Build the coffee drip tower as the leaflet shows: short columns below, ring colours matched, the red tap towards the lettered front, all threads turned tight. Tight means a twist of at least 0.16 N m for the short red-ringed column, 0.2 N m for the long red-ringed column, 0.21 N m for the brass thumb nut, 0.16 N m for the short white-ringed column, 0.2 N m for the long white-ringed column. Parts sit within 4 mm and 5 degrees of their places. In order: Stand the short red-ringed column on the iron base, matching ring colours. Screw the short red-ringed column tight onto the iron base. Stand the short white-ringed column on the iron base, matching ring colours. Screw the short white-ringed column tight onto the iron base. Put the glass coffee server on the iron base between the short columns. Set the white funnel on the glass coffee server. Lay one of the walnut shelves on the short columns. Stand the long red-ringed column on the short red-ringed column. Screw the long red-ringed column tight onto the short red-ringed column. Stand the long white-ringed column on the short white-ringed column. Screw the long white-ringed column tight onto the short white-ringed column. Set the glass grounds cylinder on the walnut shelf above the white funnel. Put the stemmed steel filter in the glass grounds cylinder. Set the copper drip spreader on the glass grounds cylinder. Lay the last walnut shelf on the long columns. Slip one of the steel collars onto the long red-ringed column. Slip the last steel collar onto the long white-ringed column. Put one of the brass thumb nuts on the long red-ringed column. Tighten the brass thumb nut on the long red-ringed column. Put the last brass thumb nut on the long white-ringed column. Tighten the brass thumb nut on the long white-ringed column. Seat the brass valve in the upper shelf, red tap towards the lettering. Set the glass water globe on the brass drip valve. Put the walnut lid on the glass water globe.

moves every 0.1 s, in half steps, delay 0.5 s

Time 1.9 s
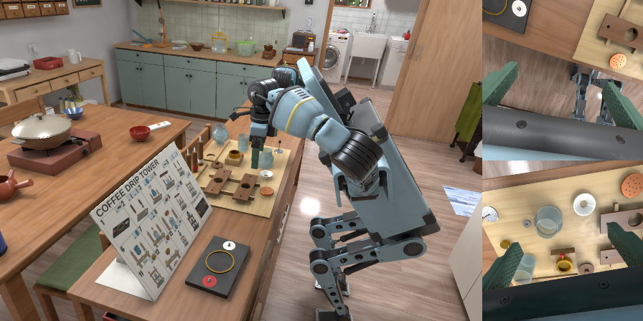C530 R542632556500600500479500402110e568602624 L516618464500600500521500598110e573586417

hold
R500498500 L500496500
R502490500e494504497 L502490500e504486502
R502478500e490504495 L502480500e508474503
R500472500e492494495 L502472500e508464503
R500466500e496484494 L502464500e508458503
R500458500500500502500e497476492 L500456500500500502500e508452505
R502450500e499472490 L500452500e509450507
R500446500e499468490 L500448500e507450509
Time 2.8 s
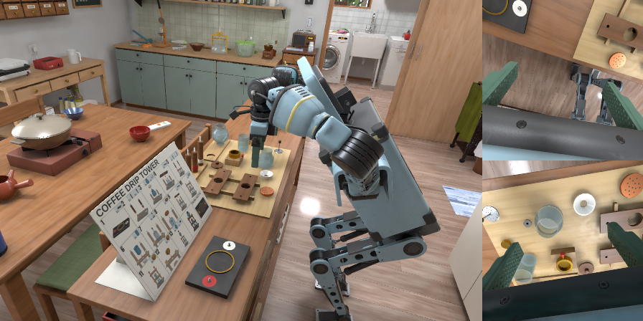C530 R542630556500600500479500402110e567602624 L517616464500600500521500598110e573585417

R500452500e501468490 L500450500e507452509
R500460500e502468494 L500460500e504456506
R500464500e502468496 L500462500e504458504
R500460500e504466496 L500460500e504458504
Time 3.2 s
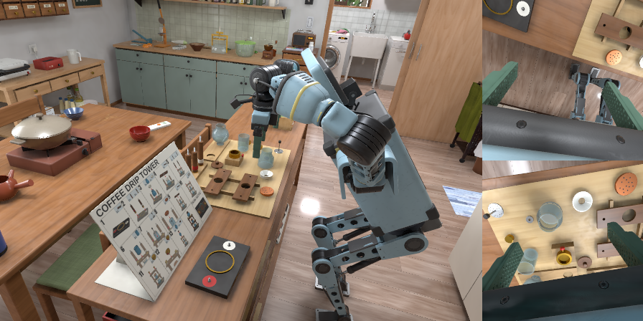C530 R542620556499600500479500402110e566597622 L517606464499600500521500598110e576573419

R500458500e502466494 L500458500e504458506
R500460500e502466494 L500460500e504460506
R500462500e504468496 L500462500e502462504
R500462500e504466496 L500464500e502462504
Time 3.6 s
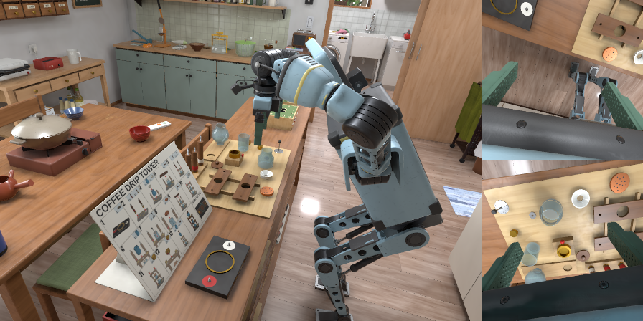C530 R542611556499600500479500402110e566592621 L517597464500600500521500598110e577565420

R500458500e506462496 L500460500e504458506
R500460500e506460498 L500458500e504458506
R500462500e506460498 L500460500e502460504
R500460500e506460498 L500460500e502460504
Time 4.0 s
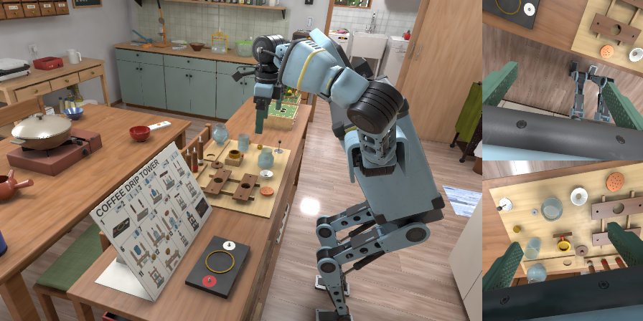C530 R542602556499600500479500402110e567584619 L517588464499600500520500598110e578556421

R500460498e506460498 L500460500e504458504
R500460500e506460498 L500460500e504458504
R500458500e508458497 L500458500e504456504
R500456500e508456497 L500454500e506454503
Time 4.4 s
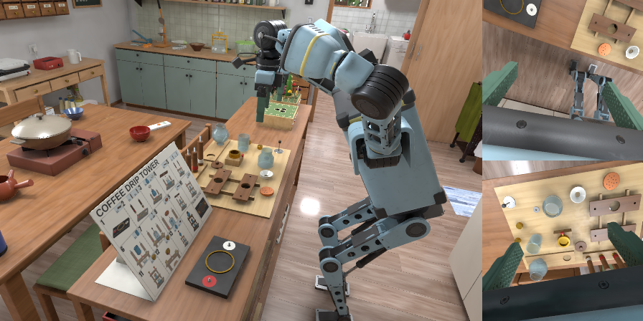C530 R542592556499600500479500402110e569574619 L517578464499600500521500598110e579545422

R500456500e510454497 L500454500e506452503
R500454500e510454497 L500454500e506452503
R500456500e510456495 L500458500e506452503
R500456500e512456495 L500456500e508450505
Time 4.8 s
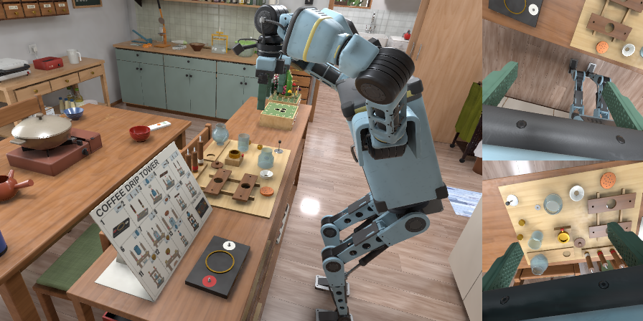C530 R542583556499600500479500402110e570565618 L517569464499600500520500598110e580535423

R500462500e512460495 L500460500e506452505
R500470500e512464497 L498470500e506456503
R498478500e514468499 L496480500e504460502
R496490500e508482499 L496490500e500476502
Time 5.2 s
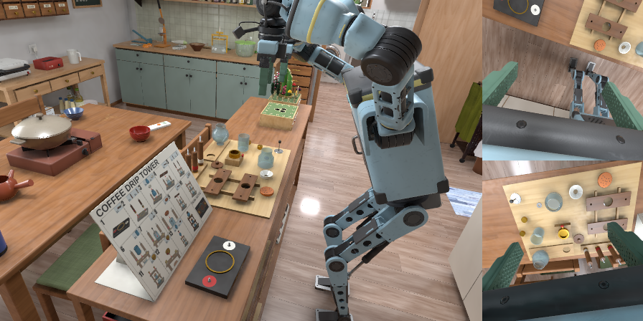C530 R542573556499600500479500402110e572555617 L517559464499600500521500598110e581525424

R496498500500500498500 L496498500500500498500
R498504502
R500496500 L500496500
hold
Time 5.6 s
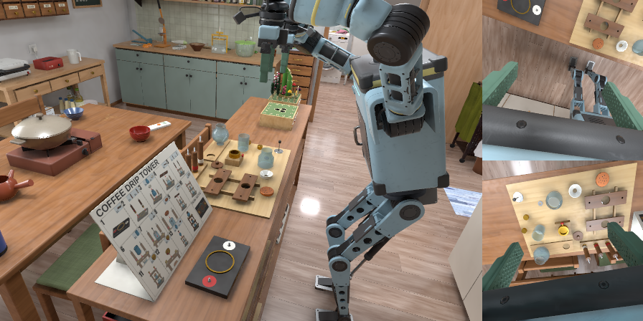C530 R542566556499600500479500402110e575546616 L517552464500600500521500598110e582515425

hold
hold
B500501501
B501504502
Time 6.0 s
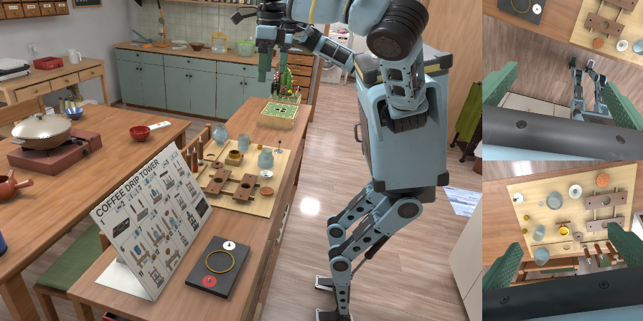C530 R542566556500600500479500402110e575546616 L516552465501600500521500598110e581514426

B503508504
B504511506
B504514508
B505517510
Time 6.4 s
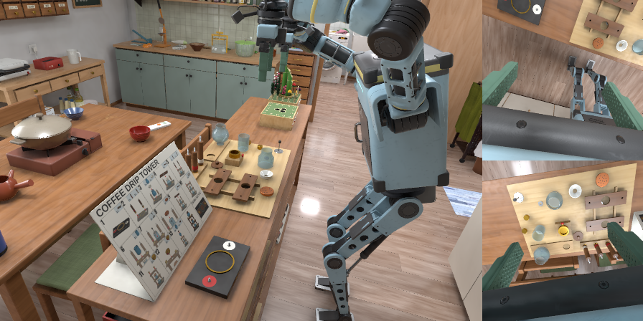C530 R542566556500600500480500402110e575546616 L516552464501600500520500598110e581514426

B507520511
B508523513
B508526514
B508528516
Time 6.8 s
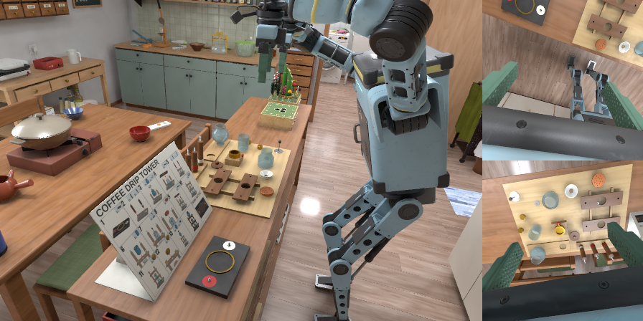C530 R539566550500600500481500402110e571546610 L515552458500600500519500598110e581514420

B509530517
B510532518
B511534519
B511536520
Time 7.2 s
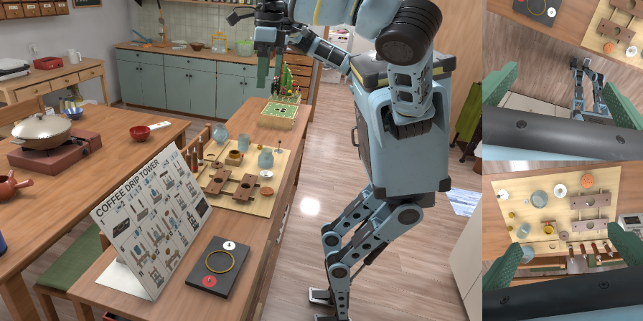C530 R533566537500600500485500401110e563546598 L513552444500600500515500599110e580514409

B511537521
B512538521
B512538521
B512539522
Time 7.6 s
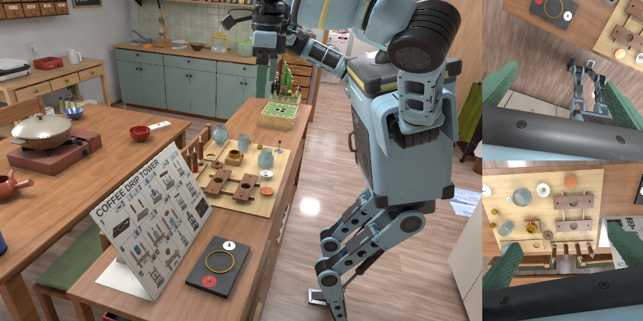C530 R527566520500600500490500401110e555546586 L511552427500600500510500599110e579514397

B512539522
B512539521
B511538521
B511537521
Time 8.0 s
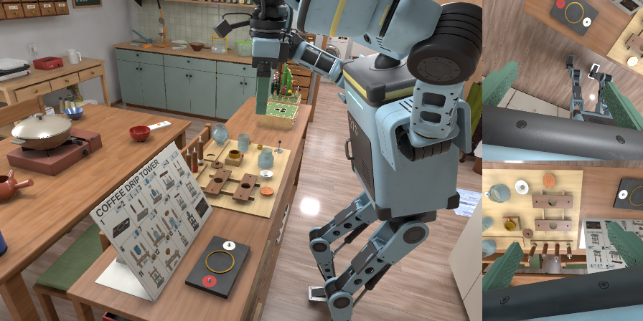C530 R518566494500600500497500400110e540546559 L509552400500600500503500600110e580514373

B511536520
B511535519
B510533519
B510531518
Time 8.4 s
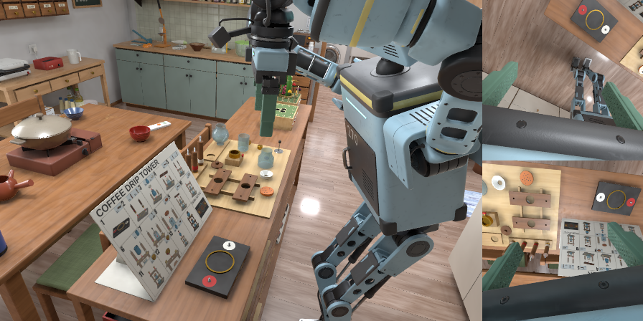C530 R512566470500600500504500400110e530546536 L509552375500600500496500600110e582514353

B509529516
B508526514
B507524513
B507521512
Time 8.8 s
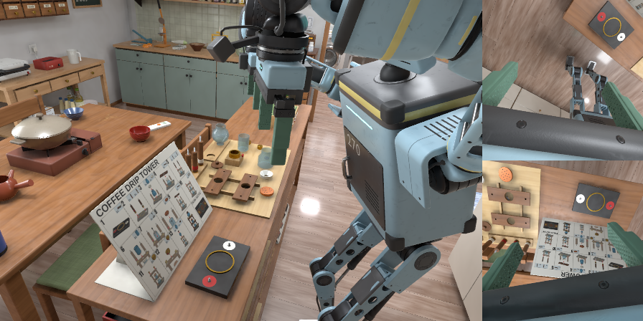C530 R508566447500600500510500400110e522546515 L511552353500600500490500600110e585514335

B506518511
B505515509
B504512507
B503509505
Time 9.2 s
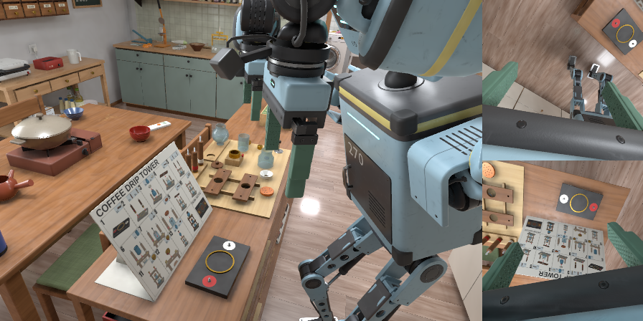C530 R506566432500600500514500401110e517546502 L513552337500600500486500599110e587514325

B502506503
hold
hold
hold
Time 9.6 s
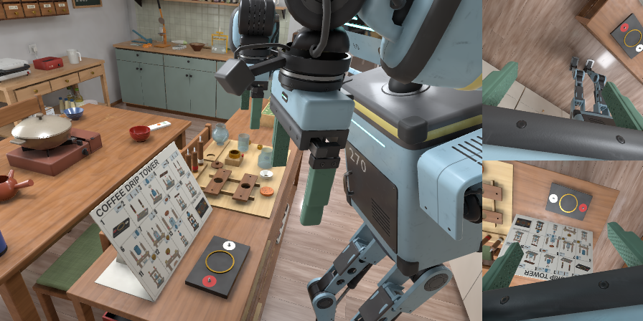C530 R505566420500600500517500401110e514546488 L515552326500600500483500599110e589514314

hold
hold
hold
E492502
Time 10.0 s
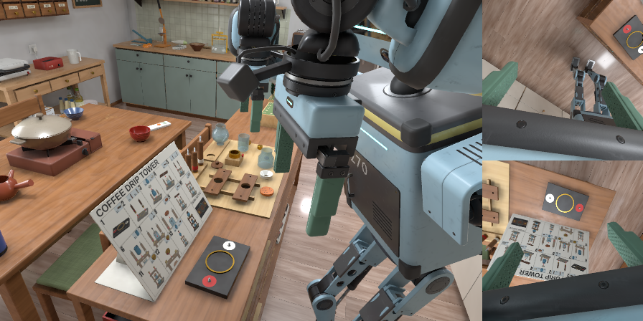C530 R505566418500600500518500402110e513546486 L515552323500600500482500598110e590514312

E469509
E436519
E403529
E380536
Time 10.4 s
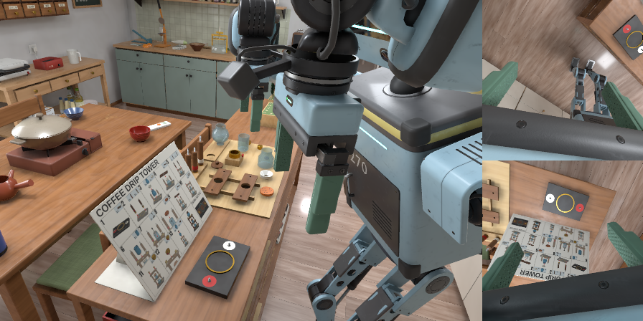C530 R505566418500600500518500402110e513546486 L515552324500600500482500598110e590514312

E373538
E381536
E405529
E440518
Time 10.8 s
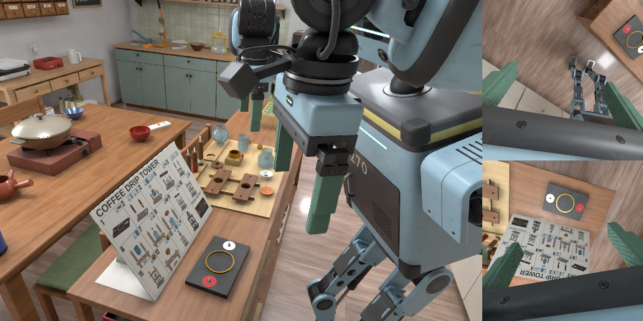C530 R505566418500600500518500402110e513546486 L515552324500600500482500598110e590514312

hold
hold
hold
hold
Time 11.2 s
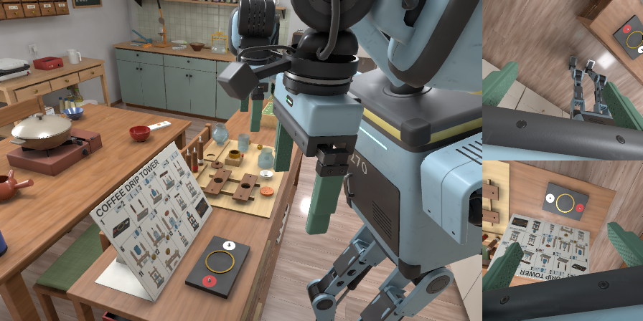C530 R505566418500600500518500402110e513546486 L515552324500600500482500598110e590514312

hold
hold
R490512522500508500460e503492533
R481528549500518500460e508482563
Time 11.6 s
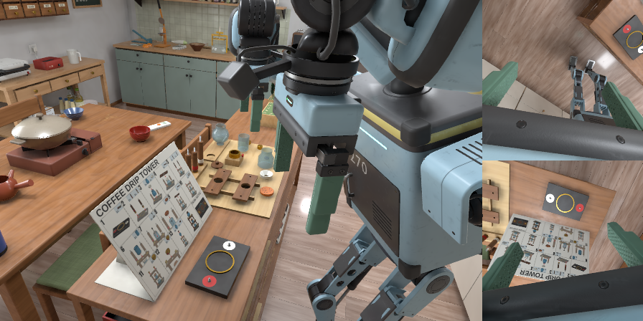C530 R505566418500600500518500402110e513546486 L515552324500600500482500598110e590514312

R473540575500528500460e516476588
R466550591500536500460e525476604
R461552598500538500473e524496602
R460556601500540500500e517526595
R459556599500538500500e518536587
R460554601500538500500
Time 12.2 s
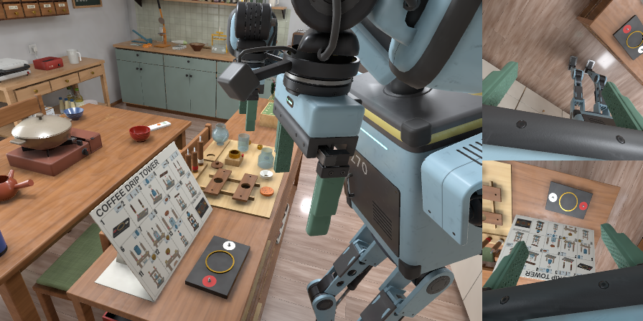C530 R503569423500600500511500401087e514544493 L515552324500600500482500598110e590514312

R460554601500540500500
R460556601500540500500
R461554598500538500500
R460556601502538499500e532530558
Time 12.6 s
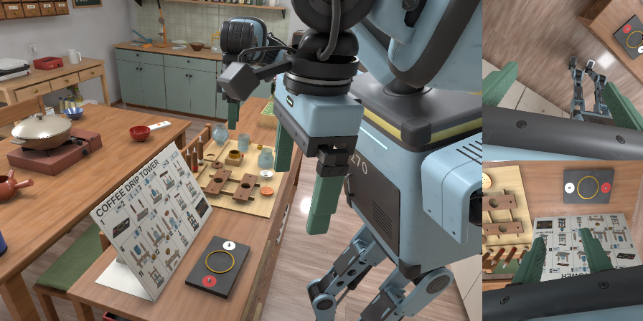C530 R494582447500600500479500402046e519546519 L515552324501600500482500598110e590514312

R460556601502538499500e533524550
R460556601501540502500
R461556598501540502500
R459556599500538500500
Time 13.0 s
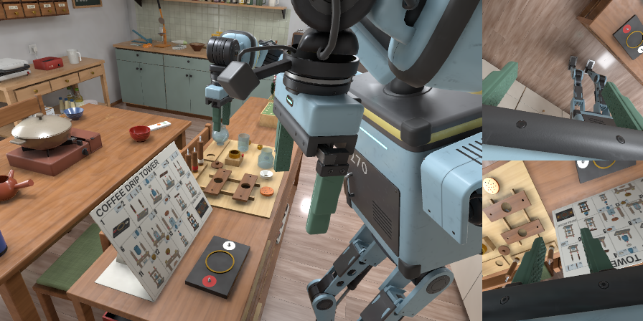C530 R485594469500600499451499413046e525555535 L515552324500600500482500598110e590514312

R460556601500538500500
R460556601501540502500
R460556601501540502500
R460558601500538500500
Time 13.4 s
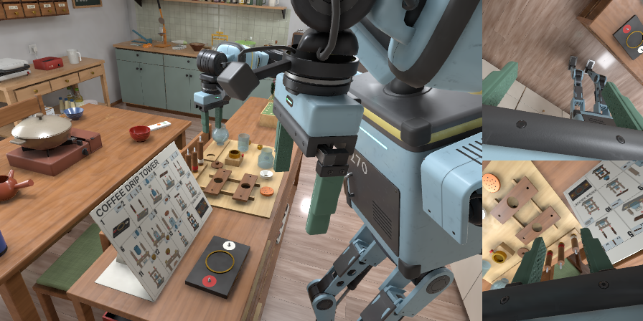C530 R476607491500600500427500431046e532561545 L515552324500600500482500598110e590514312

R459558599500538500500
R460558596501538502500
R464566584501534502500
R471572569500528500500
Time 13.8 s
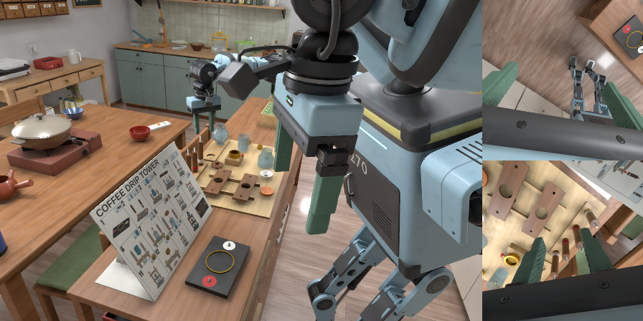C530 R469617511500600500412500452046e535566549 L515552324500600500482500598110e590514312

R483566541500518500500
R492554514501506502500
R497532502
R499508498
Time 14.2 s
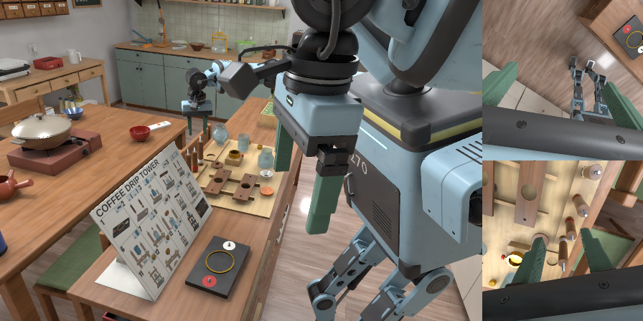C530 R459632536500600500401500483046e534573549 L515552324500600500482500598110e590514312

hold
hold
R499522498
R499544498
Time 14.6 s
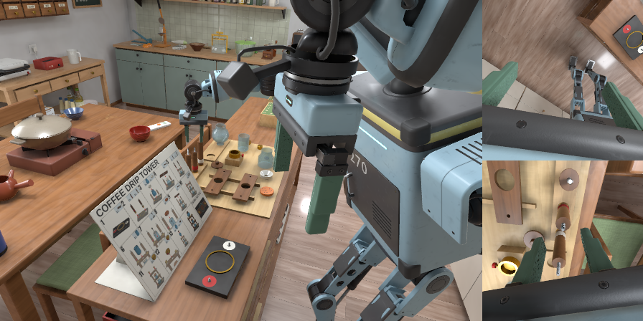C530 R456646543500600500400500494046e532578547 L515552324500600500483500598110e590514312

R501556497
R501558497
R500552500
R500544500
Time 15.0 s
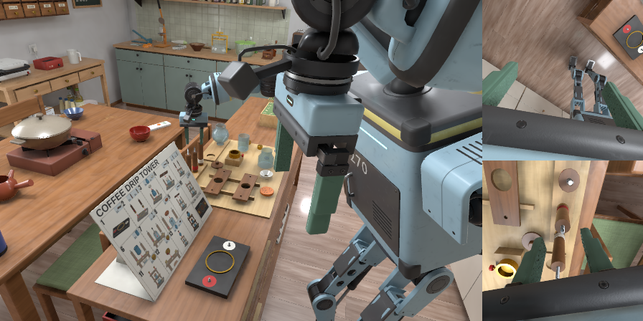C530 R456646543500600500400500494046e532578546 L515552324500600500482500598110e590514312

R500534500
R500524500
R500512500
hold
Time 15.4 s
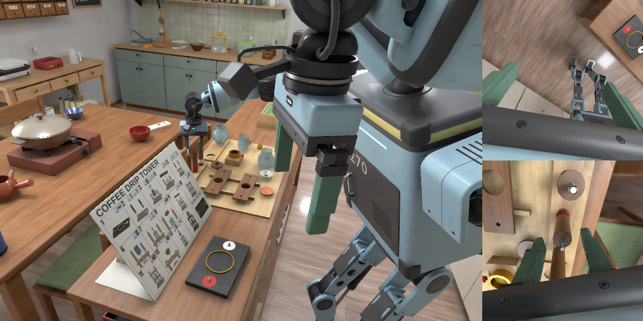C530 R456658543500600500400500494046e530584544 L515552324500600500482500598110e590514312

R500500500
R500500500500500500460
R500500500500500500460
R500500500500500500461
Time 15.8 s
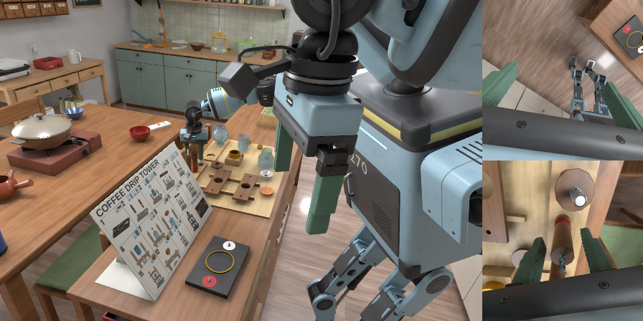C530 R456665543500600500400500494046e529586543 L515552324500600500482500598110e590514312

hold
hold
hold
R500476500e501482506
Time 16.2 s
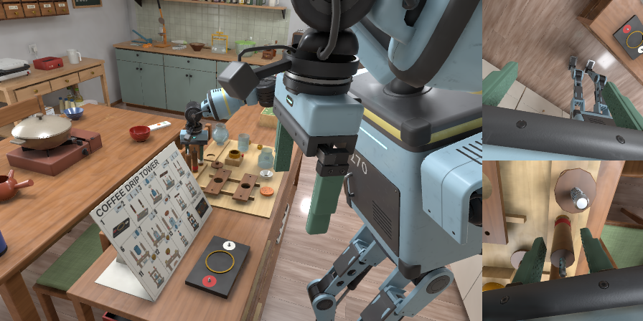C530 R456665543500600500400500494032e529586543 L515552324500600500482500598110e590514312

R500450500
R501422497
R501402495
R502386485
R505380474
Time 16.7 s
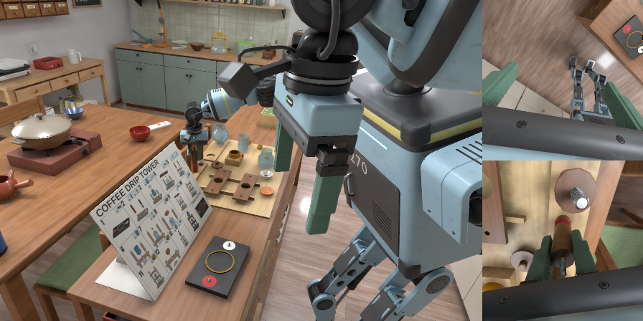C530 R456665543500600500400500494024e529585543 L515552324501600500482500598110e590514312

R507382458
R511390444502496499500
R516406425502478499500e496460493
R517424408500458500500e490464487
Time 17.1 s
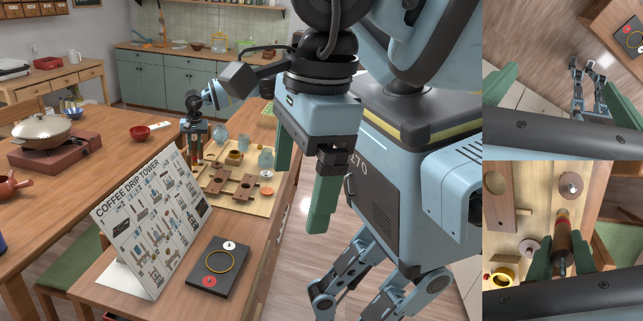C530 R456650542499600500400499494024e532579546 L515552324500600500482500598110e590514312

R519446393500450500500
R522468386499448498500
R523486379499448498500
R525500378499448498500
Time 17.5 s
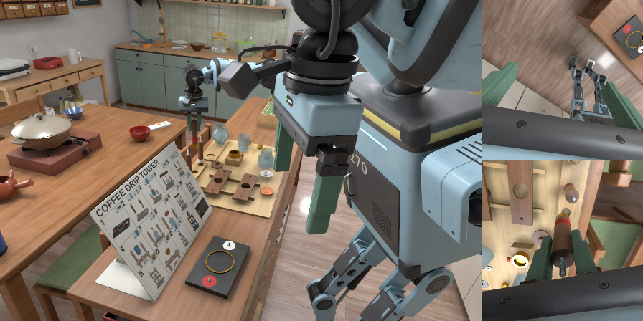C530 R458622532499600501400500491024e533567548 L515552324501600500482500598110e590514312

R525514378500448500500e469494460
R525522378500448500500
R524528381499448498500
R523534383499450498500
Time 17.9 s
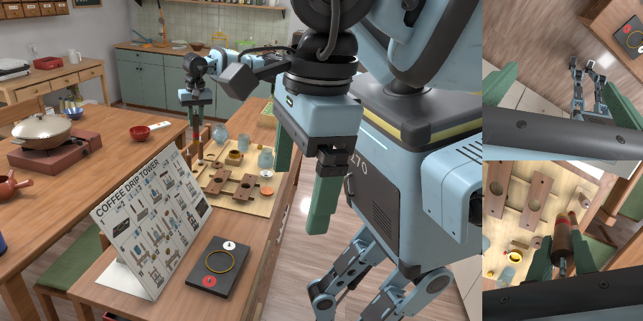C530 R463611508499600501411500455024e529564543 L515552324501600500482500598110e590514312

R522538382497450499500
R523540383498448501500e463512431
R522540386500448500500e466510425
R523538383500448500500e468514416
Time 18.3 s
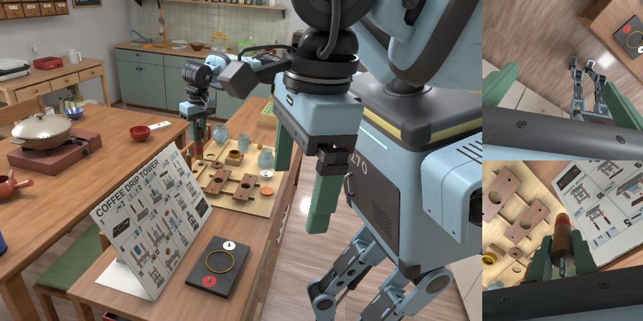C530 R468615481500600501436501423024e522564533 L515552324500600500482500598110e590514312

R523538383498448501500e472518412
R522540386497450499500e478522408
R522540386500450500500
R522540386500450500500
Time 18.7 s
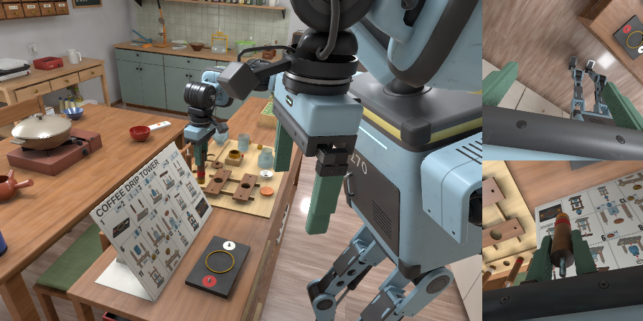C530 R473623455500600501470501405024e513567517 L515552324501600500483500598110e590514312

R524542385500448500500
R522544389498450501500
R518556410498460501500
R515564435498472501500
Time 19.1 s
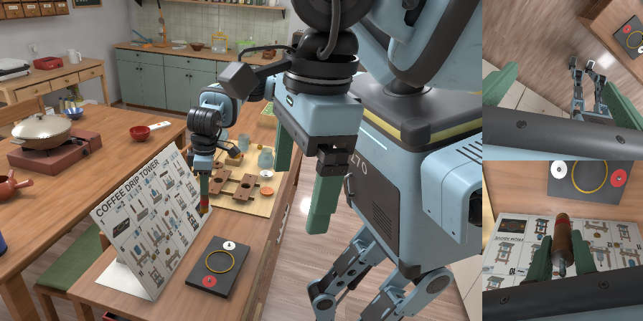C530 R478632430500600500509500400024e508571496 L515552324500600500482500598110e590514312

R506562468
R501554490500498500500
R498534501
hold
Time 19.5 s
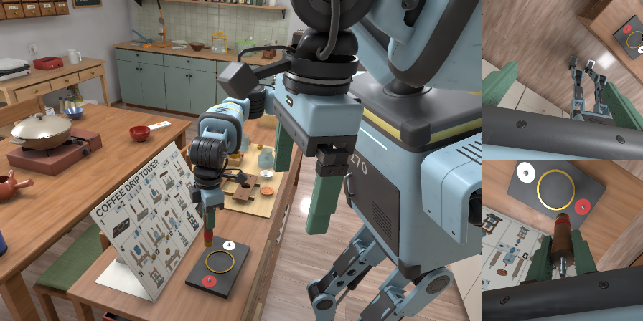C530 R483642405500600500546500411024e509578474 L515552324500600500482500598110e590514312

hold
hold
hold
hold
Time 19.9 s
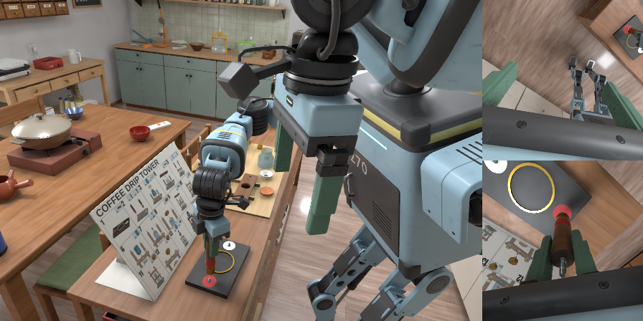C530 R484655399500600501553501415024e511585469 L515552324500600500483500598110e590514312

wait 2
R500502500
R498506501
R497508499
R497510499
R499510498
R500510500
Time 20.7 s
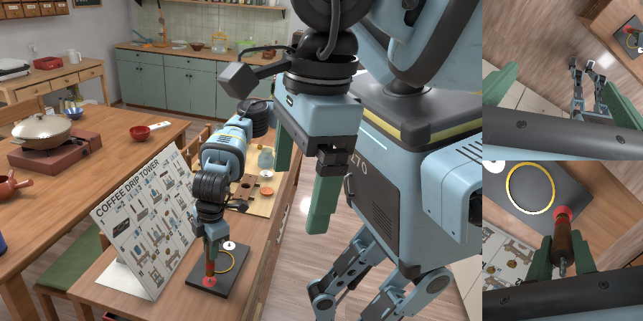C530 R484655399500600500553501415024e511585469 L515552324500600500482500598110e590514312

R500510500
R500510500
R500510500
R500510500
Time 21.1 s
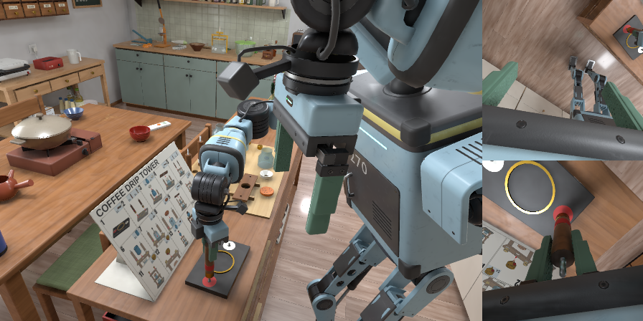C530 R483657399500600501553501415024e511586468 L515552324500600500482500598110e590514312

R500510500
R500510500
R500508500
hold
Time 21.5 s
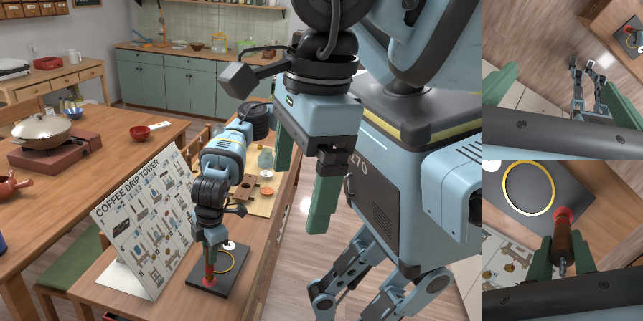C530 R483659399500600500553501415024e511587468 L515552324500600500482500598110e590514312

R500500500
hold
hold
hold
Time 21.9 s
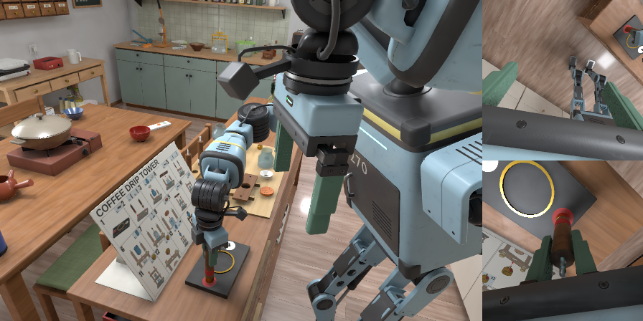C530 R483661399500600500553501415024e512588467 L515552324500600500482500598110e590514312

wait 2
R500500500500514500500
R500500500500536500500
R500500500500568500500
R500500500500594500500
R501500502500608500500
R501500502500612500500
R501500502500610500500
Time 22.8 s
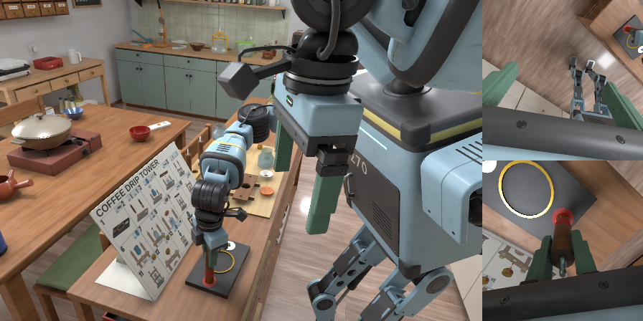C530 R483662399500600500549500413024e512588467 L515552324500600500482500598110e590514312

R499500503500610500500
R499500503500610500500
R499500503500612500500
R501500502500612500500
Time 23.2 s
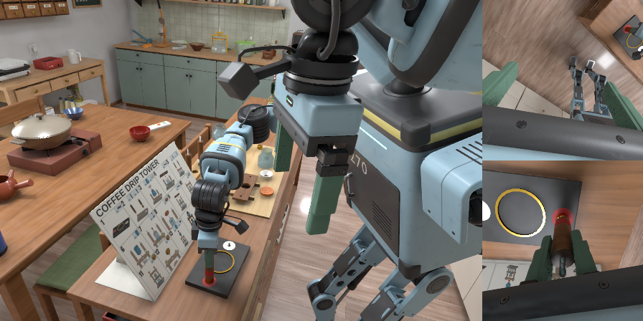C530 R483662399500600500477500403024e512589468 L515552324500600500482500598110e590514312

R501500502500612500500
R501500502500610500500
R501500502500610500500
R501502502500610500500
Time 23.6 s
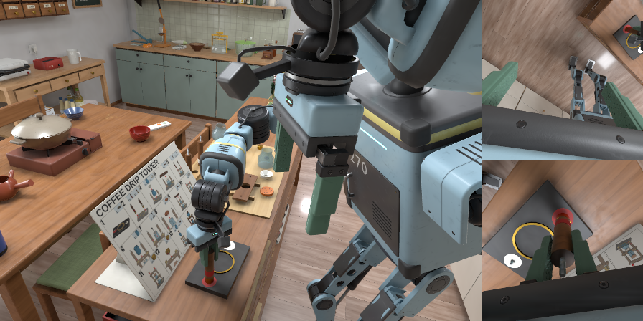C530 R483662398500600500413500452024e512590468 L515552324500600500482500598110e590514312

R502502503502612499500
R502502503499612498500
R502502503499610498500
R501502502501610497500e500498500
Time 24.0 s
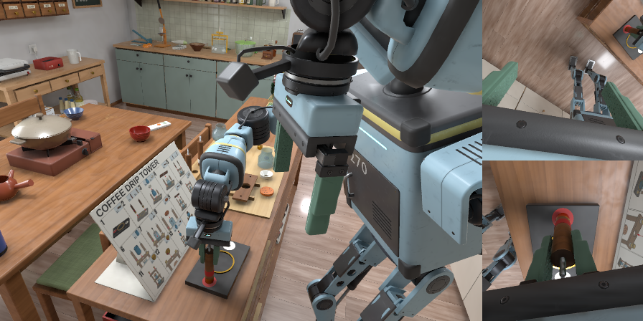C530 R483662398499600500403499523024e512591468 L515552324500600500482500598110e590514312

R501502502501610497500
R503502501499610498500
R503502501499610498500
R503502501499610498500
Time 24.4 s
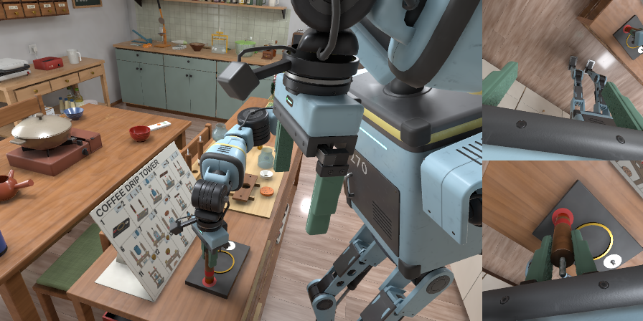C530 R483662399499600500462500592024e512592469 L515552324500600500482500598110e590514312

R503502501499610498500
R503502501499612498500
R503502501499604498511
R500502500499566498500
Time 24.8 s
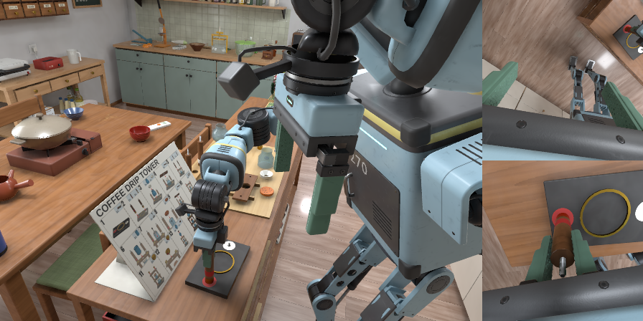C530 R483662399499600500543500590024e512592468 L515552324500600500483500598110e590514312

R500500500499518498500
R500500500500460500500
R500500500500414500500
R502500499500394500500
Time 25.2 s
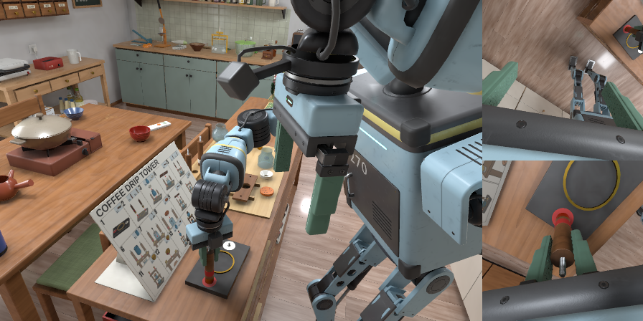C530 R483662399499600500596501529025e512593469 L515552324500600500482500598110e590514312

R502500499498388501500
R499500498498388501500
R497498499500390500500
R500498500500390500500
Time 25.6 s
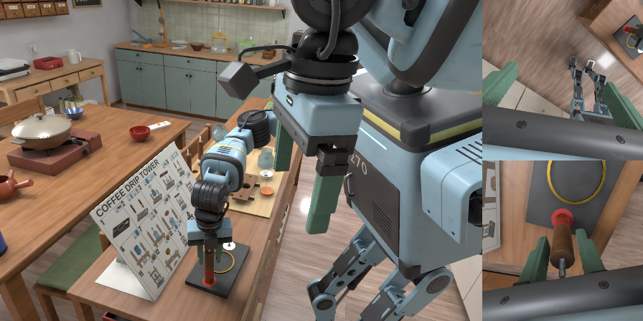C530 R483662399500600500595500532035e512593469 L515552324500600500482500598110e590514312

R500500500500388500500
R500502500500390500500
R500500500500390500500
R500500500498388501500
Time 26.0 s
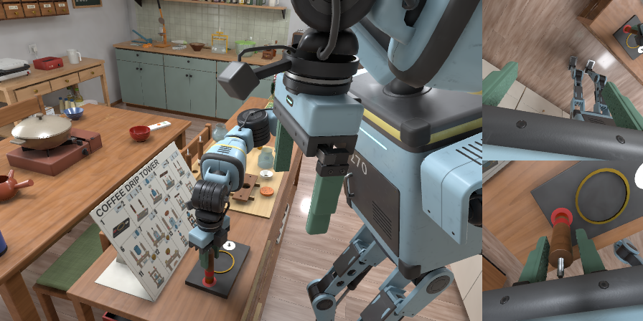C530 R483662399500600500549500587035e512593469 L515552324500600500482500598110e590514312

R500500500498390501500
R500500500500390500500
R500500500500390500500
R500500500500390500500
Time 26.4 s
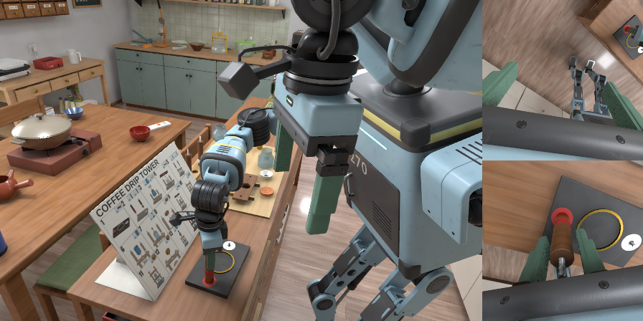C530 R483662399500600500458500591035e512591468 L515552324500600500482500598110e590514312

R500500500500388500500
R500500500500388500500
R500500500500390500500
R500500500500390500500
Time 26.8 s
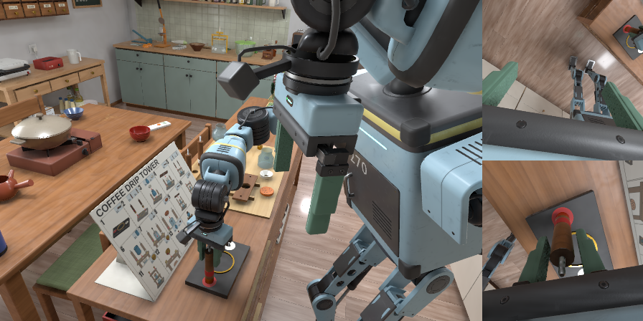C530 R483662399500600500408500539035e512591468 L515552324500600500482500598110e590514312

R500500500500390500500
R500500500500390500500
R500500500500390500500
R500500500500390500500
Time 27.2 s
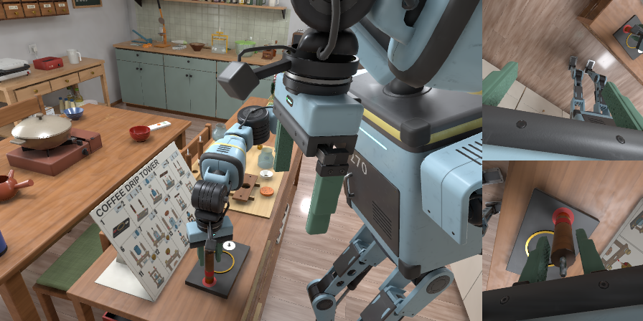C530 R483662399500600500409500458035e512590468 L515552324500600500482500598110e590514312

R500500500500388500500
R500500500500390500500
R500500500500396500465
R500500500500434500500
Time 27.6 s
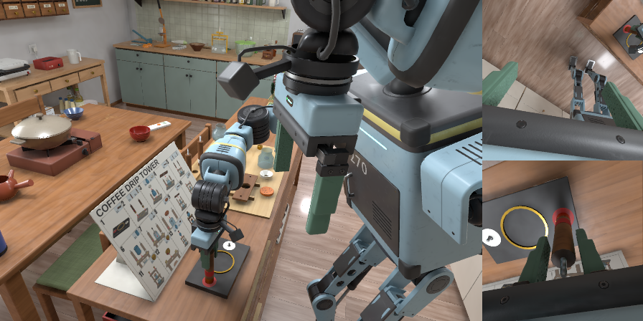C530 R483662399500600500480500402035e512590468 L515552324500600500482500598110e590514312

R500500500500476500500
hold
hold
hold
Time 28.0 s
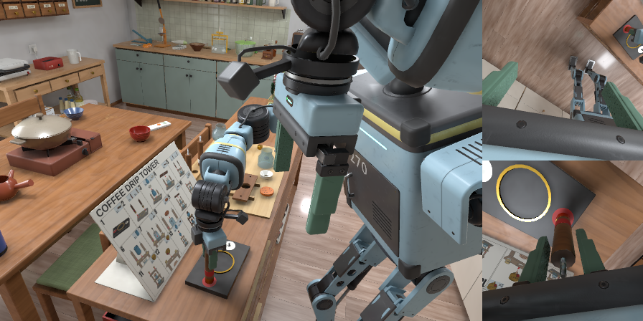C530 R483662399499600500560500420035e512589468 L515552324500600500482500598110e590514312

hold
R500500500499546498500
R500500500499592498500
R500500500500608500500
R500500500500610500500
R500500500499612498500
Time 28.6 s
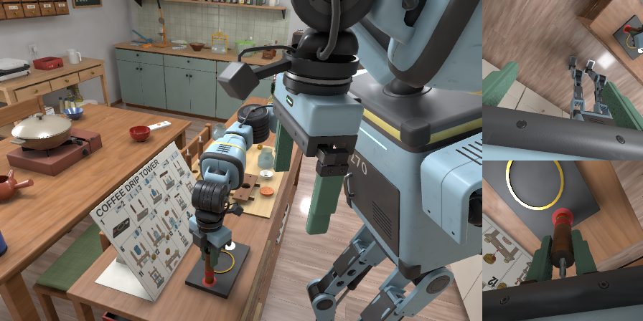C530 R483662399499600500574501433024e512589468 L515552324500600500482500598110e590514312

R501500502499610498500e500496500
R501500502500610500500
R501500502500610500500
R499500503500612500500
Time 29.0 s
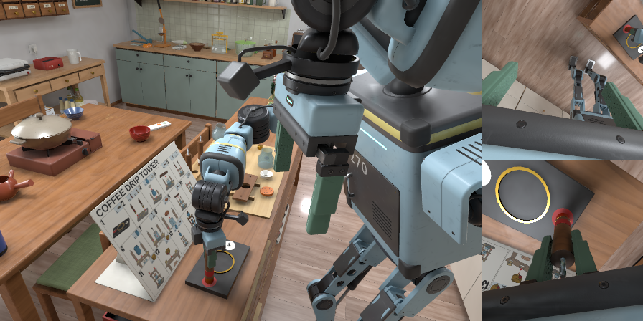C530 R483662399499600500518500402024e512590468 L515552324500600500482500598110e590514312

R499500503500612500500
R501500502500610500500
R501500502500612500500
R501500502500612500500
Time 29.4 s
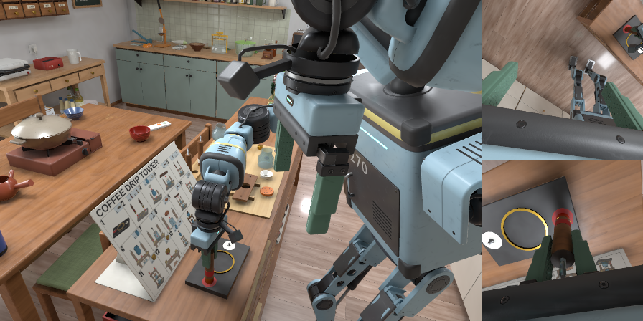C530 R483662398499600500440500420024e512589468 L515552324500600500482500598110e590514312

R501500502500610500500
R501500502500610500500
R502500503500610500500
R502500503500610500500
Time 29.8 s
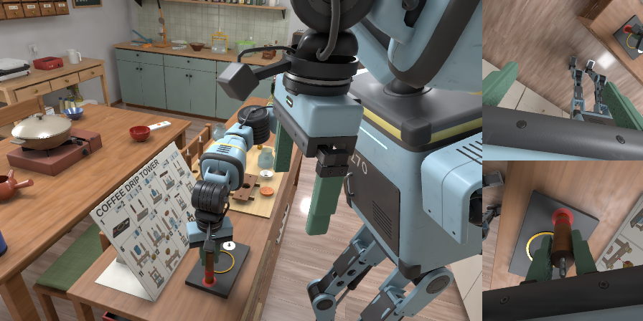C530 R483662398499600500400499492024e512590468 L515552324501600500482500598110e590514312

R501500502500612500500
R501500502500610500500
R501500502500610500500
R501500502500610500500
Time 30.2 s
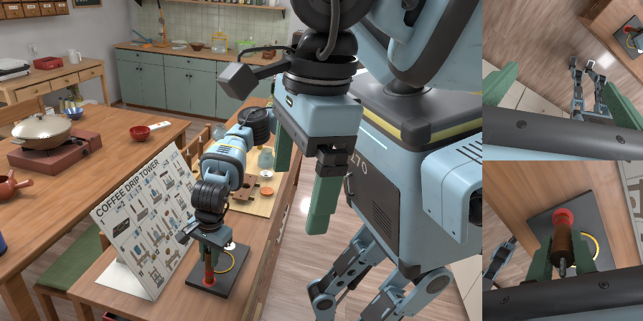C530 R483662398499600500427500569024e512591468 L515552324501600500482500598110e590514312

R503500501500610500500
R503500501500612500500
R503500501500610500500e498500501
R503500501500610500500
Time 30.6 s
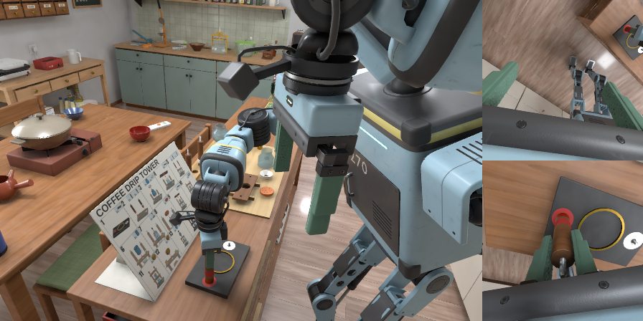C530 R483662399499600500503500600024e512592468 L515552324500600500482500598110e590514312

R501500502500604500511
R500500500500566500500
R500500500500520500500
R502500499500460500500
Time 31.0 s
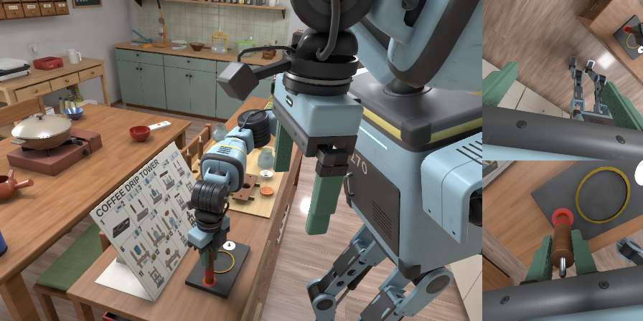C530 R483662399499600500576500565024e513593468 L515552324500600500483500598110e590514312

R502502499500412500500
R500500500500392500500
R500500500500390500500
R500500500500390500500
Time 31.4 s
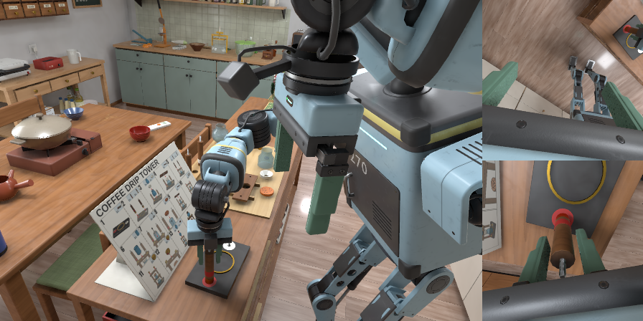C530 R483662399499600500599501512035e513594469 L515552324500600500483500598110e590514312

R500500500500388500500
R499500498500388500500
R499500498500388500500
R500500500500390500500
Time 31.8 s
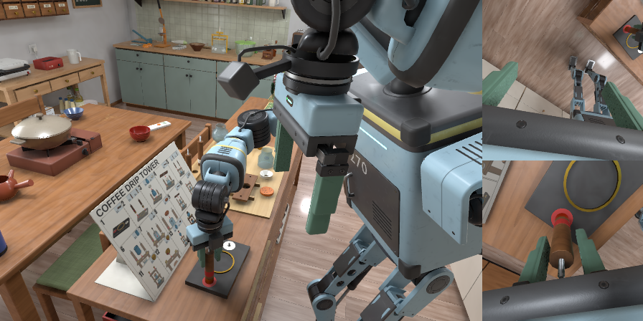C530 R483662399500600500574500568035e512593468 L515552324500600500482500598110e590514312

R501498502500390500500
R500500500500390500500
R500500500499388498500
R500500500499390498500
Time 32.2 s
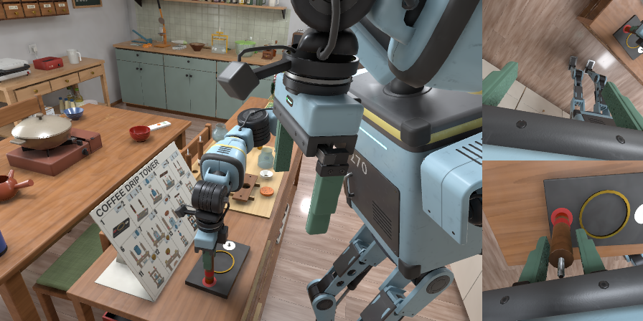C530 R483663399500600500499500600035e512592468 L515552324500600500482500598110e590514312

R498500501498390501500
R500500500498390501500
R500500500500390500500
R500500500500390500500
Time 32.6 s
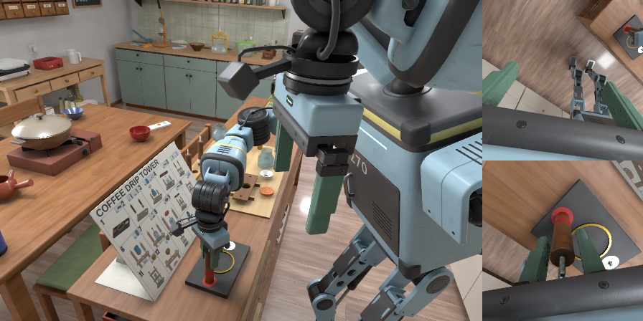C530 R483662399500600500425500566035e512591468 L515552324500600500482500598110e590514312

R500500500500390500500
R500500500500390500500
R500500500500390500500
R500500500500390500500
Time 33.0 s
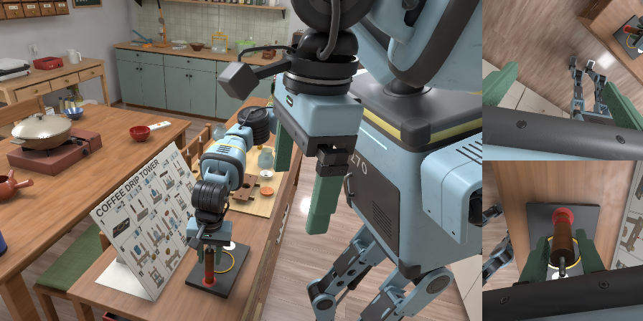C530 R483662399500600500400500498035e512591468 L515552324500600500482500598110e590514312

R500500500500390500500
R500500500500390500500
R500500500500390500500
R500500500500390500500
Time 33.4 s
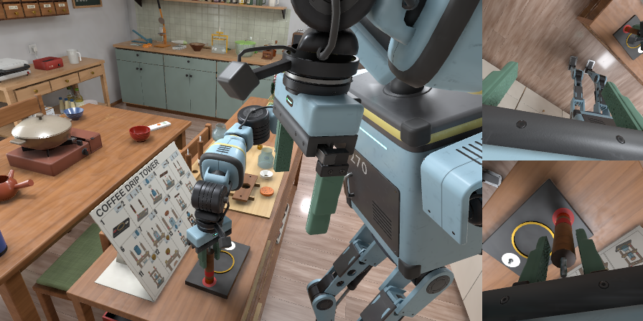C530 R483662399500600500442500418035e512590468 L515552324500600500482500598110e590514312

R500500500500398500465
R500500500500432500500
R500500500500474500500
hold
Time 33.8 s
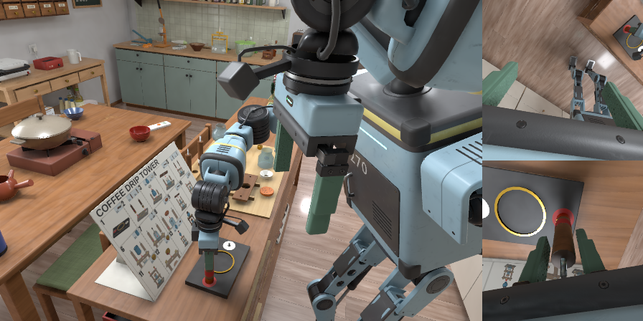C530 R483662399500600500522500402035e512589468 L515552324500600500482500598110e590514312

hold
R500500500500546500500
R500500500500592500500
R500500500500610500500
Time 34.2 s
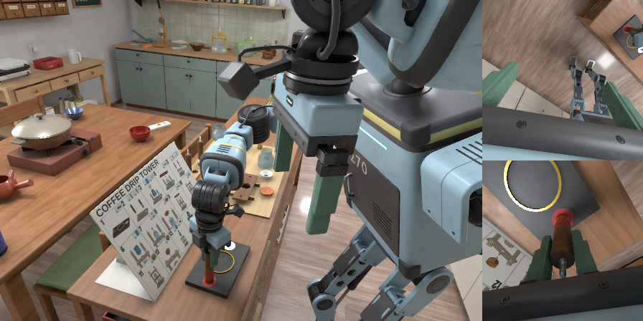C530 R483662399499600500574501433024e512589468 L515552324500600500482500598110e590514312

R500500500500610500500
R500500500500610500500
R499500503500612500500e498496501
R499500503500612500500
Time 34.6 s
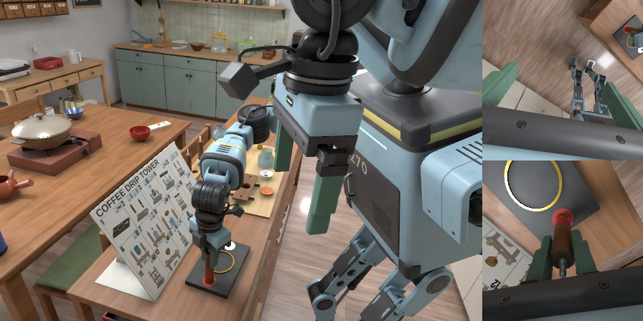C530 R483662399500600500557500418024e512589468 L515552324500600500482500598110e590514312

R499500503500610500500
R499500503500612500500
R499500503500612500500
R501500502500610500500
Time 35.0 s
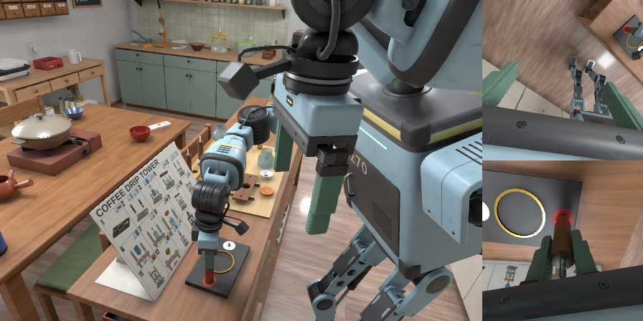C530 R483662399500600500477500403024e512590468 L515552324500600500482500598110e590514312

R501500502500610500500
R501500502500610500500
R501500502500610500500
R502500503500612500500
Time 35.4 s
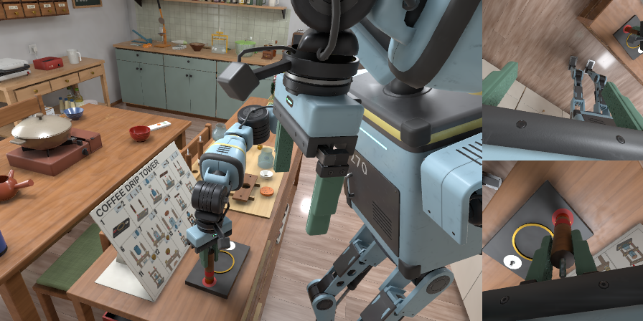C530 R483662398500600500412500452024e512590468 L515552324500600500482500598110e590514312

R502500503500612500500
R502500503500612500500
R502500503500610500500
R501500502499610498500
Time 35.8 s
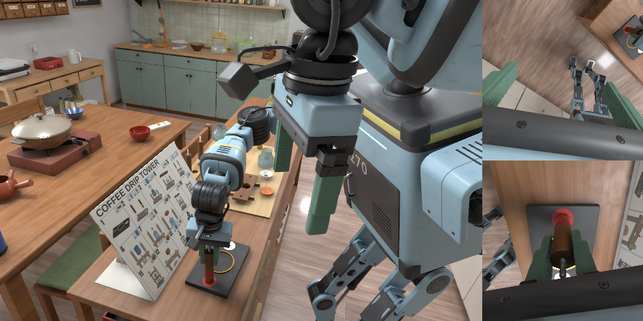C530 R483662398499600500406499533024e512591468 L515552324500600500482500598110e590514312

R503500501499610498500
R503500501500612500500
R503500501499610498500e500498500
R503500501499612498500
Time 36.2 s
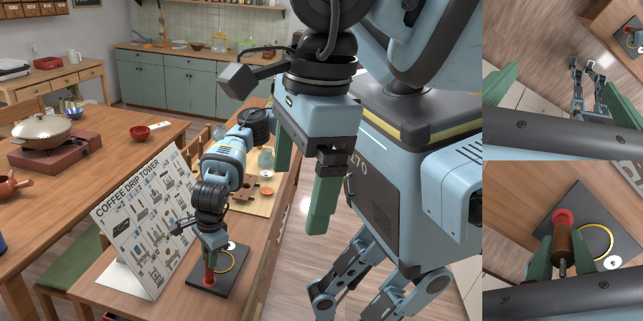C530 R483662398499600500462500592024e512592468 L515552324500600500482500598110e590514312

R503500501500612500500
R503500501499612498500
R503500501499604498511
R502500499500566500500
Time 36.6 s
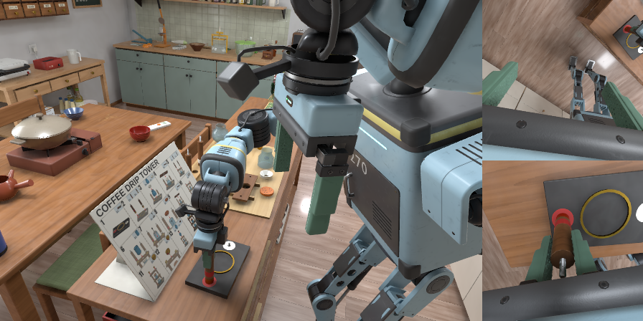C530 R483663399499600500542500591024e512593468 L515552324501600500483500598110e590514312

R500500500500520500500
R500500500499460498500
R500500500499412498500
R500500500500392500500
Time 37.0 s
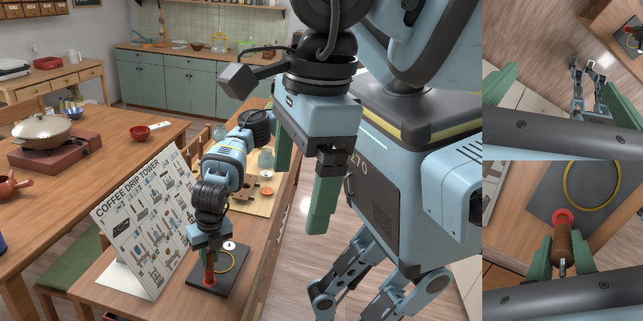C530 R483663399499600500592501539024e513593468 L515552324501600500482500598110e590514312

R500500500500390500500
R500500500498390501500
R500500500498390501500
R500500500500390500500
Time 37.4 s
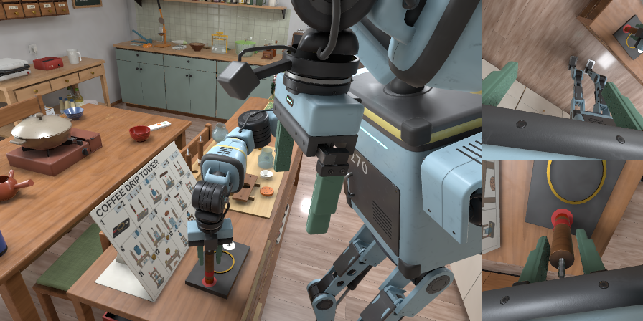C530 R483663399500600500595500533035e513593468 L515552324500600500482500598110e590514312

R500500500500390500500
R500500500500390500500
R500500500500388500500
R499500498498388501500
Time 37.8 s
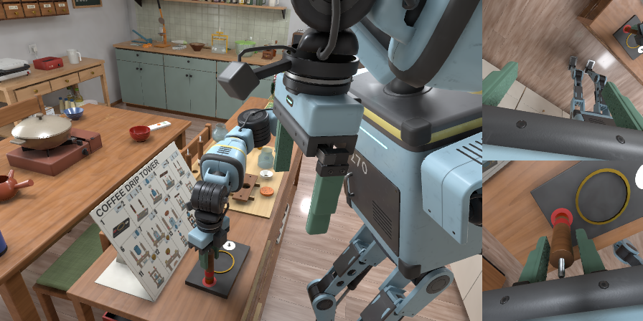C530 R483663399500600500539500592035e512592469 L515552324500600500482500598110e590514312

R500500500498390501500
R500500500500390500500
R500500500500390500500
R500500500500390500500
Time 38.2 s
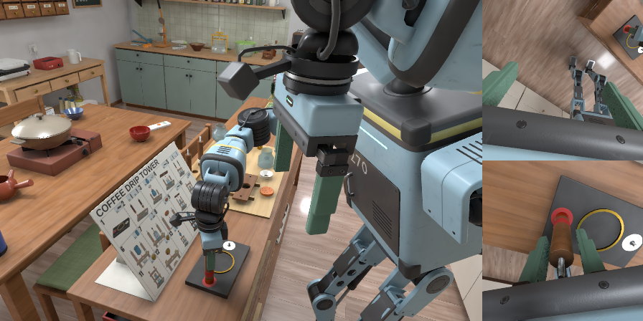C530 R483663399500600500468500595035e512592468 L515552324500600500482500598110e590514312

R500500500500390500500
R500500500500390500500
R500500500498388501500
R500500500498388501500
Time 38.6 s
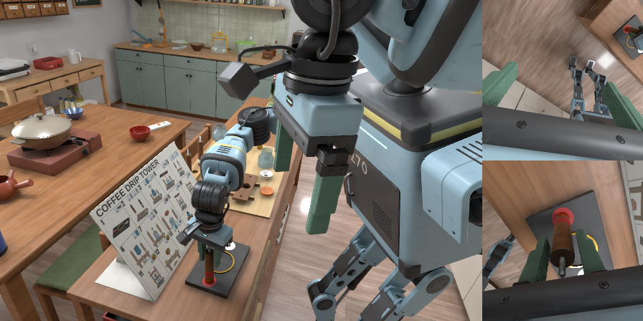C530 R483663399500600500405500530035e512591468 L515552324500600500482500598110e590514312

R500500500500388500500
R500500500500390500500
R500500500500390500500
R498500501500390500500
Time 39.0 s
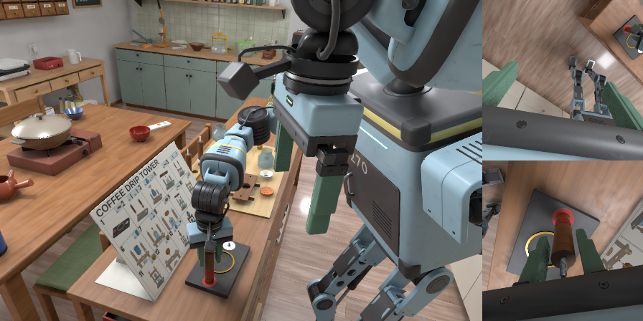C530 R483663399500600500414500449035e512590468 L515552324500600500482500598110e590514312

R500500500500390500500
R500500500500390500500
R500500500500396500465
R500500500500434500500
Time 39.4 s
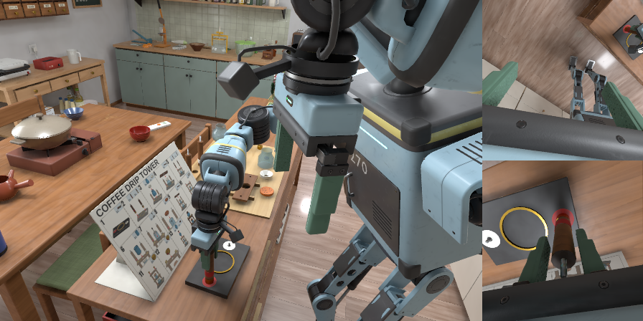C530 R483663399500600500481500402035e512590468 L515552324500600500482500598110e590514312

R500500500500474500500
R500500500500494500500
hold
hold
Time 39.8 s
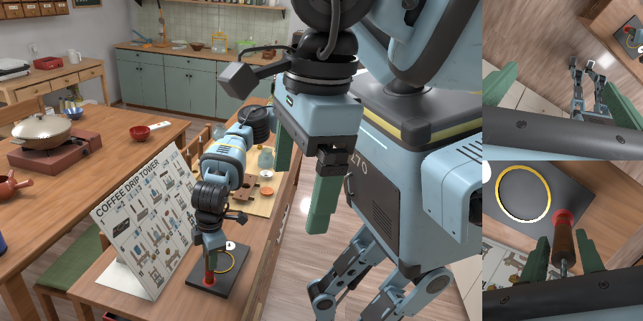C530 R483663399500600500551500414035e512589468 L515552324500600500482500598110e590514312

hold
hold
hold
hold
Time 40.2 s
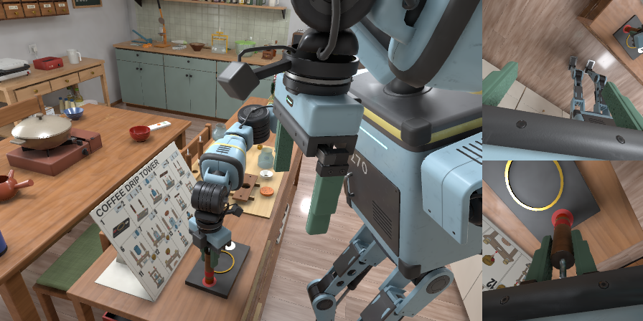C530 R483663399500600500575500433024e512589468 L515552324500600500482500598110e590514312

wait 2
R500500500500546500500
R500500500500592500500
R500500500500610500500
R500500500500610500500
R500500500500612500500
R500500500500610500500
R500500500500610500500e499496498
R500500500502610499500
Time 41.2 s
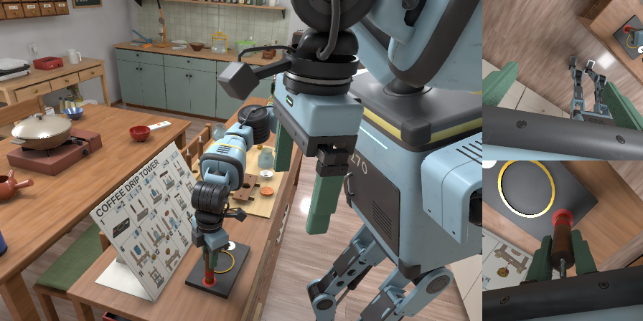C530 R483663399500600500548500412024e512590468 L515552324500600500482500598110e590514312

R501500502502610499500
R501500502500612500500
R501500502500612500500
R501500502500610500500
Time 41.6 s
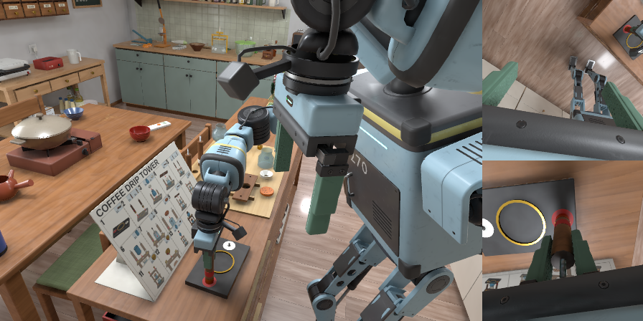C530 R483663398500600500457499410024e512590468 L515552324500600500482500598110e590514312

R501500502499612498500
R501500502499612498500
R501500502499610498500
R503500501499610498500
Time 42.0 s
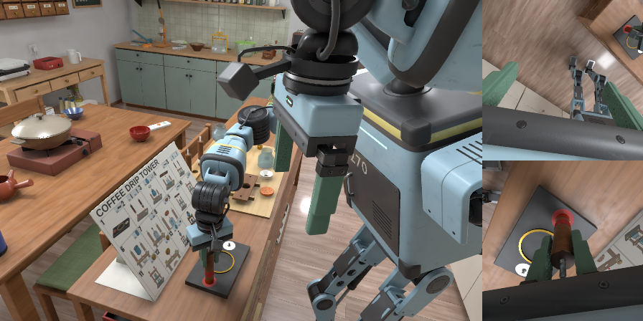C530 R483663398499600500408499462024e512590468 L515552324501600500482500598110e590514312

R503500501499612498500
R503500501499610498500
R503500501499610498500
R503500501499610498500
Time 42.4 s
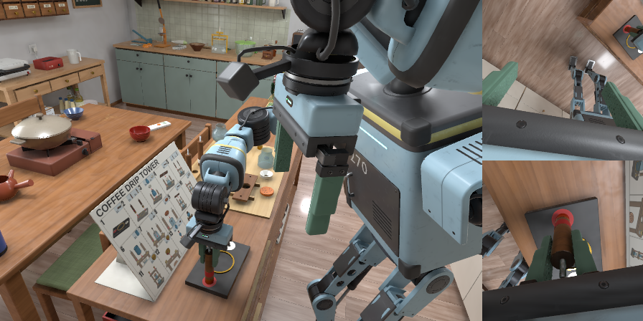C530 R483663398499600500415499552024e512591468 L515552324500600500482500598110e590514312

R503500501499612498500
R503500501499610498500
R504500500499612498500e498500501
R503500498499612498500
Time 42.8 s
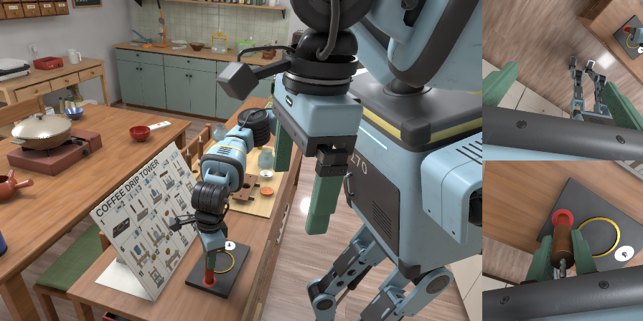C530 R483663399499600500481500598024e512592468 L515552324500600500483500598110e590514312

R503500498499612498500
R502500499499602498511
R502500499499564498500
R500500500500518500500
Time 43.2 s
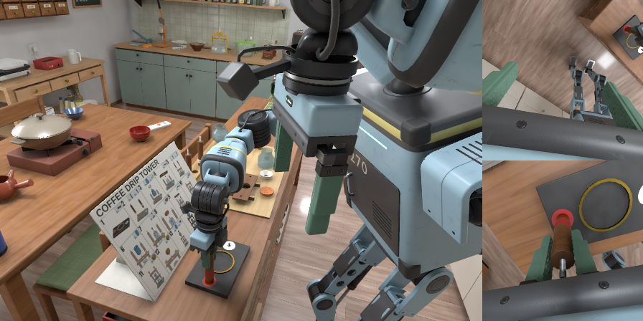C530 R483663399499600500560500580024e513593468 L515552324500600500482500598110e590514312

R500502500500460500500
R500500500500414500500
R500500500498394501500
R500500500498388501500
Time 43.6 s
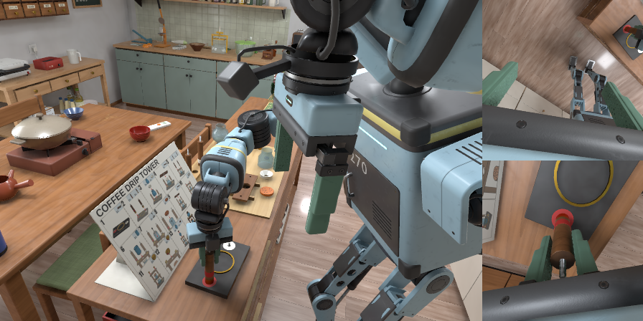C530 R483663399500600500599500515035e513594468 L515552324500600500483500598110e590514312

R500500500500390500500
R500500500500390500500
R500500500500388500500
R500500500500390500500
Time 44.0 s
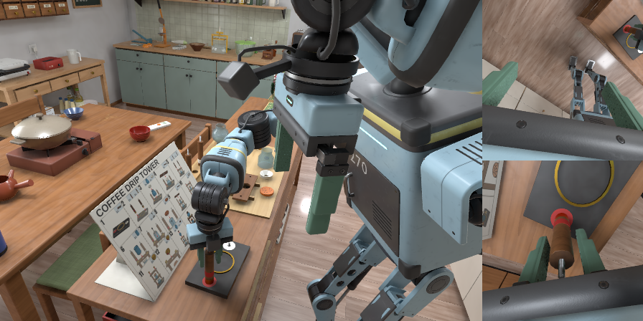C530 R483663399500600500586500551035e513593468 L515552324500600500482500598110e590514312

R500498500500390500500
R500500500500388500500
R500500500498390501500
R500500500498390501500
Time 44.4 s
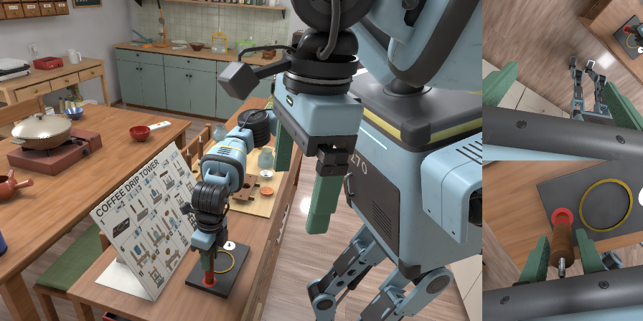C530 R483663399500600500520500598035e512592468 L515552324500600500482500598110e590514312

R498500501500388500500
R500500500500390500500
R502500499500390500500
R500500500500390500500
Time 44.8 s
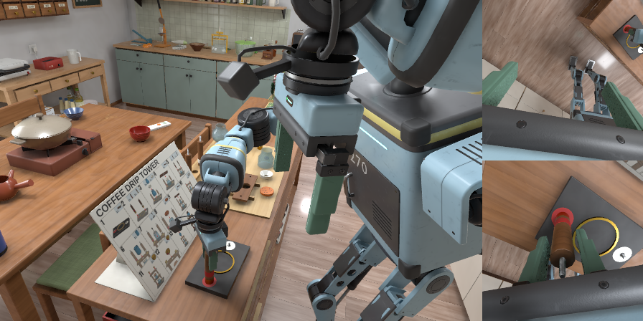C530 R483663399500600500440500580035e512592468 L515552324500600500482500598110e590514312

R500500500500390500500
R500500500500390500500
R500500500500390500500
R500500500500390500500
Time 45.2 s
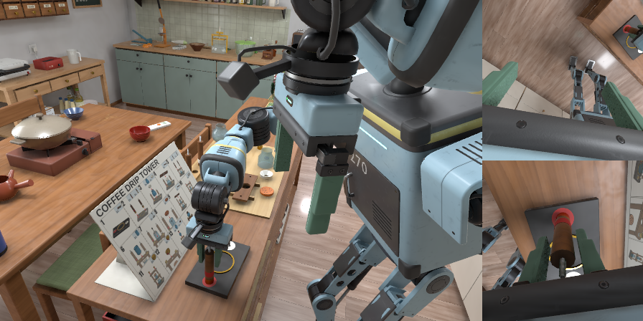C530 R483663399500600500402500519035e512591468 L515552324500600500482500598110e590514312

R500500500500390500500
R500500500500390500500
R500500500500390500500
R500500500500390500500
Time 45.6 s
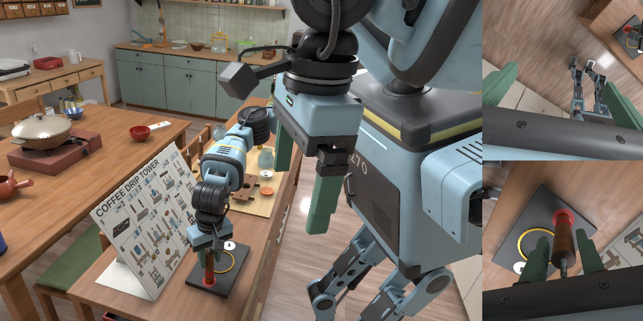C530 R483663399500600500427500432035e512590468 L515552324500600500482500598110e590514312

R500500500500388500500
R500500500499396498465
R500500500499436498500
R500500500500474500500
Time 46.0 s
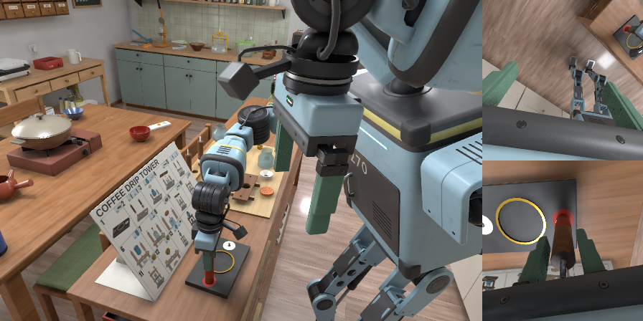C530 R483663399500600500501500400035e512590467 L515552324500600500482500598110e590514312

hold
hold
hold
hold
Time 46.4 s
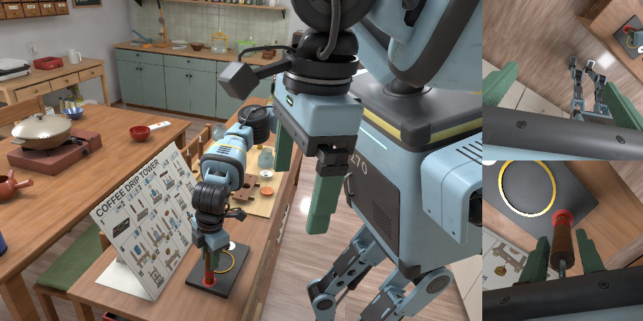C530 R483663399500600500571500429035e512590467 L515552324500600500482500598110e590514312

hold
hold
R500500500500542500500
R500500500500586500500
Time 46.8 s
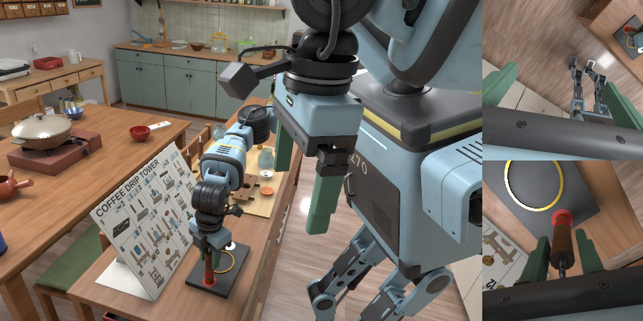C530 R483663399500600500574500433024e512589467 L515552324500600500482500598110e590514312

R500500500500604500500
R500500500500604500500
R500500500500604500500
R500500500500602500500
R500500500500604500500e499496498
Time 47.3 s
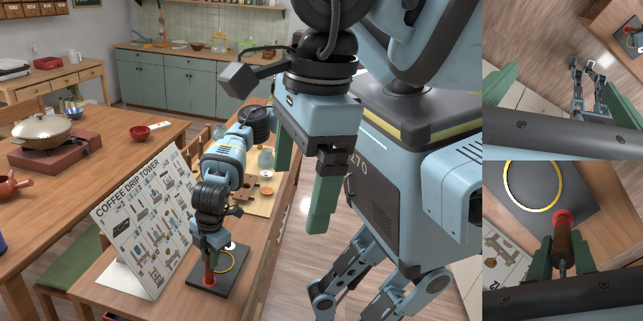C530 R483663399500600500558500418024e512590467 L515552324500600500482500598110e590514312

R500500500500604500500
R500500500500604500500
R501500502500604500500
R501500502500602500500
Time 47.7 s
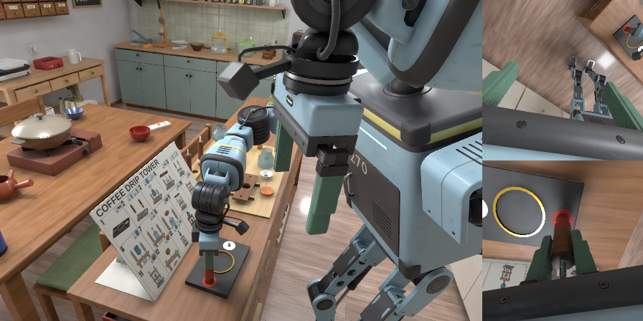C530 R483663399500600500493500400024e512590468 L515552324500600500482500598110e590514312

R501500502502604499500
R501500502499604498500
R501500502500602500500
R501500502502602499500
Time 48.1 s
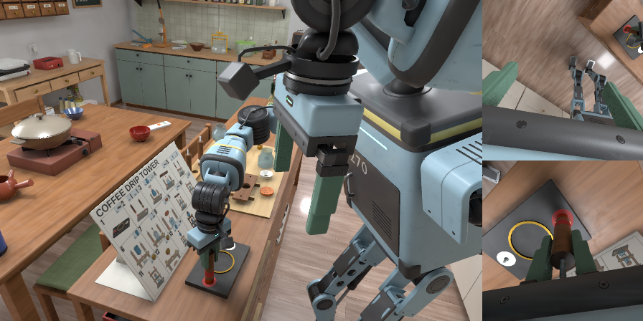C530 R483663398499600500418499442024e512590468 L515552324500600500482500598110e590514312

R501500502501604497500
R504500502501604497500
R504500502499602498500
R503500501499604498500
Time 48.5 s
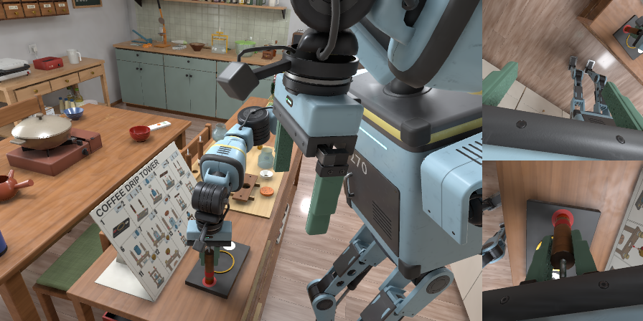C530 R483663398499600500401499517024e512591468 L515552324500600500482500598110e590514312

R503500501499602498500
R503500501499582498500
R503500501499562498500
R504500500499552498500
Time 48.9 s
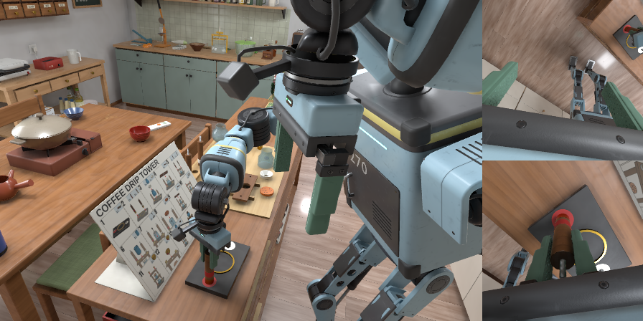C530 R483663398499600500442499581024e512592468 L515552324500600500482500598110e590514312

R504500500499550498500
R504500500499550498500
R504500500499548498500
R500500500500484500500
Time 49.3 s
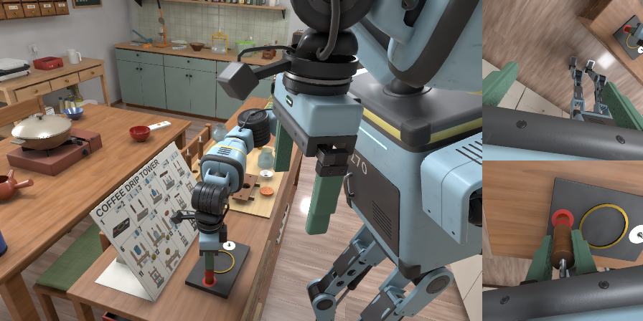C530 R483663399499600500506500600024e512593468 L515552324500600500483500598110e590514312

hold
hold
hold
hold
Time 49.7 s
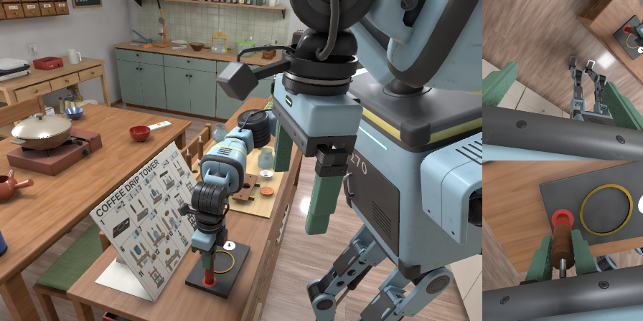C530 R483663399499600500538500593024e513593468 L515552324501600500483500598110e590514312

R500500500500516500500
R500500500500532500500
R500500500500534500500
R500500500500530500500
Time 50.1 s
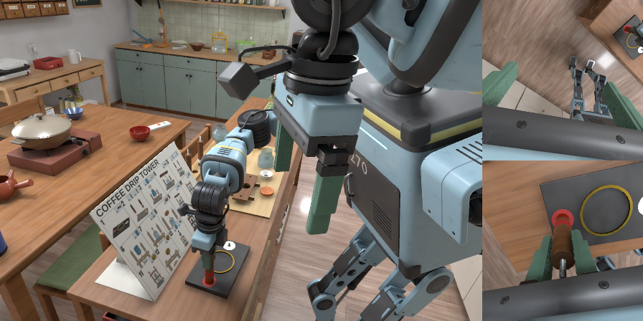C530 R483663399499600500532500595024e513593468 L515552324500600500482500598110e590514312

R500500500500520500500
hold
hold
R500500500500502500514
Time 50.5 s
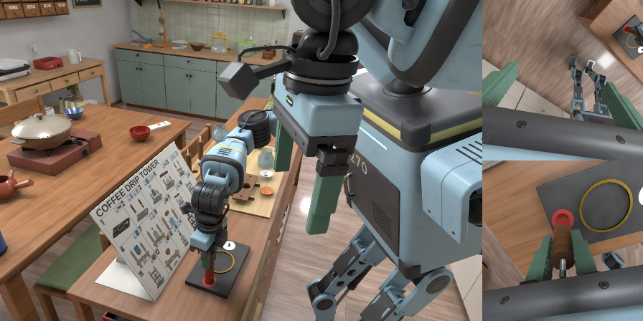C530 R483663399499600500547500588024e513593468 L515552324500600500482500598110e590514312

hold
hold
hold
R500496500
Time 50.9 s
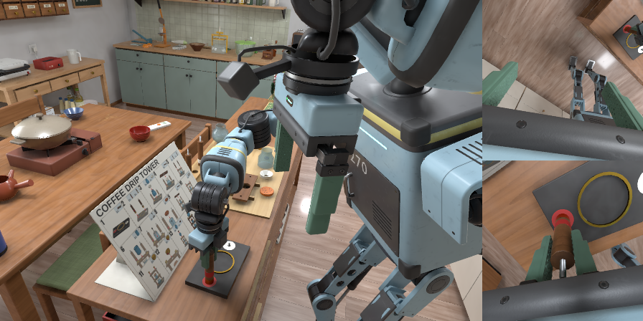C530 R483663399499600500554500584024e513594468 L515552324500600500482500598110e590514312

R500478500
R500458500
R500448500
R500446500
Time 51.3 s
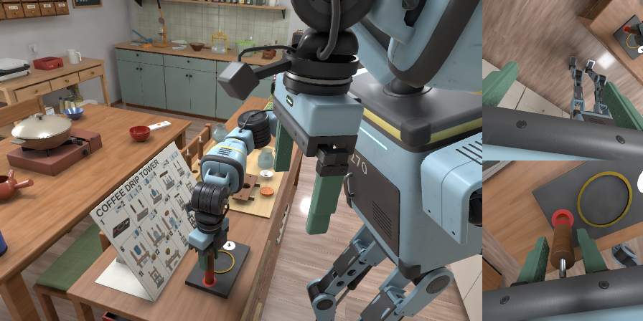C530 R483663399499600501555500584038e513594468 L515552324500600500482500598110e590514312

R499442505
R498438515
R490440546497506499500
R484446575496512498500
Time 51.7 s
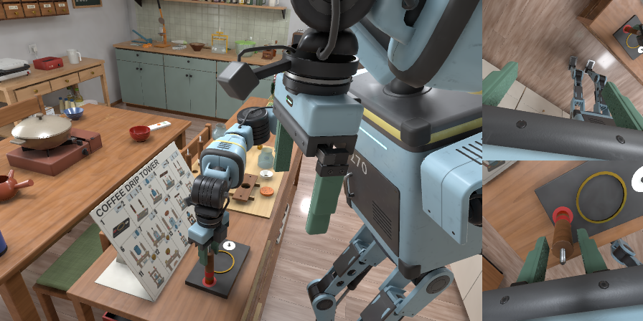C530 R483656399499600500555500584038e512590469 L515552324500600500482500598110e590514312

R478454600496514498500
R476462612496514498508
R474466616496516498500
R474466616498516497500
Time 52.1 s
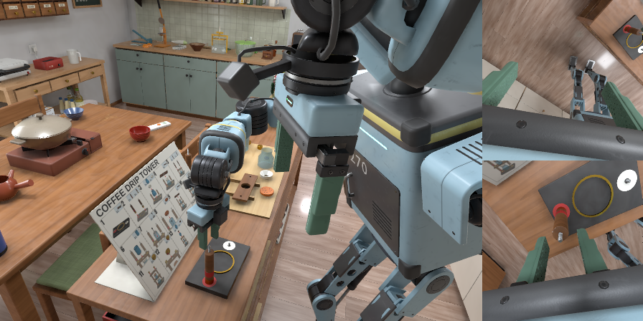C530 R482643403499600500556501583038e509583475 L515552324500600500482500598110e590514312

R475468613497514495500
R472466617495516496500
R472466617496516498500
R471466615498516497500e529480576
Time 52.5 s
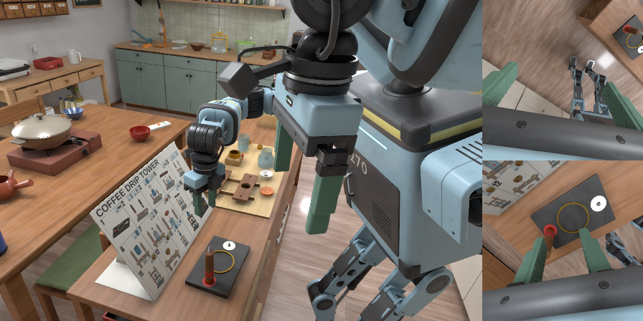C530 R477633427500600496565503576046e509579499 L515552324500600500483500598110e590514312

R470468614498516497500e530480566
R466468614497516495500
R463466613495514496500
R462468612498514497500
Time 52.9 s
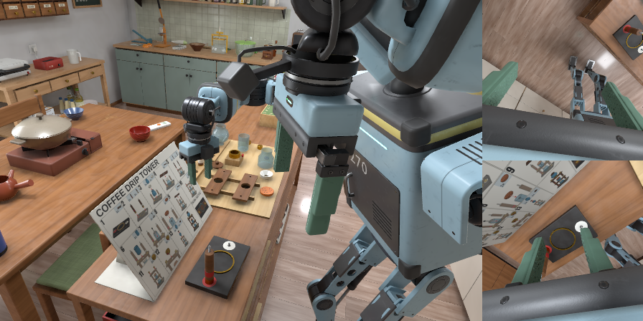C530 R471626452502600493574503567046e514577519 L515552324500600500482500598110e590514312

R456468608498516497500
R449472601498516497500
R449492589498514497500
R452516571498512497500
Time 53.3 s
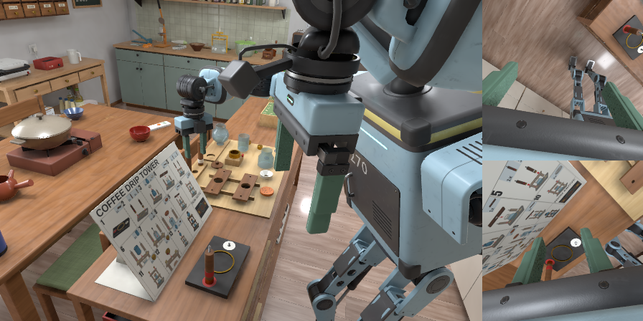C530 R464619478504599489581503558046e521573532 L515552324500600500482500598110e590514312

R460554554498512497500
R468588540498512497500
R478610525499508498500
R487612513
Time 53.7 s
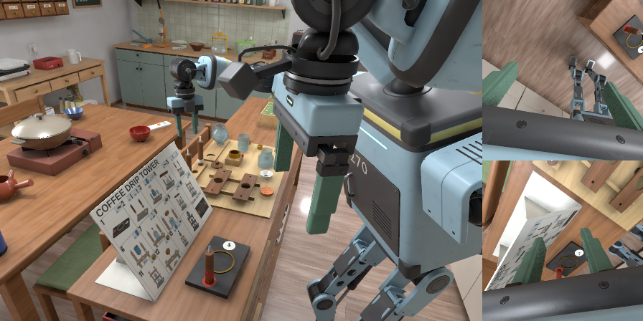C530 R454613500506599486588502548046e522571534 L515552324500600500482500598110e590514312

R494592506
R498566501
R500534500
hold
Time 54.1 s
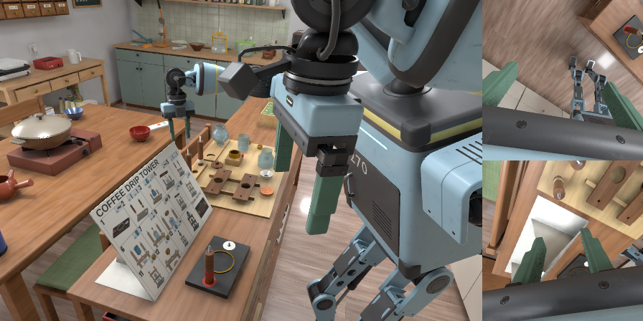C530 R447627509507598484591500541046e520575531 L515552324500600500482500598110e590514312

hold
hold
R504522502500502500500
R507544503
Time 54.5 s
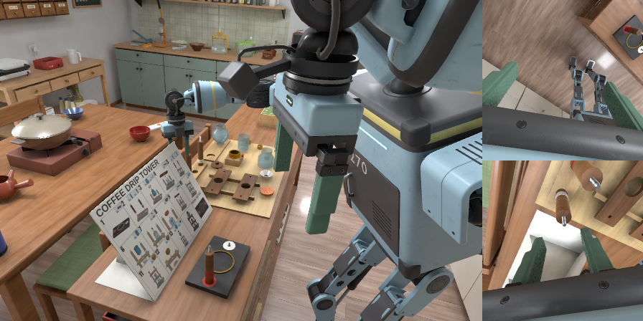C530 R446645510507598484591500541046e519585528 L515552324500600500482500598110e590514312

R505558501
R503558501
R503552501
R500544500501502502500
R500534500
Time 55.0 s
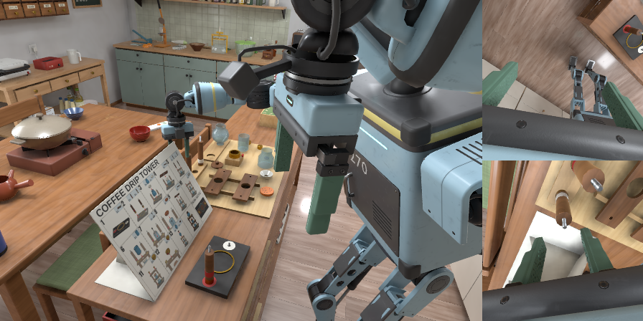C530 R447647511507599484591500541046e519585528 L515552324500600500482500598110e590514312

R500526500
hold
hold
hold
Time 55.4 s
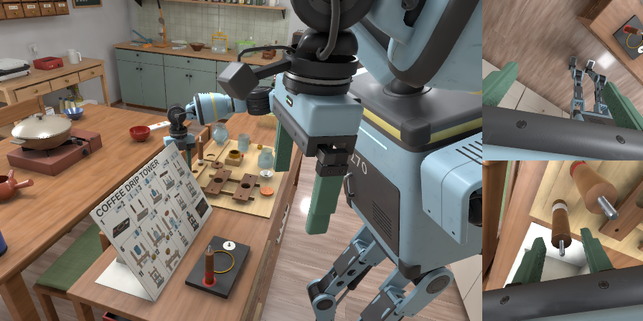C530 R447660511507599484592500540046e519592526 L515552324500600500482500598110e590514312

R500500500500500500460
R500500500500500500460
R500500500500500500462
hold
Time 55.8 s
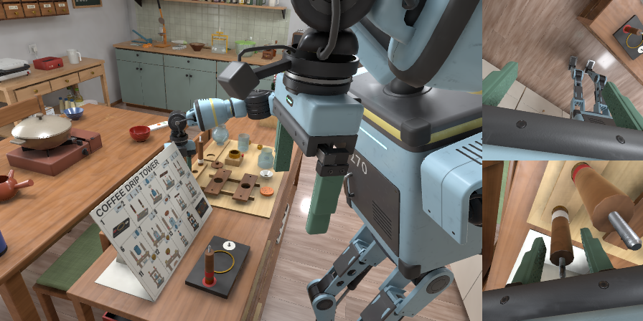C530 R447664511506599485592501540046e519594525 L515552324500600500482500598110e590514312

hold
hold
hold
hold
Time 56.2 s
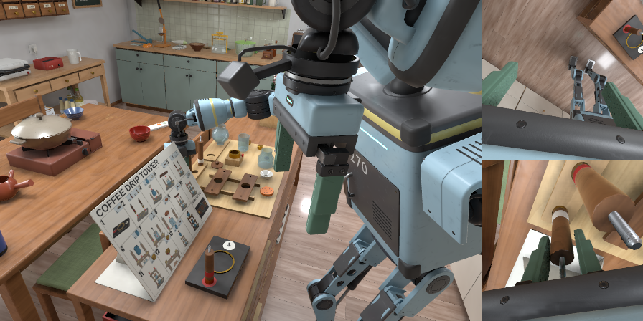C530 R447664511506599485592501540024e519593525 L515552324500600500482500598110e590514312

R500478500
R500454500
R500424500
R502406499
R501390497
R502382496e498442513
R504378495
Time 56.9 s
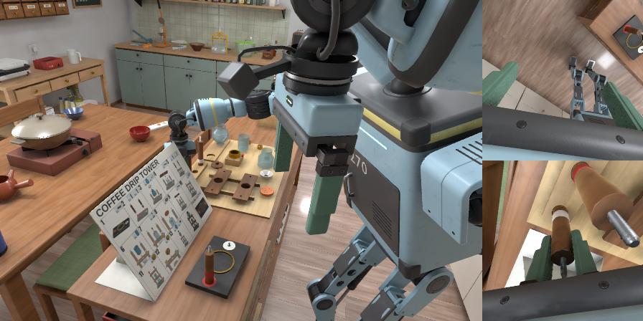C530 R447661511506599485592501540024e519591527 L515552324501600500482500598110e590514312

R505380492500498500500
R505398492500494500500
R505416492500484500500
R505430490499462505500
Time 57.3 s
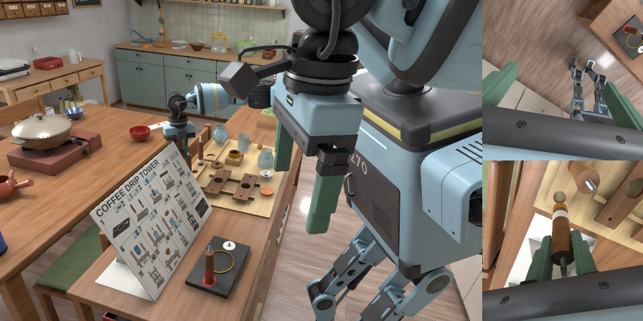C530 R448643511506599485592501540024e520584531 L515552324500600500482500598110e590514312

R505438490497442511500
R507444491497434514500
R509444488497432514500
R511446484498432513500
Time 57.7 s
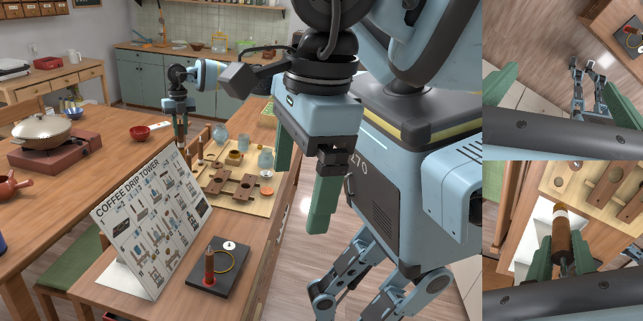C530 R449616509506599485590501543024e520571531 L515552324500600500482500598110e590514312

R514450477498430513500
R521464469498432513500
R527478463498432513500
R529500459497432511500
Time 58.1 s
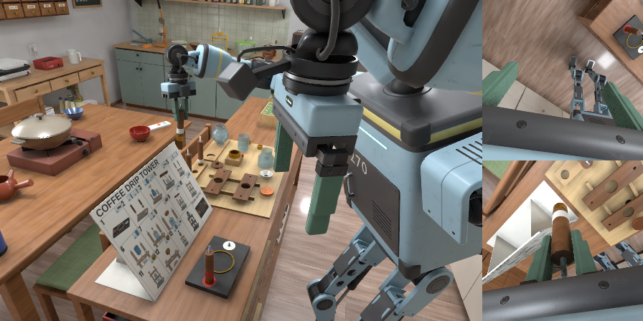C530 R450602507504599485564509577024e521565532 L515552324501600500483500598110e590514312

R529518459497432511500
R527530460500432512500
R526530458500430512500e507512512
R526532458500430512500
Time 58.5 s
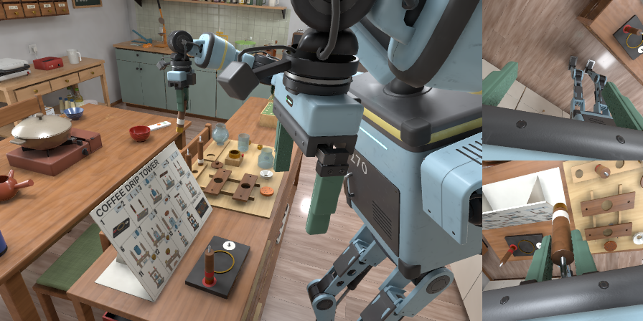C530 R454593501502599486515513598024e522563533 L515552324500600500482500598110e590514312

R526530458500432512500
R526532458500432512500
R526532461500432512500
R525532459503430512500
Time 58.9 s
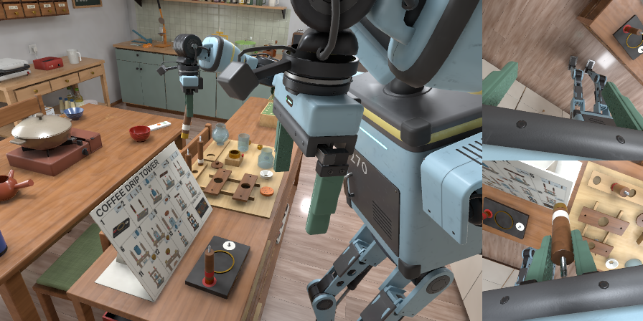C530 R460597492500599487462513592024e524566536 L515552324501600500482500598110e590514312

R525530459503432512500
R525530457502432511500
R526532458502432511500
R526532458502430511500e497508495
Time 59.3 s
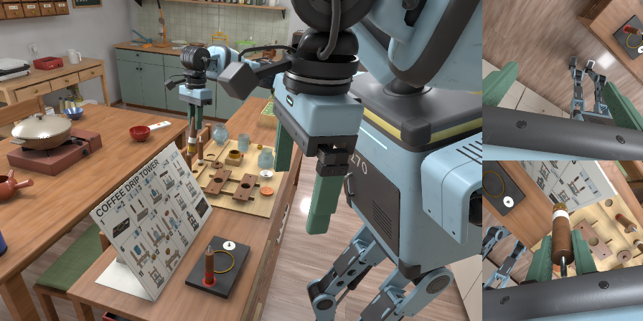C530 R466604483498599487420507560024e524570537 L515552324500600500482500598110e590514312

R525530459504430511500
R524530458504432511500
R525534457503432510500
R525532459504432511500
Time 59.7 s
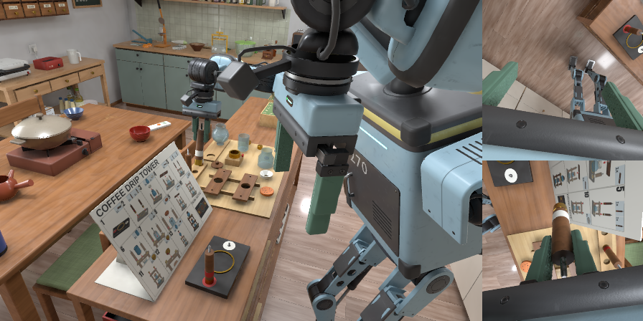C530 R471611474496599487401498512024e523574537 L515552324500600500482500598110e590514312

R525530459504432511500
R524532458504430511500
R524532458506432510500
R524532458506432510500e487506478
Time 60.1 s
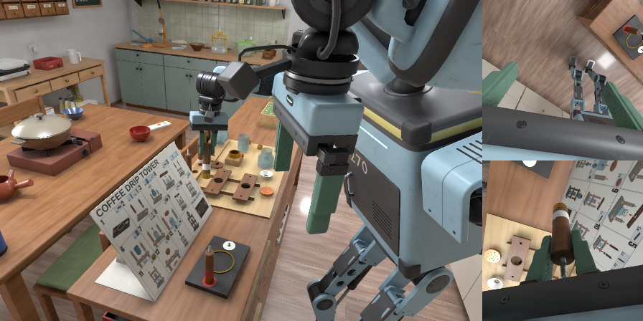C530 R477618464494599488409490460024e522576534 L515552324501600500482500598110e590514312

R524532458506430510500
R525530459506432510500
R526530458507432512500
R525532459507432512500
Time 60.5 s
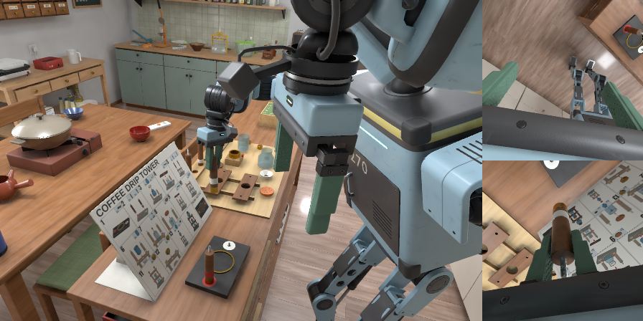C530 R482625455492599488443486419024e519579530 L515552324500600500482500598110e590514312

R524534458508430509500
R521536462508432509500
R521540464508434509500
R519548470507446508500
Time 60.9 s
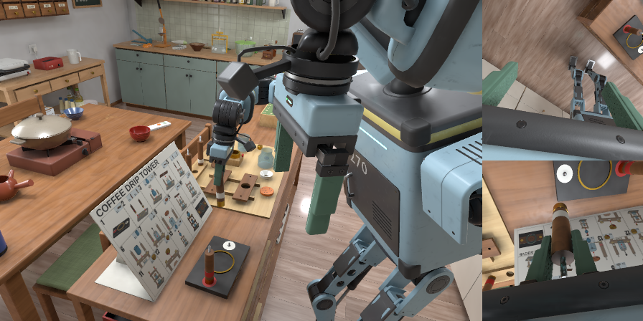C530 R488632446490599489492488401024e516581524 L515552324500600500482500598110e590514312

R515556475504462507500
R508558486502480503500
R502552496
R500532500
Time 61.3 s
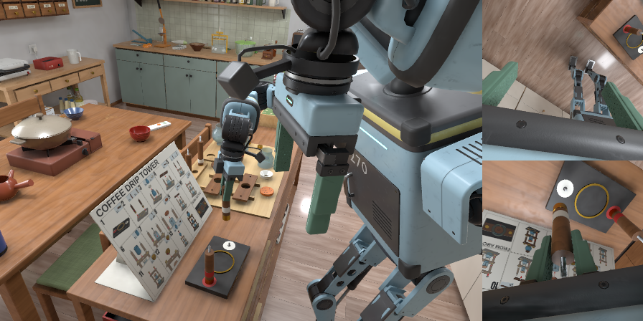C530 R493640437488599489543495410024e514585518 L515552324500600500482500598110e590514312

hold
hold
hold
R500502500
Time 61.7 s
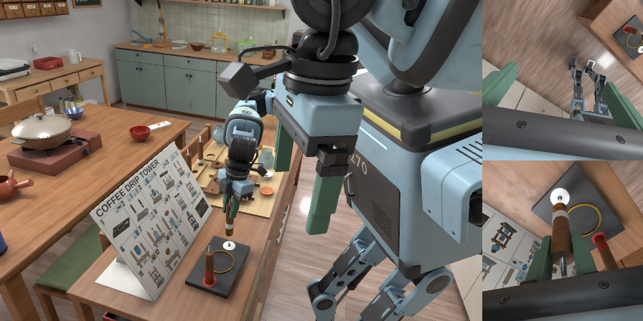C530 R495652433487599489564500423024e514590514 L515552324500600500482500598110e590514312

R501504502
R503508501501500502500
R503508501
R503510501
R500510500
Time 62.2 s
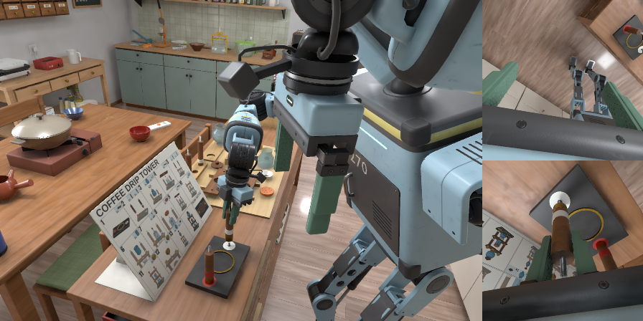C530 R495655433487599489564500423024e514591514 L515552324500600500482500598110e590514312

R500510500e500498500
R500508500e500496500
R500508500
R500510500
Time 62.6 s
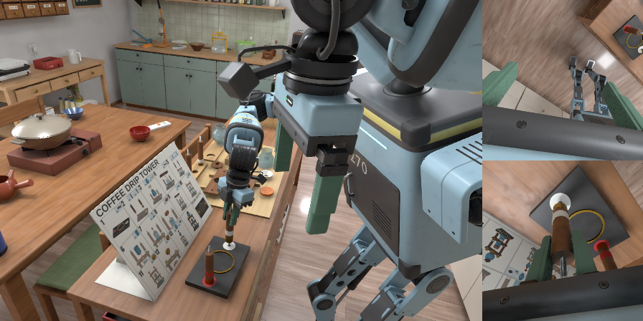C530 R496657433486599490564501423024e514592514 L515552324500600500482500598110e590514312

R500508500
R500508500
R500508500
hold
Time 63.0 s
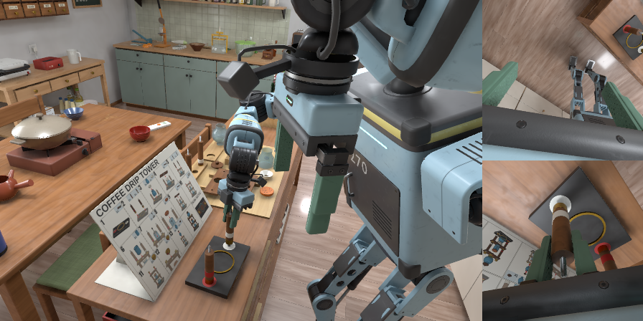C530 R496659433486599490564501423024e514592513 L515552324500600500482500598110e590514312

hold
hold
hold
hold
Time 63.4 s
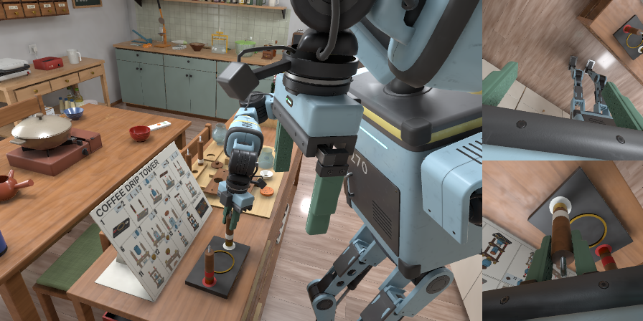C530 R496661433486599490564501423024e514593513 L515552324501600500482500598110e590514312

hold
hold
R500500500500500500514
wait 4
R503500501504500495500
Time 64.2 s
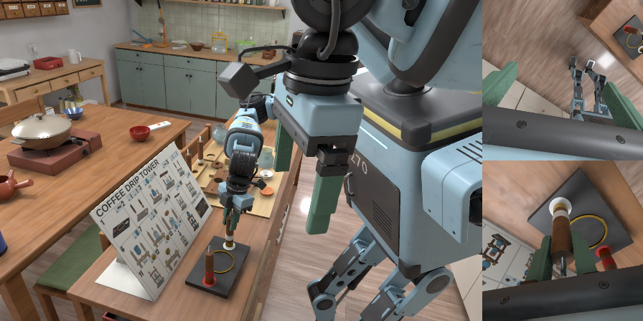C530 R496661433487599490564501423024e514593513 L515552324500600500482500598110e590514312

R504502502511500487500
R501502502513500483500
R504502502513500483500
R503500501510500489500
hold
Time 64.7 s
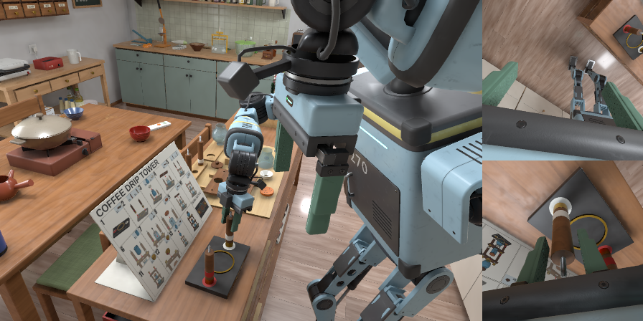C530 R496661433487599490564501423038e514593513 L515552324500600500482500598110e590514312

hold
R501500502500500500462
hold
hold
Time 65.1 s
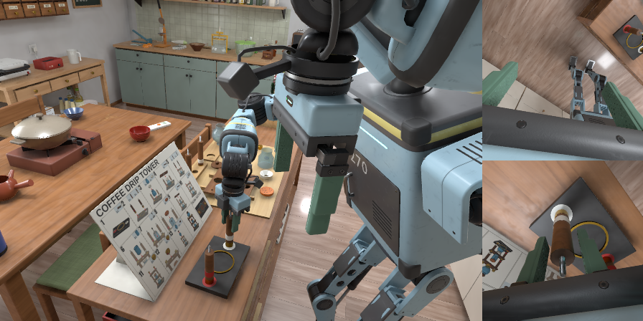C530 R497662433499600499564500423038e512593508 L515552324500600500482500598110e590514312

hold
hold
hold
R500502500500516500500
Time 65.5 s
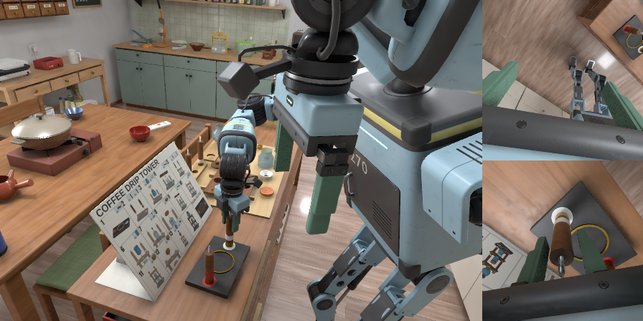C530 R497661434499600500564500423025e512593507 L515552324500600500483500598110e590514312

R500504500500536500500
R500504500500568500500
R500504500500596500500
R500504500500608500500
R500504500500612500500
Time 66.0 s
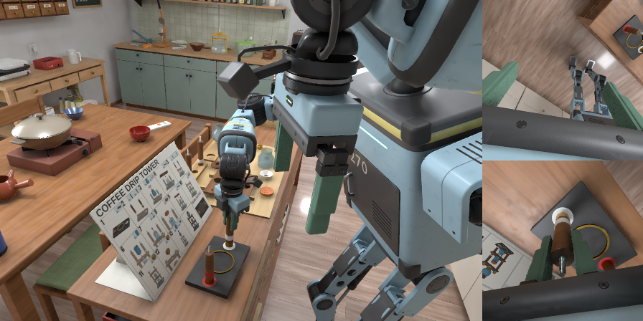C530 R497661434499600500563501422024e512593507 L515552324500600500482500598110e590514312

R500504500500612500500
R500504500500612500500
R500504500500612500500
R500504500500612500500
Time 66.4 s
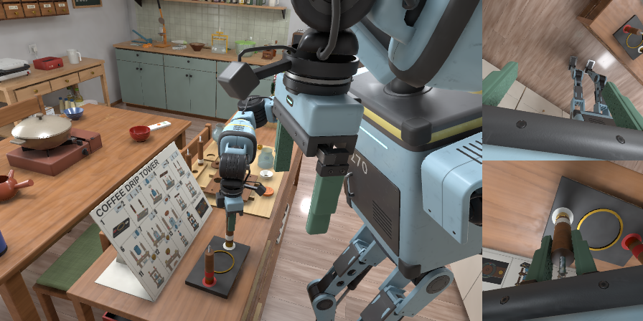C530 R497661434500600500511500401024e513595507 L515552324500600500482500598110e590514312

R500504500500612500500
R500504500500610500500
R500504500500612500500e505514501
R500504500500612500500
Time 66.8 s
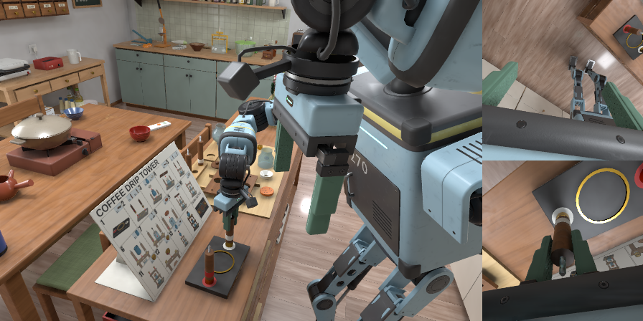C530 R497661434500600501427500432024e514599508 L515552324500600500482500598110e590514312

R500504500500612500500
R500504500500614500500
R500504500500614500500
R500504500500612500500
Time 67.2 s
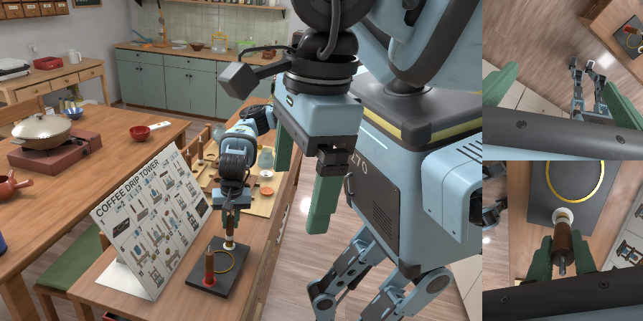C530 R497662434500600500400500499024e515603508 L515552324500600500482500598110e590514312

R500504500500610500500
R500504500500612500500
R500504500500614500500
R500504500500612500500
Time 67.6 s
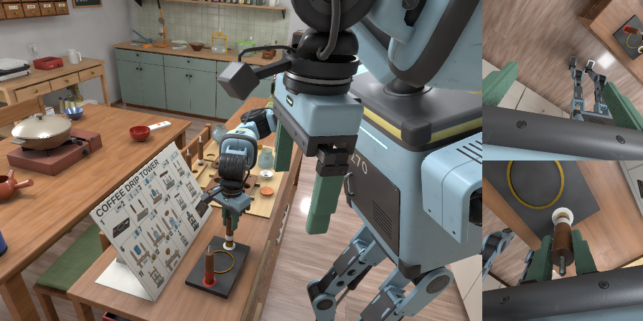C530 R497662434500600500441500581024e517607507 L515552324500600500482500598110e590514312

R500504500500610500500
R500504500500612500500
R500504500500612500500
R500504500500604500511
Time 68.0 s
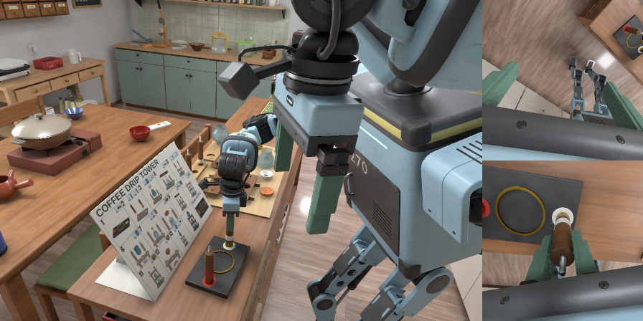C530 R497662434500600500520500598024e520613507 L515552324500600500482500598110e590514312

R500504500500568500500
R498504501500520500500
R498500501500460500500
R500500500500414500500
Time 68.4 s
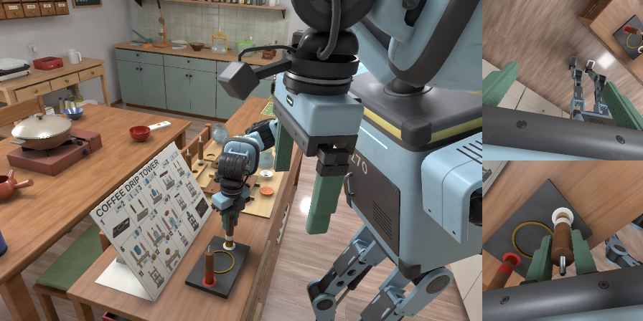C530 R497662434500600500586500551024e523619505 L515552324500600500482500598110e590514312

R500500500500394500500
R500500500500388500500
R500500500500388500500
R500500500500390500500
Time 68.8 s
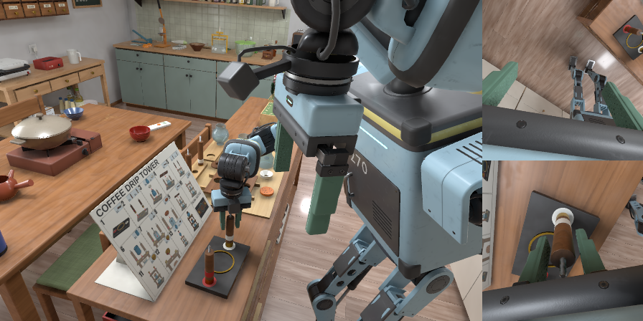C530 R497662434500600500593500536035e524620504 L515552324500600500482500598110e590514312

R500500500500390500500
R500500500500390500500
R500500500500390500500
R500500500500390500500
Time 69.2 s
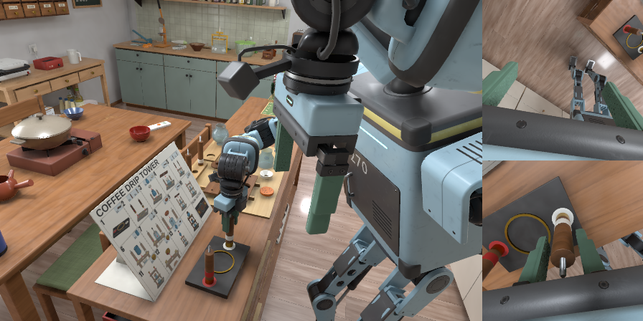C530 R496662434500600500546500589035e521616506 L515552324500600500482500598110e590514312

R500500500500388500500
R500500500500388500500
R500500500500390500500
R500500500500390500500
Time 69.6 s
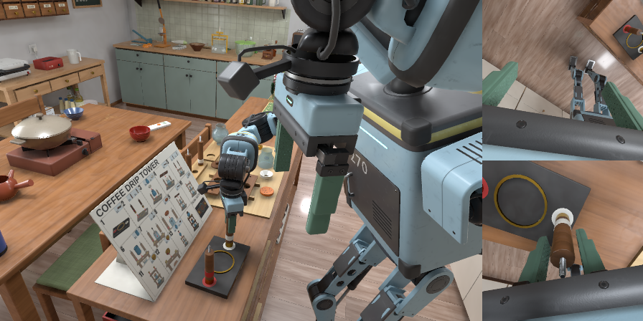C530 R496662434500600501456499590035e518609507 L515552324500600500482500598110e590514312

R500498500500390500500
R500500500500390500500
R500500500500390500500
R500500500502390499500
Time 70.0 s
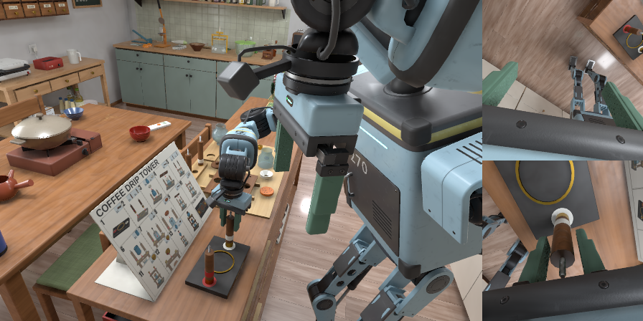C530 R496662434499600500404499527035e516604508 L515552324500600500482500598110e590514312

R500500500502390499500
R502500499500390500500
R500500500500390500500
R500500500500390500500
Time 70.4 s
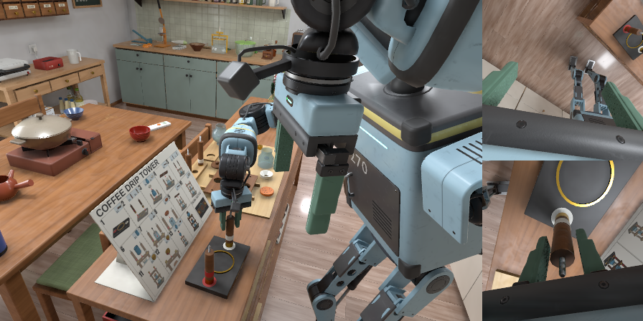C530 R496662434499600500416499446035e515600508 L515552324500600500482500598110e590514312

R500500500500390500500
R500500500502390499500
R500500500502390499500
R500500500500398500465
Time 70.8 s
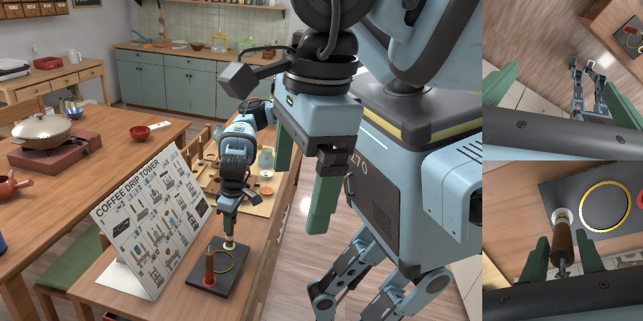C530 R497662434499600500483500401035e513597508 L515552324500600500482500598110e590514312

R500500500500432500500
R500500500500474500500
hold
hold
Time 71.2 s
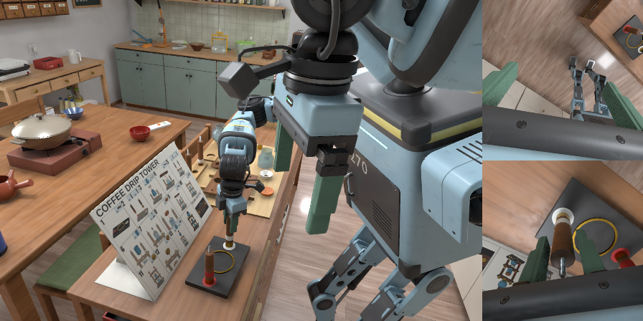C530 R496662434499600501562501421035e512593507 L515552324500600500482500598110e590514312

hold
hold
R500500500500546500500
R500500500500594500500e500506500
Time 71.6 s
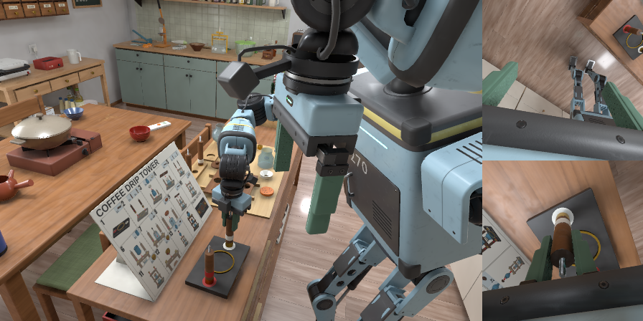C530 R496662434499600500583501444024e512592507 L515552324500600500482500598110e590514312

R500500500500610500500
R500500500500610500500
R500500500500612500500
R500500500500610500500
R500500500500610500500
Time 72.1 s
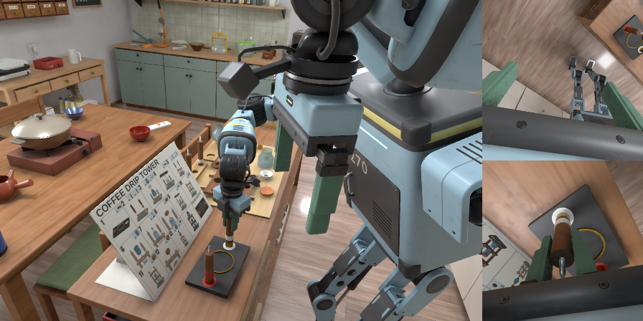C530 R496662434499600500559501419024e512593507 L515552324500600500482500598110e590514312

R500500500498610501500
R500500500498612501500
R500500500500612500500
R500500500500610500500
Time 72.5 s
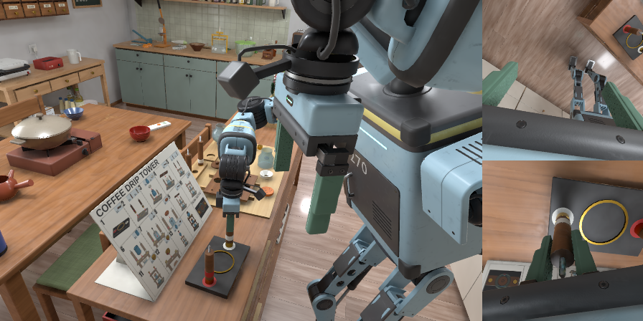C530 R496662434500600501479501402024e513596507 L515552324500600500482500598110e590514312

R500500500498610501500
R500500500500610500500
R500500500500610500500
R500500500500610500500e507512500
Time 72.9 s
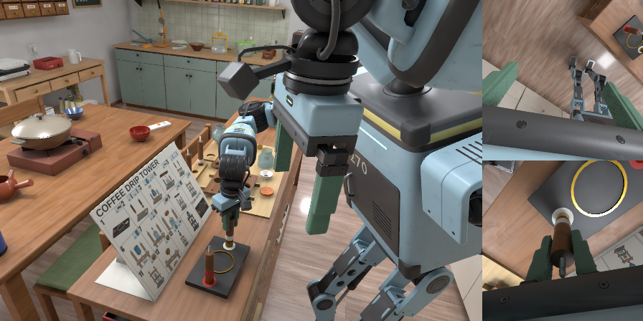C530 R497662434500600501414500450024e514600508 L515552324500600500482500598110e590514312

R500500500500610500500
R500500500500612500500
R500500500500610500500
R500500500500612500500
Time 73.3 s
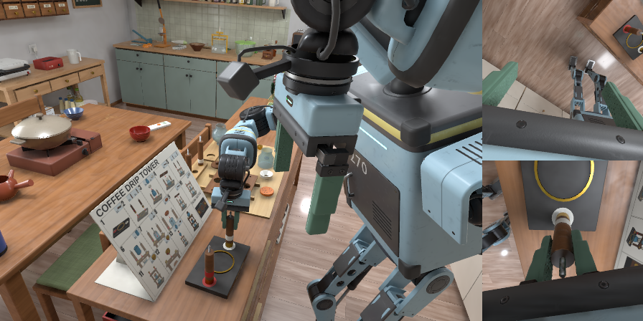C530 R497662434500600500405500531024e516605508 L515552324500600500482500598110e590514312

R500500500501612502500
R500500500500610500500
R498500501500610500500
R500500500500612500500
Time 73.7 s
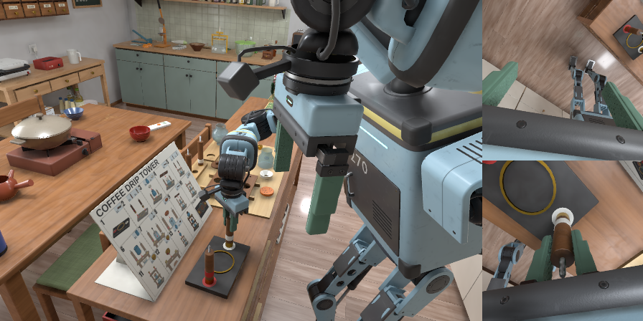C530 R497662434500600500459500591024e518609507 L515552324501600500482500598110e590514312

R498500501500610500500
R498500501500610500500
R498500501500604500511
R498500501500568500500
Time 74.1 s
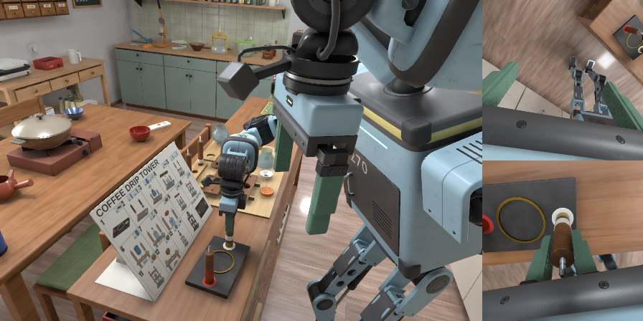C530 R497662434500600500540500592024e520614506 L515552324500600500482500598110e590514312

R500500500500518500500
R502502499500458500500
R502500499500412500500
R500500500500394500500
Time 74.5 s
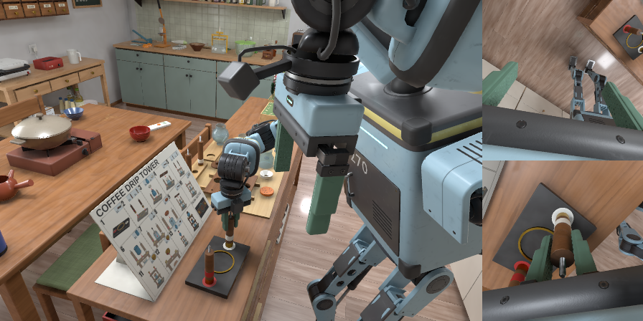C530 R496662434500600500594500533028e524620505 L515552324500600500482500598110e590514312

R500500500500390500500
R500500500500388500500
R500500500500388500500
R500500500500388500500
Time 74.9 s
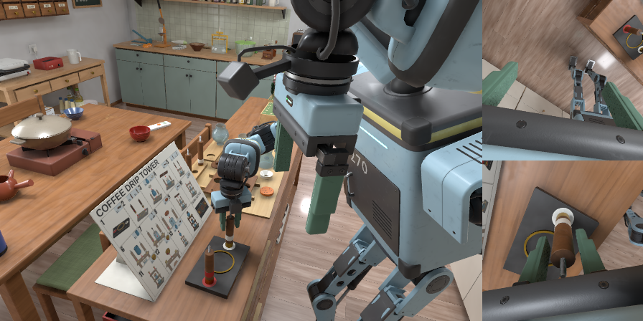C530 R496662434500600500589500545035e523620505 L515552324500600500482500598110e590514312

R500500500500390500500
R500500500500390500500
R500500500500388500500
R500500500500388500500
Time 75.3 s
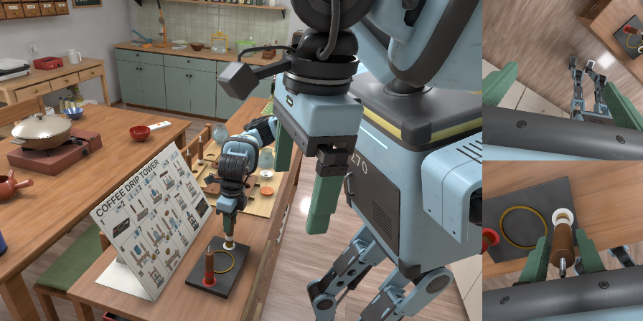C530 R496662434500600500517500599035e520613507 L515552324500600500482500598110e590514312

R502500499500390500500
R500500500500390500500
R500500500500390500500
R500498500500388500500
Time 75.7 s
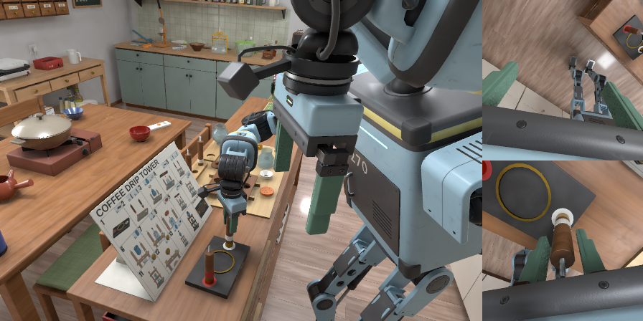C530 R496663434500600500447500585035e518609507 L515552324500600500482500598110e590514312

R500500500500390500500
R500500500500390500500
R500500500500388500500
R500498500500390500500
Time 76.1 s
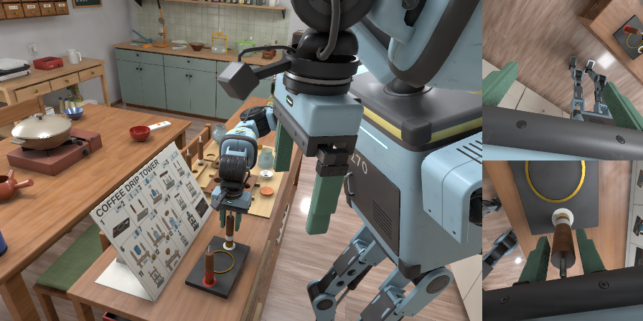C530 R496663434499600500400499506035e516603508 L515552324500600500482500598110e590514312

R500500500502390499500
R500500500502390499500
R500500500500390500500
R500498500500390500500
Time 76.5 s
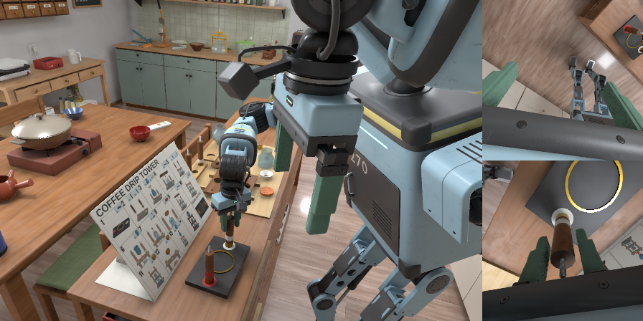C530 R497663434499600500422500437035e515600508 L515552324500600500482500598110e590514312

R500500500500390500500
R499500498500390500500
R500500500502398499465
R500500500502434499500
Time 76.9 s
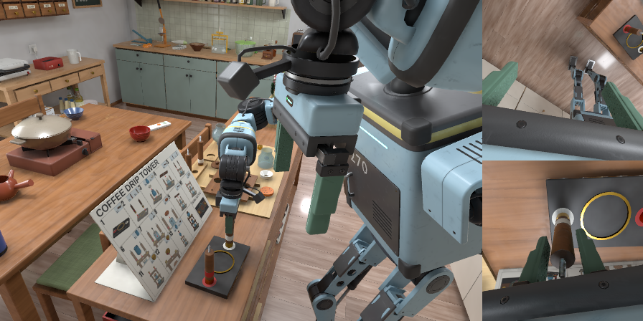C530 R496662434499600500505500400035e513596507 L515552324500600500482500598110e590514312

R500500500500474500500
hold
hold
R500500500500546500500e500500500
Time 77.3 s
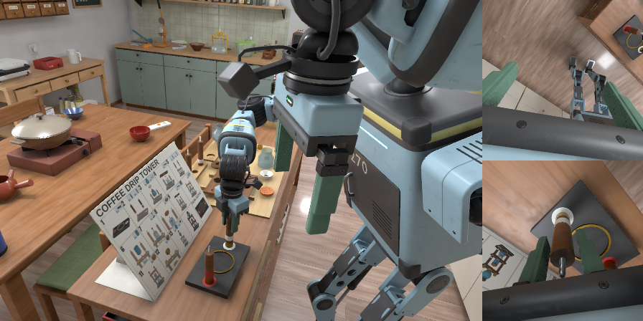C530 R496662434500600500576501435027e512593507 L515552324500600500482500598110e590514312

R500500500500594500500
R500500500500610500500
R500500500498610501500
R500500500498610501500
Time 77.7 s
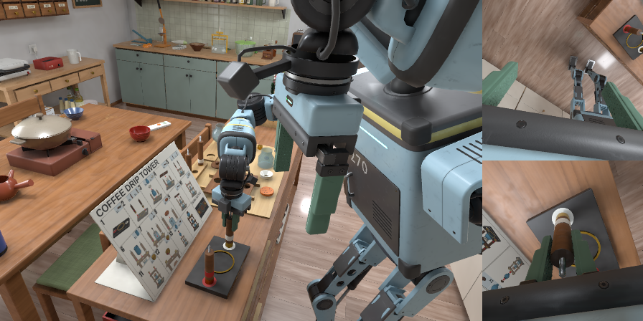C530 R496662434500600501583501444024e512592507 L515552324500600500482500598110e590514312

R500500500500610500500
R500500500500612500500
R500500500500610500500
R500500500500610500500
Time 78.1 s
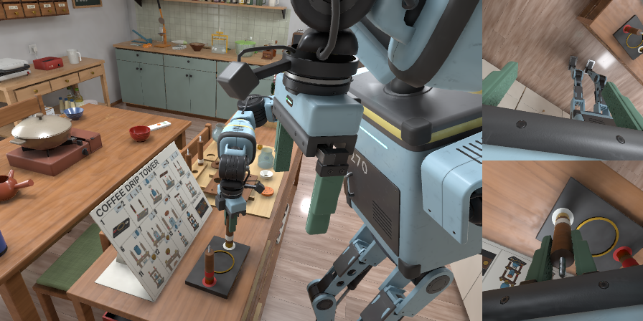C530 R496662434500600501531501405024e513594507 L515552324500600500482500598110e590514312

R500500500500612500500
R500500500501610502500
R500500500501610502500e504512500
R500500500500612500500
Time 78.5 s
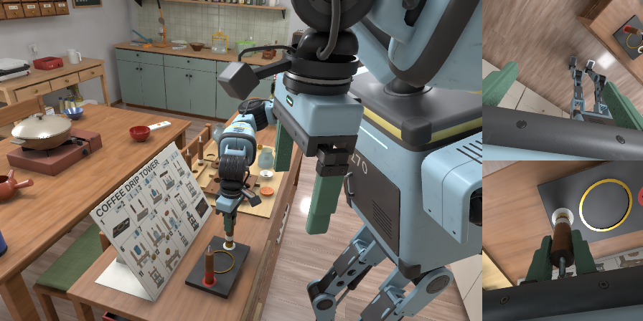C530 R496662434500600500442500419024e514598508 L515552324500600500482500598110e590514312

R500500500500610500500
R500500500501610502500
R500500500500612500500
R500500500500612500500
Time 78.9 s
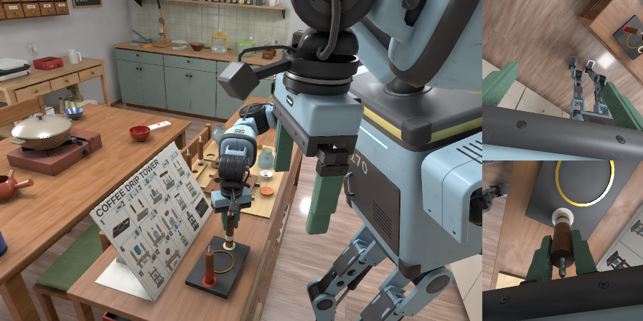C530 R497663434500600500402500479024e515601508 L515552324500600500482500598110e590514312

R500500500500610500500
R500500500500610500500
R500500500500610500500
R498500501500610500500
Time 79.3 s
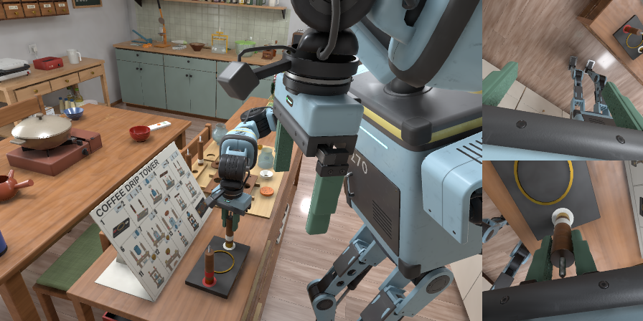C530 R497663434500600500425500567024e517606508 L515552324500600500482500598110e590514312

R498500501500610500500
R498500501500612500500
R498500501500612500500e510520494
R498500501500610500500
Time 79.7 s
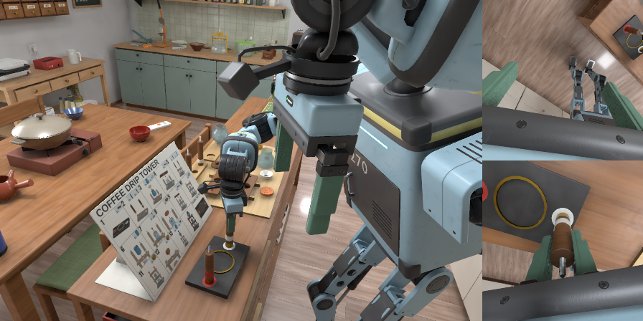C530 R497663434500600500489500599024e519610507 L515552324500600500482500598110e590514312

R498500501500604500511
R498500501500566500500
R498500501500520500500
R502502499500460500500
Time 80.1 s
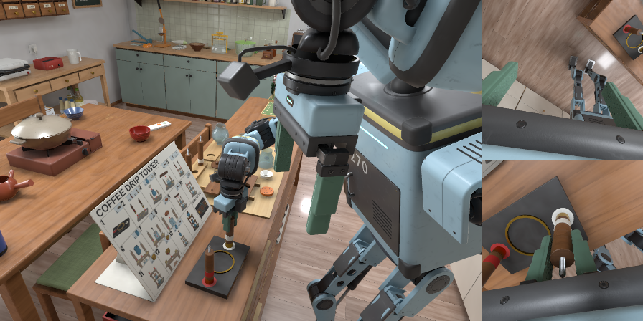C530 R497663434500600500567500575024e521616506 L515552324500600500482500598110e590514312

R502502499500412500500
R500500500500392500500
R500500500500388500500
R502500499500388500500
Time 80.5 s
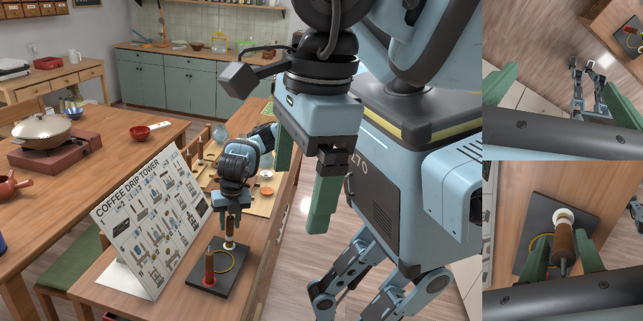C530 R496663434500600500597500524035e524620504 L515552324500600500483500598110e590514312

R500500500500390500500
R500498500500392500500
R500498500500390500500
R500500500500390500500
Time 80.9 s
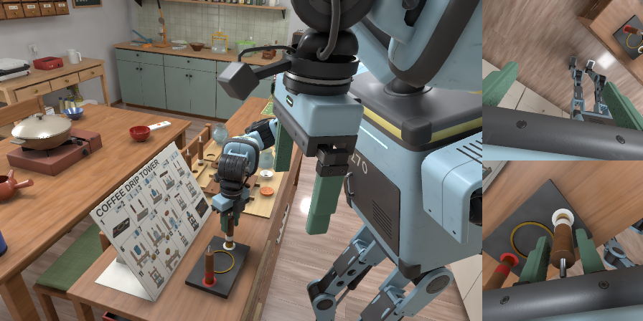C530 R496663434500600500555500583035e521615506 L515552324500600500482500598110e590514312

R500500500500388500500
R500500500500390500500
R500500500500390500500
R500500500500388500500
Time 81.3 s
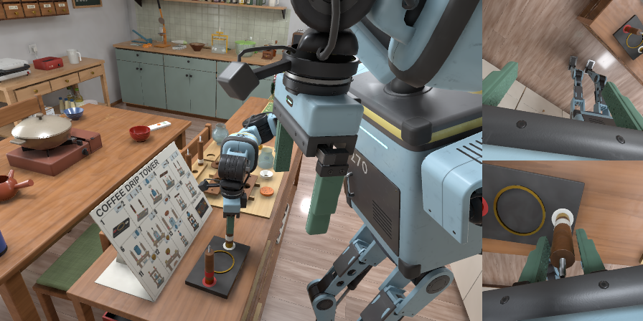C530 R496663434499600500475499597035e518610507 L515552324500600500482500598110e590514312

R500500500500390500500
R500500500500390500500
R500500500500390500500
R500500500502390499500
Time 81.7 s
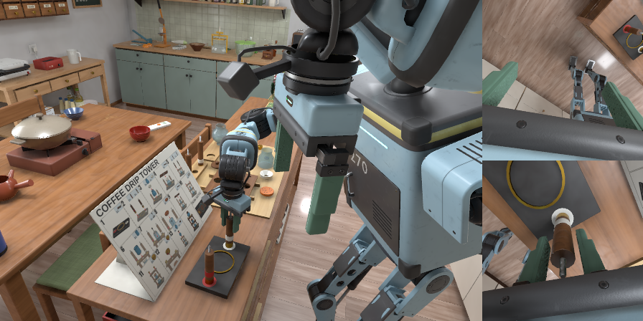C530 R496663434499600500411499546035e516605508 L515552324500600500482500598110e590514312

R500500500502390499500
R500500500500390500500
R500500500500390500500
R500498500500390500500
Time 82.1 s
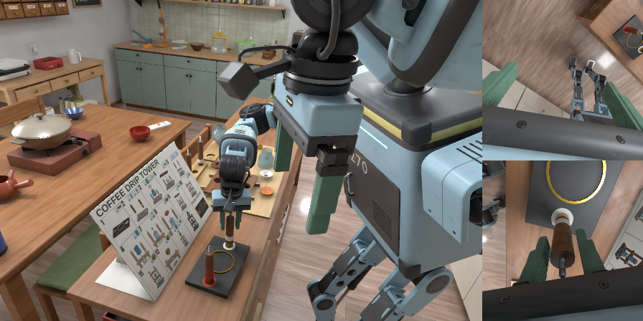C530 R497663434499600500406499465035e515601508 L515552324500600500482500598110e590514312

R502500499500388500500
R500500500500388500500
R500500500502390499500
R500500500502390499500
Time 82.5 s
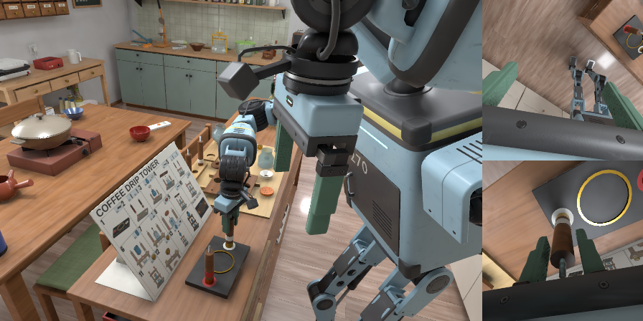C530 R496663434499600500453500412035e514598508 L515552324500600500482500598110e590514312

R500500500500398500465
R500500500500436500500
R500500500500474500500
hold
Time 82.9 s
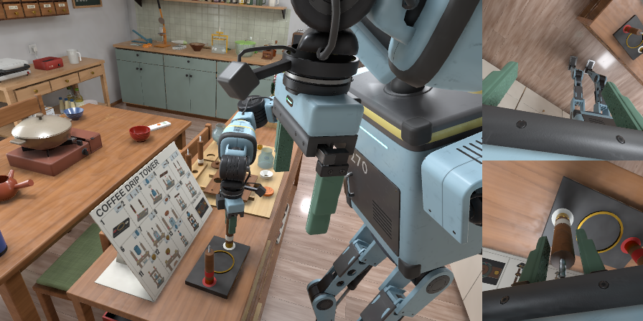C530 R497663434499600500545501411035e513594507 L515552324500600500482500598110e590514312

hold
R499500498500546500500
R499500498500594500500e500506500
R499500498500610500500
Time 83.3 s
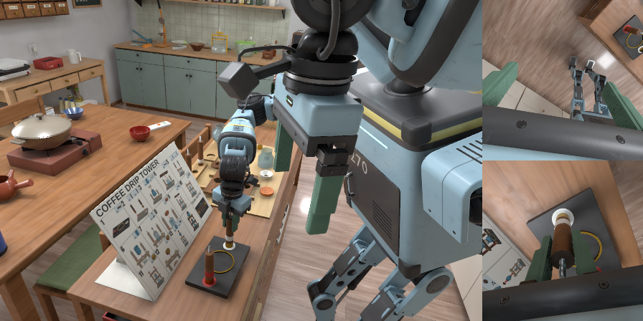C530 R497663434499600500583501444024e512592507 L515552324500600500483500598110e590514312

R499500498500610500500
R500500500500610500500
R500500500498612501500
R500500500498610501500
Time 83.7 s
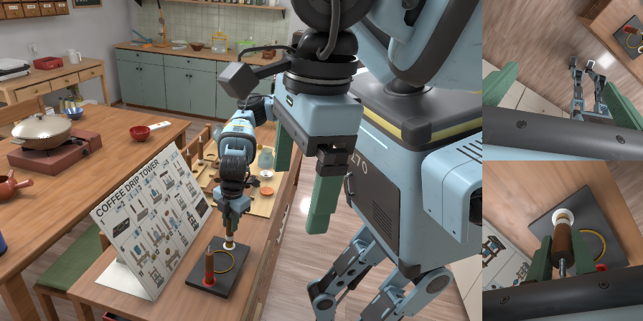C530 R497663434500600501559501419024e512593507 L515552324500600500483500598110e590514312

R499500498500610500500
R497500499500610500500
R498500501498612501500
R500500500500612500500
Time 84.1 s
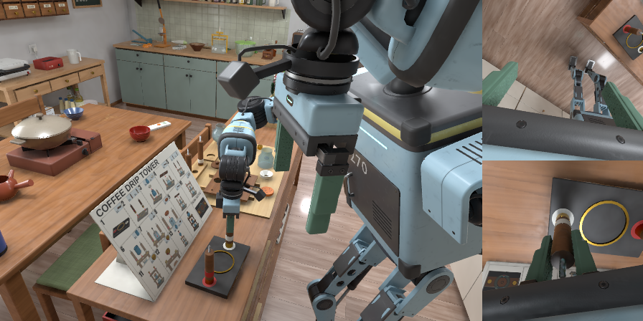C530 R497663434500600501480500402024e513596507 L515552324500600500482500598110e590514312

R500500500500612500500
R500500500500610500500
R500500500500610500500e504512500
R500500500500610500500
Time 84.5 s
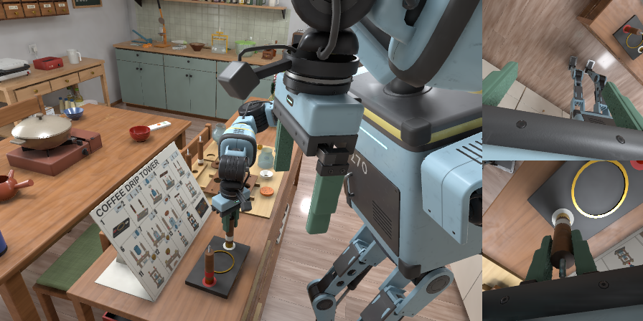C530 R497663434500600500414500449024e514600508 L515552324500600500482500598110e590514312

R500500500500610500500
R500500500500610500500
R500500500500610500500
R500500500500610500500
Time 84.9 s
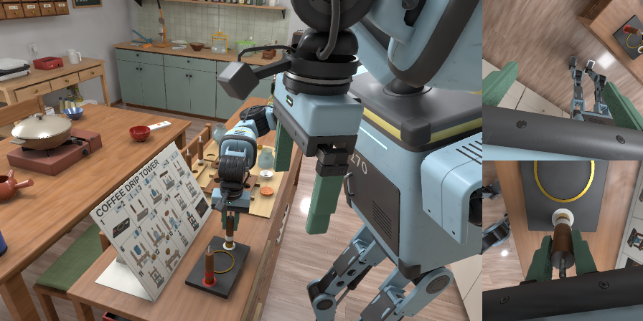C530 R497663433500600500405500531024e516604508 L515552324500600500482500598110e590514312

R500500500500610500500
R500500500500612500500
R500500500500612500500
R500500500500612500500
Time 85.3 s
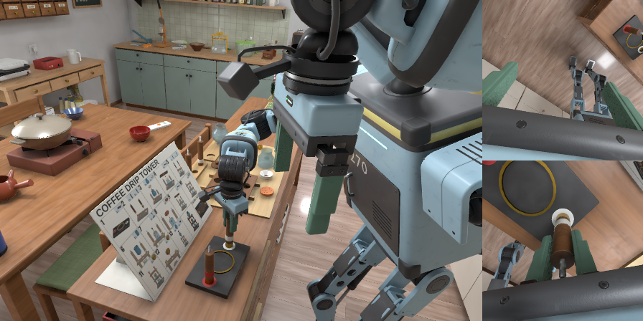C530 R496663434500600500459500591024e518608507 L515552324500600500482500598110e590514312

R500500500500610500500
R500500500500610500500
R500500500500604500511
R500500500500568500500
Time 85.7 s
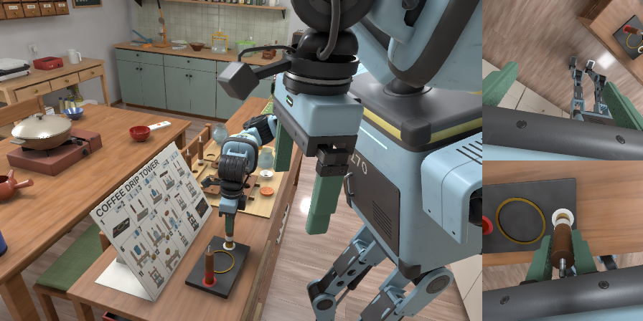C530 R496663434500600500541500591024e520614507 L515552324500600500482500598110e590514312

R500500500500518500500
R500500500500458500500
R500500500500412500500
R500500500500392500500
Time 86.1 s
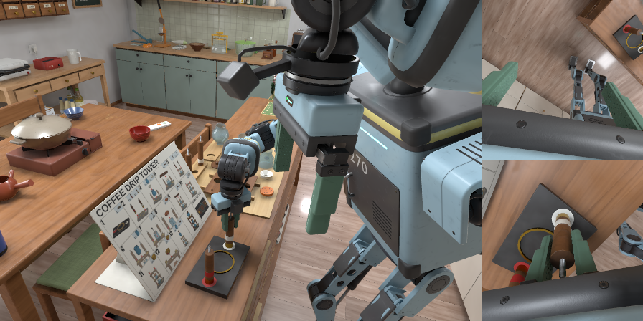C530 R496663434499600500594500533028e523620505 L515552324500600500482500598110e590514312

R500500500500390500500
R500500500500388500500
R500500500500388500500
R500500500500390500500
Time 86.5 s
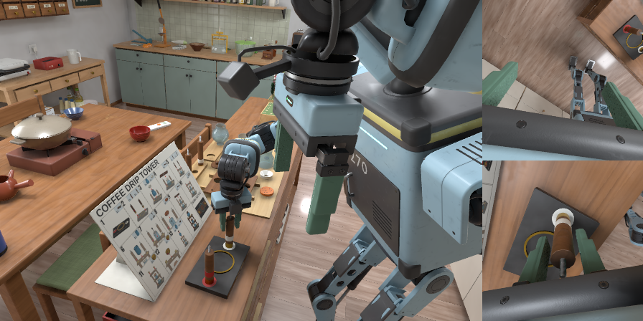C530 R497663434500600500584500554035e522618505 L515552324500600500482500598110e590514312

R500500500500390500500
R500500500500392500500
R500500500500392500500
R500500500500388500500
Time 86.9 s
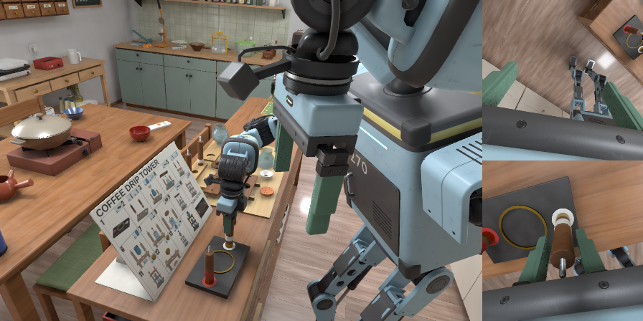C530 R496663434500600500516500599035e519612507 L515552324500600500482500598110e590514312

R500500500500388500500
R500498500500390500500
R500500500500390500500
R500500500500388500500
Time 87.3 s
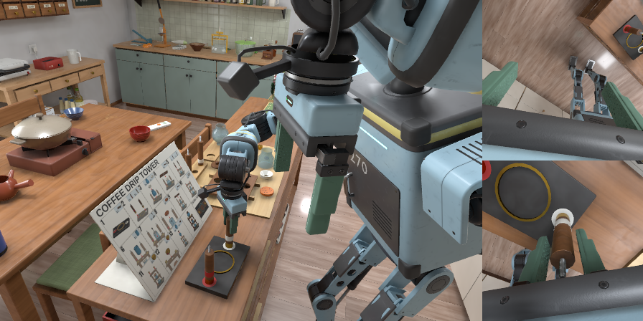C530 R496663434500600500447500585035e518609507 L515552324500600500482500598110e590514312

R500500500500388500500
R500500500500390500500
R500500500500390500500
R500498500500390500500e492476498
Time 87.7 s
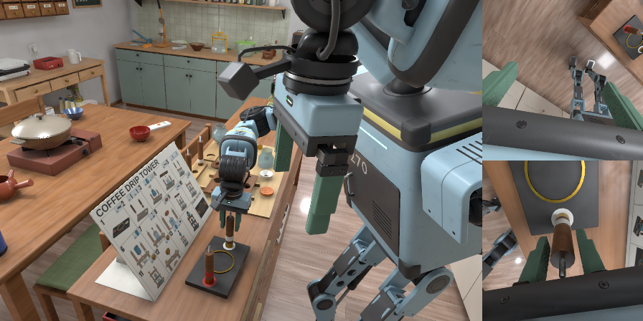C530 R497663434500600500400500507035e515603508 L515552324500600500482500598110e590514312

R500500500500390500500
R500500500500390500500
R500500500502390499500
R500500500502390499500
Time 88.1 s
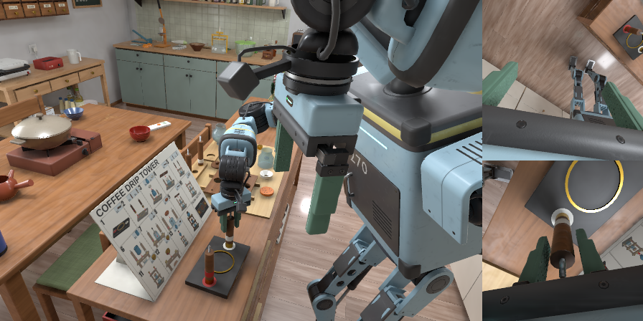C530 R496663434499600500429500430035e514599508 L515552324500600500482500598110e590514312

R500500500500388500500
R502500499500390500500
R500500500500398500465
R500500500500434500500
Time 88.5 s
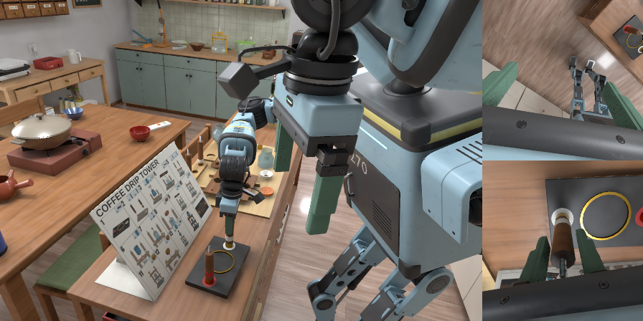C530 R496663434500600500504500400035e513595507 L515552324500600500482500598110e590514312

R500500500500474500500
hold
hold
hold
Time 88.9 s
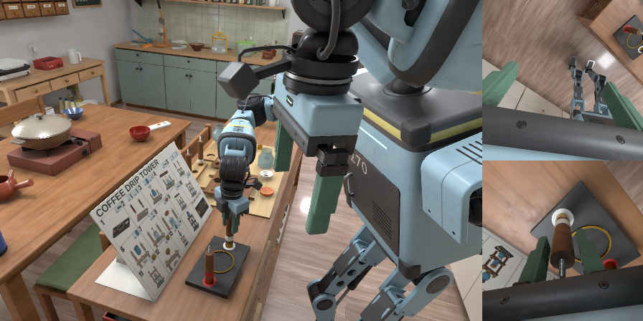C530 R497663434500600500570501428035e512593507 L515552324500600500482500598110e590514312

hold
R500500500500546500500
R500500500500590500500
R500500500500606500500
R500500500500608500500
R500500500500608500500e503508501
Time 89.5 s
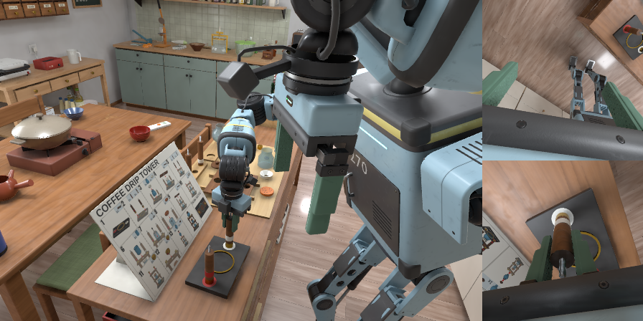C530 R496663434500600500583500444024e512592507 L515552324500600500482500598110e590514312

R500500500500606500500
R500500500500606500500
R500500500500606500500
R500500500500608500500
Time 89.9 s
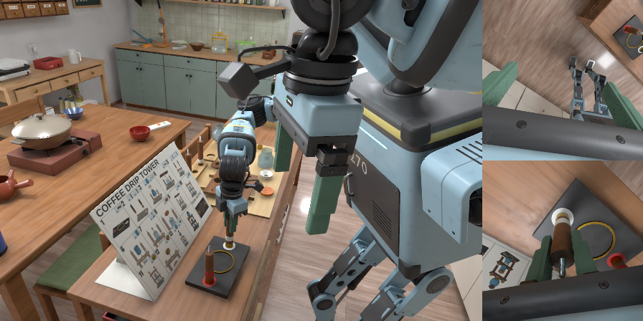C530 R496663434499600500543500410024e512594507 L515552324500600500482500598110e590514312

R500500500500608500500
R500500500500608500500
R500500500500606500500
R500500500500606500500
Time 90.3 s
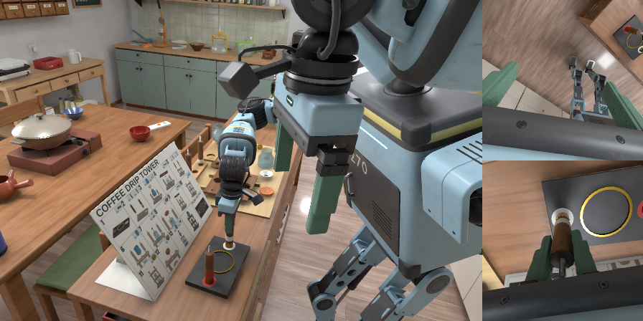C530 R496663434500600500455500411024e514597507 L515552324500600500482500598110e590514312

R500500500500606500500
R500500500500608500500
R499500498500606500500
R499500498500608500500
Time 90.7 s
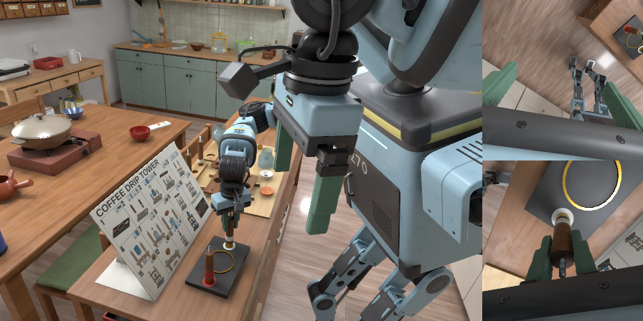C530 R496663434500600501404500472024e515602508 L515552324500600500482500598110e590514312

R500500500500608500500e506514499
R500500500500606500500
R500500500500604500500
R498500501500584500500
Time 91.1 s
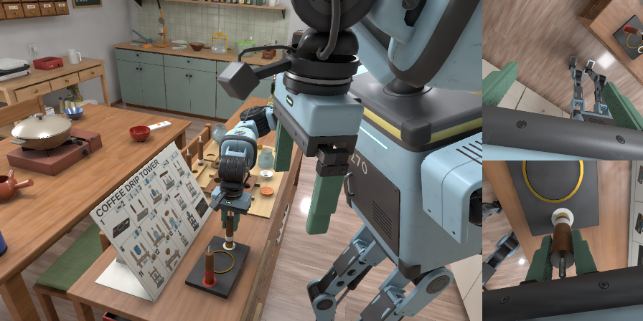C530 R497663434500600500413500549024e517606507 L515552324500600500482500598110e590514312

R498500501500562500500
R498500501501552502500
R500500500500492500500
hold
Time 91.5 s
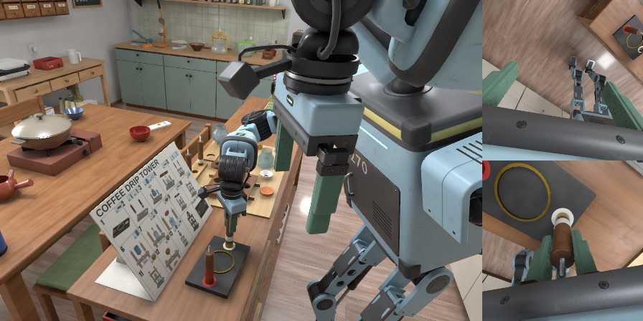C530 R497663434500600500476500597024e518610507 L515552324500600500482500598110e590514312

hold
hold
hold
R500500500500514500500
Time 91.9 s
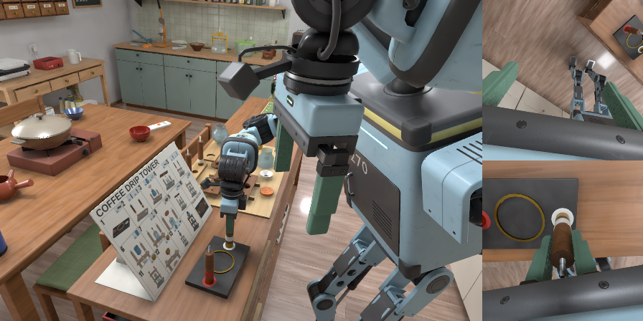C530 R497663434500600500518500598024e519612507 L515552324500600500482500598110e590514312

R500500500500532500500
R500500500500536500500
R500500500500530500500
R500500500500518500500
hold
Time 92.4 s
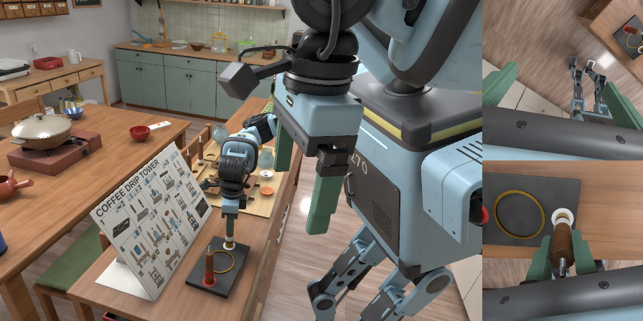C530 R497663434500600500507500600024e519611507 L515552324500600500482500598110e590514312

hold
R500500500500504500514
hold
hold
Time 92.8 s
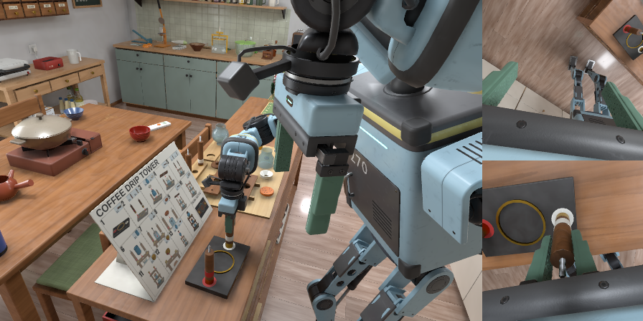C530 R497663434500600500528500596024e520613507 L515552324500600500482500598110e590514312

hold
R500496500
R500480500
R500460500
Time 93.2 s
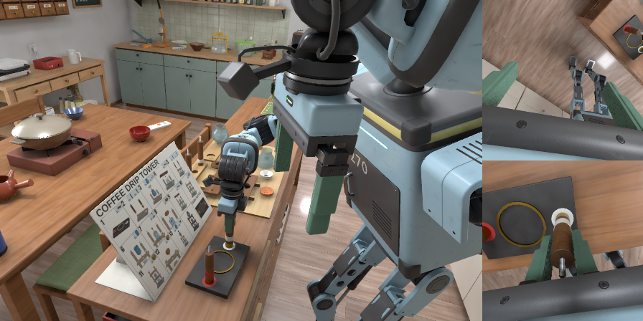C530 R497663434500600500530500595038e520613507 L515552324500600500482500598110e590514312

R498452501
R501450502
R500446504e486468504
R499444510500498500500e484452512
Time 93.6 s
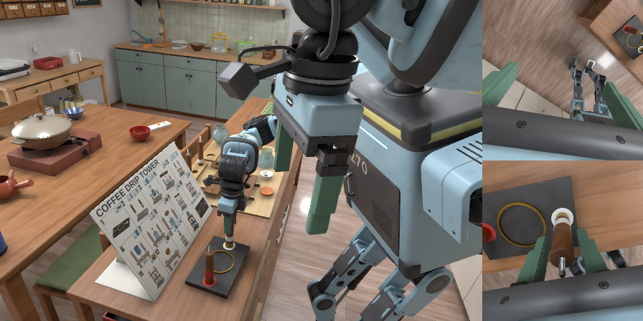C530 R497662434500600500531500595038e519612507 L515552324501600500483500598110e590514312

R495454534500496500500e492456533
R492466563500494500500
R492484591501492497500
R487494610500490500538
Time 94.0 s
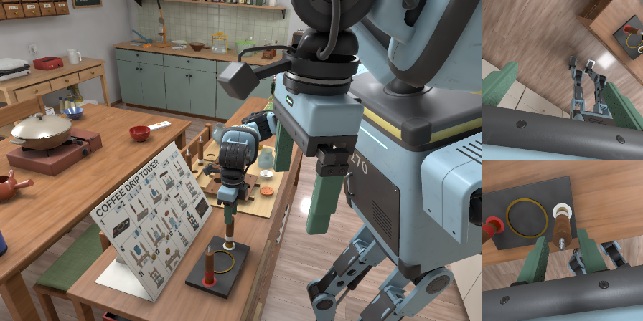C530 R497652434500600500531500595038e518609507 L515552324500600500482500598110e590514312

R490504618500490500500
R492504619500490500500
R494504618500488500500
R495504620500488500500
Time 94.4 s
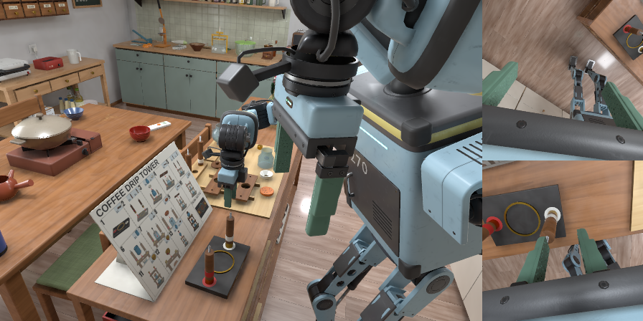C530 R495642447500600500526500596038e518600519 L515552324500600500483500598110e590514312

R501504621500488500500
R504504619502490499500
R508504619502490499500
R513504618500488500500
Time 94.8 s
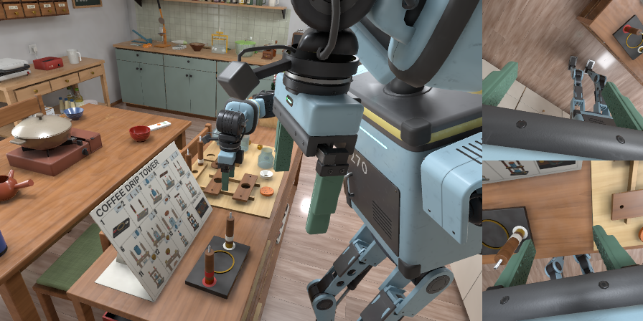C530 R493643473500600500518500598076e530596540 L515552324500600500482500598110e590514312

R520504619500488500500
R525504616500490500500
R533504613500490500500
R543504610500488500500
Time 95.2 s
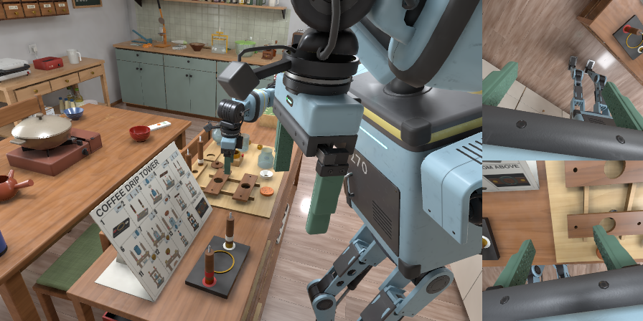C530 R494644499500600500510500599076e546590556 L515552324500600500482500598110e590514312

R555504607500488500500
R566504598500490500500
R574504591500490500500e588444510
R579502588500488500500e588446503
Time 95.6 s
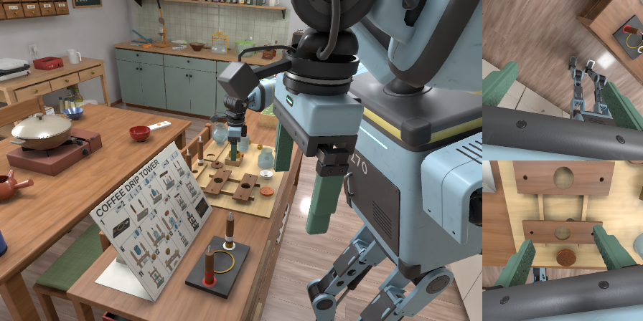C530 R500645525500600499502501600076e564580567 L515552324500600500482500598110e590514312

R582504586500488500500e582452497
R581510584502490499500
R567520572500492500500
R552534555500494500500
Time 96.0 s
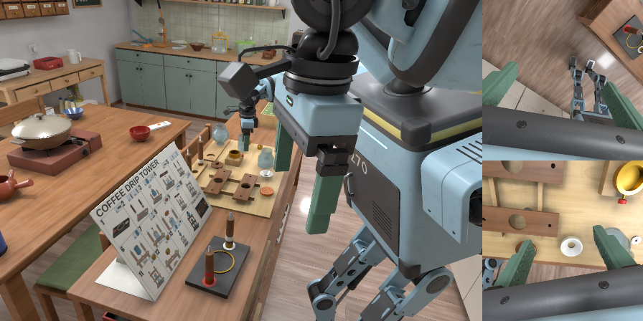C530 R512646545500600499494501600076e578569571 L515552324500600500482500598110e590514312

R529544532500496500500
R513546513
R504528502
hold
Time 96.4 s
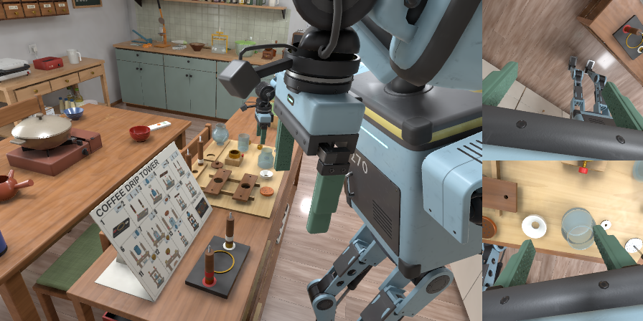C530 R529647563500600500486500599076e596558570 L515552324500600500482500598110e590513312

hold
hold
hold
R497500499
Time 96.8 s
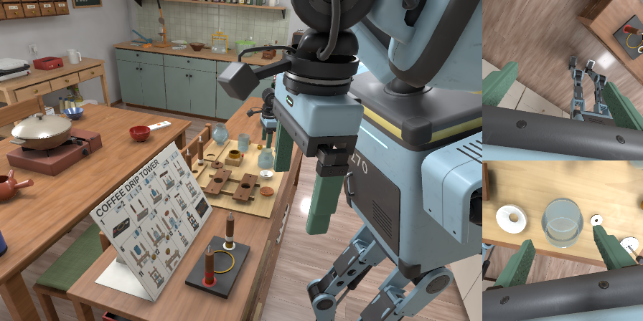C530 R535657569500600499484501599076e598557570 L515552324501600500482500598110e590514312

hold
hold
hold
R507518500502502499500
R513536499
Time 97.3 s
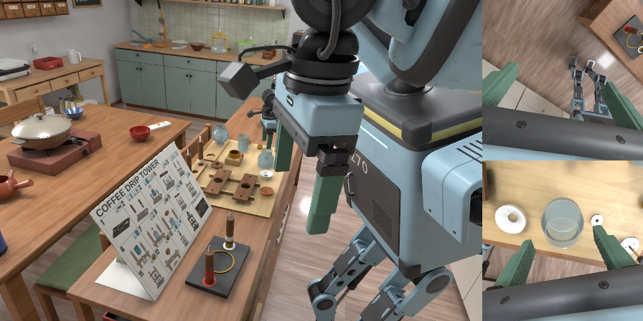C530 R535656569500600499484501599076e598557570 L515552324500600500482500598110e590513312

R509542499500502500500
R504536500
R500528500
R500522500
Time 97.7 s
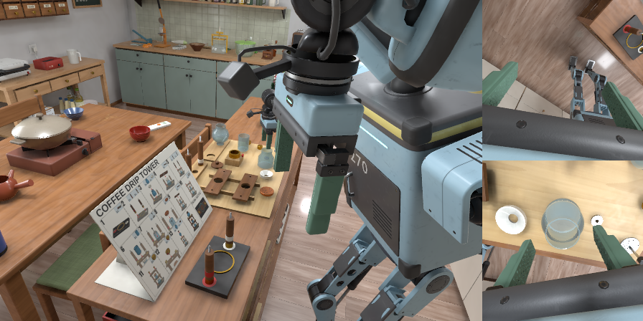C530 R535657569500600500484500599076e598557570 L515552324500600500482500598110e590513312

R500512500
R500504500
hold
R500500500500500500470
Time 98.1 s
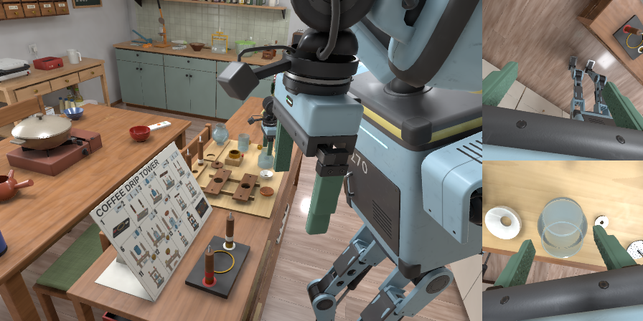C530 R537666569500600500485500599076e594560571 L515552324500600500483500598110e590513312

hold
hold
hold
hold
hold
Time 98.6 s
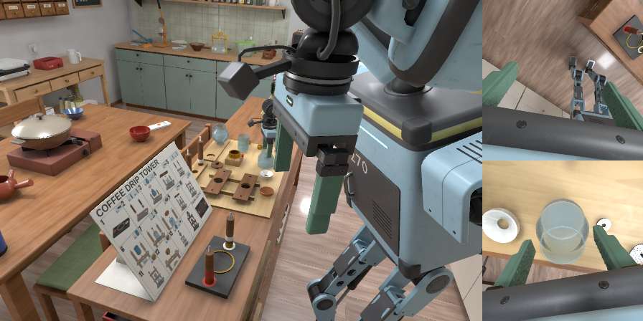C530 R537667569500600500485500599076e593560571 L515552324500600500482500598110e590513312

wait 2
R495476496e513500499
R487450487
R467440464
R446440441
R432446426502498499500
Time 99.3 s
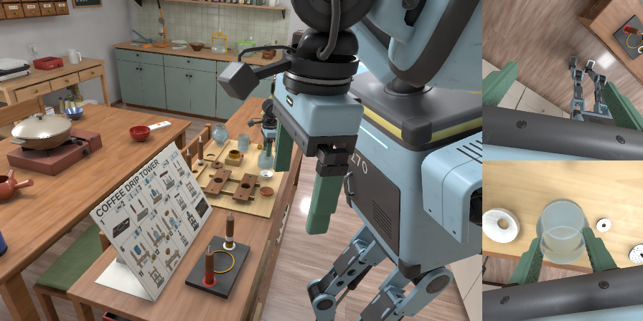C530 R537667569500600500485500599051e593560571 L515552324500600500482500598110e590513312

R425452419
R428458415500498500500
R430456411
R437456412
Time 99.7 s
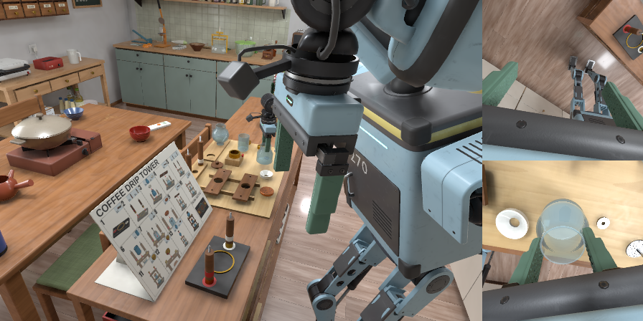C530 R532657564500600500485500599051e594560570 L515552324500600500482500598110e590514312

R439454406
R444454403500498500500
R448454403
R455454401
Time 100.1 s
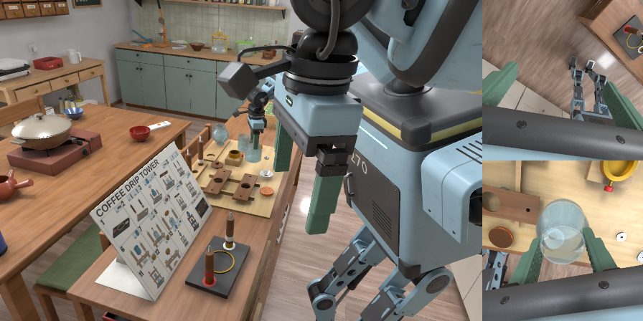C530 R516647546500600501484499599051e582568571 L515552324501600500482500598110e590514312

R458454399e409530457
R463452396498498501500
R467452394
R475456393
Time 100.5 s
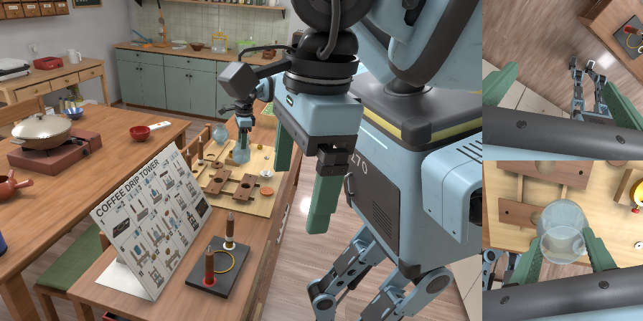C530 R503637525500600501483499599051e564578567 L515552324500600500482500598110e590514312

R480454393500498500500e416502429
R485452390e423472430
R490454390e432444429
R495454391e440442427
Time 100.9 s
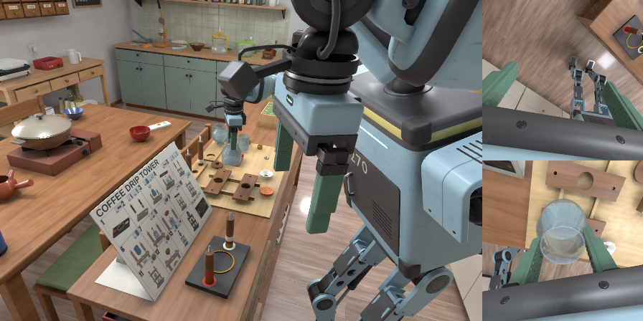C530 R494626502500600500482500598051e543584556 L515552324500600500482500598110e590513312

R499460391500498500500e445446421
R500466388e450456413
R500472383e457460409
R502492382e464466405
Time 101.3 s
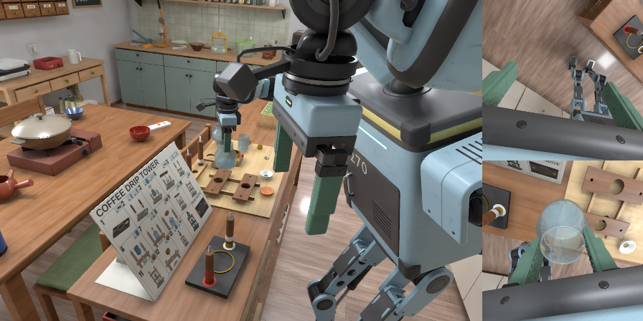C530 R490616478500600500481500598051e526579540 L515552324501600500482500598110e590513312

R501510385498498501500e470484404
R501538392e475508408
R501566404
R501588425499498498500
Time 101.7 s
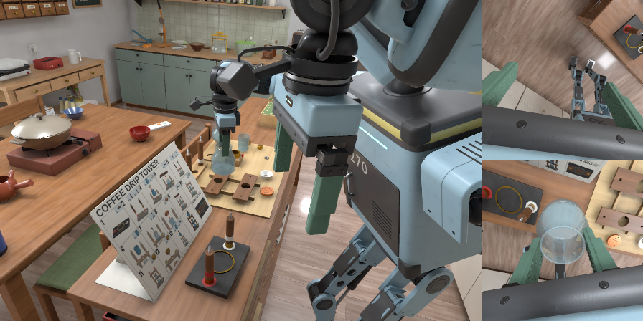C530 R489607453500600501481499598051e515568520 L515552324500600500483500598110e590514312

R501602443
R501614462
R500618477
R501618486
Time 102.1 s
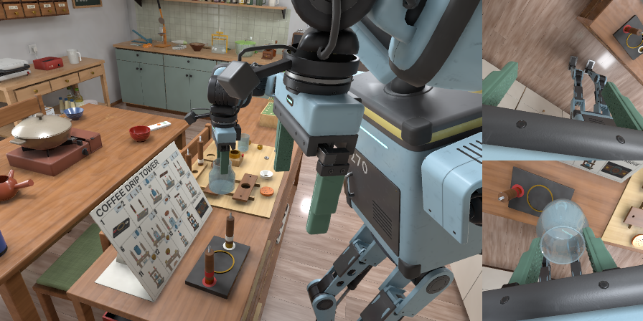C530 R489613429500600501480499598051e509569500 L515552324501600500482500598110e590514312

R500610493
R501586497
R503562501
R501532502
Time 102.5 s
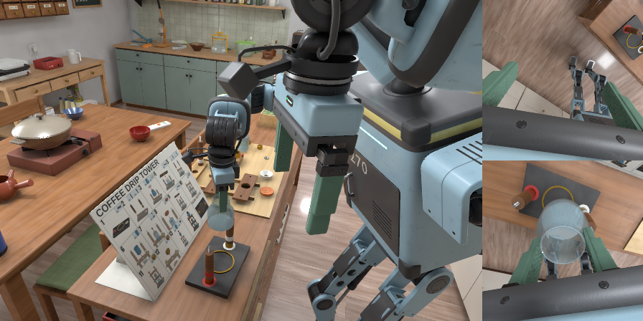C530 R489635418501600501479500598051e508581491 L515552324500600500482500598110e590514312

hold
hold
hold
hold
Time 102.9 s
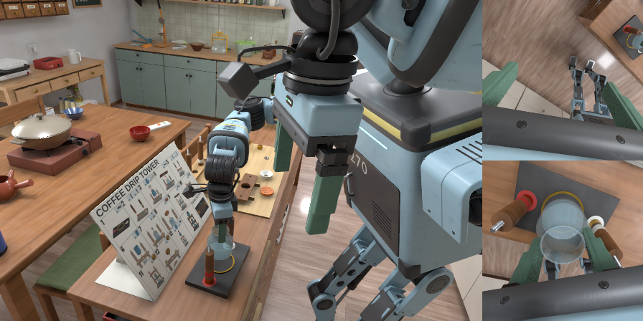C530 R489657416500600500479500598051e510591489 L515552324500600500482500598110e590514312

hold
R500502500
R502506499
R502510499
R502510499498500501500
R500510500
R500510500
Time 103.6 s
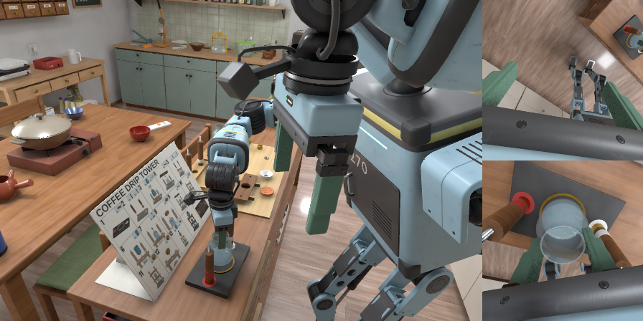C530 R489659416500600500479500598051e510592489 L515552324500600500482500598110e590514312

R500510500
R500510500
R500510500
R500510500
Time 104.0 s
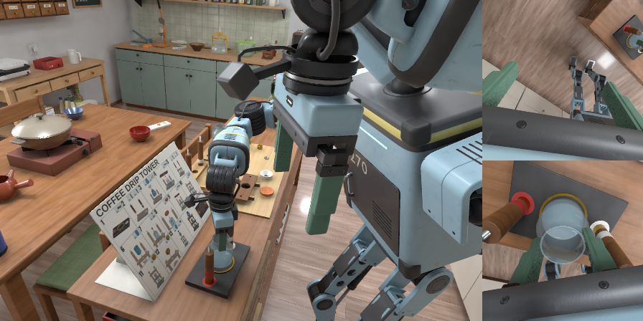C530 R490662416500600500479500598051e510593489 L515552324500600500482500598110e590514312

R500508500
hold
R500500500
hold
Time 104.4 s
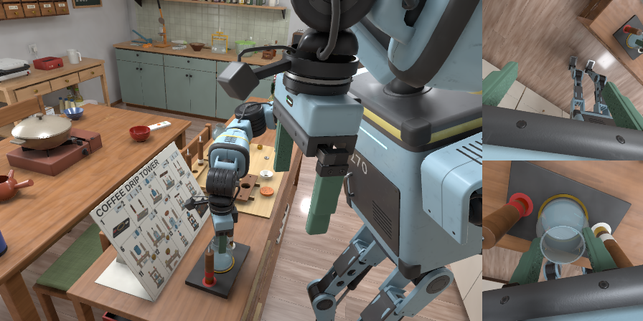C530 R490664416500600500479500598051e510595489 L515552324500600500482500598110e590514312

hold
hold
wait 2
R500500500500500500515
hold
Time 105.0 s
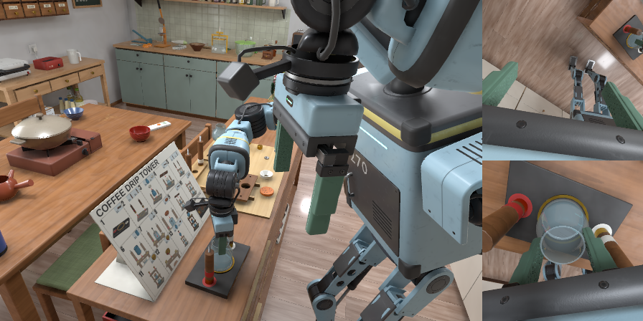C530 R490665416500600500479500598051e511595489 L515552324500600500482500598110e590514312

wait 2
R500488500
R501464502
R499440510
R498422527
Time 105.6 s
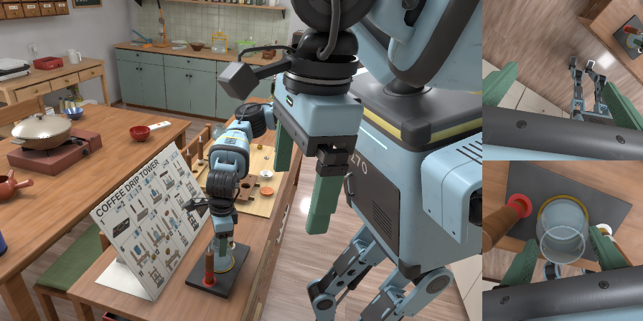C530 R490665416500600500479500598066e511595489 L515552324500600500482500598110e590514312

R497420553
R494436583
R494460606500500500514
R492484619
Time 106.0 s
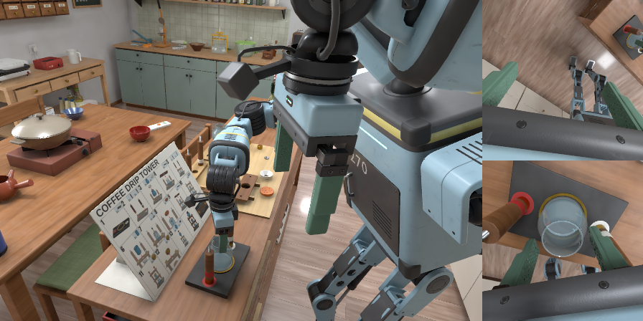C530 R490657417500600500479500598066e510591490 L515552324500600500482500598110e590514312

R494502622
R494512625
R494514622502498499500e548492595
R499516622e555490591
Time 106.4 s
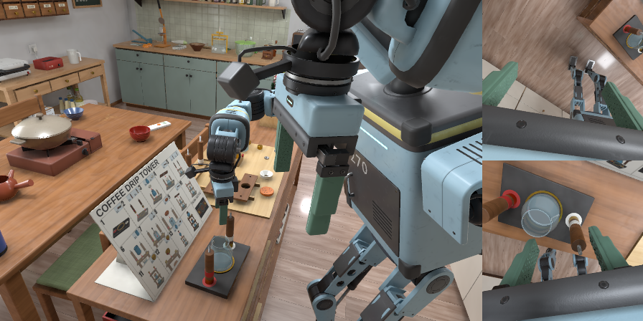C530 R489643434499600499479500598075e511584508 L515552324500600500482500598110e590514312

R503518625e563496588
R509520623e567498584
R512518621e572494578
R518516620
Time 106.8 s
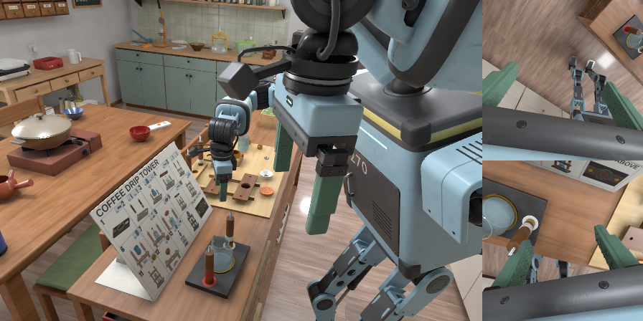C530 R488645461500600500478500598080e520583530 L515552324500600500482500598110e590514312

R526516620
R537520620
R548516614500498500500
R563516605
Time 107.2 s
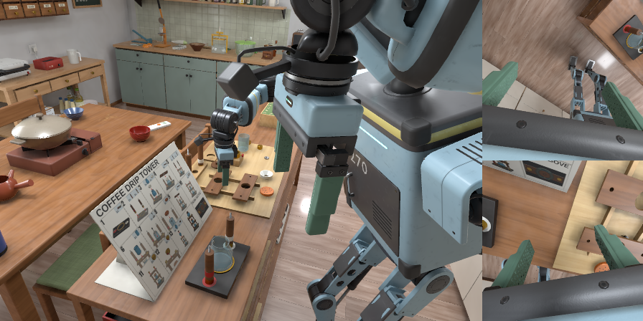C530 R489649488500600500478500598080e535582549 L515552324501600500482500598110e590514312

R579514592
R593514581
R601514567
R605520563e614474518
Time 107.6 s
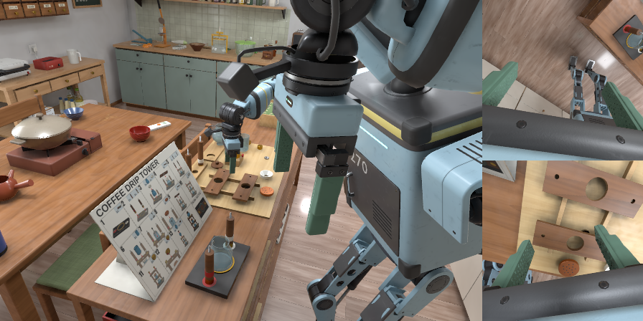C530 R497653514500600499477500597080e554580563 L515552324501600500483500598110e590514312

R596532554
R581548545
R559558532
R528558516
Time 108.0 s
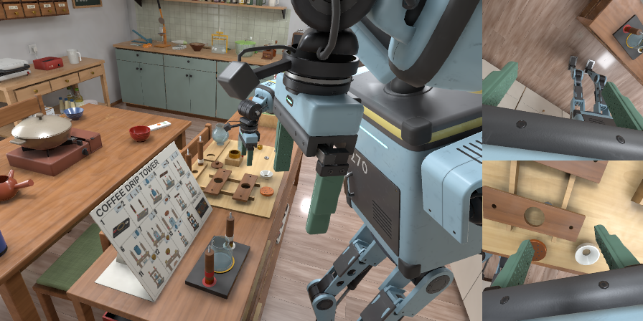C530 R517656532500600500477500597080e578574571 L515552324500600500482500598110e590514312

R510546505
R504522502
R500504500
hold
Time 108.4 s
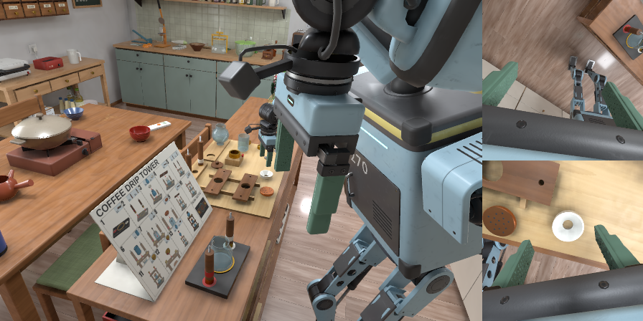C530 R534664541500600499477500597080e592571572 L515552324500600500482500598110e590514312

hold
R497520502502498499500
R495540503
R497542502
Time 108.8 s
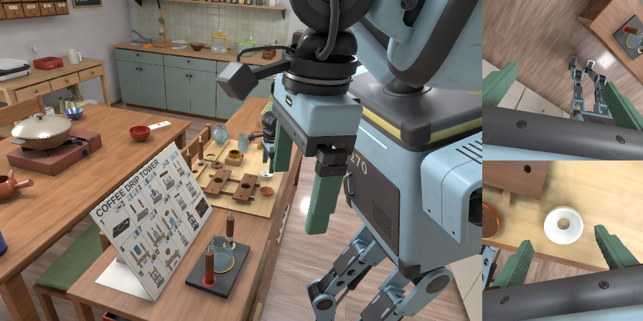C530 R536672543500600500477500597080e591571572 L515552324500600500482500598110e590514312

R500536500
R500530500
R500522500
R500512500
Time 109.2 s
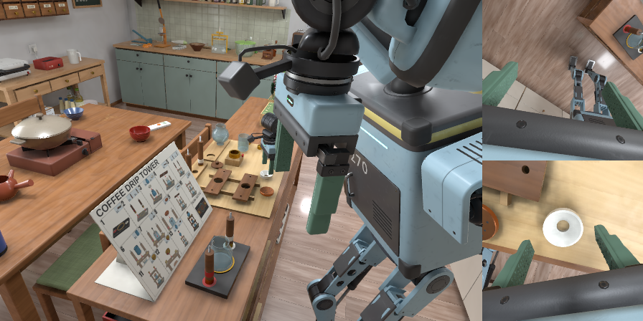C530 R536676543500600500476500597080e587572572 L515552324500600500482500598110e590514312

hold
hold
R500500500500500500471
hold
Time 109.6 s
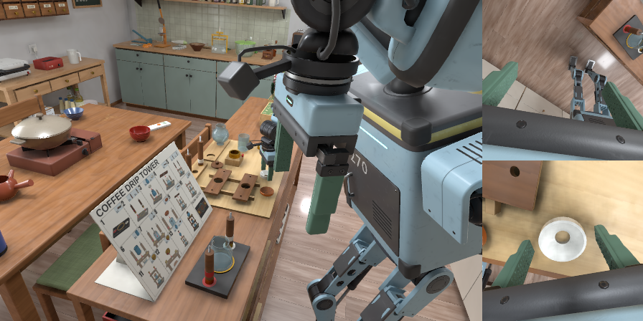C530 R536683543500600500476500597080e583574571 L515552324500600500482500598110e590514312

hold
hold
hold
hold
hold
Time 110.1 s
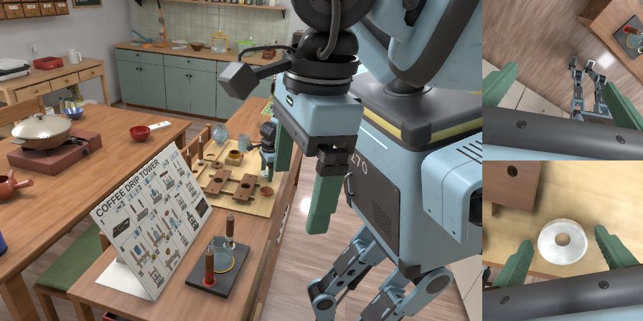C530 R536683543500600500476500597079e583574571 L515552324500600500482500598110e590514312

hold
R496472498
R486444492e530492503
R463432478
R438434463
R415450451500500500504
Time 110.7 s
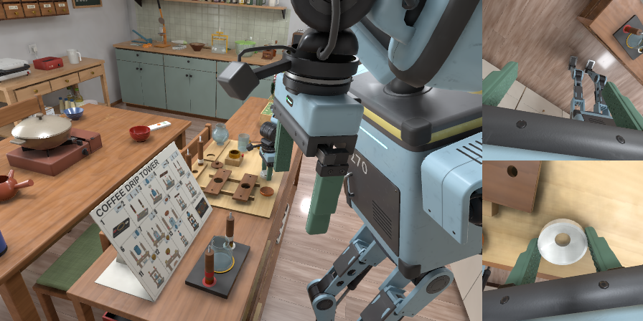C530 R536683543500600500476500597057e583574571 L515552324500600500482500598110e590514312

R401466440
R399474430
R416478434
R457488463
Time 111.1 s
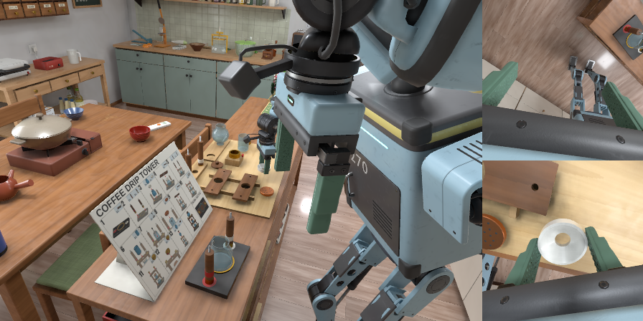C530 R528670539500600500476500597058e584574571 L516552324500600500482500598110e590514312

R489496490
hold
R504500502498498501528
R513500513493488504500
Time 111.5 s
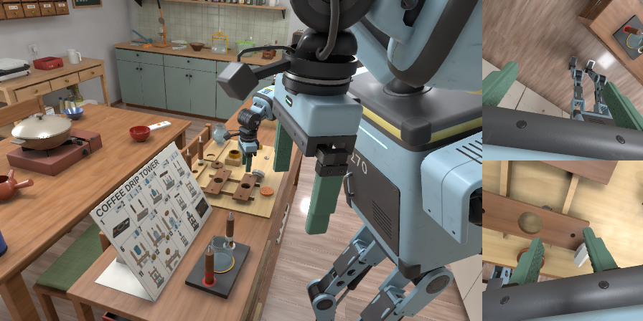C530 R507663525500600500476500597052e564579567 L515552324501600500482500598110e590514312

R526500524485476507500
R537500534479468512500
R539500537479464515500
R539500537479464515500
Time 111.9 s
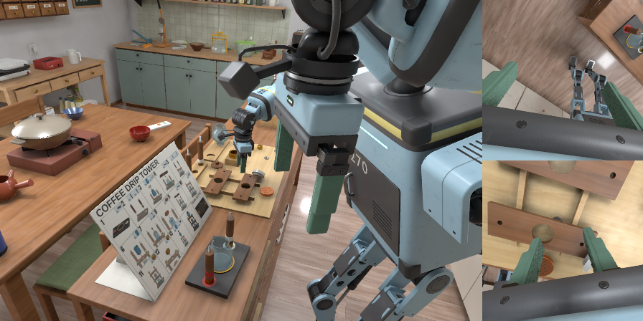C530 R506663524500600500476500597057e563579567 L515552324500600500483500598110e590514312

R538498536480464517500
R538498536481466519500
R539500537482466520500
R536502537483466522500e560496499
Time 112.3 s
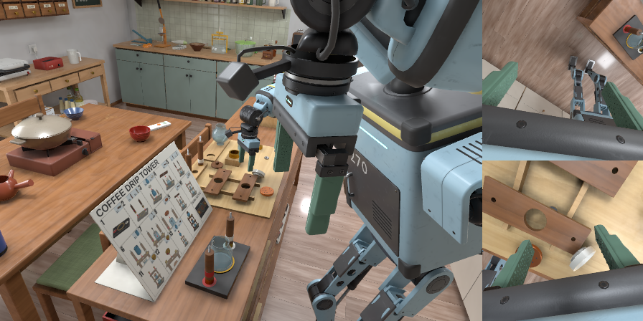C530 R513663530493599486455509589080e578575571 L515552324500600500483500598110e590514312

R533504532484466524500
R527512526484468524500
R524520521484468524500
R514526512487472524500
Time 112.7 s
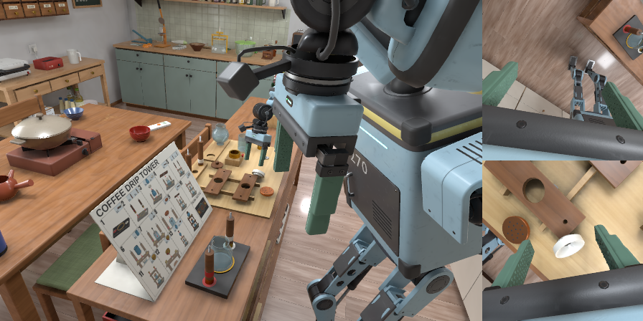C530 R521662538485594469432513572080e593570572 L515552324500600500482500598110e590514312

R508530505488476523500
R501520502495486515500
hold
R502500499500498500500
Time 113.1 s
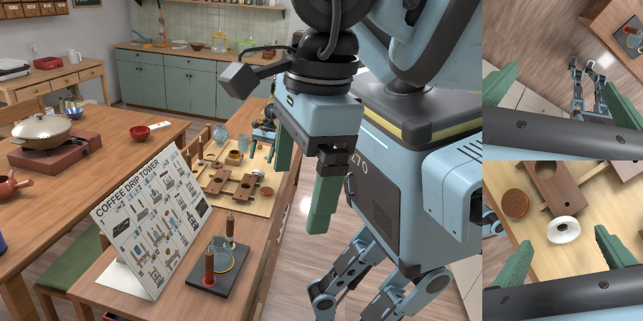C530 R528665544479586454415507552080e602572571 L515552324500600500482500598110e590514312

R502500499
hold
hold
hold
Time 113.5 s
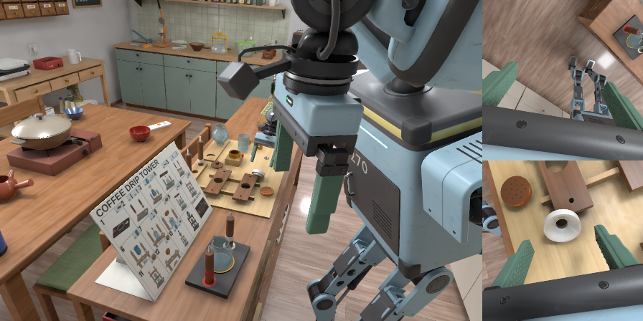C530 R529669545474581447409499542080e602576571 L515552324500600500482500598110e590514312

hold
R503500501
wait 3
R496514493500498500500
R491526485e478516502
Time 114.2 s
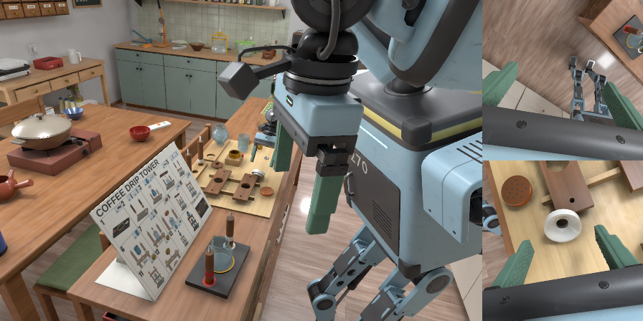C530 R529669545475581447409500542080e602576571 L515552324500600500482500598110e590513312

R488532479500498500500e473514502
R489534478e462504502
R490528480e462500502
R495524484e468500501
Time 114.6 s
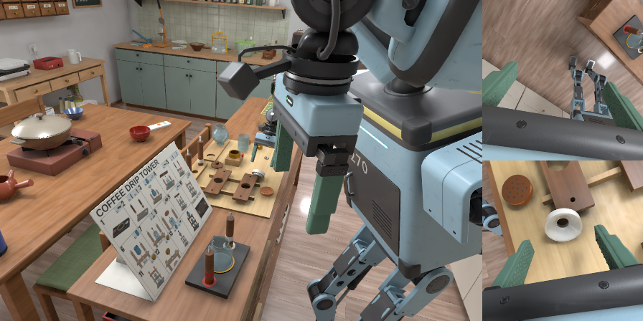C530 R529670545475581447409500542080e602576571 L515552324500600500483500598110e590513312

R494514490e479498501
R499512494e481498500
R498504497
hold
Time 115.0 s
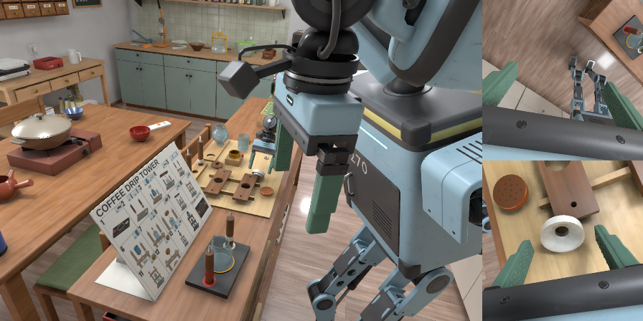C530 R527678540476581446409500540080e594578572 L515552324501600500482500598110e590514312

hold
R500500500500500500471
hold
hold
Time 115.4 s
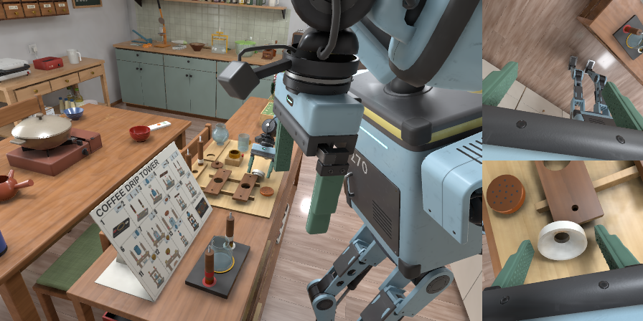C530 R526680538476581446409500541080e590578572 L515552324500600500482500598110e590514312

hold
hold
hold
R499478498
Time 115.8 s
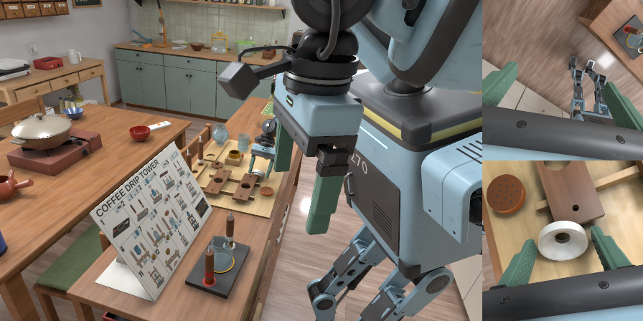C530 R526680538476581446409500541056e590578572 L515552324500600500482500598110e590514312

R496456498
R487444489503500498500
R468442475507500496500
R443452455515500493500
R422468437518498491500
R415474425521498492500
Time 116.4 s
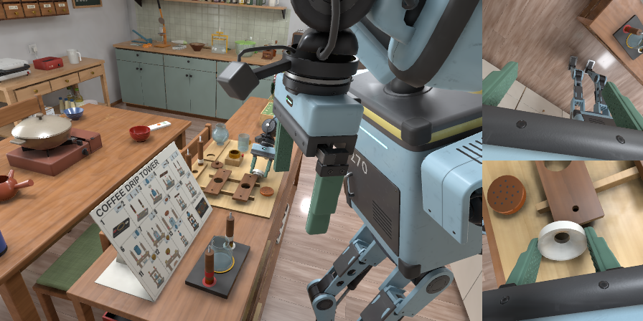C530 R526677538476581447409500541055e593576572 L515552324501600500482500598110e590514312

R418476418523500491500
R428474411523502491500
R436472405524502493500
R447472401524500493500e391516458
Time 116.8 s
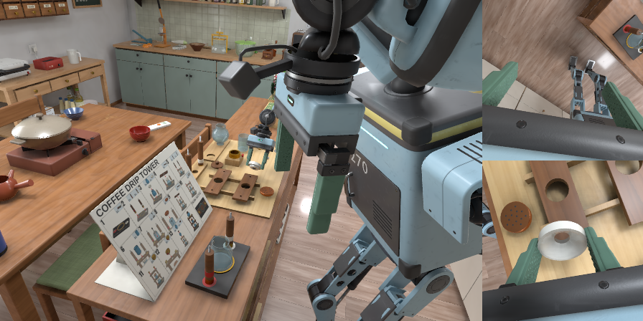C530 R517665531479586453408500540055e586574572 L515552324500600500482500598110e590514312

R454472397523500491500e383508445
R464470393523500491500
R473472390522500489500
R481470388521500492500
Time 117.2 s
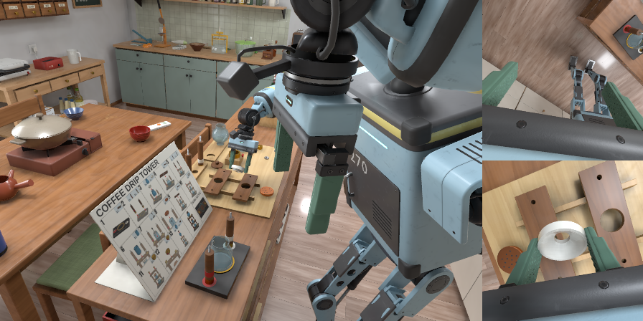C530 R499660512486594468408500539055e564579567 L515552324501600500482500598110e590514312

R489470385521500492500
R497470383523500491500e406484386
R503470384522500489500e417480377
R505470385522498489500e431484369
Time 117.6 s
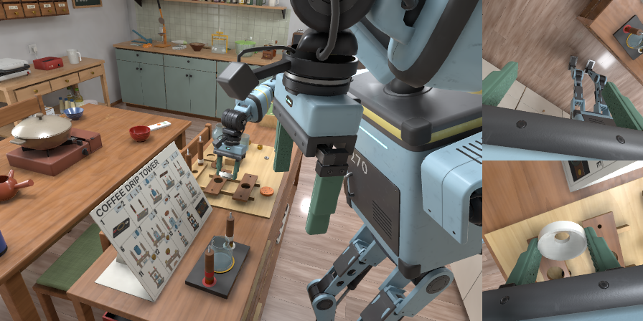C530 R490654489493599485408499539055e538581552 L515552324501600500483500598110e590514312

R505468385523498491500e445486363
R507472384523498491500e456486354
R507478384520498490500
R507494388520500490500
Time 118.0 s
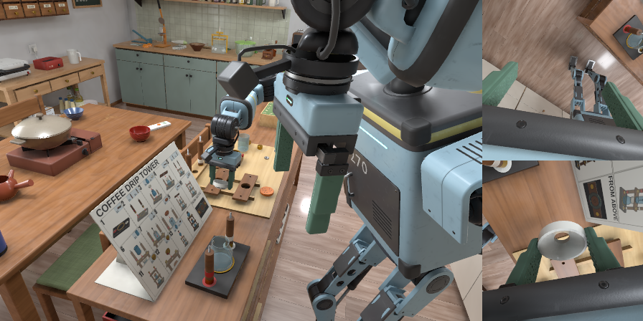C530 R488647464499600502408499539055e518578528 L515552324501600500483500598110e590514312

R507508395519500493500
R505536420511498496500
R501554448504498500500
R498562478
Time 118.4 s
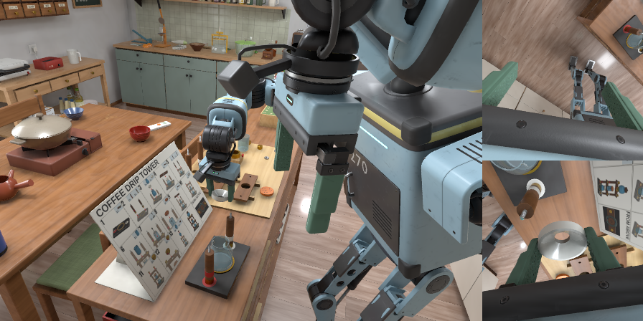C530 R489641442506598517407499538055e510576505 L515552324500600500483500598110e590514312

R500556493
R500534500
hold
hold
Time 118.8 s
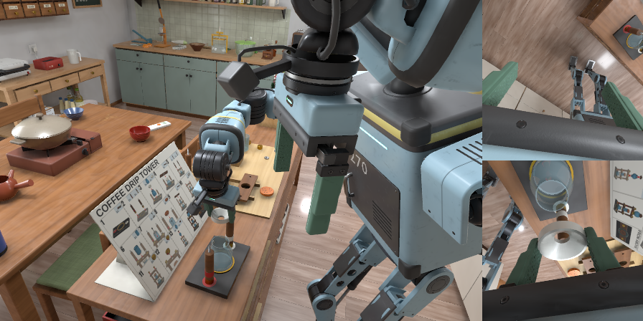C530 R490643420512595530407500537055e509578475 L515552324500600500482500598110e590514312

hold
hold
hold
hold
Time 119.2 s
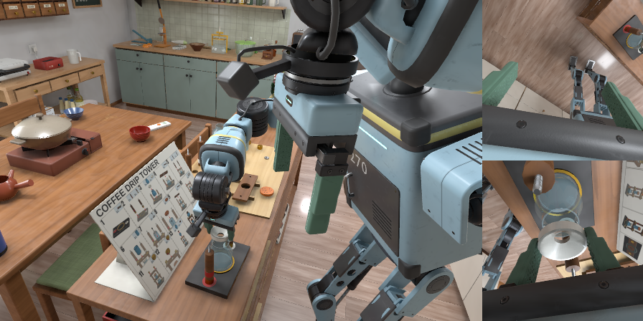C530 R490655417511595530407499537055e511585470 L515552324500600500483500598110e590514312

R498498501
hold
R500500500501500497500
hold
R500500500500500500500
R500502500
R500506500
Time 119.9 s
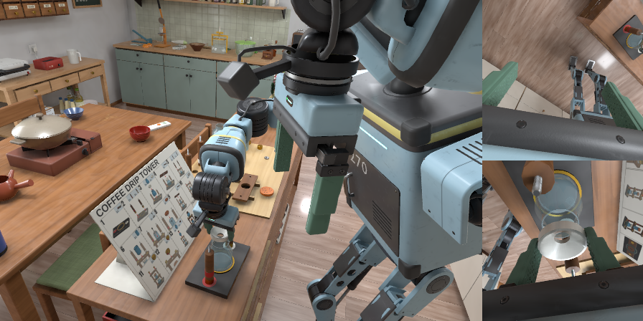C530 R490654417511595530407499537055e511584470 L515552324500600500482500598110e590514312

R502510499
R502510499
R502512499
R500512500
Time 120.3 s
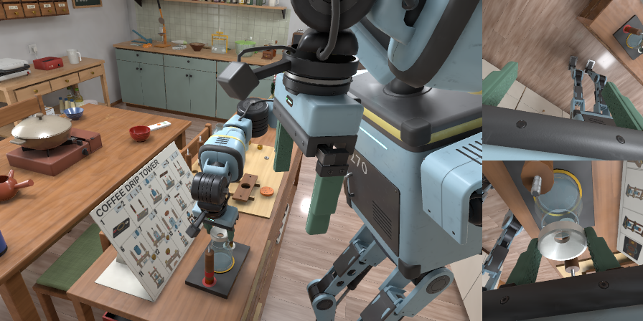C530 R490654417512595530407500537055e511585470 L515552324500600500482500598110e590514312

R500510500
R500510500
R500512500
R500512500
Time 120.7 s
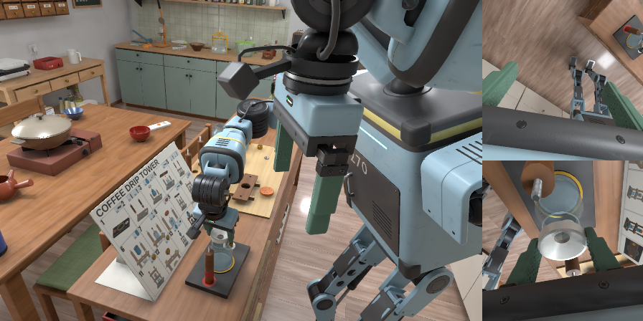C530 R490656417512595530407500537055e511586469 L515552324500600500482500598110e590514312

R502510499
R502510499
R500508500
hold
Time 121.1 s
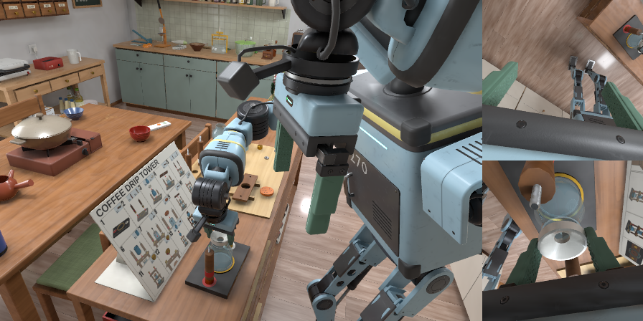C530 R490659417512595530407500537055e511587469 L515552324500600500482500598110e590514312

hold
R500500500
hold
hold
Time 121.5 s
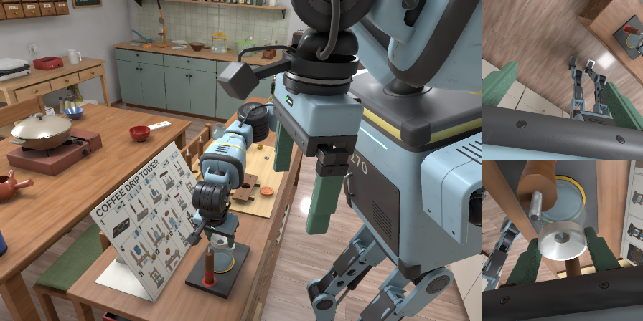C530 R490661417512595530407500537055e511588469 L515552324500600500482500598110e590514312

hold
R500500500500500500517
hold
hold
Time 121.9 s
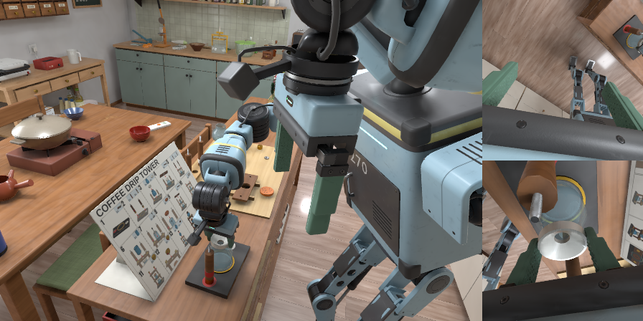C530 R490661417512595530407500537055e511588469 L515552324501600500482500598110e590514312

hold
R500498500
R498480501
R499454503
R500428516
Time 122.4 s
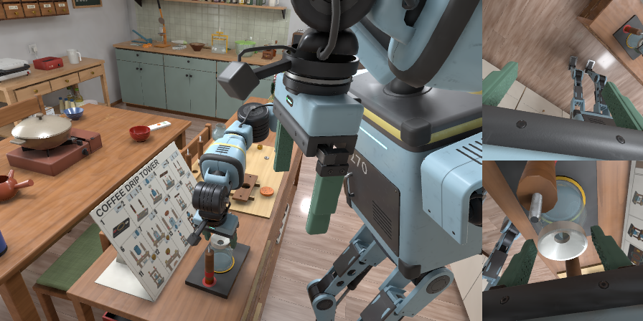C530 R490661417512595530407500537072e511588469 L515552324500600500482500598110e590514312

R501414532
R499424557498500501500
R501446579494498501509
R502476599491498501500
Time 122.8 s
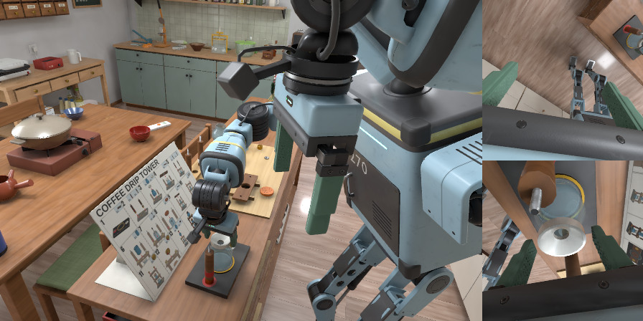C530 R490656417512595530407500537072e511586470 L515552324500600500482500598110e590514312

R503498613489498502500
R502518616488498503500
R504530615490496503500
R505536614490496503500
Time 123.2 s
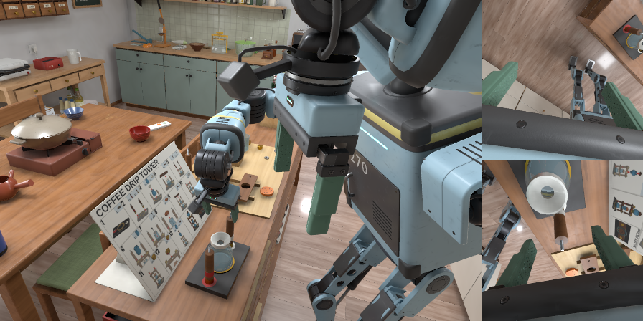C530 R490641428510595528407500536081e508576485 L515552324500600500482500598110e590514312

R510536613490498503500e550508614
R514536613489498502500e559506609
R519534610488496503500e568508606
R527536610489496504500e580510601
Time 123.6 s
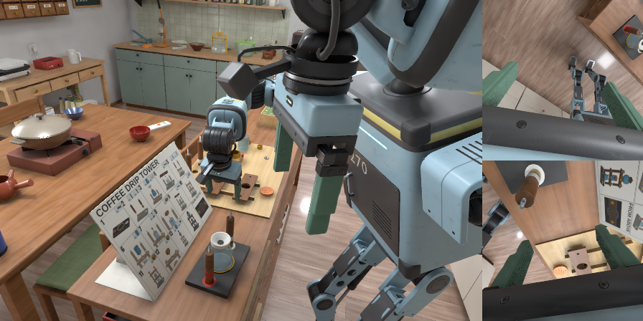C530 R491642450508598521406500535081e510576507 L515552324500600500483500598110e590514312

R533532606490496503500e587506595
R545532601490498503500e597504587
R555534600490498503500e604502580
R552538586490498503500
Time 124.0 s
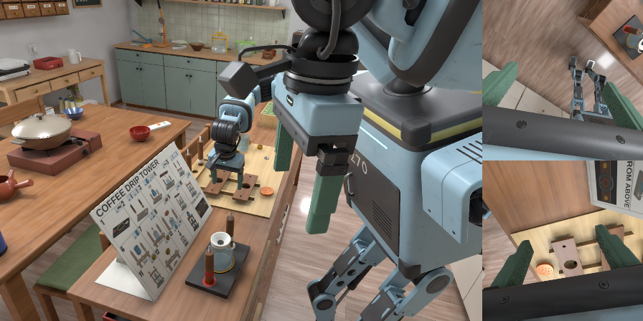C530 R494651478505599511405501532081e525579539 L515552324501600500482500598110e590514312

R546550568492498502500
R529554544497498502500
R512554521
R503534505
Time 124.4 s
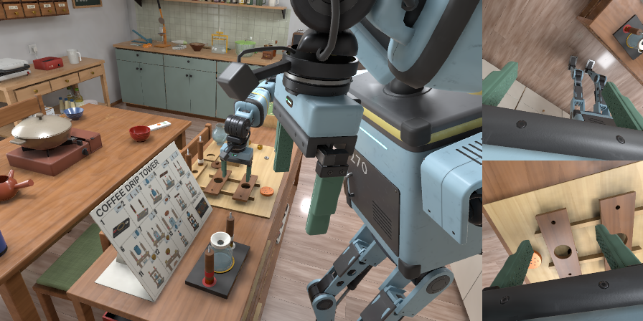C530 R504658501501600503404500530081e546580558 L515552324500600500483500598110e590514312

R500512500
hold
R500500500
R500502500
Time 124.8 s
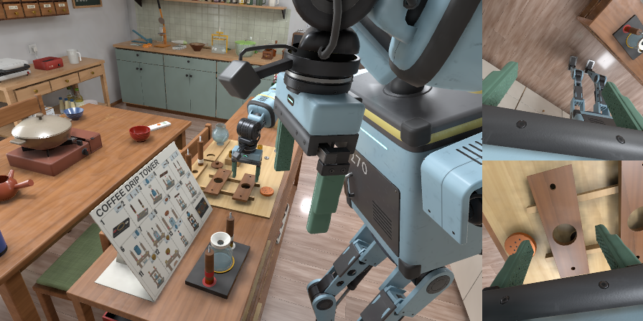C530 R511670511500600500404500528081e556582564 L515552324500600500482500598110e590514312

R500516500
R500534500
R500540500
R500538500
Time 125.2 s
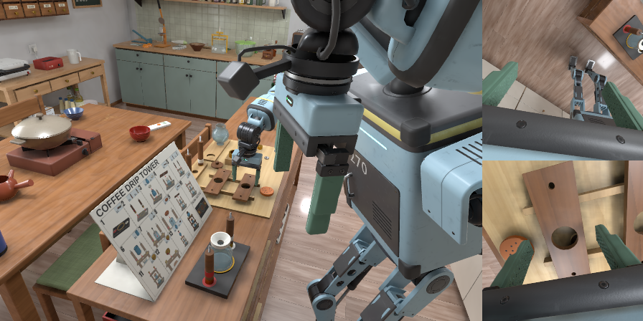C530 R511671511500600500404500528081e556582563 L515552324500600500482500598110e590514312

R500530500
R500524500
R500514500
hold
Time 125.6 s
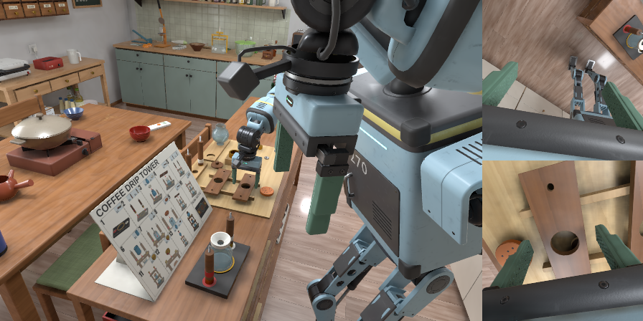C530 R511677511500600500404500528081e554584562 L515552324500600500482500598110e590514312

R500500500
R500500500500500500460
R500500500500500500460
R500500500500500500460
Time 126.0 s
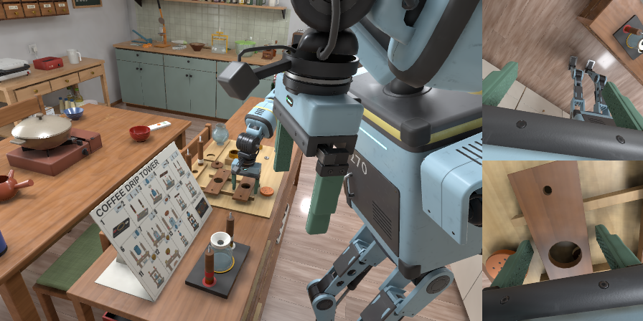C530 R511683511500600500404500528081e552586561 L515552324500600500482500598110e590514312

hold
R500500500500500500460
R500500500500500500460
R500500500500500500490
R500500500500500500490
R500500500500500500490
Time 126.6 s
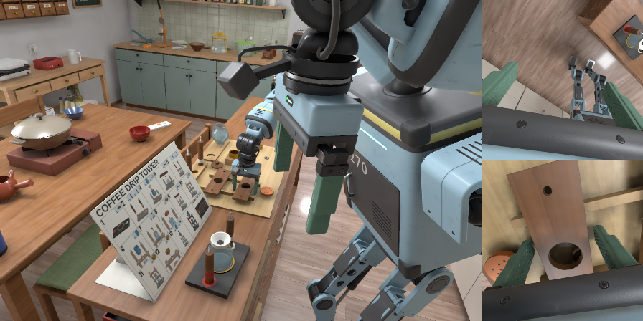C530 R511683511500600500404500528063e552586561 L515552324500600500482500598110e590514312

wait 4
R494474494
R488448484
R473438455500502500500e477486488
R458440430e446488469
R447446408500502500500
R447454401
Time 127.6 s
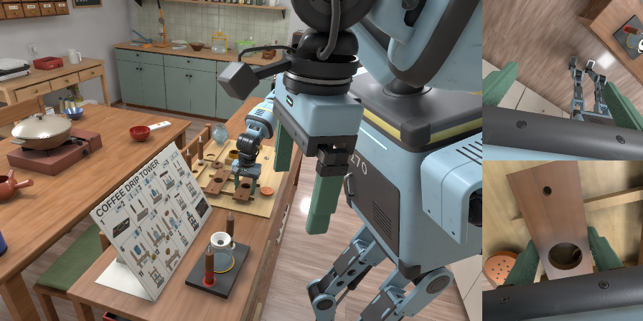C530 R511682511500600500404500528059e552585561 L515552324500600500482500598110e590514312

R454452397500502500500
R462450394
R470450392500502500500e431486425
R475450389498504501500e435482420
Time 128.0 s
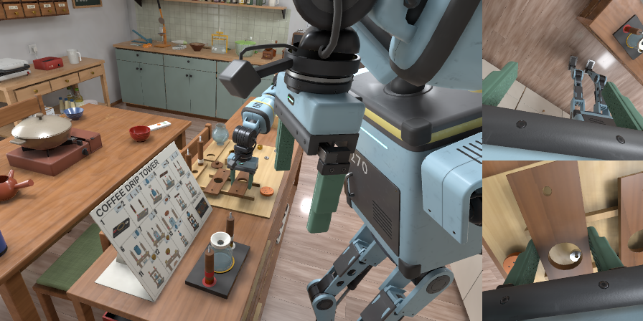C530 R504669500500600500404500529059e542583555 L515552324500600500482500598110e590514312

R481448388
R488450391500502500500
R491446391500502500500
R494448389
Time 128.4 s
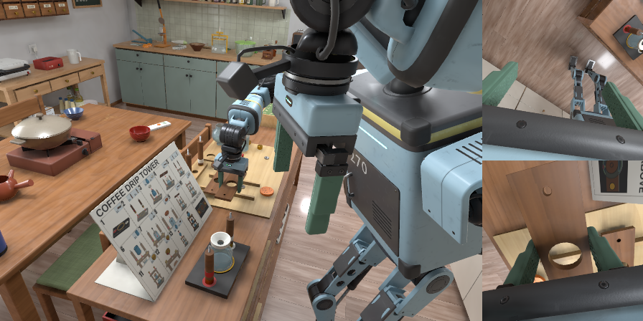C530 R494659477500600500405500531059e526582540 L515552324500600500482500598110e590514312

R495448386500502500500
R497452387e473474397
R496462393498502501500
R496478400498502501500
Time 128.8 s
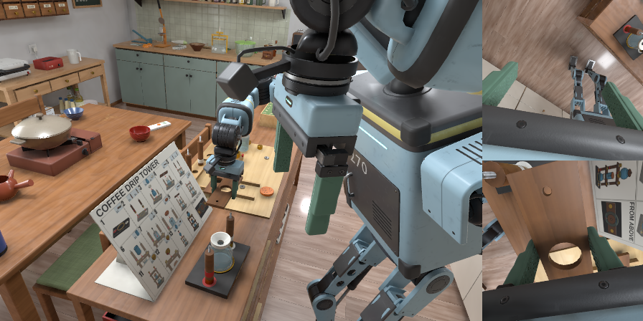C530 R490647452500600500406500533059e515579521 L515552324501600500482500598110e590514312

R499508424
R499532452
R498548478
R500550496
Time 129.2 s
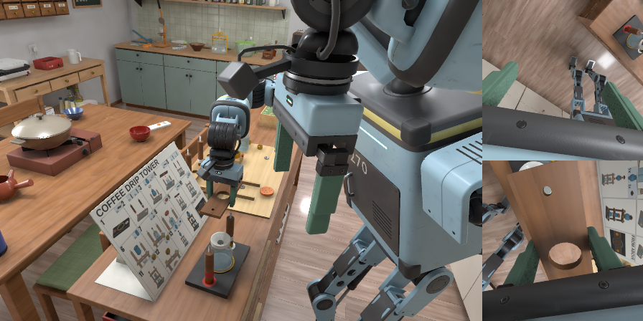C530 R489637431500600500406500534059e510575504 L515552324501600500482500598110e590514312

R500532500
R500510500
hold
hold
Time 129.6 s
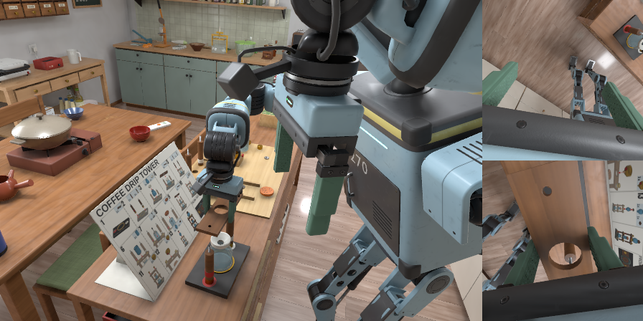C530 R488639413500600500406500535059e508577487 L515552324501600500482500598110e590514312

R501500502
R503504501
R502508499502502499500
R502510499
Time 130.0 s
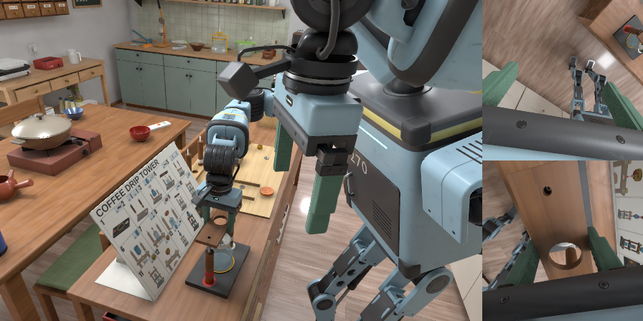C530 R488645413500600499406500535059e508580487 L515552324500600500483500598110e590514312

R502510499
R500512500
R500512500
R500510500
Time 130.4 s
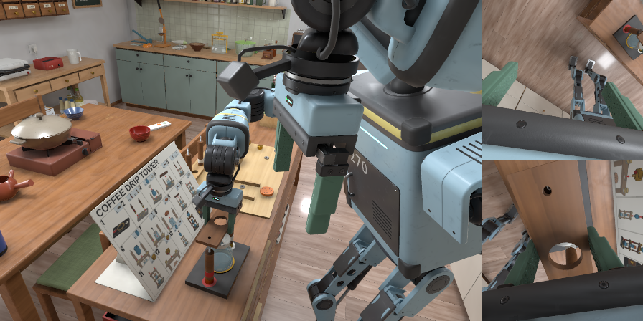C530 R489646413500600500406500535059e508580486 L515552324500600500482500598110e590514312

R500510500
R500510500
R500510500
R500510500
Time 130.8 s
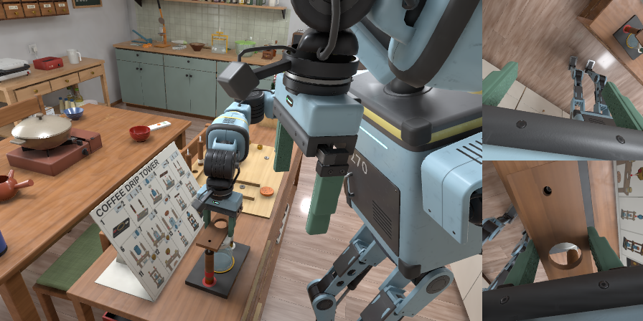C530 R489648413500600500407500536059e508581486 L515552324500600500482500598110e590514312

R501510502
R501510502
R500510500
R500510500
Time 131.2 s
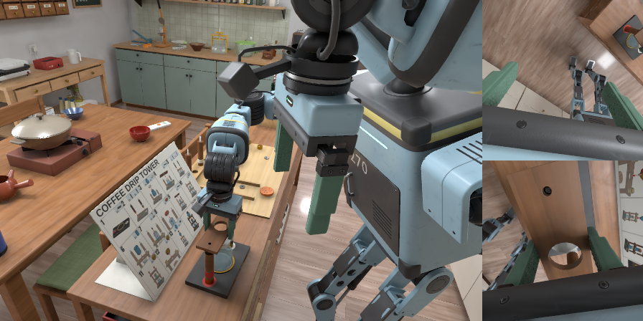C530 R489651413500600500407500536059e508583486 L515552324500600500482500598110e590514312

R500510500
R500510500
R499510498
hold
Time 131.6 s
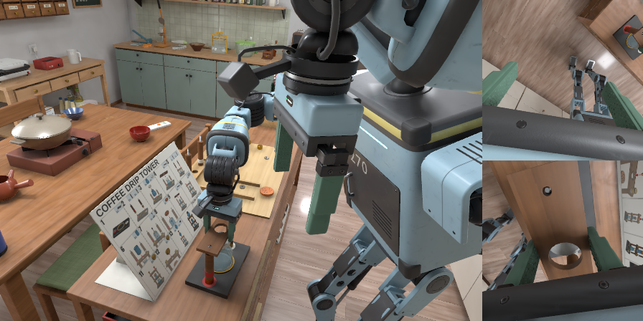C530 R489653413500600500407500536059e509584485 L515552324500600500482500598110e590514312

R500500500
hold
hold
hold
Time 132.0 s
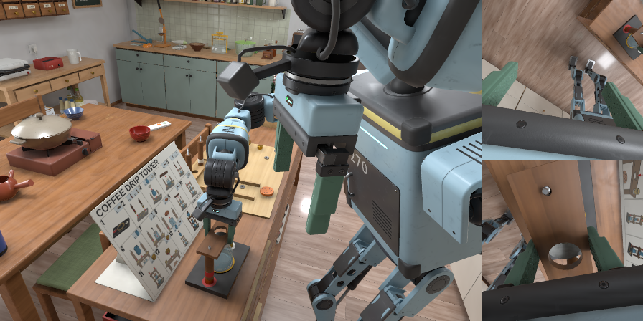C530 R489655413500600500407500536059e509585485 L515552324500600500482500598110e590514312

hold
hold
R500500500500500500515
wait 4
R501484502
R499460503
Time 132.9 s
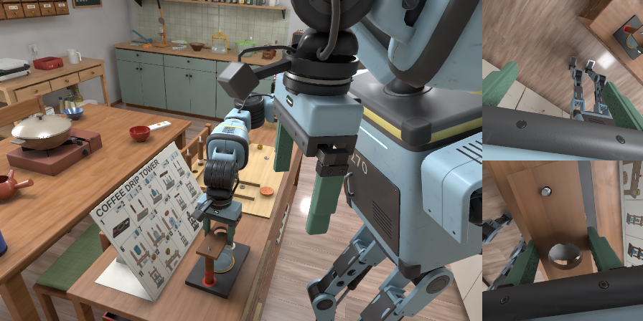C530 R489655413500600500407500536061e509585485 L515552324500600500482500598110e590514312

R492442521500496500500
R485436544500492500500
R477438570500490500500
R470446593500488500472
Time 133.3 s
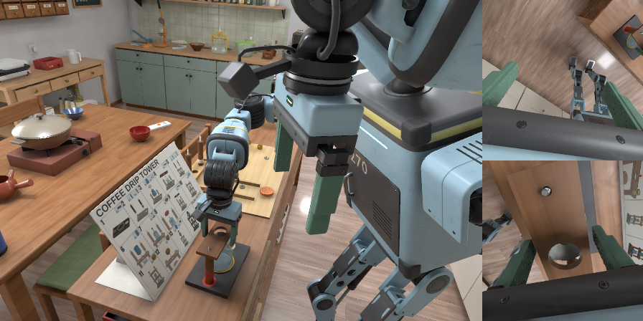C530 R489654413500600500407500536074e509585486 L515552324501600500482500598110e590514312

R467454604502486499500
R465456605502486499500
R465456605500486500500
R466456607500486500500
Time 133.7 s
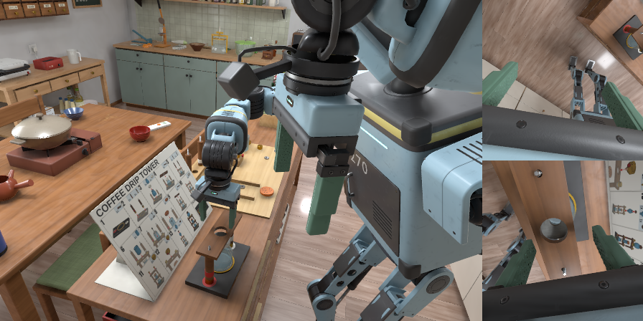C530 R486641422500600500405500531074e508577495 L515552324500600500482500598110e590514312

R463456606500486500500
R465458605502486499500e529478564
R465460605502486499500e530478557
R465462608500486500500e533482555
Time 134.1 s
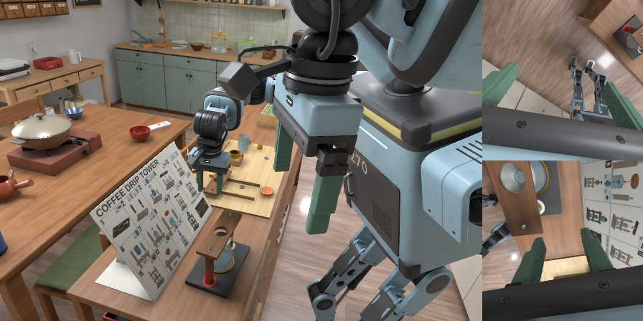C530 R478631445500600500402500521046e512573514 L515552324500600500482500598110e590514312

R464464608500486500500e531490547
R464470610500486500500e526494540
R464480610502484499500e526496536
R464484611503484501500
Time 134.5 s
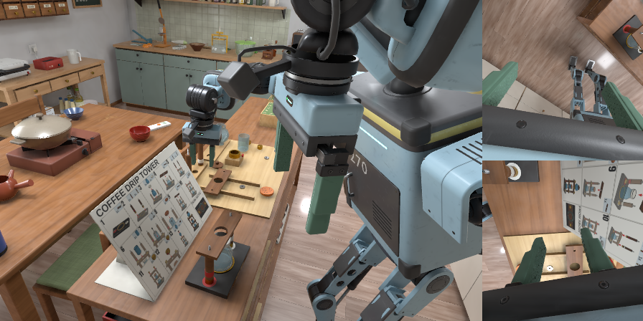C530 R471621468500600500401500510046e518568528 L515552324501600500482500598110e590514312

R462494612501486502500
R464508610500486500500
R468530601500488500500
R471552588500490500500
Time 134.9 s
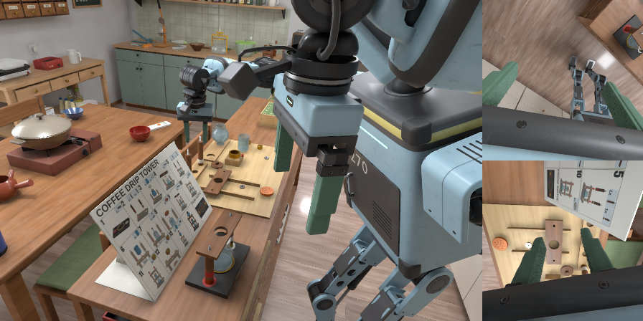C530 R463615493500600500400500499046e525567538 L515552324501600500482500598110e590514312

R477576567
R485592544501496502500
R492586521
R498566508
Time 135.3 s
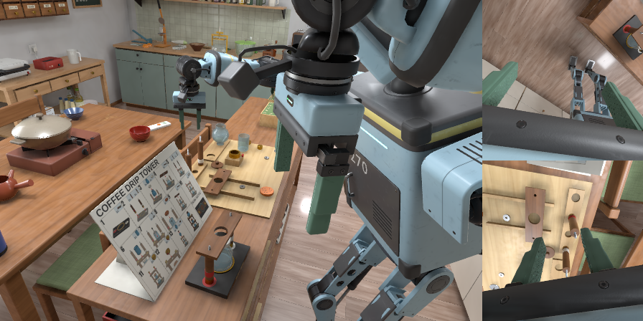C530 R455616517500600499401500489046e528568542 L515552324500600500482500598110e590514312

R500540500
hold
hold
R500500500
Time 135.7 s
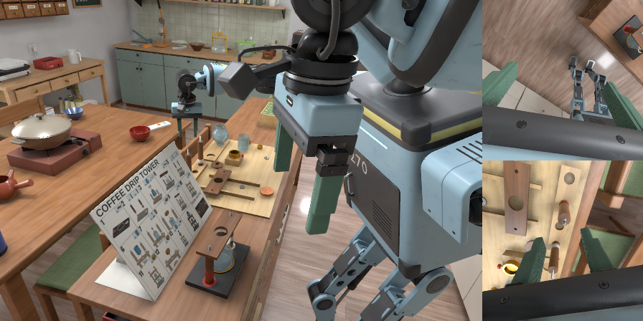C530 R452634528500600500401500485046e527576542 L515552324500600500482500598110e590514312

hold
R498516501
R497538499
R499556498
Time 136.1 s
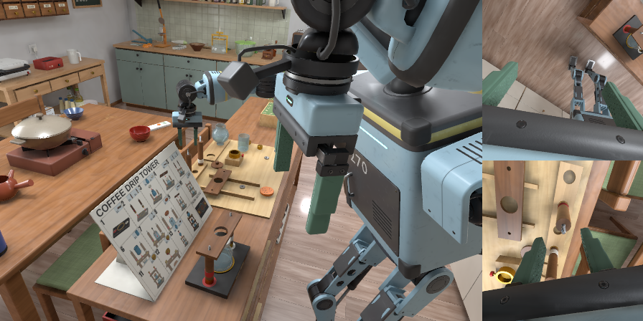C530 R452639528499600500401499485046e527578542 L515552324500600500482500598110e590514312

R497562499
R500560500e491518489
R500554500
R500540500
R502532499
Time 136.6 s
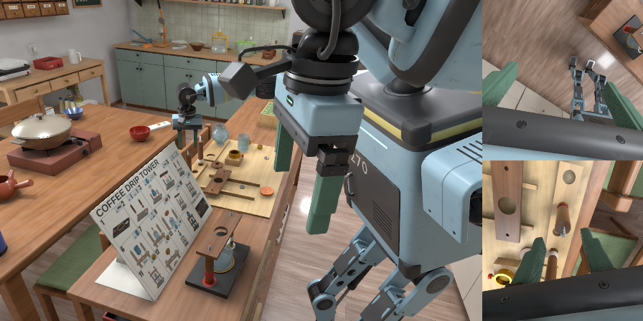C530 R452643528500600500401500485046e527579541 L515552324500600500482500598110e590514312

R500518500
hold
hold
R500500500500500500460
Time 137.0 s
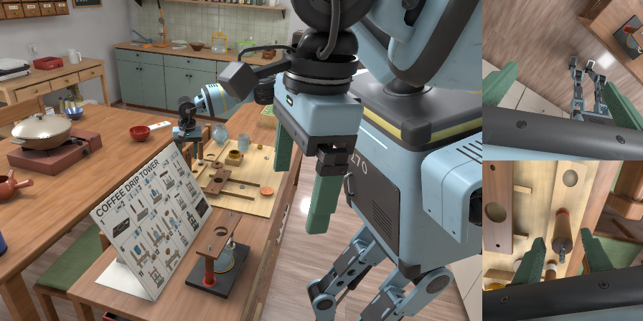C530 R451657528500600500401500485046e526585538 L515552324500600500482500598110e590514312

R500500500502500499460
R500500500502500499461
hold
hold
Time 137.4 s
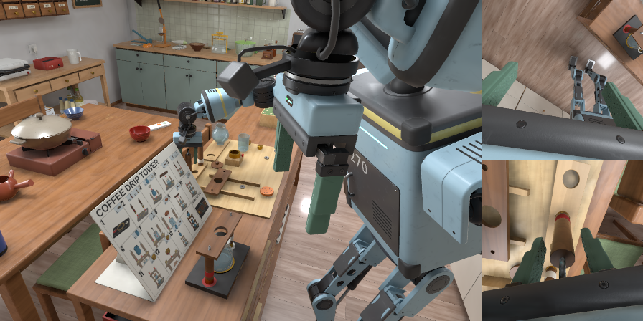C530 R451661528499600500401499485046e525586538 L515552324500600500483500598110e590514312

hold
R500478500
R500452500
R499426498
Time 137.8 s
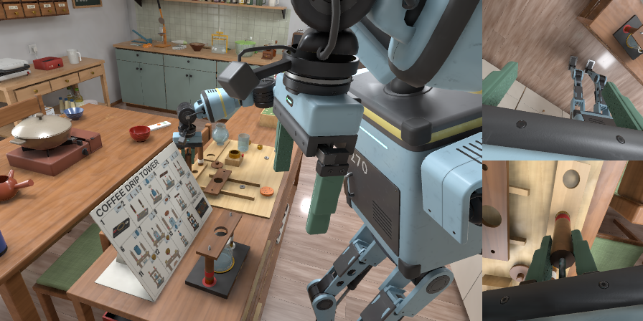C530 R451661528500600501401500485024e525586537 L515552324500600500482500598110e590514312

R501406497
R503390493
R504384488
R506384480500490500500
R509386472500478500500
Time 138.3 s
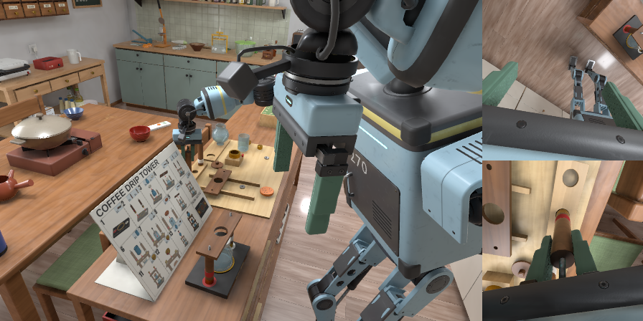C530 R451654528500600501401500485024e526582539 L515552324500600500482500598110e590514312

R514390457499464498500
R519404442499454498500
R525428425500452500500e497466490
R530456410500454500500e496476489
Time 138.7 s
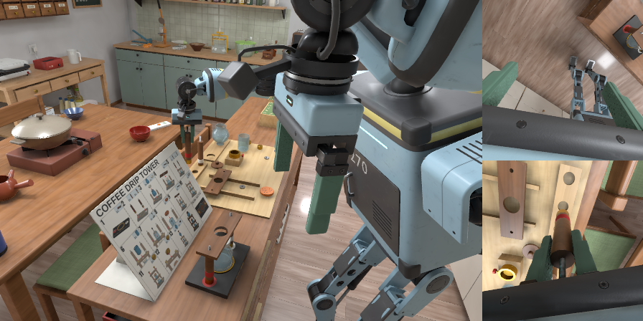C530 R452630526500600501401500484024e528572542 L515552324500600500482500598110e590514312

R533478396500454500500e490486483
R535490388500452500500
R534500386499450498500
R531502385499450498500
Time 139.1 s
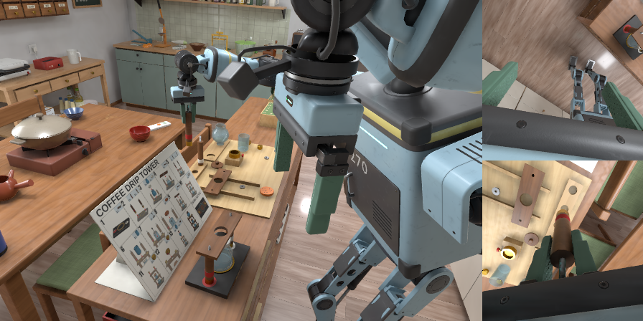C530 R456607515499600500410500457024e527564540 L515552324501600500482500598110e590514312

R529500385500450500500
R528500380500450500500
R528500380499450498500
R527500381499450498500e471490429
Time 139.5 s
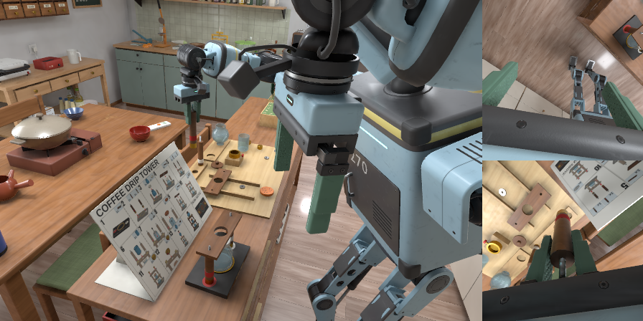C530 R462603495499600501428500431024e525562537 L515552324500600500482500598110e590514312

R523498383498450501500
R523498383498450501500
R525502382500450500500
R524500381500450500500
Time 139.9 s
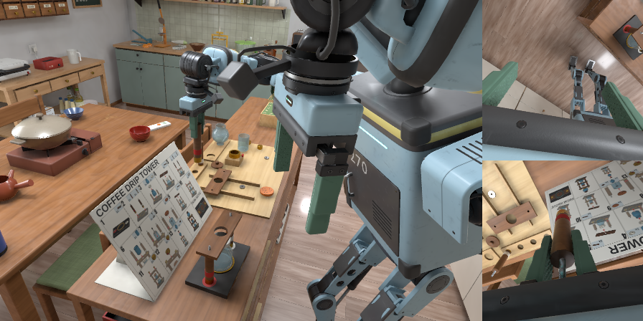C530 R468603469499600501459500409024e518562526 L515552324501600500483500598110e590514312

R523500383500452500500
R523502383498452501500
R522512386498452501500
R520526394500454500500
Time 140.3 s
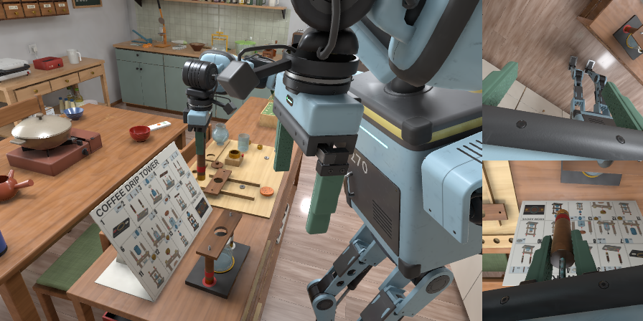C530 R475603440500600500501500400024e511560504 L515552324501600500482500598110e590513312

R515542421500468500500
R511554449498484501500
R505560478498494501500
R501552495
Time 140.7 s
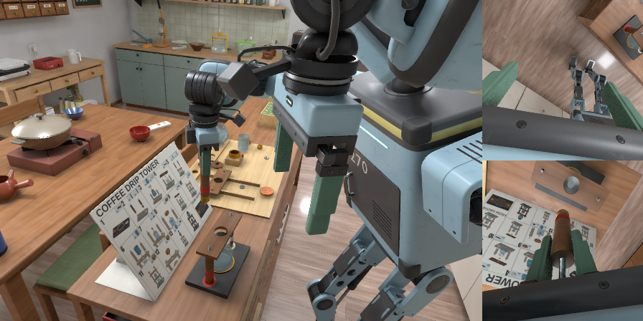C530 R479603417500600500534500406024e509560487 L515552324501600500482500598110e590513312

R500530500
R498508501
hold
hold
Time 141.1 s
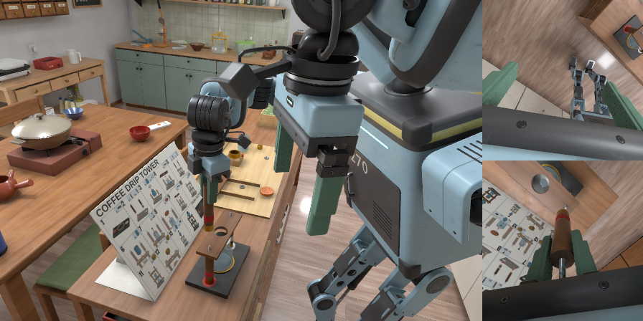C530 R483614398499600500556500417024e511566470 L515552324500600500482500598110e590513312

hold
R501504502
R503508501
R503510501
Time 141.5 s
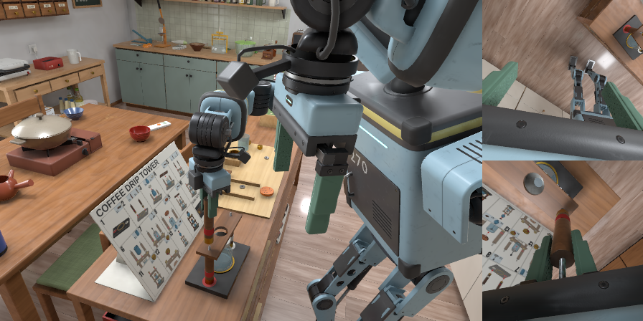C530 R483619398499600500557500418024e510569470 L515552324500600500483500598110e590513312

R502510499
R502510499
R502510499
R500510500
R500510500
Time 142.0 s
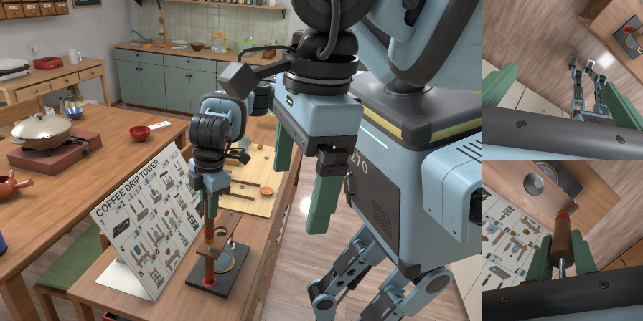C530 R483620398499600500556500417024e510569470 L515552324500600500482500598110e590513312

R501510502
R501510502
R500510500
R499510498
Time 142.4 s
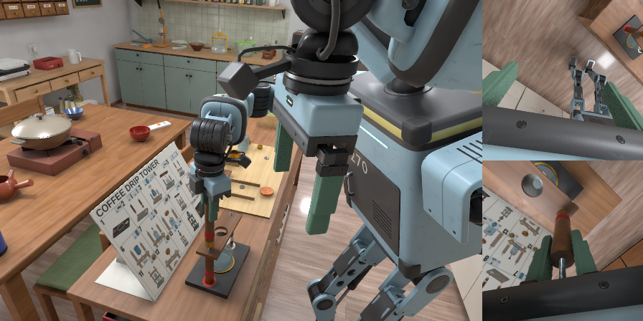C530 R483623398499600500556500417024e510571471 L515552324500600500482500598110e590513312

hold
R500500500
hold
hold
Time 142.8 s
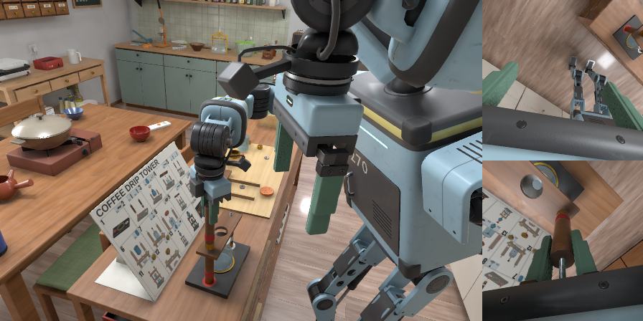C530 R483625399499600500556500417024e510572471 L515552324500600500482500598110e590513312

hold
hold
hold
R500500500500516500500
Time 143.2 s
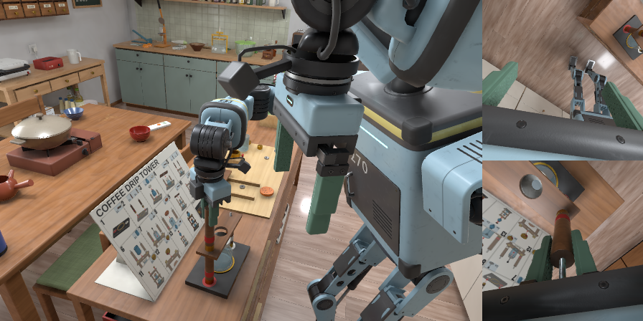C530 R483626398499600500556500417024e510572471 L515552324500600500482500598110e590513312

R500500500500536500500
R500500500500566500500
R500502500500596500500
R500502500500608500500
R500502500500610500500
R500502500500610500500
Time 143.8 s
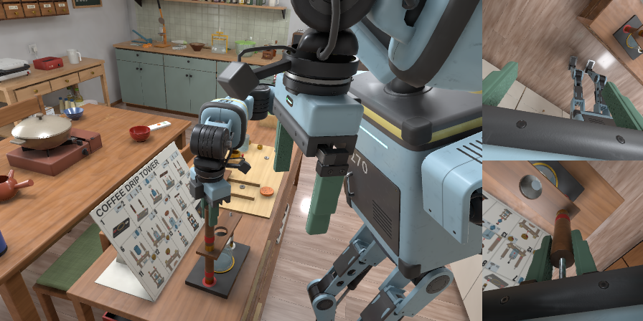C530 R483626398499600500553500415024e510572471 L515552324500600500482500598110e590513312

R500502500500612500500
R500502500500610500500
R500502500500610500500
R500502500500610500500
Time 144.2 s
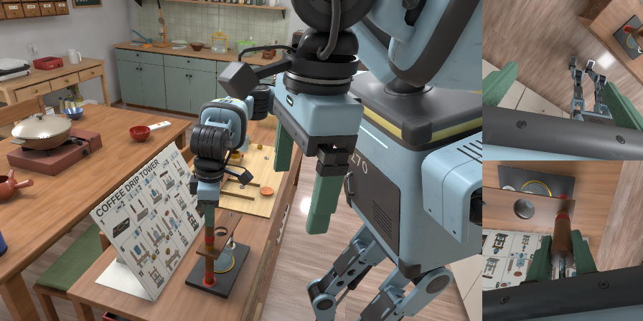C530 R483626398499600500491500400024e510572470 L515552324500600500482500598110e590513312

R500502500500610500500
R500502500500612500500
R500502500500612500500
R500502500500612500500
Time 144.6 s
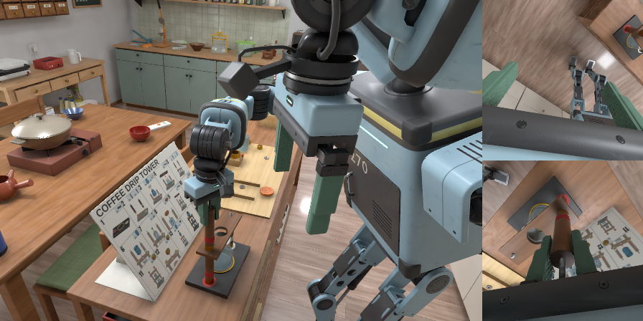C530 R483626398500600500420500440024e510572470 L515552324500600500482500598110e590513312

R500502500500612500500
R500502500500610500500
R500502500500610500500
R500502500500610500500
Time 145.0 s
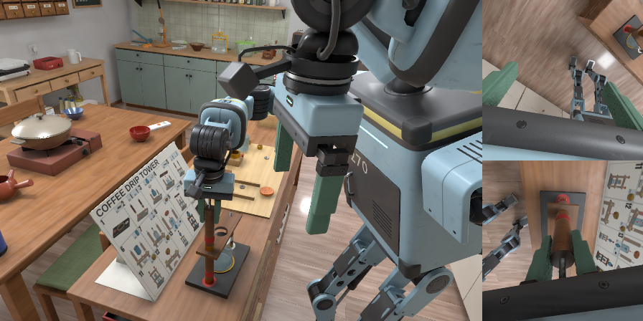C530 R483626398500600500402500519024e510572470 L515552324500600500482500598110e590513312

R500502500500610500500e500492500
R500502500500610500500
R500502500500610500500
R500502500500610500500
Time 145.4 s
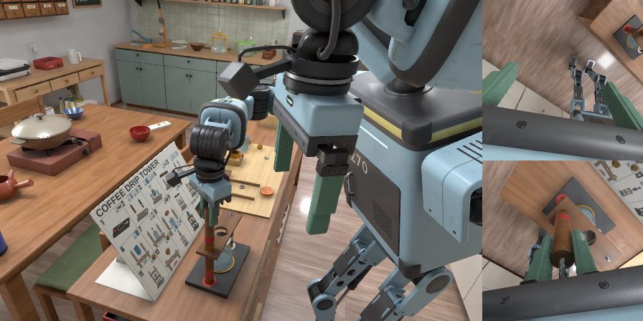C530 R483626398500600500458500591024e510572470 L515552324500600500482500598110e590513312

R500502500500612500500
R500502500500610500500
R500502500500604500511
R500502500500566500500
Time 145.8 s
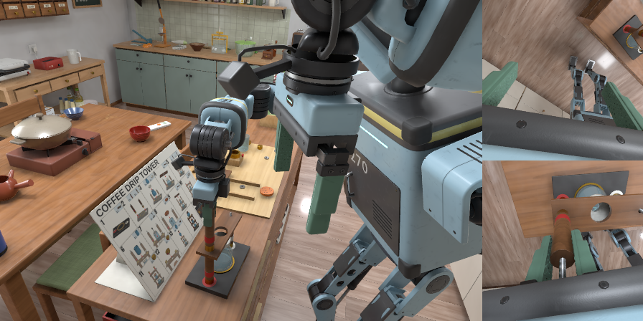C530 R483626398500600500539500592024e510571471 L515552324500600500482500598110e590513312

R500502500500518500500
R500500500500460500500
R500500500500412500500
R500500500500392500500
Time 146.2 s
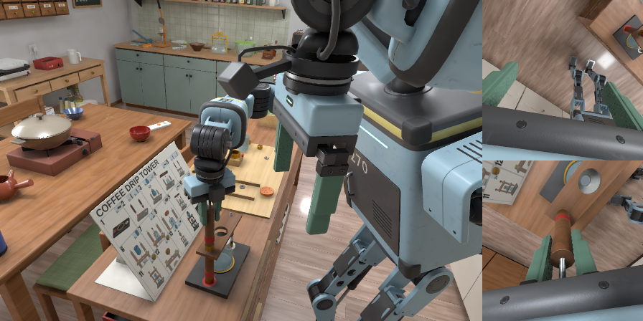C530 R483626398499600500591501542024e510571471 L515552324500600500482500598110e590513312

R498500501500390500500
R498500501500390500500
R500500500500390500500
R502500499501390502500
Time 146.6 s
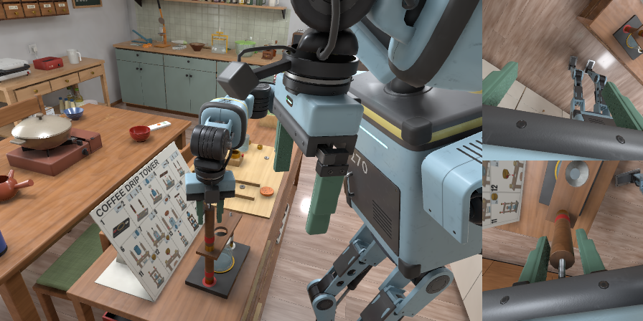C530 R483626398499600500593501536035e510571471 L515552324500600500482500598110e590513312

R502500499501388502500
R500500500500390500500
R500500500500390500500
R498500501500390500500
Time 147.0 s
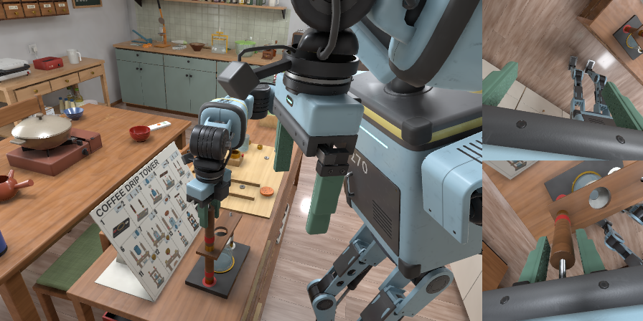C530 R483626399500600500545500589035e510571471 L515552324500600500482500598110e590513312

R500500500502390499500
R500500500502390499500
R499500498500390500500
R500500500500390500500
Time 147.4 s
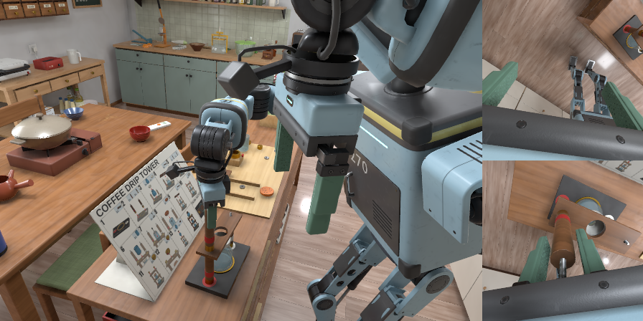C530 R483626398499600500464500593035e510572471 L515552324500600500482500598110e590513312

R500500500500388500500
R500500500500390500500
R500500500500390500500
R500500500500390500500
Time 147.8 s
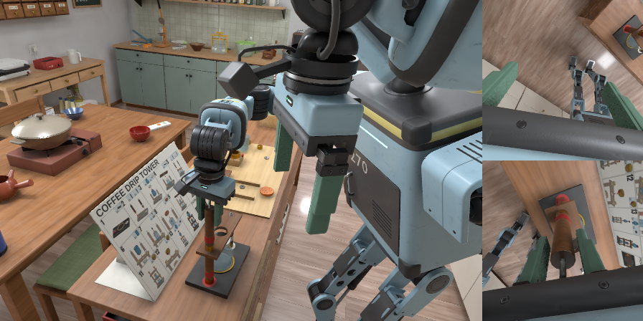C530 R483626398500600501403499526035e510572470 L515552324500600500482500598110e590513312

R500500500500390500500
R500500500500390500500
R500500500500390500500
R500500500502390499500
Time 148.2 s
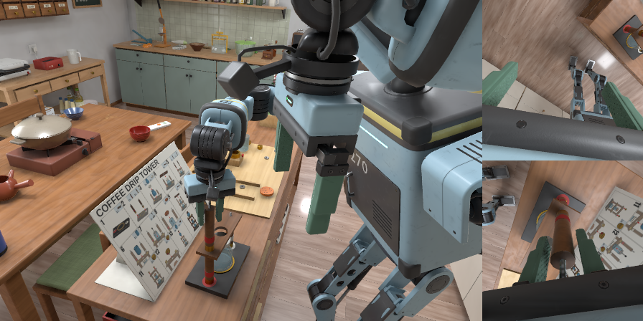C530 R483626398499600500411499454035e510572470 L515552324500600500482500598110e590513312

R500500500502390499500
R500500500500390500500
R500500500500398500465
R500500500500432500500
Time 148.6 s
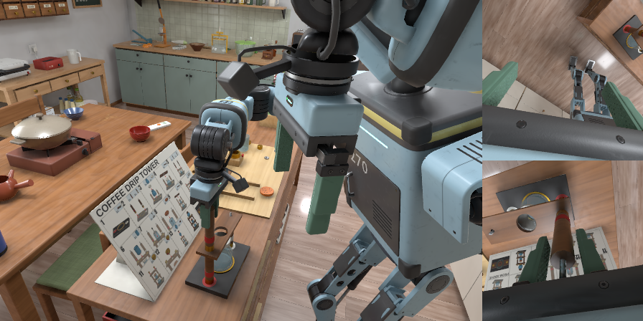C530 R483626398499600500484500401035e510573471 L515552324500600500482500598110e590513312

R500500500500474500500
R500500500500494500500
hold
hold
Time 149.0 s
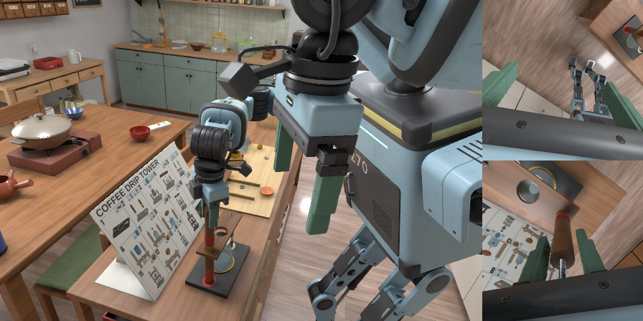C530 R483626398499600500562501422035e510573471 L515552324500600500482500598110e590513312

hold
hold
R500500500500546500500
R500500500500594500500
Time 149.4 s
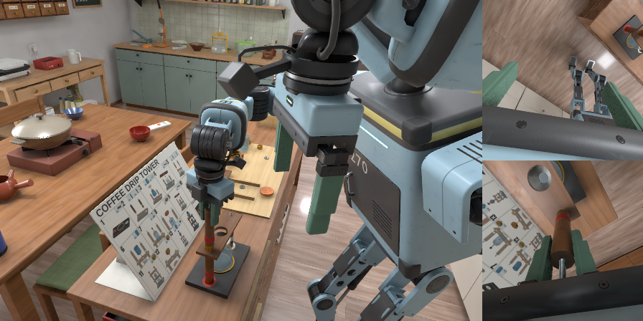C530 R483626398499600500577501437024e510573471 L515552324500600500482500598110e590513312

R500500500500610500500
R500500500500610500500
R500500500500610500500
R500502500500610500500
R500502500500612500500
R500502500500612500500e500494500
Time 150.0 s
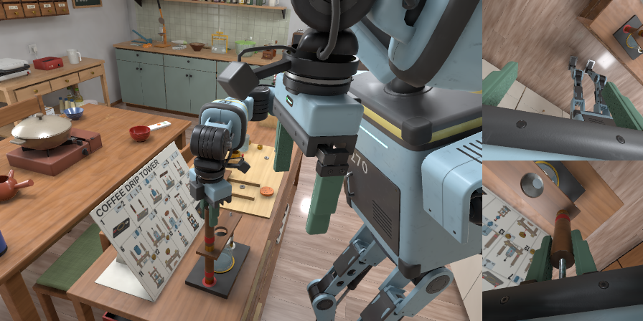C530 R483626398499600500542501409024e510573470 L515552324500600500482500598110e590513312

R500502500498610501500
R500502500498610501500
R500502500500610500500
R499502498500610500500
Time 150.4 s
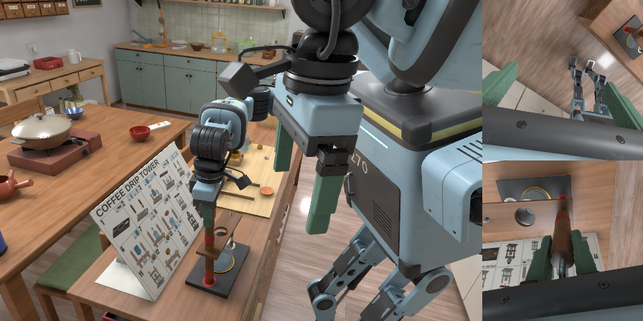C530 R483626398499600501461500408024e510573470 L515552324500600500482500598110e590513312

R500502500500610500500
R500502500498610501500
R500502500500612500500
R499502498500612500500
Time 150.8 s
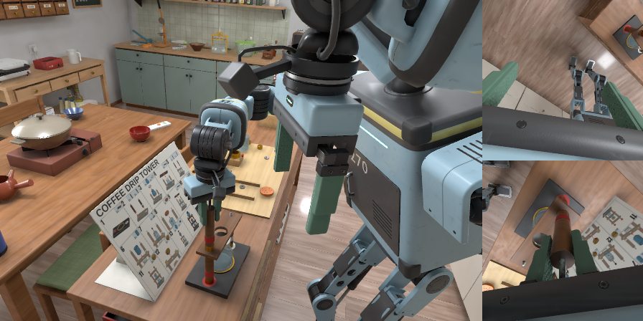C530 R483626398500600500405500468024e510572470 L515552324500600500482500598110e590513312

R500502500501612502500
R500502500500610500500
R498502501500610500500
R500502500501610502500
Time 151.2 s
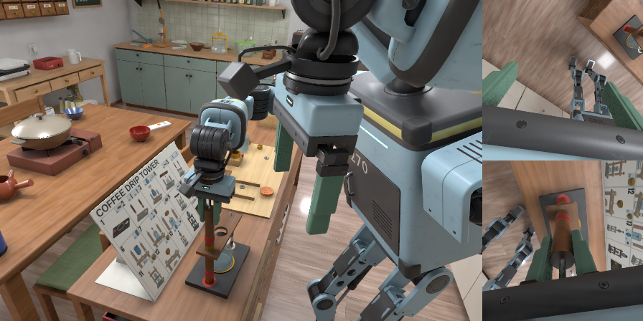C530 R483626398500600500408500539024e510572470 L515552324500600500482500598110e590513312

R500502500501612502500
R500502500500612500500
R500502500500610500500
R500502500500608500500e500492500
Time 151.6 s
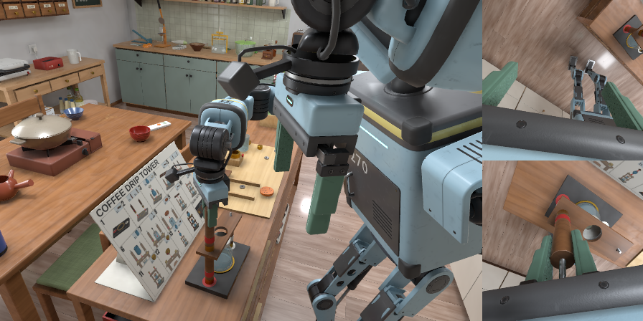C530 R483626398500600500468500595024e510572470 L515552324500600500482500598110e590513312

R500502500500610500500
R500502500500606500511
R500502500500568500500
R500502500500518500500
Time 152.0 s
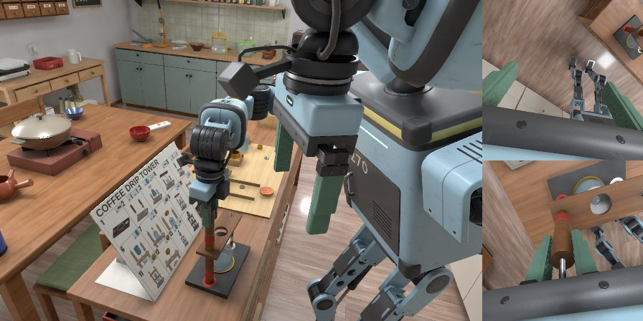C530 R483626398500600500558500581024e510572471 L515552324500600500482500598110e590513312

R500500500500458500500
R500498500500412500500
R500498500500394500500
R500500500500390500500
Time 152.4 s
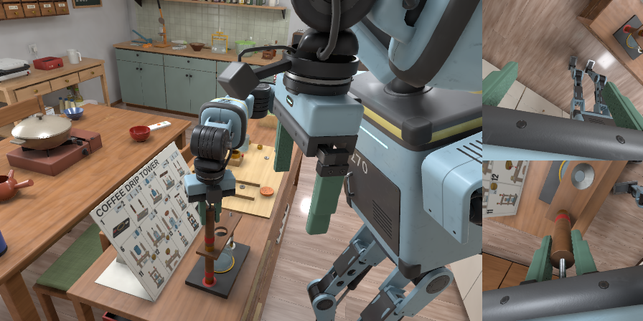C530 R483626398499600500597501524028e510571471 L515552324500600500482500598110e590513312

R500502500500390500500
R500500500500388500500
R500500500501388502500
R500500500501390502500
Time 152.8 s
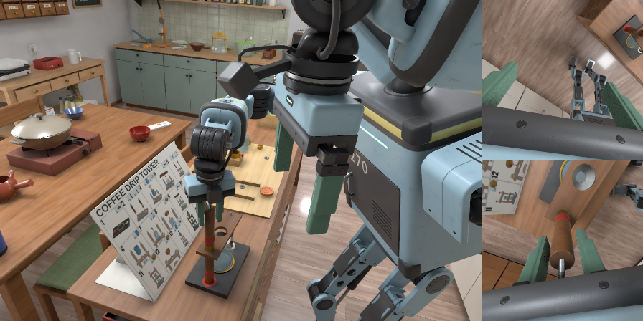C530 R483626398499600500584501555035e510571471 L515552324500600500482500598110e590513312

R500500500500390500500
R499500498500390500500
R500500500500390500500
R500500500500388500500
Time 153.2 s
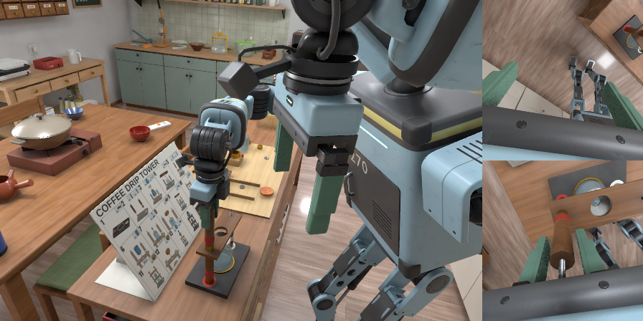C530 R483627398500600500526500597035e510572471 L515552324500600500482500598110e590513312

R498500501500390500500
R500500500500390500500
R500500500500390500500
R500500500500390500500
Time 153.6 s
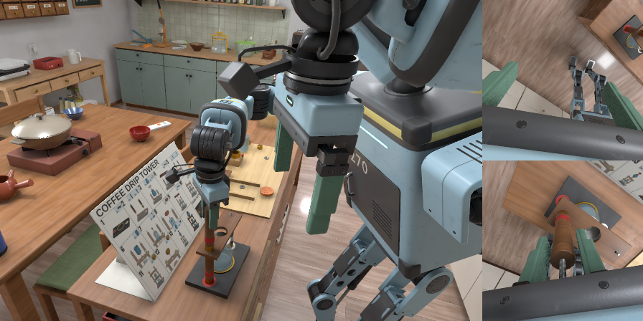C530 R483627398499600500437499578035e510572470 L515552324500600500482500598110e590513312

R500500500500390500500
R500500500500390500500
R500500500500388500500
R500500500500388500500
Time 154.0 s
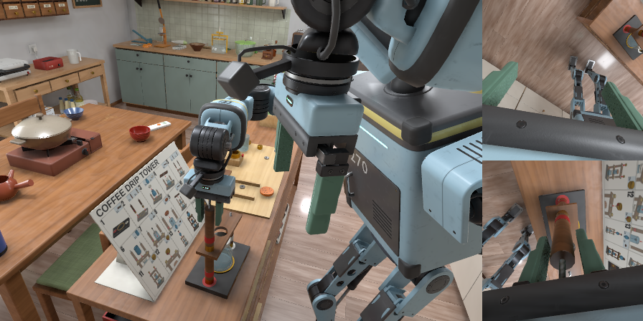C530 R483627398499600500400499505035e510572471 L515552324500600500482500598110e590513312

R500500500500388500500
R500500500500388500500
R500500500500390500500
R500500500500390500500
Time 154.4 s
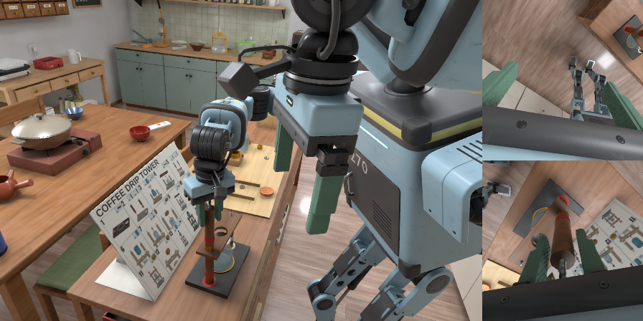C530 R483627398500600500429500430035e510573471 L515552324500600500482500598110e590513312

R500500500500390500500
R500500500500398500465
R500500500501434502500
R500500500501474502500
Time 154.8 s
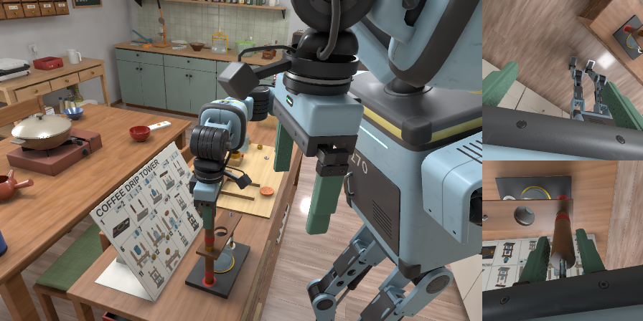C530 R483627398500600500495500400035e510573471 L515552324500600500482500598110e590513312

hold
R500500500500500500500
hold
hold
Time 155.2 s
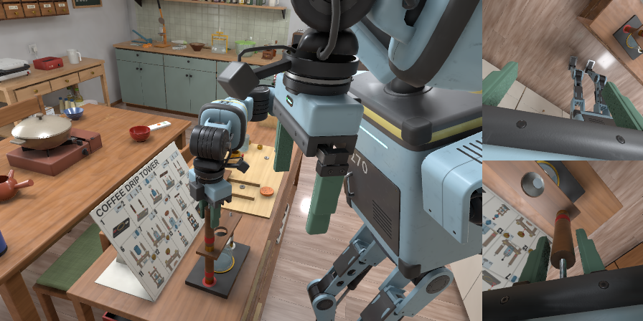C530 R483627398500600500574500432024e510573471 L515552324500600500482500598110e590513312

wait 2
R500500500500546500500
R500502500500594500500
R500502500500610500500
R500502500500610500500
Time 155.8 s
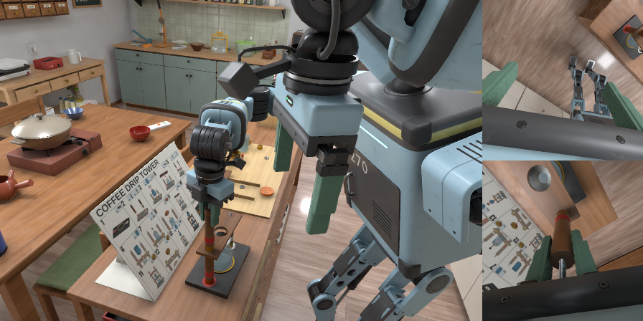C530 R483627398499600500577500436024e510573471 L515552324500600500482500598110e590513312

R500502500500610500500
R500502500500610500500
R500502500500612500500e500492500
R500502500500612500500
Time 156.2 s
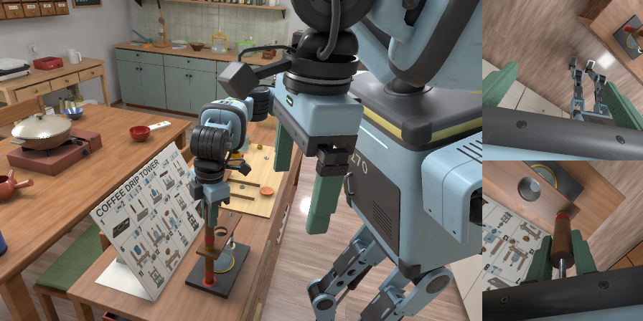C530 R483627398499600500532500405024e510573470 L515552324500600500482500598110e590513312

R500502500500610500500
R500502500500610500500
R500502500500610500500
R500502500500610500500
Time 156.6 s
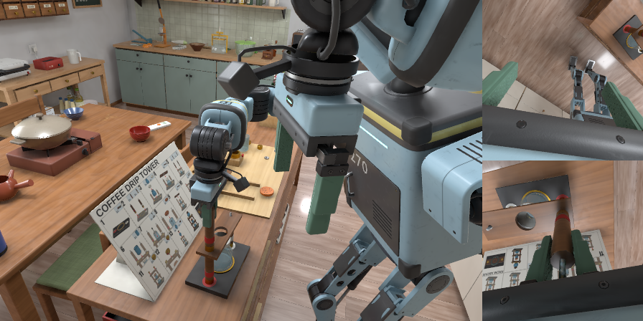C530 R483627398499600500451500413024e510572470 L515552324500600500482500598110e590513312

R500502500500610500500
R500502500500610500500
R500502500500610500500
R500502500500612500500
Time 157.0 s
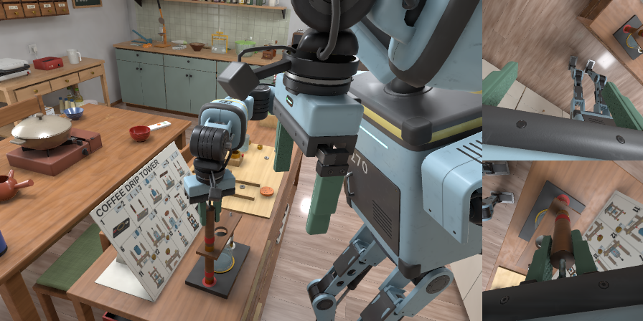C530 R483627398500600500402500478024e510572470 L515552324500600500482500598110e590513312

R500502500500610500500
R500502500500610500500
R500502500500612500500
R500502500500610500500
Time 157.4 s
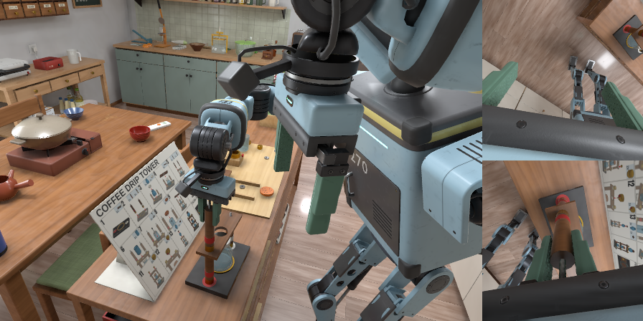C530 R483627398500600500418500558024e510572470 L515552324500600500482500598110e590513312

R500502500500610500500
R500502500500610500500
R500502500500612500500
R500502500500610500500
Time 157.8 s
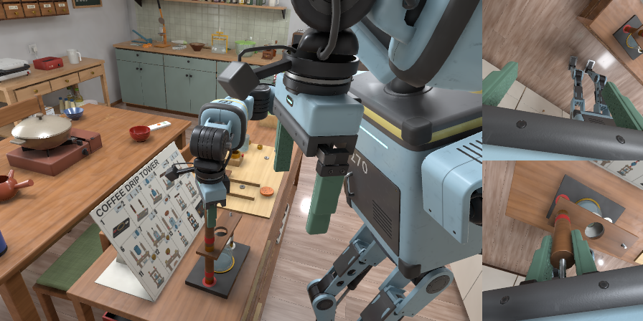C530 R483627398500600500488500599024e510572470 L515552324500600500482500598110e590513312

R500502500500610500500
R500502500500604500511
R500502500500568500500
R500502500500518500500
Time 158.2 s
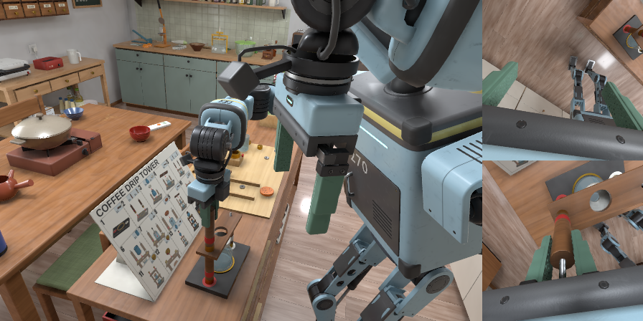C530 R483627398500600500557500582024e510572470 L515552324500600500482500598110e590513312

R500500500500460500500
R500500500500412500500
R500498500500392500500
R500500500500390500500
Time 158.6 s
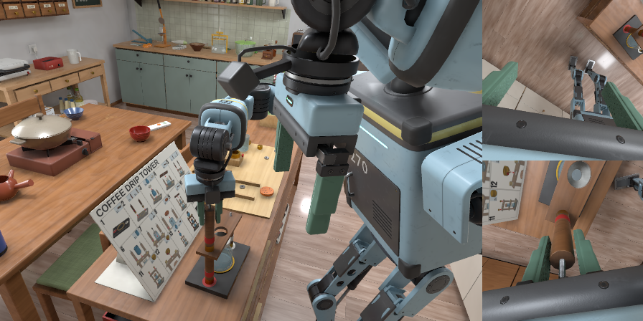C530 R483627398500600500599500515035e510572470 L515552324501600500482500598110e590514312

R500500500500390500500
R498500501500390500500
R498500501500390500500
R500500500500390500500
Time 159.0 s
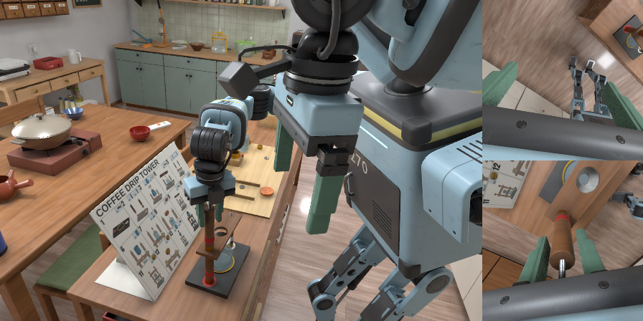C530 R483627398500600500584500555035e510572470 L515552324500600500482500598110e590513312

R500500500500390500500
R500500500500390500500
R500500500500388500500
R500500500500388500500
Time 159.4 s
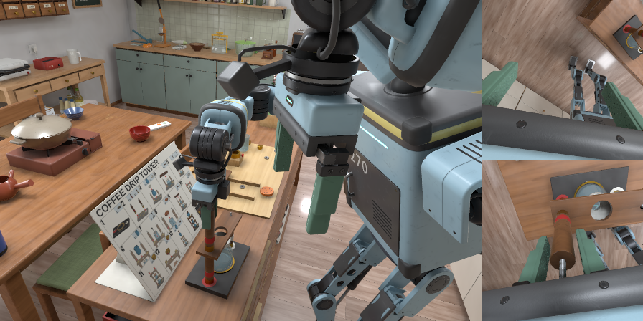C530 R483627398500600500505500600035e510572470 L515552324500600500482500598110e590513312

R500500500500390500500
R500500500500390500500
R499500498500390500500
R500500500500390500500
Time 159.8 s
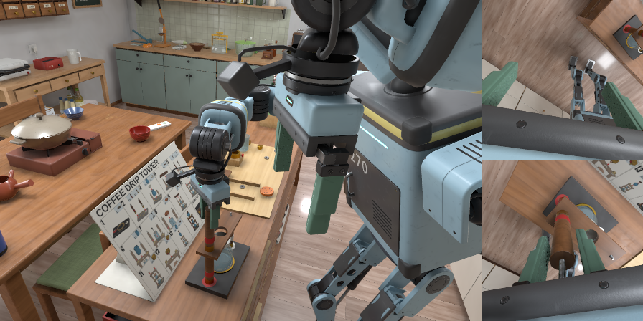C530 R483627399500600500437500578035e510573470 L515552324500600500482500598110e590513312

R500500500500390500500
R500500500500390500500
R500500500500390500500
R500500500500388500500
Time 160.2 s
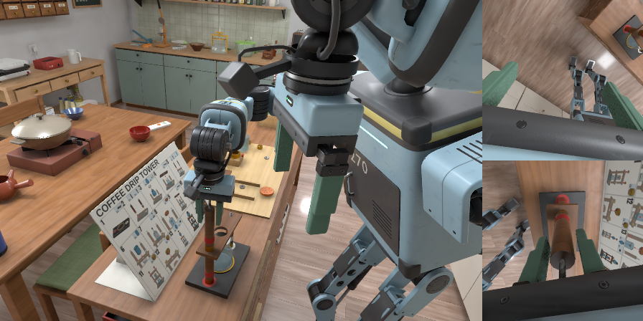C530 R483627398499600500400499494035e510573470 L515552324500600500482500598110e590513312

R500500500500390500500
R500500500500390500500
R500500500502390499500
R500500500502388499500
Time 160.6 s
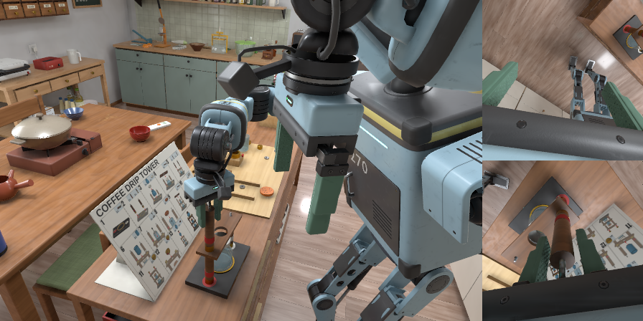C530 R483627398499600500430500429035e510573470 L515552324500600500482500598110e590513312

R502502499500388500500
R500502500500398500465
R500500500500436500500
R500498500500474500500
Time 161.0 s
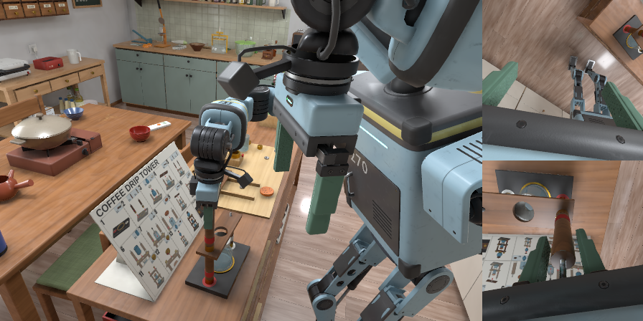C530 R483627399499600500515500401035e510573471 L515552324500600500482500598110e590513312

hold
hold
hold
hold
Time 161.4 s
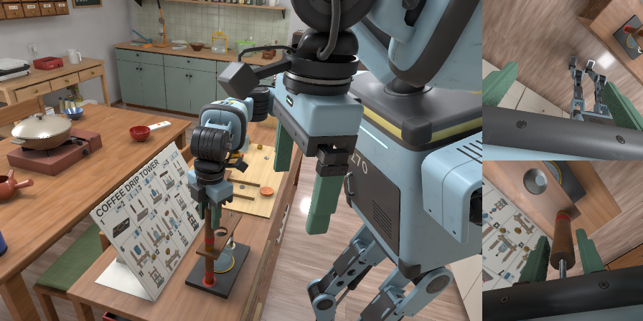C530 R483627398499600500575501434024e510573471 L515552324500600500482500598110e590513312

hold
hold
hold
R502498499
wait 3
R500498500500546500500
R500498500500592500500
R500498500500608500500
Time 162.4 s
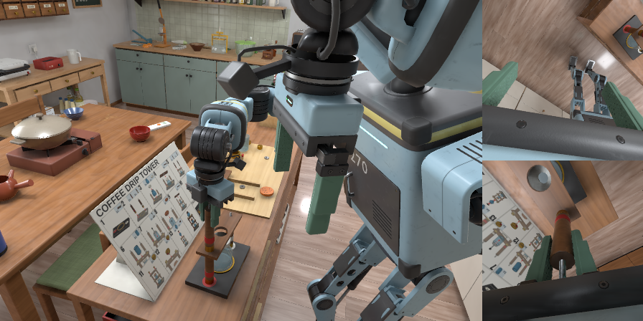C530 R483627398499600500577501436024e510573471 L515552324500600500483500598110e590513312

R500498500500610500500
R500498500500612500500
R502498499500612500500e500492500
R502498499500612500500
R500498500500610500500
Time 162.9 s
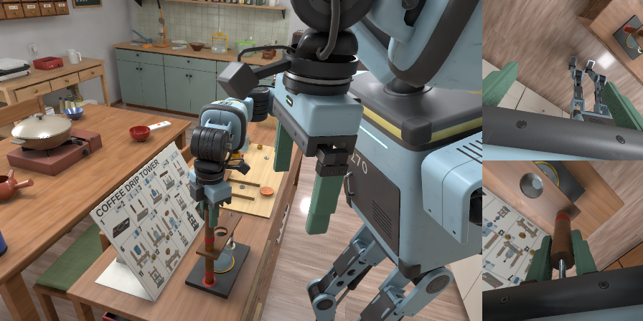C530 R483627398499600500542501409024e510573470 L515552324500600500482500598110e590513312

R500498500498610501500
R500498500498610501500
R500498500500610500500
R502498499500612500500
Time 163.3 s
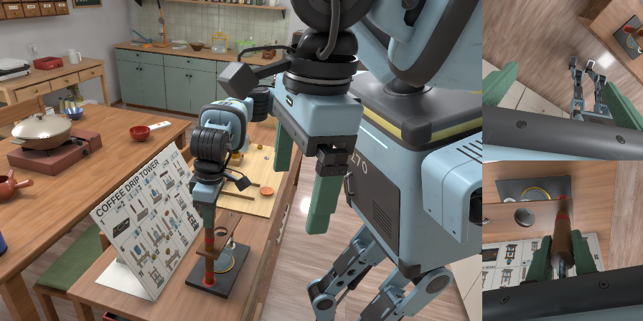C530 R483627398499600501460500408024e510573470 L515552324501600500482500598110e590514312

R500498500498610501500
R500498500500610500500
R500498500500610500500
R502498499501610502500
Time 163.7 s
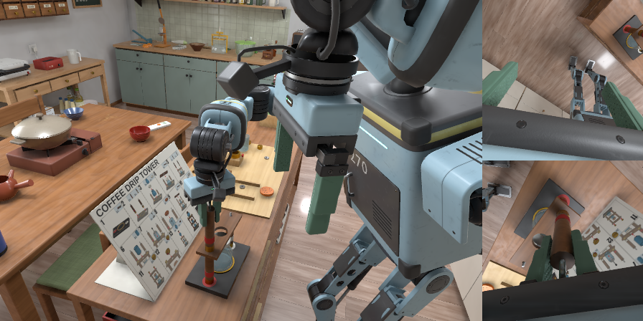C530 R483627398500600500405500468024e510573470 L515552324500600500482500598110e590514312

R500498500500612500500
R500498500500612500500
R500498500501612502500
R500498500501610502500
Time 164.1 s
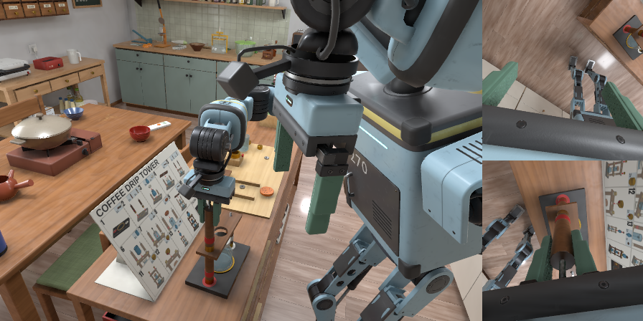C530 R483627398500600500413500549024e510573470 L515552324500600500482500598110e590514312

R500498500500610500500
R500500500500610500500
R500500500501610502500e502490499
R500500500500610500500
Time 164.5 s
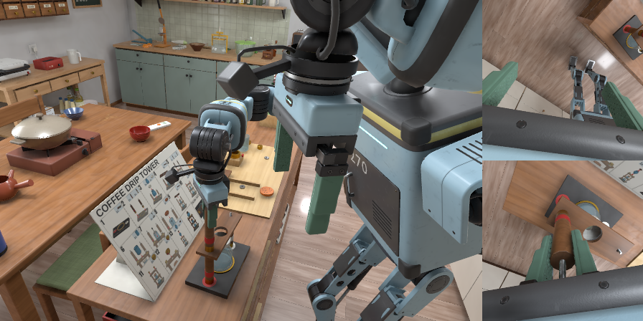C530 R483627398500600500478500598024e510572470 L515552324500600500482500598110e590514312

R500500500500610500500
R500500500500604500511
R500500500500568500500
R500500500500520500500
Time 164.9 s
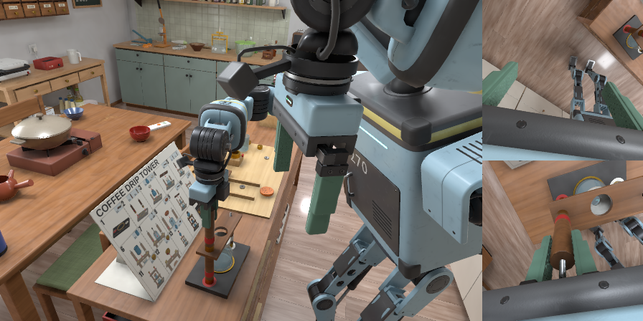C530 R483627398500600500558500582024e510572470 L515552324500600500482500598110e590513312

R500500500500460500500
R500500500500412500500
R500500500500392500500
R500500500500390500500
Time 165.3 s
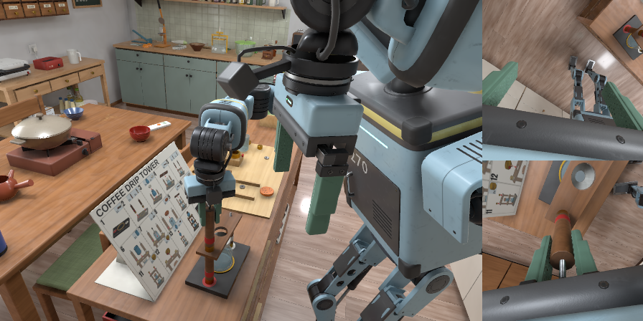C530 R483627398499600500598501518035e510571471 L515552324501600500482500598110e590513312

R500500500501388502500
R500500500501390502500
R502498499500390500500
R500498500500390500500
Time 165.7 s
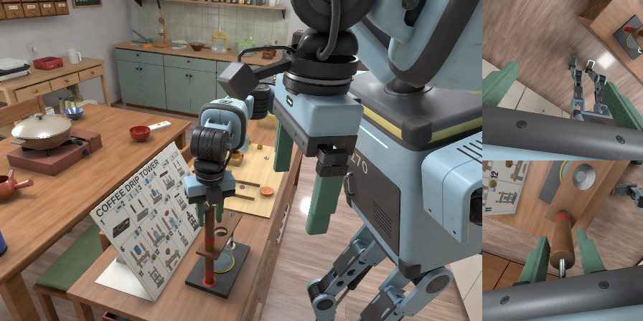C530 R483627398500600500584501554035e510572471 L515552324501600500482500598110e590513312

R500500500500388500500
R500500500502390499500
R500500500500390500500
R500500500500390500500
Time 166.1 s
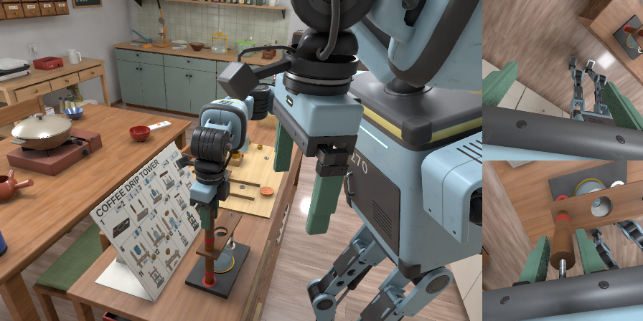C530 R483627398499600500516500599035e510572470 L515552324500600500482500598110e590513312

R498500501500388500500
R500500500500390500500
R500500500500390500500
R500500500500390500500
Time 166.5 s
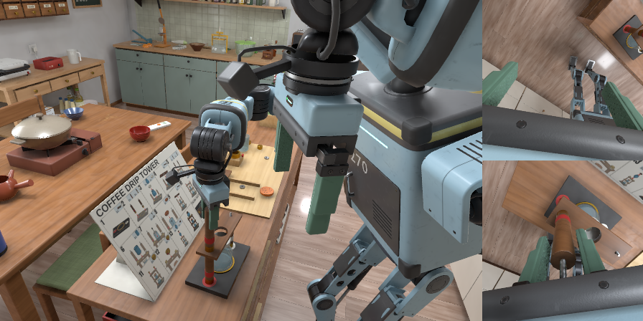C530 R483627398500600500445500584035e510572470 L515552324500600500482500598110e590513312

R500500500500390500500
R500500500500390500500
R500500500500390500500
R500500500500388500500
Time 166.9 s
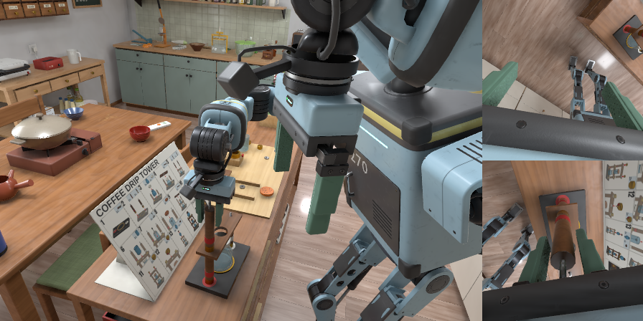C530 R483627398500600500400500506035e510573470 L515552324500600500482500598110e590513312

R500500500500388500500
R500500500500390500500
R500500500500390500500
R500500500500388500500
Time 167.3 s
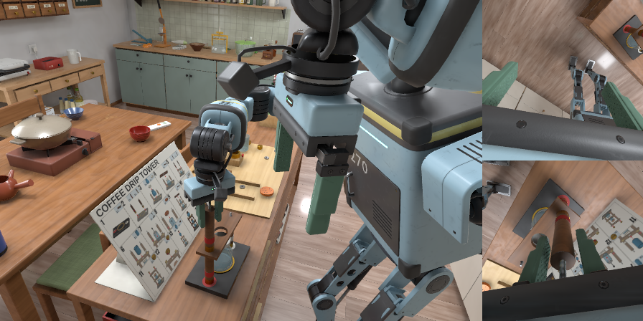C530 R483627398499600500429500430035e510573470 L515552324500600500482500598110e590513312

R500500500500390500500
R500500500500396500465
R500500500500434500500
R500500500500476500500
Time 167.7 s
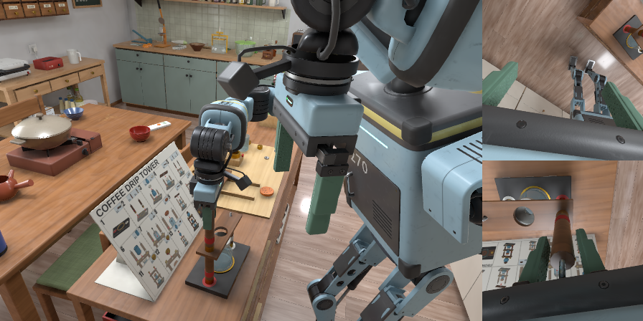C530 R483627398499600500505500400035e510573471 L515552324500600500482500598110e590513312

hold
hold
hold
hold
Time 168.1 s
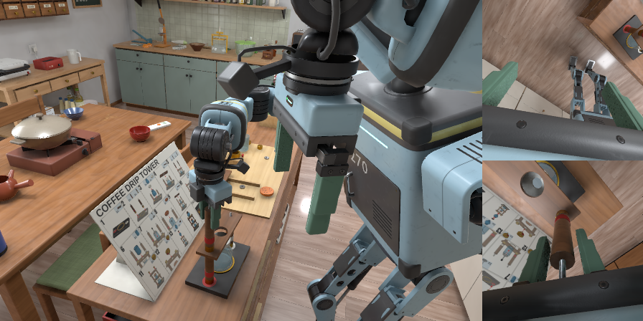C530 R483627398499600500574500432025e510573471 L515552324500600500482500598110e590513312

hold
hold
R502502499
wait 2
R500502500500540500500
R500502500500582500500
R500502500500598500500
R500502500500602500500
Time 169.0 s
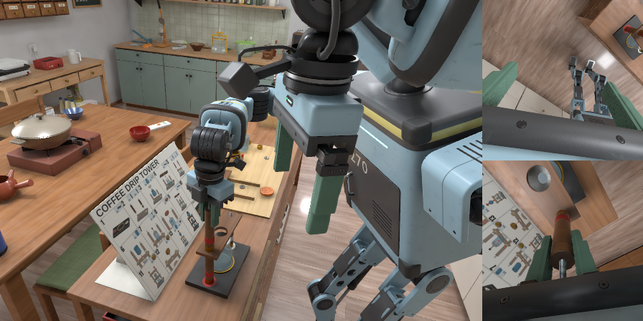C530 R483627398499600500577500436024e510573471 L515552324500600500483500598110e590513312

R502502499500602500500
R502502499500600500500
R500502500500598500500
R500502500500600500500
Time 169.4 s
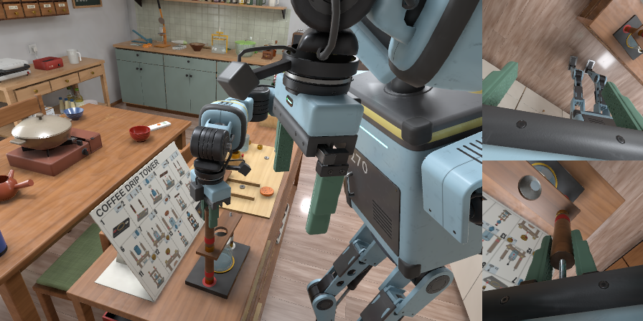C530 R483627398499600500538500407024e510573471 L515552324500600500482500598110e590513312

R502502499500600500500e500494500
R502502499500602500500
R502502499500600500500
R500502500499600498500
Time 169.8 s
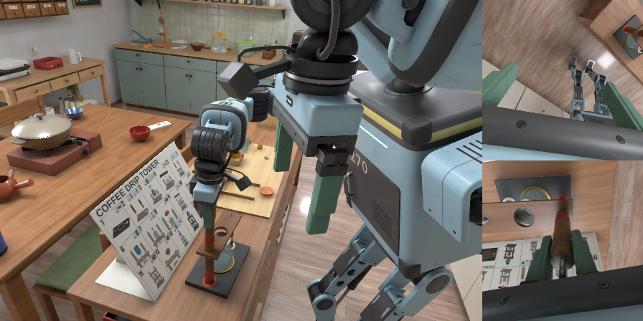C530 R483627398499600500472500404024e510573471 L515552324501600500482500598110e590513312

R500502500500598500500
R502502499500600500500
R500502500500600500500
R502502499500600500500
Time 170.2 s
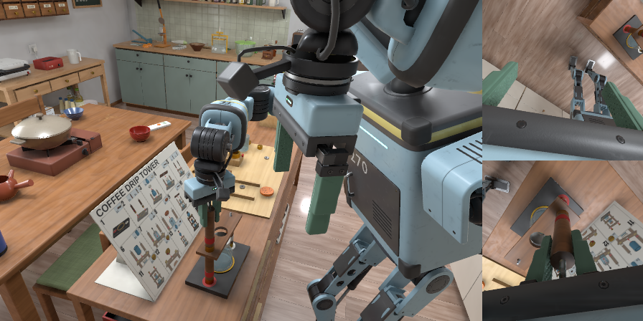C530 R483627398499600500409499458024e510573470 L515552324501600500483500598110e590514312

R502502499498600501500
R500502500498600501500
R499502498500600500500
R499502498500596500500
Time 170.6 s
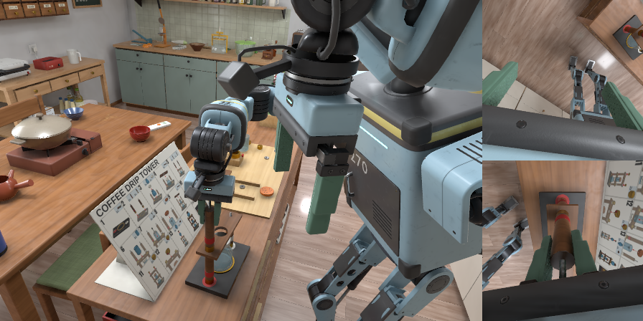C530 R483627398499600501405499531024e510573470 L515552324500600500482500598110e590514312

R502502499498580501500
R502502499498560501500
R500502500500552500500
R500502500500550500500
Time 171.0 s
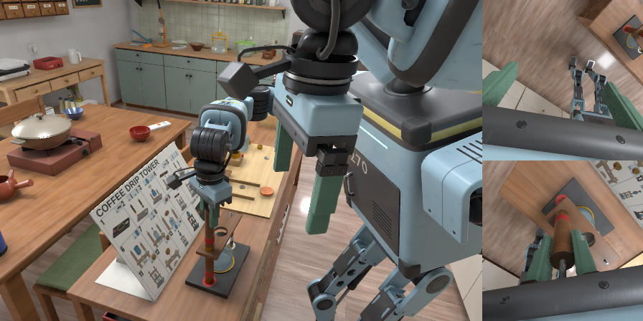C530 R483627398500600501453499588024e510573470 L515552324500600500482500598110e590514312

R500502500500550500500
R500502500500548500500
R500500500500492500500
hold
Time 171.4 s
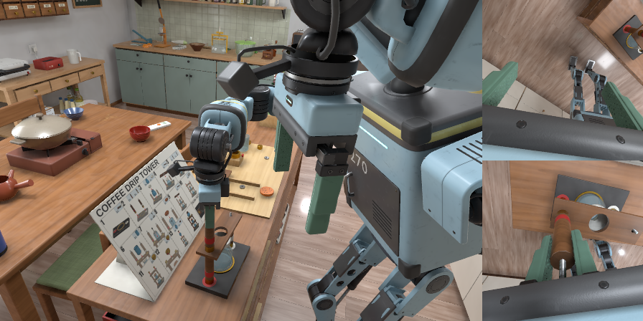C530 R483627398500600500502500600024e510573470 L515552324500600500482500598110e590514312

hold
hold
hold
R500500500500514500500
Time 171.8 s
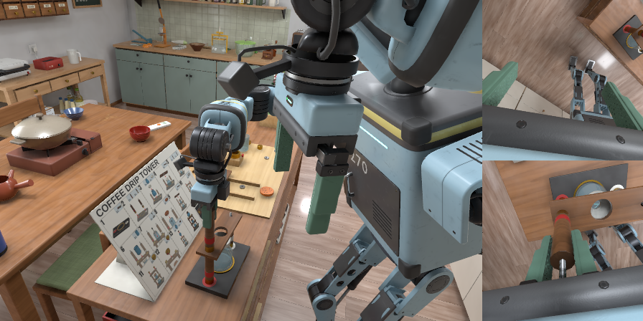C530 R483627398500600500522500597024e510573470 L515552324500600500482500598110e590514312

R500500500500532500500
R500500500500536500500
R500500500500532500500
R500500500500520500500
hold
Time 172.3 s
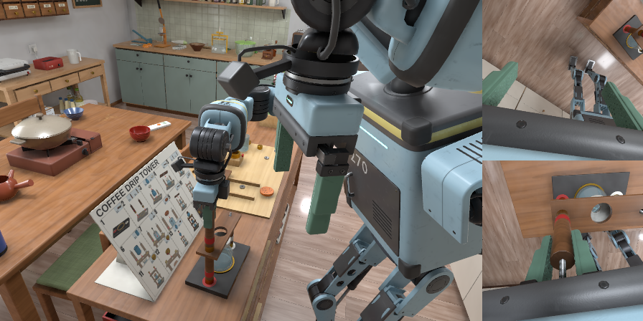C530 R483627398500600500521500598024e510573470 L515552324500600500482500598110e590514312

hold
R500500500500504500514
hold
hold
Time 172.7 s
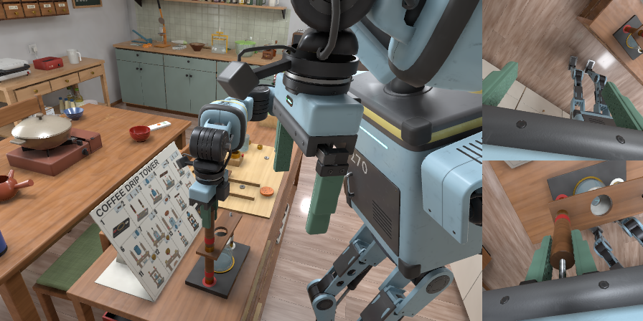C530 R483627398500600500540500591024e510573470 L515552324500600500482500598110e590514312

hold
R500496500
R500480500
R500460500
R500450500
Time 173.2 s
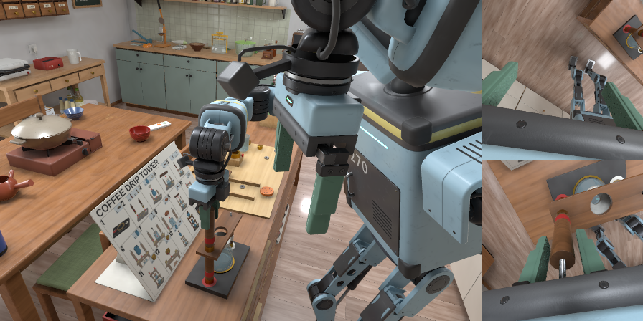C530 R483627398500600500542500591038e510573470 L515552324500600500482500598110e590514312

R500448500
R500446500
R499446505500498500500
R496450524500492500500
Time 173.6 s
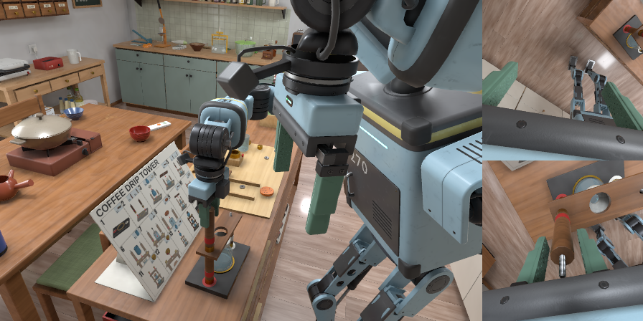C530 R483623398500600500542500591038e510570470 L515552324500600500483500598110e590514312

R491462547502486499500
R488486577500476500500
R485504603500466500508
R481514616500460500500
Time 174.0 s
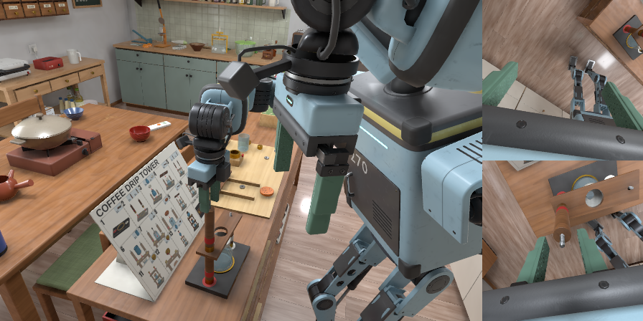C530 R483611399500600500542500591038e511564470 L515552324500600500482500598110e590514312

R480518617500458500500
R481518619500458500500
R482518618502460499500
R482520621502460499500
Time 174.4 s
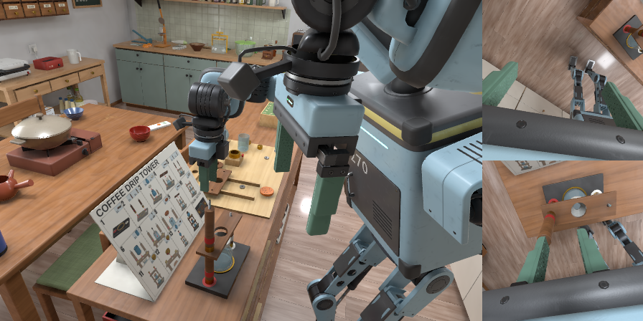C530 R481606412500600500528500596038e509562479 L515552324500600500482500598110e590514312

R481520619500458500500
R481518619500458500500
R481518619502458499500e539506580
R482518618502458499500
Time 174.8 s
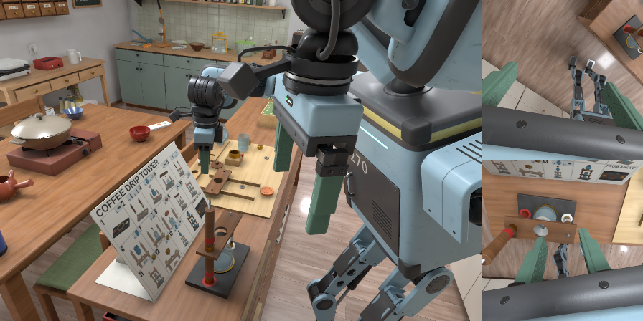C530 R477611441500600500493500600046e511567509 L515552324500600500482500598110e590514312

R481518619500458500500
R482520621500458500500
R481518619500458500500
R481518619500458500500
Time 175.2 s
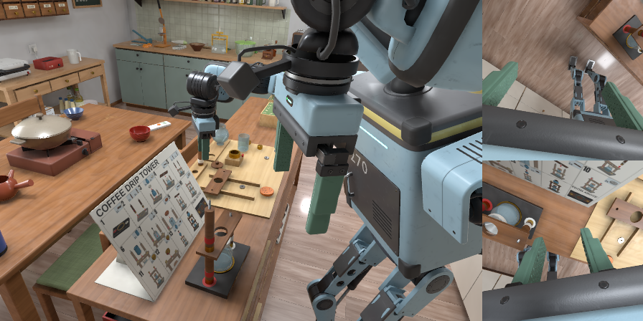C530 R473615468500600500462500593046e519570528 L515552324500600500482500598110e590514312

R481518619501458502500
R481518619501458502500
R482520618502458499500
R481520619502458499500e521498520
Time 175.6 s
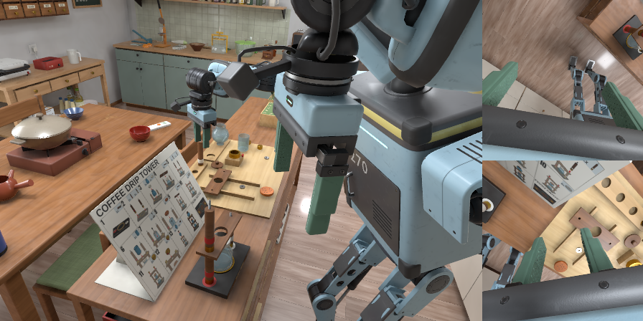C530 R469619494500600500435500576046e528572542 L515552324500600500483500598110e590513312

R479518620500458500500
R481518619500458500500
R483522615501458502500
R484534598501464502500
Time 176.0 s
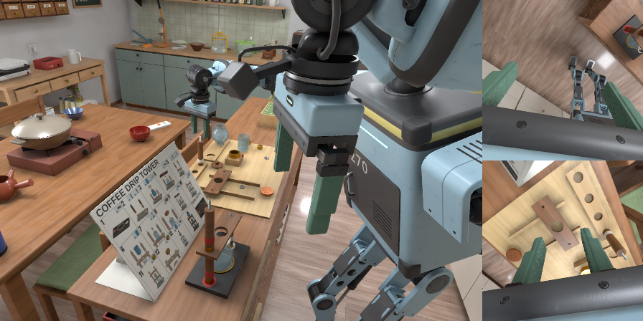C530 R465623520500600500415500552046e535574550 L515552324500600500482500598110e590513312

R486544578500472500500
R490552546500484500500
R496550516
R499530503503498501500
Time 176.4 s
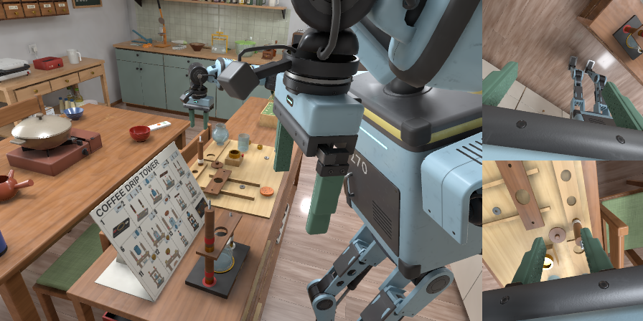C530 R461628547500600500403500523046e538575552 L515552324500600500482500598110e590514312

hold
hold
hold
R504522500500502500500
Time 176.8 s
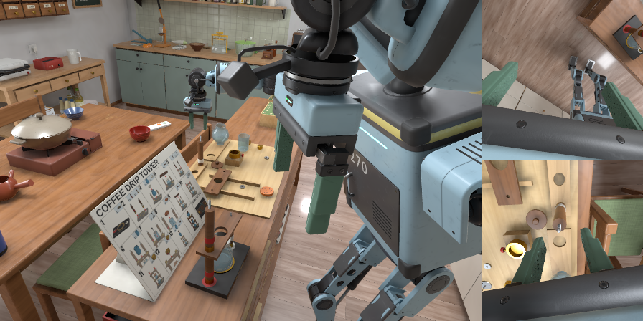C530 R459638558500600500401500510046e535579550 L515552324500600500482500598110e590514312

R508546502
R508562502498502501500
R504564500
R502558499
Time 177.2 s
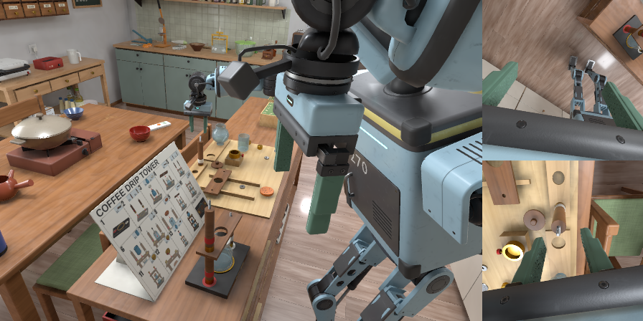C530 R459639558500600501400500510046e535579550 L515552324500600500482500598110e590514312

R500550500
R500538500
R500528500
R500514500
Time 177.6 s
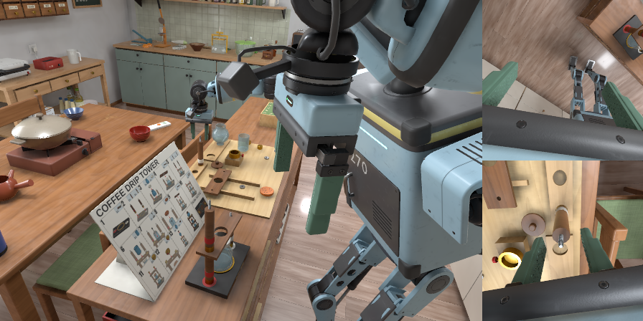C530 R460651559499600500401499511046e536583550 L515552324500600500483500598110e590514312

hold
hold
R502500499500500500460
R500500500500500500460
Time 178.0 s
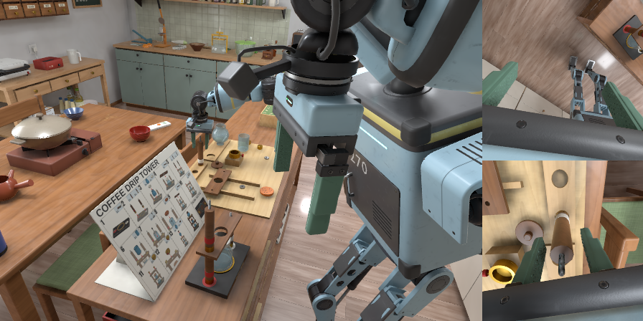C530 R460660559499600500401499511046e535587548 L515552324500600500482500598110e590514312

R500500500500500500460
R499500498500500500471
hold
hold
hold
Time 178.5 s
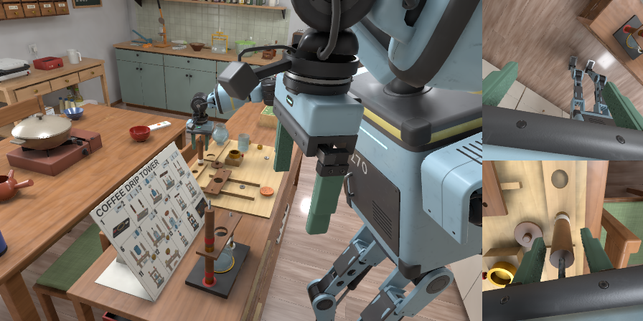C530 R461660559499600500401499511036e535587548 L515552324500600500482500598110e590514312

hold
R500478500
R501456497500498500500
R504442484500490500500
R512436465500478500500
R520442437500462500500e521470523
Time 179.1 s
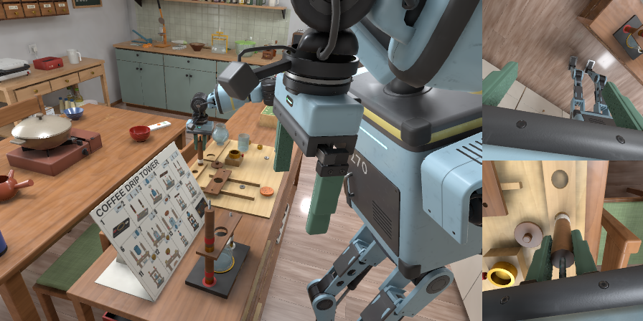C530 R461660559499600500401499511024e535587548 L515552324500600500482500598110e590514312

R527452409499448498500e520474518
R530460395499440498500
R532462394499438498500
R531462393500438500500
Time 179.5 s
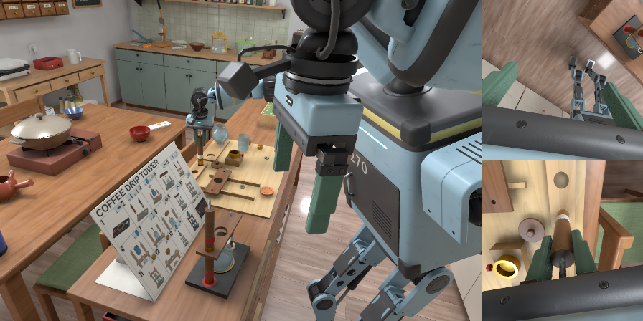C530 R461651556499600500400499506024e538583552 L515552324500600500482500598110e590514312

R531464393500440500500
R532464390499438498500
R530464391499438498500
R531464393499440498500e471486475
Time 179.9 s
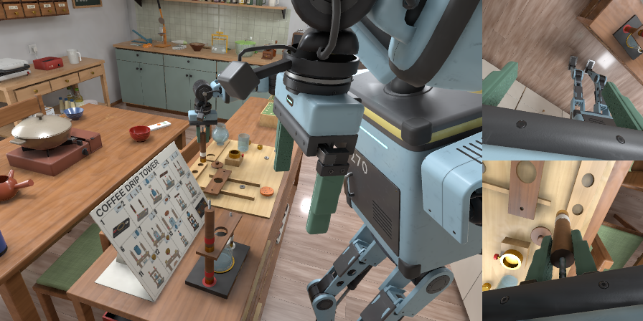C530 R466642539499600500404499472024e541579555 L515552324501600500482500598110e590514312

R531464393500440500500e465484470
R531464393500440500500e462486464
R531466393499438498500e458488458
R528462392499438498500
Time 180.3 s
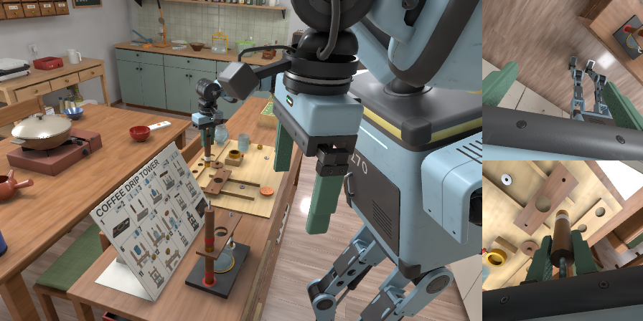C530 R474633512499600500431500427024e538577553 L515552324501600500482500598110e590514312

R531466393500440500500
R531464393500440500500
R530462395500440500500
R530464395497440499500
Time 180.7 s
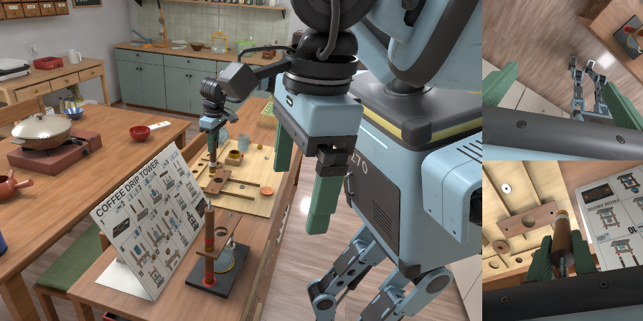C530 R481625489500600500471500404024e530573545 L515552324501600500482500598110e590513312

R531466393499440498500e460478422
R530472398500444500500e465478418
R528482406500450500500e472486423
R519502430498468501500
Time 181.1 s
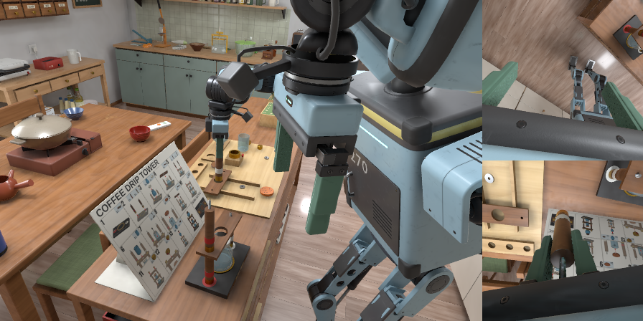C530 R486618468500600500512500401024e522572535 L515552324501600500482500598110e590513312

R514528457498484501500
R506544480
R501546495
R500528500
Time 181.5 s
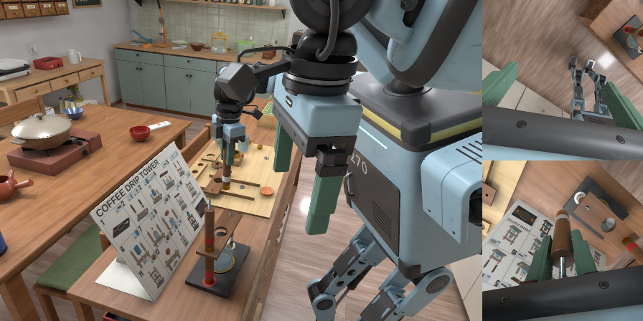C530 R494610442500600500559500419024e512567513 L515552324501600500482500598110e590513312

R500508500
hold
hold
hold
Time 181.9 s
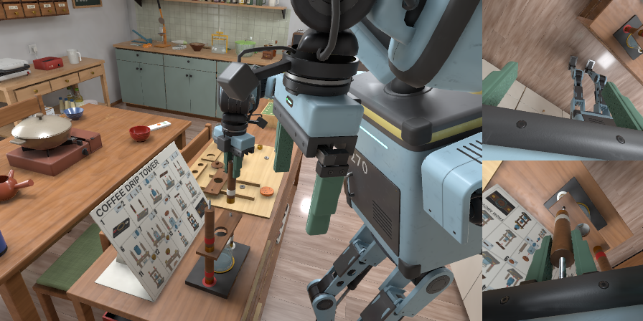C530 R496616434500600500568500426024e511571509 L515552324501600500483500598110e590514312

R501504502502500499500
R501508502
R502510499
R502510499
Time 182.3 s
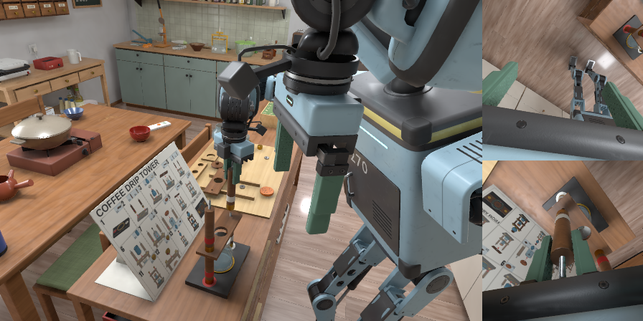C530 R496619433500600499567500426024e511571509 L515552324500600500482500598110e590514312

R500510500
R500510500
R500510500
R500510500
R500508500
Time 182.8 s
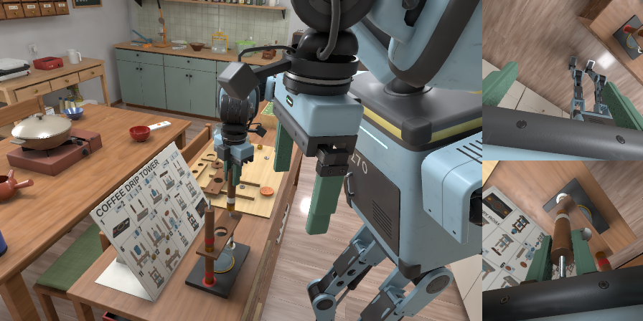C530 R497620433500600500567500426024e511572509 L515552324500600500482500598110e590514312

R500508500
R500510500
R500510500
hold
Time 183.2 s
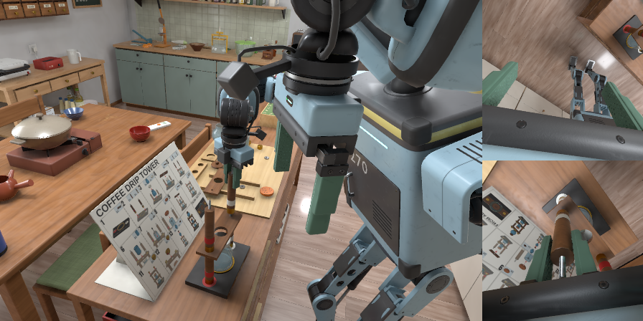C530 R497623434500600500567500426024e511574509 L515552324500600500482500598110e590514312

R500500500
hold
hold
hold
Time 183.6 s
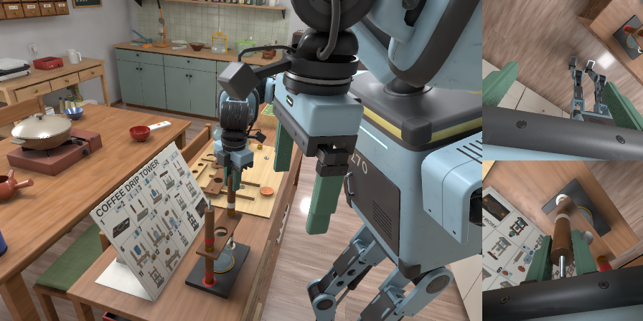C530 R497625434500600500567500426024e511574509 L515552324500600500482500598110e590514312

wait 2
R500500500500516500500
R500500500500536500500
R500500500502568499500
R500502500502596499500
R501502502502606499500
R501502502502610499500
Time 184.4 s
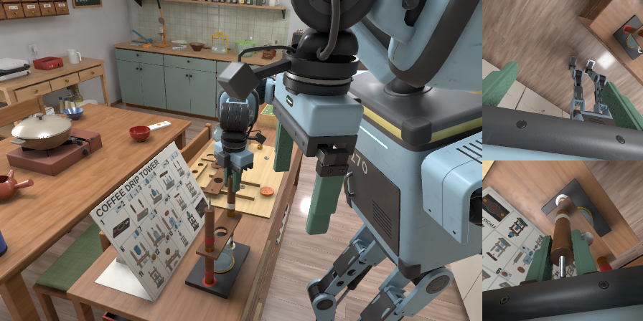C530 R497625433500600500566500425024e511575509 L515552324500600500482500598110e590514312

R500502500502610499500e500496500
R500502500502612499500
R501502502502612499500
R501502502502610499500
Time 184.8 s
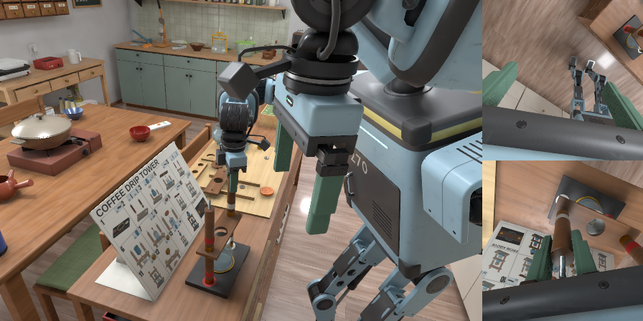C530 R497625433500600500505500400024e511575509 L515552324500600500482500598110e590514312

R500502500502610499500
R500502500502610499500
R501502502502610499500e499494498
R501502502502610499500
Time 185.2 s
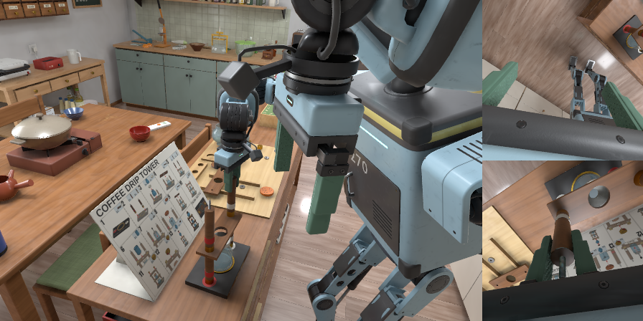C530 R497625433500600500429500430024e511575509 L515552324500600500482500598110e590513312

R500502500502612499500
R500502500502610499500
R500502500502612499500
R500502500502612499500
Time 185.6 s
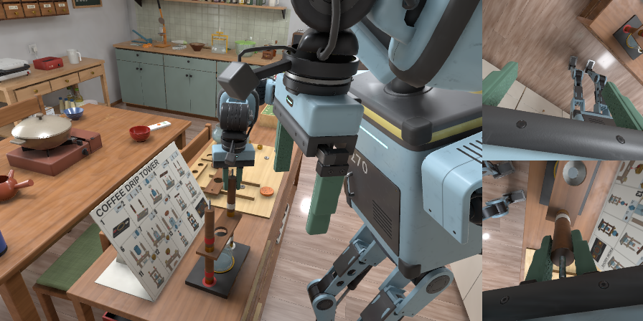C530 R497625433500600500400500505024e511575509 L515552324500600500482500598110e590514312

R500502500502610499500e499494498
R501502502502612499500
R501502502501610497500
R500502500501612497500
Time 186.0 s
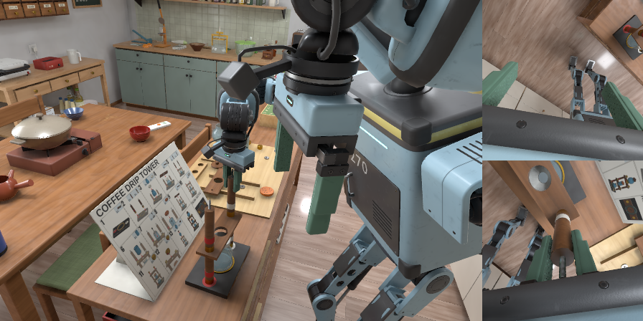C530 R497625433500600500437500578024e511575509 L515552324500600500482500598110e590514312

R500502500502610499500
R500502500502610499500
R500502500502612499500e500496500
R500502500502604499511
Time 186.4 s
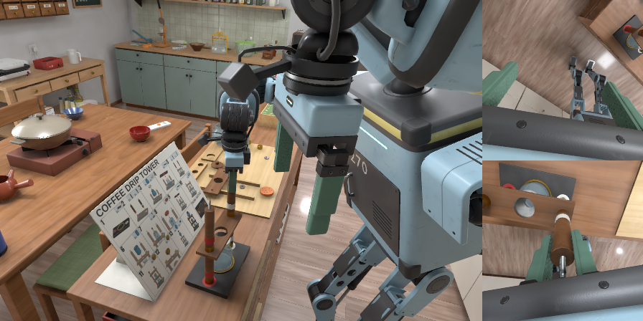C530 R497625434500600500516500599024e511574509 L515552324500600500482500598110e590514312

R501502502501566497500
R500502500499520498500
R500498500500460500500
R500498500500412500500
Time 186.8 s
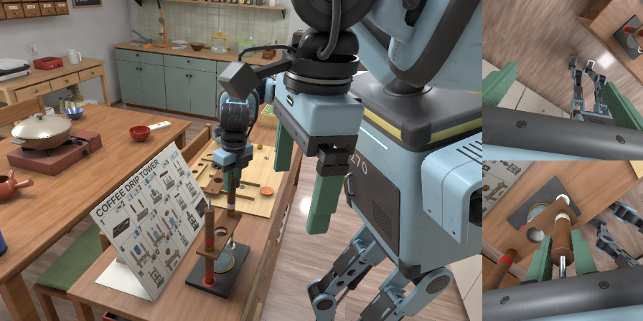C530 R497625433500600500584500554024e511574509 L515552324500600500482500598110e590514312

R500500500500392500500
R500502500500388500500
R500500500497390499500e500496500
R500500500497390499500
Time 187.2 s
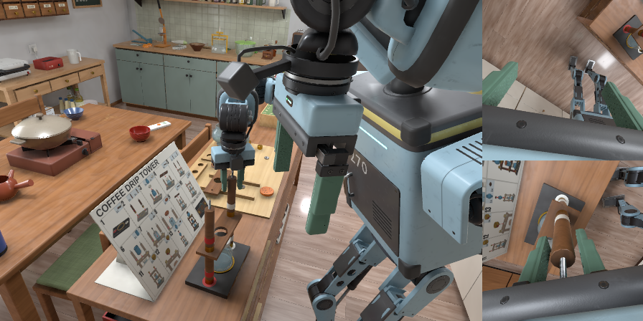C530 R497626434501600500592499540035e511574509 L515552324500600500483500598110e590514312

R500500500500388500500
R500500500500388500500
R500500500498390501500
R500500500498390501500
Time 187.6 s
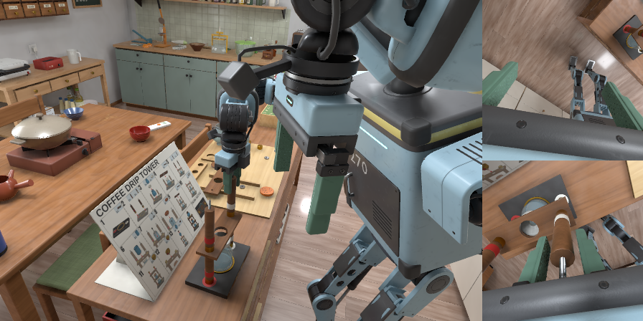C530 R497626433501600500533499594035e511574509 L515552324500600500482500598110e590514312

R500500500500390500500e502496499
R500500500499390498500
R500500500499390498500
R500502500500390500500
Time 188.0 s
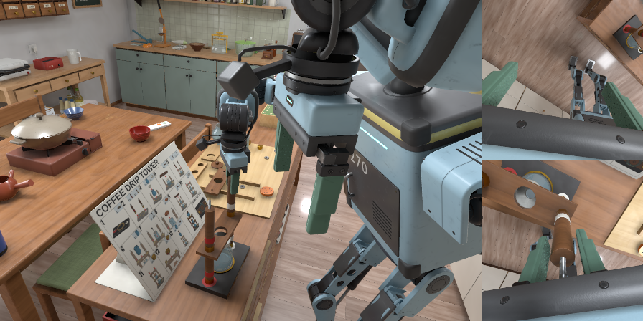C530 R497626434500600500452500587035e511575509 L515552324500600500482500598110e590514312

R500500500500390500500
R500500500499390498500
R500500500499390498500
R500500500498390501500e498494501
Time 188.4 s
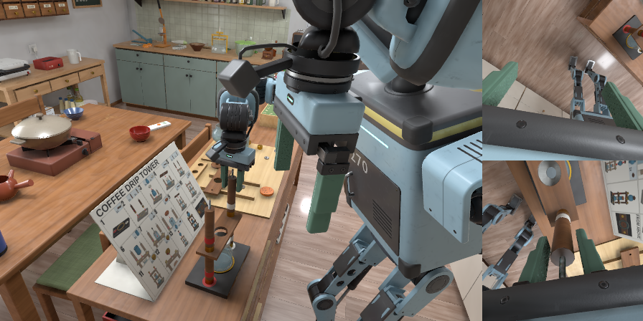C530 R497626434501600500403501523035e511575509 L515552324501600500482500598110e590513312

R500500500498390501500
R500500500500388500500
R500498500500390500500
R500500500499390498500
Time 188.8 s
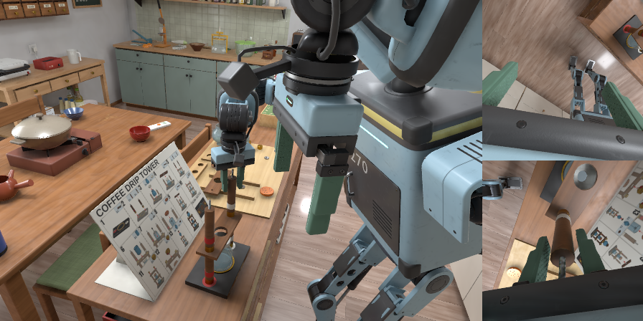C530 R497626434501600501418501443035e511576509 L515552324500600500482500598110e590513312

R500500500499388498500
R500500500500388500500
R500500500500390500500e500494500
R500500500500398500465
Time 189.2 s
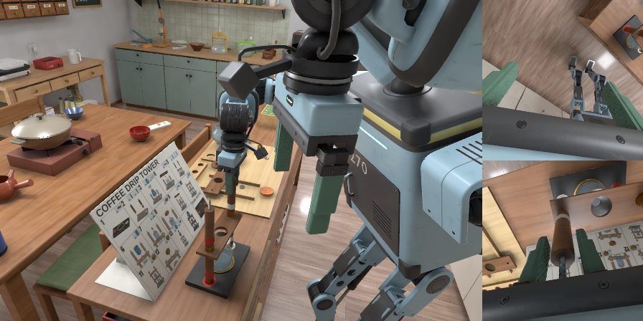C530 R497626434500600500487500401035e511575509 L515552324500600500482500598110e590514312

R500500500500434500500
R500500500500472500500
hold
hold
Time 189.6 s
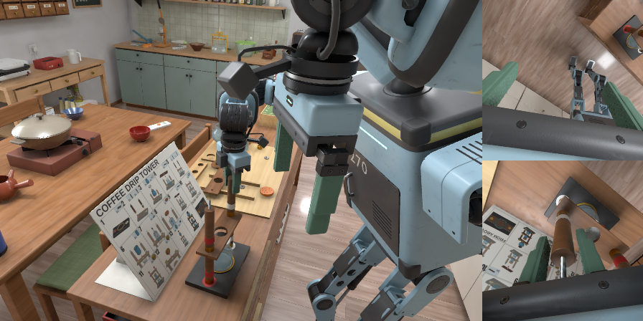C530 R497626434501600501565500424035e510575509 L515552324500600500482500598110e590514312

R500500500500548500500
R500500500500594500500
R500500500500608500500
R500500500500610500500
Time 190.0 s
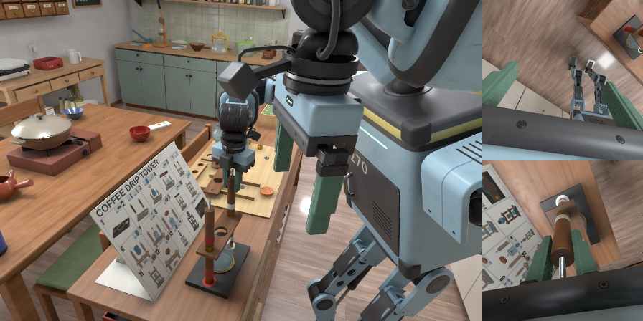C530 R497626434500600501585500448024e511575509 L515552324501600500482500598110e590514312

R500500500500610500500e500494500
R500500500500612500500
R500502500503610501500
R500502500503610501500
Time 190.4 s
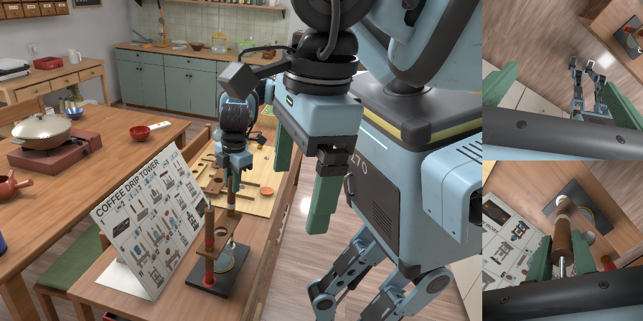C530 R497626433501600500545500411024e511575509 L515552324500600500482500598110e590514312

R499502503502612499500
R501502502502612499500
R501502502503612501500e501494497
R500502500502610499500
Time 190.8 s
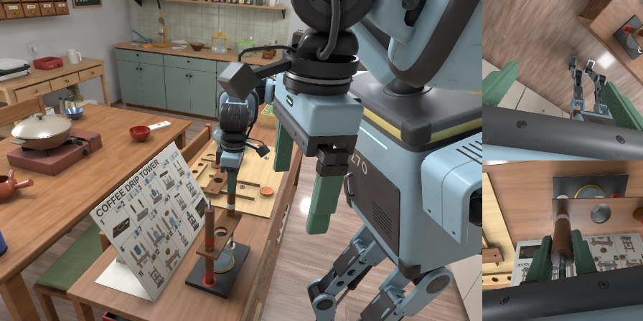C530 R497626433501600500464500407024e511575509 L515552324500600500482500598110e590514312

R500502500502610499500
R501502502503612498500
R501502502503610498500
R501502502502610499500
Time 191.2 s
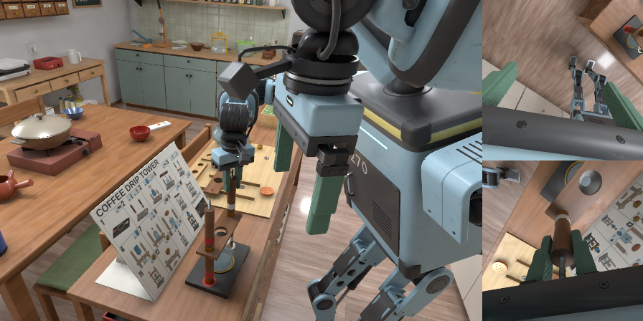C530 R497626433500600500406500465024e511575509 L515552324500600500482500598110e590514312

R501502502502612499500e499494498
R501502502502610499500
R500502500502610499500
R500502500501610497500
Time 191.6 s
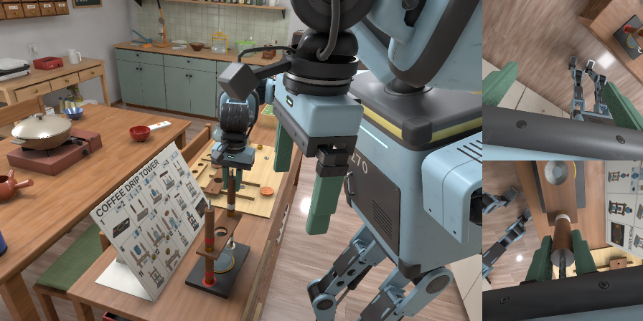C530 R496626433500600500411500545024e511575509 L515552324501600500482500598110e590513312

R500502500501612497500
R503502501501610497500
R502502499501610497500e499494498
R500502500501610497500
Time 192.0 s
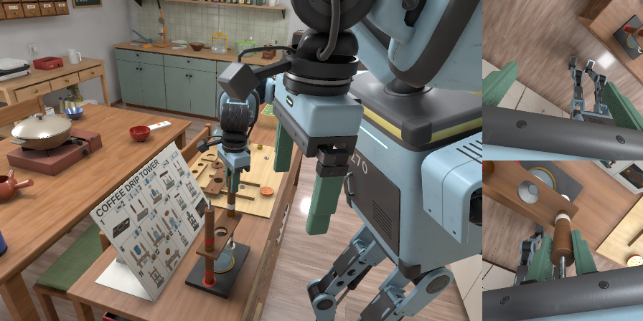C530 R496626433500600500474500597024e511575509 L515552324500600500482500598110e590514312

R500502500501610497500
R502502499501602497511
R502502499501566497500
R500500500500518500500
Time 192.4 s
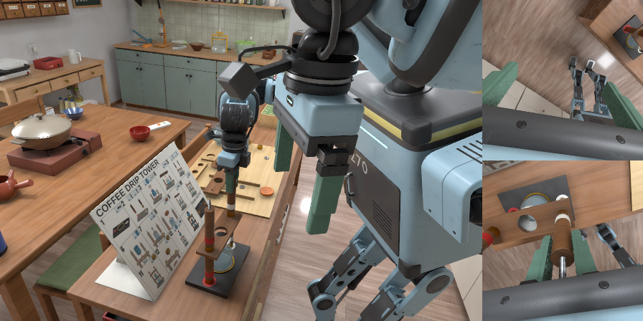C530 R496626434500600500555500583024e511574509 L515552324500600500482500598110e590514312

R500498500500460500500
R500498500499412498500
R500500500499392498500
R500500500500390500500e500496500
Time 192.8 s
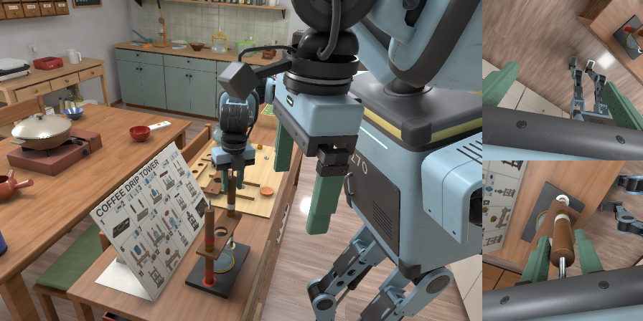C530 R497626434501600500596499529035e511575509 L515552324500600500482500598110e590514312

R500500500498390501500
R500500500498390501500
R500502500500390500500
R500500500500390500500
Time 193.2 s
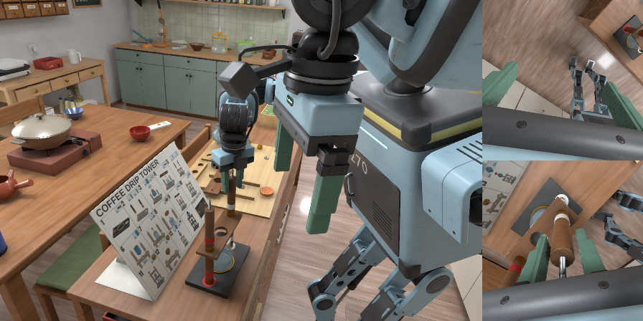C530 R497626433501600500575499566035e511575509 L515552324500600500482500598110e590514312

R500500500499390498500
R500500500499390498500e500496500
R500500500500390500500
R500500500498390501500
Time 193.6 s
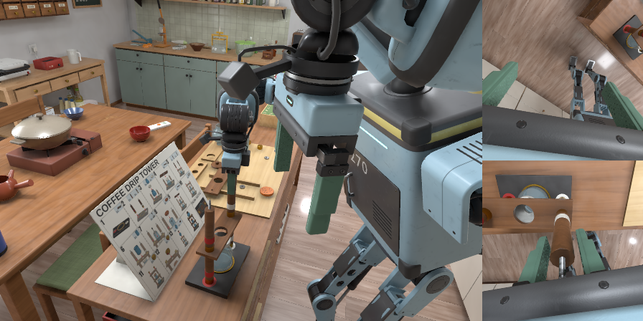C530 R497626434500600500492500600035e511575509 L515552324500600500482500598110e590514312

R500500500499388498500
R498500501499390498500
R500500500500390500500
R500500500498388501500e501496502
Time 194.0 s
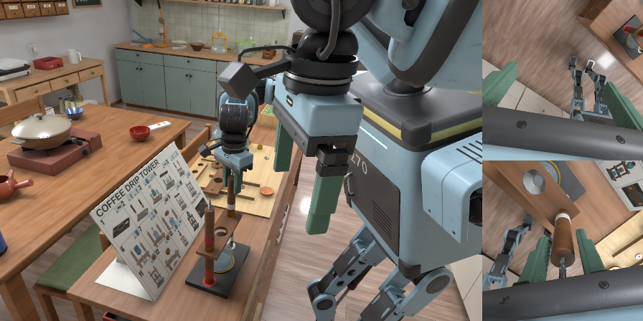C530 R497626434501600501420500561035e511575509 L515552324500600500482500598110e590514312

R500500500497390499500
R500500500499390498500
R500502500500390500500
R500500500500388500500
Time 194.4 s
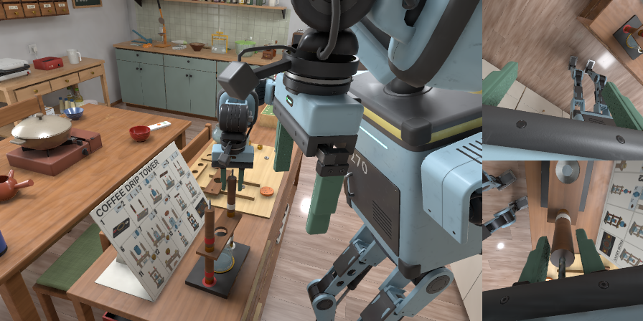C530 R497626434501600501402501481035e511575509 L515552324500600500482500598110e590514312

R500500500500388500500
R500500500499390498500
R500500500499390498500e500494500
R500500500498390501500
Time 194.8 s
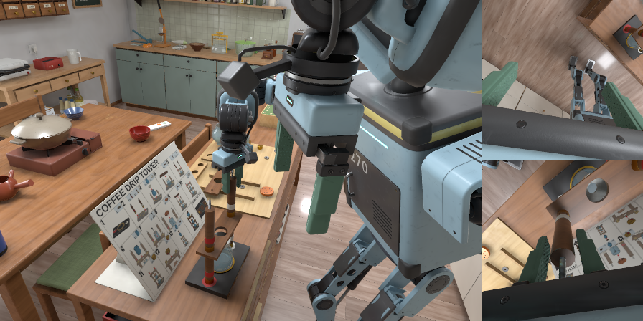C530 R497626433501600500448500415035e511575509 L515552324501600500482500598110e590514312

R500500500498390501500
R500500500500398500465
R500500500500434500500
R500500500500474500500
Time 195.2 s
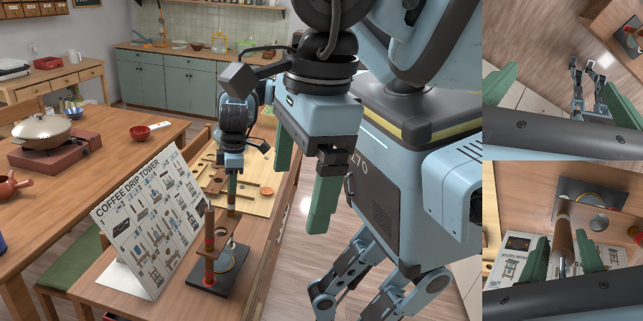C530 R497626434501600500519500402035e511576509 L515552324500600500482500598110e590513312

R500500500500494500500
hold
hold
hold
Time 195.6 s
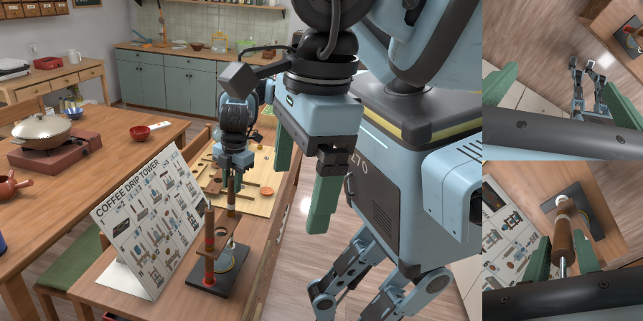C530 R497626434500600500584500445024e511575509 L515552324500600500482500598110e590513312

hold
R500500500500546500500
R500500500500592500500
R500500500500608500500e500496500
R500500500502610499500
R500500500502610499500
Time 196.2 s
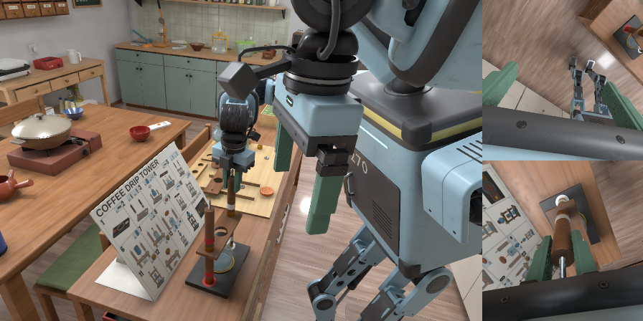C530 R497626434500600500585500447024e511575509 L515552324500600500482500598110e590513312

R500502500502612499500
R501502502502610499500
R501502502502610499500
R500502500502610499500e499494498
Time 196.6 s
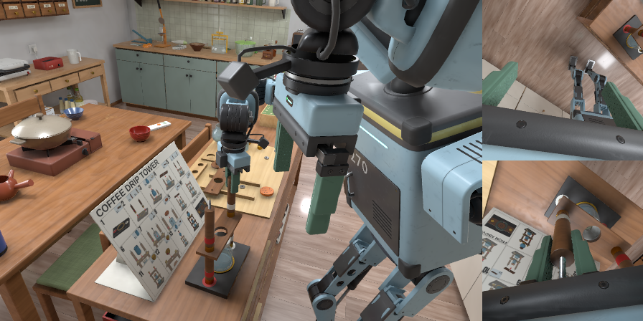C530 R497626433500600500526500403024e511575509 L515552324500600500482500598110e590513312

R500502500502612499500
R501502502502612499500
R501502502502610499500
R500502500502610499500
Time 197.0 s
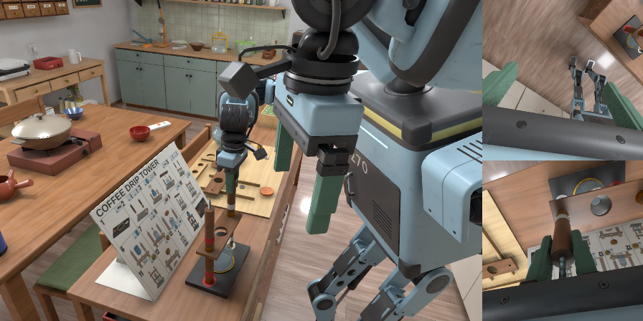C530 R497626433500600500445500416024e511576509 L515552324500600500482500598110e590513312

R500502500502610499500
R501502502502612499500e499494498
R501502502502610499500
R500502500501612497500
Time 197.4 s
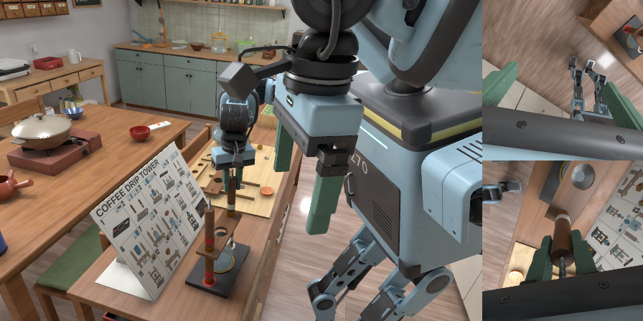C530 R497626433500600500401500485024e511575509 L515552324500600500482500598110e590514312

R500502500501610497500
R500502500502610499500
R500502500501610497500
R501502502501612497500e500496500
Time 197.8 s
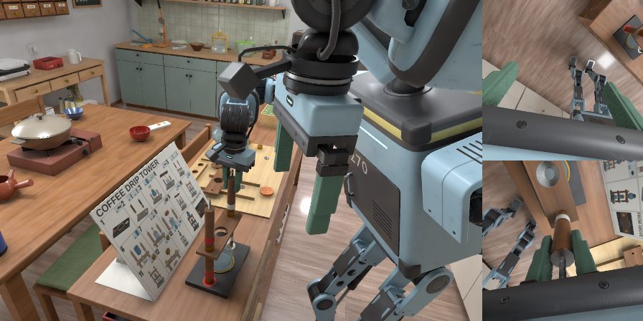C530 R497626433500600500423500563024e511575509 L515552324501600500482500598110e590514312

R501502502501610497500
R500502500501610497500
R500502500502610499500
R500502500502610499500
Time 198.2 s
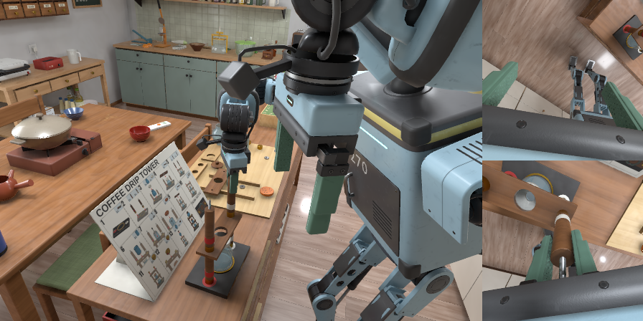C530 R496626433500600500495500600024e511575509 L515552324500600500482500598110e590514312

R500502500501602497511
R500502500501566497500
R500500500500518500500
R500498500500460500500
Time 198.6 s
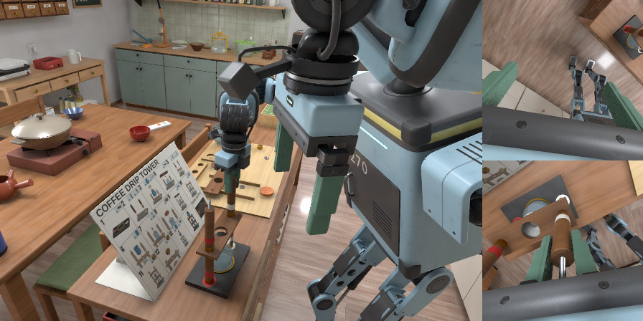C530 R496626433500600500563500577024e511575509 L515552324500600500482500598110e590514312

R500500500500414500500e500494500
R502500499500394500500
R500500500499390498500
R500500500499390498500
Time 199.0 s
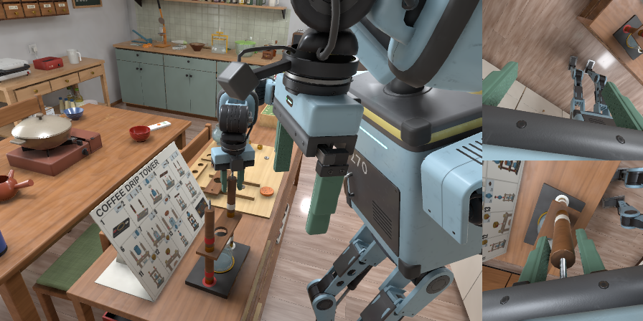C530 R497626434500600500596500529035e511575509 L515552324500600500483500598110e590514312

R500500500498390501500
R500500500498388501500
R500500500500388500500e500496500
R500500500500390500500
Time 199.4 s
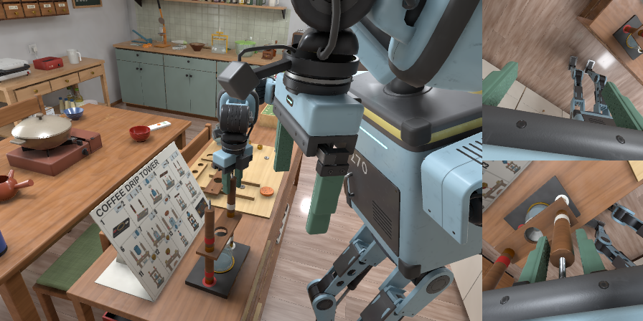C530 R497626434501600501552499586035e511575509 L515552324500600500482500598110e590514312

R500500500499390498500
R500500500499388498500
R500500500500390500500
R500500500498390501500
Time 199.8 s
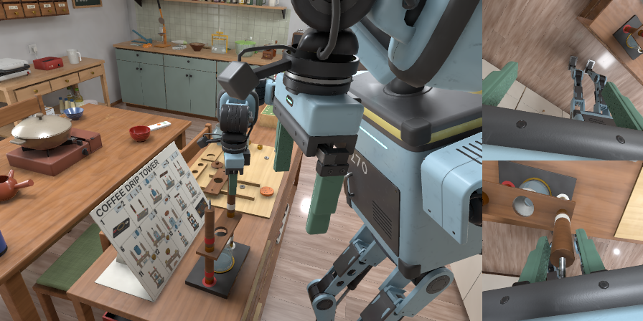C530 R497626434500600500470500596035e511575509 L515552324500600500482500598110e590514312

R500500500497390499500e501496502
R500500500499390498500
R500500500500390500500
R500502500500388500500
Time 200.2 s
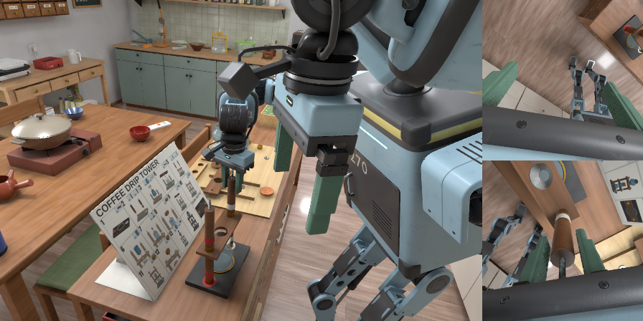C530 R497626434501600501410500543035e511575508 L515552324500600500482500598110e590514312

R500500500500388500500
R500500500499390498500
R500500500499390498500
R500500500498390501500e501494502
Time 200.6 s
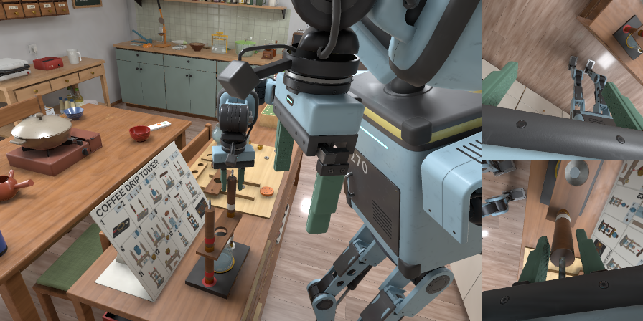C530 R497626434501600500404501471035e511575509 L515552324500600500482500598110e590514312

R500500500498388501500
R500500500500390500500
R500502500499390498500
R500500500499388498500
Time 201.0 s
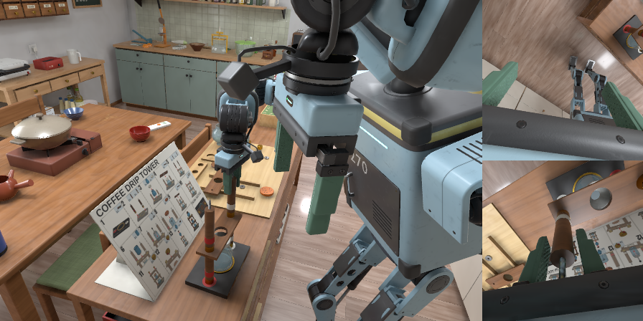C530 R497626434501600501467501406035e511576509 L515552324500600500482500598110e590514312

R500500500500396500465
R500500500500434500500
R500500500500476500500
R500500500500494500500
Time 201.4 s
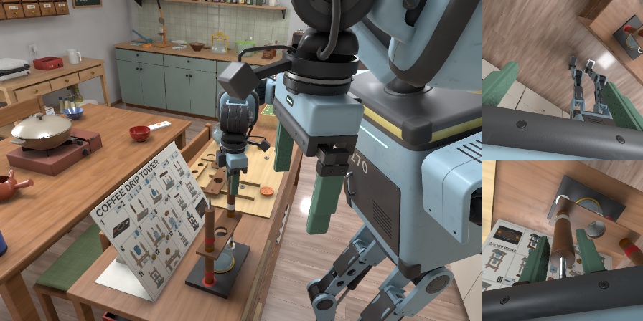C530 R497626433501600500548500412035e511576509 L515552324501600500482500598110e590513312

hold
hold
hold
hold
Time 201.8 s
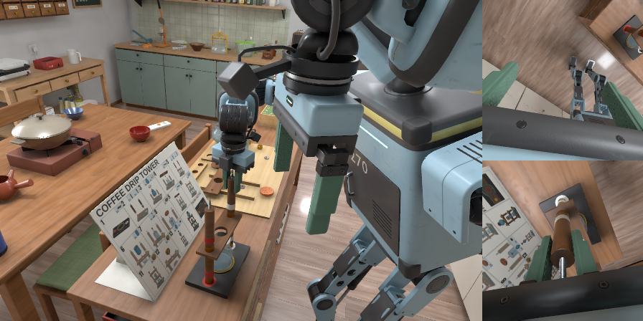C530 R497626434501600500585500447024e511576509 L515552324500600500482500598110e590513312

R500500500500548500500
R500500500500594500500e500494500
R500500500500610500500
R500500500503610501500
R500500500503610501500
R500500500502610499500
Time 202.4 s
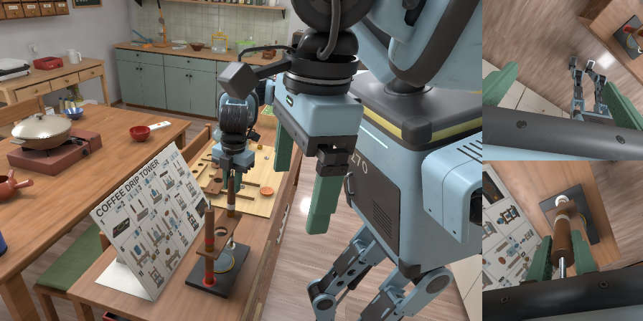C530 R497626433501600500577500436024e511576509 L515552324500600500482500598110e590513312

R500500500502610499500
R501500502503612501500e500494500
R501500502502610499500
R500500500502612499500
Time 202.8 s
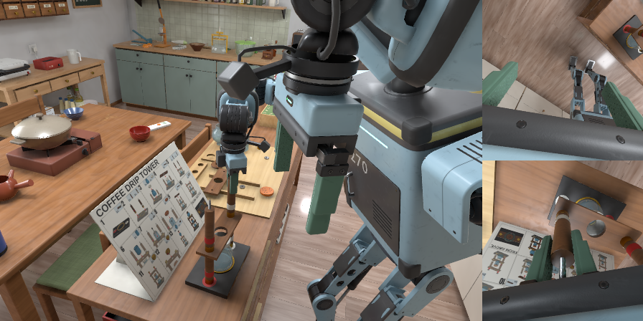C530 R497626433501600500505500400024e511576509 L515552324500600500482500598110e590513312

R500500500502610499500
R501500502502612499500
R501500502502612499500e499494498
R501500502503610498500
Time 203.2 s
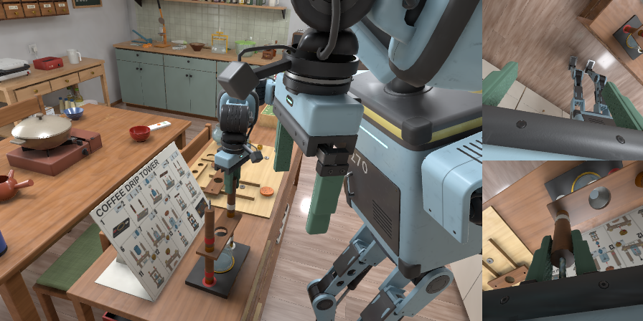C530 R497626433500600499429500430024e511575509 L515552324500600500482500598110e590513312

R501500502503610498500
R501500502502610499500
R501500502502610499500
R500500500502610499500
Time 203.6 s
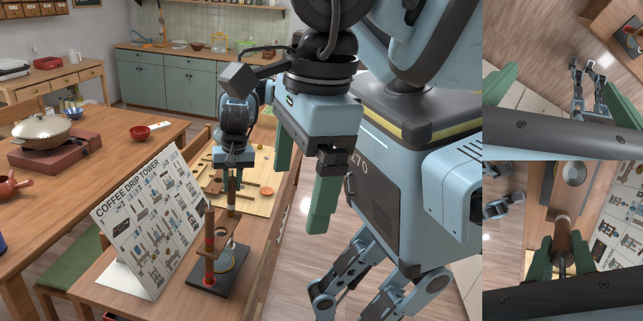C530 R497626433500600499400500496024e511576509 L515552324500600500482500598110e590513312

R500500500502612499500e499494498
R501500502501610497500
R501500502501610497500
R502500499502610499500
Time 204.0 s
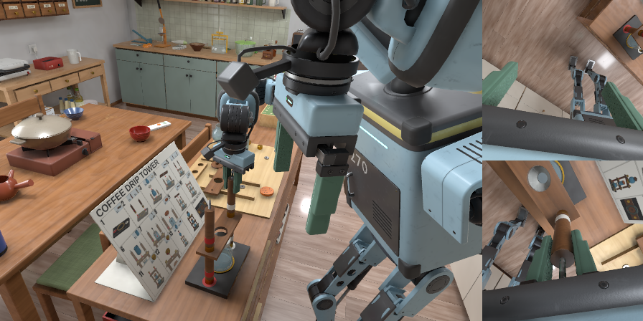C530 R497626433500600500437500578024e511576509 L515552324500600500482500598110e590514312

R502500499502612499500
R500500500501610497500
R500500500501610497500e500496500
R501500502502604499511
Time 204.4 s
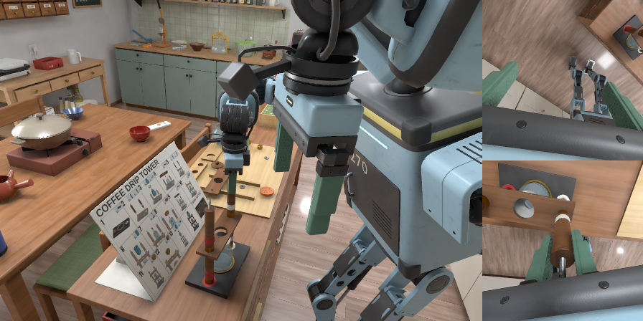C530 R496627434500600500516500599024e511575509 L515552324500600500482500598110e590514312

R501500502501566497500
R500500500501518497500
R500500500500460500500
R500500500500412500500
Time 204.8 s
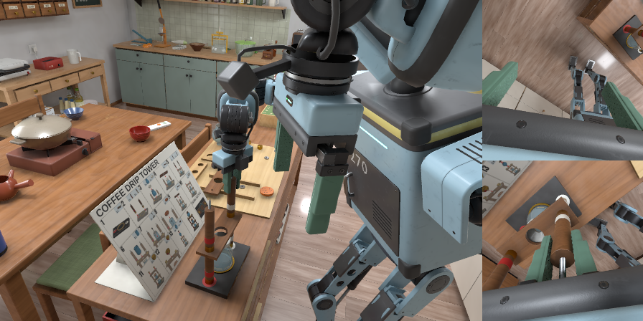C530 R496627433500600500584500554024e511575509 L515552324500600500483500598110e590514312

R500500500500392500500
R500500500499390498500
R500500500499390498500e500496500
R500500500500388500500
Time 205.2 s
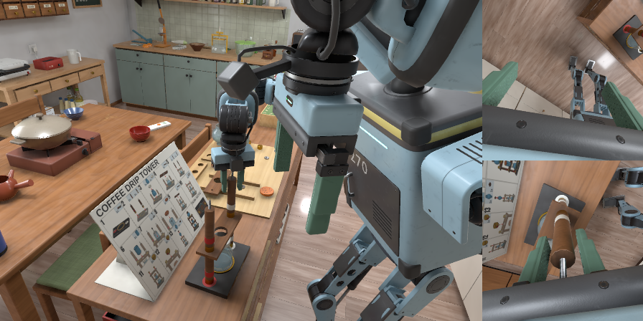C530 R497627434500600500592499540035e511575509 L515552324500600500482500598110e590514312

R500500500498388501500
R502500499497390499500
R500500500499390498500
R500500500500390500500
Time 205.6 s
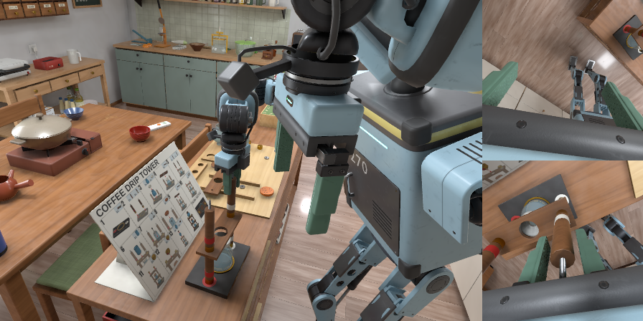C530 R497627434501600500533499594035e511575509 L515552324500600500482500598110e590514312

R500500500498390501500e500496500
R500500500498388501500
R500500500500390500500
R500500500499390498500
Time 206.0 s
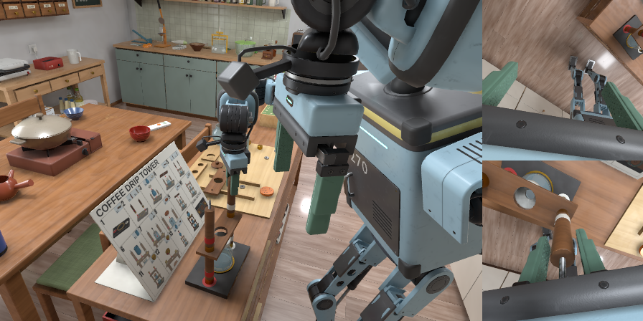C530 R497627434501600500452500588035e511576509 L515552324500600500482500598110e590514312

R500500500499390498500
R500500500500390500500
R500500500500390500500e500494500
R500500500500388500500
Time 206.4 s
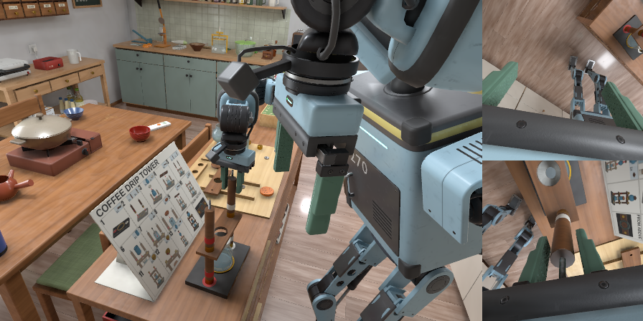C530 R497627434500600500403500523035e511575509 L515552324500600500482500598110e590514312

R500500500499390498500
R500502500499390498500
R500500500497388499500
R500500500498388501500
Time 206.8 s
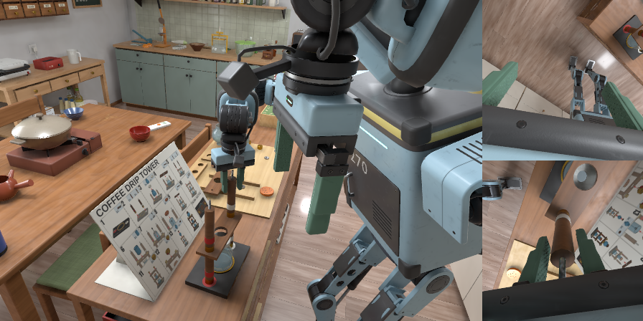C530 R497627433501600501418501443035e511575508 L515552324500600500482500598110e590514312

R500500500500390500500
R500500500500390500500e500494500
R500500500500390500500
R500500500500396500465
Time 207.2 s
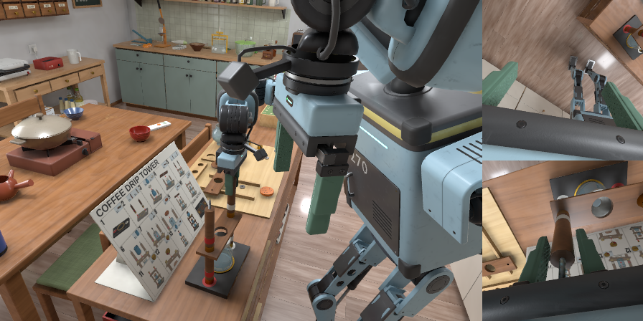C530 R497627433501600500488500401035e511576509 L515552324500600500482500598110e590514312

R500500500499434498500
R500500500500474500500
R500500500500494500500
hold
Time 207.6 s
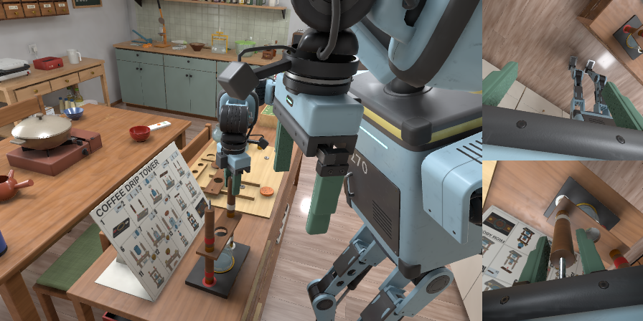C530 R497627434500600500565500424035e511575509 L515552324500600500482500598110e590514312

R500500500
hold
R500500500500508500500
R500500500500544500500
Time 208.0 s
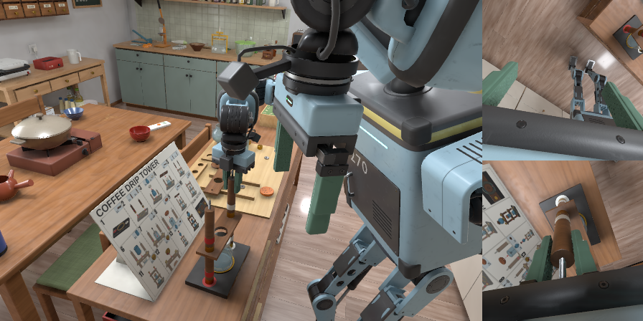C530 R497627434500600500585500448024e511576509 L515552324500600500482500598110e590514312

R500500500500582500500
R500500500500598500500
R500500500500602500500e500494500
R500500500500604500500
R500500500502604499500
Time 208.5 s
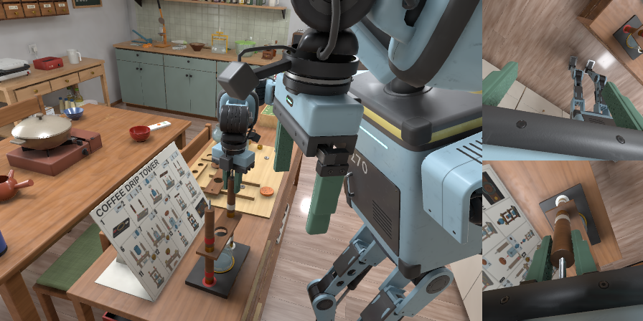C530 R497627434500600500581500442024e511576509 L515552324500600500482500598110e590514312

R500500500502604499500
R500500500502604499500
R500500500502602499500
R501500502502604499500
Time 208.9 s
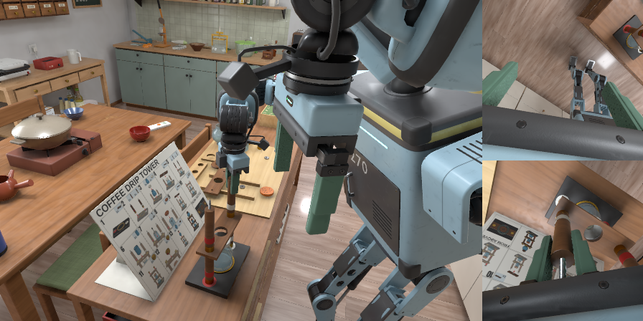C530 R497627433500600500521500402024e511575509 L515552324500600500482500598110e590514312

R501500502502604499500e499494498
R501500502502604499500
R501500502502602499500
R500500500502604499500
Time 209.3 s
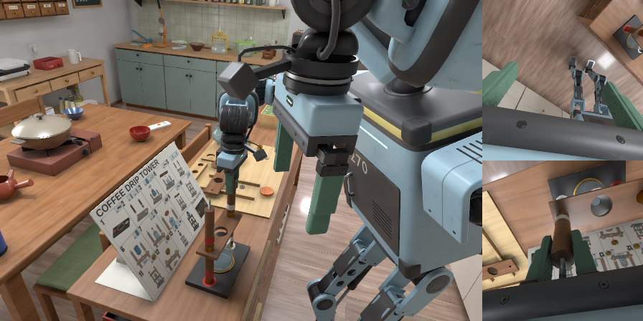C530 R497627433500600500446500416024e511576509 L515552324500600500482500598110e590514312

R500500500503604498500
R501500502502604499500
R501500502502602499500e500494500
R501500502502602499500
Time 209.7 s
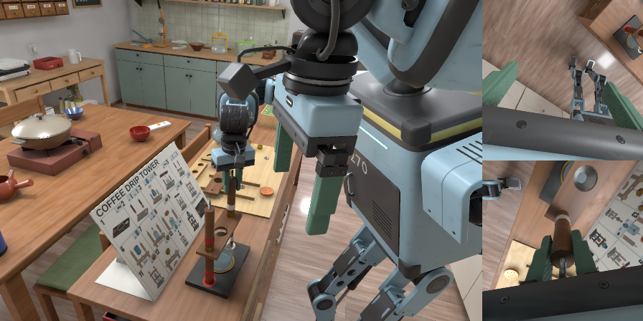C530 R497627433500600499402500478024e511575509 L515552324501600500482500598110e590514312

R501500502502604499500
R500500500501600497500
R500500500501580497500
R503500501502560499500
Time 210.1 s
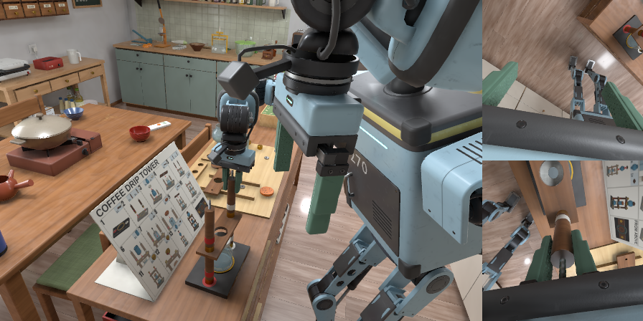C530 R497627433500600500411500545024e511576509 L515552324500600500482500598110e590514312

R503500501501552497500
R500500500501552497500
R500500500501552497500
R500500500502548499500e499494498
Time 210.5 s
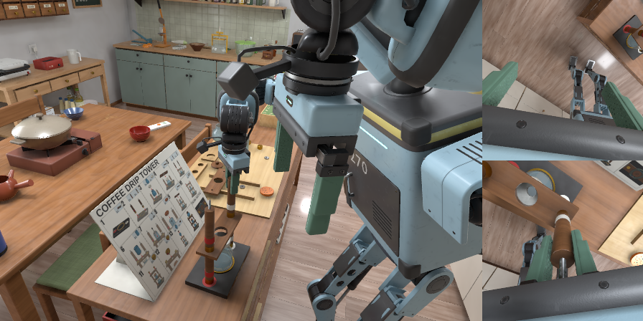C530 R496627433500600500468500595024e511575509 L515552324500600500482500598110e590514312

R500500500500482500500
hold
hold
hold
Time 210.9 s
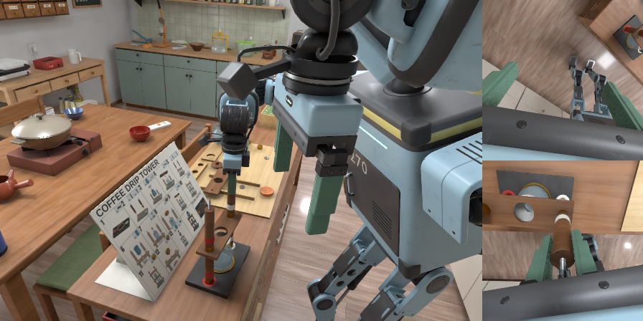C530 R496627434500600500514500599024e511576509 L515552324500600500483500598110e590514312

hold
R500500500500514500500
R500500500500530500500
R500500500500536500500
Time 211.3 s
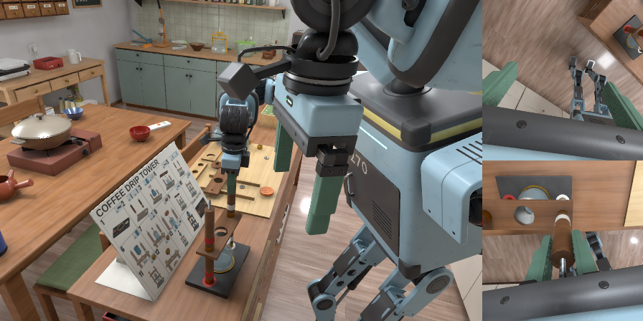C530 R496627433500600500512500599024e511575509 L515552324500600500482500598110e590514312

R500500500500532500500
R500500500500520500500
hold
R500500500500504500500
hold
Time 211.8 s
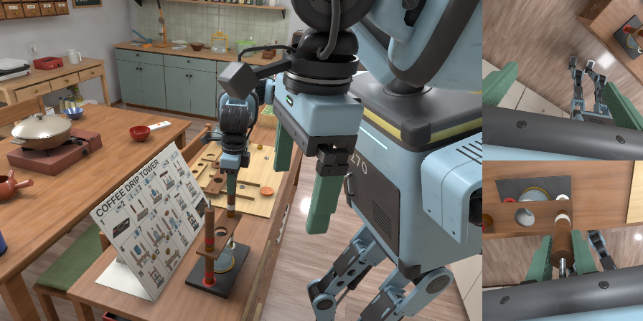C530 R497627434500600500524500597024e511575509 L515552324500600500482500598110e590514312

R500500500500504500514
hold
hold
hold
R500496500
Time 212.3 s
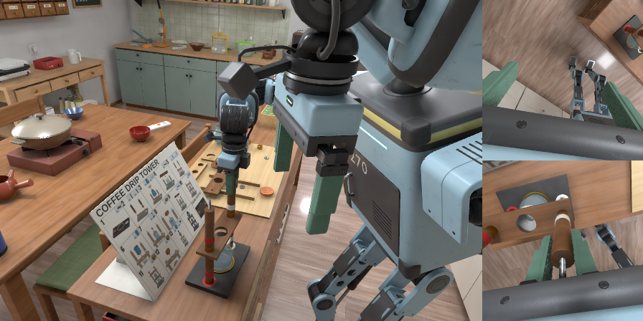C530 R497627433500600500535500594024e511576509 L515552324500600500482500598110e590514312

R500478500
R500460500
R500448500
R500446500
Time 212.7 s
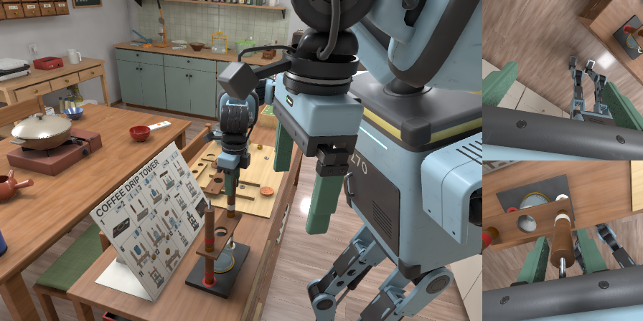C530 R497627433500600500536500593038e511576509 L515552324500600500482500598110e590514312

R498444501
R500444504
R498444520500498500500
R496448540500496500500
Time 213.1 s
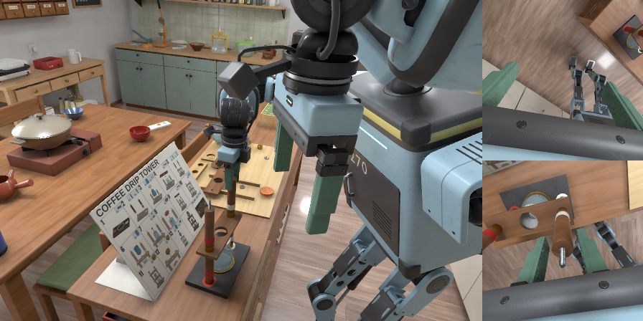C530 R497619433500600500536500593038e511572509 L515552324500600500482500598110e590514312

R494470571500490500500
R492496598500486500540
R492518615500484500540
R492528619502482499540
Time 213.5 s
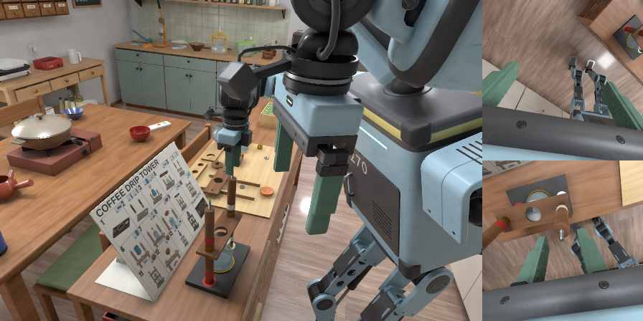C530 R496607435500600500536500593038e511566510 L515552324500600500482500598110e590514312

R495534620502482499527
R496534617501482502500
R498532618500482500500e572514585
R499532619500482500500e577510577
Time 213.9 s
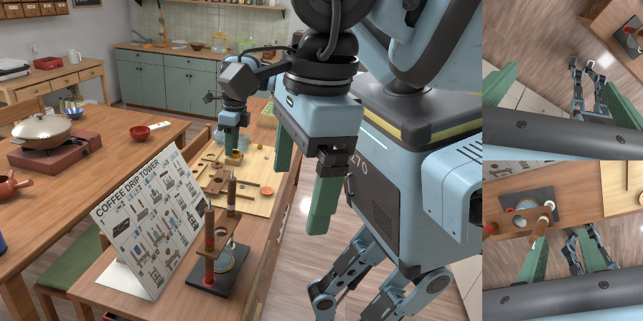C530 R495605455500600499527501596053e518567527 L515552324500600500482500598110e590514312

R502534620500482500500e583510572
R506534618502482499500
R506532618502482499500
R507534617500482500500
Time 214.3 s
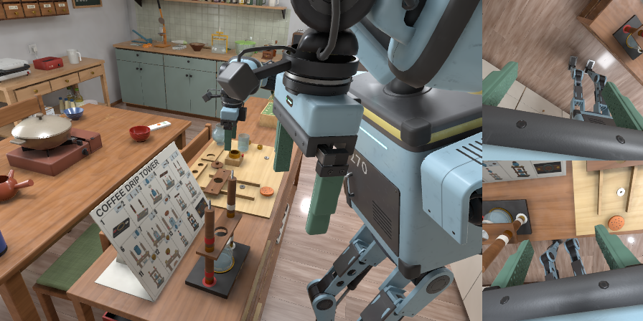C530 R494612481500600500513500599080e532572547 L515552324500600500482500598110e590514312

R509534620501482502500
R510532618501482502500
R512532617500482500500
R513532618502482499500
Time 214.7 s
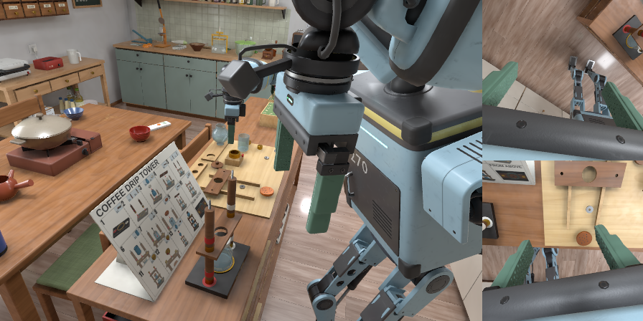C530 R495619507500600500499500600080e550574561 L515552324500600500482500598110e590514312

R516534619502482499500
R516534619500482500500
R517532618500482500500
R516532616501480502500e530502508
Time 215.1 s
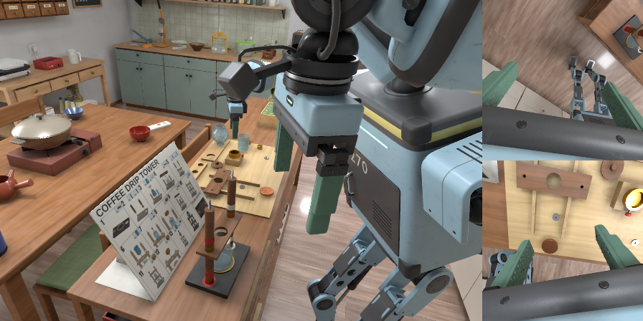C530 R498627534500600499486500599080e567574568 L515552324500600500482500598110e590514312

R516534616501480502500e522506505
R516534616500482500500
R516532619500482500500
R517538614500482500500
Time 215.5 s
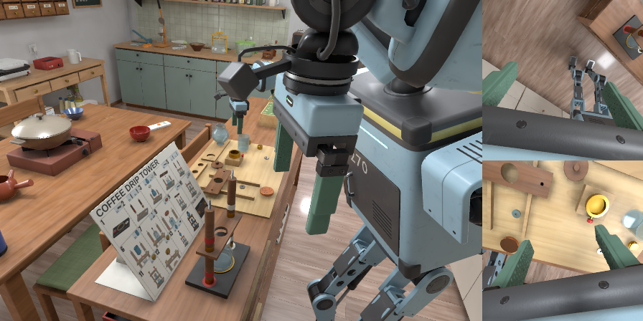C530 R501634560500600500472500596080e577573570 L515552324500600500482500598110e590514312

R514546601501484502500
R511556580503486501500
R506558548
R502552520
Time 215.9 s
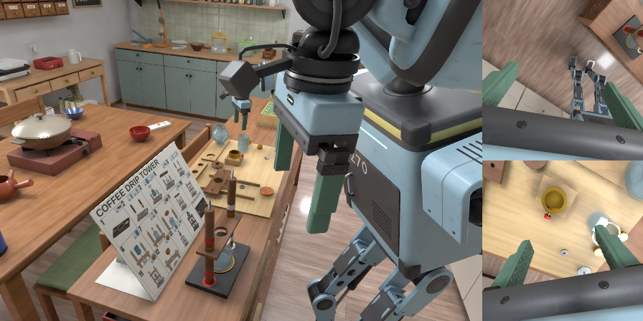C530 R505641586500600499459501591080e579574571 L515552324500600500482500598110e590514312

R500532504
hold
hold
hold
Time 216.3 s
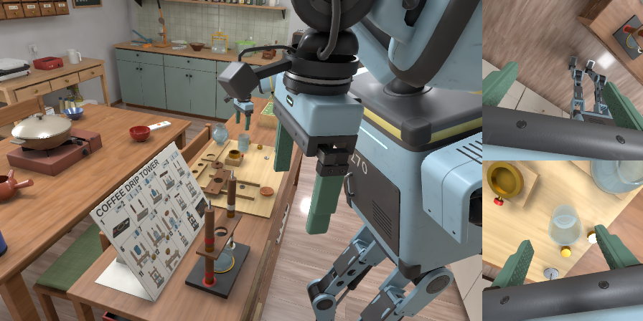C530 R508653604500600500451500587080e573576570 L515552324500600500483500598110e590514312

R507518496
R516534495500502500500
R514540496
R506538499
R499532498
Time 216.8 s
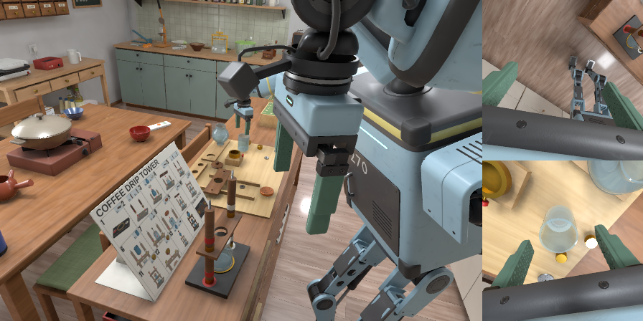C530 R508657605500600500451499587080e572577569 L515552324500600500482500598110e590514312

R500522500
R500512500
hold
hold
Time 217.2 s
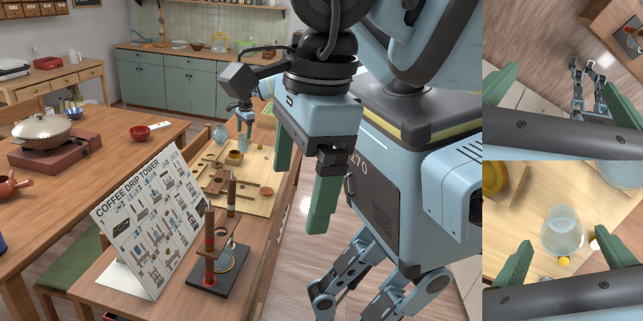C530 R510664604500600500452499588080e571578569 L515552324500600500483500598110e590514312

R500500500500500500472
hold
hold
hold
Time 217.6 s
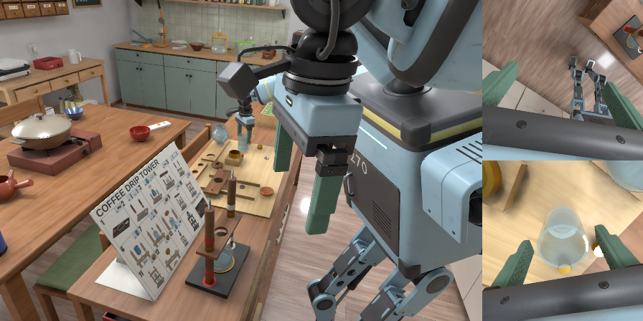C530 R510668604500600501452499587080e570579569 L515552324500600500482500598110e590514312

hold
hold
R500470496
R499440487
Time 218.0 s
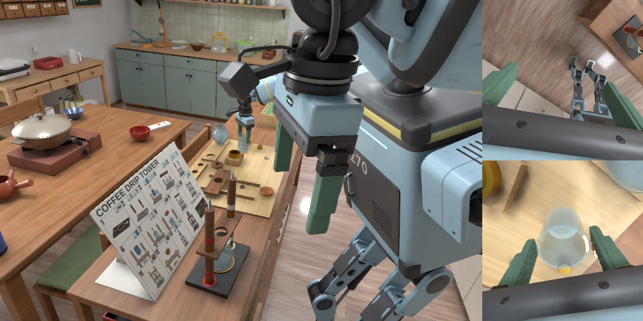C530 R510668604500600501452499587058e570579569 L515552324500600500482500598110e590514312

R497422464
R497416437
R493426411e545488508
R491444391
R490462382
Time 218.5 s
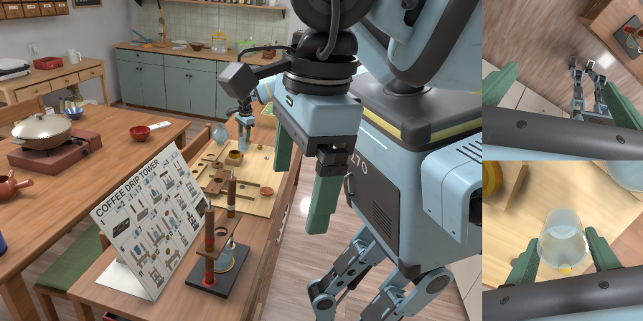C530 R510664603500600501452499587057e573577570 L515552324501600500482500598110e590514312

R491472377
R493476376
R491478377
R490478375
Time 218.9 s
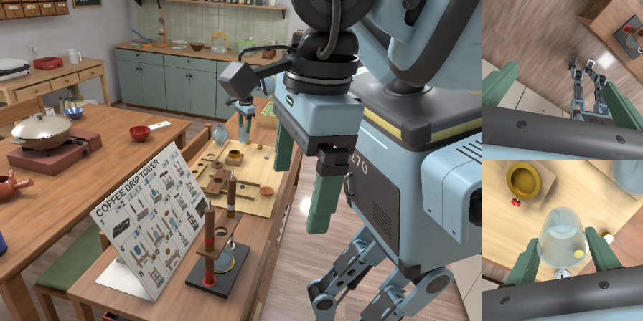C530 R509647588499600501452499587057e583573571 L515552324500600500482500598110e590514312

R490478375
R494478378
R496476377
R496476377
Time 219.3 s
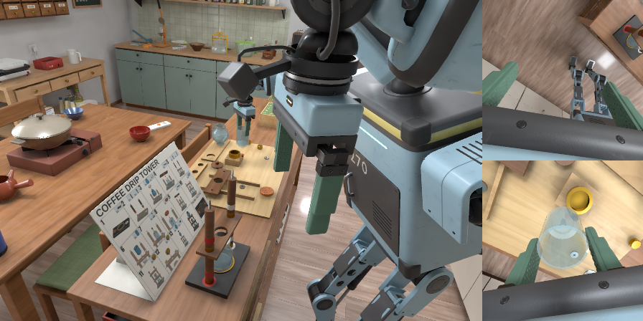C530 R507641561499600501452499588057e581573571 L515552324501600500482500598110e590514312

R495476375500498500500
R497476378e419504470
R500476376
R501474378
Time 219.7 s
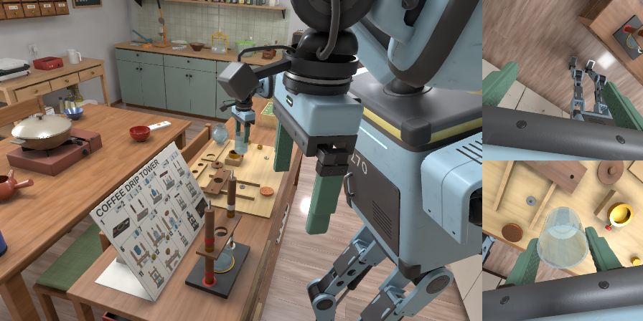C530 R505636534500600501452499587057e571575569 L515552324501600500482500598110e590514312

R505478376497500499500
R506476378e410498433
R508476378e409492419
R512476376e412492413
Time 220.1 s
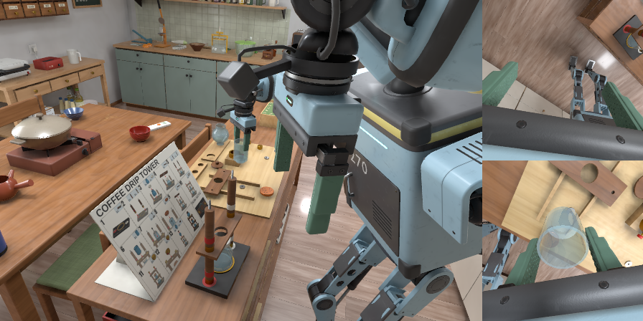C530 R504630506499600501451499587057e553576562 L515552324500600500482500598110e590513312

R515476377e419492404
R518476379500498500500e429490398
R525474378e437486391
R526476380e446484388
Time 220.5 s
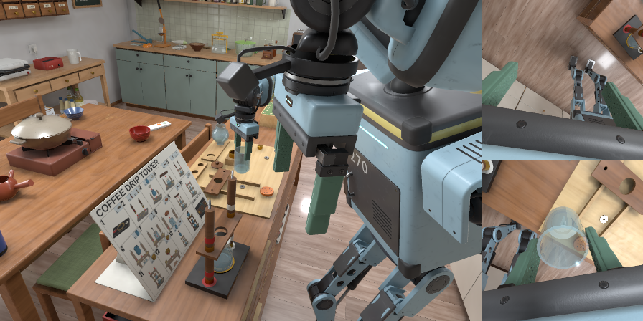C530 R505625479500600500451500587057e533576547 L515552324501600500483500598110e590513312

R522478382e457484386
R510476382
R496478388
R474482415
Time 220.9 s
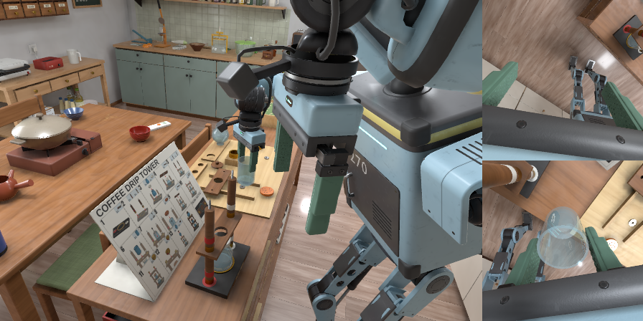C530 R509620452499600500450499587057e516574524 L515551324500600500482500598110e590513312

R451490446
R425502475
R411516495
R424540501
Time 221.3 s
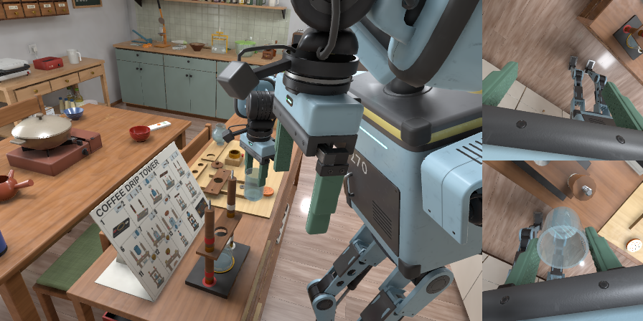C530 R512615429500600501450499587057e510571505 L515552324500600500482500598110e590514312

R445562502
R473568502
R492556502
R499534503
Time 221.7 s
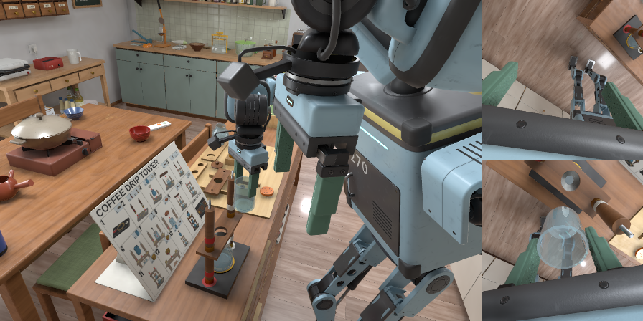C530 R500614415500600500450499587057e508570491 L515552324500600500482500598110e590514312

hold
R500500500499500498500
hold
hold
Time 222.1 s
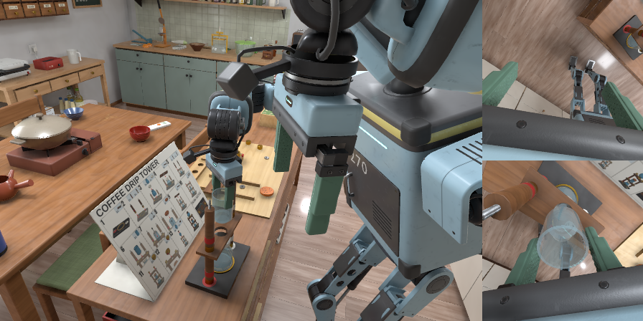C530 R490626416499600500450499587057e508577490 L515552324501600500483500598110e590514312

hold
R498502501
R498508501501500502500
R498510501
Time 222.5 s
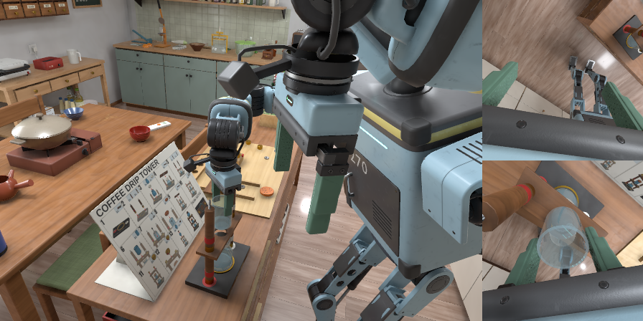C530 R490629416500600500450500587057e508578490 L515552324500600500482500598110e590514312

R500510500
R500510500
R500512500
R500512500
R500510500
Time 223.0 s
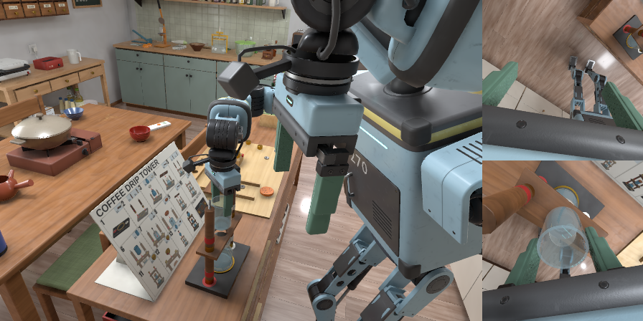C530 R490630416499600500450500587057e508579490 L515552324500600500482500598110e590514312

R500508500
R500510500
R500510500
R500510500
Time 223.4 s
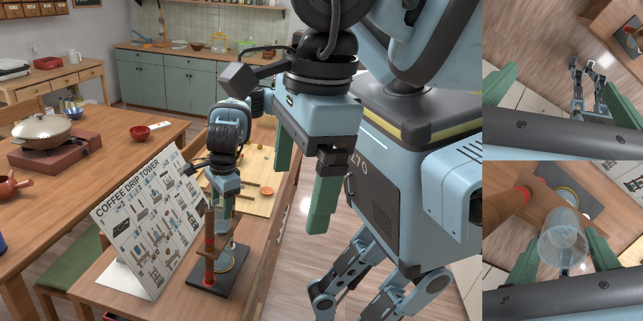C530 R490633416499600500450500587057e508580490 L515552324500600500482500598110e590514312

R500510500
R500510500
hold
hold
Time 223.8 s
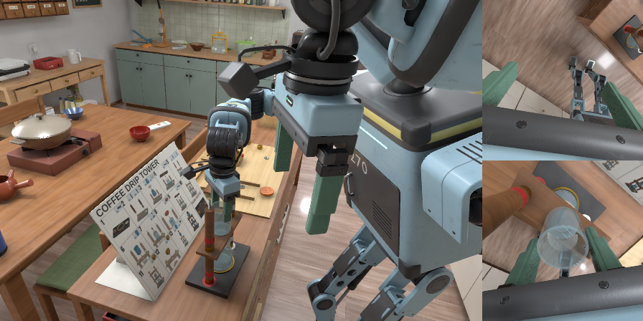C530 R490635416499600500450499587057e508581490 L515552324500600500482500598110e590514312

R500502500500500500513
hold
hold
hold
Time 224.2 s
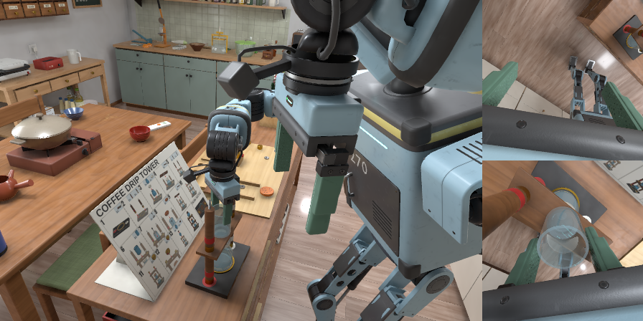C530 R490637416499600500450499587057e508582490 L515552324500600500482500598110e590514312

R500496500
R500476500
R500452500
R500426507
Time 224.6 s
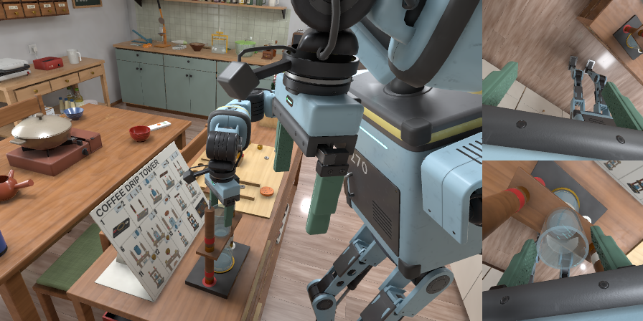C530 R490637416500600500450499587070e508582490 L515552324501600500482500598110e590514312

R499406517
R498396536
R499400557500500500465
R498418583
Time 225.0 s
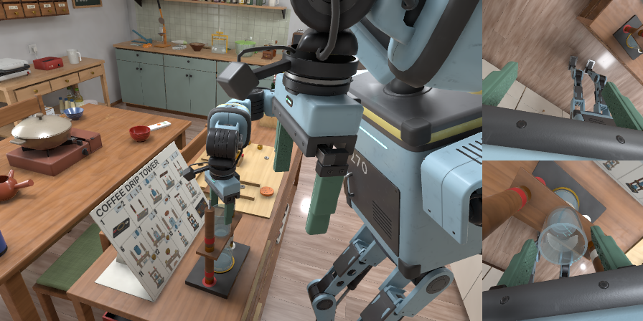C530 R490632416499600500450500587070e508579490 L515552324500600500482500598110e590514312

R498444602e520456588
R498468613e529458599
R497486619
R496506621
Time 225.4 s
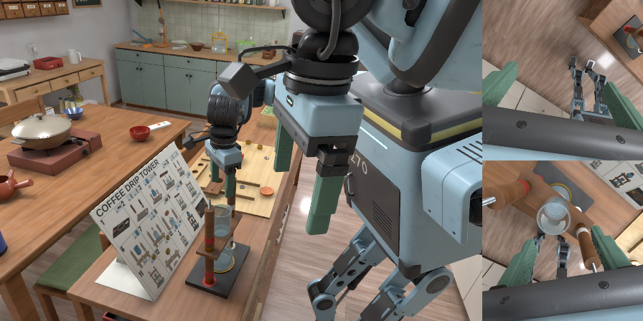C530 R489610424499600500450500587070e509569497 L515552324500600500482500598110e590514312

R498514620
R497524619
R498530618
R503532617
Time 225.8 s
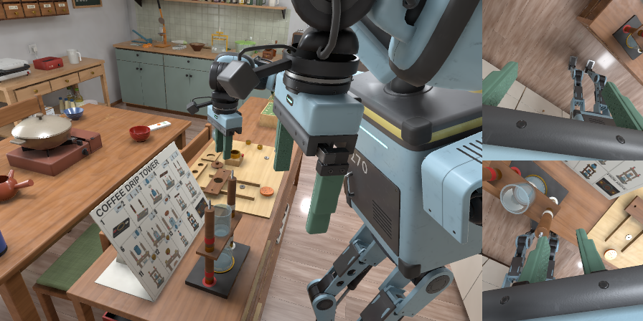C530 R489602448499600500450500587035e515562519 L515552324501600500482500598110e590514312

R505532616
R509534616502502499500e573512571
R515534615
R521534616
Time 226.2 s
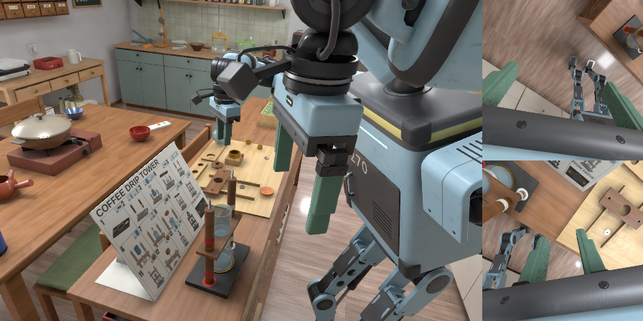C530 R489606471499600499450500587035e523566535 L515552324500600500482500598110e590514312

R526534613
R530534612
R535534609
R541534606
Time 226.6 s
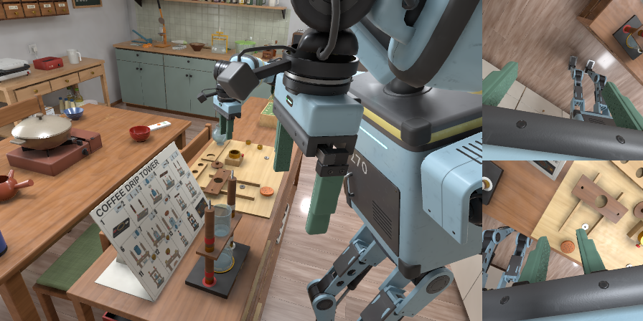C530 R491614500500600500451500587035e542571556 L515552324501600500482500598110e590514312

R547534605
R551534605
R556534601500502500500
R562534598
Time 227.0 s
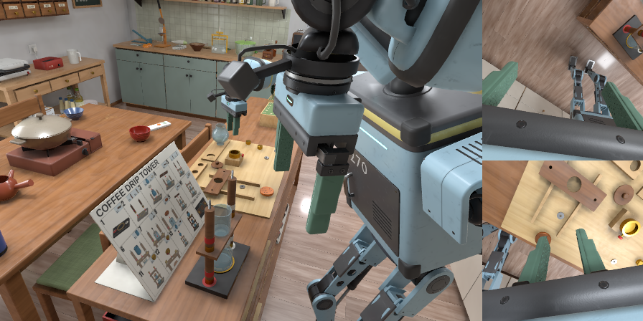C530 R498622525500600500451500587035e562574566 L515552324500600500482500598110e590514312

R565532596
R568532594e579498499
R572534592e581500495
R573532589e572496492
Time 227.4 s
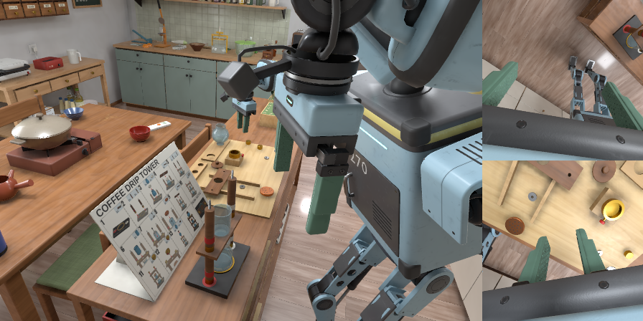C530 R509630547500600500451500587035e582573571 L515552324500600500482500598110e590514312

R575532590e564494490
R574532588e558498488
R575532590e549500489
R574534588e536502490
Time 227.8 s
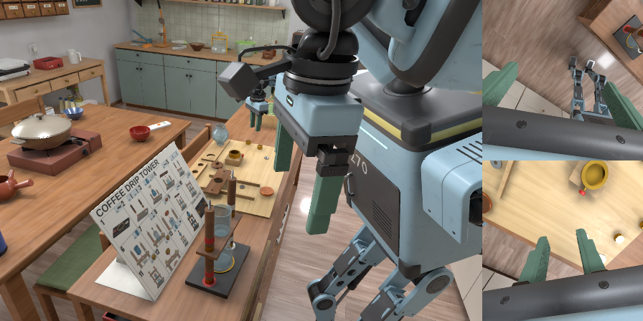C530 R524637568499600500451500587035e601572571 L515552324500600500482500598110e590514312

R573536587500502500500e530504491
R565546577e516510495
R552552562e506516499
R532556537e498520501
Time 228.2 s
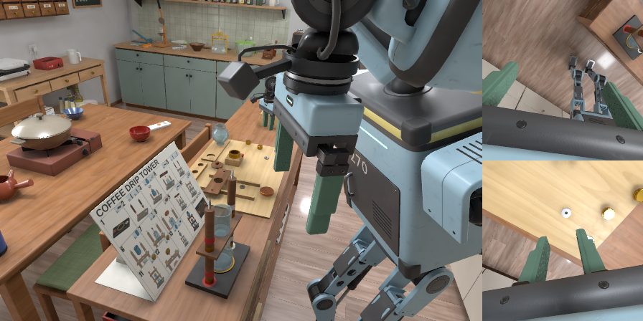C530 R541644588499600500451500587035e613572569 L515552324500600500482500598110e590514312

R511548514
R502530503
hold
hold
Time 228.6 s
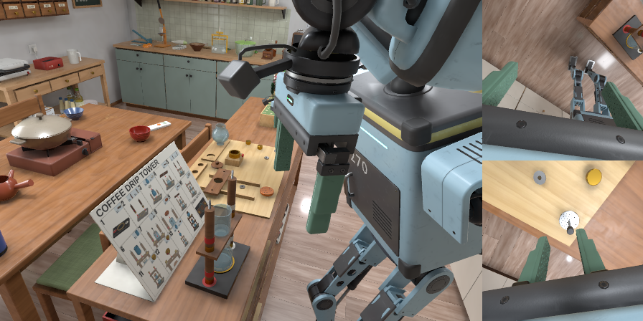C530 R555654605500600499452501588035e618574568 L515552324501600500482500598110e590514312

hold
R503520501
R503538501502500499500
R500540500
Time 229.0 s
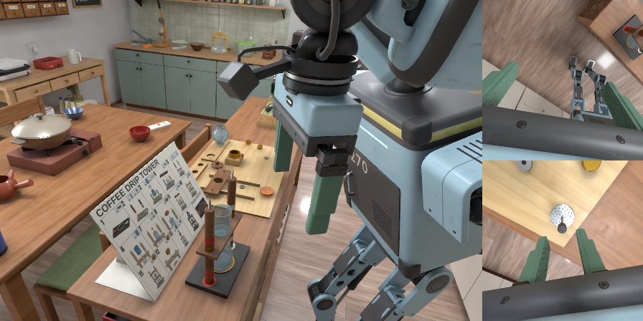C530 R557661607499600499452500588035e616576568 L515552324501600500482500598110e590513312

R500534500
R500528500
R500522500e496514500
Re502510499
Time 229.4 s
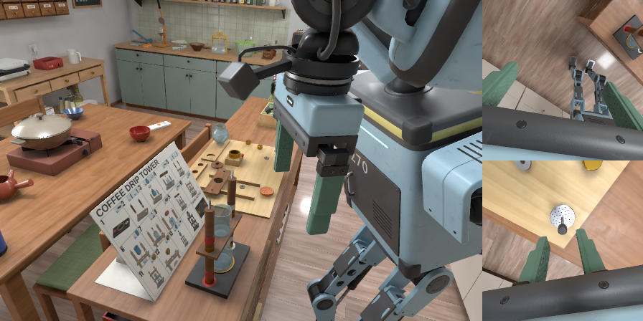C530 R557665607500600500452500588035e615577568 L515552324500600500482500598110e590513312

hold
hold
R500502500500500500465
hold
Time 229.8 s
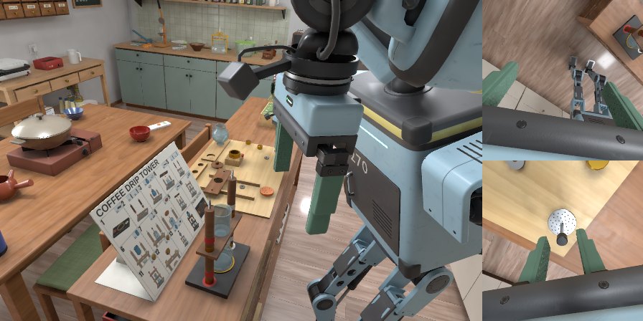C530 R557671607500600500452500588035e613578569 L515552324500600500482500598110e590513312

R500500500
hold
hold
hold
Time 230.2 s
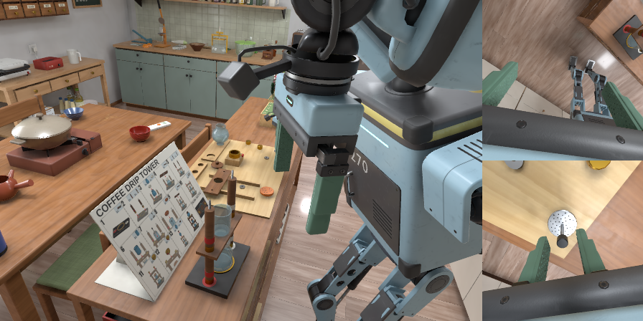C530 R557672607500600500452500588034e613579569 L515552324501600500482500598110e590513312

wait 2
R497474495
R489450486
R471442464
R451440441e500482500
R436446424e489488502
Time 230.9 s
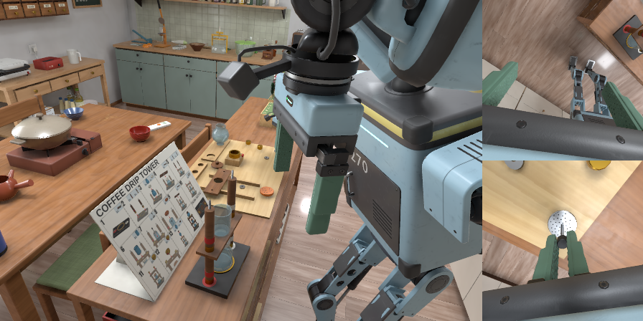C530 R557672607500600500452500588012e613579569 L515552324500600500482500598110e590513312

R431454416e475492506
R430458414e467496508
R427458413e461500509
R429458412e452500510
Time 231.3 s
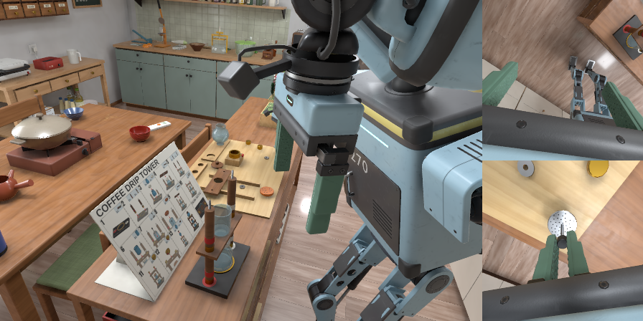C530 R553662601500600500452499588012e615575569 L515552324500600500482500598110e590513312

R431458413499498498500e442502509
R432456410e437504508
R434456409
R436456410
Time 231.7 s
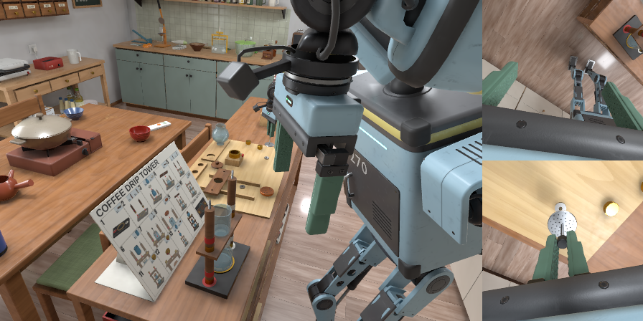C530 R538651583500600501452499588012e608574570 L515552324500600500482500598110e590514312

R439458406
R442456404
R447456404
R450454402
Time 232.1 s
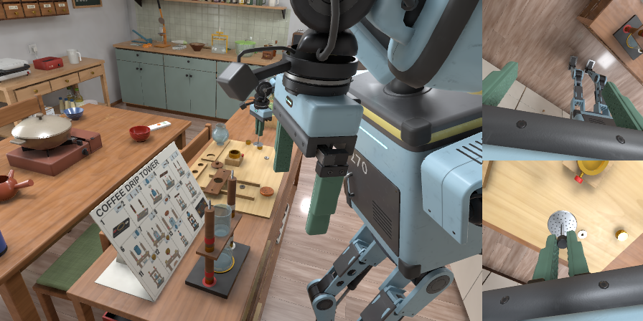C530 R522642563500600500451500587012e595574572 L515552324501600500482500598110e590514312

R452454401
R454454397
R459456396
R465456395e414484461
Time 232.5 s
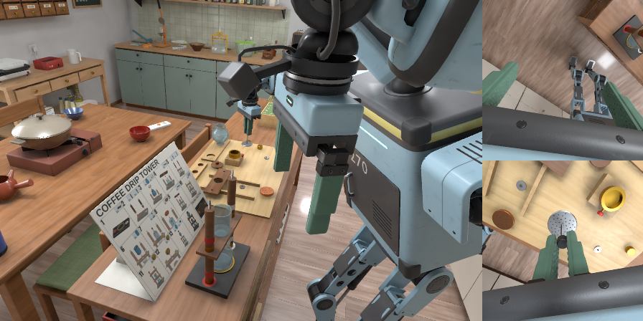C530 R509632543501600500451500587012e577574571 L515552324501600500482500598110e590514312

R469454395499498503500
R473452393
R478456390500500500500
R483458391
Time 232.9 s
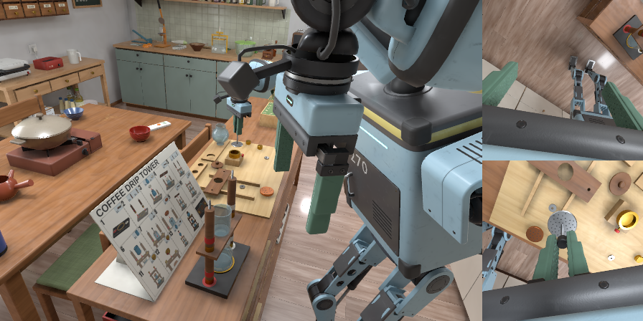C530 R498622520501600500451500587012e557574564 L515552324500600500482500598110e590514312

R487456389
R494456389e436468424
R498456389e443464420
R500458388e446468414
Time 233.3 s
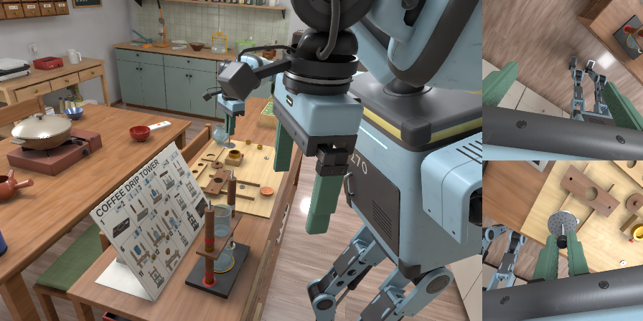C530 R492612497500600500451500587012e539569553 L515552324500600500482500598110e590514312

R502464387e451470408
R503468384500498500500
R502472382498498501500
R503490384
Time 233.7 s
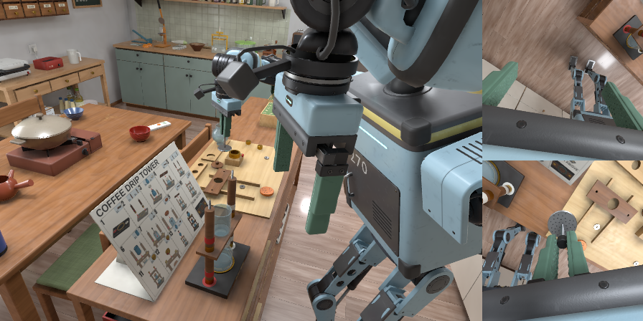C530 R490602472500600501451500587012e524563536 L515552324500600500482500598110e590513312

R503498384
R502520394
R502544410
R502570438
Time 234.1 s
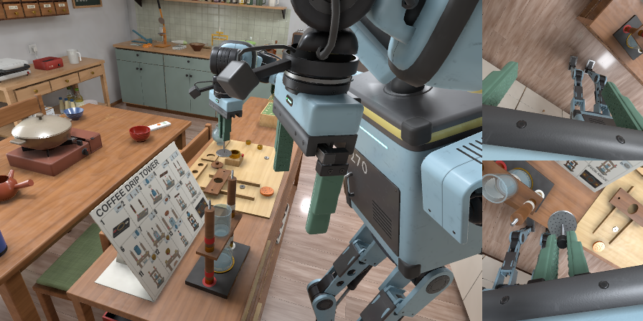C530 R490594447500600501450499587012e514557514 L515552324500600500483500598110e590513312

R502586464
R501578486
R500558496
R500530500
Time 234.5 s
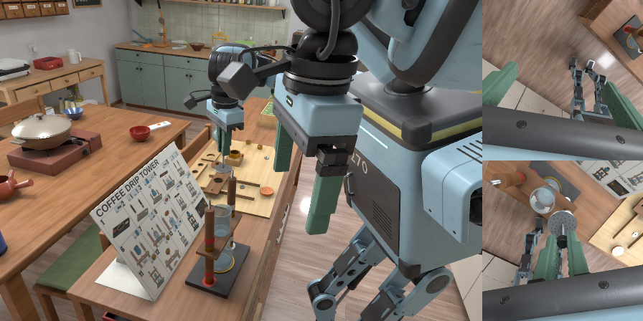C530 R490596423500600501450499587012e510557493 L515552324501600500482500598110e590513312

R501510502
hold
hold
R497514502
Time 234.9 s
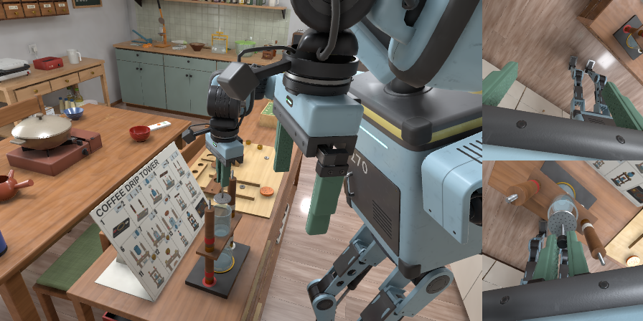C530 R490611416500600500450500587012e509564490 L515552324501600500483500598110e590513312

R494528501
R496534500
R500532500
R503534501
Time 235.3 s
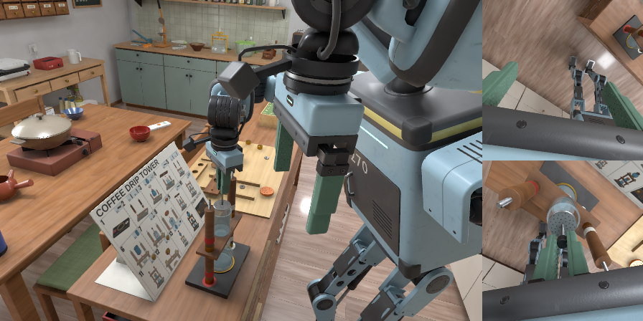C530 R490615416500600500450500587012e509566490 L515552324500600500482500598110e590513312

R500532500
R500532500
R500534500499500498500
R500534500e498510501
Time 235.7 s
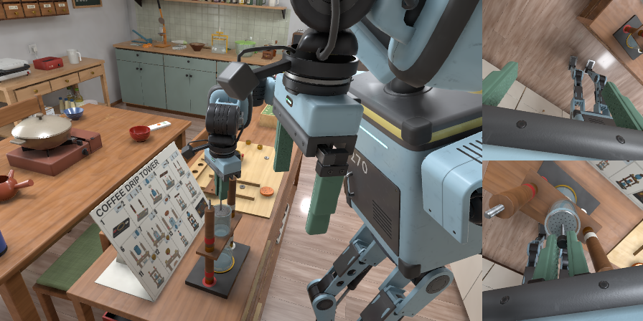C530 R490621416500600500450500587012e508569490 L515552324501600500482500598110e590513312

R500532500
R500526500
R500522500
R500518500
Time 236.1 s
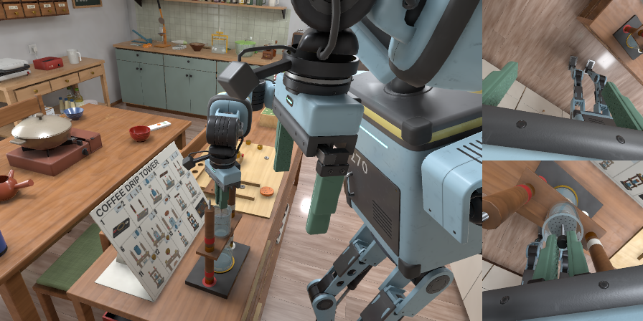C530 R490629416500600500450500587012e508574490 L515552324500600500482500598110e590513312

R500512500
R500506500
hold
hold
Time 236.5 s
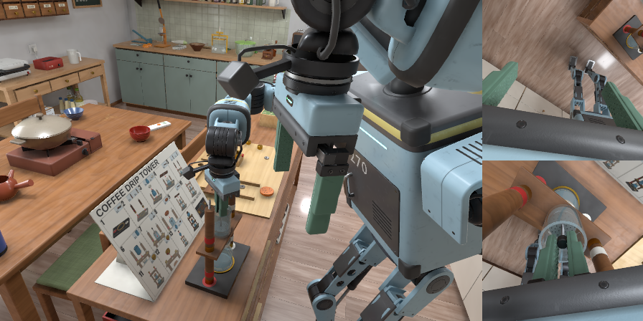C530 R490635416500600500450500587012e508576490 L515552324500600500482500598110e590514312

R500502500500500500510
R500502500500500500507
hold
hold
R500488500
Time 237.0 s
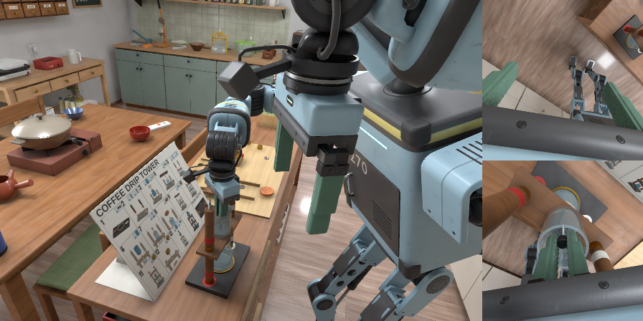C530 R490637416500600500450500587012e508577490 L515552324500600500482500598110e590514312

R500468500
R502442503
R503418510
R509408523
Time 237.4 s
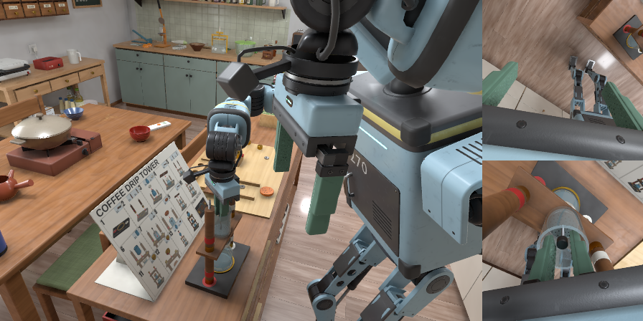C530 R490637416500600500450500587019e508577490 L515552324501600500483500598110e590514312

R518414538
R526434559502502499540
R533462578502506499540
R540490593500510500540
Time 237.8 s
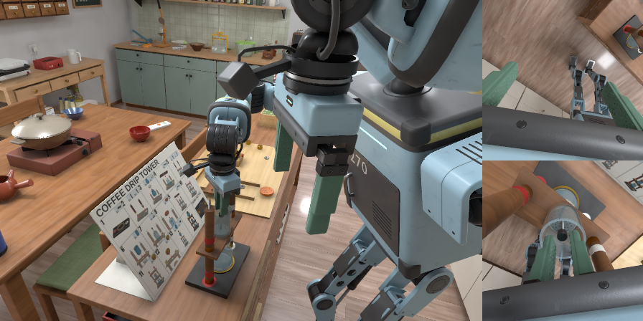C530 R490628417500600500450500587019e508571492 L515552324500600500482500598110e590514312

R544518600500512500539
R546538600500514500500
R545550599502514499500e542522601
R543556595501514497500e548524595
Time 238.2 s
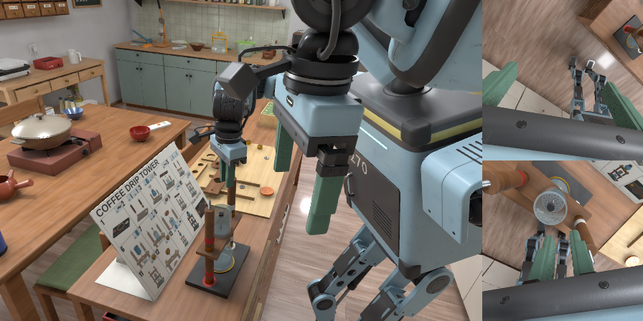C530 R495611427500600500451500587033e510564504 L515552324500600500482500598110e590514312

R541560592501514497500e555528591
R541566592502514499500
R540564590500514500500
R542568589500514500500
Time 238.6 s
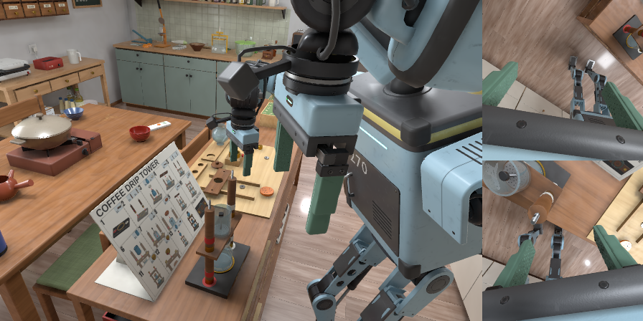C530 R504616448499600500460500592080e518568527 L515552324500600500482500598110e590514312

R539566588500514500500
R539566588500514500500
R540568590500514500500
R542566589502514499500
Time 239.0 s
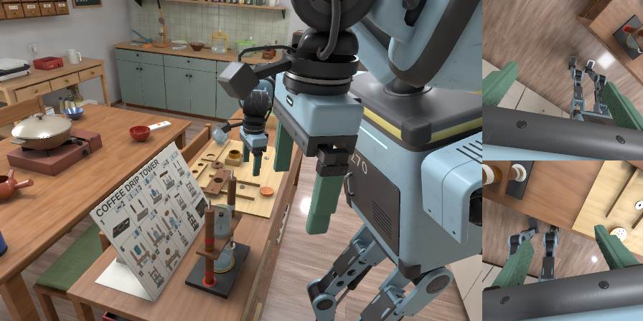C530 R512628466500600500469500595080e527573541 L515552324500600500482500598110e590513312

R542566589502514499500
R538572582500514500500
R532578572500512500500
R521574550501508502500
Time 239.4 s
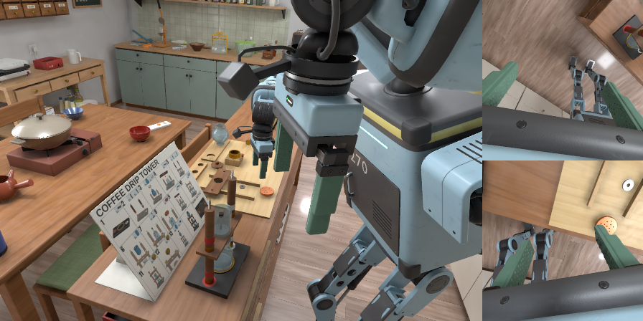C530 R523644488500600499480501598080e552579561 L515552324500600500482500598110e590514312

R510564524
R503542505
R500518500
hold
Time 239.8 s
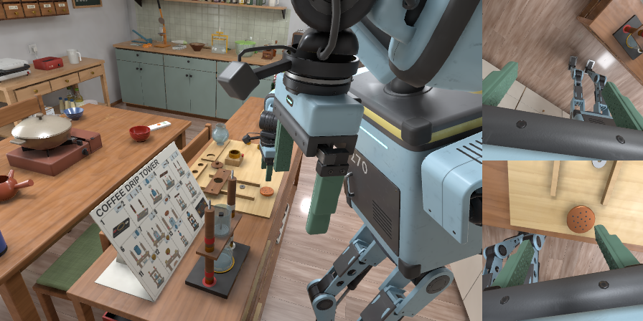C530 R531658505501600500490500599080e567579568 L515552324500600500482500598110e590514312

hold
hold
hold
hold
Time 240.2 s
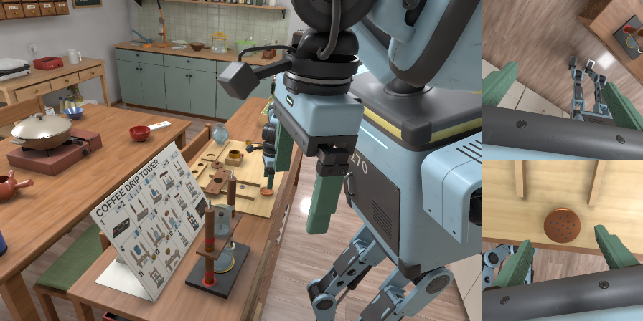C530 R534672512500600500493500600080e569580569 L515552324500600500482500598110e590514312

R497500499
hold
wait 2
R503518501
R504538500499502498500
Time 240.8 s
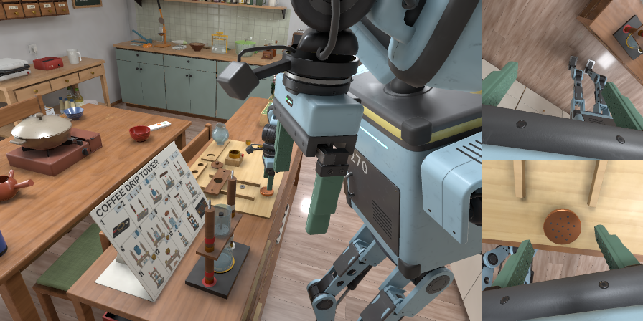C530 R533672512500600500493500600080e569580569 L515552324500600500482500598110e590514312

R503542501
R500538500
R502530499
R502522499
R500510500
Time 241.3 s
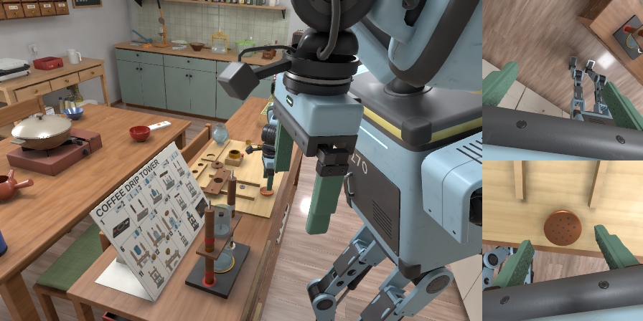C530 R534675512500600500493500600080e568581568 L515552324500600500483500598110e590514312

hold
hold
R500500500500500500472
hold
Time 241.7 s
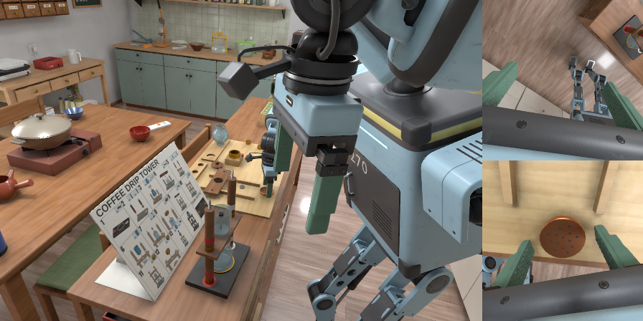C530 R534682512501600500494500600080e565584567 L515552324500600500483500598110e590514312

hold
hold
hold
hold
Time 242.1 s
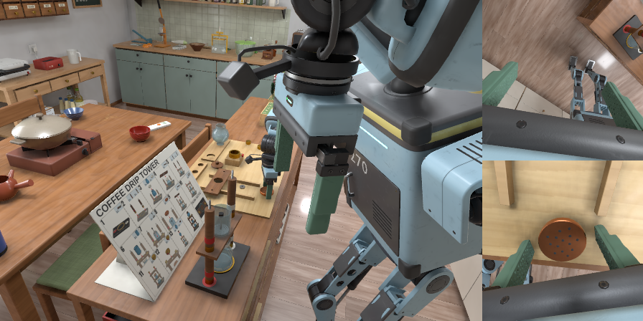C530 R534683512501600500494500600073e564584567 L515552324500600500482500598110e590514312

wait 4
R500476496
R496448489500498500500
R487426471500496500500
R477414451500494500500
R470410434500492500500e456494485
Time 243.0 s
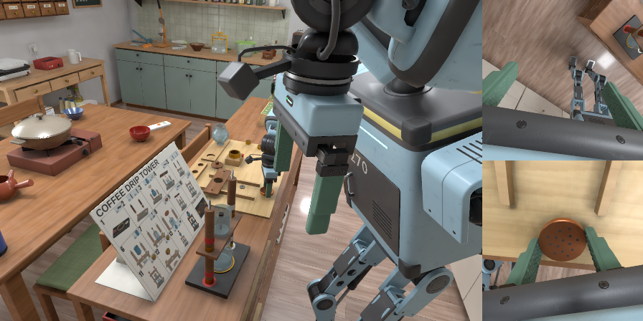C530 R534683512501600500494500600056e564584567 L515552324500600500482500598110e590514312

R466414427500492500500e435494474
R465416426502492499500e424492467
R466418425502492499500
R466418425500492500500
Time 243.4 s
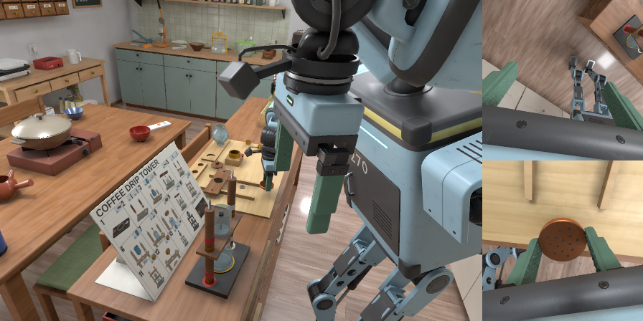C530 R532671507500600500492500600056e566581567 L515552324500600500482500598110e590514312

R465418423500492500500
R465420423500492500500
R464418421499492498500e428466434
R464420421499494498500e434460433
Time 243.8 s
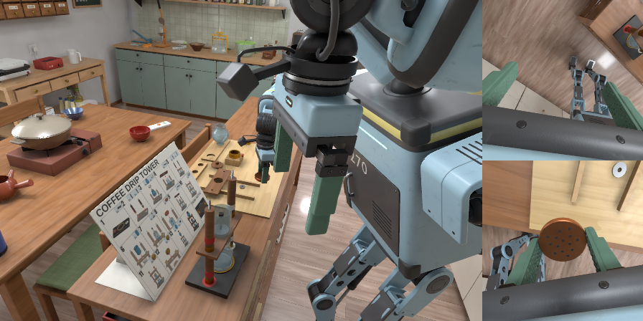C530 R523649489500600500485500599056e549579560 L515552324500600500482500598110e590514312

R464422421498494501500e441460428
R463426419500492500500
R462426418500492500500
R460430414500492500500
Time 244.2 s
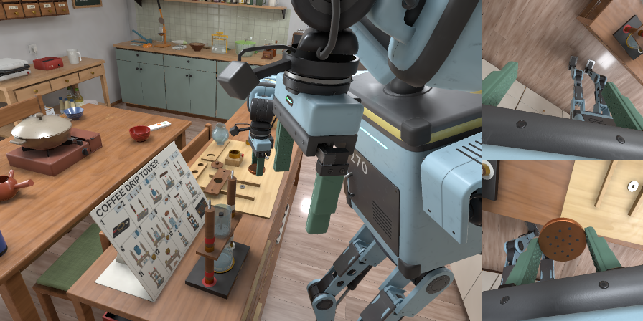C530 R516631472501600500479500598056e532574547 L515552324501600500482500598110e590514312

R459434413498492501500
R460442410498492501500
R458452406500492500500
R459474408500494500500
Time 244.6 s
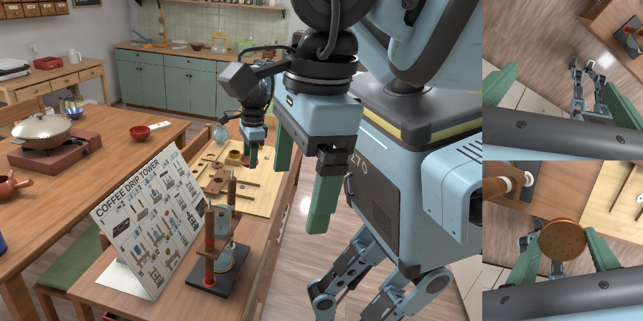C530 R508614454501600500474500597056e520565530 L515552324500600500482500598110e590514312

R462500413498494501500
R468534431
R476564449e492524451
R483588468
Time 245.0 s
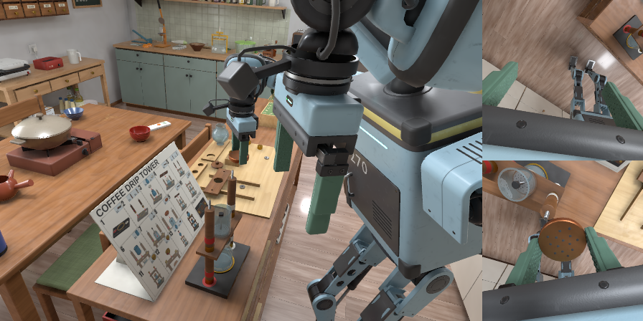C530 R498601434501600500468500595056e512559509 L515552324500600500482500598110e590514312

R490600483
R496588493
R499558498
R501530502
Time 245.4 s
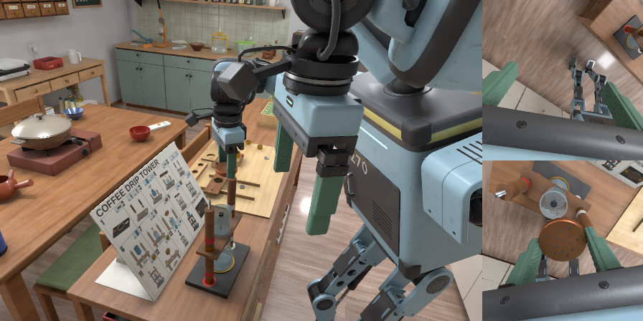C530 R492605420501600500465500594056e510559495 L515552324500600500482500598110e590514312

hold
R500500500
hold
hold
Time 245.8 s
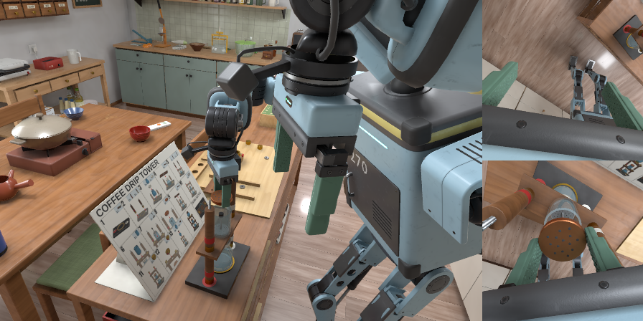C530 R490624416501600500465500594056e508570491 L515552324501600500483500598110e590514312

R500504500
R500506500
R499508498503500501500
R497510499
R500510500
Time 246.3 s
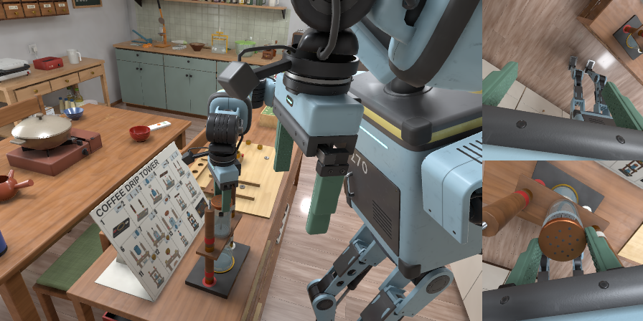C530 R490626416501600500465500594056e508571491 L515552324500600500482500598110e590514312

R500510500
R500510500
R500508500
R500508500
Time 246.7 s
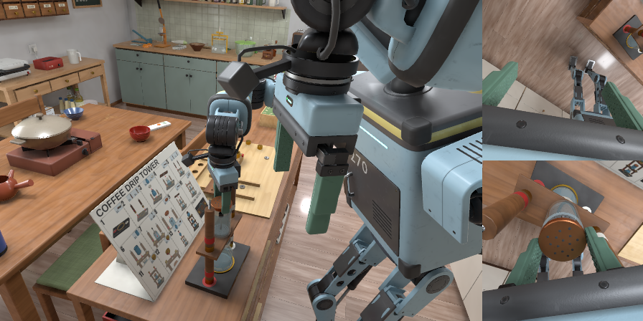C530 R490628416500600501466499594056e508571490 L515552324500600500482500598110e590514312

R500508500
R500510500
R500508500
hold
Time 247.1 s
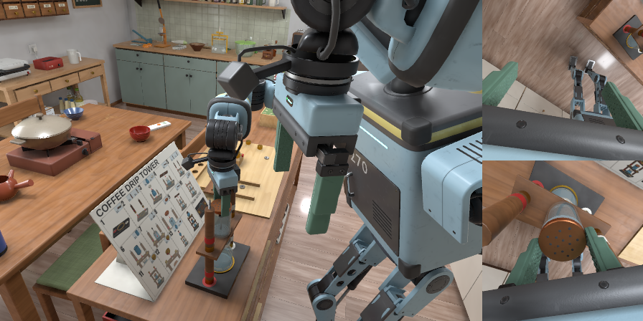C530 R490630416500600501466499594056e508572490 L515552324500600500482500598110e590514312

R500502500
hold
R500502500500500500500
R500502500500500500514
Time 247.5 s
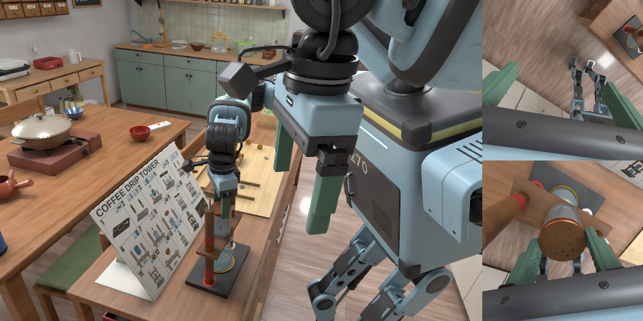C530 R490632416500600501466499594056e508573490 L515552324500600500482500598110e590514312

hold
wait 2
R500496500
R498476504
R495454510
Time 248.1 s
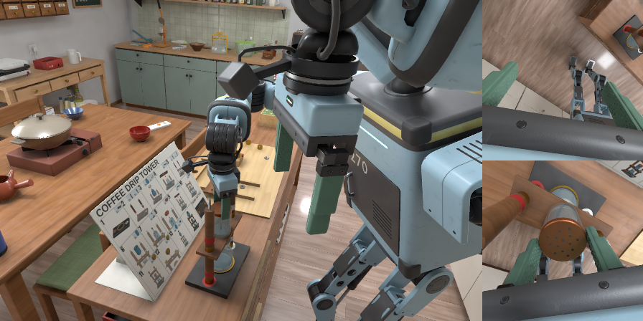C530 R490632416501600501466500594070e508574490 L515552324501600500482500598110e590514312

R486450527500496500500
R477466547500490500500
R463488571500482500500
R456510590500476500512
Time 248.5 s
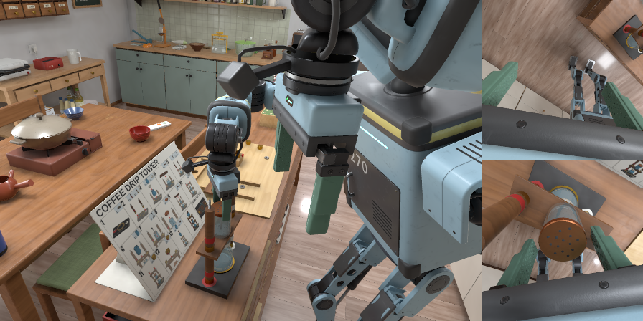C530 R490630416500600501465499594070e508573490 L515552324500600500482500598110e590514312

R459526602499474498500
R464534608500472500500
R475534610500472500500e526512585
R486534613500472500500e532510588
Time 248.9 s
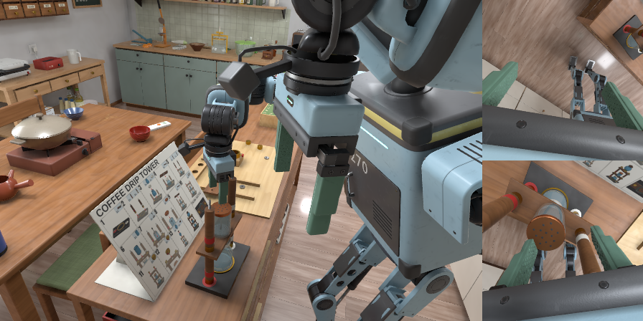C530 R484622426500600501458499591070e509569499 L515552324500600500482500598110e590514312

R494532611500472500500e538512587
R500534612500472500500e542514582
R504532612500474500500e551512581
R510532613500474500500e552512574
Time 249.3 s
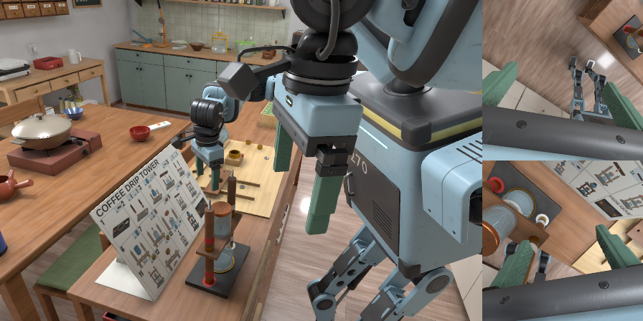C530 R477629450500600500440500580082e513573517 L515552324500600500483500598110e590514312

R511532612500472500500e557508571
R514536613500472500500
R511536608501472502500
R513548607502472499500
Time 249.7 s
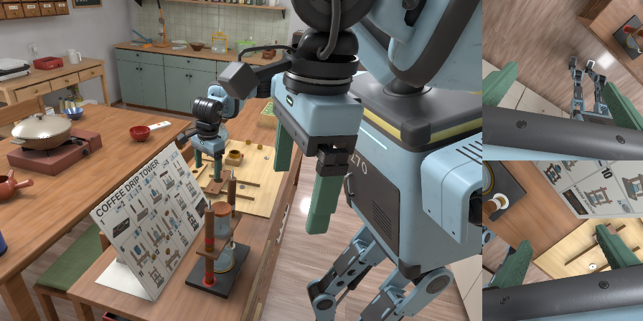C530 R477636474500600500425500566082e523575536 L515552324500600500482500598110e590514312

R513556602500472500500
R512564593500474500500
R511578577500480500500
R508588556500486500500
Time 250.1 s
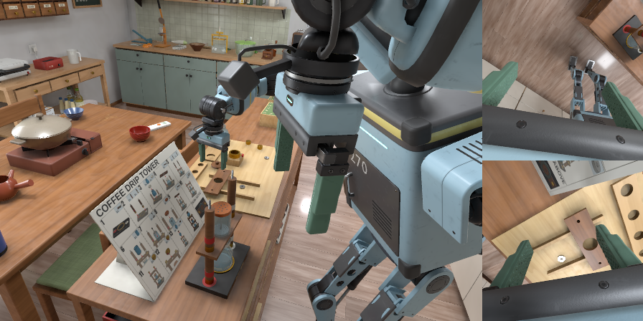C530 R480644499500600500413500549082e536578550 L515552324500600500482500598110e590514312

R503576528
R501556509
R500530500e492502495
R500510500
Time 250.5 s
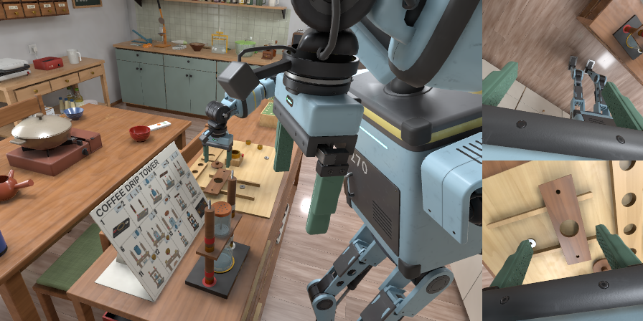C530 R483658519500600500405500531082e545581557 L515552324500600500482500598110e590514312

hold
hold
R500518500
R500538500500498500500
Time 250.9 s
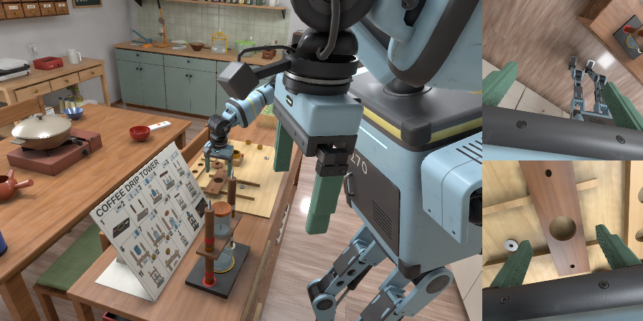C530 R483671523500600500404500529082e544585557 L515552324500600500482500598110e590514312

R500542500
R500536500
R500528500
R500522500
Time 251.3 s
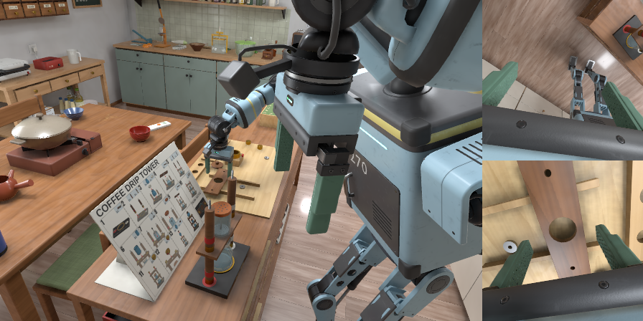C530 R483673523500600500404500529082e544585556 L515552324500600500483500598110e590514312

R500512500
hold
hold
R500500500500500500460
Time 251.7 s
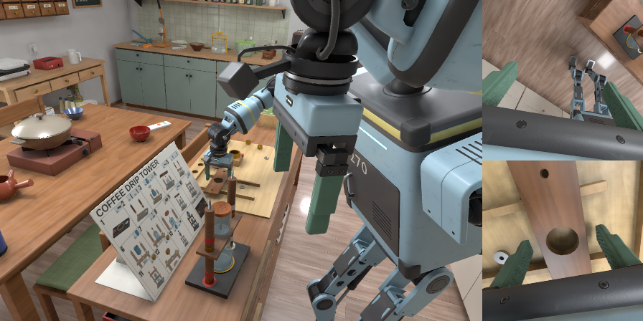C530 R483680523500600500404500528082e542587555 L515552324500600500482500598110e590514312

R500500500500500500460
R500500500500500500460
R500500500500500500460
R500500500500500500490
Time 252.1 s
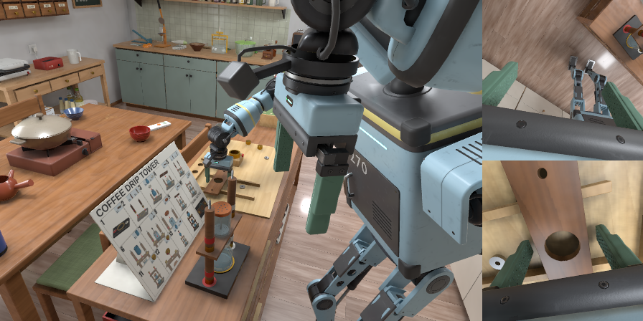C530 R483682523500600500404500528082e542589554 L515552324500600500483500598110e590514312

R500500500500500500490
R500500500500500500490
hold
hold
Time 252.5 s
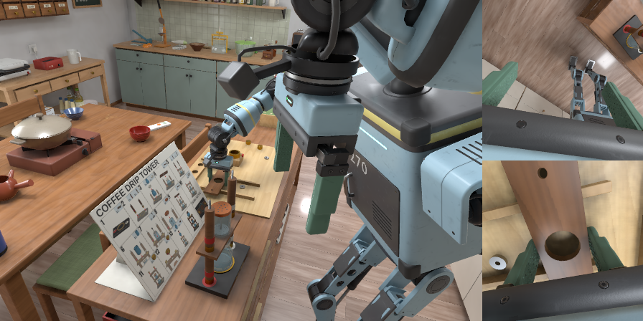C530 R483682524500600500404500528059e542589554 L515552324500600500482500598110e590514312

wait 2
R499470498
R500438496
R501408490
R502388480
R502380468
R502386457500502500500e498466501
R503392440e486468492
R503398428e477472486
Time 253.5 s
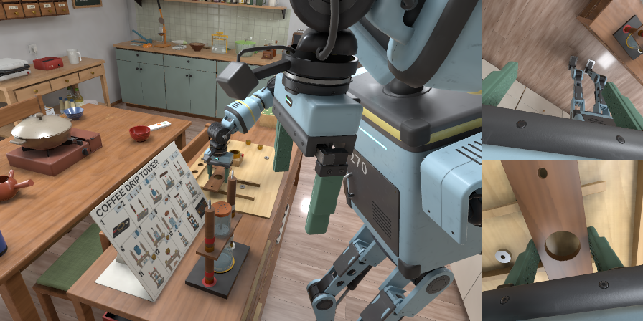C530 R483673523500600500404500528059e544585557 L515552324500600500482500598110e590514312

R507410419502502499500
R506416410
R505424399499502498500
R506432394
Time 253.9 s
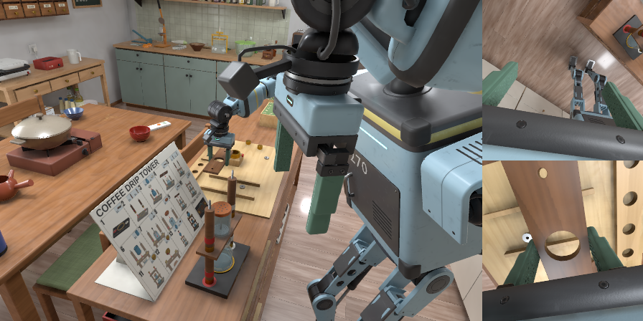C530 R483648515499600500404499529059e545577558 L515552324500600500482500598110e590514312

R508442390500502500500e442472439
R508448385500502500500e442468430
R507452384500502500500
R508456381500504500500
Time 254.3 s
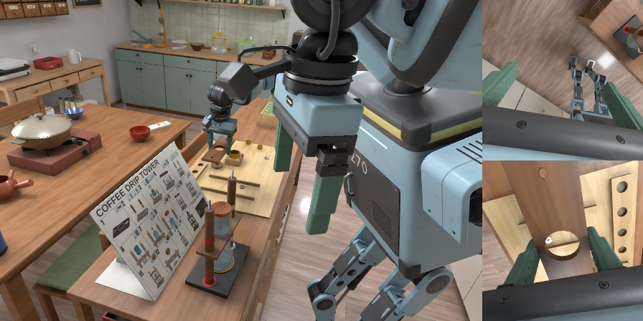C530 R485630499499600501405499530059e539573553 L515552324501600500482500598110e590514312

R508458381
R509458383497502499500
R509460383e465470400
R507460384500502500500e473466397
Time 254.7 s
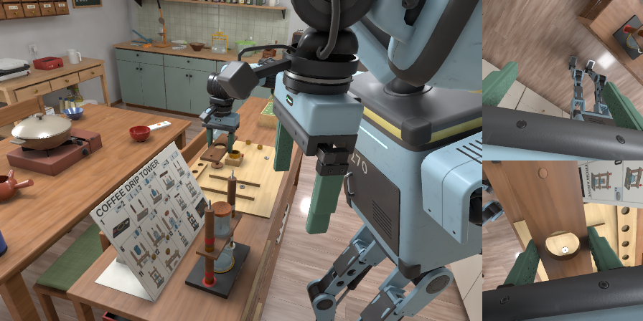C530 R486616471500600501405500531059e523566535 L515552324500600500482500598110e590514312

R507462384
R509474394498502501500
R506496417
R504522444
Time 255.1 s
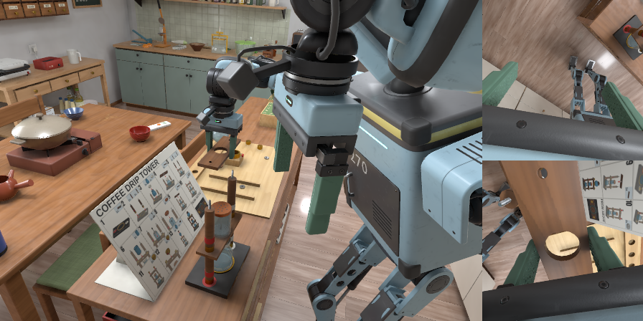C530 R488606446500600500406500533059e513561514 L515552324501600500482500598110e590514312

R501542474
R500546493500500500500
R500530500
R501512502
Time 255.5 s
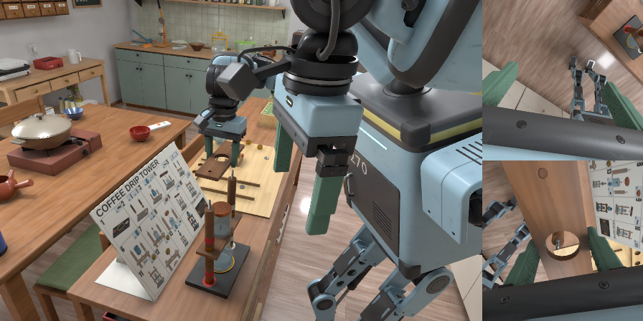C530 R490599421500600500406500535059e510556493 L515552324500600500482500598110e590514312

hold
hold
hold
R500504500
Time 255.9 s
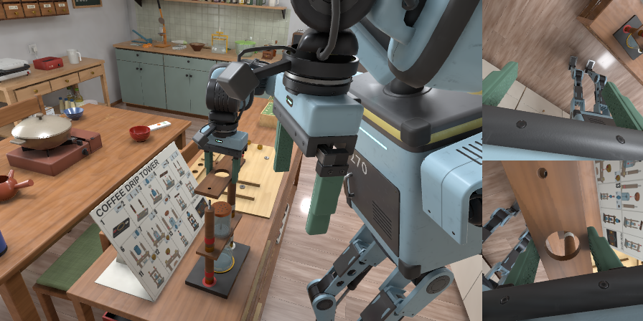C530 R490607416500600500406500535059e509560490 L515552324500600500483500598110e590514312

R500508500
R500510500
R500510500
R500510500
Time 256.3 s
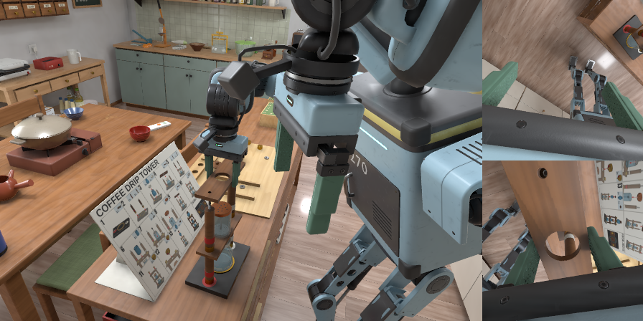C530 R490609416500600500406500535059e509561490 L515552324500600500482500598110e590514312

R500510500
R500510500
R500510500
R500510500
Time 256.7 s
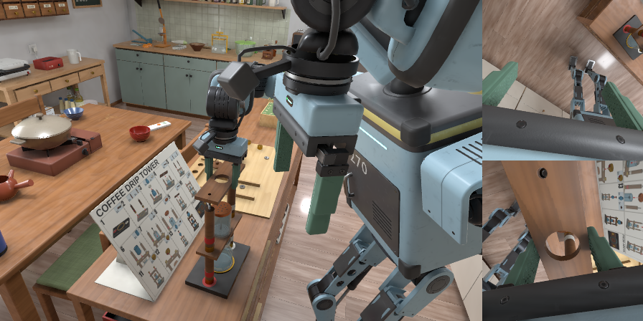C530 R490611416500600500406500535059e509562490 L515552324500600500482500598110e590514312

R500510500
R500510500
R500510500
R500510500
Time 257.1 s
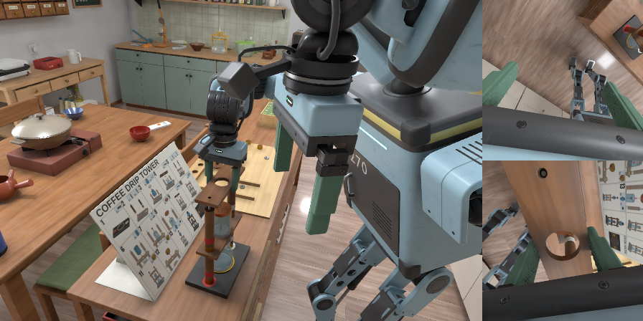C530 R490613416500600500406500535059e509563490 L515552324500600500482500598110e590514312

R500510500
R500510500
R500510500
R500510500
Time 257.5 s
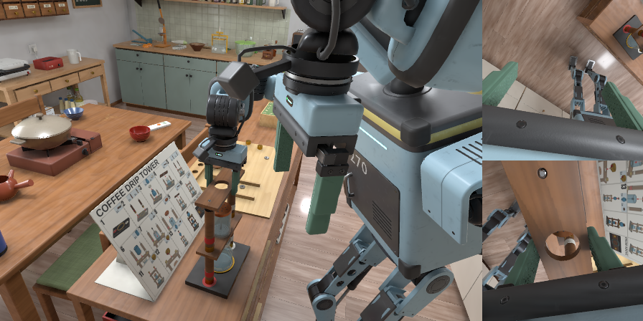C530 R490615416500600500406500535059e509564490 L515552324500600500482500598110e590514312

R500508500
R500504500
R500502500
hold
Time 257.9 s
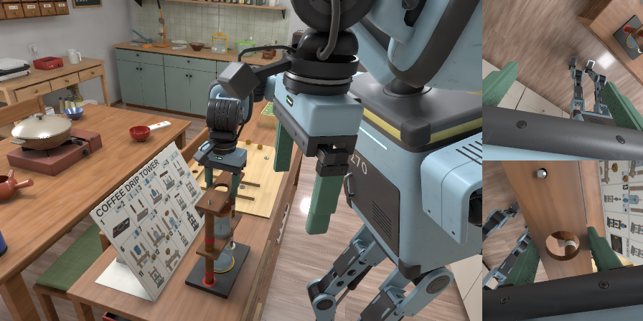C530 R490617416500600500406500535059e508565490 L515552324500600500482500598110e590514312

hold
R500502500500500500515
hold
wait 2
R500486500
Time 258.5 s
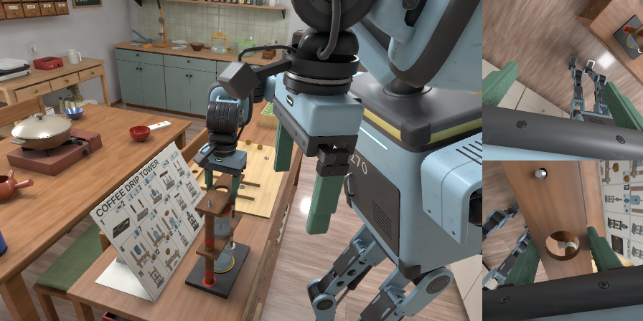C530 R490619416500600500406500535059e508566490 L515552324500600500482500598110e590514312

R500464500
R501442509
R500428523
R497432546
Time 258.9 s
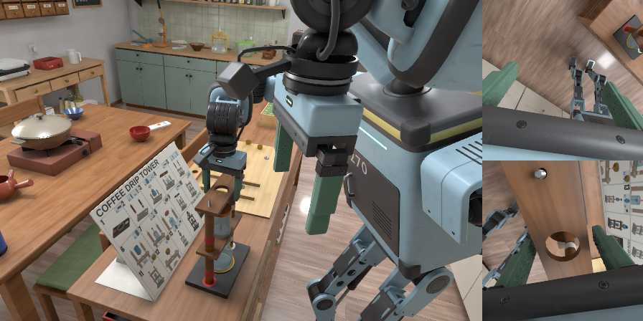C530 R490619416500600500406500535074e508566490 L515552324500600500482500598110e590514312

R498454571
R498480594500502500470e515490587
R498504609e521502601
R498524613e527516603
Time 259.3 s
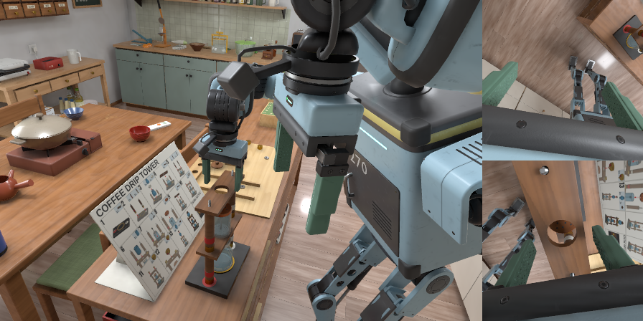C530 R490610417500600500406500535074e509563491 L515552324500600500482500598110e590514312

R499536615502502499500
R501540614
R502544611500502500500
R503542610500502500500
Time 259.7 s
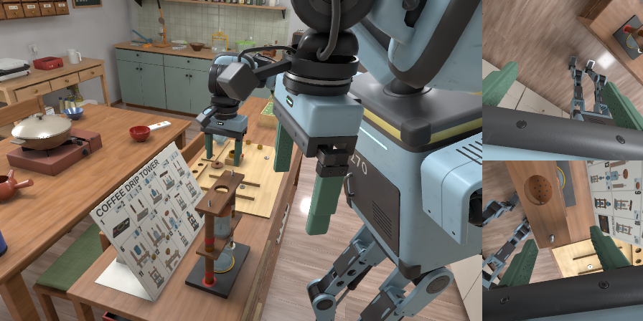C530 R490601434499600500407500536061e511558504 L515552324500600500482500598110e590514312

R506542611
R508542610502502499500
R510544610e569518573
R513544611500502500500e577514570
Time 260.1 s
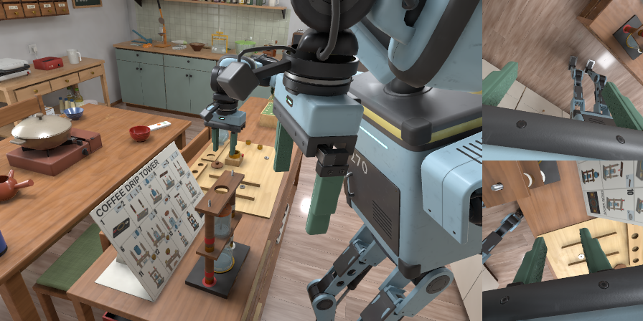C530 R490611462500600500407500537044e521565532 L515552324501600500482500598110e590514312

R517542609
R521544609500502500500
R523544608
R526542606500502500500
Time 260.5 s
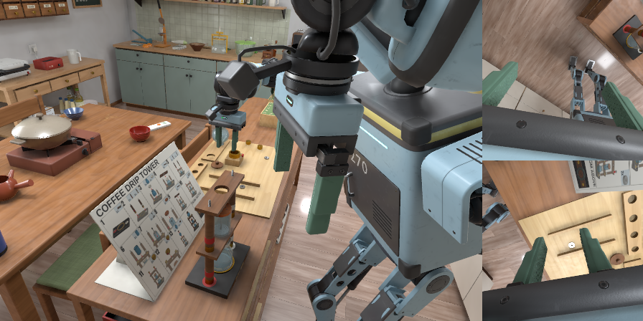C530 R492620487500600500408500538044e535570550 L515552324500600500482500598110e590514312

R532544607500504500500
R537544604
R540542602502502499500
R546542600
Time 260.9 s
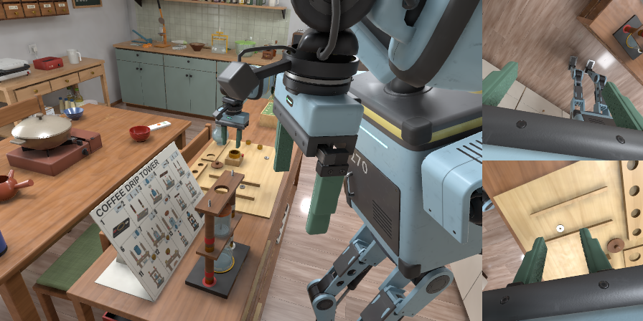C530 R496630511500600499408500539044e553574563 L515552324500600500482500598110e590513312

R552542597500502500500e580502517
R558542596e583502511
R562542591500502500500e576500506
R566542591e571496502
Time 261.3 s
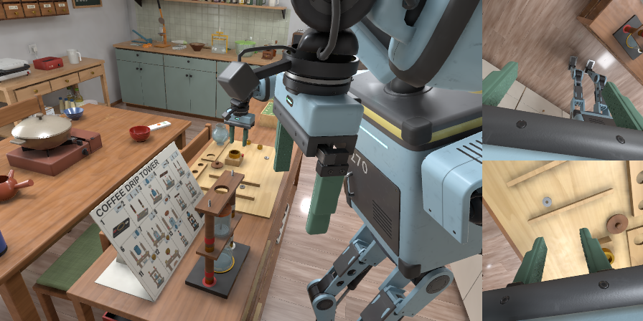C530 R503638531500600499409500541044e567575568 L515552324500600500482500598110e590513312

R565540589501502502500e569496498
R566542591500504500500
R565542589
R561548582
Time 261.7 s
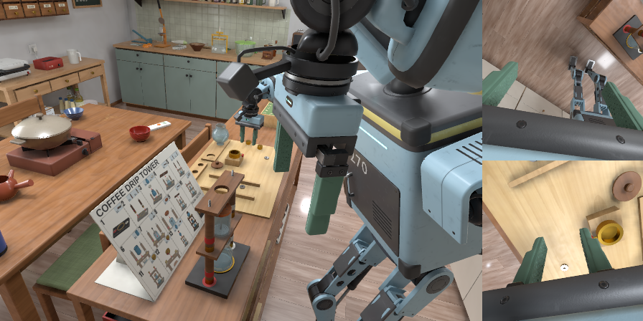C530 R517649555500600499409500542044e589575572 L515552324500600500482500598110e590514312

R552558571e520506498
R537560550
R516556523
R507542508502502499500
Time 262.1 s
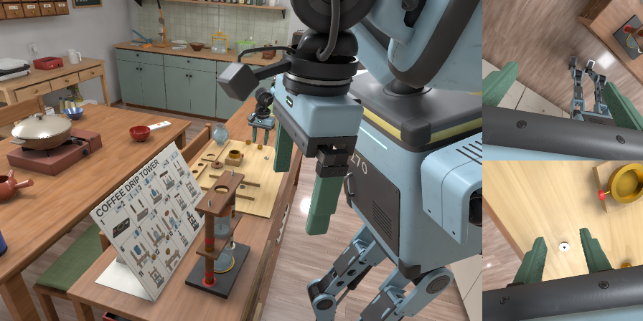C530 R532658575500600499410500544044e602574571 L515552324500600500482500598110e590514312

hold
R500502500
hold
hold
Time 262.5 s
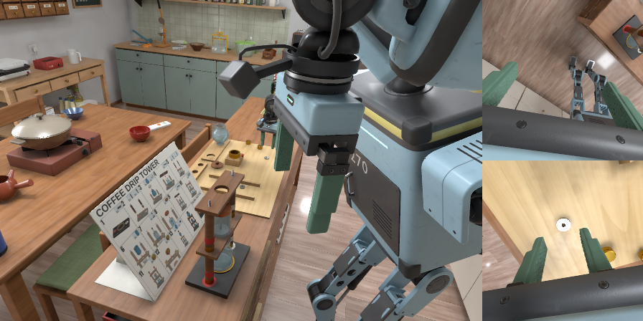C530 R540671586500600499410500544044e603575571 L515552324500600500482500598110e590513312

R497520499
R496538500501498502500
R498540501e482514501
R500534500e482514501
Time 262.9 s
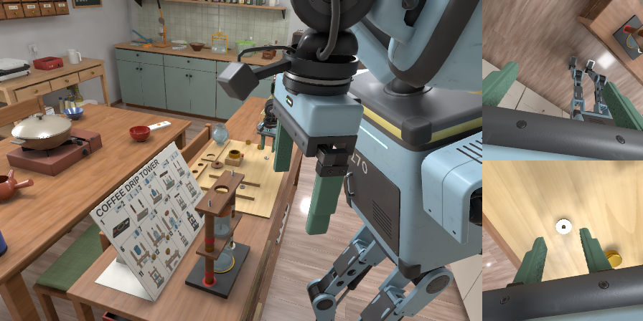C530 R540673586500600500411500545044e602575571 L515552324500600500482500598110e590513312

R500528500
R500520500
R501512502
hold
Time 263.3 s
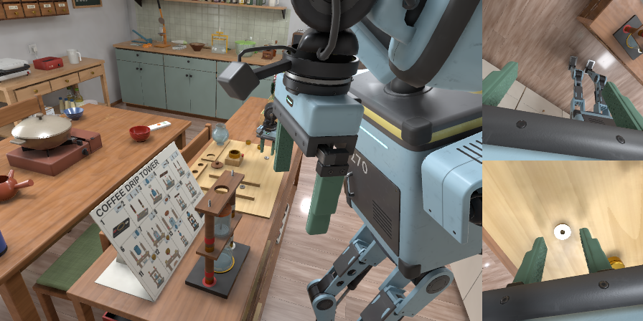C530 R540680586500600500410500544044e598577571 L515552324501600500482500598110e590514312

hold
R499500498500500500472
hold
hold
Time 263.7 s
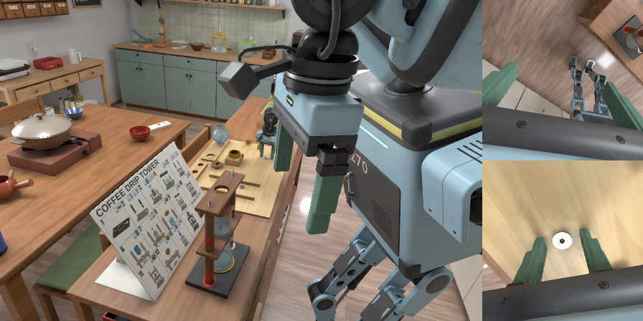C530 R540684586499600500410499544044e595577572 L515552324501600500482500598110e590513312

hold
hold
hold
R498472497
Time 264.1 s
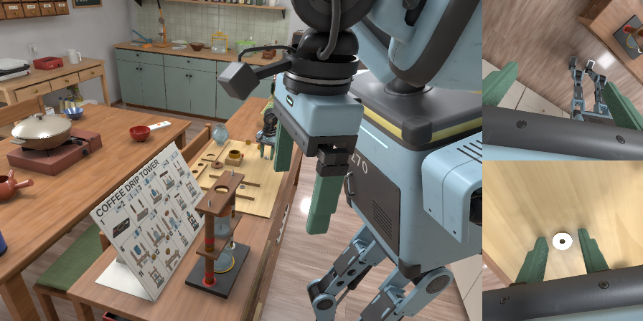C530 R540684586500600500410499544026e595577572 L515552324500600500482500598110e590513312

R492444491500500500504
R480426470
R463420446e518492499
R447430427e496500500
R437442414
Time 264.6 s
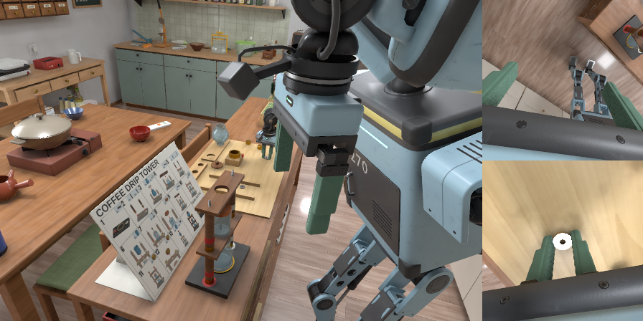C530 R539682586499600500410499544023e596577572 L515552324501600500482500598110e590513312

R434452406
R435454404
R439456403
R441456402
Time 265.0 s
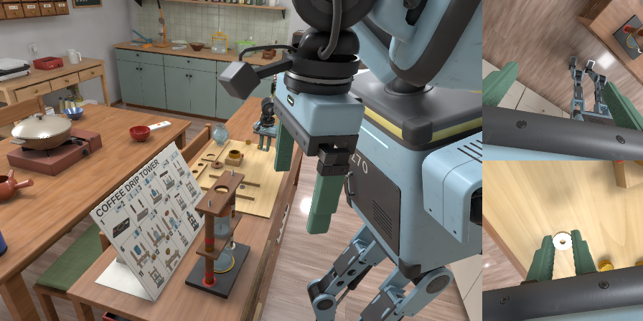C530 R532666575499600500410499544023e600575571 L515552324500600500482500598110e590513312

R444456403
R446454399
R449452395
R451454396
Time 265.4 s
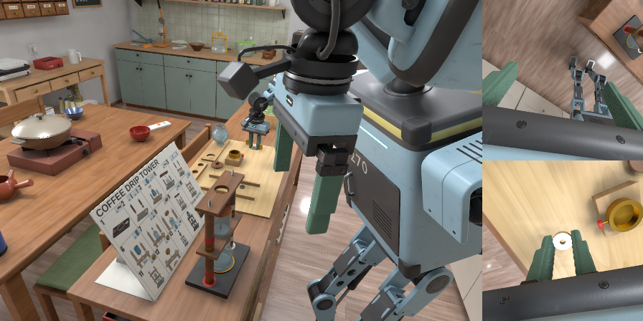C530 R518655555500600500410499544023e588575572 L515552324500600500482500598110e590513312

R456454396
R458454395e412490467
R462454394e414484461
R466452392e413482452
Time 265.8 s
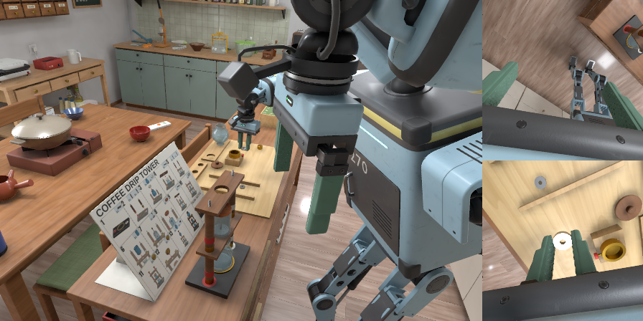C530 R506645532500600500410499544023e572576569 L515552324500600500482500598110e590513312

R469454390e417482447
R472452391e419480439
R475454389e423476434
R479454387
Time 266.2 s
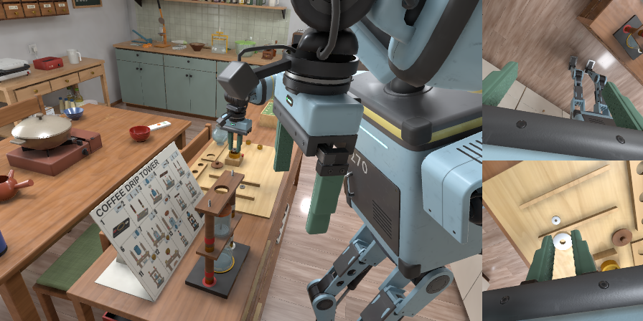C530 R496635509500600500410499544023e552574562 L515552324500600500483500598110e590514312

R483452386
R487456386
R490454387
R490454387
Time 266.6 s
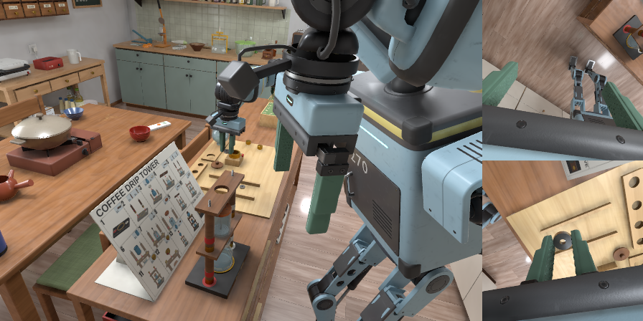C530 R491626488500600500410500544023e538570552 L515552324501600500482500598110e590513312

R493454388e459466401
R495454386
R495454386
R495454386
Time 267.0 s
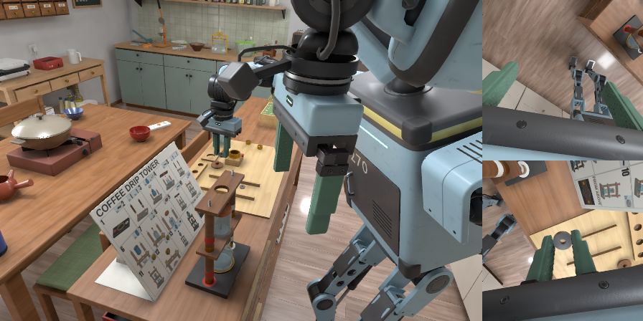C530 R487614460500600500410500544023e520564529 L515552324501600500482500598110e590513312

R495456386
R495458386
R494468389
R493486399
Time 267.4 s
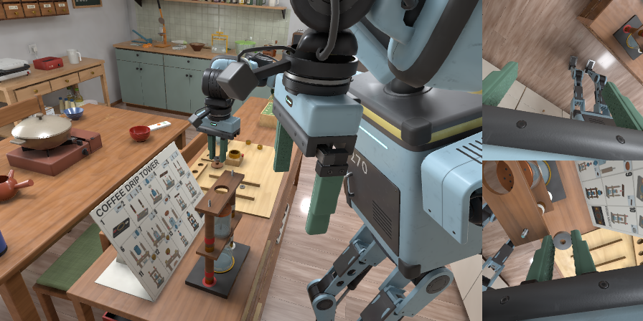C530 R485604435500600500410500544023e512557507 L515552324500600500482500598110e590514312

R495514426
R497536453498500501500
R497550479
R499550494
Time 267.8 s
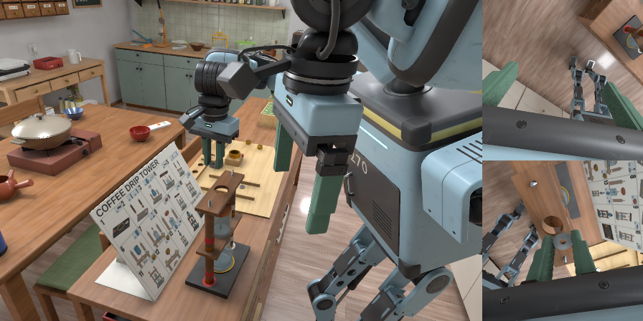C530 R484595410500600500410500544023e511553481 L515552324500600500482500598110e590514312

R500532500
hold
hold
hold
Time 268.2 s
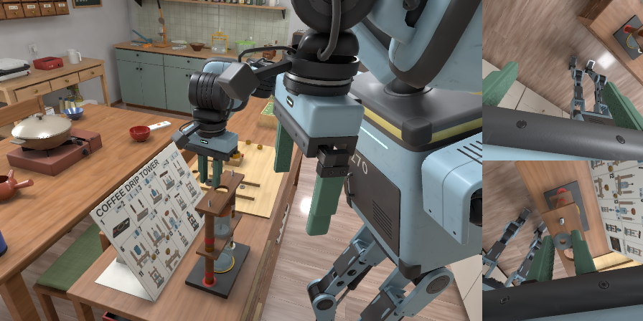C530 R483600398500600500410500544023e513554469 L515552324501600500482500598110e590514312

R501502502
R500506500
R500508500
R500510500
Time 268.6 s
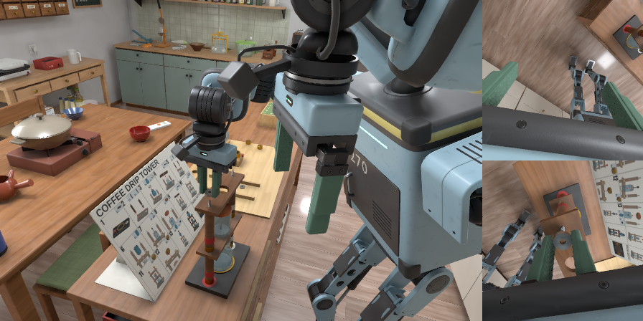C530 R483605398499600500410500544023e512558469 L515552324500600500482500598110e590514312

R500510500
R500510500502500499500
R500510500
R500510500
R500510500
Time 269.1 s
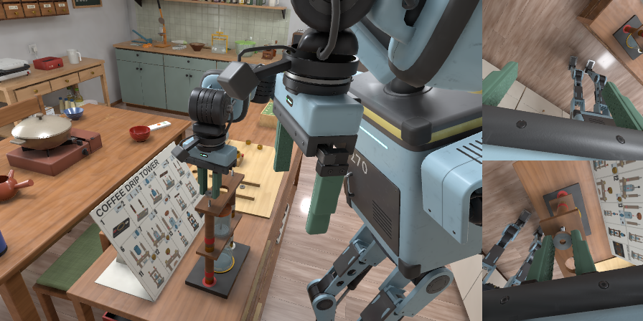C530 R483606398499600500410500544023e512559469 L515552324500600500482500598110e590514312

R500510500
R500510500
R500510500
R500510500
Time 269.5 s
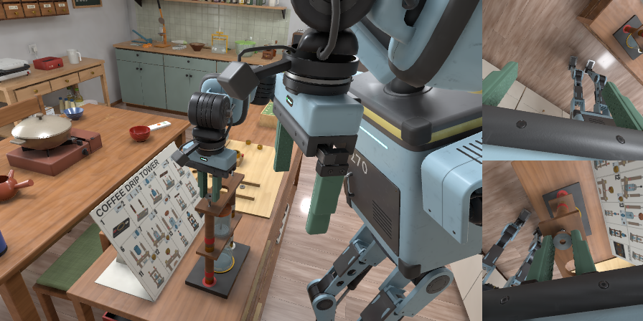C530 R483609398500600501410500544023e512560469 L515552324500600500482500598110e590514312

R500510500
R500510500
R500510500
R500508500
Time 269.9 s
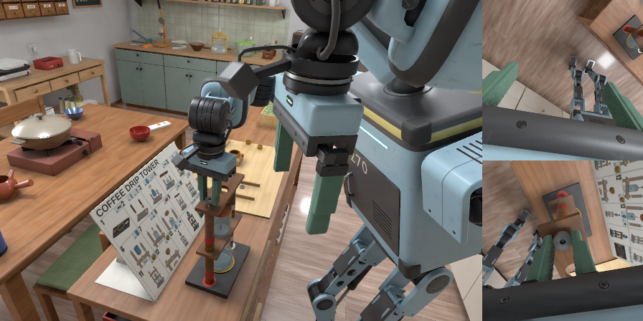C530 R483611398500600501410500544023e511561469 L515552324500600500482500598110e590514312

R500506500
hold
hold
R500500500
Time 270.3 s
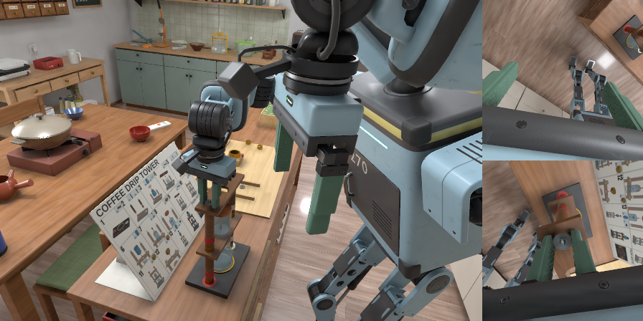C530 R483613398500600501410500544023e511562469 L515552324500600500482500598110e590514312

hold
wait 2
R500500500500500500513
hold
hold
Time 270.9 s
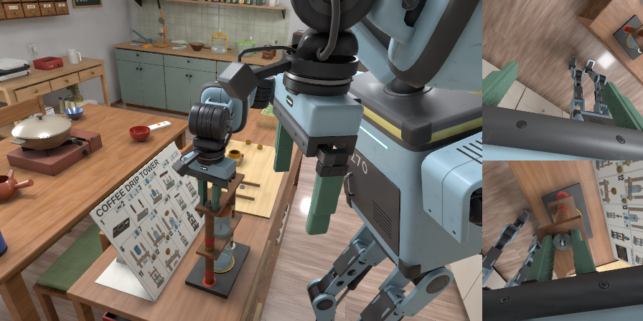C530 R483614398500600501410500544023e511562469 L515552324501600500483500598110e590514312

hold
R500490500
R499466503
R501438509
R503416524
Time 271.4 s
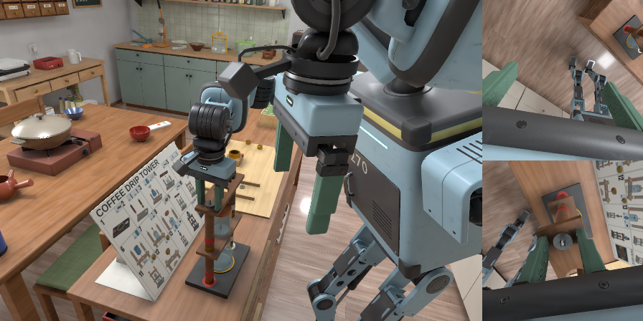C530 R483614398500600501410500544036e511562469 L515552324500600500482500598110e590514312

R504416542
R508436563
R509470585500500500508
R510502606500498500500
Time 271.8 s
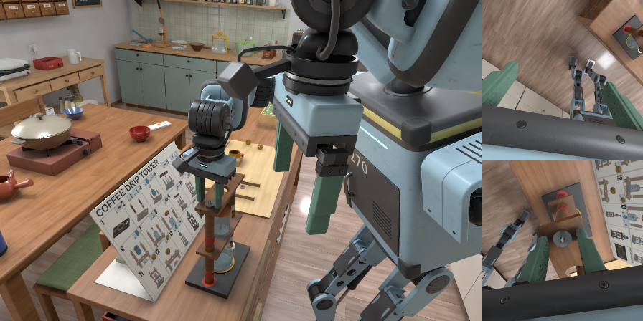C530 R483609399500600501410500544036e512559470 L515552324500600500482500598110e590514312

R511530612
R514548613499498498500
R514560608
R512566605502498499500
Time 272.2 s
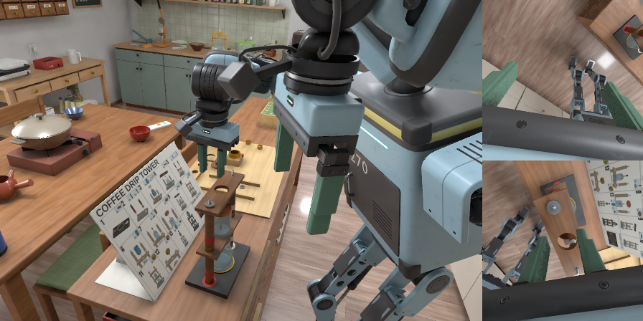C530 R485593410499600500410499544036e511552483 L515552324500600500482500598110e590514312

R513570602502498499500e528532597
R513570602500498500500
R514568601500498500500
R516572605502498499500
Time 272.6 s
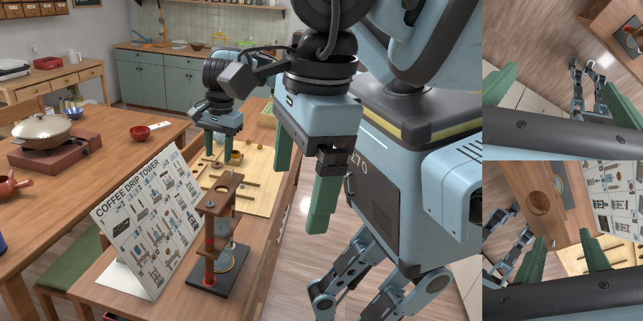C530 R487600434500600499410500543044e512558509 L515552324500600500483500598110e590514312

R517570602500498500500
R518568599500498500500
R520568600
R523568600500498500500
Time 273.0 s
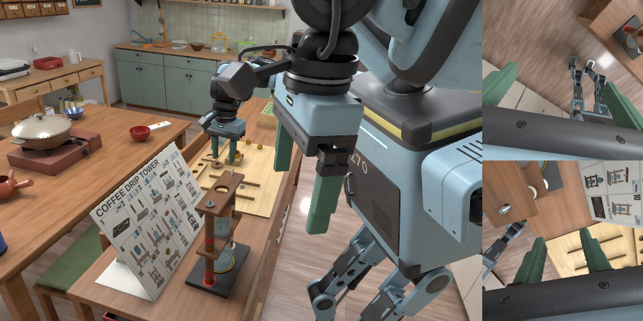C530 R490615456499600500409500541044e520566530 L515552324500600500482500598110e590513312

R526568601500496500500
R530568601
R533566597
R535570593500498500500
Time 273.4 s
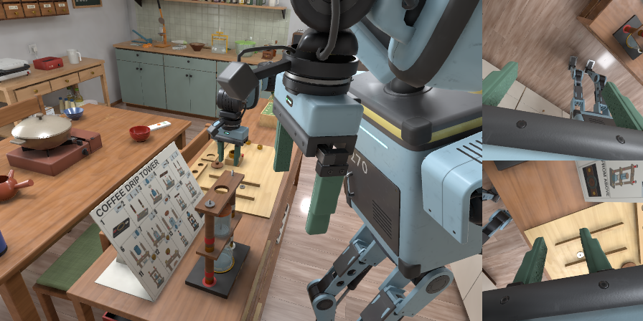C530 R494631479500600500408500540044e533574548 L515552324500600500482500598110e590513312

R534576584
R530588573
R522586552500498500500
R512574528
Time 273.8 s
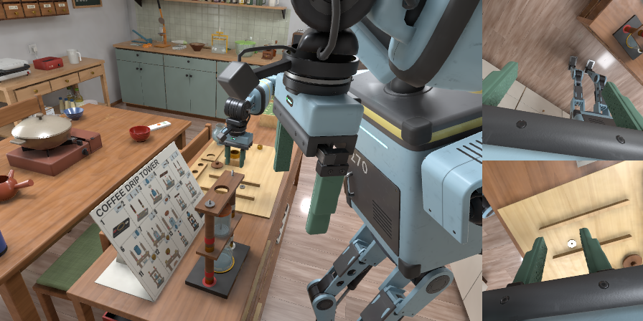C530 R501646501500600500408500538044e551578561 L515552324500600500482500598110e590513312

R503552510
R501524502
hold
hold
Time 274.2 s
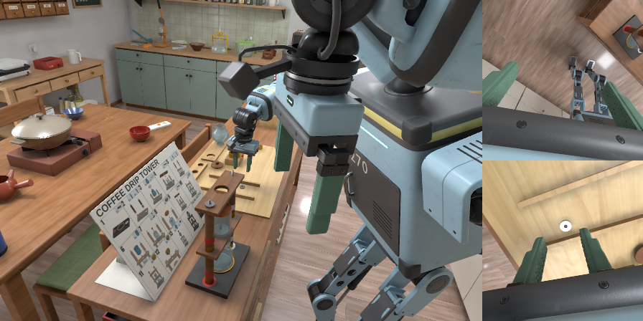C530 R507661517500600500407500537044e560579566 L515552324500600500482500598110e590513312

hold
R497520499502500499500e485498495
R495538499
R495540499
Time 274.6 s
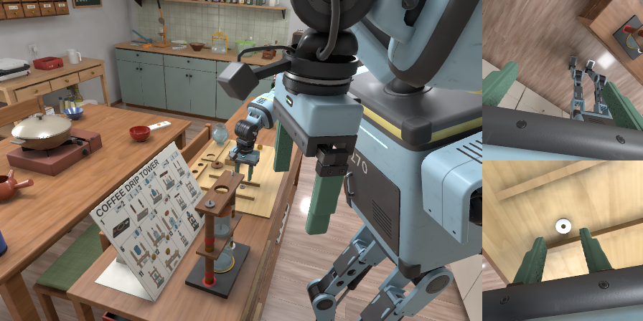C530 R509673521500600500407500536044e560582565 L515552324500600500482500598110e590513312

R500536500
R502528499
R503522501
hold
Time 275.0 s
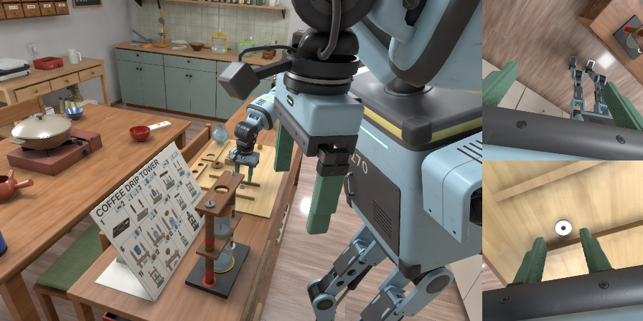C530 R508677521500600500407500537044e557582564 L515552324501600500482500598110e590514312

R500504500
hold
R500500500500500500472
hold
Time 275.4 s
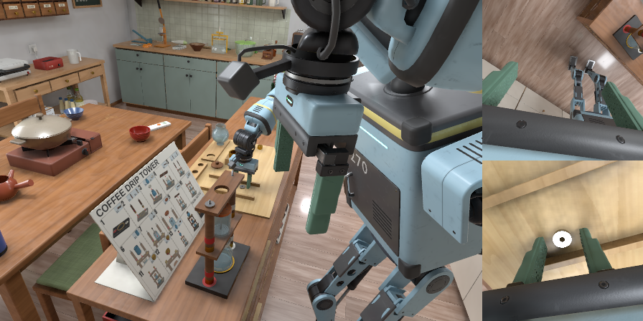C530 R508684521500600500407500537044e555584563 L515552324500600500482500598110e590514312

hold
hold
hold
hold
hold
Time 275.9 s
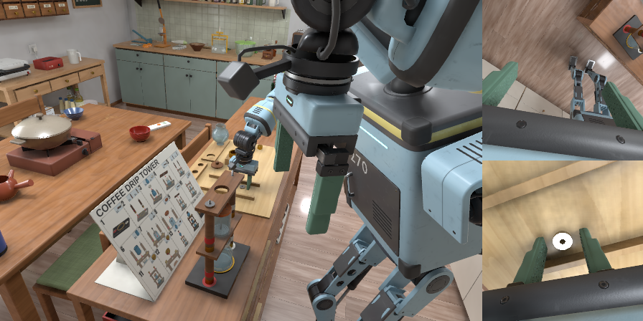C530 R508684521500600500407500537037e555585562 L515552324500600500482500598110e590514312

hold
R495474496
R490446487
R478426467
R465418446
R456418431
R458422423500502500500
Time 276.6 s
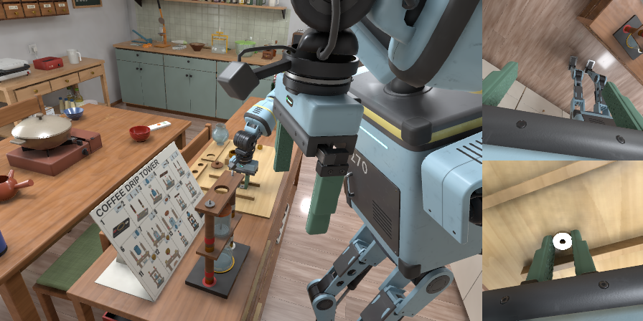C530 R509684521500600500407500537023e555584563 L515552324500600500482500598110e590514312

R465422418e445484467
R471420417e441478461
R477420416
R485418413
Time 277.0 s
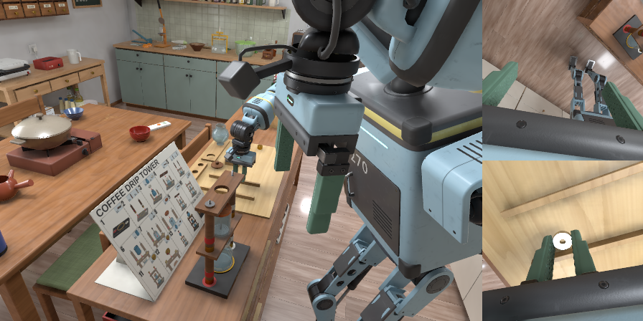C530 R503667512500600500407500537023e551581561 L515552324500600500482500598110e590514312

R491420415500502500500
R494420413
R498418412
R503418412e452462440
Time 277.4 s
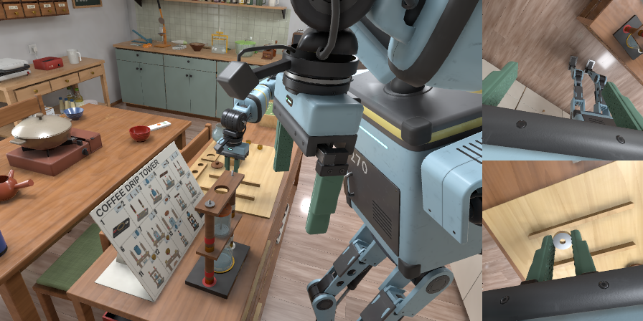C530 R495650494500600500407500537023e538577553 L515552324500600500482500598110e590513312

R506420413e455456434
R507420414e460456430
R507418411500502500500
R508422413
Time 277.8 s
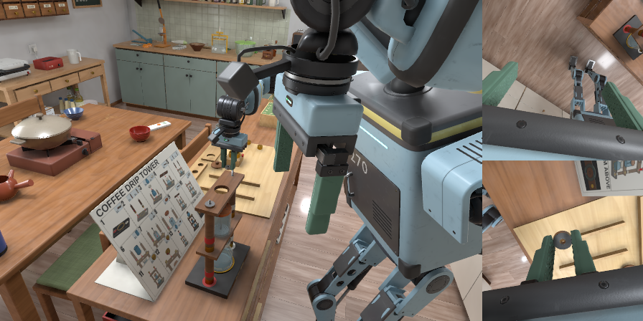C530 R493632475500600500408500538023e527572541 L515552324501600500482500598110e590513312

R508426416
R506440424
R505470439
R504502453
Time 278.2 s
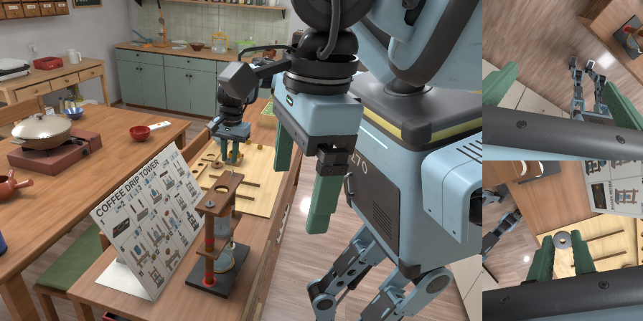C530 R494613456500600500408500539023e518562526 L515552324500600500482500598110e590513312

R502530476
R500542493
R500530500
hold
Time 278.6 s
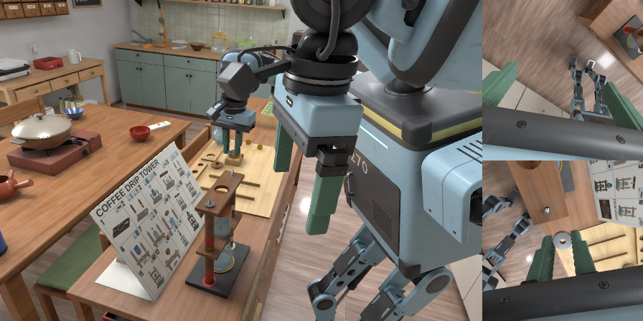C530 R496599438500600501408500539023e513555510 L515552324501600500482500598110e590513312

hold
R501502502
hold
R500504500499500498500
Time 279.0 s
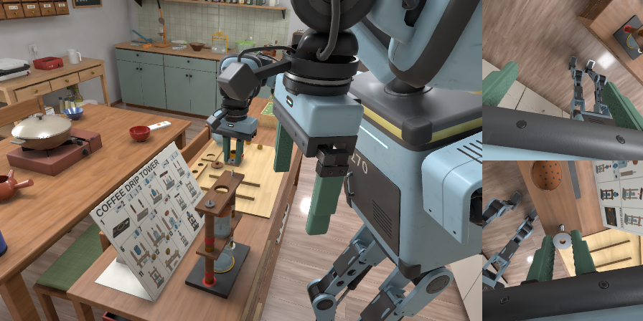C530 R496605433500600501408500539023e512559508 L515552324501600500483500598110e590513312

R502508499
R503510501e501498502
R501510502
R500508500
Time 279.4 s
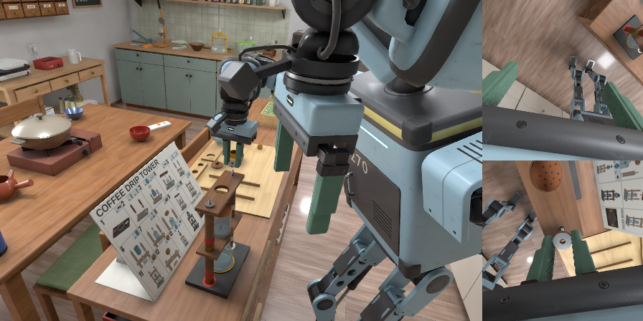C530 R496606433500600500408500539023e512559508 L515552324500600500482500598110e590513312

R500510500
R500510500
R500510500
R500510500
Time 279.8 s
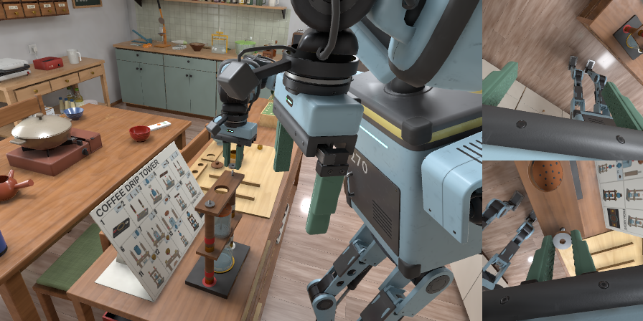C530 R497607434501600500408500539023e512559508 L515552324500600500482500598110e590513312

R500510500
R500510500
R500510500
R500510500
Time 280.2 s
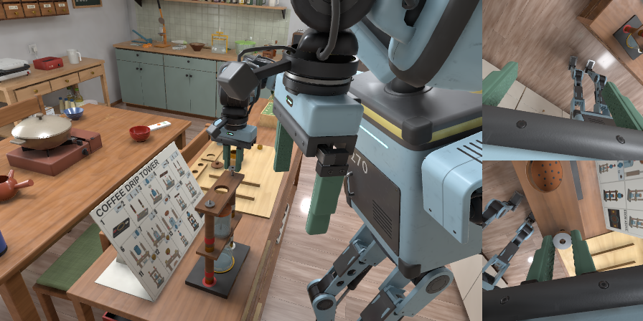C530 R496609433501600500408500539023e512560508 L515552324501600500482500598110e590513312

R500510500
R500508500
R500508500
R500506500
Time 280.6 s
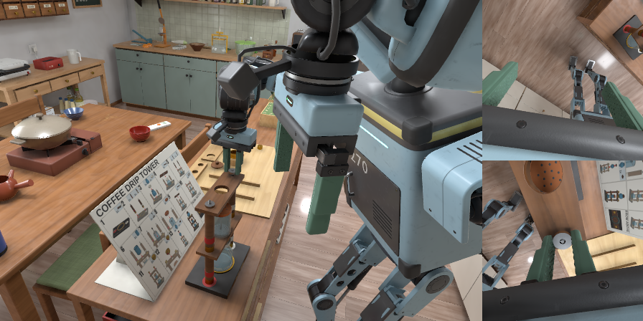C530 R497612433501600500408500539023e512561508 L515552324500600500482500598110e590513312

R500500500
hold
hold
hold
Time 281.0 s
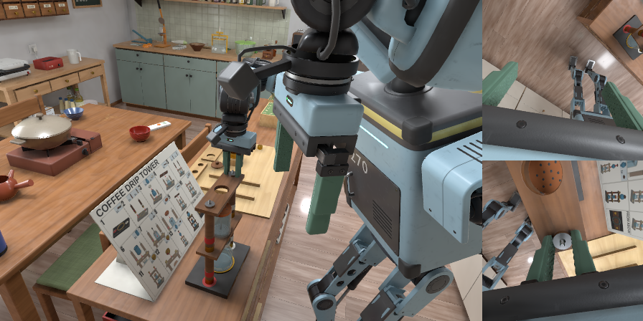C530 R496614433500600500408500539023e512562509 L515552324500600500482500598110e590513312

hold
hold
R500500500500500500513
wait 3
R500498500
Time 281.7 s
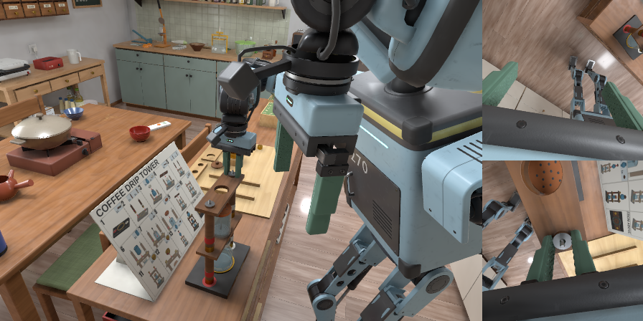C530 R496614433500600500408500539023e512562509 L515552324500600500482500598110e590513312

R500482507
R499466517
R496472540500502500500
R495490566
R492510591500504500500
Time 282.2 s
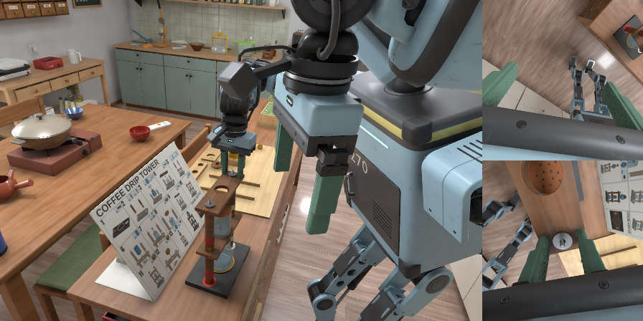C530 R497614433500600500408500539036e512562509 L515552324500600500482500598110e590513312

R492526607500504500514
R494534614500504500500
R496536614500504500500e555520591
R497536616500504500500e563520588
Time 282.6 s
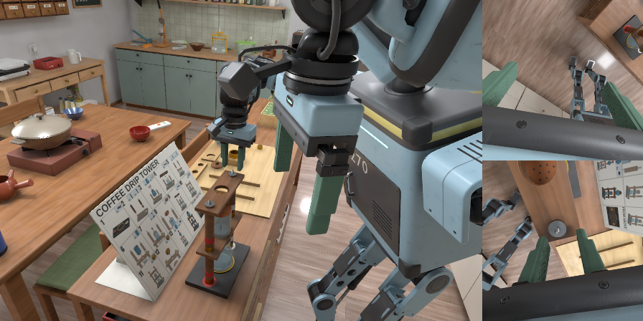C530 R496609438500600500408500540036e513560512 L515552324500600500482500598110e590513312

R501534614502504499500e567518581
R505534614502504499500
R508536614500506500500
R510538613
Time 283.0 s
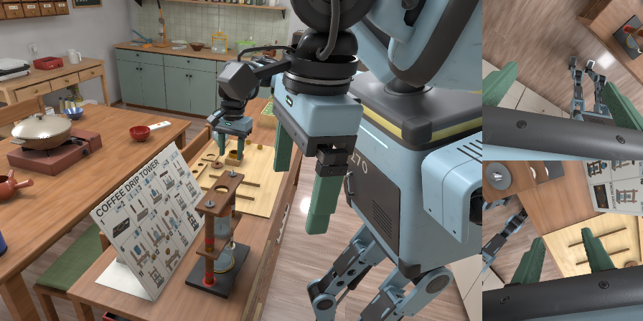C530 R495614463500600500410500543050e525566537 L515552324500600500483500598110e590513312

R513536614501504502500
R514534613503504501500
R519534612502504499500
R521536613500504500500
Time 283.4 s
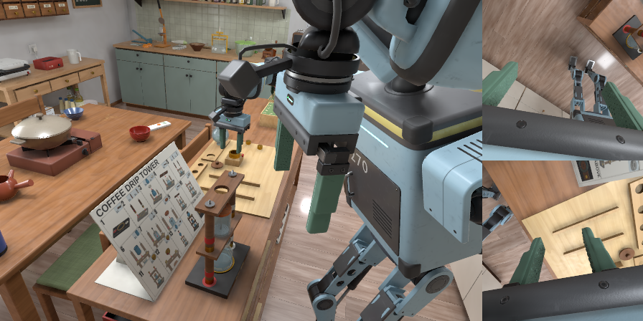C530 R495621485500600500411501545050e536569550 L515551324500600500482500598110e590513312

R523536612500506500500
R528536612
R531534610500504500500
R534534608500504500500e568504515
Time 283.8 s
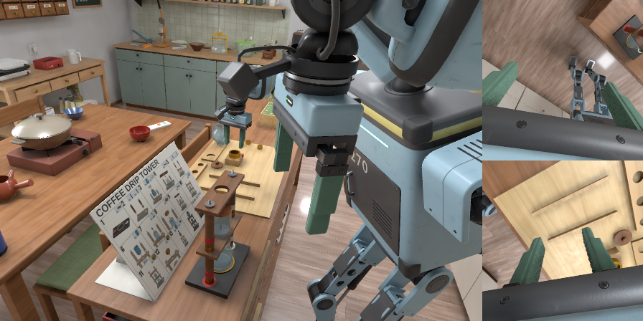C530 R498629511500600500412500548050e554573563 L515552324500600500483500598110e590513312

R536536607503504501500e563508511
R539536607501504502500
R542532608500506500500
R546536608
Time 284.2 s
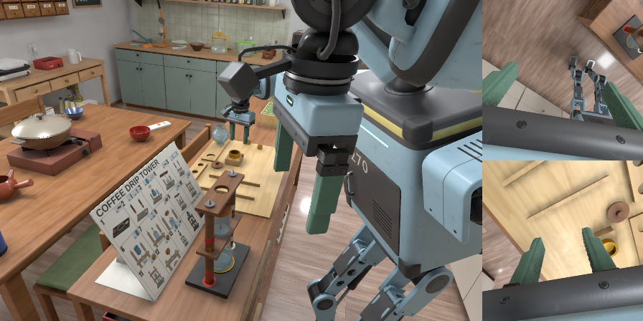C530 R503637535500600500414500551050e572574569 L515552324500600500482500598110e590513312

R544536604500504500500e538502501
R545536606500504500500e532504499
R542534605501504502500e521504499
R545536606502504499500e509504499
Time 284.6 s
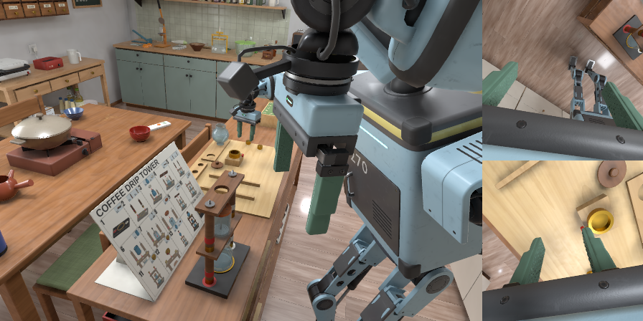C530 R511645559500600500415500553050e586575572 L515552324500600500482500598110e590513312

R541536604500504500500e497504499
R536548590500504500500e481508500
R530556573
R518556545501502502500
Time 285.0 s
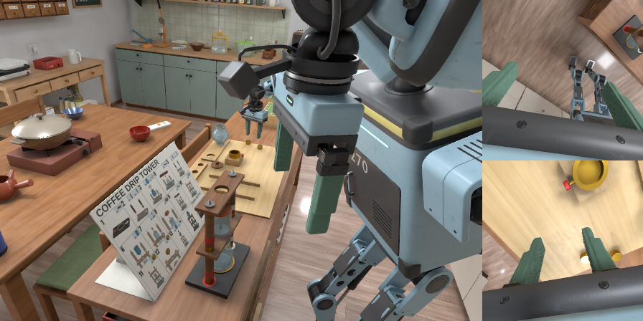C530 R523654586500600499417501557050e595575572 L515552324500600500482500598110e590513312

R507550519
R502532503
R500510500502500499500
hold
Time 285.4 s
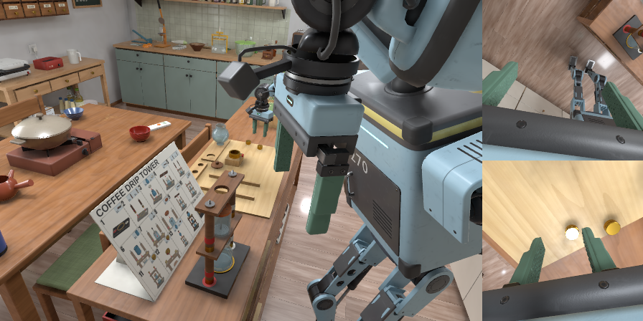C530 R531662605500600499419501559050e593577572 L515552324500600500483500598110e590514312

hold
R497520499
R495538499
R496542500e457500495
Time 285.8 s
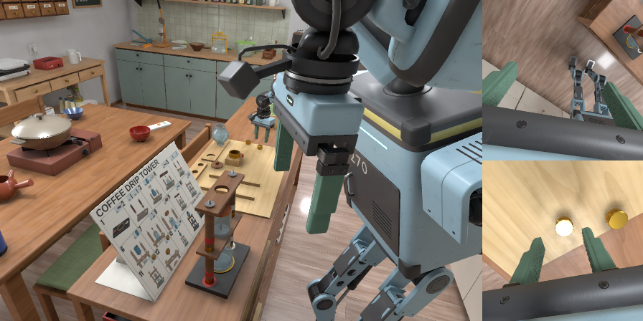C530 R533672611500600500420500560050e587578572 L515552324500600500482500598110e590514312

R498536501
R500530500
R502524499
R500512500
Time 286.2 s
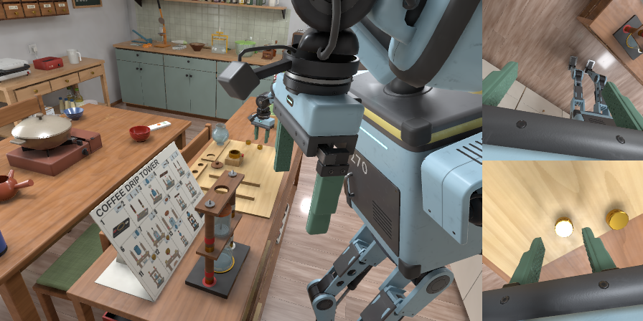C530 R533675611500600500420500560050e583579571 L515552324500600500482500598110e590514312

hold
hold
R500500500500500500460
R500500500500500500460
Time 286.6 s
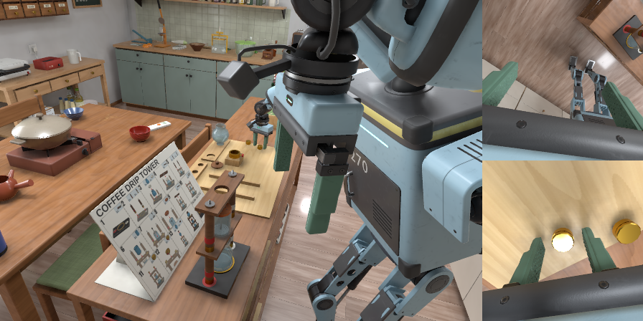C530 R533683611500600500420500560050e576579570 L515552324501600500482500598110e590513312

R500500500500498500460
R500500500500500500466
hold
hold
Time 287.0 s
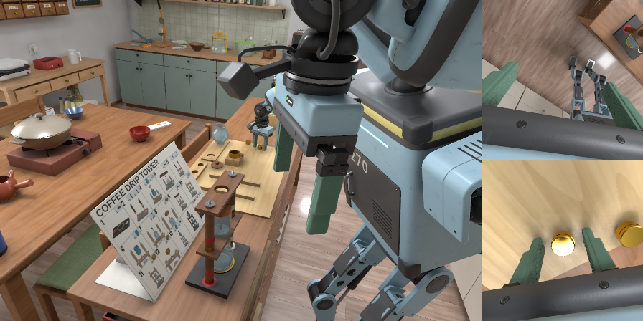C530 R533684611500600500420500560049e576579570 L515552324500600500482500598110e590513312

hold
hold
R499472494
R495444484500496500500e547478509 Le498500501
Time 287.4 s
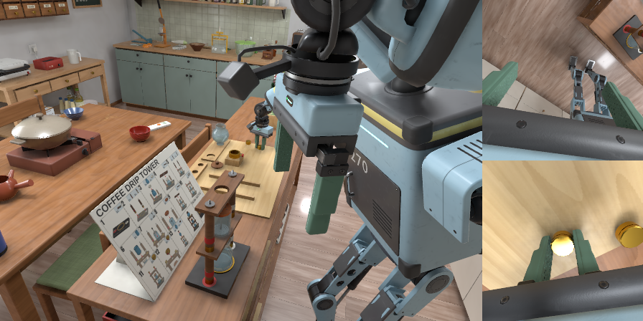C530 R533684611500600500420500560027e576579570 L515552324500600500482500598110e590513312

R487426463498484501500
R476418437500470500500
R463428415500462500500
R456444400500458500500
R455456394500456500500
R456458389499456498500e500502500
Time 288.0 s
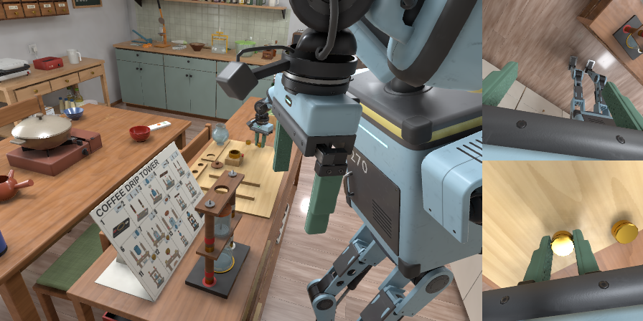C530 R532676609500600500418500557027e584575571 L515552324501600500482500598110e590513312

R457460390497458499500
R456460391498458501500
R459460389500456500500
R462460390499458498500
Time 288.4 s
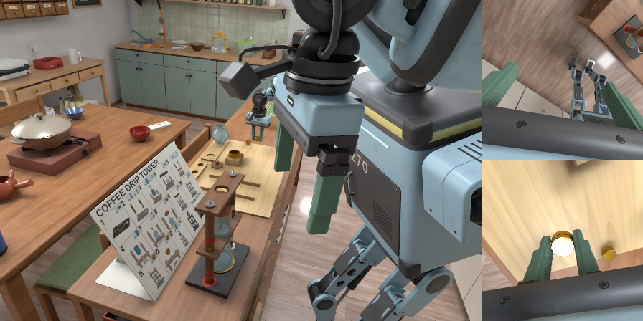C530 R524661589499600501405499531027e590571572 L515552324501600500482500598110e590513312

R462458390499458498500
R462458390500458500500
R465460391498458501500
R466460390498456501500
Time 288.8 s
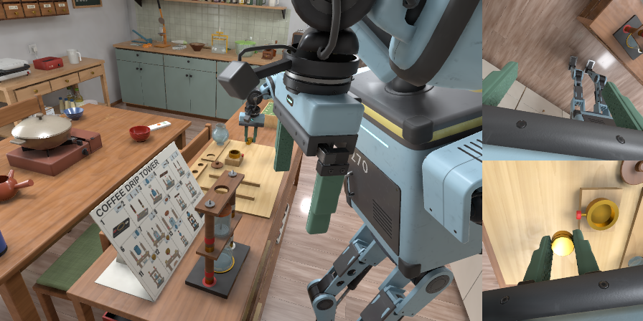C530 R514652565499600501400499499027e586572572 L515552324501600500482500598110e590513312

R468458389500456500500
R469458386500458500500
R470458388499458498500e414502465
R471460389499458498500e411496458
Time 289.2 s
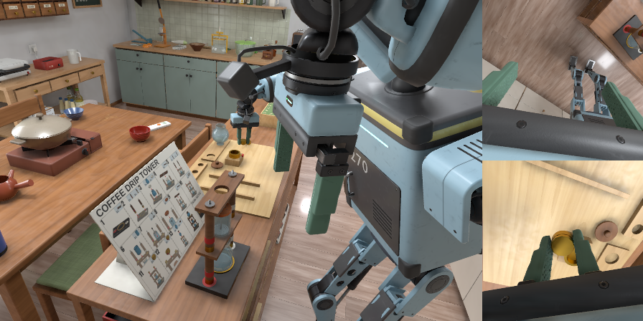C530 R506643541500600501406500467027e574574570 L515552324501600500482500598110e590513312

R473458385500456500500
R476458386500458500500e414488442
R478458385500458500500e416482434
R479458387498458501500e421480426
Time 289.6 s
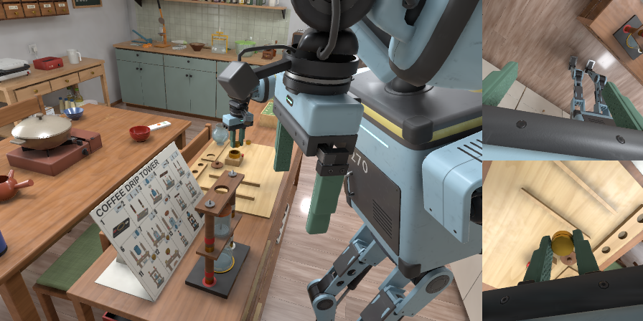C530 R500635519499600500419500441027e561576566 L515552324500600500482500598110e590513312

R480460386500458500500e425482422
R484460384500458500500e430482414
R485458383500456500500e435480408
R488456383498456501500e445478405
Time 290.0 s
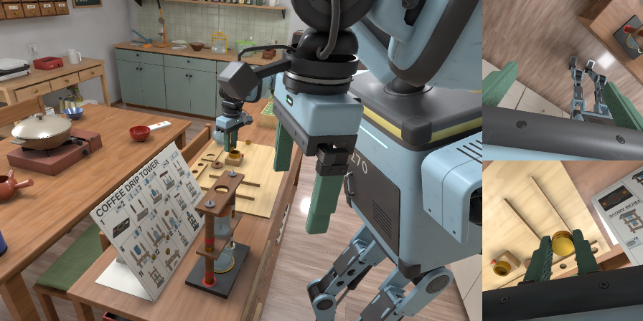C530 R494626494500600500443500418027e541574555 L515552324500600500482500598110e590513312

R490460387498458501500e453478402
R491458384498458501500
R491460384500458500500
R490458382500458500500
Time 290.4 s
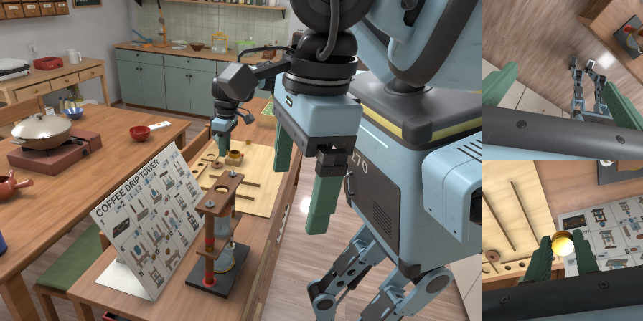C530 R489616466500600501476500403027e520569531 L515552324501600500483500598110e590513312

R491460384500458500500
R492460386498458501500
R491464389498458501500
R491474396498462501500
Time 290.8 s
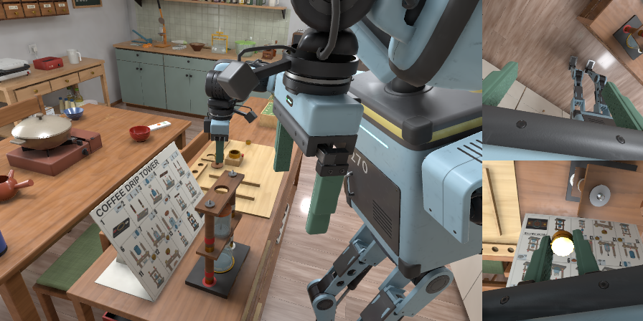C530 R486607440500600500509500400027e511564508 L515552324501600500482500598110e590513312

R494498417500474500500
R496522446501488502500
R496542474498496501500
R497546495
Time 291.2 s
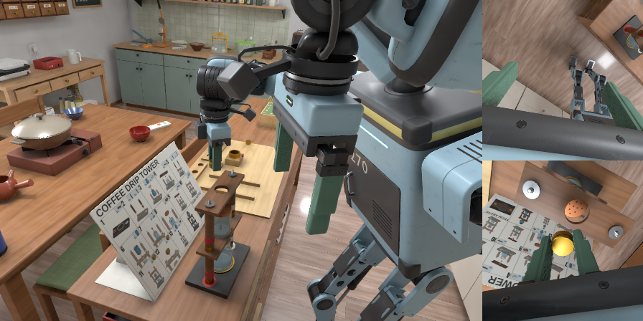C530 R484599418500600500536500407027e509560489 L515552324500600500482500598110e590513312

R498532501
hold
hold
hold
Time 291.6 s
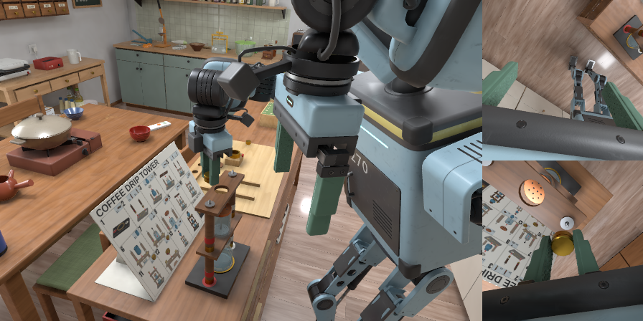C530 R483599399500600500555501416027e512560468 L515552324501600500482500598110e590513312

hold
R501504502501500502500
R503508501
R502510499
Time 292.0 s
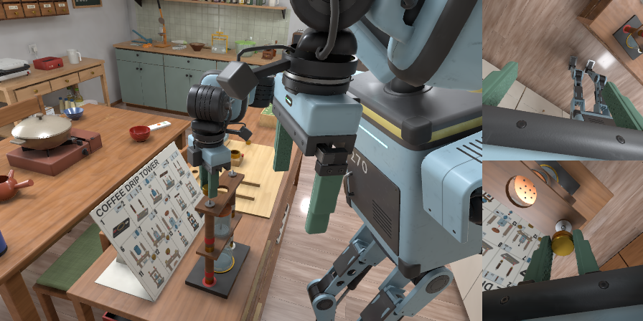C530 R483605399500600499555499416027e511562469 L515552324500600500483500598110e590513312

R500508500
R500508500
R500508500
R500510500
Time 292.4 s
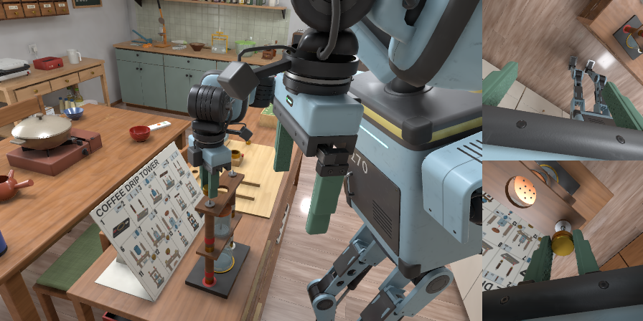C530 R483605399499600500555500416027e511563469 L515552324500600500482500598110e590513312

R500510500
R500510500
R500510500
R500510500
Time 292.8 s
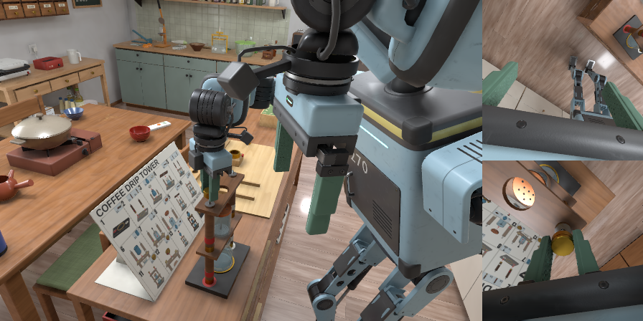C530 R483607399499600500555500416027e511564469 L515552324500600500482500598110e590513312

R501508502
R501504502
R500502500502500499500
hold
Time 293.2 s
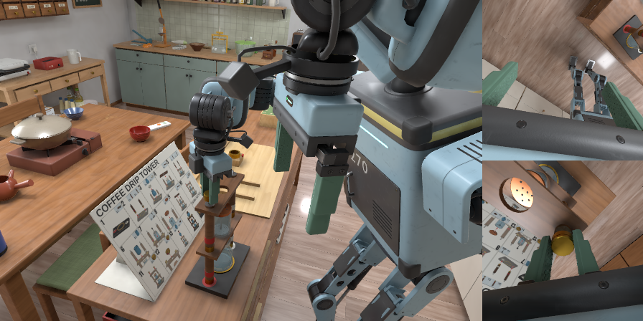C530 R483609398499600500555500416027e511565470 L515552324500600500482500598110e590513312

hold
R500502500500516500500
R500502500500536500500
R500502500500568500500
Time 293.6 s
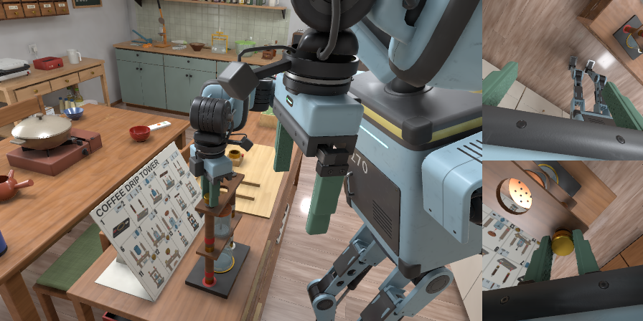C530 R483611398499600500555500416027e511566470 L515552324500600500482500598110e590513312

R500502500500596500500
R500502500500610500500
R498502501500612500500
R498502501500610500500e501492502
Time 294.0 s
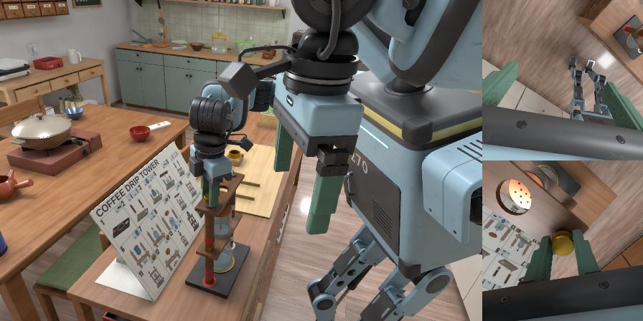C530 R483611398499600500548500412027e511566470 L515552324500600500482500598110e590513312

R500502500500610500500
R501502502500612500500
R499502503500612500500
R499502503500610500500
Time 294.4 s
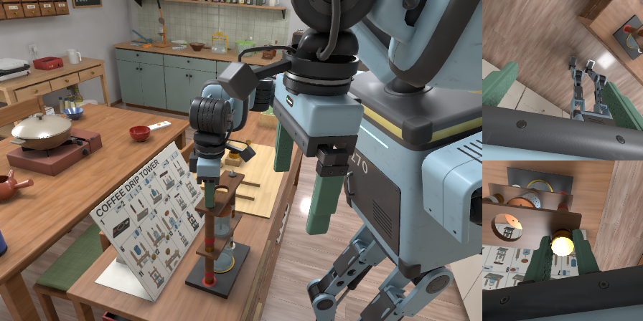C530 R483611398499600500489500401027e511565470 L515552324500600500482500598110e590513312

R501502502501612502500
R501502502501610502500
R499502503500610500500
R499502503500610500500
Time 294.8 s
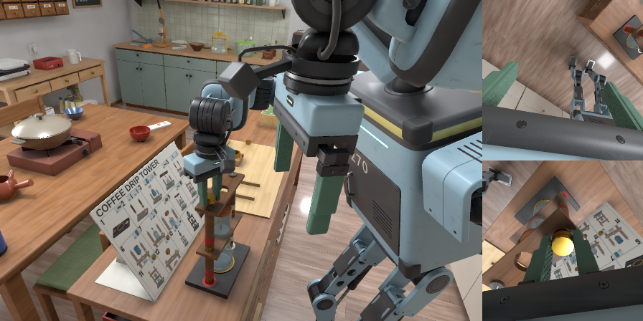C530 R483611398500600500419500442027e511564470 L515552324500600500482500598110e590513312

R501502502501610502500
R501504502501612502500
R501504502500610500500
R501504502500610500500
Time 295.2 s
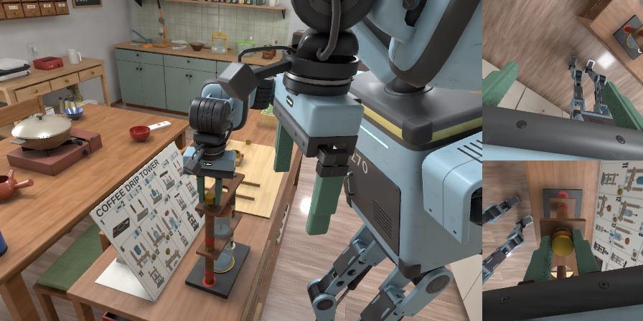C530 R483611398500600500405500532027e511563470 L515552324501600500482500598110e590513312

R501504502501610502500
R501504502500610500500
R501504502500610500500e501488497
R501504502500610500500
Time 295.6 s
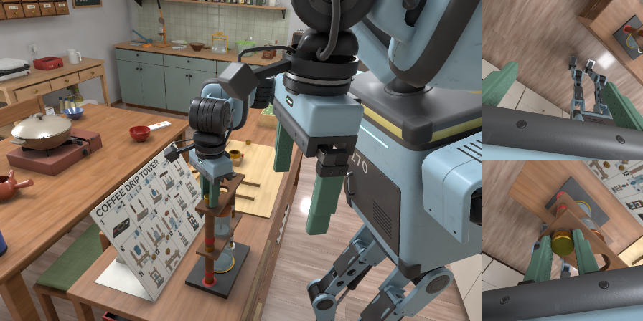C530 R483611398499600500451500587027e511563470 L515552324500600500482500598110e590513312

R501504502500612500500
R500504500500610500500
R500504500500604500512
R502504499500566500500
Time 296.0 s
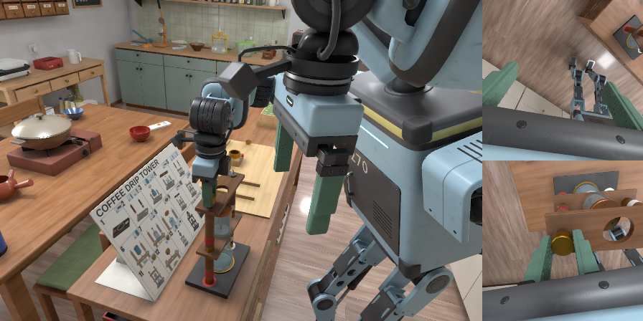C530 R483611398499600500541500591027e511561470 L515552324500600500482500598110e590513312

R502502499500520500500
R500498500500460500500
R500500500500412500500
R500500500500392500500
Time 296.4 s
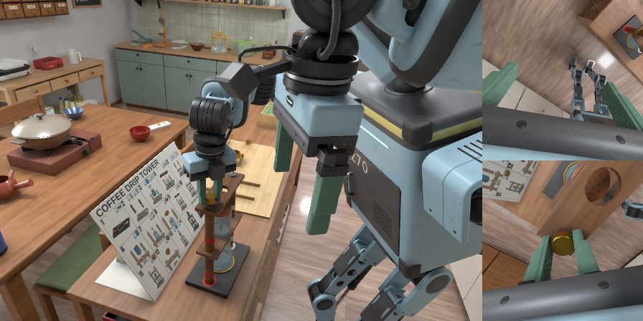C530 R483611399499600500595501532027e512559470 L515552324500600500482500598110e590513312

R500500500500390500500
R500500500500390500500
R500502500500388500500
R500500500500388500500
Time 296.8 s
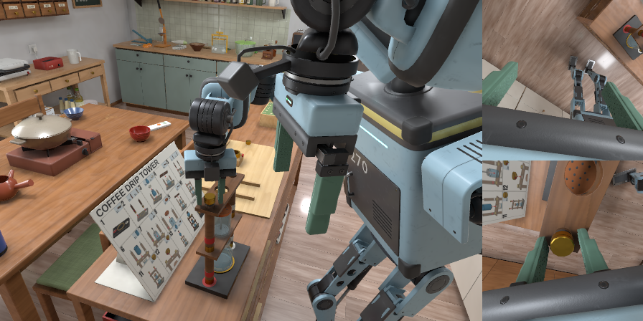C530 R483611399499600500594500534039e511560470 L515552324500600500482500598110e590513312

R500500500500390500500
R500500500502390499500
R500500500502388499500
R500500500500388500500
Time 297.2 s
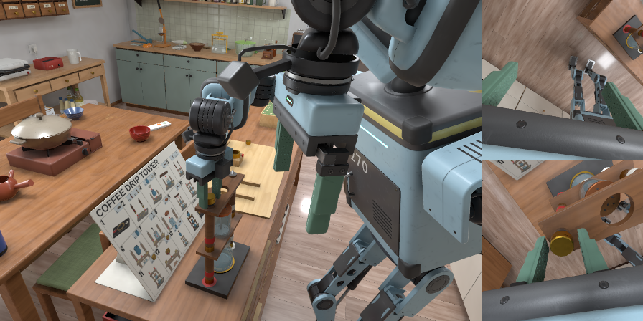C530 R483611399499600500538500593039e511561470 L515552324500600500482500598110e590513312

R500500500500390500500
R500500500500390500500
R500500500500390500500
R500502500500388500500
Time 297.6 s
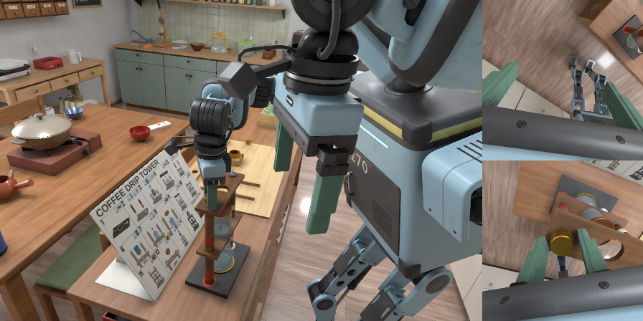C530 R483611399499600501456499590039e511563470 L515552324500600500482500598110e590513312

R500500500502388499500
R498500501502390499500
R500500500500392500500
R500500500500390500500
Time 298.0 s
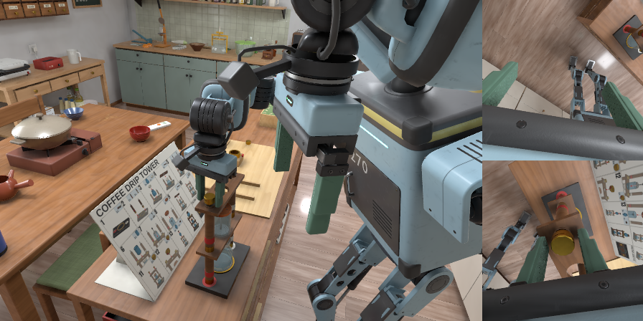C530 R483611399499600500404499528039e511564470 L515552324500600500482500598110e590513312

R500500500502390499500
R500500500502390499500
R500500500499390498500
R500500500499390498500
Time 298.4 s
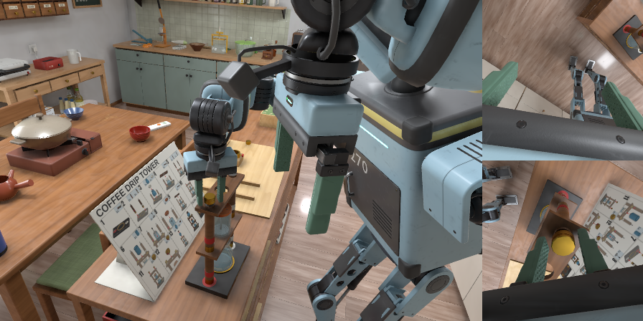C530 R483611399499600501415499447039e511565470 L515552324500600500482500598110e590513312

R500502500500388500500
R500500500501388502500
R500500500500396500461
R500500500502436499500
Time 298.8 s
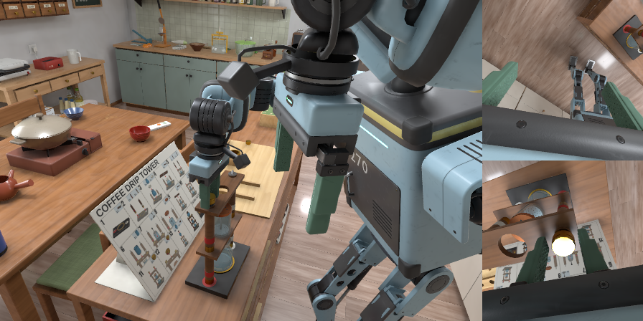C530 R483611399499600501473500404039e511565470 L515552324500600500482500598110e590513312

R500500500502476499500
R500500500500494500500
hold
hold
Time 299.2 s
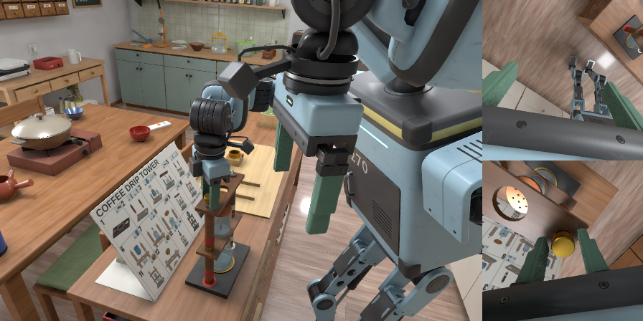C530 R483611399499600500562501421039e511566470 L515552324500600500482500598110e590513312

hold
hold
R500500500500546500500
R500500500500594500500
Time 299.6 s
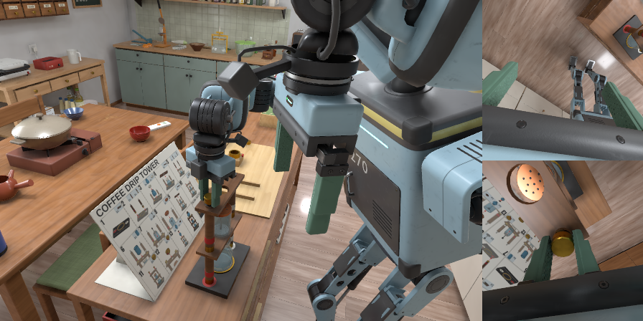C530 R483611399500600500576500435027e511566470 L515552324500600500482500598110e590513312

R500500500500610500500
R500500500501610502500
R498500501501610502500
R498500501500612500500
R498500501500612500500
R498500501501610502500
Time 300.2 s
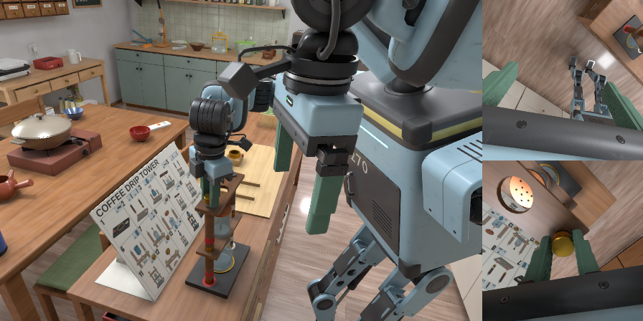C530 R483611398500600500540500408027e511566470 L515552324500600500482500598110e590513312

R499500503501610502500e501490502
R499500503500610500500
R499500503500612500500
R501500502501610502500
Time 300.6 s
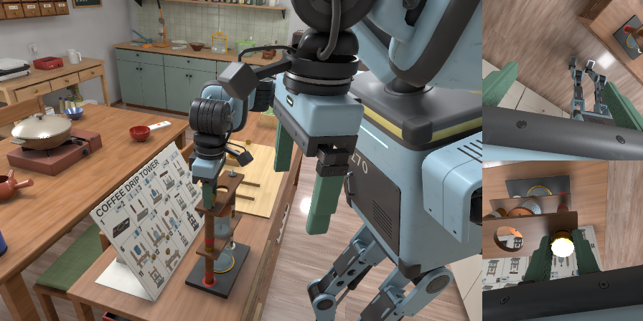C530 R483611398500600500459500409027e511566470 L515552324500600500482500598110e590513312

R501500502501610502500
R499500503500612500500
R499500503500612500500
R501500502501612502500
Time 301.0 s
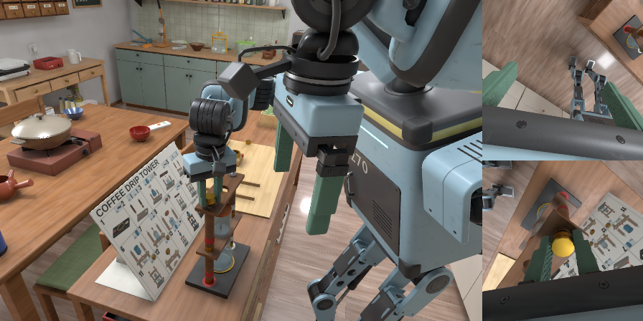C530 R483611398500600500408500460027e511564470 L515552324500600500482500598110e590513312

R501500502501610502500
R501502502501610502500
R501502502501610502500
R501502502501610502500
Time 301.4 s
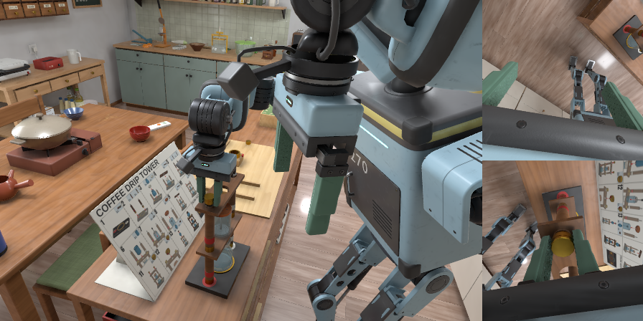C530 R483611398500600500409500541027e511564470 L515552324500600500483500598110e590513312

R501502502500610500500
R501502502500610500500e501488502
R503502501500610500500
R503502501500612500500
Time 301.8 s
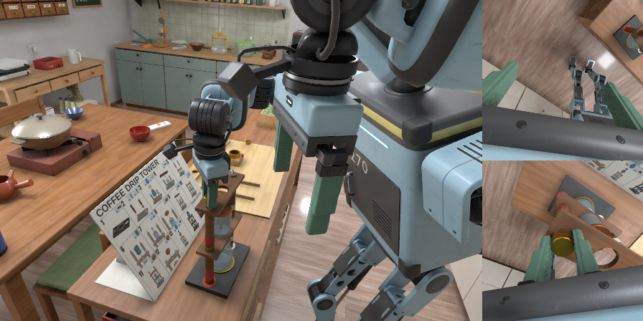C530 R483611398499600500480500598027e511563470 L515552324500600500483500598110e590513312

R502502499500612500500
R502502499500604500512
R500502500500568500500
R500500500500518500500
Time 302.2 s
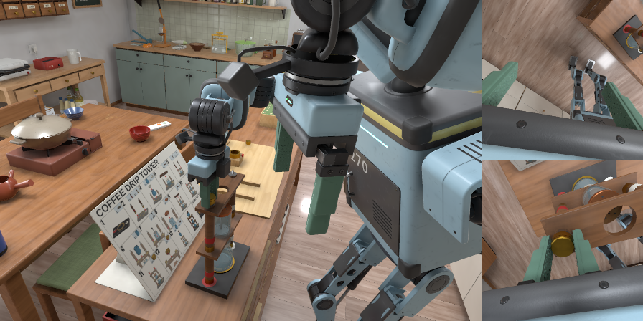C530 R483611399499600500558500581027e511561470 L515552324501600500482500598110e590513312

R500498500500458500500
R500500500500412500500
R500500500500394500500
R500500500500392500500
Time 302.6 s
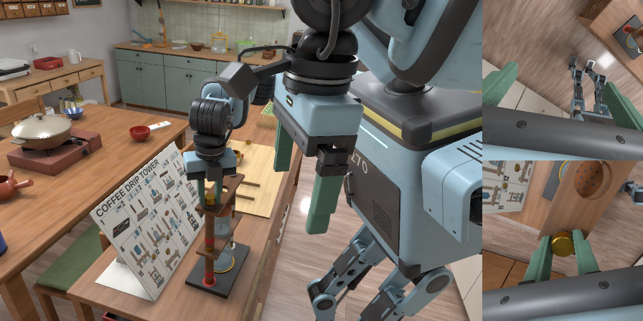C530 R483612399499600500599500516038e511560470 L515552324500600500483500598110e590513312

R500500500500390500500
R500500500500388500500
R500500500500390500500
R500500500500390500500
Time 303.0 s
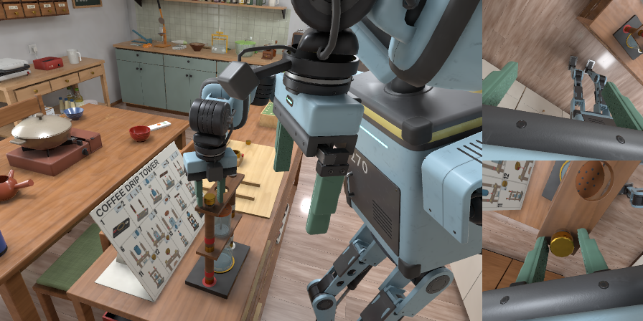C530 R483612399499600500585500553039e511561470 L515552324500600500482500598110e590513312

R500500500500390500500
R500500500500390500500
R500500500500390500500
R500500500500390500500
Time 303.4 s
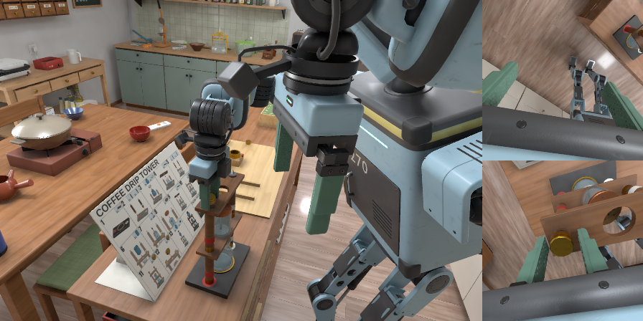C530 R483612399499600500517500599039e511562470 L515552324500600500482500598110e590513312

R500500500502388499500
R499500498502390499500
R499500498500390500500
R500500500500390500500
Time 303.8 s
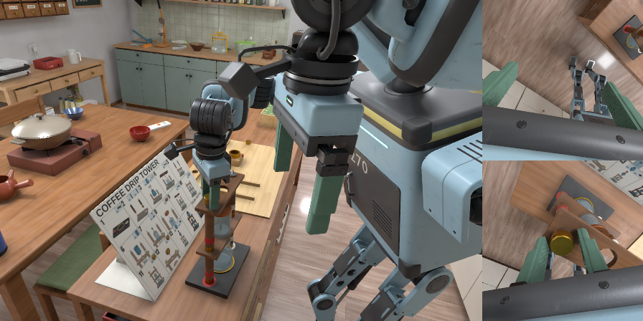C530 R483612399499600500447500585039e511563470 L515552324500600500482500598110e590513312

R501500502500390500500
R500500500500390500500
R500500500500388500500
R500500500500390500500
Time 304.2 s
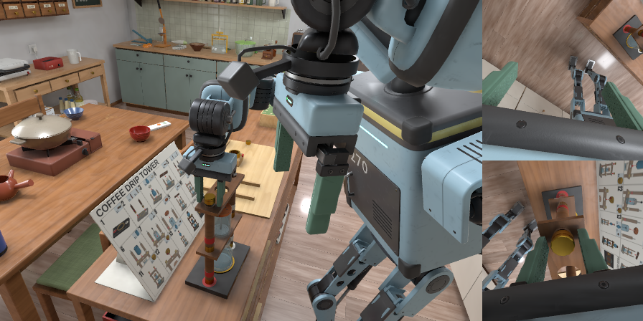C530 R483612399500600501402500517039e511564470 L515552324500600500482500598110e590513312

R500502500502390499500
R500500500502390499500
R500500500500388500500
R500500500500390500500
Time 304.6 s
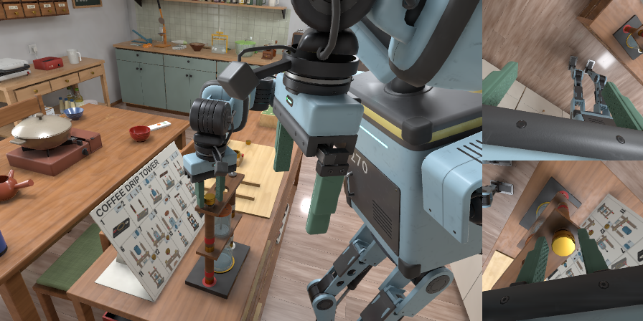C530 R483612399499600500428499431039e511565470 L515552324500600500482500598110e590513312

R500500500502390499500
R500500500502396499461
R500500500500432500500
R500500500500474500500
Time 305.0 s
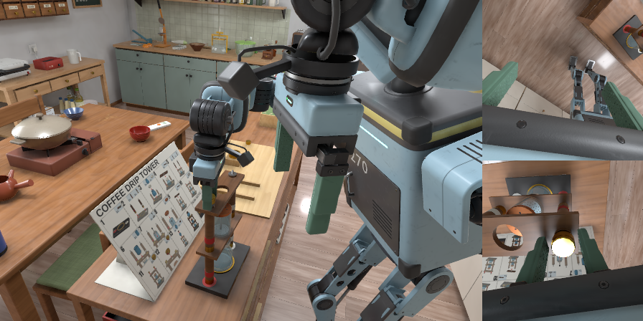C530 R483612398499600500503500400039e511566470 L515552324500600500482500598110e590513312

hold
hold
R500500500500546500500
R500500500500594500500
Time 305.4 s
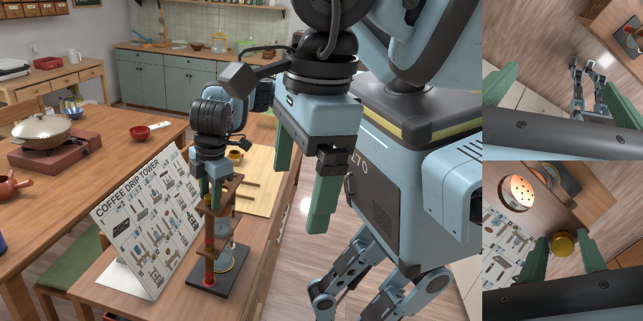C530 R483612399499600501572501431027e511566470 L515552324500600500482500598110e590513312

R500500500500608500500
R500500500498610501500
R500500500498610501500
R498500501500610500500
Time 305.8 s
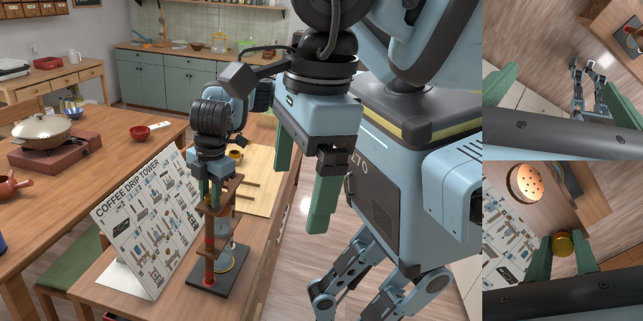C530 R483612399499600500576501435027e511566470 L515552324500600500482500598110e590513312

R498500501500610500500
R500500500498610501500e499490503
R498500501498610501500
R499500503498612501500
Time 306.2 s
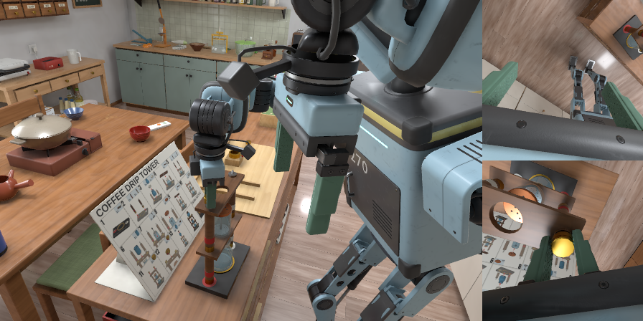C530 R483612398499600500500500400027e511566470 L515552324500600500482500598110e590513312

R499500503499612503500
R499500503501612502500
R499500503501612502500
R501500502499610503500
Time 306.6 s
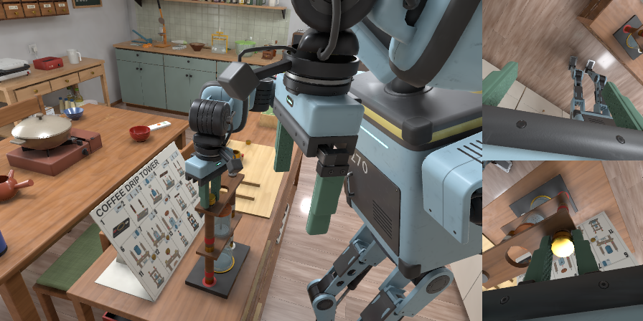C530 R483612398500600500426500433027e511564470 L515552324501600500482500598110e590513312

R501500502501610502500
R499500503501610502500
R501500502501610502500
R501500502501610502500
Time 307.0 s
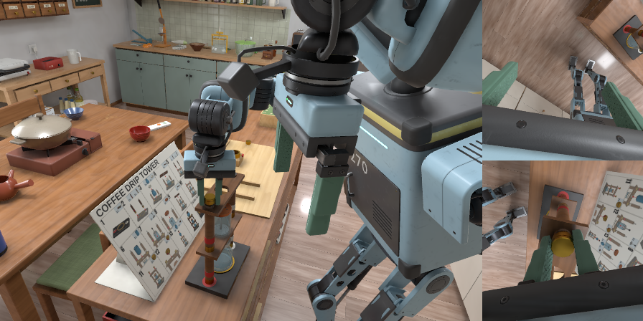C530 R483612398500600500401500511027e511564470 L515552324500600500482500598110e590513312

R501500502501610502500
R501500502501610502500
R501500502500610500500
R501502502500610500500
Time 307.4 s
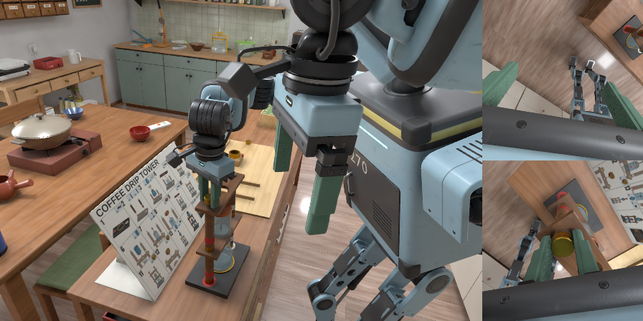C530 R483612398500600500434500575027e511563470 L515552324500600500483500598110e590513312

R503502501500612500500
R503502501500610500500
R502502499500610500500
R502502499500604500512
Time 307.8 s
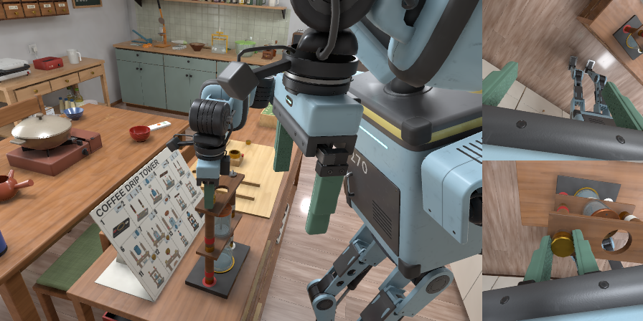C530 R483612398499600500521500598027e511562470 L515552324500600500483500598110e590513312

R500502500500568500500
R500500500500518500500
R500498500500460500500
R500500500500412500500
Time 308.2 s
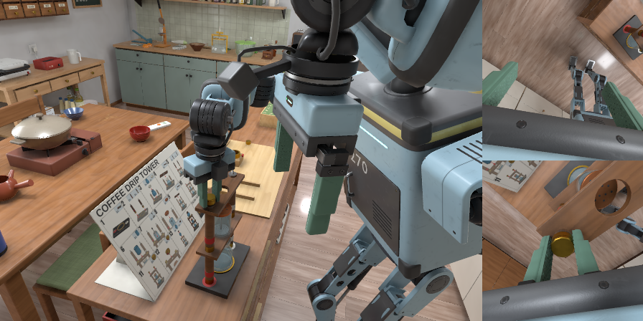C530 R483612399499600500586501550027e511561470 L515552324501600500482500598110e590513312

R500500500500392500500
R500500500500388500500
R500500500500390500500
R500500500502390499500
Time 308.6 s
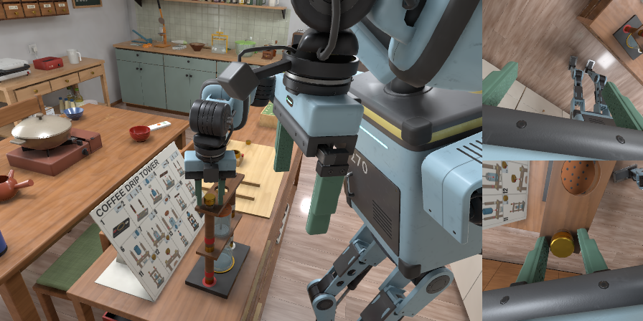C530 R483612398499600500598501518039e511561470 L515552324500600500482500598110e590513312

R498500501502390499500
R500500500500388500500
R500500500500390500500
R500500500500390500500
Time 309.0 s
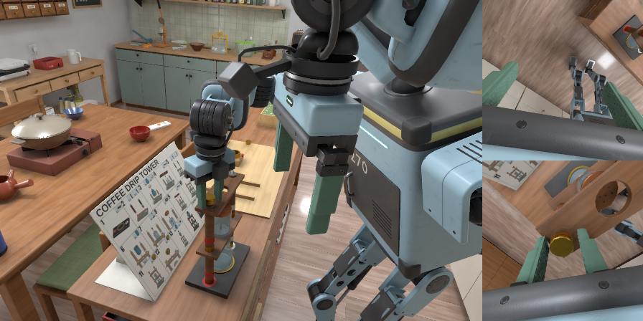C530 R483612398499600500556500583039e511563470 L515552324500600500482500598110e590513312

R500500500500390500500
R500500500500390500500
R500500500500390500500
R500500500502390499500
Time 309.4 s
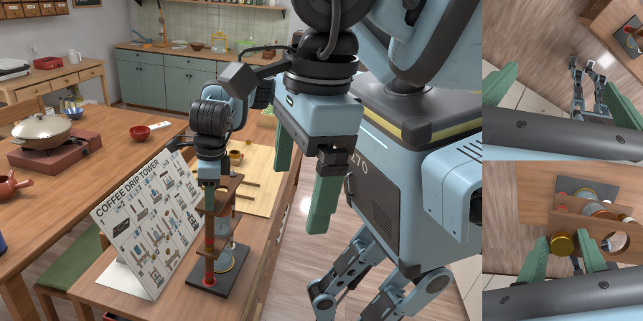C530 R483612399499600500486499599039e511563470 L515552324500600500482500598110e590513312

R500500500502388499500
R500500500500390500500
R500500500500390500500
R500500500500390500500
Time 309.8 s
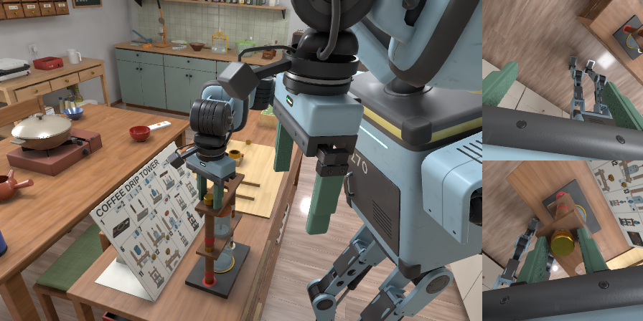C530 R483612399499600500412499547039e511565470 L515552324500600500482500598110e590513312

R500500500502390499500
R500500500502390499500
R499500498499390498500
R500500500499388498500
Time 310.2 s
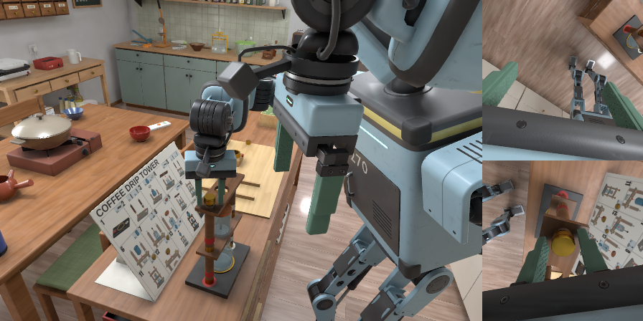C530 R483612399499600500403499475039e511565470 L515552324500600500482500598110e590513312

R498500501500390500500
R500500500501390502500
R500500500500390500500
R500500500502396499461
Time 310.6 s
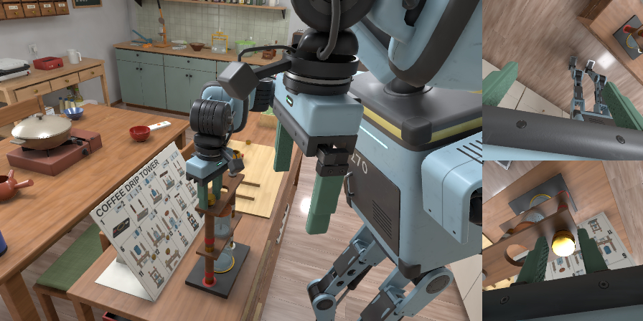C530 R483612399499600501453500412039e511566470 L515552324500600500482500598110e590513312

R500500500502432499500
R500500500500472500500
hold
hold
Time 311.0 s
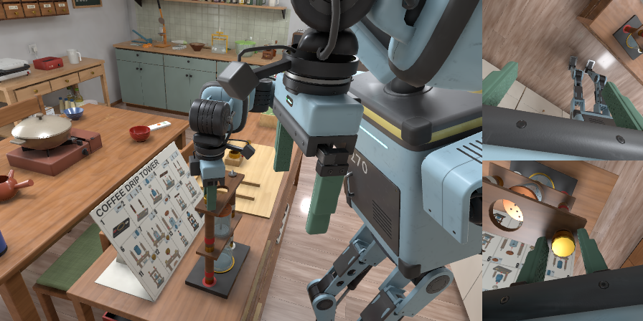C530 R483612398499600500543500410039e510567470 L515552324500600500482500598110e590513312

R500500500500548500500
R500500500500594500500
R500500500500608500500
R500500500500610500500e501490502
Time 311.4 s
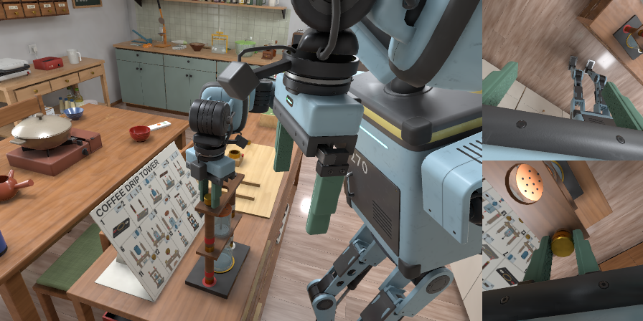C530 R483612399499600500576501435027e511567470 L515552324500600500482500598110e590513312

R500500500500612500500
R500500500500612500500
R500500500501610502500
R501500502501610502500
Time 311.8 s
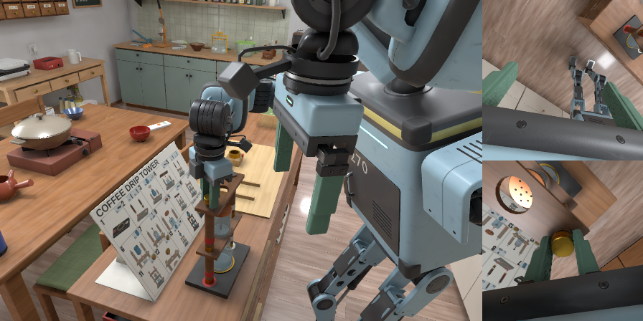C530 R483612398500600500541500409027e511566470 L515552324500600500482500598110e590513312

R501500502500610500500
R498500501500610500500
R499502503501612502500
R501502502499612503500
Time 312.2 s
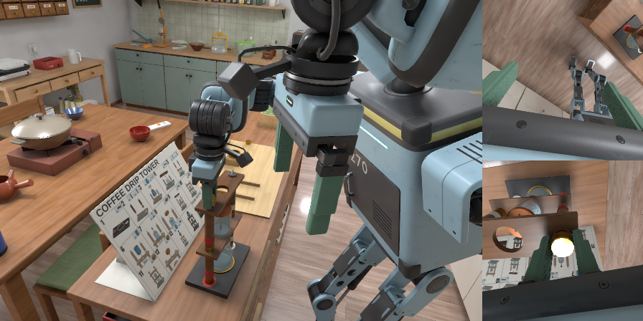C530 R483612398500600500459500409027e511565470 L515552324500600500482500598110e590513312

R501502502501610502500
R499502503500610500500
R501502502500612500500
R501502502501612502500
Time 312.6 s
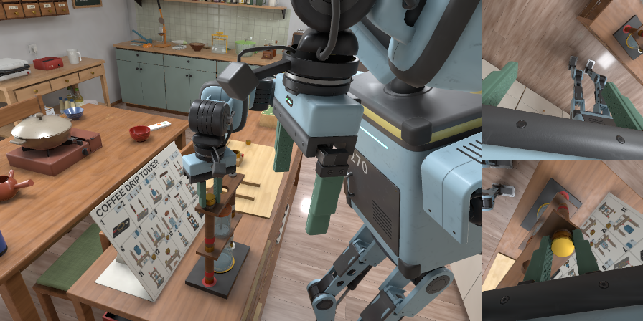C530 R483612398500600500405500469027e511564470 L515552324500600500482500598110e590513312

R501502502501610502500
R501502502500610500500
R501502502500610500500
R501502502500610500500
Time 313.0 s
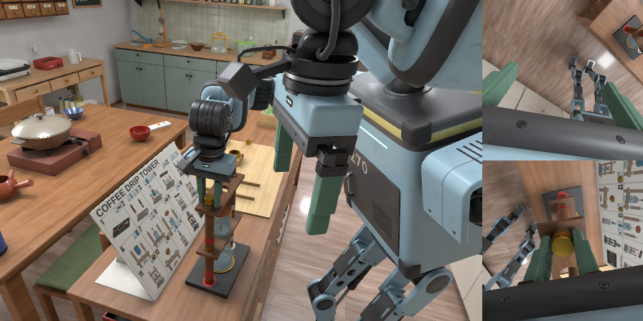C530 R483612398500600500413500550027e511564470 L515552324500600500482500598110e590513312

R501502502500612500500
R501502502500612500500
R501502502500612500500
R501502502501610502500
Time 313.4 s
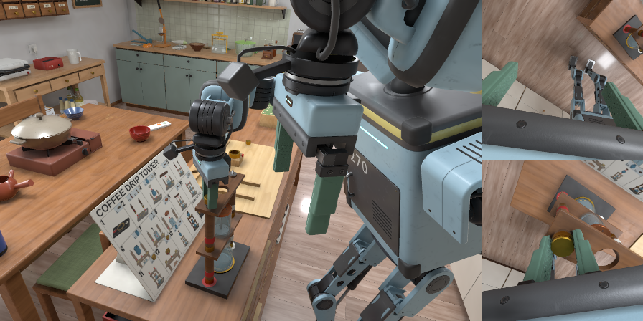C530 R483612398499600500479500598027e511563470 L515552324501600500482500598110e590513312

R500502500501612502500
R500502500500602500512
R500502500500564500500
R500500500500520500500
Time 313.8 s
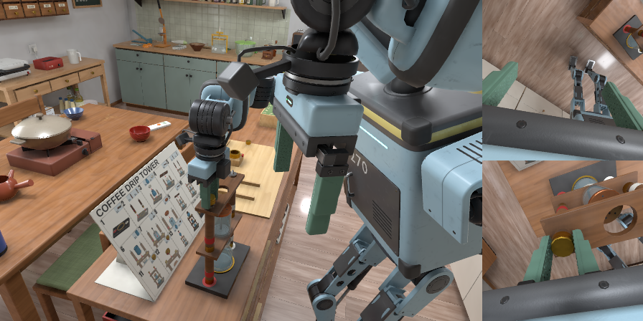C530 R483612398500600500559500581027e511562470 L515552324500600500482500598110e590513312

R500500500500460500500
R500500500500412500500
R500500500500392500500
R500500500500390500500
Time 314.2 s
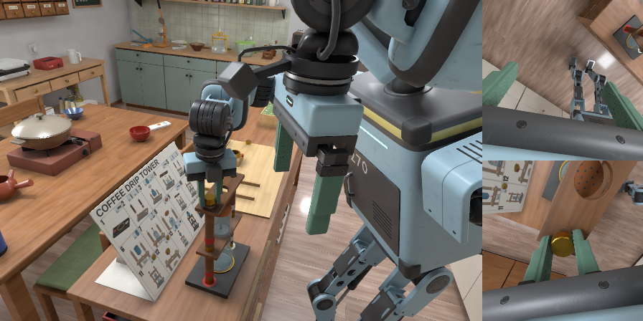C530 R483612399500600500599500517039e511561470 L515552324500600500483500598110e590513312

R500500500500390500500
R500500500500390500500
R500500500500390500500
R500500500500390500500
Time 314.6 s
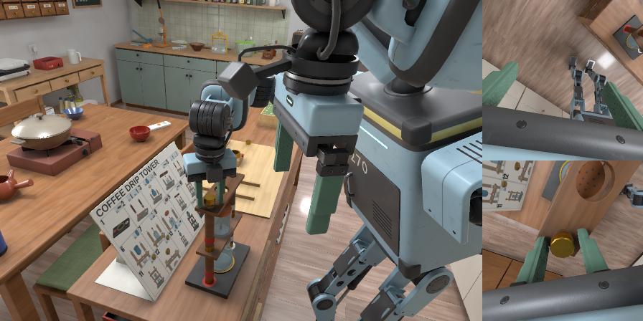C530 R483612399500600500590500544039e511562470 L515552324500600500482500598110e590513312

R500500500500390500500
R500500500500388500500
R500500500500390500500
R500500500500390500500
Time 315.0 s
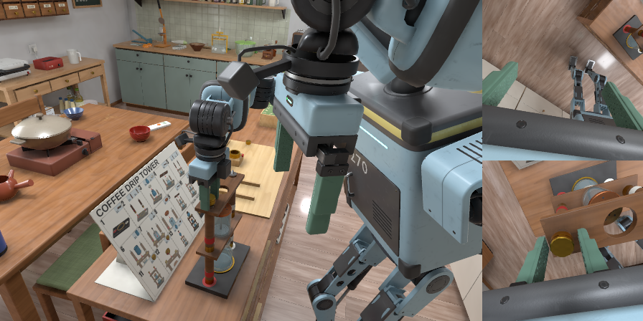C530 R483612399499600500517500599039e511563470 L515552324500600500482500598110e590513312

R500500500502390499500
R500500500502390499500
R500500500500390500500
R500500500500390500500
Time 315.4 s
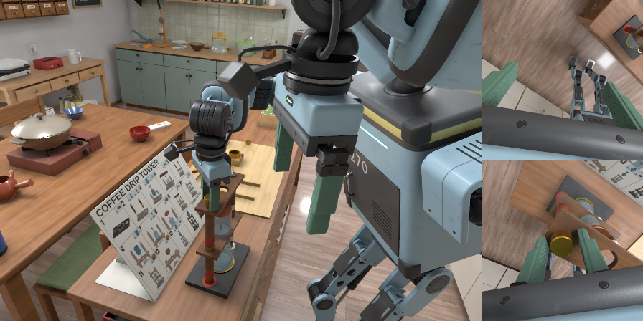C530 R483612399499600500438499579039e511564470 L515552324500600500482500598110e590513312

R500500500500388500500
R500500500500388500500
R500500500500388500500
R500500500502390499500
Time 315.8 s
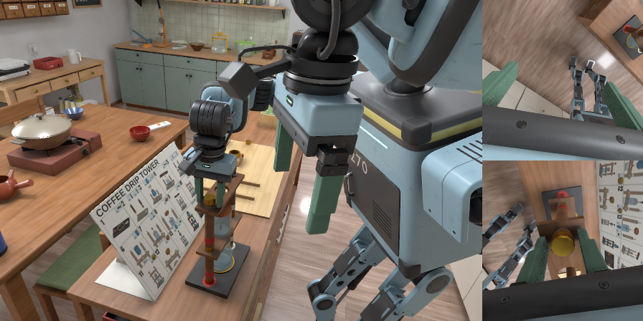C530 R483612399499600501400499507039e511565470 L515552324500600500482500598110e590513312

R500500500502390499500
R499500498500390500500
R500500500500390500500
R500500500500390500500
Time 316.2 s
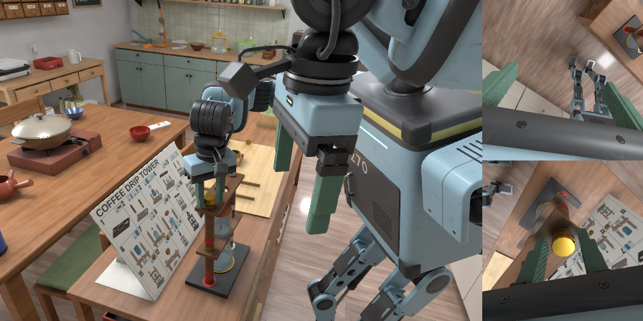C530 R483612399499600500421499438039e511566470 L515552324500600500482500598110e590513312

R500500500502390499500
R500500500502398499461
R500500500500434500500
R500500500500474500500
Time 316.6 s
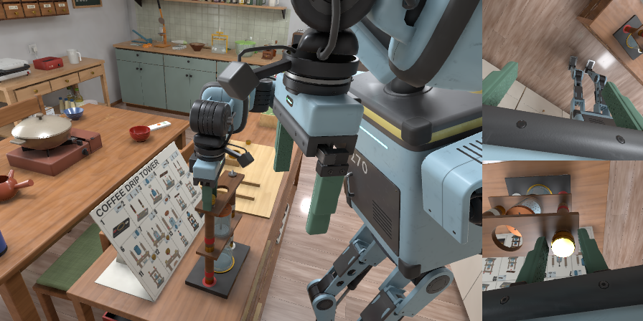C530 R483612398499600500493500400039e511566470 L515552324500600500482500598110e590513312

hold
hold
hold
hold
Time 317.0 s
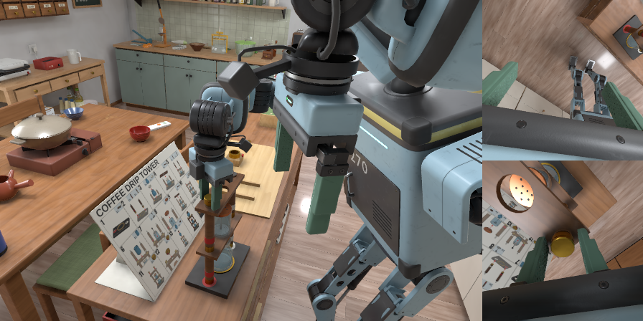C530 R483612398499600500572501431032e510567470 L515552324500600500482500598110e590513312

R500500500500544500500
R500500500500590500500
R500500500500606500500
R500502500500606500500e501492502
R500502500500608500500
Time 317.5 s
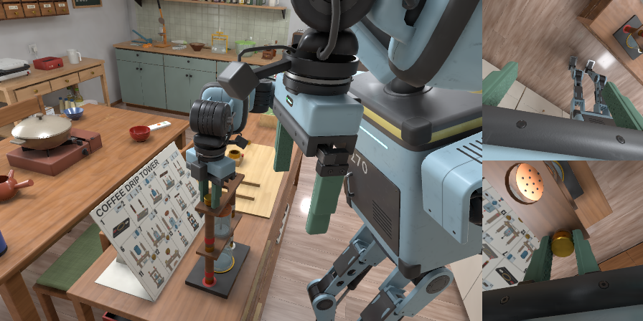C530 R483612398499600500576501435027e511567470 L515552324500600500482500598110e590513312

R500502500500608500500
R500502500498606501500
R500502500498606501500
R498502501500606500500
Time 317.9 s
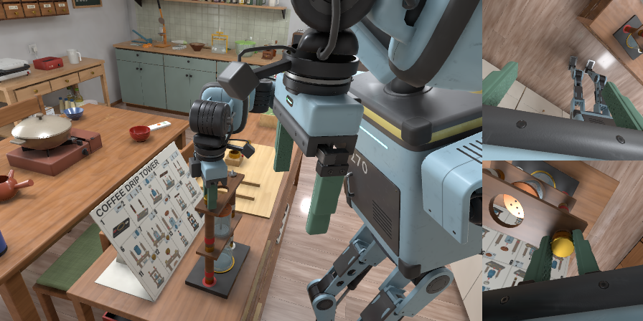C530 R483612398499600500513501401027e511566470 L515552324500600500482500598110e590513312

R499502503500608500500
R501502502501606502500
R501502502501606502500
R499502503500606500500
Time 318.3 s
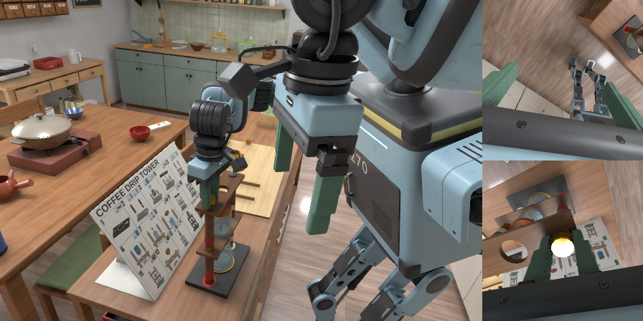C530 R483612398500600500438500422027e511565470 L515552324500600500482500598110e590513312

R499502503498606501500
R501502502501608502500
R501502502501606502500
R501502502501606502500
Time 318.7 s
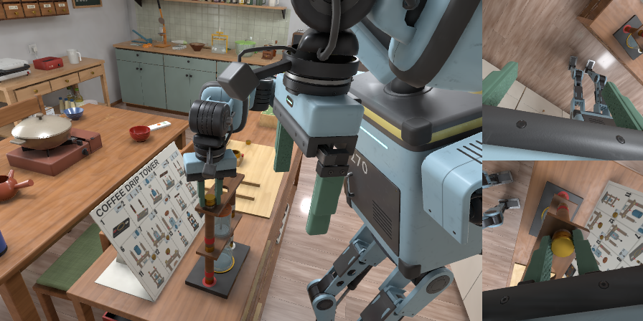C530 R483612398500600500400500491027e511565470 L515552324500600500482500598110e590513312

R501502502501608502500
R501502502500606500500
R501502502500602500500
R501502502500582500500
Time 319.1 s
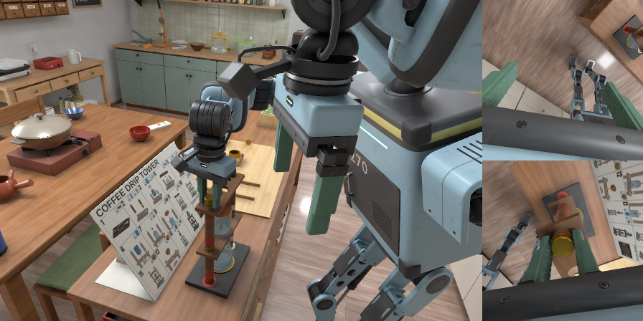C530 R483612398500600500424500565027e511564470 L515552324500600500482500598110e590513312

R501502502500562500500
R501502502500554500500
R501502502500552500500
R501502502500550500500
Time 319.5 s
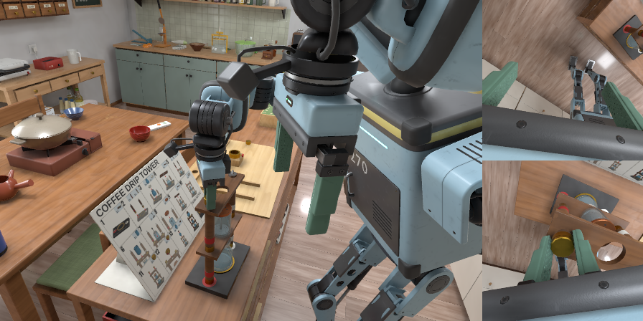C530 R483612398499600500494500600027e511564470 L515552324500600500482500598110e590513312

R501502502500548500500
R500500500500500500500
hold
hold
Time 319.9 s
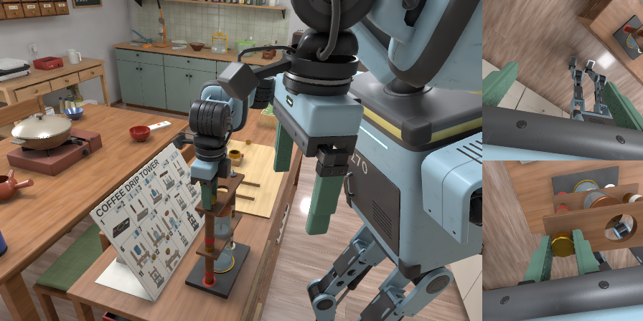C530 R483612398499600500537500593027e511563470 L515552324500600500482500598110e590513312

hold
hold
R500500500500502500500
R500500500500516500500
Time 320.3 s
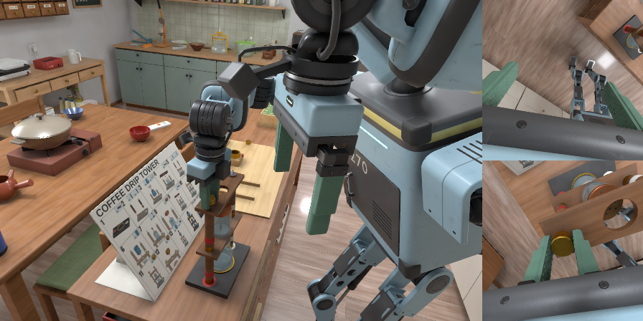C530 R483612398499600500546500589027e511563470 L515552324500600500482500598110e590514312

R500500500500532500500
R500500500500536500500
R500500500500530500500
R500500500500518500500
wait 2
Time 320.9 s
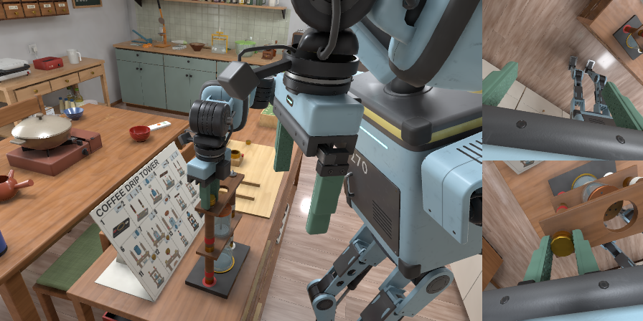C530 R483612398499600500553501585027e511563470 L515552324500600500482500598110e590513312

R498500501500502500515
hold
hold
hold
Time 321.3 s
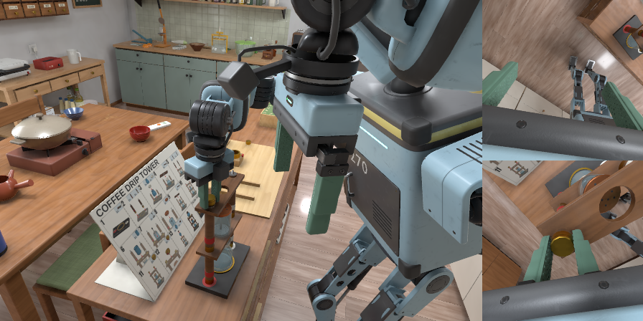C530 R483612398499600500566501575027e511563470 L515552324500600500482500598110e590513312

R502496499
R503480501
R505460504500498500500
R515454514500486500500
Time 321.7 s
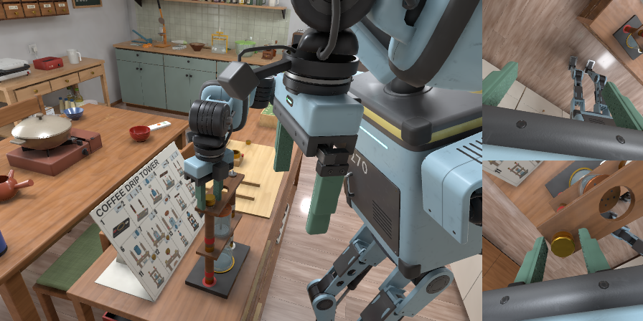C530 R483612398499600500567501574042e511563470 L515552324500600500482500598110e590513312

R528462523500470500500
R542476535500456500500
R550490545501448497500
R546496542501452497500
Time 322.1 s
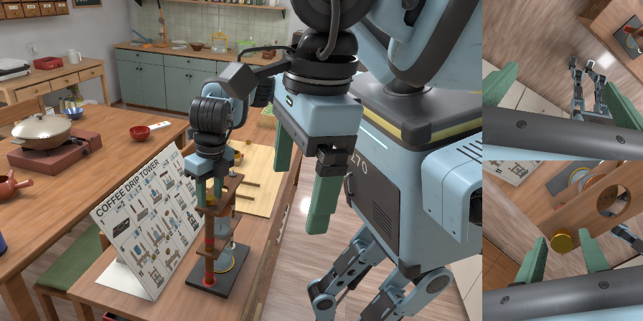C530 R484608399499600500567501575042e511560470 L515552324500600500482500598110e590513312

R538500533500462500500
R521502515500480500500
hold
R500500500
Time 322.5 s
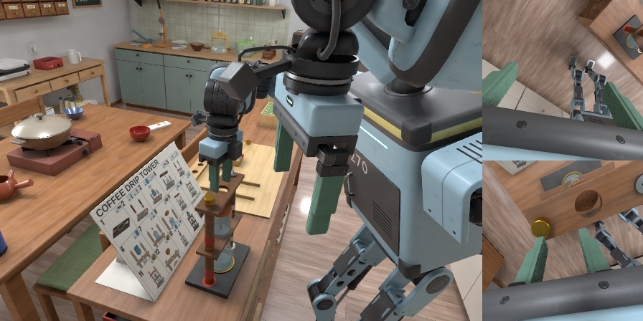C530 R492602406500600500541500591042e510558480 L515552324500600500482500598110e590513312

R500500500502500499500
hold
hold
B500496503
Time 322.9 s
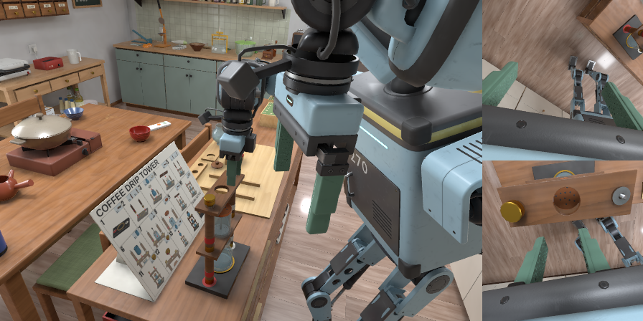C530 R497602410499600500524500597042e510558485 L515552324500600500482500598110e590513312

B499488508
B499480513
B498474517
B498470520
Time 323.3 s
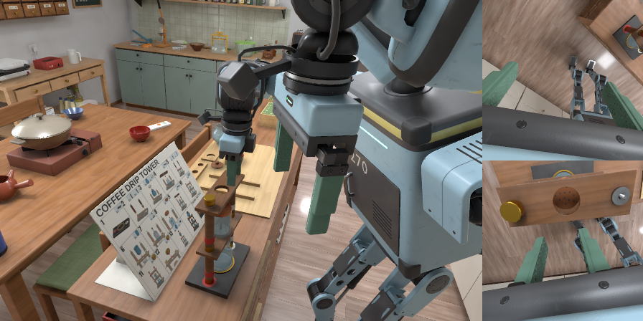C530 R497602410500600500524500597042e510558485 L515552324500600500482500598110e590513312

B498470521
B498472520
B499476516
B499482512
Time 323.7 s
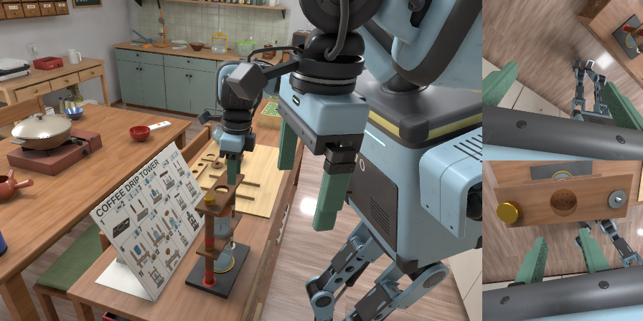C530 R497602414500600501521499598042e507558489 L518552328500600500479500598110e593513319

B499490507
hold
hold
hold
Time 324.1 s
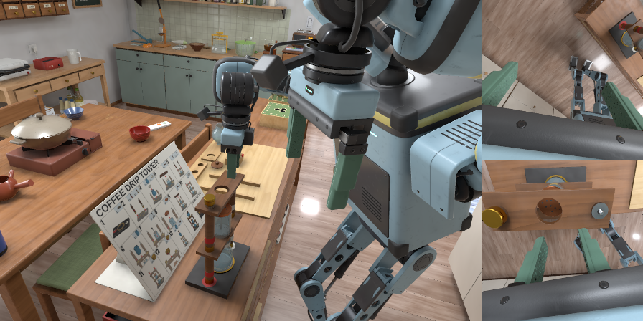C530 R497602420500600500515500599042e502558495 L523552335500600500473500596110e598513331

hold
hold
hold
hold
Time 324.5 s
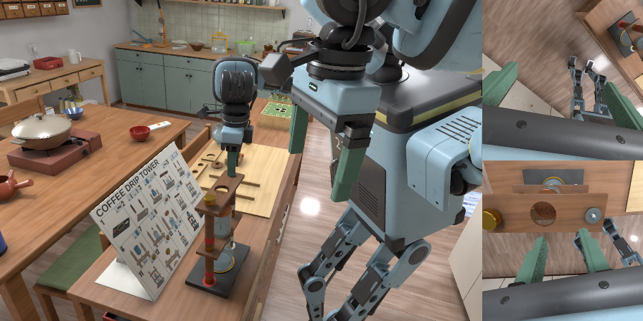C530 R496602421500600500514500599042e501558496 L524552337500600500472500596110e599513333

hold
R496494520500498500508
R489490547500494500500
R483502576500488500500
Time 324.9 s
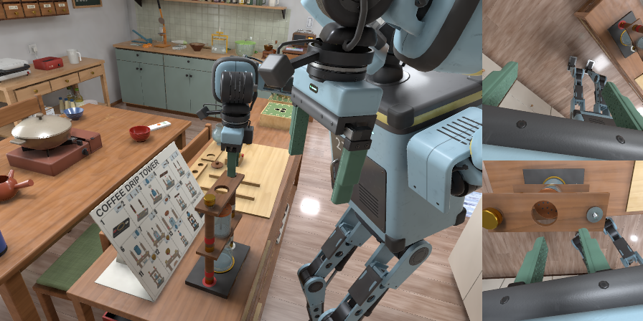C530 R496602421500600500514500599042e501558496 L524552337500600500472500596110e599513333

R479520598500484500500
R474532611500482500500
R472534616500482500500
R476536615500482500500
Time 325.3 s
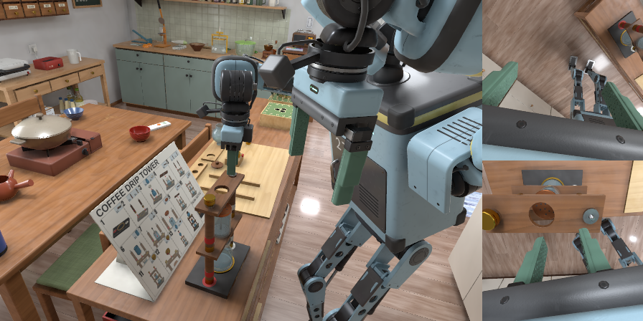C530 R495601425500600500512500599050e500558501 L524552336500600500472500596110e599513333

R478534614502482499500
R480536618502480499500
R482536618500480500500e545516602
R485536619500482500500
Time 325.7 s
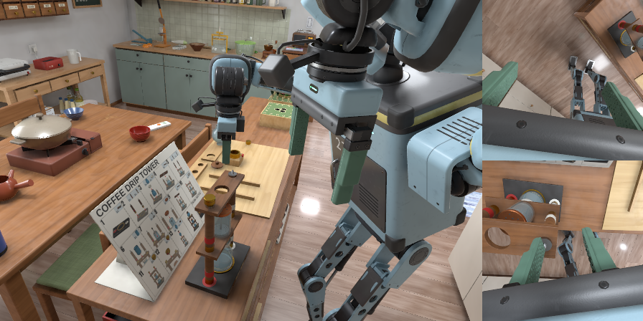C530 R490607449500600500499500600050e501563524 L523552337500600500472500596110e599514333

R486534617500482500500
R490538617502482499500
R493536618502480499500
R497536618500480500500
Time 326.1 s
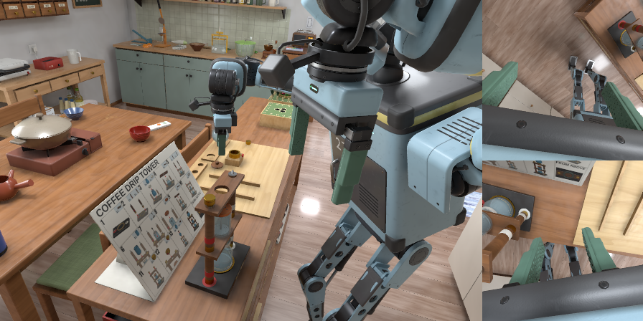C530 R486615474500600500484500599050e508569547 L524552336500600500472500596110e599513333

R501536616500482500500
R506536618500482500500
R508536617500480500500
R512536616500480500500
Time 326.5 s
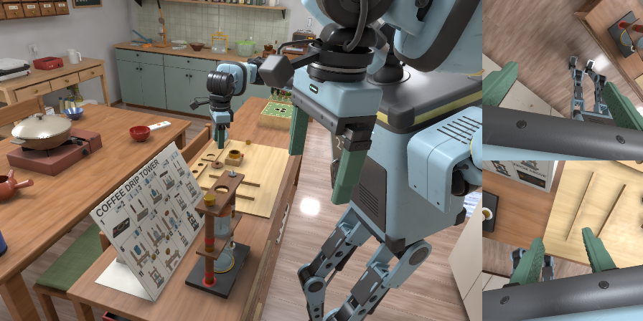C530 R484623500500600500470500595050e522573567 L524552336501600500472500596110e599513333

R516536616503480501500
R523536615503482501500
R526536614500482500500
R531536614500480500500e571498524
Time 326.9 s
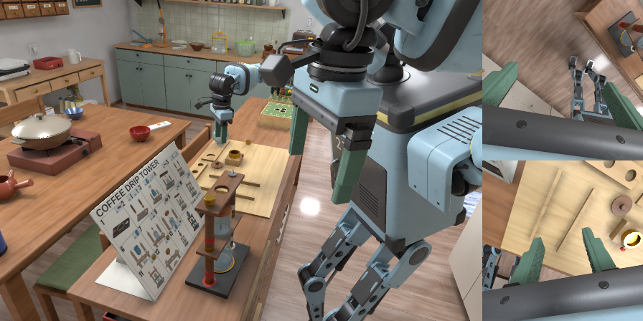C530 R485631526500600499457501590050e540575580 L524552337500600500472500596110e599513333

R534536612500480500500e570500518
R538534610500480500500e566498514
R542534610500480500500e560494510
R544536610500482500500e556494507
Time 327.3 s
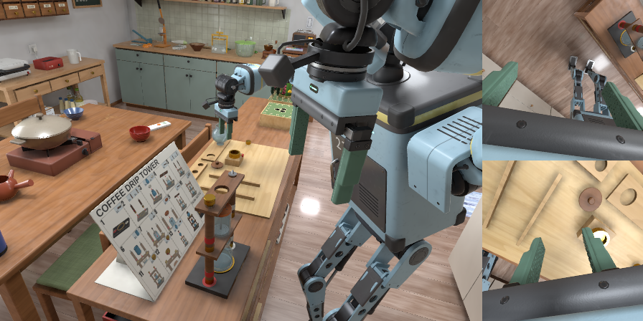C530 R490639552500600500444500583050e557574588 L524552337500600500472500596110e599513333

R543534608500482500500e544496504
R544536610500480500500e538496502
R545536611500480500500e525500502
R544536610500480500500e518502501
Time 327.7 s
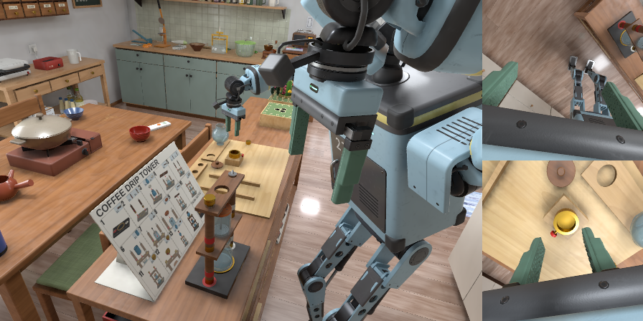C530 R498647577500600500432500574050e571573591 L524552337500600500472500596110e599514333

R542538604501480502500e509506500
R537546593503484501500e496512500
R531554576502486499500
R519558546
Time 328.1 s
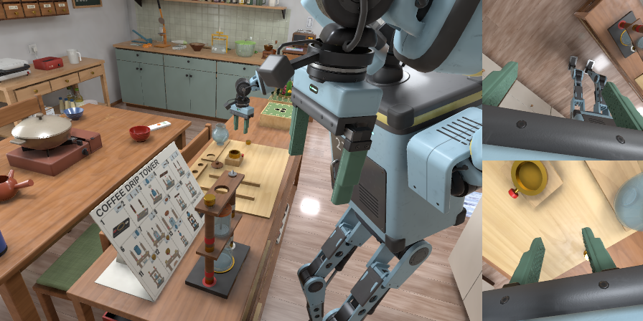C530 R508655601500600499423501563050e580573592 L524552336500600500472500596110e599513333

R507550519
R500530504
hold
hold
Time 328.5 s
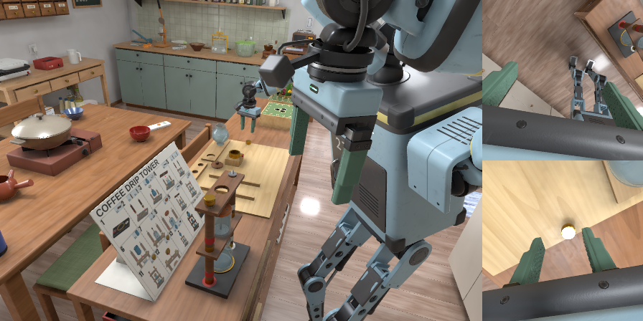C530 R517665621500600500415500553050e578575592 L524552337501600500472500596110e599514333

hold
R502520499
R502538499
R500540500
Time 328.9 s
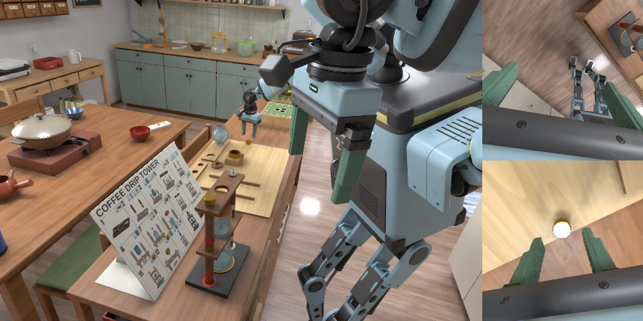C530 R518672624500600500415500552050e574577591 L523552337500600500472500596110e599514333

R500534500
R502528499
R502522499
R499512498
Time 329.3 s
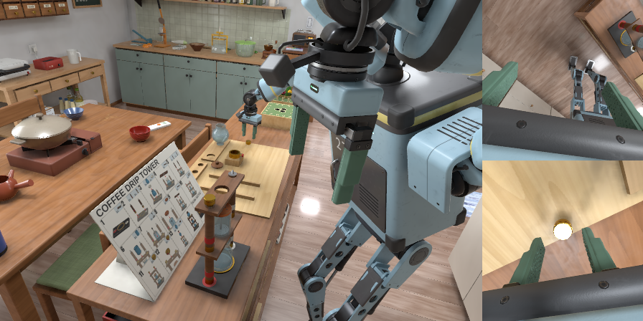C530 R518676624500600500415500552050e572577591 L524552337500600500472500596110e599514333

hold
hold
R500500500500500500460
R501500502500500500460
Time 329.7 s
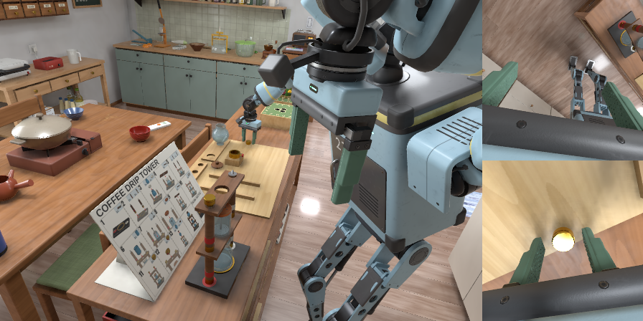C530 R518683624500600500415500552050e567579590 L524552337500600500472500596110e599513333

R500500500500498500460
R500500500500500500471
hold
hold
hold
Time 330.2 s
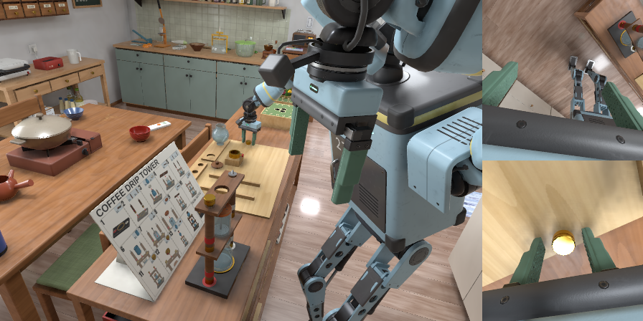C530 R518683624500600500415500552036e566579590 L524552337500600500472500596110e599513333

hold
R497476493500496500500e514486502 Le500500500
R493452481500492500500e531476505
R483440455500478500500
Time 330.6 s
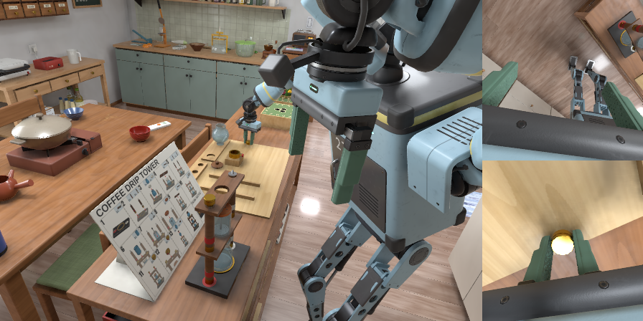C530 R518683624500600500415500552027e566579590 L524552337500600500472500596110e599513333

R472436429498462501500
R463442411500454500500
R459450402500452500500
R457454397500452500500
R459454398499452498500e491504500
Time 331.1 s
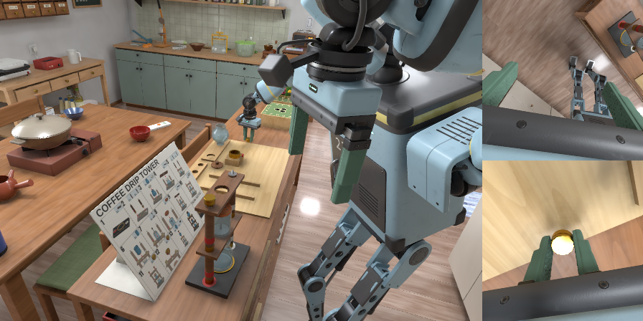C530 R516675619500600500411500545027e572575591 L524552337501600500472500596110e599514333

R459456398499452498500
R457456399498452501500
R461456397500450500500
R462454394500450500500
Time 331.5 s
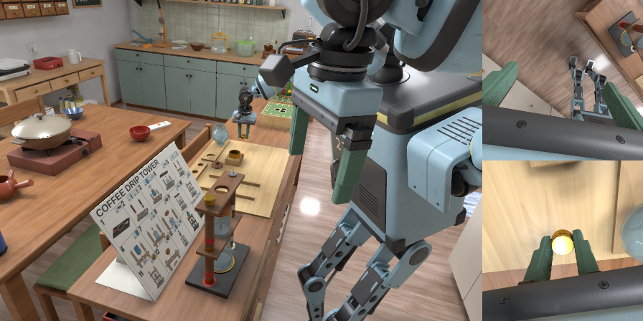C530 R509664601499600501401499515027e575572591 L524552337501600500472500596110e599514333

R463454396499452498500
R465452395497452499500
R469454395498452501500
R471454394500450500500
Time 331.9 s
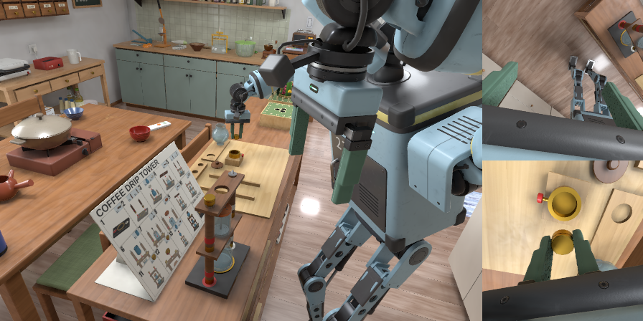C530 R498653575499600500404500473027e569572591 L524552337501600500472500596110e599513333

R475452393500450500500
R476452392500452500500
R480454390500452500500
R483454391499452498500
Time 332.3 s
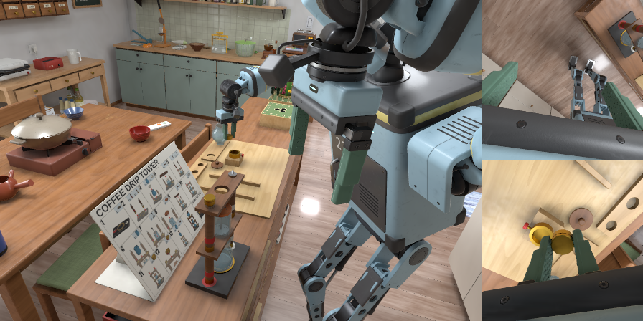C530 R491643552499600500420499440027e558574588 L524552337501600500472500596110e599513333

R487452391499452498500e422492450
R492452391500452500500e423482443
R495452390500452500500e428480441
R500452390498452501500e432480434
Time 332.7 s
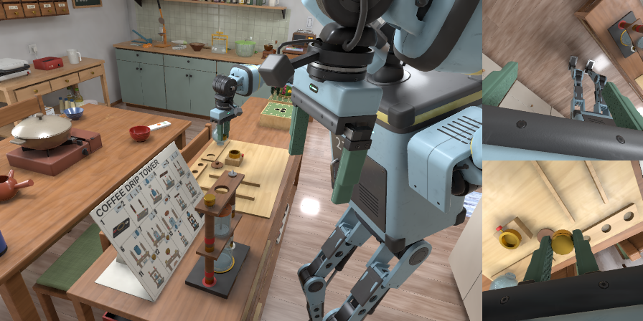C530 R486634532499600500444500417027e546575583 L524552337501600500472500596110e599513333

R506454389498450501500e436478428
R511456391500450500500
R518452390500452500500
R525456392499452498500
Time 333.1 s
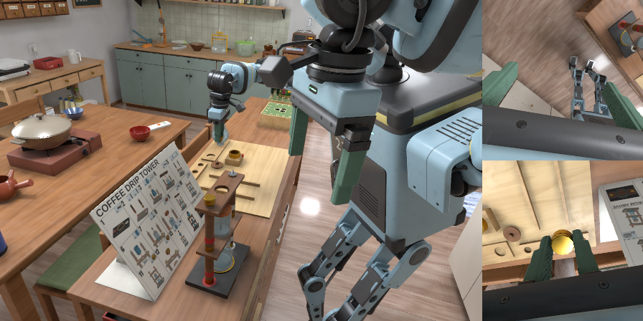C530 R483622505500600500483500401027e525573569 L524552337500600500472500596110e599513333

R525454392498452501500
R525456393500452500500
R527454393500450500500e468468398
R527456393500452500500e477464398
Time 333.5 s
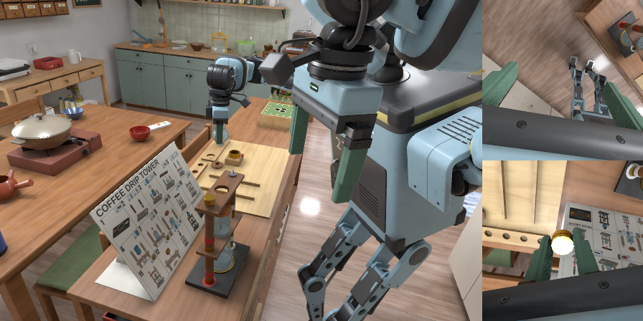C530 R485613483500600500516500401027e514569557 L524552337500600500472500596110e599513333

R525462398498454501500
R523472408498460501500e493474413
R517496428500472500500e498484433
R511522453500488500500e498502457
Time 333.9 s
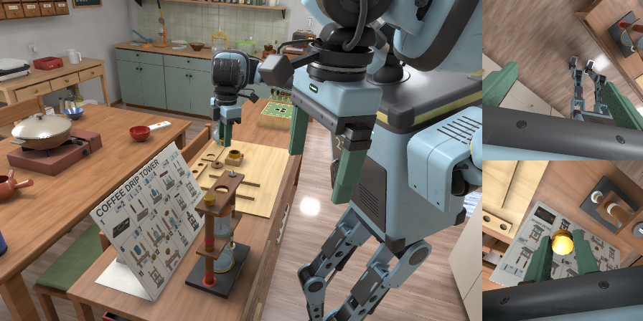C530 R491601456500600500555500417027e502563530 L524552337501600500472500596110e599513333

R507542477
R502546495
R500528500
hold
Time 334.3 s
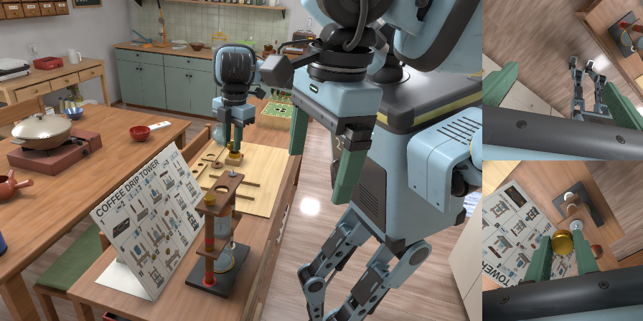C530 R496596436500600500577501436027e500557511 L524552336500600500472500596110e599513333

R500500500
R500500500500498500500
hold
hold
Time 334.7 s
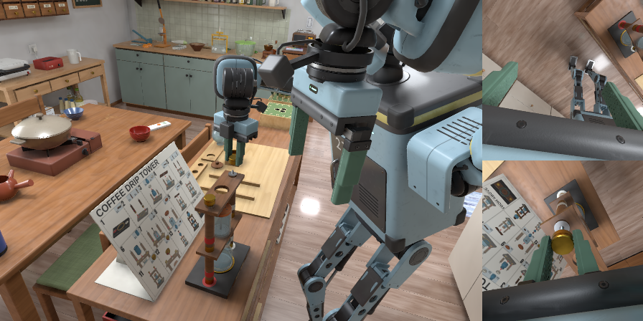C530 R497604433500600500578500437027e499561509 L523552337501600500472500596110e599513333

hold
R500502500
R498506501
R498510501
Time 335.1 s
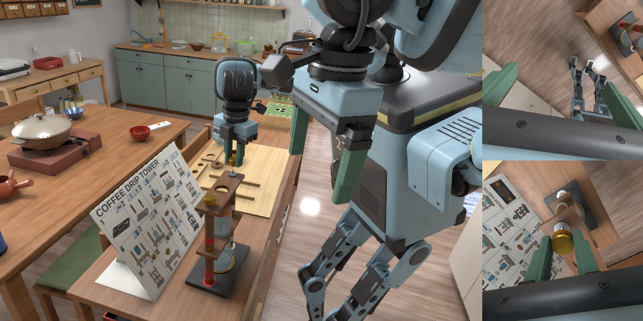C530 R497605433500600500578500438027e499561509 L524552337500600500472500596110e599513333

R498510501499500498500
R500508500
R500508500
R500510500
R500510500
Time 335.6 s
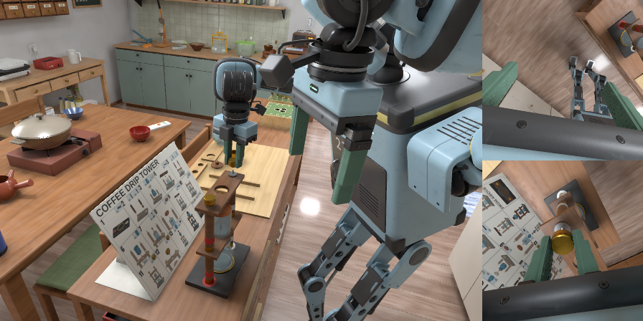C530 R497605433500600500578500438027e499562509 L524552337500600500472500596110e599513333

R500510500
R500510500
R500508500
R500508500
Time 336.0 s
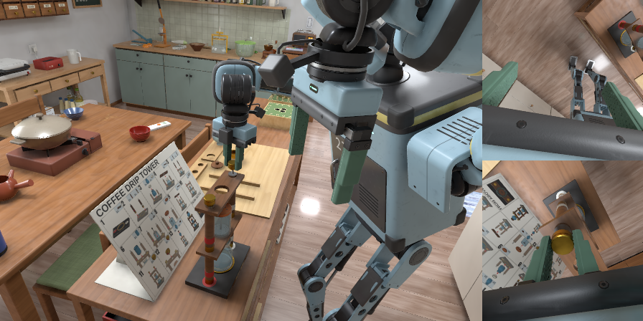C530 R496608433500600500578499438027e499563510 L524552337500600500472500596110e599513333

hold
hold
hold
R500502500500516500500
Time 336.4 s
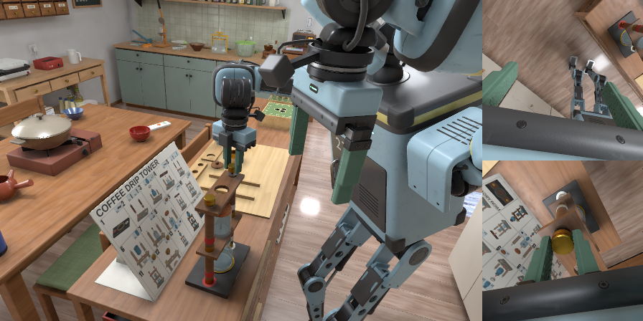C530 R496610433500600500578500438027e499565510 L524552337500600500472500596110e599513333

R500502500500536500500
R500502500500568500500
R500502500500596500500e501490502
R500502500500608500500
R500502500500610500500
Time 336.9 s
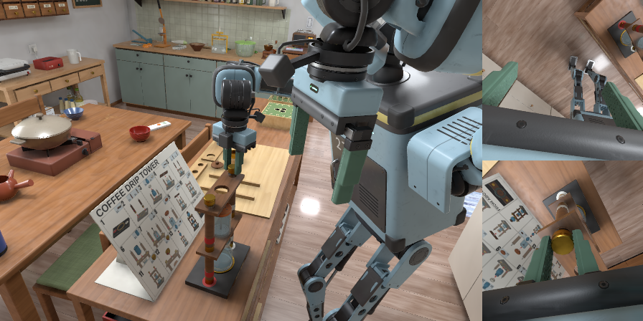C530 R496610433500600500577500437027e499565510 L524552337500600500472500596110e599513333

R500502500499610498500
R500502500499612498500e503488501
R500502500500612500500
R500502500500610500500
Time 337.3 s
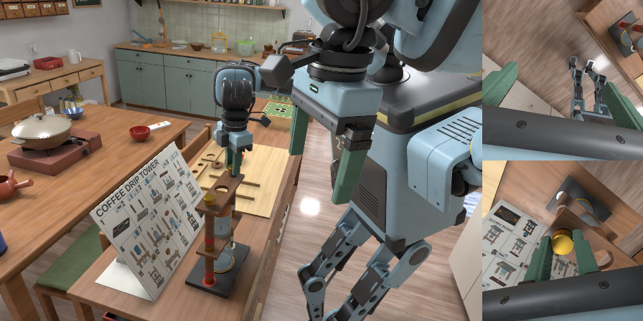C530 R496610433500600500531500405027e499563510 L524552337501600500472500596110e599514333

R500502500500612500500
R500502500500612500500e502486499
R500502500500610500500
R500502500499610498500
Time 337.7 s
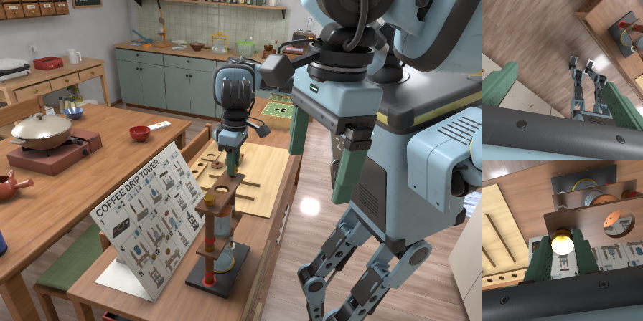C530 R496611433500600500459500409027e499561510 L524552337500600500472500596110e599513333

R500502500499610498500
R500502500501612497500e504484498
R500502500501610497500
R500502500500610500500
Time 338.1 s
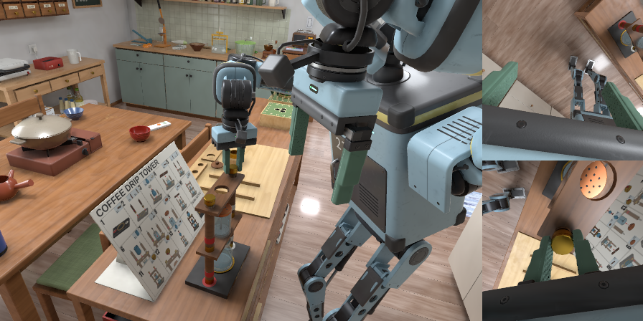C530 R496611433500600499402500480027e500558510 L524552337501600500472500596110e599514333

R500502500500610500500
R500504500499610498500
R500504500499610498500e504482500
R500504500500610500500
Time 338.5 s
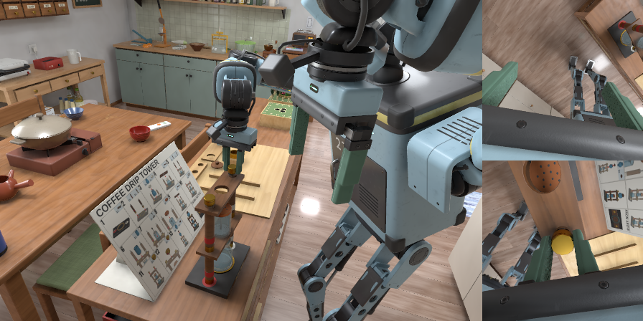C530 R496611433500600500420500559027e501555510 L524552337500600500472500596110e599513333

R500504500500610500500
R500504500500610500500
R500504500501612497500
R500504500500602500512
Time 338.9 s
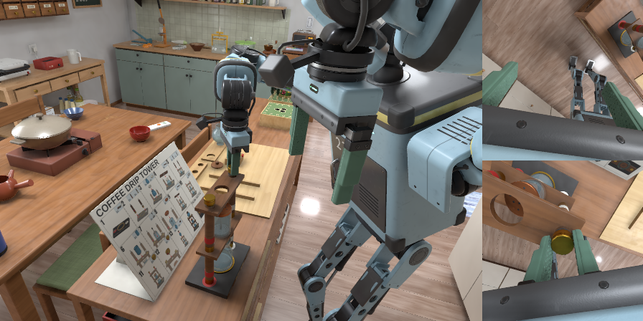C530 R496611433500600499480500598027e501553510 L524552337500600500472500596110e599513333

R500504500500566500500
R500502500500518500500e503492497
R499498498500460500500
R500498500500412500500
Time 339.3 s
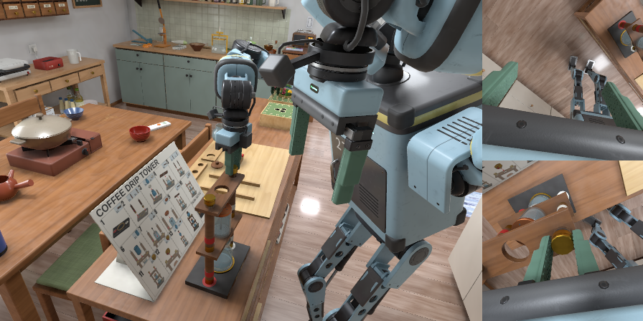C530 R496611433500600499567501574027e502549510 L524552337500600500472500596110e599513333

R500500500500392500500
R500500500500388500500
R500500500500388500500
R500500500500390500500e496512502
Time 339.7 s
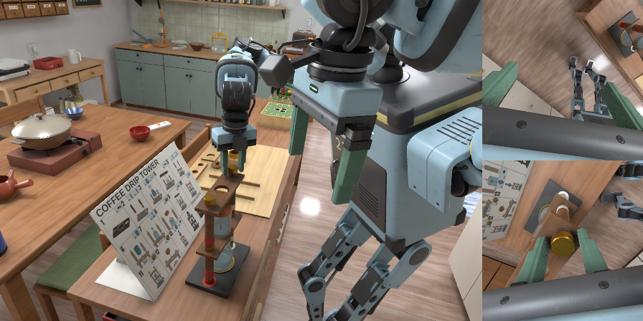C530 R496611433500600500588501547039e503547509 L524552337500600500472500596110e599513333

R500500500500390500500
R500500500500390500500
R500500500500388500500
R500500500498390501500
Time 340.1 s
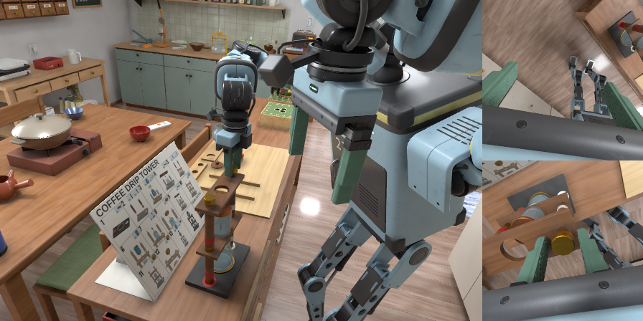C530 R496611433500600500528500596039e501552510 L524552337501600500472500596110e599513333

R498502501500390500500e498510501
R500500500500390500500
R500500500500390500500
R500502500500390500500
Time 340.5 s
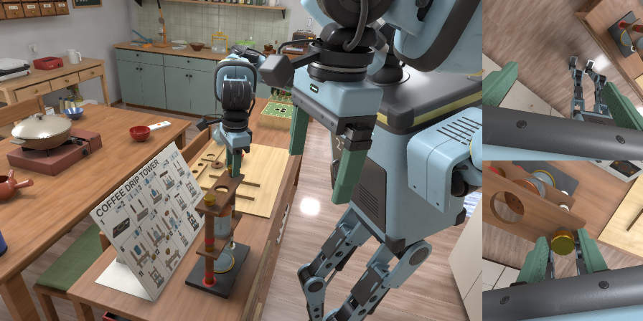C530 R496611433500600500447500585039e500555510 L524552337500600500472500596110e599514333

R500500500498390501500
R500500500500388500500
R500500500500390500500e499506498
R499500498500390500500
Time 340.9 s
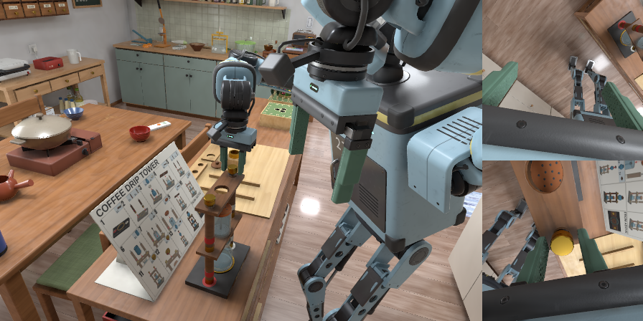C530 R496611433500600500404500528039e500557510 L524552337500600500472500596110e599513333

R500500500500388500500
R500502500500388500500
R500500500500390500500
R500500500500392500500e499504503
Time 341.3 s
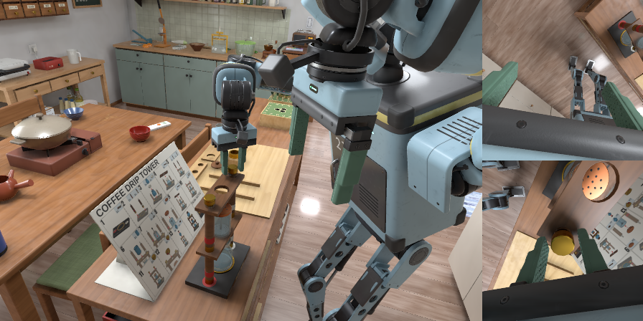C530 R496611433500600500421500439039e499561510 L524552337501600500472500596110e599513333

R500500500500390500500
R500500500500388500500
R500500500500390500500
R500500500500398500461
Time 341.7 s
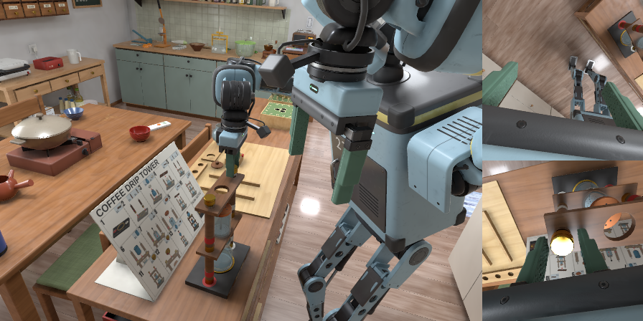C530 R496611433500600500493500400039e499563510 L524552337501600500472500596110e599513333

R500500500498432501500
R500500500500474500500
R500500500500494500500
hold
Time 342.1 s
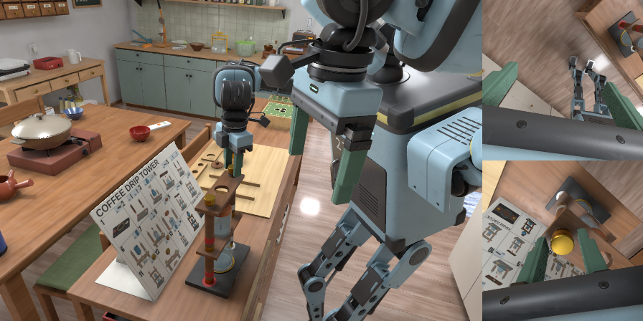C530 R496611433500600500569500428039e499565510 L524552337500600500472500596110e599513333

hold
hold
hold
R500500500500548500500e501490502
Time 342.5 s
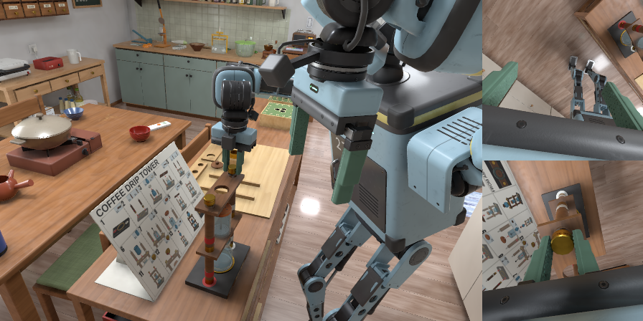C530 R496611433500600500592500461027e499566510 L524552336500600500472500596110e599513333

R500502500500594500500
R501502502500608500500
R500502500500610500500
R500502500501612497500
R500502500499610498500e502488499
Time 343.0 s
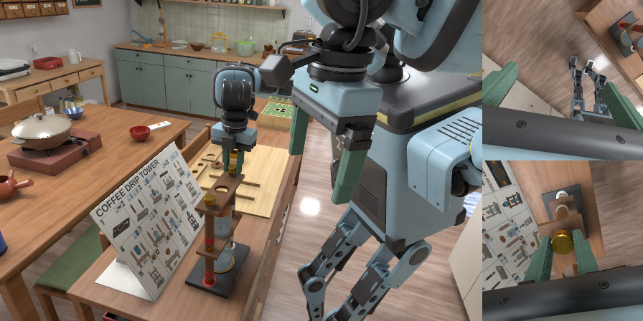C530 R496611433500600499591500458027e499566510 L524552337500600500472500596110e599513333

R500502500500610500500
R500502500500610500500
R500502500500610500500
R500502500500610500500
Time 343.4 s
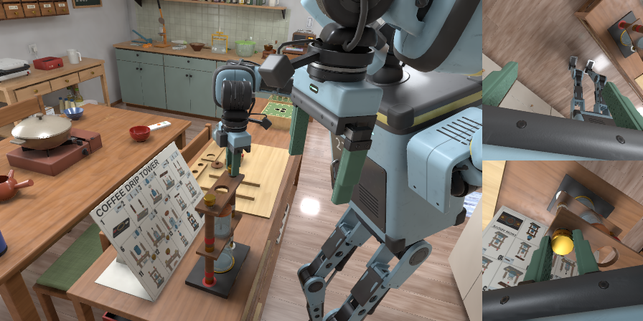C530 R496611433500600500520500402027e499564510 L524552337500600500472500596110e599514333

R502502499500610500500e503486501
R501502497499610498500
R499502498499610498500
R499502498500610500500
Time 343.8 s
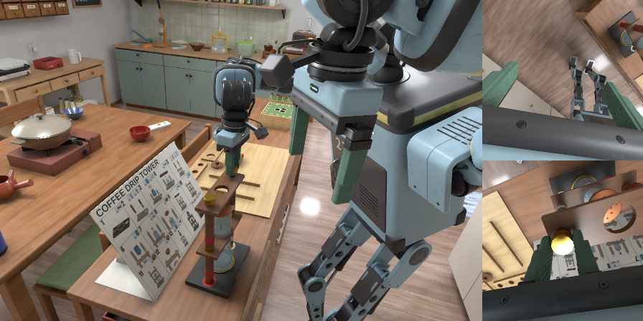C530 R496611433500600500441500419027e499562510 L524552337501600500472500596110e599513333

R499502498500612500500e503484501
R499502498499610498500
R499502498499612498500
R499502498499612498500
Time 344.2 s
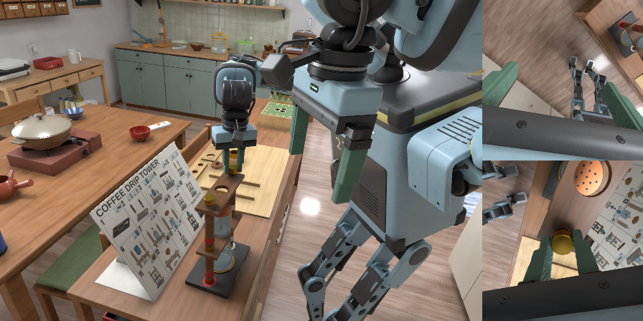C530 R496611434500600499401500490027e500559510 L524552337500600500472500596110e599513333

R499502498499612498500e504482500
R499502498500610500500
R499502498500610500500
R499502498499610498500
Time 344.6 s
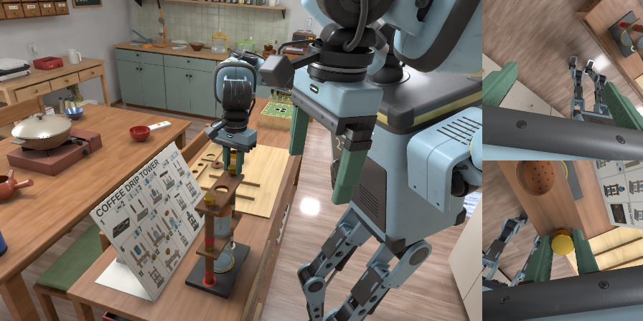C530 R496611434500600500426500567027e500556510 L524552337500600500472500596110e599514333

R499502498499612498500
R500502500500610500500
R498502501500610500500e506478495
R498502501500602500512
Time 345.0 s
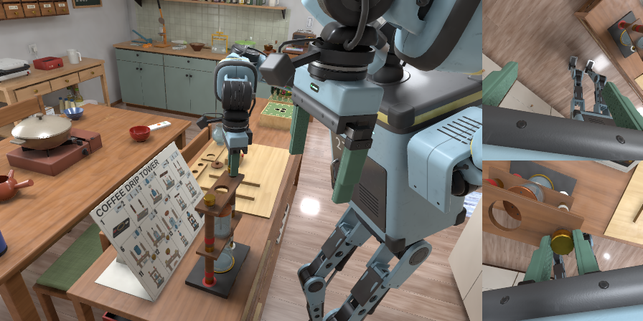C530 R497611433500600500500500600027e501552510 L524552337500600500472500596110e599513333

R500502500500566500500
R500502500500520500500
R500500500500460500500
R500498500500412500500
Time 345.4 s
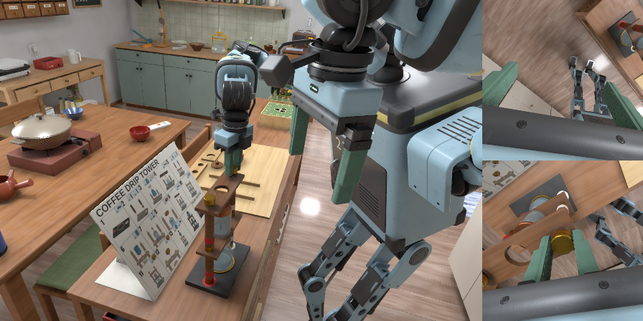C530 R497611433500600499567500574027e502550510 L524552337500600500472500596110e599513333

R500500500500392500500
R500500500500390500500
R500500500500390500500
R498500501498388501500e497510503
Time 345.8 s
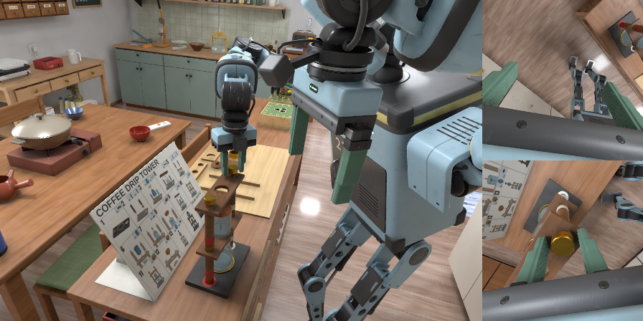C530 R496611433500600500584500554039e502548510 L524552337500600500472500596110e599513333

R500500500498388501500
R500500500500392500500
R500500500500390500500
R499500498500390500500
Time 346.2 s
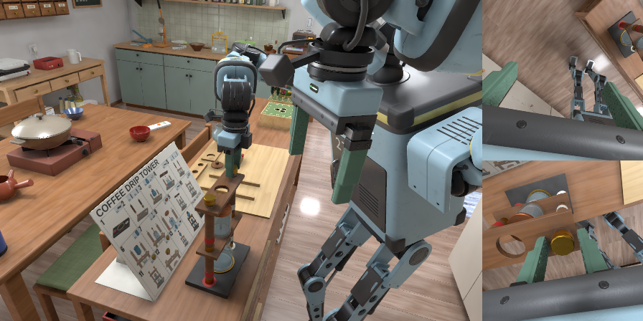C530 R496611433500600500518500598039e501553510 L524552337500600500472500596110e599513333

R500502500500388500500
R500500500498390501500e498508501
R501500502498390501500
R500500500500390500500
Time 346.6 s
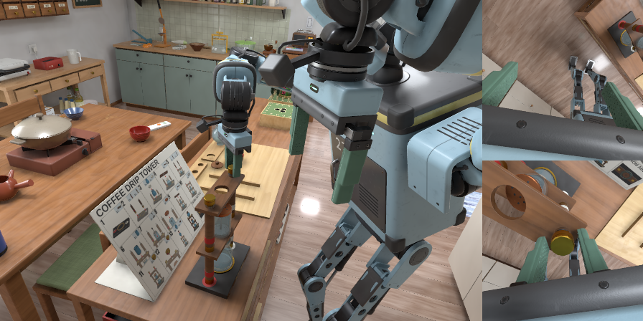C530 R496611433500600499439501579039e500556510 L524552337500600500472500596110e599514333

R500502500500388500500
R499500498500388500500
R500500500500390500500e500506500
R500500500498390501500
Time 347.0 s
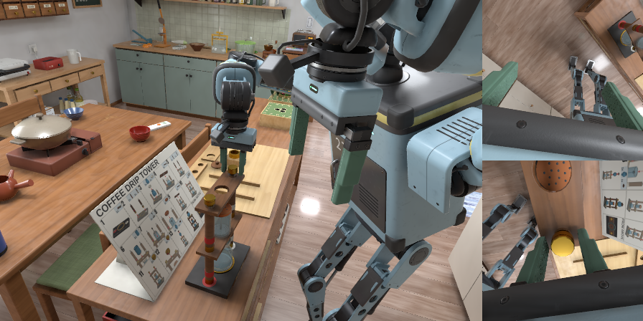C530 R496611433500600499400500507039e500558510 L524552337500600500472500596110e599514333

R500500500498390501500
R500502500500390500500
R500500500500388500500
R500500500500388500500
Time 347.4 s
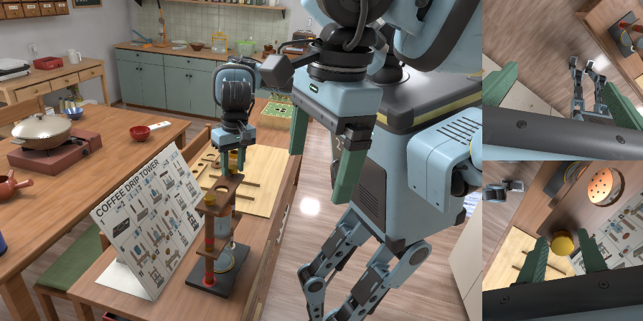C530 R496611433500600500428500431039e499561510 L524552337500600500472500596110e599513333

R500500500501390502500e499502498
R500500500501390502500
R500500500500388500500
R500500500500396500461
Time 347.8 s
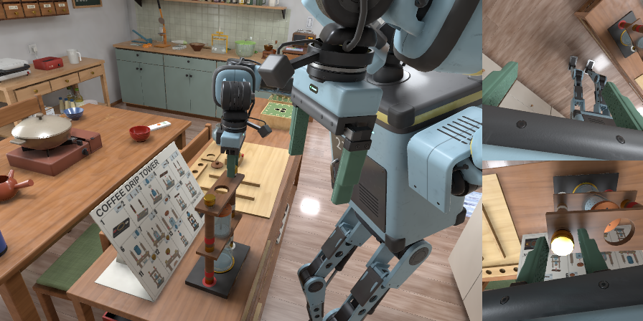C530 R496611433500600499504499400039e499564510 L524552337501600500472500596110e599513333

R500500500500436500500
R500500500500474500500
hold
hold
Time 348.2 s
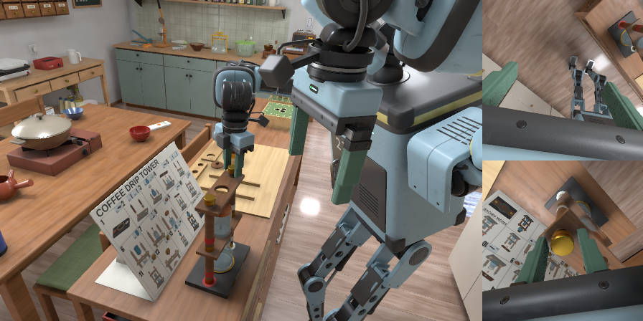C530 R496611433500600500577500436039e499565510 L524552337500600500472500596110e599513333

hold
hold
R500500500500546500500
R500500500500594500500e501488502
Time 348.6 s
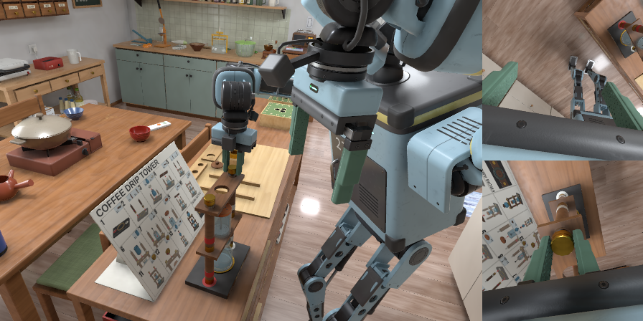C530 R496611433500600500592500462027e499566510 L524552337500600500472500596110e599513333

R500500500500610500500
R500500500500610500500
R500500500500610500500
R500500500499610498500
R500500500499612498500e502488499
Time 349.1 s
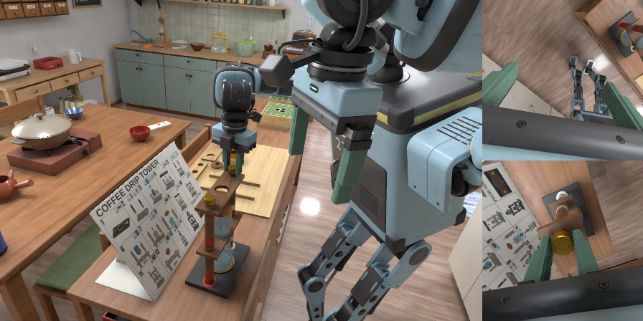C530 R496611433500600500574500433027e499565510 L524552337501600500472500596110e599513333

R500500500500612500500
R500500500500612500500
R500500500500610500500
R500500500500610500500e503486501
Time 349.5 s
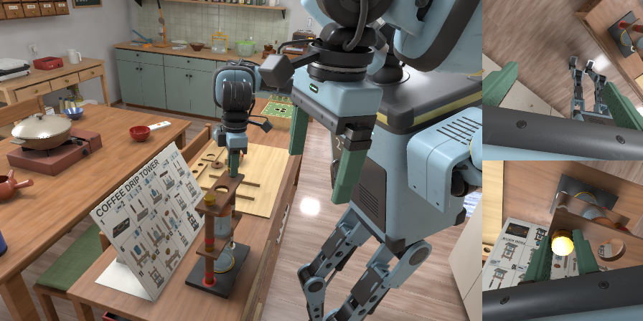C530 R496611433500600500500500400027e499564510 L524552337500600500472500596110e599514333

R500500500500610500500
R500500500500612500500
R500500500500610500500
R499500498499610498500e503484501
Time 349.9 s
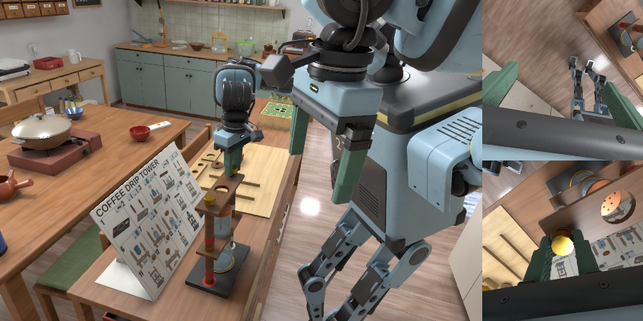C530 R496611433500600500425500433027e499561510 L524552337500600500472500596110e599513333

R499500498499612498500
R500500500500610500500
R500502500500610500500
R500502500499610498500
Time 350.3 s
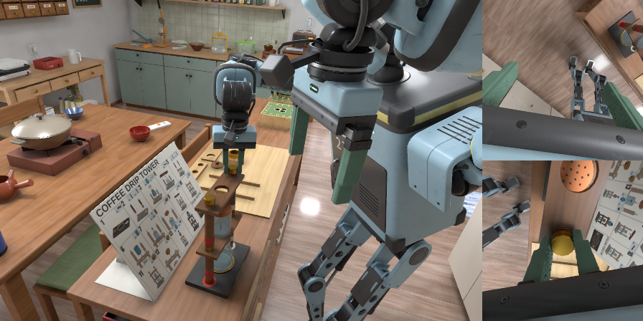C530 R496611433500600500401500510027e500559510 L524552337501600500472500596110e599513333

R500502500499612498500e504484498
R500502500500610500500
R500502500500612500500
R500502500499612498500
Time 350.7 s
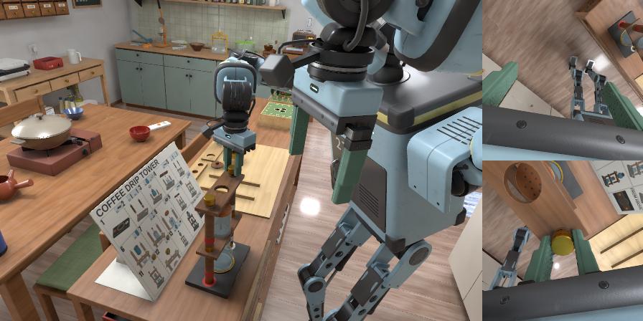C530 R496612433500600500441500581027e500556510 L524552337500600500472500596110e599513333

R500502500499610498500
R500502500500610500500e506478495
R500502500500604500512
R500502500500566500500
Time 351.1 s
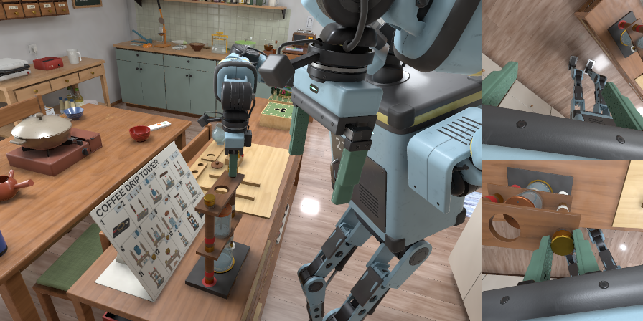C530 R496612433500600500521500598027e501552510 L524552336500600500472500596110e599513333

R500500500500518500500
R500498500500458500500
R500500500500412500500
R500500500500392500500
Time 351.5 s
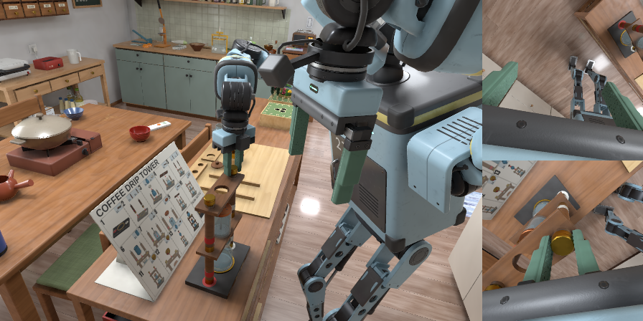C530 R496612433500600499586500551031e502548510 L524552337500600500472500596110e599513333

R498500501500390500500
R500500500500388500500e497512497
R500500500500390500500
R499500498498390501500
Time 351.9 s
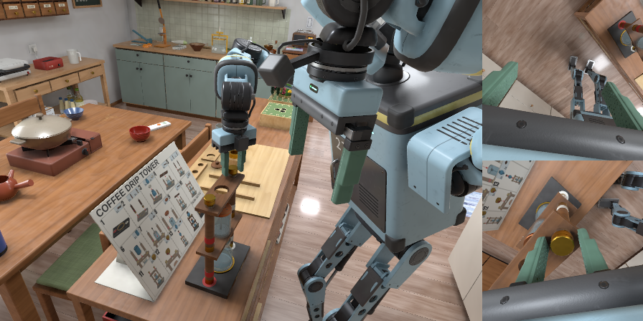C530 R497612433500600499579500562039e502549510 L524552337500600500472500596110e599513333

R500500500498388501500
R500500500500390500500
R500500500500390500500
R500500500500388500500e498508501
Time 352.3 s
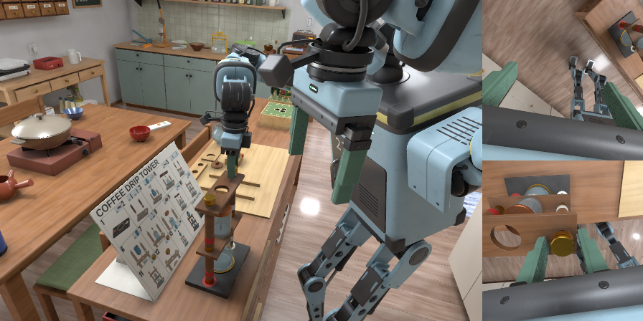C530 R496612433500600500497500600039e501553510 L524552337500600500472500596110e599513333

R500500500498390501500
R500500500498390501500
R500500500500388500500
R500500500500388500500
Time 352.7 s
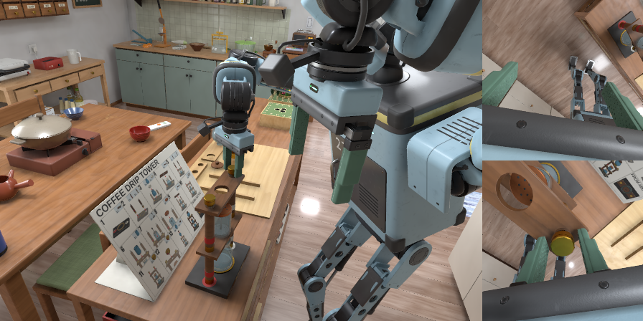C530 R496612433500600500424501565039e500557510 L524552337500600500472500596110e599513333

R500500500500390500500e499506498
R498500501501390502500
R500500500498390501500
R502502499500390500500
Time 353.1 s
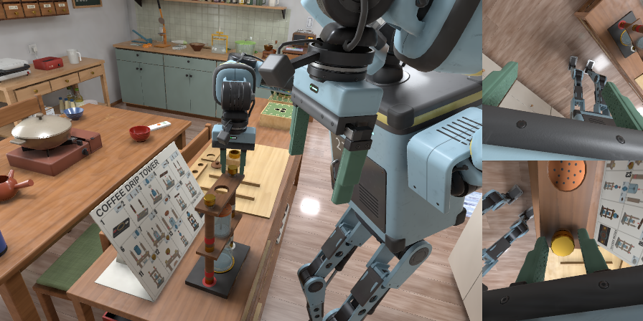C530 R496612433500600500401500486039e500560510 L524552337500600500472500596110e599514333

R500500500500388500500
R500500500500388500500
R500500500500390500500e500504500
R500500500500390500500
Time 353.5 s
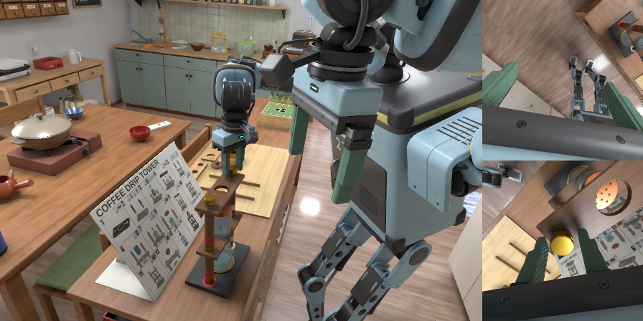C530 R496612433500600499444500417039e499562510 L524552337500600500472500596110e599513333

R500500500500392500500
R500502500500392500500
R500500500500396500461
R500500500500434500500
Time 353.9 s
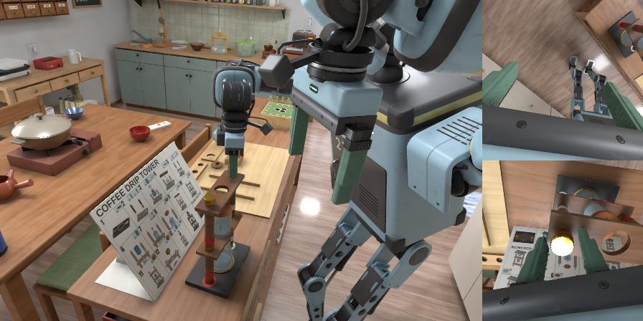C530 R496612433500600500525500403039e499564510 L524552337500600500472500596110e599513333

R500500500500474500500
hold
hold
hold
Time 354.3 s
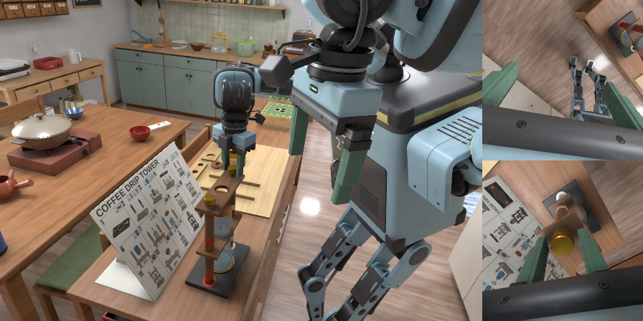C530 R496612433500600500587500451038e499566510 L524552337501600500472500596110e599513333

hold
R500500500500546500500e501490502
R500500500500594500500
R500500500500610500500
R500500500500610500500
R500500500500610500500
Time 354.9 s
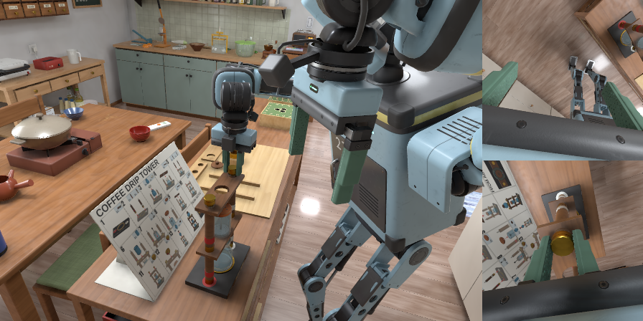C530 R496612433500600500592500462027e499567509 L524552337500600500472500596110e599513333

R500500500500610500500e502486499
R500500500500610500500
R500500500502610499500
R500500500502610499500
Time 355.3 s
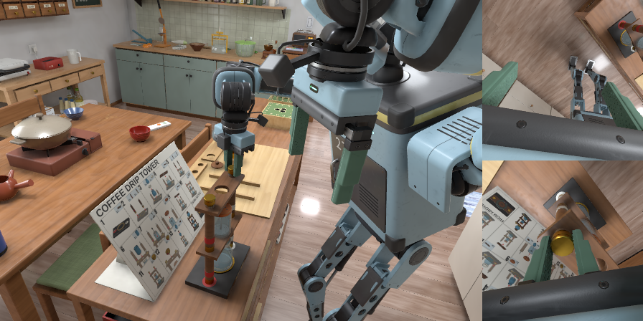C530 R496612433500600500550499413027e499565510 L524552337500600500472500596110e599513333

R500500500500610500500
R500500500500612500500e502484499
R500500500502610499500
R500500500501610497500
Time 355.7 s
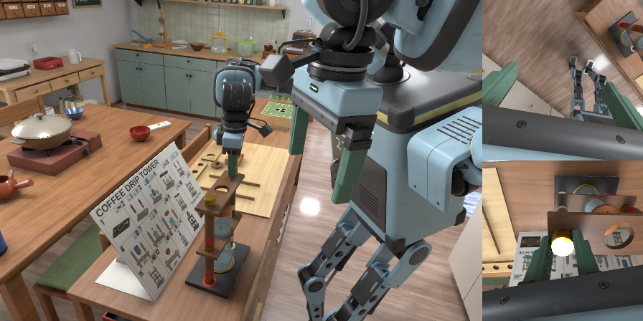C530 R496612433500600499469499405027e499563510 L524552337500600500472500596110e599513333

R500500500499612498500
R500500500499612498500
R500500500500610500500e504482498
R500500500500610500500
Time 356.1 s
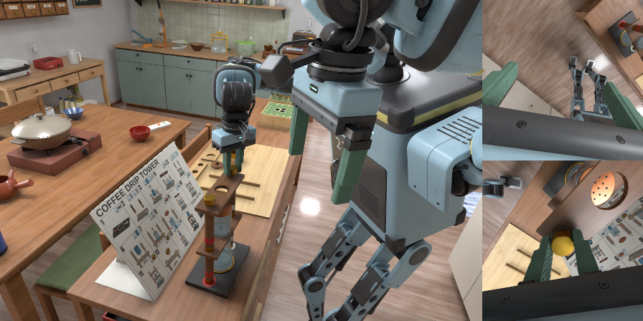C530 R496612433500600499413499450027e499561510 L524552337501600500472500596110e599513333

R500500500499612498500
R500500500499612498500
R500500500499610498500
R500500500499612498500e505480496
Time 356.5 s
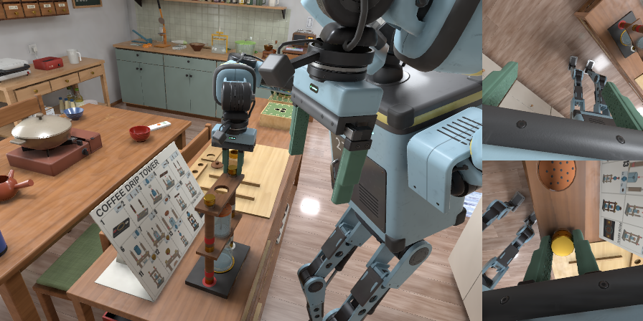C530 R496612433500600500409500541027e500558510 L524552337500600500472500596110e599513333

R500500500499610498500
R500500500500612500500
R500500500500610500500
R500500500500610500500
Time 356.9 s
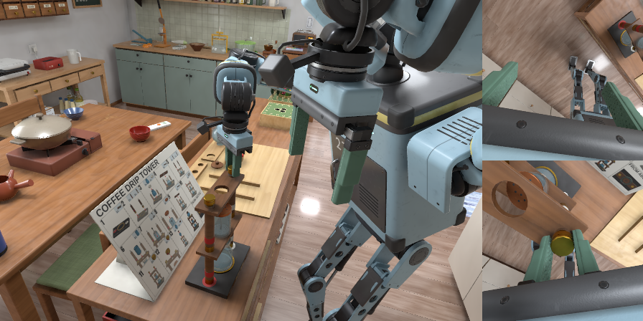C530 R496612433500600500469500595027e501555510 L524552337501600500472500596110e599513333

R500500500500602500512
R500500500500566500500
R500500500500520500500
R500500500500460500500e500500500
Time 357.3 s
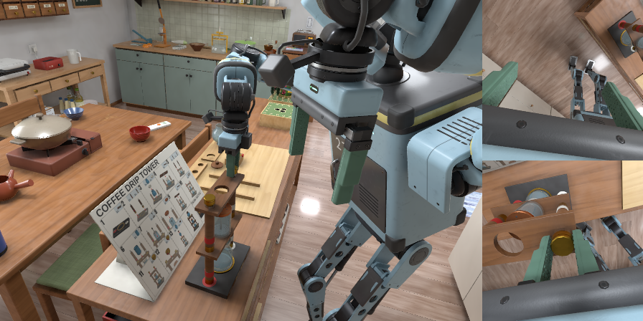C530 R496612433500600500541500591027e501552510 L524552337501600500472500596110e599514333

R500500500500412500500
R500500500500392500500
R500500500500390500500
R500500500500390500500
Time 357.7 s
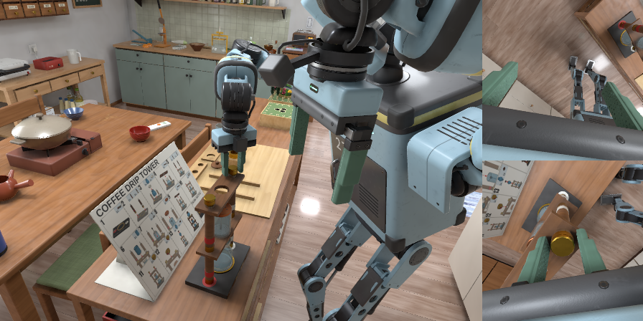C530 R496612433500600500590500544039e502549510 L524552337500600500472500596110e599513333

R498500501500390500500
R500502500500390500500e497512503
R500500500498390501500
R500500500498390501500
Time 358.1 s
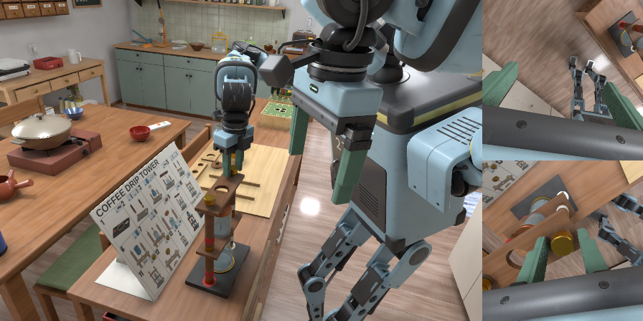C530 R497612433500600500547500588039e501552510 L524552337500600500472500596110e599514333

R500500500500390500500
R500500500500390500500
R499500498500388500500e498508496
R500500500500388500500
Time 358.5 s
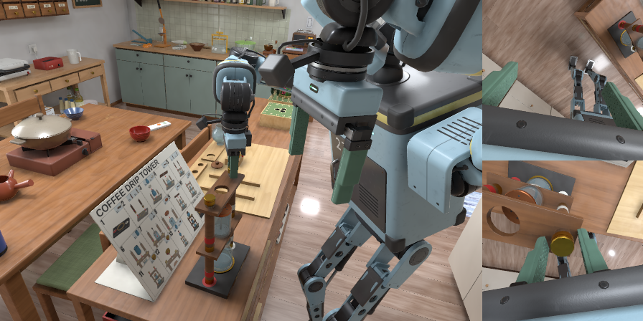C530 R496612433500600500476500597039e501555510 L524552337500600500472500596110e599514333

R500500500500390500500
R500502500500390500500
R500500500498390501500
R500500500498390501500e499506503
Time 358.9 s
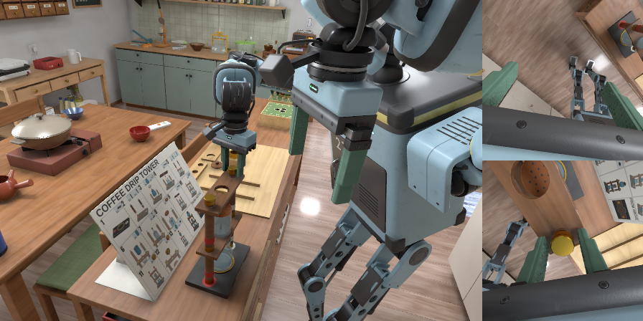C530 R496612433500600500412500547039e500558510 L524552337500600500472500596110e599513333

R500500500500390500500
R500500500500390500500
R500500500500390500500
R500500500500390500500
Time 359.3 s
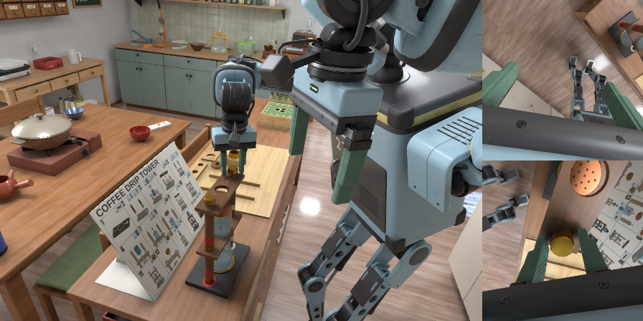C530 R496612433500600500410500456039e499562510 L524552337500600500472500596110e599513333

R500500500500390500500e499504498
R500500500500390500500
R500500500498390501500
R500500500498388501500
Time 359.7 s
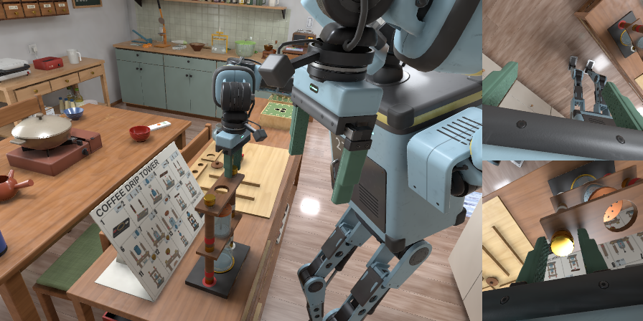C530 R496612433500600499473500404039e499564510 L524552337500600500472500596110e599514333

R500500500501398502461
R500500500501434502500
R500500500500474500500
R500500500500494500500
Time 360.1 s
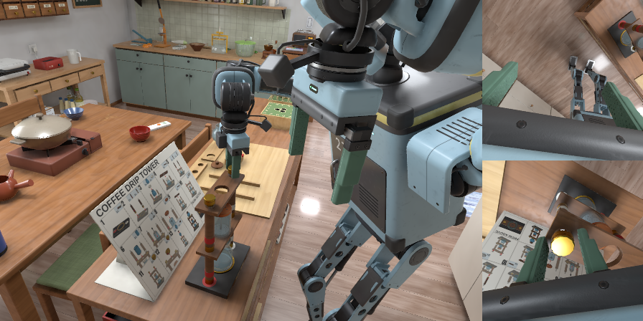C530 R496612433500600500553499415039e499565510 L524552337500600500472500596110e599514333

hold
hold
hold
hold
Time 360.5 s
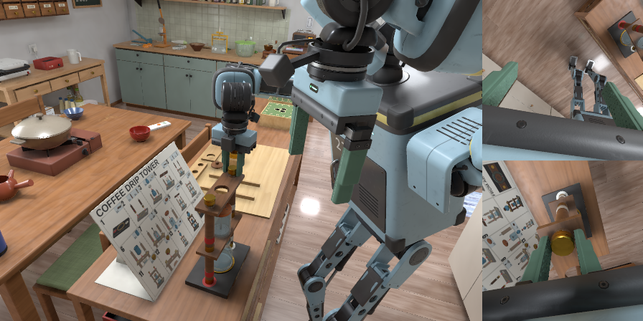C530 R496612433500600500592500461027e499567510 L524552336500600500472500596110e599514333

R500500500500546500500e501490502
R500500500500592500500
R500500500500608500500
R500500500499610498500
R500500500499610498500
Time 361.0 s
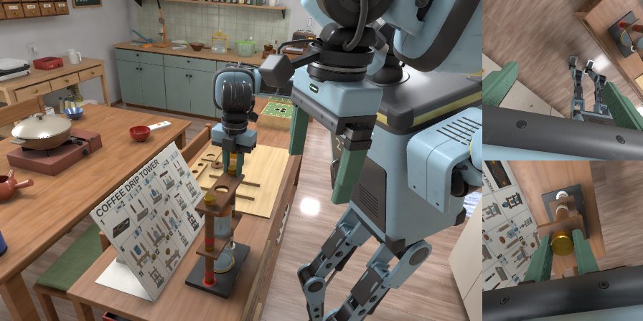C530 R496612433500600500592500462027e499567510 L524552337500600500472500596110e599514333

R500500500499610498500e503488501
R500500500499608498500
R500500500500610500500
R500500500500610500500
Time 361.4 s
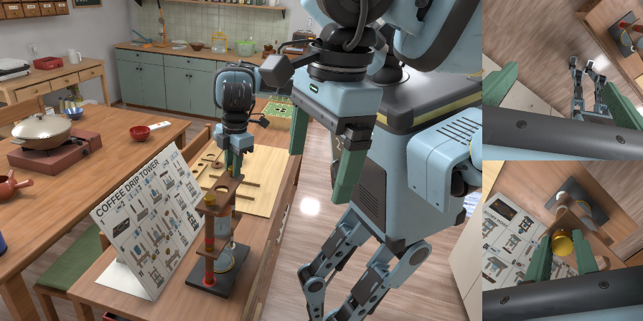C530 R496612433500600500541500409027e499565510 L524552337500600500472500596110e599514333

R500500500500610500500
R500500500500612500500e502486499
R500500500500610500500
R500500500500610500500
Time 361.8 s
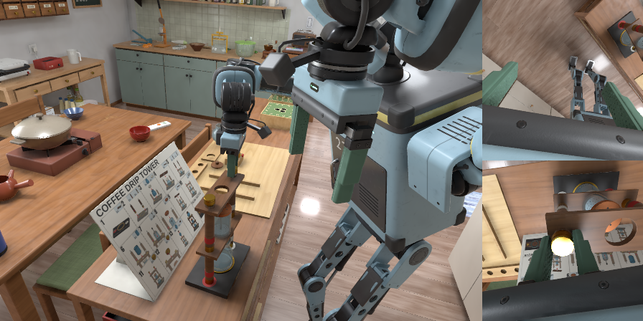C530 R496612433500600500461500408027e499563510 L524552337501600500472500596110e599513333

R499500498499610498500
R499500498499608498500e503484501
R499500498500608500500
R500500500500610500500
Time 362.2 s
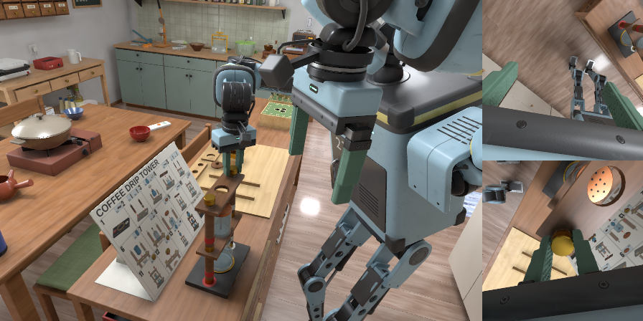C530 R496612433500600500405500468027e499561510 L524552337501600500472500596110e599513333

R500500500499610498500
R499502498499610498500
R499502498499606498500
R499502498499584498500e504486498
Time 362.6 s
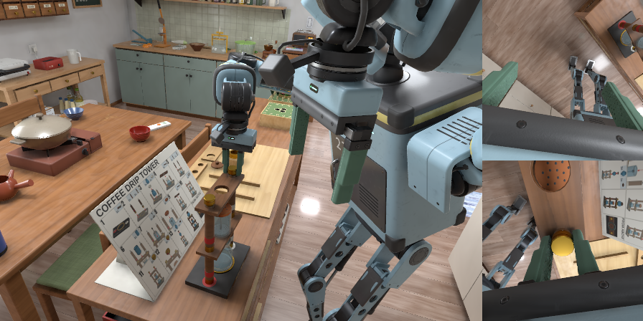C530 R496612433500600500412500548027e500558510 L524552337500600500472500596110e599514333

R500500500500562500500
R500500500500550500500
R500500500500548500500
R500500500500500500500
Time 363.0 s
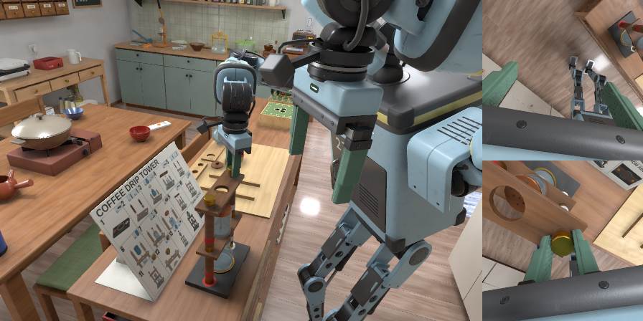C530 R496612433500600500466500594027e500556510 L524552337500600500472500596110e599513333

hold
hold
hold
hold
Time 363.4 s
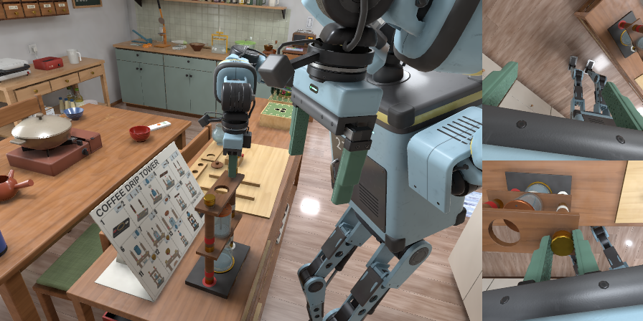C530 R496612433500600500516500599027e501553510 L524552337501600500472500596110e599513333

R500500500500502500500
R500500500500516500500
R500500500500532500500
R500500500500536500500
R500500500500530500500
R500500500500518500500
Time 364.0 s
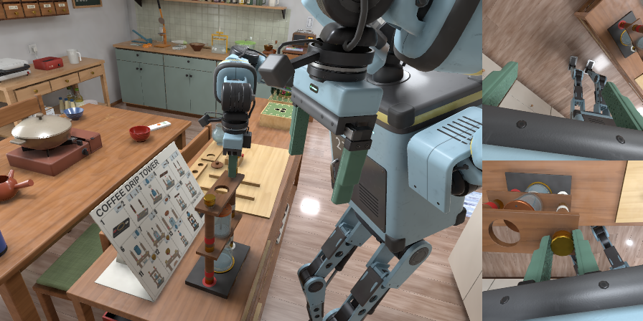C530 R497612433500600500509500600027e501554510 L524552337500600500472500596110e599513333

hold
R500500500500504500500
hold
R500500500500502500515
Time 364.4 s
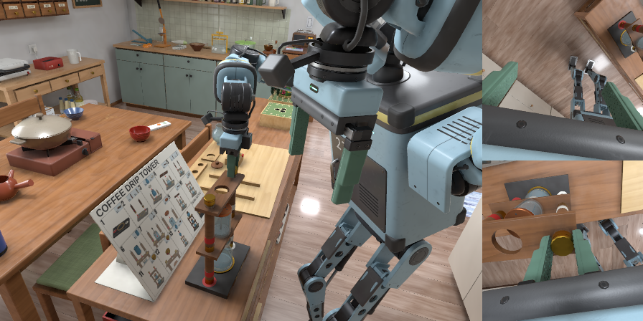C530 R497612433500600500528500596027e501553510 L524552337500600500472500596110e599513333

hold
hold
hold
R500496500
R499474503
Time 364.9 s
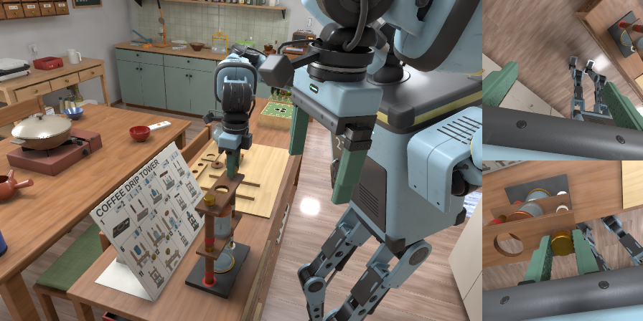C530 R497612433500600500532500595031e501553510 L524552337500600500472500596110e599513333

R497452508
R495450527
R490462549
R481490577
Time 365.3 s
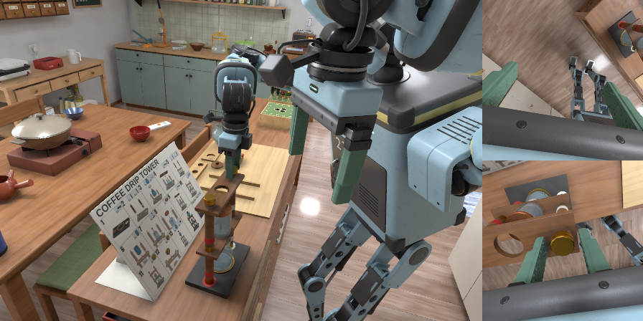C530 R497612433500600500533500594042e501553510 L524552337500600500472500596110e599513333

R476516600500498500534e513510595
R474536611
R474542611
R476548615502498499500
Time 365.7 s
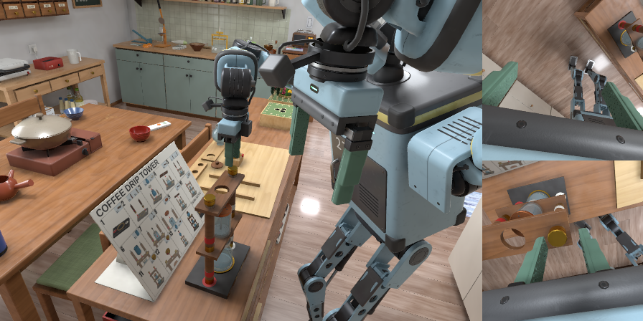C530 R495602439500600500533500594042e503549516 L524552336500600500472500596110e599513333

R480546613
R482546614
R484546613500498500500e551532587
R487546614e558530581
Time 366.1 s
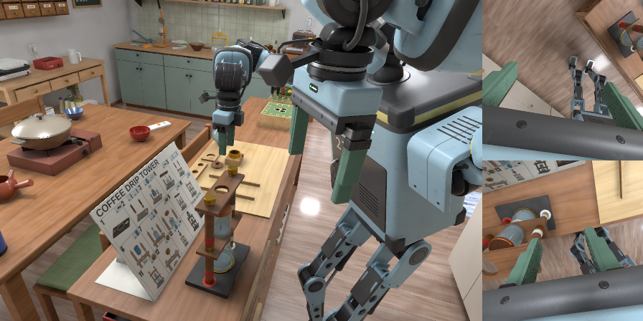C530 R490609462500600499532501595070e506554538 L524552337500600500472500596110e599513333

R488546616e565528578
R494546615
R497548618503498501500
R503548616
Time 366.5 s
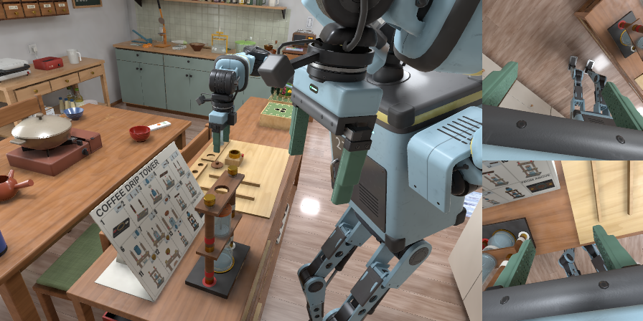C530 R486619487500600499531501595076e516562558 L524552337500600500472500596110e599513333

R507546614500498500500
R514546615
R519544612
R526546614
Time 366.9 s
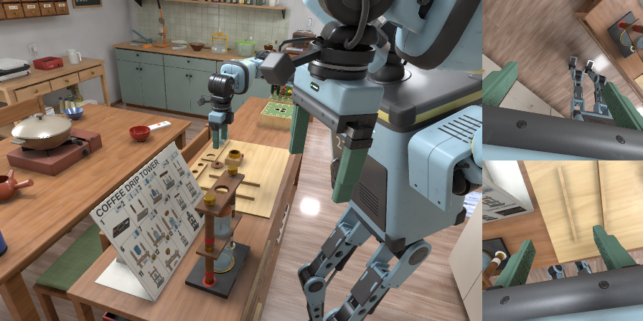C530 R485629513500600500530500595076e531569574 L524552337500600500472500596110e599513333

R532546611500498500500e579518527
R533544608e574518521
R533546608503498501500e566514518
R528554597e551510514
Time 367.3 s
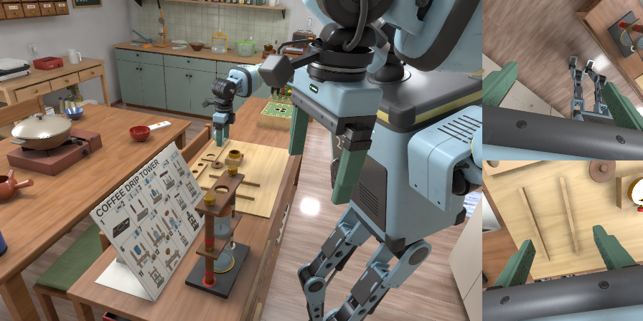C530 R487638535500600499529500596076e544573582 L524552337500600500472500596110e599513333

R524564579500498500500e530508508
R514564549
R505554520
R502532504
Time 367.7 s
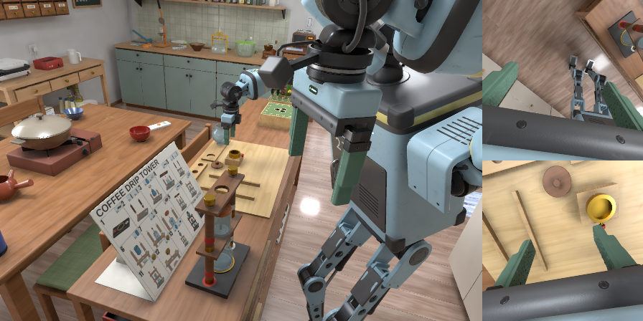C530 R495650563500600500527500596076e564577590 L524552337500600500472500596110e599514333

hold
hold
hold
R503518501500504500500
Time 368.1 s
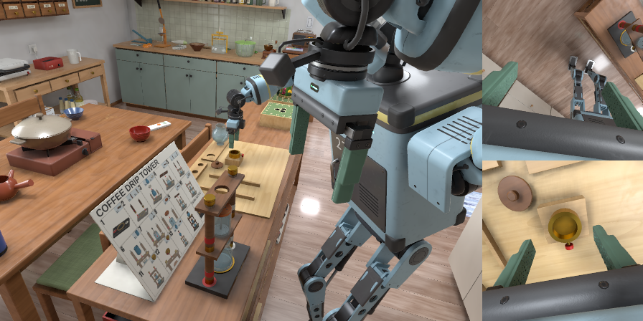C530 R498663575500600500527500596076e567578590 L524552337500600500472500596110e599513333

R506538499
R505542497500502500500
R502536499
R500530500
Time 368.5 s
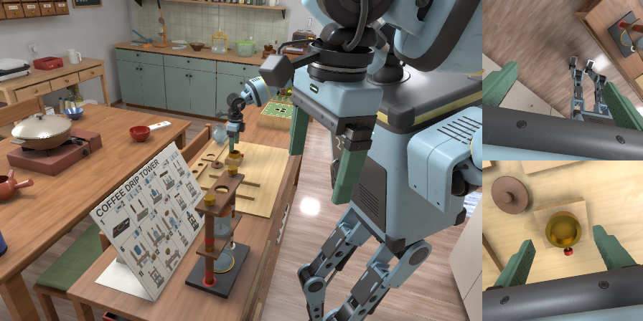C530 R498664575500600500527500596076e567578590 L524552337500600500472500596110e599513333

R500522500
R500512500
R500504500
hold
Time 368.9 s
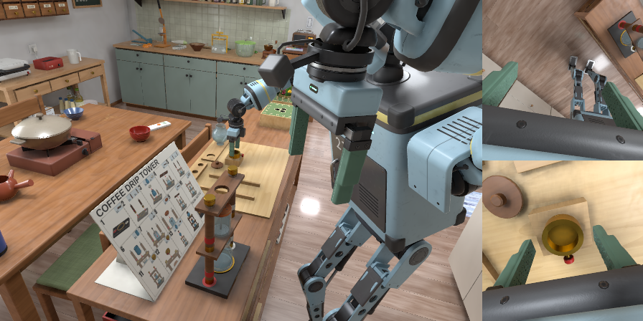C530 R499673574500600500529500596076e563578590 L524552337500600500472500596110e599513333

R500500500500502500471
hold
R500500500500500500500
hold
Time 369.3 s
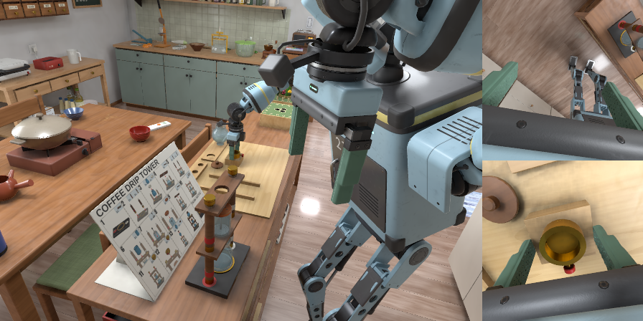C530 R499676574500600500529500596076e562578589 L524552337500600500472500596110e599513333

hold
hold
hold
hold
R500478500
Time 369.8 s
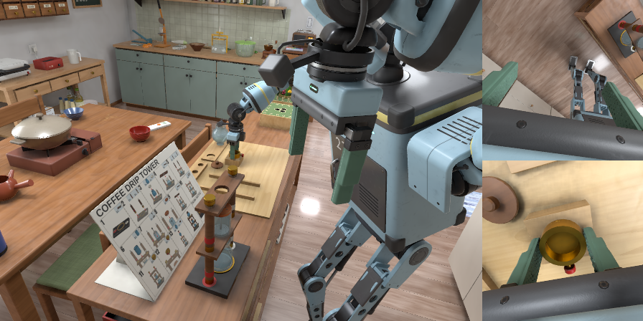C530 R499676574500600500529500596053e562578589 L524552337500600500472500596110e599513333

R500456500
R498440496
R497432488
R488422466
R481420440
R474428415500502500500
R471442399
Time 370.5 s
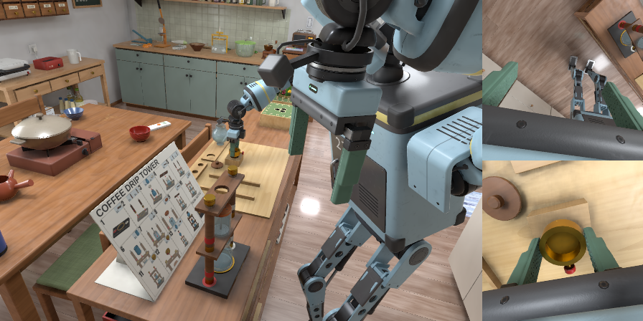C530 R499670574500600500529500596053e566578590 L524552337501600500472500596110e599513333

R470450393
R473454394500502500500
R474454391
R477454389
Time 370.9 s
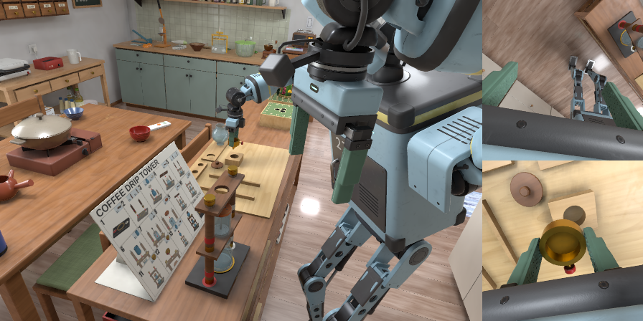C530 R497655567500600500529500596053e567577590 L524552337500600500472500596110e599513333

R481456388499502498500e417476459
R484456389
R484452389
R491454390500502500500
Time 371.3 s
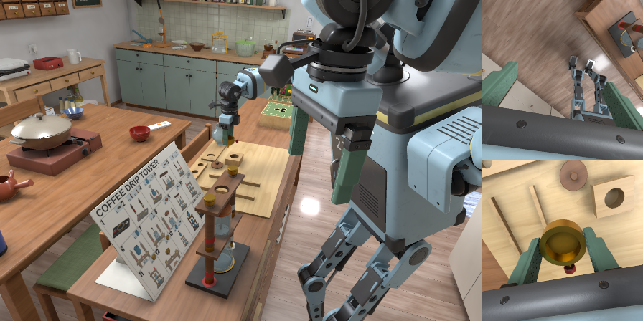C530 R490642542499600500531500595053e549575585 L524552337501600500472500596110e599513333

R493454389
R494454388
R497454389497502499500e438468423
R500454390e444464418
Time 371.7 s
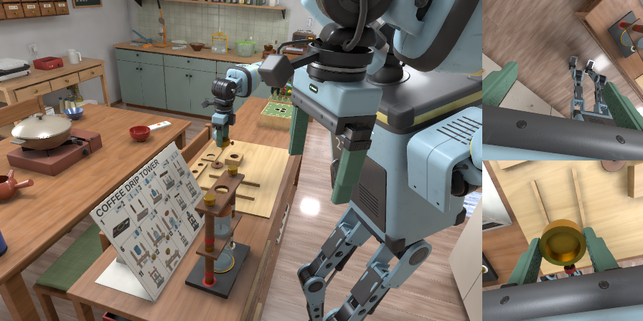C530 R485632517500600500532500595053e532570575 L524552337501600500472500596110e599513333

R502454386e449468413
R505454387500502500500e454468406
R508456388e462468403
R510454388e469468400
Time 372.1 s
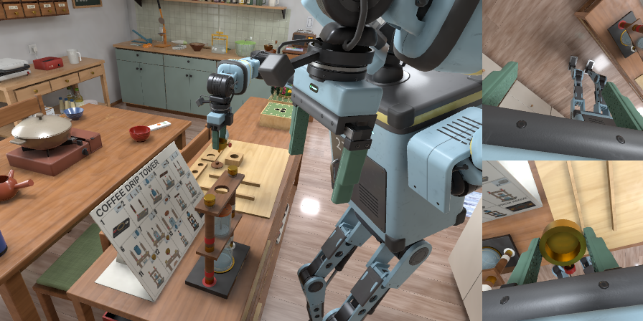C530 R484622492500600501533500594053e516563559 L524552337501600500472500596110e599513333

R509454390e478468400
R509454390498502501500
R510454388
R510456389500502500500
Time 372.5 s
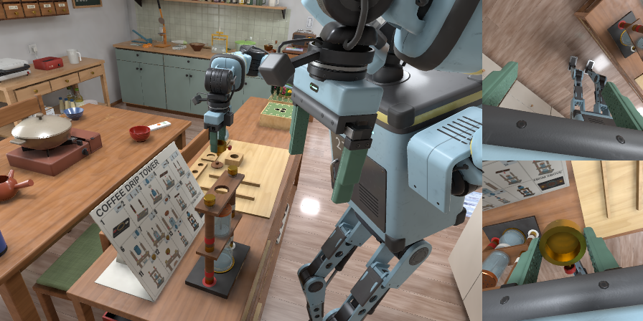C530 R484611468500600500535500594053e506556538 L524552337501600500472500596110e599513333

R508462395
R509472401
R507496424
R505522449
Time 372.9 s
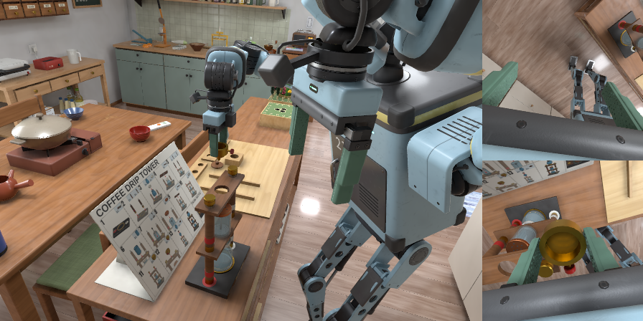C530 R486601443500600500535500594053e502550515 L524552337501600500472500596110e599513333

R501540478498502501500
R499546494
R500530500
hold
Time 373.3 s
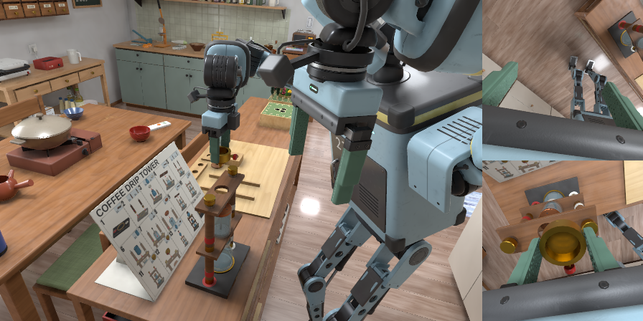C530 R488594420500600500536499593053e504547493 L524552336501600500472500596110e599513333

hold
hold
hold
R501504502500498500500
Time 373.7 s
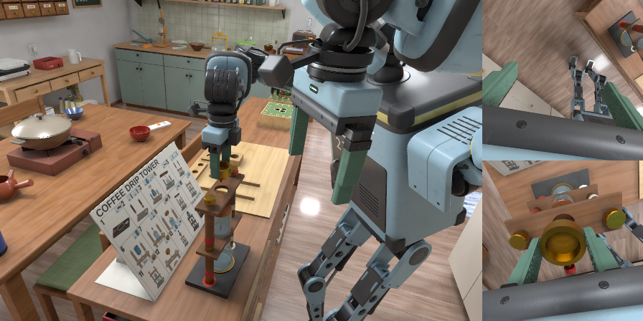C530 R489603416500600500537500593053e503551491 L523552337501600500472500596110e599513333

R504508500
R504510500
R503508501
R500510500
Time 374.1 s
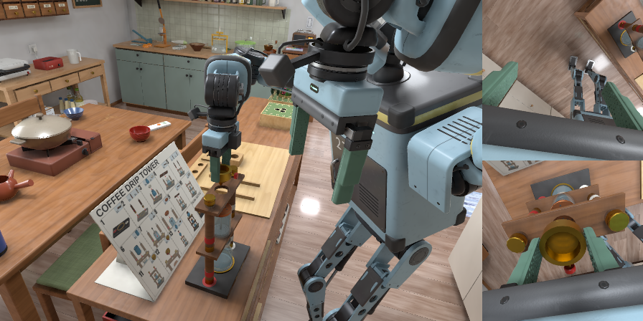C530 R489603416500600500537500593053e503551491 L524552337500600500472500596110e599513333

R500510500
R500510500
R500510500
R500512500
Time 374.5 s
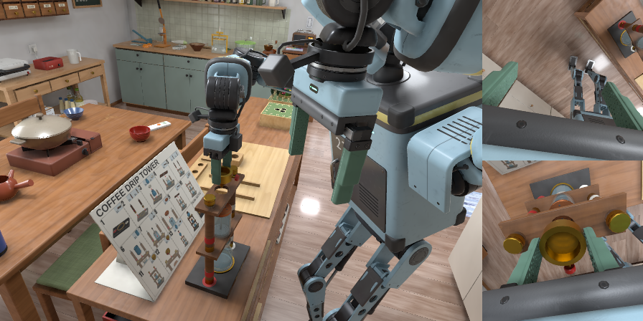C530 R489605416500600500536500593053e503552491 L524552336500600500472500596110e599513333

R500510500
R500510500
R500510500
R500510500
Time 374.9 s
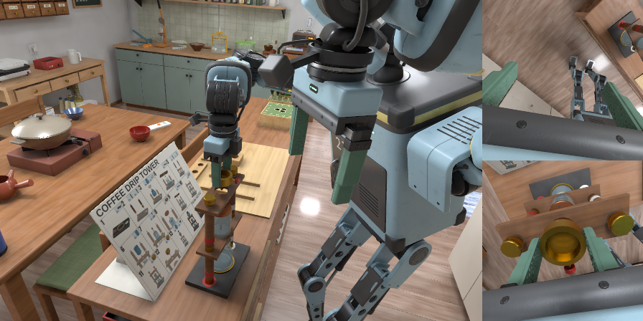C530 R489607416500600500536500593053e503553491 L524552337500600500472500596110e599513333

R500510500
R500510500
R500510500
R500510500
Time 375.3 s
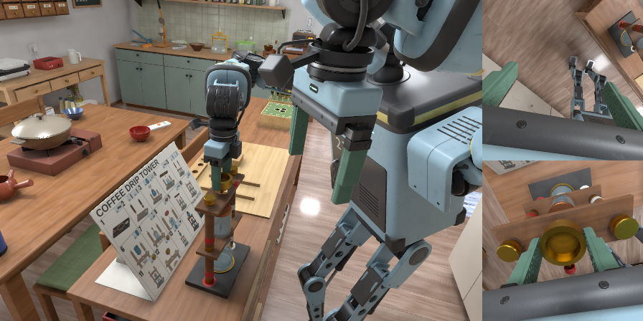C530 R489610416500600500536500593053e502555491 L524552337500600500472500596110e599513333

R500510500
hold
R500500500
hold
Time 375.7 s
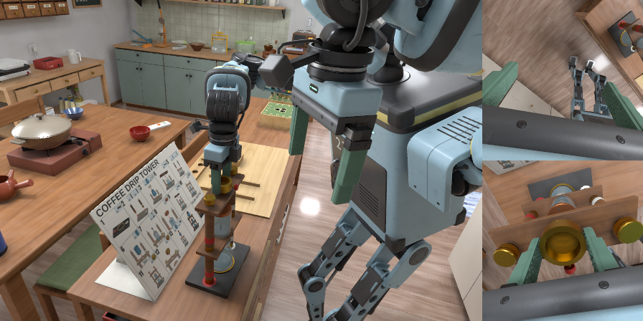C530 R489612416500600500536500593053e502556492 L524552337500600500472500596110e599513333

hold
hold
hold
hold
R500500500500500500513
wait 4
R501484502
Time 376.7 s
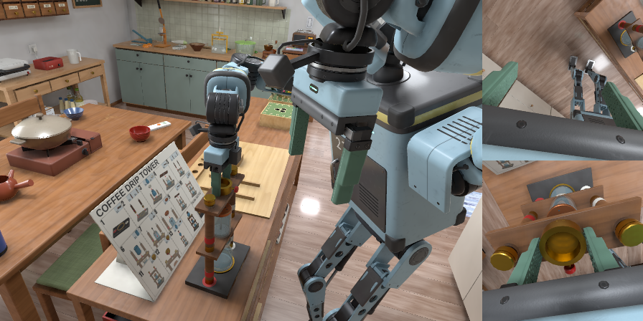C530 R489613416500600500536500593053e502556491 L524552337501600500472500596110e599513333

R501460502
R500446515
R498444534
R495460564
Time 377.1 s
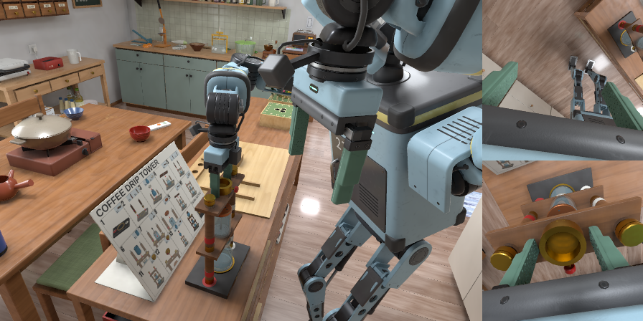C530 R489613416500600500536500593066e502556491 L524552337500600500472500596110e599513333

R495482595500500500512
R495504613
R495516617
R494522620
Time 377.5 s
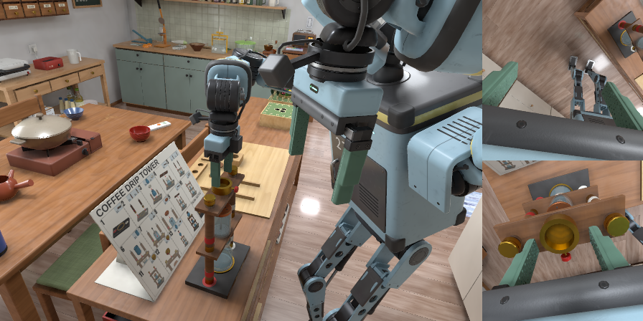C530 R489603419500600500536500593066e503551495 L524552336500600500472500596110e599513333

R495524622
R495524622e530516612
R495526622
R495524622
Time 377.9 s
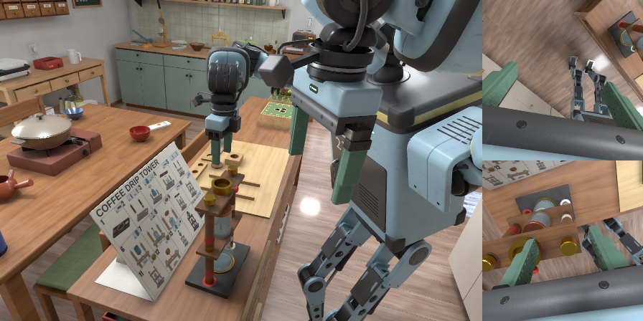C530 R488603442500600499536501593066e502552518 L524552337500600500472500596110e599513333

R495526622
R494524620
R494524620
R495524622
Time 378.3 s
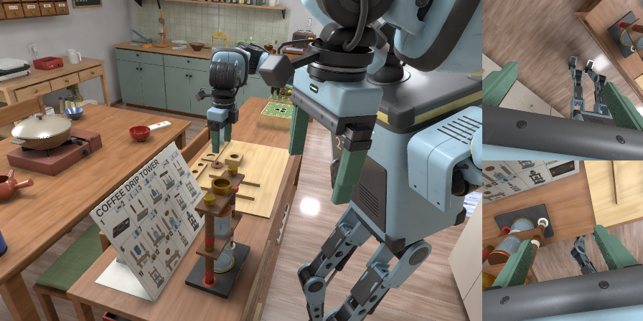C530 R487608469500600499536501593078e508556543 L524552337500600500472500596110e599513333

R496524619
R495524622
R494522620
R494522620
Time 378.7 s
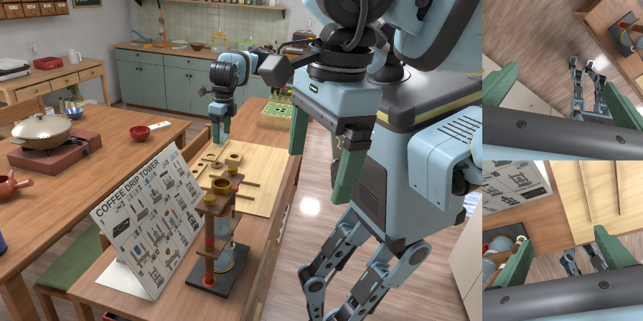C530 R486613496500600499536501593078e521563564 L524552337500600500472500596110e599513333

R494524620
R495524622503502501500
R495524622
R494524620
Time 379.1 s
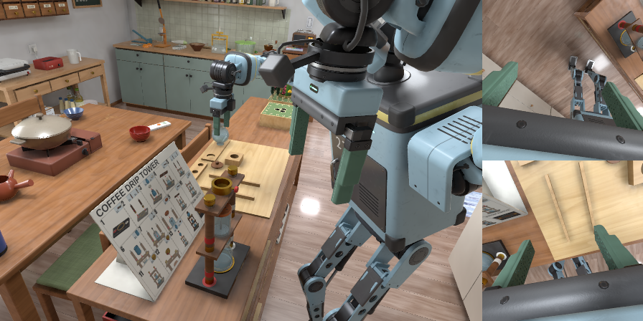C530 R485618519500600499536501593078e533568576 L524552337500600500472500596110e599513333

R495524622e543514513
R494524620500500500500e532514512
R494524620e523510507
R494522620e515506504 Le501498502
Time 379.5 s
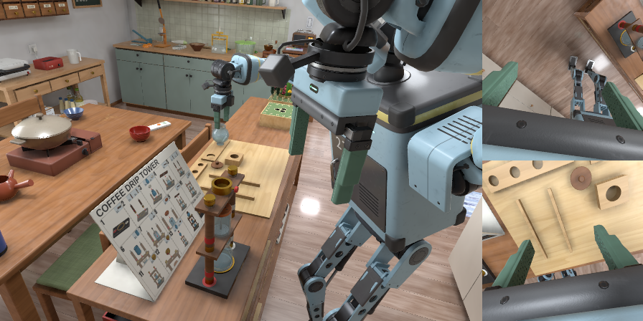C530 R484624549500600500537500593078e551573586 L524552337500600500472500596110e599513333

R496524619
R493524618
R493528618
R493534609
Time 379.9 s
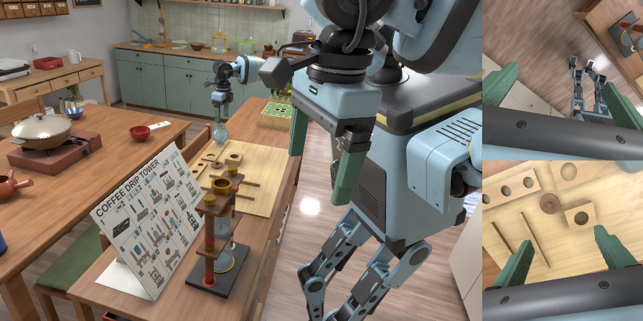C530 R483629576500600500537500593078e559576588 L524552337500600500472500596110e599514333

R494546591
R496552562
R496554529
R497540508
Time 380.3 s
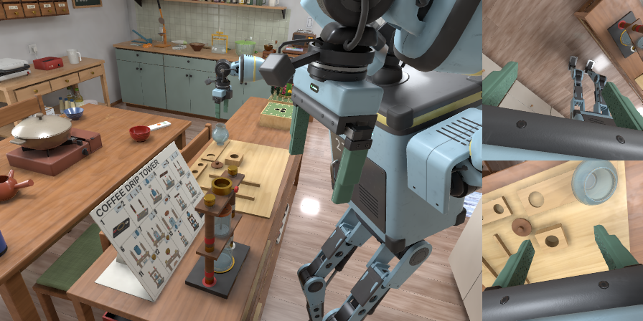C530 R482635602500600500537500593078e557576588 L524552337500600500472500596110e599514333

hold
hold
R499500498
hold
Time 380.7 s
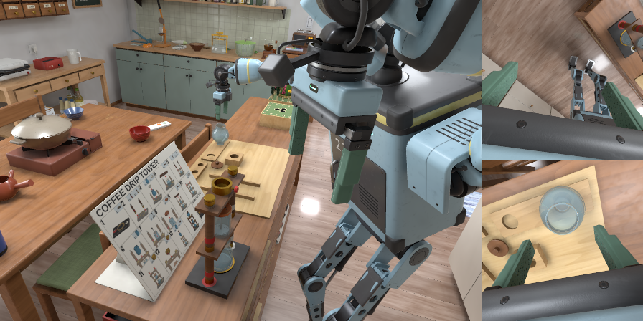C530 R482644616500600500537500593078e552576586 L524552337500600500472500596110e599514333

hold
hold
R499500498
hold
hold
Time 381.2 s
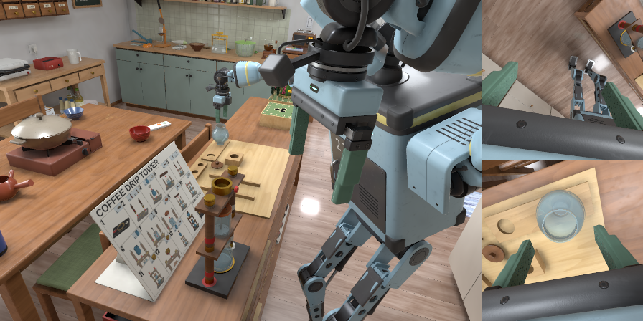C530 R482648617500600501537500593078e550577585 L524552337500600500472500596110e599514333

R499504498
R496522500
R494538501
R496542502
R498538501
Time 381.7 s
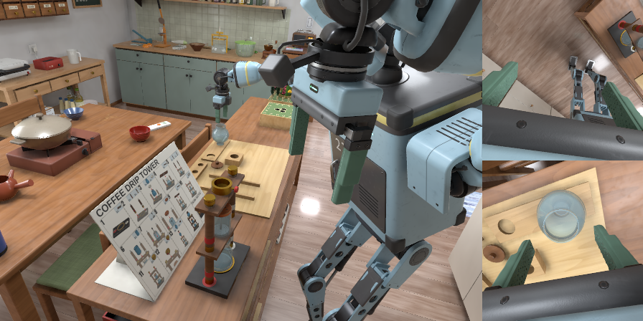C530 R481648617500600501537500593078e550577585 L524552337500600500472500596110e599514333

R500530500498500501500
R499524498
R500512500500500500500
R500504500
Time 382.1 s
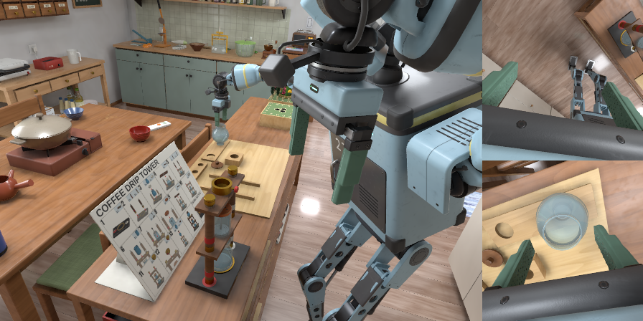C530 R480654617500600500537500593078e547578584 L523552337501600500472500596110e599514333

hold
R500500500500500500469
hold
hold
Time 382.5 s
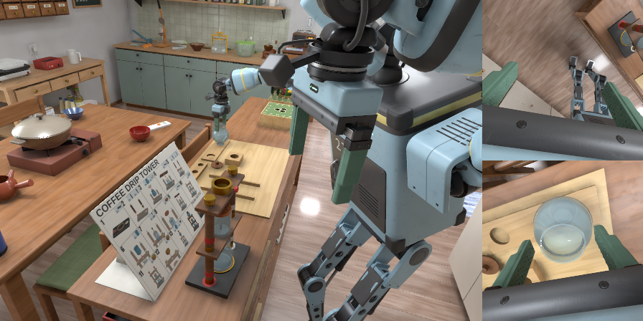C530 R480660617500600500537500593078e545579583 L524552337500600500472500596110e599514333

hold
hold
hold
R500500500500500500494
hold
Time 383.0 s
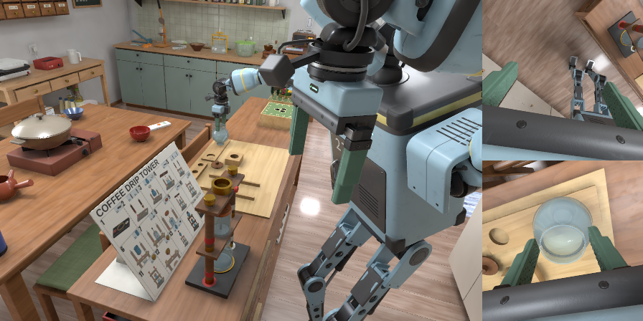C530 R480660617500600500537500593053e545579583 L524552337500600500472500596110e599514333

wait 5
R501498502
hold
hold
hold
R500474496
R500448487
R503434459
R504434428
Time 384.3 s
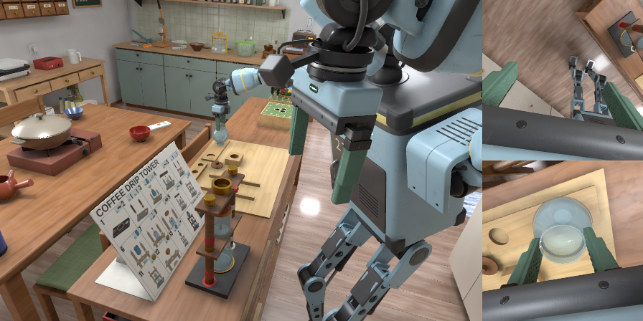C530 R481659617500600500537500593053e545579583 L524552337500600500472500596110e599514333

R505438405
R505446392
R504454386
R505454383
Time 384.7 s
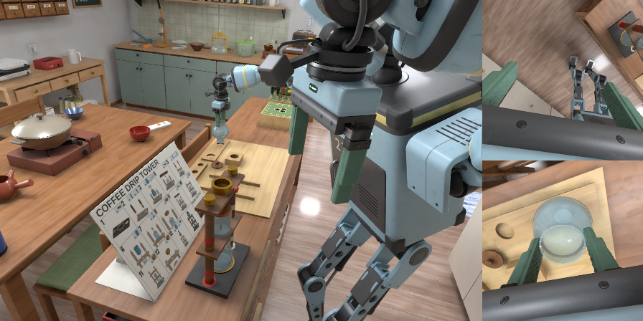C530 R481652614500600500537500593053e548578584 L523552337501600500472500596110e599514333

R506454385
R506454385
R504454386
R503454384
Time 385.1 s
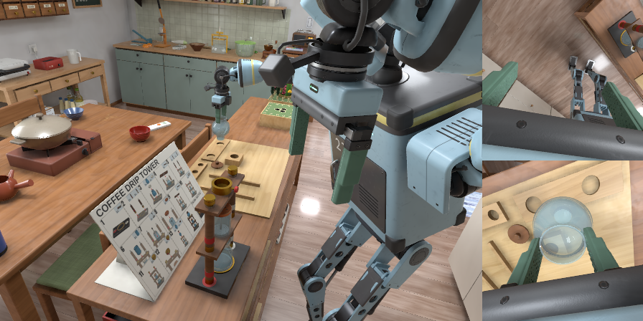C530 R482638590499600500537500593053e558575588 L524552337501600500472500596110e599514333

R505456383
R506456385500500500500
R504454386
R504454386e436482472
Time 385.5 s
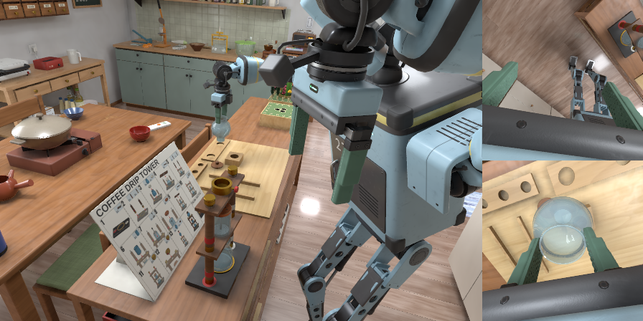C530 R483628565499600500537500593053e556575588 L524552337501600500472500596110e599514333

R505454387
R505452387
R507456387
R505454387
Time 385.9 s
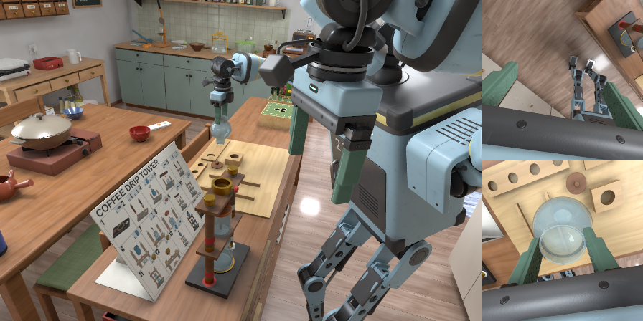C530 R484619543499600500537500593053e549574585 L524552337501600500472500596110e599514333

R505454387e429468432
R504454386e432462426
R505454387e439462420
R505454387499502498500e444460413
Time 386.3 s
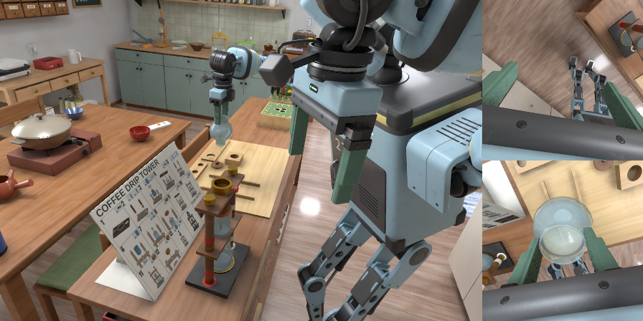C530 R485609518499600500537500593053e535570577 L524552337501600500472500596110e599514333

R504452386
R507456387
R507456387
R505454387e474458397
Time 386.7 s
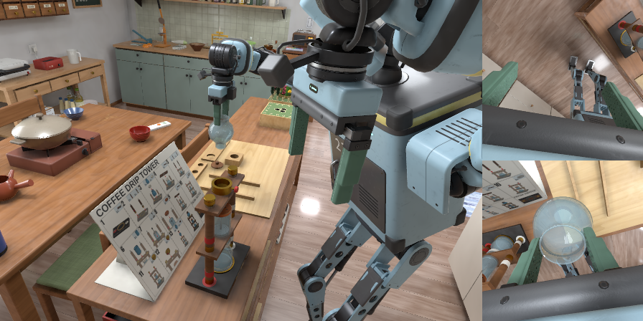C530 R486598490500600500537500593053e516561558 L524552337501600500472500596110e599514333

R505454387e489442395
R505454387e498446395
R506450385e503456388
R505456387
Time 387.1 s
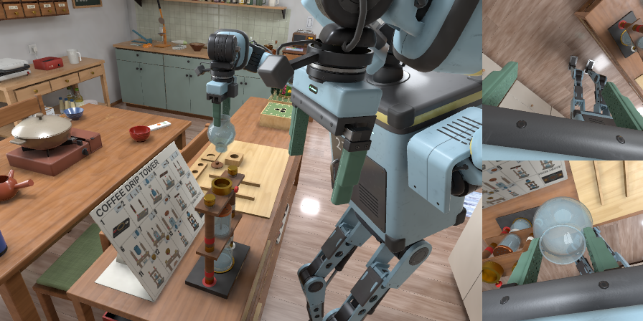C530 R487588465501600500538499593053e506553536 L523552336501600500472500596110e599513333

R505460392
R505472401
R504496423
R502520448
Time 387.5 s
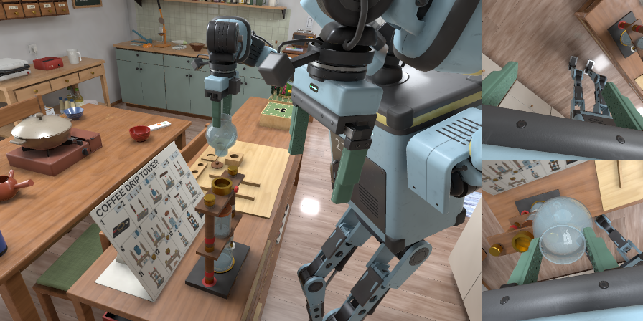C530 R488579443501600500538500593053e505544519 L524552337500600500472500596110e599514333

R500540476
R499546494
R498530501
hold
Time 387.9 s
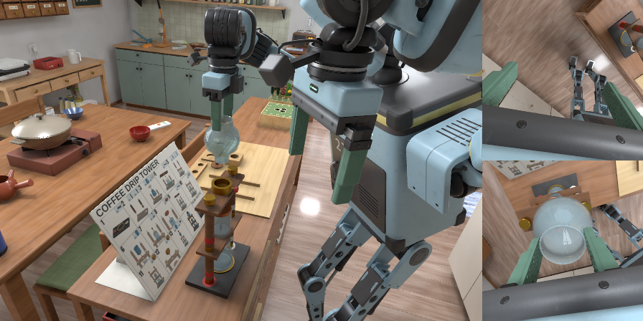C530 R489571420501600500538499593053e508538493 L524552336500600500472500596110e599514333

hold
hold
R501500502
R503504501
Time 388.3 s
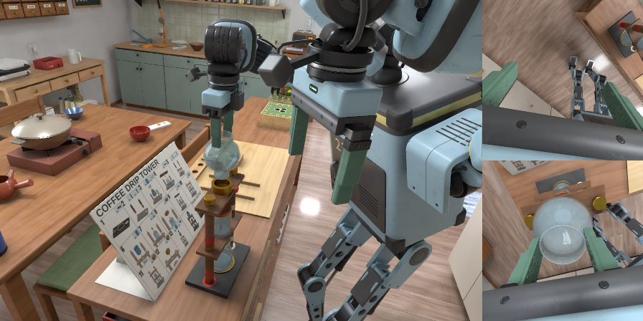C530 R489580415500600500538500593053e507542488 L523552337501600500472500596110e599514333

R503508503
R503510503
R503510501
R502510499
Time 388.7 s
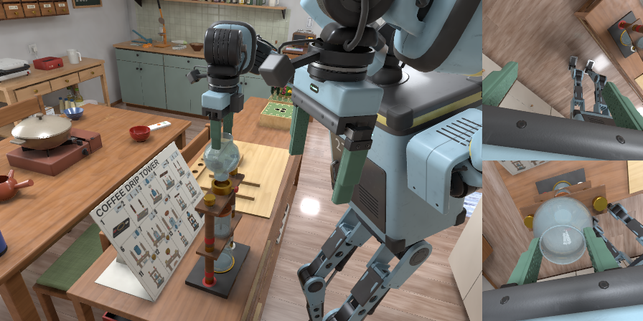C530 R489580415500600500538500593053e507542488 L524552336500600500472500596110e599514333

R500510500
R500510500
R500510500498500501500
R502510499
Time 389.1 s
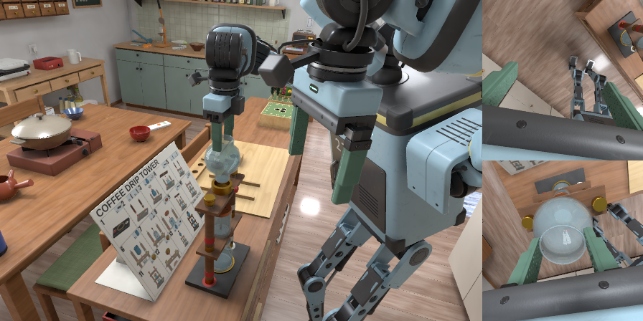C530 R490582416500600500538500593053e507543489 L524552337500600500472500596110e599514333

R500510500
R500510500
R500510500
R500510500
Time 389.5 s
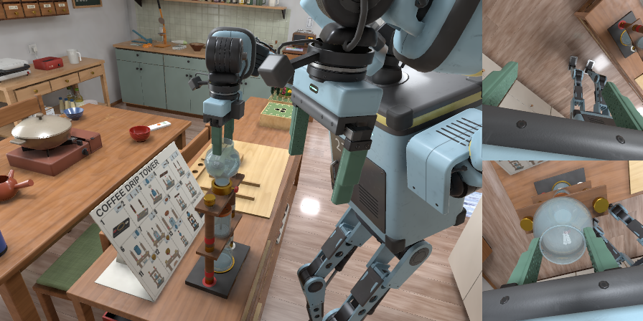C530 R490585416500600499538501593053e506544490 L524552336500600500472500596110e599514333

R500508500
R500504500
hold
hold
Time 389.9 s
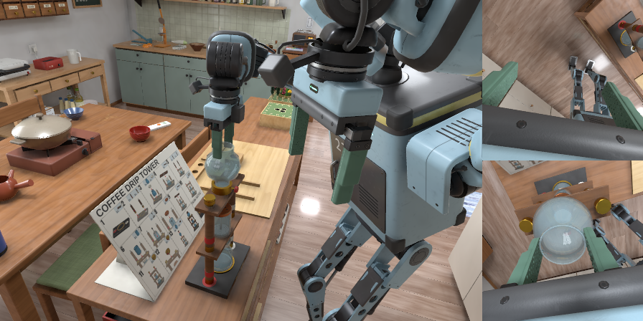C530 R490587416500600499538501593053e505545490 L524552336500600500472500596110e599514333

R500502500500500500515
hold
hold
hold
R499486503
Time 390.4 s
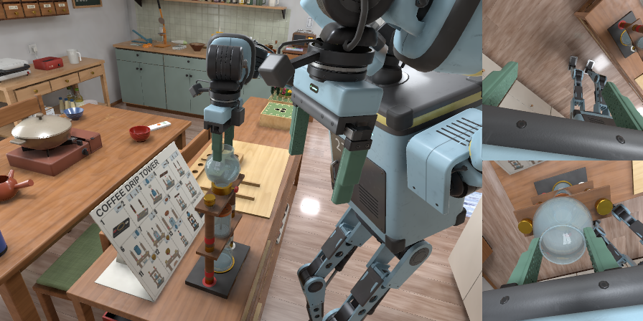C530 R490588416500600499538501593053e505546490 L524552337500600500472500596110e599514333

R499462503
R499444512
R499444527
R497462550
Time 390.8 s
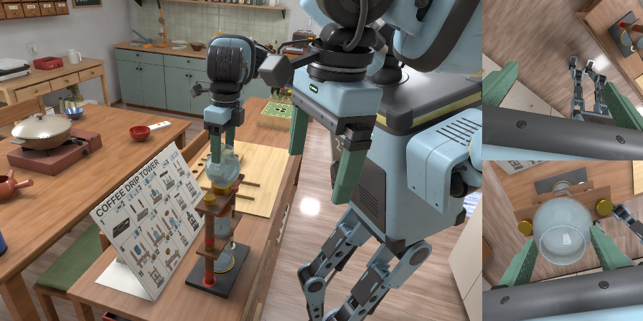C530 R490588416500600499538501593068e505546490 L524552337501600500472500596110e599514333

R495490575
R491518595502500499469
R491540604
R493554604
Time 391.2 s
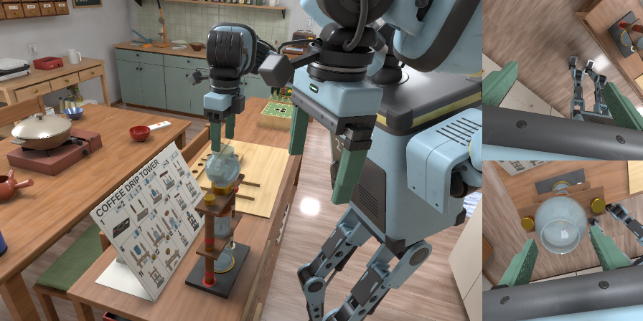C530 R490578419500600499538501592068e507541492 L524552336500600500472500596110e599514333

R494558606500500500500
R493558604e510530603
R493558603
R493558603
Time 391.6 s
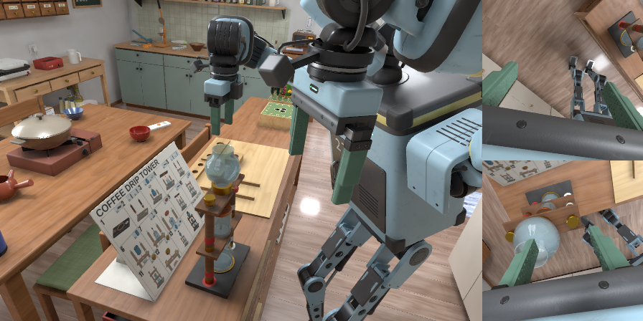C530 R488581438500600500538500593053e504544511 L524552337500600500472500596110e599514333

R493560604
R493558603
R491558604
R493558603
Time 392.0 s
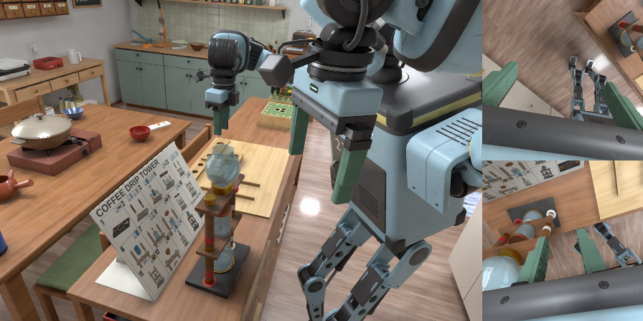C530 R487594461499600499538501593037e506551535 L524552337500600500472500596110e599514333

R493558604
R493558604
R493560603e559526561
R493560603e560524554
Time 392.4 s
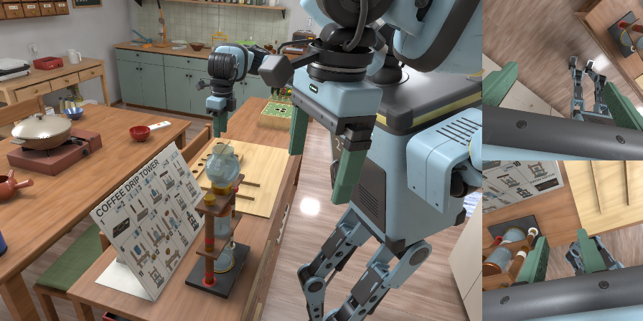C530 R485607484500600499538501593037e514561555 L524552337500600500472500596110e599514333

R492558605e563524550
R492558605
R493560603
R493560603
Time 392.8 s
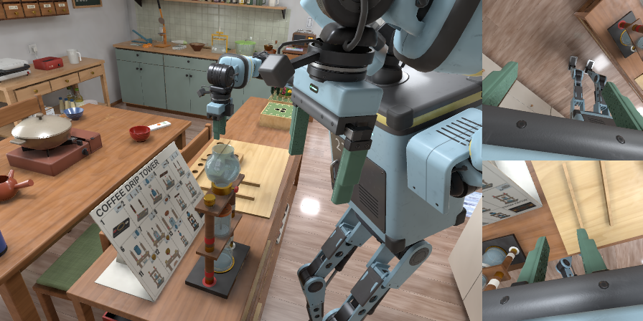C530 R484620507500600500538500593037e527569571 L524552337500600500472500596110e599514333

R492562601500498500500
R493566598
R495574593
R495584579
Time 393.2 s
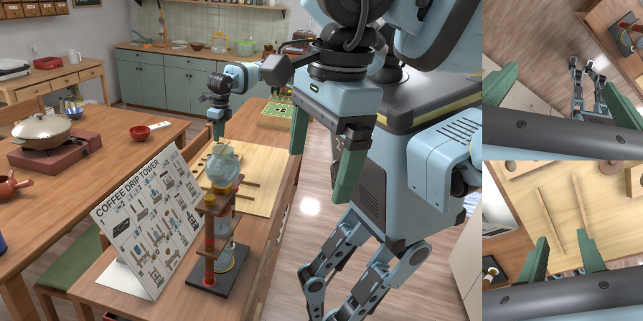C530 R482633530500600499538501593037e540574580 L524552337500600500472500596110e599514333

R495592564
R496584539
R498570519
R500544504
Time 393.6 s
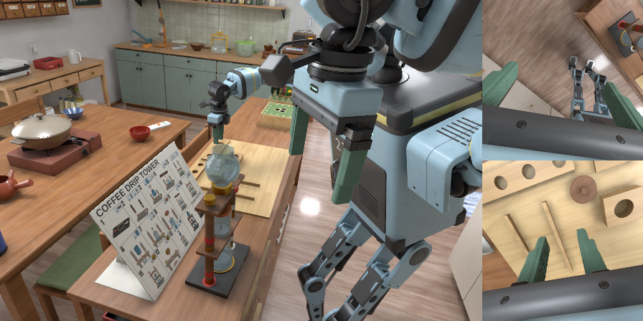C530 R481648551500600499537501593037e548576584 L524552337500600500472500596110e599514333

R500518500
hold
hold
hold
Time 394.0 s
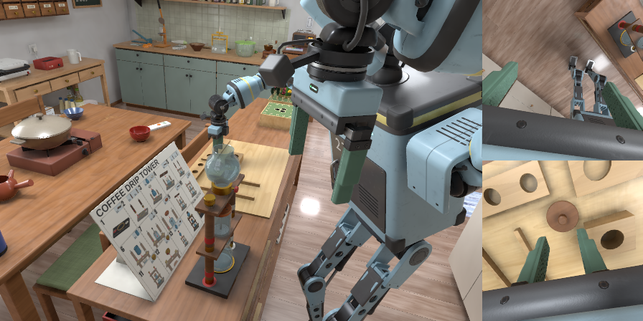C530 R480666562500600500537500593037e546579583 L524552337500600500472500596110e599514333

R497520499
R495538498503500501500
R497544497
R499536498e482502491
R502528499
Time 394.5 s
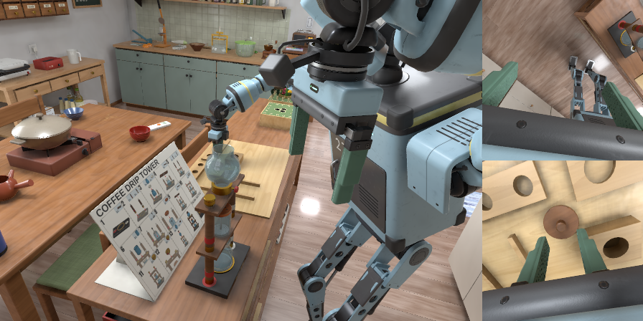C530 R480669562500600500537500593037e545579583 L524552337500600500472500596110e599514333

R500520500
R500514500
hold
hold
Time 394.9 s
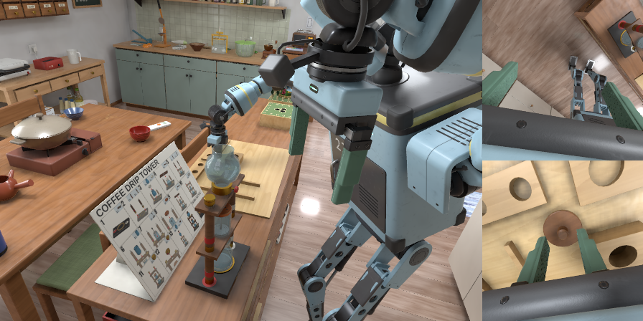C530 R479676561500600501537499593037e541581581 L523552337501600500472500596110e599514333

R500500500500500500472
hold
hold
hold
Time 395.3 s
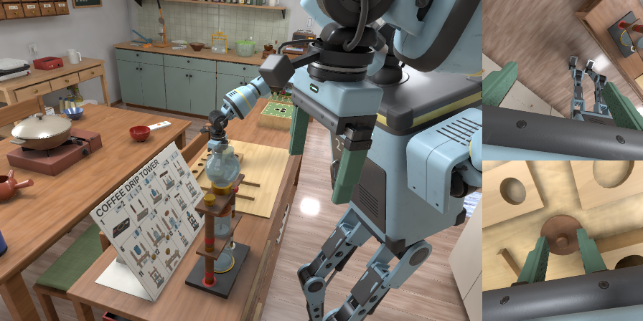C530 R479680561500600501537499593037e540581580 L524552337500600500472500596110e599514333

hold
hold
R502472495
R501444484
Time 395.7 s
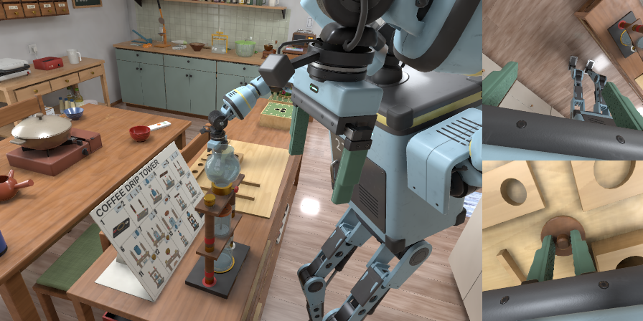C530 R479680561499600501537499593015e540581580 L524552337500600500472500596110e599514333

R502424457
R505418429
R507420411
R508426404
R507426402
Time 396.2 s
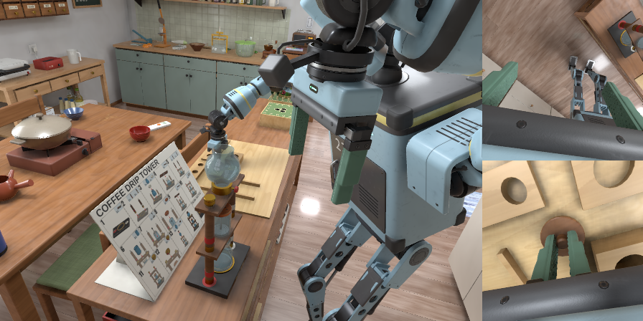C530 R480678561500600501537499593015e541581581 L523552337501600500472500596110e599514333

R506426403
R507428400498502501500e460482476
R507428402e455476470
R507428402
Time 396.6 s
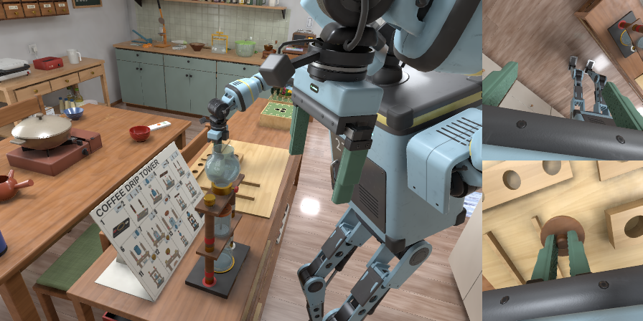C530 R480661547499600501537499593015e543578582 L524552337500600500472500596110e599514333

R507428400499500498500
R507428402
R507426402
R507426402500502500500e443464434
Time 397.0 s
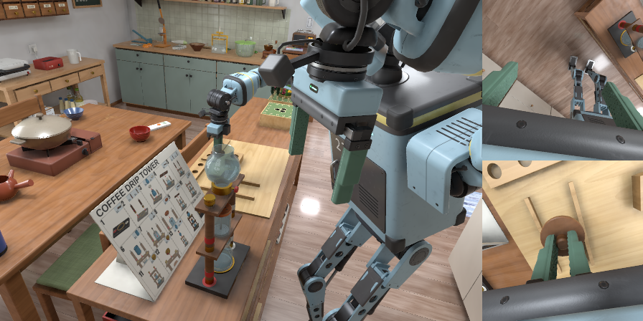C530 R482645525499600500537500593015e536575578 L524552337501600500472500596110e599514333

R507426400e447456428
R507428402e452458425
R507426400e458452418
R509430401
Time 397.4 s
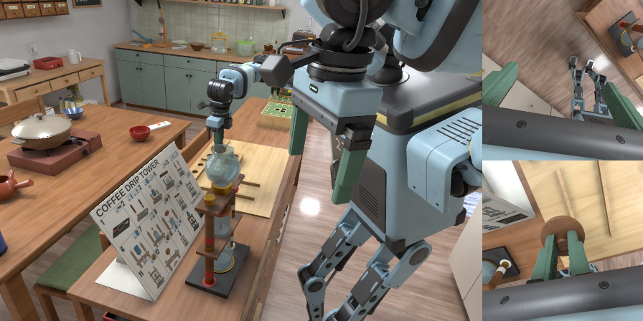C530 R484626501499600500538500593015e521569565 L523552337501600500472500596110e599514333

R507424402
R507428402
R506428403500502500500
R506428403
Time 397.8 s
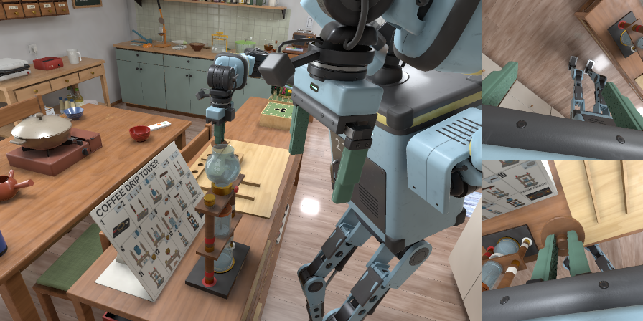C530 R485610479499600501539500592015e510559548 L524552337500600500472500596110e599514333

R507428402
R507428402
R507428402498500501500
R506434404
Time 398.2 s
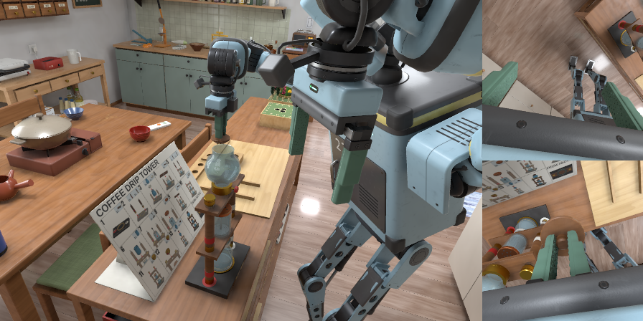C530 R487594457499600501539500592015e505549528 L524552337501600500472500596110e599514333

R507444411e533458401
R507474429500502500500e533466423
R503504450e518488450
R499534474
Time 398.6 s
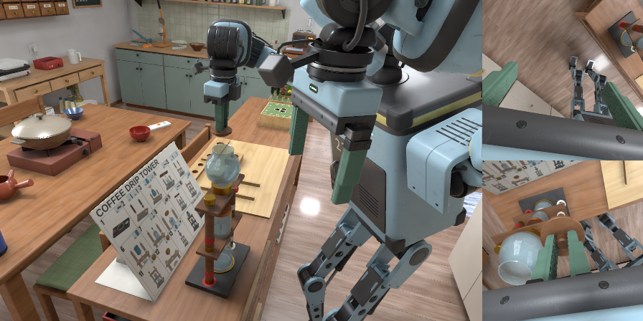C530 R488577435499600501540500592015e506540505 L524552337501600500472500596110e599514333

R498544492
R499534503
hold
hold
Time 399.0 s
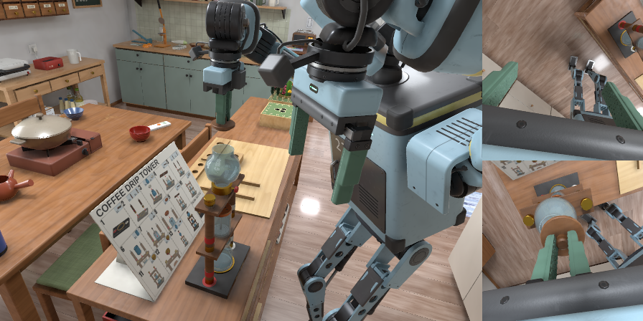C530 R490569418500600501540499591015e511534487 L524552336501600500472500596110e599514333

hold
hold
R499504498
R501508497
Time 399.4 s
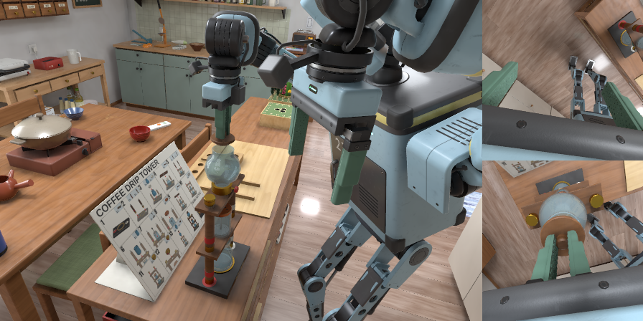C530 R489576416499600500541500591015e510537488 L523552337501600500472500596110e599514333

R502510499
R502510499
R500510500
R500508500
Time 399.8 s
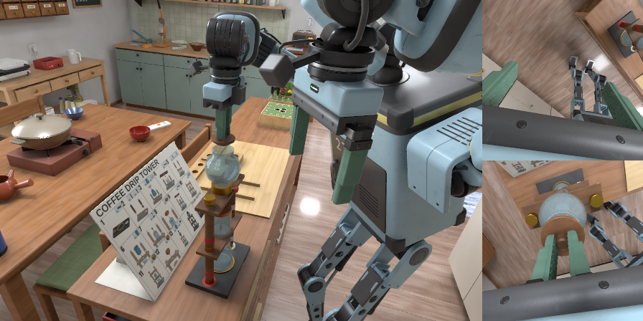C530 R490575416499600500541500591015e510537488 L524552337500600500472500596110e599514333

R500508500
R500510500
R500510500
R500508500
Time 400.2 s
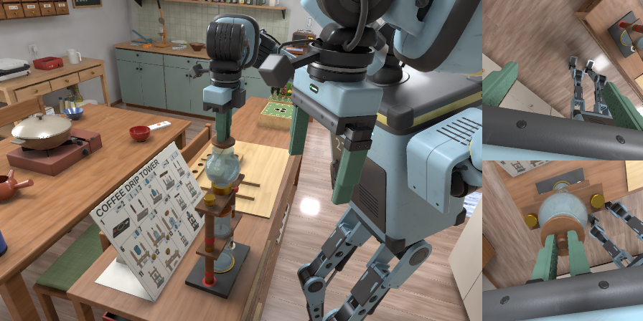C530 R490578415499600500541500591015e509538488 L524552337500600500472500596110e599514333

R500510500
R500510500
hold
hold
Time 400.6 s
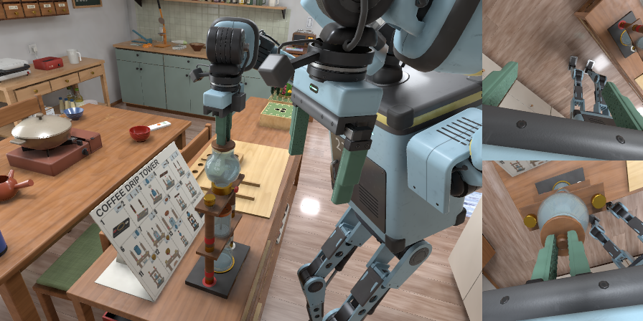C530 R490580415499600500541500591015e509539488 L524552337500600500472500596110e599514333

R500502500500500500515
hold
hold
hold
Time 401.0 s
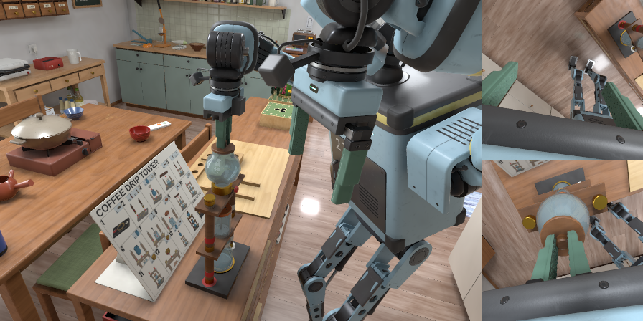C530 R490581415499600500540500591015e508540488 L524552337500600500472500596110e599514333

R501496502
R499480503
R501462506
R504458522
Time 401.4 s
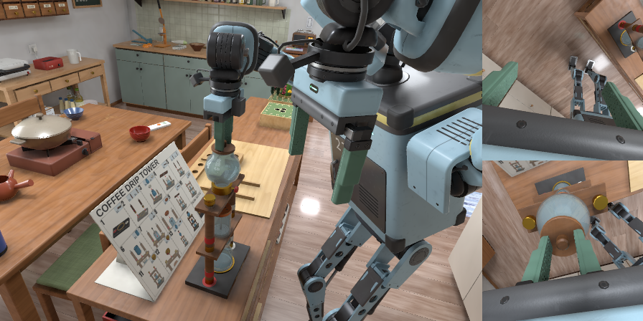C530 R490582415499600500540500591030e508540489 L524552337501600500472500596110e599514333

R507464543
R511476567
R514488586
R514494593
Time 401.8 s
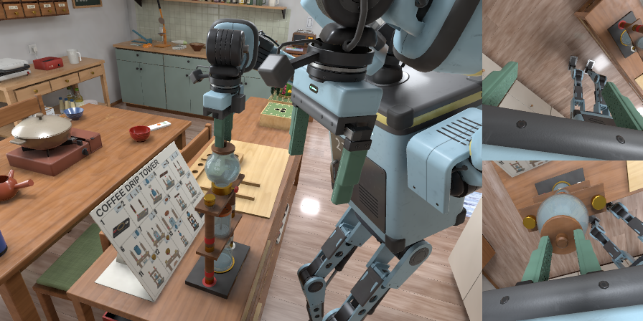C530 R490578416499600500541500591030e509538489 L524552337501600500472500596110e599514333

R515498585
R513500567
R508500545
R504500522
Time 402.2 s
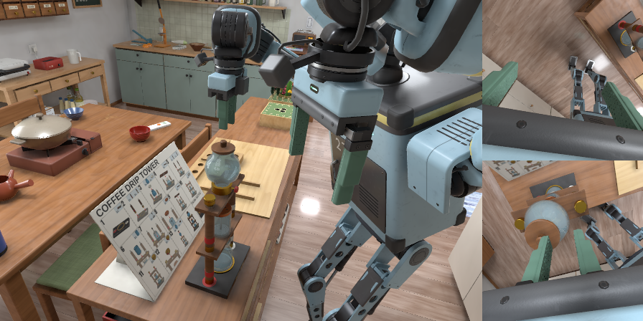C530 R492572430499600500541500591030e508535503 L524552336500600500472500596110e599514333

hold
hold
hold
hold
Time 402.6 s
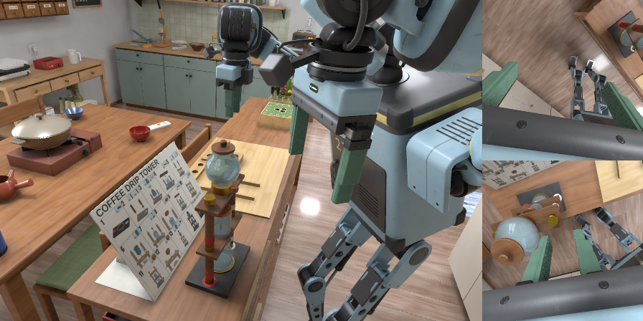C530 R495572444499600500540500591030e508535516 L524552337500600500472500596110e599514333

hold
hold
hold
hold
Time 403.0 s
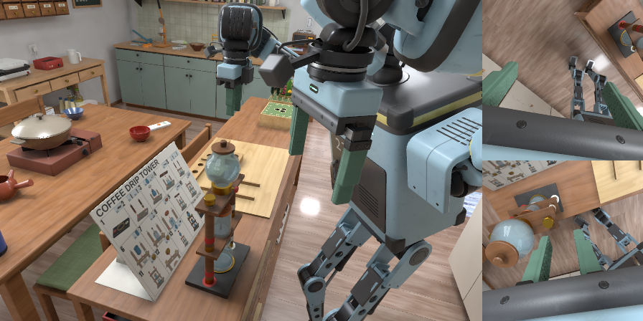C530 R495572445500600500540500591030e508536519 L524552336500600500472500596110e599514333

hold
hold
hold
hold
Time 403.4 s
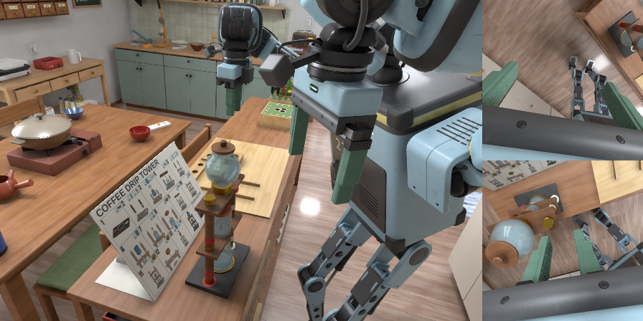C530 R495572445500600500540500591030e508536519 L524552337500600500472500596110e599514333

hold
hold
hold
hold
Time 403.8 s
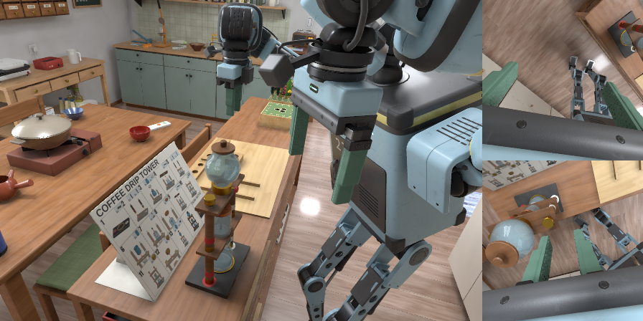C530 R495572445500600500540500591030e508536519 L524552337500600500472500596110e599514333

done
